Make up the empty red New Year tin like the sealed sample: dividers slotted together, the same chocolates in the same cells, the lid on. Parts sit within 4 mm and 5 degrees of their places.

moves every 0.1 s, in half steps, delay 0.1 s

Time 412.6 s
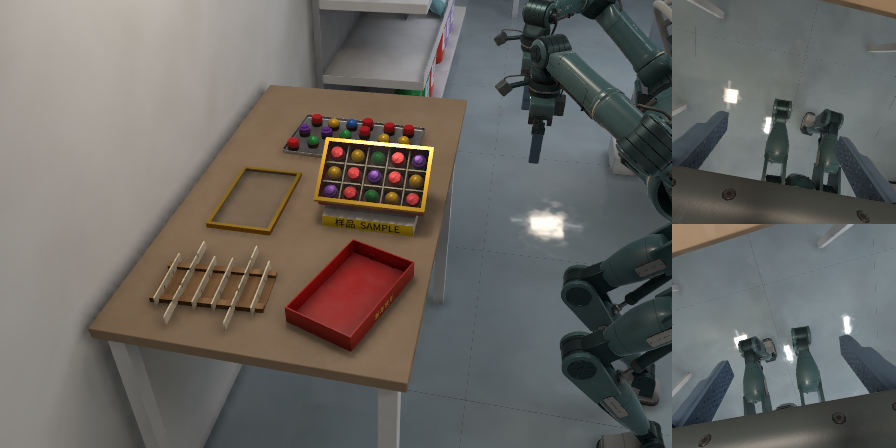C537 R613694630501600499529501596110e666650683 L600688558500600499529501596110e625646489

hold
R500496500 L500496500
R500484500e500484500 L500484500e500484500
R500468500e500466500 L500468500e500466500
R500454500e500456500 L500456500e500456500
R500448500e501454498 L500448500e501454503
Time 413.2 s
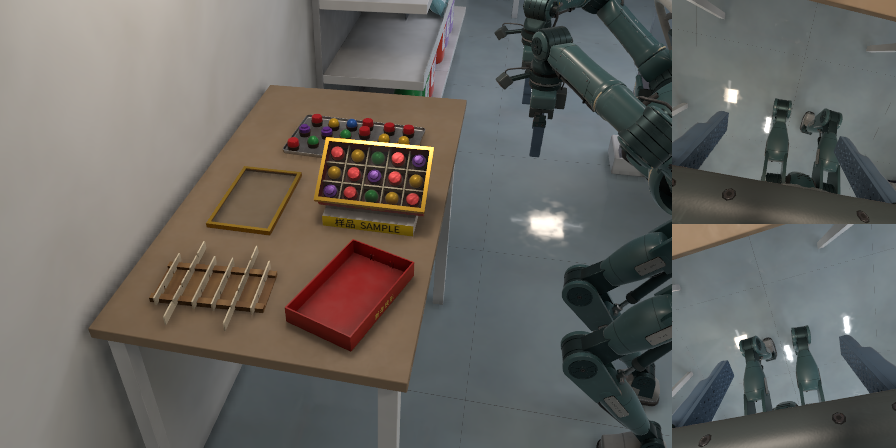C537 R613689630501600499529501596110e666646683 L600683558500600499529501596110e625642489

R500450500e501456498 L500448500e501456503
R500458500e500460500 L500458500e500460500
R500460500e500460500 L500462500e500460500
R500462500e500460500 L500462500e500460500
R500462500e500460500 L500460500e500460500
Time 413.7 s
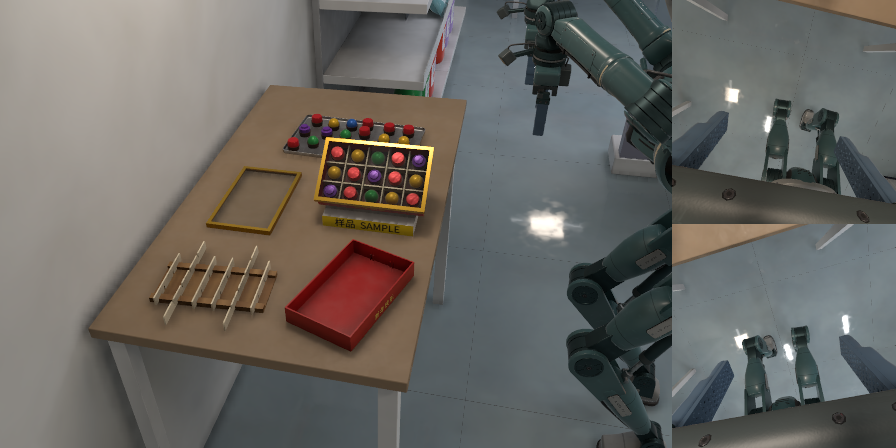C537 R613676630501600499529501596110e666635683 L600670558500600499529501596110e625630489

R500462500e499462502 L500462500e498462499
R500470500e499462502 L500470500e499462497
R500486500e499476502 L500486500e499476497
R500496500 L500496500
hold
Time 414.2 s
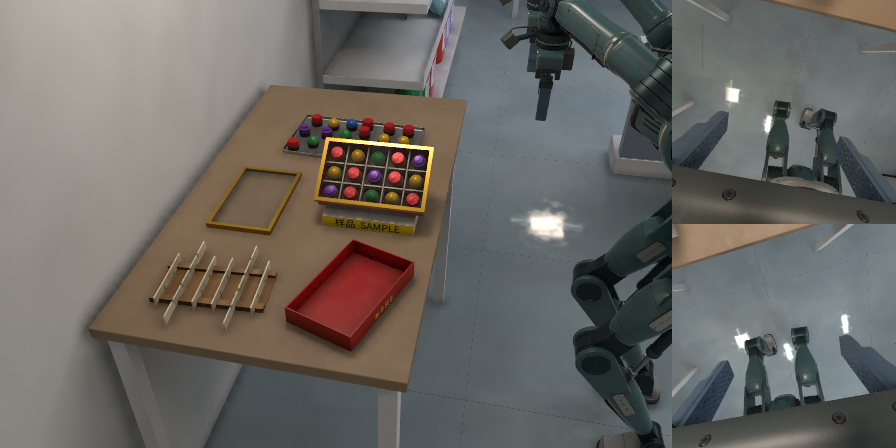C537 R613669630501600499529500596110e666625683 L600663558500600499529501596110e625621489

hold
hold
hold
B502501503
B508502510
B515504519
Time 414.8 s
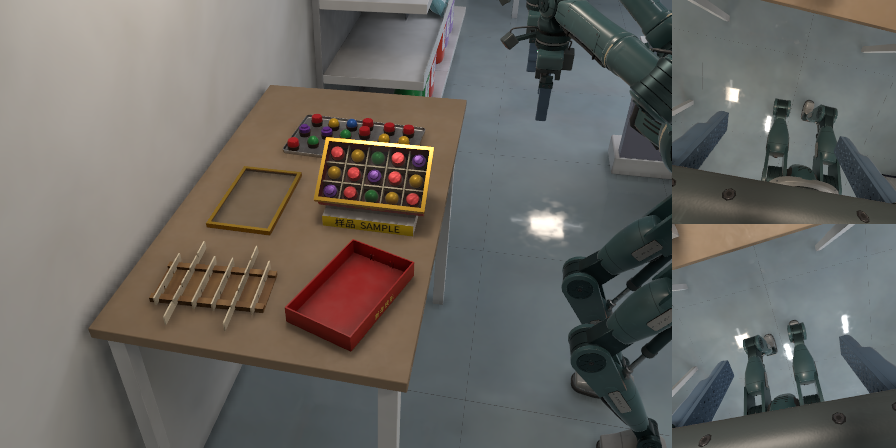C537 R613669629500600499528501596110e665625683 L600663558500600499528501596110e625621489

B522506528
B528509537
B534511545
B539513552
B544515559
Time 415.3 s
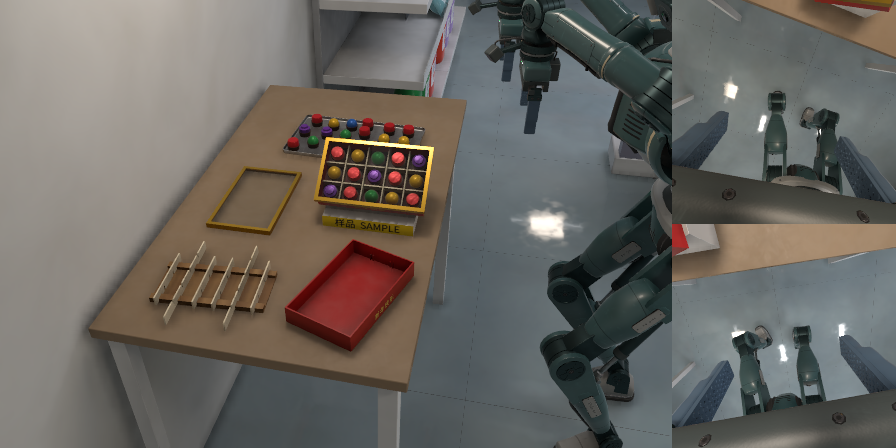C537 R591669616501600499515501599110e639625677 L588663543500600499515501599110e622621480

B549516565
B553518570
B556519574
B558520578
B559521580
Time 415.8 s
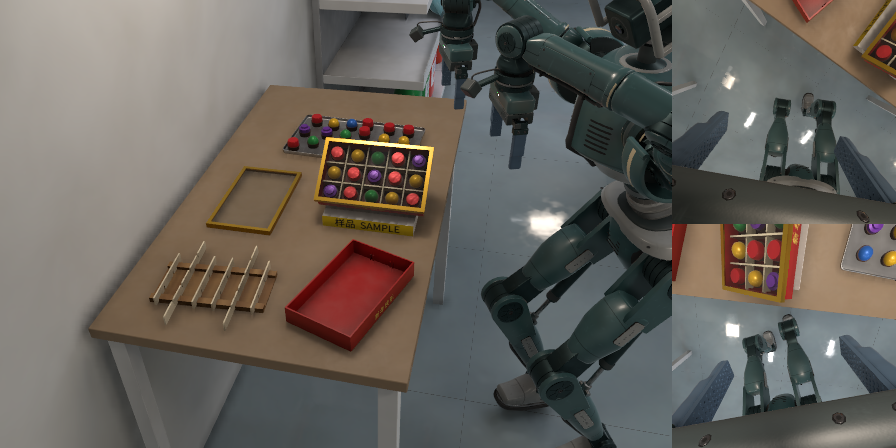C537 R554669583501600500489501599110e587625655 L570663511501600499489501599110e620621460

B560522581
B560522581
B560521580
B559520578
B556520575
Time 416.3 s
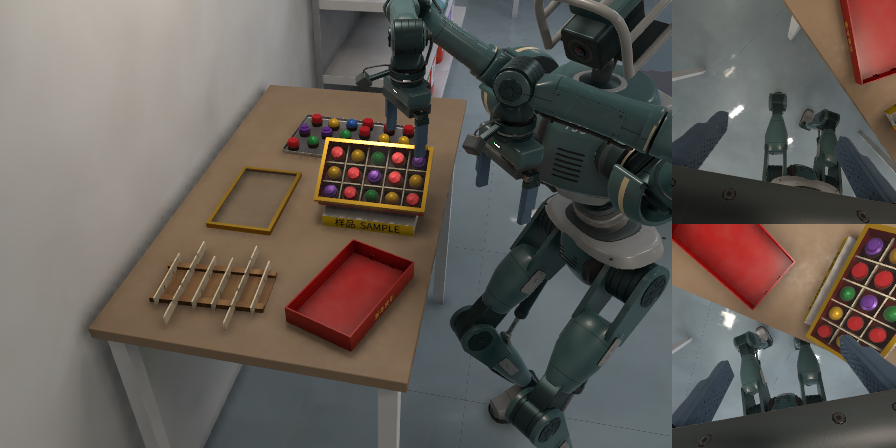C537 R525669533501600500459500591110e534625612 L561663470501600500459501591110e625621436

B553519572
B550517567
B545515560
B540513553
B535511546
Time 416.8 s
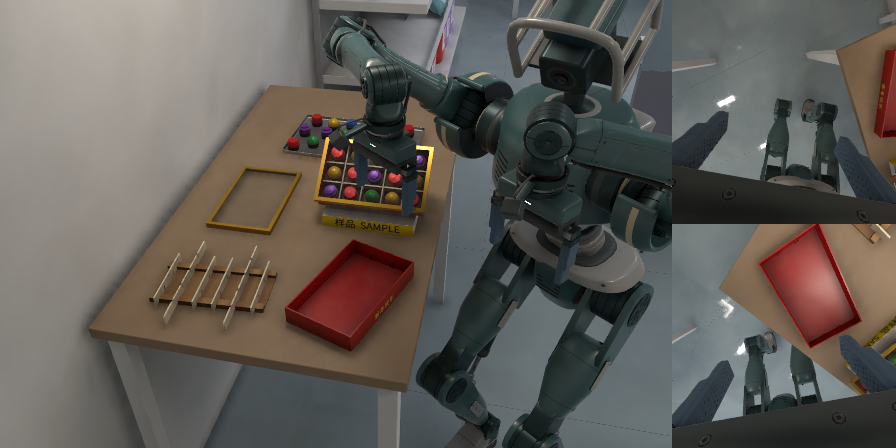C537 R513669486501600500438500578110e501625563 L564663434501600500437500578110e634621417

B529509538
B522507530
B516504522
B509502512
hold
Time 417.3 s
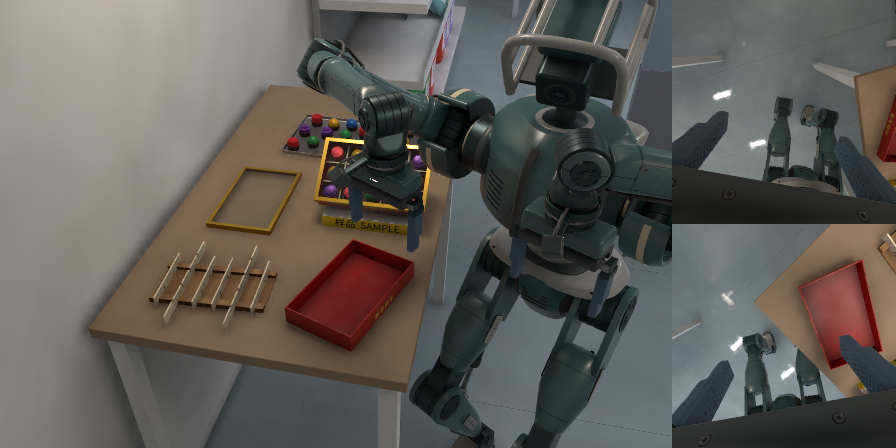C537 R511669463501600500429500570110e489625535 L569663418501600500428500570110e641621409

hold
hold
hold
hold
R484512510500516500460
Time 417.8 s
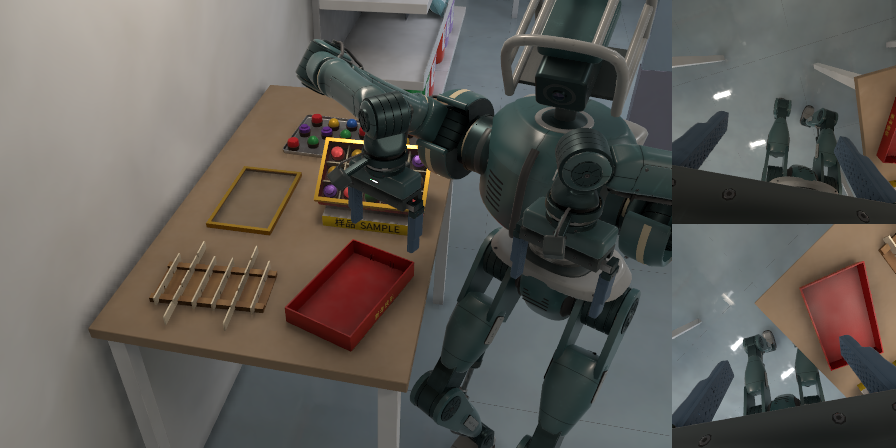C537 R511669463501600500429501570110e488625534 L569663418501600500428501570110e641621408

R469522521500532500460
R462528527500538500460
R462528525500538500460
R463528523500538500460
R462526525500540500460e491508533
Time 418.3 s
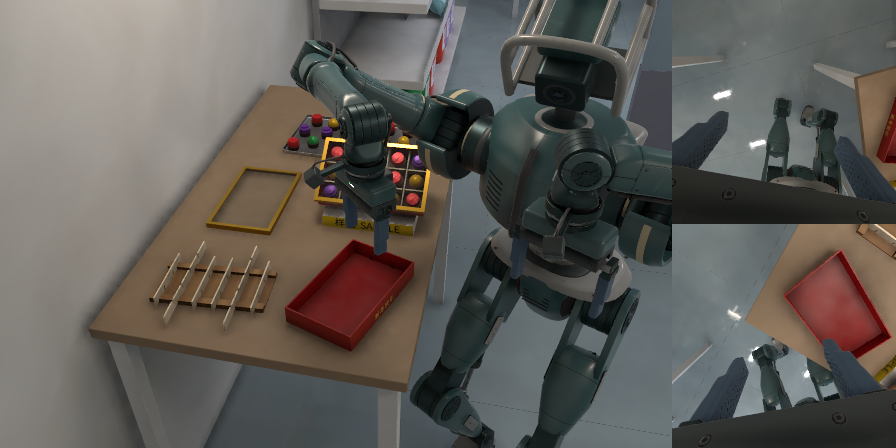C537 R503675469501600500452500588073e485628541 L569663418501600500428501570110e641621408

R462526525500540500460e493508534
R462526525500538500462e492512532
R462528525500536500500e493514530
R465526524500538500500
R465526524500538500500
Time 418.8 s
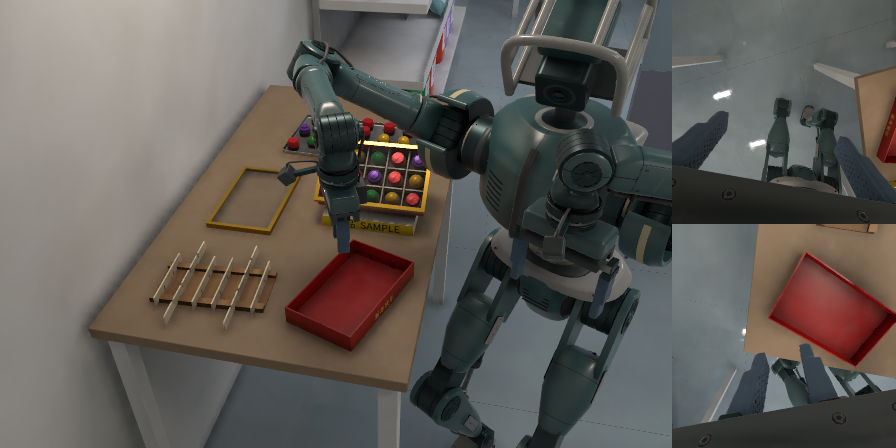C537 R493683476501600500487500599028e483631550 L569663418501600500428501570110e641621408

R462526525500538500500
R462526525500538500500
R462528525500538500500
R463528523500538500500
R463526523500538500500
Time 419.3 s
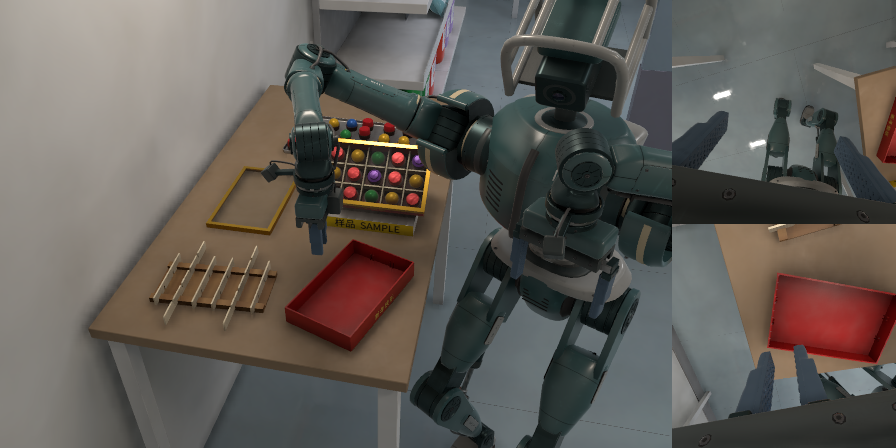C537 R482690482501600500524500597022e481636557 L569663418501600500428501570110e641621408

R462526525500538500500e500508524
R462528525499538502500
R464526526501538503500
R464526526500536500500
R463526523500538500500
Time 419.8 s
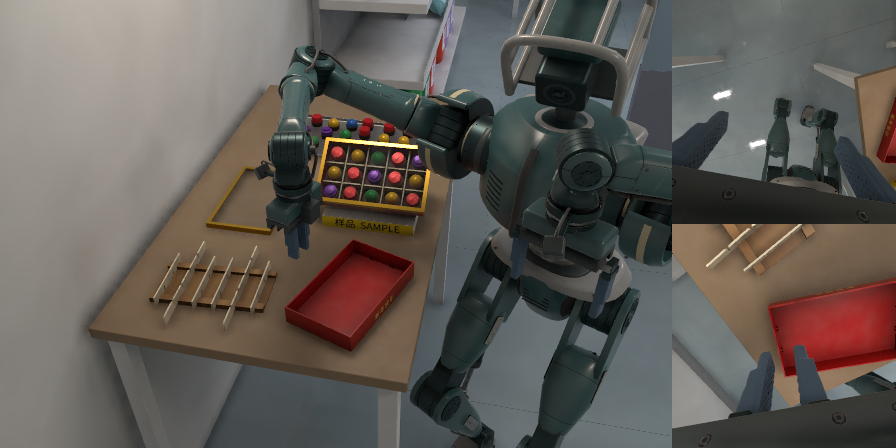C537 R472698489500600500557500582022e481640564 L569663418501600500428501570110e641621408

R463528523500538500500
R462526525500538500500e494530517
R462526525500538500500
R462526525500538500500
R463526523500538500500
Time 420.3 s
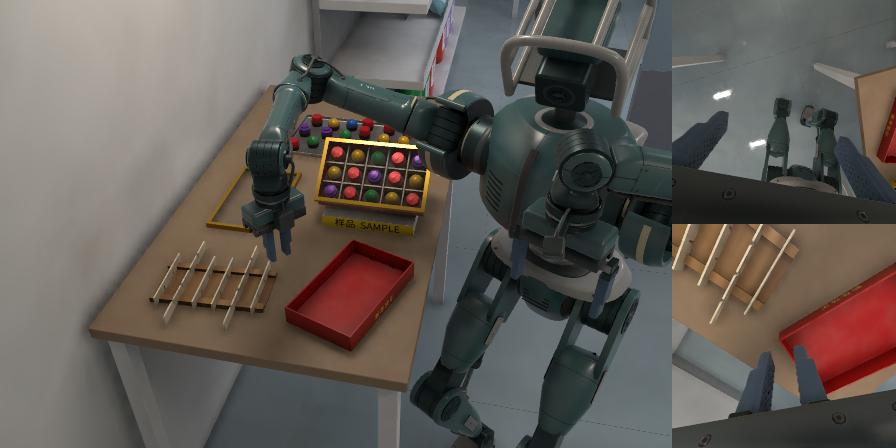C537 R462705496501600499583500556022e479646569 L569663418501600500428501570110e641621408

R462528525500538500500
R462528525500538500500e497524512
R462526525502538501500e497524512
R463526523502538501500
R462528525499538502500
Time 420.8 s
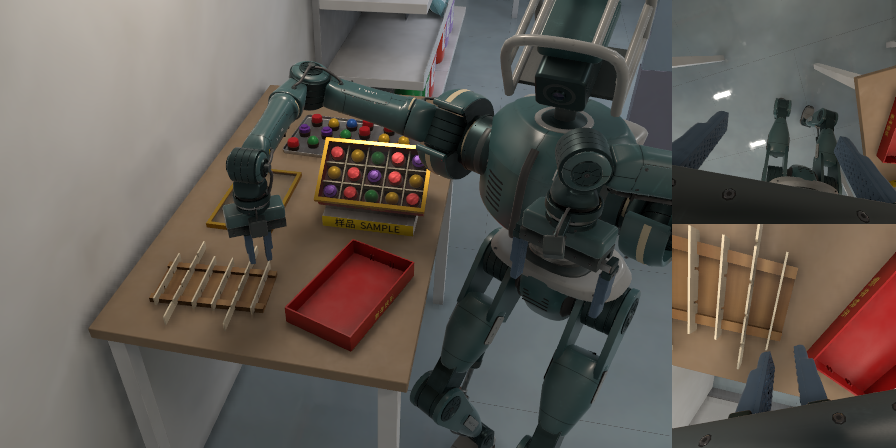C537 R452712502501600500597499523022e479651572 L569663418501600500428501570110e641621408

R465528524499538502500
R465526524500536500500
R466522522500532500500
R472520518500528500500
R479514512500522500500e500512504
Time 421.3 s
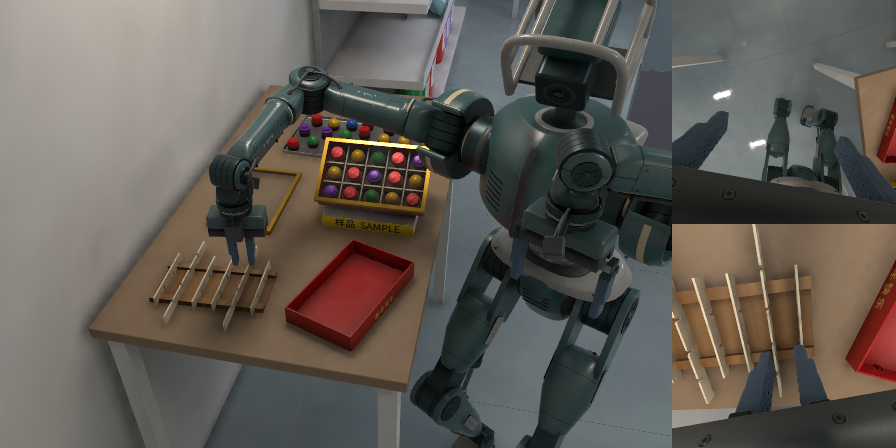C537 R442719509500600500599500490022e479655574 L569663418501600500428501570110e641621408

R490508507e499510502
Re499508502
hold
R500500500
R497504501
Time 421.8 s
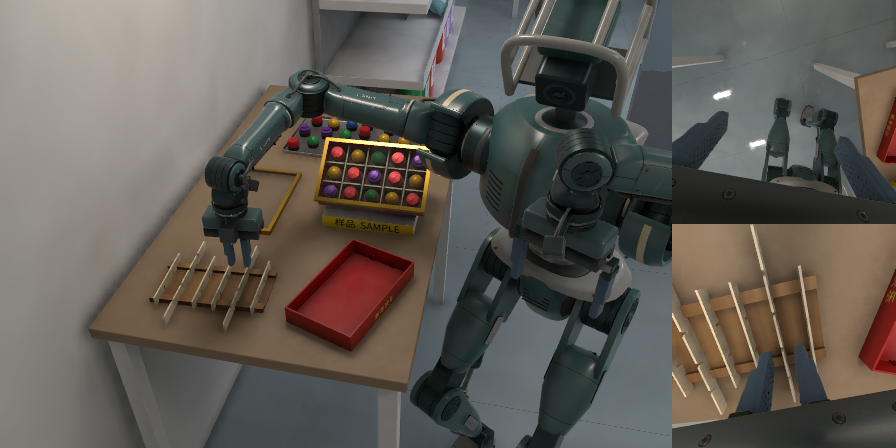C537 R440721510500600500598500483022e478657574 L569663418501600500428501570110e641621408

R497526503500502500500
R495550506
R494562508500502500500
R495560506
R498548504
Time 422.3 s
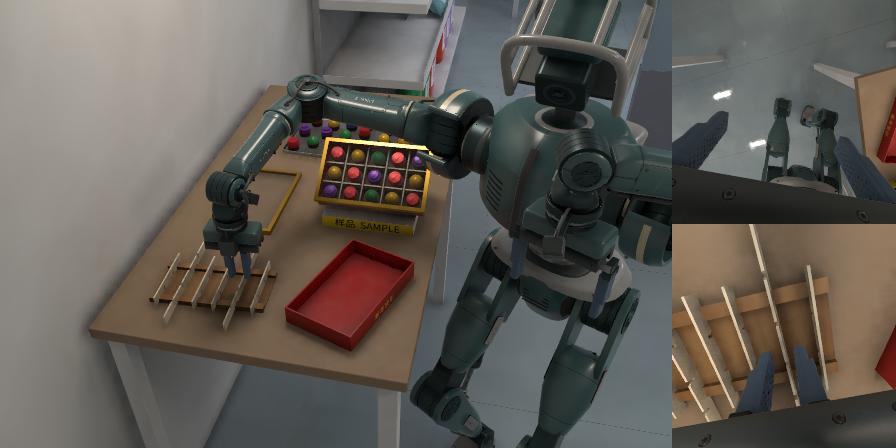C537 R439732511500600500598500481022e478660574 L569663418501600500428501570110e641621408

R499536502
R500518500
hold
hold
R500500500
hold
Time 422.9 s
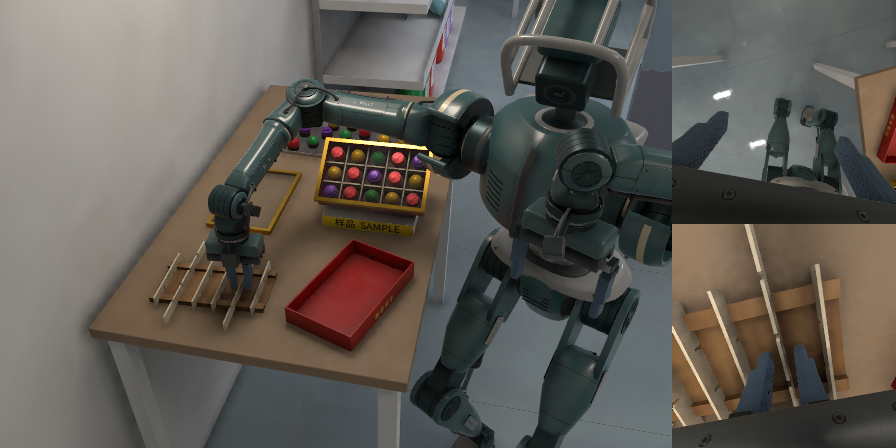C537 R439738512500600500598500481022e477662573 L569663418501600500428501570110e641621408

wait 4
R501500503500500500478
hold
R500500500
hold
hold
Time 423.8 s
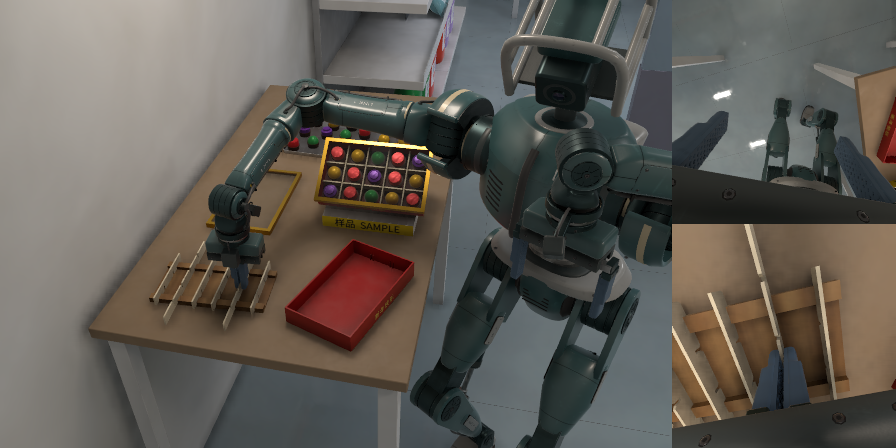C537 R439738512500600500598500481003e477662573 L569663418501600500428501570110e641621408

hold
R500482500
R500454500
R514434498500502500500e509476515
R541428492500504500500
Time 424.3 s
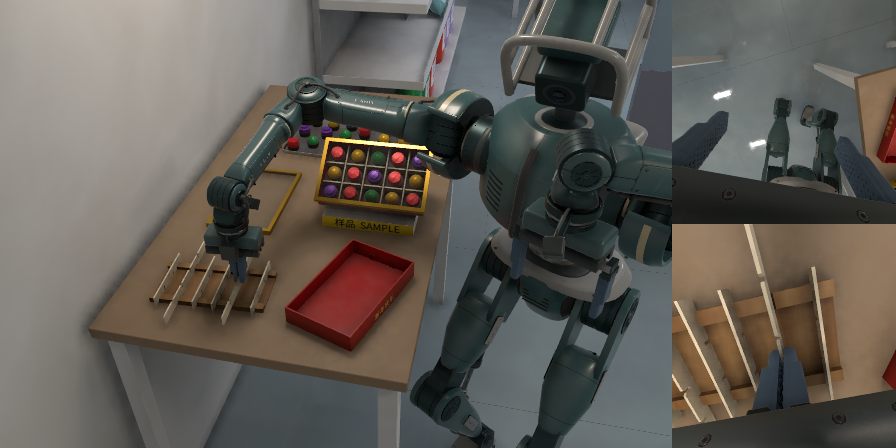C537 R439732512500600500598500481002e478661574 L569663418501600500428501570110e641621408

R567440487500508500500
R588464485500510500500
R598480483500510500500
R603484481501510498500
R604484479501510498500
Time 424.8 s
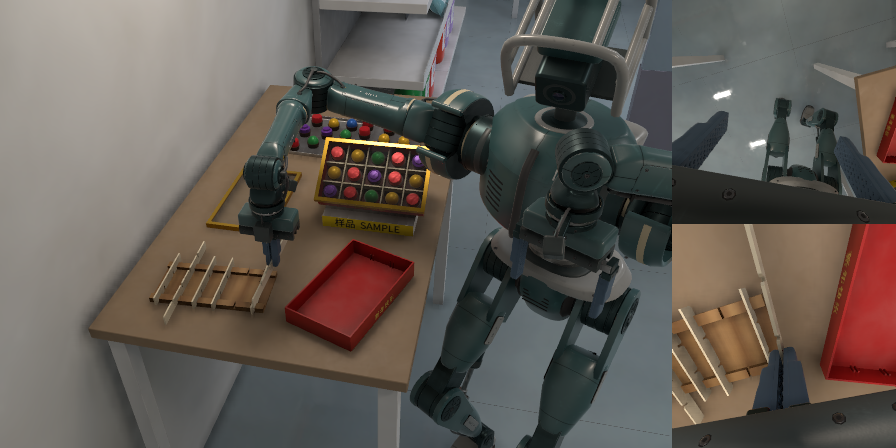C537 R461720508499600500596501473002e481658580 L569663418501600500428501570110e641621408

R604484479501510498500
R603484481501510498500e498478486
R603484481501510498500
R594484481498510499500
R582488484498508499500
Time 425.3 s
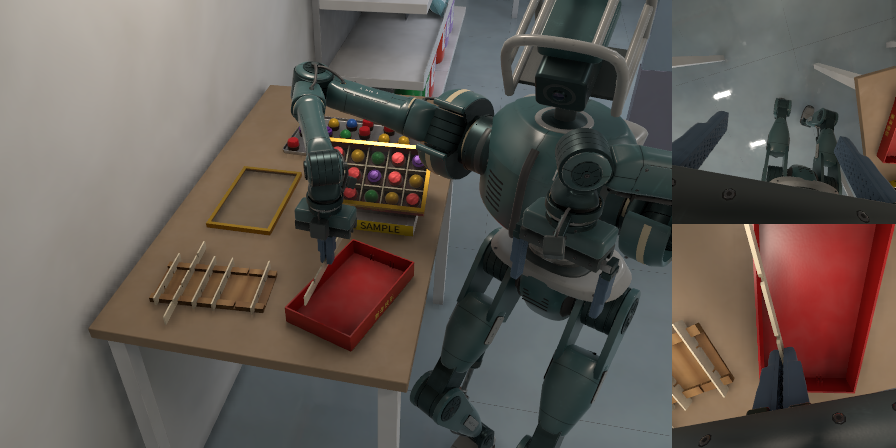C537 R489715503499600500593501464002e480654578 L569663418501600500428501570110e641621408

R567490487501506498500
R552492491501506498500
R534494493
hold
R503500499
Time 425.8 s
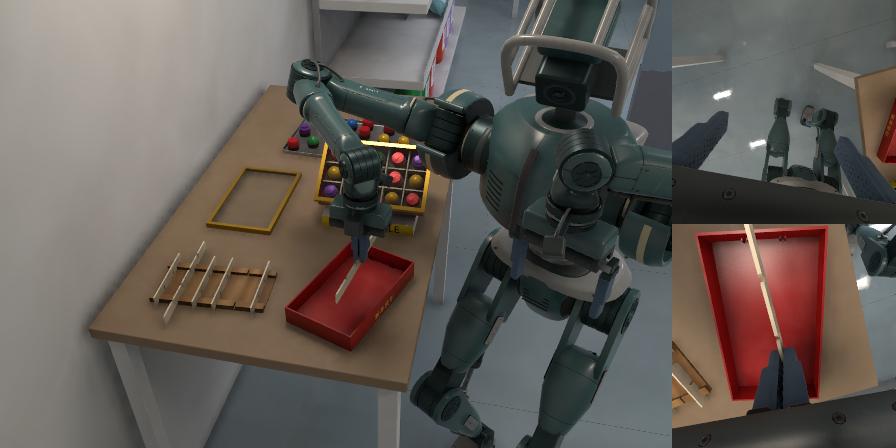C537 R503712500500600500592500460002e479650571 L569663418501600500428501570110e641621408

hold
hold
R501528498495502487500
R500554496489502475500
R499558497488500473500
R499550497488500477500
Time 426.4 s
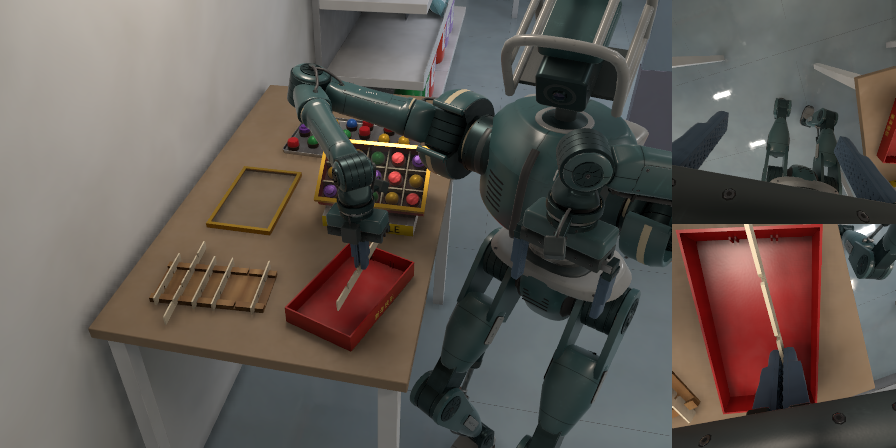C537 R503718500509600497591490459002e479654574 L569663418501600500428501570110e641621408

R501538498490502482500
R501528498494502489500
R501526498498500495500e499502497
R500526500499502497500
R500520500500510500500
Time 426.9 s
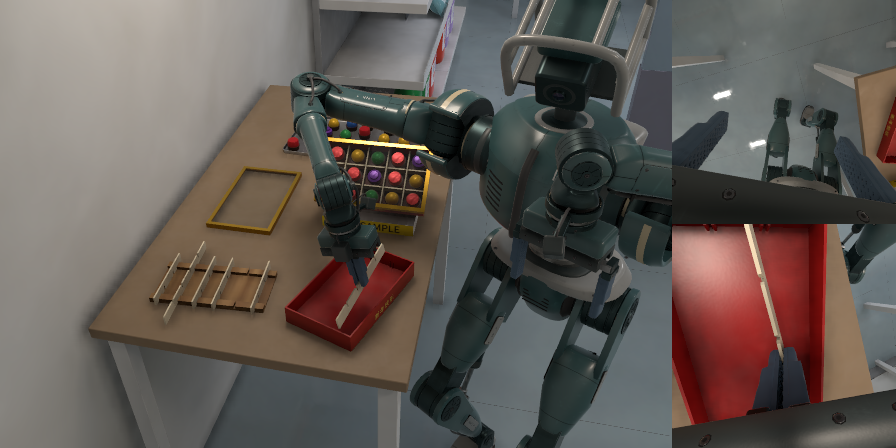C537 R503730499524597490588474460002e479660577 L569663418501600500428501570110e641621408

R500512500500518500500
R500508500500520500500
R500506500500518500500
R500504500500514500500
R500502500
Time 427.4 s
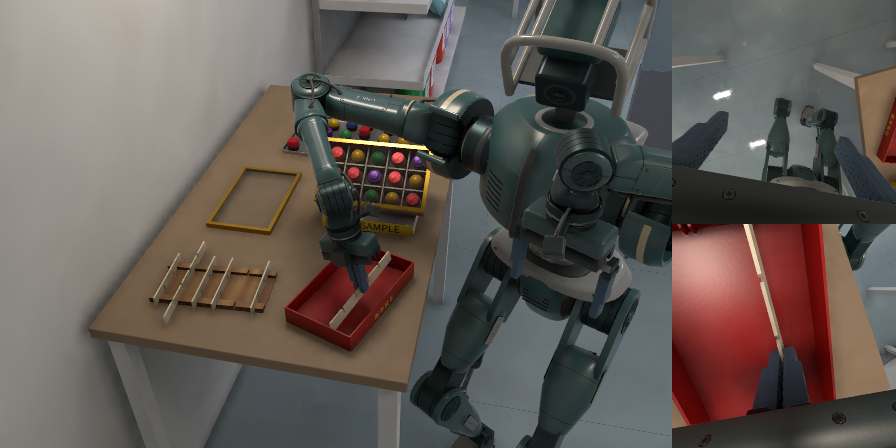C537 R503732499522597487581474448002e480661579 L569663418501600500428501570110e641621408

R500502500500502500500
hold
hold
hold
R497504501
R497508503
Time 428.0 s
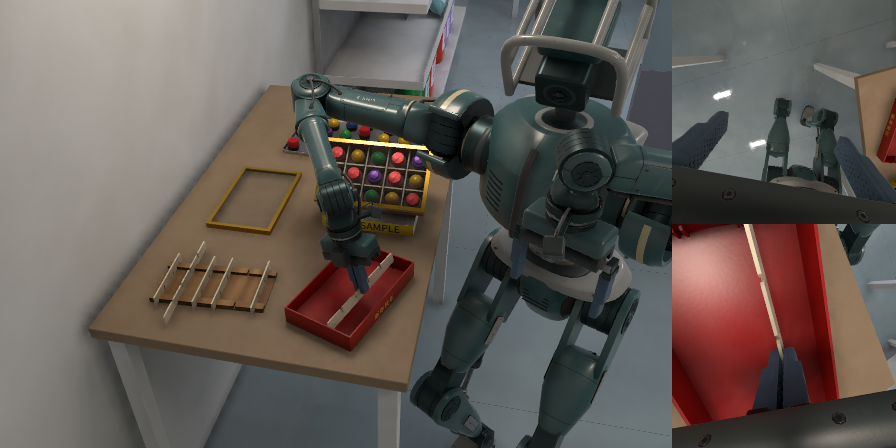C537 R503733499522597486579474445002e480662579 L569663418501600500428501570110e641621408

R499510502
R500508500
R499504502
R497504503
R494504504
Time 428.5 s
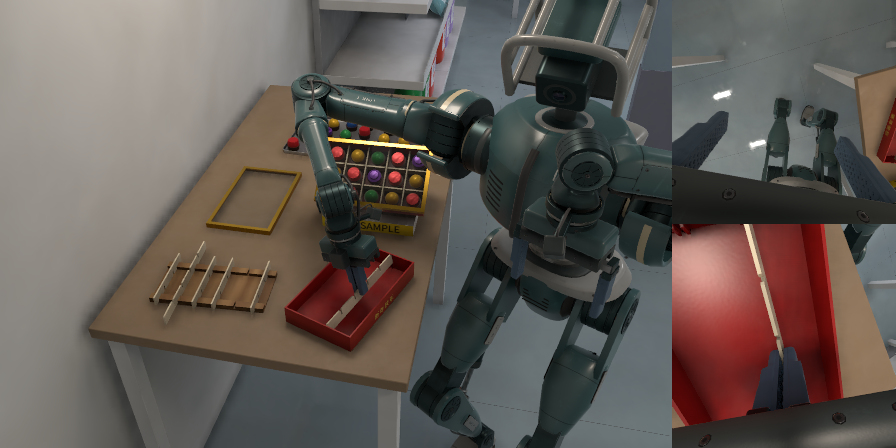C537 R503734500522597486580474445002e480662580 L569663418501600500428501570110e641621408

R494504504
R496504505
R496504505503500503500
R497504503509500513500
R500502500517500525500
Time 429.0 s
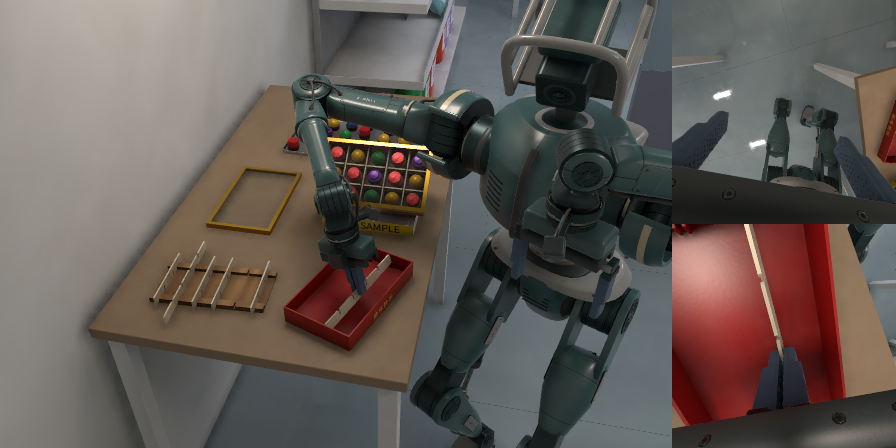C537 R502735500520597487580476445002e480662580 L569663418501600500428501570110e641621408

R501502498520500529500
R501502498517500525500e485470436
R503506499510500516500
R500510500
R500516500
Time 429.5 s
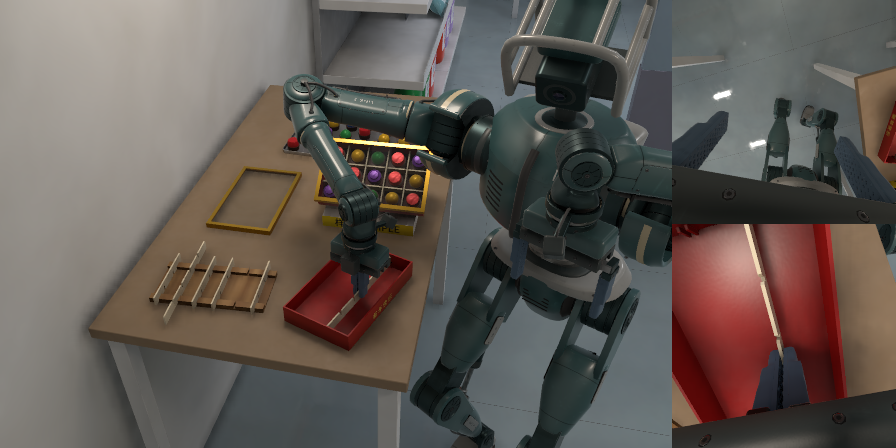C537 R502736500500600500582500443002e476656566 L569663418501600500428501570110e641621408

R500514500
R500508500
hold
hold
R500502500500500500520
hold
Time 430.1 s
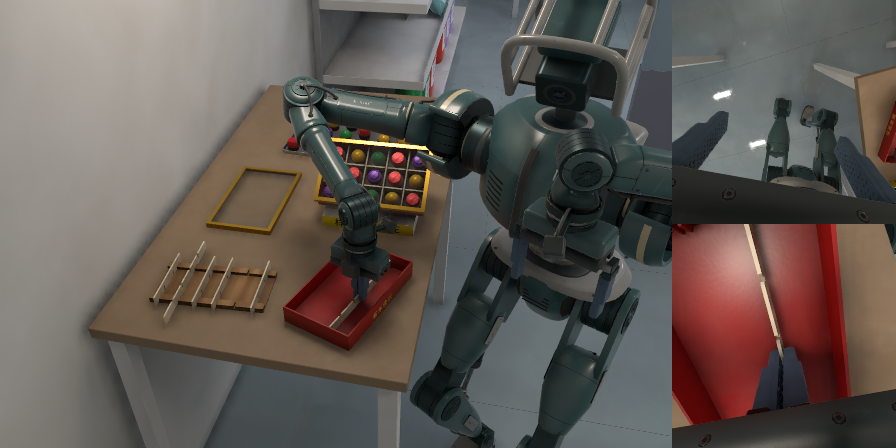C537 R502738500500600500582500443002e476657566 L569663418501600500428501570110e641621408

hold
hold
R500494500
R500468500
R493442501
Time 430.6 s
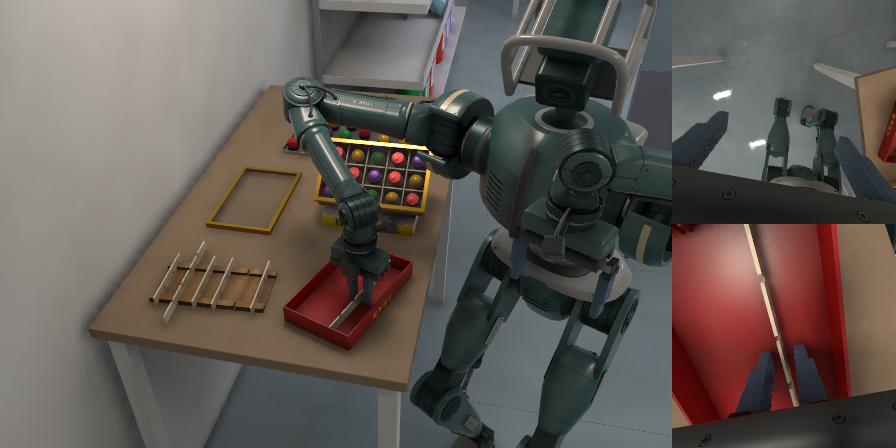C537 R502738500500600501582500443022e476657566 L569663418501600500428501570110e641621408

R461442509500494500500
R425458515500490500500
R403478520500488500500
R396492521502488501500
R393498522502486501500e509504524
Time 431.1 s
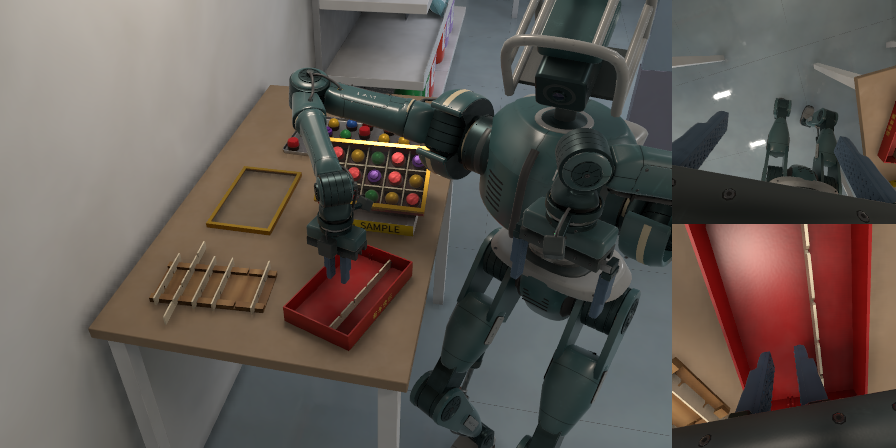C537 R488726503500600500586500449022e479657576 L569663418501600500428501570110e641621408

R392498521500486500500
R392498521499486502500
R392498521499486502500
R392498520501486503500
R392498520502486501500
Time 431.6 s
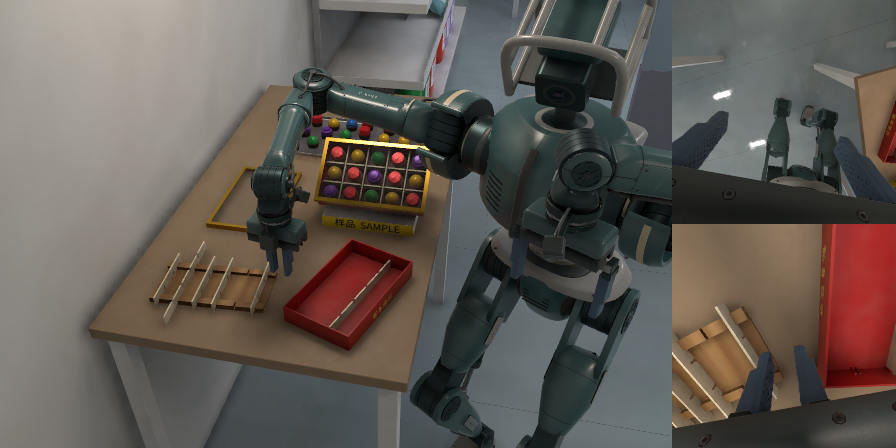C537 R459725508501600500592499460022e480659580 L569663418501600500428501570110e641621408

R392498521500486500500
R394498520499486502500e486494463
R394500520501488503500e486492454
R395498519501488503500
R405498516499488502500
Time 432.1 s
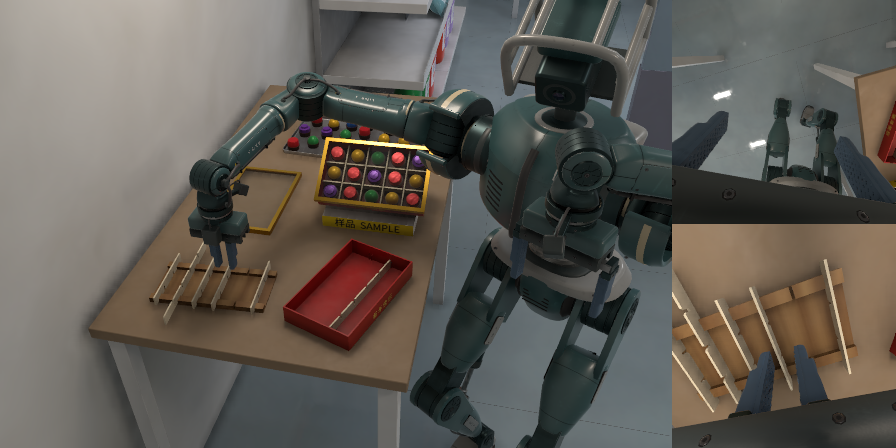C537 R429725514501600500596499472022e477658571 L569663418501600500428501570110e641621408

R419498514499488502500
R438500511501492503500
R453500507501494503500
R472502503
hold
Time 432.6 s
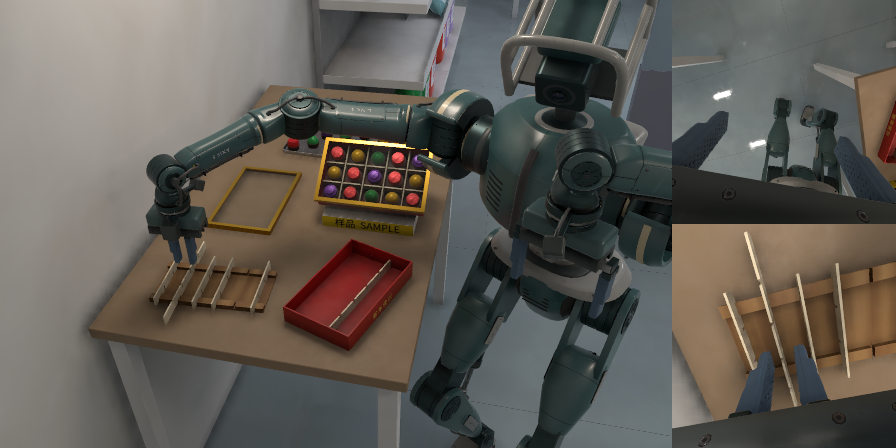C537 R409724518500600500598500480022e474660556 L569663418501600500428501570110e641621408

hold
R500498500500500500500
hold
hold
R500522500
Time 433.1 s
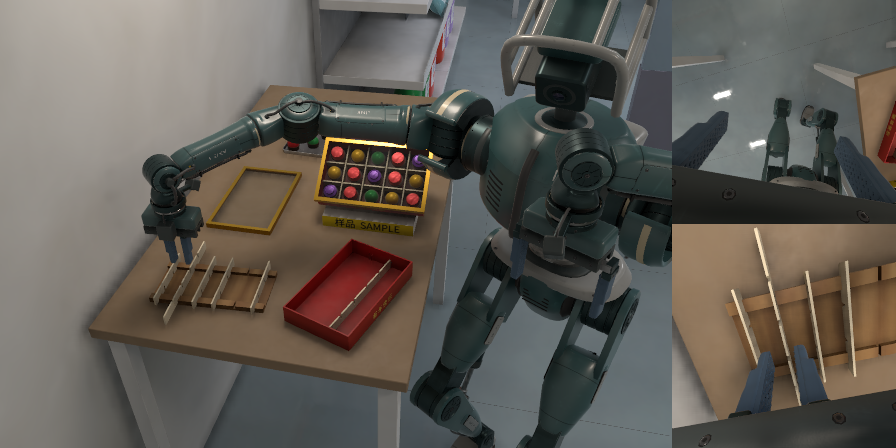C537 R408724518500600500598500481022e474661554 L569663418501600500428501570110e641621408

R500544500
R498550499
R499546497
R501536498
R500528500
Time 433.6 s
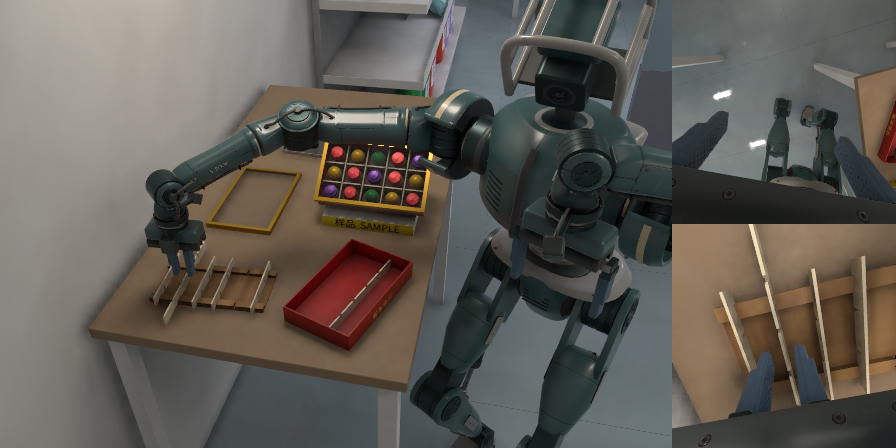C537 R408734518500600500598500481022e473665553 L569663418501600500428501570110e641621408

R500514500
hold
R500500500
hold
R500500500500500500478
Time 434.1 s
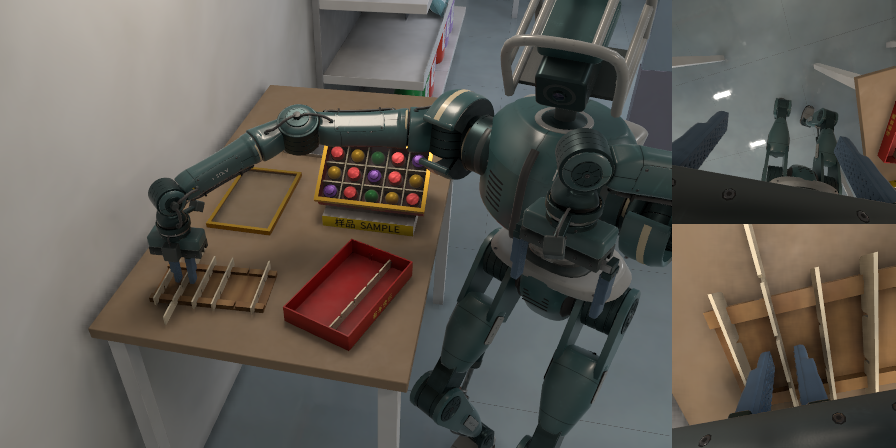C537 R408738518500600500598500481022e473667553 L569663418501600500428501570110e641621408

hold
hold
hold
R500496500
R500470500
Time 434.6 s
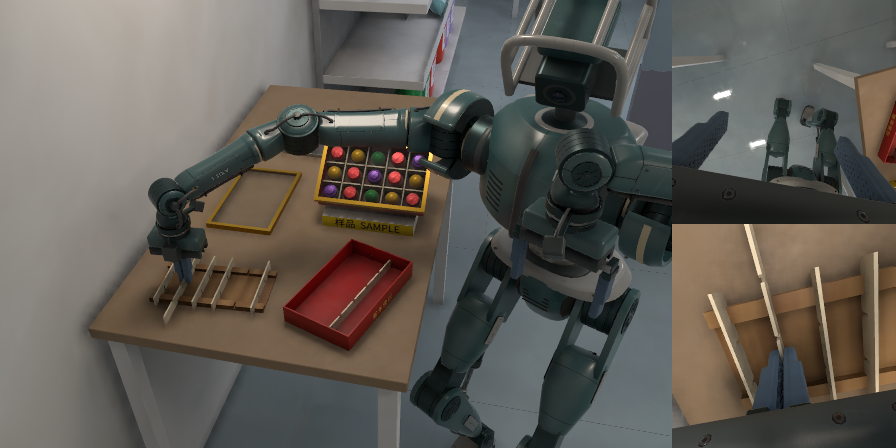C537 R408738518500600500598500481002e473667553 L569663418501600500428501570110e641621408

R503442499
R523430497500502500500
R548434495501504498500
R574454492501506498500e517466569
R593476487500508500500e520474573
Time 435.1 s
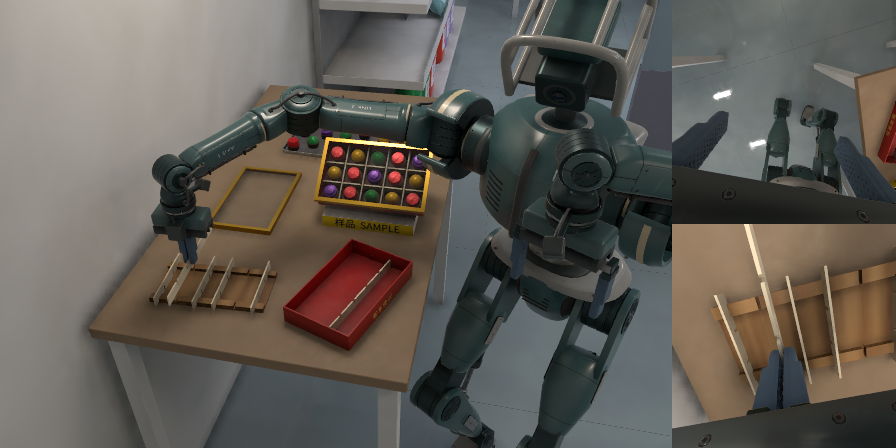C537 R415723517500600500598500479002e475660560 L569663418501600500428501570110e641621408

R601486486500508500500
R602488487499508497500
R602488487499508497500
R601488486501508498500
R601488486501508498500
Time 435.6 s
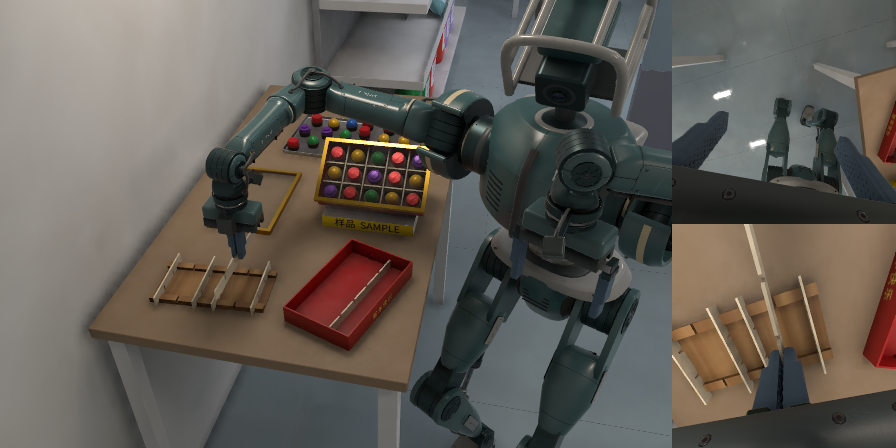C537 R443718514499600500596501472002e480657578 L569663418501600500428501570110e641621408

R602488487499508497500
R602488487499508497500
R601488486501508498500
R599486485501508498500e503492503
R596488486501508498500e501488498
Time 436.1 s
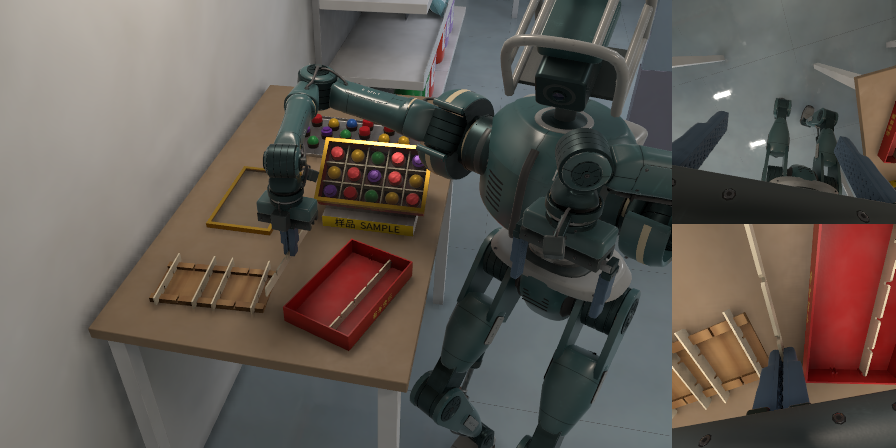C537 R470715510499600500594501465002e483658584 L569663418501600500428501570110e641621408

R586490488501508498500e498488495
R574492492499506497500e499488493
R559492491499504497500e498488490
R542494495501504498500
R521498496
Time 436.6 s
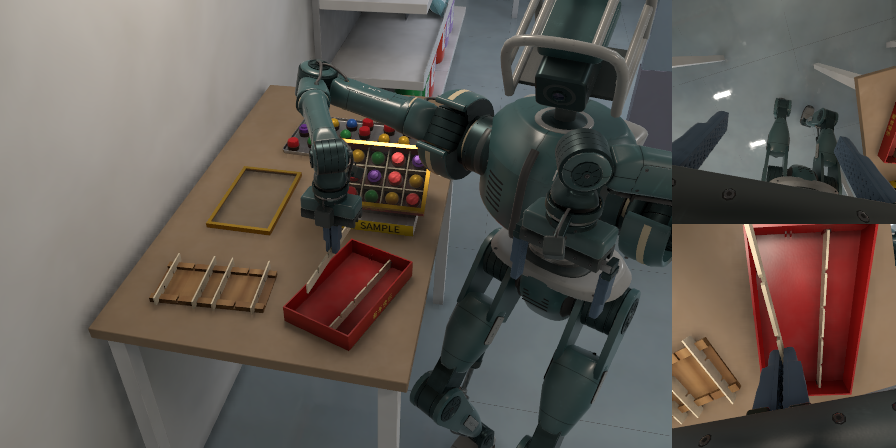C537 R490712508500600500591500459002e483655583 L569663418501600500428501570110e641621408

R507500499
hold
hold
R498528499505500513500
R498554499511500525500
R501558498512500527500
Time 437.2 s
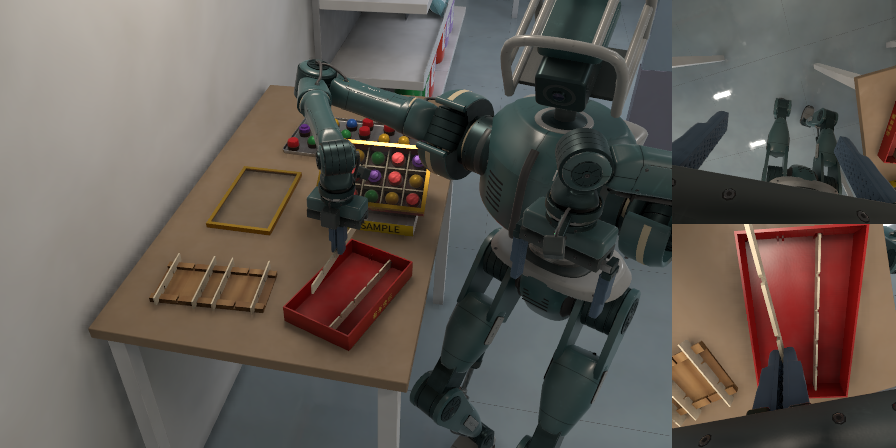C537 R492716507494600503591507459002e481654578 L569663418501600500428501570110e641621408

R501552498511500525500
R500538500508500517500
R500528500504500511500
R500526500502500505500
R500526500501502503500e493518490
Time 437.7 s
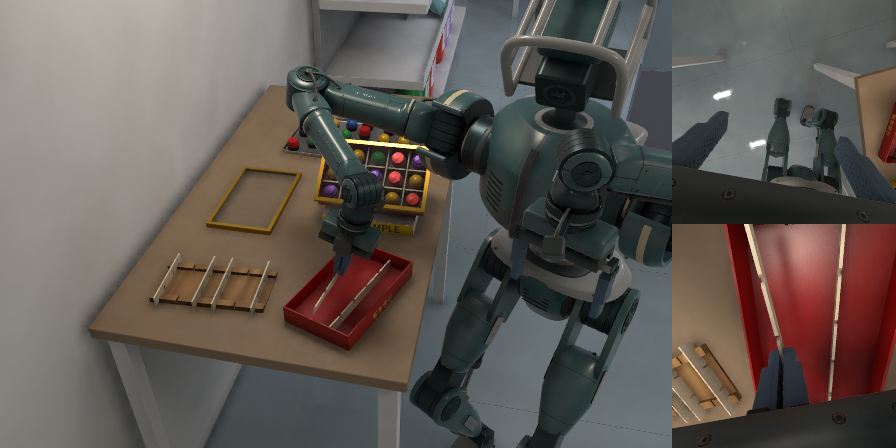C537 R492727507478597510588524460002e478653569 L569663418501600500428501570110e641621408

R500520500500510500500
R500512500500518500500
R501508498500520500500
R500506500500518500500
R500504500500512500500
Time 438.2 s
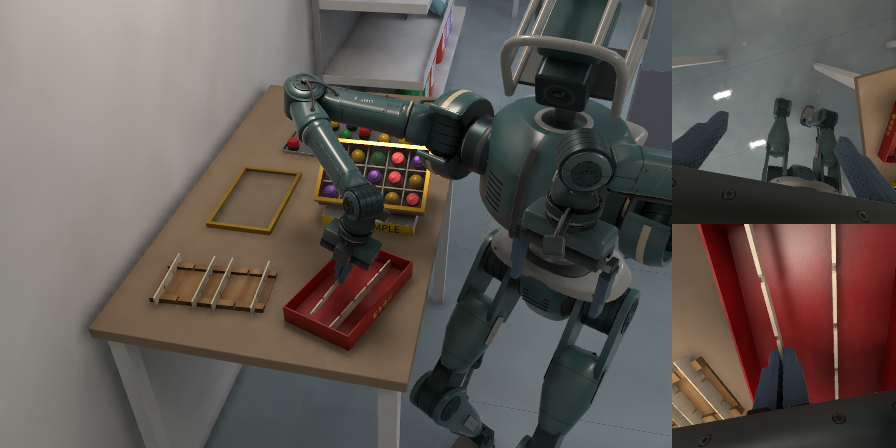C537 R492732507478597514582526449002e476656566 L569663418501600500428501570110e641621408

R500504500500508500500
hold
hold
hold
R500504500
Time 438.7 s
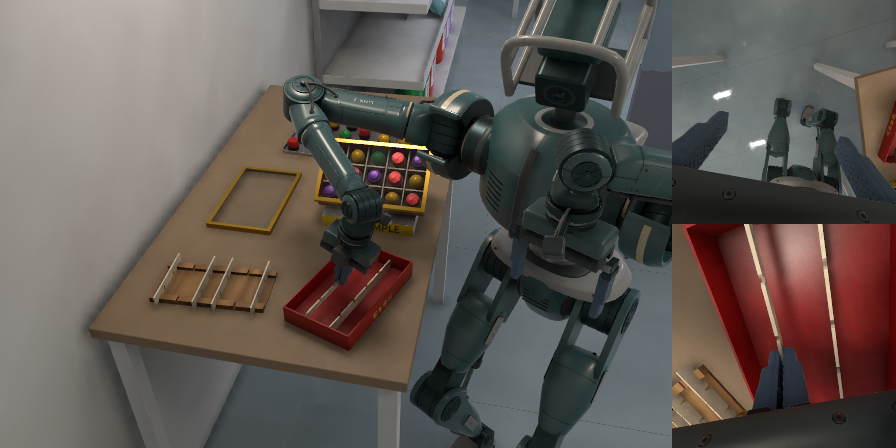C537 R492733507479597515579526445002e476656565 L569663418501600500428501570110e641621408

R500508500
R500510500
R500506500
R501504498
R503504497
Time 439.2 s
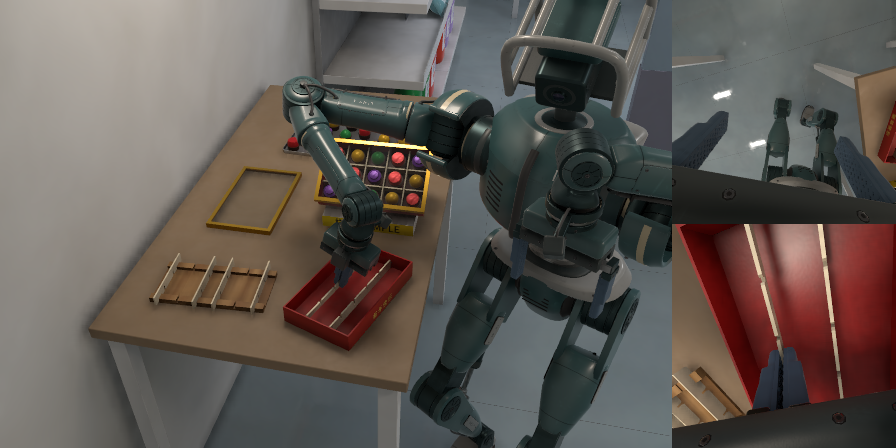C537 R492734507479597515579526445002e476657565 L569663418501600500428501570110e641621408

R506504496
hold
R505502498
R506502496497500497500
R503502497491498487500
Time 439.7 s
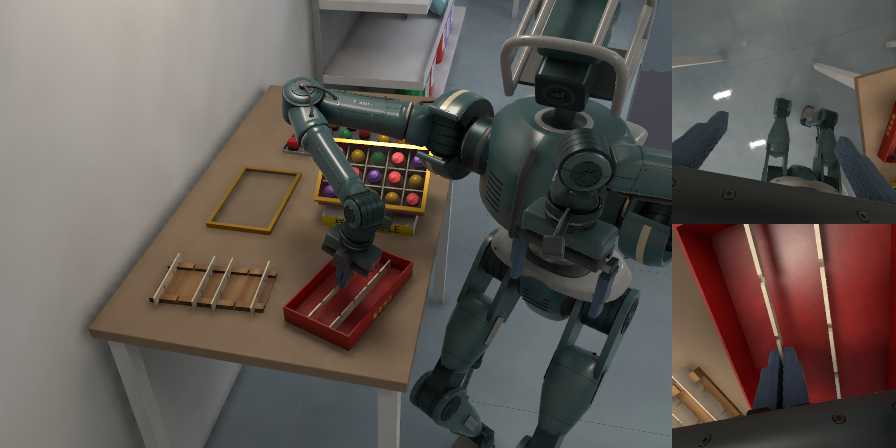C537 R493734507478596515579526445002e476657563 L569663418501600500428501570110e641621408

R500502500485500476500
R499502502480500471500
R497504503481500474500
R497508501488500483500
R500512500
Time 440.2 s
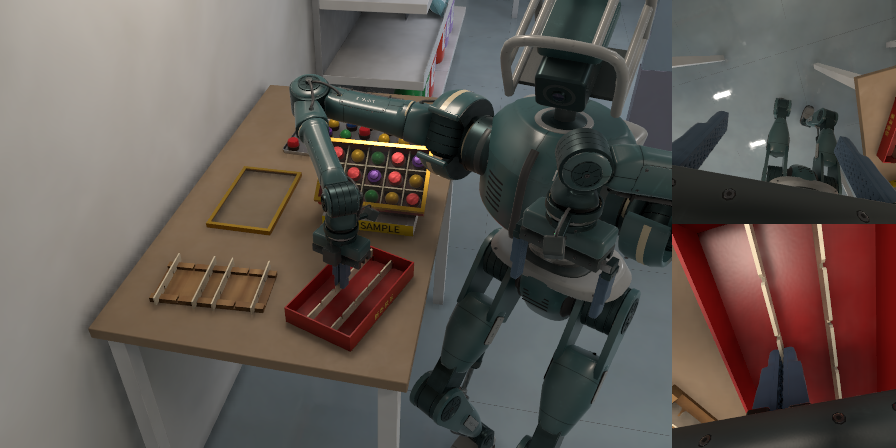C537 R492735507500600500582500443002e479661577 L569663418501600500428501570110e641621408

R500514500
R500512500
R500508500
hold
hold
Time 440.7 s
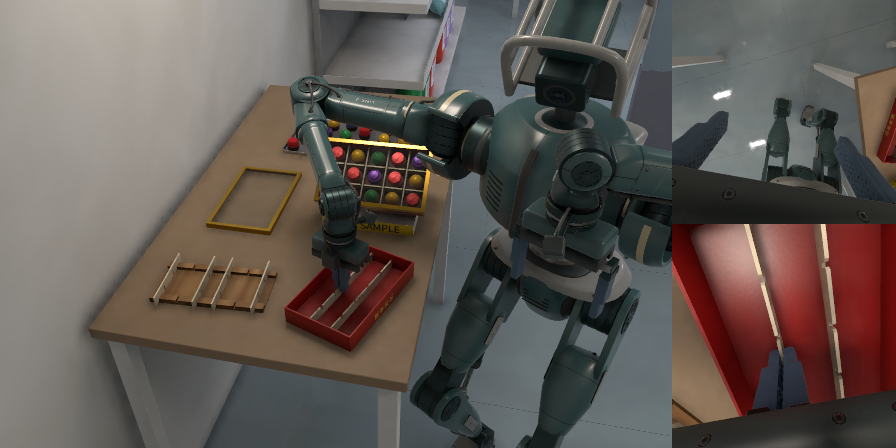C537 R493738507500600500582500443002e479663578 L569663418501600500428501570110e641621408

R500502500500500500520
hold
hold
hold
hold
hold
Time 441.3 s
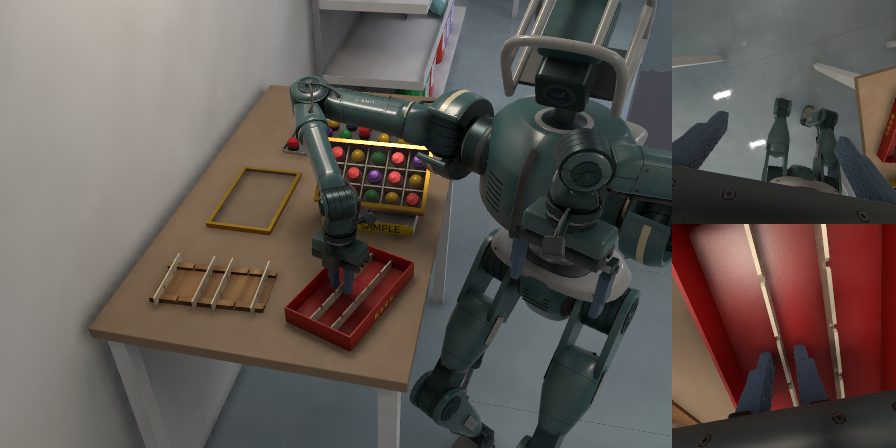C537 R493738507500600500582500443022e479663578 L569663418501600500428501570110e641621408

R500484500
R497456501
R481442503500496500500
R451448506500490500500
R423464509500486500500e510492518
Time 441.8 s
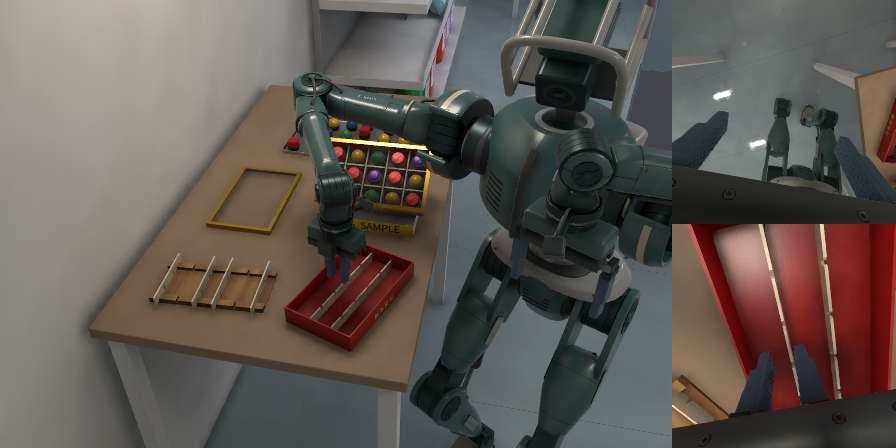C537 R490729507500600500584500445022e480662580 L569663418501600500428501570110e641621408

R409484512502484501500
R403496511502482501500
R400498512500482500500
R398498511500482500500
R400498512499480502500
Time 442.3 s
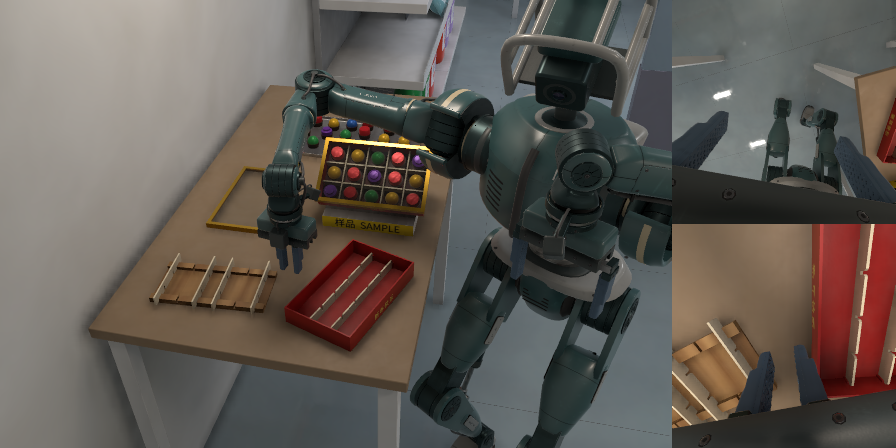C537 R464725510501600500591499459022e482661583 L569663418501600500428501570110e641621408

R400498512501480503500
R403498511501482503500
R410498510499484502500e488488468
R422498509499486502500
R436498506499488502500
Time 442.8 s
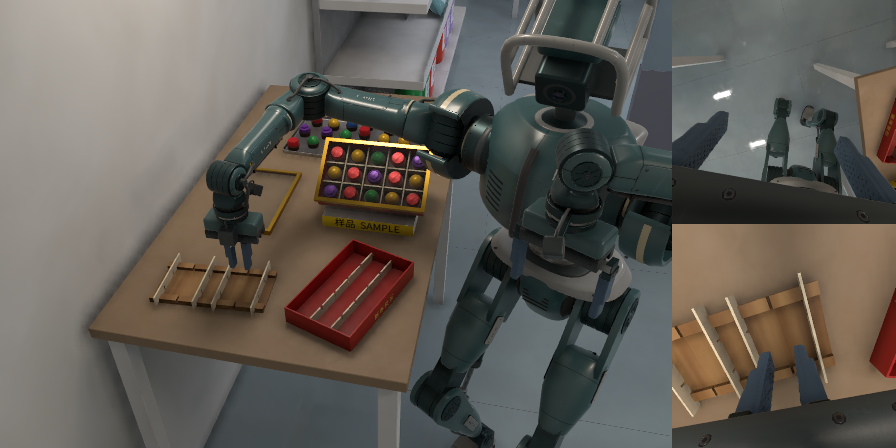C537 R438725513501600500597499475022e479660576 L569663418501600500428501570110e641621408

R452500505502490501500
R469500501502494501500
R487500501
hold
hold
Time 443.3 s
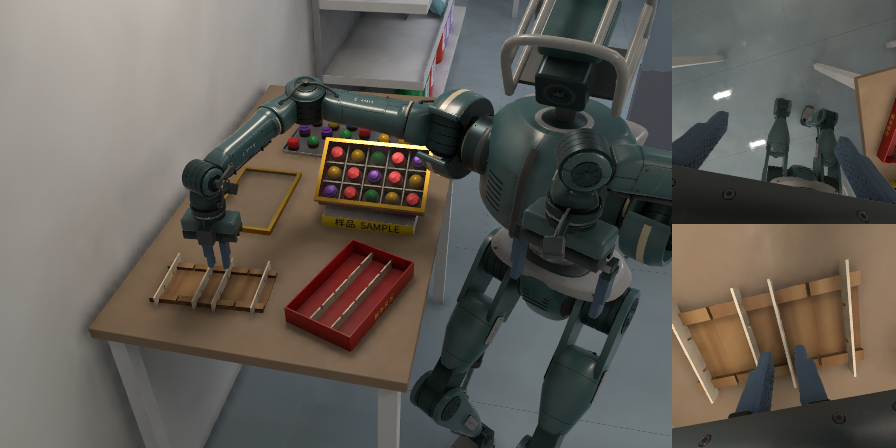C537 R429725514501600500598500481022e477659570 L569663418501600500428501570110e641621408

R500520500
R498542499
R500550500
R500544500
R500536500
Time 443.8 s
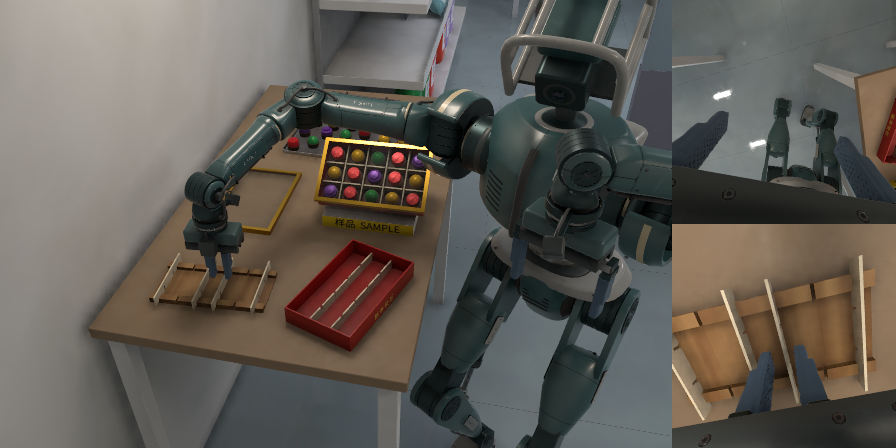C537 R429733514500600500598500481022e476661570 L569663418501600500428501570110e641621408

R500528500
R500514500
R500504500
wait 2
R500500500498500499478
hold
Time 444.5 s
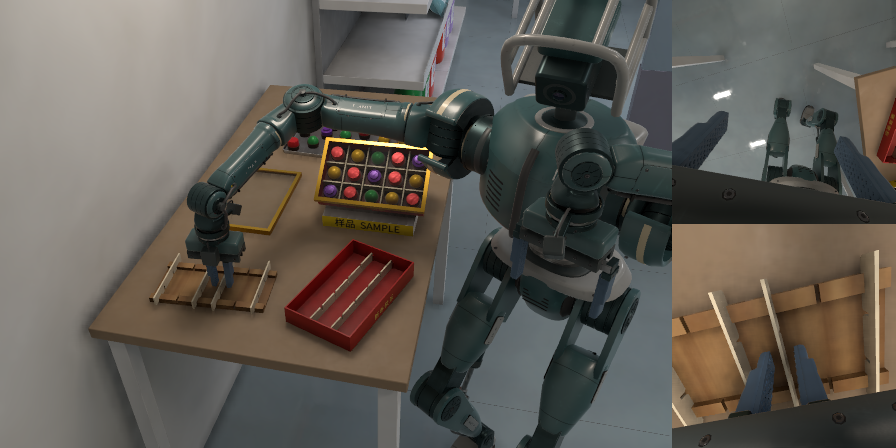C537 R429738514500600500598500481022e476663569 L569663418501600500428501570110e641621408

hold
hold
hold
hold
R500484500
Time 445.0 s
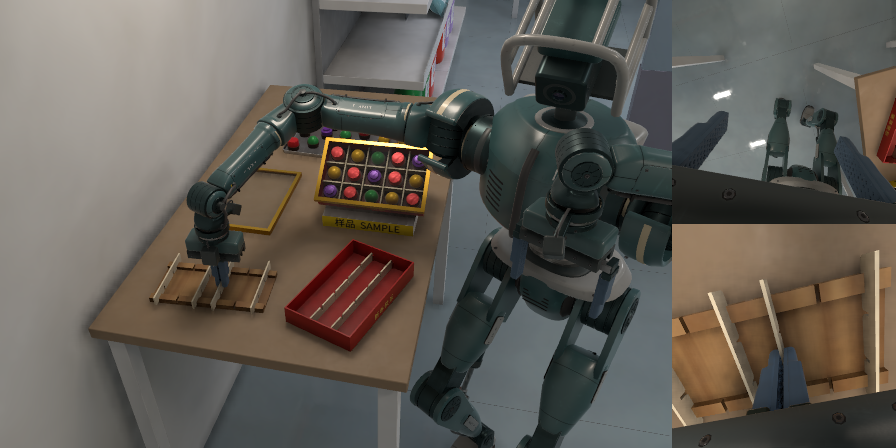C537 R429738514501600499598499481002e476663569 L569663418501600500428501570110e641621408

R500454500
R509436500502498501500
R524436500502492501500
R540452498500484500500
R554476496500474500500
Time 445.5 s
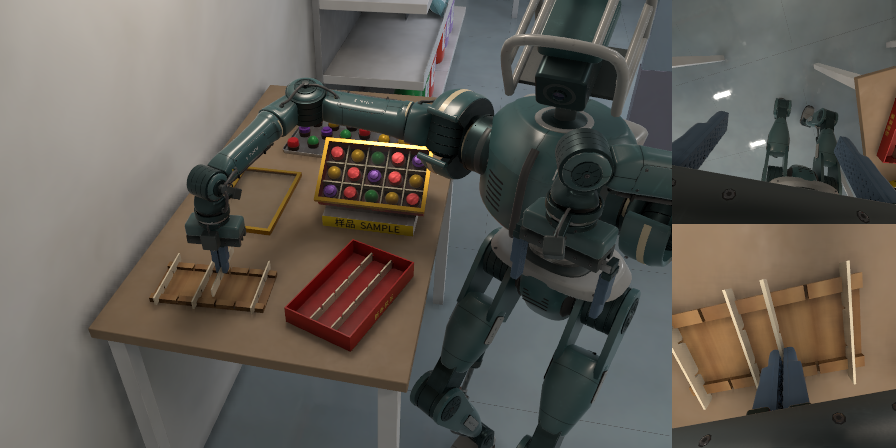C537 R431726514500600500599500484002e477660572 L569663418501600500428501570110e641621408

R566494495500466500500
R573500493501464498500e512498527
R576500492501464498500
R576500492500466500500
R578500493500466500500
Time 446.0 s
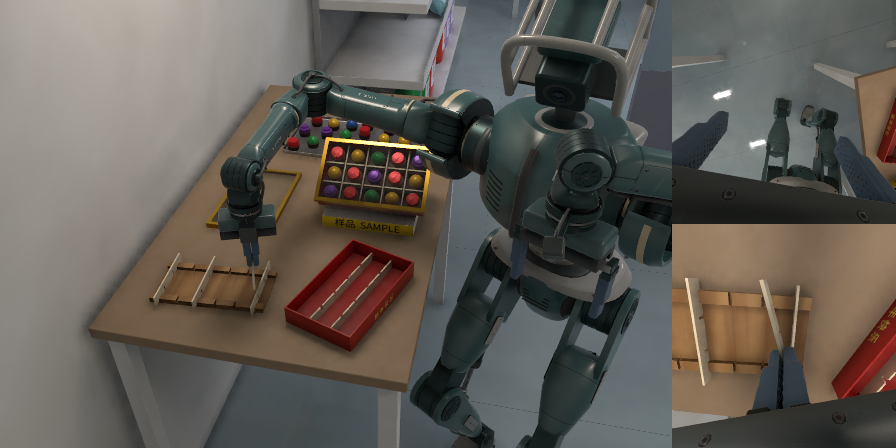C537 R449723512500600500599500514002e481660580 L569663418501600500428501570110e641621408

R577500495501464498500
R575500494501464498500
R576500492501466498500
R578500493500466500500
R578500493500464500500
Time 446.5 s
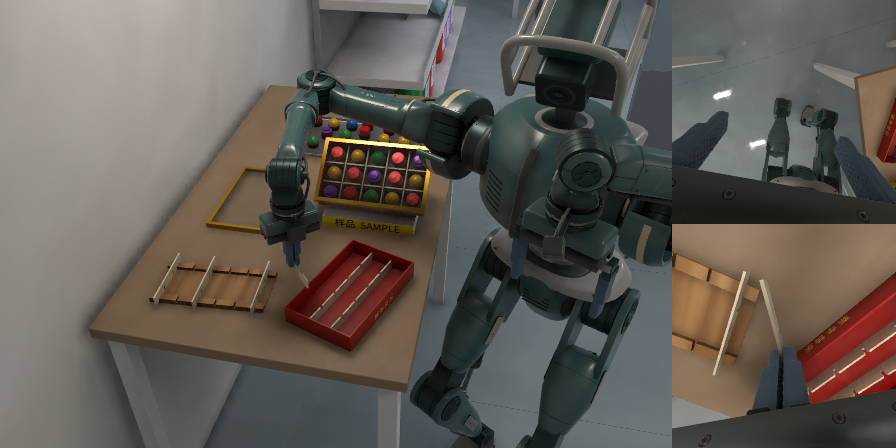C537 R470723511500600500589500545002e482662585 L569663418501600500428501570110e641621408

R576500492501464498500
R576500492501464498500e496490494
R573500493500466500500e495488491
R568500496500470500500e494490484
R557500495501474498500
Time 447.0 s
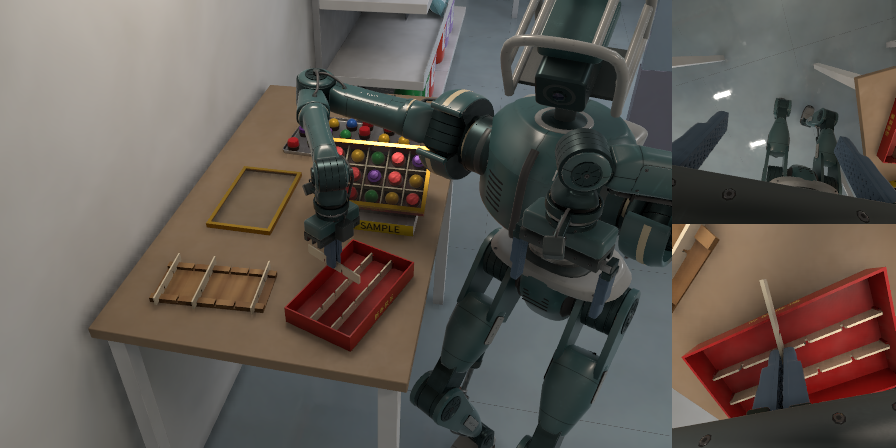C537 R491723509499600500569501572002e482660583 L569663418501600500428501570110e641621408

R544500496501480498500
R529500498500486500500
R513500499
hold
hold
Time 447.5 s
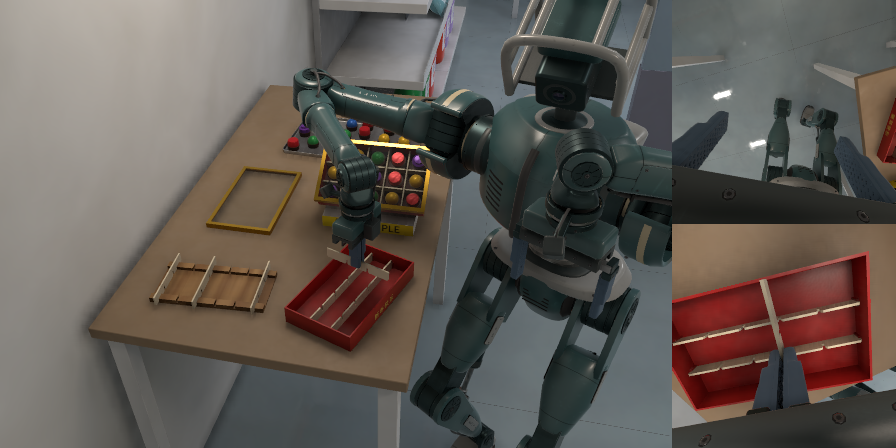C537 R501723508499600500556500583002e481659580 L569663418501600500428501570110e641621408

hold
R500524500501500498500
R500544500
R500540500
R500524500
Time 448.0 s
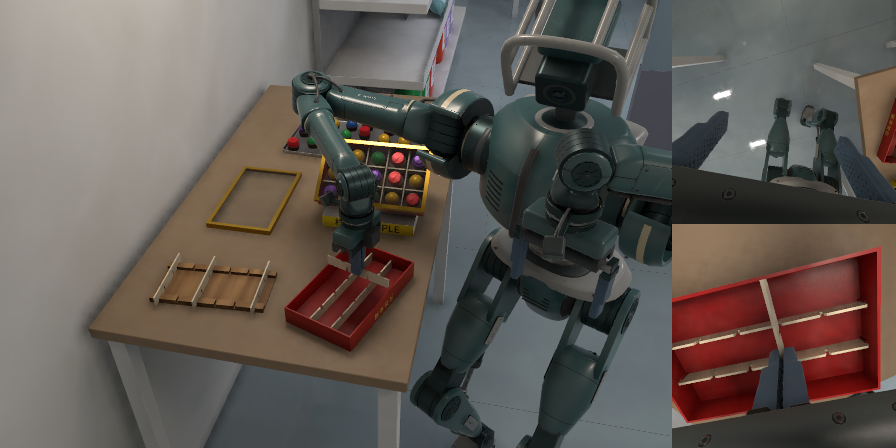C537 R501729508500600501556499583002e480660579 L569663418501600500428501570110e641621408

R500518500
R500516500
R500518500
R500518500
R500516500
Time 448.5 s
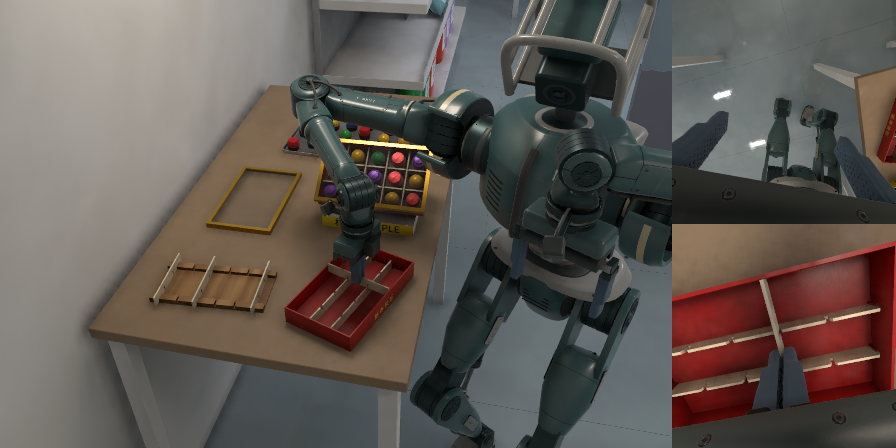C537 R501734508500600500556499583002e479662578 L569663418501600500428501570110e641621408

R500516500
R500516500
R500516500
R501510498
hold
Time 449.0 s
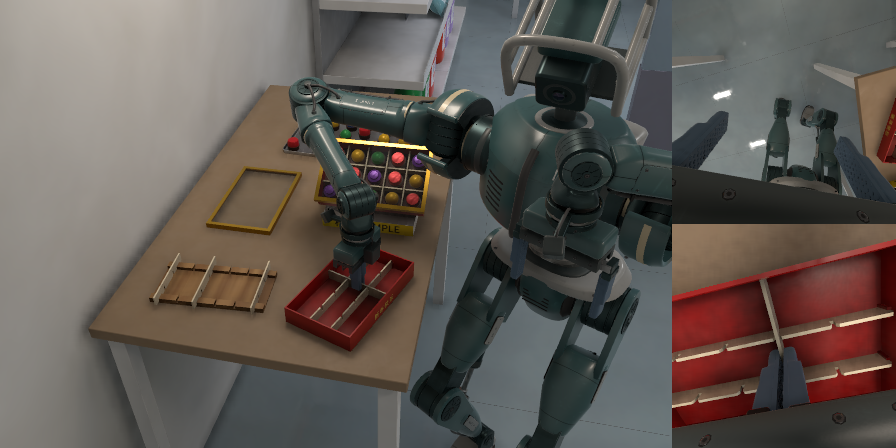C537 R501738508500600500556499583002e479663577 L569663418501600500428501570110e641621408

hold
hold
R500502500500500500520
hold
hold
hold
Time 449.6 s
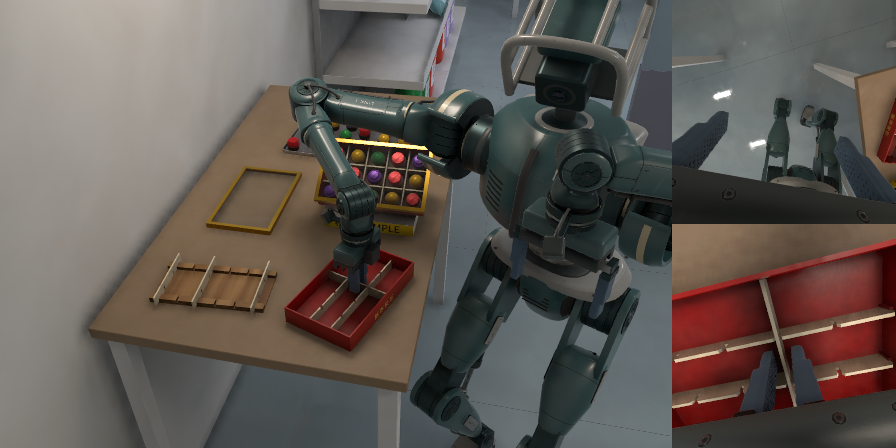C537 R501738508501600500556499583022e479663577 L569663418501600500428501570110e641621408

R498482499e502488501
R497450501e507480510
R486438502500506500500
R463450505500516500500
R436470506500526500500
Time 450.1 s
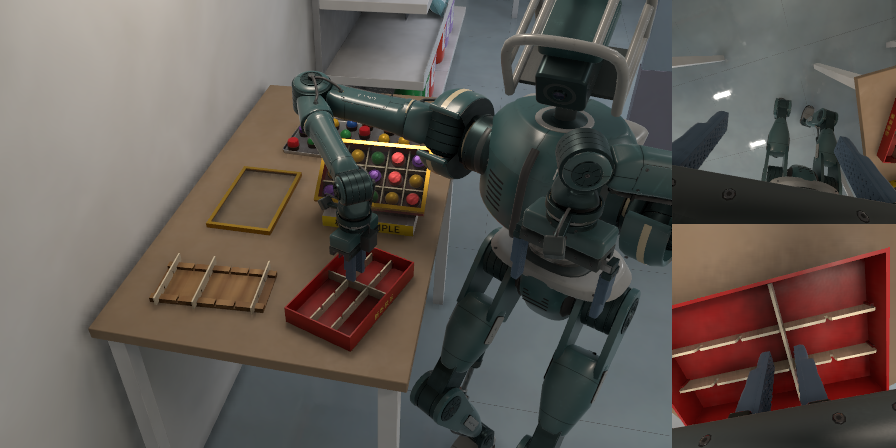C537 R499728508500600500559500581022e480660579 L569663418501600500428501570110e641621408

R417488509500534500500
R408496509500538500500
R406498510500538500500
R406498510500538500500
R406498510500538500500
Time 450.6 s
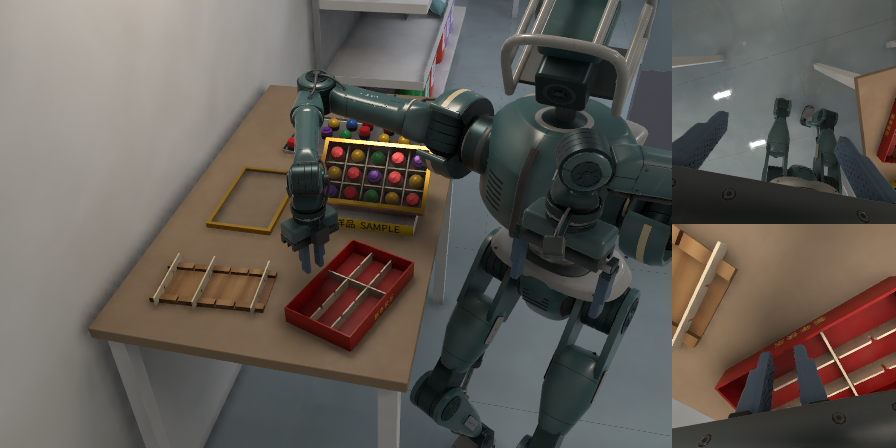C537 R475726511501600500582499557022e483662585 L569663418501600500428501570110e641621408

R406498508499538502500
R406500508501538503500e492492483
R404500509502538501500e489486475
R405498507499538502500
R406496508499538502500
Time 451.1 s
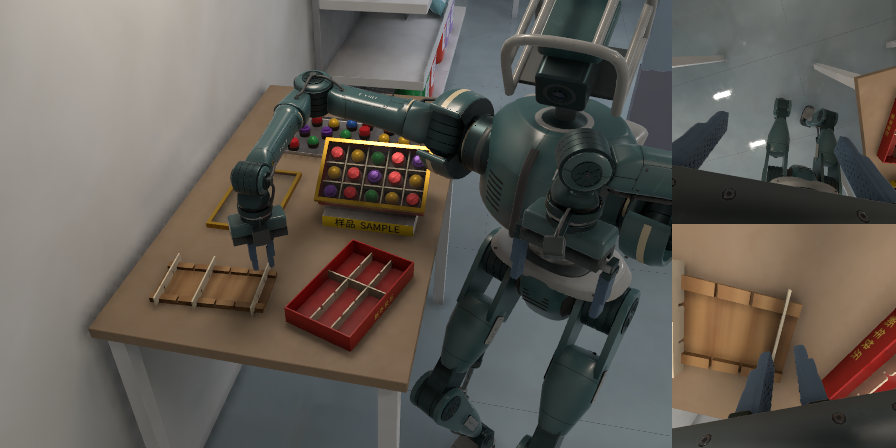C537 R449725513501600500597499524022e481661581 L569663418501600500428501570110e641621408

R406496510499538502500
R408498509500536500500
R413500507500534500500
R428500505501530503500
R445498506501522503500
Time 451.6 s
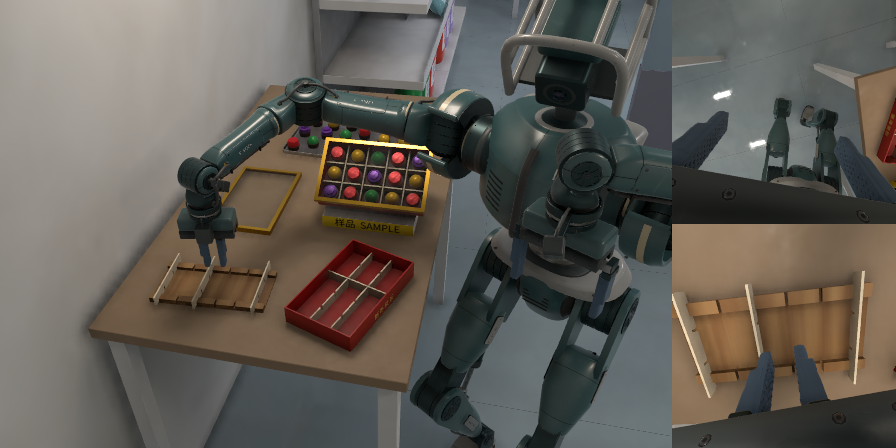C537 R425725515501600500599499490022e477660570 L569663418501600500428501570110e641621408

R463498503499514502500
R485500500
hold
R500500500
hold
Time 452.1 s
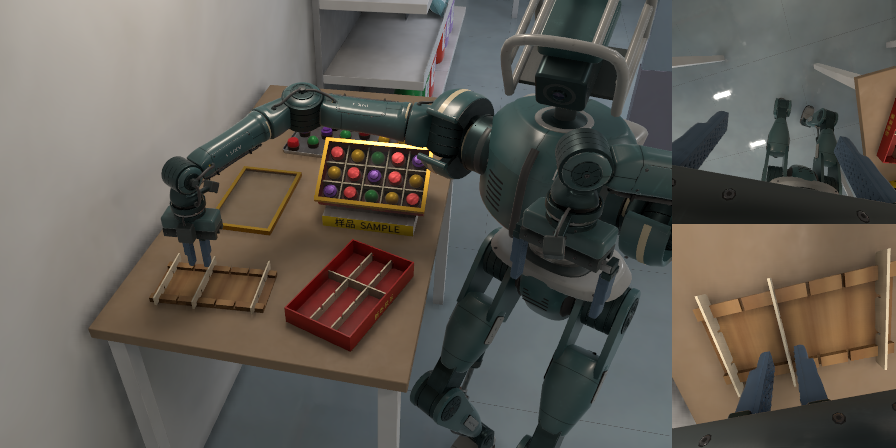C537 R418725516500600499598500481022e475660564 L569663418501600500428501570110e641621408

R500512500
R500532500
R500546500
R500548500
R500542500
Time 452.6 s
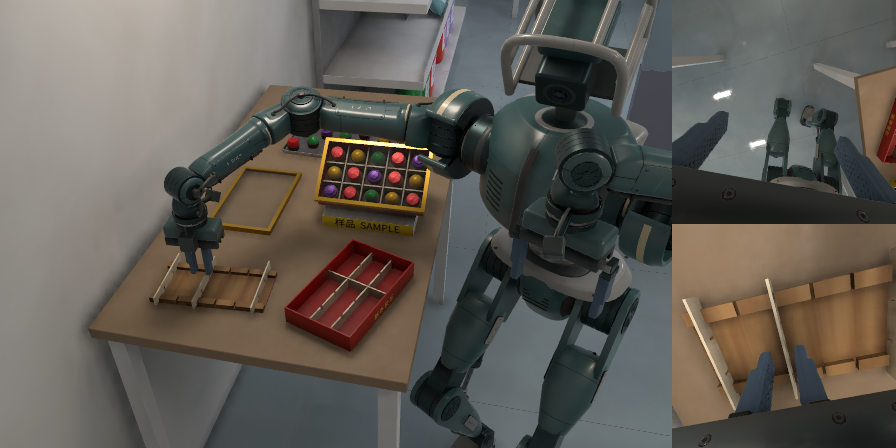C537 R418732516500600499598500481022e475662564 L569663418501600500428501570110e641621408

R500532500500502500500
R500520500
hold
hold
R500500500
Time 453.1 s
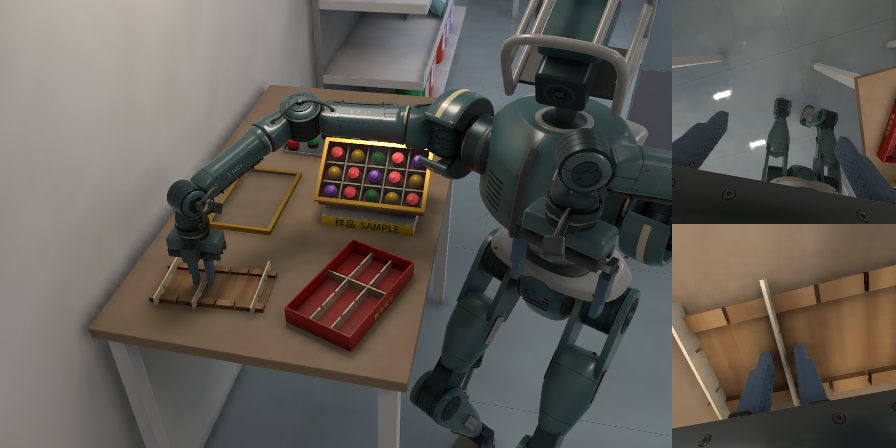C537 R418738516500600499598500481022e475665563 L569663418501600500428501570110e641621408

Re501492498
hold
hold
hold
R500500500500500500478
hold
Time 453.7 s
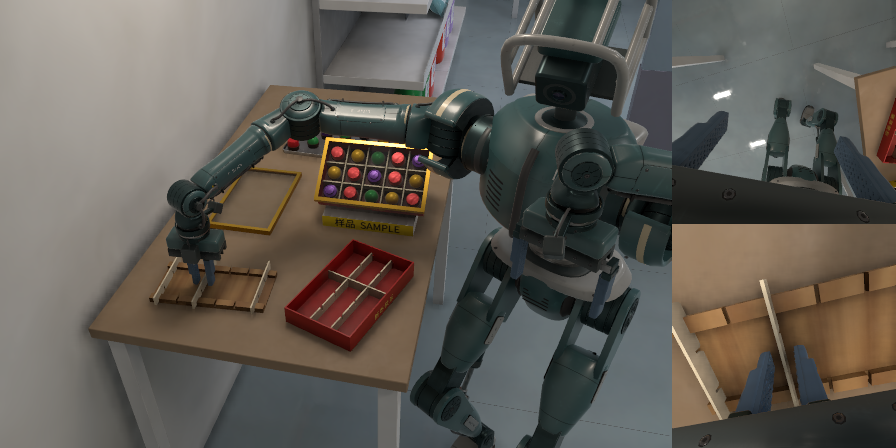C537 R418738516500600499598500481022e475664563 L569663418501600500428501570110e641621408

hold
hold
hold
hold
R500484500
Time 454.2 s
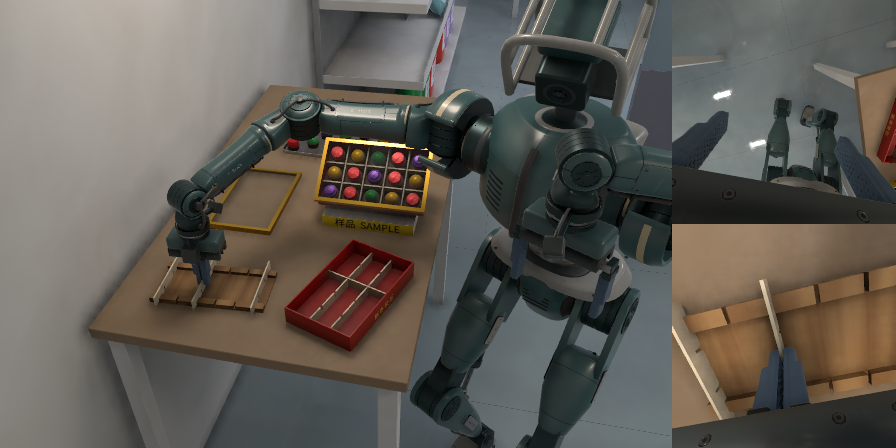C537 R418738516500600499598500481002e475664563 L569663418501600500428501570110e641621408

R500456500
R510436498500496500500
R525434494500492500500
R542450490500484500500
R557476486501474498500
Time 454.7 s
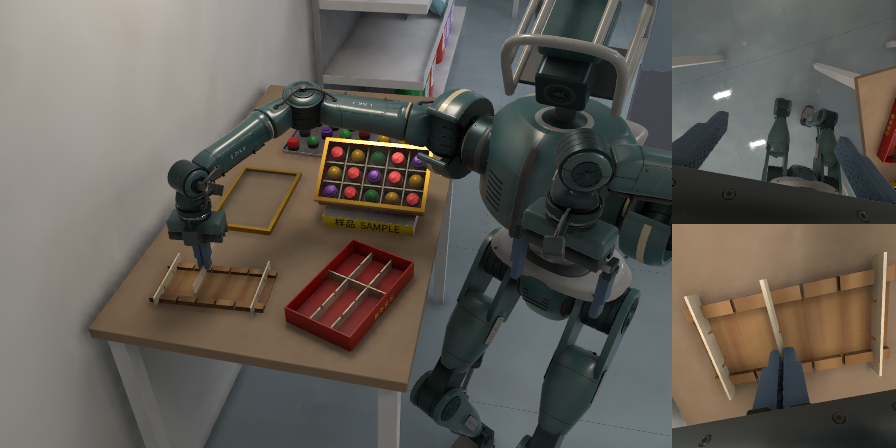C537 R422725515499600499599500485002e476660566 L569663418501600500428501570110e641621408

R568494485501466498500
R576500482501464498500
R579500481500466500500
R582500480500466500500
R581500482500464500500e509494519
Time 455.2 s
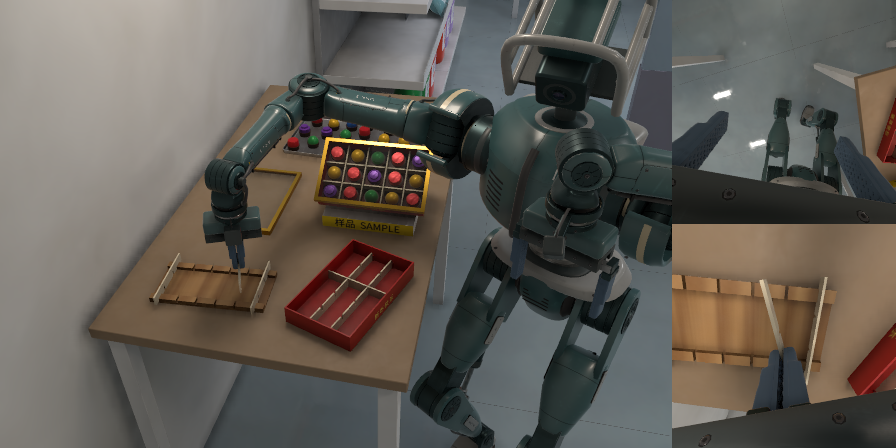C537 R442723510500600500599500516002e478659575 L569663418501600500428501570110e641621408

R579500481501464498500
R579500481501464498500
R579500481501466498500
R581498482500466500500
R581498482498464499500
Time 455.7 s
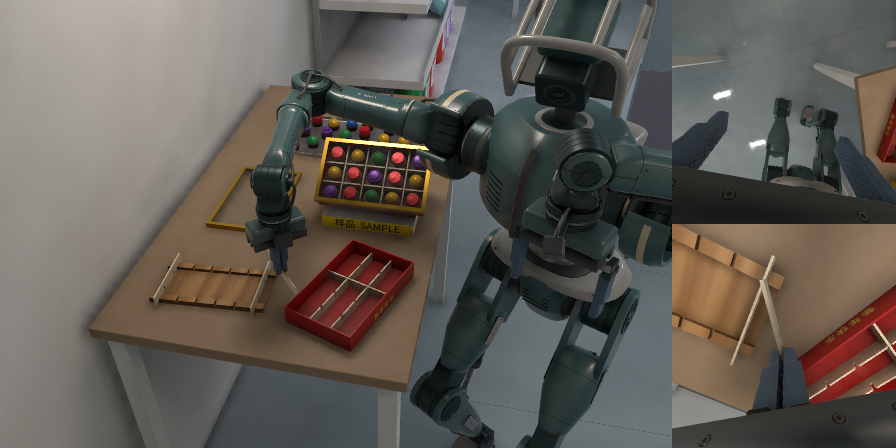C537 R464723505500600500588500548002e480659578 L569663418501600500428501570110e641621408

R580500479499464497500
R580502479501464498500
R576500482500466500500
R571500484500470500500e494486480
R559500485501474498500
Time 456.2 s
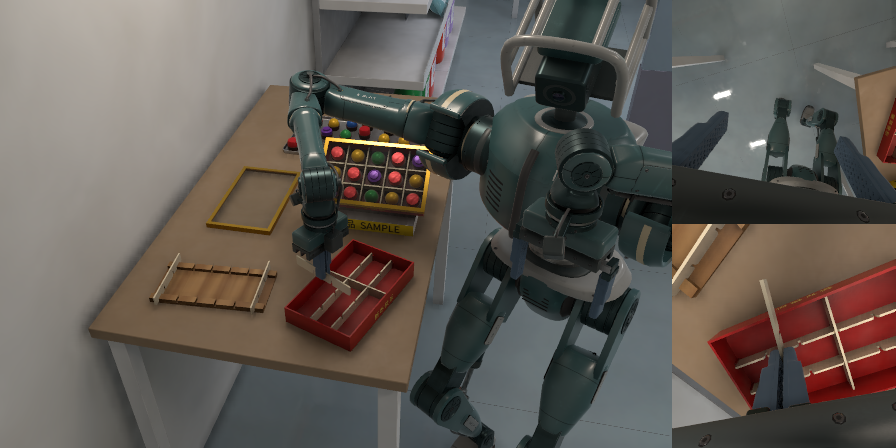C537 R485723500500600499567501574002e479658575 L569663418501600500428501570110e641621408

R547500488501480498500
R529500493500486500500
R512500497
hold
hold
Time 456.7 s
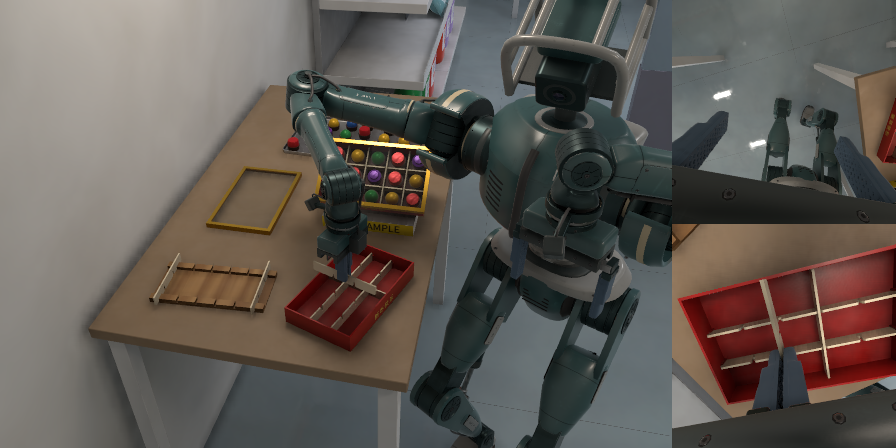C537 R494723498500600500556500583002e478656570 L569663418501600500428501570110e641621408

hold
R500524500501500498500
R500546500
R500540500
R500524500
R500518500
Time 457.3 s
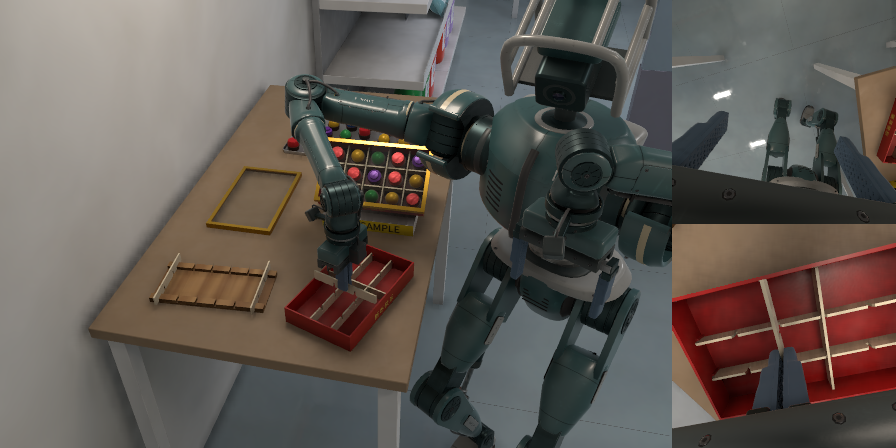C537 R494729498501600500556499583002e477658569 L569663418501600500428501570110e641621408

R500518500
R500516500
R500516500
R500518500
R498518499
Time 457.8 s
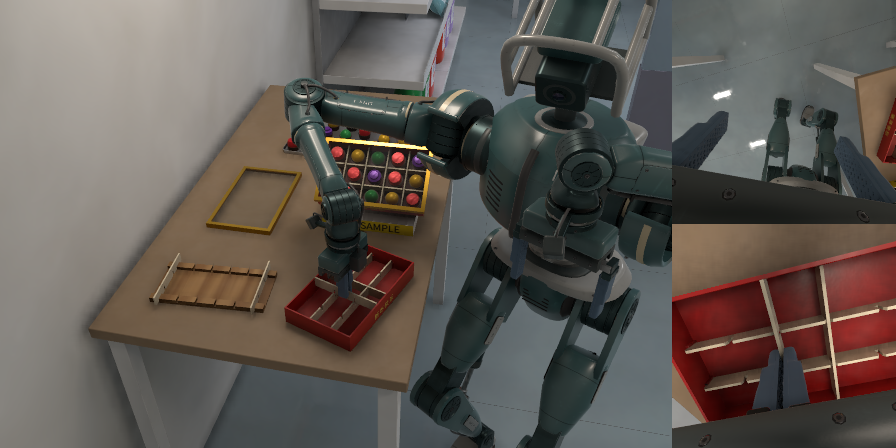C537 R494734498501600500556499583002e476660568 L569663418501600500428501570110e641621408

R498516499
R500516500
hold
hold
R500502500500500500520
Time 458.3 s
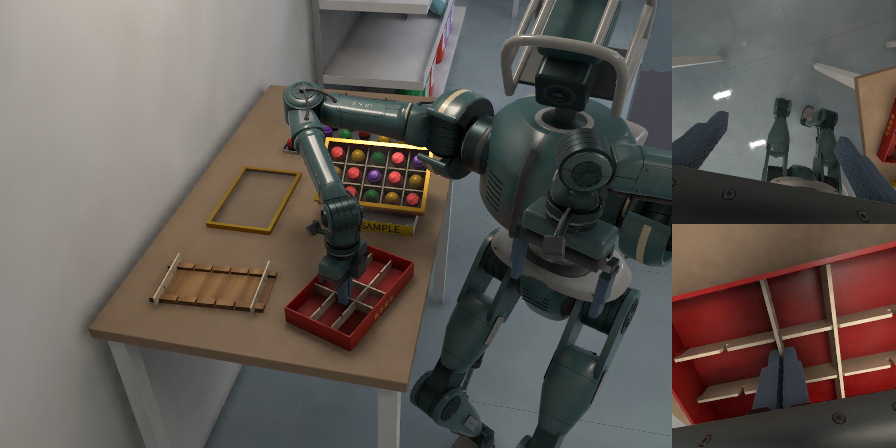C537 R494738498501600500556499583002e476661568 L569663418501600500428501570110e641621408

Re500494500
hold
hold
R502494501
R500470500
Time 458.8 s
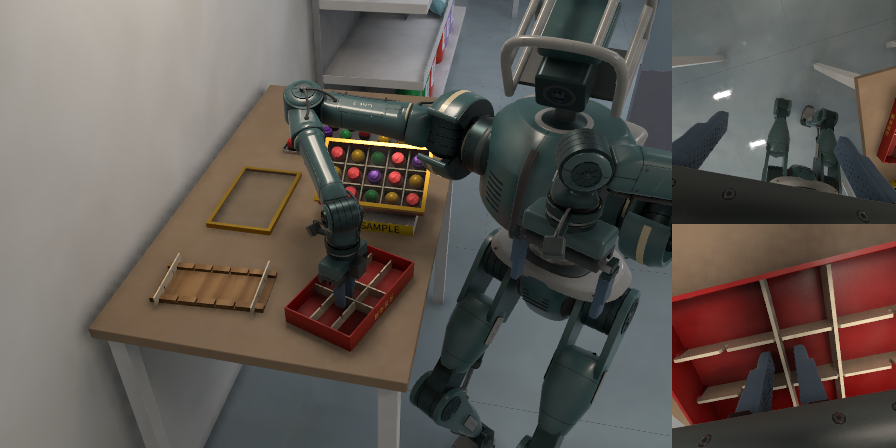C537 R494738498501600500556499583022e476660567 L569663418501600500428501570110e641621408

R500442500
R500424500
R500418500
R500428500e507474510
R502444501e506474507
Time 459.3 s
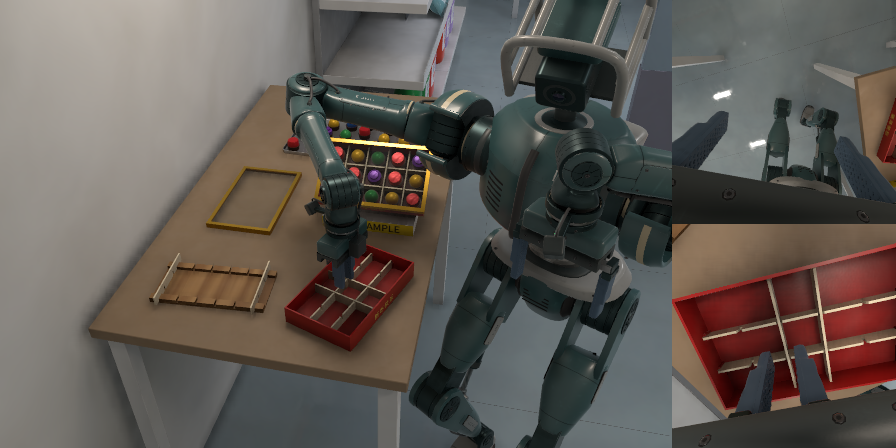C537 R494723498501600500556500583022e477656571 L569663418501600500428501570110e641621408

R500470500e503488499
R500490500
hold
hold
hold
B509504500
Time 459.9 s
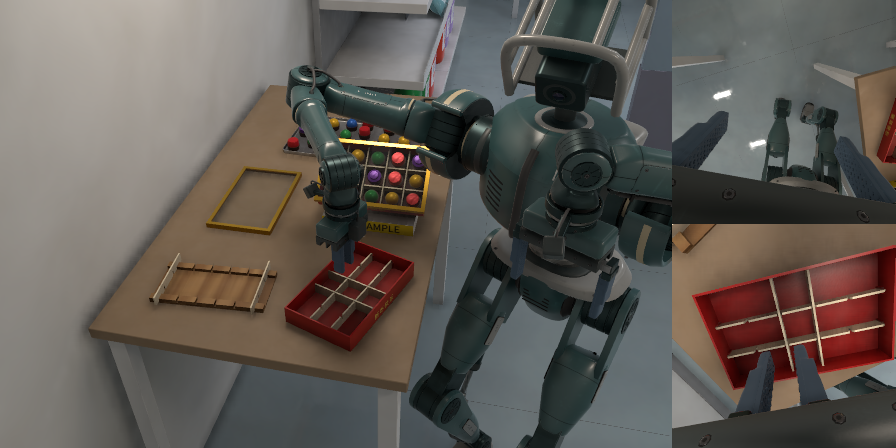C537 R494715498501600500556499583022e478653571 L569663418501600500428501570110e641621408

B522510500
B534515500
B537516500
B530513500
B515507500
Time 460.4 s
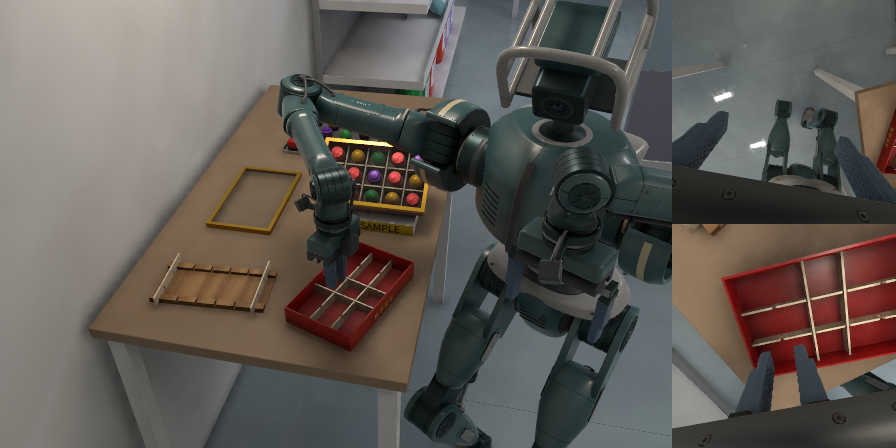C537 R489715485501600500556499583022e474653559 L564663405501600500428501570110e637621396

hold
hold
hold
hold
hold
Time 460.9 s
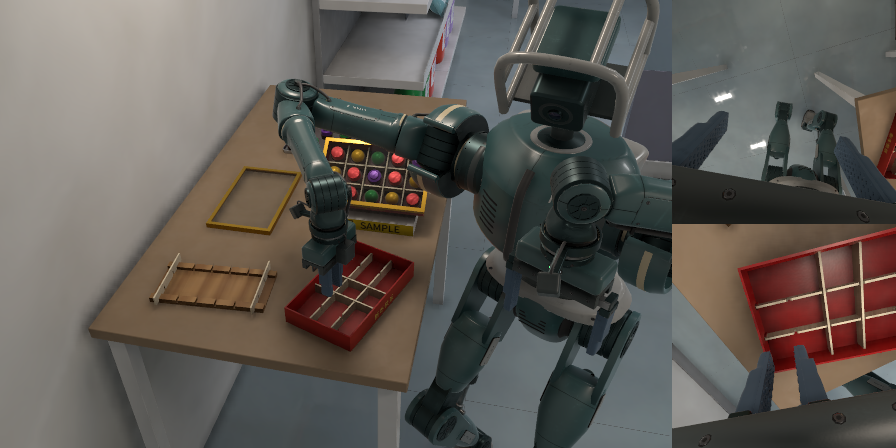C537 R488715482501600500556499583022e472653555 L563663402501600500428501570110e635621392

hold
R473502512500510500500
R443506525500522500500
R421510534500528500500
R412510539500532500500
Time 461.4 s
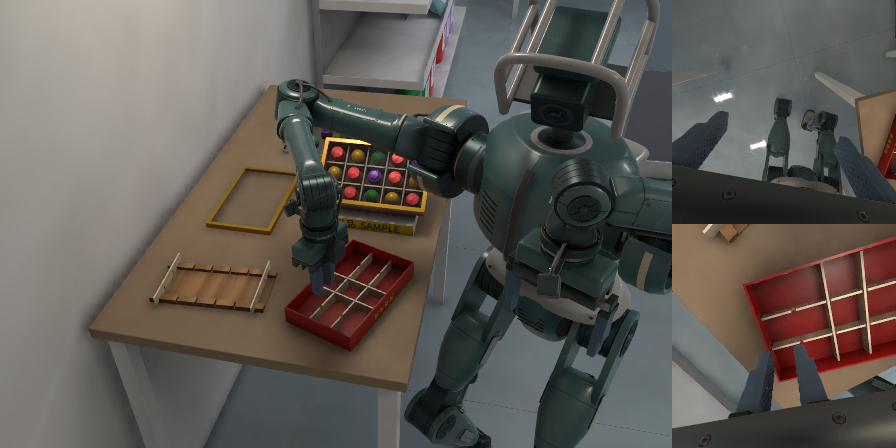C537 R482715484501600500563499578022e473655559 L563663402501600500428501570110e635621392

R408510539500534500500
R406510539499534502500
R405510540501536503500
R407508541502536501500e506502511
R406508539500534500500
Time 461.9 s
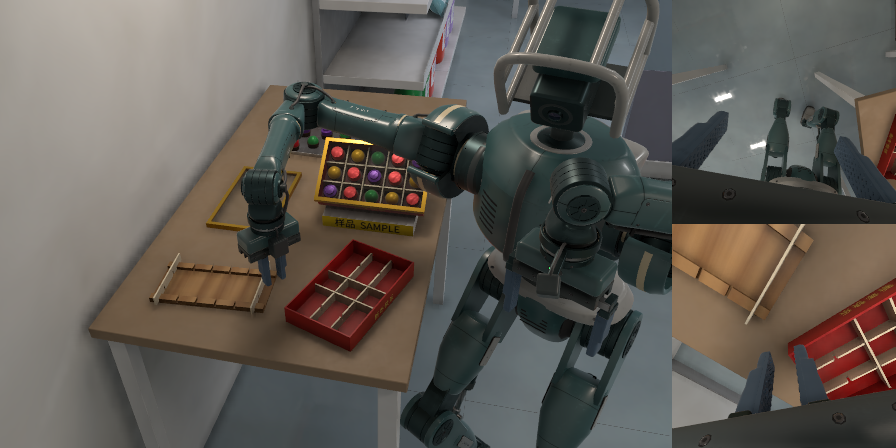C537 R457718495501600500584500554022e476661567 L562663402501600500428501570110e635621392

R407508537499534502500
R408510539501534503500
R405510540501534503500
R406510539499534502500
R406510539499534502500
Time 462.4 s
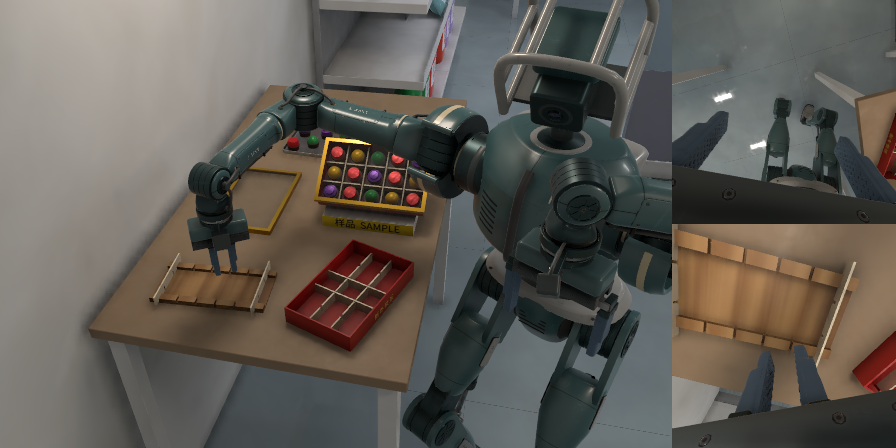C537 R431721506501600500597499524022e475661566 L563663402501600500428501570110e635621392

R407508537500534500500e482492457
R409508536500534500500e480492447
R420508532501530503500
R431506526501524503500
R445504519499520502500
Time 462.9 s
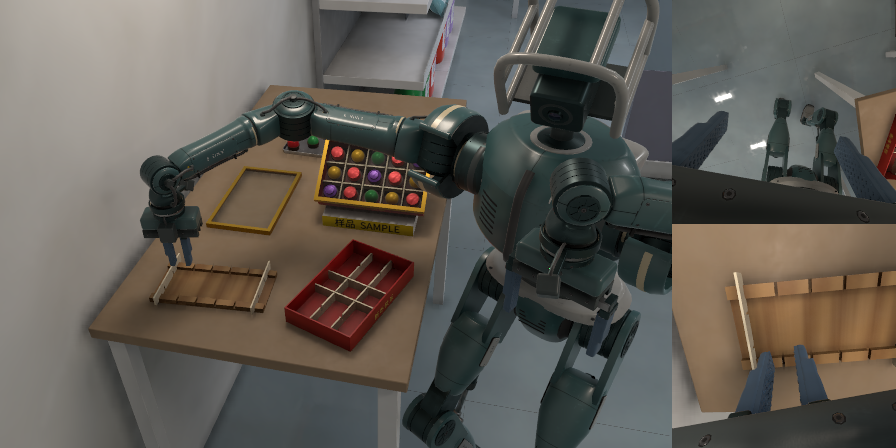C537 R407724516501600500600499492022e471660554 L562663402501600500428501570110e635621392

R461504513499514502500
R478502505501508503500
hold
R498500499
hold
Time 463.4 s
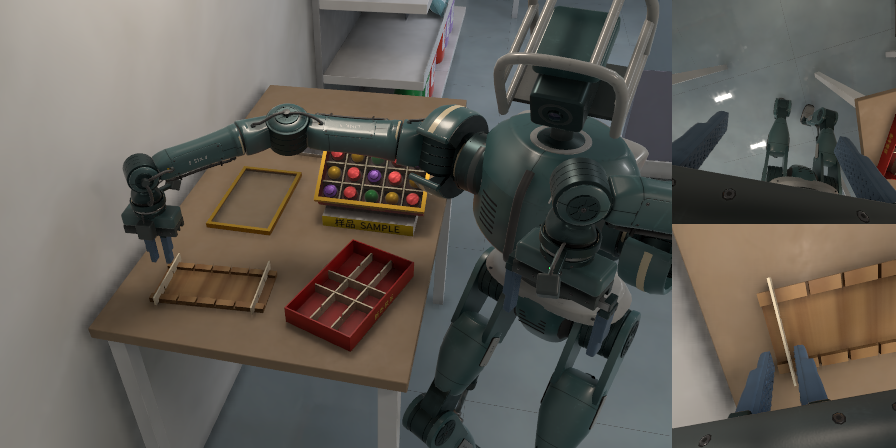C537 R398724519500600500598500481022e468662545 L562663402501600500428501570110e635621392

hold
hold
hold
R498500499
hold
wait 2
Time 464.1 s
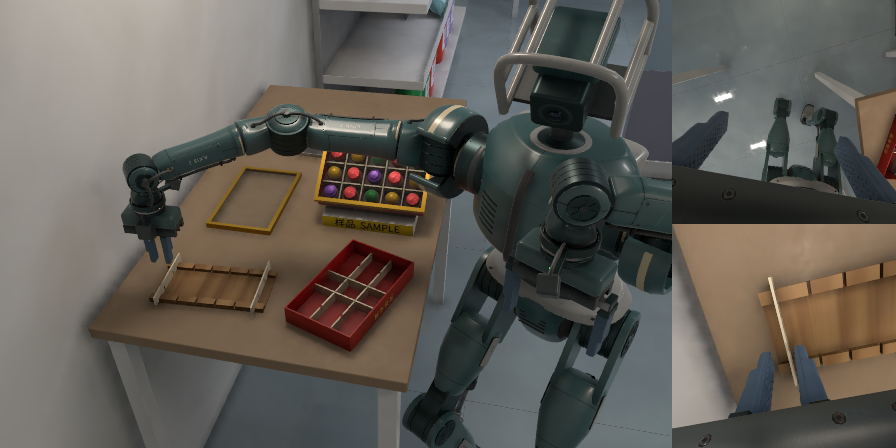C537 R397724519499600500598501481022e468662545 L562663402501600500428501570110e635621392

R500520500
R500542500
R500550500499500497500
R500546500
R500536500
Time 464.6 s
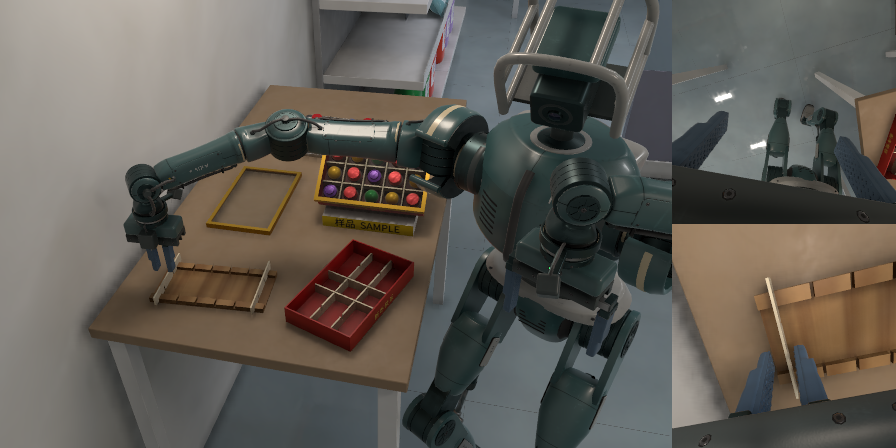C537 R398732520500600500598500481022e468666544 L562663402501600500428501570110e635621392

R502526501
R500514500
R500506500
hold
hold
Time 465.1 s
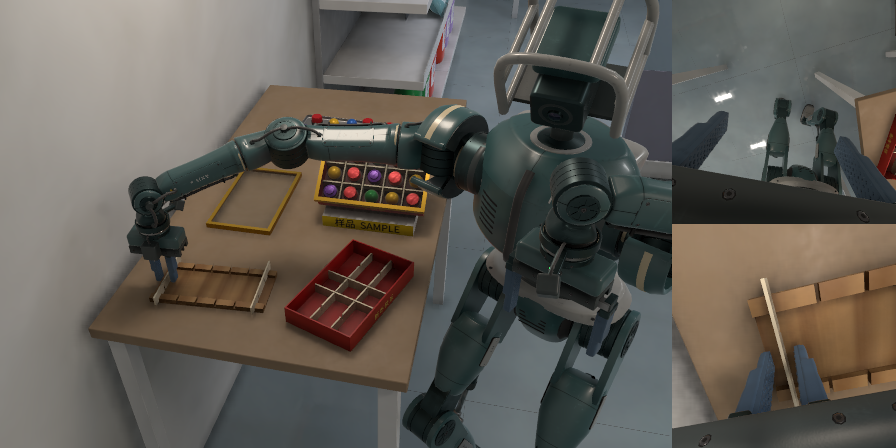C537 R398738520500600500598499481022e468669543 L562663402501600500428501570110e635621392

R500500500500500500478
hold
hold
hold
R499494502
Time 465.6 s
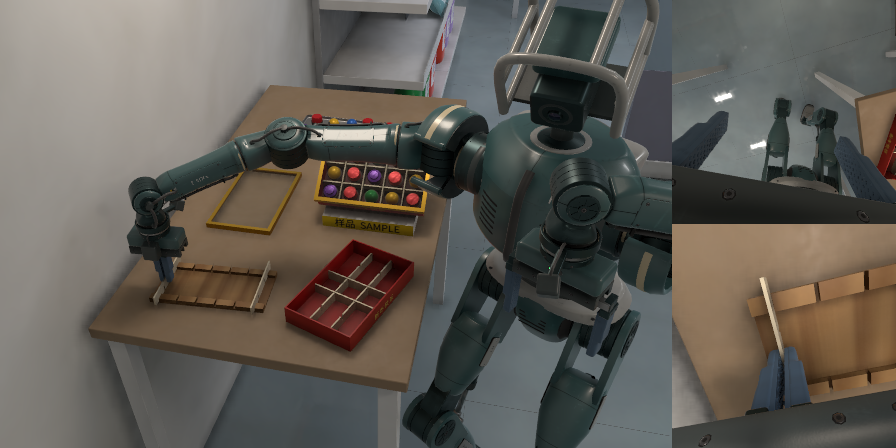C537 R398738519500600500598499481003e468669543 L563663402501600500428501570110e635621392

R499468502
R504442500
R519434493500494500500
R537442486500488500500
R563464478500478500500
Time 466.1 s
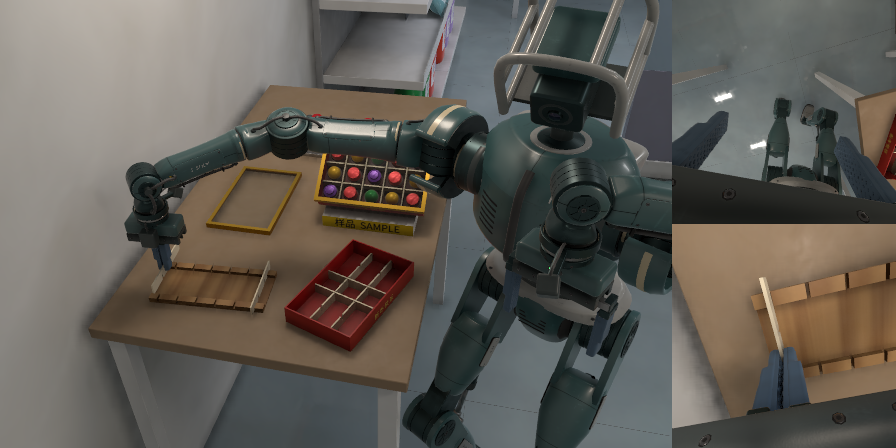C537 R399728519500600500599500483002e469664547 L563663402501600500428501570110e635621392

R583488472500468500500
R594498468501464498500e523494561
R597500465501464498500
R598500463499464497500
R597500465499464497500
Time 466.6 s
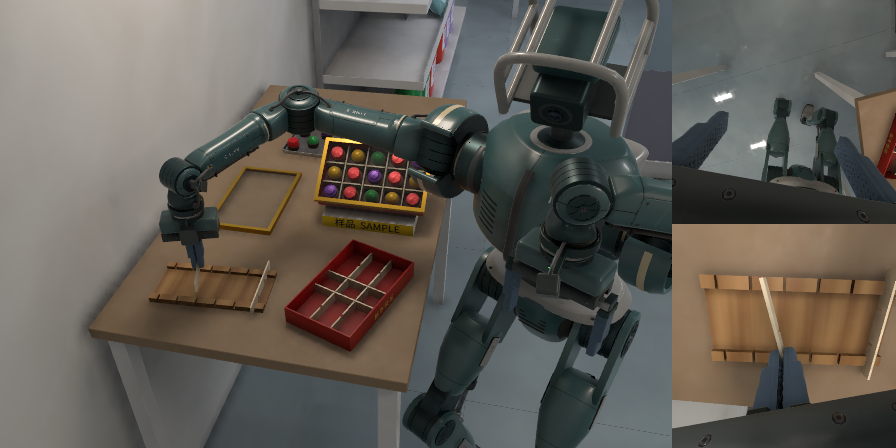C537 R421723511499600500599500511002e474661564 L562663402501600500428501570110e635621392

R597500465501464498500
R598502463501464498500
R597502465499464497500
R597500465499462497500
R597500465501464498500e499492497
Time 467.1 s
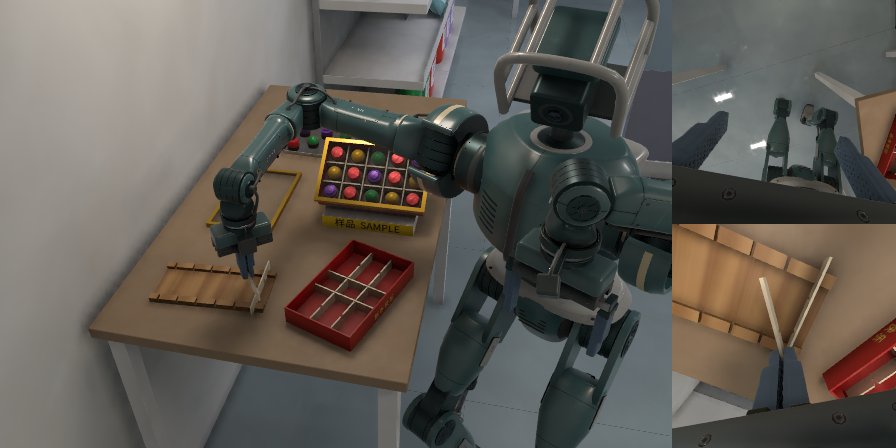C537 R450723501500600500588500547002e478663571 L562663402501600500428501570110e635621392

R597502465501464498500e495488491
R595500464500464500500
R593500465500464500500
R585500468499468497500
R573502474499474497500
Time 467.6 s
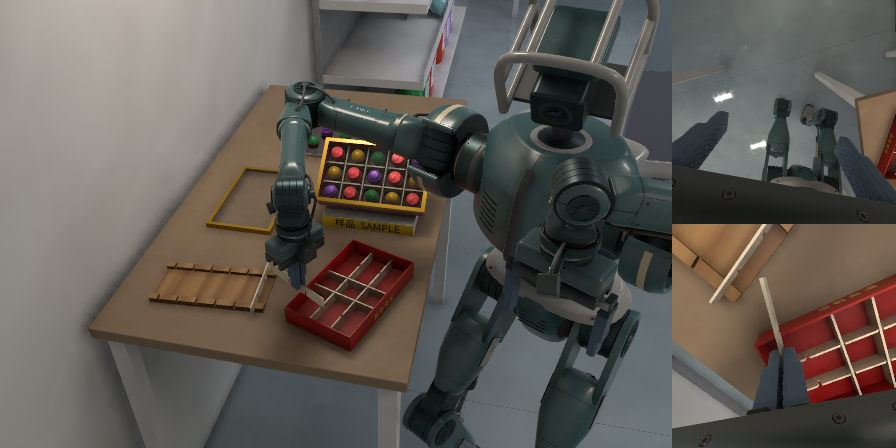C537 R473722492499600500570500571002e476661567 L563663402501600500428501570110e635621392

R557500480501480498500
R540500485501484498500
R521500492e497488488
hold
hold
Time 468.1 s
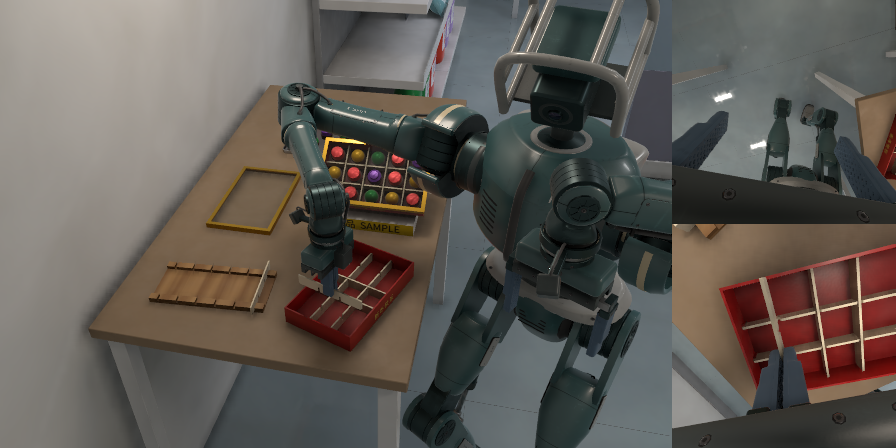C537 R487723488501600500557499582002e474658561 L563663402501600500428501570110e635621392

R500500500
R500504500
R500524500
R498542499
R498538499
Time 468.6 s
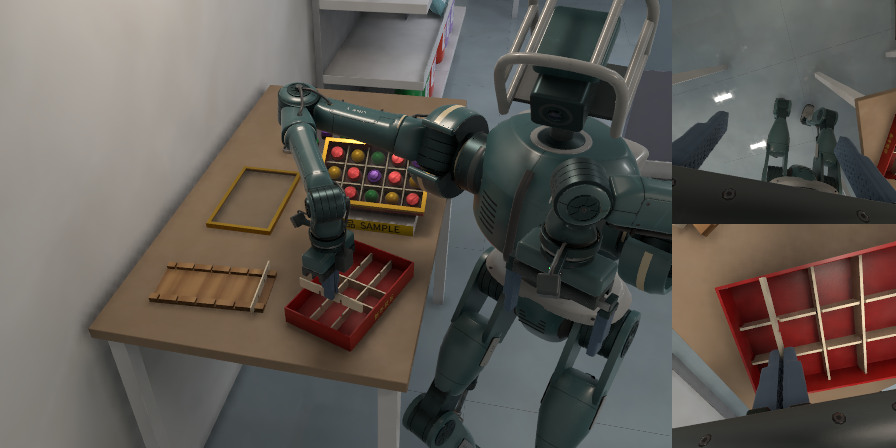C537 R487726488501600500557499582002e473658561 L563663402501600500428501570110e635621392

R499524497
R500518500
R499520502
R500518500
R500516500
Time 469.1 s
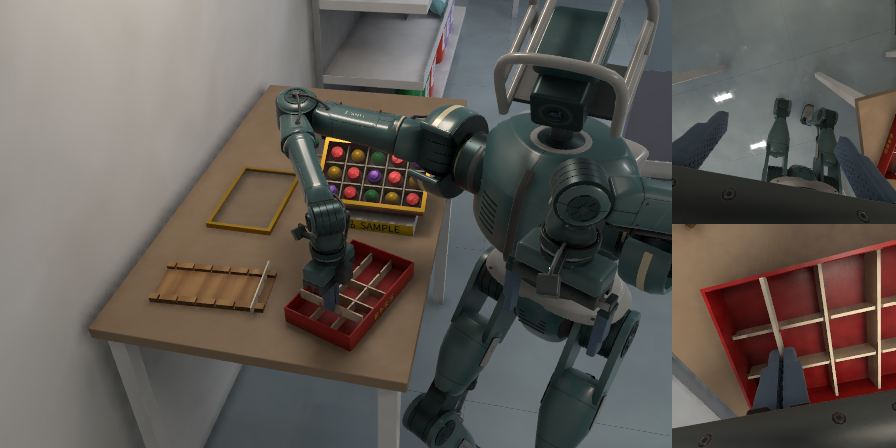C537 R487733487501600500557499582002e473660559 L562663402501600500428501570110e635621392

R500516500
R500518500
R500518500
R500516500
hold
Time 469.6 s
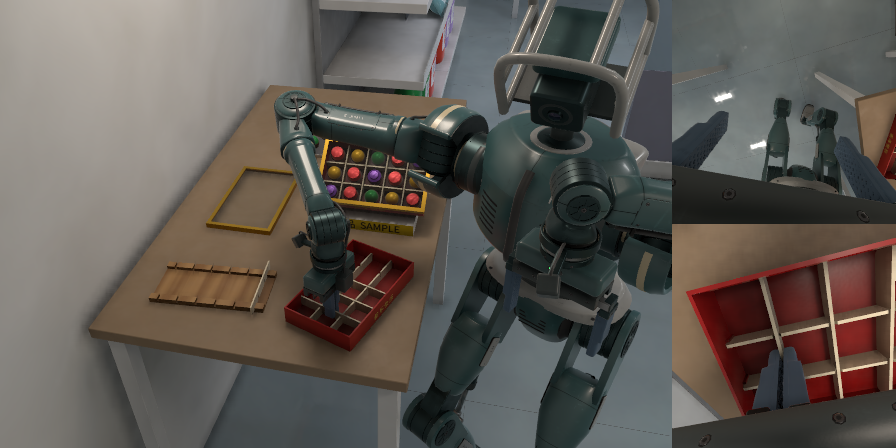C537 R487737488501600500557499582002e472662558 L562663402501600500428501570110e635621392

hold
hold
R500500500500498500520
hold
hold
hold
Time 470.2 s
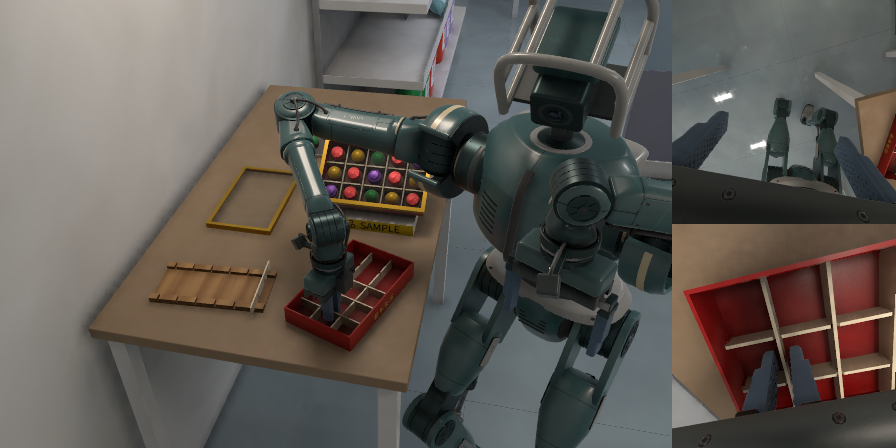C537 R487738487501600500556499583022e472662558 L563663402501600500428501570110e635621392

hold
hold
R500482500
R500450500
R500420500
R500402500e509470513
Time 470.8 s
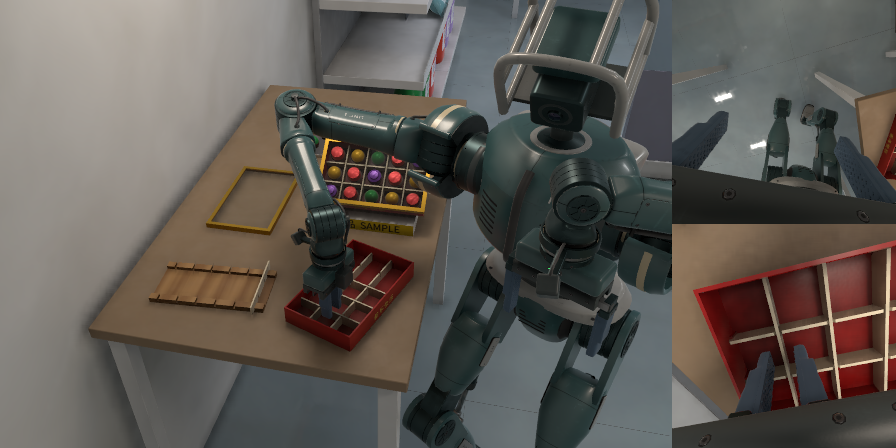C537 R487733487501600500556500583022e473661559 L562663402501600500428501570110e635621392

R500396500e509466509
R500398500e507468508
R502410501
R502428501
R500452500
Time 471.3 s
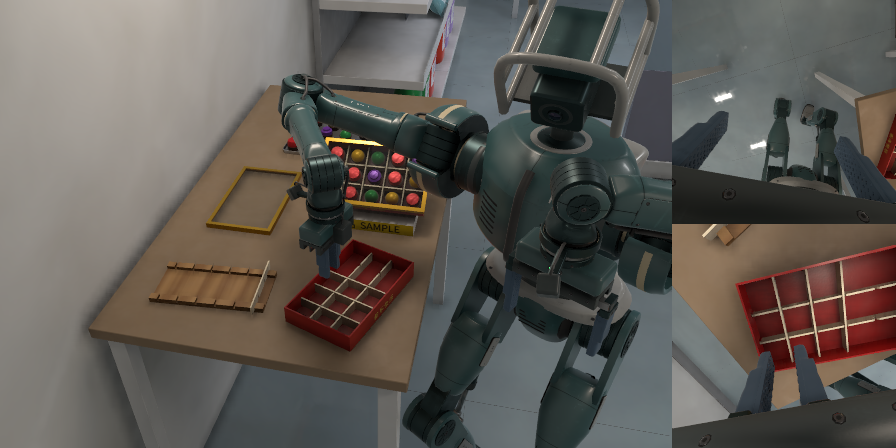C537 R487706487501600500556500583022e475653562 L563663402501600500428501570110e635621392

R498478499
hold
hold
R500502500
hold
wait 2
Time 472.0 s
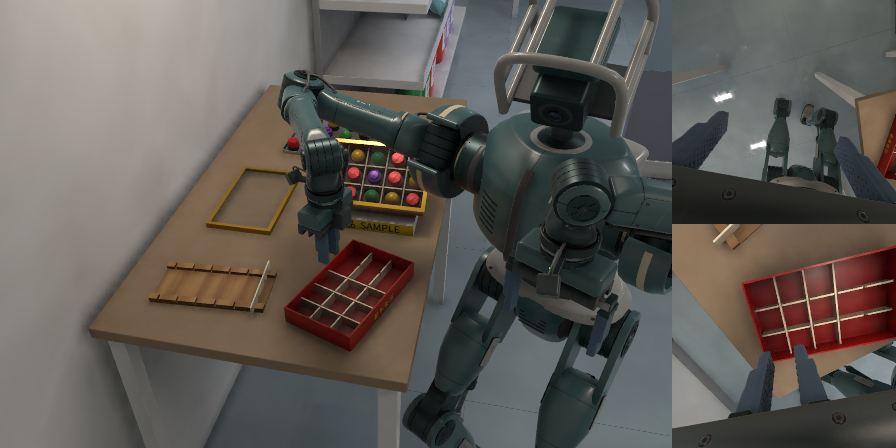C537 R487700487501600500556499583022e475651561 L562663402501600500428501570110e635621392

hold
B499499497
B498498487
B495496474
B493493460
B491491448
B490490439
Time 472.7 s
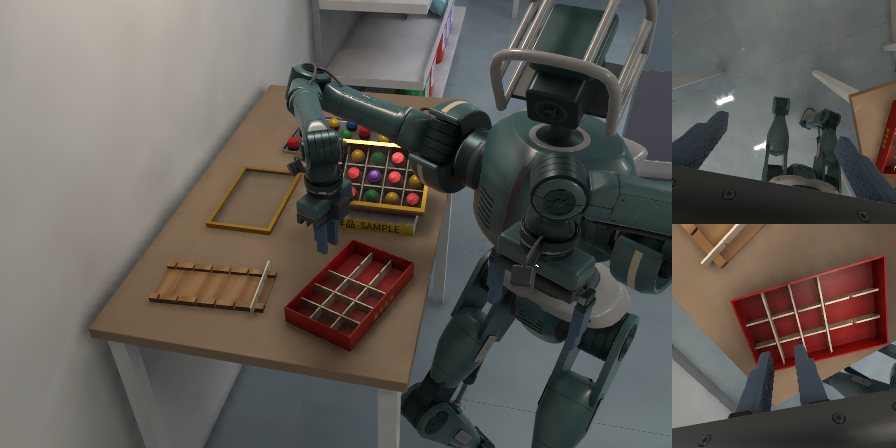C537 R487700498501600500562499579022e480651573 L556663407501600500434500575110e627621392

B488489432
R502500501 B487489428
B487489426
B488489428
B489489432
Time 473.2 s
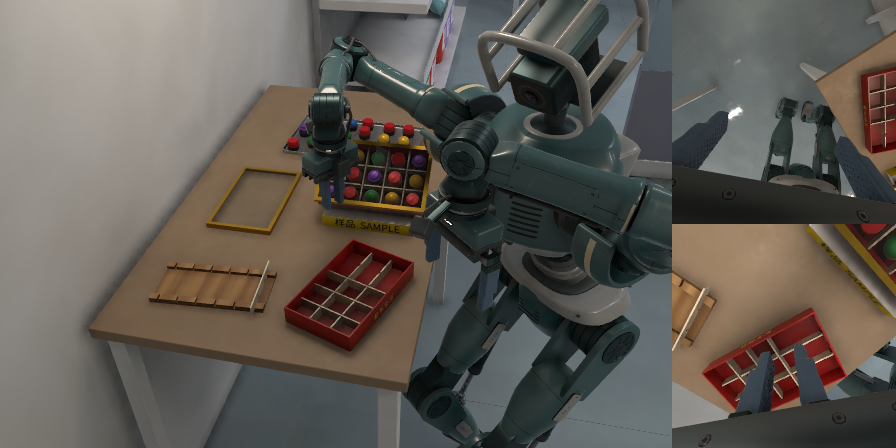C537 R490700534501600499580499560022e503651608 L533663429501600500455501589110e599621395

B489490438
B491491447
R501500498 B493493459
B496496473
B498498486
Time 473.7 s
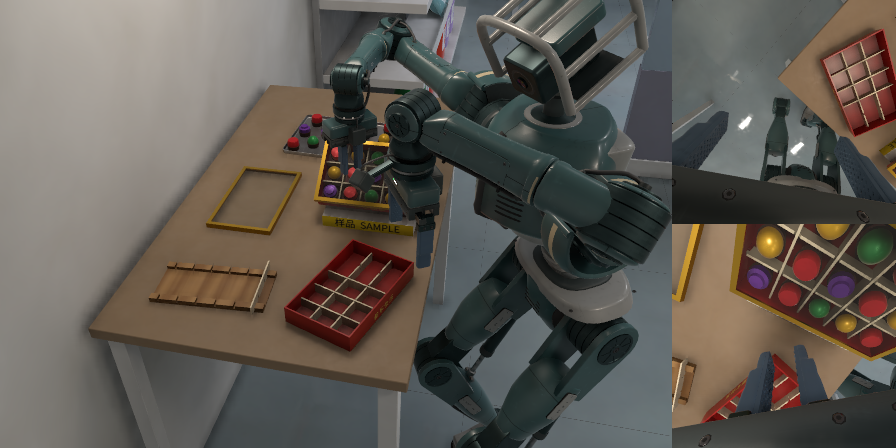C537 R501700564501600499591500541022e529651633 L520663451501600499475501597110e576621405

hold
hold
hold
hold
R497502497 L502502496500498500500
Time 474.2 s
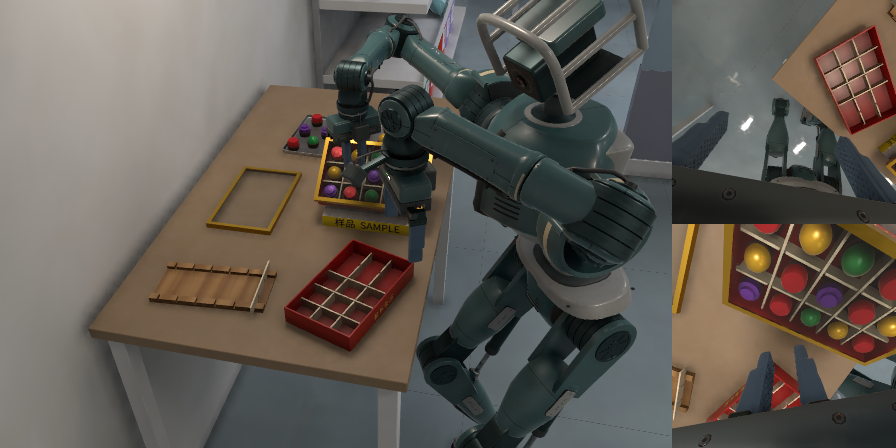C537 R502700566501600499592499539022e532651635 L518663453501600500478501597110e574621406

R479510478500506500500 L505514478500488500500
R457520454500514500500 L508528458500476500500
R441526436500520500500 L509536445500468500500
R434530428500522500500 L512538444500466500500
R431532425499522502500e434484422 L515538443500466500500e538528469
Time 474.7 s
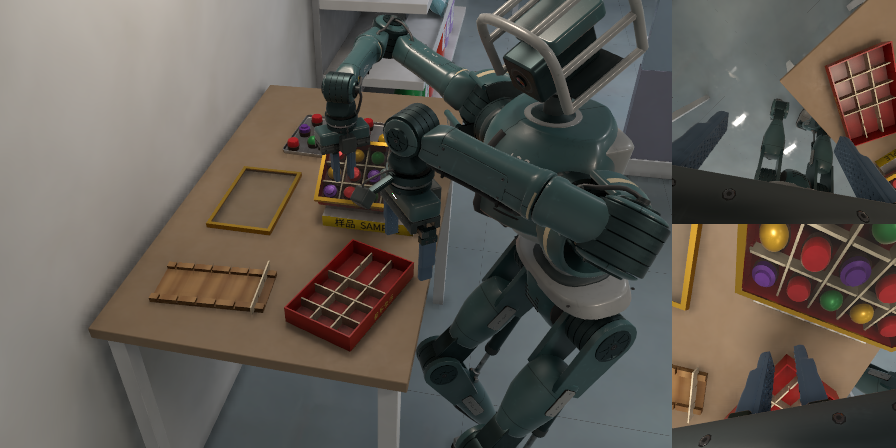C537 R494704558501600500595499531022e523648627 L520668446501600500463501593110e578625401

R429532424499522502500e440488418 L513538442500466500500
R429532424499522502500e444498415 L513538442500466500500
R427534423499524502500e448506411 L512538444500466500500
R427534423499524502500 L512538444500466500500
R429532424499522502500 L512536444500468500500
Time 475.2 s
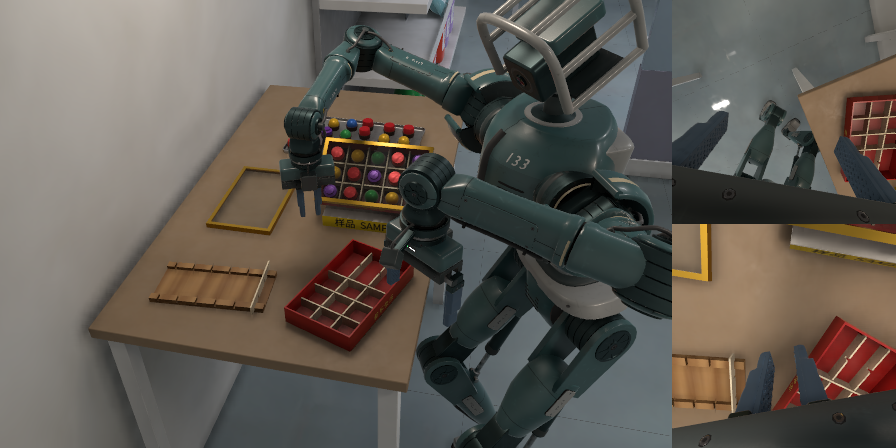C537 R475713537501600500600499510022e507647604 L524679431501600500435500576110e588634393

R429530424499522502500 L512534448500470500500
R431530425499522502500 L510532454500474500500e522544479
R438528433499520502500 L508526462498478499500e516538485
R445524442499518502500 L506518472497484501500e513526491
R458518457499514502500 L504508486499492502500e508510497
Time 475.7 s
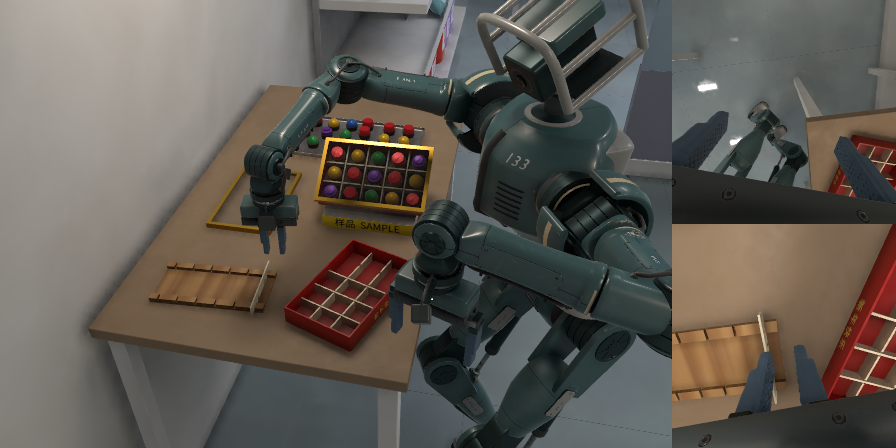C537 R457722517501600500599499489022e498654578 L527688418500600500417500556110e594645387

R470512469499510502500
R483508484
R494502495
hold
hold
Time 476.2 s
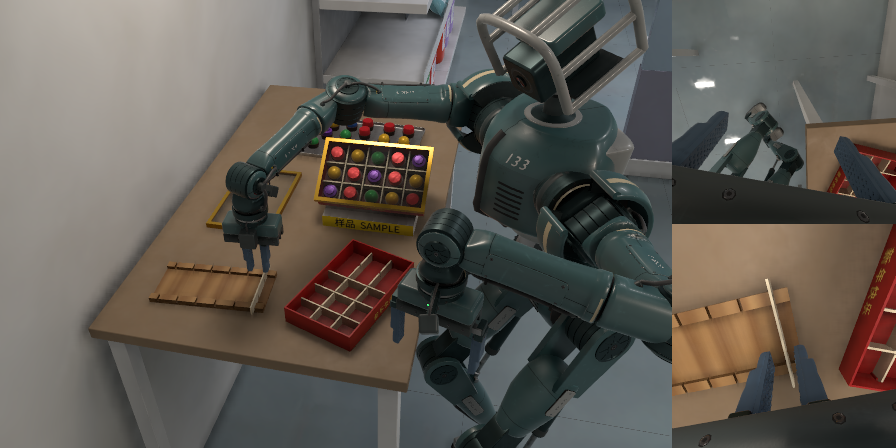C537 R450725509500600500598500482022e498658566 L528689416500600500415500553110e596646387

hold
hold
R498498499
hold
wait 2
R500522500
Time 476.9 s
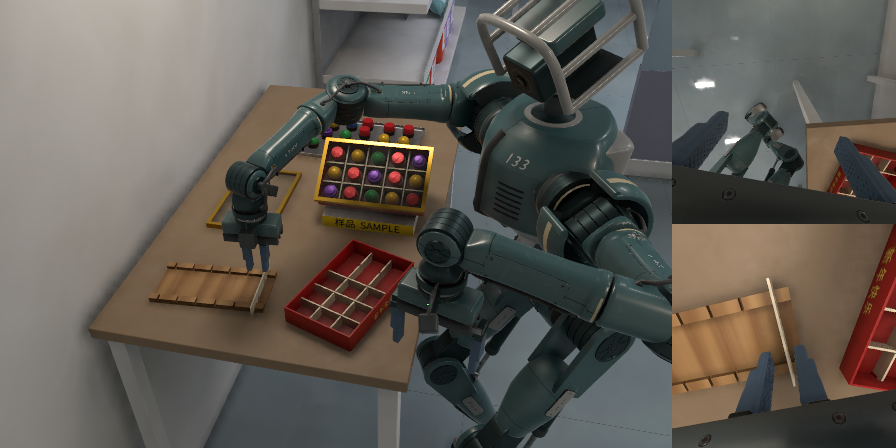C537 R450725509500600500598500482022e498658566 L528689416500600500415500553110e596646387

R500544500
R500552500
R497546501
R498538499
R500528500
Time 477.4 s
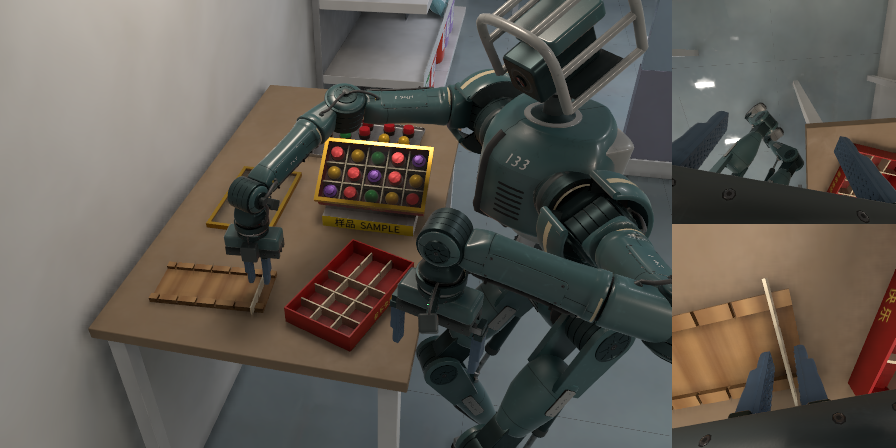C537 R450734510500600500598500482022e497663566 L528689416500600500415500553110e596646387

R500516500
R500504500
hold
hold
R500500500500500500478
hold
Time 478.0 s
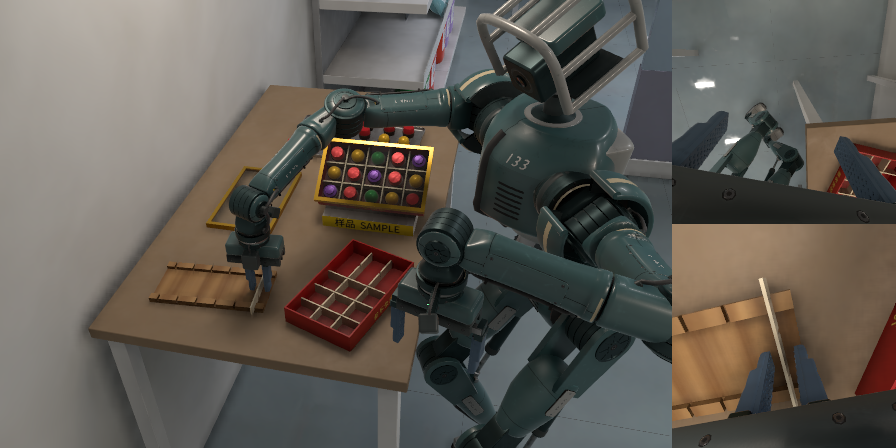C537 R450738509500600500598500482022e497665565 L528689416500600500415500553110e596646387

hold
hold
hold
hold
R500494500
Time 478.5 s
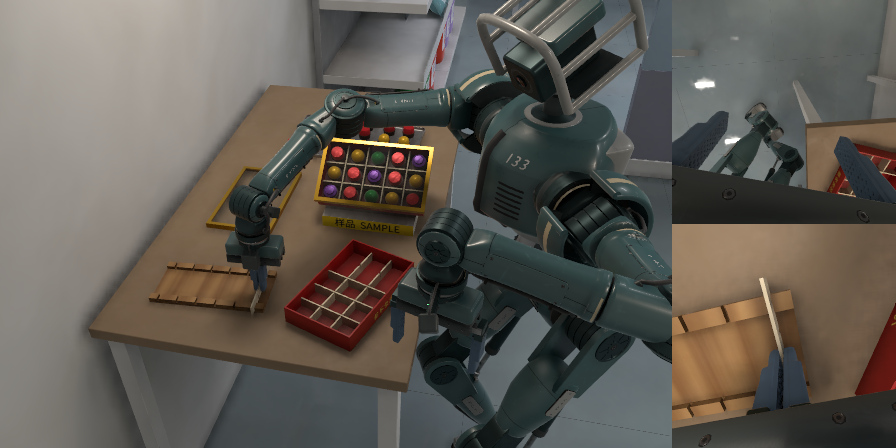C537 R450738509500600500598500482002e497665565 L528689416500600500415500553110e596646387

R500470500
R502444501
R514432502500496500500
R529438504501490498500
R541462507501478498500
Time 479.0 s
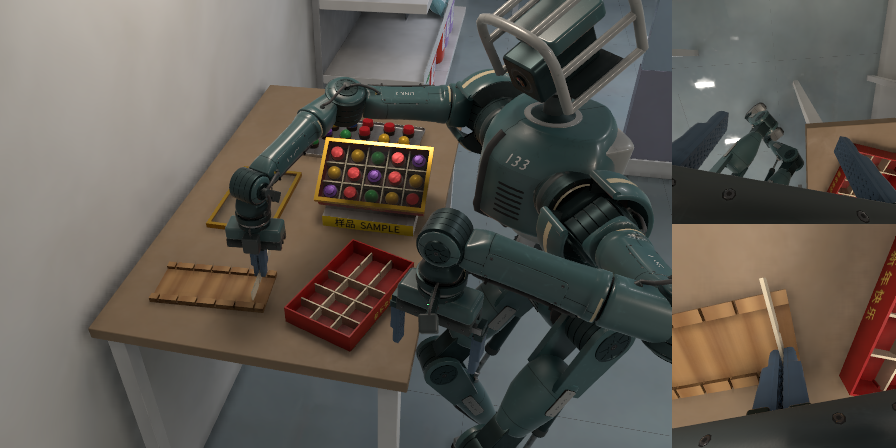C537 R452726510500600500599500484002e497660567 L528689416500600500415500553110e596646387

R549486509500468500500e503474537
R556498508500466500500
R560500507501466498500
R562500508501464498500
R561500510500464500500
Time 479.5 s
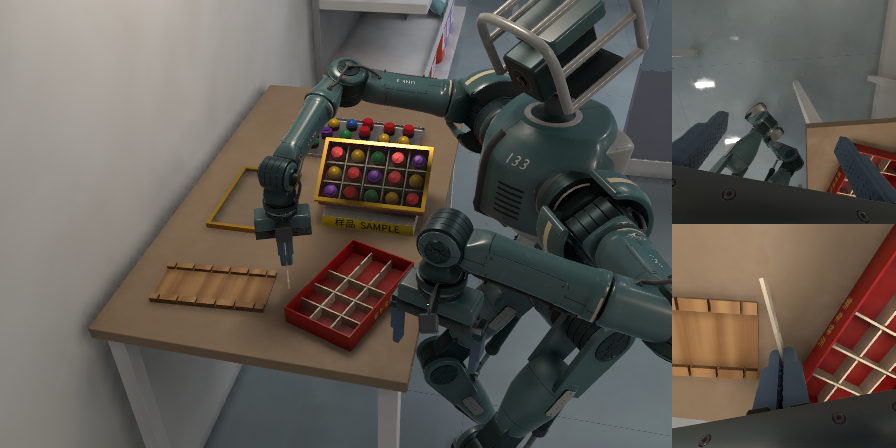C537 R466723512500600500599500514002e498653577 L528689416500600500415500553110e596646387

R561500510500466500500
R564500509501466498500
R562500508501464498500
R562500508501464498500
R562500508499466497500e507490519
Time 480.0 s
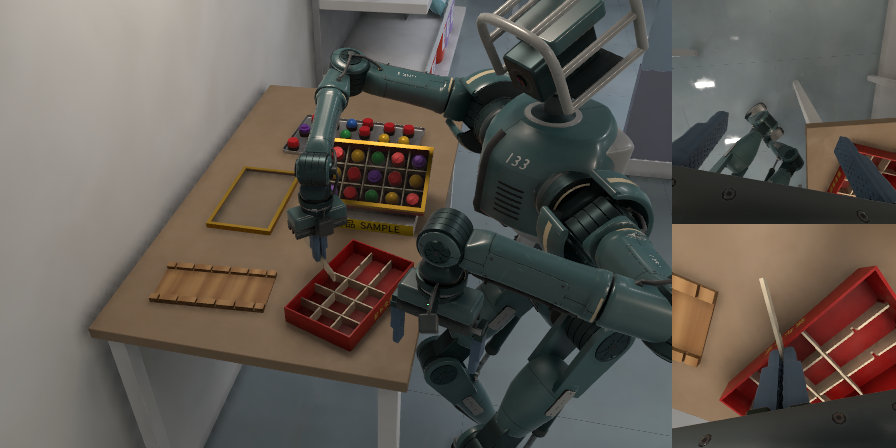C537 R483723515500600500589500546002e500651585 L528689416500600500415500553110e596646387

R562500508500466500500
R562500508500466500500
R561498510501466498500
R558500508501468498500
R551500508500470500500
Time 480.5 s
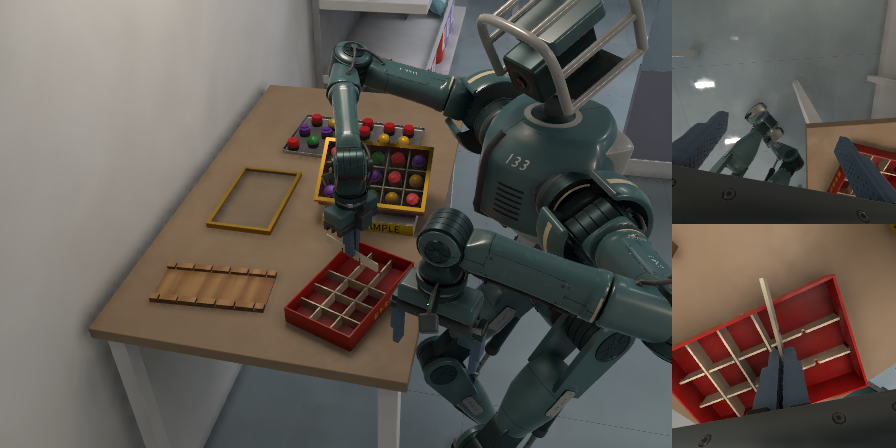C537 R500723517500600500569500572002e501649590 L528689416500600500415500553110e596646387

R541500506500476500500
R531500505501484498500
R516500503501492498500
hold
hold
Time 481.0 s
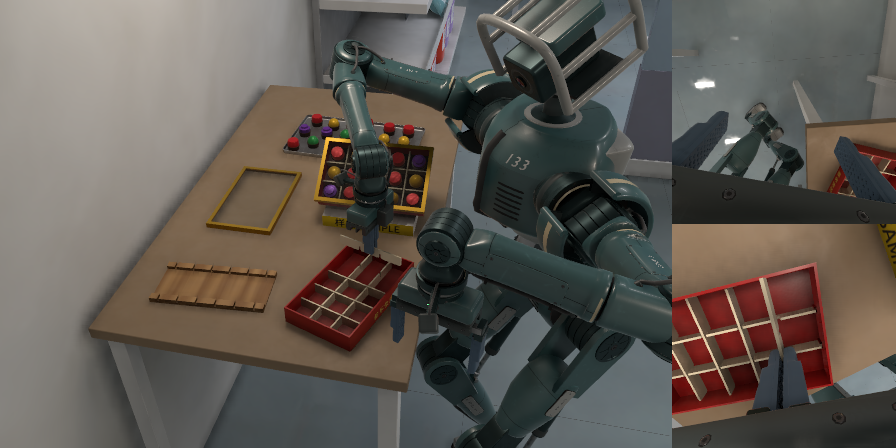C537 R509723518501600500557500582002e502649591 L528689416500600500415500553110e596646387

hold
R499524497
R499546497
R500542500e494514489
R500526500
R500518500
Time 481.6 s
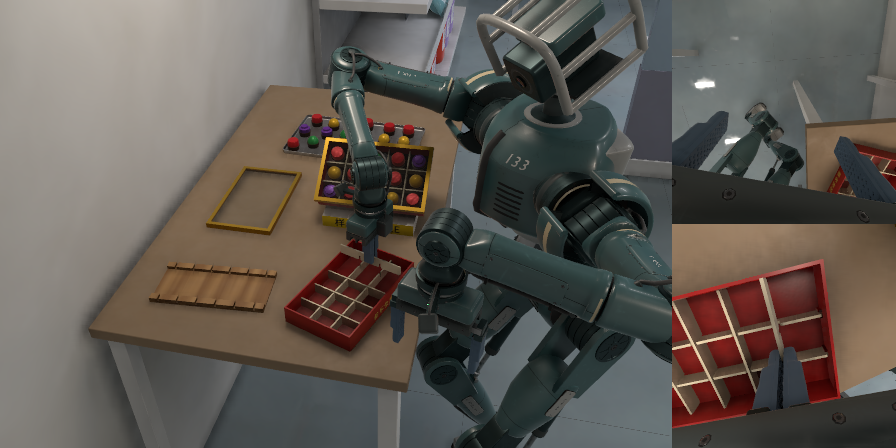C537 R509730518501600500557499582002e501652590 L527689416500600500415500553110e596646387

R500518500
R500518500
R500518500
R500516500
R500516500
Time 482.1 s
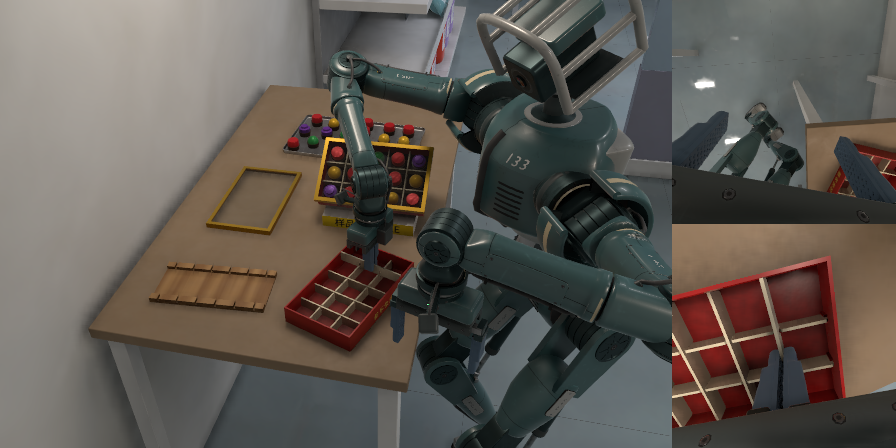C537 R509735518501600500557500582002e500654589 L528689416500600500415500553110e596646387

R500516500
R500516500
R500510500
hold
hold
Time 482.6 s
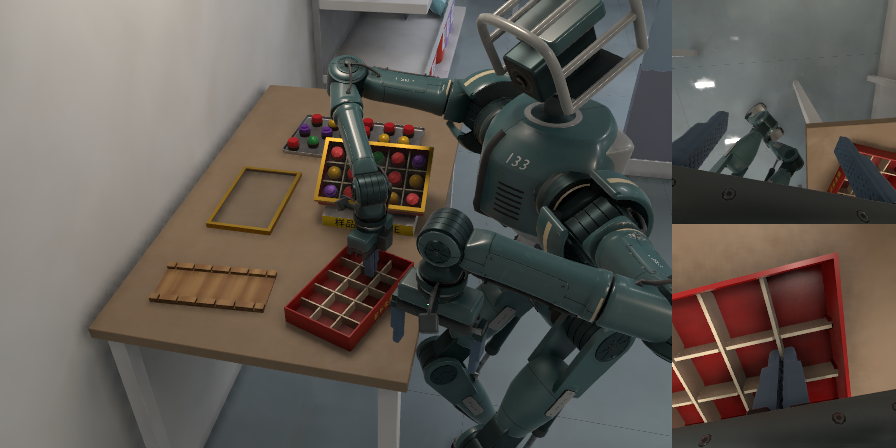C537 R509738518501600500557500582002e499656588 L528689416500600500415500553110e596646387

R500504500500500500535
hold
hold
hold
hold
hold
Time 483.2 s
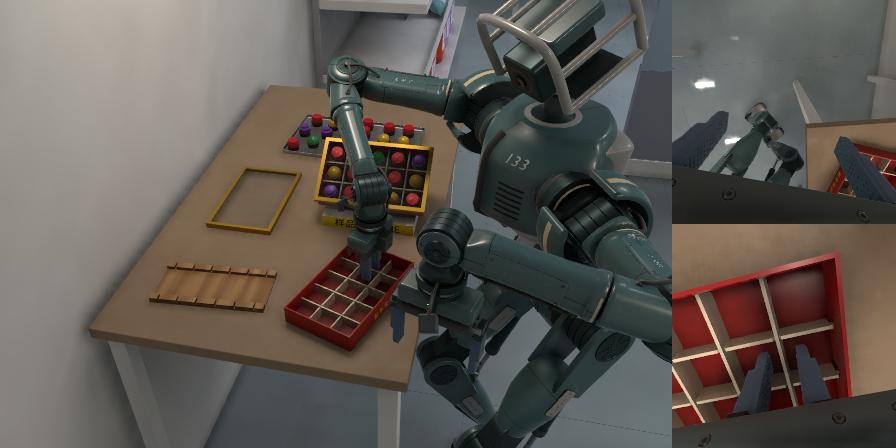C537 R509739518501600500557500582030e499656588 L528689416500600500415500553110e596646387

hold
hold
R500482500
R500452500
R489434510
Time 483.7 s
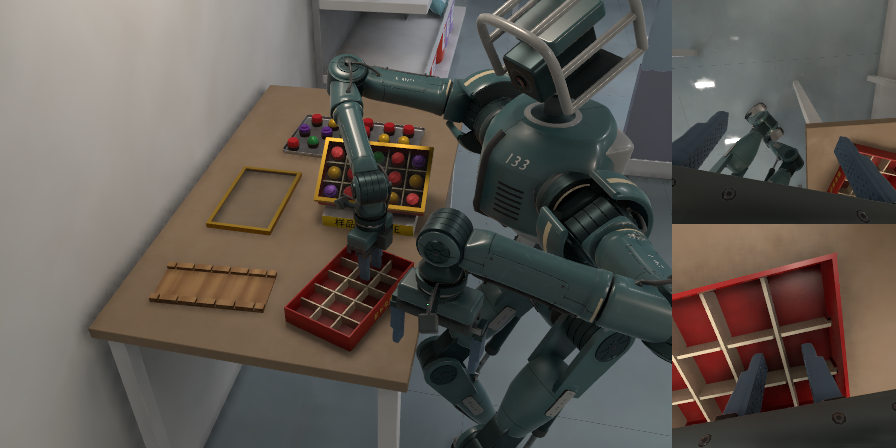C537 R509736518501600500557500582037e499656588 L527689416500600500415500553110e596646387

R470430528500502500500
R448442547
R433464560500502500500e525488562
R426478567500504500500
R423480568500504500500
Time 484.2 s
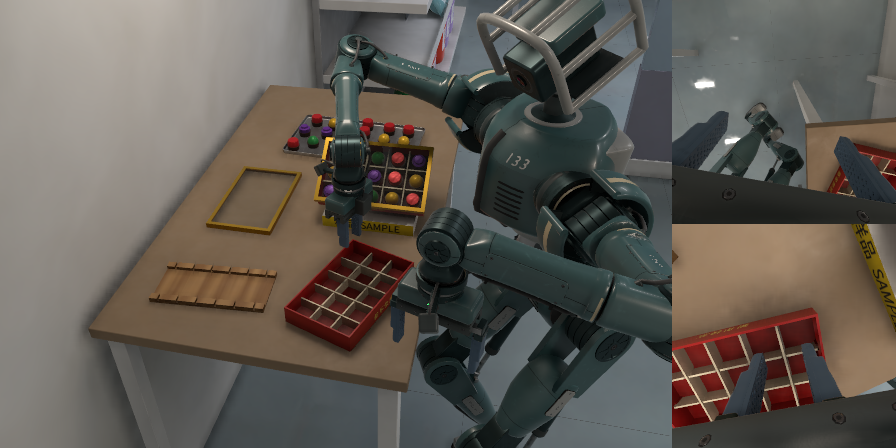C537 R496721529501600499558500581037e505649601 L528689416500600500415500553110e596646387

R422480570500504500500
R424482571502504501500
R428484573502504501500
R432484579502504501500
R440488585500504500500e523502532
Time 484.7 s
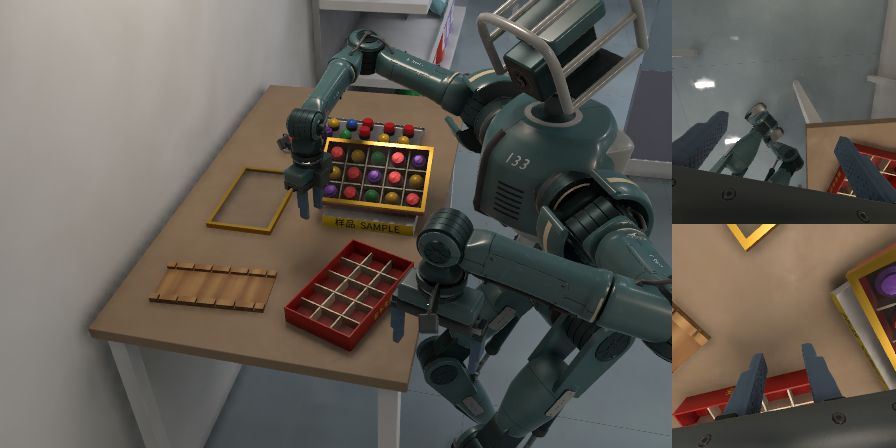C537 R475716549501600499561500579037e511651614 L528689416500600500415500553110e596646387

R446492590500504500500
R454494593
R461498596502504501500
R471502599502506501500
R481506601502506501500
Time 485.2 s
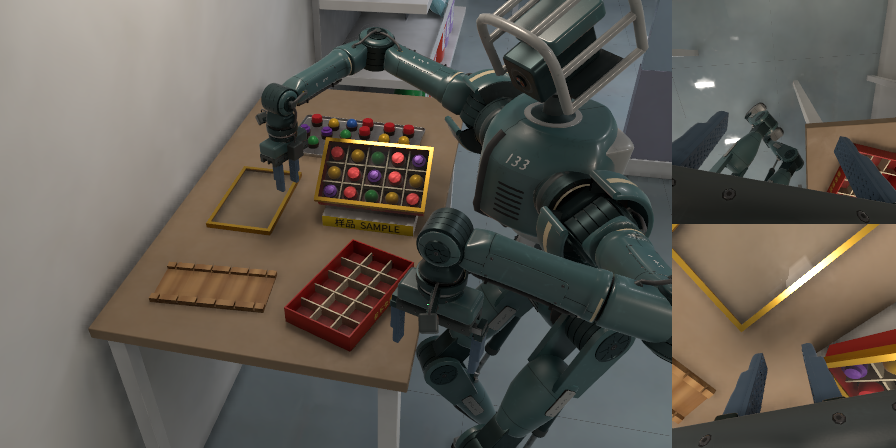C537 R461715577501600500565500576037e519655625 L528689416500600500415500553110e596646387

R488508604500504500500
R494510605500504500500e540512538
R499512605502504501500e538508532
R500514603502504501500
R502514602500504500500
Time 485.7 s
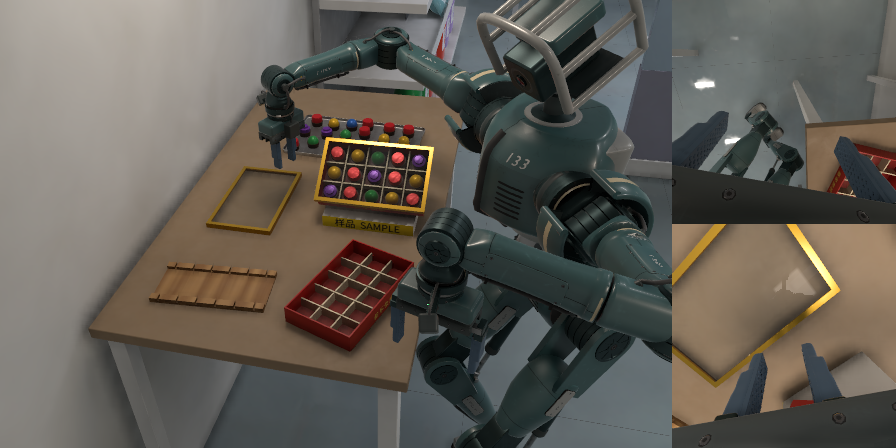C537 R460717603500600500567500574037e527658633 L528689416500600500415500553110e596646387

R501514604500504500500
R501514604502504501500
R501514604502504501500
R501514604500506500500
R502514602
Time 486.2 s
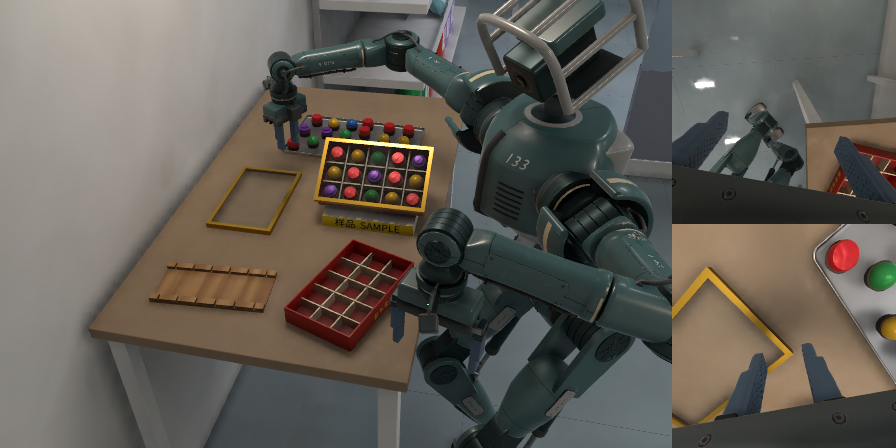C537 R460721631500600500570500571037e535662639 L528689416500600500415500553110e596646387

R503512596502504501500
R502510582502504501500
R501510566
R499508550
R499504532
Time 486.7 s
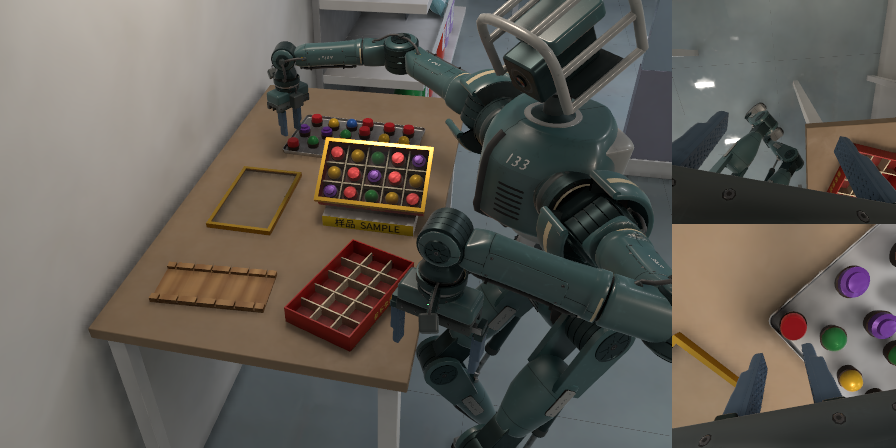C537 R461724654500600500572500569037e534664639 L528689416500600500415500553110e596646387

R501500513502502501500
R501500503
hold
hold
R504526502e497502501
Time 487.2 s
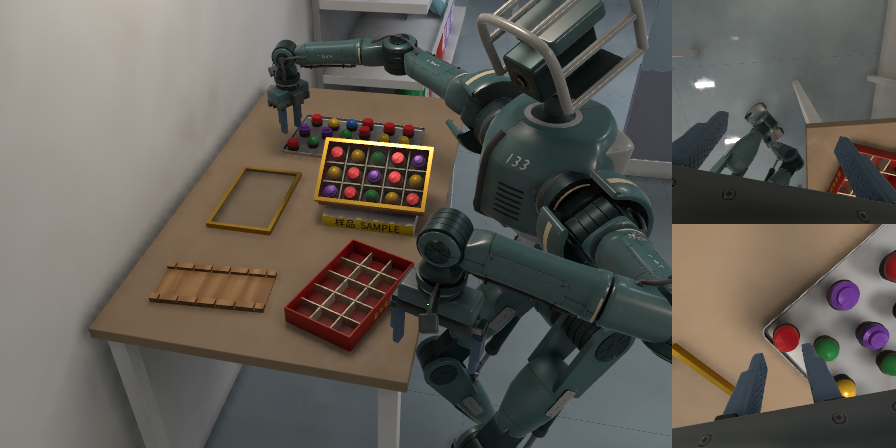C537 R461724657500600500573500569037e534664639 L528689416500600500415500553110e596646387

R506552501e502504501
R504552500
R502538501498500499500
R500520500
hold
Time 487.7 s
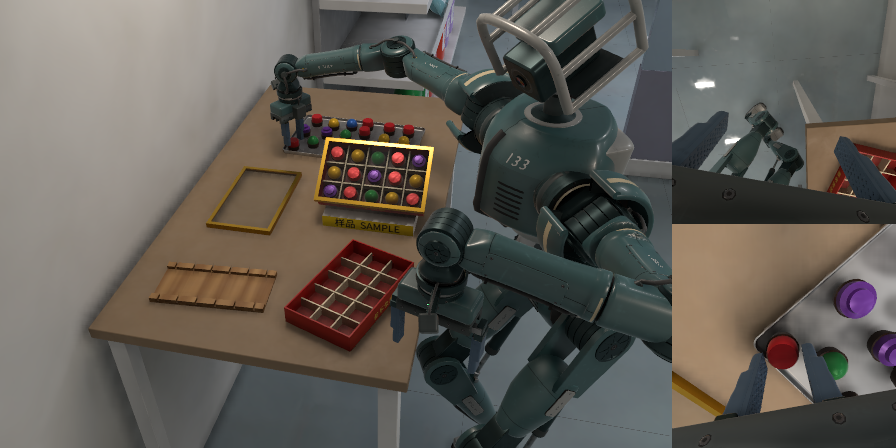C537 R462735657500600500573500569037e533666638 L528689416500600500415500553110e596646387

R500500500
hold
R500500500500500500491
hold
hold
hold
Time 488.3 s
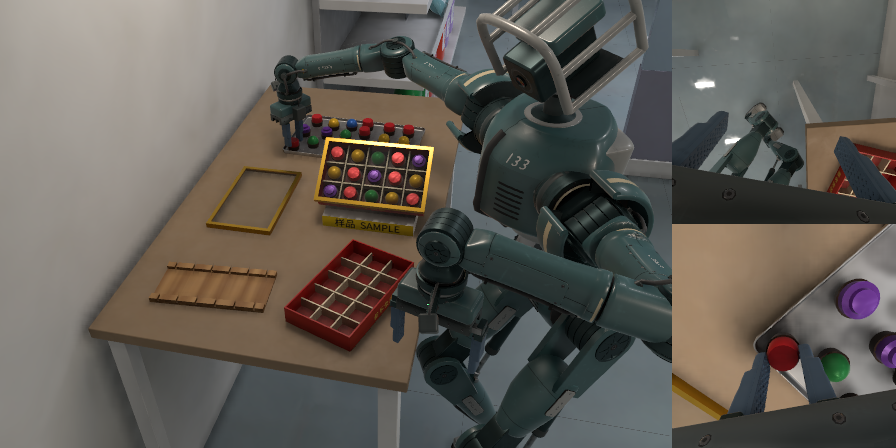C537 R462735657500600500573500569031e533666638 L528689416500600500415500553110e596646387

R500494500
R501468498
R500440491
R498438460500494500500
R497454424500486500500
R494472401500482500500
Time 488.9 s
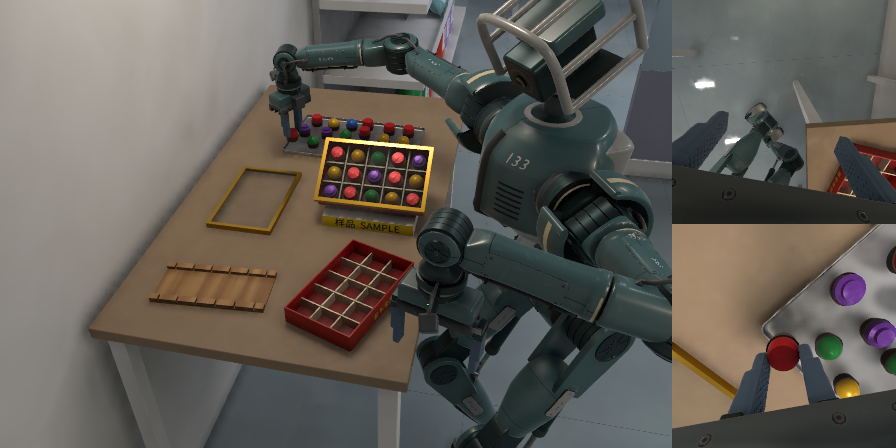C537 R462725653500600500572500570031e535664639 L528689416500600500415500553110e596646387

R495486395500482500500
R495490390500482500500
R495492390500482500500
R493492389500482500500e477482483
R495492390498480499500
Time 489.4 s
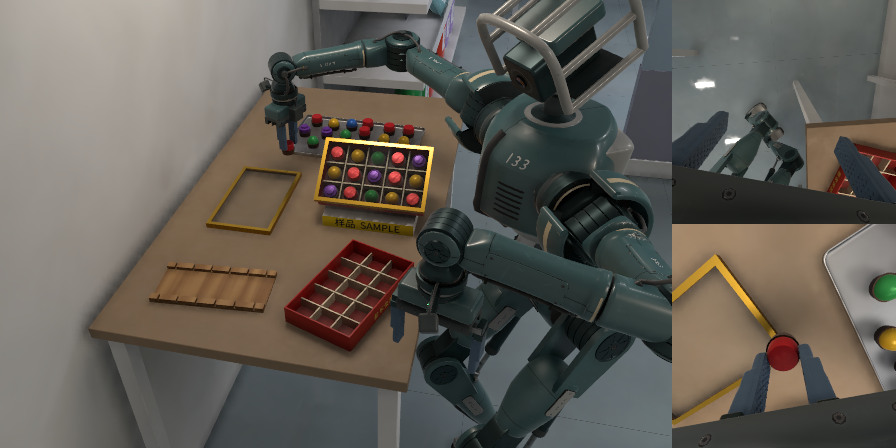C537 R460720625500600500559500581031e534662639 L528689416500600500415500553110e596646387

R497490391498480499500
R497492389498482499500
R499494390500482500500
R501496391500482500500
R503496392500482500500
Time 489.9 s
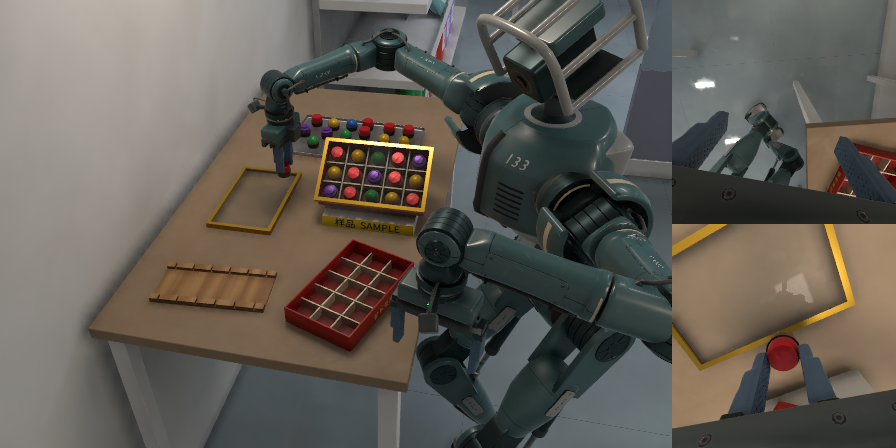C537 R459718594500600500543500590031e525658631 L528689416500600500415500553110e596646387

R504498390498482499500e459482455
R506500389498480499500e459482451
R509500392500480500500e458486446
R512502391500482500500e460490443
R513502389499482502500e462492439
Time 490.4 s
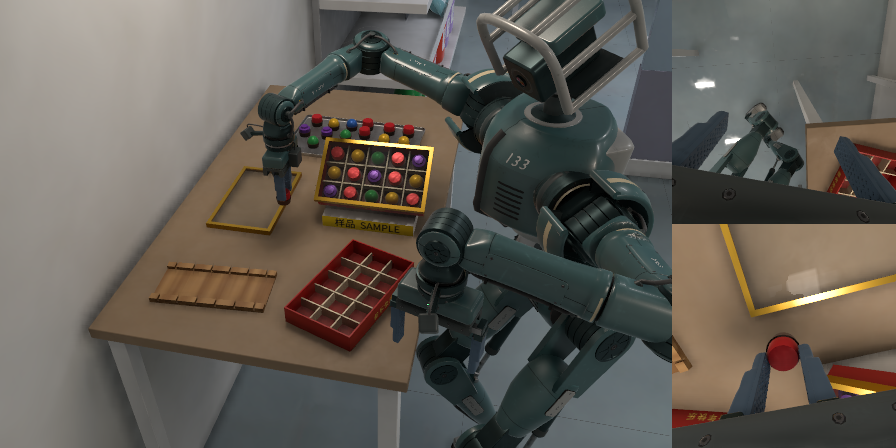C537 R461718564500600500526500597031e513654618 L528689416500600500415500553110e596646387

R514504390500480500500e462494433
R516504391500480500500e465492427
R518506392500482500500
R520506393498482499500
R520506393498482499500
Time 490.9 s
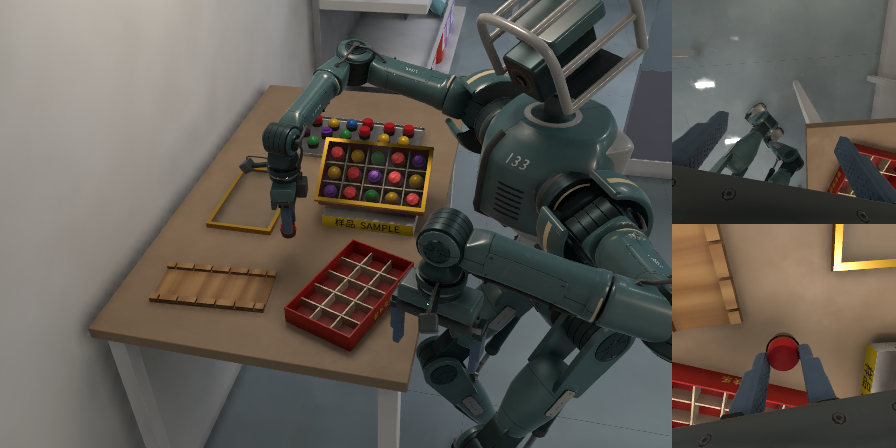C537 R466719534500600501509499600031e503652598 L528689416500600500415500553110e596646387

R517506394499482502500
R518508392499480502500
R519506395500480500500
R518506407500484500500e497504415
R515504419499486502500e502502427
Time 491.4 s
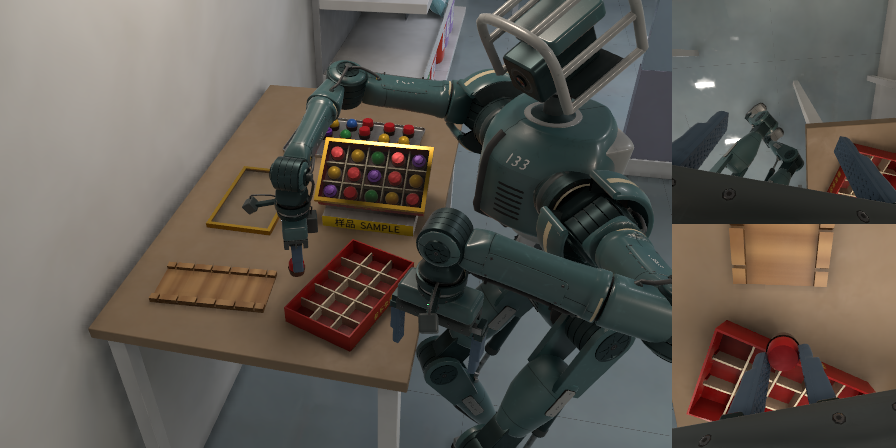C537 R471721505500600500491500600031e498654574 L528689416500600500415500553110e596646387

R511504437499490502500e504504443 L500500500
R508504453498492499500
R504502476
hold
hold
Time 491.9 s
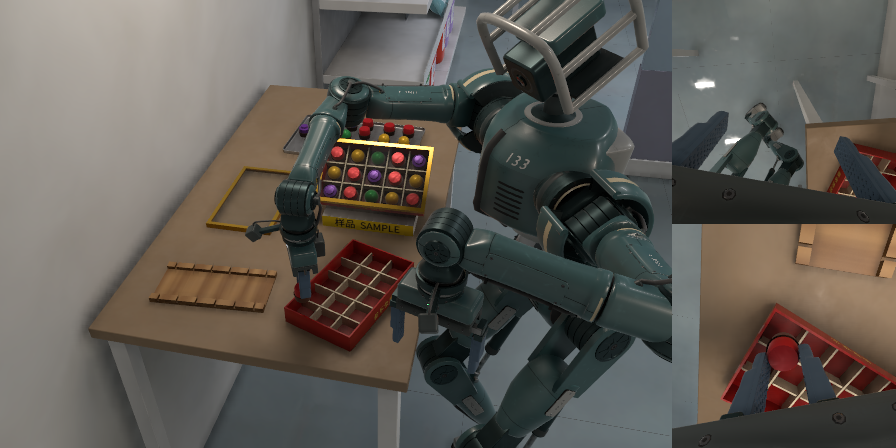C537 R474722489500600500482500598031e499656560 L527689416500600500415500553110e596646387

hold
R498524499
R498546499
R499548502
R499538502
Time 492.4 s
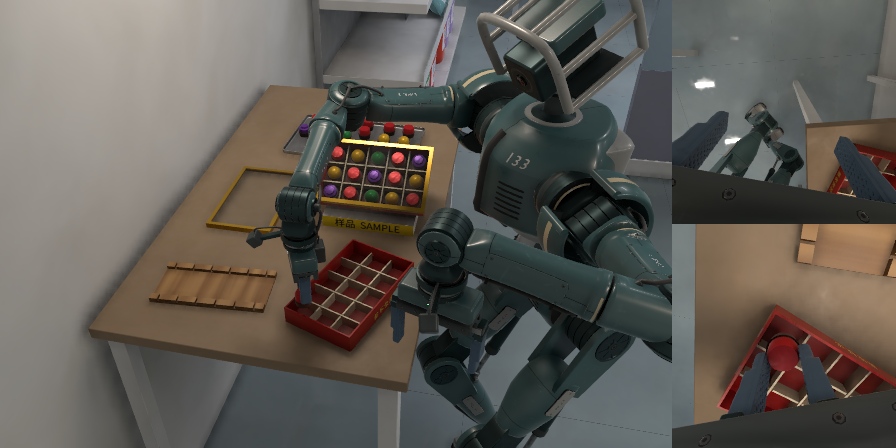C537 R474727489500600500482500598031e498658559 L528689416500600500415500553110e596646387

R500532500
R500526500
R500514500
hold
hold
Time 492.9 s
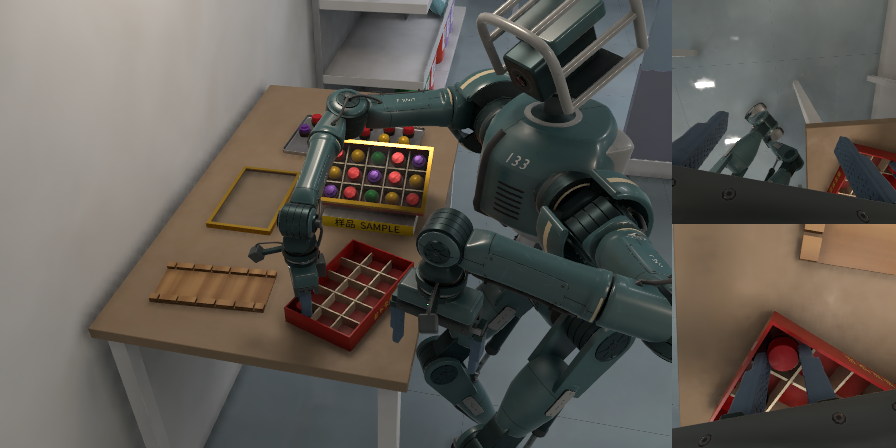C537 R474735490500600500482500598031e498662559 L527689416500600500415500553110e596646387

hold
hold
R500500500500500500506
hold
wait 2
R499484502
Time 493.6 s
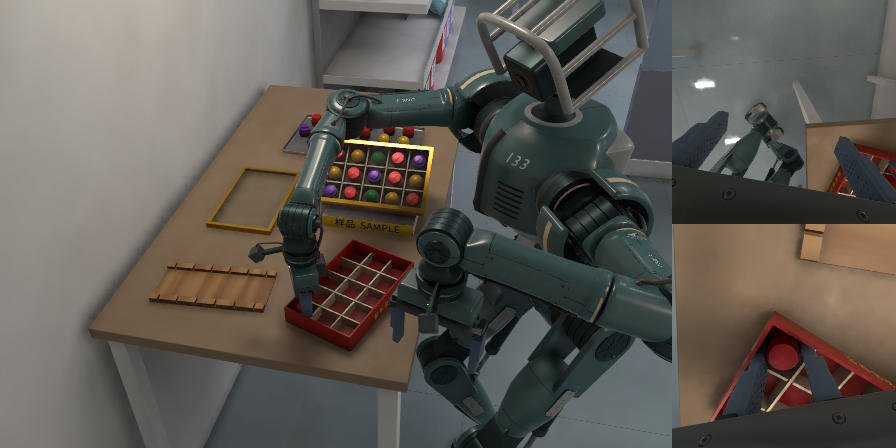C537 R474735490500600500482500598037e498662559 L528689416500600500415500553110e596646387

R500452504
R495438522500506500500
R489448548502516501500
R484464574500526500500
R479474591500530500500
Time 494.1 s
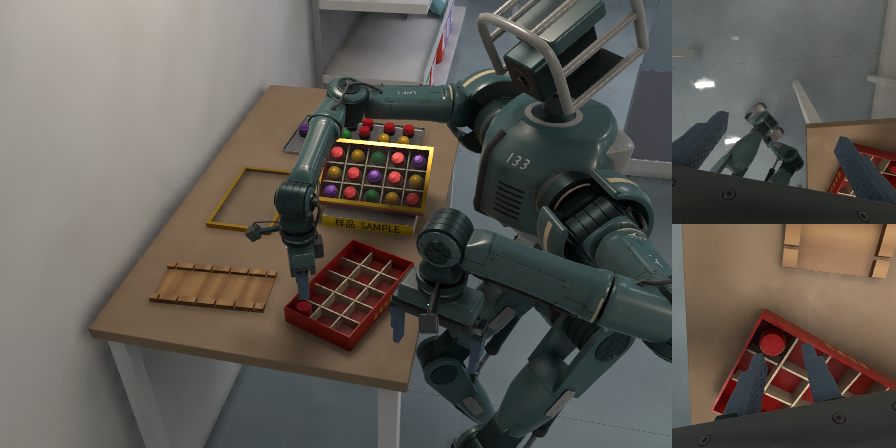C537 R473724495500600500487500599037e498656565 L528689416500600500415500553110e596646387

R476478601500532500500e507478587
R477480604500534500500e513478587
R477480604500534500500
R477480604501534498500
R475480603501534498500
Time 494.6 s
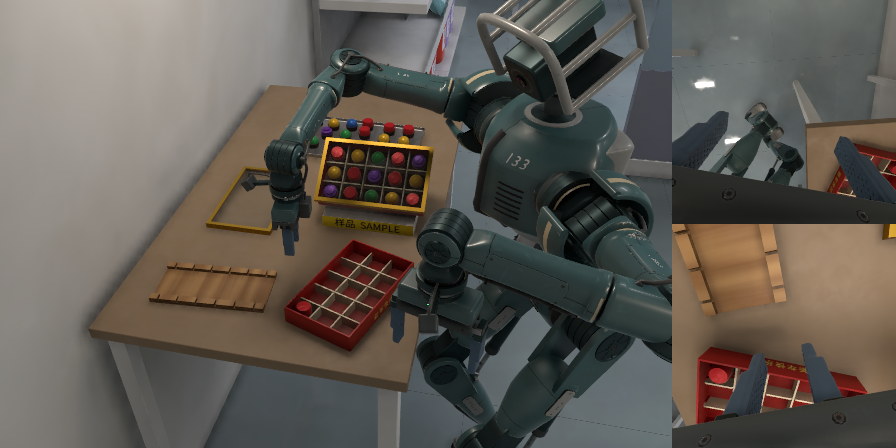C537 R467718522499600500518501598037e500651588 L528689416500600500415500553110e596646387

R477480604500534500500
R480480603500534500500
R482482604501536498500e533494563
R486486603501536498500e536494560
R491488603500536500500
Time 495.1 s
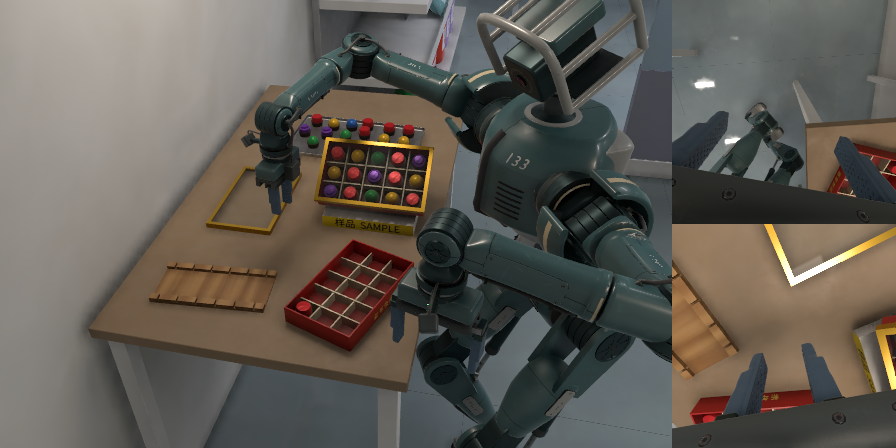C537 R460713550500600500549500587037e508650608 L528689416500600500415500553110e596646387

R498490602502536501500
R502494602502538501500
R506498599500538500500
R509502601500536500500
R516504601500534500500
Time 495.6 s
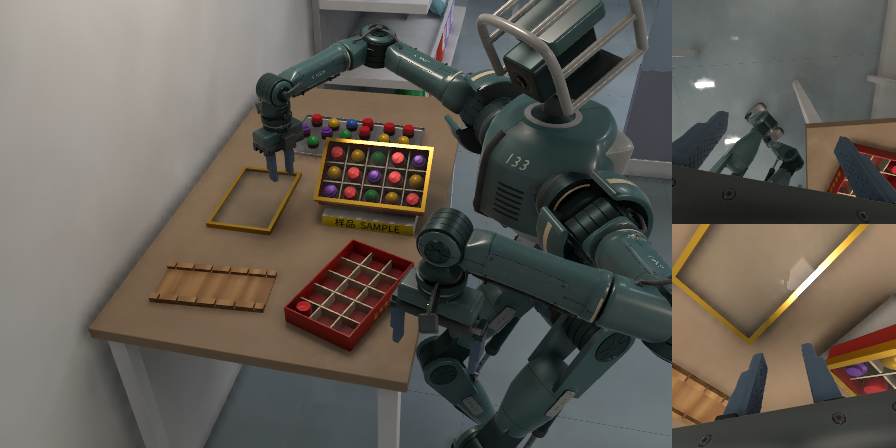C537 R460710578500600500576500565037e519653625 L527689416500600500415500553110e596646387

R522506602500532500500e555512549
R526510602501530498500e556516545
R532514600501532498500
R536518600500532500500
R541520598502532501500
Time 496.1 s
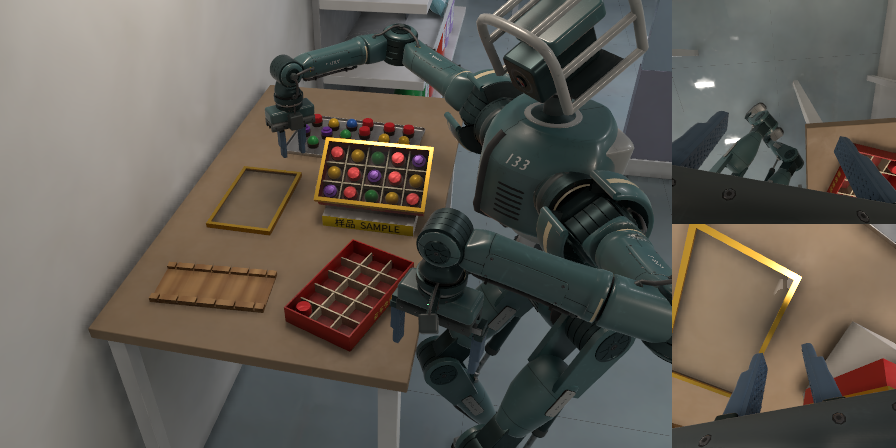C537 R466713606500600499593500538037e534658638 L528689416500600500415500553110e596646387

R548522594500532500500
R551524591500532500500
R552526589500532500500
R551528587501532498500
R549526581501530498500
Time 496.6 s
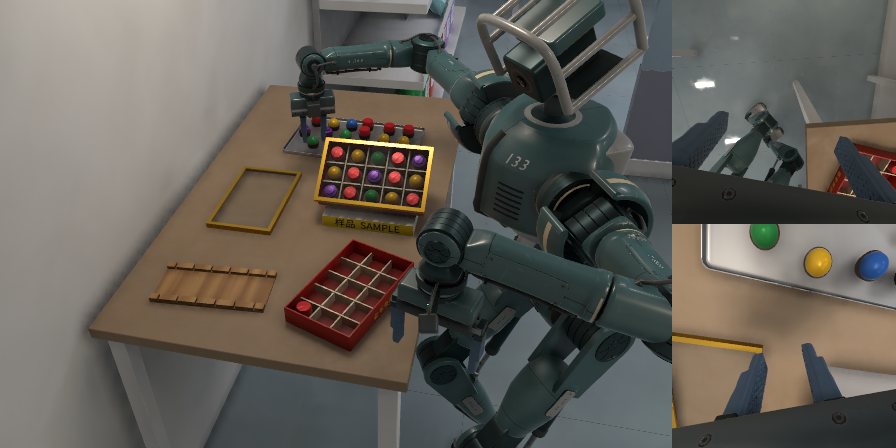C537 R479719632499600499600501508037e553669647 L528689416500600500415500553110e596646387

R544522573500526500500
R535518558500520500500
R526514545503514499500
R516510527503510499500
R508504512
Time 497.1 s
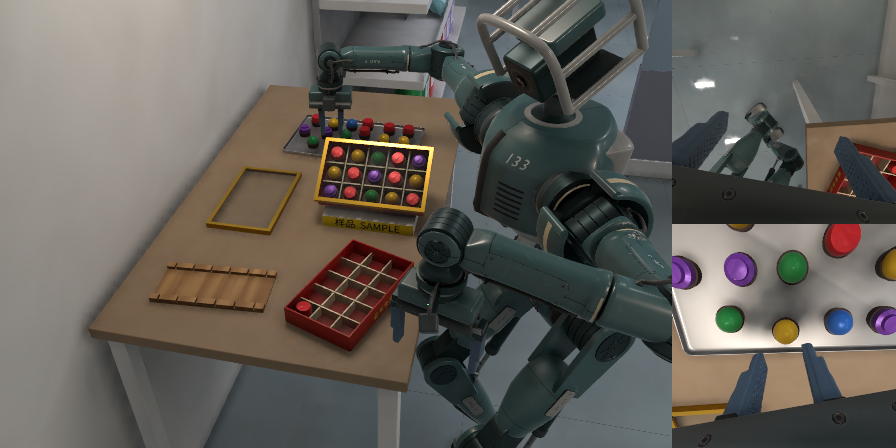C537 R490725651500600500599500485037e565676649 L528689416500600500415500553110e596646387

hold
hold
hold
R499526497e498506499
R498548495e503508499
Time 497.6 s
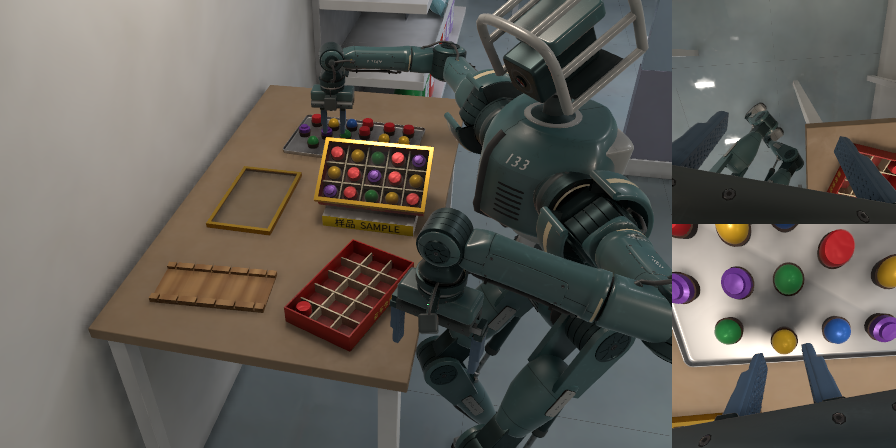C537 R490725652500600500599500484037e565676649 L528689416500600500415500553110e596646387

R497548497
R499538497
R500520500
R500506500
R500500500
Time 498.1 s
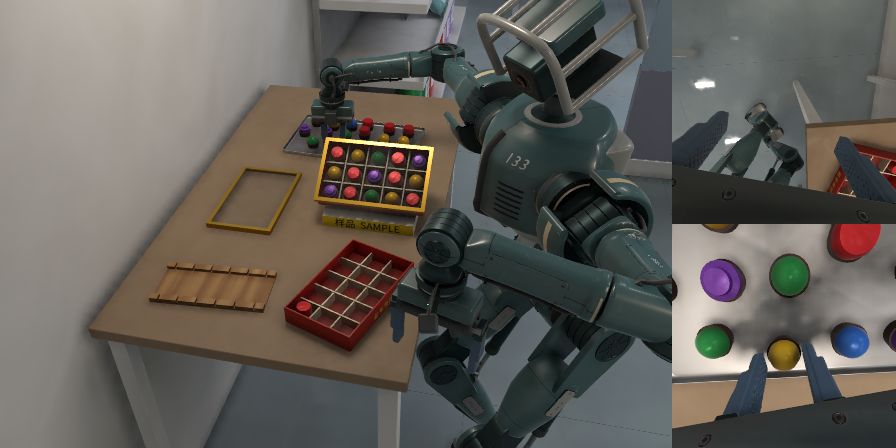C537 R490735651500600500599500484037e565676649 L528689416500600500415500553110e596646387

hold
R500500500500500500489
hold
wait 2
R500494500
R500466500500500500496
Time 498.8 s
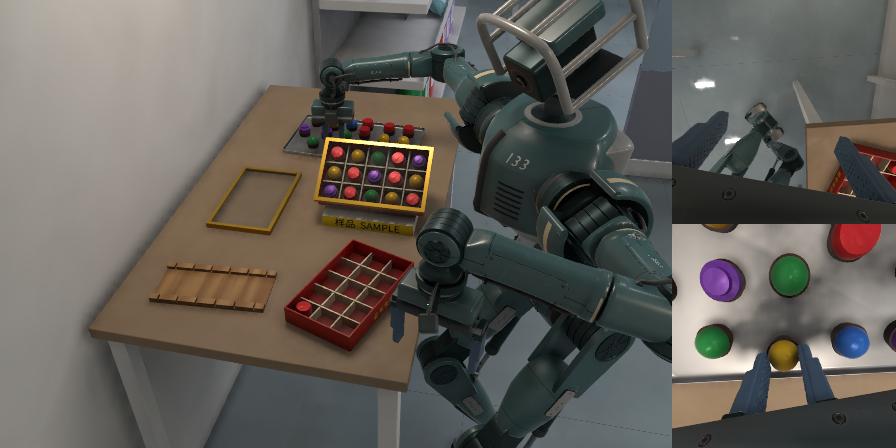C537 R490735651500600500599500484029e565676649 L528689416500600500415500553110e596646387

R500436500
R502412501
R500398500
R499392497
R496394489
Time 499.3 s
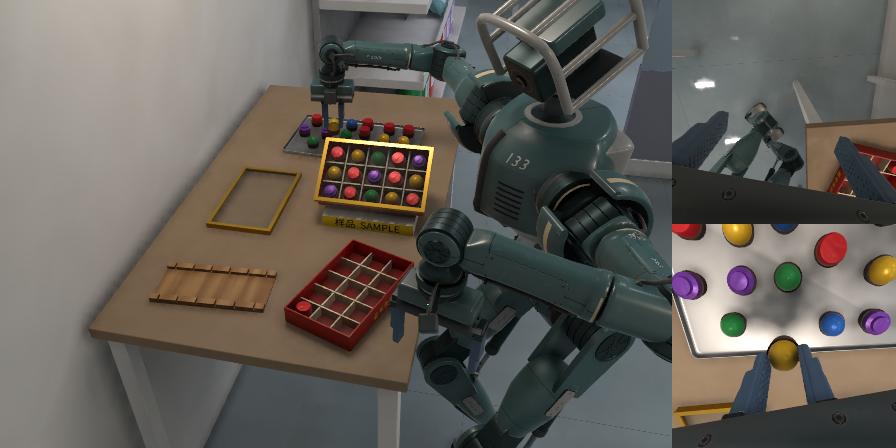C537 R490717651500600500599500484029e565675649 L528689416500600500415500553110e596646387

R491406467
R481424441
R473452420500502500500
R468476405
R466492399
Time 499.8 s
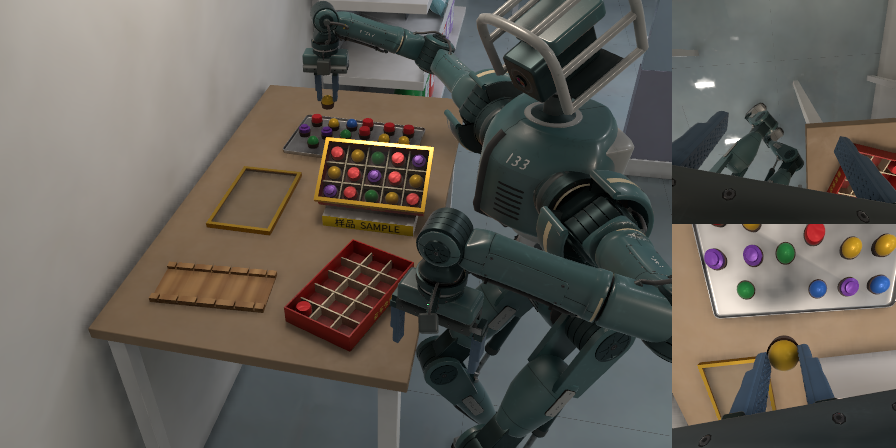C537 R485694636500600500599500483029e553667647 L528689416500600500415500553110e596646387

R465498397498502499500
R465500397e451464478
R467500397499502502500e452460476
R470500396499502502500
R473506395
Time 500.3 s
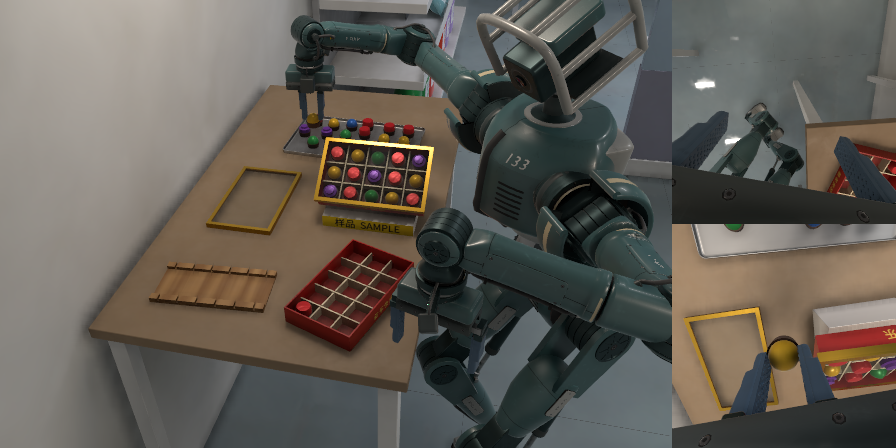C537 R477693611500600500598500482029e542660643 L527689416500600500415500553110e596646387

R478508393
R482508393499502502500
R486512395
R490516395e451474454
R495518395498502499500
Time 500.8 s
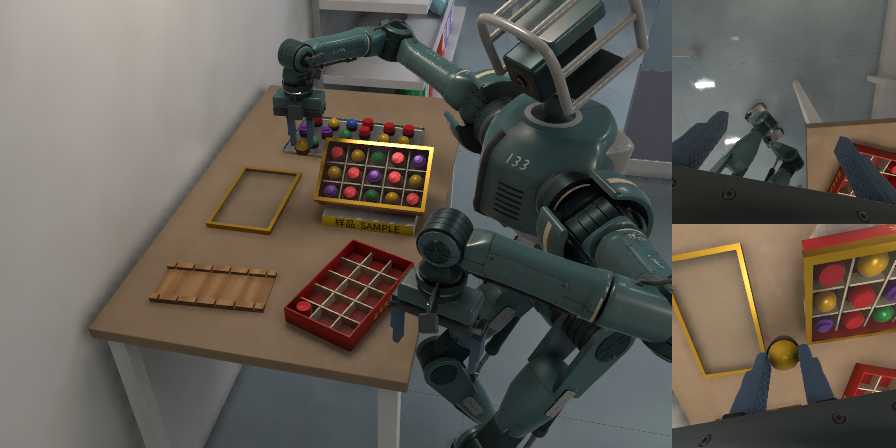C537 R472696582500600501598500480029e527652632 L528689416500600500415500553110e596646387

R499518394
R504522394
R507526396499502502500
R511528398e458492437
R513528398e461490432
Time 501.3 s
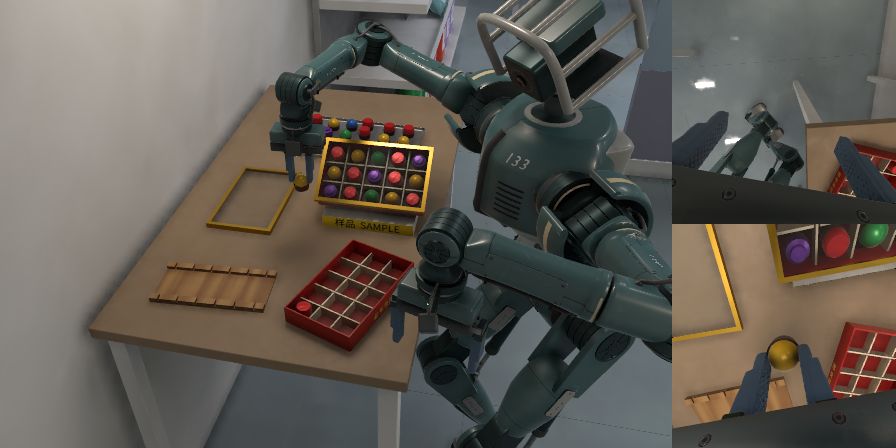C537 R472702553500600500598500479029e513648616 L527689416500600500415500553110e596646387

R516530397500502500500e461494425
R516530397e465500423
R516530397498502499500e467504417
R516528397
R515528399499502502500
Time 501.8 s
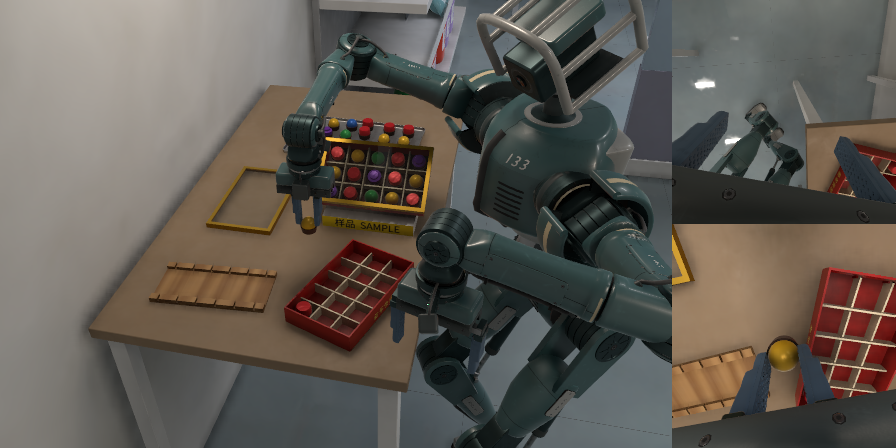C537 R477710524500600500597500477029e503647594 L528689416500600500415500553110e596646387

R516530397499502502500
R516530397
R514528401
R512526411499502502500
R510522423
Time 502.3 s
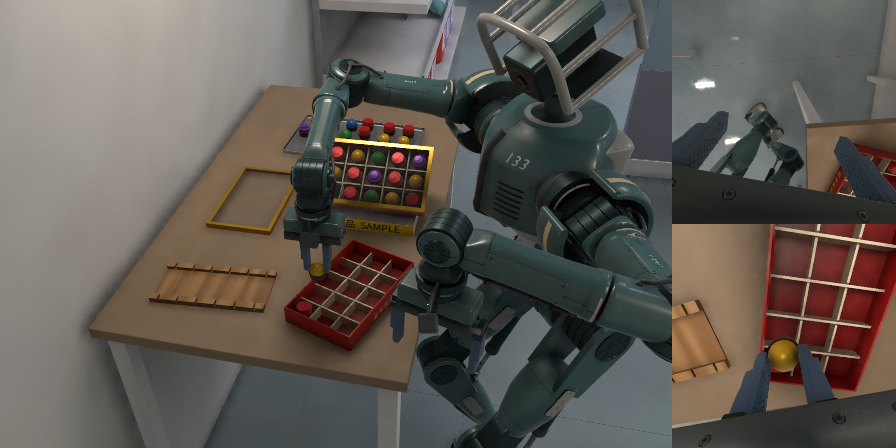C537 R481718497500600500597500476029e499651569 L527689416500600500415500553110e596646387

R509516441
R508512458
R504506477
hold
hold
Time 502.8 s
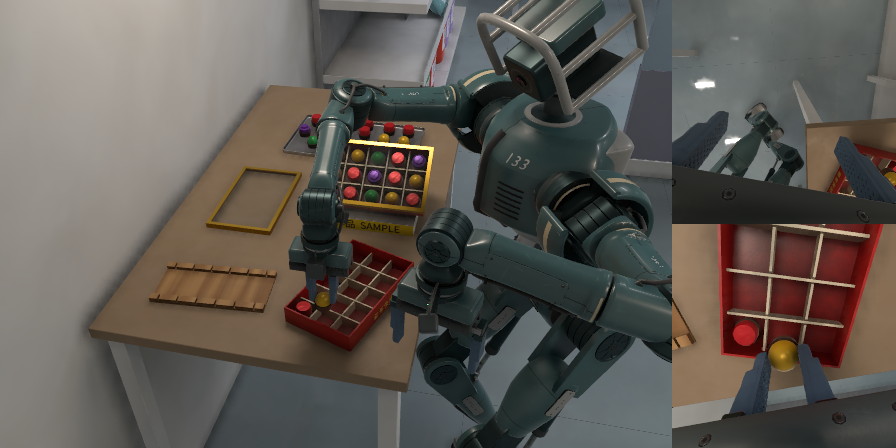C537 R484722482500600500597501475029e500655555 L528689416500600500415500553110e596646387

hold
R500524500
R500548500
R500548500e498520490
R498536499e500512496
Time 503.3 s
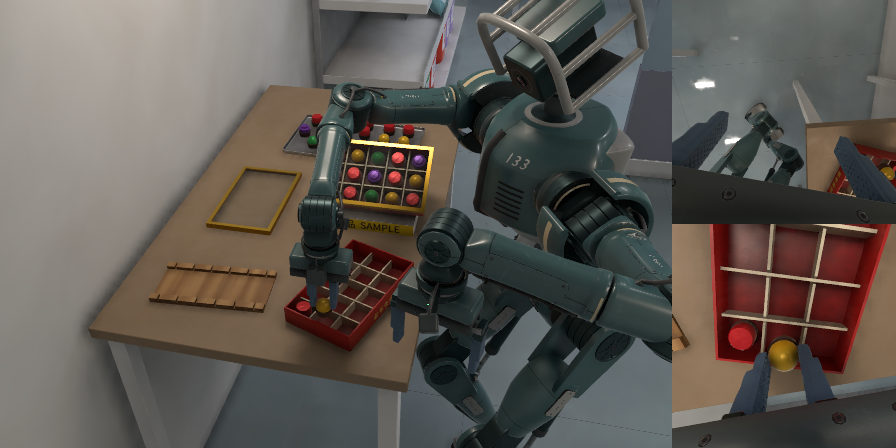C537 R484727482500600500597500475029e500657554 L528689416500600500415500553110e596646387

R500530500
R500526500
R500514500
hold
hold
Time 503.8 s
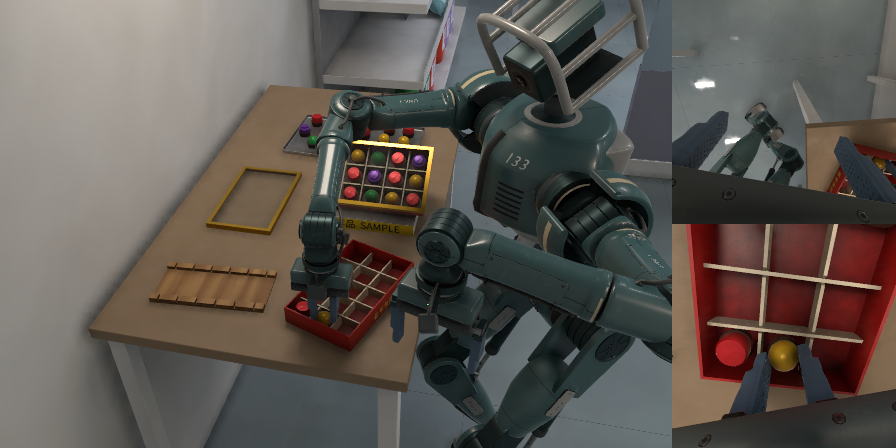C537 R484735482500600500597500475029e499661553 L527689416500600500415500553110e596646387

R500500500501500498510
R500500500501500498508
hold
hold
R500494500
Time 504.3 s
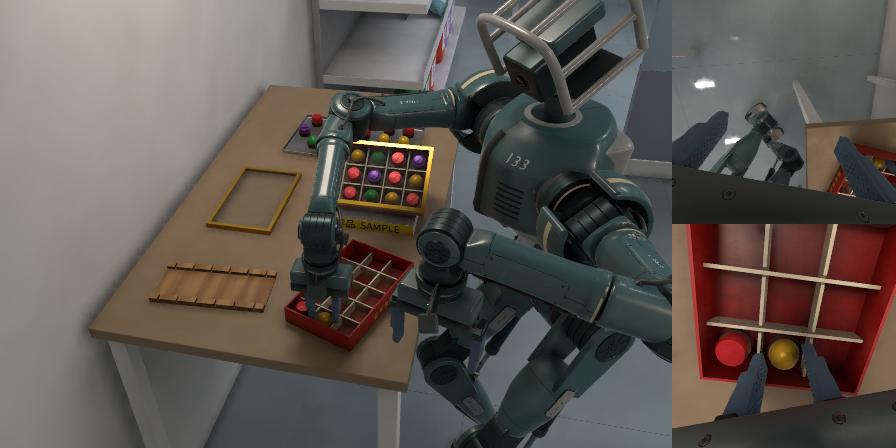C537 R484735482500600500597500475037e500661553 L527689416500600500415500553110e596646387

R501468503
R503442512
R511434540
R516440571
R521450590
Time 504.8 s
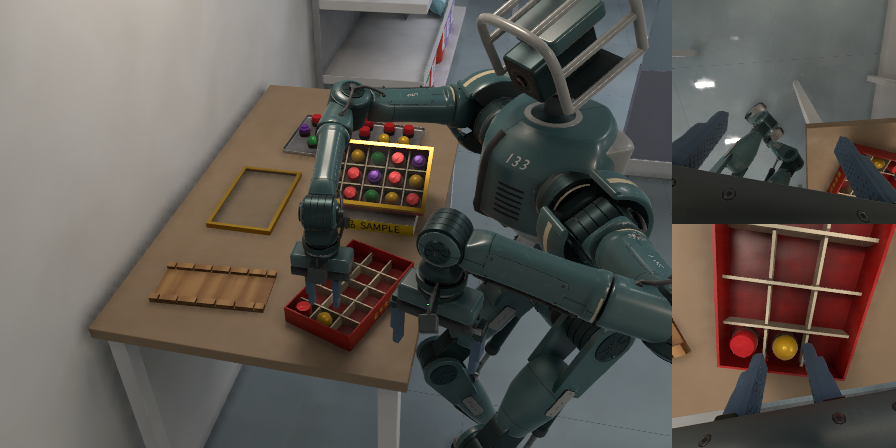C537 R485725486500600500597500475037e499655558 L528689416500600500415500553110e596646387

R523458596500498500500
R524460598
R524460598501498498500e520472601
R525462599501498498500e527476600
R525464601e533484598
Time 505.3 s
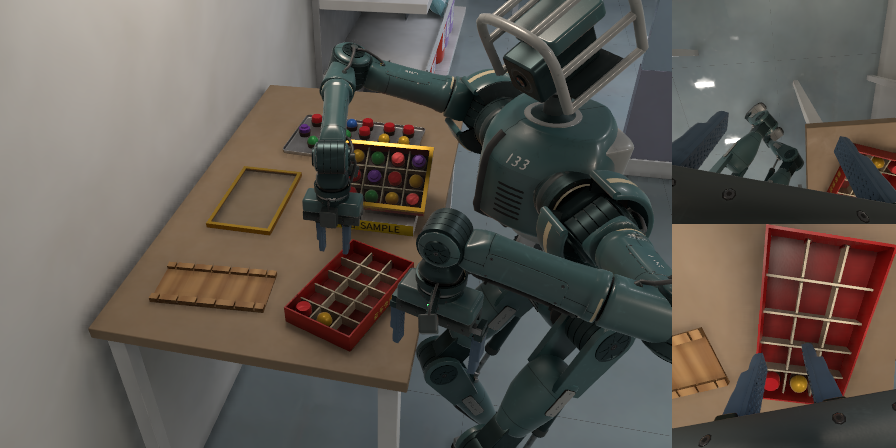C537 R490712511500600499597500476037e501646586 L527689416500600500415500553110e596646387

R523462600501498498500e539490599
R524462598
R524462598
R524462598503498499500
R524462598
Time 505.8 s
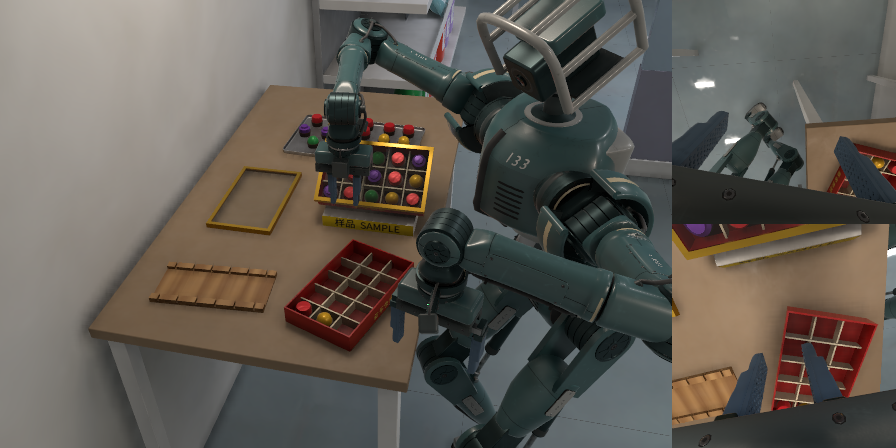C537 R497702538500600499597500478037e513644613 L528689416500600500415500553110e596646387

R523464600501498498500
R524468603
R524474603
R526482604503498499500
R525488606
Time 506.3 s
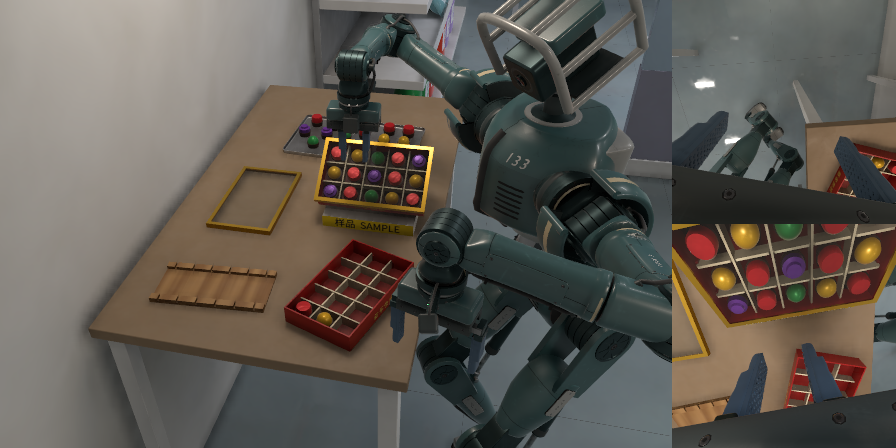C537 R503692566500600499598500479037e531651635 L528689416500600500415500553110e596646387

R525496606500498500500
R524502603
R519506583503498499500
R514508561
R512508551
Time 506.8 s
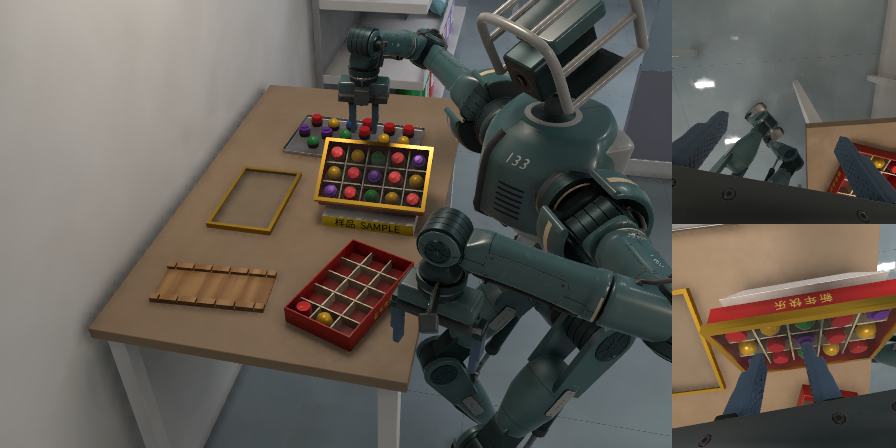C537 R509691592500600499598500481037e552666647 L528689416500600500415500553110e596646387

R512510551
R515516568e559526511
R520526588500498500500e582524508
R524532598e592518504
R524534598500498500500e597500500
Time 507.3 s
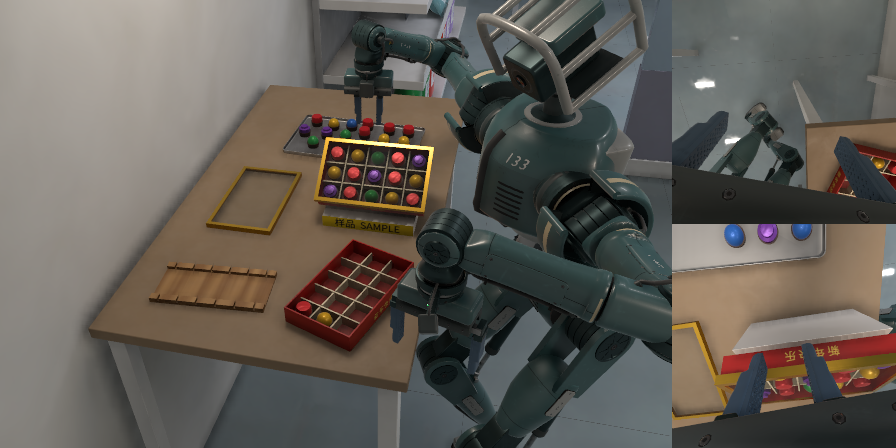C537 R513696610500600499598500482037e568674650 L527689416500600500415500553110e596646387

R524536598e590484495
R524538598e581470490
R521544590502498501500e569462487 Le500502500
R519550585e551470488
R513560559
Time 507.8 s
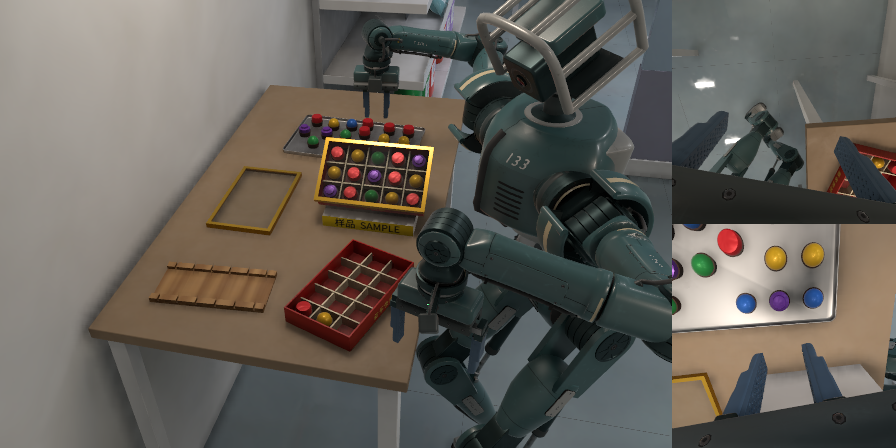C537 R519706637500600499599500483037e591669648 L528689416500600500415500553110e596646387

R506570527500498500500
R501564507
R500548500
R501526498
hold
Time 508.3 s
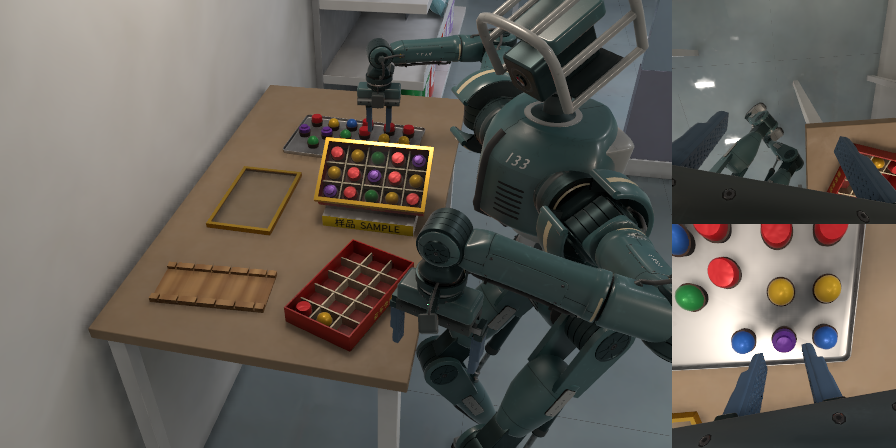C537 R521722645500600500599500485037e596667647 L527689416500600500415500553110e596646387

hold
R496524498
R496548498
R499550497e495508502
R499538497
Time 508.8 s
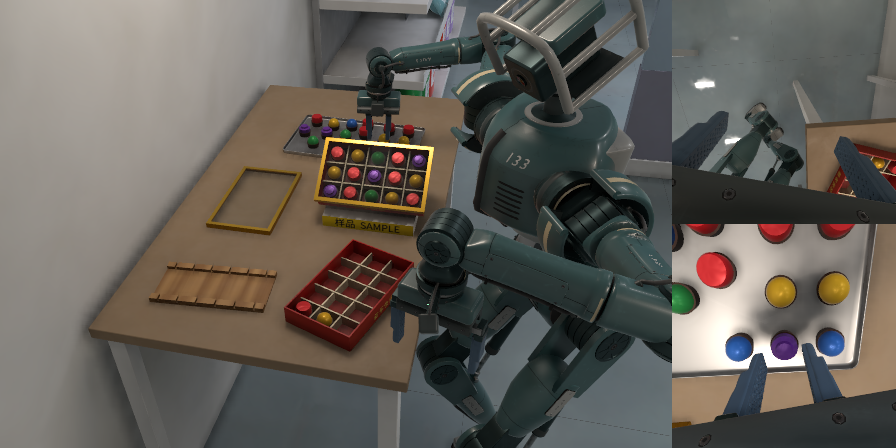C537 R521728645500600500599500484037e596667647 L528689416500600500415500553110e596646387

R498520499
hold
hold
hold
R500500500500500500479
hold
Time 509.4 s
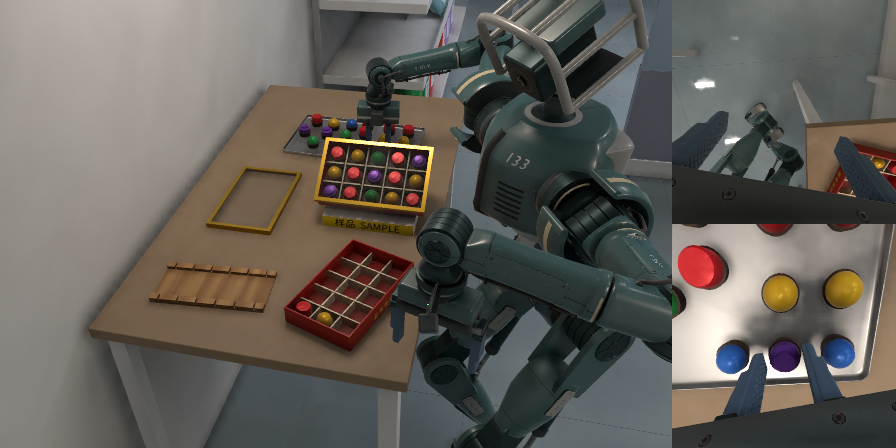C537 R521734645500600500599500484037e595668647 L528689416500600500415500553110e596646387

hold
hold
hold
hold
R500482500500500500495
R500452500
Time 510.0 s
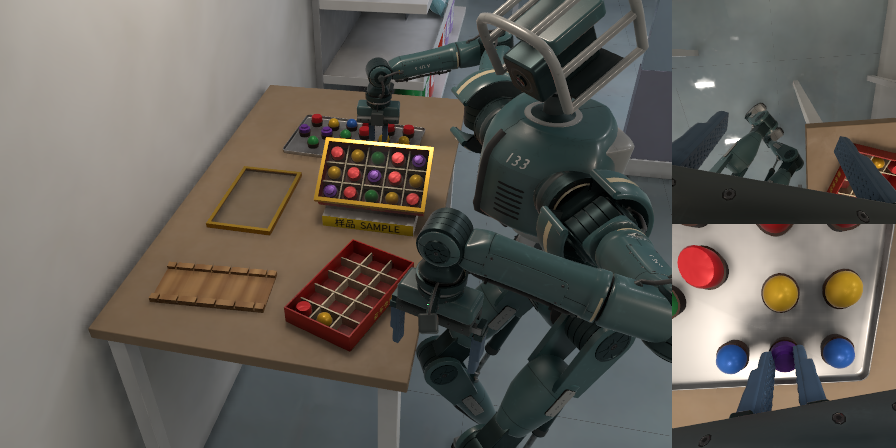C537 R521734645500600500599500484021e595668647 L528689416500600500415500553110e596646387

R501424498
R499404497e496502500
R485402489e478504505
R465410475
R444428459501498498500e428480514
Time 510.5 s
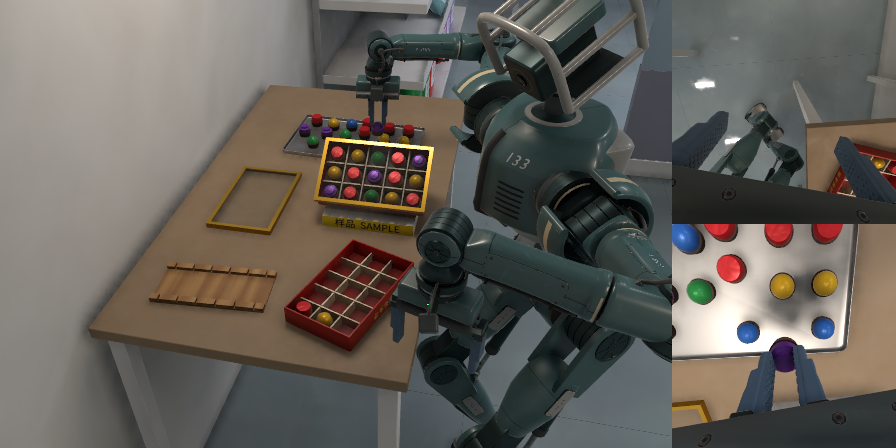C537 R519713644500600500599500485021e594667648 L528689416500600500415500553110e596646387

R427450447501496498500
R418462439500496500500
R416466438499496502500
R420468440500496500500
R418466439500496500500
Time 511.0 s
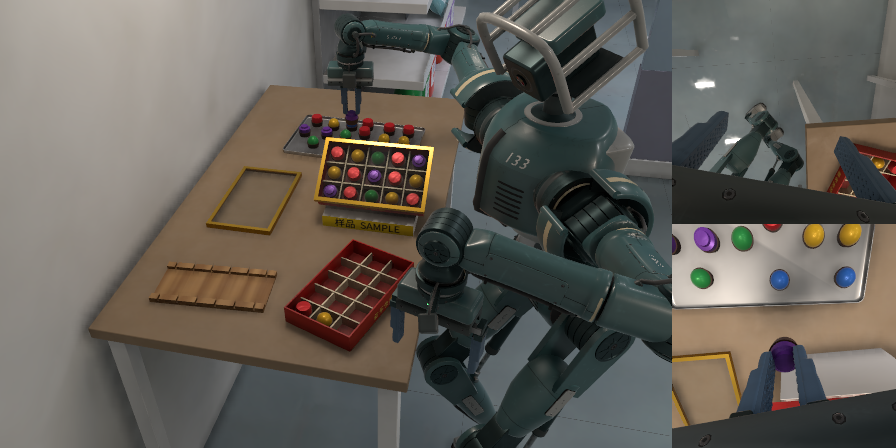C537 R500699629500600500599500487021e569665650 L527689416500600500415500553110e596646387

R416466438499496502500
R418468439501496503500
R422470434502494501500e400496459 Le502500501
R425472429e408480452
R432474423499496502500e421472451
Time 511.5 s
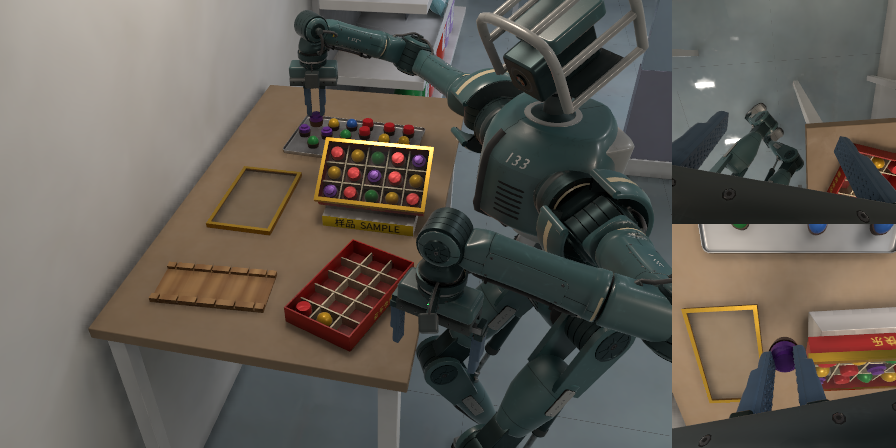C537 R478690612501600500600499492016e539667642 L528689416500600500415500553110e596646387

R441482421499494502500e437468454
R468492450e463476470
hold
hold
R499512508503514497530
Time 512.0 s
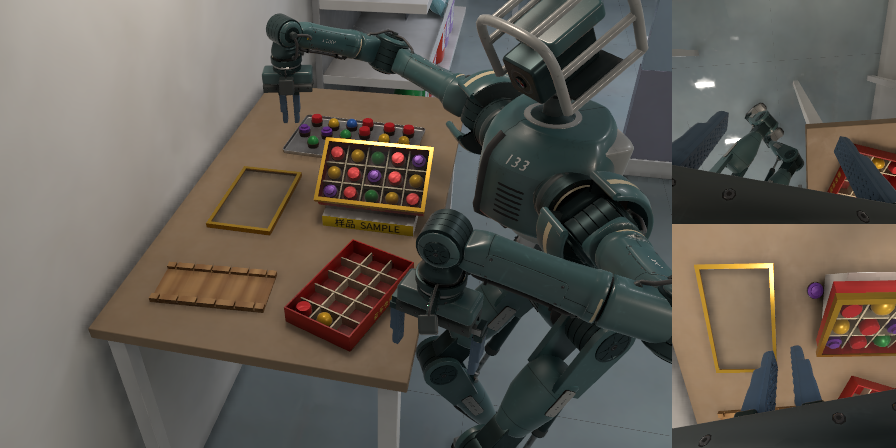C537 R466686597500600500600500495016e525661632 L527689416500600500415500553110e596646387

R495526511510530493500e497494497
R494532513512536492500e493492492
R496528514512536492500
R498528514510534493500 L500500500
R499528513510534493500e494494495
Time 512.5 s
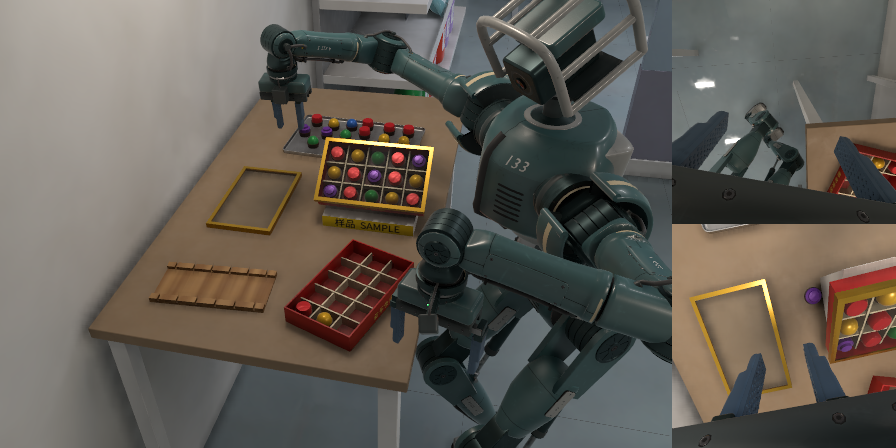C537 R465692600507600507595496470045e524660631 L528689416500600500415500553110e596646387

R499530513512534492500e493488492
R500528511512534492500e494492493
R501528512510536493500e491492491
R502526510510536493500
R503526508511534494500
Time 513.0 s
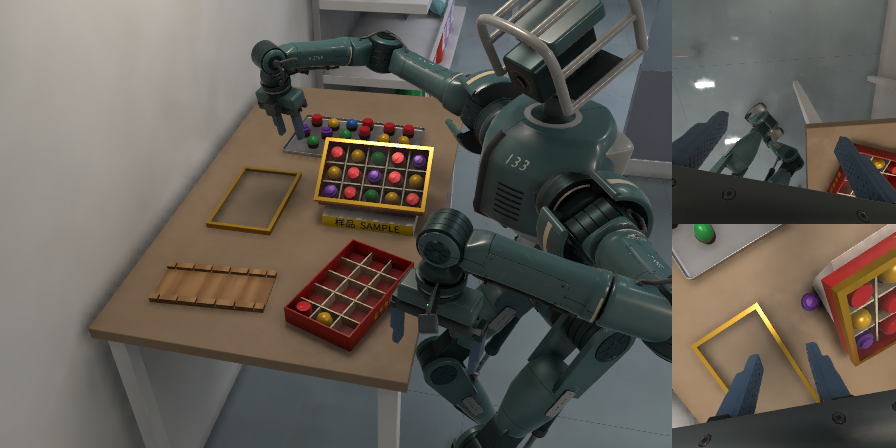C537 R465700603517598514580494441046e522658629 L527689416500600500415500553110e596646387

R503526508512534492500e492494490
R505526509510534492500
R506526507510534493500
R508528506510534492500e493500492
R508528506510534492500e492492490
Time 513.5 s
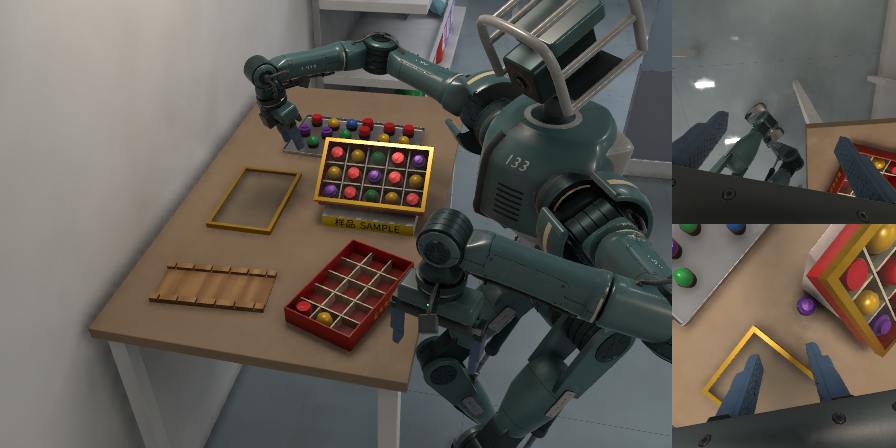C537 R466707605529594516556497417046e520658627 L528689416500600500415500553110e596646387

R511530505507534490500
R514532504504534486500
R516534503500534485500
R517536501500534485500
R518534499500534485500
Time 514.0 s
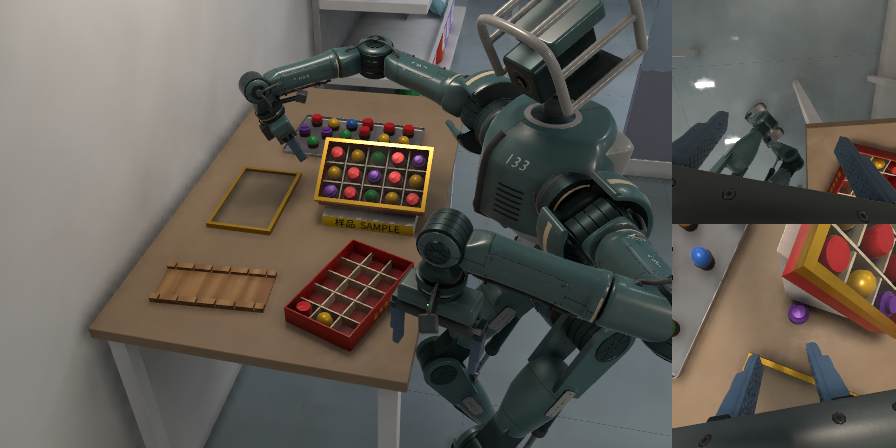C537 R470716607544589510526498404046e517660624 L527689416500600500415500553110e596646387

R519534497502534486500
R521532498502532486500
R522532499500532485500
R521530496500532485500
R520528496502530486500
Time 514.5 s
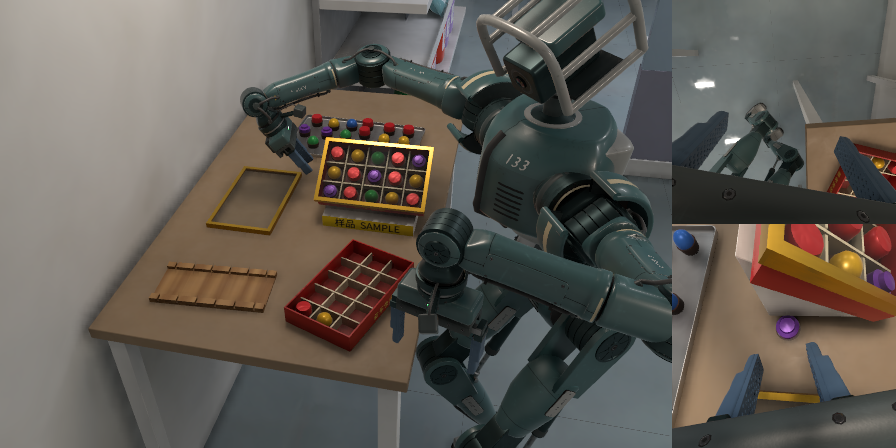C537 R475725606557582495494497400046e516665624 L527689416500600500415500553110e596646387

R517520497500522489500
R514516498501516494500
R507508499500510496500
hold
R498500499500500500500
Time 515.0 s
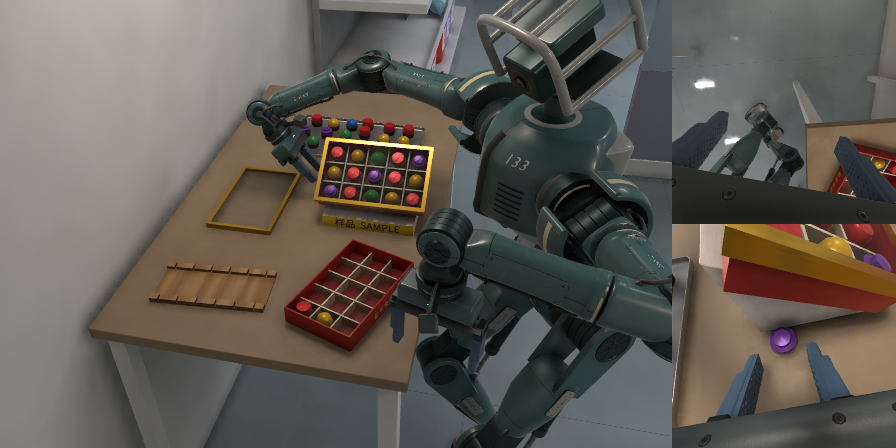C537 R479730606562576484475500403046e517669625 L528689416500600500415500553110e596646387

hold
R503502499
R512516497
R522530495
R525534494
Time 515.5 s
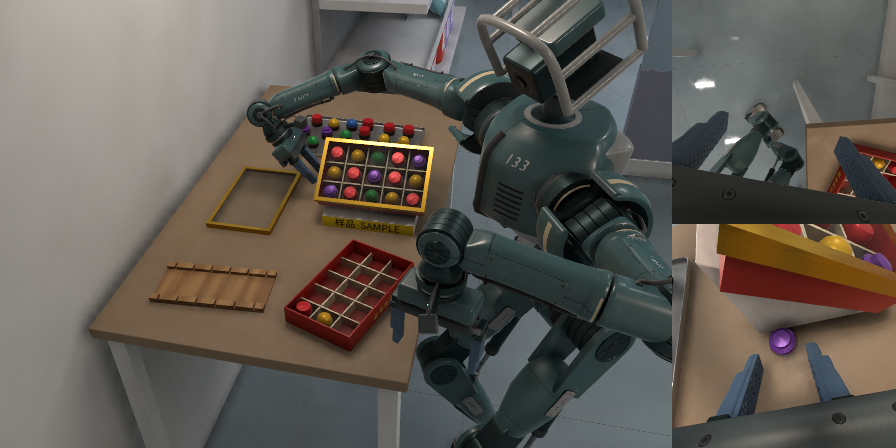C537 R480731605562576484475500403046e518669626 L527689416500600500415500553110e596646387

R524530495
R520524496
R512518497
R507510499
hold
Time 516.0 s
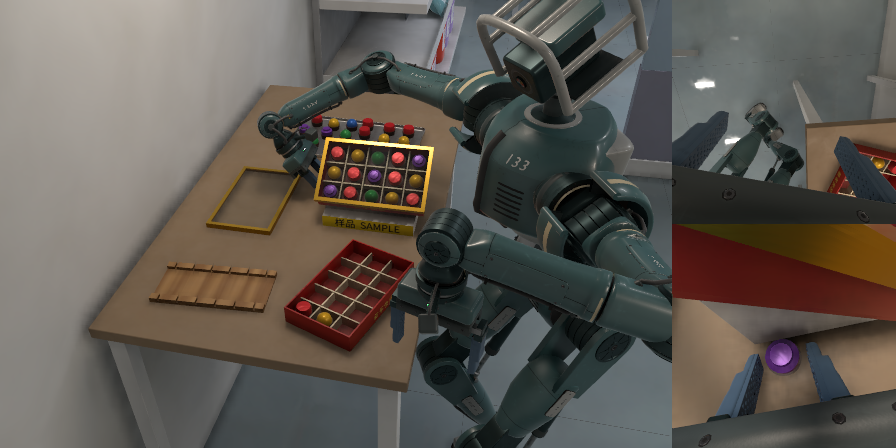C537 R486739604562576484475500403046e521671629 L527689416500600500415500553110e596646387

hold
hold
R498498499500500500485
hold
R500500500
hold
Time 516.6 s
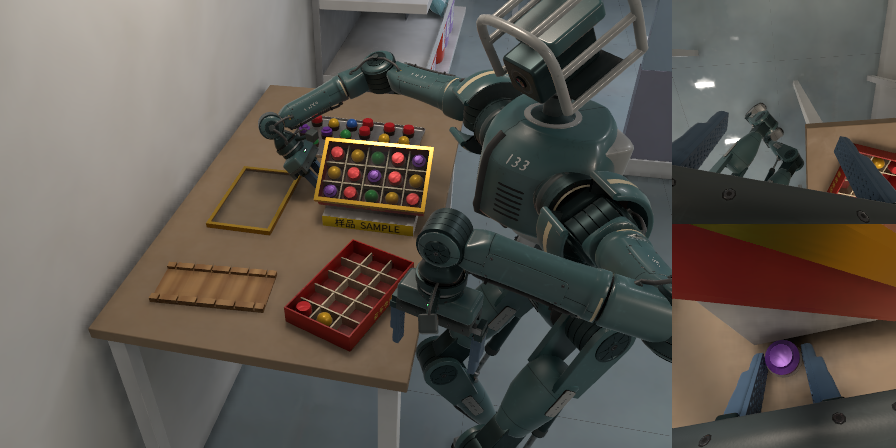C537 R486739604562576484475500403035e521671629 L527689416500600500415500553110e596646387

hold
hold
R495498506500498500500
R486490516500496500500
R481488527500488500500
R483492538500474500500
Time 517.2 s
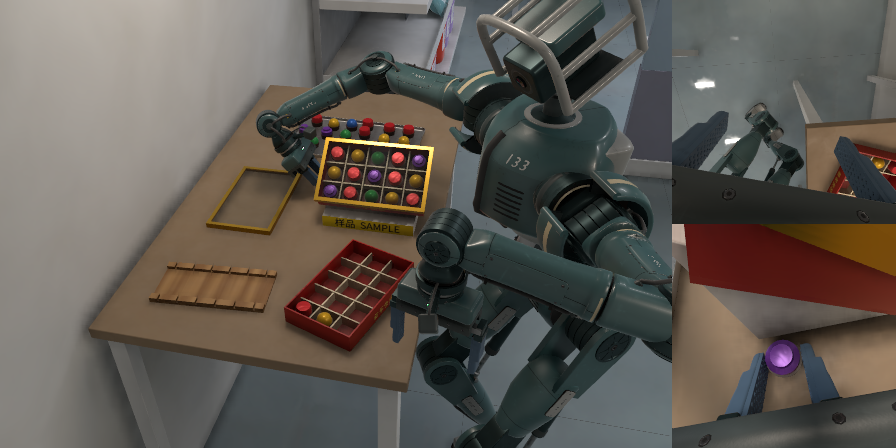C537 R484738606563576485477500403035e520671628 L527689416500600500415500553110e596646387

R486498546502466501500
R486498551502464501500
R483498552500462500500
R483498552500462500500
R484498550502464501500e489488491
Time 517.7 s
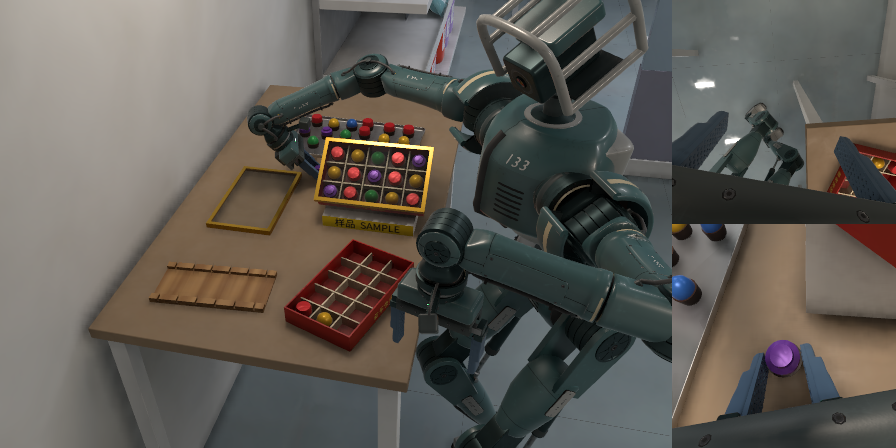C537 R480737619564577506509500400035e516671624 L527689416500600500415500553110e596646387

R486498546502466501500
R487498538500472500500
R491500525500478500500
R493506515500484500500
R495514511
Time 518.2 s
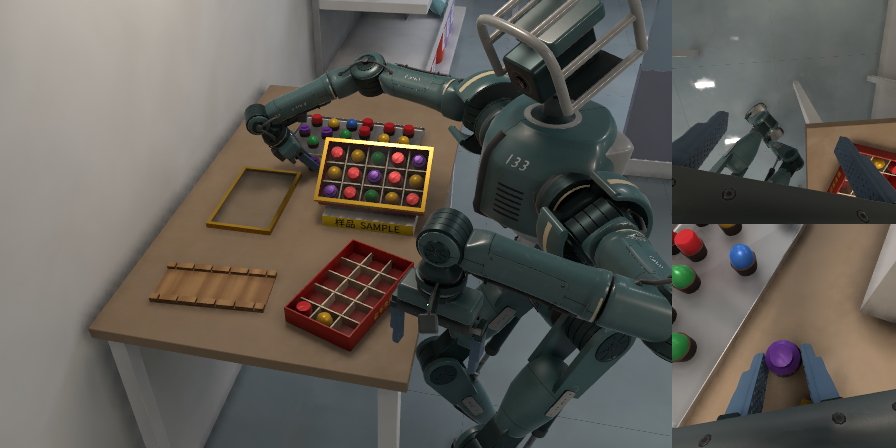C537 R477737629560577523535500406035e514669622 L527689416500600500415500553110e596646387

R499516508
R500510504
hold
hold
hold
R500500500500500500510
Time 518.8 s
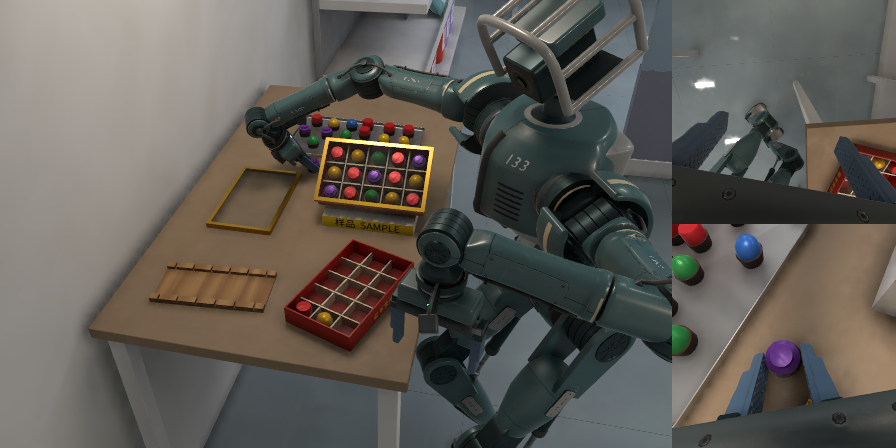C537 R476739631560576524537500407035e514671621 L527689416500600500415500553110e596646387

R500500500500500500507
hold
hold
R500484500
R500456500
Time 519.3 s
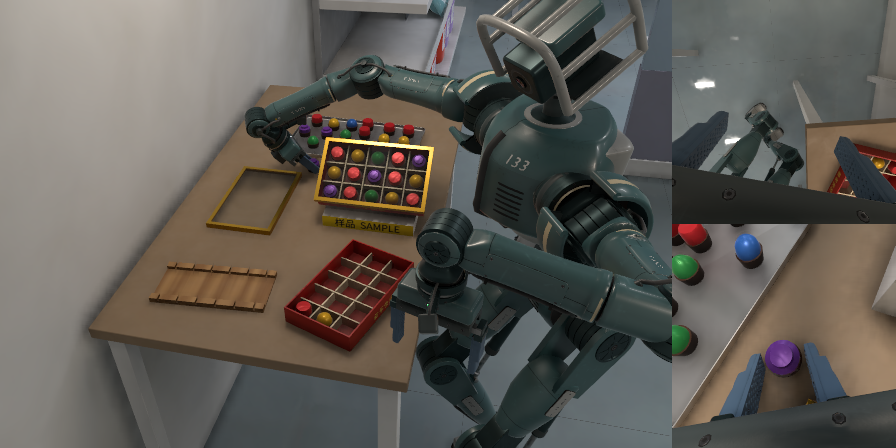C537 R476739631560576524537500407042e514671621 L527689416500600500415500553110e596646387

R498436504498498504500
R499430508498494505500
R497446512493488510500
R494474513489480515500
R492492514485476518500
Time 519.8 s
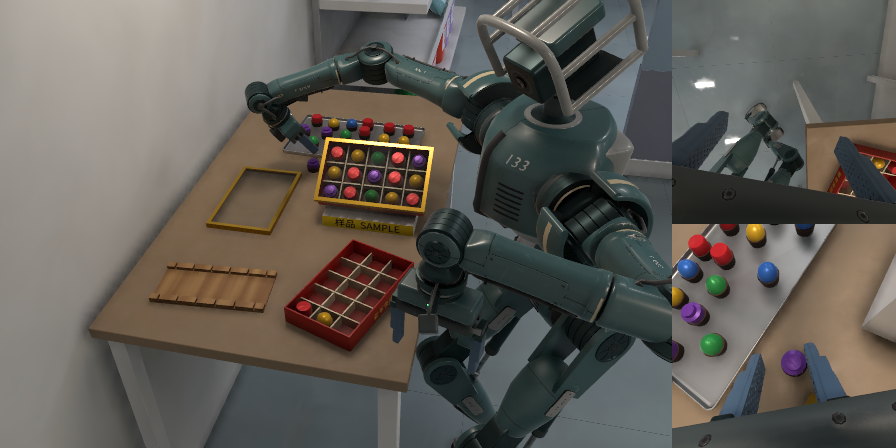C537 R475724632553581524543499410042e519664626 L527689416500600500415500553110e596646387

R491498516485474519500
R491500516485474519500
R492502514486474520500
R492504514486474520500
R493502510485474519500
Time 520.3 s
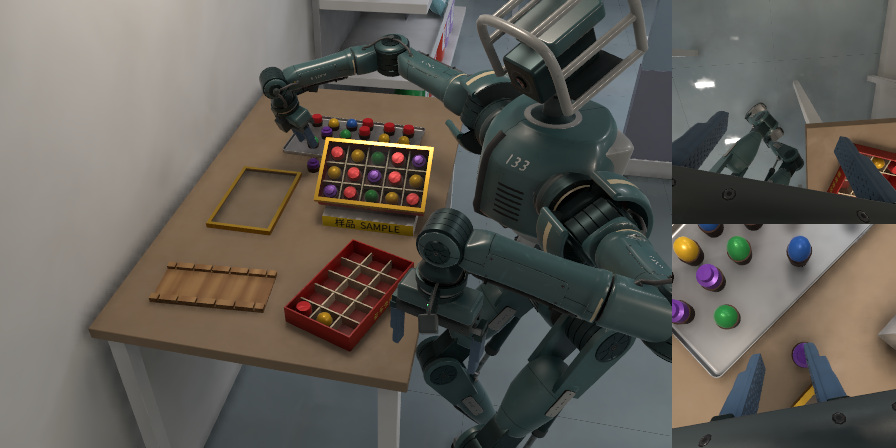C537 R473724636531592523565497424042e529663635 L527689416500600500415500553110e596646387

R494502508485474519500
R496502505485474519500
R501500498483474519500
R507500490482474516500
R512500483482476511500
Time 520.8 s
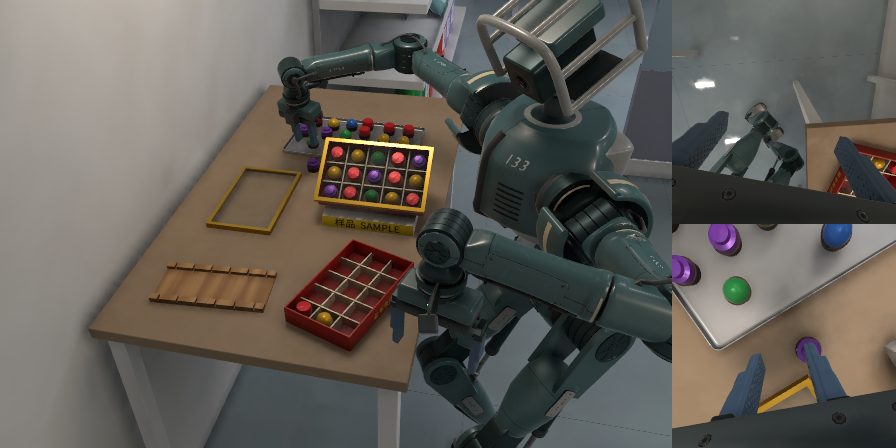C537 R472724637509599513582500442042e540666642 L527689416500600500415500553110e596646387

R515500476482476510500
R514502473485480509500
R513500477489486506500
R508500486494490504500
hold
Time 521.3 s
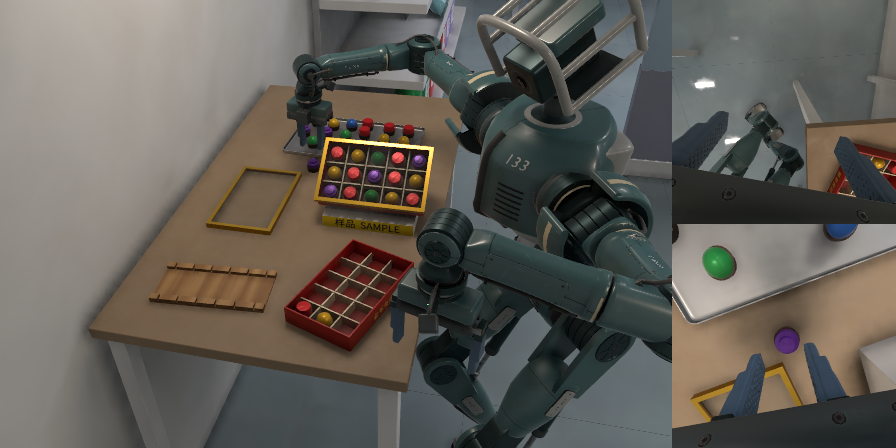C537 R476724632500600501591500458042e549668646 L528689416500600500415500553110e596646387

R501500498
hold
hold
R500526500498500499500
R500550500
R499552502
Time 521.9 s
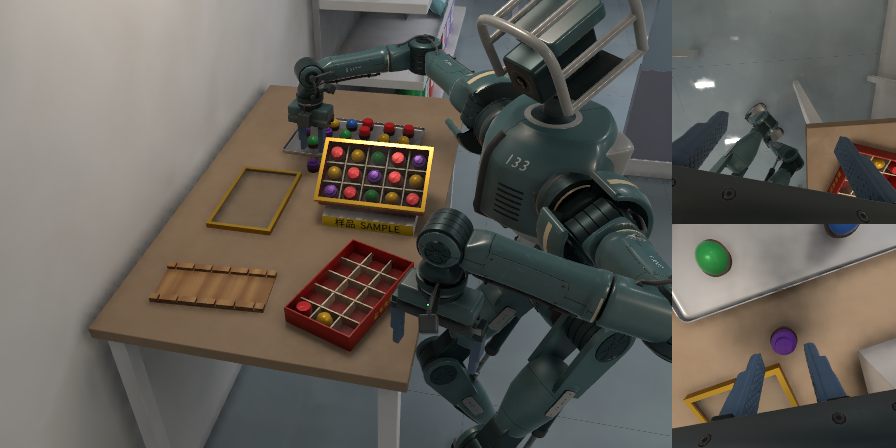C537 R476728631500600500591500459042e550669646 L528689416500600500415500553110e596646387

R500538500
R500520500
R500506500
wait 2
R500500500500500500474
hold
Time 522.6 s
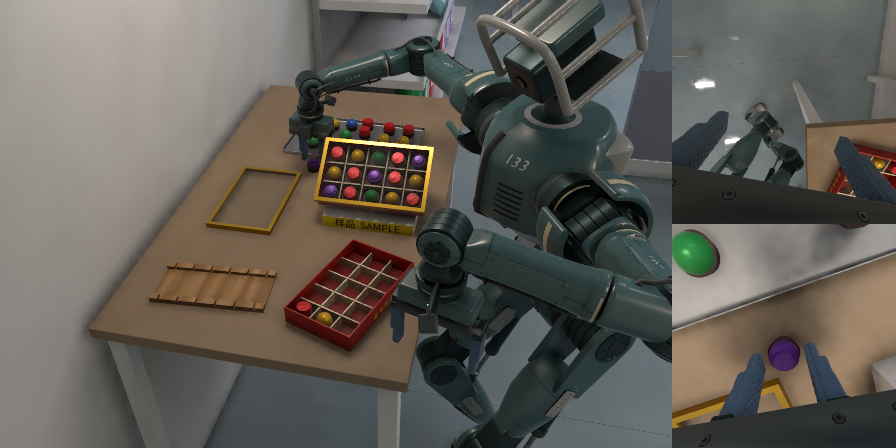C537 R476735631500600500591500459042e549669646 L527689416500600500415500553110e596646387

hold
hold
hold
hold
R500482500
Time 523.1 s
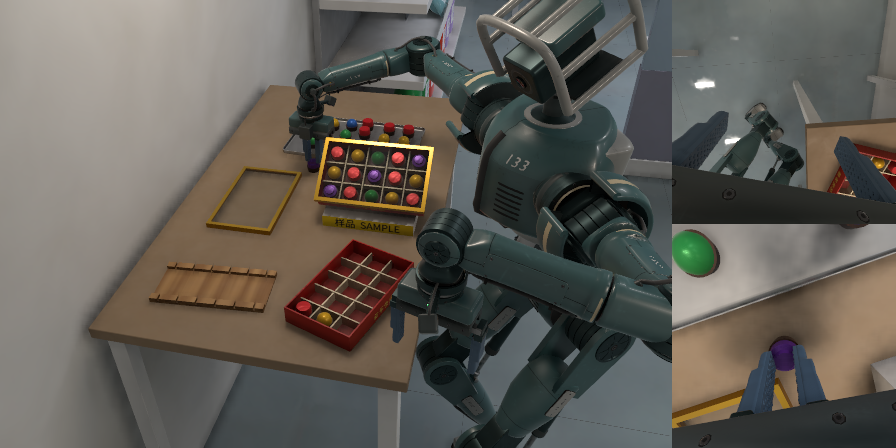C537 R476735631500600500591500459020e549669646 L527689416500600500415500553110e596646387

R500452500
R500422500
R501404498
R494406480500498500500
R485424451500496500500
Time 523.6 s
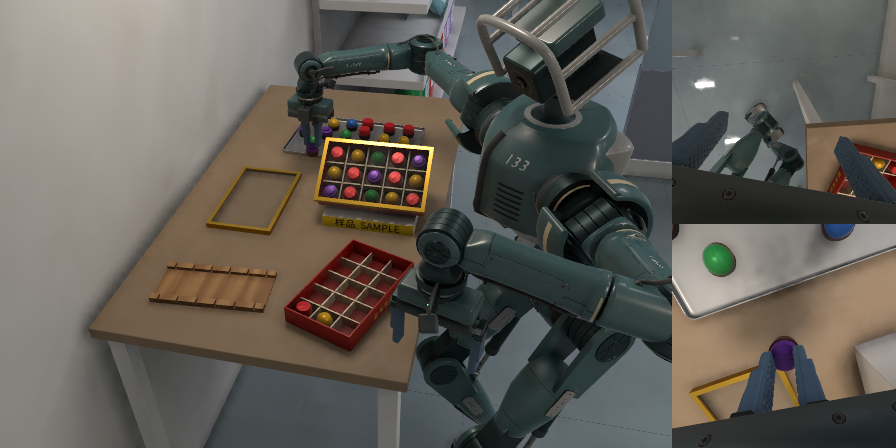C537 R476719631500600500591500459020e550668646 L527689416500600500415500553110e596646387

R476452426501492498500e454472479
R469482407501490498500e447472476
R466502399500488500500e445472471
R467512397500488500500
R469508398499490502500
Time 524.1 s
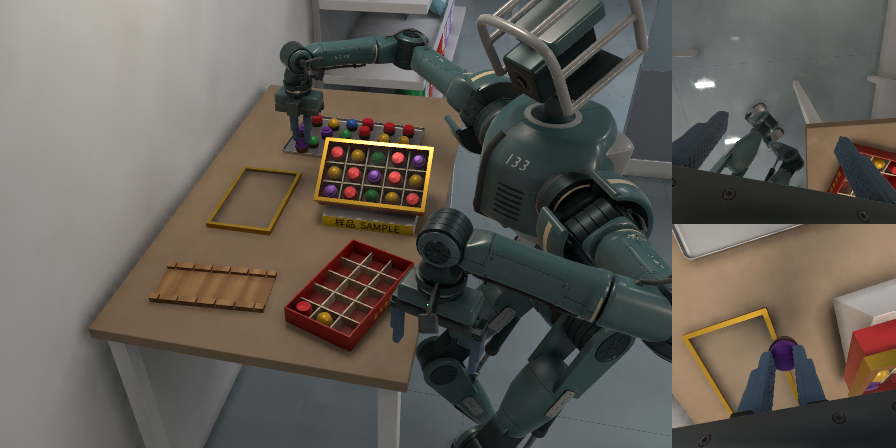C537 R470709610500600500594500466020e538662641 L528689416500600500415500553110e596646387

R474508398499490502500
R479508396500490500500
R484508394500490500500
R490510395497490501500
R498510394497488501500
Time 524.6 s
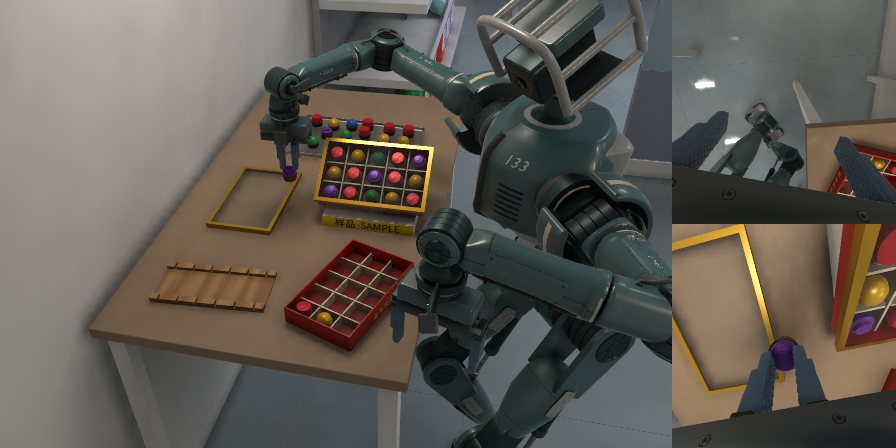C537 R463711582500600501597500476020e522657629 L527689416500600500415500553110e596646387

R506510393500488500500e456486447
R513508394500486500500e457486444
R520508397500486500500e463490446
R526510398500488500500e467492446
R533508398499488502500
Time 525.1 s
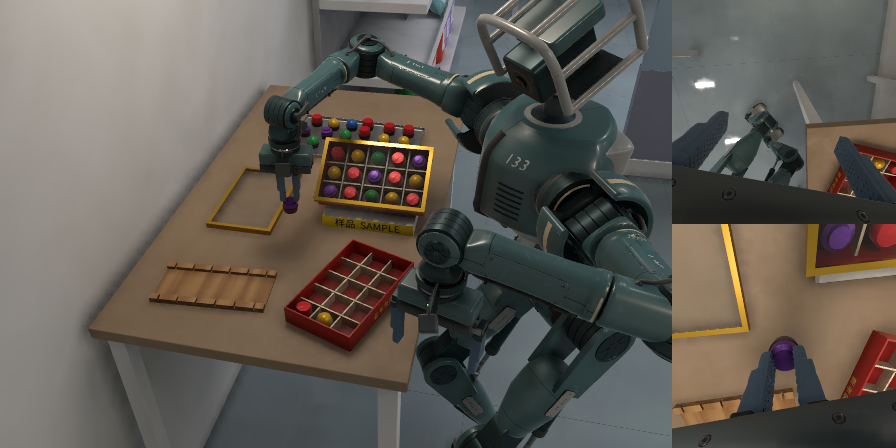C537 R466714553500600500599500487020e510654614 L527689416500600500415500553110e596646387

R536508400500488500500
R536508400498488499500
R536510400498488499500
R536510400500488500500
R536510400500488500500
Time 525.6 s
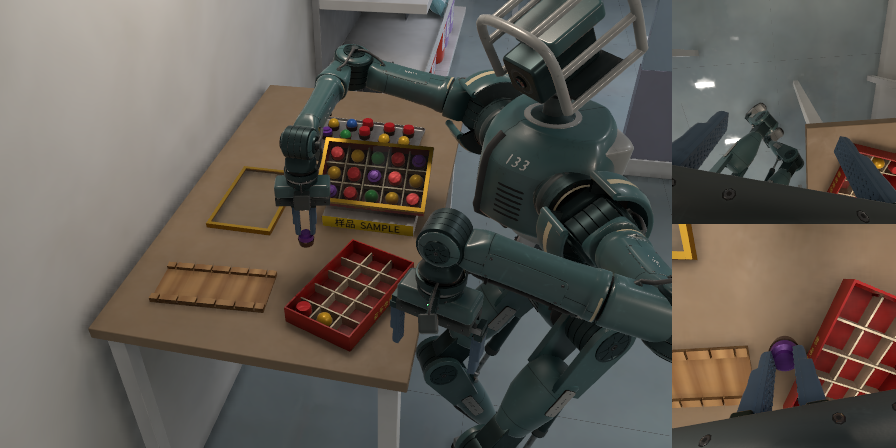C537 R475716525500600500600500499020e502653595 L527689416500600500415500553110e596646387

R535508402500490500500e486494415
R535508402497490501500
R534508399497488501500
R535510402500488500500
R535508408500490500500
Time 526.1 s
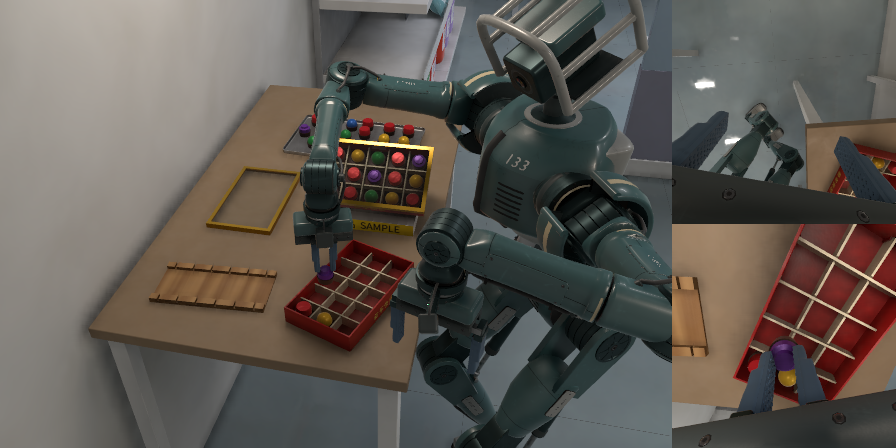C537 R486719498500600500600500509020e498654572 L528689416500600500415500553110e596646387

R530508419499490502500
R523506434499492502500
R519504449500494500500
R512502468
R504502486498498499500
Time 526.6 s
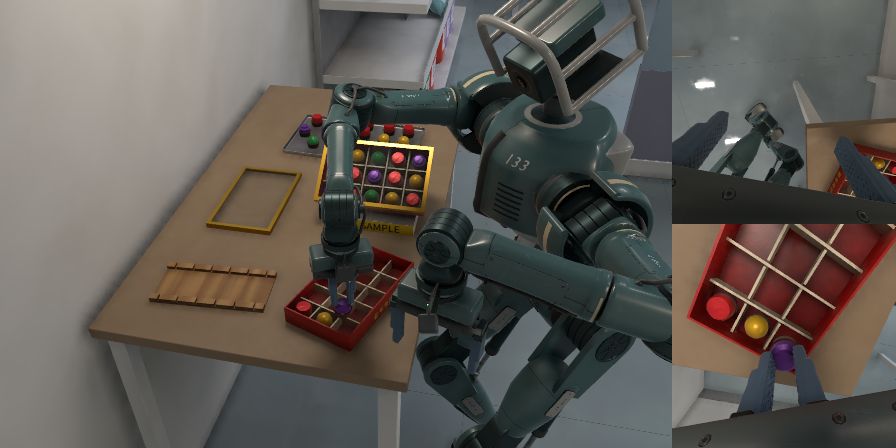C537 R493721478500600501598500518020e501656552 L527689416500600500415500553110e596646387

hold
hold
hold
R499524502
R499546502
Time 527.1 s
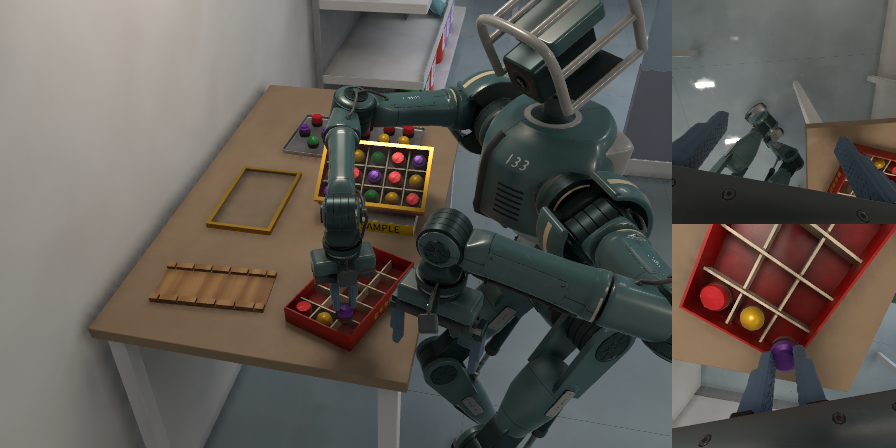C537 R494721476500600500598500518020e501656550 L527689416500600500415500553110e596646387

R499548502
R500538500
R500530500
R500526500
R500516500
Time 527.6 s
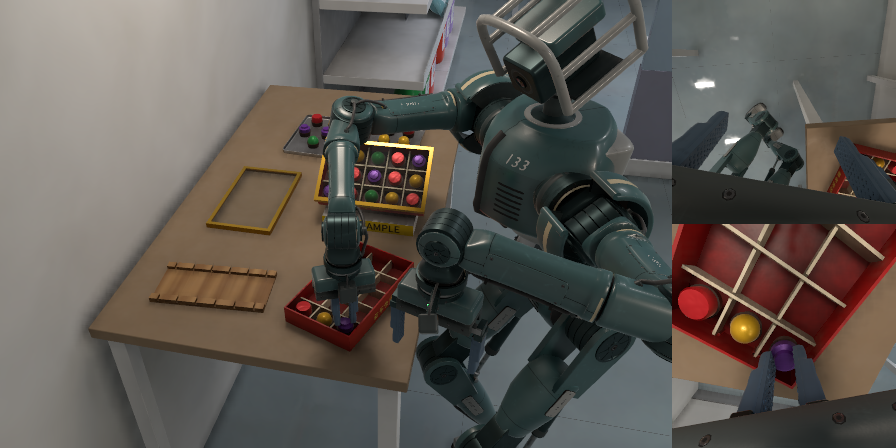C537 R494732476500600500598500518020e500662550 L528689416500600500415500553110e596646387

hold
hold
R500500500500500500517
hold
hold
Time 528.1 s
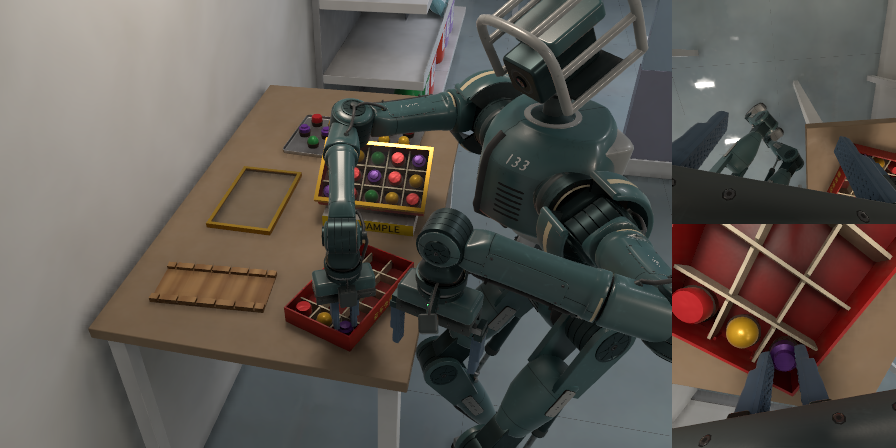C537 R494734476500600500598500518028e500663550 L527689416500600500415500553110e596646387

R500500500
R499484502
R497452507
R488438532
R477450566
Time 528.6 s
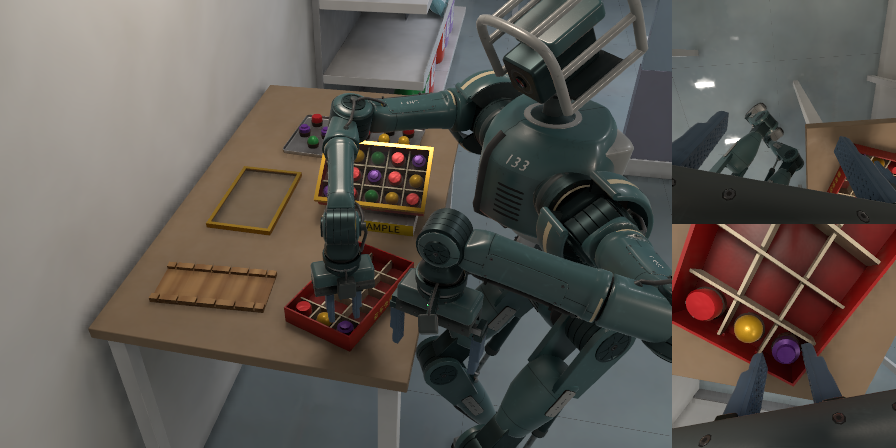C537 R493727477500600500598500518037e500661551 L527689416500600500415500553110e596646387

R465466592e489472587
R463476602
R463478602
R462478599
R461476601
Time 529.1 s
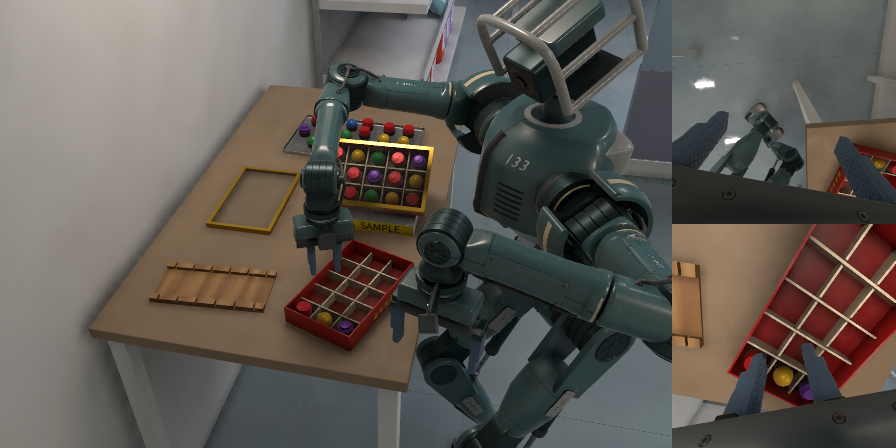C537 R484719503500600499598500518037e498654574 L527689416500600500415500553110e596646387

R463478602
R463478602502498501500
R461478601
R463478602e527494571
R467480603501500498500e530496569
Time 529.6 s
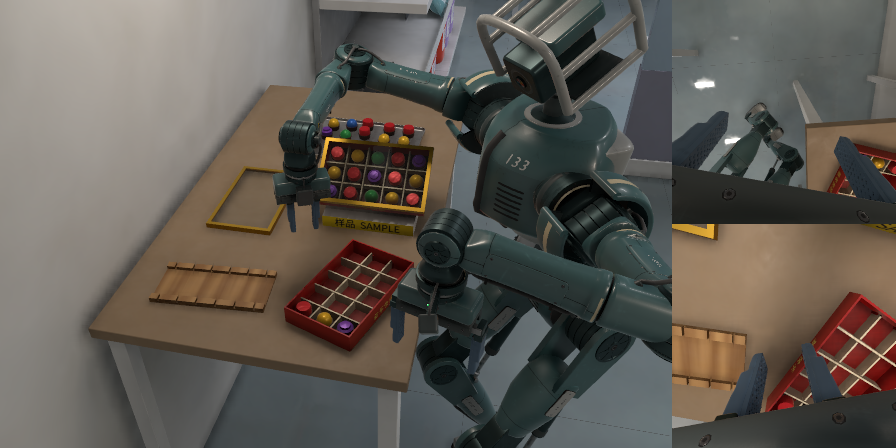C537 R473713530499600500598501519037e503653598 L527689416500600500415500553110e596646387

R473482604e536500571
R475486605e537502565
R477488608502498501500
R482490608
R486494608
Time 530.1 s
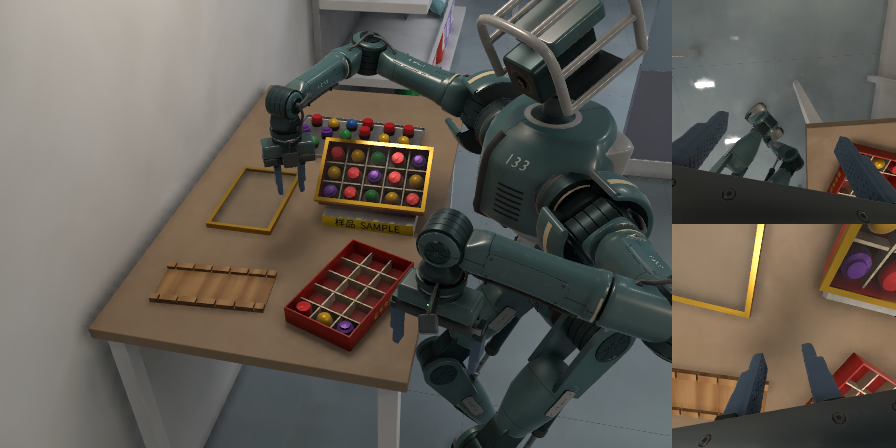C537 R465708560500600500598500520037e512653616 L527689416500600500415500553110e596646387

R491496608500500500500
R496498610
R501500610
R506504608
R510508610501498498500
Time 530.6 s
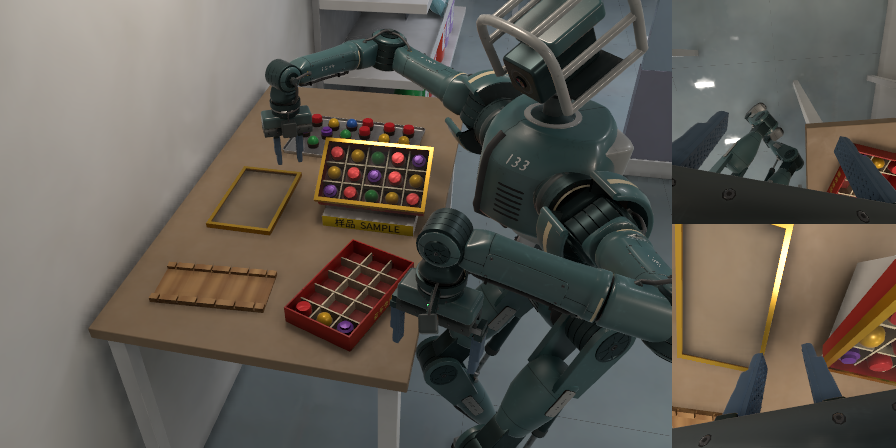C537 R464708590499600499598501521037e525658631 L527689416500600500415500553110e596646387

R514510610
R520512608
R523514605
R526518604
R529520605
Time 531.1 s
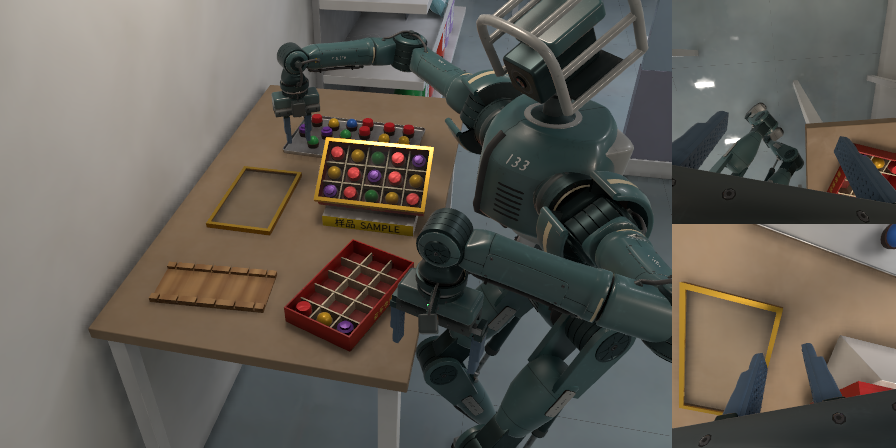C537 R469711619500600499598500521037e539664641 L527689416500600500415500553110e596646387

R532522604
R535522603500498500500
R534522601
R534522601
R534522601
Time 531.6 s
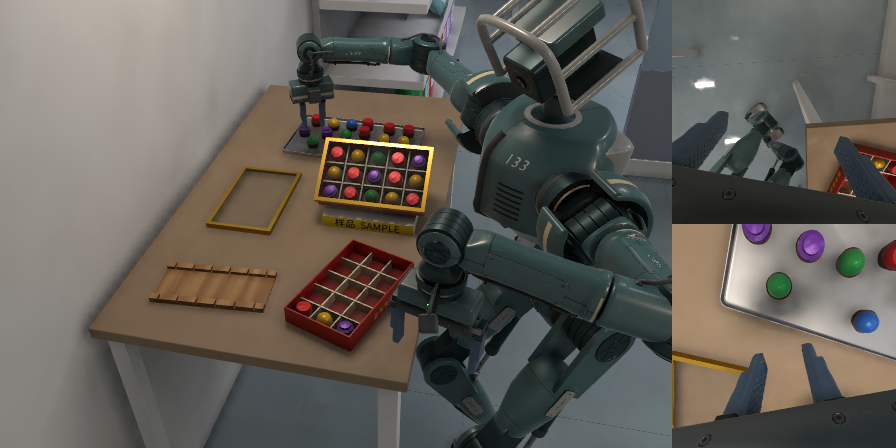C537 R478717648500600499597500522037e552669647 L528689416500600500415500553110e596646387

R535520602
R534520601
R532522595
R528518585502498501500
R522514567
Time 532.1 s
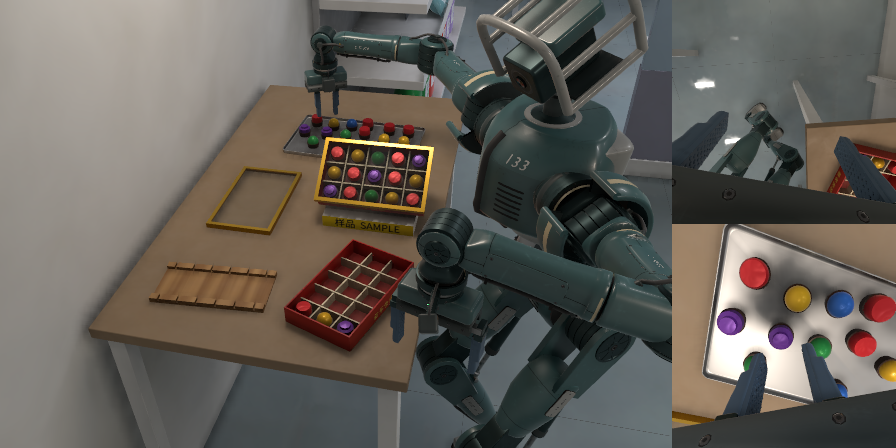C537 R487722675500600499597500522037e557670648 L527689416500600500415500553110e596646387

R516510551
R509508533
hold
hold
R500500500
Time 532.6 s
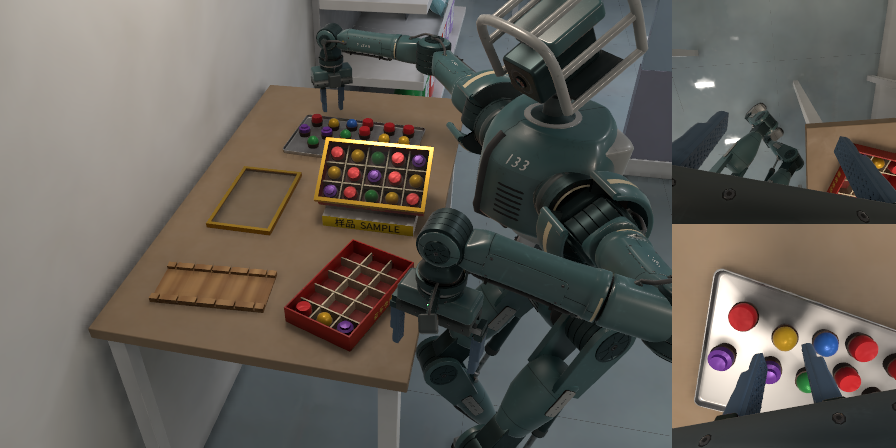C537 R490724685500600500597500523037e556670648 L527689416500600500415500553110e596646387

hold
R502514501
R502538501
R502550501
R500544500
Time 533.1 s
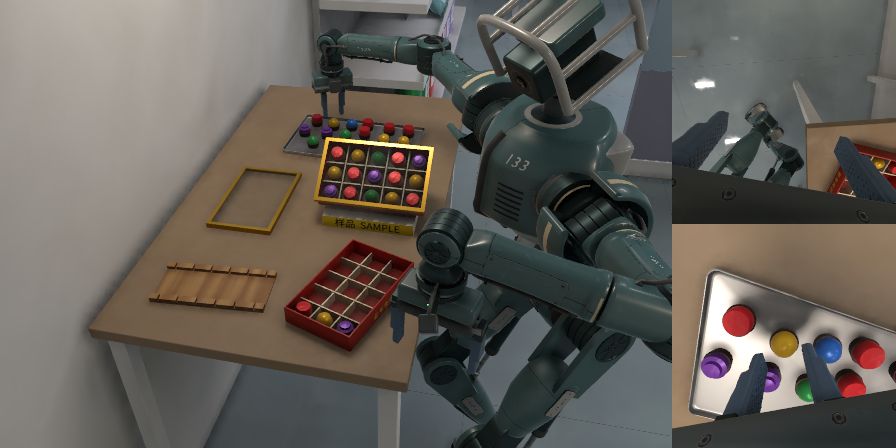C537 R490730685500600500597500523037e556670648 L528689416500600500415500553110e596646387

R500530500
hold
R500502500
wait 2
R500500500500500500489
hold
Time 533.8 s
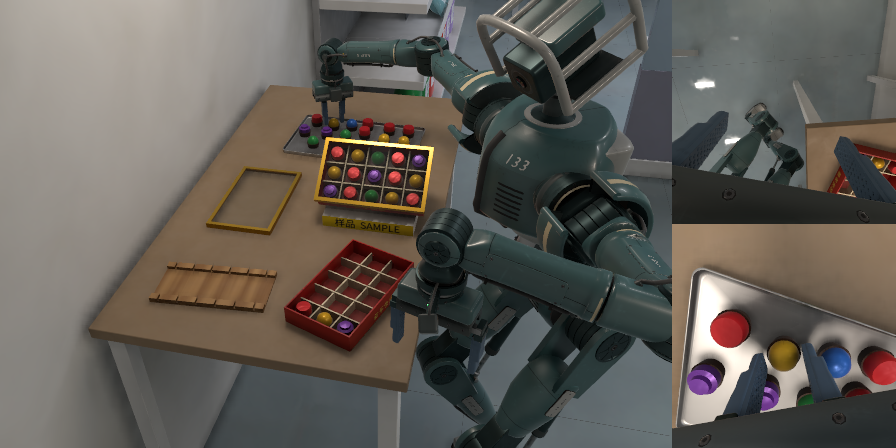C537 R490735685500600500597500523037e555670648 L527689416500600500415500553110e596646387

hold
hold
R498482499
R497450497500500500496
R490438474
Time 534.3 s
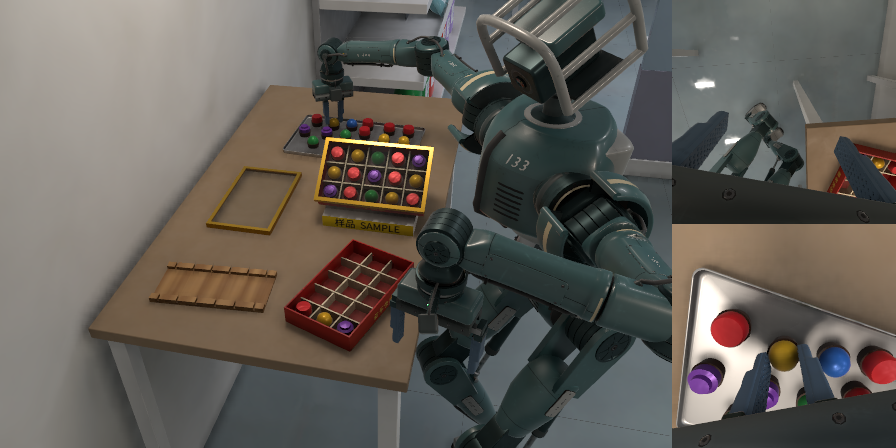C537 R490734685500600500597500523029e555670648 L527689416500600500415500553110e596646387

R477450439500496500500
R464470414501494498500
R457484401501494498500
R454490398498494499500
R458494400497494501500
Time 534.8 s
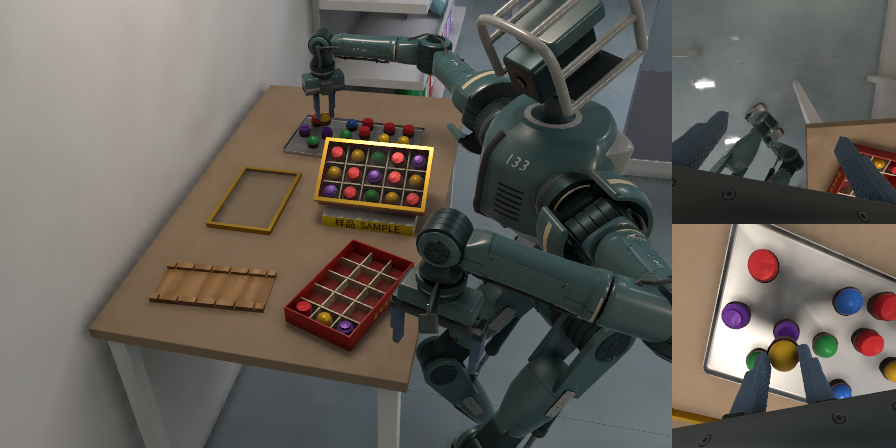C537 R483722668500600501596500527029e556670648 L527689416500600500415500553110e596646387

R458494398497494501500
R458492398500494500500
R456492399500494500500
R456492399500494500500
R458492398500492500500e449486477 Le500500500
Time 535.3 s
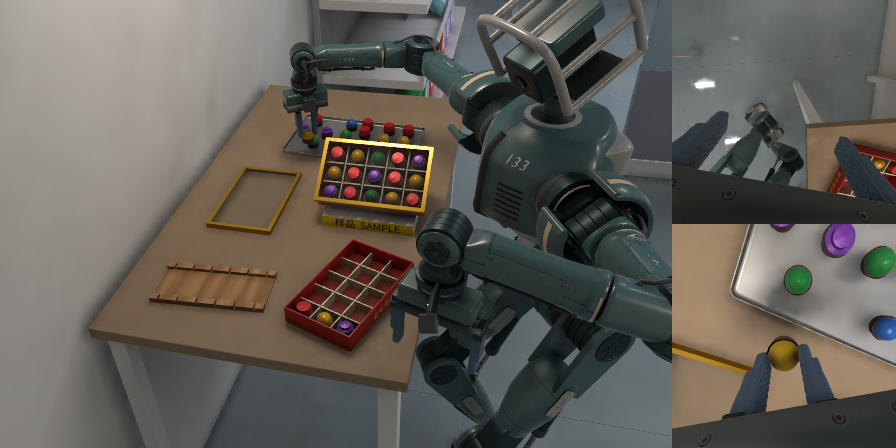C537 R471721640500600500595500532029e546669645 L527689416500600500415500553110e596646387

R461494397500492500500
R465492397499494502500
R471496395498494499500
R476496393498494499500
R479496392500492500500
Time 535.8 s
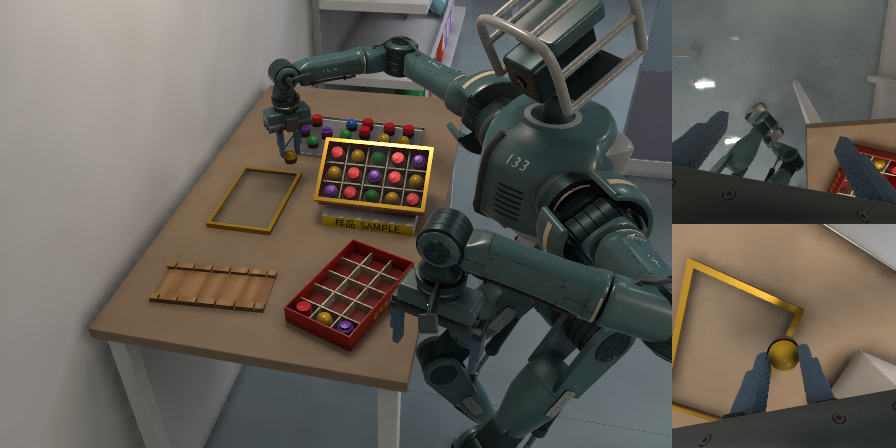C537 R461719611500600500593500538029e532666637 L527689416500600500415500553110e596646387

R483496391499492502500e452486461
R490498390499492502500
R495498390500494500500
R499500390500494500500
R505502391498494499500
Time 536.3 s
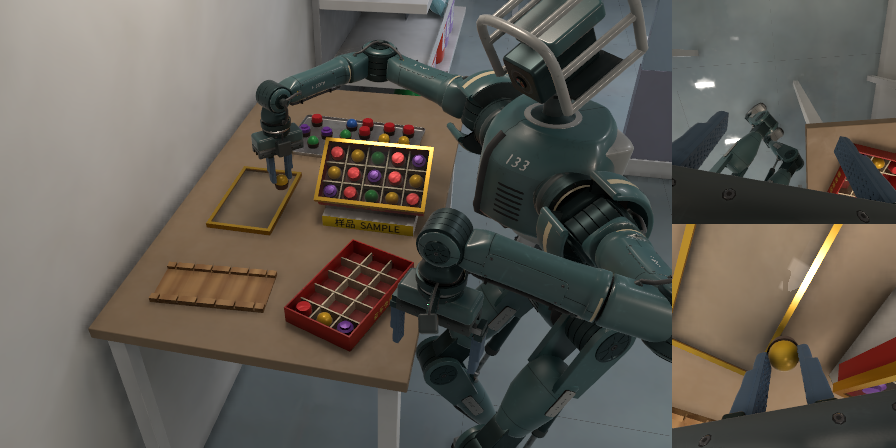C537 R458718581500600500590500544029e518663626 L528689416500600500415500553110e596646387

R512502391498494499500
R516502391500494500500
R521504391499494502500e463494442
R526504393499494502500e467492441
R530504395500494500500e468494435
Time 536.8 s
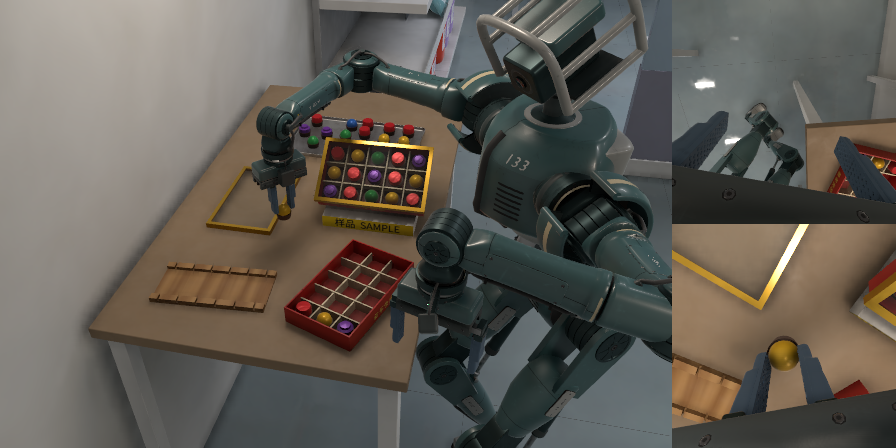C537 R461719551500600500587500549029e507662611 L527689416500600500415500553110e596646387

R533506397500494500500e471500434
R538506396498494499500e474498431
R540506397498494499500
R539506399500494500500
R536508405500494500500
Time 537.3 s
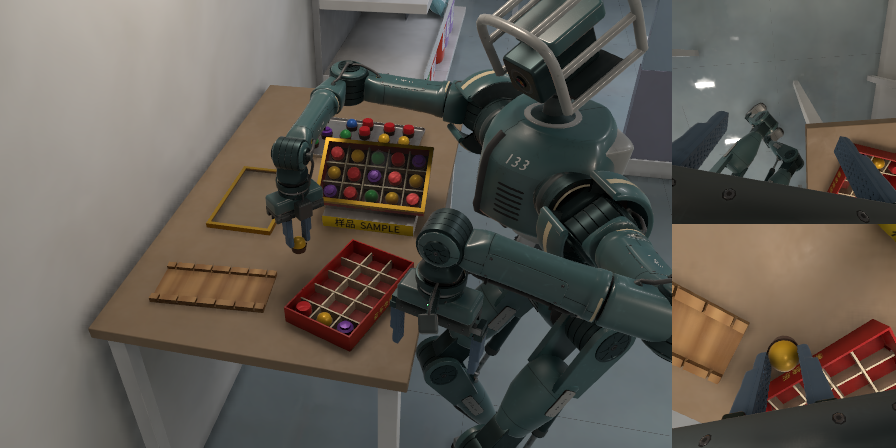C537 R471721522500600500584500554029e500661592 L528689416500600500415500553110e596646387

R532506415499494502500
R526504433497496501500
R520502450
R512502468500498500500
R507502485
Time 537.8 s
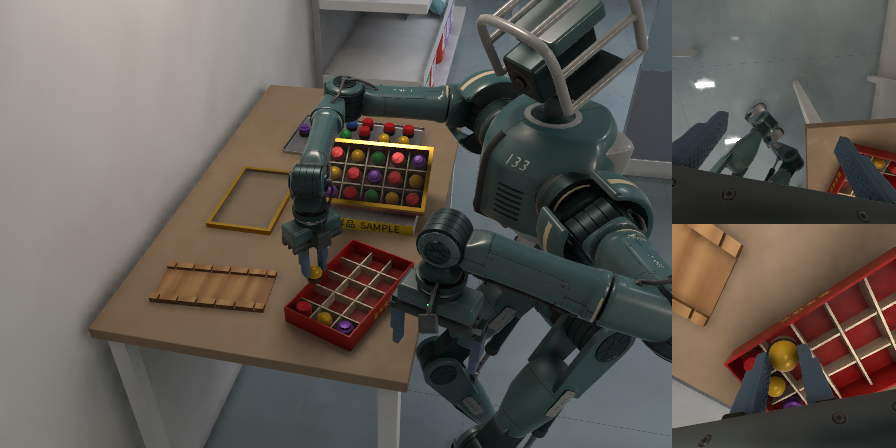C537 R480722502500600500582500557029e497662575 L527689416500600500415500553110e596646387

hold
R499500502
hold
hold
R500524500
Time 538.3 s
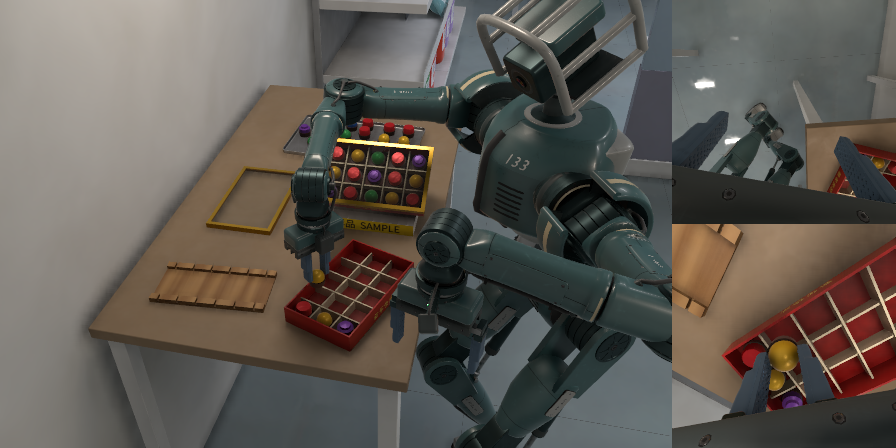C537 R480722500500600500581500558029e497662573 L527689416500600500415500553110e596646387

R500546500
R498548499
R498536499
R500530500
R500524500
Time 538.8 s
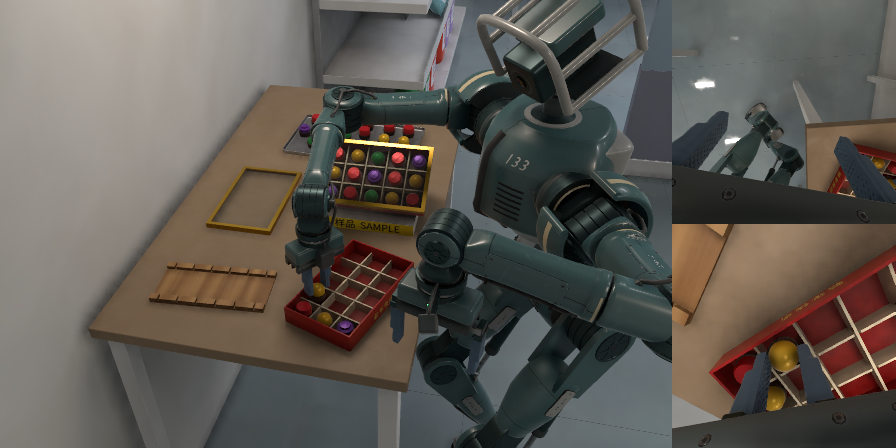C537 R480732500500600500581500558029e497667573 L527689416500600500415500553110e596646387

R500514500
hold
hold
R501500498500500500510
R500500500500500500508
R500500500
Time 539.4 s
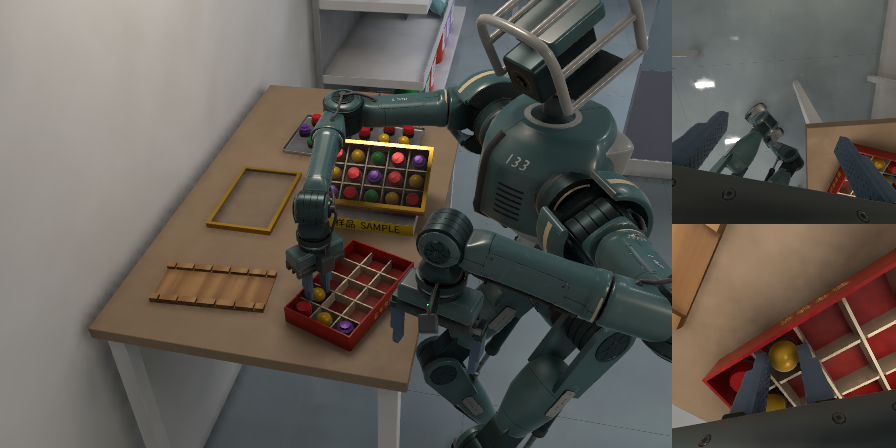C537 R480735500500600500581500558032e497669572 L527689416500600500415500553110e596646387

hold
R500494500
R498468504
R496442514
R486442546
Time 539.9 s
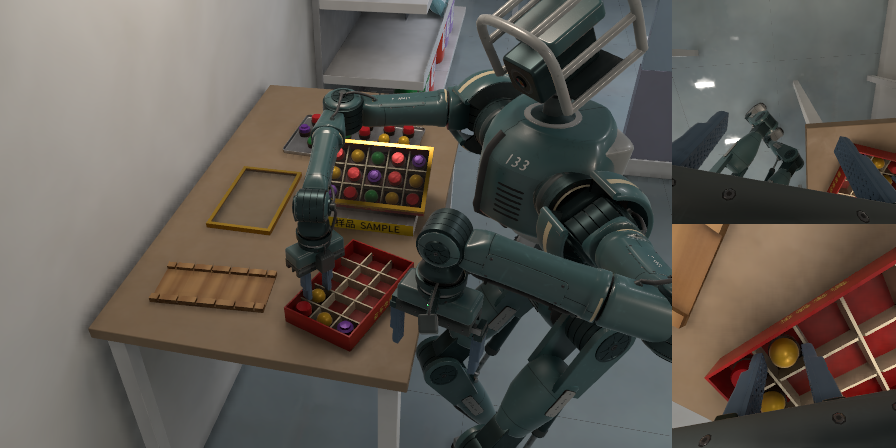C537 R480730500500600500581500558037e497665574 L527689416500600500415500553110e596646387

R471458579
R465474596
R466484601e517486580
R465488603
R463486602
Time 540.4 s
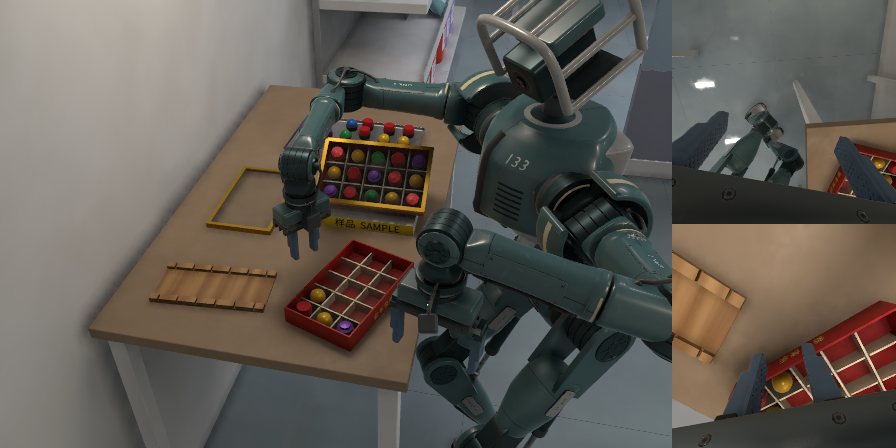C537 R473722520499600500581501558037e499662591 L527689416500600500415500553110e596646387

R464486600
R464486600
R465486603
R468488604
R475488605
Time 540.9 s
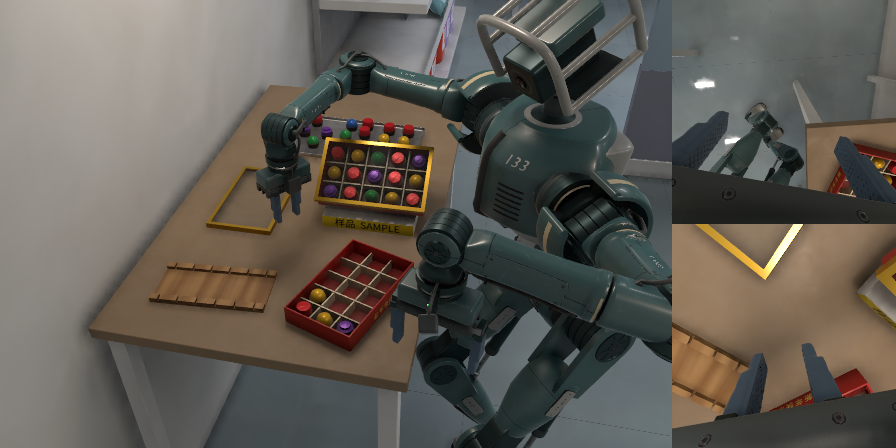C537 R463718548500600500581500558037e506662609 L527689416500600500415500553110e596646387

R481490605
R486492608
R493494609501500498500e543498550
R502496606
R511498606
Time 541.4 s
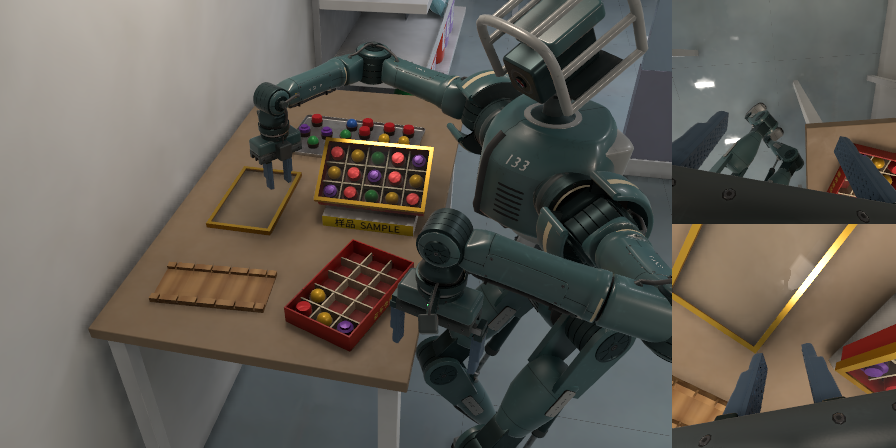C537 R458715577500600500581500558037e517662624 L527689416500600500415500553110e596646387

R520500606
R527502605
R537504602
R545506599
R552510594
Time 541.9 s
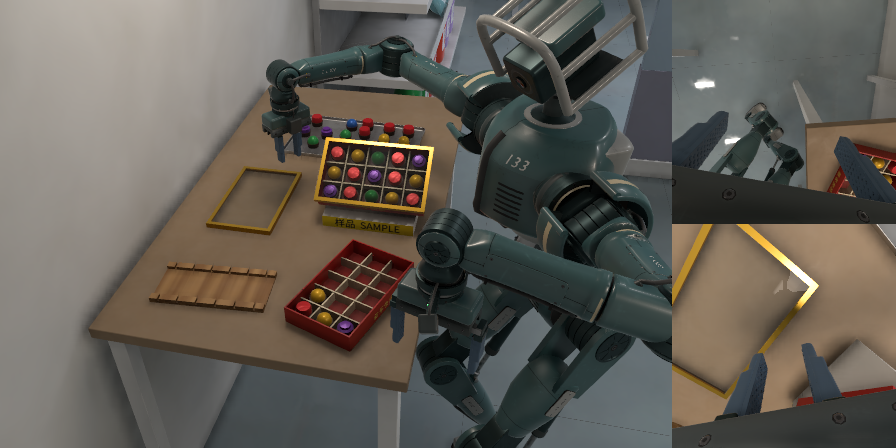C537 R464715606500600500581500558037e532665638 L527689416500600500415500553110e596646387

R556512589500500500500
R562512587
R567512585
R570514584
R569514581
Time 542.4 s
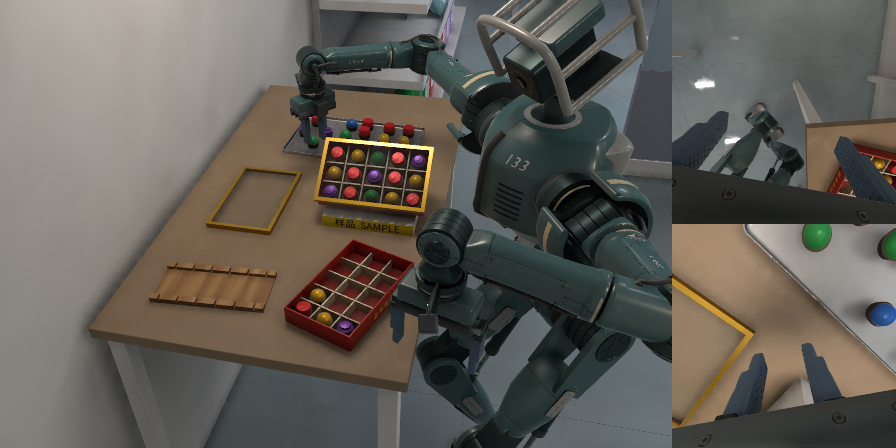C537 R480718631500600500581500558037e553669647 L527689416500600500415500553110e596646387

R569514581e573518509
R569514581e570522505
R569514581
R567514581
R561512574
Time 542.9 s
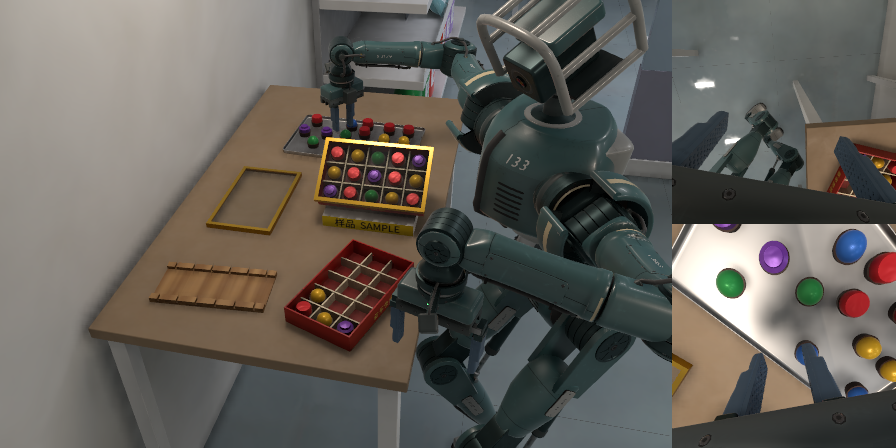C537 R499722654500600500581501558037e574674650 L527689416500600500415500553110e596646387

R552510561
R540508547
R528506535
R516502518
hold
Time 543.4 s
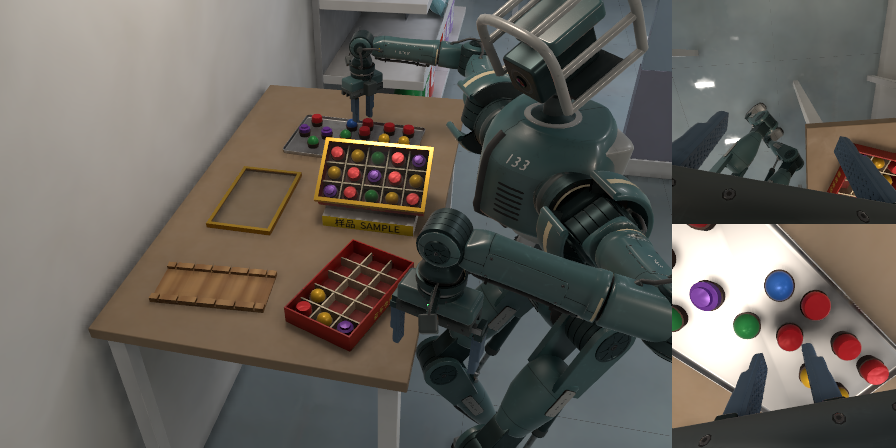C537 R511724669500600500581500558037e584675649 L528689416500600500415500553110e596646387

hold
hold
R499526502e496508500
R499550502500498500500e503510499
R500550500e500506500
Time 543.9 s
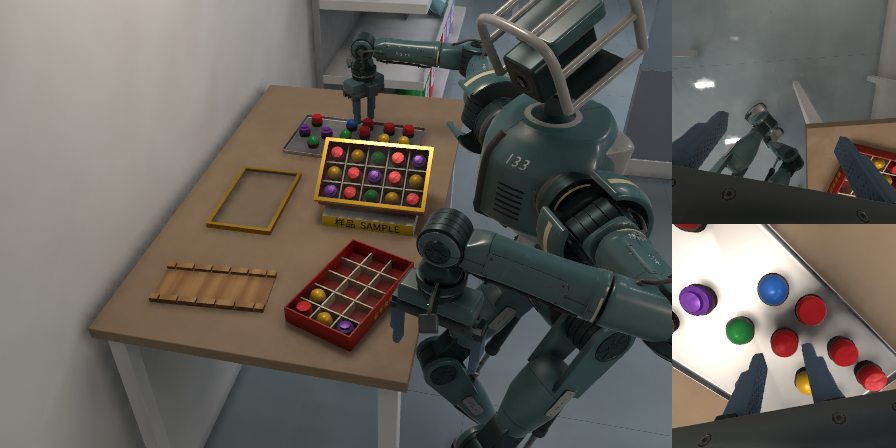C537 R512728670500600500581500558037e584675649 L528689416500600500415500553110e596646387

R501538498
R498520499
hold
R500500500
hold
R500500500500500500491
R500500500
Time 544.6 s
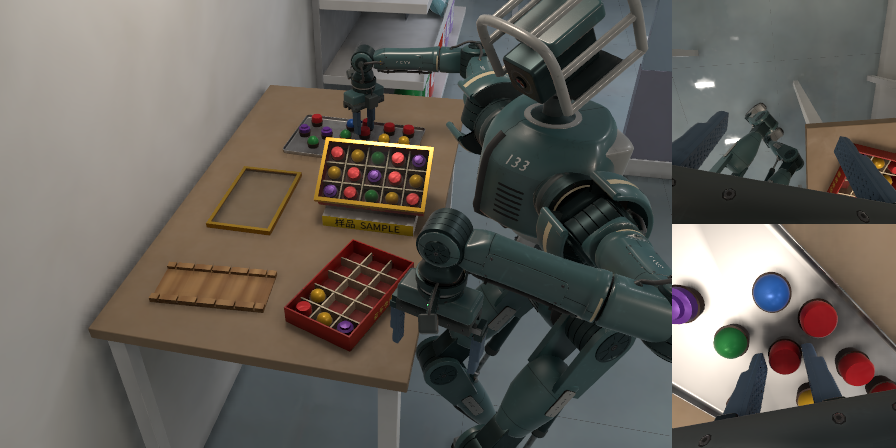C537 R512735670500600500581500559037e584676649 L527689416500600500415500553110e596646387

hold
hold
R500494500
R501468498
R497442492
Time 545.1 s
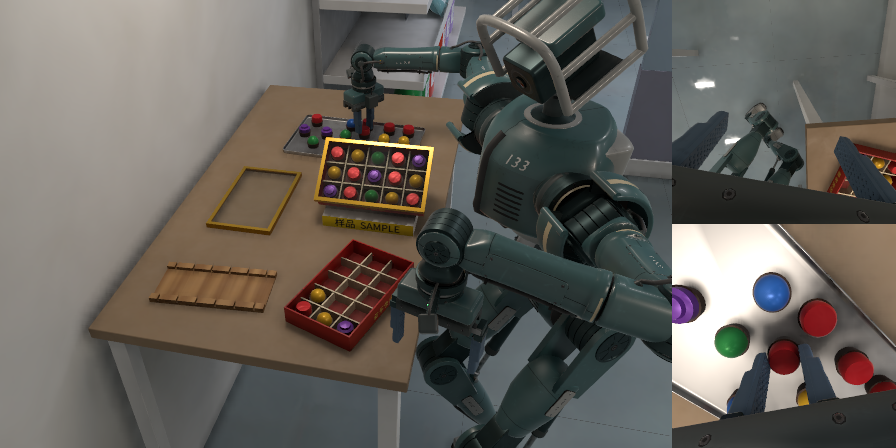C537 R512734670500600500581500559031e584676649 L527689416500600500415500553110e596646387

R477440468
R456454441e465498504
R442470424e454500504
R439480417
R438486415
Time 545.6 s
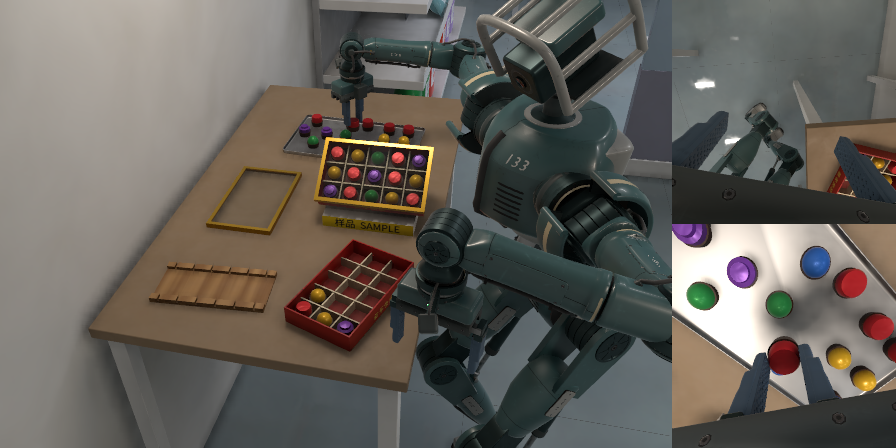C537 R502721657500600500581500559031e578675650 L527689416500600500415500553110e596646387

R439488416
R438486415
R438486415
R438486415
R439486416
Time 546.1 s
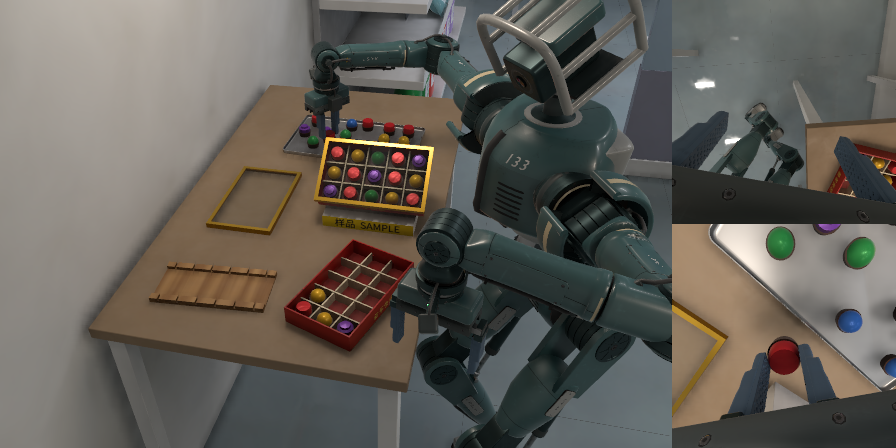C537 R485718633500600500581500559031e560670649 L527689416500600500415500553110e596646387

R442488415
R445488412
R450488407
R456490403500502500500
R463494402e436484462
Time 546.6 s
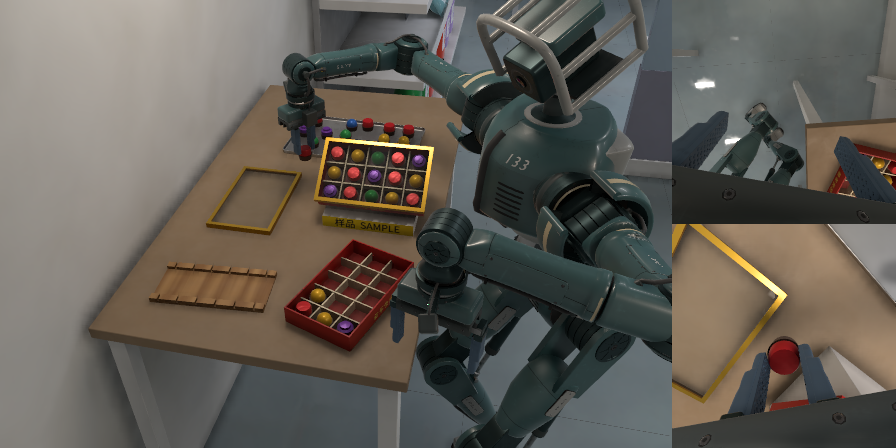C537 R470714608500600500581500559031e540666642 L527689416500600500415500553110e596646387

R468494400e439482459
R476494397e441484456
R483498396e444486453
R490500397
R499502396
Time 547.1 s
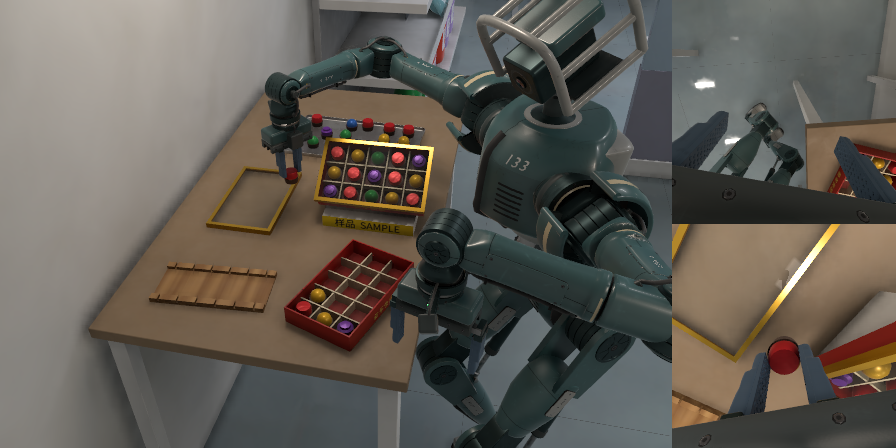C537 R464713580500600500581499558031e522662630 L527689416500600500415500553110e596646387

R506504395
R512506396499500502500
R518508396
R525508397
R532510400e466492443
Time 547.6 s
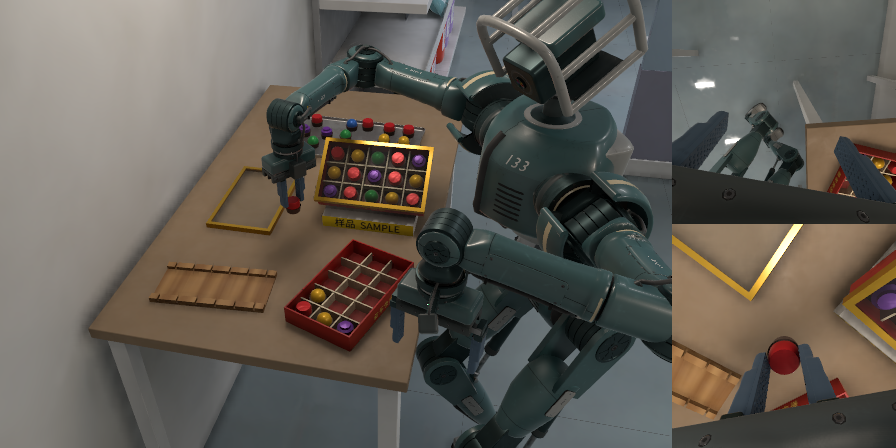C537 R467715551500600500581500558031e510661615 L527689416500600500415500553110e596646387

R535512402
R537512403
R539512404
R539512404
R540512402
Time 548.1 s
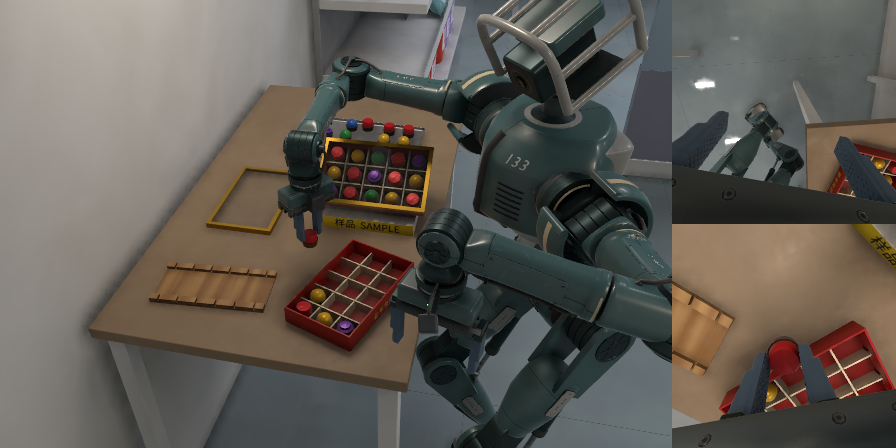C537 R477718524500600500581500558031e501660598 L527689416500600500415500553110e596646387

R539512404
R537512407e488498420
R533510416
R528508429
R522508446
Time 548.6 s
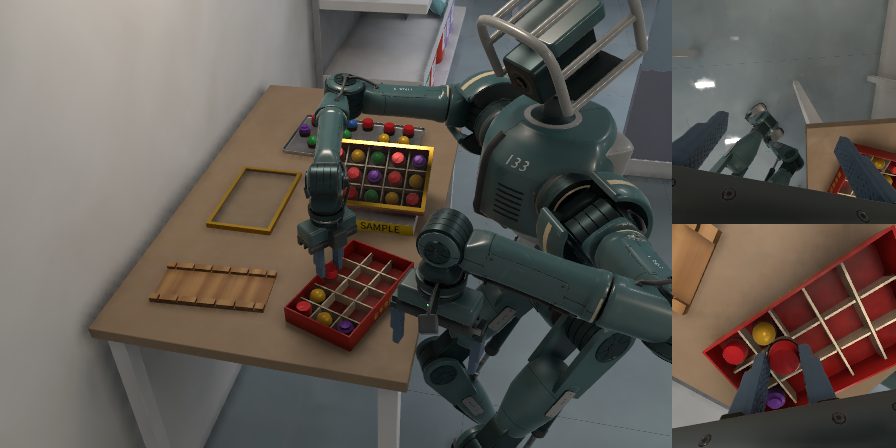C537 R488721498500600500581500558031e497661572 L527689416500600500415500553110e596646387

R515506461
R508502477
hold
hold
hold
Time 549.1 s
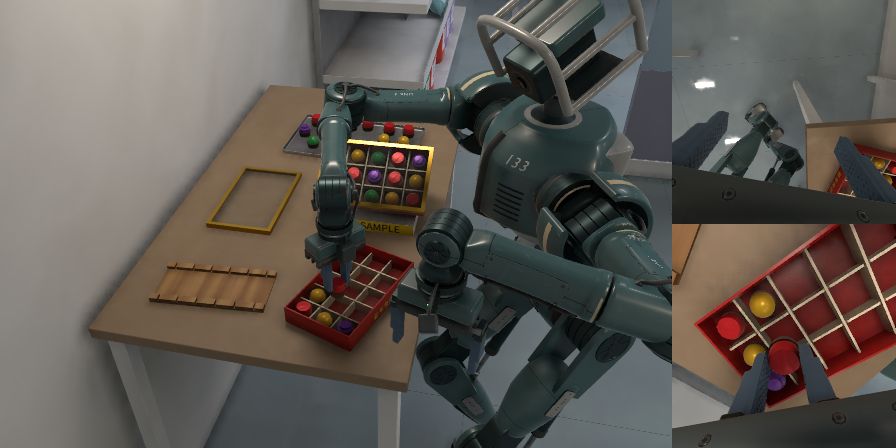C537 R491722492500600500581500558031e497661567 L527689416500600500415500553110e596646387

hold
R500524500
R500546500
R500548500
R500536500
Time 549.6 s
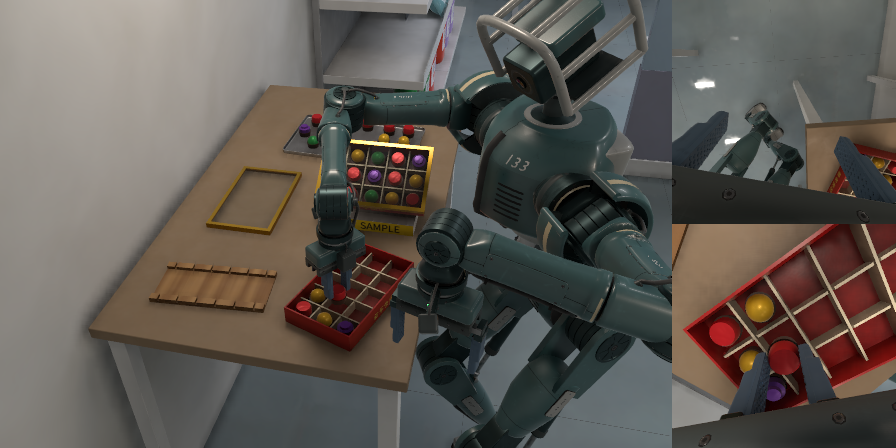C537 R491729493500600500581500558031e497664567 L527689416500600500415500553110e596646387

R500530500
R500526500
R500514500
hold
R500500500
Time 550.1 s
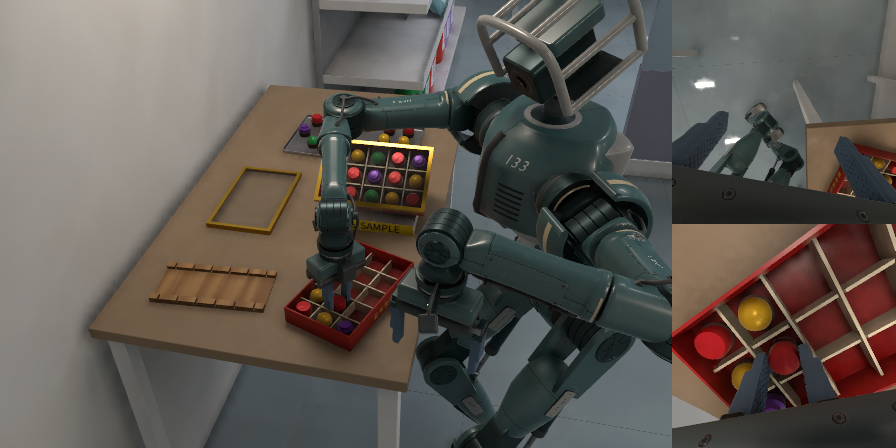C537 R491735493500600500581500558031e497668567 L527689416500600500415500553110e596646387

hold
R500500500500500500506
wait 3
R499494502
R498468504
R495442511
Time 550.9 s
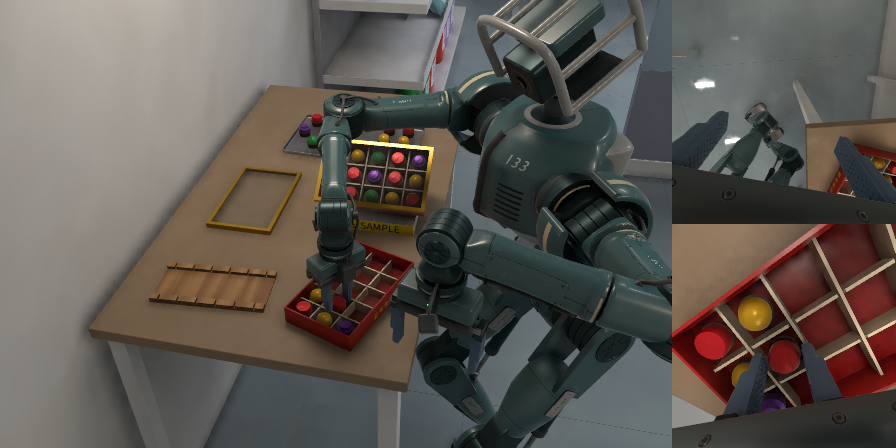C537 R490734493500600500581500558037e497668567 L527689416500600500415500553110e596646387

R484440541
R471454575500502500500
R463466593
R460474598
R460478598501502498500
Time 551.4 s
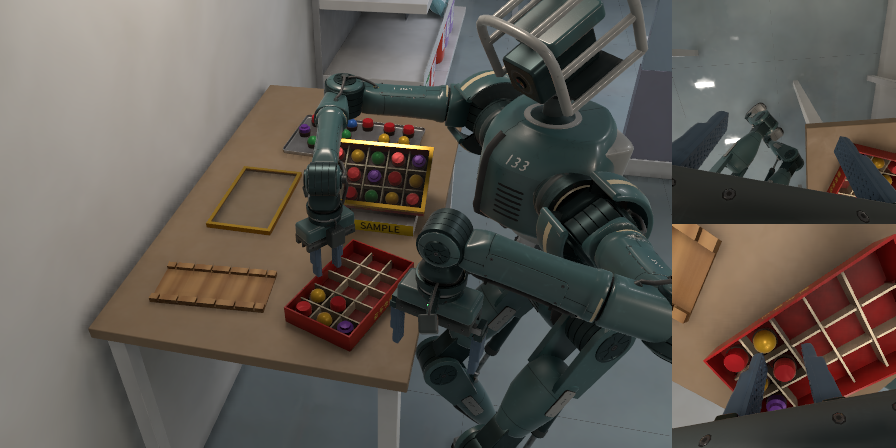C537 R485721507500600500582501557037e497661581 L527689416500600500415500553110e596646387

R461478596e521490580
R460478598e525486575
R462478599502502501500
R462480599
R461478596500502500500
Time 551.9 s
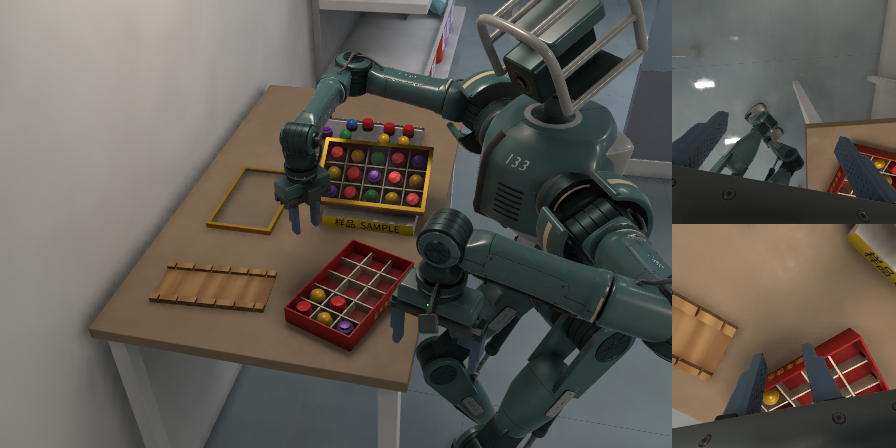C537 R473715534500600500583500556037e504659603 L527689416500600500415500553110e596646387

R464480600
R467480602500502500500
R475482603502502501500
R482486604502502501500
R489488607
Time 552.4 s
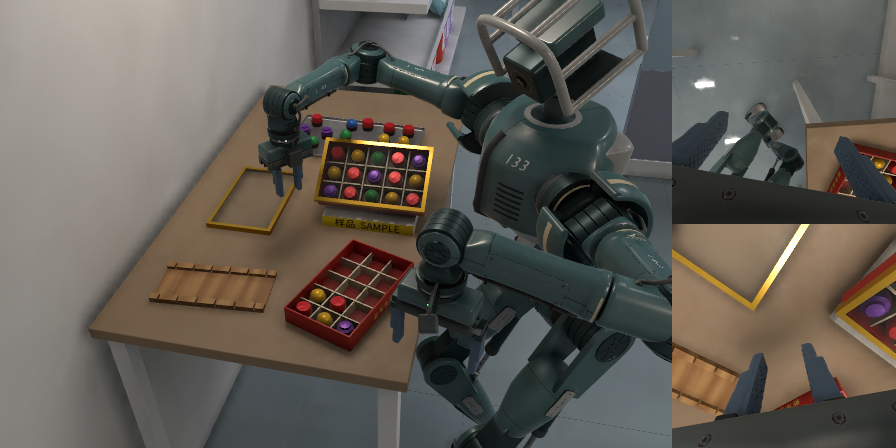C537 R464710561500600499584500555037e513660619 L527689416500600500415500553110e596646387

R495490608500502500500e546502549
R504494607e550502549
R514498605501504498500
R526500604
R533502603502502501500
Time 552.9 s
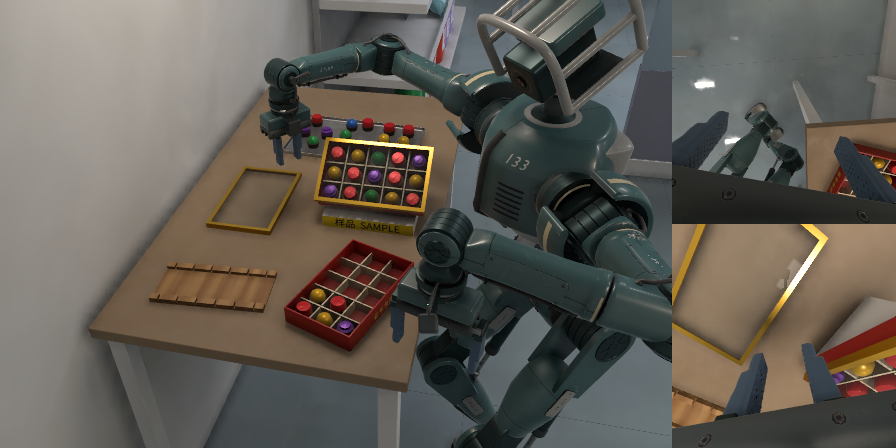C537 R464708591500600499585500553037e526661633 L527689416500600500415500553110e596646387

R541506598
R549510595500502500500
R557514592
R562516587501502498500
R566518582
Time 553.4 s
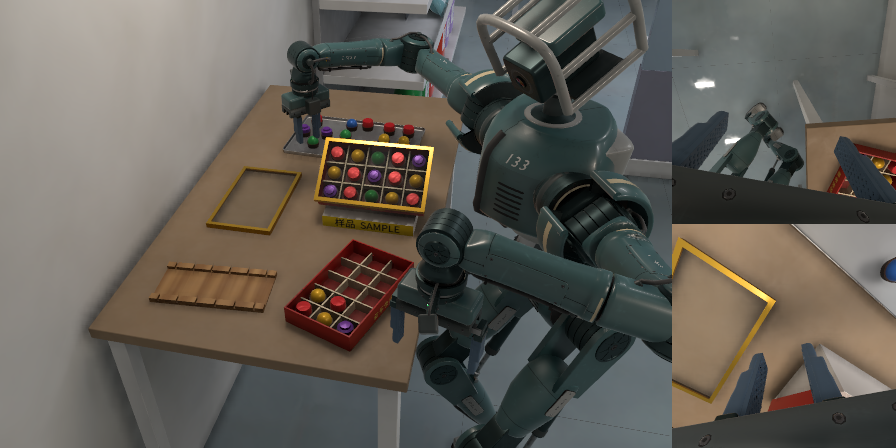C537 R476709618500600499586501552037e545667645 L527689416500600500415500553110e596646387

R570520578500502500500
R574520575e588528513
R576522574500502500500e584528509
R576522574501502498500e582524504
R576522576501502498500e580520499
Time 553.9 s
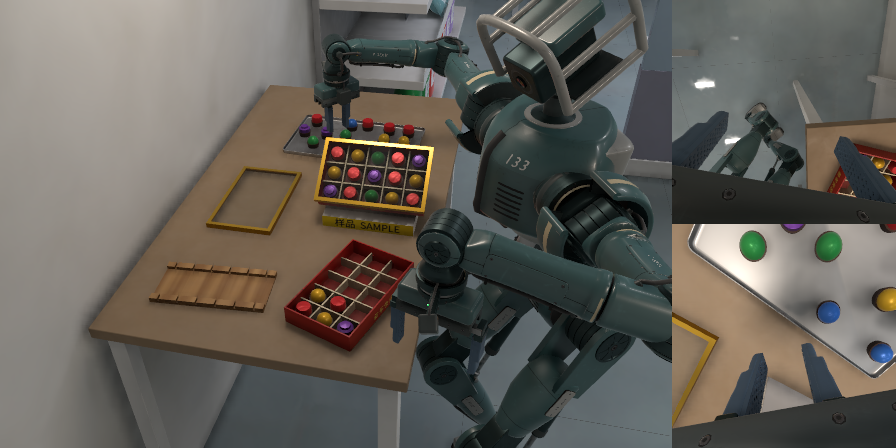C537 R495715639499600499586501550037e569673650 L528689416500600500415500553110e596646387

R575520573500502500500e575518494
R576520574e570520490
R575522573501502498500e565518488
R571522571501504498500e559510487
R565518565e550506487
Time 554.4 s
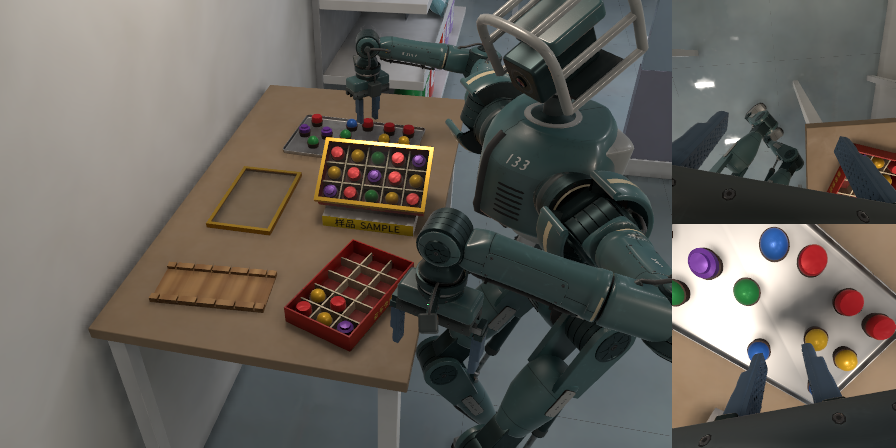C537 R516720660500600500587500549037e589679648 L527689416500600500415500553110e596646387

R556514556e538504489
R544512544e528502491
R532510532e519504493
R517506516
R505502504
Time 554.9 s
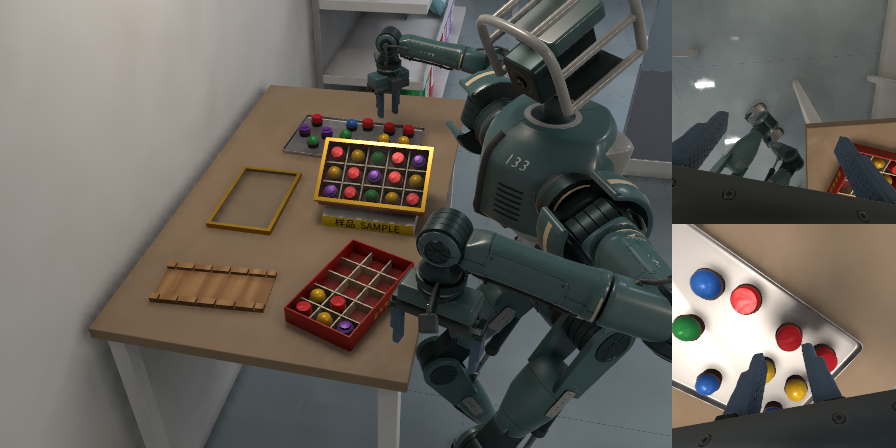C537 R530724674500600500588500548037e599680646 L527689416500600500415500553110e596646387

hold
hold
R500524500
R500548500
R500550500
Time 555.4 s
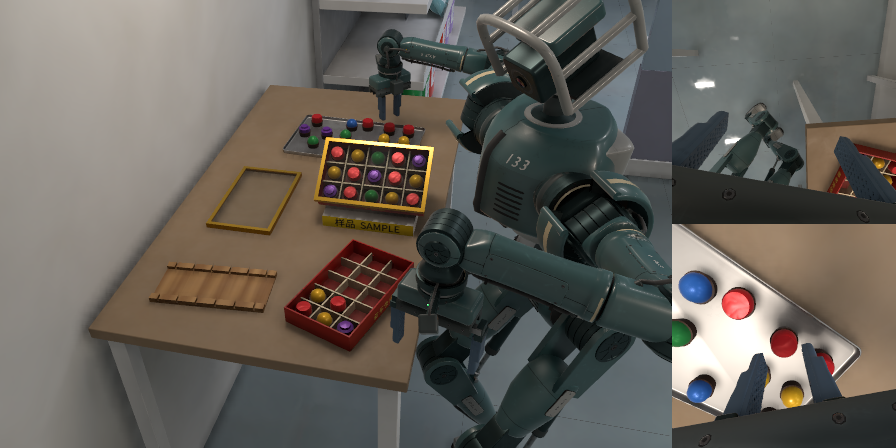C537 R531728674500600500588500548037e599680645 L528689416500600500415500553110e596646387

R500538500e501512498
R500520500
R498506499
hold
hold
R500500500500500500491
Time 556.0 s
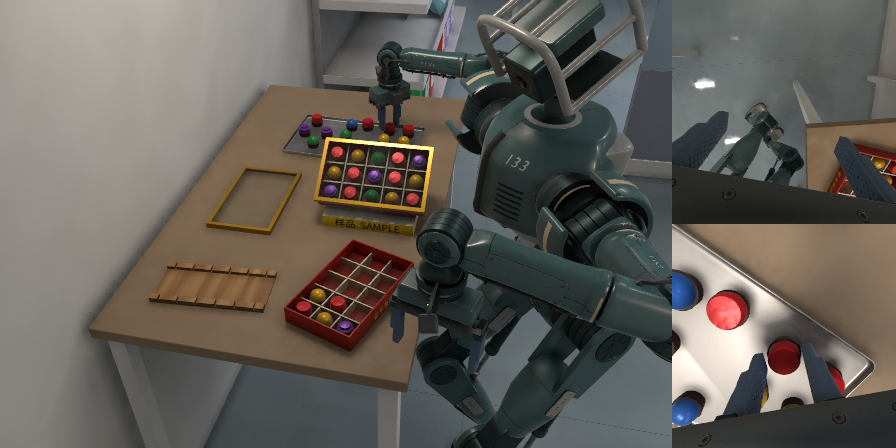C537 R530735674500600500588500548037e599682645 L527689416500600500415500553110e596646387

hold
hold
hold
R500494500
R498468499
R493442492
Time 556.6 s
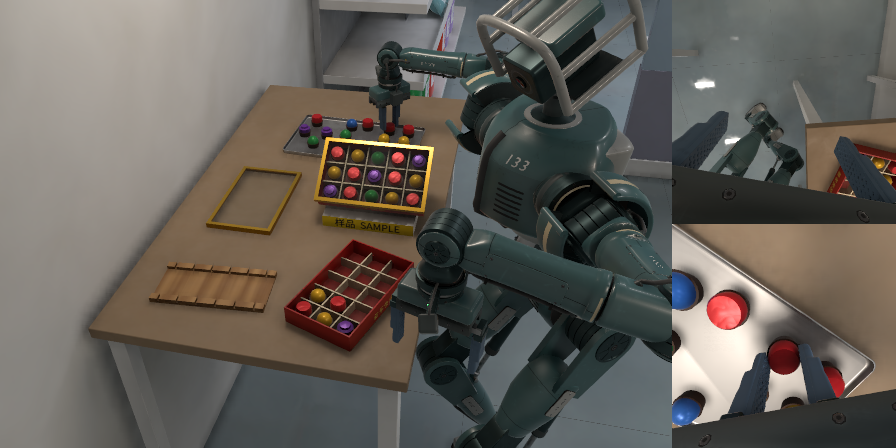C537 R531734674500600500588500548031e600682645 L527689416500600500415500553110e596646387

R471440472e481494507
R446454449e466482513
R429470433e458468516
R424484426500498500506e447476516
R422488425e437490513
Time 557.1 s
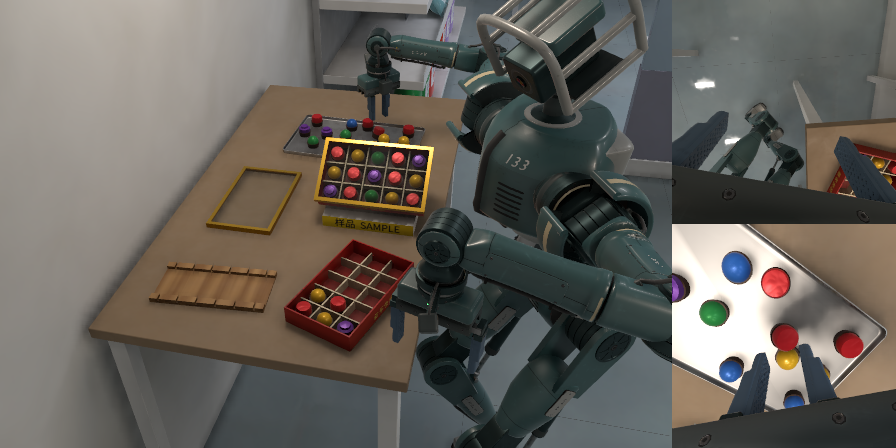C537 R520722664500600500588499548029e593677648 L527689416500600500415500553110e596646387

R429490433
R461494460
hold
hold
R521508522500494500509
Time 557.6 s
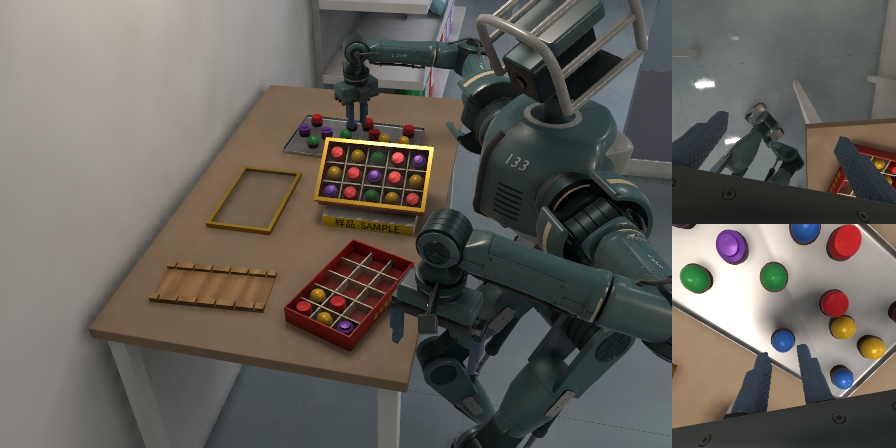C537 R507720651500600500587500548028e581674650 L527689416500600500415500553110e596646387

R539514544500490500500
R548516554500488500500
R544516553500488500500
R536514542500490500500e529508493
R528510530500492500500e522508495
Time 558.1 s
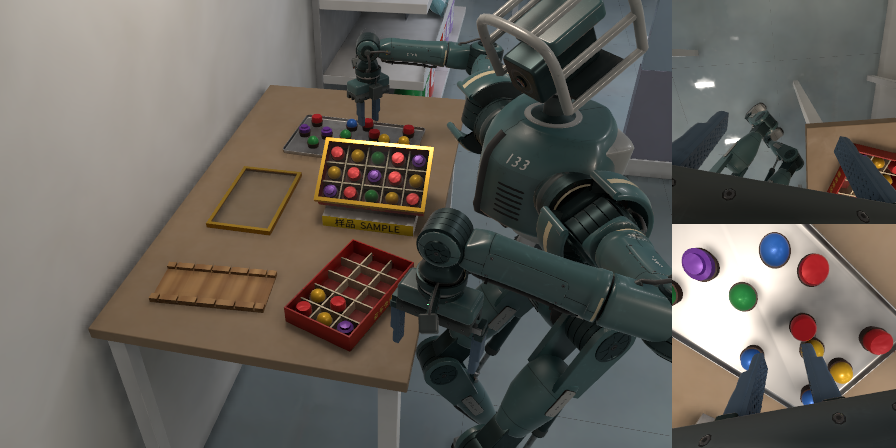C537 R516723662500600500583500556037e589675649 L528689416500600500415500553110e596646387

R514504517e512504497
R506502507
hold
hold
R498524499
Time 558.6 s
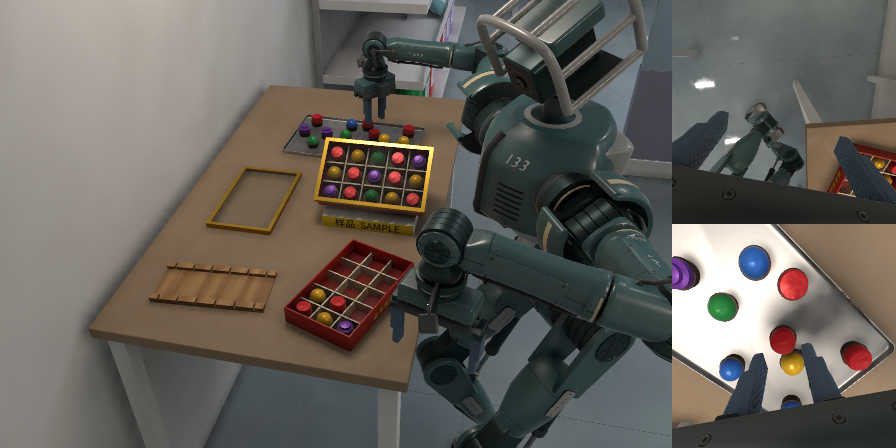C537 R519724666500600500581500559037e592676648 L527689416500600500415500553110e596646387

R498548499
R498550499
R500538500e498510499
R500520500e498510499
Re500502500
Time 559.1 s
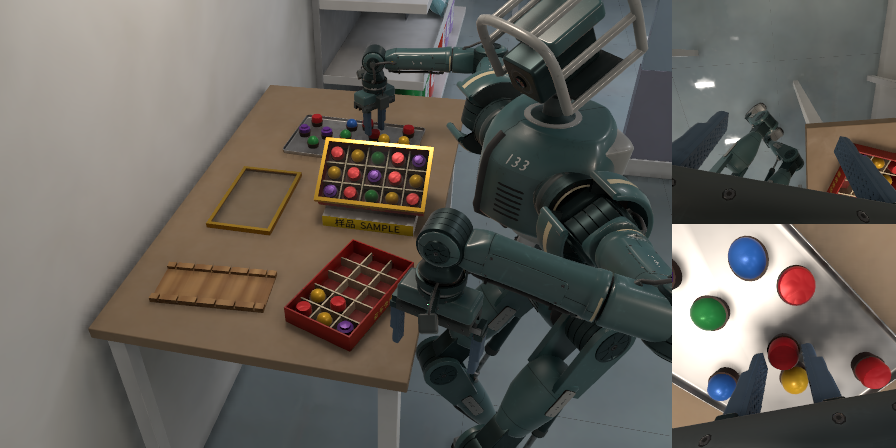C537 R519734666500600500581499559037e592677648 L527689416500600500415500553110e596646387

R500500500
hold
R500500500498500499491
hold
hold
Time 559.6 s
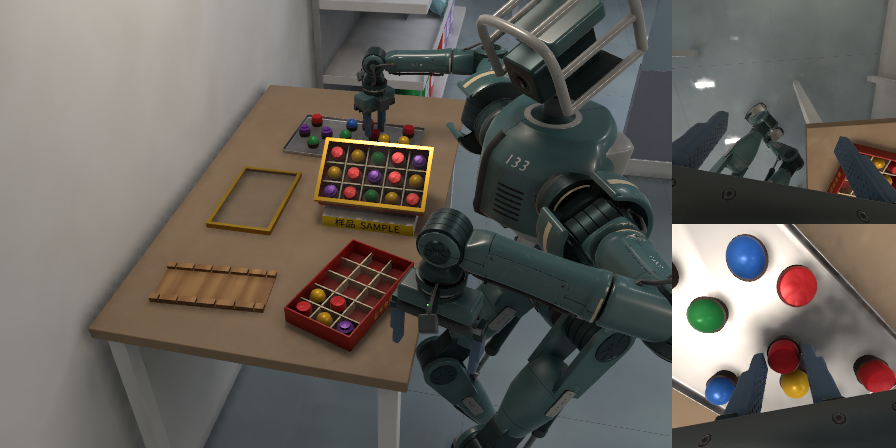C537 R519735666500600500581500559033e592677648 L528689416500600500415500553110e596646387

hold
R500496500
R499470497
R494442493
R476440471
R452452446e464496508
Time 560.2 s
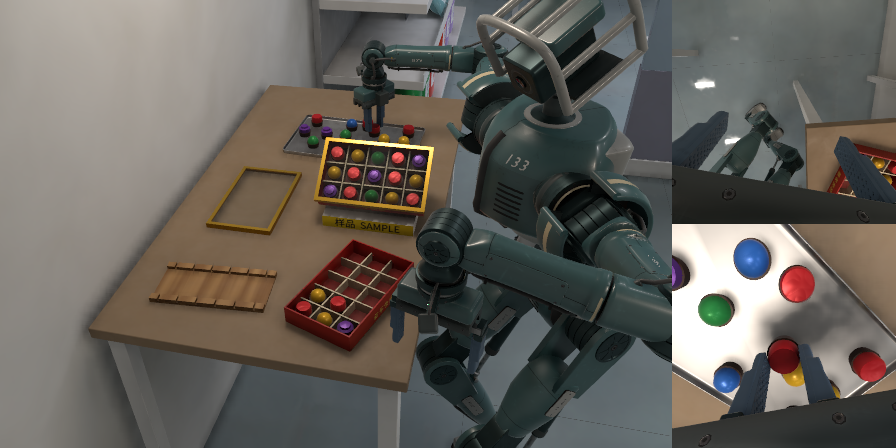C537 R519728665500600500581500559031e592676648 L527689416500600500415500553110e596646387

R437468430500500500500e448498509
R431482425e437492509
R430486422e433486507
R430486422e430484504
R430486422e424488499
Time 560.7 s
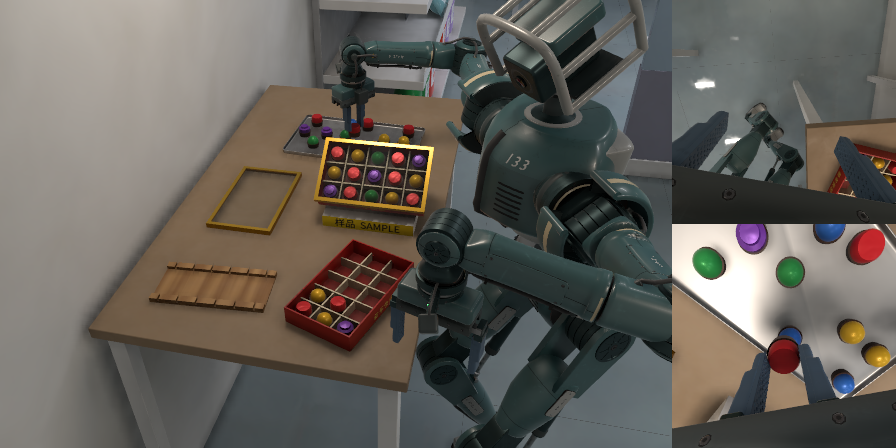C537 R502720647500600500581500559031e577673650 L527689416500600500415500553110e596646387

R430486422
R430486422
R431488420
R433488419
R436488418
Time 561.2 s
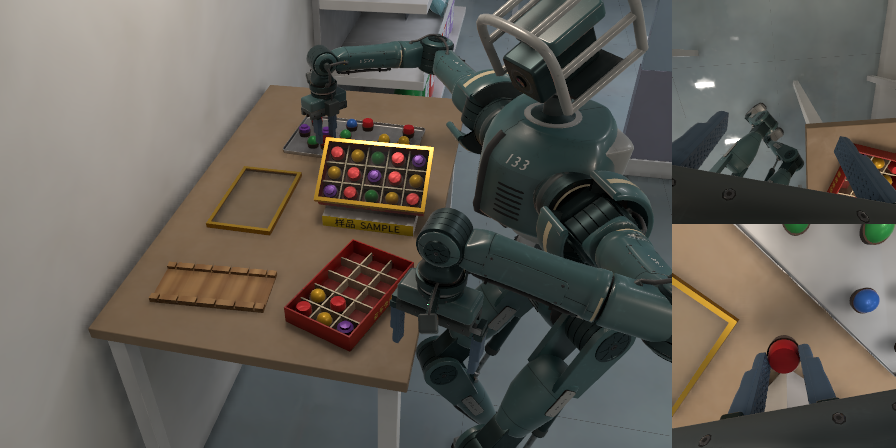C537 R483717625501600500581500559031e554669648 L527689416500600500415500553110e596646387

R440488414
R446490410
R455490405
R463492402e434482457
R469494398e437484454
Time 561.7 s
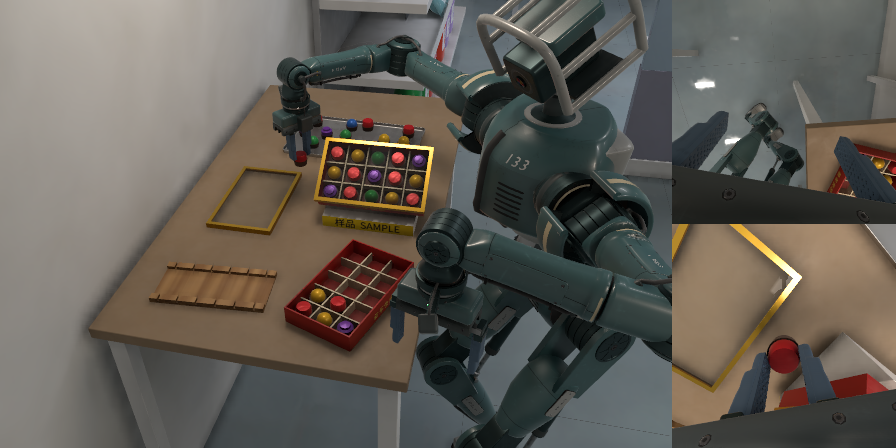C537 R468714601501600500581500559031e533665638 L527689416500600500415500553110e596646387

R478496398e441486451
R488500396
R497500395
R507502396
R514504397
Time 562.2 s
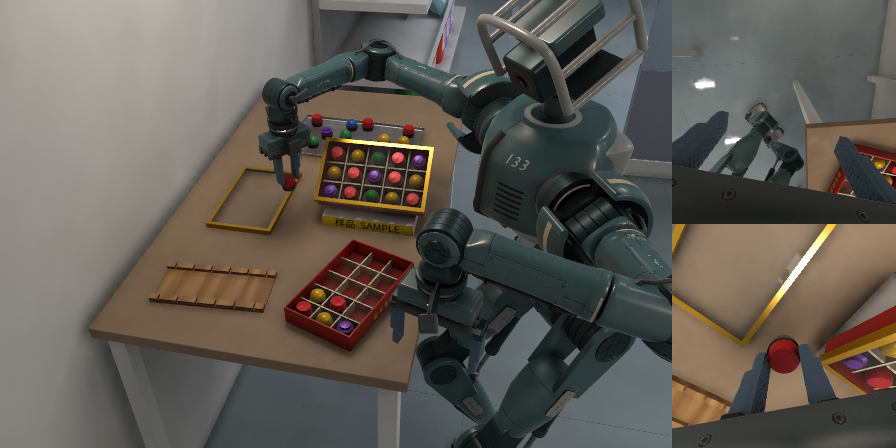C537 R463713572500600500581500558031e517662625 L527689416500600500415500553110e596646387

R522506398
R530508399500502500500e465492447
R538508401e467490446
R544508403499500502500
R545512406
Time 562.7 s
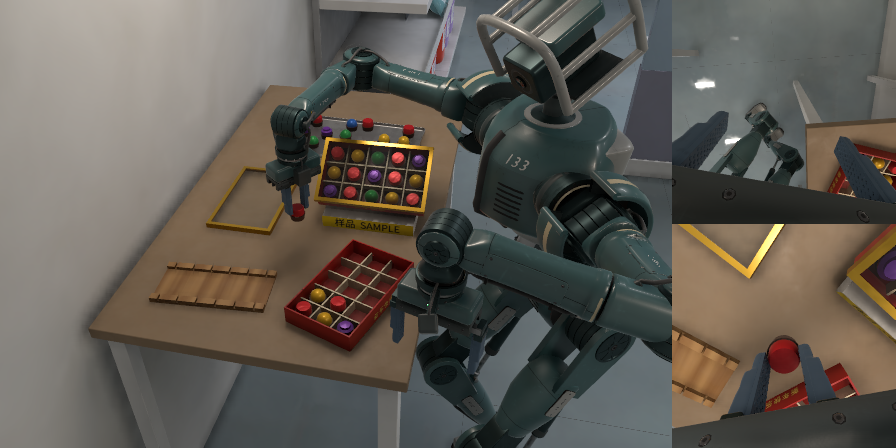C537 R470715544500600500582500558031e507660610 L527689416500600500415500553110e596646387

R546512407
R548510408
R548510408
R548512408e480496418
R547512405
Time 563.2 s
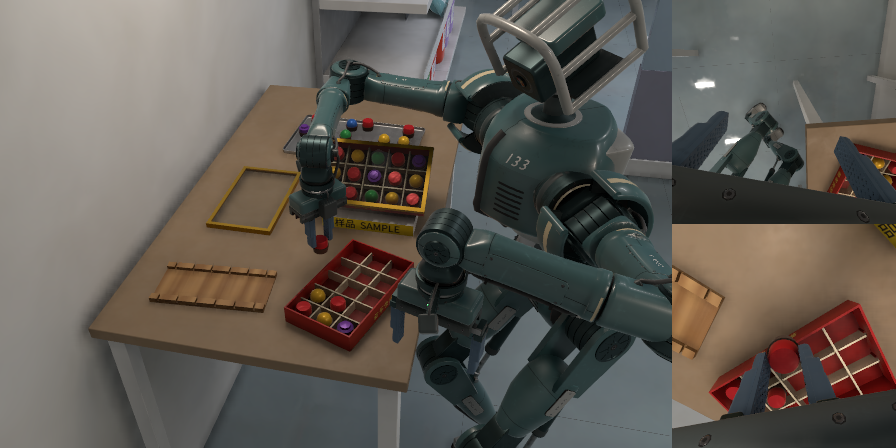C537 R484718519500600500582500558031e500661592 L527689416500600500415500553110e596646387

R546510407
R547510411
R541510420
R536508431
R528506447
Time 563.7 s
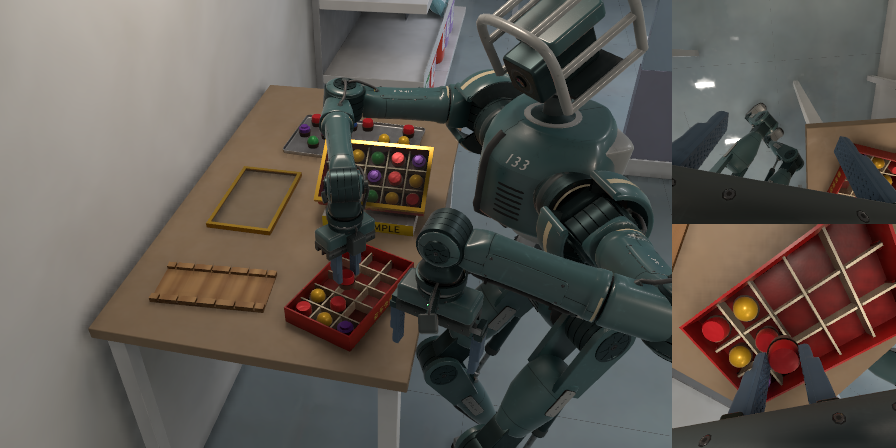C537 R496721494500600500582500558031e497661569 L527689416500600500415500553110e596646387

R520504461
R509502480
hold
hold
hold
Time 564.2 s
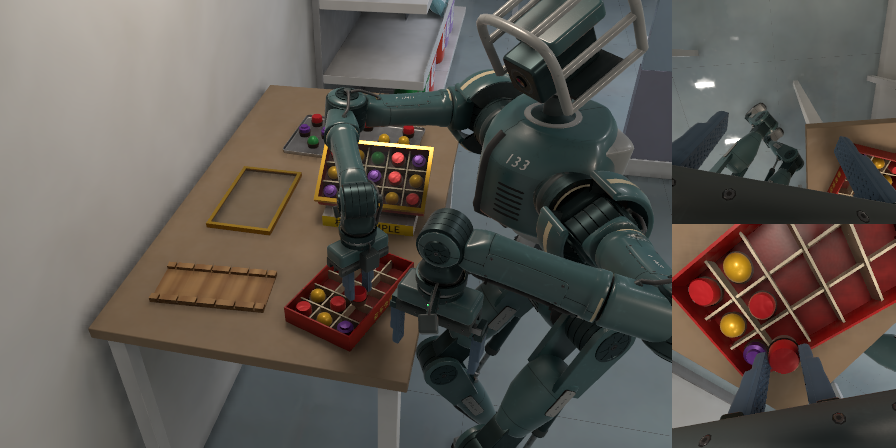C537 R501722485500600500582500558031e498662561 L527689416500600500415500553110e596646387

R500500500
R500514500
R500536500
R500546500
R500542500
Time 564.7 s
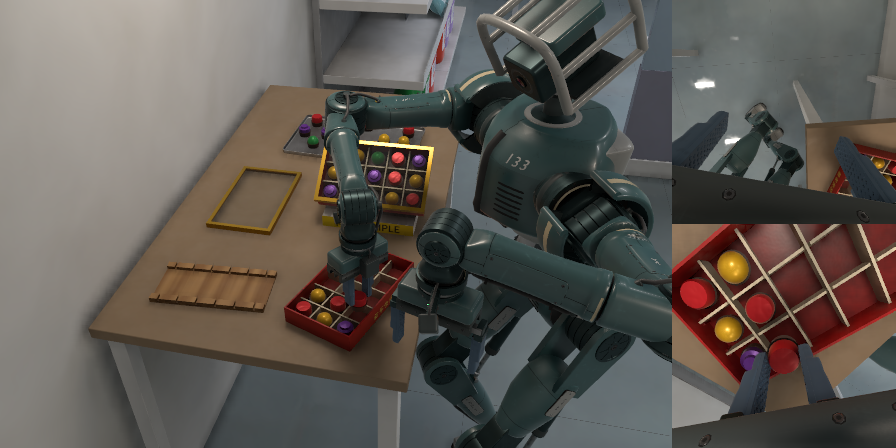C537 R501727485500600500581500558031e498664561 L527689416500600500415500553110e596646387

R500534500
R500528500
R500520500
hold
hold
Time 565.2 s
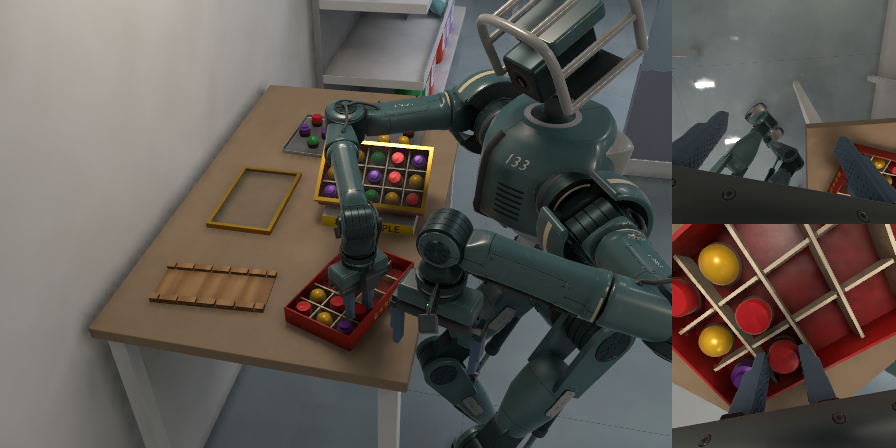C537 R501735485500600500581500558031e498668560 L527689416500600500415500553110e596646387

R500500500
hold
R500500500500500500510
R500500500500500500506
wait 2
R499482502
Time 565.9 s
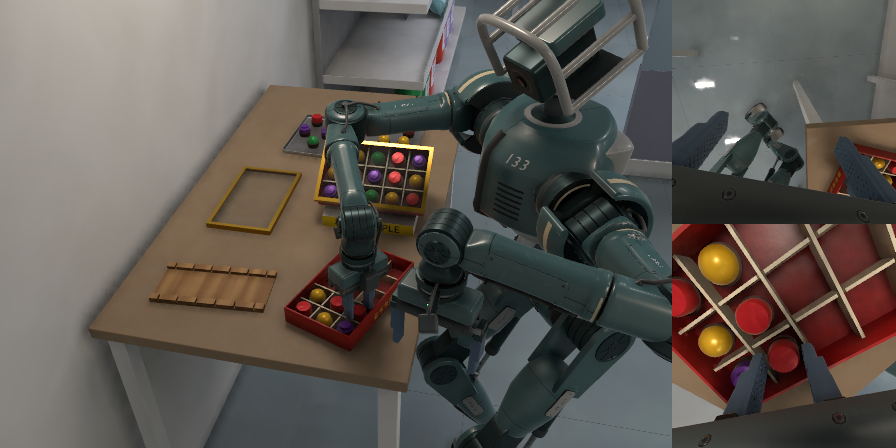C537 R501735485500600500581501558037e498669560 L527689416500600500415500553110e596646387

R498452504
R487440525
R468452556
R453468580
R447478588
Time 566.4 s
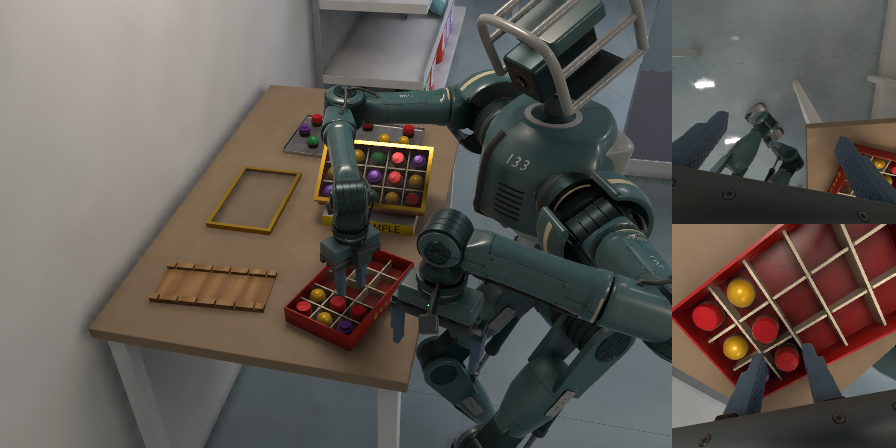C537 R495723496500600499581501558037e497663572 L527689416500600500415500553110e596646387

R447486593
R447488593e511490582
R445488592
R446486590
R448486591
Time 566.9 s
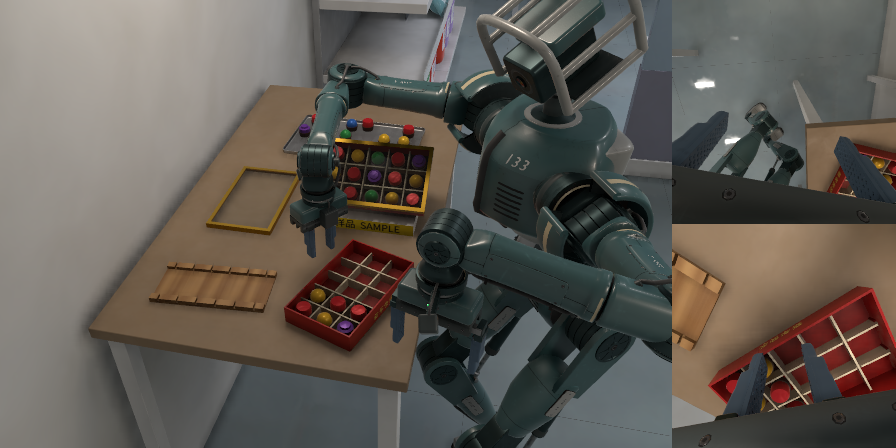C537 R481719519500600499581501558037e499661590 L528689416500600500415500553110e596646387

R447488593
R451490594
R455490596
R458490597
R464492600
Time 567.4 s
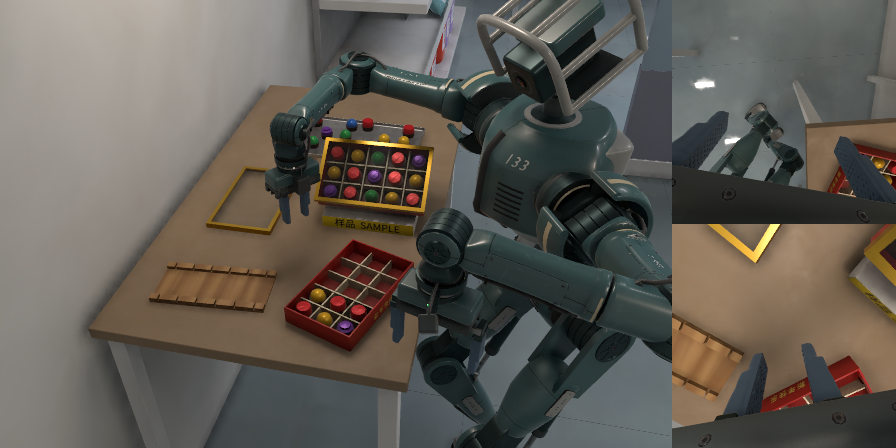C537 R467716544500600499581501558037e506662608 L527689416500600500415500553110e596646387

R469496602e532496550
R474498602
R479498605
R485502605
R492504606
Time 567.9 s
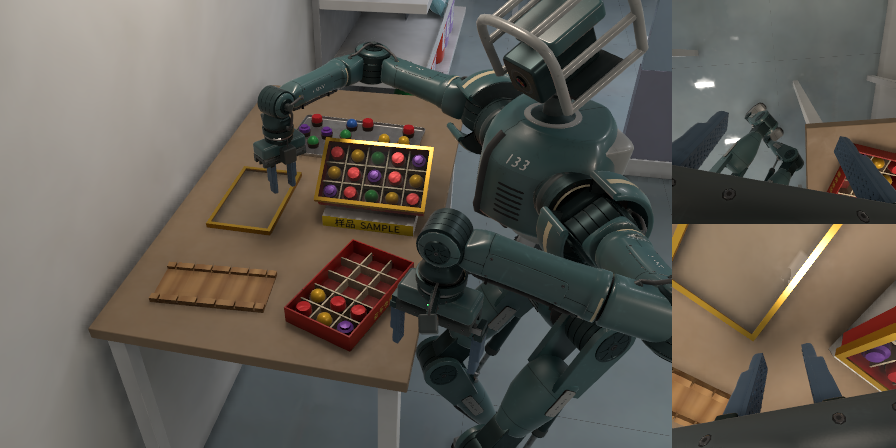C537 R460715573499600499581501558037e515662622 L527689416500600500415500553110e596646387

R498504607
R502506606
R508508604501500498500
R514510605
R519512605
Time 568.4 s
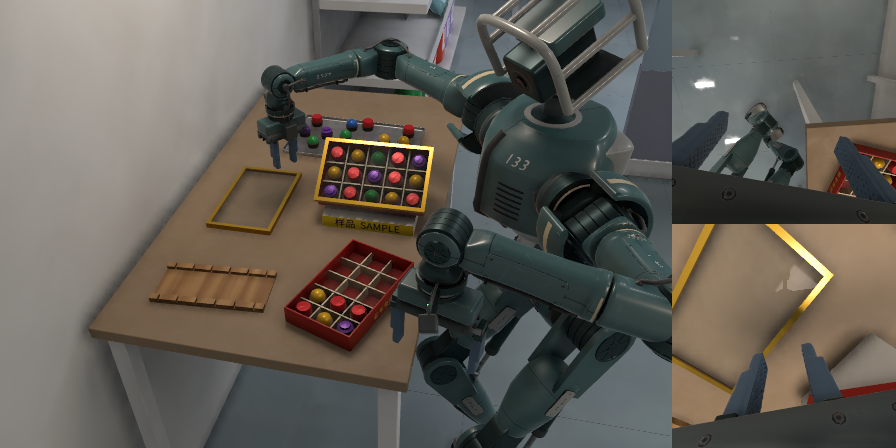C537 R460717602500600499581500558037e527665634 L527689416500600500415500553110e596646387

R522514602
R525514601
R526514602
R528514603
R527516600
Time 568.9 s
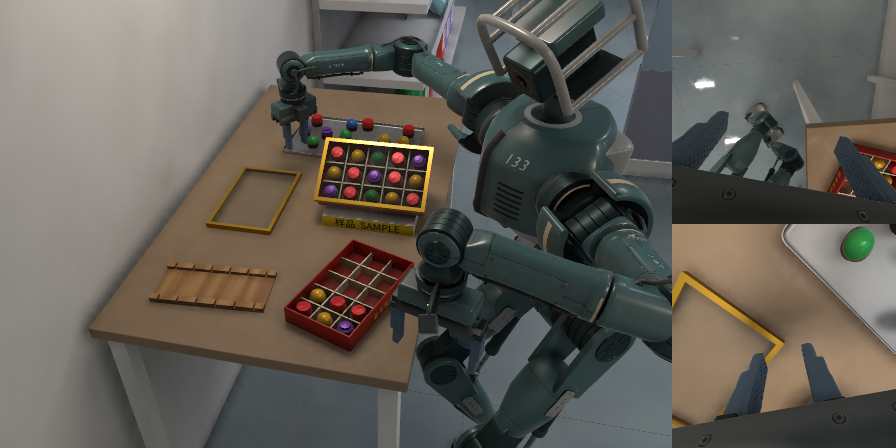C537 R467720630500600499581500558037e540668642 L527689416500600500415500553110e596646387

R527516600
R526514593
R522510582
R518510567
R513508550502498501500
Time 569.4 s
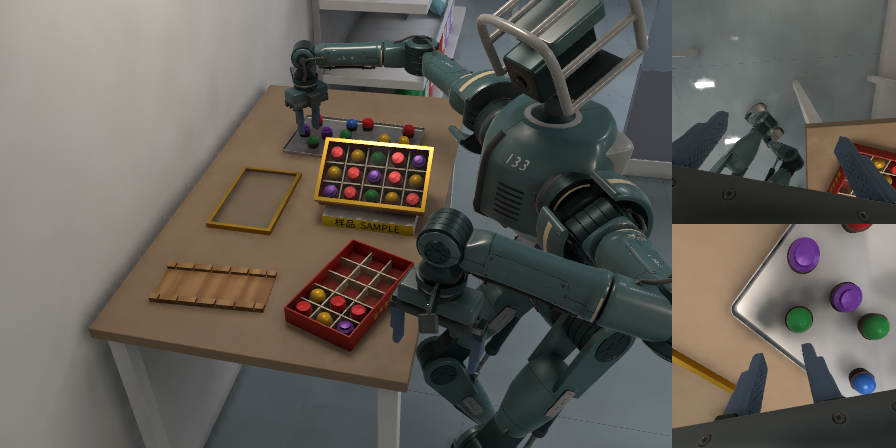C537 R473724655500600499581500558037e548669646 L528689416500600500415500553110e596646387

R508504532
hold
R501500503
hold
hold
R501526498
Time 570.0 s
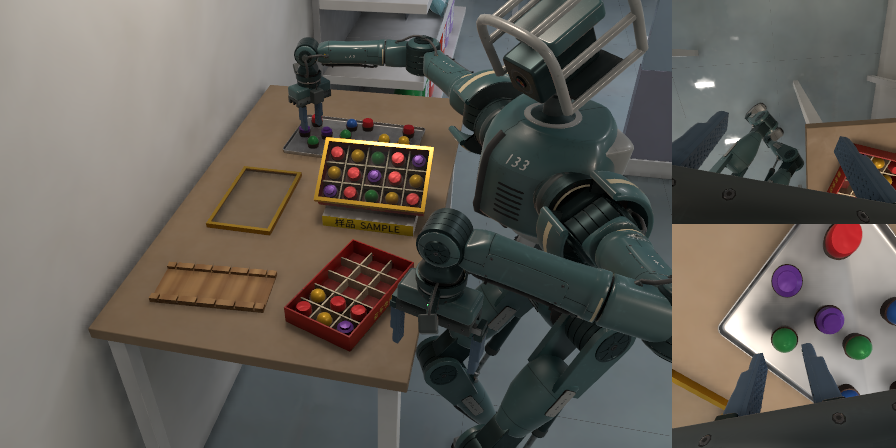C537 R475725661500600500581500559037e549669646 L527689416500600500415500553110e596646387

R501550498
R502552501
R500538500
R501520498
hold
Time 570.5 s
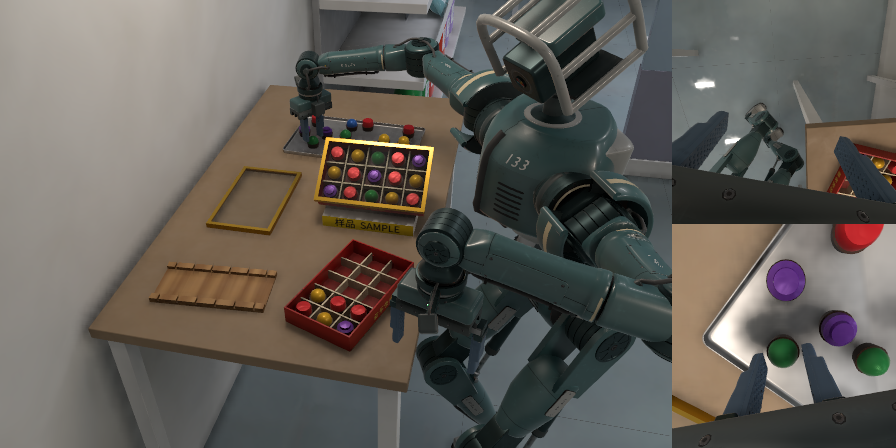C537 R475735661500600500581500559037e548670646 L527689416500600500415500553110e596646387

hold
hold
R499500502500500500490
hold
hold
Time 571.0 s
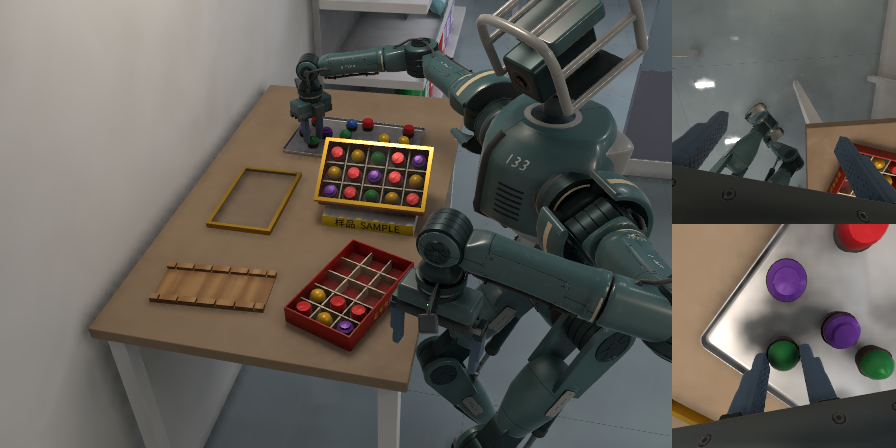C537 R475735661500600500581500559030e548670646 L527689416500600500415500553110e596646387

hold
R501484498
R499454497500500500497
R492438479
R481446445
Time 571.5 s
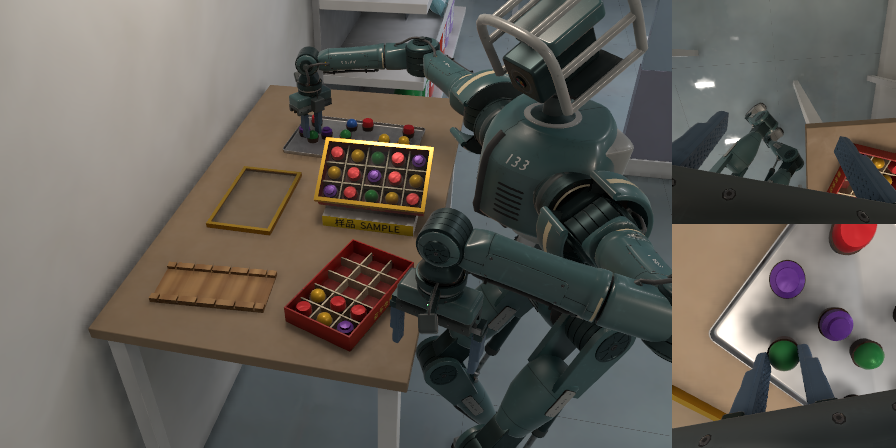C537 R475729660500600500581500559029e549670646 L527689416500600500415500553110e596646387

R471464419
R466482406
R464490400
R465492398
R465492398
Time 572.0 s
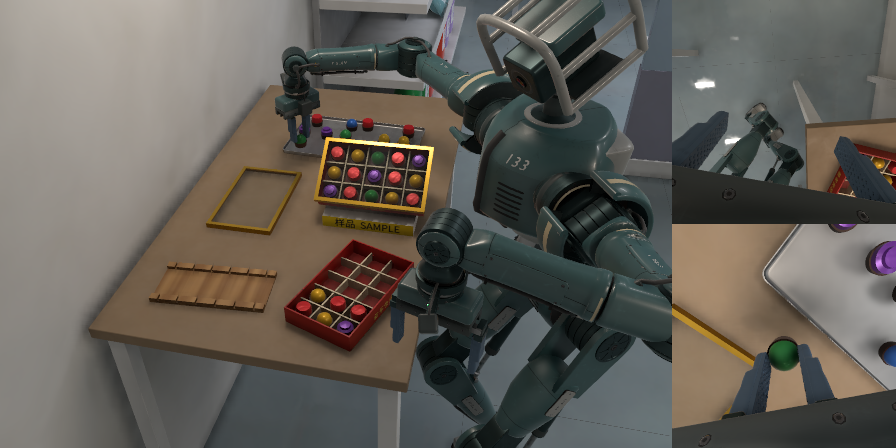C537 R467722637500600500581500559029e543669644 L527689416500600500415500553110e596646387

R464492400
R466492401e449492468
R466492399e449492466
R472492397e450494464
R477494395e453498463
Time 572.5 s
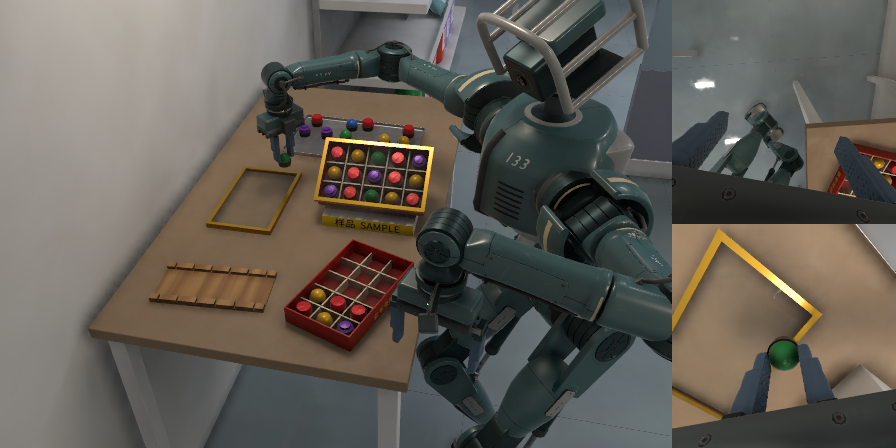C537 R457720609500600500581500559029e529668636 L528689416500600500415500553110e596646387

R483494396e453494459
R490496397500502500500
R495496395
R502498393
R512500396
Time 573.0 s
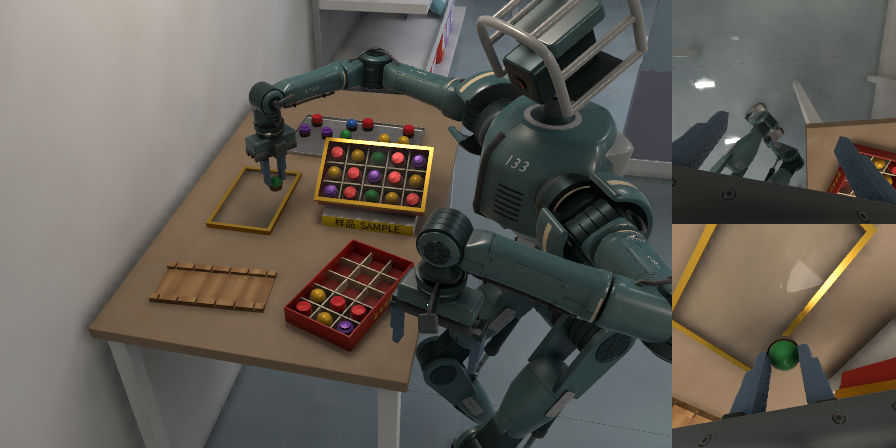C537 R455719580500600501581500558029e517667625 L527689416500600500415500553110e596646387

R520500397
R526502398
R533504398
R538504401
R544504403e476494456
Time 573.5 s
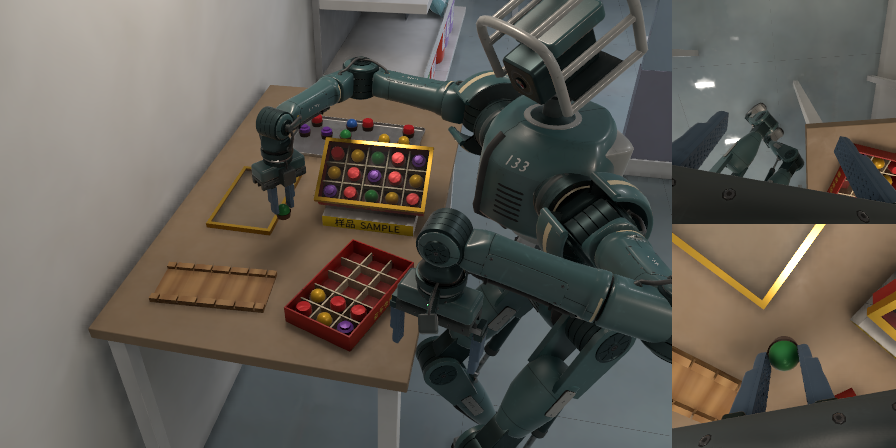C537 R462719552500600501581500558029e508667612 L527689416500600500415500553110e596646387

R549506406
R555508408
R557510412
R557508414
R553506421
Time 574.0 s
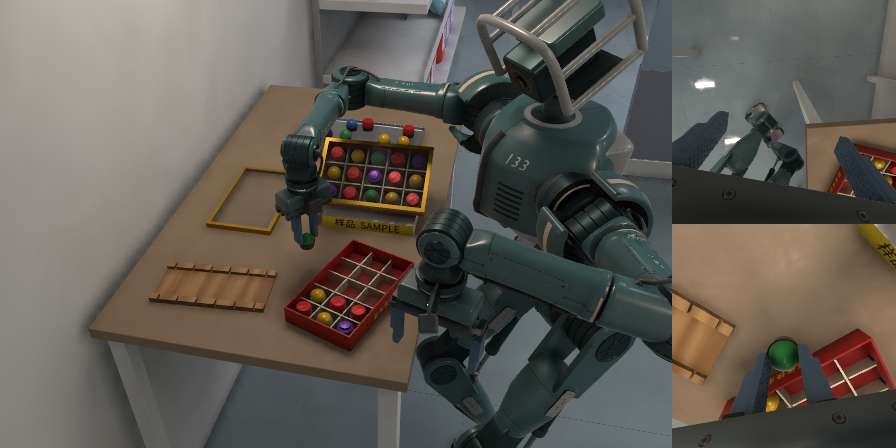C537 R478721524500600501581500558029e500667596 L527689416500600500415500553110e596646387

R547506429
R539506443497500501500
R528504458
R517502472
hold
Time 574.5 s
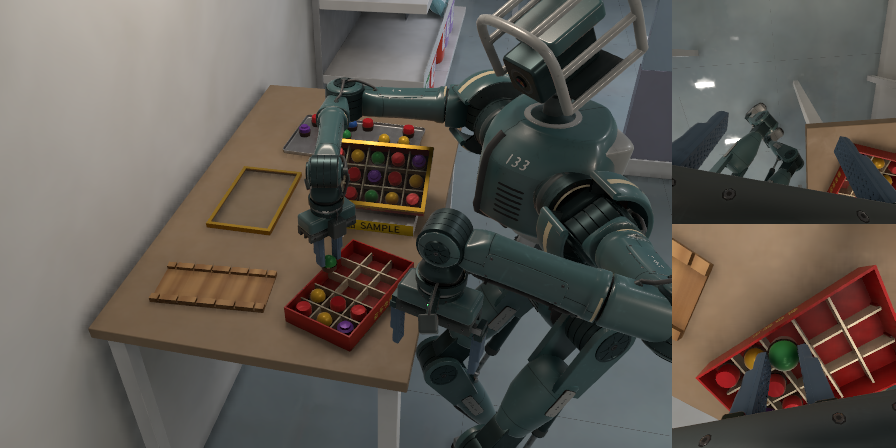C537 R487723511500600500581501558029e498668586 L527689416500600500415500553110e596646387

R501500498
hold
hold
R501522498
R501544498
R500546500
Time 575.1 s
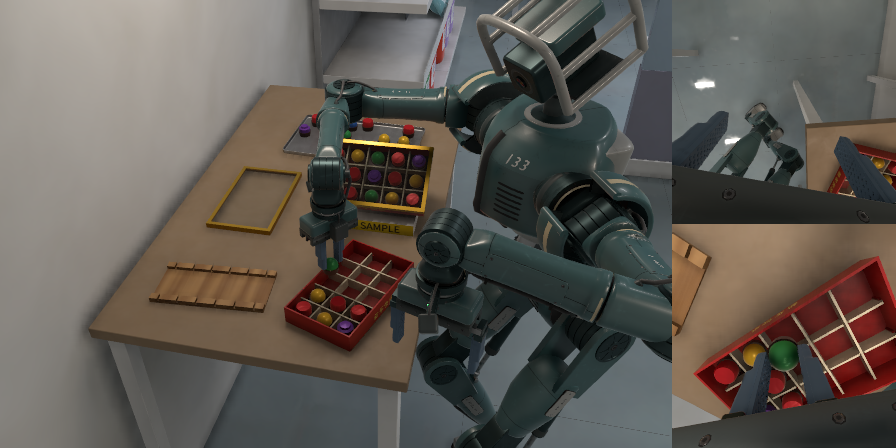C537 R487724510500600499582501558029e498669585 L528689416500600500415500553110e596646387

R500536500
R500528500
R500522500
R500514500
hold
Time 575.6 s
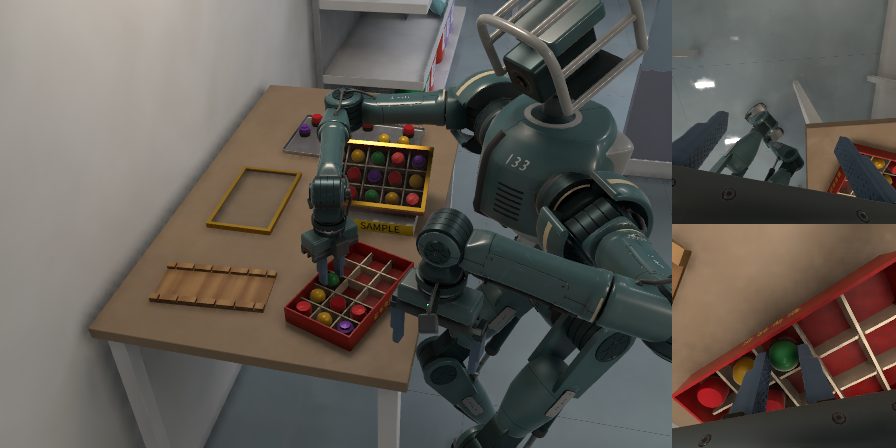C537 R488734510500600499581501558029e498673584 L527689416500600500415500553110e596646387

hold
hold
R500500500501500498508
hold
hold
hold
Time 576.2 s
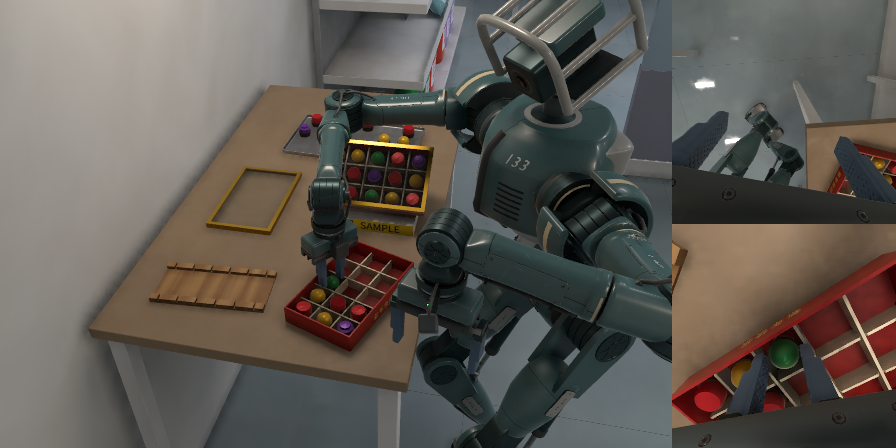C537 R487735510500600500581500558037e498674584 L527689416500600500415500553110e596646387

R499482502
R498454505
R487442525
R468452556e511470549
R456470579
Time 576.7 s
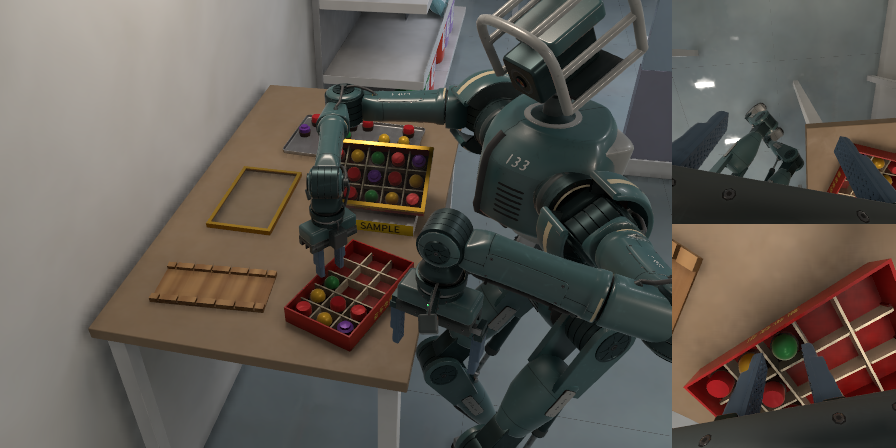C537 R486727512500600500581500558037e498670586 L528689416500600500415500553110e596646387

R453484591
R449490593
R447490593
R448490591
R450492592
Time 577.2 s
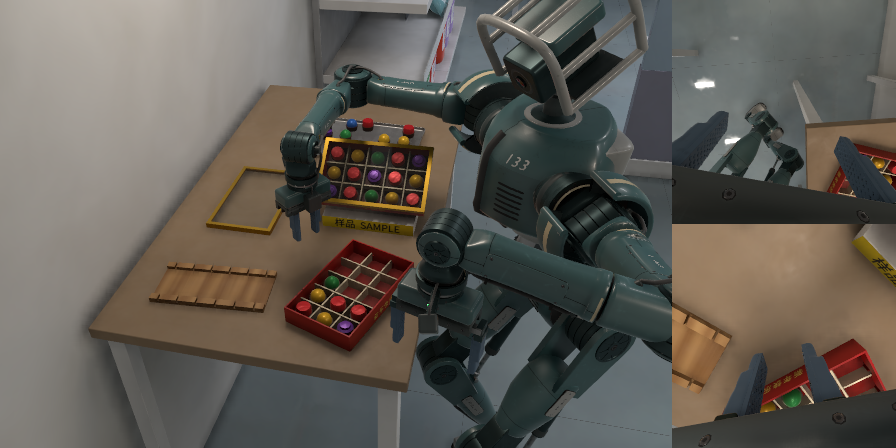C537 R473721536501600499581500558037e504667604 L527689416500600500415500553110e596646387

R455492594
R459492596
R464494600
R472496601
R480496603e537496545
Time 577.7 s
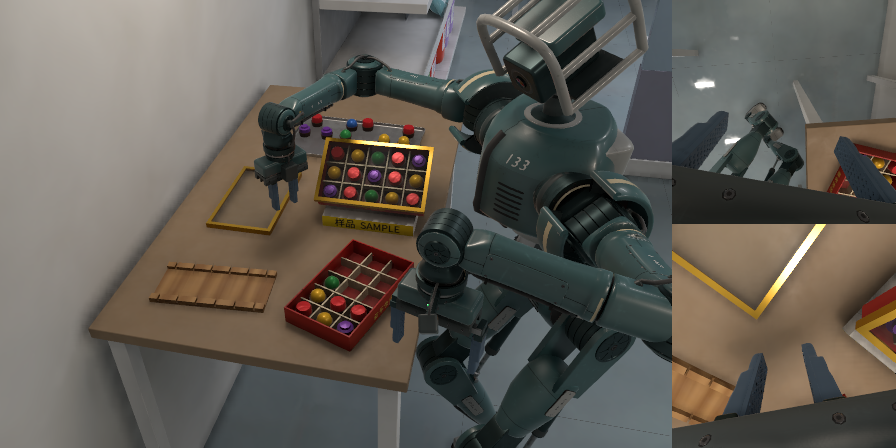C537 R461719562500600499581500558037e511667618 L527689416500600500415500553110e596646387

R486498603e538496543
R494498605e538500541
R501500606e541500540
R510502605e548502544
R518502602e550502540
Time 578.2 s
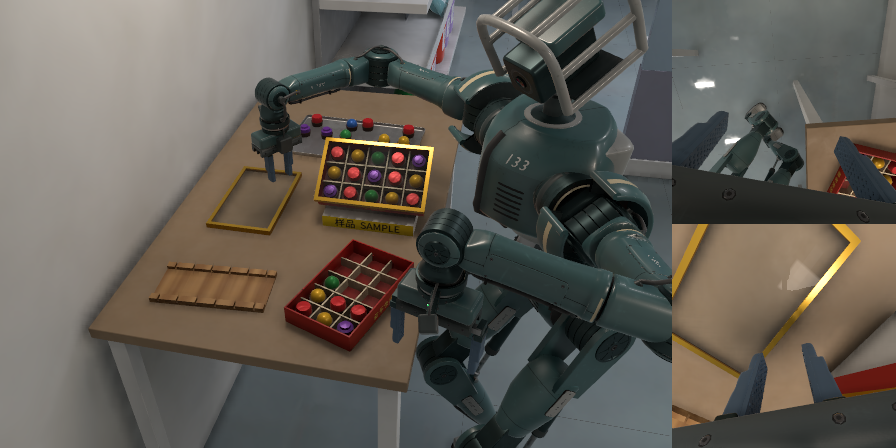C537 R457719590500600500581500558037e522667630 L527689416500600500415500553110e596646387

R525504601
R531504602
R534506599
R537506598
R539506599
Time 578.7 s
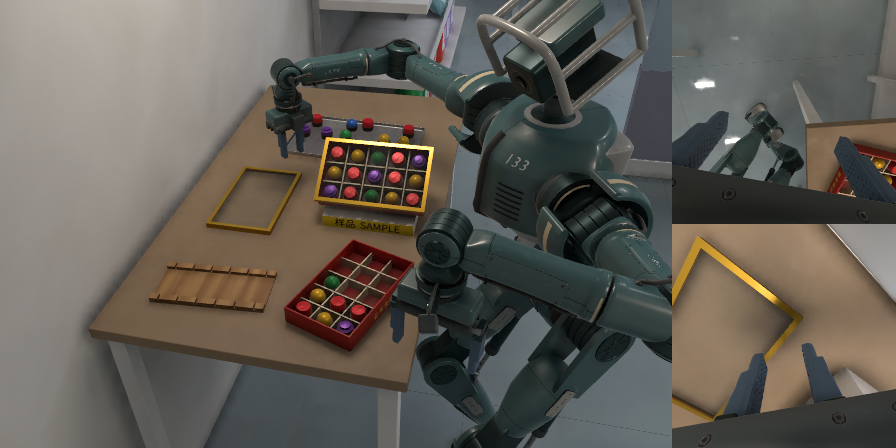C537 R464720618500600500581500558037e536668640 L527689416500600500415500553110e596646387

R539506599
R539508599
R537508598500498500500
R537506598
R538506596
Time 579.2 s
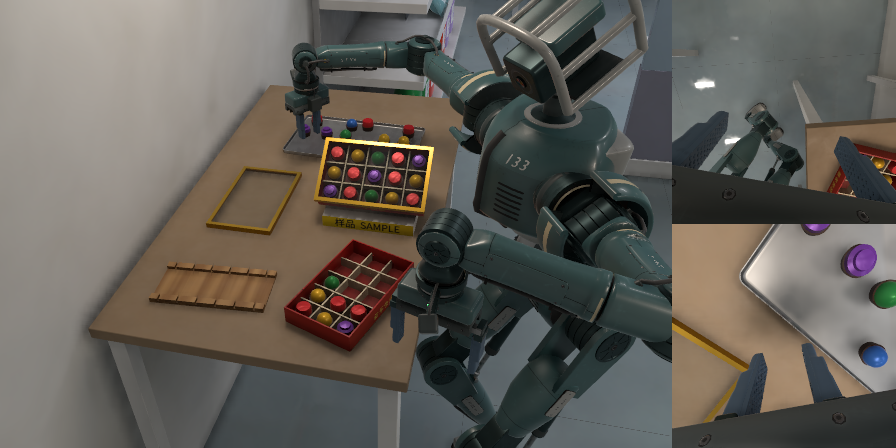C537 R475722646500600499581500559037e550669646 L527689416500600500415500553110e596646387

R534506590
R530504579
R524504563
R520504548
R513502530
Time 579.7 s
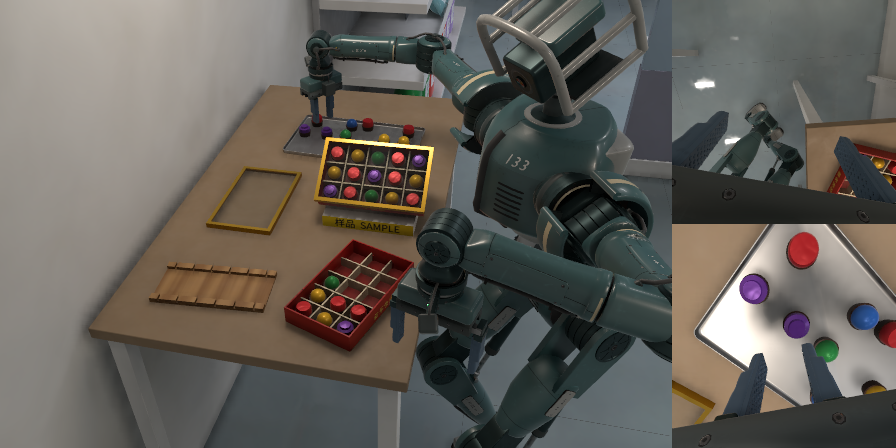C537 R483723668500600499581501559037e556669648 L527689416500600500415500553110e596646387

R505500513
hold
hold
hold
R499526497
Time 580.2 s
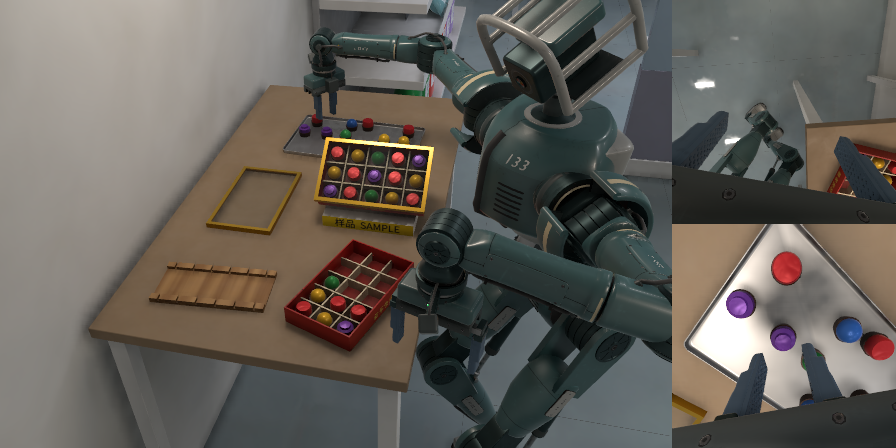C537 R485723673500600500581500559037e556669648 L527689416500600500415500553110e596646387

R499550497
R498552499
R498538499
R500520500
hold
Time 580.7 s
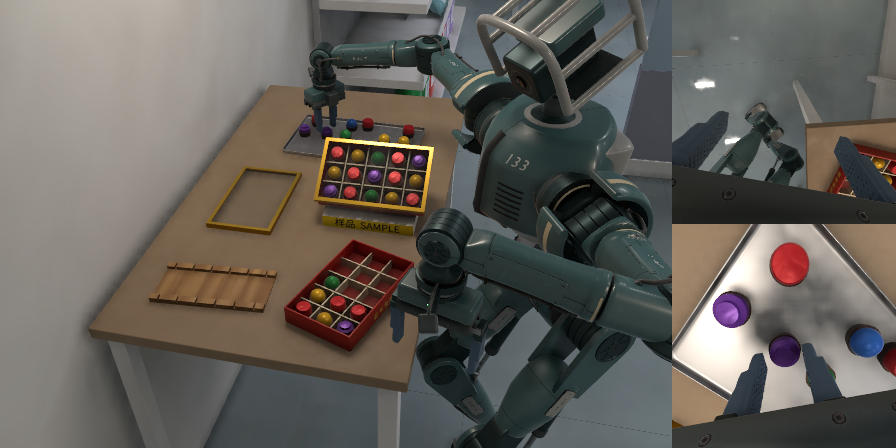C537 R485733672500600500581500559037e555670648 L527689416500600500415500553110e596646387

hold
hold
R500500500500500500479
hold
hold
hold
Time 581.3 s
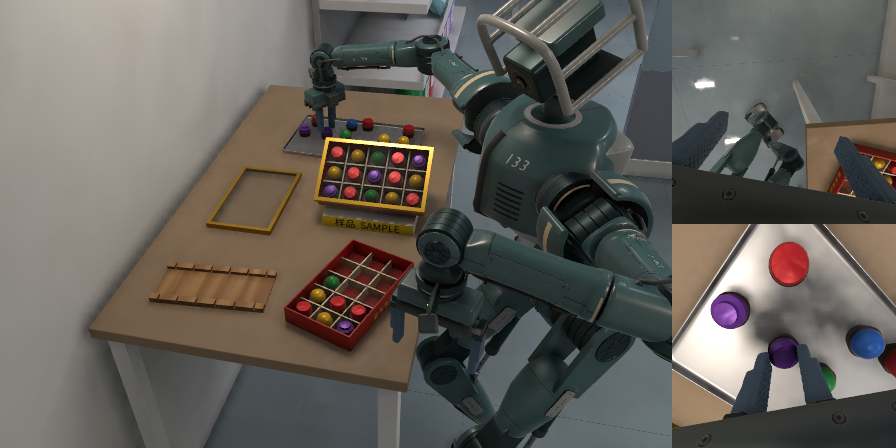C537 R485734672500600500581500559023e555670648 L527689416500600500415500553110e596646387

hold
hold
R500482500500500500495
R499452497
R492440479
R476448445
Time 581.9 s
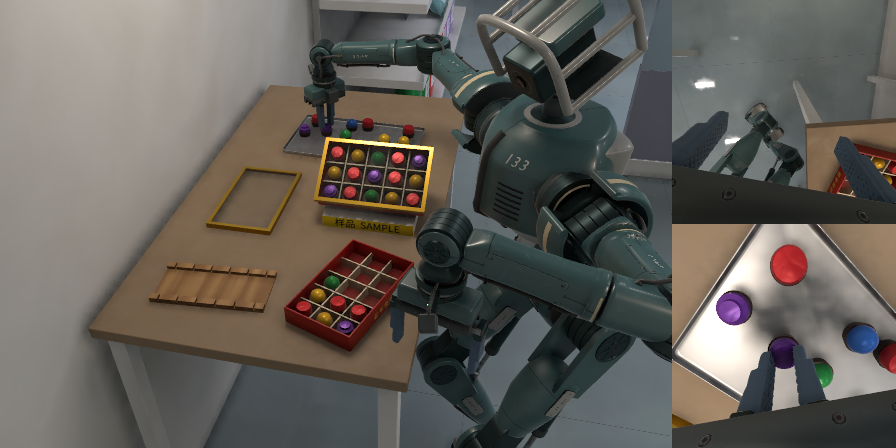C537 R485729672500600500581500559020e556669648 L527689416500600500415500553110e596646387

R464466420
R459482407
R457490401
R457494401
R457494401
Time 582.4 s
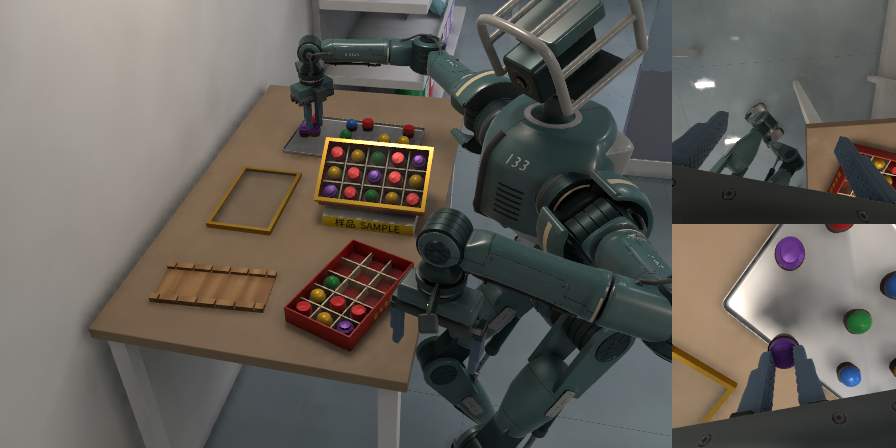C537 R476720651500600500581500559020e551669647 L527689416500600500415500553110e596646387

R459492402e454492481 Le500500500
R459492402
R456490403
R459496400500500500500
R462494399
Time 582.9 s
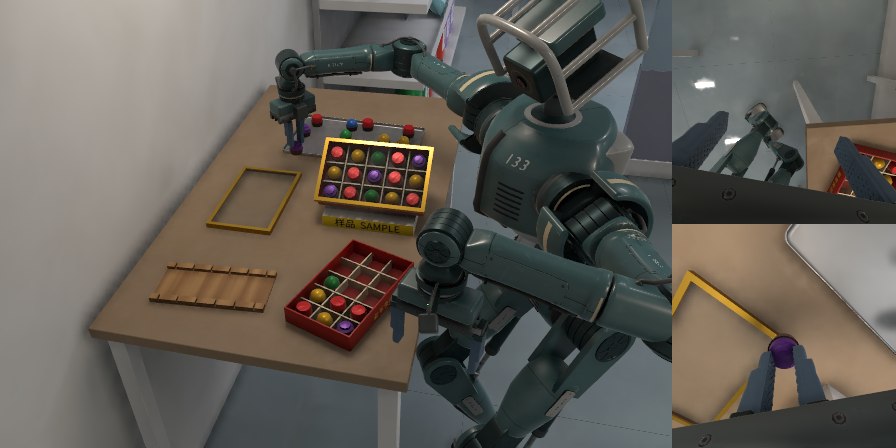C537 R464718624500600500581500559020e537668641 L528689416500600500415500553110e596646387

R467494397
R474494398
R479496396
R487496393e452490456
R496498393
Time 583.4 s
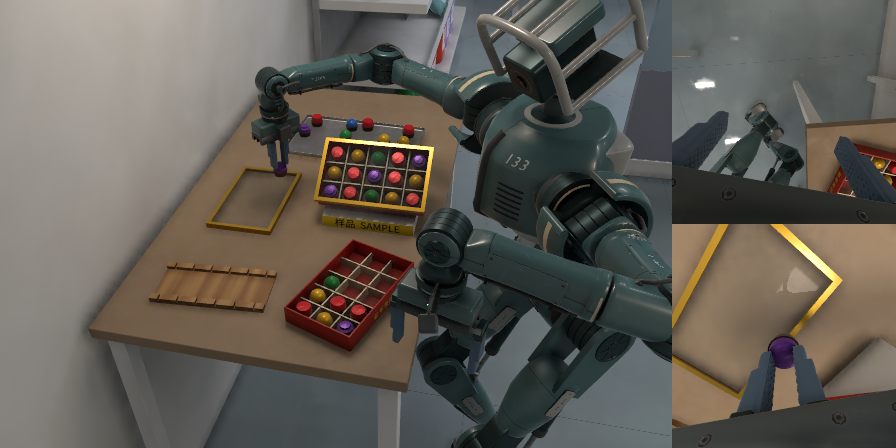C537 R456717596500600500581500559020e523668630 L527689416500600500415500553110e596646387

R502496393
R510498395
R518502396
R525502395
R533502398
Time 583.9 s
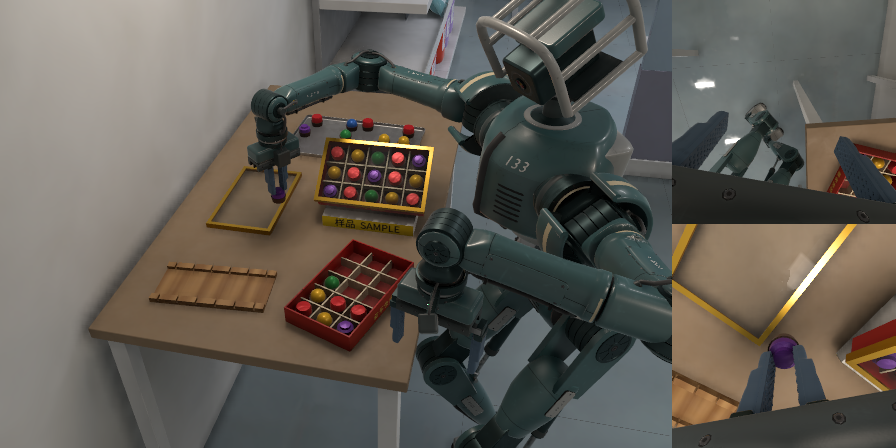C537 R458717567500600500581500559020e512666619 L527689416500600500415500553110e596646387

R540504402
R545504404
R551506407
R557506412e479492455
R561506413e478494451
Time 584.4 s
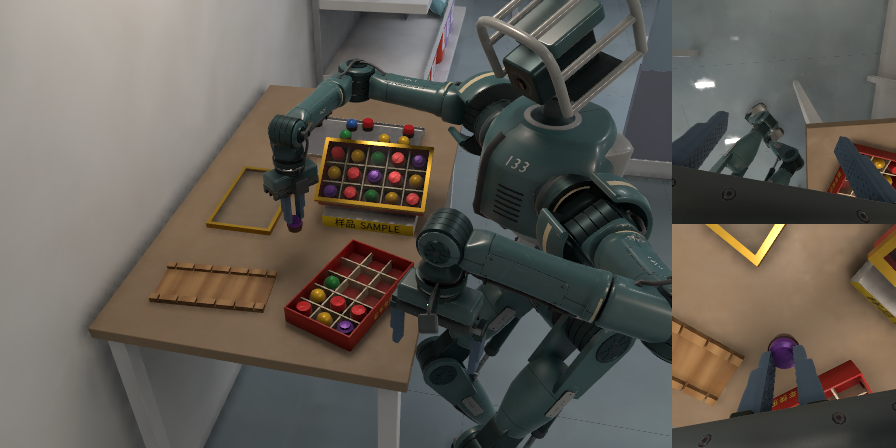C537 R469718540500600500581500559020e504666606 L527689416500600500415500553110e596646387

R563506414500502500500
R565508415
R564508417
R559506423
R553506432
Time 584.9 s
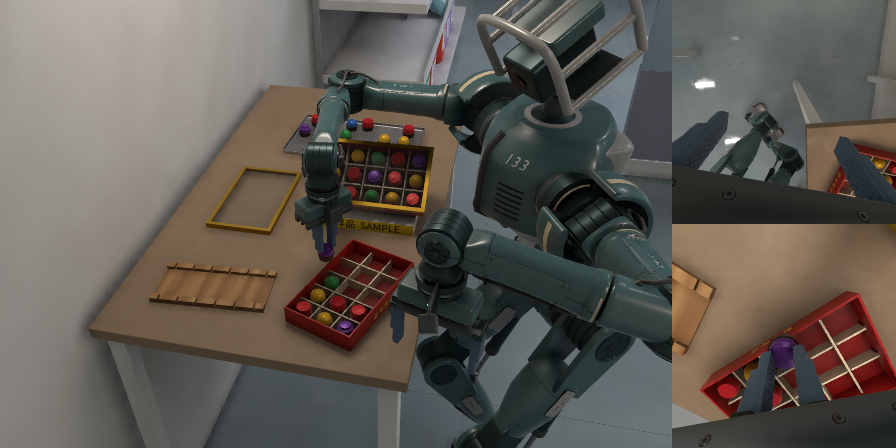C537 R487720516500600501582500558020e499666590 L527689416500600500415500553110e596646387

R543504445
R532502458
R520502474
hold
hold
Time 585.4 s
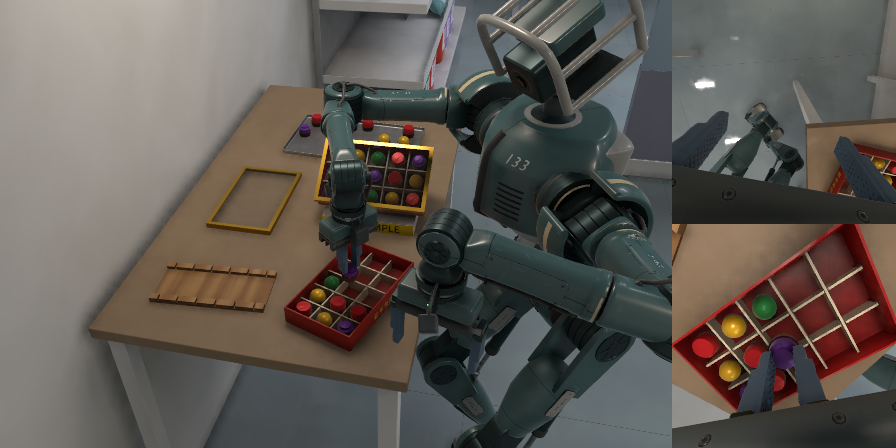C537 R497721503500600500582500558020e497666578 L527689416500600500415500553110e596646387

R500500500
hold
R500512500
R499536502
R499548502
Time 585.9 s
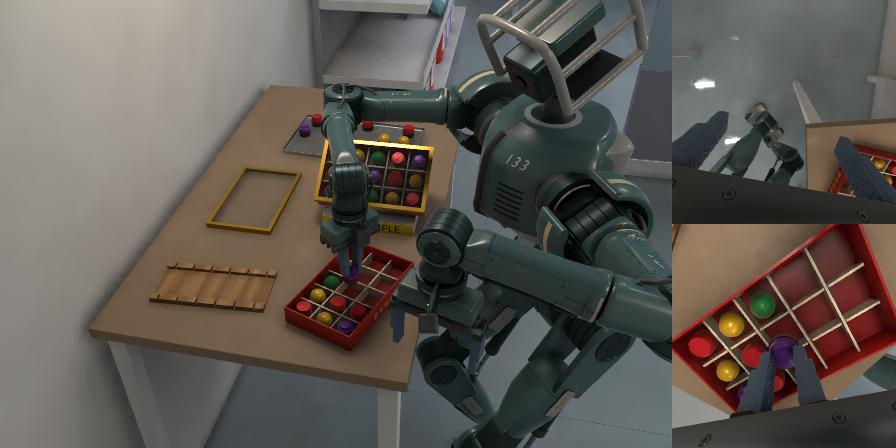C537 R498723503500600500582500558020e497667578 L528689416500600500415500553110e596646387

R498542499
R498534499
R500528500
R502520501
R500508500
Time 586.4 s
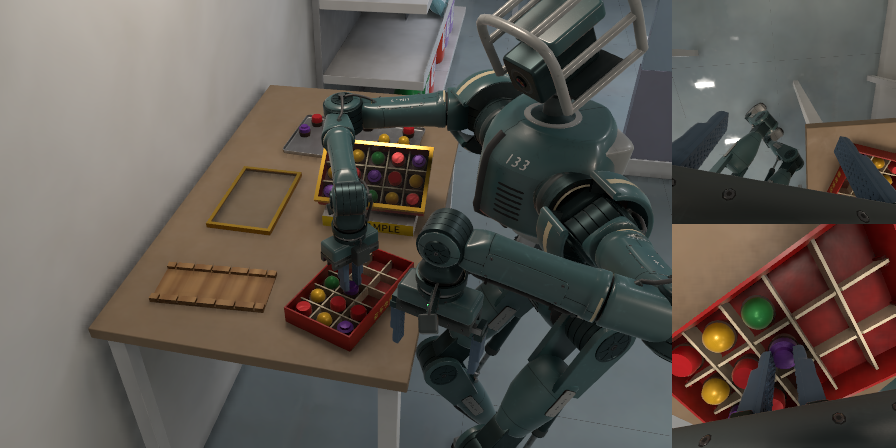C537 R498733503500600500582500558020e497673578 L527689416500600500415500553110e596646387

R500502500
hold
hold
R500500500500500500517
hold
hold
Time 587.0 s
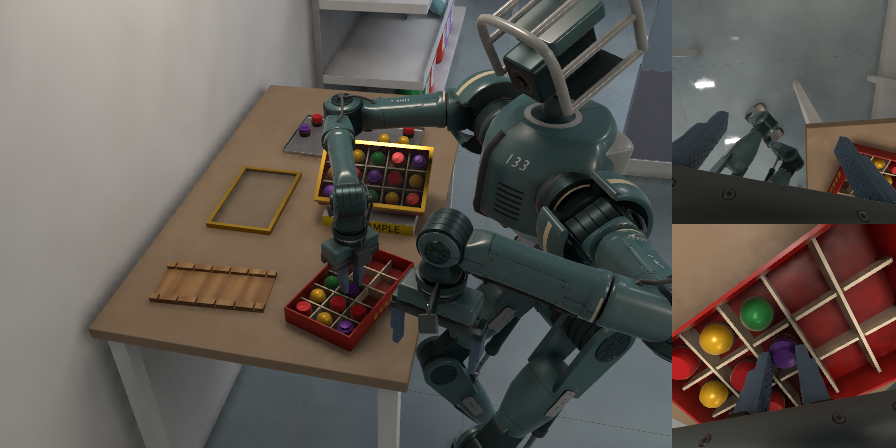C537 R498734503500600500582500558029e497673578 L527689416500600500415500553110e596646387

hold
R499482502
R495452506
R481442529
R460456563
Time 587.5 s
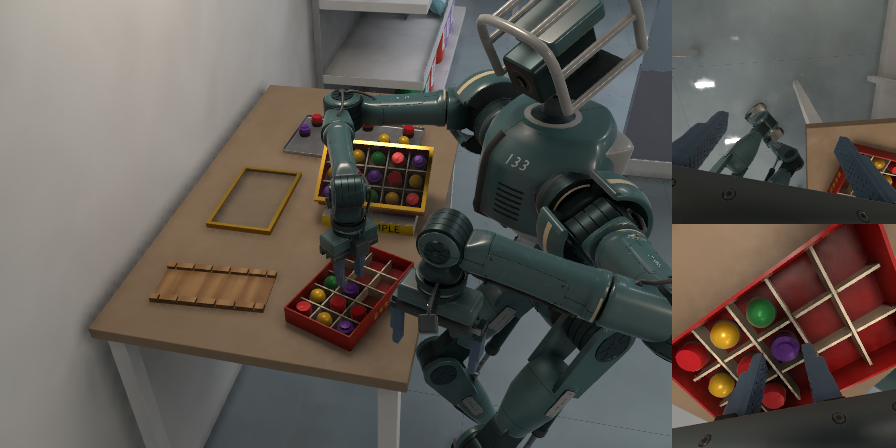C537 R497727504500600500581500558037e497671578 L527689416500600500415500553110e596646387

R446472585e515480584
R443482593
R441486592
R441486592
R441484592
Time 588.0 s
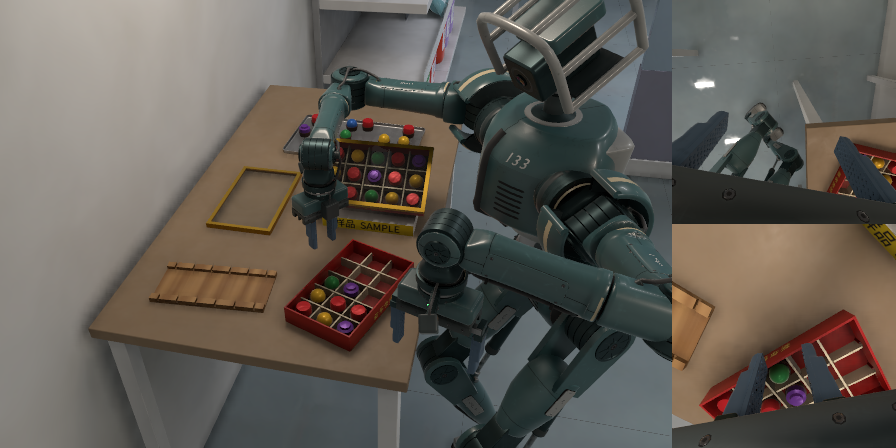C537 R482721527500600500582500558037e501666598 L527689416500600500415500553110e596646387

R443486593
R445486594
R447486597500500500500
R455488600
R462492604
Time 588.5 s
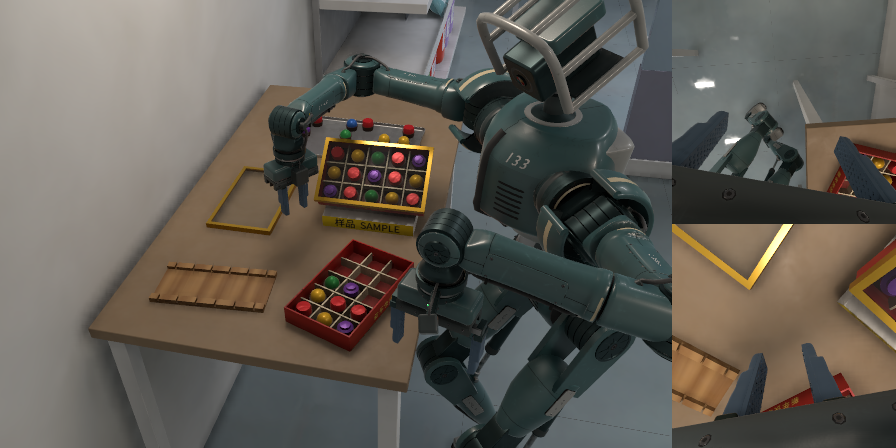C537 R466717553500600500581500558037e508666614 L527689416500600500415500553110e596646387

R469494607
R478494606
R488498609
R499500609
R510504610
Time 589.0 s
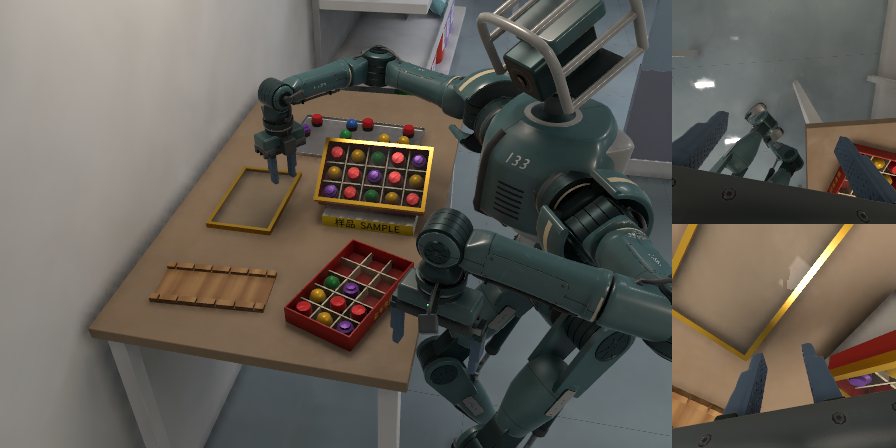C537 R460715583500600499581500558037e519667627 L527689416500600500415500553110e596646387

R521506610
R529508605
R537510602
R545512599
R550512597
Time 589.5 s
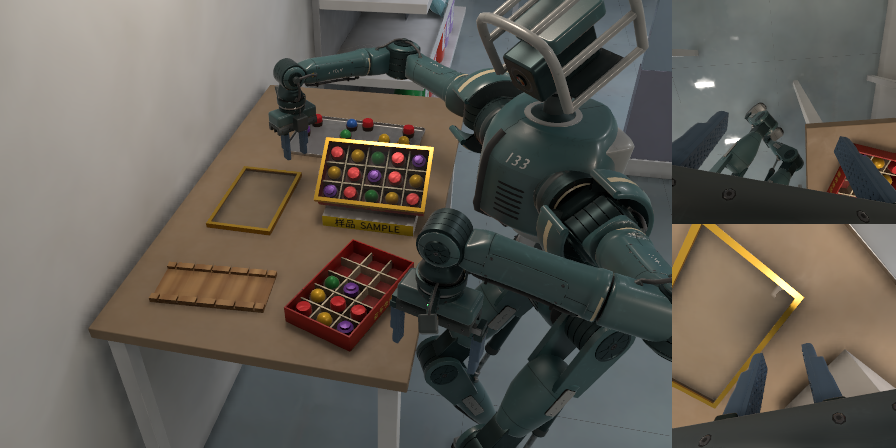C537 R467717612500600500581500558037e535668639 L527689416500600500415500553110e596646387

R553514596
R554514595
R556514595e570506520
R556514595e565508516
R554516595e560508512 Le500504500
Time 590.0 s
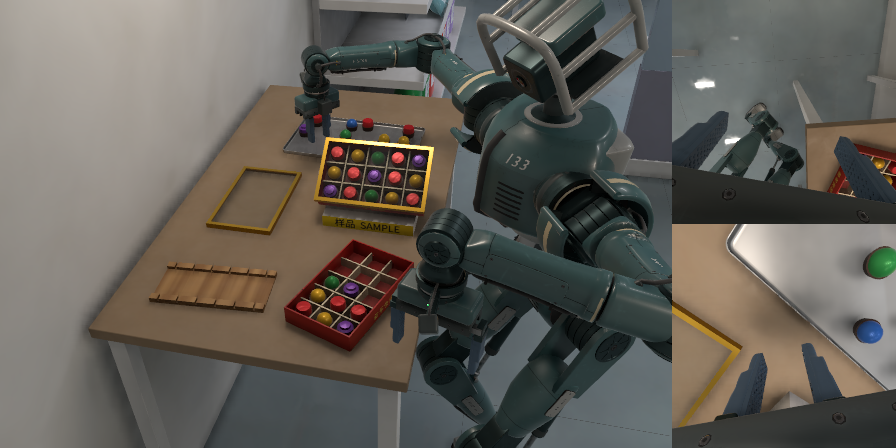C537 R482721639500600500581500558037e555669648 L528689416500600500415500553110e596646387

R552514594
R550512588
R546512578
R537510563
R529508548
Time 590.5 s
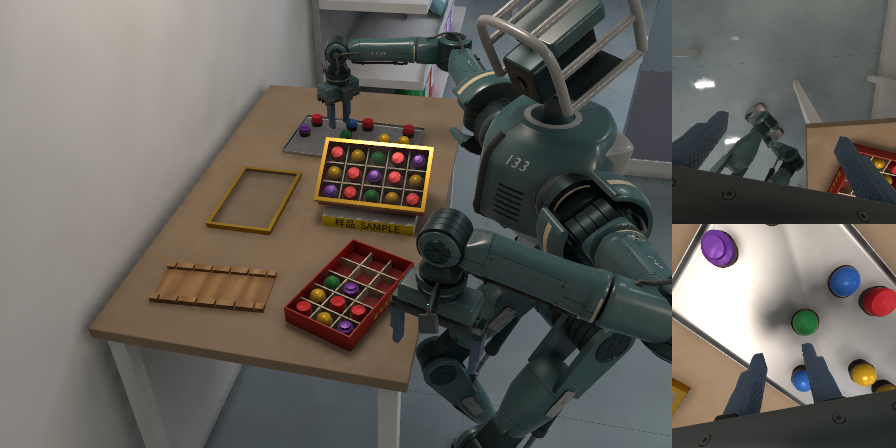C537 R495724662500600500581500558037e569670650 L528689416500600500415500553110e596646387

R519504531
R507502514
R499500502500498500500
R498500499
hold
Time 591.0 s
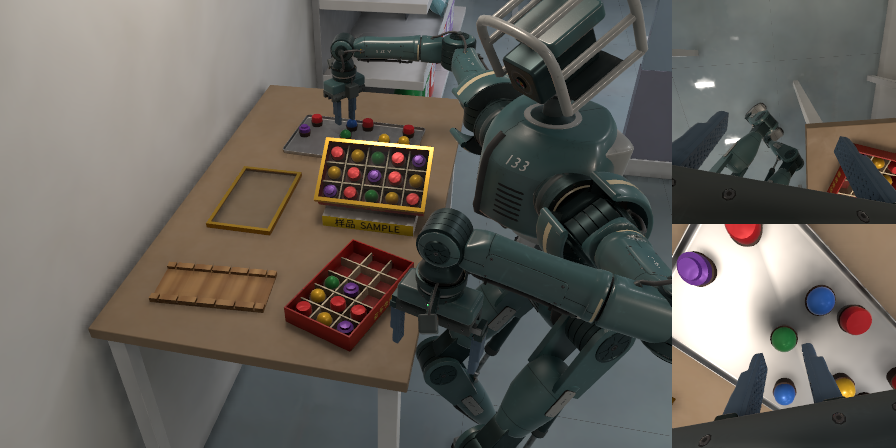C537 R498725668500600500581500559037e572669650 L527689416500600500415500553110e596646387

hold
R500524500
R500548500e496506500 Le498500499
R499550502e494508499
R497536501
R500520500
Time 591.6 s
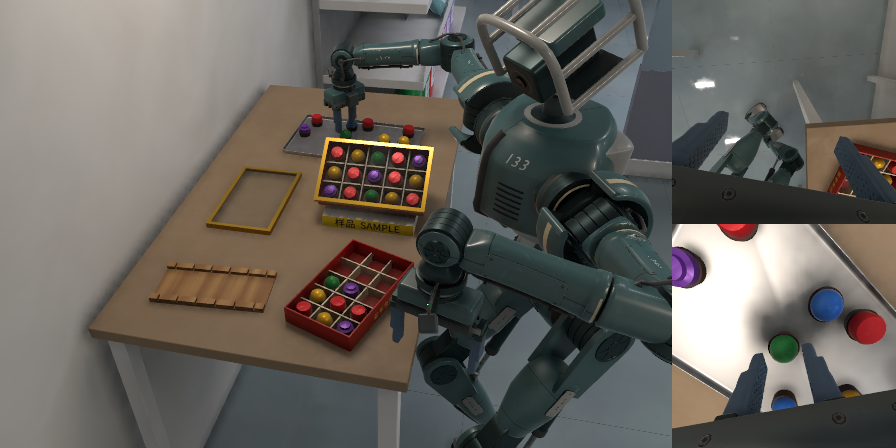C537 R498733668500600500581500559037e571670650 L527689416500600500415500553110e596646387

hold
hold
hold
R500500500500500500489
hold
hold
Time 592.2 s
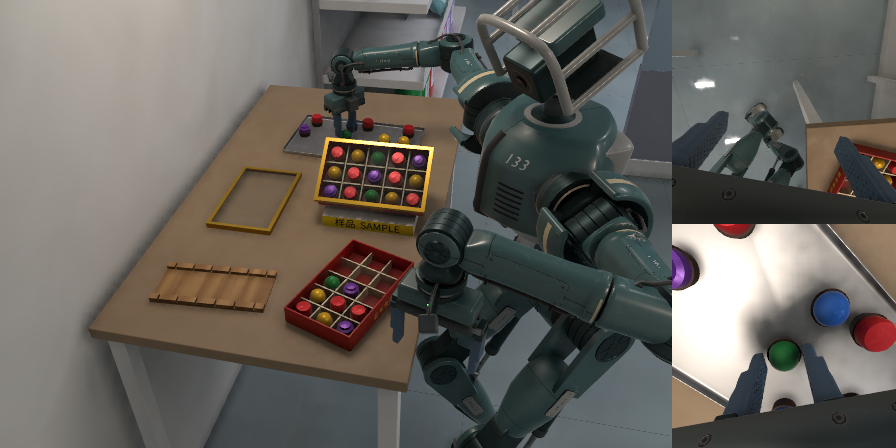C537 R498735668500600500581500559037e571670650 L527689416500600500415500553110e596646387

hold
R499482497
R499450497
R490436478
R474440446
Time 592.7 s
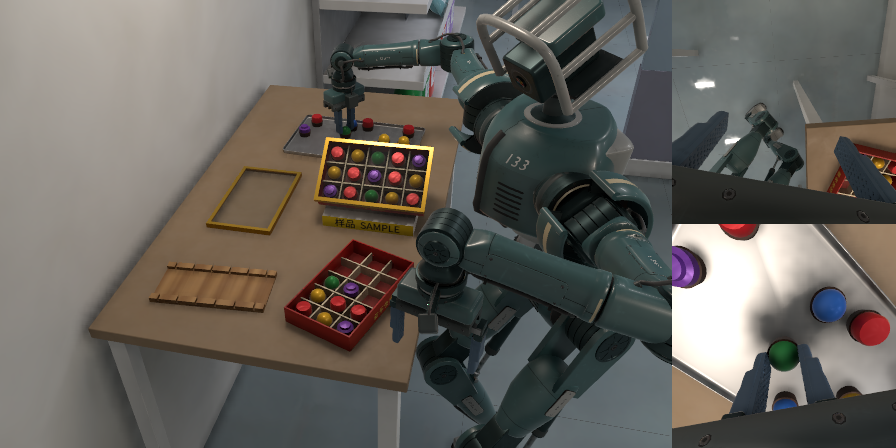C537 R498730668500600500581500559029e571670650 L527689416500600500415500553110e596646387

R459454420
R453468409
R453474404
R453476404
R451476403
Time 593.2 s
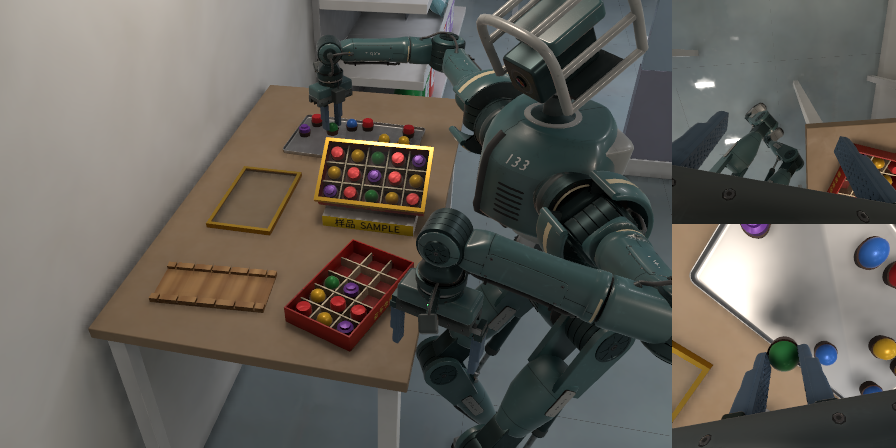C537 R488719647500600500581500559029e563669649 L527689416500600500415500553110e596646387

R452476402
R453476404
R453476404500502500500
R457478401
R460480399e432486467 Le500500500
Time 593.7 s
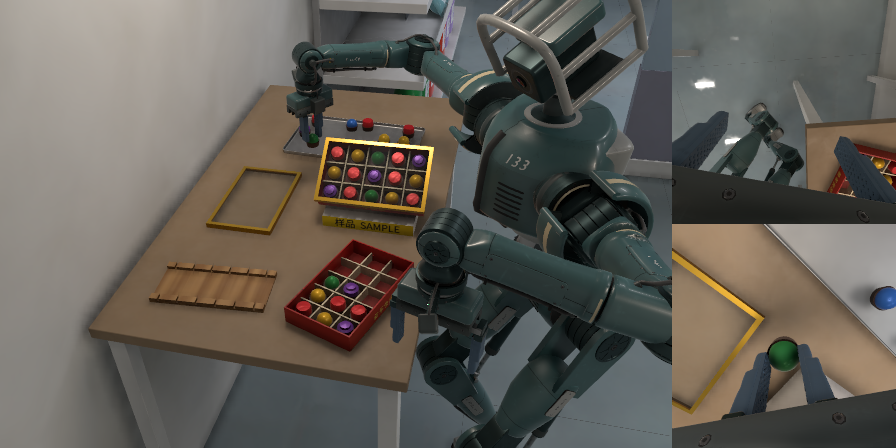C537 R475712620500600500581500558029e545668645 L527689416500600500415500553110e596646387

R465482398
R472482397
R480488394
R488492391
R497496391
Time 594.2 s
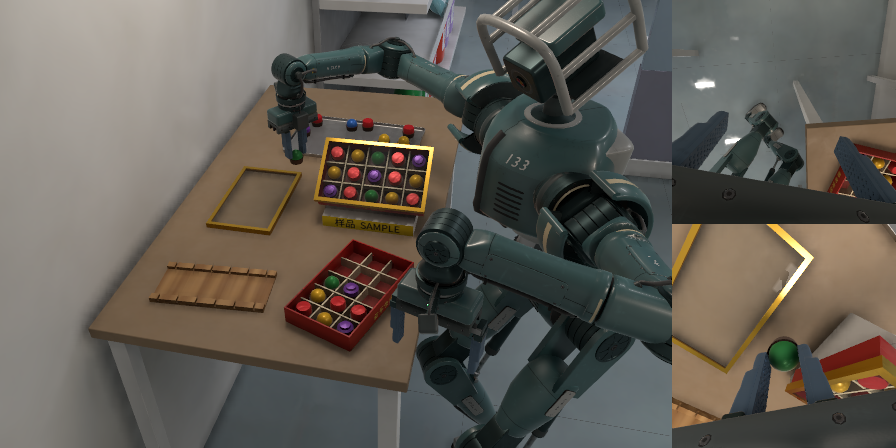C537 R467708592500600500582500558029e527665634 L527689416500600500415500553110e596646387

R503498392
R512502391e455492453
R521506391e460488453
R528510394
R534512399
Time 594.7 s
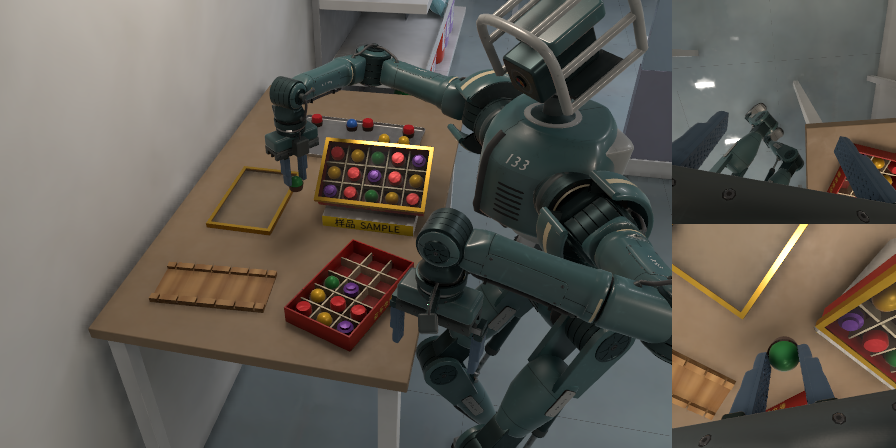C537 R469708562500600500582500558029e514663621 L527689416500600500415500553110e596646387

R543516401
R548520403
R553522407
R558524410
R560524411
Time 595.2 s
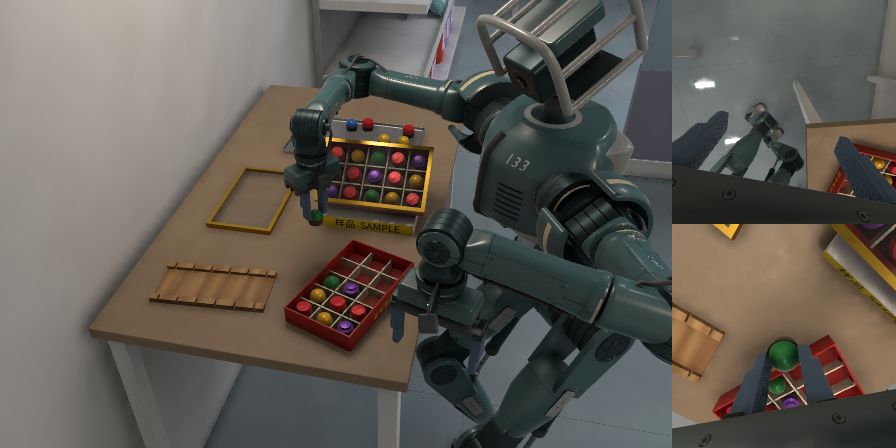C537 R481712535500600500582500558029e504664606 L527689416500600500415500553110e596646387

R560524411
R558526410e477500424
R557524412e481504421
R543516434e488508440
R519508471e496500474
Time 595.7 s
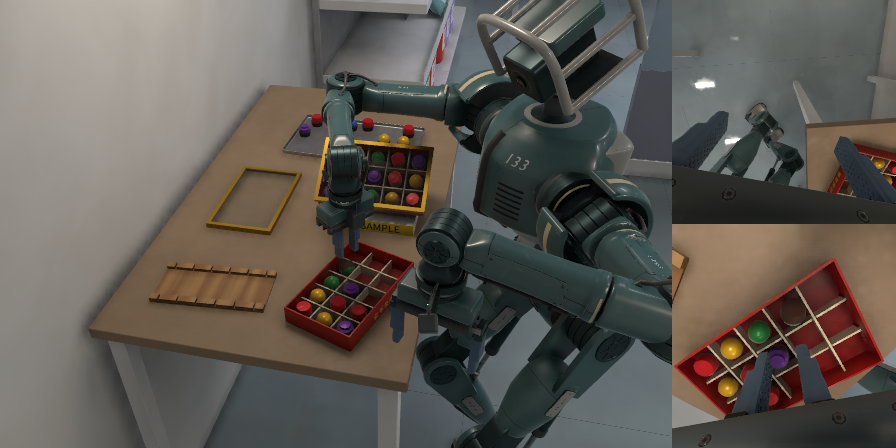C537 R498719510500600500582499558026e498666585 L527689416500600500415500553110e596646387

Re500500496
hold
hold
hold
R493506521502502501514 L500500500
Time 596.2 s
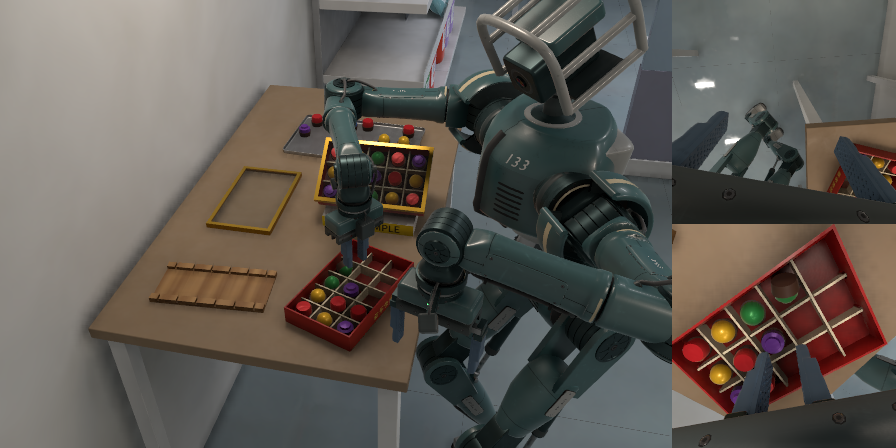C537 R500720507500600500582500558026e497666582 L527689416500600500415500553110e596646387

R485514544503504503500
R481516551505506504500
R483516547505506502500
R485514539504504502500
R489510528504502502500
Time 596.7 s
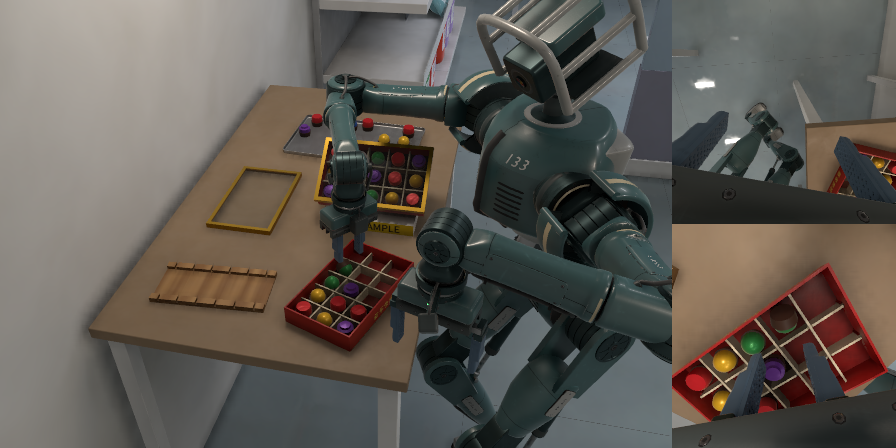C537 R496723516498600503584500555040e499667590 L527689416500600500415500553110e596646387

R495504515
hold
hold
hold
R499524502496502498500
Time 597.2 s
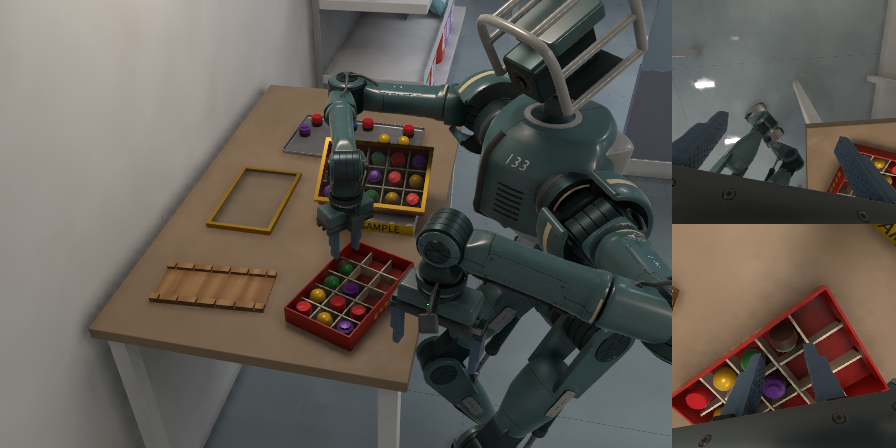C537 R495724520497600505584500554040e499668593 L527689416500600500415500553110e596646387

R497546501491502496500
R499544502
R500530500496500498500
R500522500
R498516499
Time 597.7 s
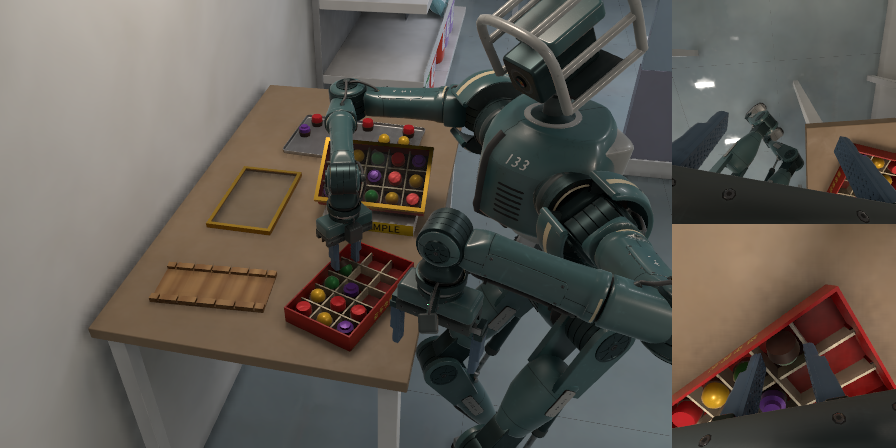C537 R495734521500600500585500553040e500673596 L528689416500600500415500553110e596646387

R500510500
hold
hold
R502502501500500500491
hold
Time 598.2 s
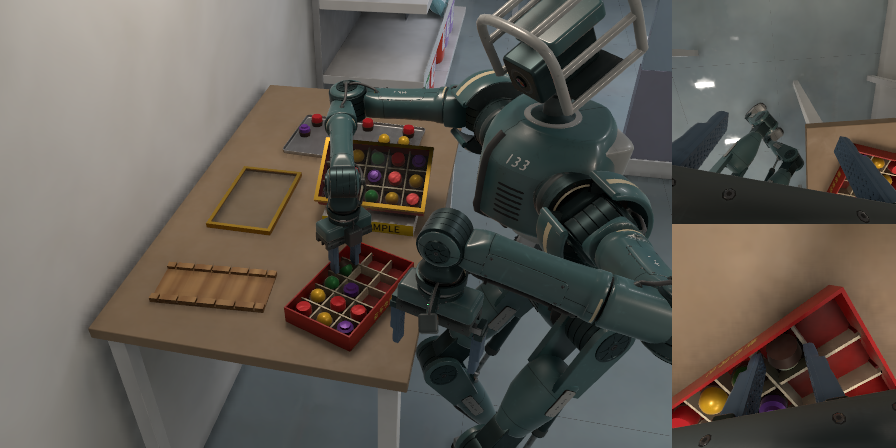C537 R495735521500600500585500553039e500674596 L527689416500600500415500553110e596646387

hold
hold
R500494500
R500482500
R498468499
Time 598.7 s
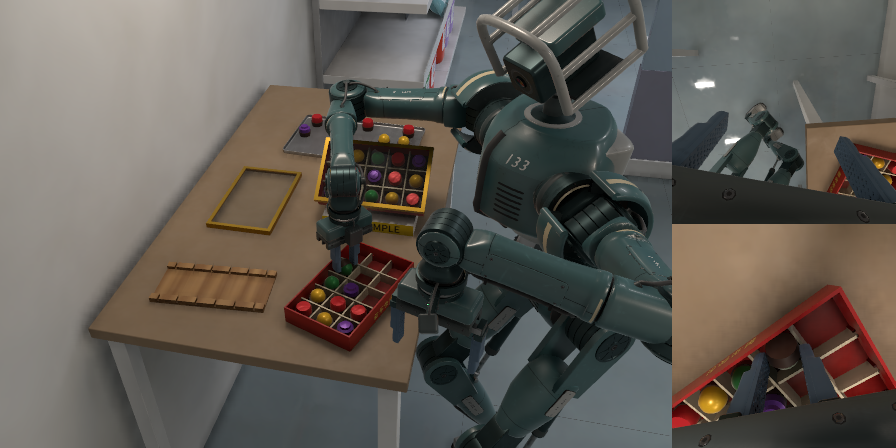C537 R495734521500600500585500553033e500674596 L527689416500600500415500553110e596646387

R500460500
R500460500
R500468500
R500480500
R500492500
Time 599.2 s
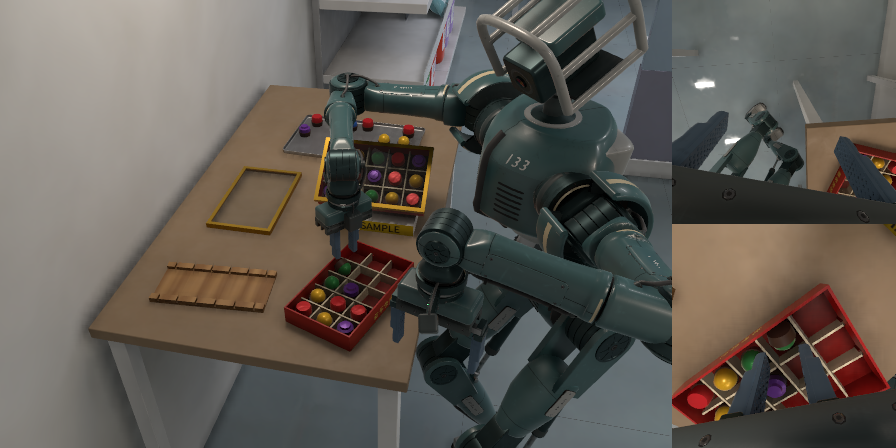C537 R495725521500600500585501553031e500669596 L527689416500600500415500553110e596646387

hold
R500500500
R500500500500500500507
R499504502503492497500
R497508503506478492500
R497510503509468491500
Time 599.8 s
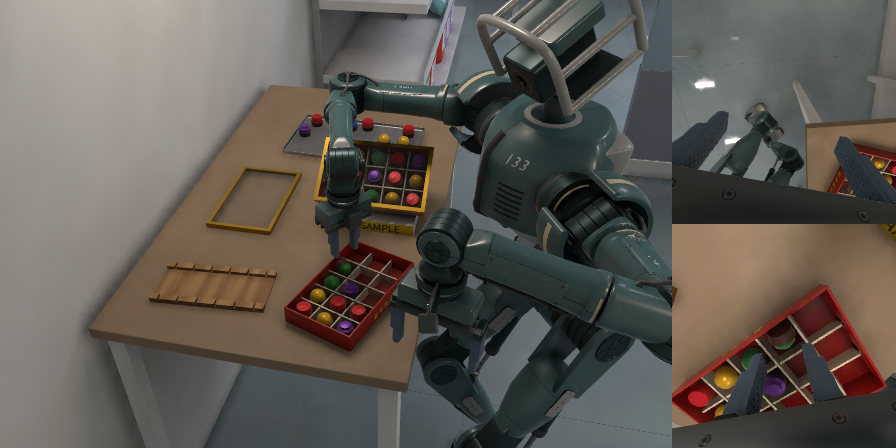C537 R495724521500600501583499555038e500669595 L528689416500600500415500553110e596646387

R496512505509466491500
R498512504509468491500
R498510504509472491500
R497508503508478493500
R497506501505482494500
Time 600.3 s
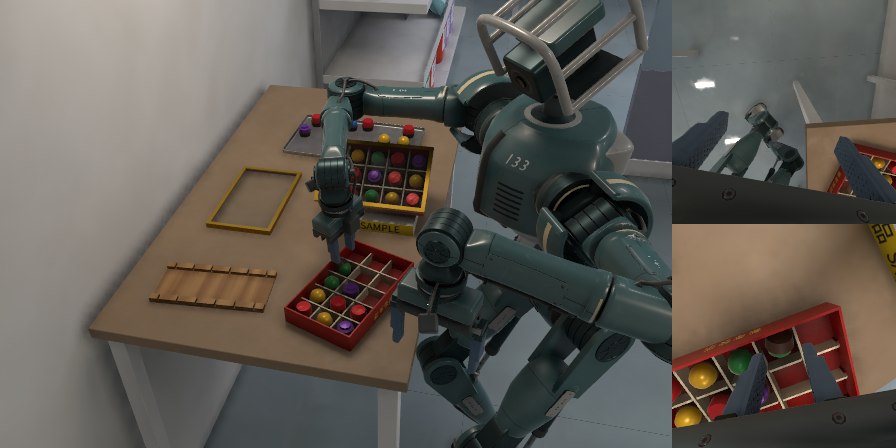C537 R494727522508599510563487576038e499670591 L527689416500600500415500553110e596646387

R499512502503488497500
R499520502
R499522502500500500500
R499520502
R500516500
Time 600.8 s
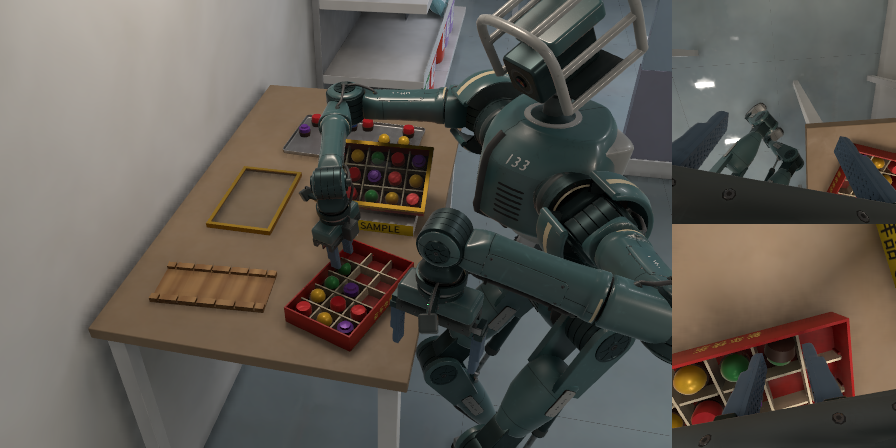C537 R494731522510599513556484581038e499672589 L527689416500600500415500553110e596646387

R500512500
R500510500
R500510500
R500510500
hold
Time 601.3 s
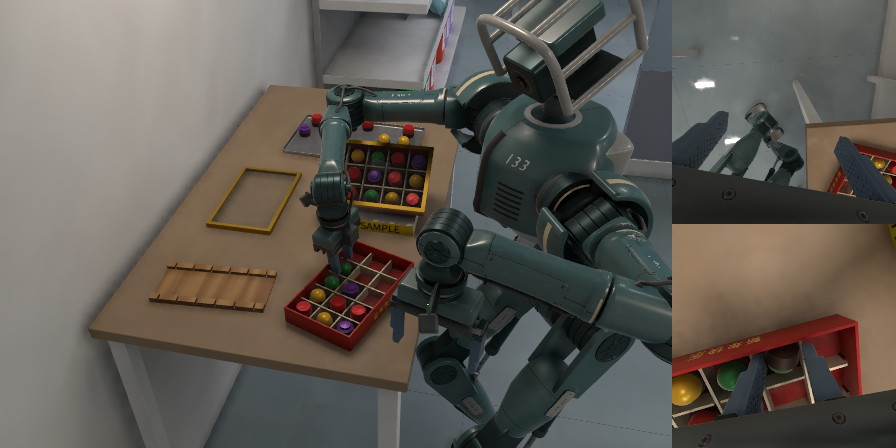C537 R494735522510599513556484581038e499674589 L527689416500600500415500553110e596646387

hold
hold
R500502500503500497500
R500504500507500494500
hold
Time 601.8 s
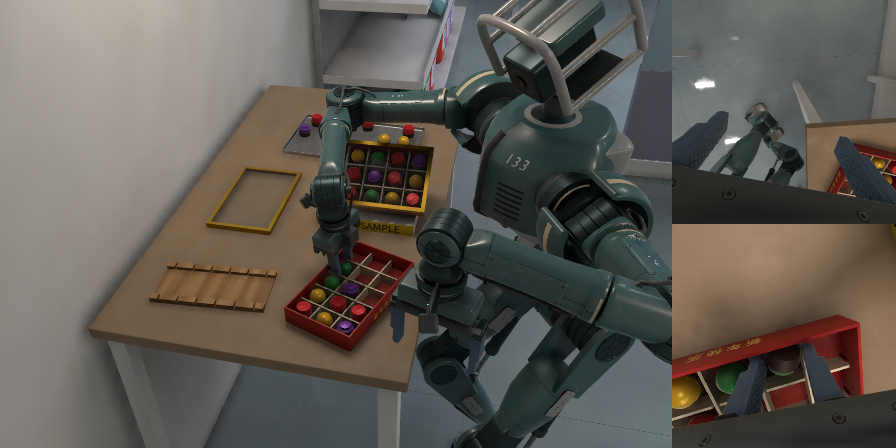C537 R494735522510598514556482581038e498674589 L528689416500600500415500553110e596646387

R500502500503500499500
hold
hold
R500500500500500500494
hold
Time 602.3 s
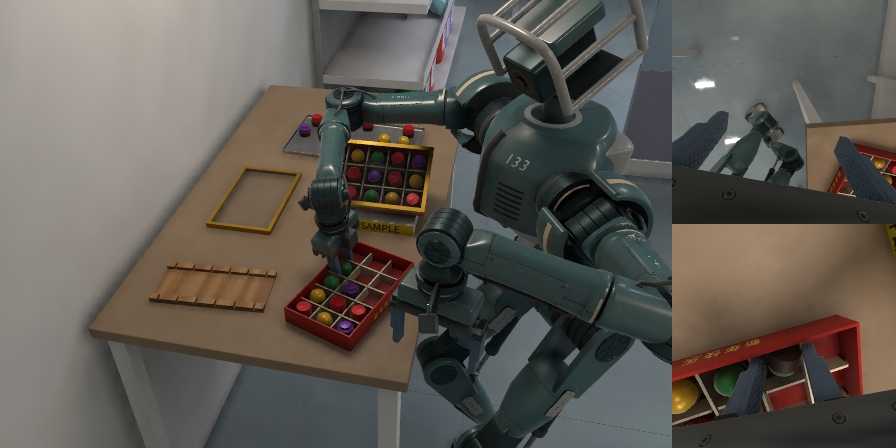C537 R494736522512598517555479581038e498674587 L528689416500600500415500553110e596646387

hold
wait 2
R500492500
R498484499
R498470499
R500460500
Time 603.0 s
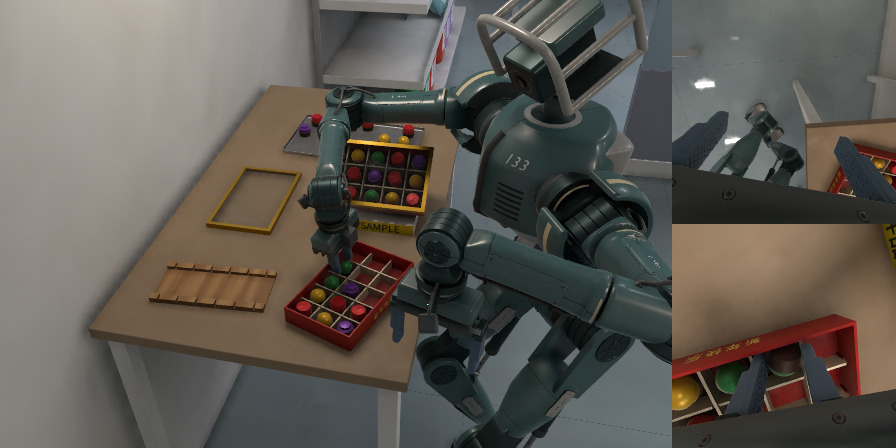C537 R494734522512598517555479581035e498673587 L527689416500600500415500553110e596646387

R500456500
R500460500
R500476500
R500492500
hold
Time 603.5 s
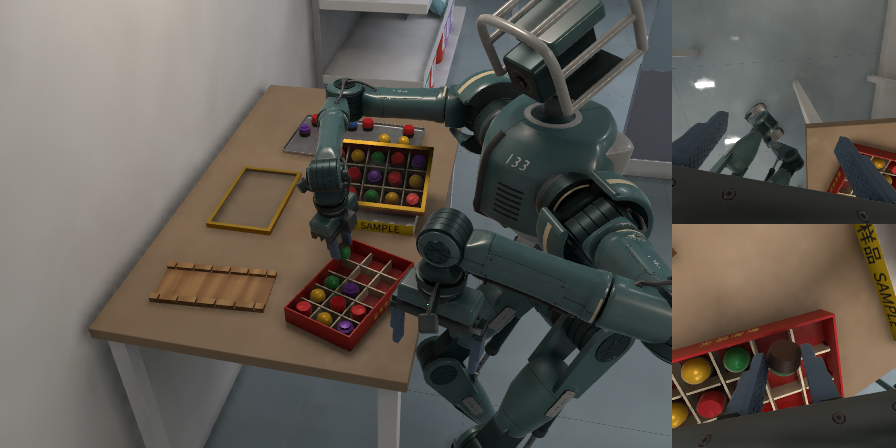C537 R494724522512598517555479581035e498669588 L527689416500600500415500553110e596646387

hold
R483500503494492493500
R465502509486484487500
R455502513483480484500
R452502514484478482500
R452500514482478481500
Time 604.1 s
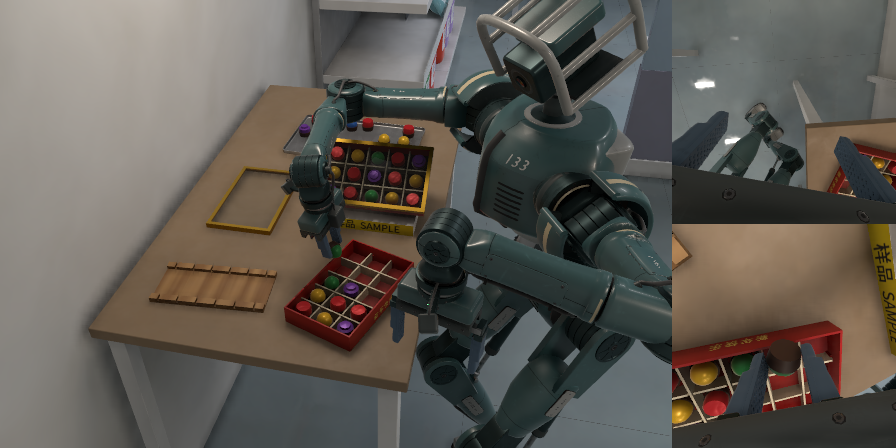C537 R487725524519598510545482587035e499671590 L527689416500600500415500553110e596646387

R455502513482478481500
R457506512483478484500
R465510509485480484500
R473516506488484488500
R479520504491488491500
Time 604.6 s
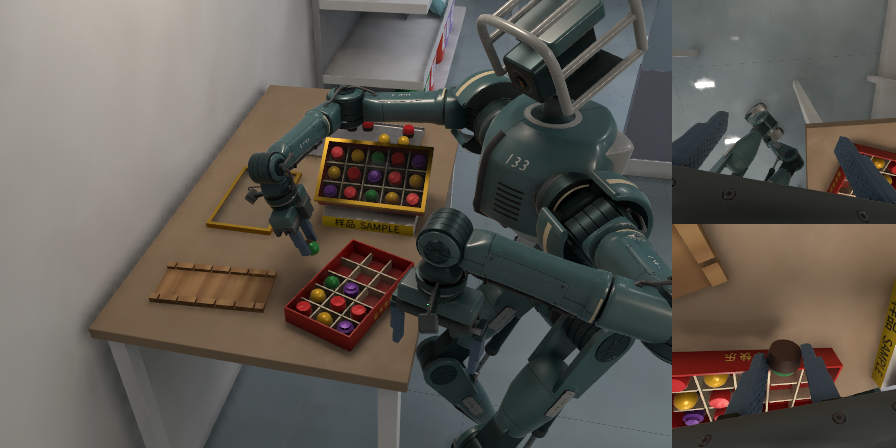C537 R475726527535594500524491597035e499674589 L527689416500600500415500553110e596646387

R485526504493490492500
R489528504493492492500
R490528502493492492500
R491528500494490493500
R493526501494492493500
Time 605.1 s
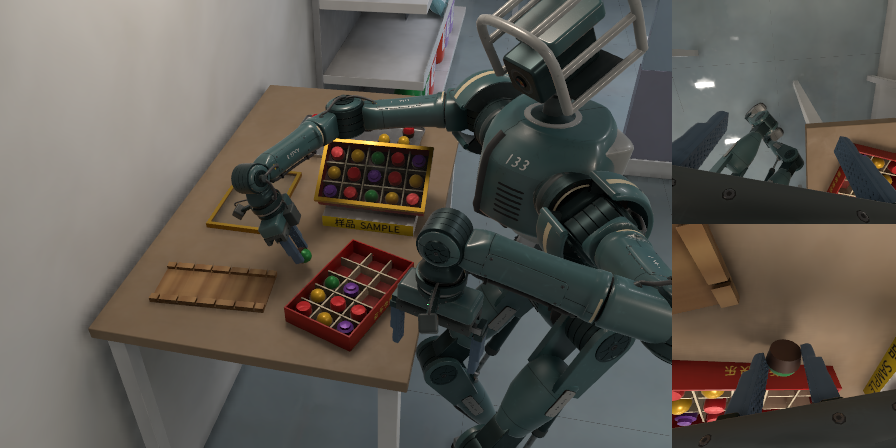C537 R471733528543590496514497599035e498679586 L527689416500600500415500553110e596646387

R495522502495494496500
R497514503496496498500
hold
R500500500
hold
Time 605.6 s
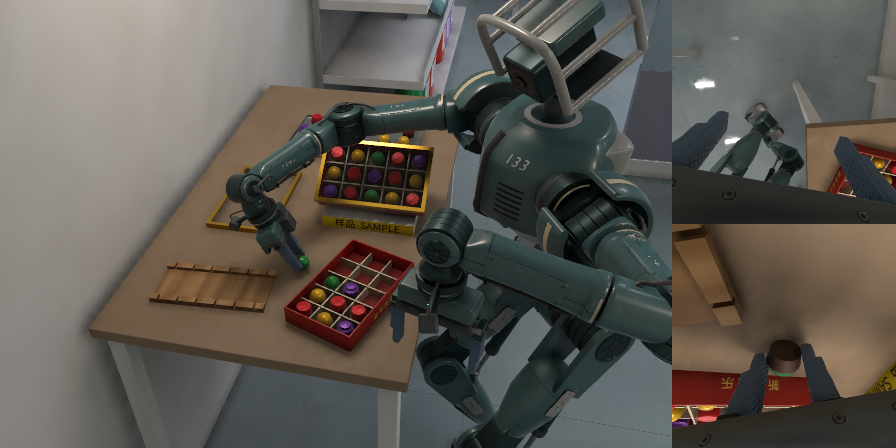C537 R470737528546589495509500600035e498681583 L527689416500600500415500553110e596646387

hold
Re496482498
Re495466498
Re494460495
Re494458493
Re496462489
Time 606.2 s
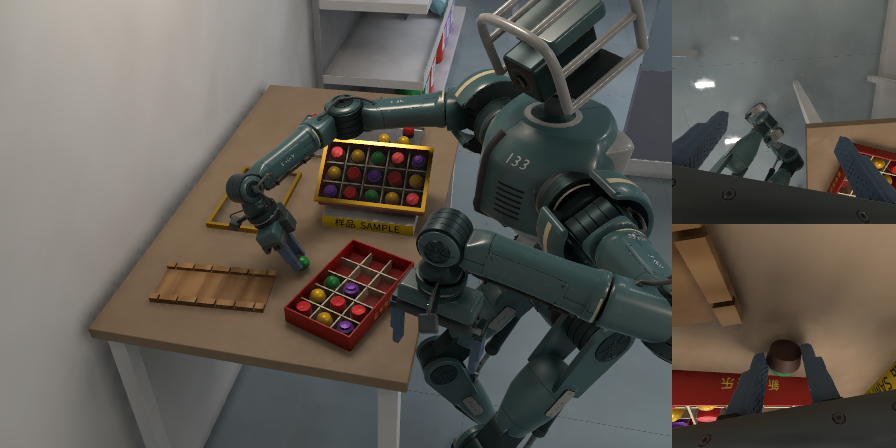C537 R470737528546589496509500600035e498675583 L528689416500600500415500553110e596646387

Re497464488
R500500500501500498500e497456481 Le500500500
Re498440475
Re500458480
hold
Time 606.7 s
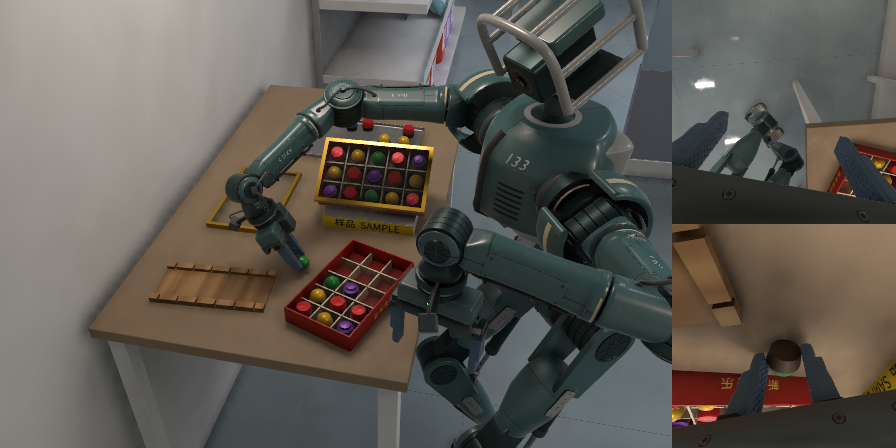C537 R470737528547588496509500600035e497665579 L527689416500600500415500553110e596646387

Re501488494
hold
hold
hold
R500502500500500500511
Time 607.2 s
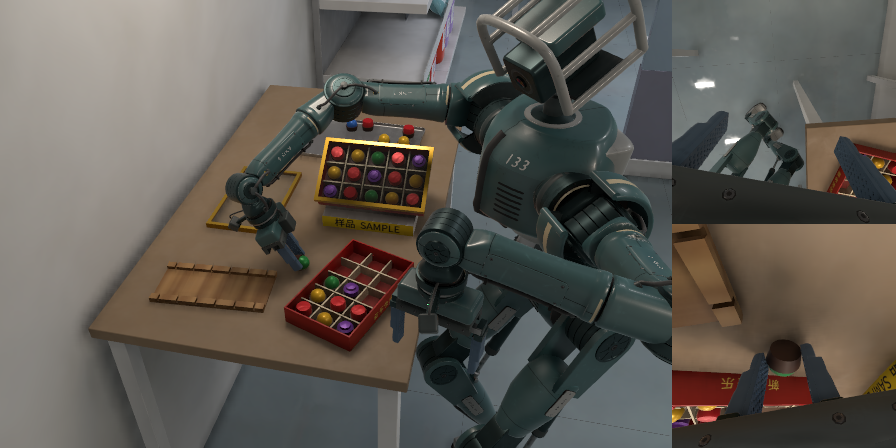C537 R470737528546588496509500600035e497662578 L527689416500600500415500553110e596646387

hold
hold
hold
R498492499
R494476499499500502500
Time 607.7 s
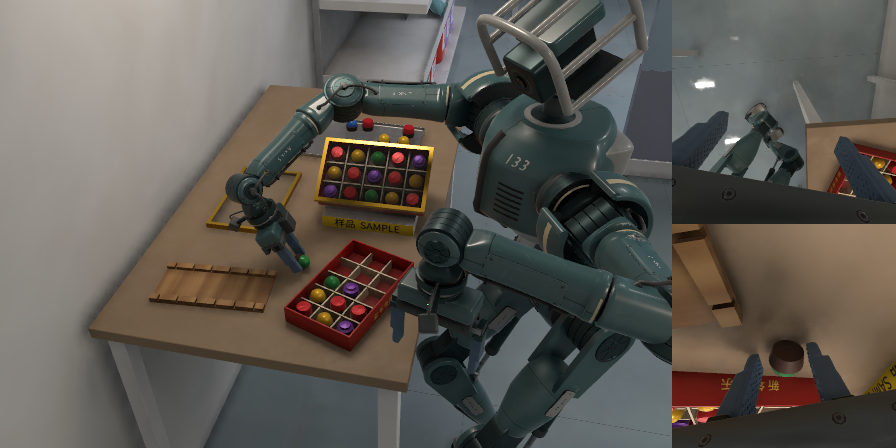C537 R470737528547588496509500600046e497662578 L527689416500600500415500553110e596646387

R493468501500504509500
R496478500505512522500
R501490498507516529500
R504494500508516532500
R506494501508516532500
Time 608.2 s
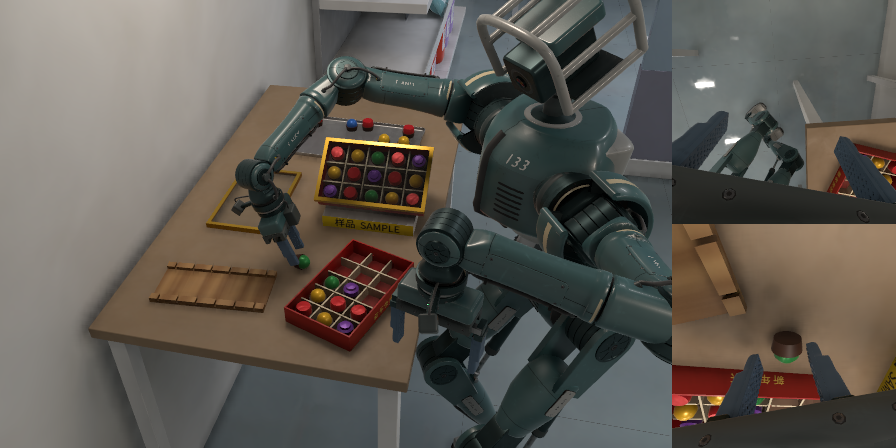C537 R469732528530595496518499598046e499655583 L528689416500600500415500553110e596646387

R509492500508518532500e514468528
R508494497507518534500e512472521
R506496496508516532500e510478516
R508498497509514533500e507480503
R507498499512512532500
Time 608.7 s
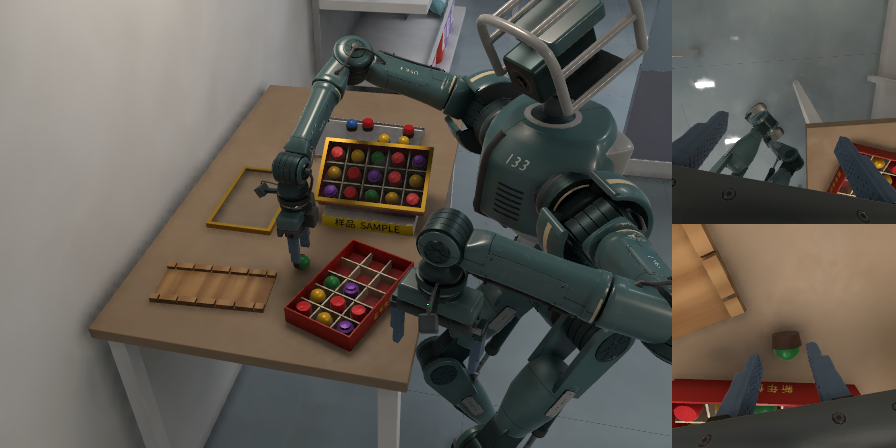C537 R471731528499600501533500594046e502646589 L528689416500600500415500553110e596646387

R508500497514510533500e501486483
R507502494516510533500
R506502496514510533500e499488469
R506500496513510530500e495500472
R507502499511508525500
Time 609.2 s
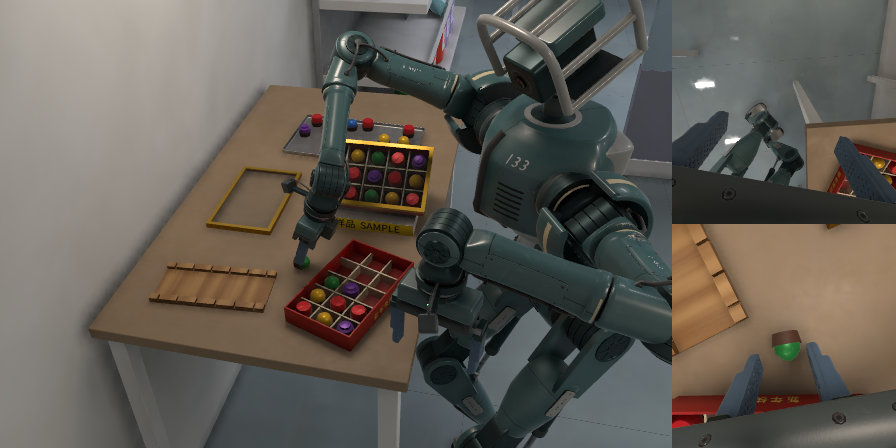C537 R473731527470594515542500591046e503641584 L527689416500600500415500553110e596646387

R505502498509506519500e496504474
R503500497507504514500
hold
hold
hold
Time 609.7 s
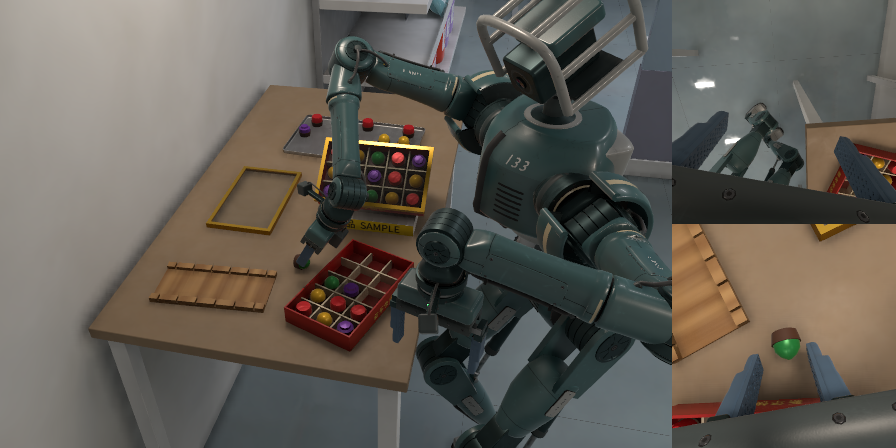C537 R474731526458588522546500589046e502642578 L527689416500600500415500553110e596647387

R491520509500498500500
R484536515500496500500e489532515
R483538514e486544520
R486528507500498500500e492532514
R492516503
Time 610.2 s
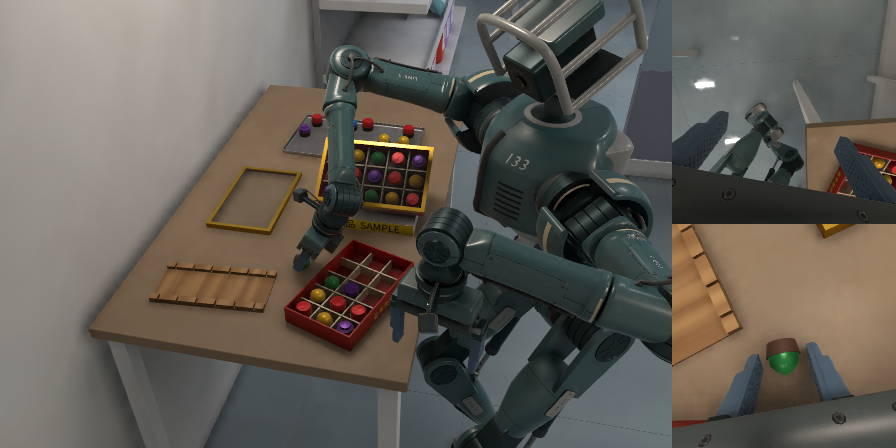C537 R471738529458588521544500590046e500647581 L527689416500600500415500553110e596646387

hold
hold
hold
R500500500500500500485
hold
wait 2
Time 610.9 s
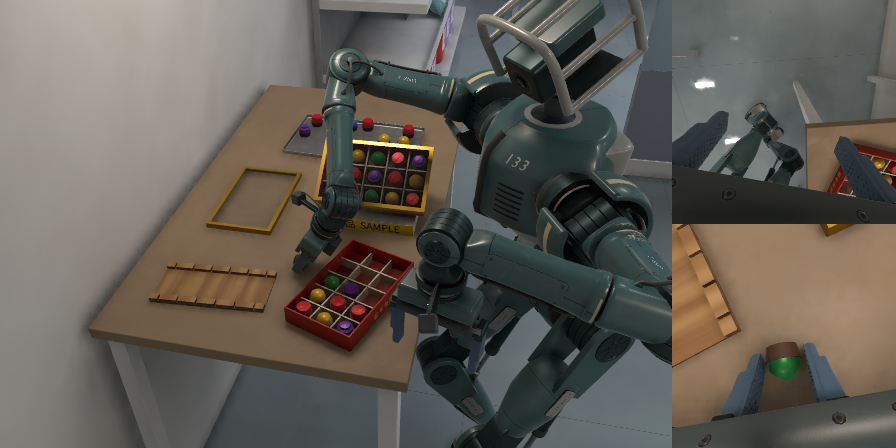C537 R470739529458588521544500590037e500649581 L527689416500600500415500553110e596646387

hold
hold
R500496500497500492500
R503492499489500480500
R503490499485500471500
R503492499484500468500
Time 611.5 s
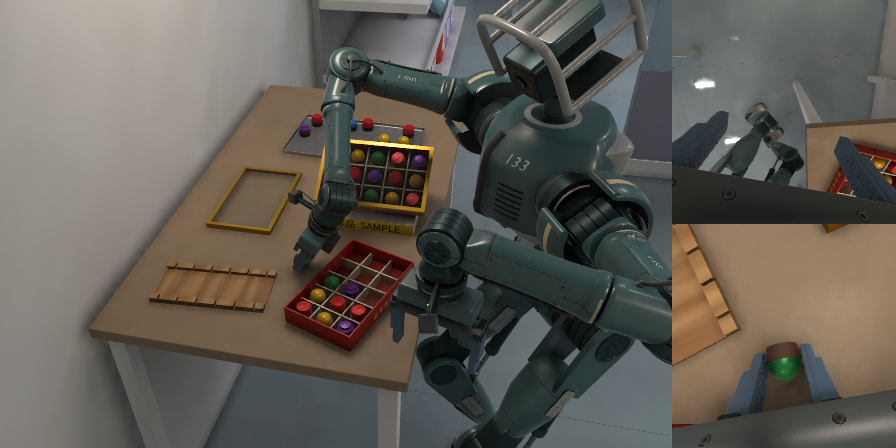C537 R471738529464592518544500590035e500649584 L527689416500600500415500553110e596646387

R503496499484500468500
R503496497484500468500
R503498497484500468500
R504500500484500467500
R504500500484500468500
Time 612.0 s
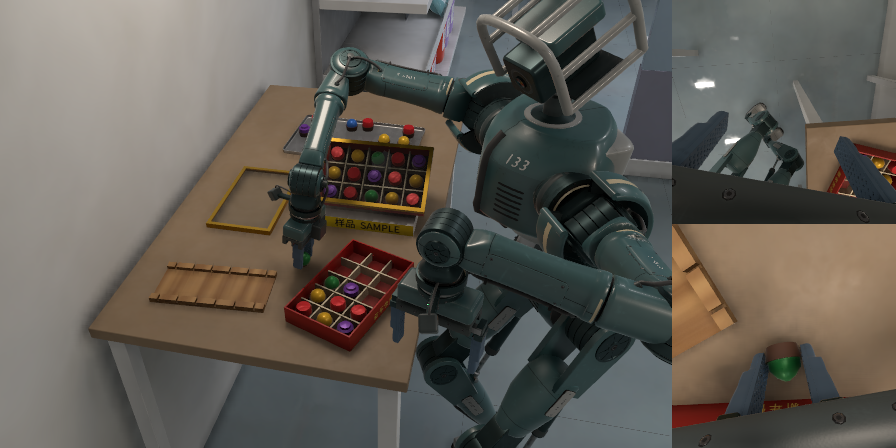C537 R472737528493600503544501590035e501654592 L527689416500600500415500553110e596647387

R503500499484500468500
R503500499485498469500
R503500497485498469500
R505502498484500468500
R504502500484500467500
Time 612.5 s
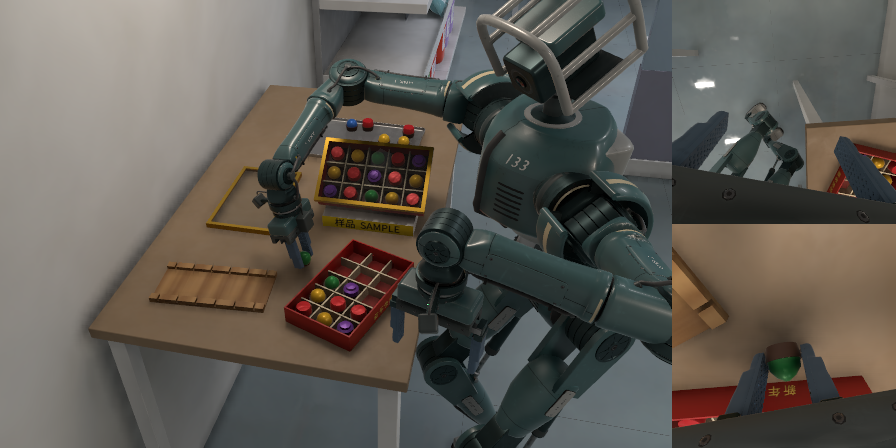C537 R472736528523597488544500590035e500662595 L527689416500600500415500553110e596647387

R503502499486500467500
R503502497485500469500
R503504497484500468500
R503504499484500468500
R503508499485500469500
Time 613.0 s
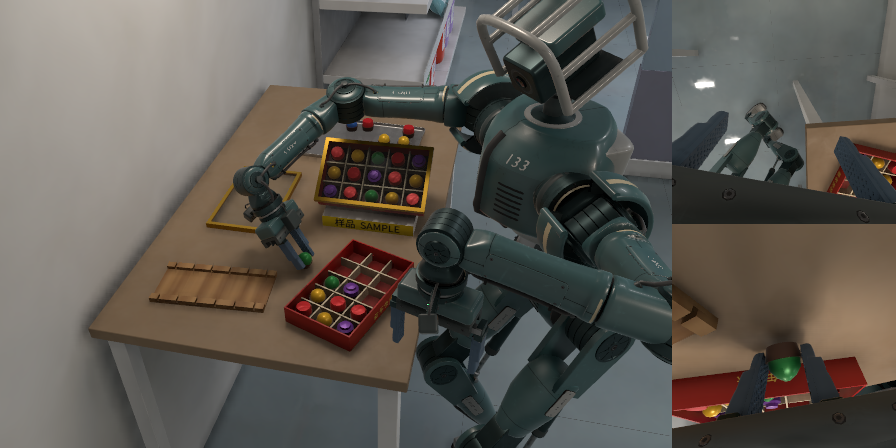C537 R474737528554580473544501590035e499674589 L528689416500600500415500553110e596647387

R503510499488500473500
R503510499488500477500
R503506499490500482500
R500504500494500489500
R500502500
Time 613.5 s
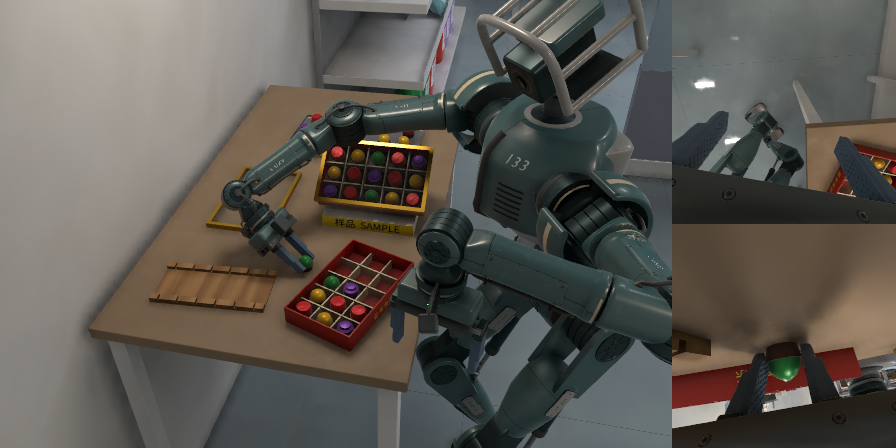C537 R474739528569564466544501590035e498681583 L527689416500600500415500553110e596647387

hold
hold
hold
R500502500500500500510
R500502500500500500507
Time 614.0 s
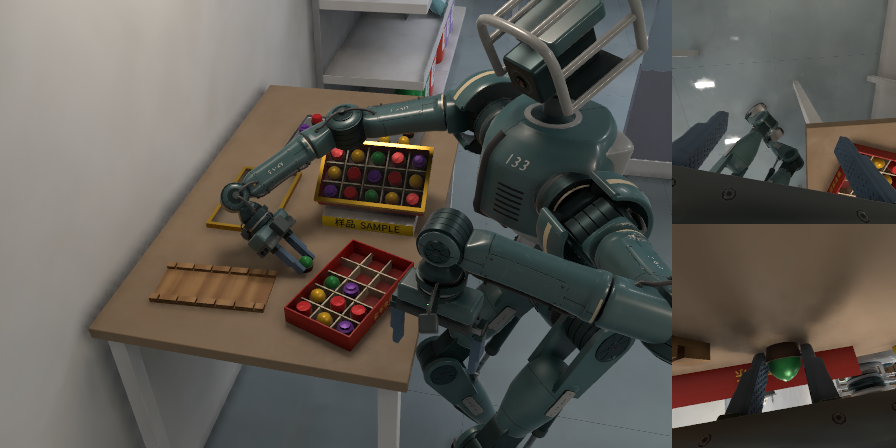C537 R474739528570562465544501590035e498682582 L528689416500600500415500553110e596646387

hold
hold
R500484500
R500458500
R500438500
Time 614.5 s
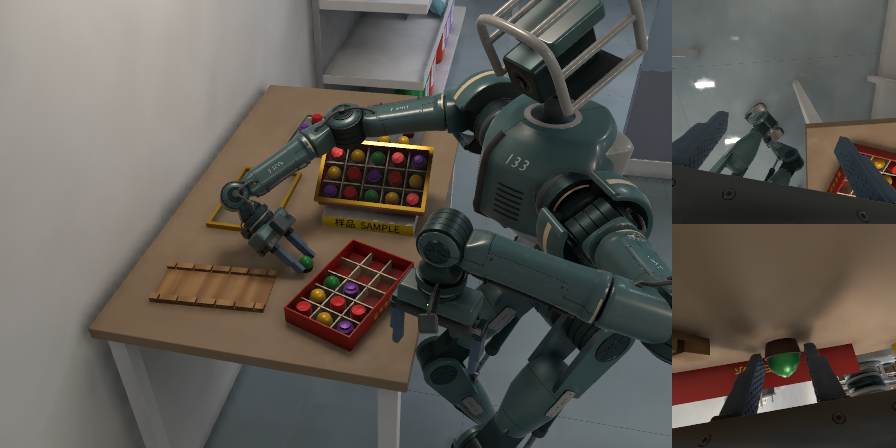C537 R474737528570562465544501590042e498682582 L527689416500600500415500553110e596647387

R500430500e496456514
R502444501504500506500e498458519
R502470501509500515500e504464526
R502492501512500523500
R500498500514498528500
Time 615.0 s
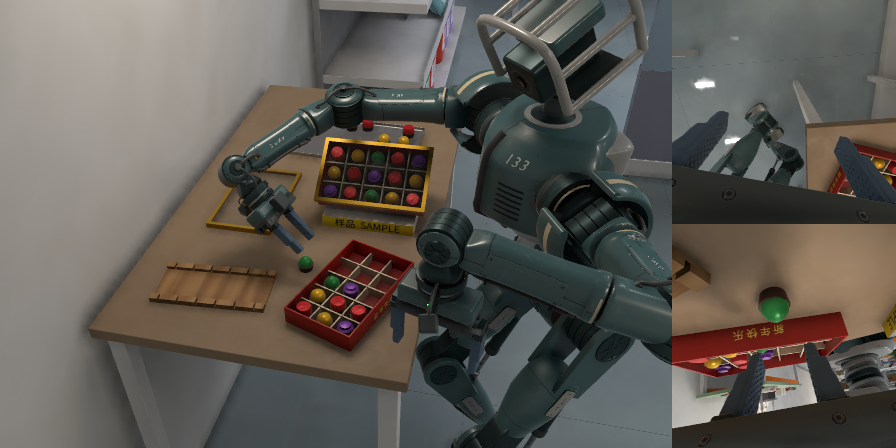C537 R474724528563571469544500590042e498670589 L527689416500600500415500553110e596646387

R498502499515498531500
R497504501513500530500
R497504501513500530500
R497504503515498531500
R497504501515498529500
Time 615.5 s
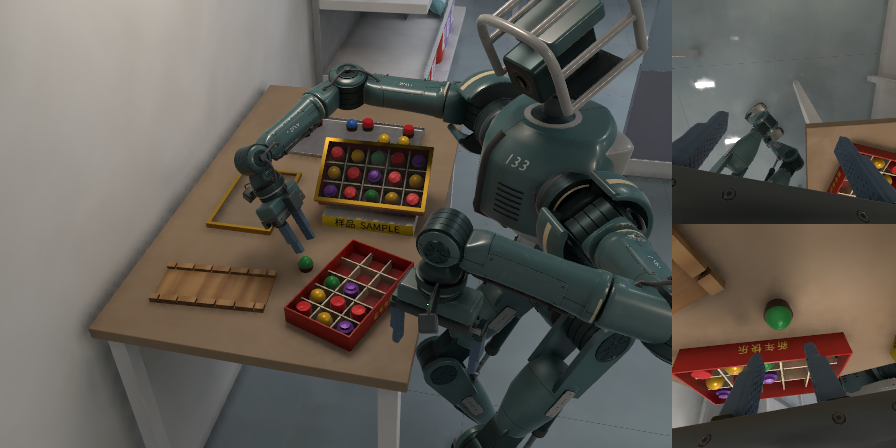C537 R474725528542588479543501590042e500663594 L527689416500600500415500553110e596646387

R497504501514500528500
R497502501513500530500
R499504502515498531500e507466503
R497504501514498528500
R497502501513500525500
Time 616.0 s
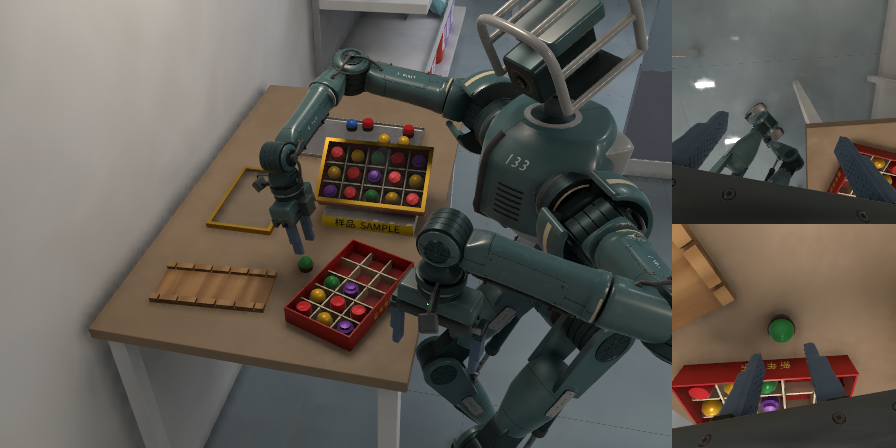C537 R473726528516598492541501591042e502655596 L528689416500600500415500553110e596647387

R497502501510500522500
R499502502508498517500
R500502500506500511500
hold
hold
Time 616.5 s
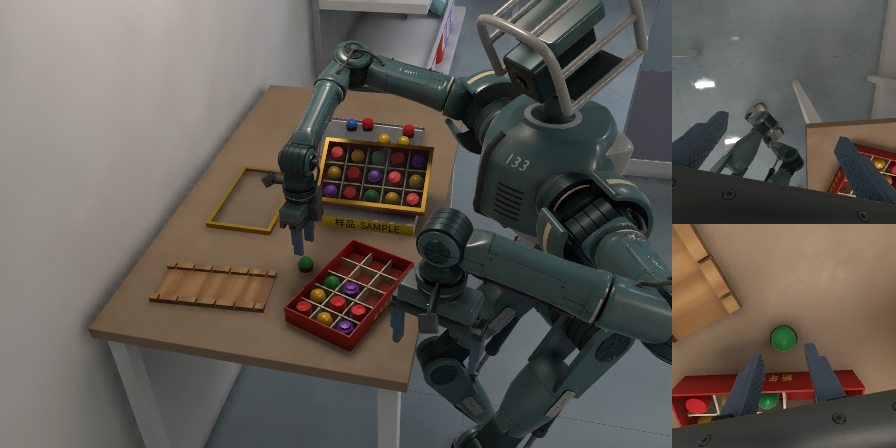C537 R473726528500600500541500591042e502651595 L527689416500600500415500553110e596647387

hold
hold
R500526500
R500550500
R498550499
R498536499
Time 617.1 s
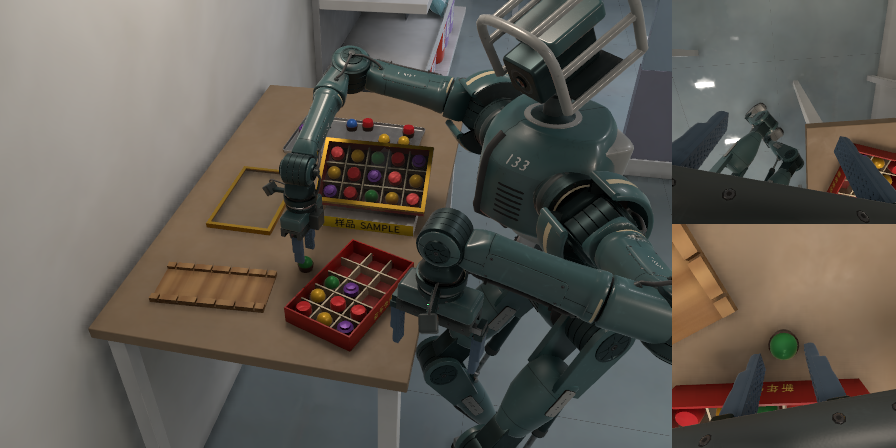C537 R473733528500600500541500591042e501653594 L527689416500600500415500553110e596647387

R500520500
hold
hold
hold
R500500500500500500485
hold
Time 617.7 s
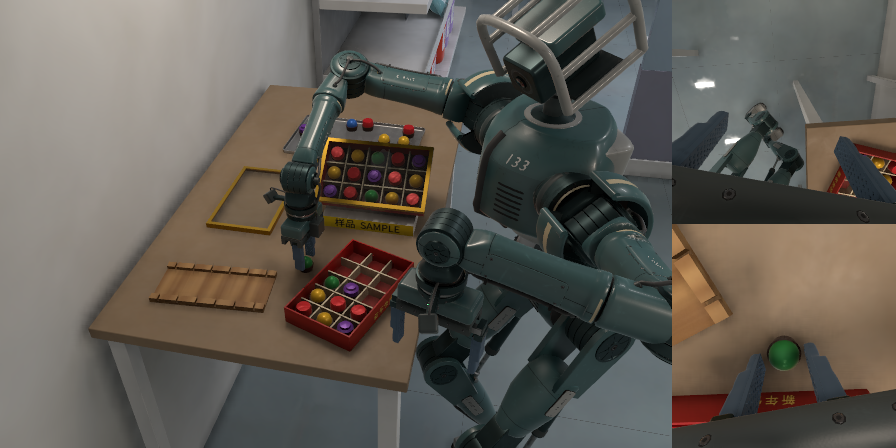C537 R473737528500600500541500591042e501656594 L527689416500600500415500553110e596647387

hold
hold
R500482500
R502450501e507470503
R517434486
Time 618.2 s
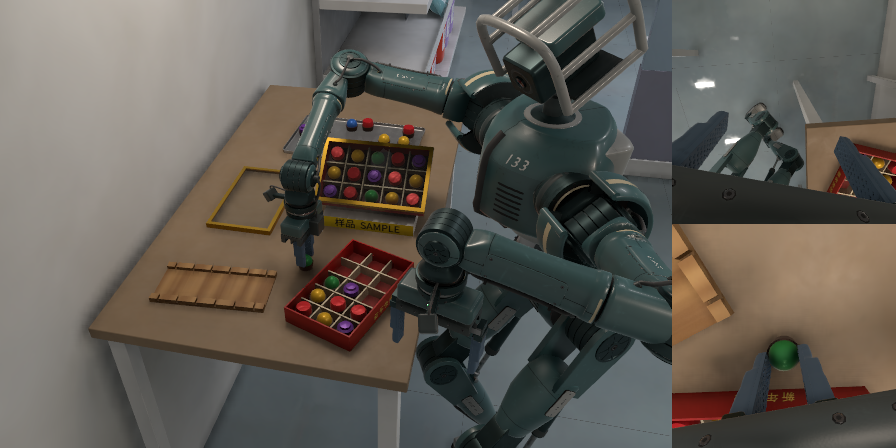C537 R473734528500600500541500591029e501655594 L527689416500600500415500553110e596647387

R542444460
R566464437
R576484429
R580494424
R580498424e495484430
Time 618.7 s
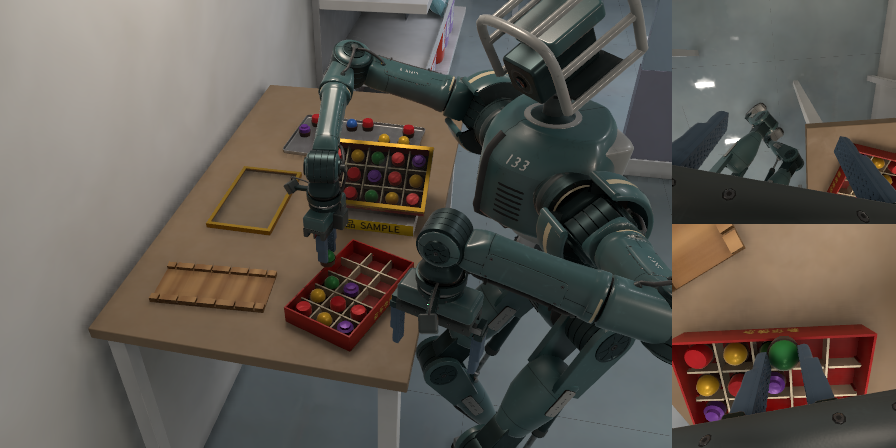C537 R488723514500600500541500591029e501647587 L527689416500600500415500553110e596647387

R576500429
R567500438
R553500450
R541498462
R526498477
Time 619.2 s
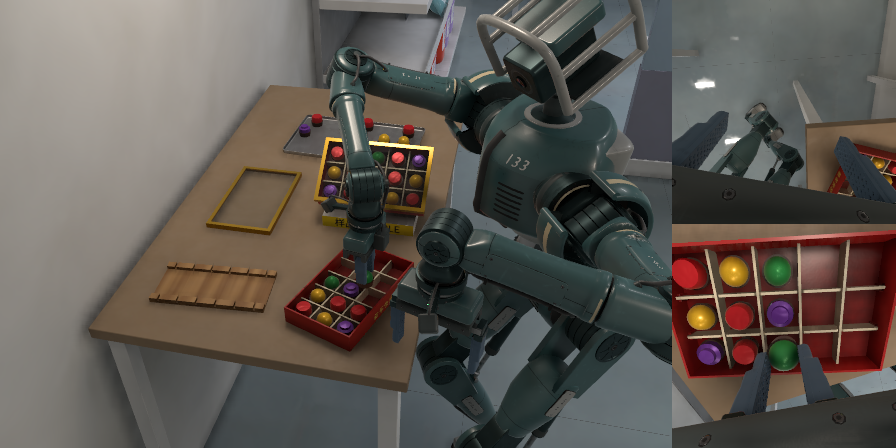C537 R506723498500600500541500591029e501644570 L527689416500600500415500553110e596646387

R511500490
hold
hold
hold
R499522502
R499544502
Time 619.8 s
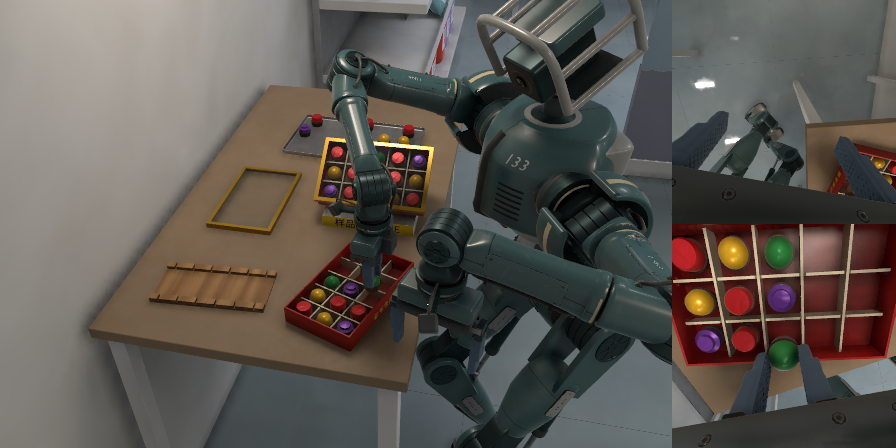C537 R508723496500600500541500591029e501644567 L527689416500600500415500553110e596646387

R497546501
R498536499
R500528500
R500522500e500504491
R500514500
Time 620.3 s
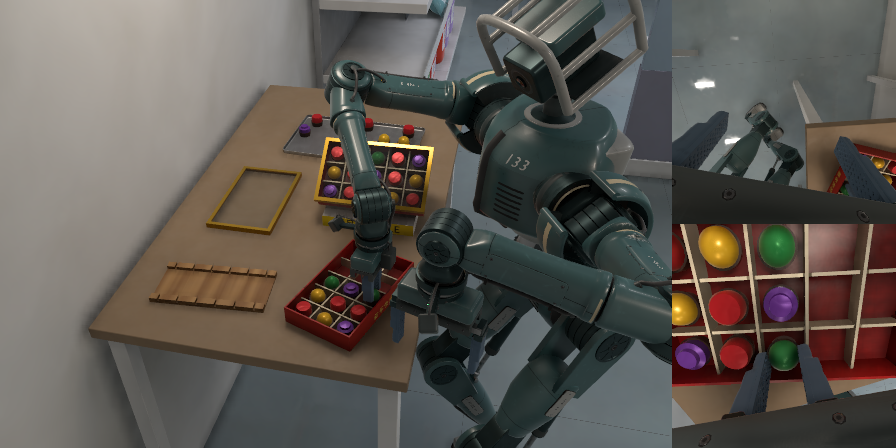C537 R508733496500600500541500591029e499650565 L527689416500600500415500553110e596646387

hold
hold
hold
R500500500500500500508
hold
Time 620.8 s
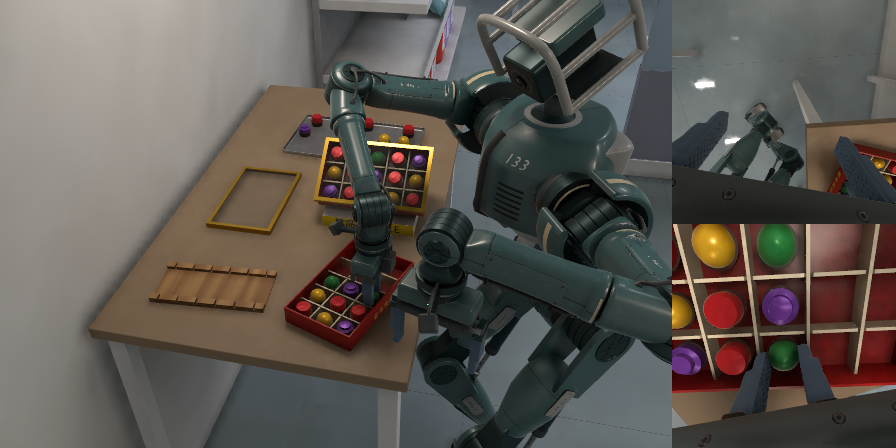C537 R508735496500600500541500591029e500650565 L527689416500600500415500553110e596646387

hold
hold
R499482502
R498452504
R486438522502504501500
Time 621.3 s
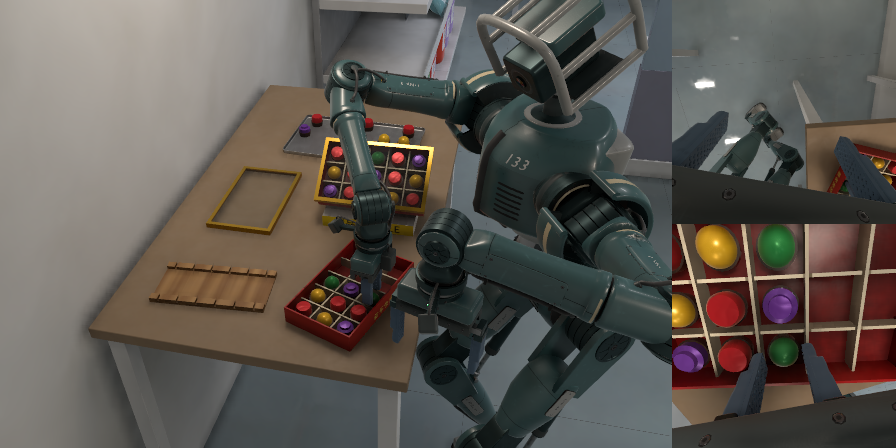C537 R508732496500600500541500591037e500649565 L527689416500600500415500553110e596646387

R468444551502508501500
R452456573501510503500
R445466583501512503500
R443472586502512501500
R443476586502512501500e520492582
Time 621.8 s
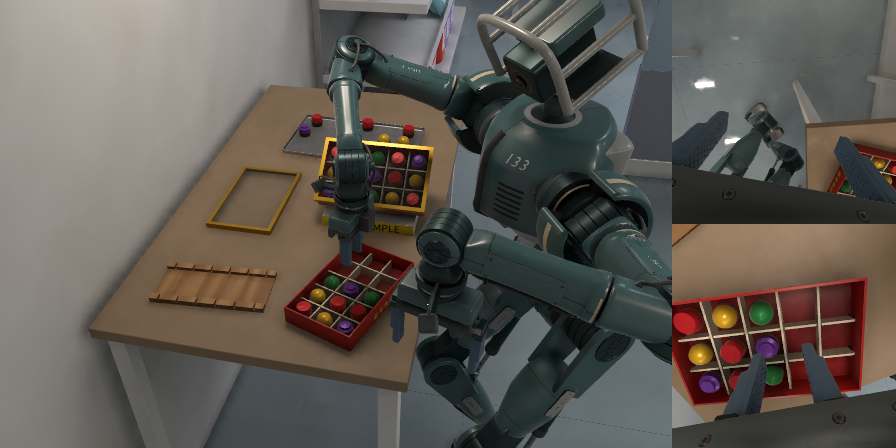C537 R497719513499600501549500587037e502643582 L527689416500600500415500553110e596646387

R443476588502512501500e525492577
R443474586502512501500e525496571
R444474589504514502500
R447474588503514503500
R448478591501512503500
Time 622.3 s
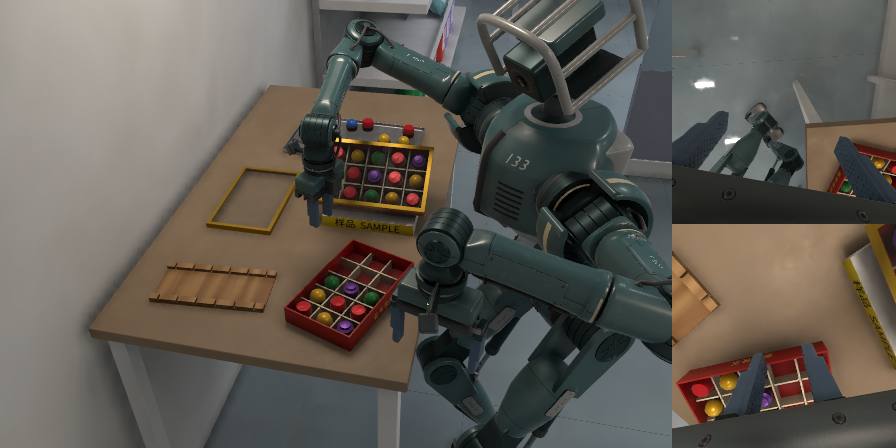C537 R481712537498600502559500581037e508642603 L527689416500600500415500553110e596646387

R452480592502512501500
R456482597502512501500e533506552
R462486599503512503500
R467490602503512503500
R471492603502514501500
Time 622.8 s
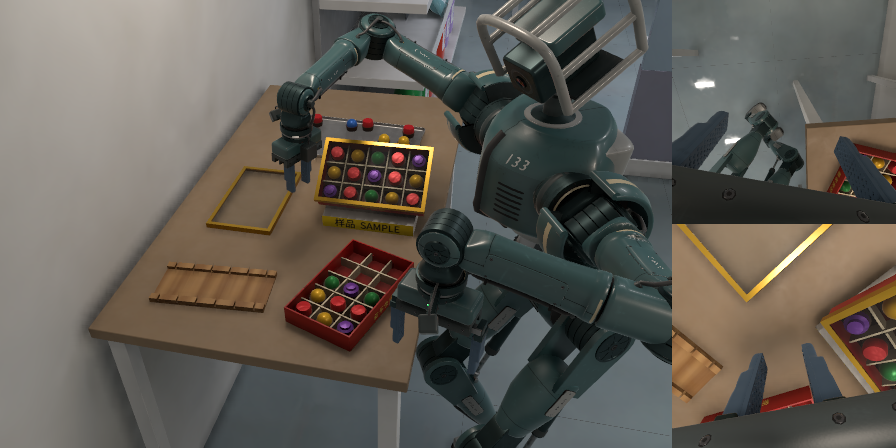C537 R469707563496600504568500573037e517645619 L528689416500600500415500553110e596647387

R477496604502514501500
R484500604504514502500e538516541
R490504605504516502500e539516540
R494506605504516502500e538520537
R501510606504516502500
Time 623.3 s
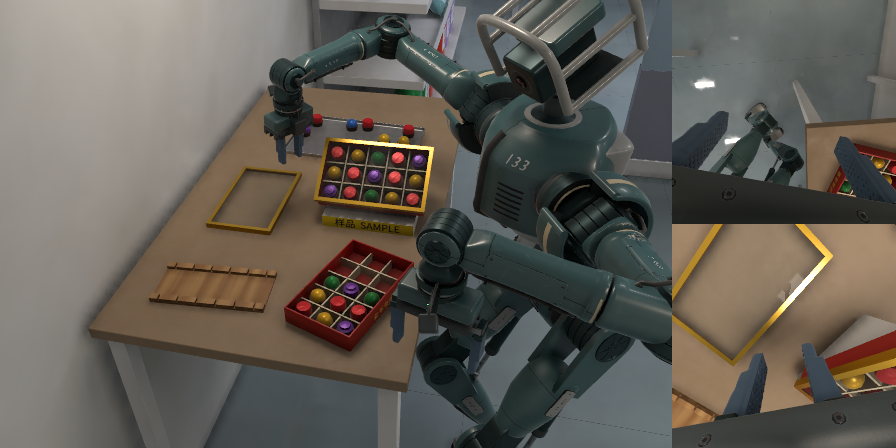C537 R464707592496600506578500563037e527650631 L527689416500600500415500553110e596646387

R505512605504514502500
R508514604502514501500
R512516604502514501500
R517518604504514502500
R517520604504514502500
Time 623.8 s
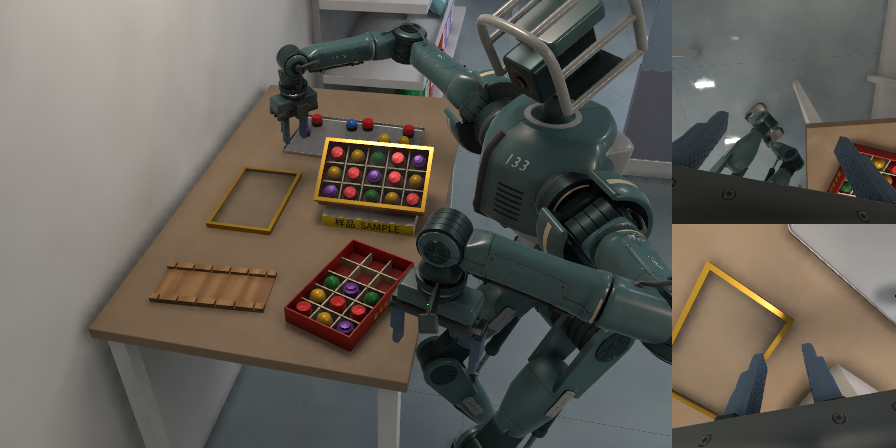C537 R466711621495600508585500552037e538658641 L527689416500600500415500553110e596647387

R517520604504512502500
R517520604502512501500
R518518602502514501500
R518518602504514502500
R517520604504514502500
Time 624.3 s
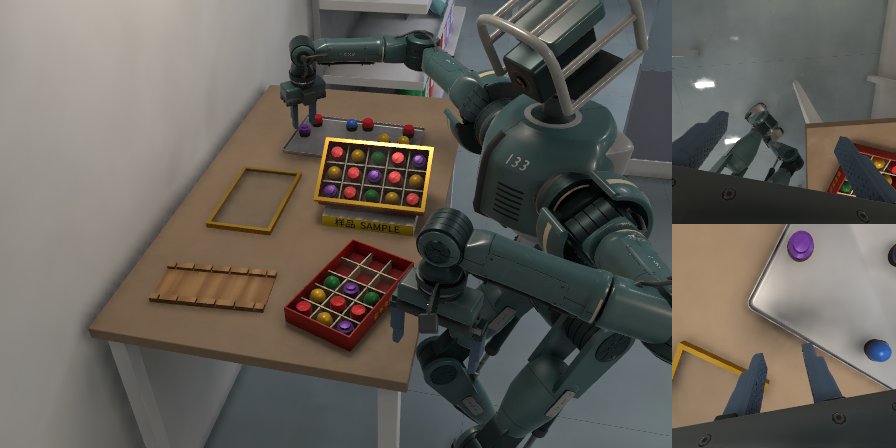C537 R471716649495599511591500541037e548666645 L527689416500600500415500553110e596647387

R517520604502512501500
R517520604504512502500
R516520601504514502500
R514516596504512502500
R512514585502510501500
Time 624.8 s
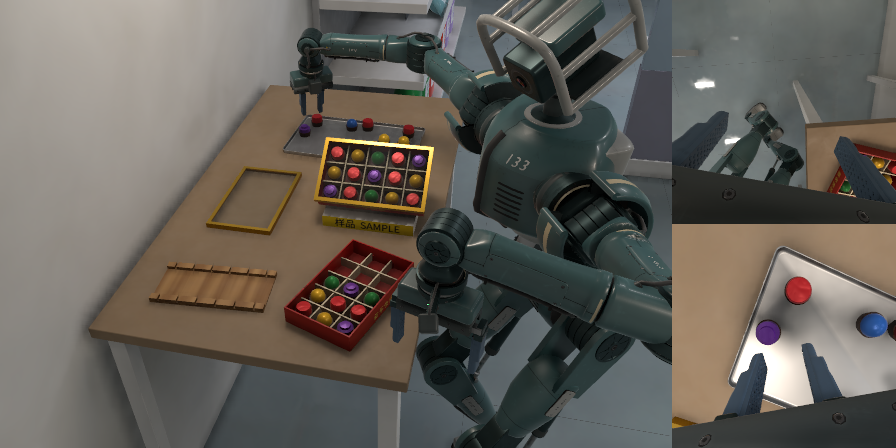C537 R475721678496599513596500529037e549667646 L528689416500600500415500553110e596647387

R509512568502508501500
R507510552502506501500
R505506533503504499500
R500502515
R497500503502502501500
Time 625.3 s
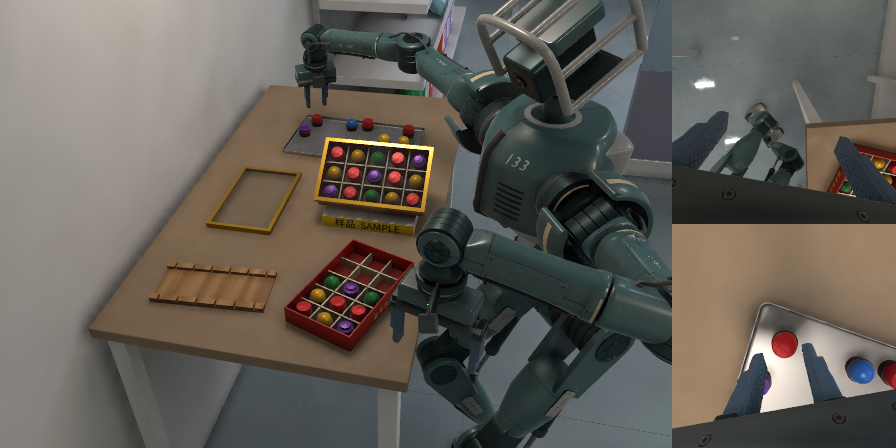C537 R478724692497599515597500524037e543666643 L527689416500600500415500553110e596647387

R500500500
hold
hold
R501526498
R501550498
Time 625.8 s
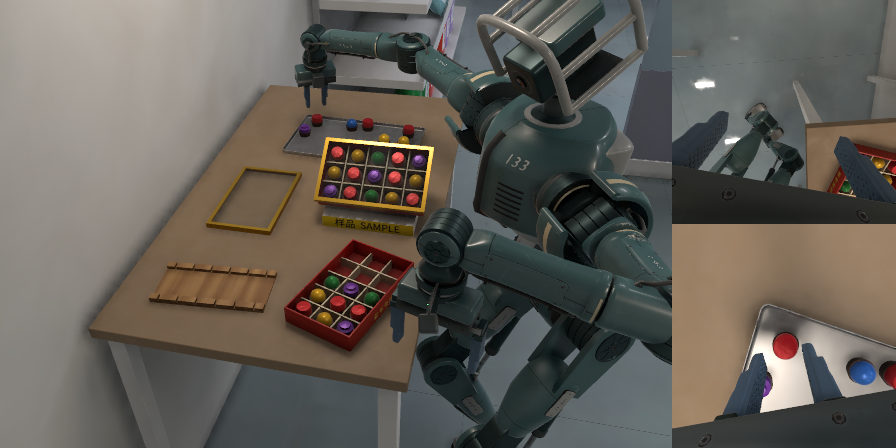C537 R477724693496599515597500523037e543666643 L527689416500600500415500553110e596646387

R503552499
R501538498
R500520500
R498506499
hold
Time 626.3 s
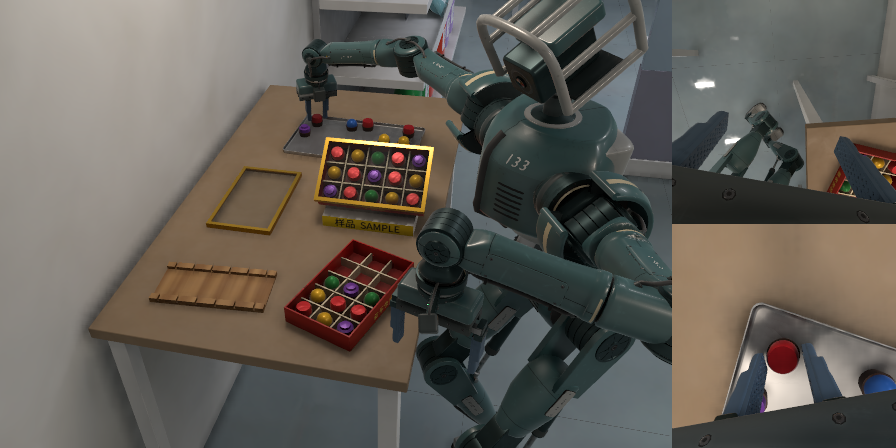C537 R478735692497599515597500523037e542668643 L527689416500600500415500553110e596646387

hold
R500500500500500500491
hold
hold
hold
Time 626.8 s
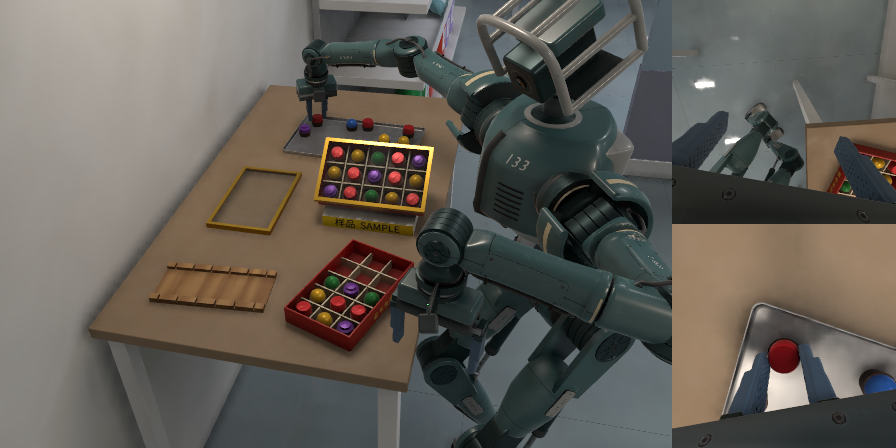C537 R478735692496599515597500523031e542668643 L527689416500600500415500553110e596646387

R500494500
R500468500
R497442492
R488444459500496500500
R475462425500494500500
R468482405500494500500
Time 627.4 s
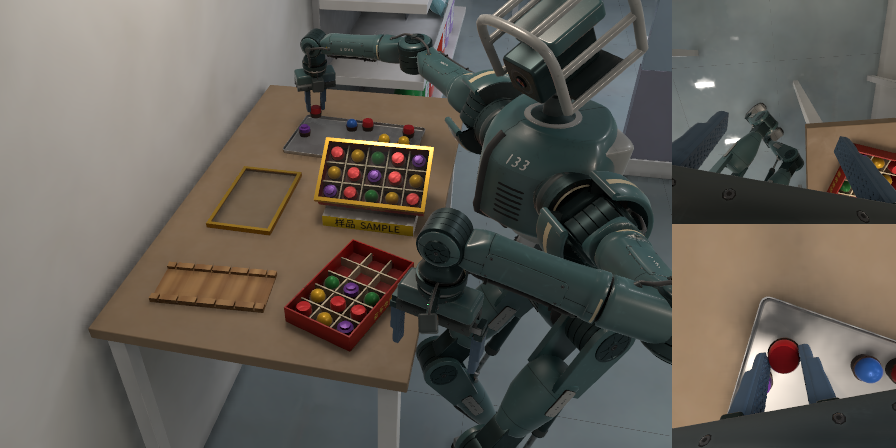C537 R477725688496599515597500524031e545667644 L528689416500600500415500553110e596646387

R466494399500494500500
R466498399500494500500
R467500397498494499500
R468500396498494499500e479486488
R465498397498494499500e469482486
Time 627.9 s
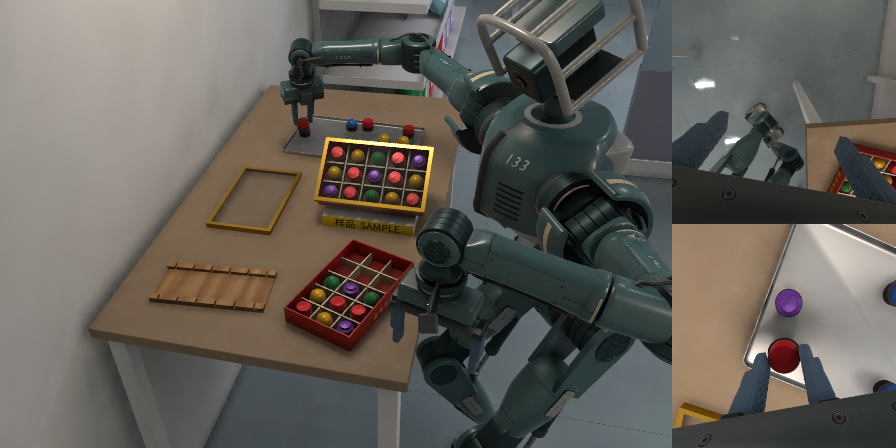C537 R468723661495599515596500530031e545666644 L527689416500600500415500553110e596646387

R465498397500494500500e466482483
R467500397500494500500e461484480
R469498398497492501500e460482477
R469500398498492499500
R472498397500494500500
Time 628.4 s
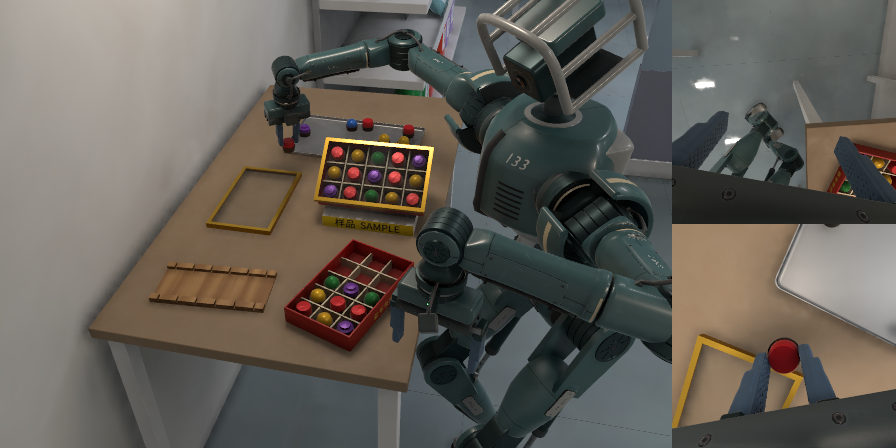C537 R459723633494599515594500535031e536661639 L527689416500600500415500553110e596646387

R475498394500494500500
R482498393499492502500
R487500393499490502500
R495498395498492499500e459480460
R502498393498492499500
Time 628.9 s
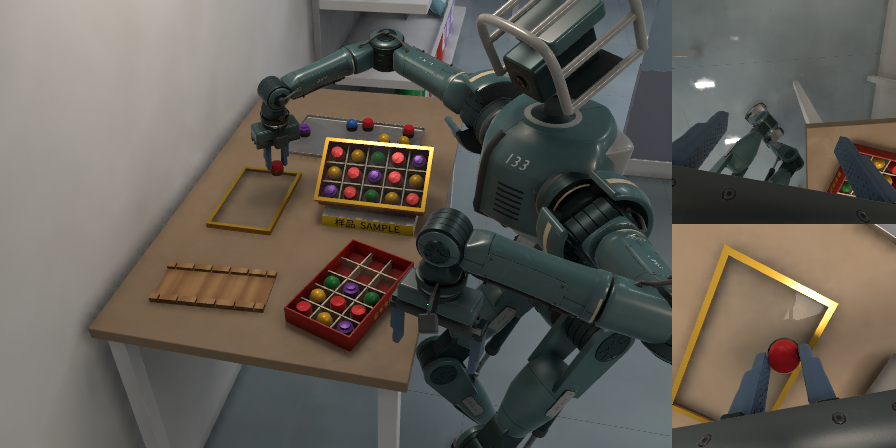C537 R453722604493599515591500542031e523658630 L527689416500600500415500553110e596646387

R506498393500492500500
R515500395500492500500
R523498396500492500500
R529498397500494500500
R536500400500496500500e473486457
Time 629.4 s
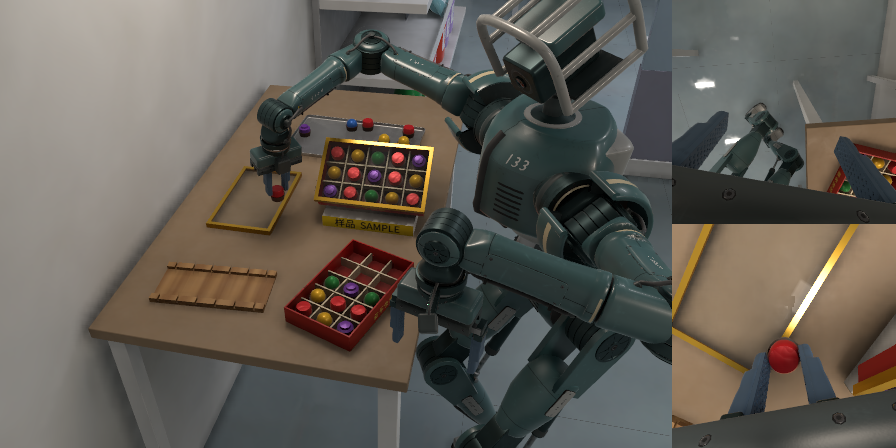C537 R456722575492599514587500549031e514654619 L527689416500600500415500553110e596646387

R544500403498496499500e476484456
R549500406498494499500e478486457
R555500408499494502500e479488455
R562500412500494500500
R565498415500494500500
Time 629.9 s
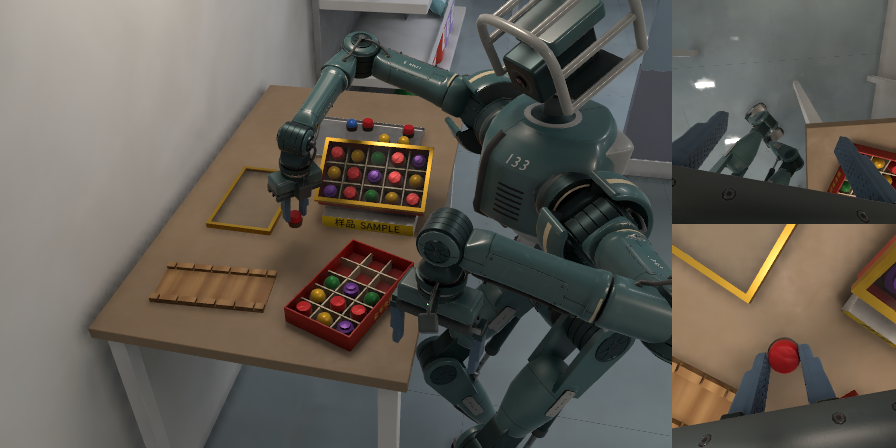C537 R469722548491599514585500553031e507650606 L527689416500600500415500553110e596646387

R569500419498494499500
R571500425498496499500
R565500435500496500500
R556500444500496500500e491486452
R544500456
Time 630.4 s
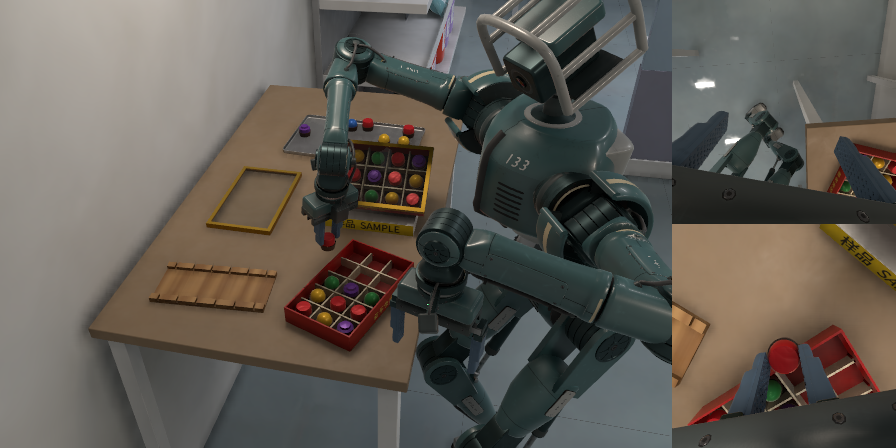C537 R487722527491599513582500557031e502648592 L527689416500600500415500553110e596646387

R531498470498498499500
R517500486
R506500496
hold
hold
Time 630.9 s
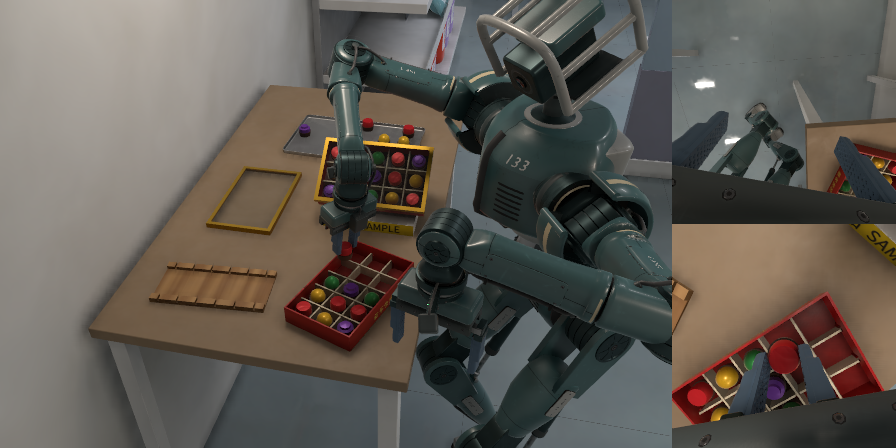C537 R495722520491599512582500558031e501646586 L527689416500600500415500553110e596647387

R498524499
R498546499500498500500
R500548500
R500536500
R500530500
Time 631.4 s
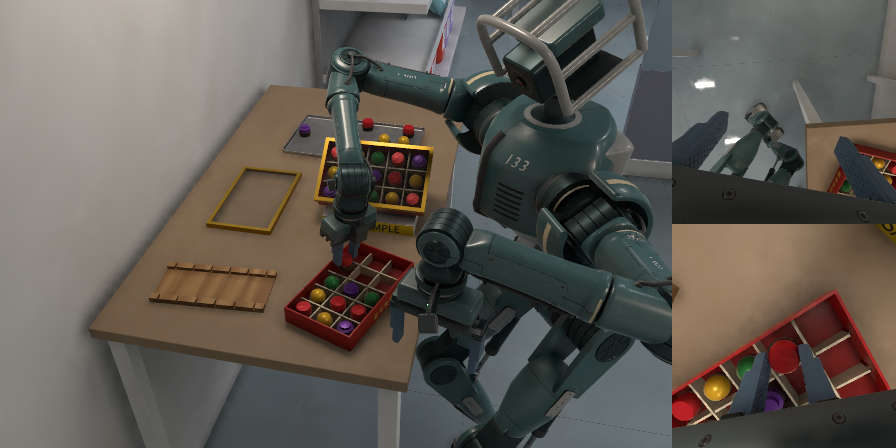C537 R495730520491599512581500559031e500650585 L527689416500600500415500553110e596647387

R500526500
R500514500
hold
hold
R500500500
R500500500500500500506
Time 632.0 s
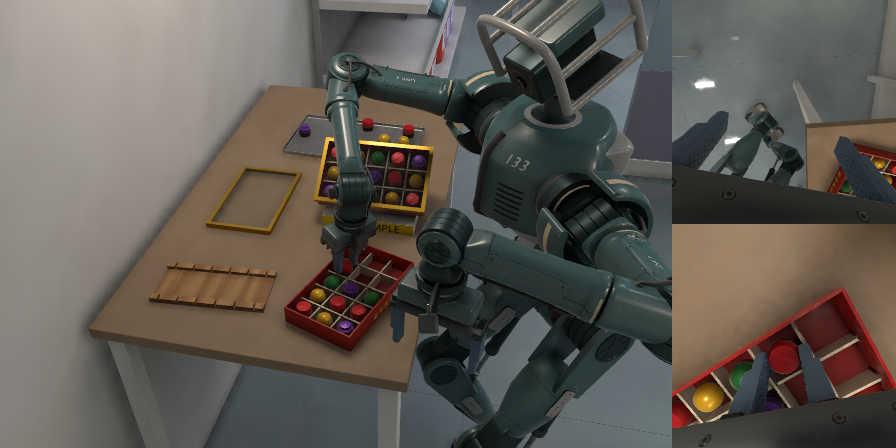C537 R495734520491599512581500559031e499653584 L527689416500600500415500553110e596647387

hold
hold
hold
R500496500
R497470503
R491442509500502500500
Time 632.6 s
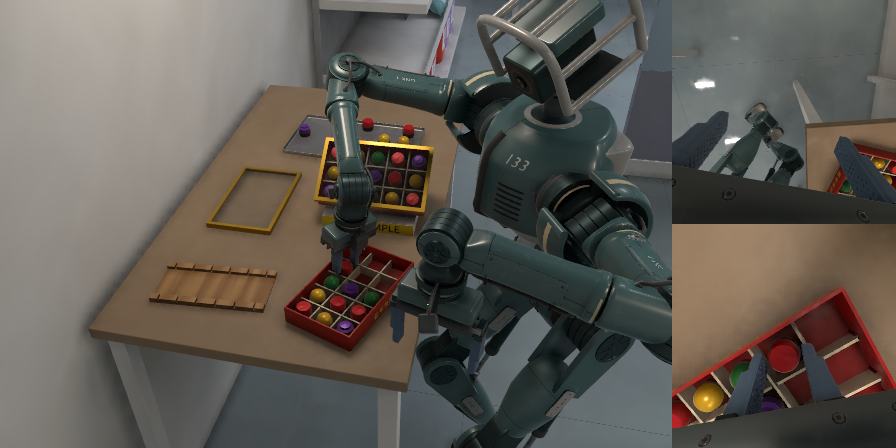C537 R495734520491599512581500559037e499653584 L527689416500600500415500553110e596647387

R474438532500508500500
R456452559500514500500e520476557
R445464574498516499500
R440470580498518499500
R437474581499518497500
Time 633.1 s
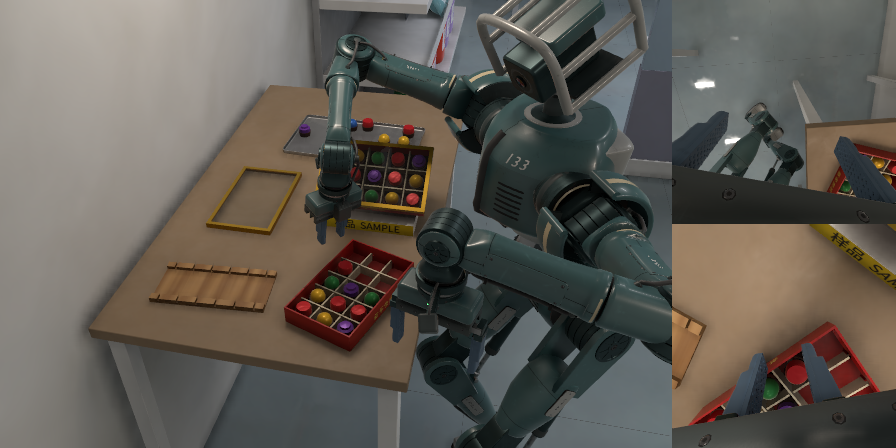C537 R486721531492599512586501551037e504647596 L527689416500600500415500553110e596646387

R438474579498518499500
R437474581498518499500
R439474582500518500500
R441474583500520500500e521498531
R444474585498520499500e520496529
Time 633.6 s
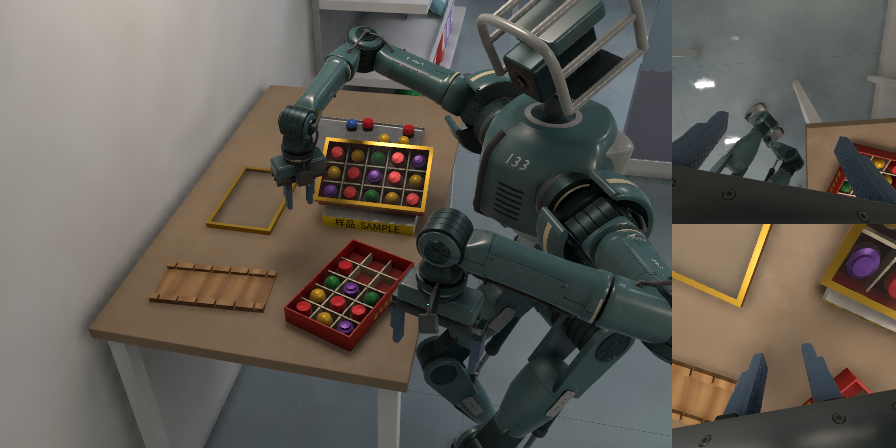C537 R469713554495599511593500536037e510649611 L528689416500600500415500553110e596646387

R451478590498520499500
R457480595498520499500
R469484598500520500500
R479488600499520502500
R493494604497524501500
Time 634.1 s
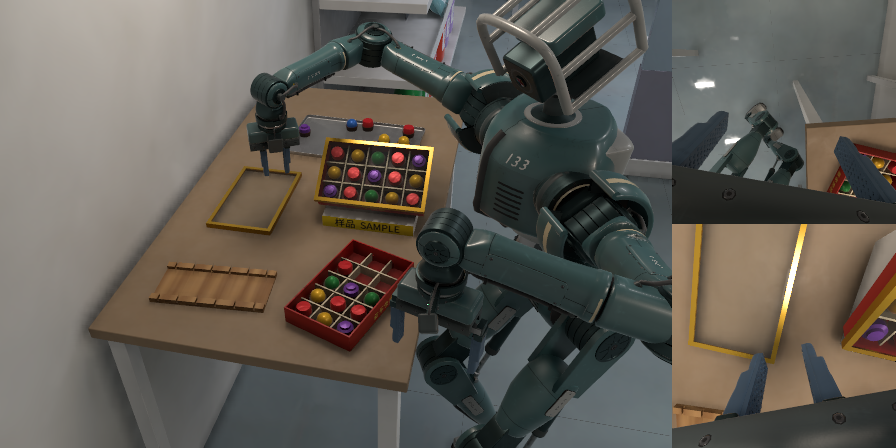C537 R456708579499599510599500517037e516650620 L527689416500600500415500553110e596646387

R508498604497526501500
R522502602497528501500
R532506600497530501500e555516549
R540512595497528501500
R550514588497526501500
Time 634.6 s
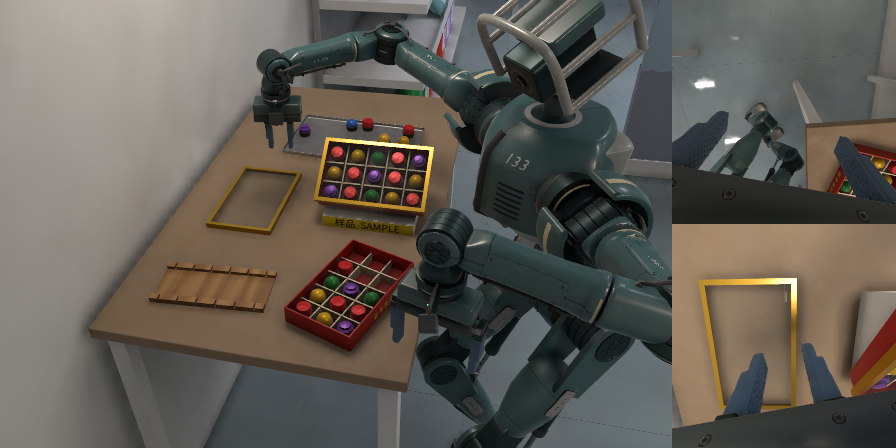C537 R459707607500600508600501492037e528654633 L527689416500600500415500553110e596647387

R558518585498526499500
R563518583498524499500
R564520582499522502500
R565520580499522502500
R565520580498522499500
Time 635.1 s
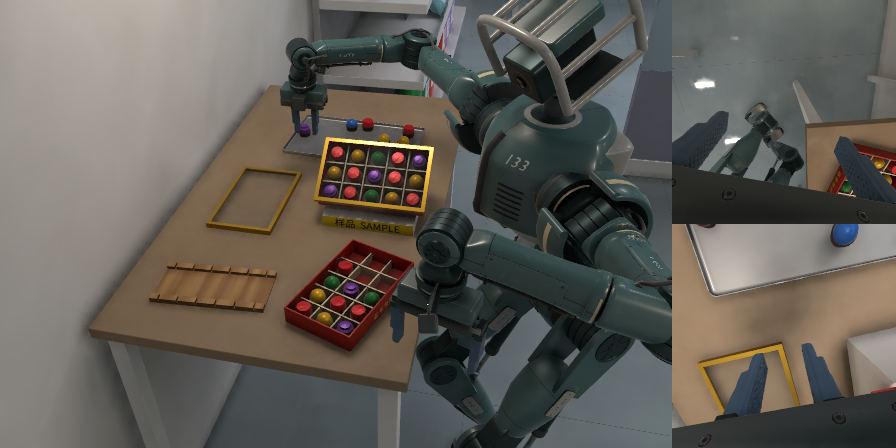C537 R475712631500600505595502469037e547665645 L527689416500600500415500553110e596647387

R565520580498522499500
R564520582497524501500
R567520581497524501500e559546505
R565520580498522499500e555542501
R565522580498522499500e551530499
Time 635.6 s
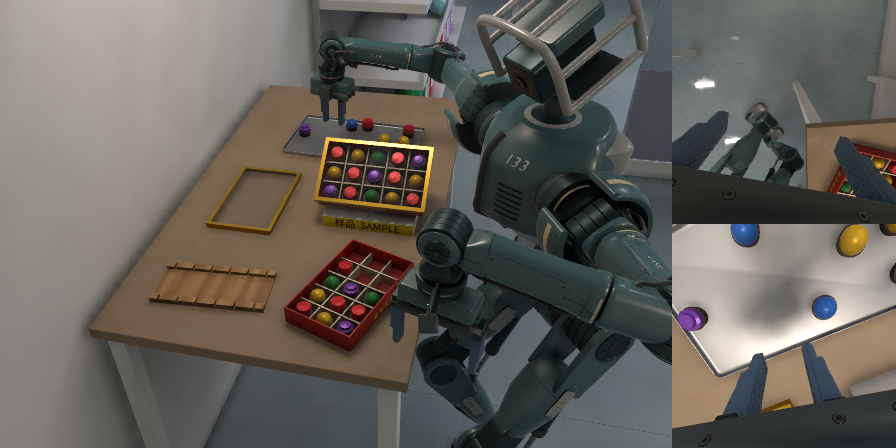C537 R493717653500600503586501449037e566678649 L527689416500600500415500553110e596647387

R565522580498522499500e551514499
R563520579498522499500e547500499
R556516571500518500500
R547514561499516502500
R537512545499514502500
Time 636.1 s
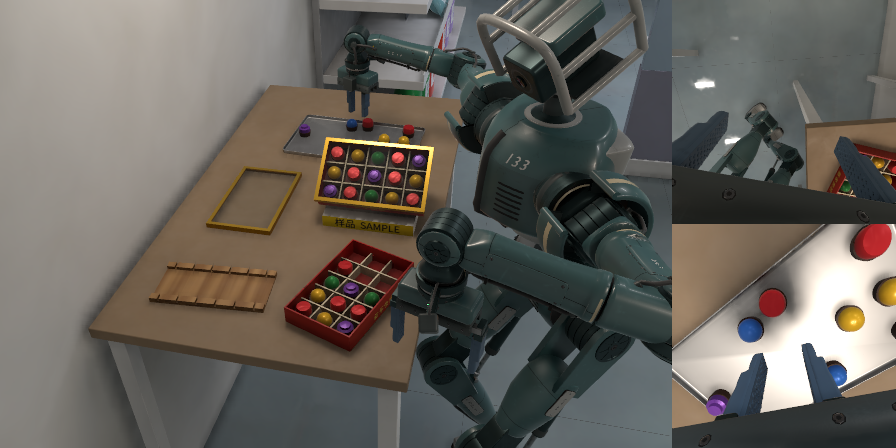C537 R510722675500600501574500433037e579682649 L528689416500600500415500553110e596646387

R526508534500510500500
R513504519
hold
hold
hold
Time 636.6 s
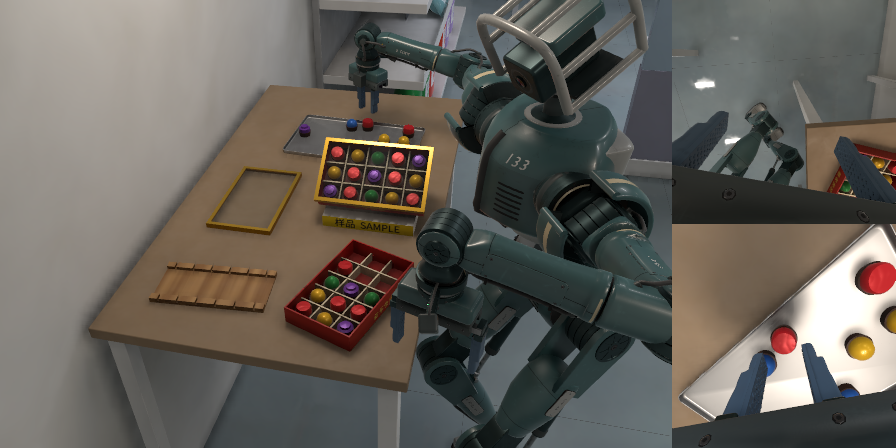C537 R516724682500600500569500428037e582683649 L527689416500600500415500553110e596646387

R498526499
R498550499
R500550500e503510499
R500538500e501512498
R498520499
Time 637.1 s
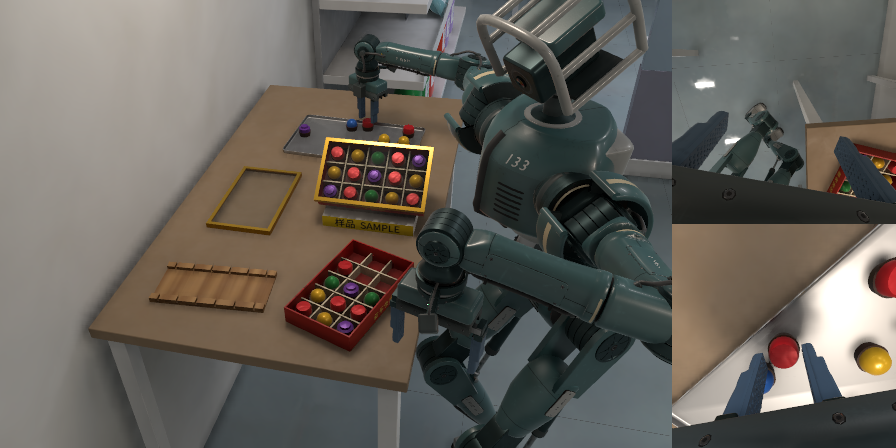C537 R515733682500600500569500428037e582684648 L527689416500600500415500553110e596647387

hold
hold
hold
R500500500500500500491
hold
hold
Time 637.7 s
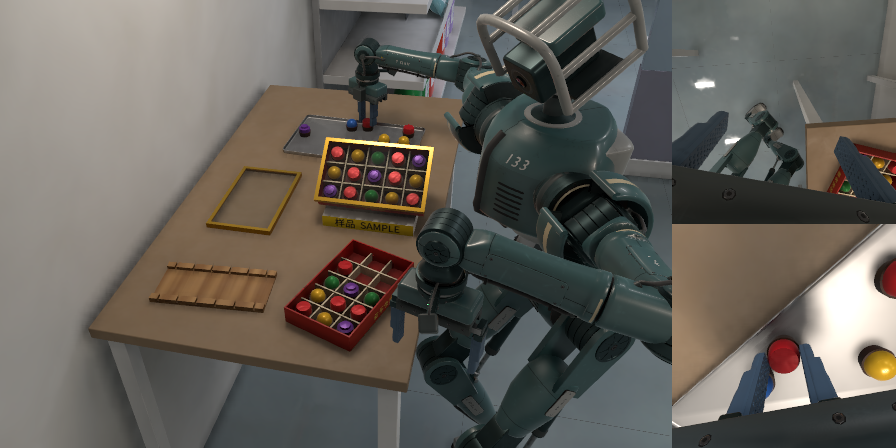C537 R515735682500600500569500428031e582685648 L527689416500600500415500553110e596646387

hold
R500482500
R498452499
R484438482
R460446451e476488505
R444462429e465492504
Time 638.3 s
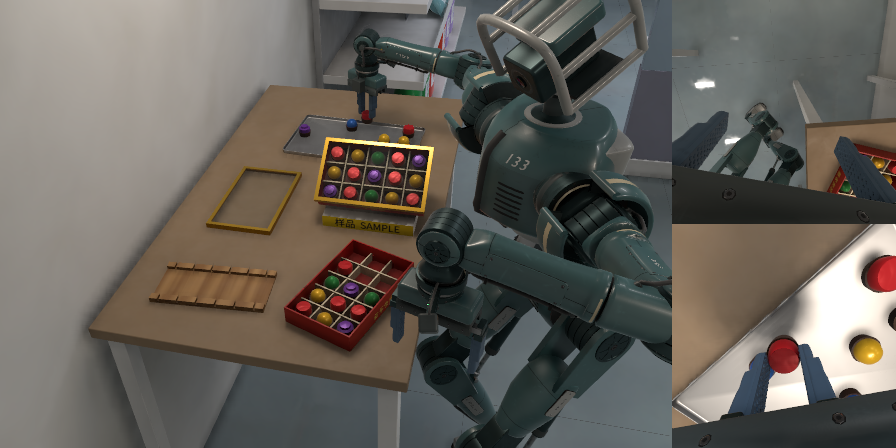C537 R514726681499600500569500428031e581683649 L528689416500600500415500553110e596646387

R436476418e461486504
R430486416e454482504
R430490416
R430488416
R433488415
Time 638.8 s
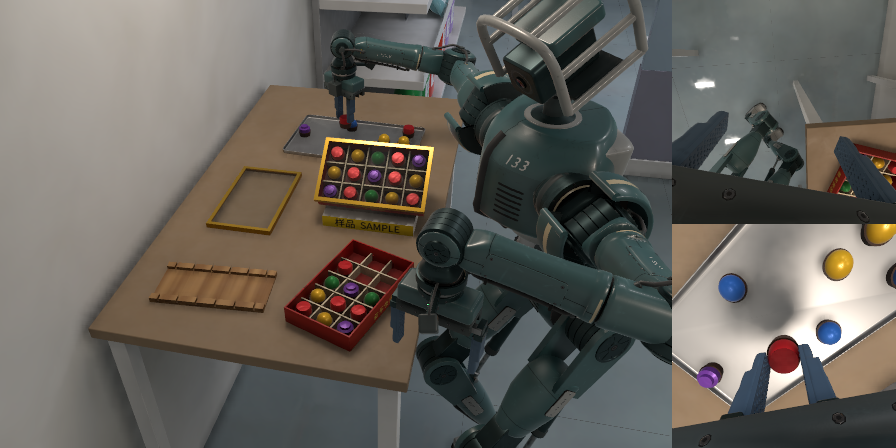C537 R496720659500600500569500428031e570678650 L527689416500600500415500553110e596647387

R431488414
R431488414500498500500
R432488417
R433488415
R434488413e430460471
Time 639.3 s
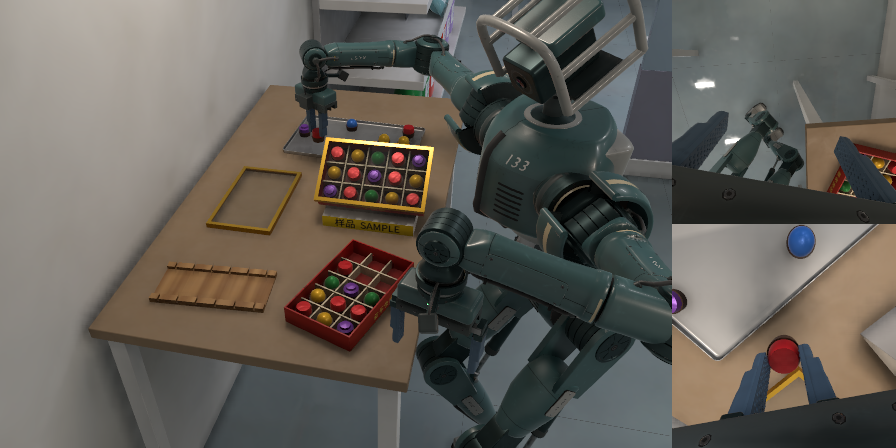C537 R478717636501600501570500428031e552669647 L527689416500600500415500553110e595647387

R439488411
R445488407499498502500
R452494402
R460492399
R468494396
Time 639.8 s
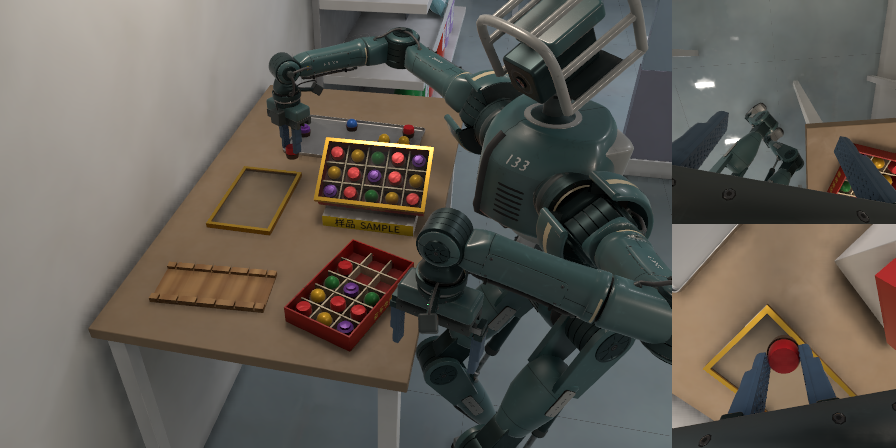C537 R462714610500600500570500429031e532659637 L527689416500600500415500553110e596647387

R480496394
R489498392
R502500393e462482459
R515502395500498500500e467484461
R525504395e471486463
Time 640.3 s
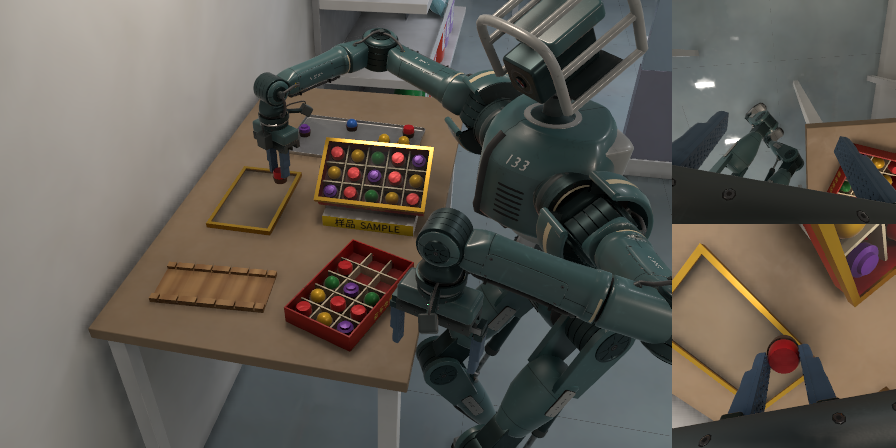C537 R458714581500600500570500429031e519655625 L527689416500600500415500553110e596646387

R535508397
R544508402
R554510406
R561510409
R565512413e480488462
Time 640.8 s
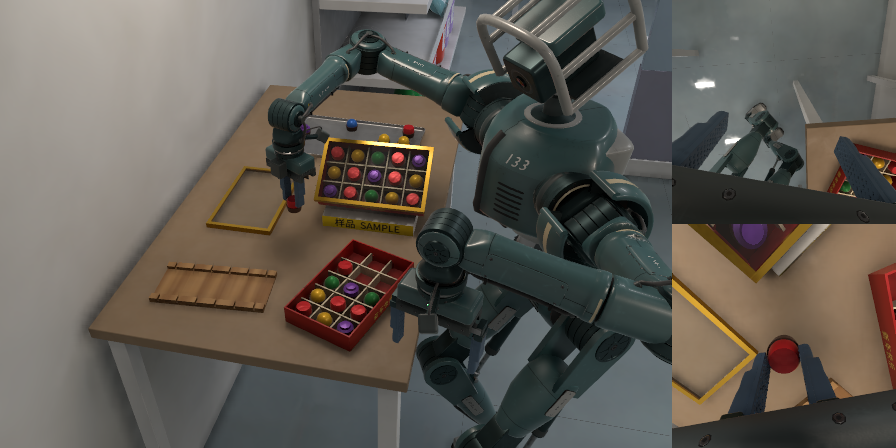C537 R470716551500600501571500429031e510652612 L527689416500600500415500553110e596646387

R570514418498498499500e480486458
R574514419
R573514421
R573514421500500500500
R568512427
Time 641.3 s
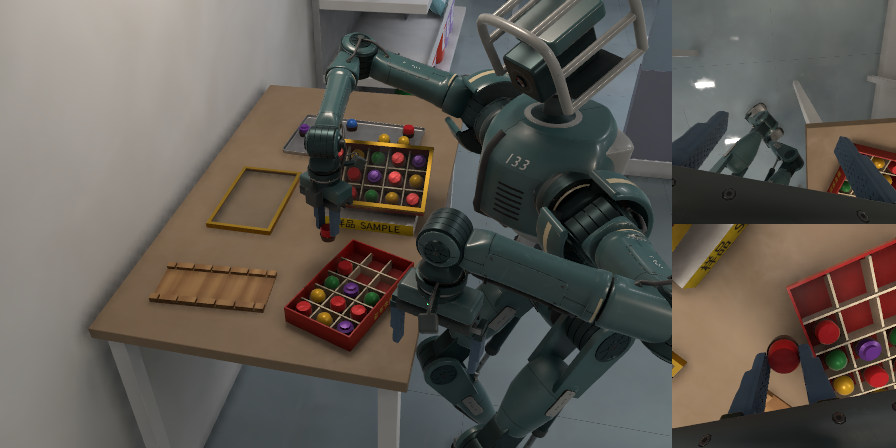C537 R488719530500600500571500430031e505649602 L527689416500600500415500553110e596646387

R562510436
R550508448
R537506462e493492462
R524504476
R511502490
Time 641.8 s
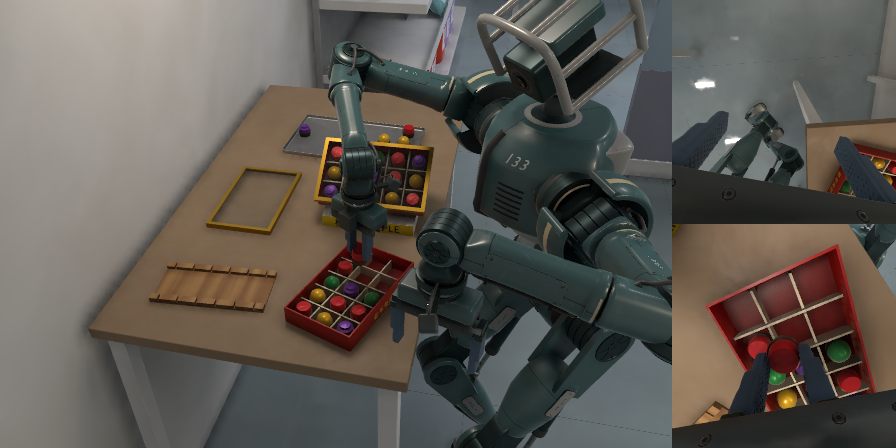C537 R503722514500600500571500430031e501648587 L527689416500600500415500553110e596646387

hold
hold
R497522501
R496546498
R498548499
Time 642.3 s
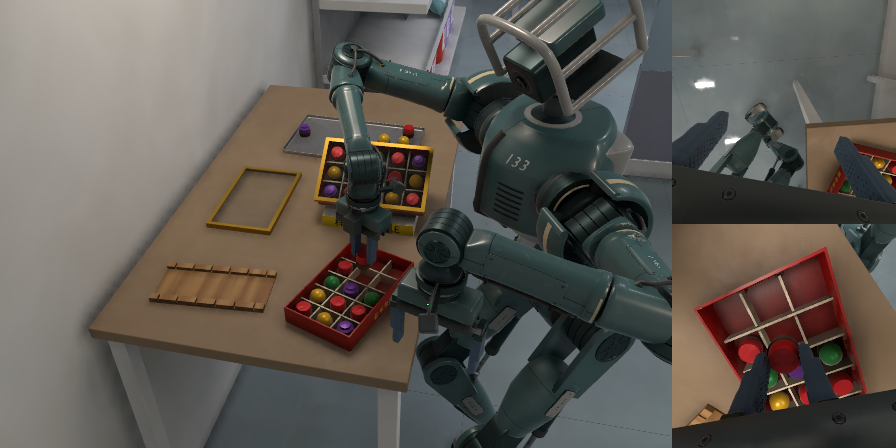C537 R505724513500600500571500430031e501649586 L528689416500600500415500553110e596646387

R498536499
R500528500
R500526500
R500514500
R500504500
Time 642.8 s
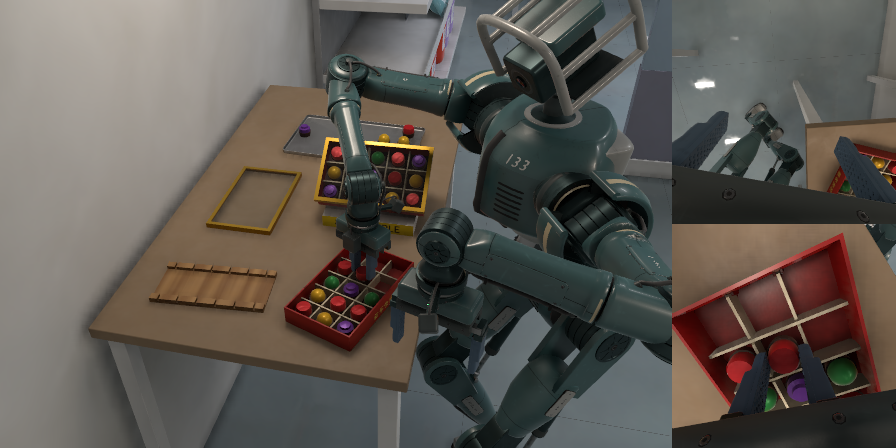C537 R504735513500600500571500430031e499654584 L527689416500600500415500553110e596646387

hold
hold
R500500500500500500510
R500500500500500500506
hold
hold
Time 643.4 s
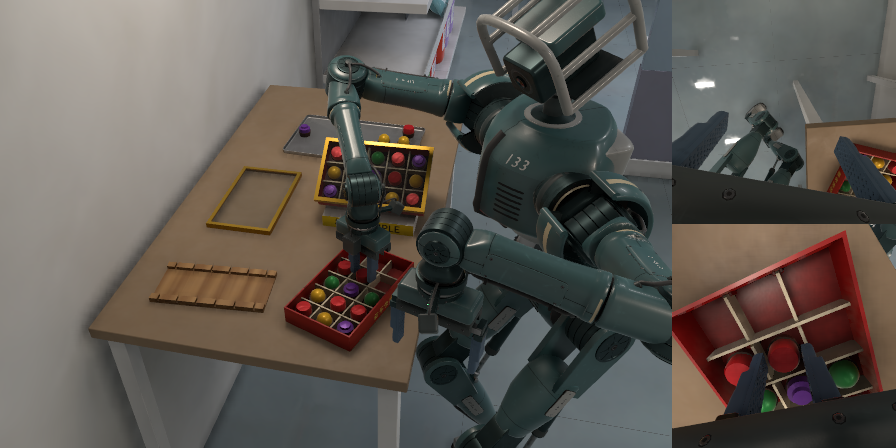C537 R504735513500600500571500430037e499654584 L527689416500600500415500553110e596646387

R499482502
R500452504
R498430523500504500500
R496428553500510500500
R491434577500514500500e535466584
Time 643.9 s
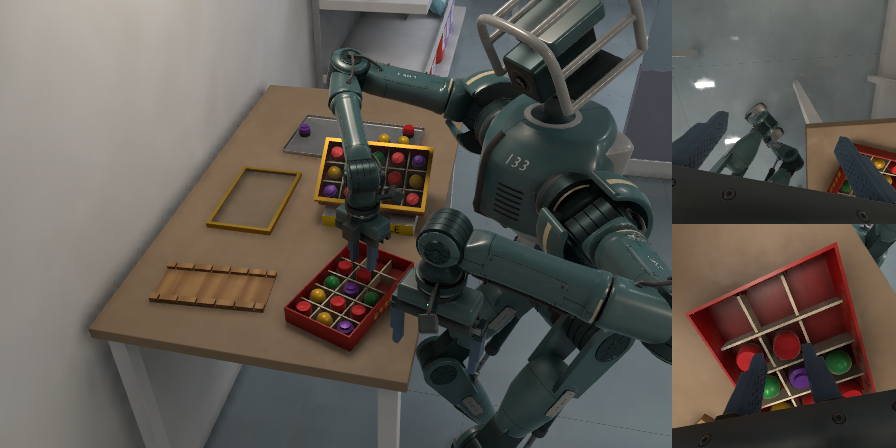C537 R504726515500600500570500429037e501650588 L527689416500600500415500553110e596646387

R490440590500516500500e544474592
R489444592500516500500e549486595
R490446594501516498500e555494593
R490446594501516498500
R490446594503516499500
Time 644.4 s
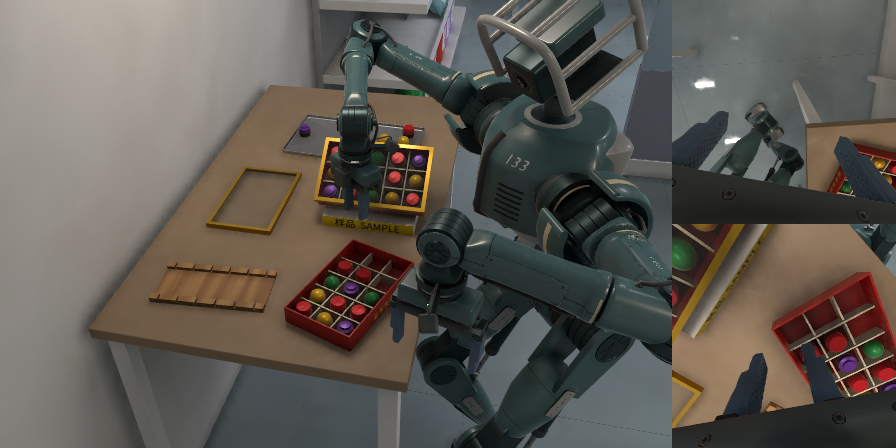C537 R501709539500600499559499420037e513645613 L527689416500600500415500553110e596647387

R492450595502518501500
R497452599502518501500
R502458602501518498500
R506464604501518498500
R511472606503518499500
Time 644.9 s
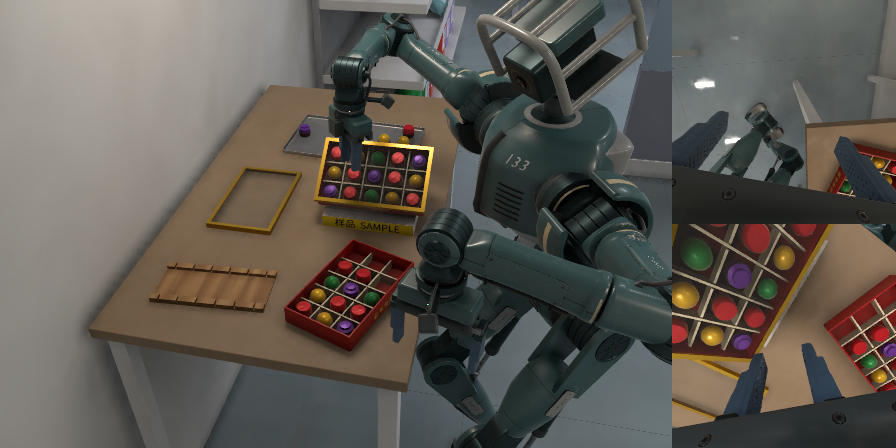C537 R500695565500600499545499411037e531650634 L528689416500600500415500553110e596647387

R520480608503520499500
R526490608502522501500
R531498606502522501500
R529504586501518498500
R520506553501512498500
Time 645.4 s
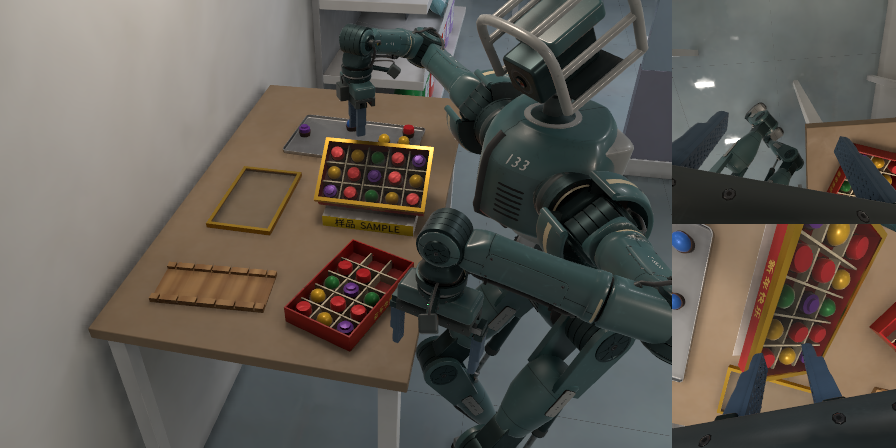C537 R506691594499600499528499404037e551665647 L528689416500600500415500553110e596647387

R510504531503506499500e528510506 Le500502500
R509504524503504499500e523502504
R511506525503506499500e525504507
R511504525502506501500e529502504 Le500500500
R511504525500504500500
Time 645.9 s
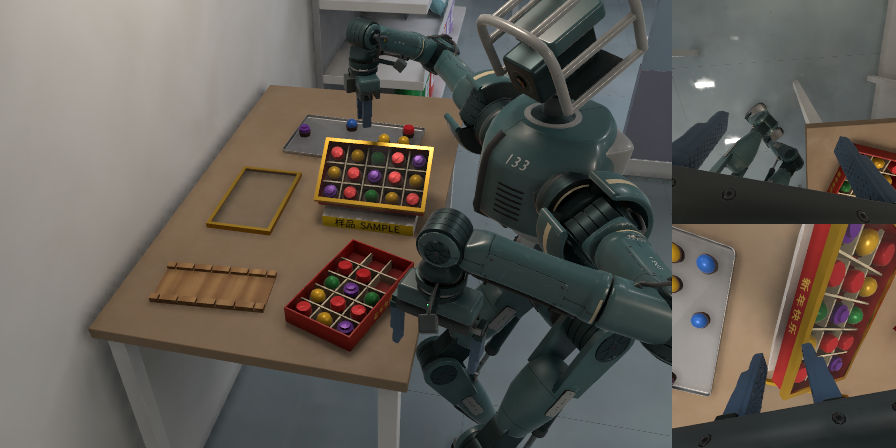C537 R510692604500600500521500402037e560670649 L527689416500600500415500553110e595647387

R512504523500504500500
R514506528500506500500
R528516550500512500500e566506505
R544528577500516500500e605496501
R555532588500518500500e624482492
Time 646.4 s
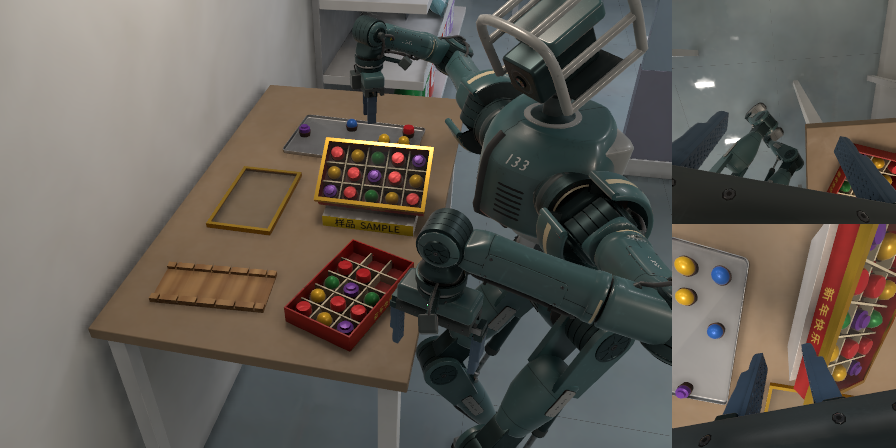C537 R514694613500600500514500401037e571672650 L527689416500600500415500553110e595647387

R555532588500518500500e620468482 Le502496501
R555534588500518500500e612456471
R555534588500520500500e592458467
R555532588500520500500e576478468
R552534585502518501500e558502474
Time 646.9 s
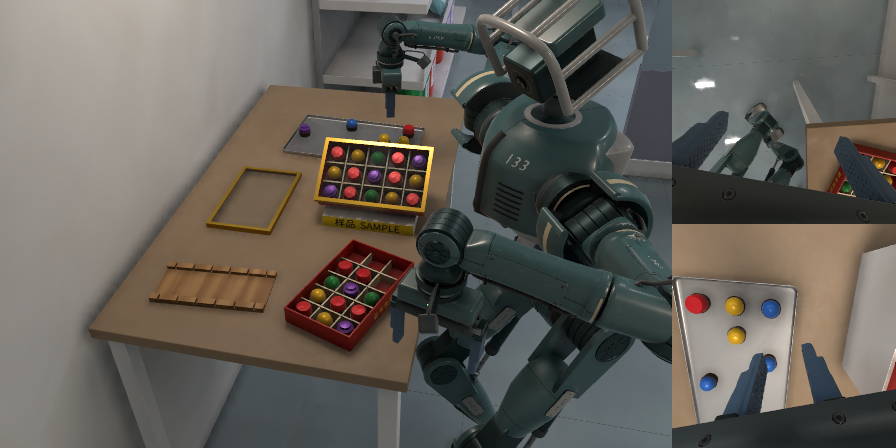C537 R530704640500600499495499400037e606663643 L528689416500600500415500553110e596646387

R542536567502514501500
R529540548500512500500
R516554527
R507566514
R502560505e500514500
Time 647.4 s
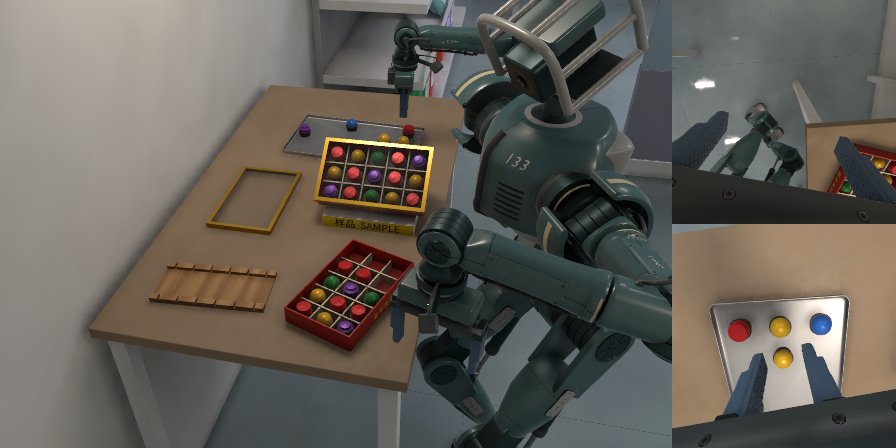C537 R539715654500600499484499401037e613664640 L528689416500600500415500553110e596646387

R500544500
R501524498
hold
R500500500
hold
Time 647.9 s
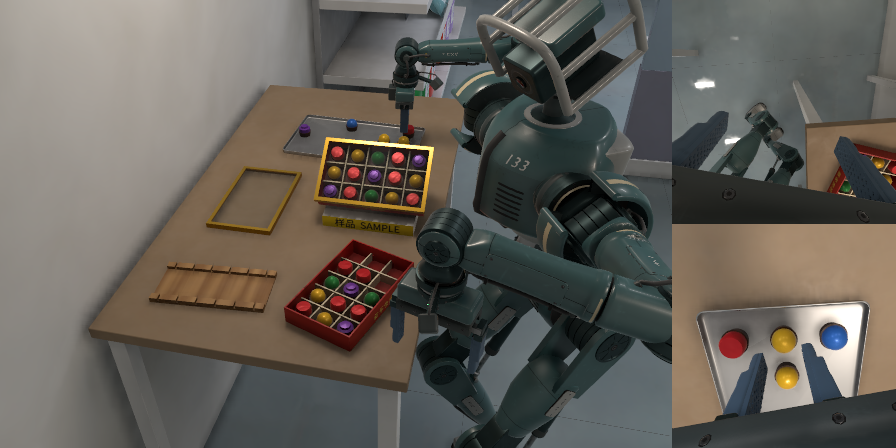C537 R539725655500600500484500401037e613666640 L527689416500600500415500553110e596646387

R498504499
R497524501
R497544501
R499546502
R500536500e497512503
R500520500
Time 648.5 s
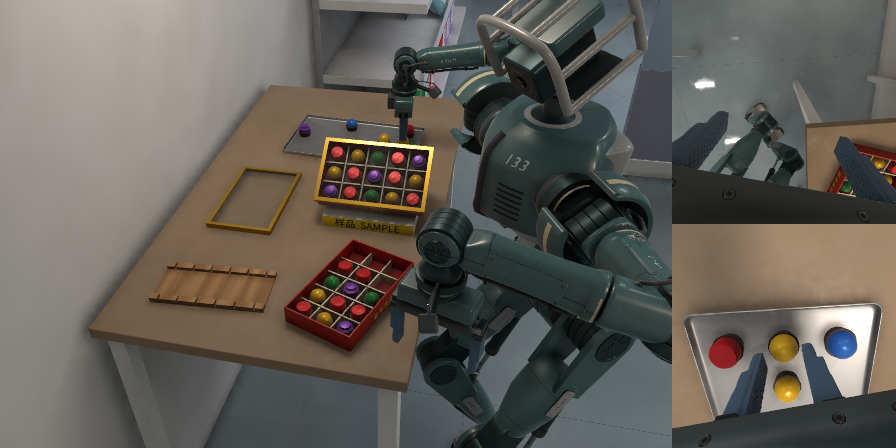C537 R539732655500600500484500401037e612667640 L527689416500600500415500553110e596646387

hold
hold
hold
R501500498500500500489
hold
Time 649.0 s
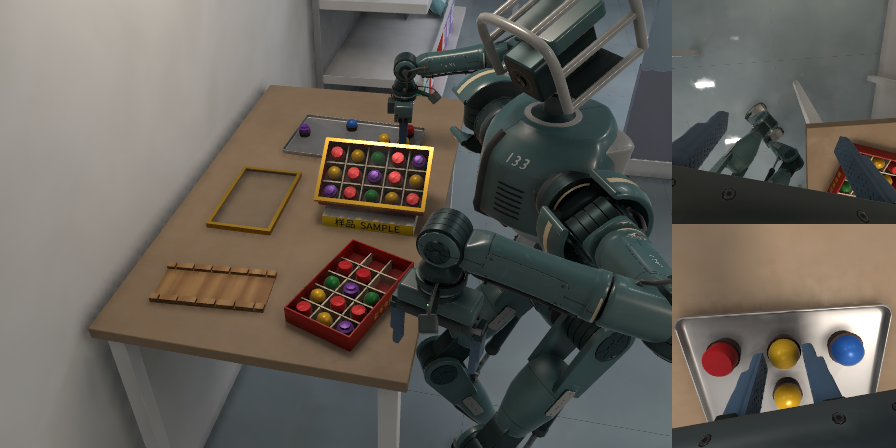C537 R539735655500600500484500401037e612668641 L528689416500600500415500553110e596646387

R500500500
hold
R500494500
R498468499500500500496
R493442497
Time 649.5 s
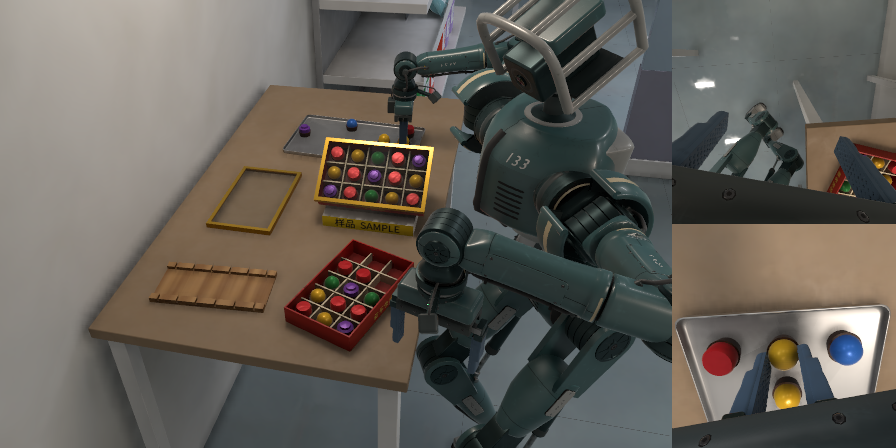C537 R539733655500600500484500401029e612668640 L527689416500600500415500553110e596646387

R464438482e472490514
R434448466e441498528
R415464455501502498500e425502534
R408476452e413498533
R406482451e404504529
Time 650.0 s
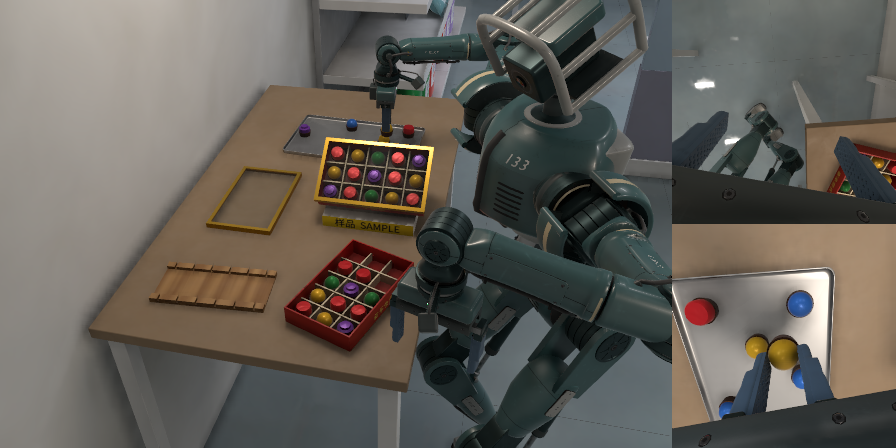C537 R524720647500600500483500401029e602666645 L527689416500600500415500553110e596646387

R406480451
R406480451
R408482450500502500500
R408482452
R406480451
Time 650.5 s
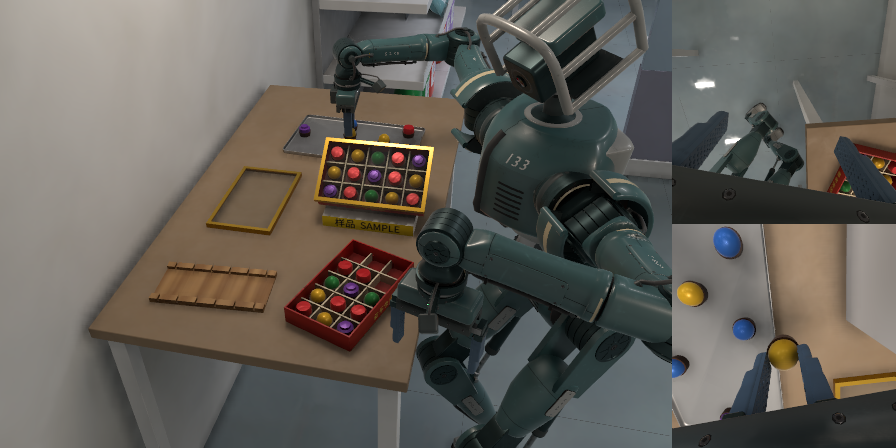C537 R498715633501600500482500402029e574667650 L528689416500600500415500553110e596646387

R406480451
R408480450501502503500
R409482448
R409482444
R414482437500502500500
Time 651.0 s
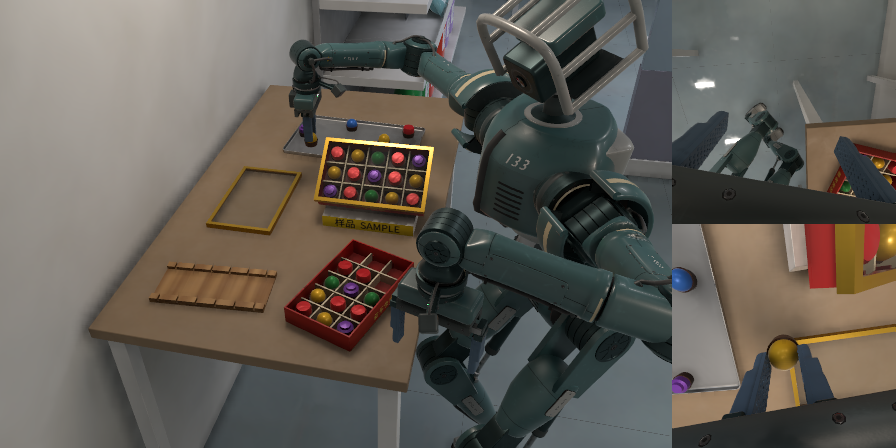C537 R473710619500600500481500402029e545669645 L528689416500600500415500553110e596646387

R419482431e412494447 Le500502500
R427486423e420490444
R438488415501502503500e426490440
R452492406
R468494400
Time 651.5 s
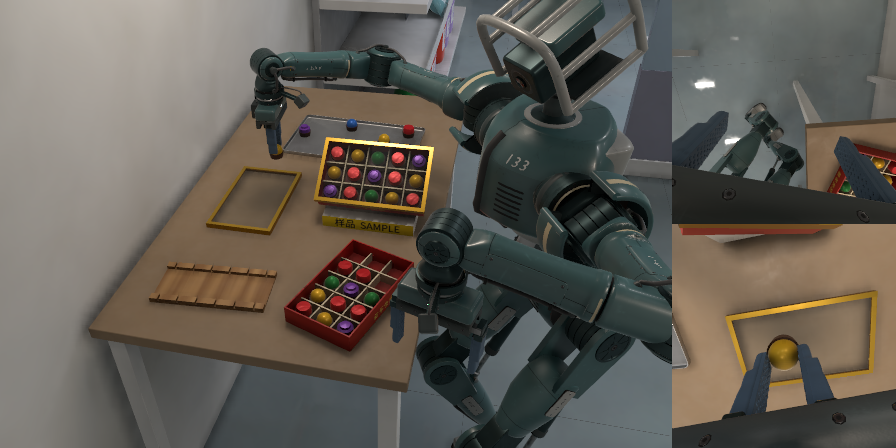C537 R453706598500600500480500402029e522668630 L527689416500600500415500553110e596646387

R490500397499502502500
R509506397
R528510399
R542512403498502499500
R553514407
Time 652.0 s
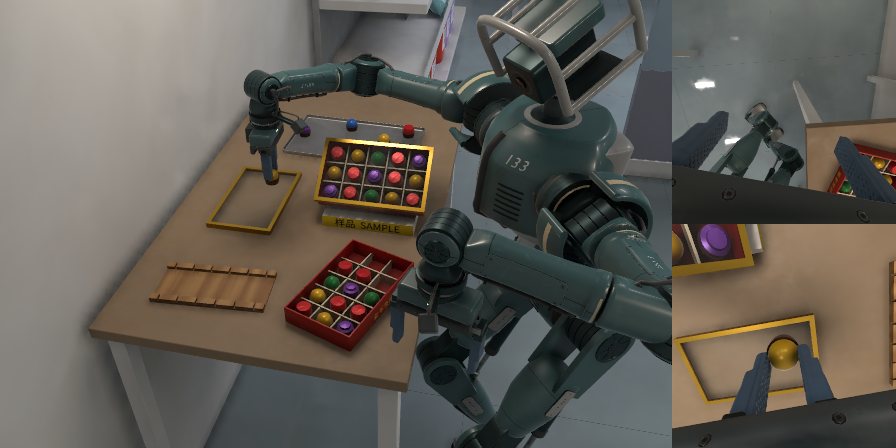C537 R455707570499600500478500402029e511668618 L527689416500600500415500553110e596646387

R561516413
R567516419
R570518422500502500500
R574518424
R576520424
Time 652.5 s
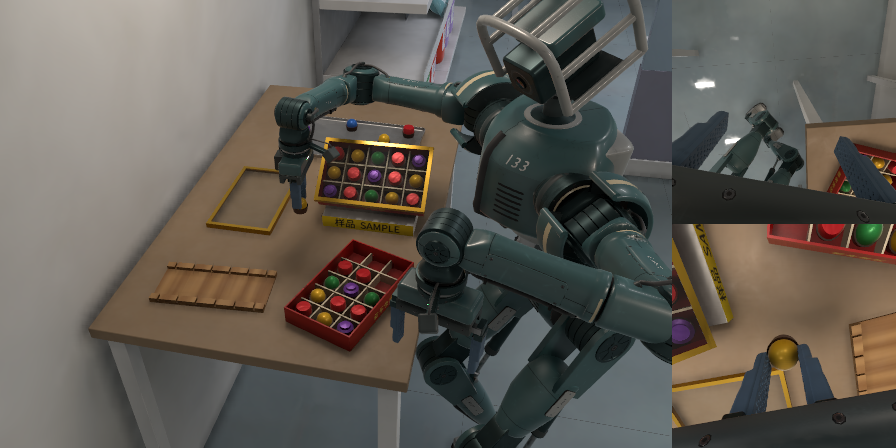C537 R473712547499600500477500403029e508671613 L527689416500600500415500553110e596647387

R575520426
R573518425499502497500e479504455
R573518425e477504448
R575518426e477506444
R574520428
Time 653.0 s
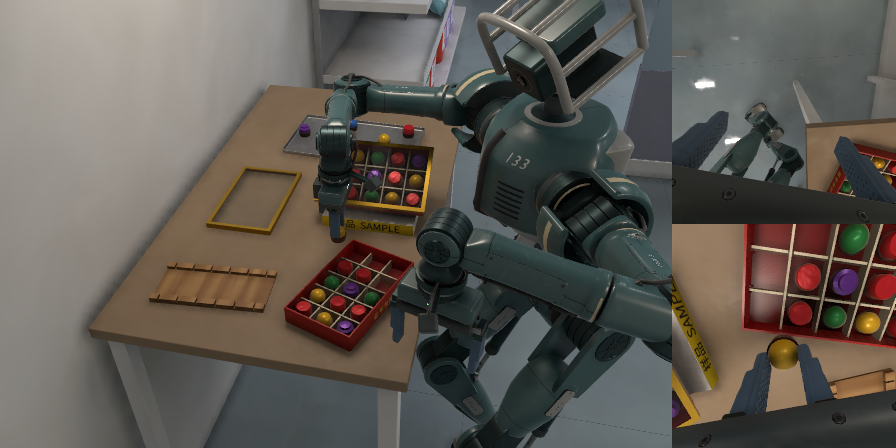C537 R494717526500600500476500403029e502673602 L528689416500600500415500553110e596646387

R571516429
R565516435500502500500
R556514444
R543512458
R531508470
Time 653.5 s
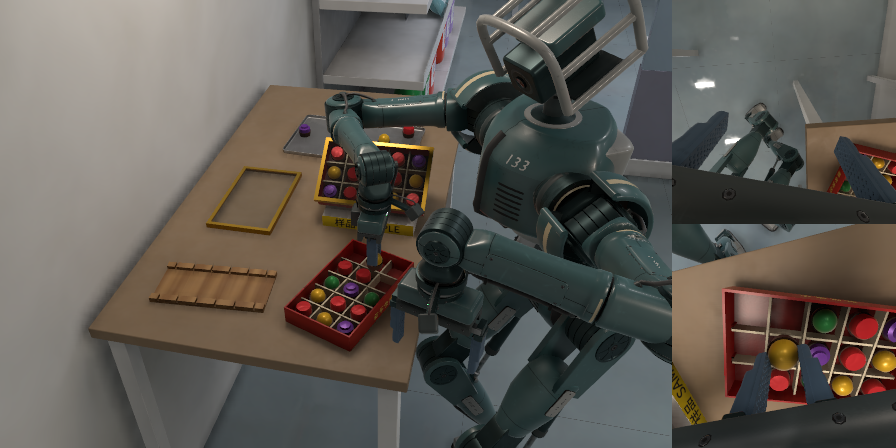C537 R511721509500600500475500403029e498676584 L527689416500600500415500553110e596646387

R516504483
hold
hold
hold
R499524502
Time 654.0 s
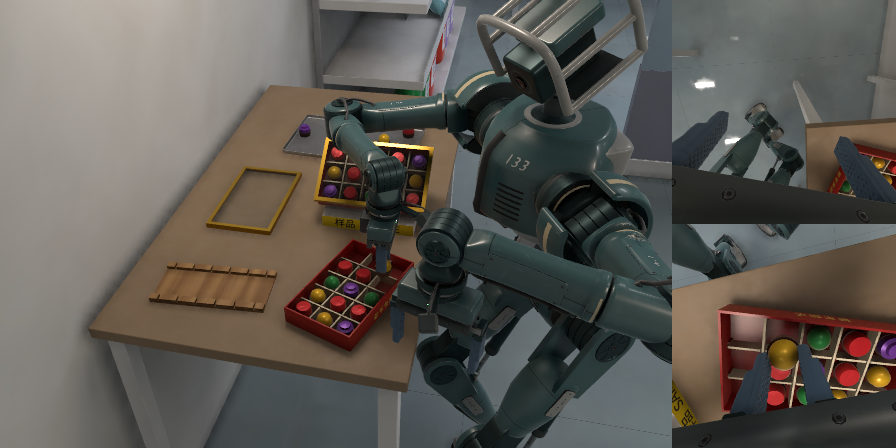C537 R514722506500600500475500403029e497676579 L527689416500600500415500553110e596646387

R499546502
R500546500
R500536500
R500530500
R500526500
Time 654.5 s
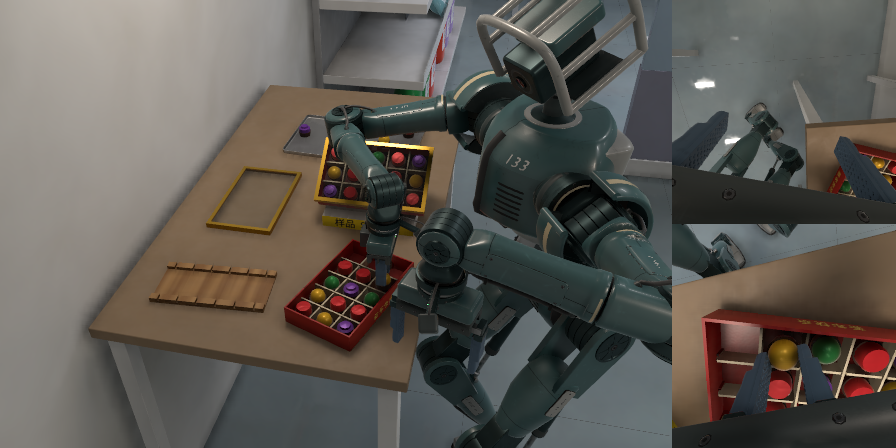C537 R514732506500600500475500403029e498681579 L527689416500600500415500553110e596646387

R500514500
hold
hold
R500500500
Re496470500
Re493442497
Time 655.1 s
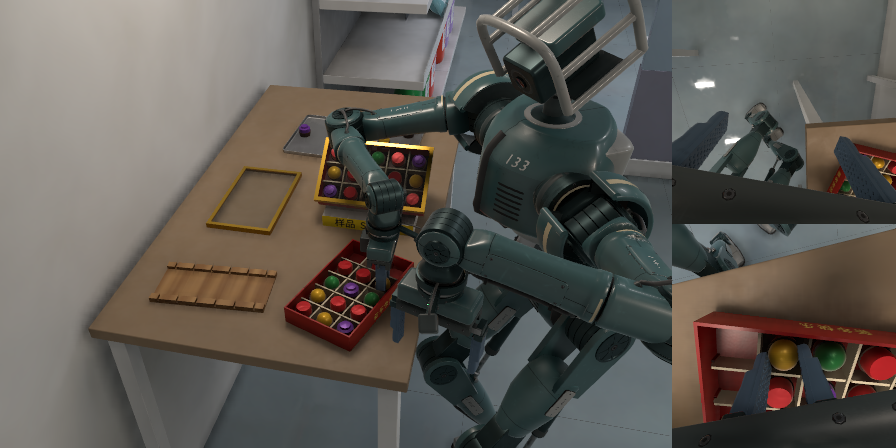C537 R514735506500600500475500403029e498683580 L527689416500600500415500553110e596646387

Re494430495
Re496428494 Le500500500
Re500426489
R502500501e503430488
Re506436487
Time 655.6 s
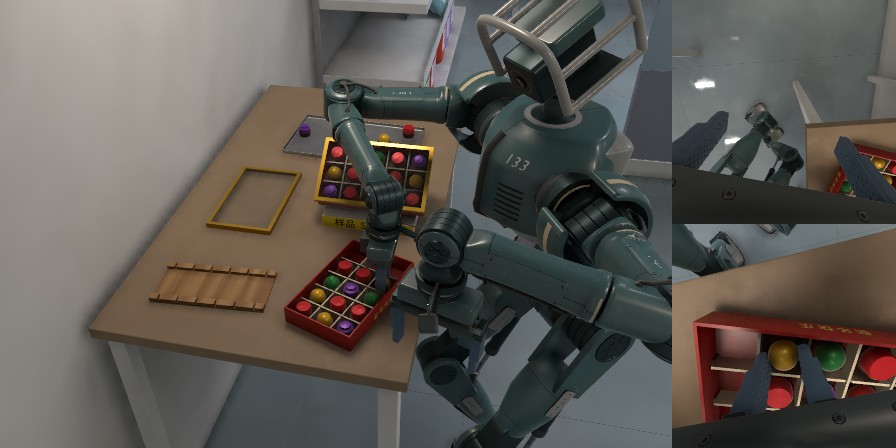C537 R514735506500600500475500403029e497661577 L527689416500600500415500553110e596646387

Re506456487
hold
hold
R498500499500500500510
R500500500500500500508
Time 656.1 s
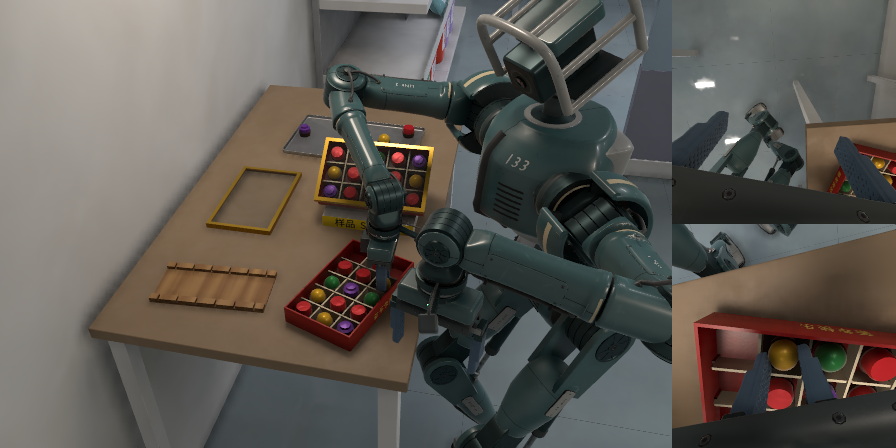C537 R514735506500600500475500403029e498656576 L527689416500600500415500553110e596646387

hold
hold
R498498499
R497474503
R495444506
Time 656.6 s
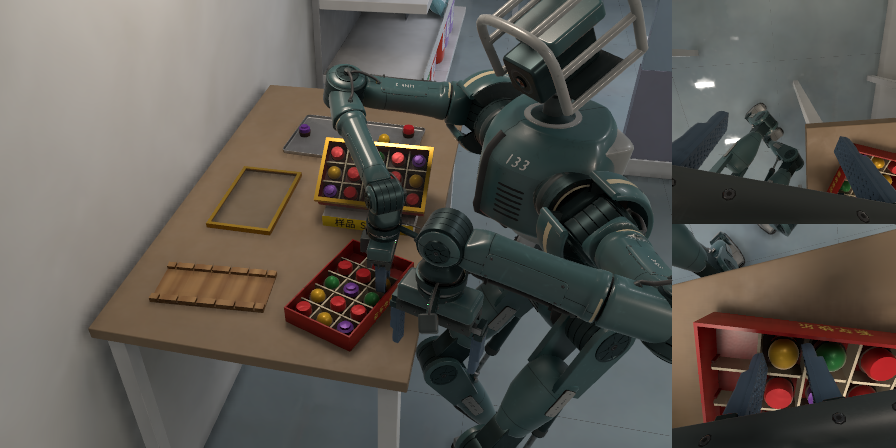C537 R514734506500600500475500403037e498656576 L527689416500600500415500553110e596646387

R478442525500492500500
R457456546501484498500
R440470565500478496500
R432478573499476497500
R430482578501474498500e523500576
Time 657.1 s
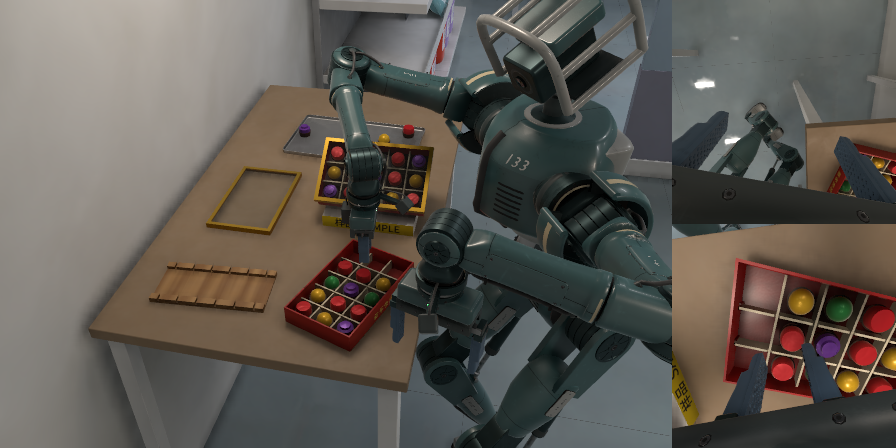C537 R504722518502600500487500401037e501651589 L527689416500600500415500553110e596646387

R430482578501474498500e525500566
R430482578501474498500
R429484580501474498500
R431484581503474499500
R436486583503474499500
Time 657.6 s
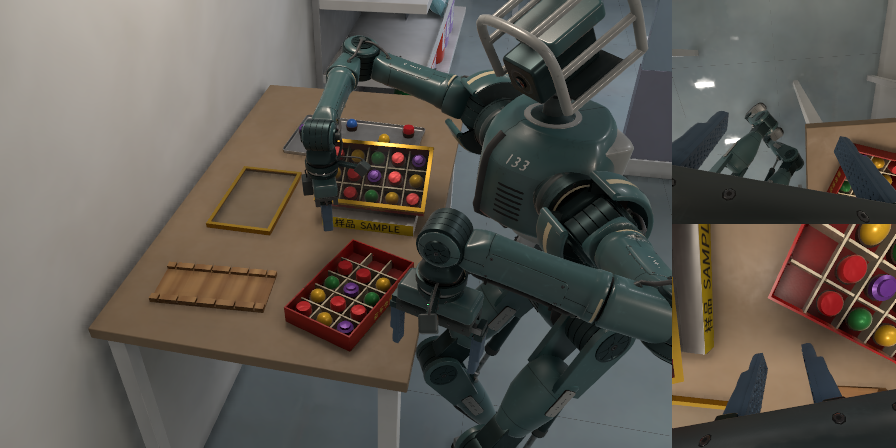C537 R484717539504600500512500401037e507653608 L527689416500600500415500553110e596646387

R441488587501474498500
R445490592501474498500
R453492595501474498500e526504536
R458494597502474496500e526502534
R466496601503472499500
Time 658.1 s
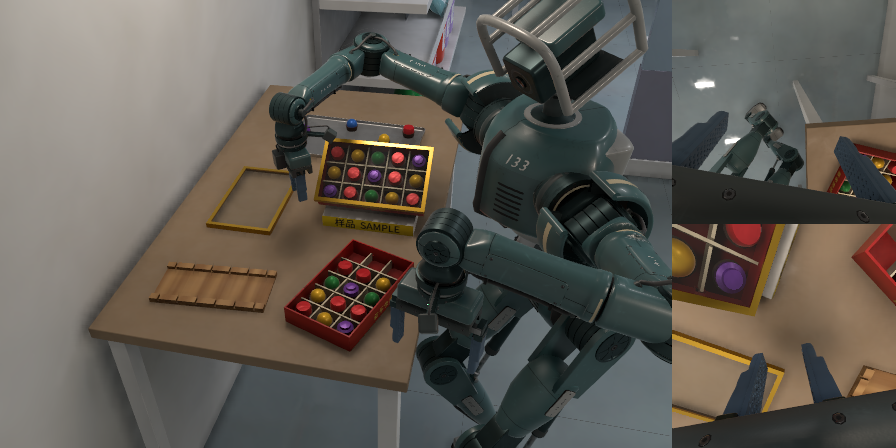C537 R469714564506600502535499406037e514655620 L527689416500600500415500553110e596646387

R473500604503468499500
R481502605503468497500
R486504608503468497500
R495506609503468499500
R500508607503470499500
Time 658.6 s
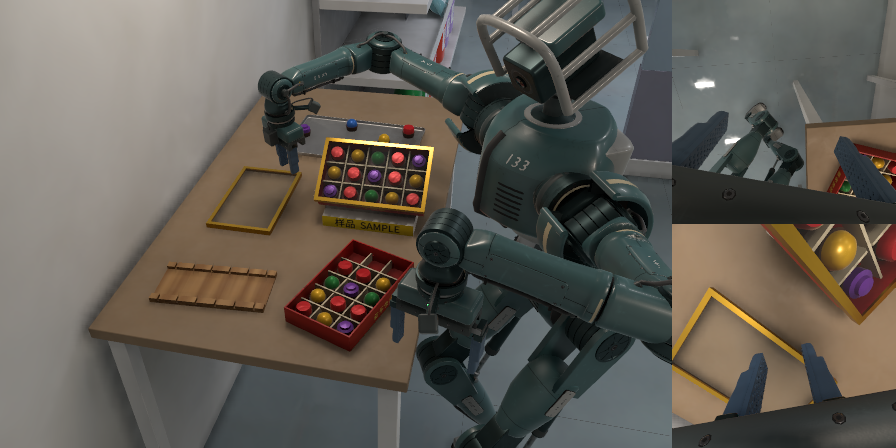C537 R463715596506600505563500423037e524659631 L527689416500600500415500553110e596646387

R505510605503472499500
R507512606503472499500e540506529
R509512607505472498500
R509510607505472498500
R507512606503472499500
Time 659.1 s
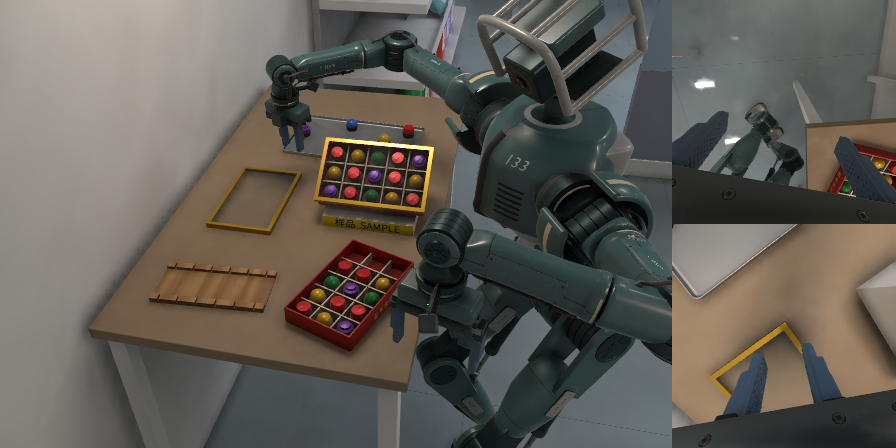C537 R464717623506599510580501440037e533662638 L528689416500600500415500553110e596647387

R507512606503472499500
R507512606503472499500
R509510607503472499500
R509510607503472499500
R508512604503472497500
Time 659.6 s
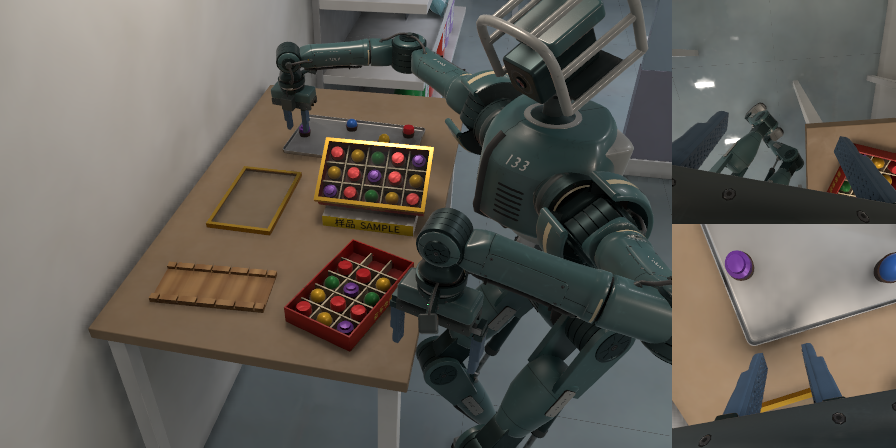C537 R467720652504599512593501463037e539665642 L527689416500600500415500553110e596646387

R506510593503476497500
R503508580503478499500
R502506564502482501500
R502506549502488501500
R501504527503492499500
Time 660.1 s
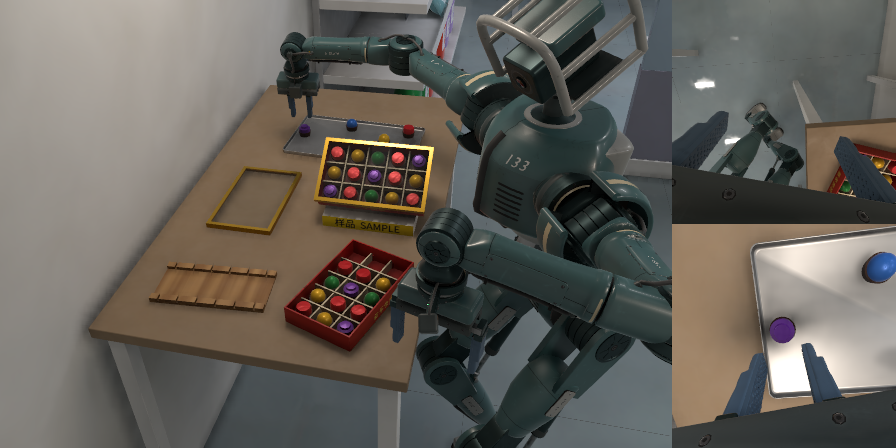C537 R468723675503599514598500482037e537666641 L527689416500600500415500553110e596646387

R500500509
hold
hold
R501526498
R501552498
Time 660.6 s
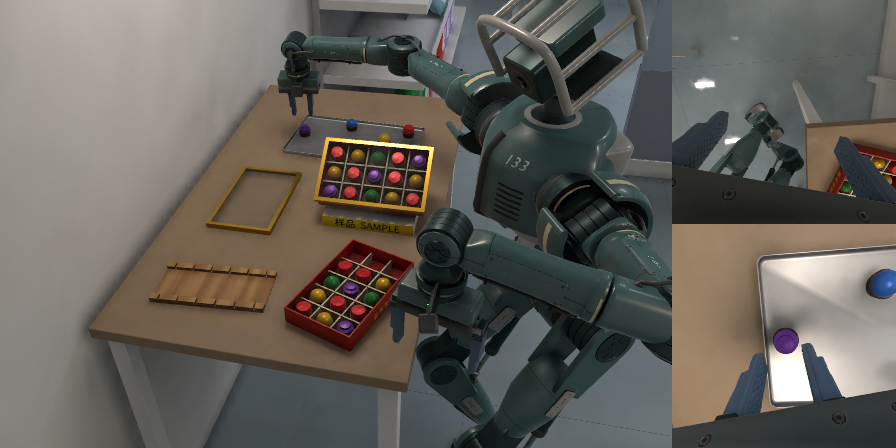C537 R468723677503599516599500484037e537666640 L528689416500600500415500553110e596646387

R503554499
R501538498e499504497
R501520498e498500499
R500506500e500500500
Re501498498
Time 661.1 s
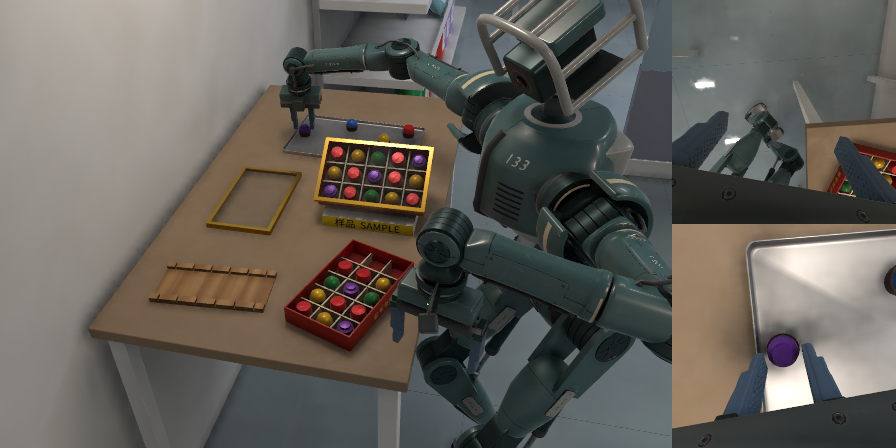C537 R469734677503599516599500484037e536668640 L527689416500600500415500553110e596646387

hold
hold
R500500500500500500479
hold
hold
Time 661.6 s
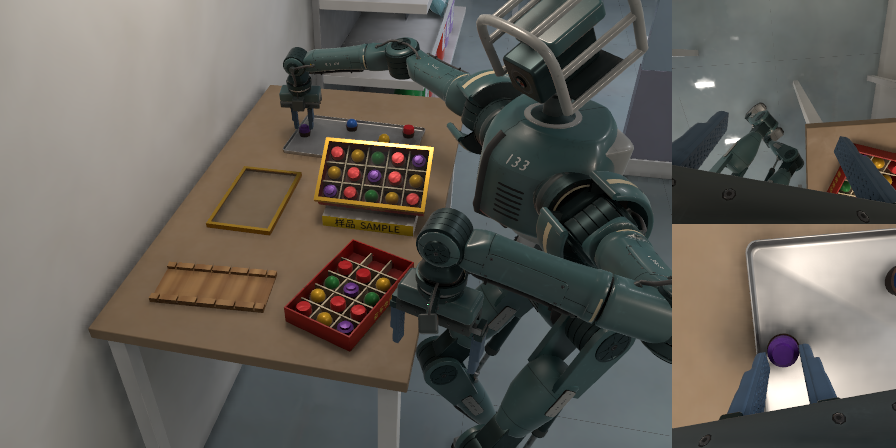C537 R469734677503599516599500484027e536668640 L527689416500600500415500553110e596646387

hold
R500496500
R501468498
R498440490
R490440458500498500500
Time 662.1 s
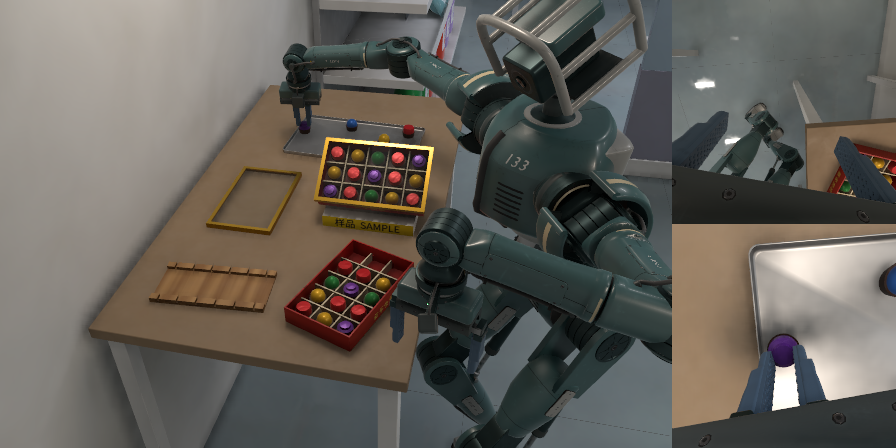C537 R469729676503599516599500484020e537667640 L527689416500600500415500553110e596646387

R482460424500496500500
R476482403500494500500
R475494394498494499500
R474498392498494499500
R474498392500494500500
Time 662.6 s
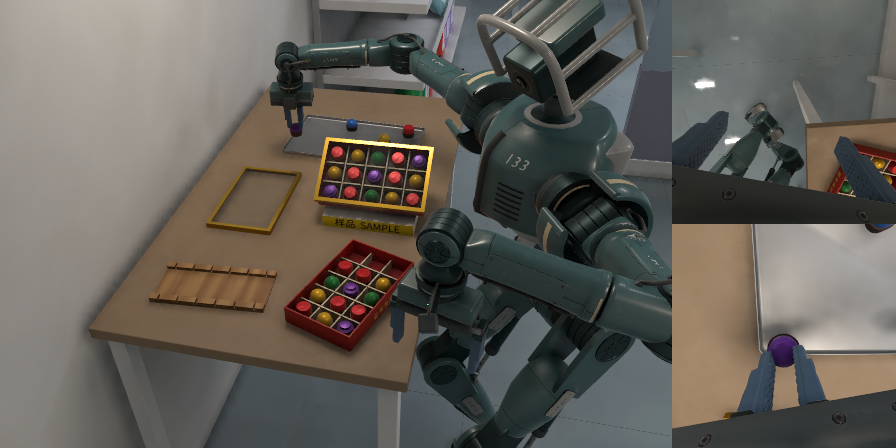C537 R463722653502599516599500489020e538665641 L527689416500600500415500553110e596646387

R474500392500492500500
R475500394498492499500e466486478
R475498394498494499500e461484474
R476498393499494502500e459488470
R479500392500494500500e458488466
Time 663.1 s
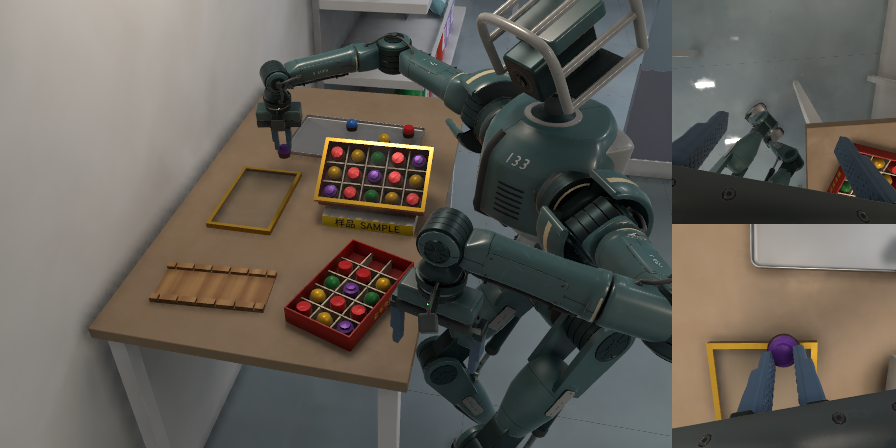C537 R456721624501599516600500495020e530662636 L528689416500600500415500553110e596646387

R480498392500492500500
R488498391500492500500
R495500390498492499500
R503498392497492501500
R511498393499490502500
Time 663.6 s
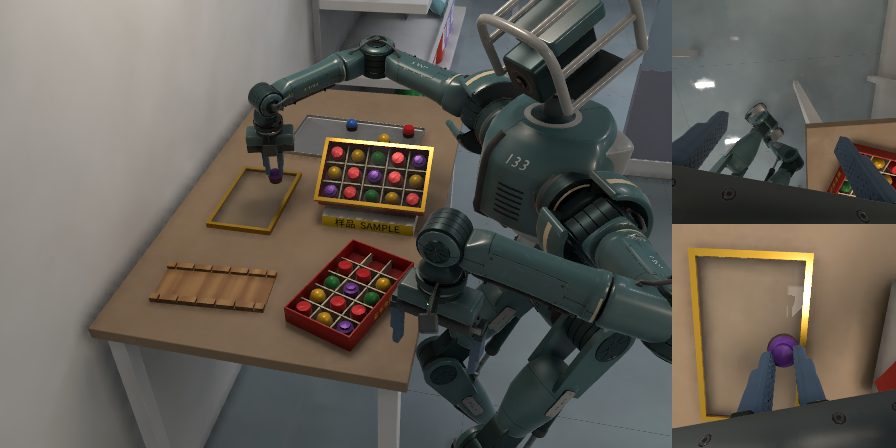C537 R453721594500599516600500502020e518660625 L527689416500600500415500553110e596646387

R520500393500492500500e470486460
R530500395500492500500
R541498400500494500500
R548500403498494499500
R557500407498494499500
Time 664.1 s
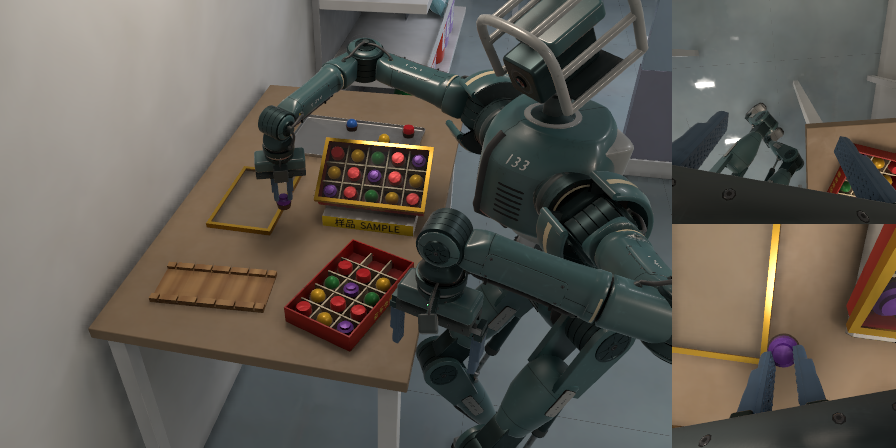C537 R461721565498599516600500509020e511657615 L527689416500600500415500553110e596646387

R565500413500494500500
R575498417e484484467
R580500424500496500500
R583500432498494499500
R583500439499494497500
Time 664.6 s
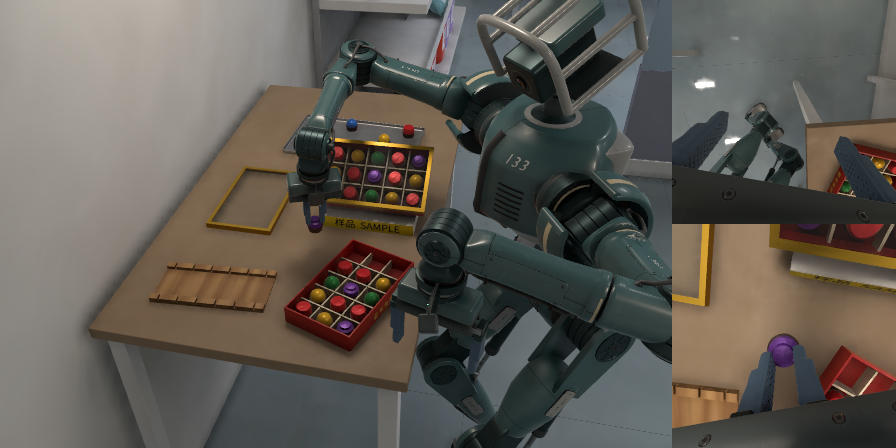C537 R481721543497599516599501514020e506654606 L527689416500600500415500553110e596646387

R578500448
R570500457500498500500
R554500467500496500500
R539500476
R521500488
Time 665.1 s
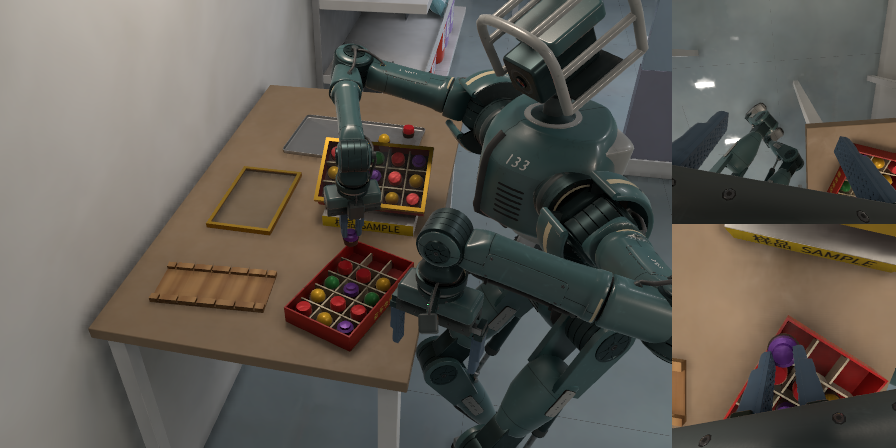C537 R500721531497599516598500518020e502653597 L528689416500600500415500553110e596646387

hold
R500500500
hold
R500504500
R500524500
R501544498
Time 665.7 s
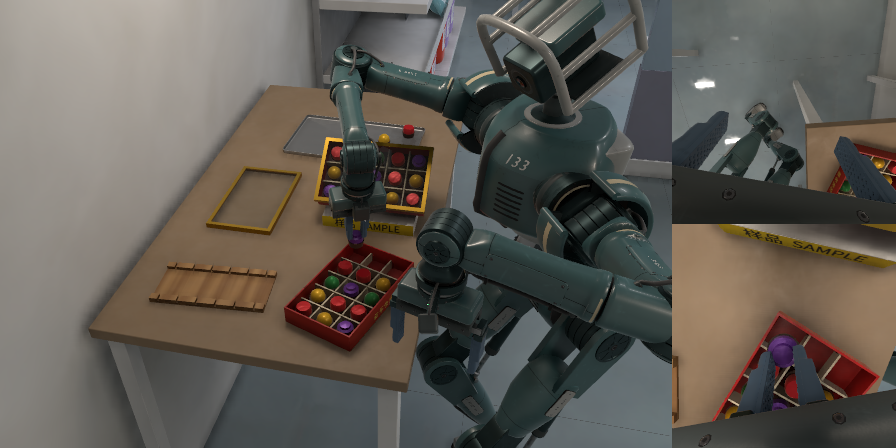C537 R501721530497599516598500518020e502653595 L527689416500600500415500553110e596646387

R501546498
R500538500
R500530500e497508497
R500526500
R500514500
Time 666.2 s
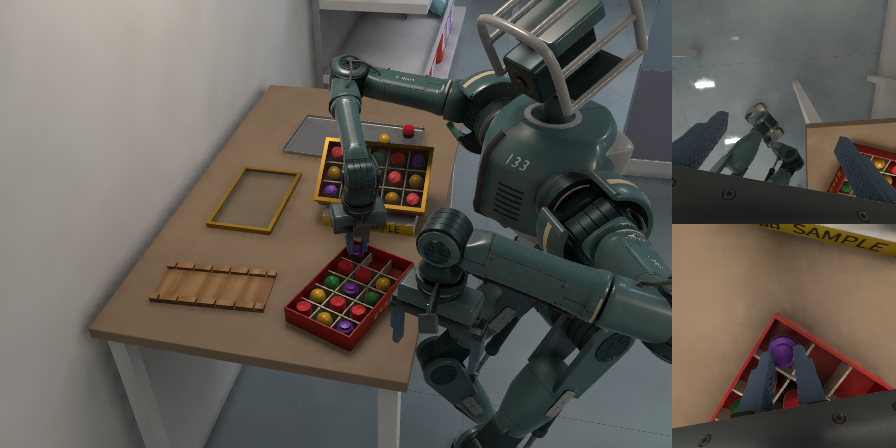C537 R502732530497599516598500518020e500658594 L527689416500600500415500553110e596646387

hold
hold
R500500500498498499517
hold
R500500500500500500500
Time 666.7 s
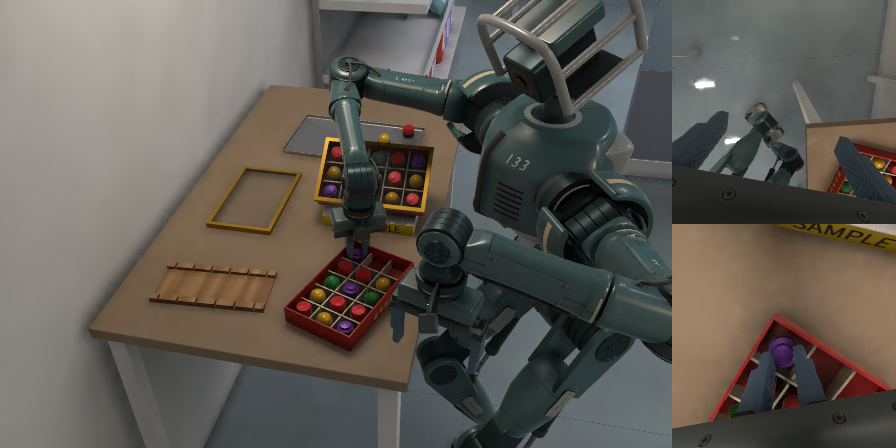C537 R502734530497599515598500518022e500659594 L527689416500600500415500553110e596646387

hold
R500494500
R497468503
R489442510
R467442535500502500500
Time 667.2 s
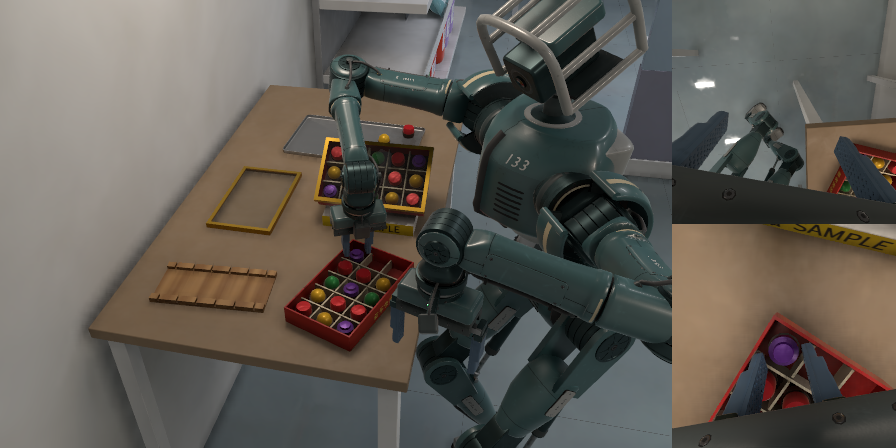C537 R501731530497599515598500518037e501657594 L527689416500600500415500553110e596646387

R443456562498504499500
R431466574498506499500
R429470575498506499500
R427472575497504501500
R428474577499504502500e529496544
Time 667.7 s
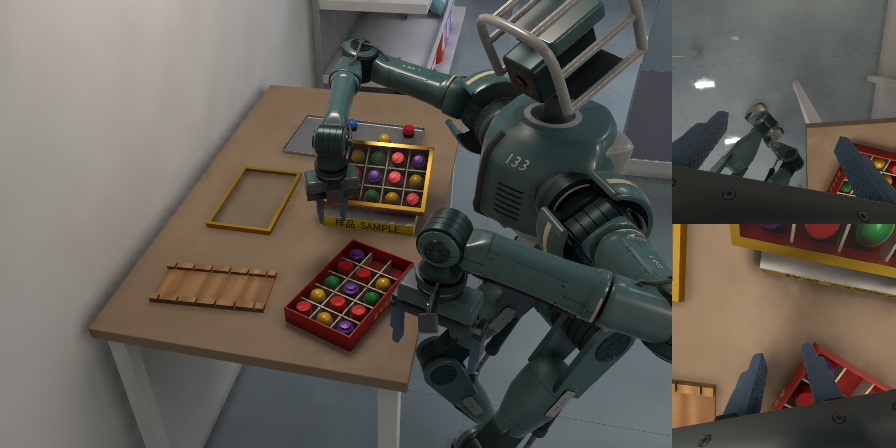C537 R487719545498599513599500515037e508654610 L527689416500600500415500553110e596646387

R428474577500504500500e523496532
R428474577498504499500e522498530
R431474581498506499500
R435476585499506502500
R446478590499506502500
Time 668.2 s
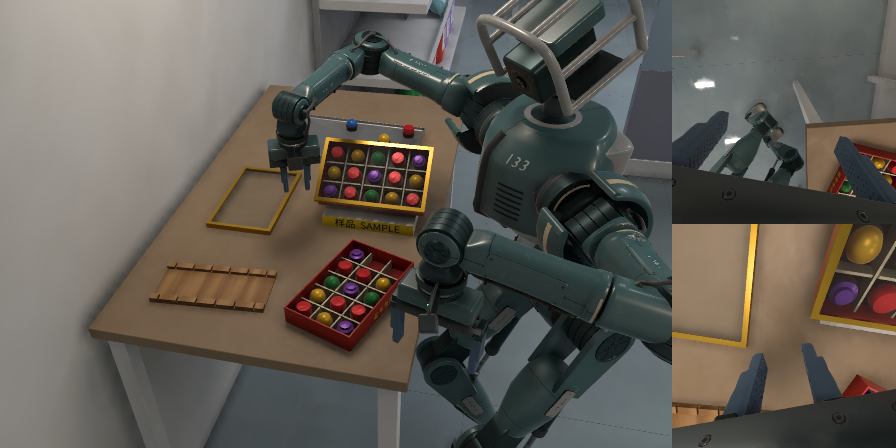C537 R467711567499599511599499511037e514654619 L527689416500600500415500553110e596646387

R458482597497506501500
R476486601497506501500
R494492605498506499500
R518500602498508499500
R536506600497510501500
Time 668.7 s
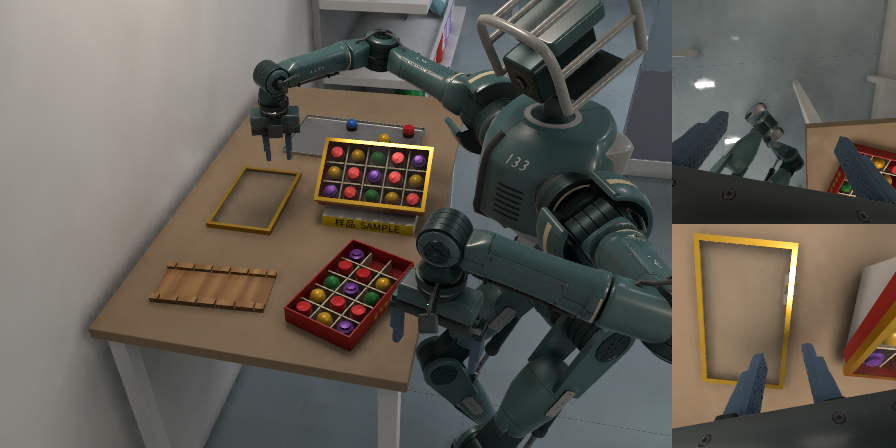C537 R457707593500600509600500505037e521657628 L527689416500600500415500553110e596646387

R556512591497508501500
R566518582496508500500
R574520575496508500500
R581520569498506499500
R585522565498506499500
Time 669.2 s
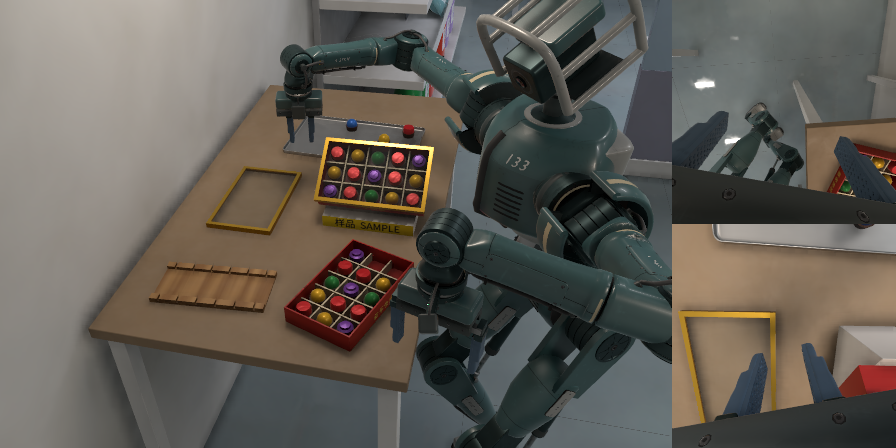C537 R472711618500600505600501497037e542665643 L527689416500600500415500553110e596646387

R586524563498506499500
R586524563498506499500e596546517
R586524563498506499500
R584524562496506498500
R585524565496506498500
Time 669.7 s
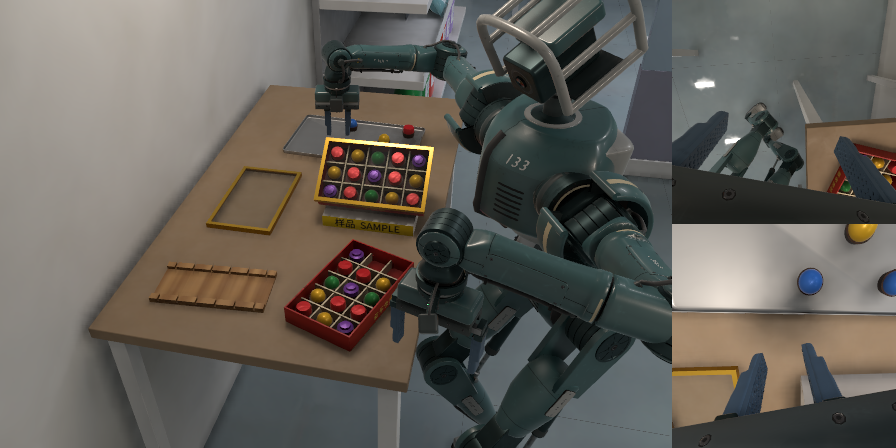C537 R496717635499600503600501492037e568676650 L527689416500600500415500553110e596646387

R585524565496506498500e595510493
R584522562498506499500e591496488
R574518555500506500500
R562516548498504499500
R549514537498504499500
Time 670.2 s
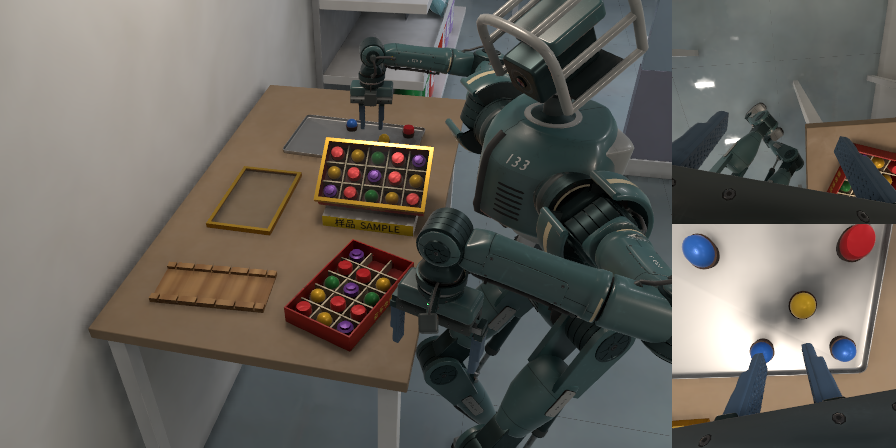C537 R518723652500600501599500486037e592680647 L528689416500600500415500553110e596646387

R536510527e537486490
R519506515e517482497
hold
R500500500
hold
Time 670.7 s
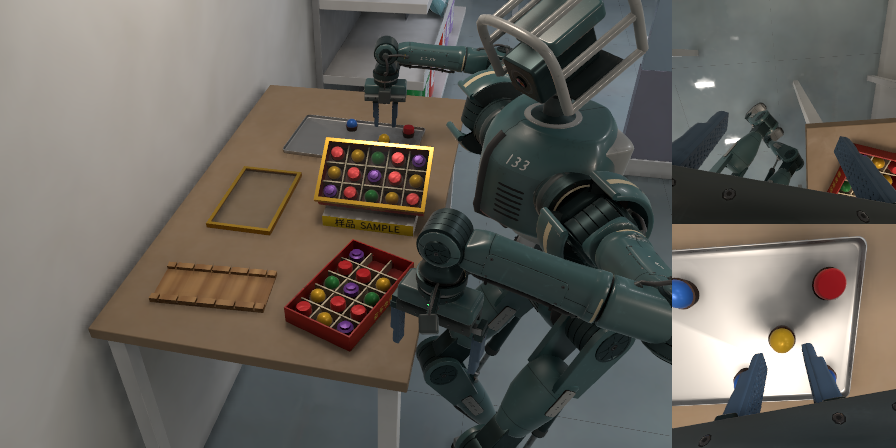C537 R526725659500600500599500484037e600678645 L527689416500600500415500553110e596646387

R500504500
R497524501
R496546500
R496548500
R498536499
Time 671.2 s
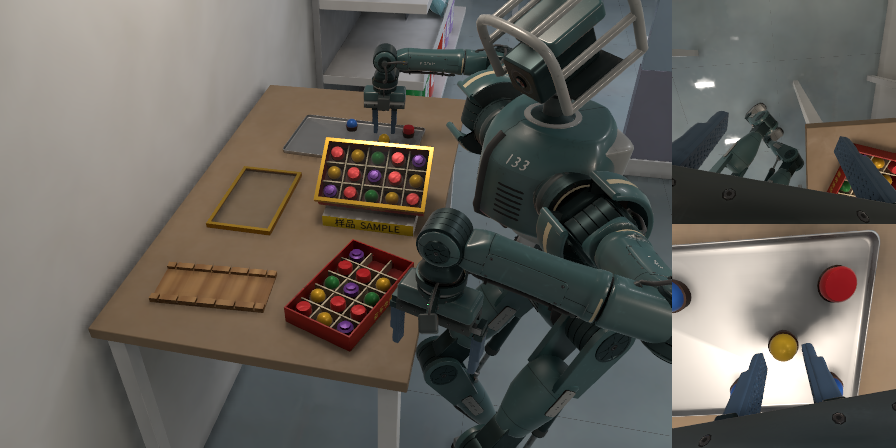C537 R526731659500600500599500484037e600678645 L527689416500600500415500553110e596646387

R500520500
R500506500
hold
hold
R500500500500500500489
Re498508499
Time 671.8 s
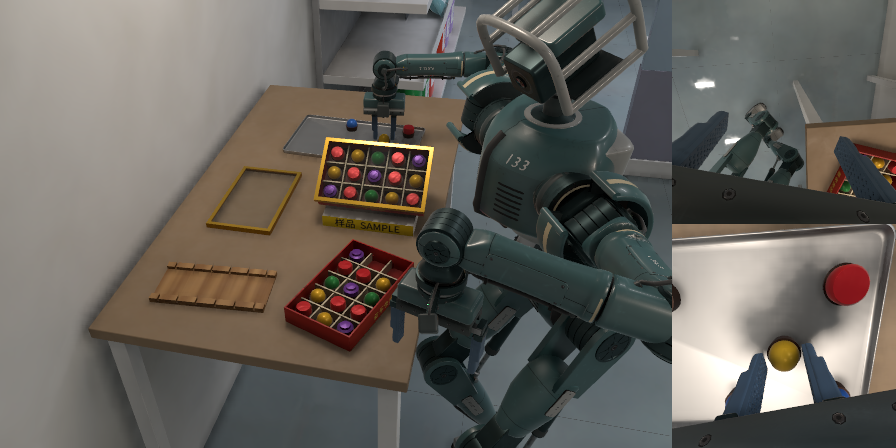C537 R526735659500600500599500484037e599678646 L527689416500600500415500553110e596646387

hold
hold
hold
R500500500500500500496
R500482500
R499450497
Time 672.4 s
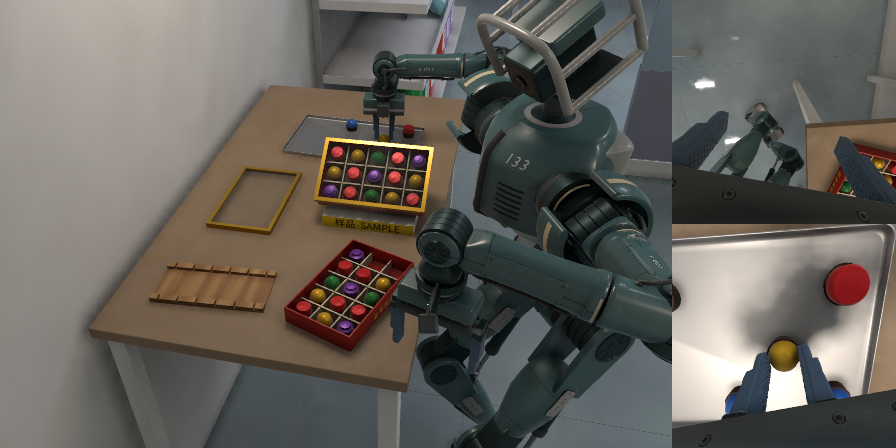C537 R526735659500600500599500484029e599679645 L527689416500600500415500553110e596646387

R481436483
R451446463500502500500e451494515
R428462446e432494520
R417474436e419488518
R416482434500502500500e415486514
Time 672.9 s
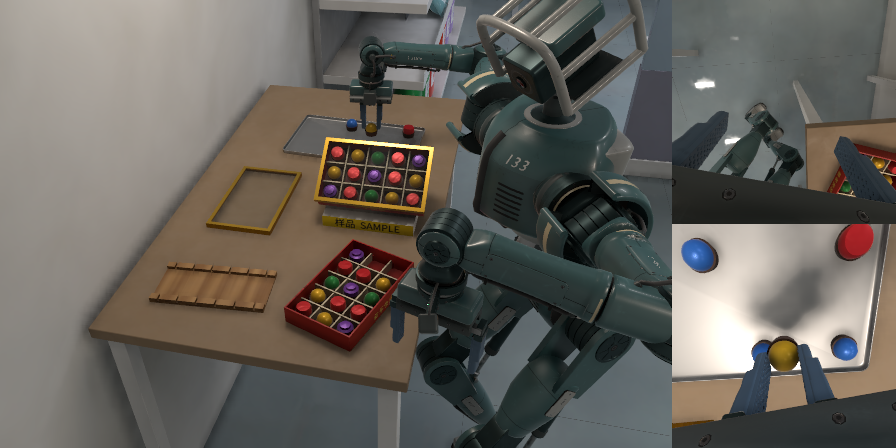C537 R514721650500600500599500483029e591677648 L527689416500600500415500553110e596646387

R414484433e408482509
R414486433e411482504
R414484433e405480497
R414484433499502502500e404478490
R414484433e404478483
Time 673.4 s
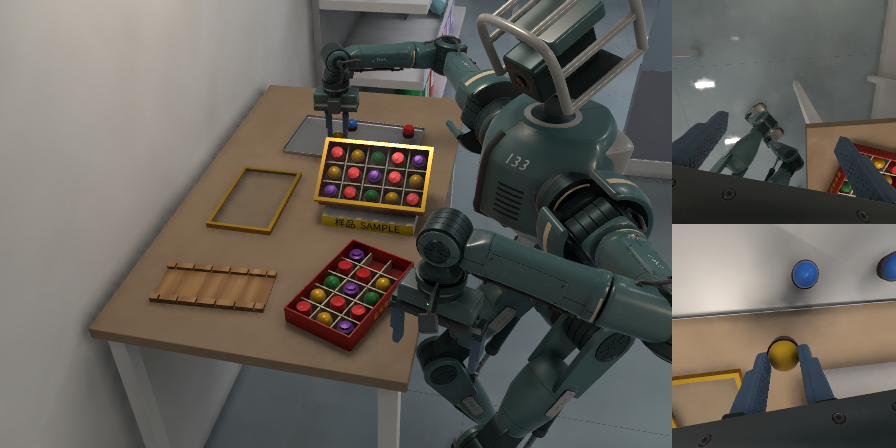C537 R491717631500600500598500482029e566672650 L527689416500600500415500553110e596646387

R416484434
R416484434500502500500
R418484430
R420484424
R429484420499502502500
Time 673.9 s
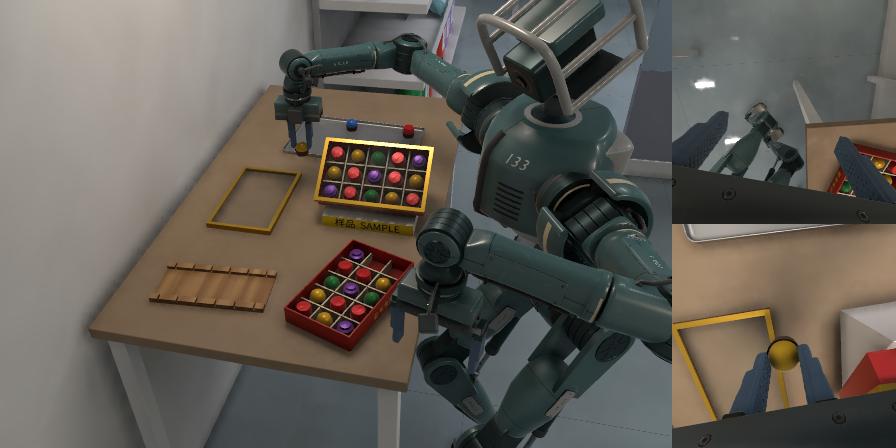C537 R468713612501600500598499481029e539666642 L527689416500600500415500553110e596646387

R438484413
R452484406
R471484399502502501500
R492486396e460486458
R515490395499502502500e473484468
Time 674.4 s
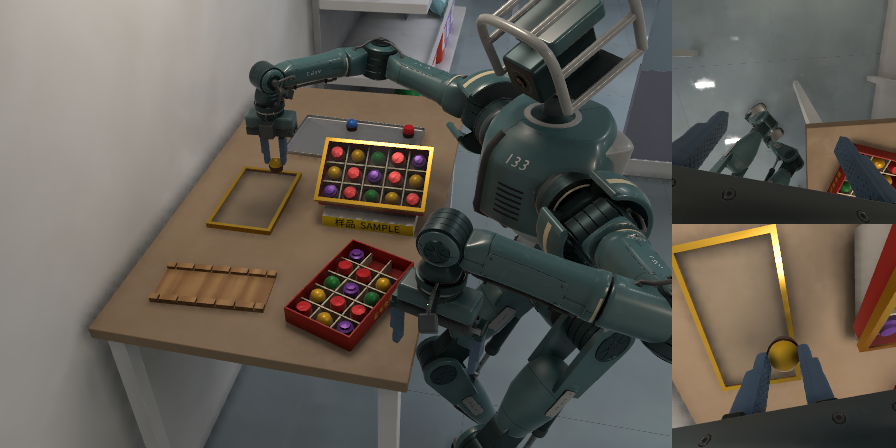C537 R455709586500600500598500479029e519662627 L527689416500600500415500553110e596646387

R536492400
R554494406498502499500
R565496413
R573498421
R579498426
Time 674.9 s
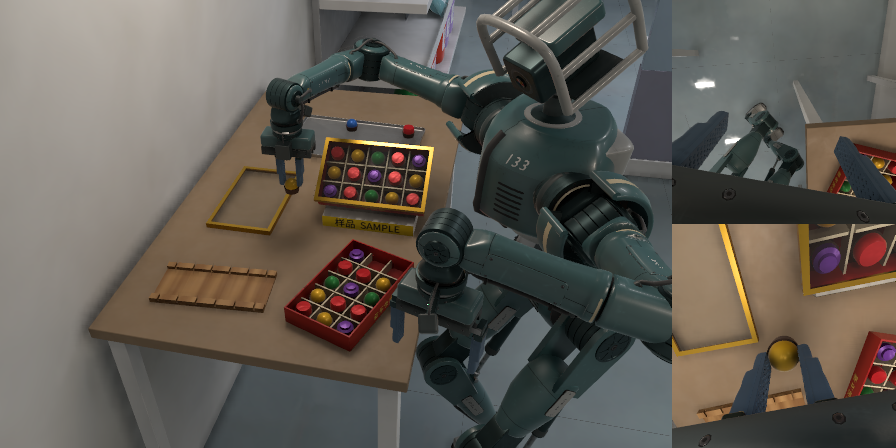C537 R468707560500600500597500477029e514659620 L527689416500600500415500553110e596646387

R583498428500502500500
R583500428e485486476
R582500430e483482470
R584500430
R584500430498502499500
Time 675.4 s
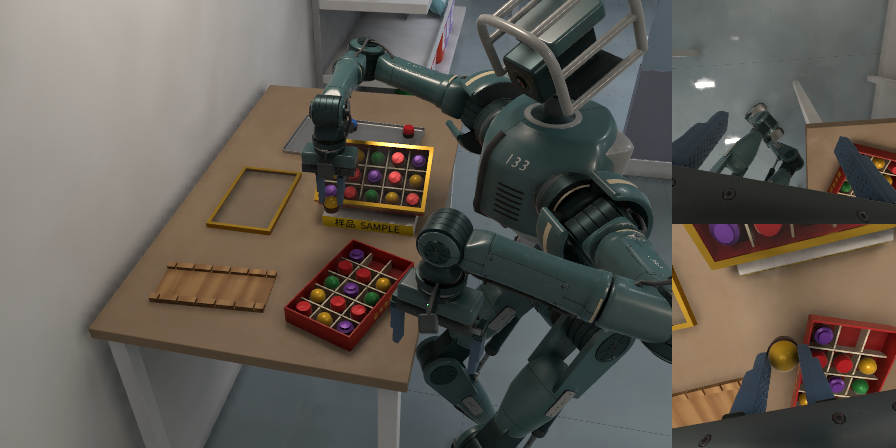C537 R493707539499600500597501476029e509656612 L527689416500600500415500553110e596646387

R582504430
R579512432
R563532447
R536556470
R512564488
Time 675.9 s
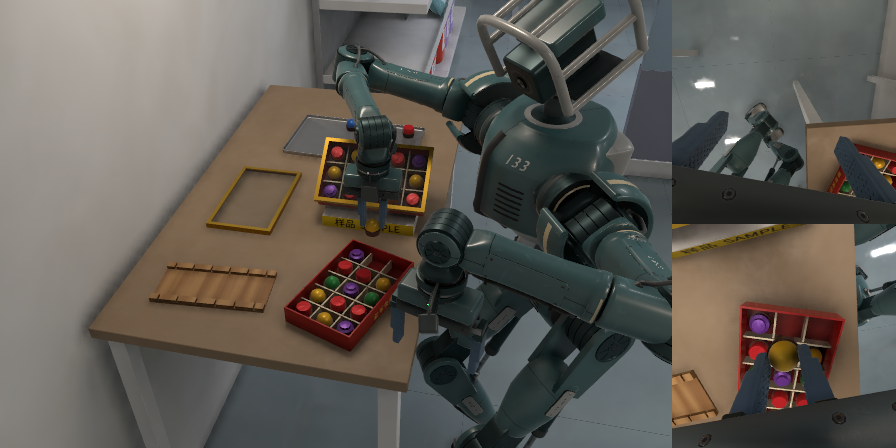C537 R511712524499600500597501476029e503655600 L528689416500600500415500553110e596646387

R503554497e494520493
R500534500500500500500
hold
hold
R499500502
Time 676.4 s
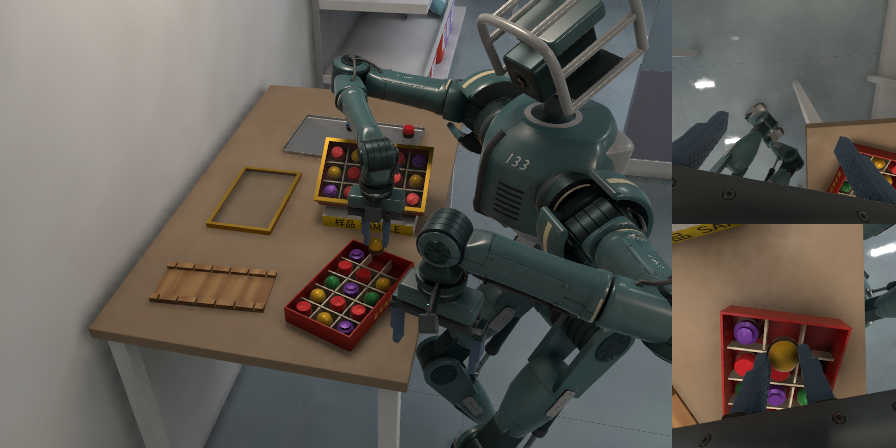C537 R512722523500600500597500475029e501659598 L528689416500600500415500553110e596646387

hold
R500514500
R498536499
R498546499
R501540498500502500500
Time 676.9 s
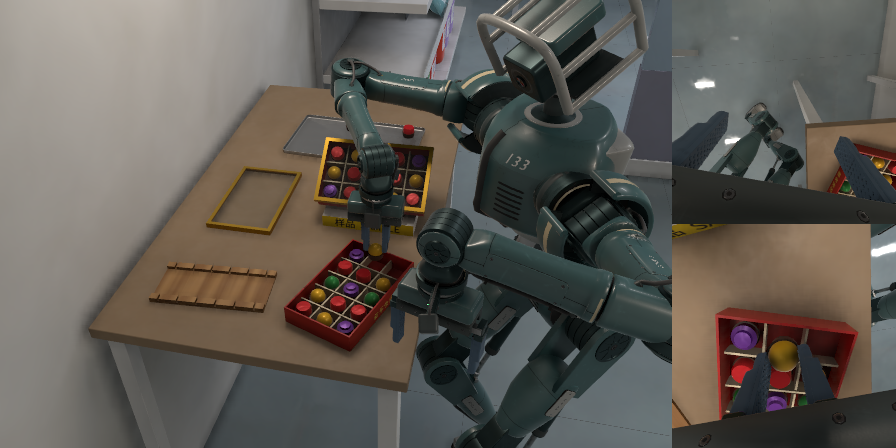C537 R512727524500600500597500475029e501661598 L528689416500600500415500553110e596646387

R500532500
R500528500
R500520500
hold
hold
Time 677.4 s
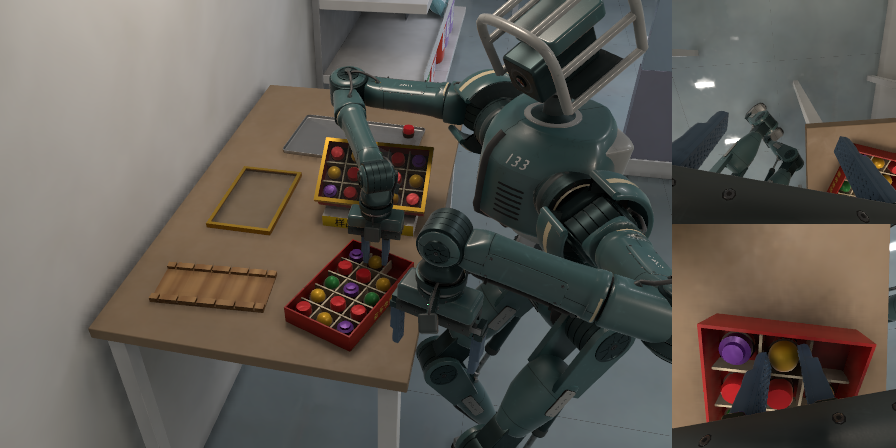C537 R512735523500600500597500474029e501666597 L527689416500600500415500553110e596646387

hold
R500500500500500500510
R500500500500500500508
hold
hold
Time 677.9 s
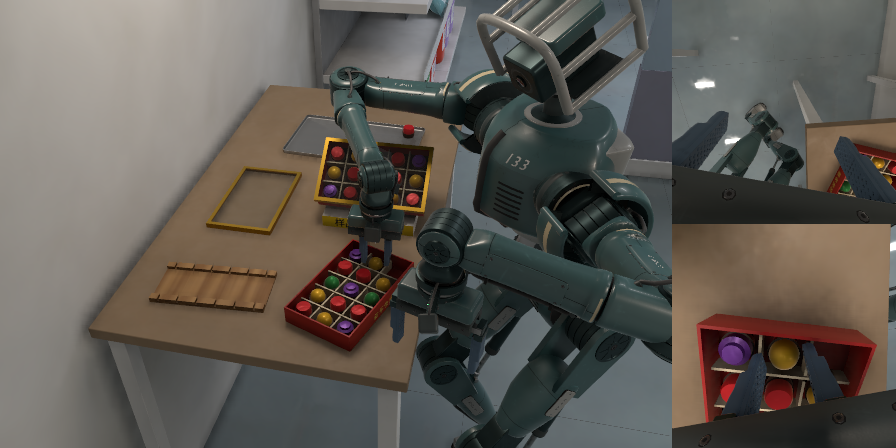C537 R512735523500600500597500474037e501666597 L527689416500600500415500553110e596646387

R499482502
R497452503
R480438520500502500500
R453446545501506498500
R433460562501510498500
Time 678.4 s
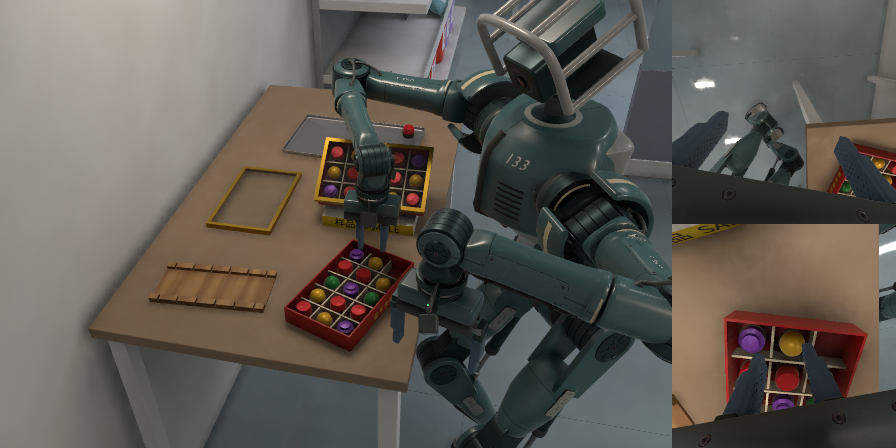C537 R507723528500600500596500473037e503661603 L528689416500600500415500553110e596646387

R424472571503512499500
R423476573502512501500e533492554
R423478573502512501500e530488544
R421478572503512499500
R421478574503510499500
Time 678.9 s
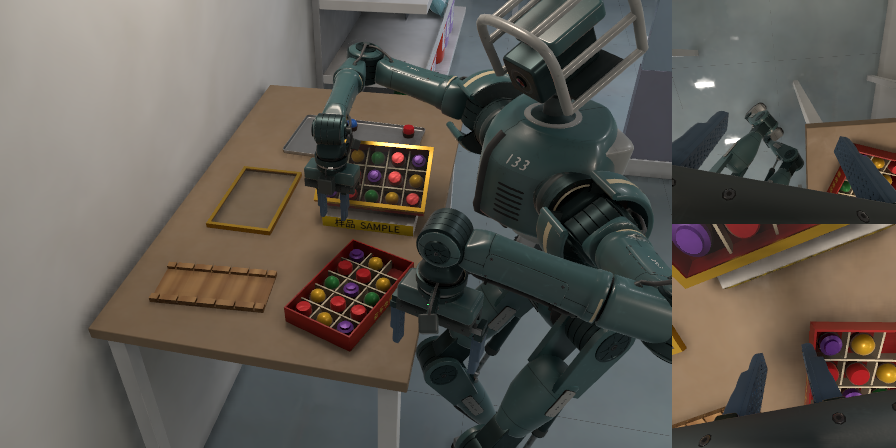C537 R487717546501600501593500463037e510659615 L528689416500600500415500553110e596646387

R423476573502510501500
R423476573502512501500
R424478576503512499500
R427480579503512499500
R435480585502514501500
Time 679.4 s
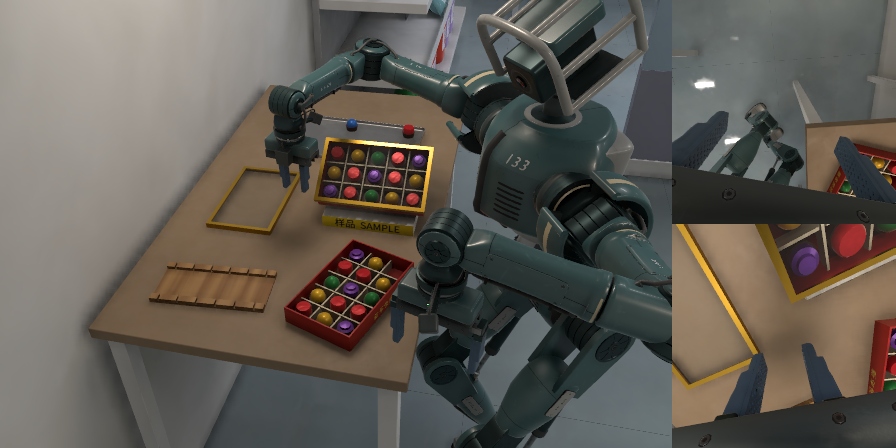C537 R466711566502600503588499453037e514659621 L527689416500600500415500553110e596646387

R444482589502514501500
R457484595503514499500
R471488603503516499500e520494520
R492494606503520499500
R515498603503522499500
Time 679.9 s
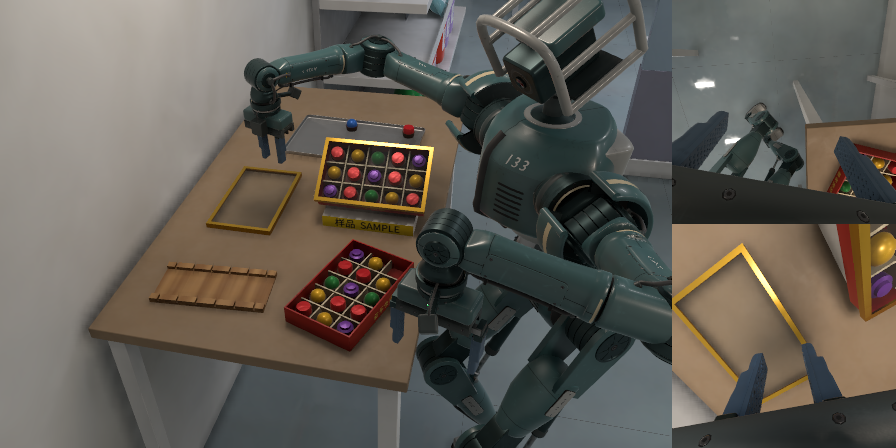C537 R454707592504600503581499441037e518659625 L527689416500600500415500553110e596646387

R536504600503524497500
R555508593503524497500
R567512585503524497500
R576514576503522497500
R581516569501518498500
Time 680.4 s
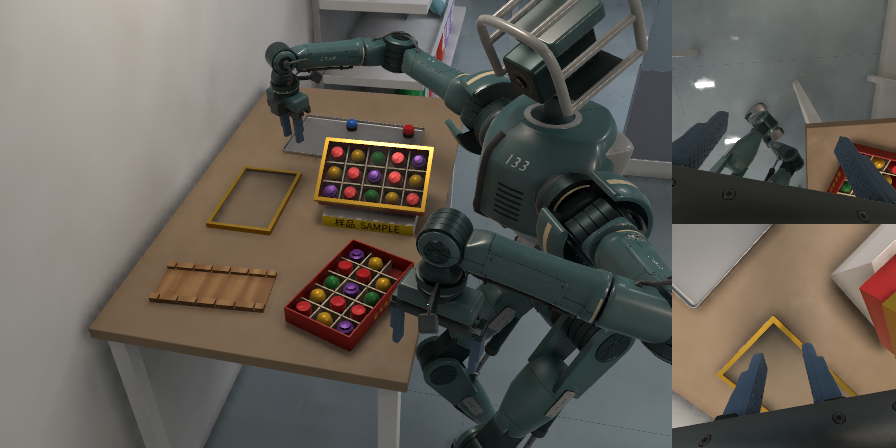C537 R467709618507600505565499424037e532663638 L527689416500600500415500553110e596646387

R586518563501516498500
R589518560502516496500
R590518558502516496500
R590520558502516496500
R590520558502516496500
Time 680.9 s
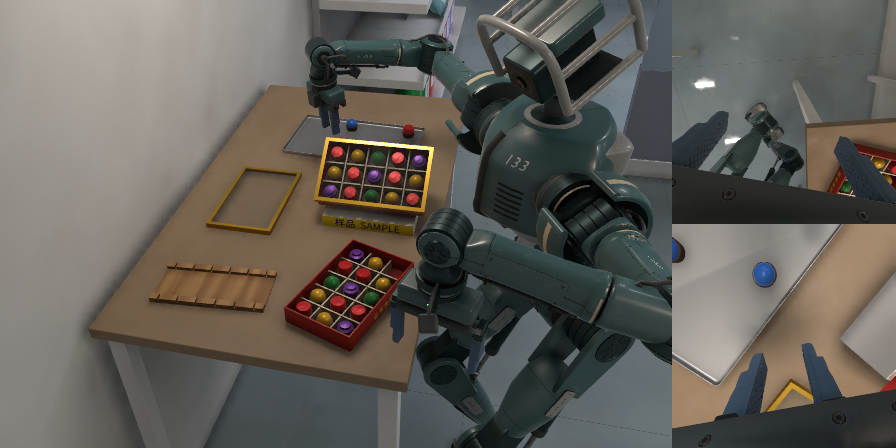C537 R491713635509599505553499415037e556670648 L527689416500600500415500553110e596646387

R590518558502516496500e592530506
R592518559501516498500e590520501
R590520558499516497500e594500496
R590520558502516496500e589476492
R590518558502516496500e585464488
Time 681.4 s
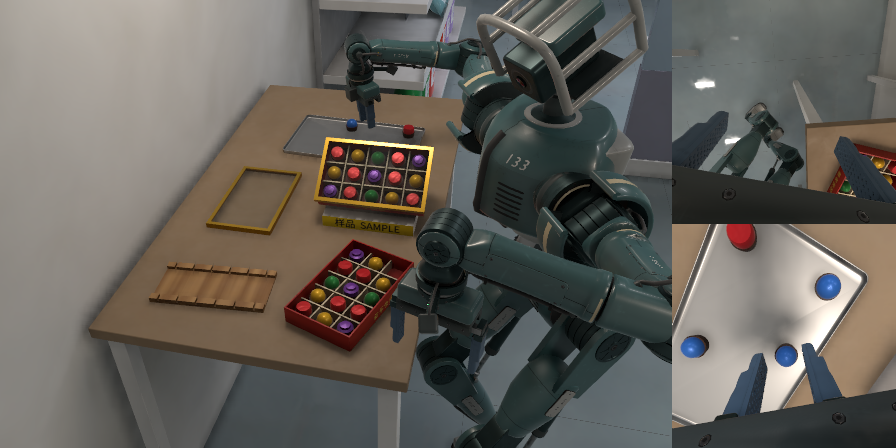C537 R516719652512599504539499408037e582675650 L528689416500600500415500553110e596646387

R590516558502516496500e580472483
R583516555501516498500
R573516548501514498500
R559514540501510498500
R546510529501508498500e532502488
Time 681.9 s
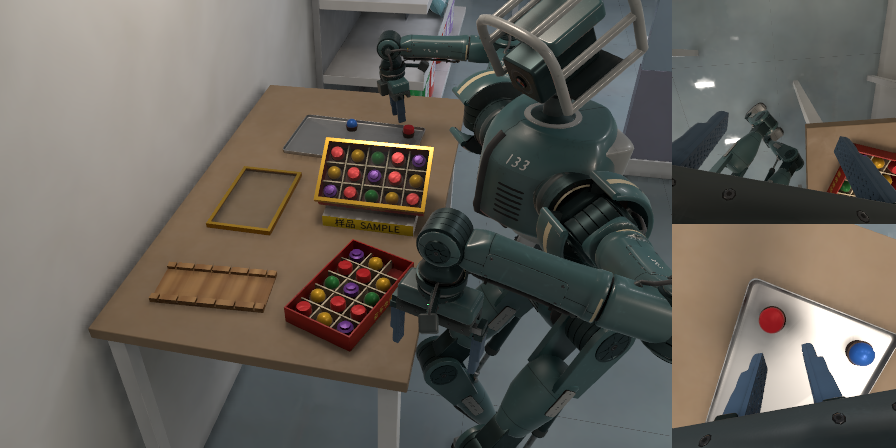C537 R538723666515599503526499403037e602669645 L528689416500600500415500553110e596646387

R529506518e519506491
R512502508
hold
hold
hold
R498526499
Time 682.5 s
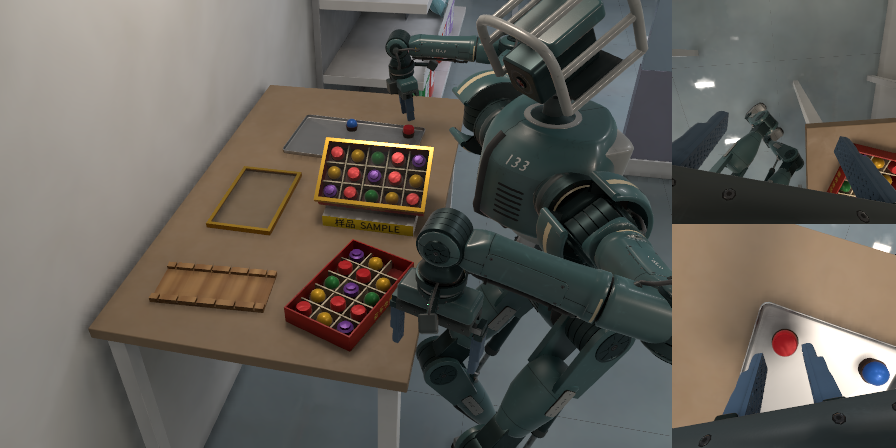C537 R543724670515599503523500403037e606669643 L527689416500600500415500553110e596646387

R498550499
R498550499
R500536500
R500520500
Re500506500
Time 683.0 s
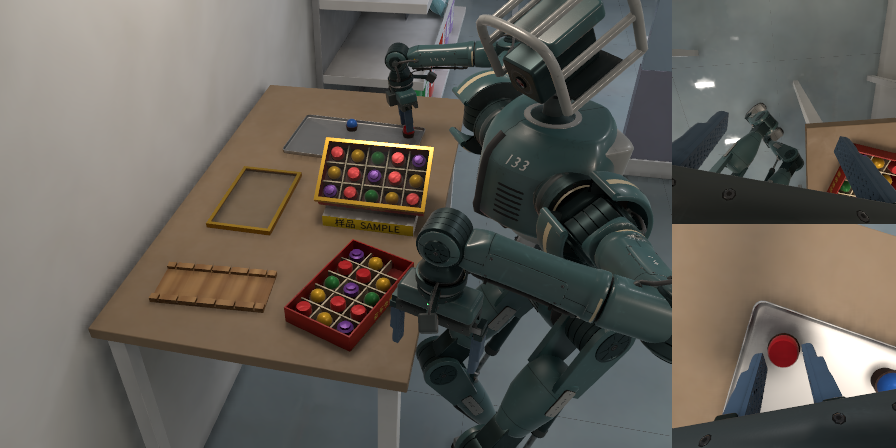C537 R543734670515599503523500403037e605670644 L527689416500600500415500553110e596646387

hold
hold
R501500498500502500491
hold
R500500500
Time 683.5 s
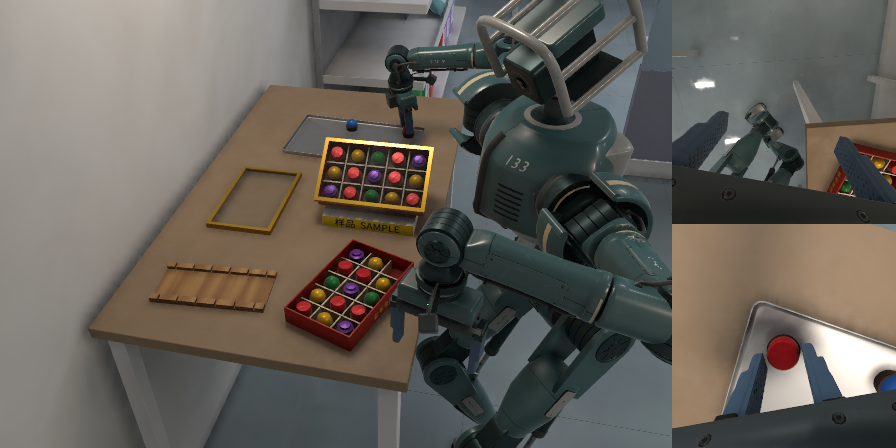C537 R543734670515599503523500403034e605671644 L527689416500600500415500553110e596647387

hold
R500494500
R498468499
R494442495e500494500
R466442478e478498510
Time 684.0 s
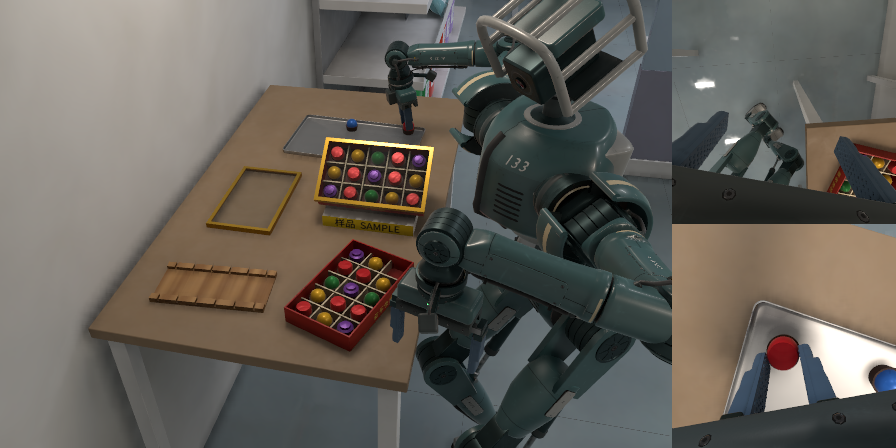C537 R543730669515599503522500403031e606670644 L527689416500600500415500553110e596647387

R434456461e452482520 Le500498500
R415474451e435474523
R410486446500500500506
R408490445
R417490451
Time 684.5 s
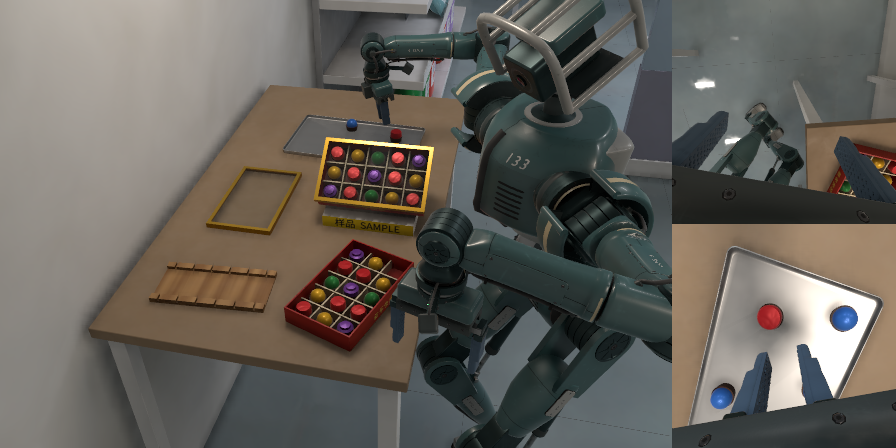C537 R523721657515599503523500403028e592666648 L528689416500600500415500553110e596646387

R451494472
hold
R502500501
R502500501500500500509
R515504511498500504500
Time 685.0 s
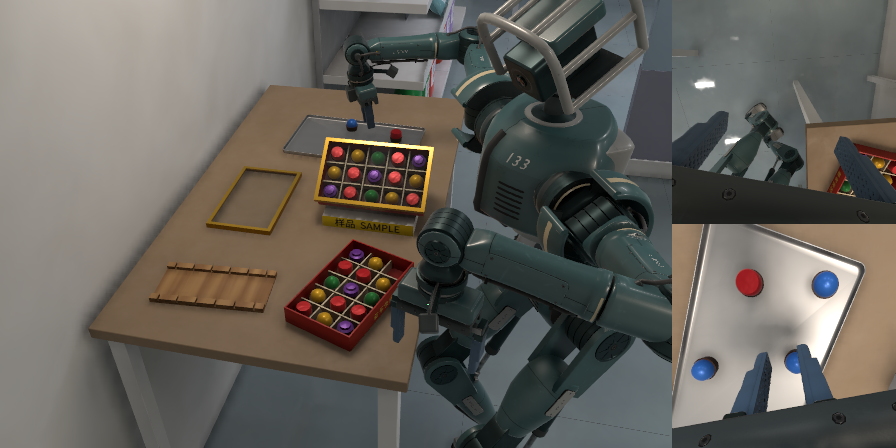C537 R515720652515599503522500403029e582666650 L528689416500600500415500553110e596646387

R535508525499500508500
R549512533499500513500
R553514537498498514500
R551512534497498512500e567510482
R542510528498500510500
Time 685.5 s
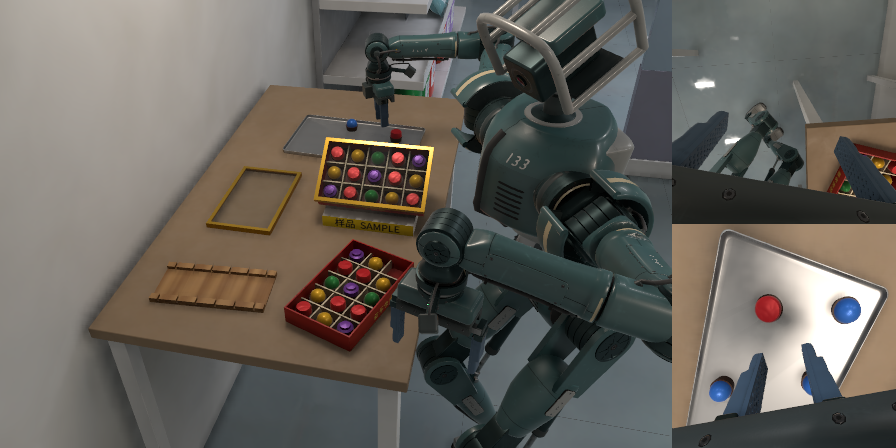C537 R526723660506600502523500403037e595666647 L527689416500600500415500553110e596646387

R531508523498500510500
R525506518
R515502511498500504500
hold
R500500500500500500500
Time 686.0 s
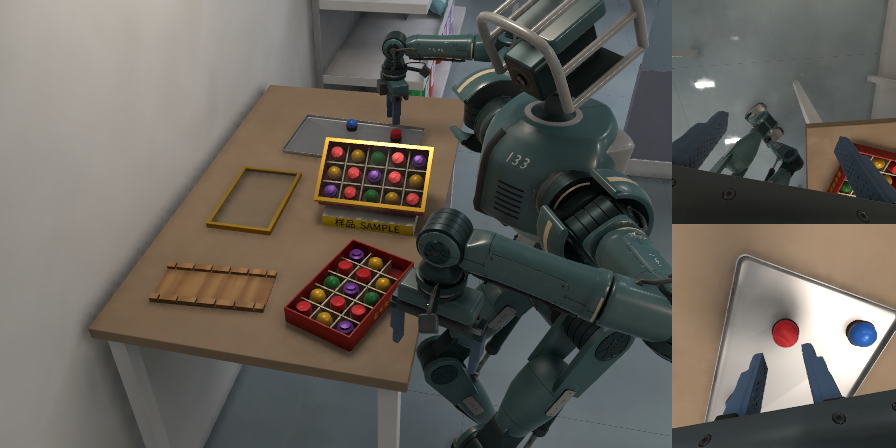C537 R532724665500600500523500403037e605667644 L528689416500600500415500553110e596646387

hold
R500504500
R503524497
R507546494
R507550494
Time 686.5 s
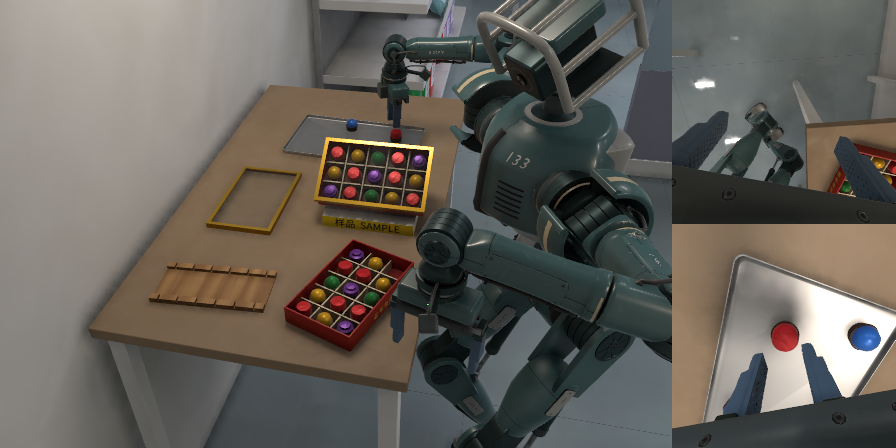C537 R533728664500600500523500403037e605668644 L527689416500600500415500553110e596646387

R503540497e502508501
R502522501e501510498
R500508500 L500500500
hold
R500500500
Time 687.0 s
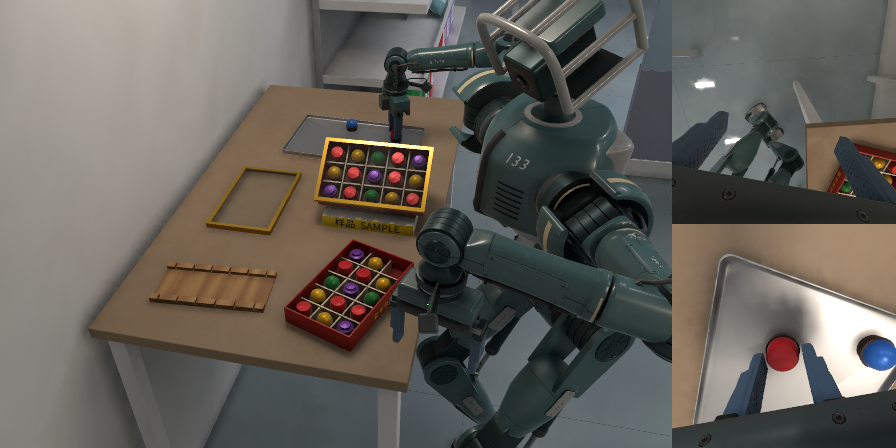C537 R534735664500600500523500403037e605669644 L527689416500600500415500553110e596646387

R500500500500500500490
hold
hold
hold
R500496500
R500470500500500500495
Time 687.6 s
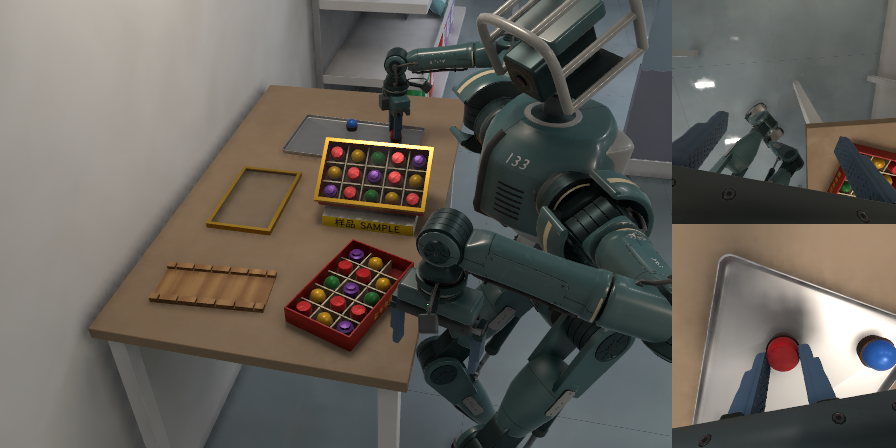C537 R534735664500600500523500403031e605669644 L528689416500600500415500553110e596646387

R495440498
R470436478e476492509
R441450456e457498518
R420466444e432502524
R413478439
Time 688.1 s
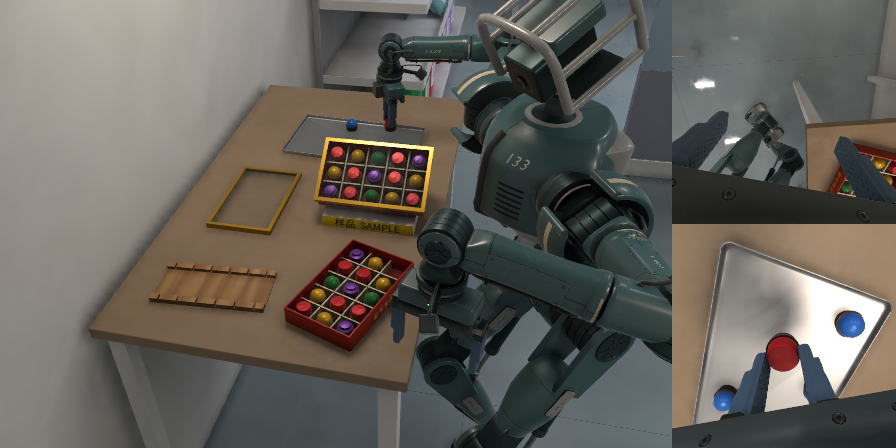C537 R527723659500600500523500403031e601667645 L528689416500600500415500553110e596646387

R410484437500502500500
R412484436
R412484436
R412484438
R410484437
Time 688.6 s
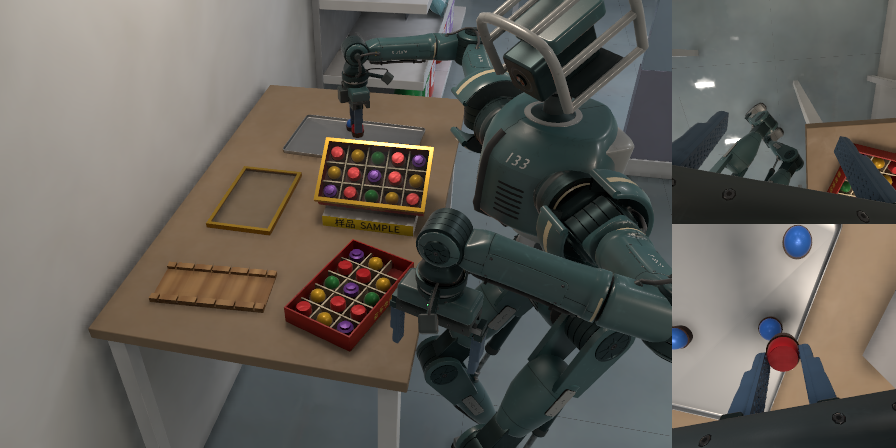C537 R503718642500600500522500402032e578667650 L528689416500600500415500553110e596646387

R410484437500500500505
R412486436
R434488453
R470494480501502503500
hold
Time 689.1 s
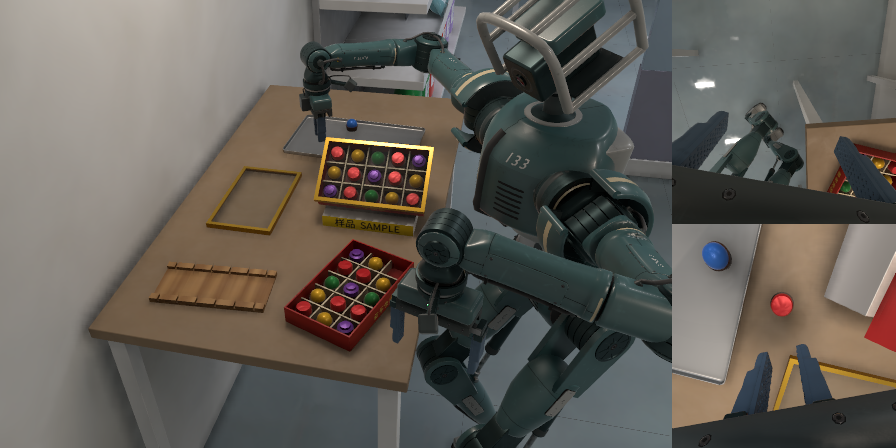C537 R481714625501600500522499402027e552668647 L527689416500600500415500553110e596646387

R502500501
hold
R500500500500502500510
R504500502499512497500
R507502503499526497500
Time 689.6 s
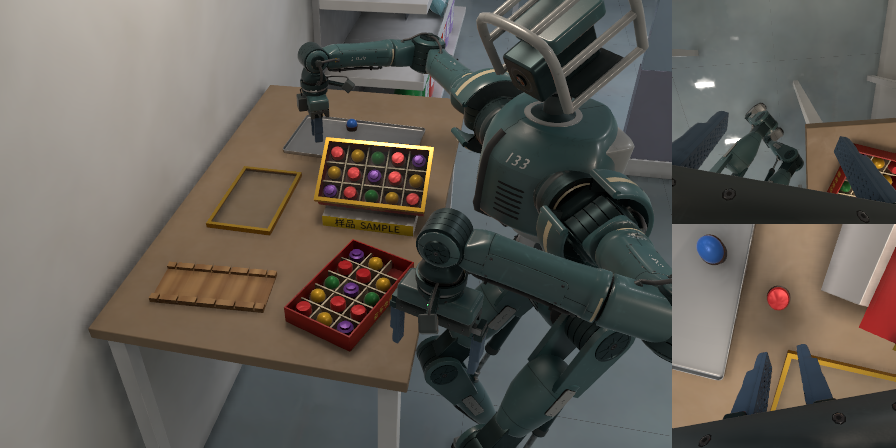C537 R480714625500600500521500402032e551668647 L527689416500600500415500553110e596646387

R508502501499534497500
R510502502499536497500
R510502502497536497500
R508504501497536497500
R508504501500536496500
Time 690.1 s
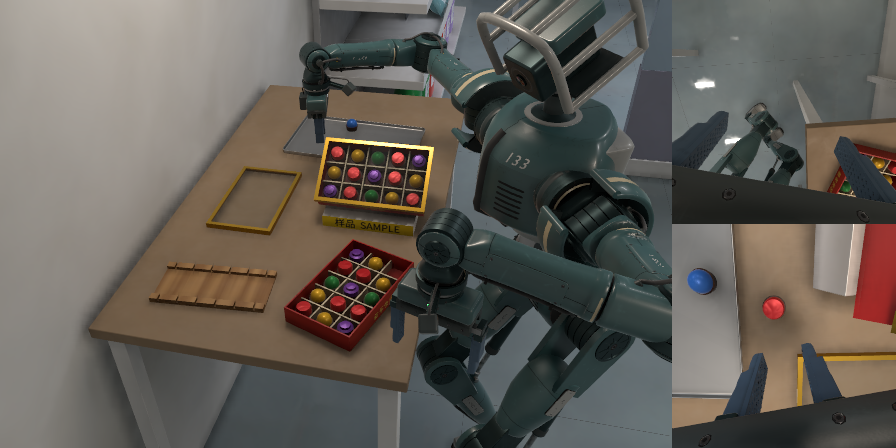C537 R482714625503600498491499400037e552668647 L528689416500600500415500553110e596646387

R508504501500536496500
R508502501497536497500
R509504504497536497500
R509504504499536497500
R508504501500536496500
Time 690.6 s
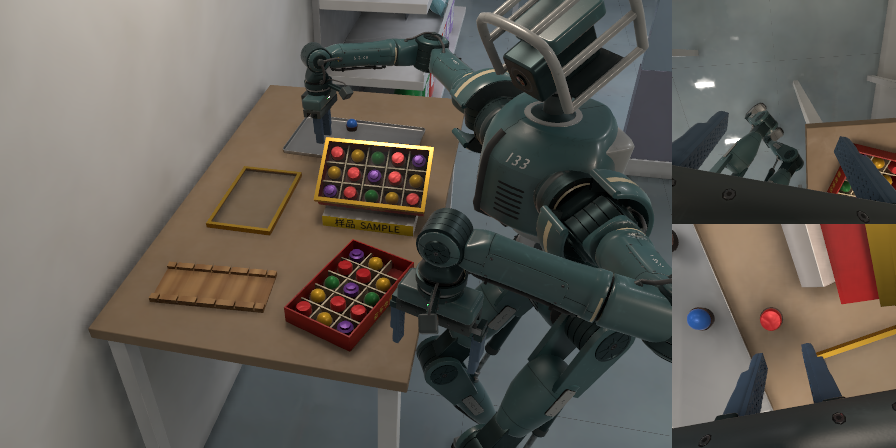C537 R484715626505600495458498409037e554668647 L528689416500600500415500553110e596646387

R506504501500536496500
R506506501497536497500
R508506501497536497500
R508508501499536497500
R510512502499536497500
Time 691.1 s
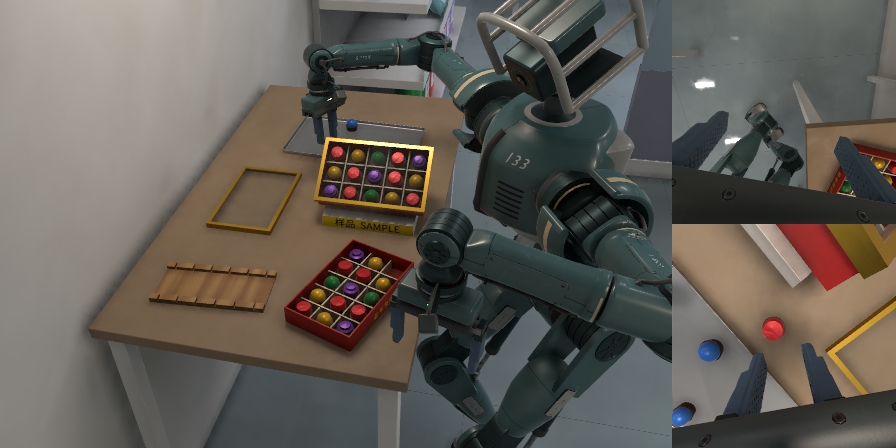C537 R486716626507599492429499429037e556668648 L528689416500600500415500553110e596646387

R512514503497534497500
R512518503496534498500
R510520502496536498500
R510520502496534498500
R508520501496530498500
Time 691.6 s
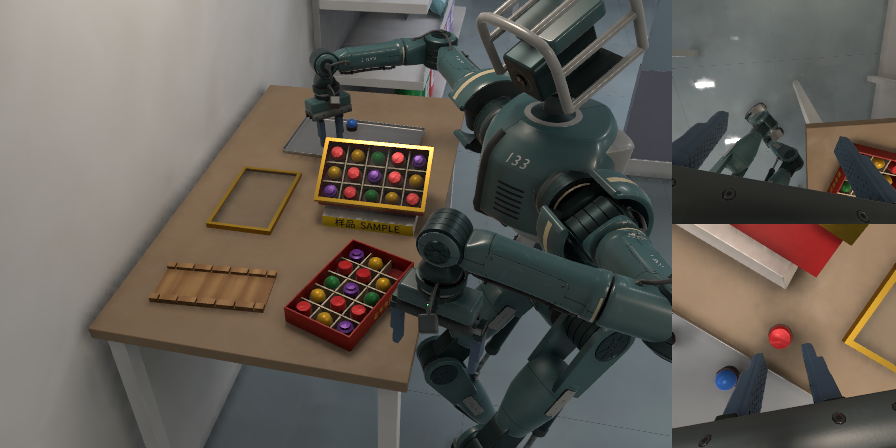C537 R489721627506599488410500457037e560667649 L528689416500600500415500553110e596646387

R506518501496524498500
R504514500498518499500
R502508501500512500500
hold
hold
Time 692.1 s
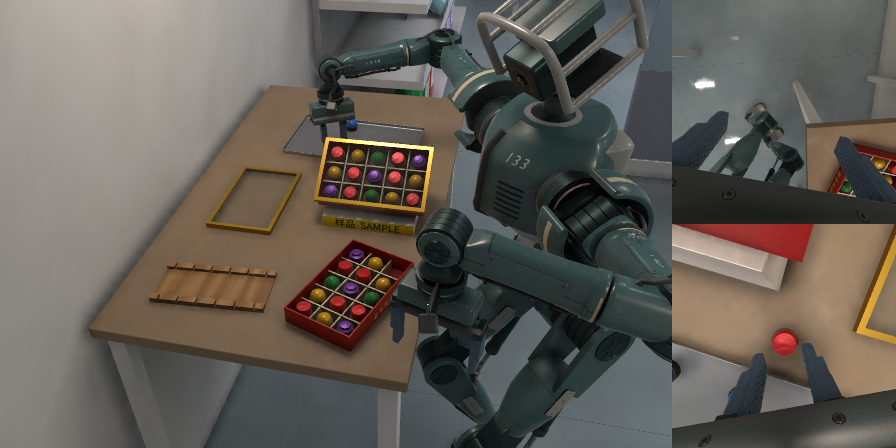C537 R491725627504599485403500477037e563666649 L528689416500600500415500553110e596646387

R500526500
R500550500
R500552500
R498538499499498502500
R500520500
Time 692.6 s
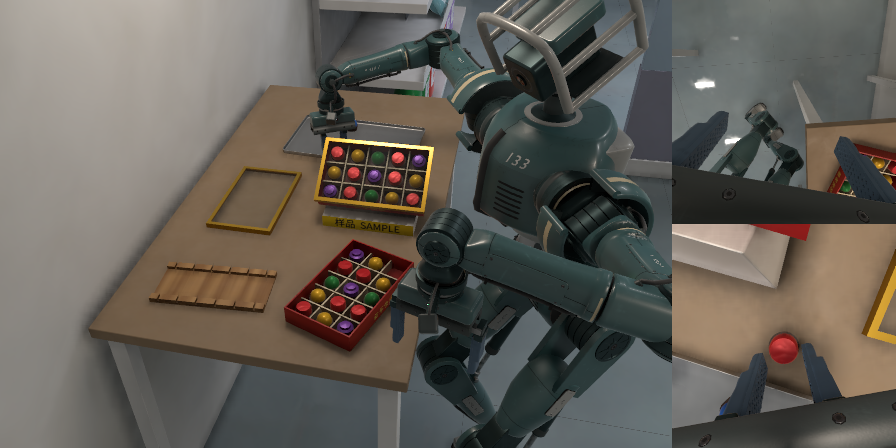C537 R491733627504599485403501477037e562666649 L527689416500600500415500553110e596646387

R500506500
hold
hold
Re501508503
hold
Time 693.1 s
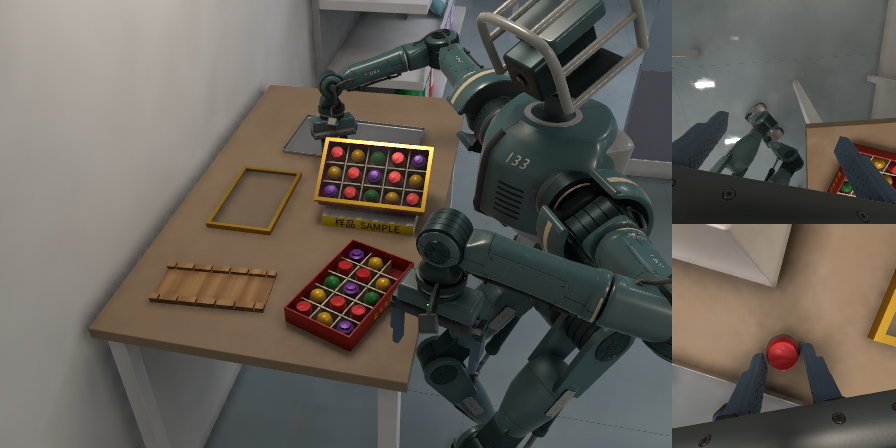C537 R491736627503599485403500476037e562667649 L528689416500600500415500553110e596646387

Re502512501 Le501502498
hold
hold
Re500512500 Le500500500
hold
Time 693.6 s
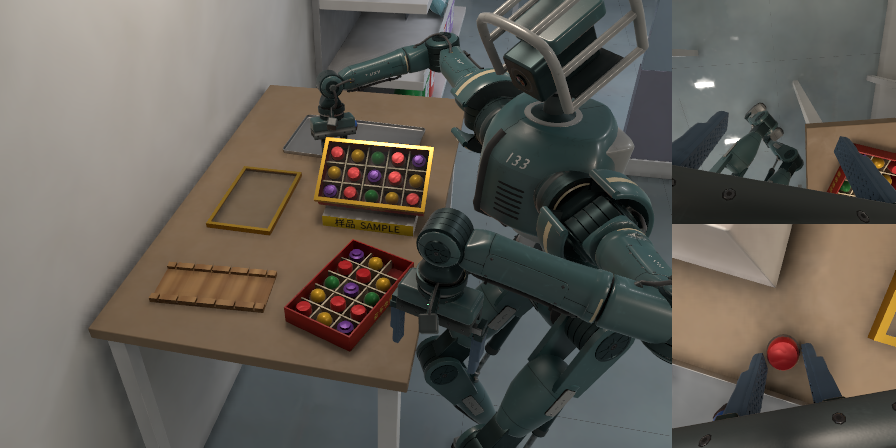C537 R491736627504599485403500476037e562670649 L528689416500600500415500553110e596646387

hold
hold
hold
R500500500500500500490
hold
hold
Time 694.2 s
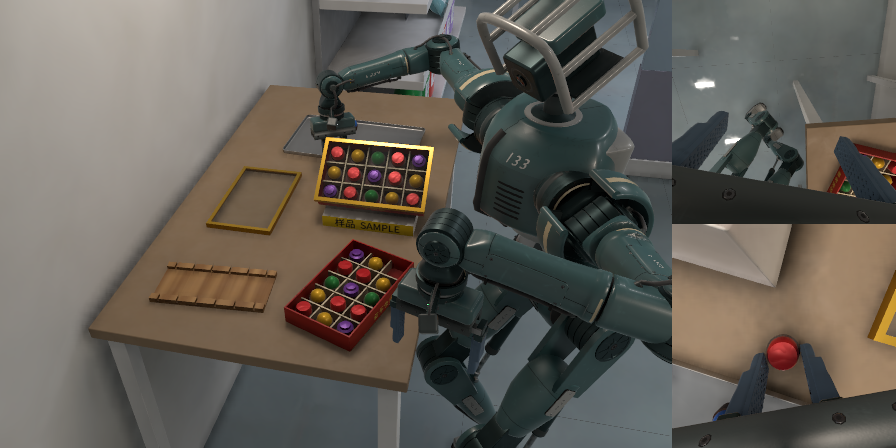C537 R491736627504599485403500476032e562670649 L528689416500600500415500553110e596646387

hold
R497494501
R488468508
R470444513500498500500
R447444505500486500500
R429454492500474500500
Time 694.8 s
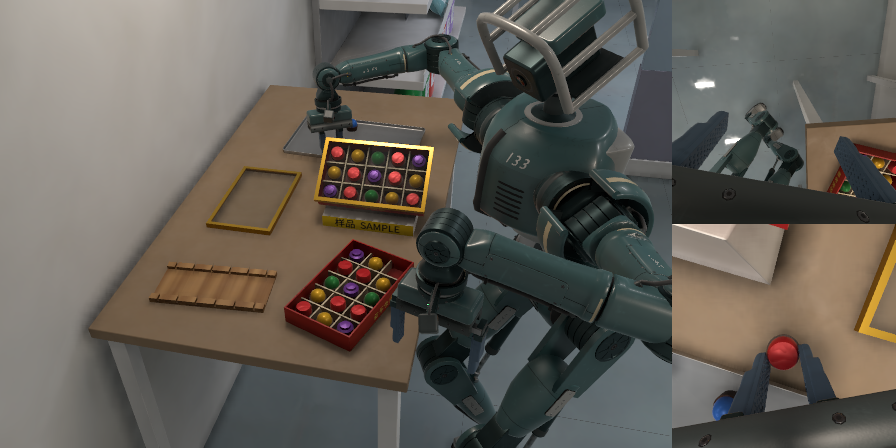C537 R488729629503599485403500476031e560670649 L528689416500600500415500553110e596646387

R418462478501466498500
R415468464500464500500e404480461
R432478445502464501500e421480462
R453484428502464501500
R472492411502466501500
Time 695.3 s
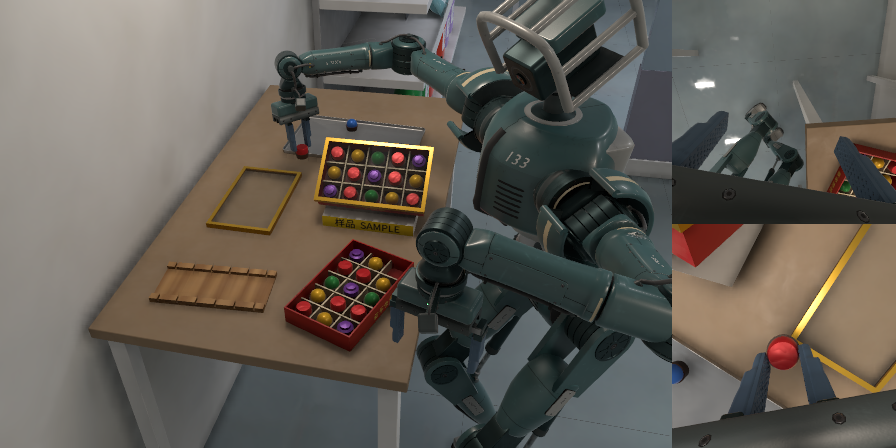C537 R467719621509599486415500448031e537665641 L527689416500600500415500553110e596646387

R482496400499468502500
R484498394499470502500
R485498392500470500500
R487498393500470500500e450488455
R491498393498470499500
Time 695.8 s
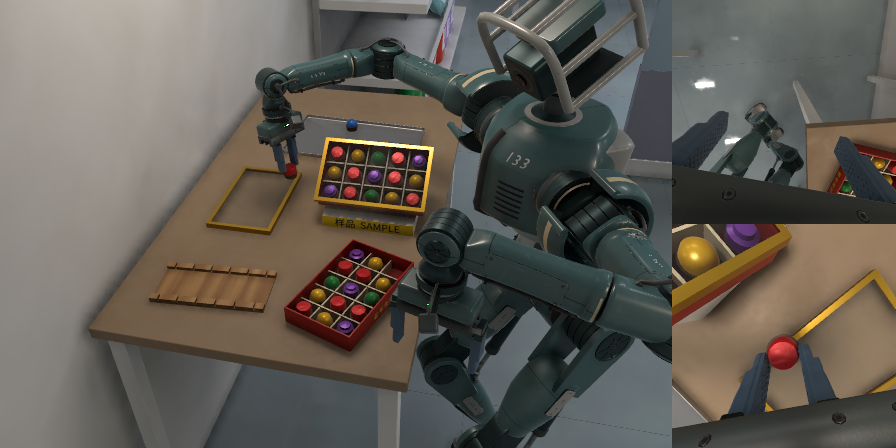C537 R462718594512599490434500425031e523664631 L528689416500600500415500553110e596646387

R498496394500468500500
R504500394500466500500
R514500397499464502500
R528500399497466501500
R542502403500468500500
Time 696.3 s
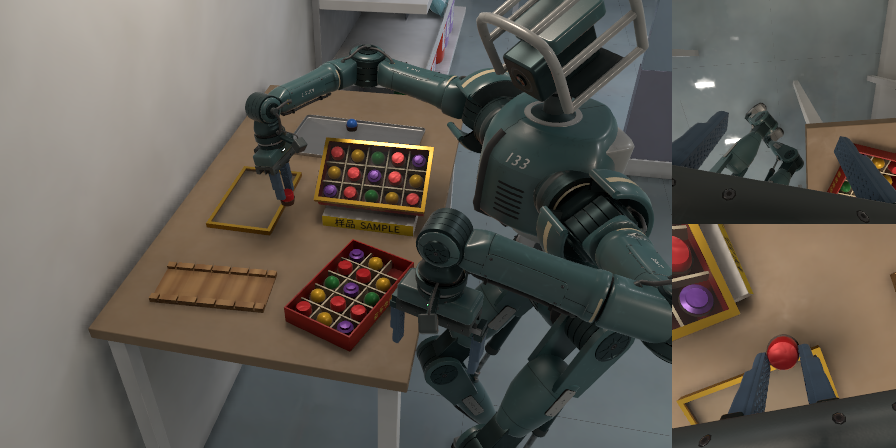C537 R462718565514599494461500408031e511662617 L527689416500600500415500553110e596646387

R553504407500472500500e476494461
R563504414500476500500e481490465
R574504424498478499500
R583506432498478499500
R589506439500478500500
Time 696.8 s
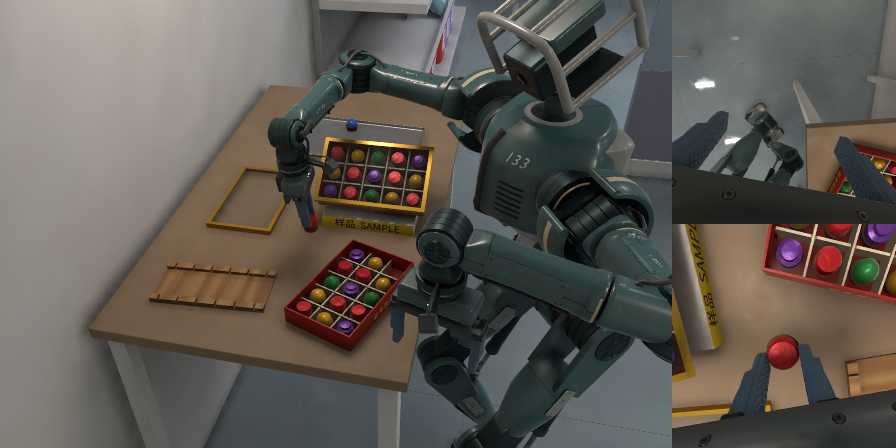C537 R478719540515599498486500401031e505661608 L528689416500600500415500553110e596646387

R591506444500480500500
R594506448501480498500
R597506451501480498500
R593506454498482499500
R582506460498484499500e487492455
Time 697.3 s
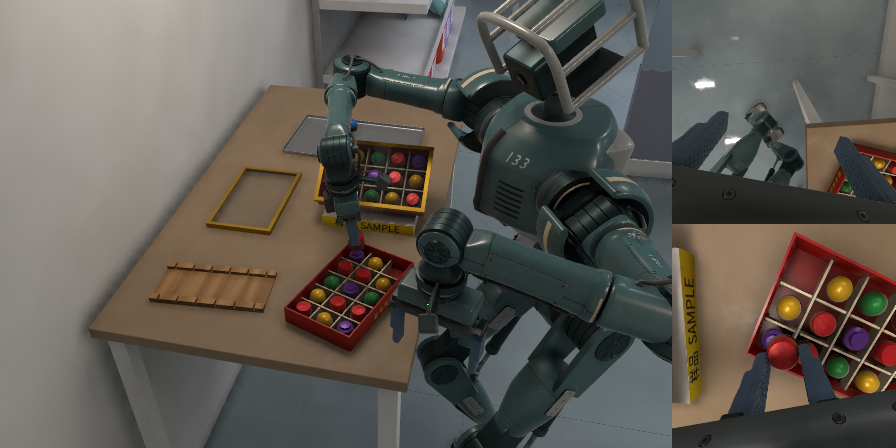C537 R503720525515599501506500400031e502661599 L527689416500600500415500553110e596646387

R568504465501486498500
R553502471501490498500
R538502480498492499500
R519502491
R505500498
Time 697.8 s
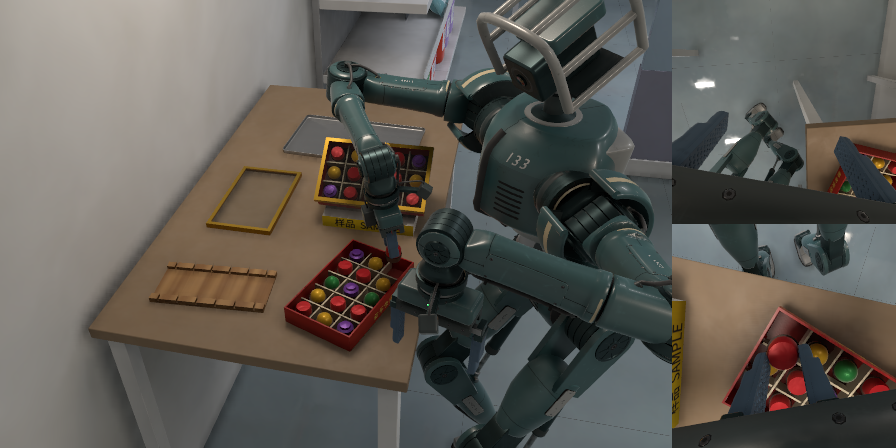C537 R521721516515599503518500402031e499659588 L528689416500600500415500553110e596646387

hold
hold
R498524499
R498546499
R498548499
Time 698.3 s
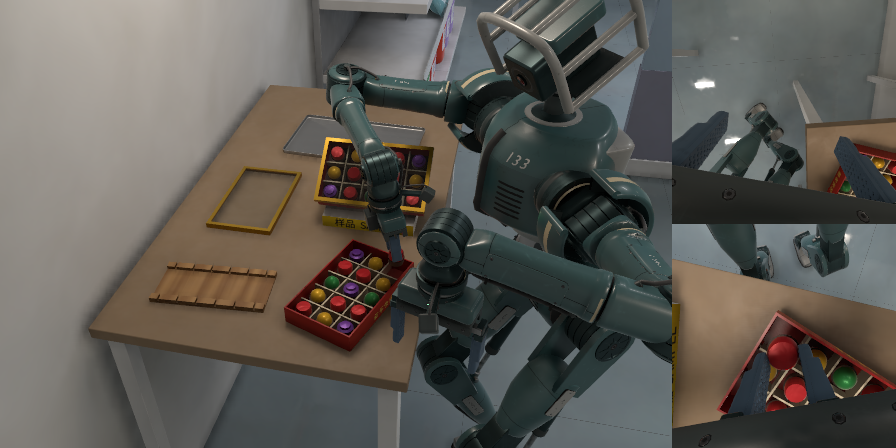C537 R521725516516599502518499402031e499661588 L528689416500600500415500553110e596646387

R500536500
R500530500
R500524500
R500514500
hold
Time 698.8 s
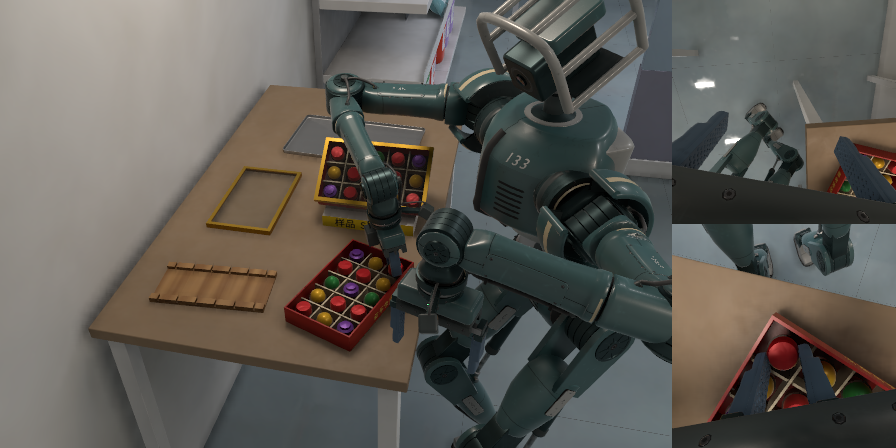C537 R521734516516599502518499402031e498666588 L527689416500600500415500553110e596646387

hold
hold
R500500500500500500510
R500500500500500500506
hold
hold
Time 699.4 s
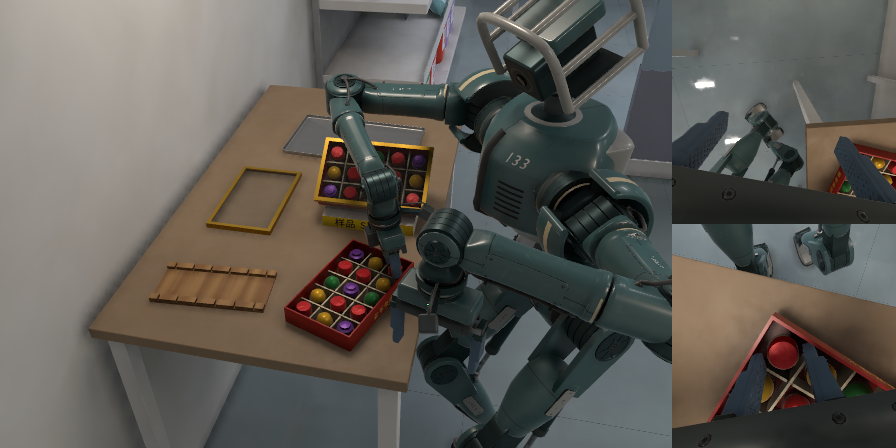C537 R521734516515599502518499402037e498666588 L528689416500600500415500553110e596646387

R500482500
R500452500
R500422500
R500402500
R500392500
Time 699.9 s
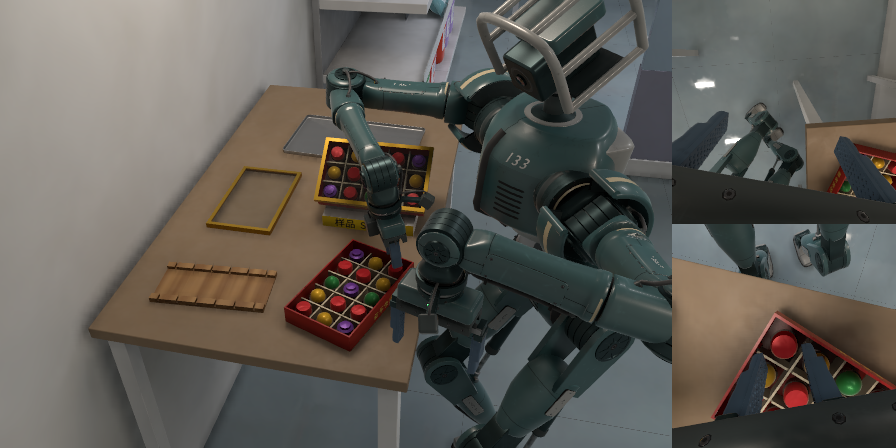C537 R521724516515599502518499402037e499662588 L528689416500600500415500553110e596646387

R500392500
R500396500e513442499
R502400501
R502412501
R500430500
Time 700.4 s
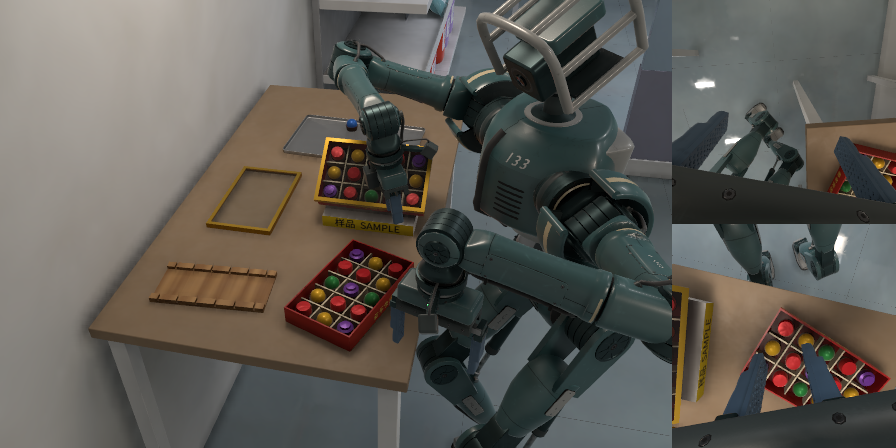C537 R521695516515599502518499402037e502647589 L528689416500600500415500553110e596646387

R500454500
R500480500
R500496500502500501500
hold
hold
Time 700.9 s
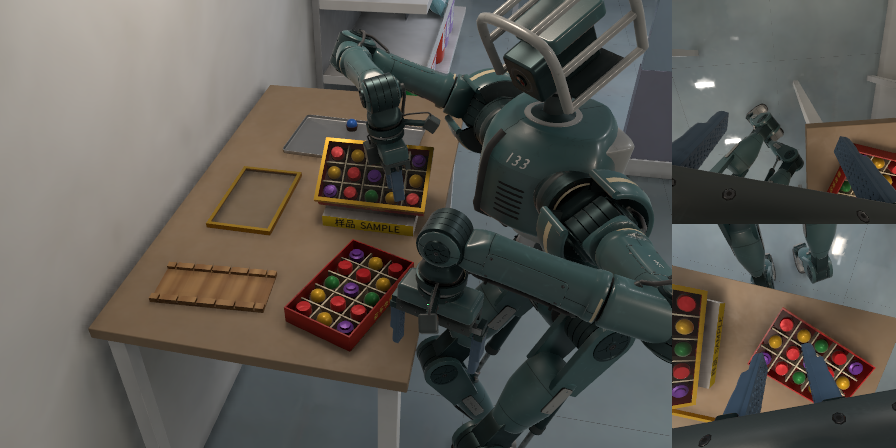C537 R521684516515599502519500402037e503642588 L528689416500600500415500553110e596646387

B501498497
B502494488
B504487476
B507481464
B509475454
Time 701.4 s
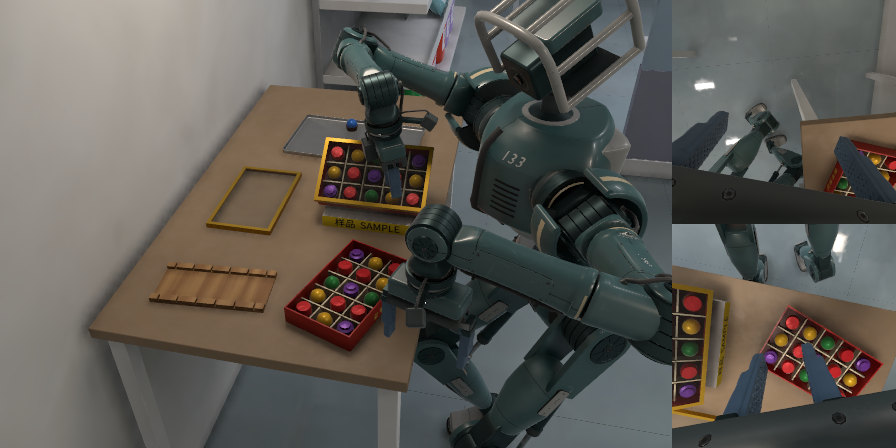C537 R520684521515599502515500401037e504641594 L523689421500600500417499556110e589646389

B510470446
R499500502 B511467440
B511466436
B511466436
B511467439
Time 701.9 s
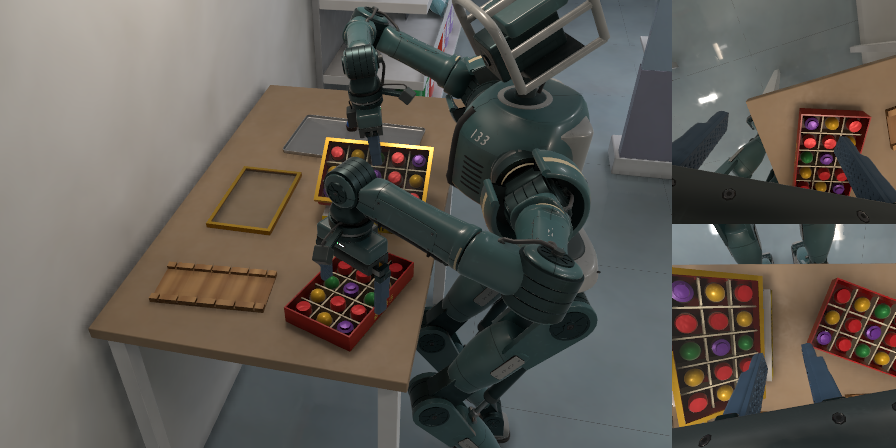C537 R513685553515599499494500400037e514642627 L495689454500600500431500572110e554646409

B510469443
B509473450
B507478459
B506484470
B503490482
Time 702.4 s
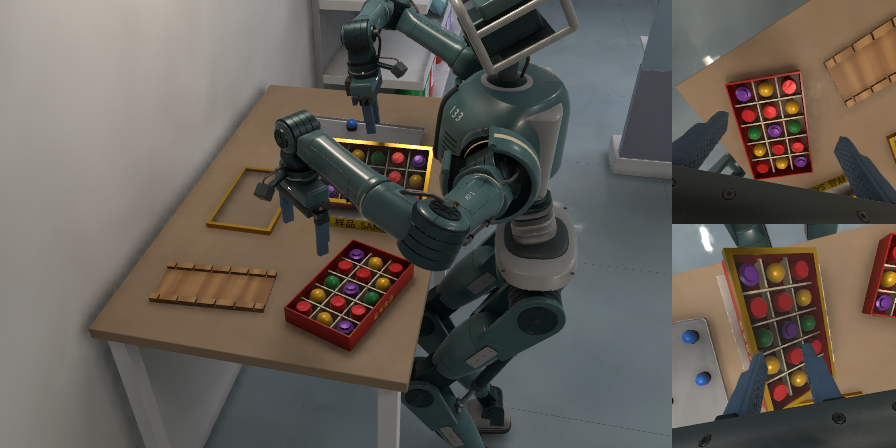C537 R514685586515599495473500404037e531642660 L476689494500600500448500585110e522646438

hold
hold
hold
hold
hold
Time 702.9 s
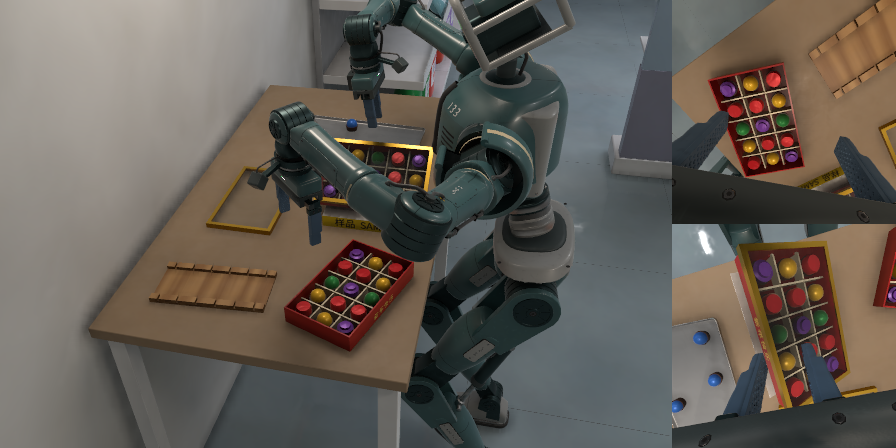C537 R515684589515599495471500404037e533642661 L474689497500600500450500586110e521646440

hold
hold
R477488516500484500540 L491508511500496500480
R455476532501470503540 L481516527500490500500
R444474541501464503540e505488498 L475522537500488500500
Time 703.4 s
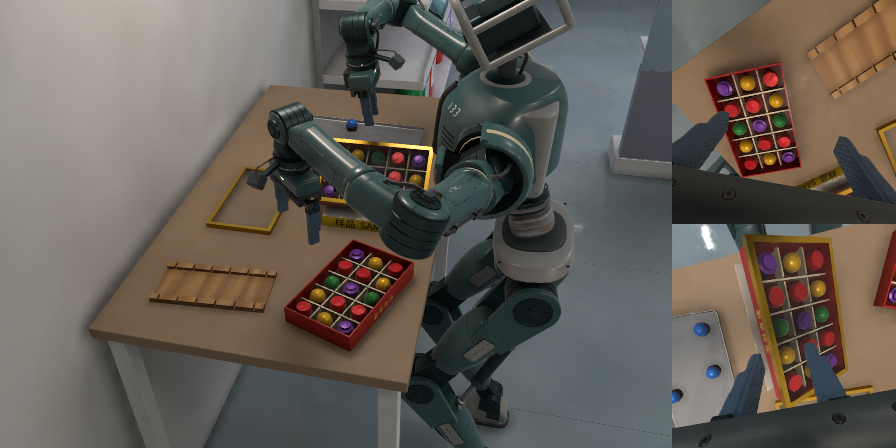C537 R510682593514599497482500402051e532642661 L472691500500600500447500585100e519645442

R442480542501462503539e512472497 L470524541500486500500
R436486544501462503500e509476495 L469524545500484500500
R433494547500462504500e504484495 L466526546500484500500
R436502544500460504500e502490496 L465528548499484502500e459500538
R446508537500460504500e495502496 L465528548499482502500
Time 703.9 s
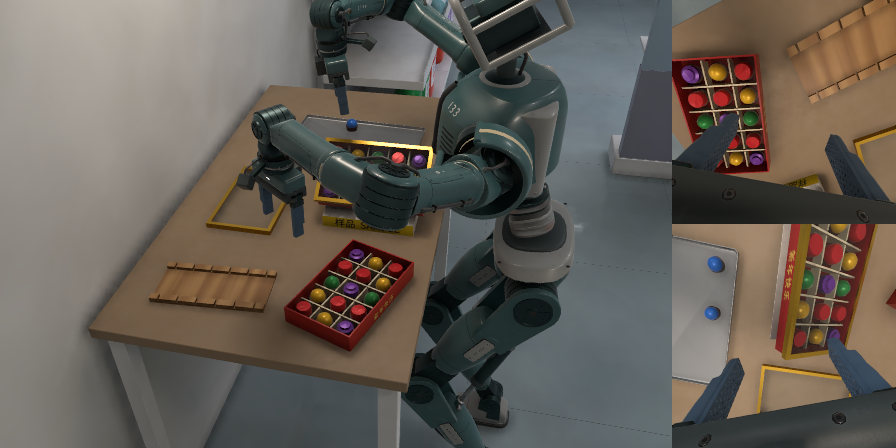C537 R495679603512599501514500401090e534638661 L465697511500600499436501577090e511640450

R453514531498462504500e491516500 L466528546502482501500
R458518529499462502500e491518500 L467528549502484501500
R458524529499462502500 L467528549500484500500
R454528530498462504500 L466528546499484502500
R449536534498462504500 L466528546499482502500
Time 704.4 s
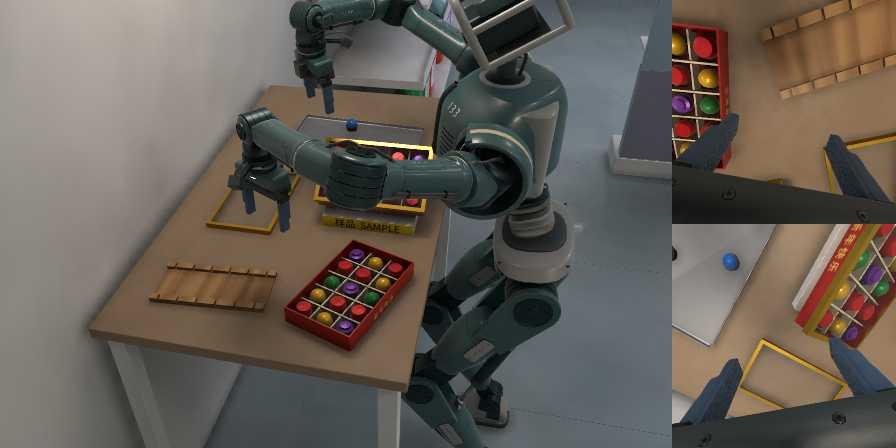C537 R482684612509600504548499413090e532641660 L455705523500600499424501565090e500640463

R447540535498462504500 L465528548502482501500
R447544535497462503500 L467526549502484501500
R446544537499462502500 L467528549499484502500
R444544536498462504500 L468528547499484502500
R445544534498460504500 L466528546500482500500
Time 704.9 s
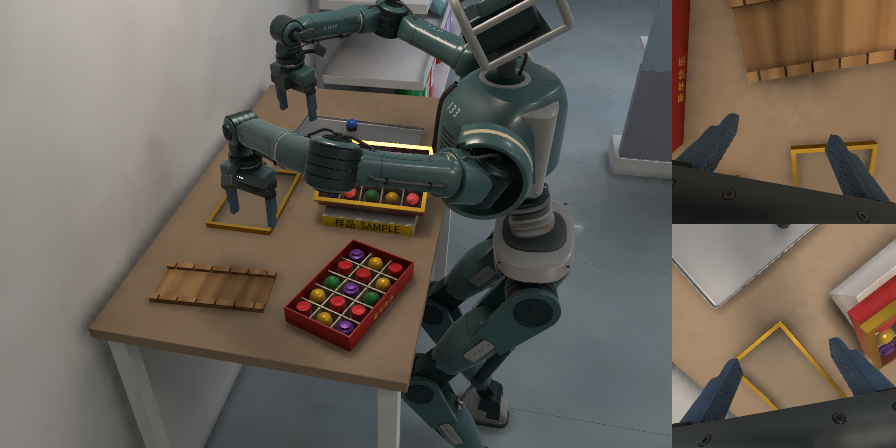C537 R467695622505600504576499435090e528649660 L446712536499600498415501552090e491642478

R447544535498460504500 L466528546500482500500
R448542533499462502500 L466528546502484501500
R456538529499466502500 L469526545501484503500
R465532524498470504500 L470526543499484502500
R475530517498478504500 L473522540500486500500
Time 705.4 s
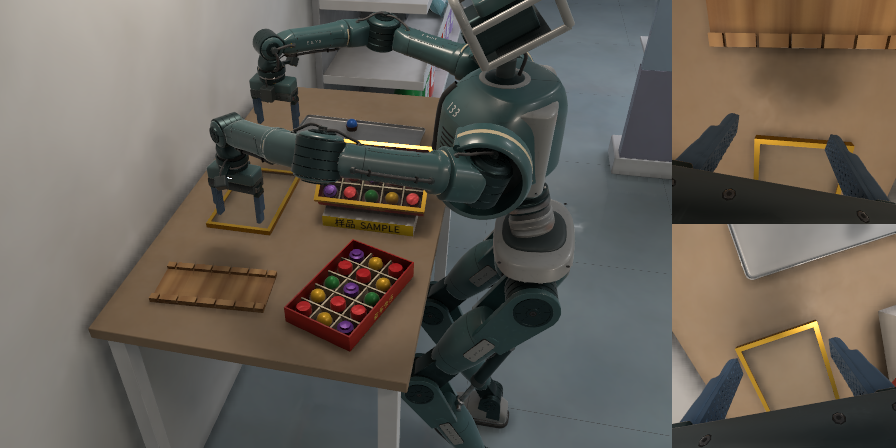C537 R454707630502600503594499465090e523656655 L437720549499600498407500538090e485647493

R479536512499486502500 L475520535500488500500
R483554508 L478518530499490502500
R489566506500498500500 L481516527499492502500
R496562505 L486512522502492501500
R499546502 L489508515502494501500
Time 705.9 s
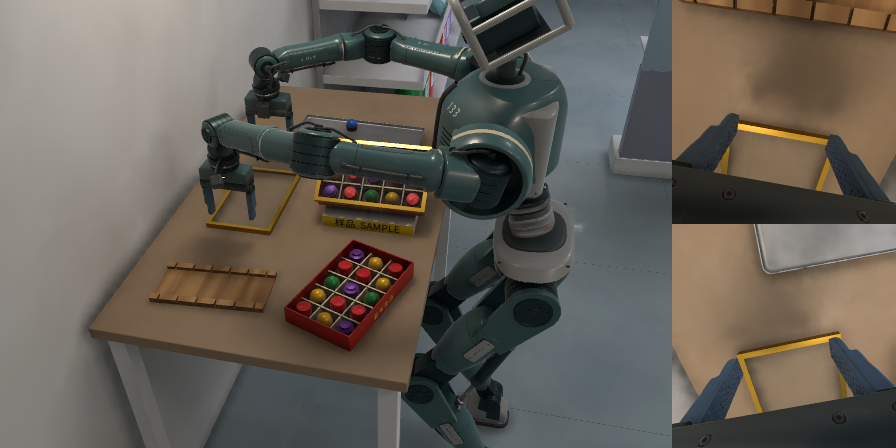C537 R449721633501600502597500474090e521663653 L430725558500600497404500528090e483654507

R500524500 L495506506
L498502504
hold
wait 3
R500500500 L499500497
hold
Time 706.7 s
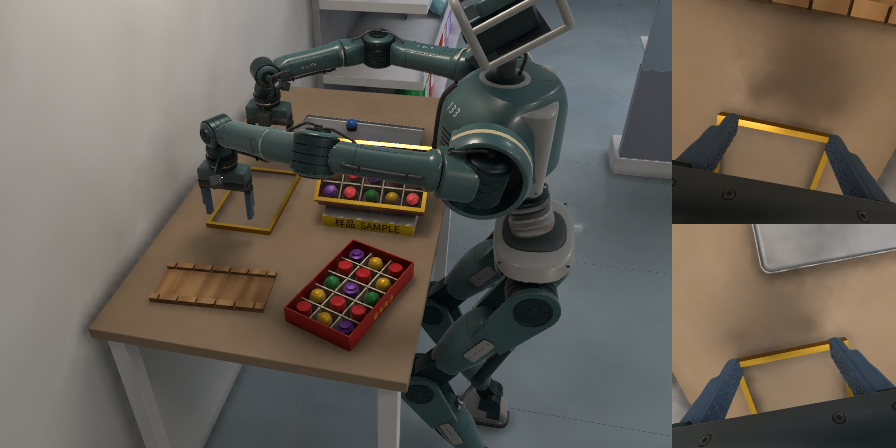C537 R449725633501600503597500474090e521666653 L429726559499600498404500526090e483656510

hold
hold
R500526496 L501524503e499506508
R497550492 L502548505
R495558491 L503556508
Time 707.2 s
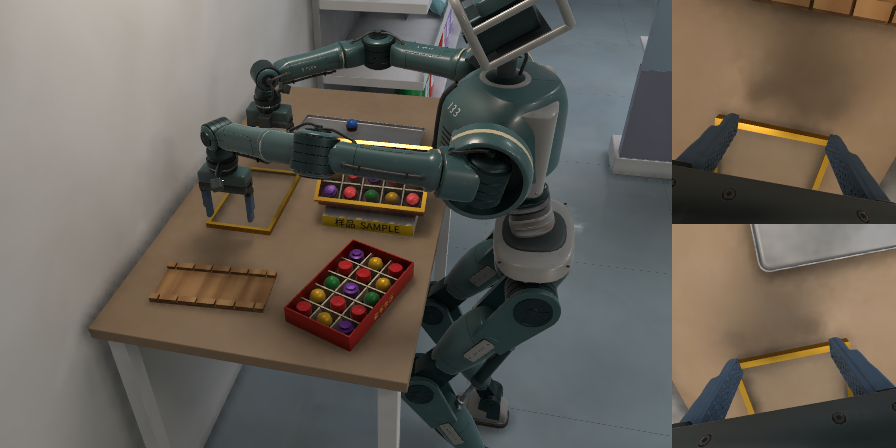C537 R449729633501600503597500474090e521667653 L429729559499600497404500526090e483656510

R497550492 L504550506
R499536493 L505536504
R499524497 L501522503
R500518500 L500518500
R501514498 L502516501
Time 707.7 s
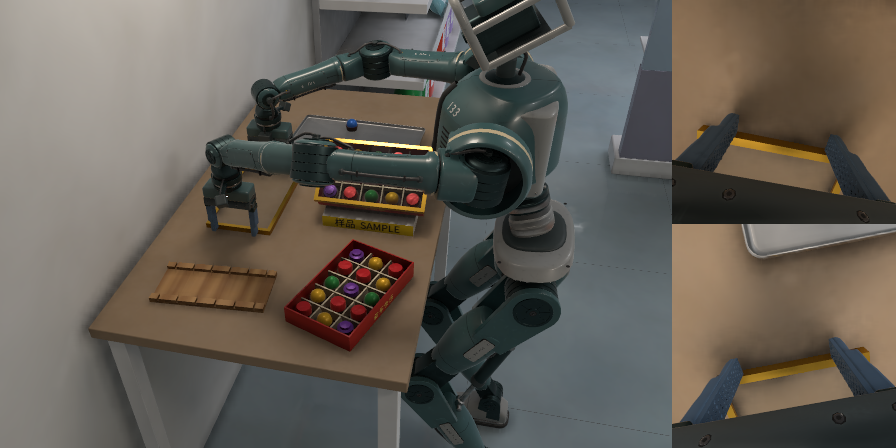C537 R449739631501600503597500474090e520673651 L430740560499600498404500526090e482662512

R498508495 L502508505
R496504489 L502502510
R497502488 L503500512
R498502486 L504500515
R497502483
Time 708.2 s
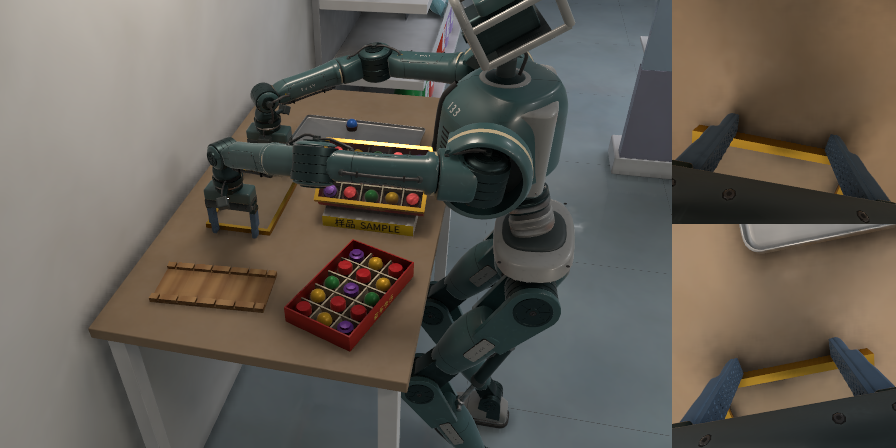C537 R449741630501600504597500474090e519674650 L430741561499600497403500526090e482663513

L506502516
L506502516503500499500
hold
R497498483 L506498516
R497476483 L506478516
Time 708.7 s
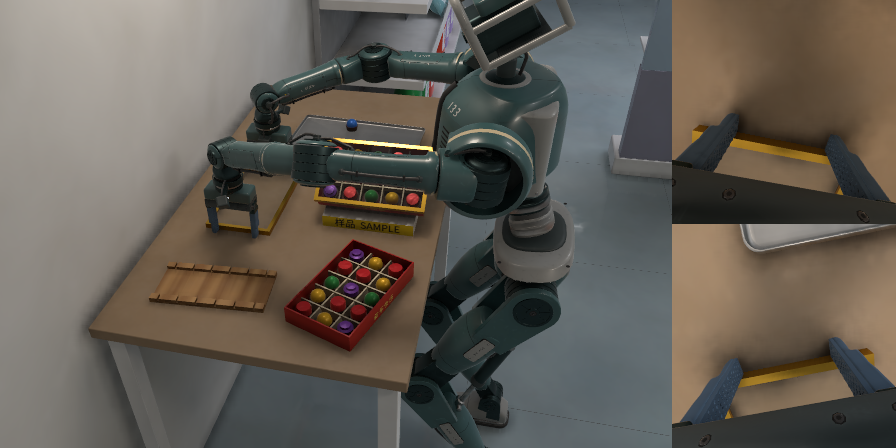C537 R448741630501600504596500474090e519674649 L430741561499600496403500526090e482663514

R497450481 L507452514
R500428465495500502500 L507428499
R503422444495502502500 L505422480505504498500
R503430420497504503500 L500430456505506498500
R503442401497504501500 L499442438503506499500
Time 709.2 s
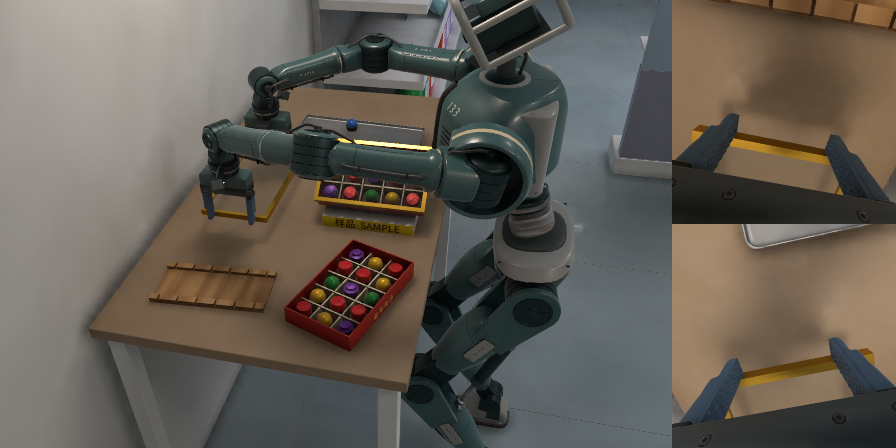C537 R449726625501600504596500472090e519667650 L430727556498600496404500528090e483656509

R506448395496506500500 L500448432503506497500e511462437
R508448394495506502500 L501450430503506497500
R512452391495506502500 L505452430503506497500
R517456389497506503500 L511458426503508497500
R525464391497506503500 L518464427503508497500
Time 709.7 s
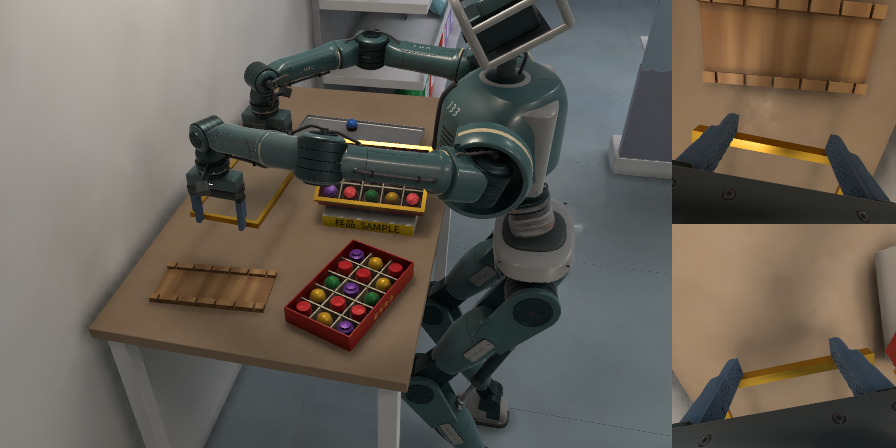C537 R452714601502600505594500466090e515660639 L429714533498600496406500533090e486647490

R532468390494506504500 L524468427503508497500
R539476390494508504500 L530476428503508497500
R547482392497508503500 L537484429502510496500
R553490392497508503500 L542490431502510496500
R553494401494508504500 L545494439502508496500
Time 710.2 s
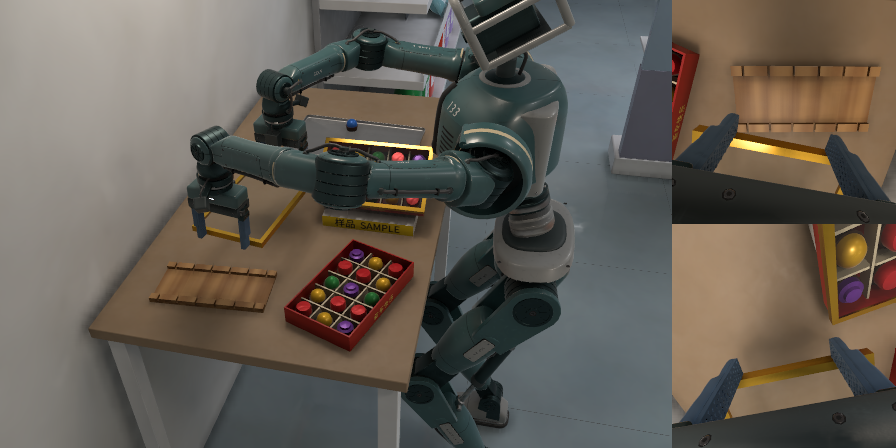C537 R463708575503600505591500459090e513656629 L435708510497600496409499541090e494644469

R534496434 L533498466503506497500
R510496467
hold
hold
hold
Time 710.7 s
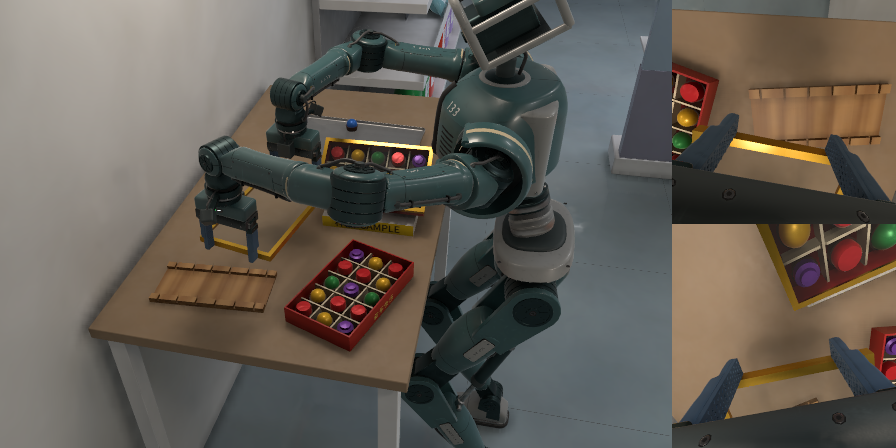C537 R469708566502600504590500456090e512655625 L439708502497600496410499543090e500645459

R527500451497504503500 L531502485502504495500
R555506417497508503500 L552506458502508495500
R571508405496508505500 L566512446503510497500e554534430
R575512411495508506500 L572516451503508497500e557544431
R576518420494508504500 L575522459504508495500e561542438
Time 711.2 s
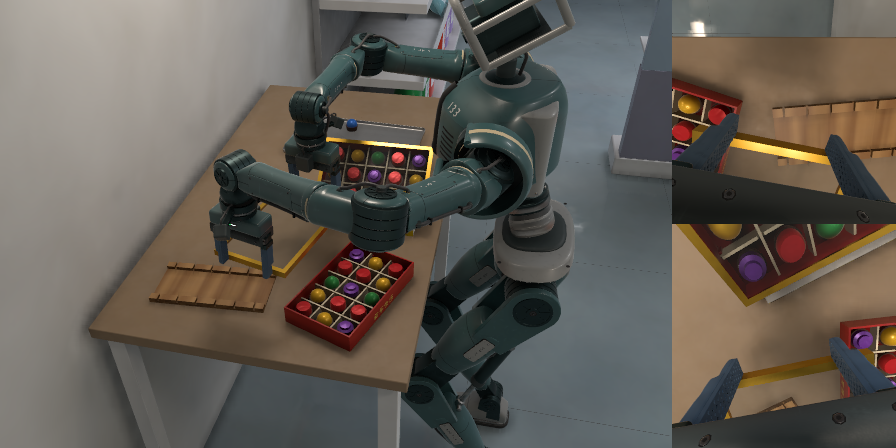C537 R482710553503600505588500452090e512656620 L449710490497600496412499548090e508649449

R578524425494506504500 L578526463502508495500
R582528430494506504500 L583530467502508495500
R582530436494506504500 L585532472502508495500
R574528443494506504500 L578532478502506495500
R564524450496506505500 L572530482503506493500
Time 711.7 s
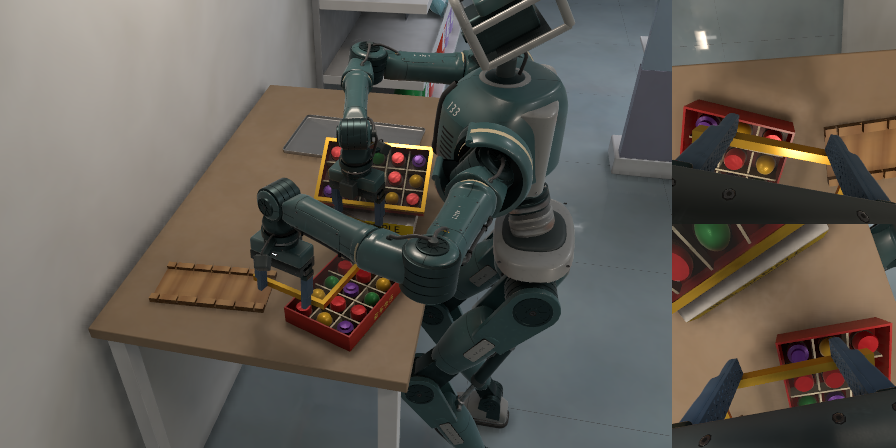C537 R506718538503600504584500446090e512657611 L468717478496600496416499554090e526662434

R550518457 L560524488
R533512465496502505500 L546518495503502493500
R513506475 L529510504502502495500
R498500484 L517504510
R492496488
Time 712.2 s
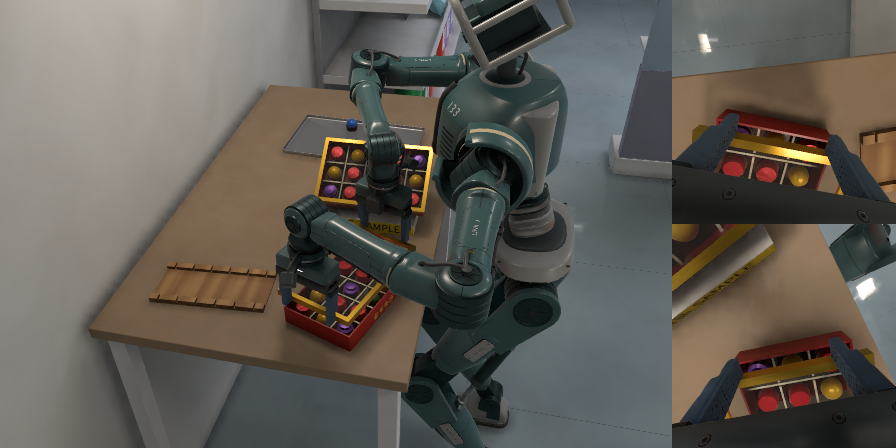C537 R517722532503600505582500443090e512659604 L477722474496600496418499557090e538671429

hold
R491496487 L510504511
R491504485498500505500 L512516512507500494500
R495512482502500505500 L515532511511500494500
R496514480505500504500 L516536509513500495500
R494512480505500504500 L516532509513500495500
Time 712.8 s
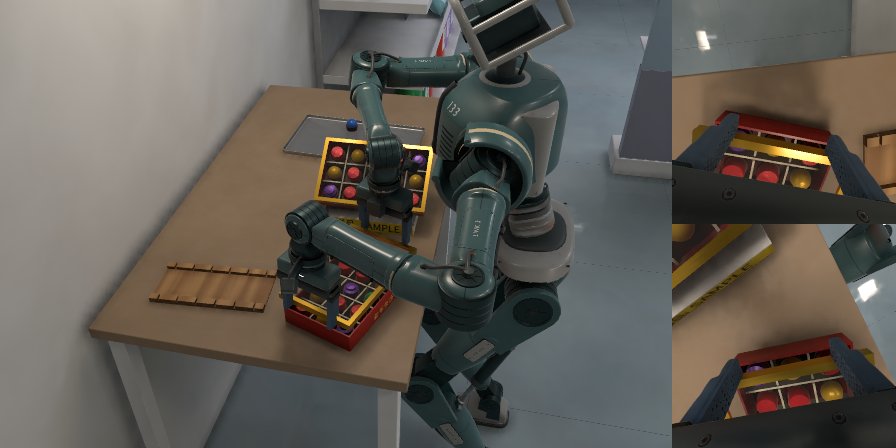C537 R518724531503600507582501443090e512660602 L478725473496600499418498557090e540672429

R492510483 L512524512
R491510487 L512518517
R489508495 L510510522
R487502499 L510506526
R488504497491500505500 L509504524501500494500
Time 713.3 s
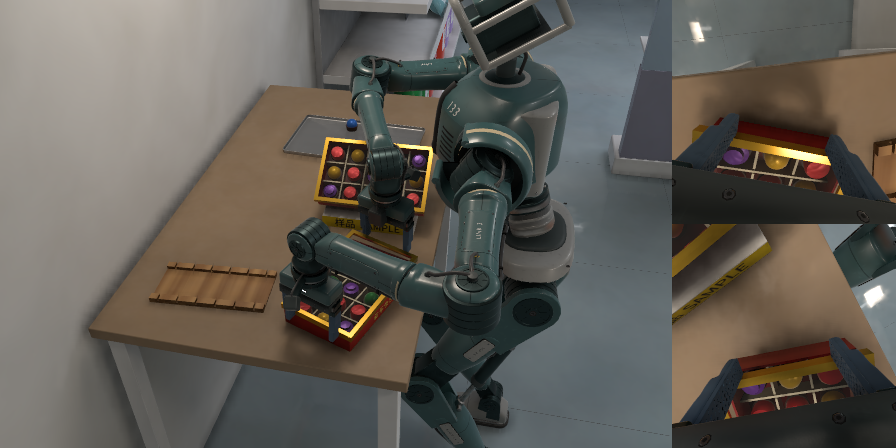C537 R518728532504599511582503443090e512661600 L478731474496600503418495557090e541673429

R491508491489500504500 L511504518499500493500
R490512489488500503500 L512506517497500492500
R491514487488500501500 L513508515497500492500
R491514487490500502500 L511510514499500493500
R491512485 L512512512
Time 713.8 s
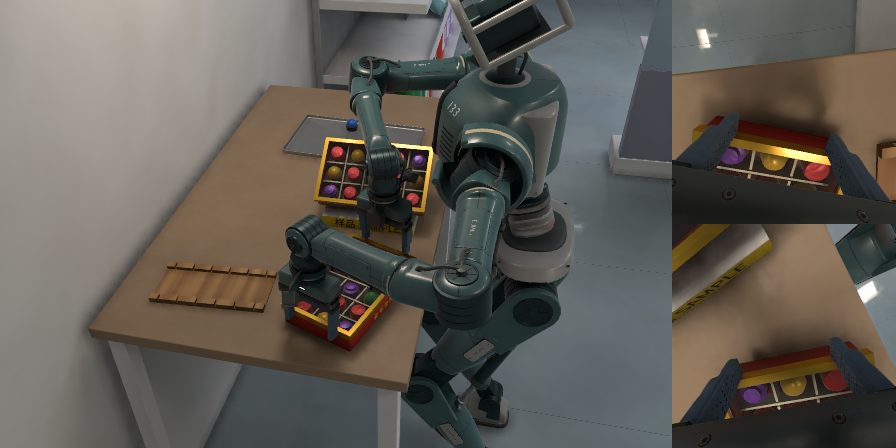C537 R518731532505600506582499443090e512663603 L478732474498600498418499557090e538671429

R491508485 L512512512
R491504485 L511510514
hold
hold
R494502493 L508508506
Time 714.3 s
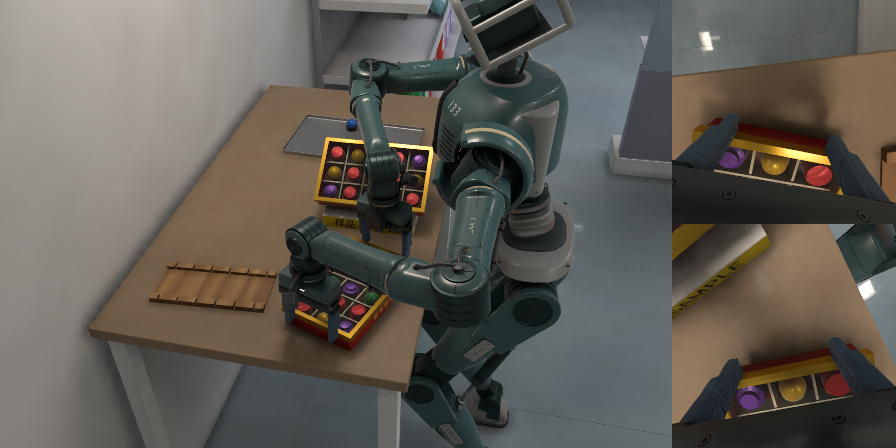C537 R518733532505600505582499443090e512665603 L478734474498600497418500557090e537671429

R500496500 L504502500
R503484503 L500490496
R504466506 L496468494
R504434506 L497434497
R503408503 L499408497
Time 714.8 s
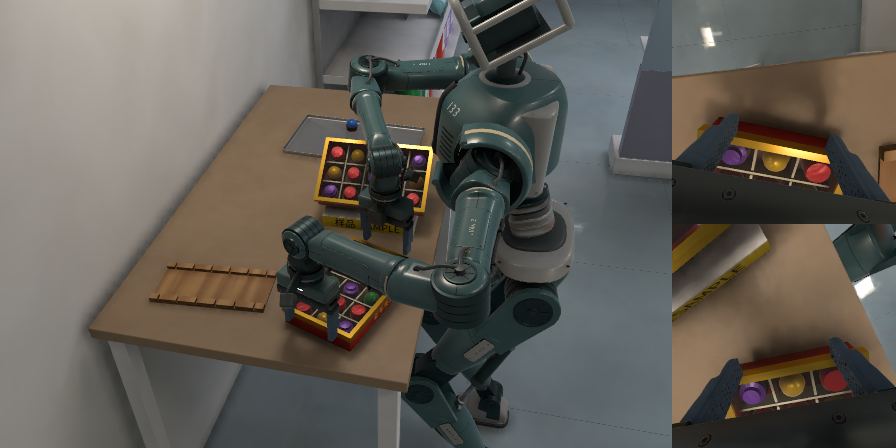C537 R519728533504600503582499443090e512660606 L478729473500600499418501557090e538671429

R502400501 L501400498
R502406501 L502406501
R500424500 L502422501
R500442500 L500442500
R500468500 L498468499
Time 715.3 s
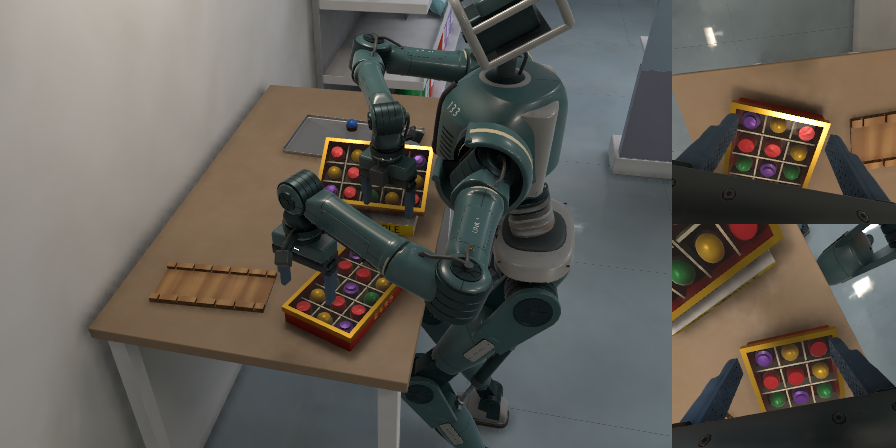C537 R519705533503600503582499443090e513651607 L478706473500600499418501557090e536668430

hold
R500500500
hold
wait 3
L501502503
hold
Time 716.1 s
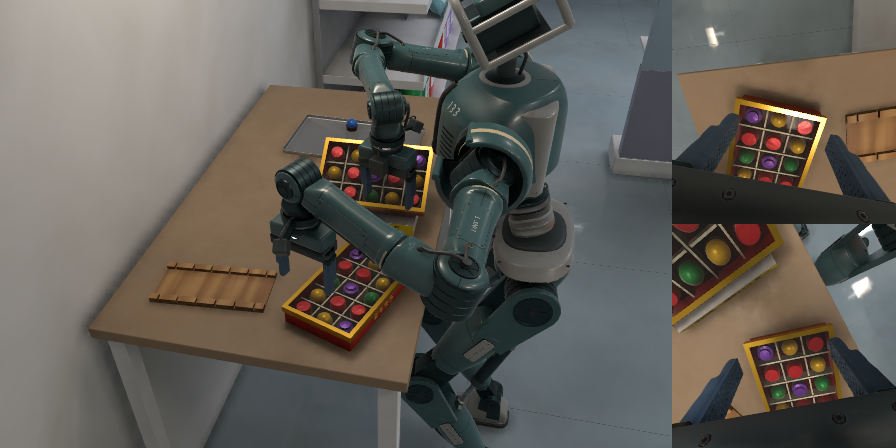C537 R519701533504600503582499443090e514649607 L478702473500600498418501557090e535667430

L500500500
hold
hold
hold
hold
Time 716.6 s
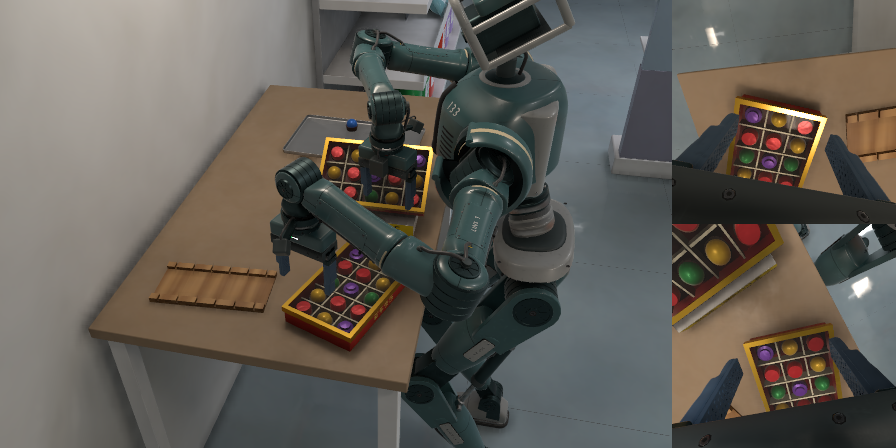C537 R519701533504600503582499443090e514649607 L478702473500600498418501557090e535667430

hold
hold
hold
hold
hold
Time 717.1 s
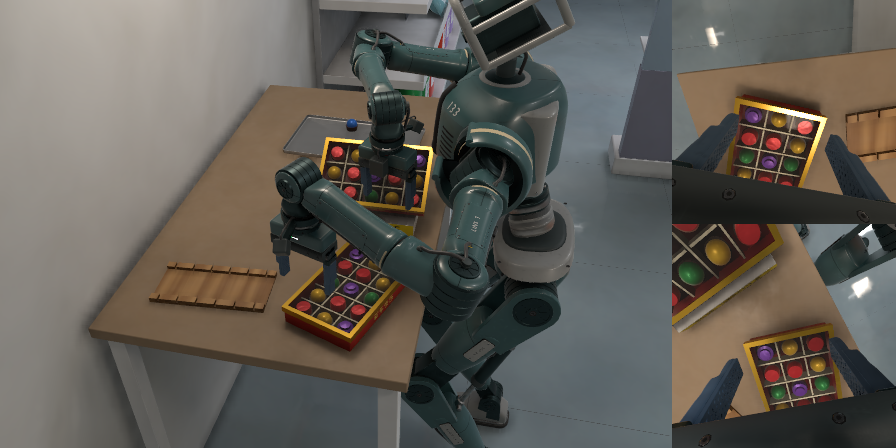C537 R519701533504600503582499443090e514649607 L478702473500600498418501557090e535667430

done
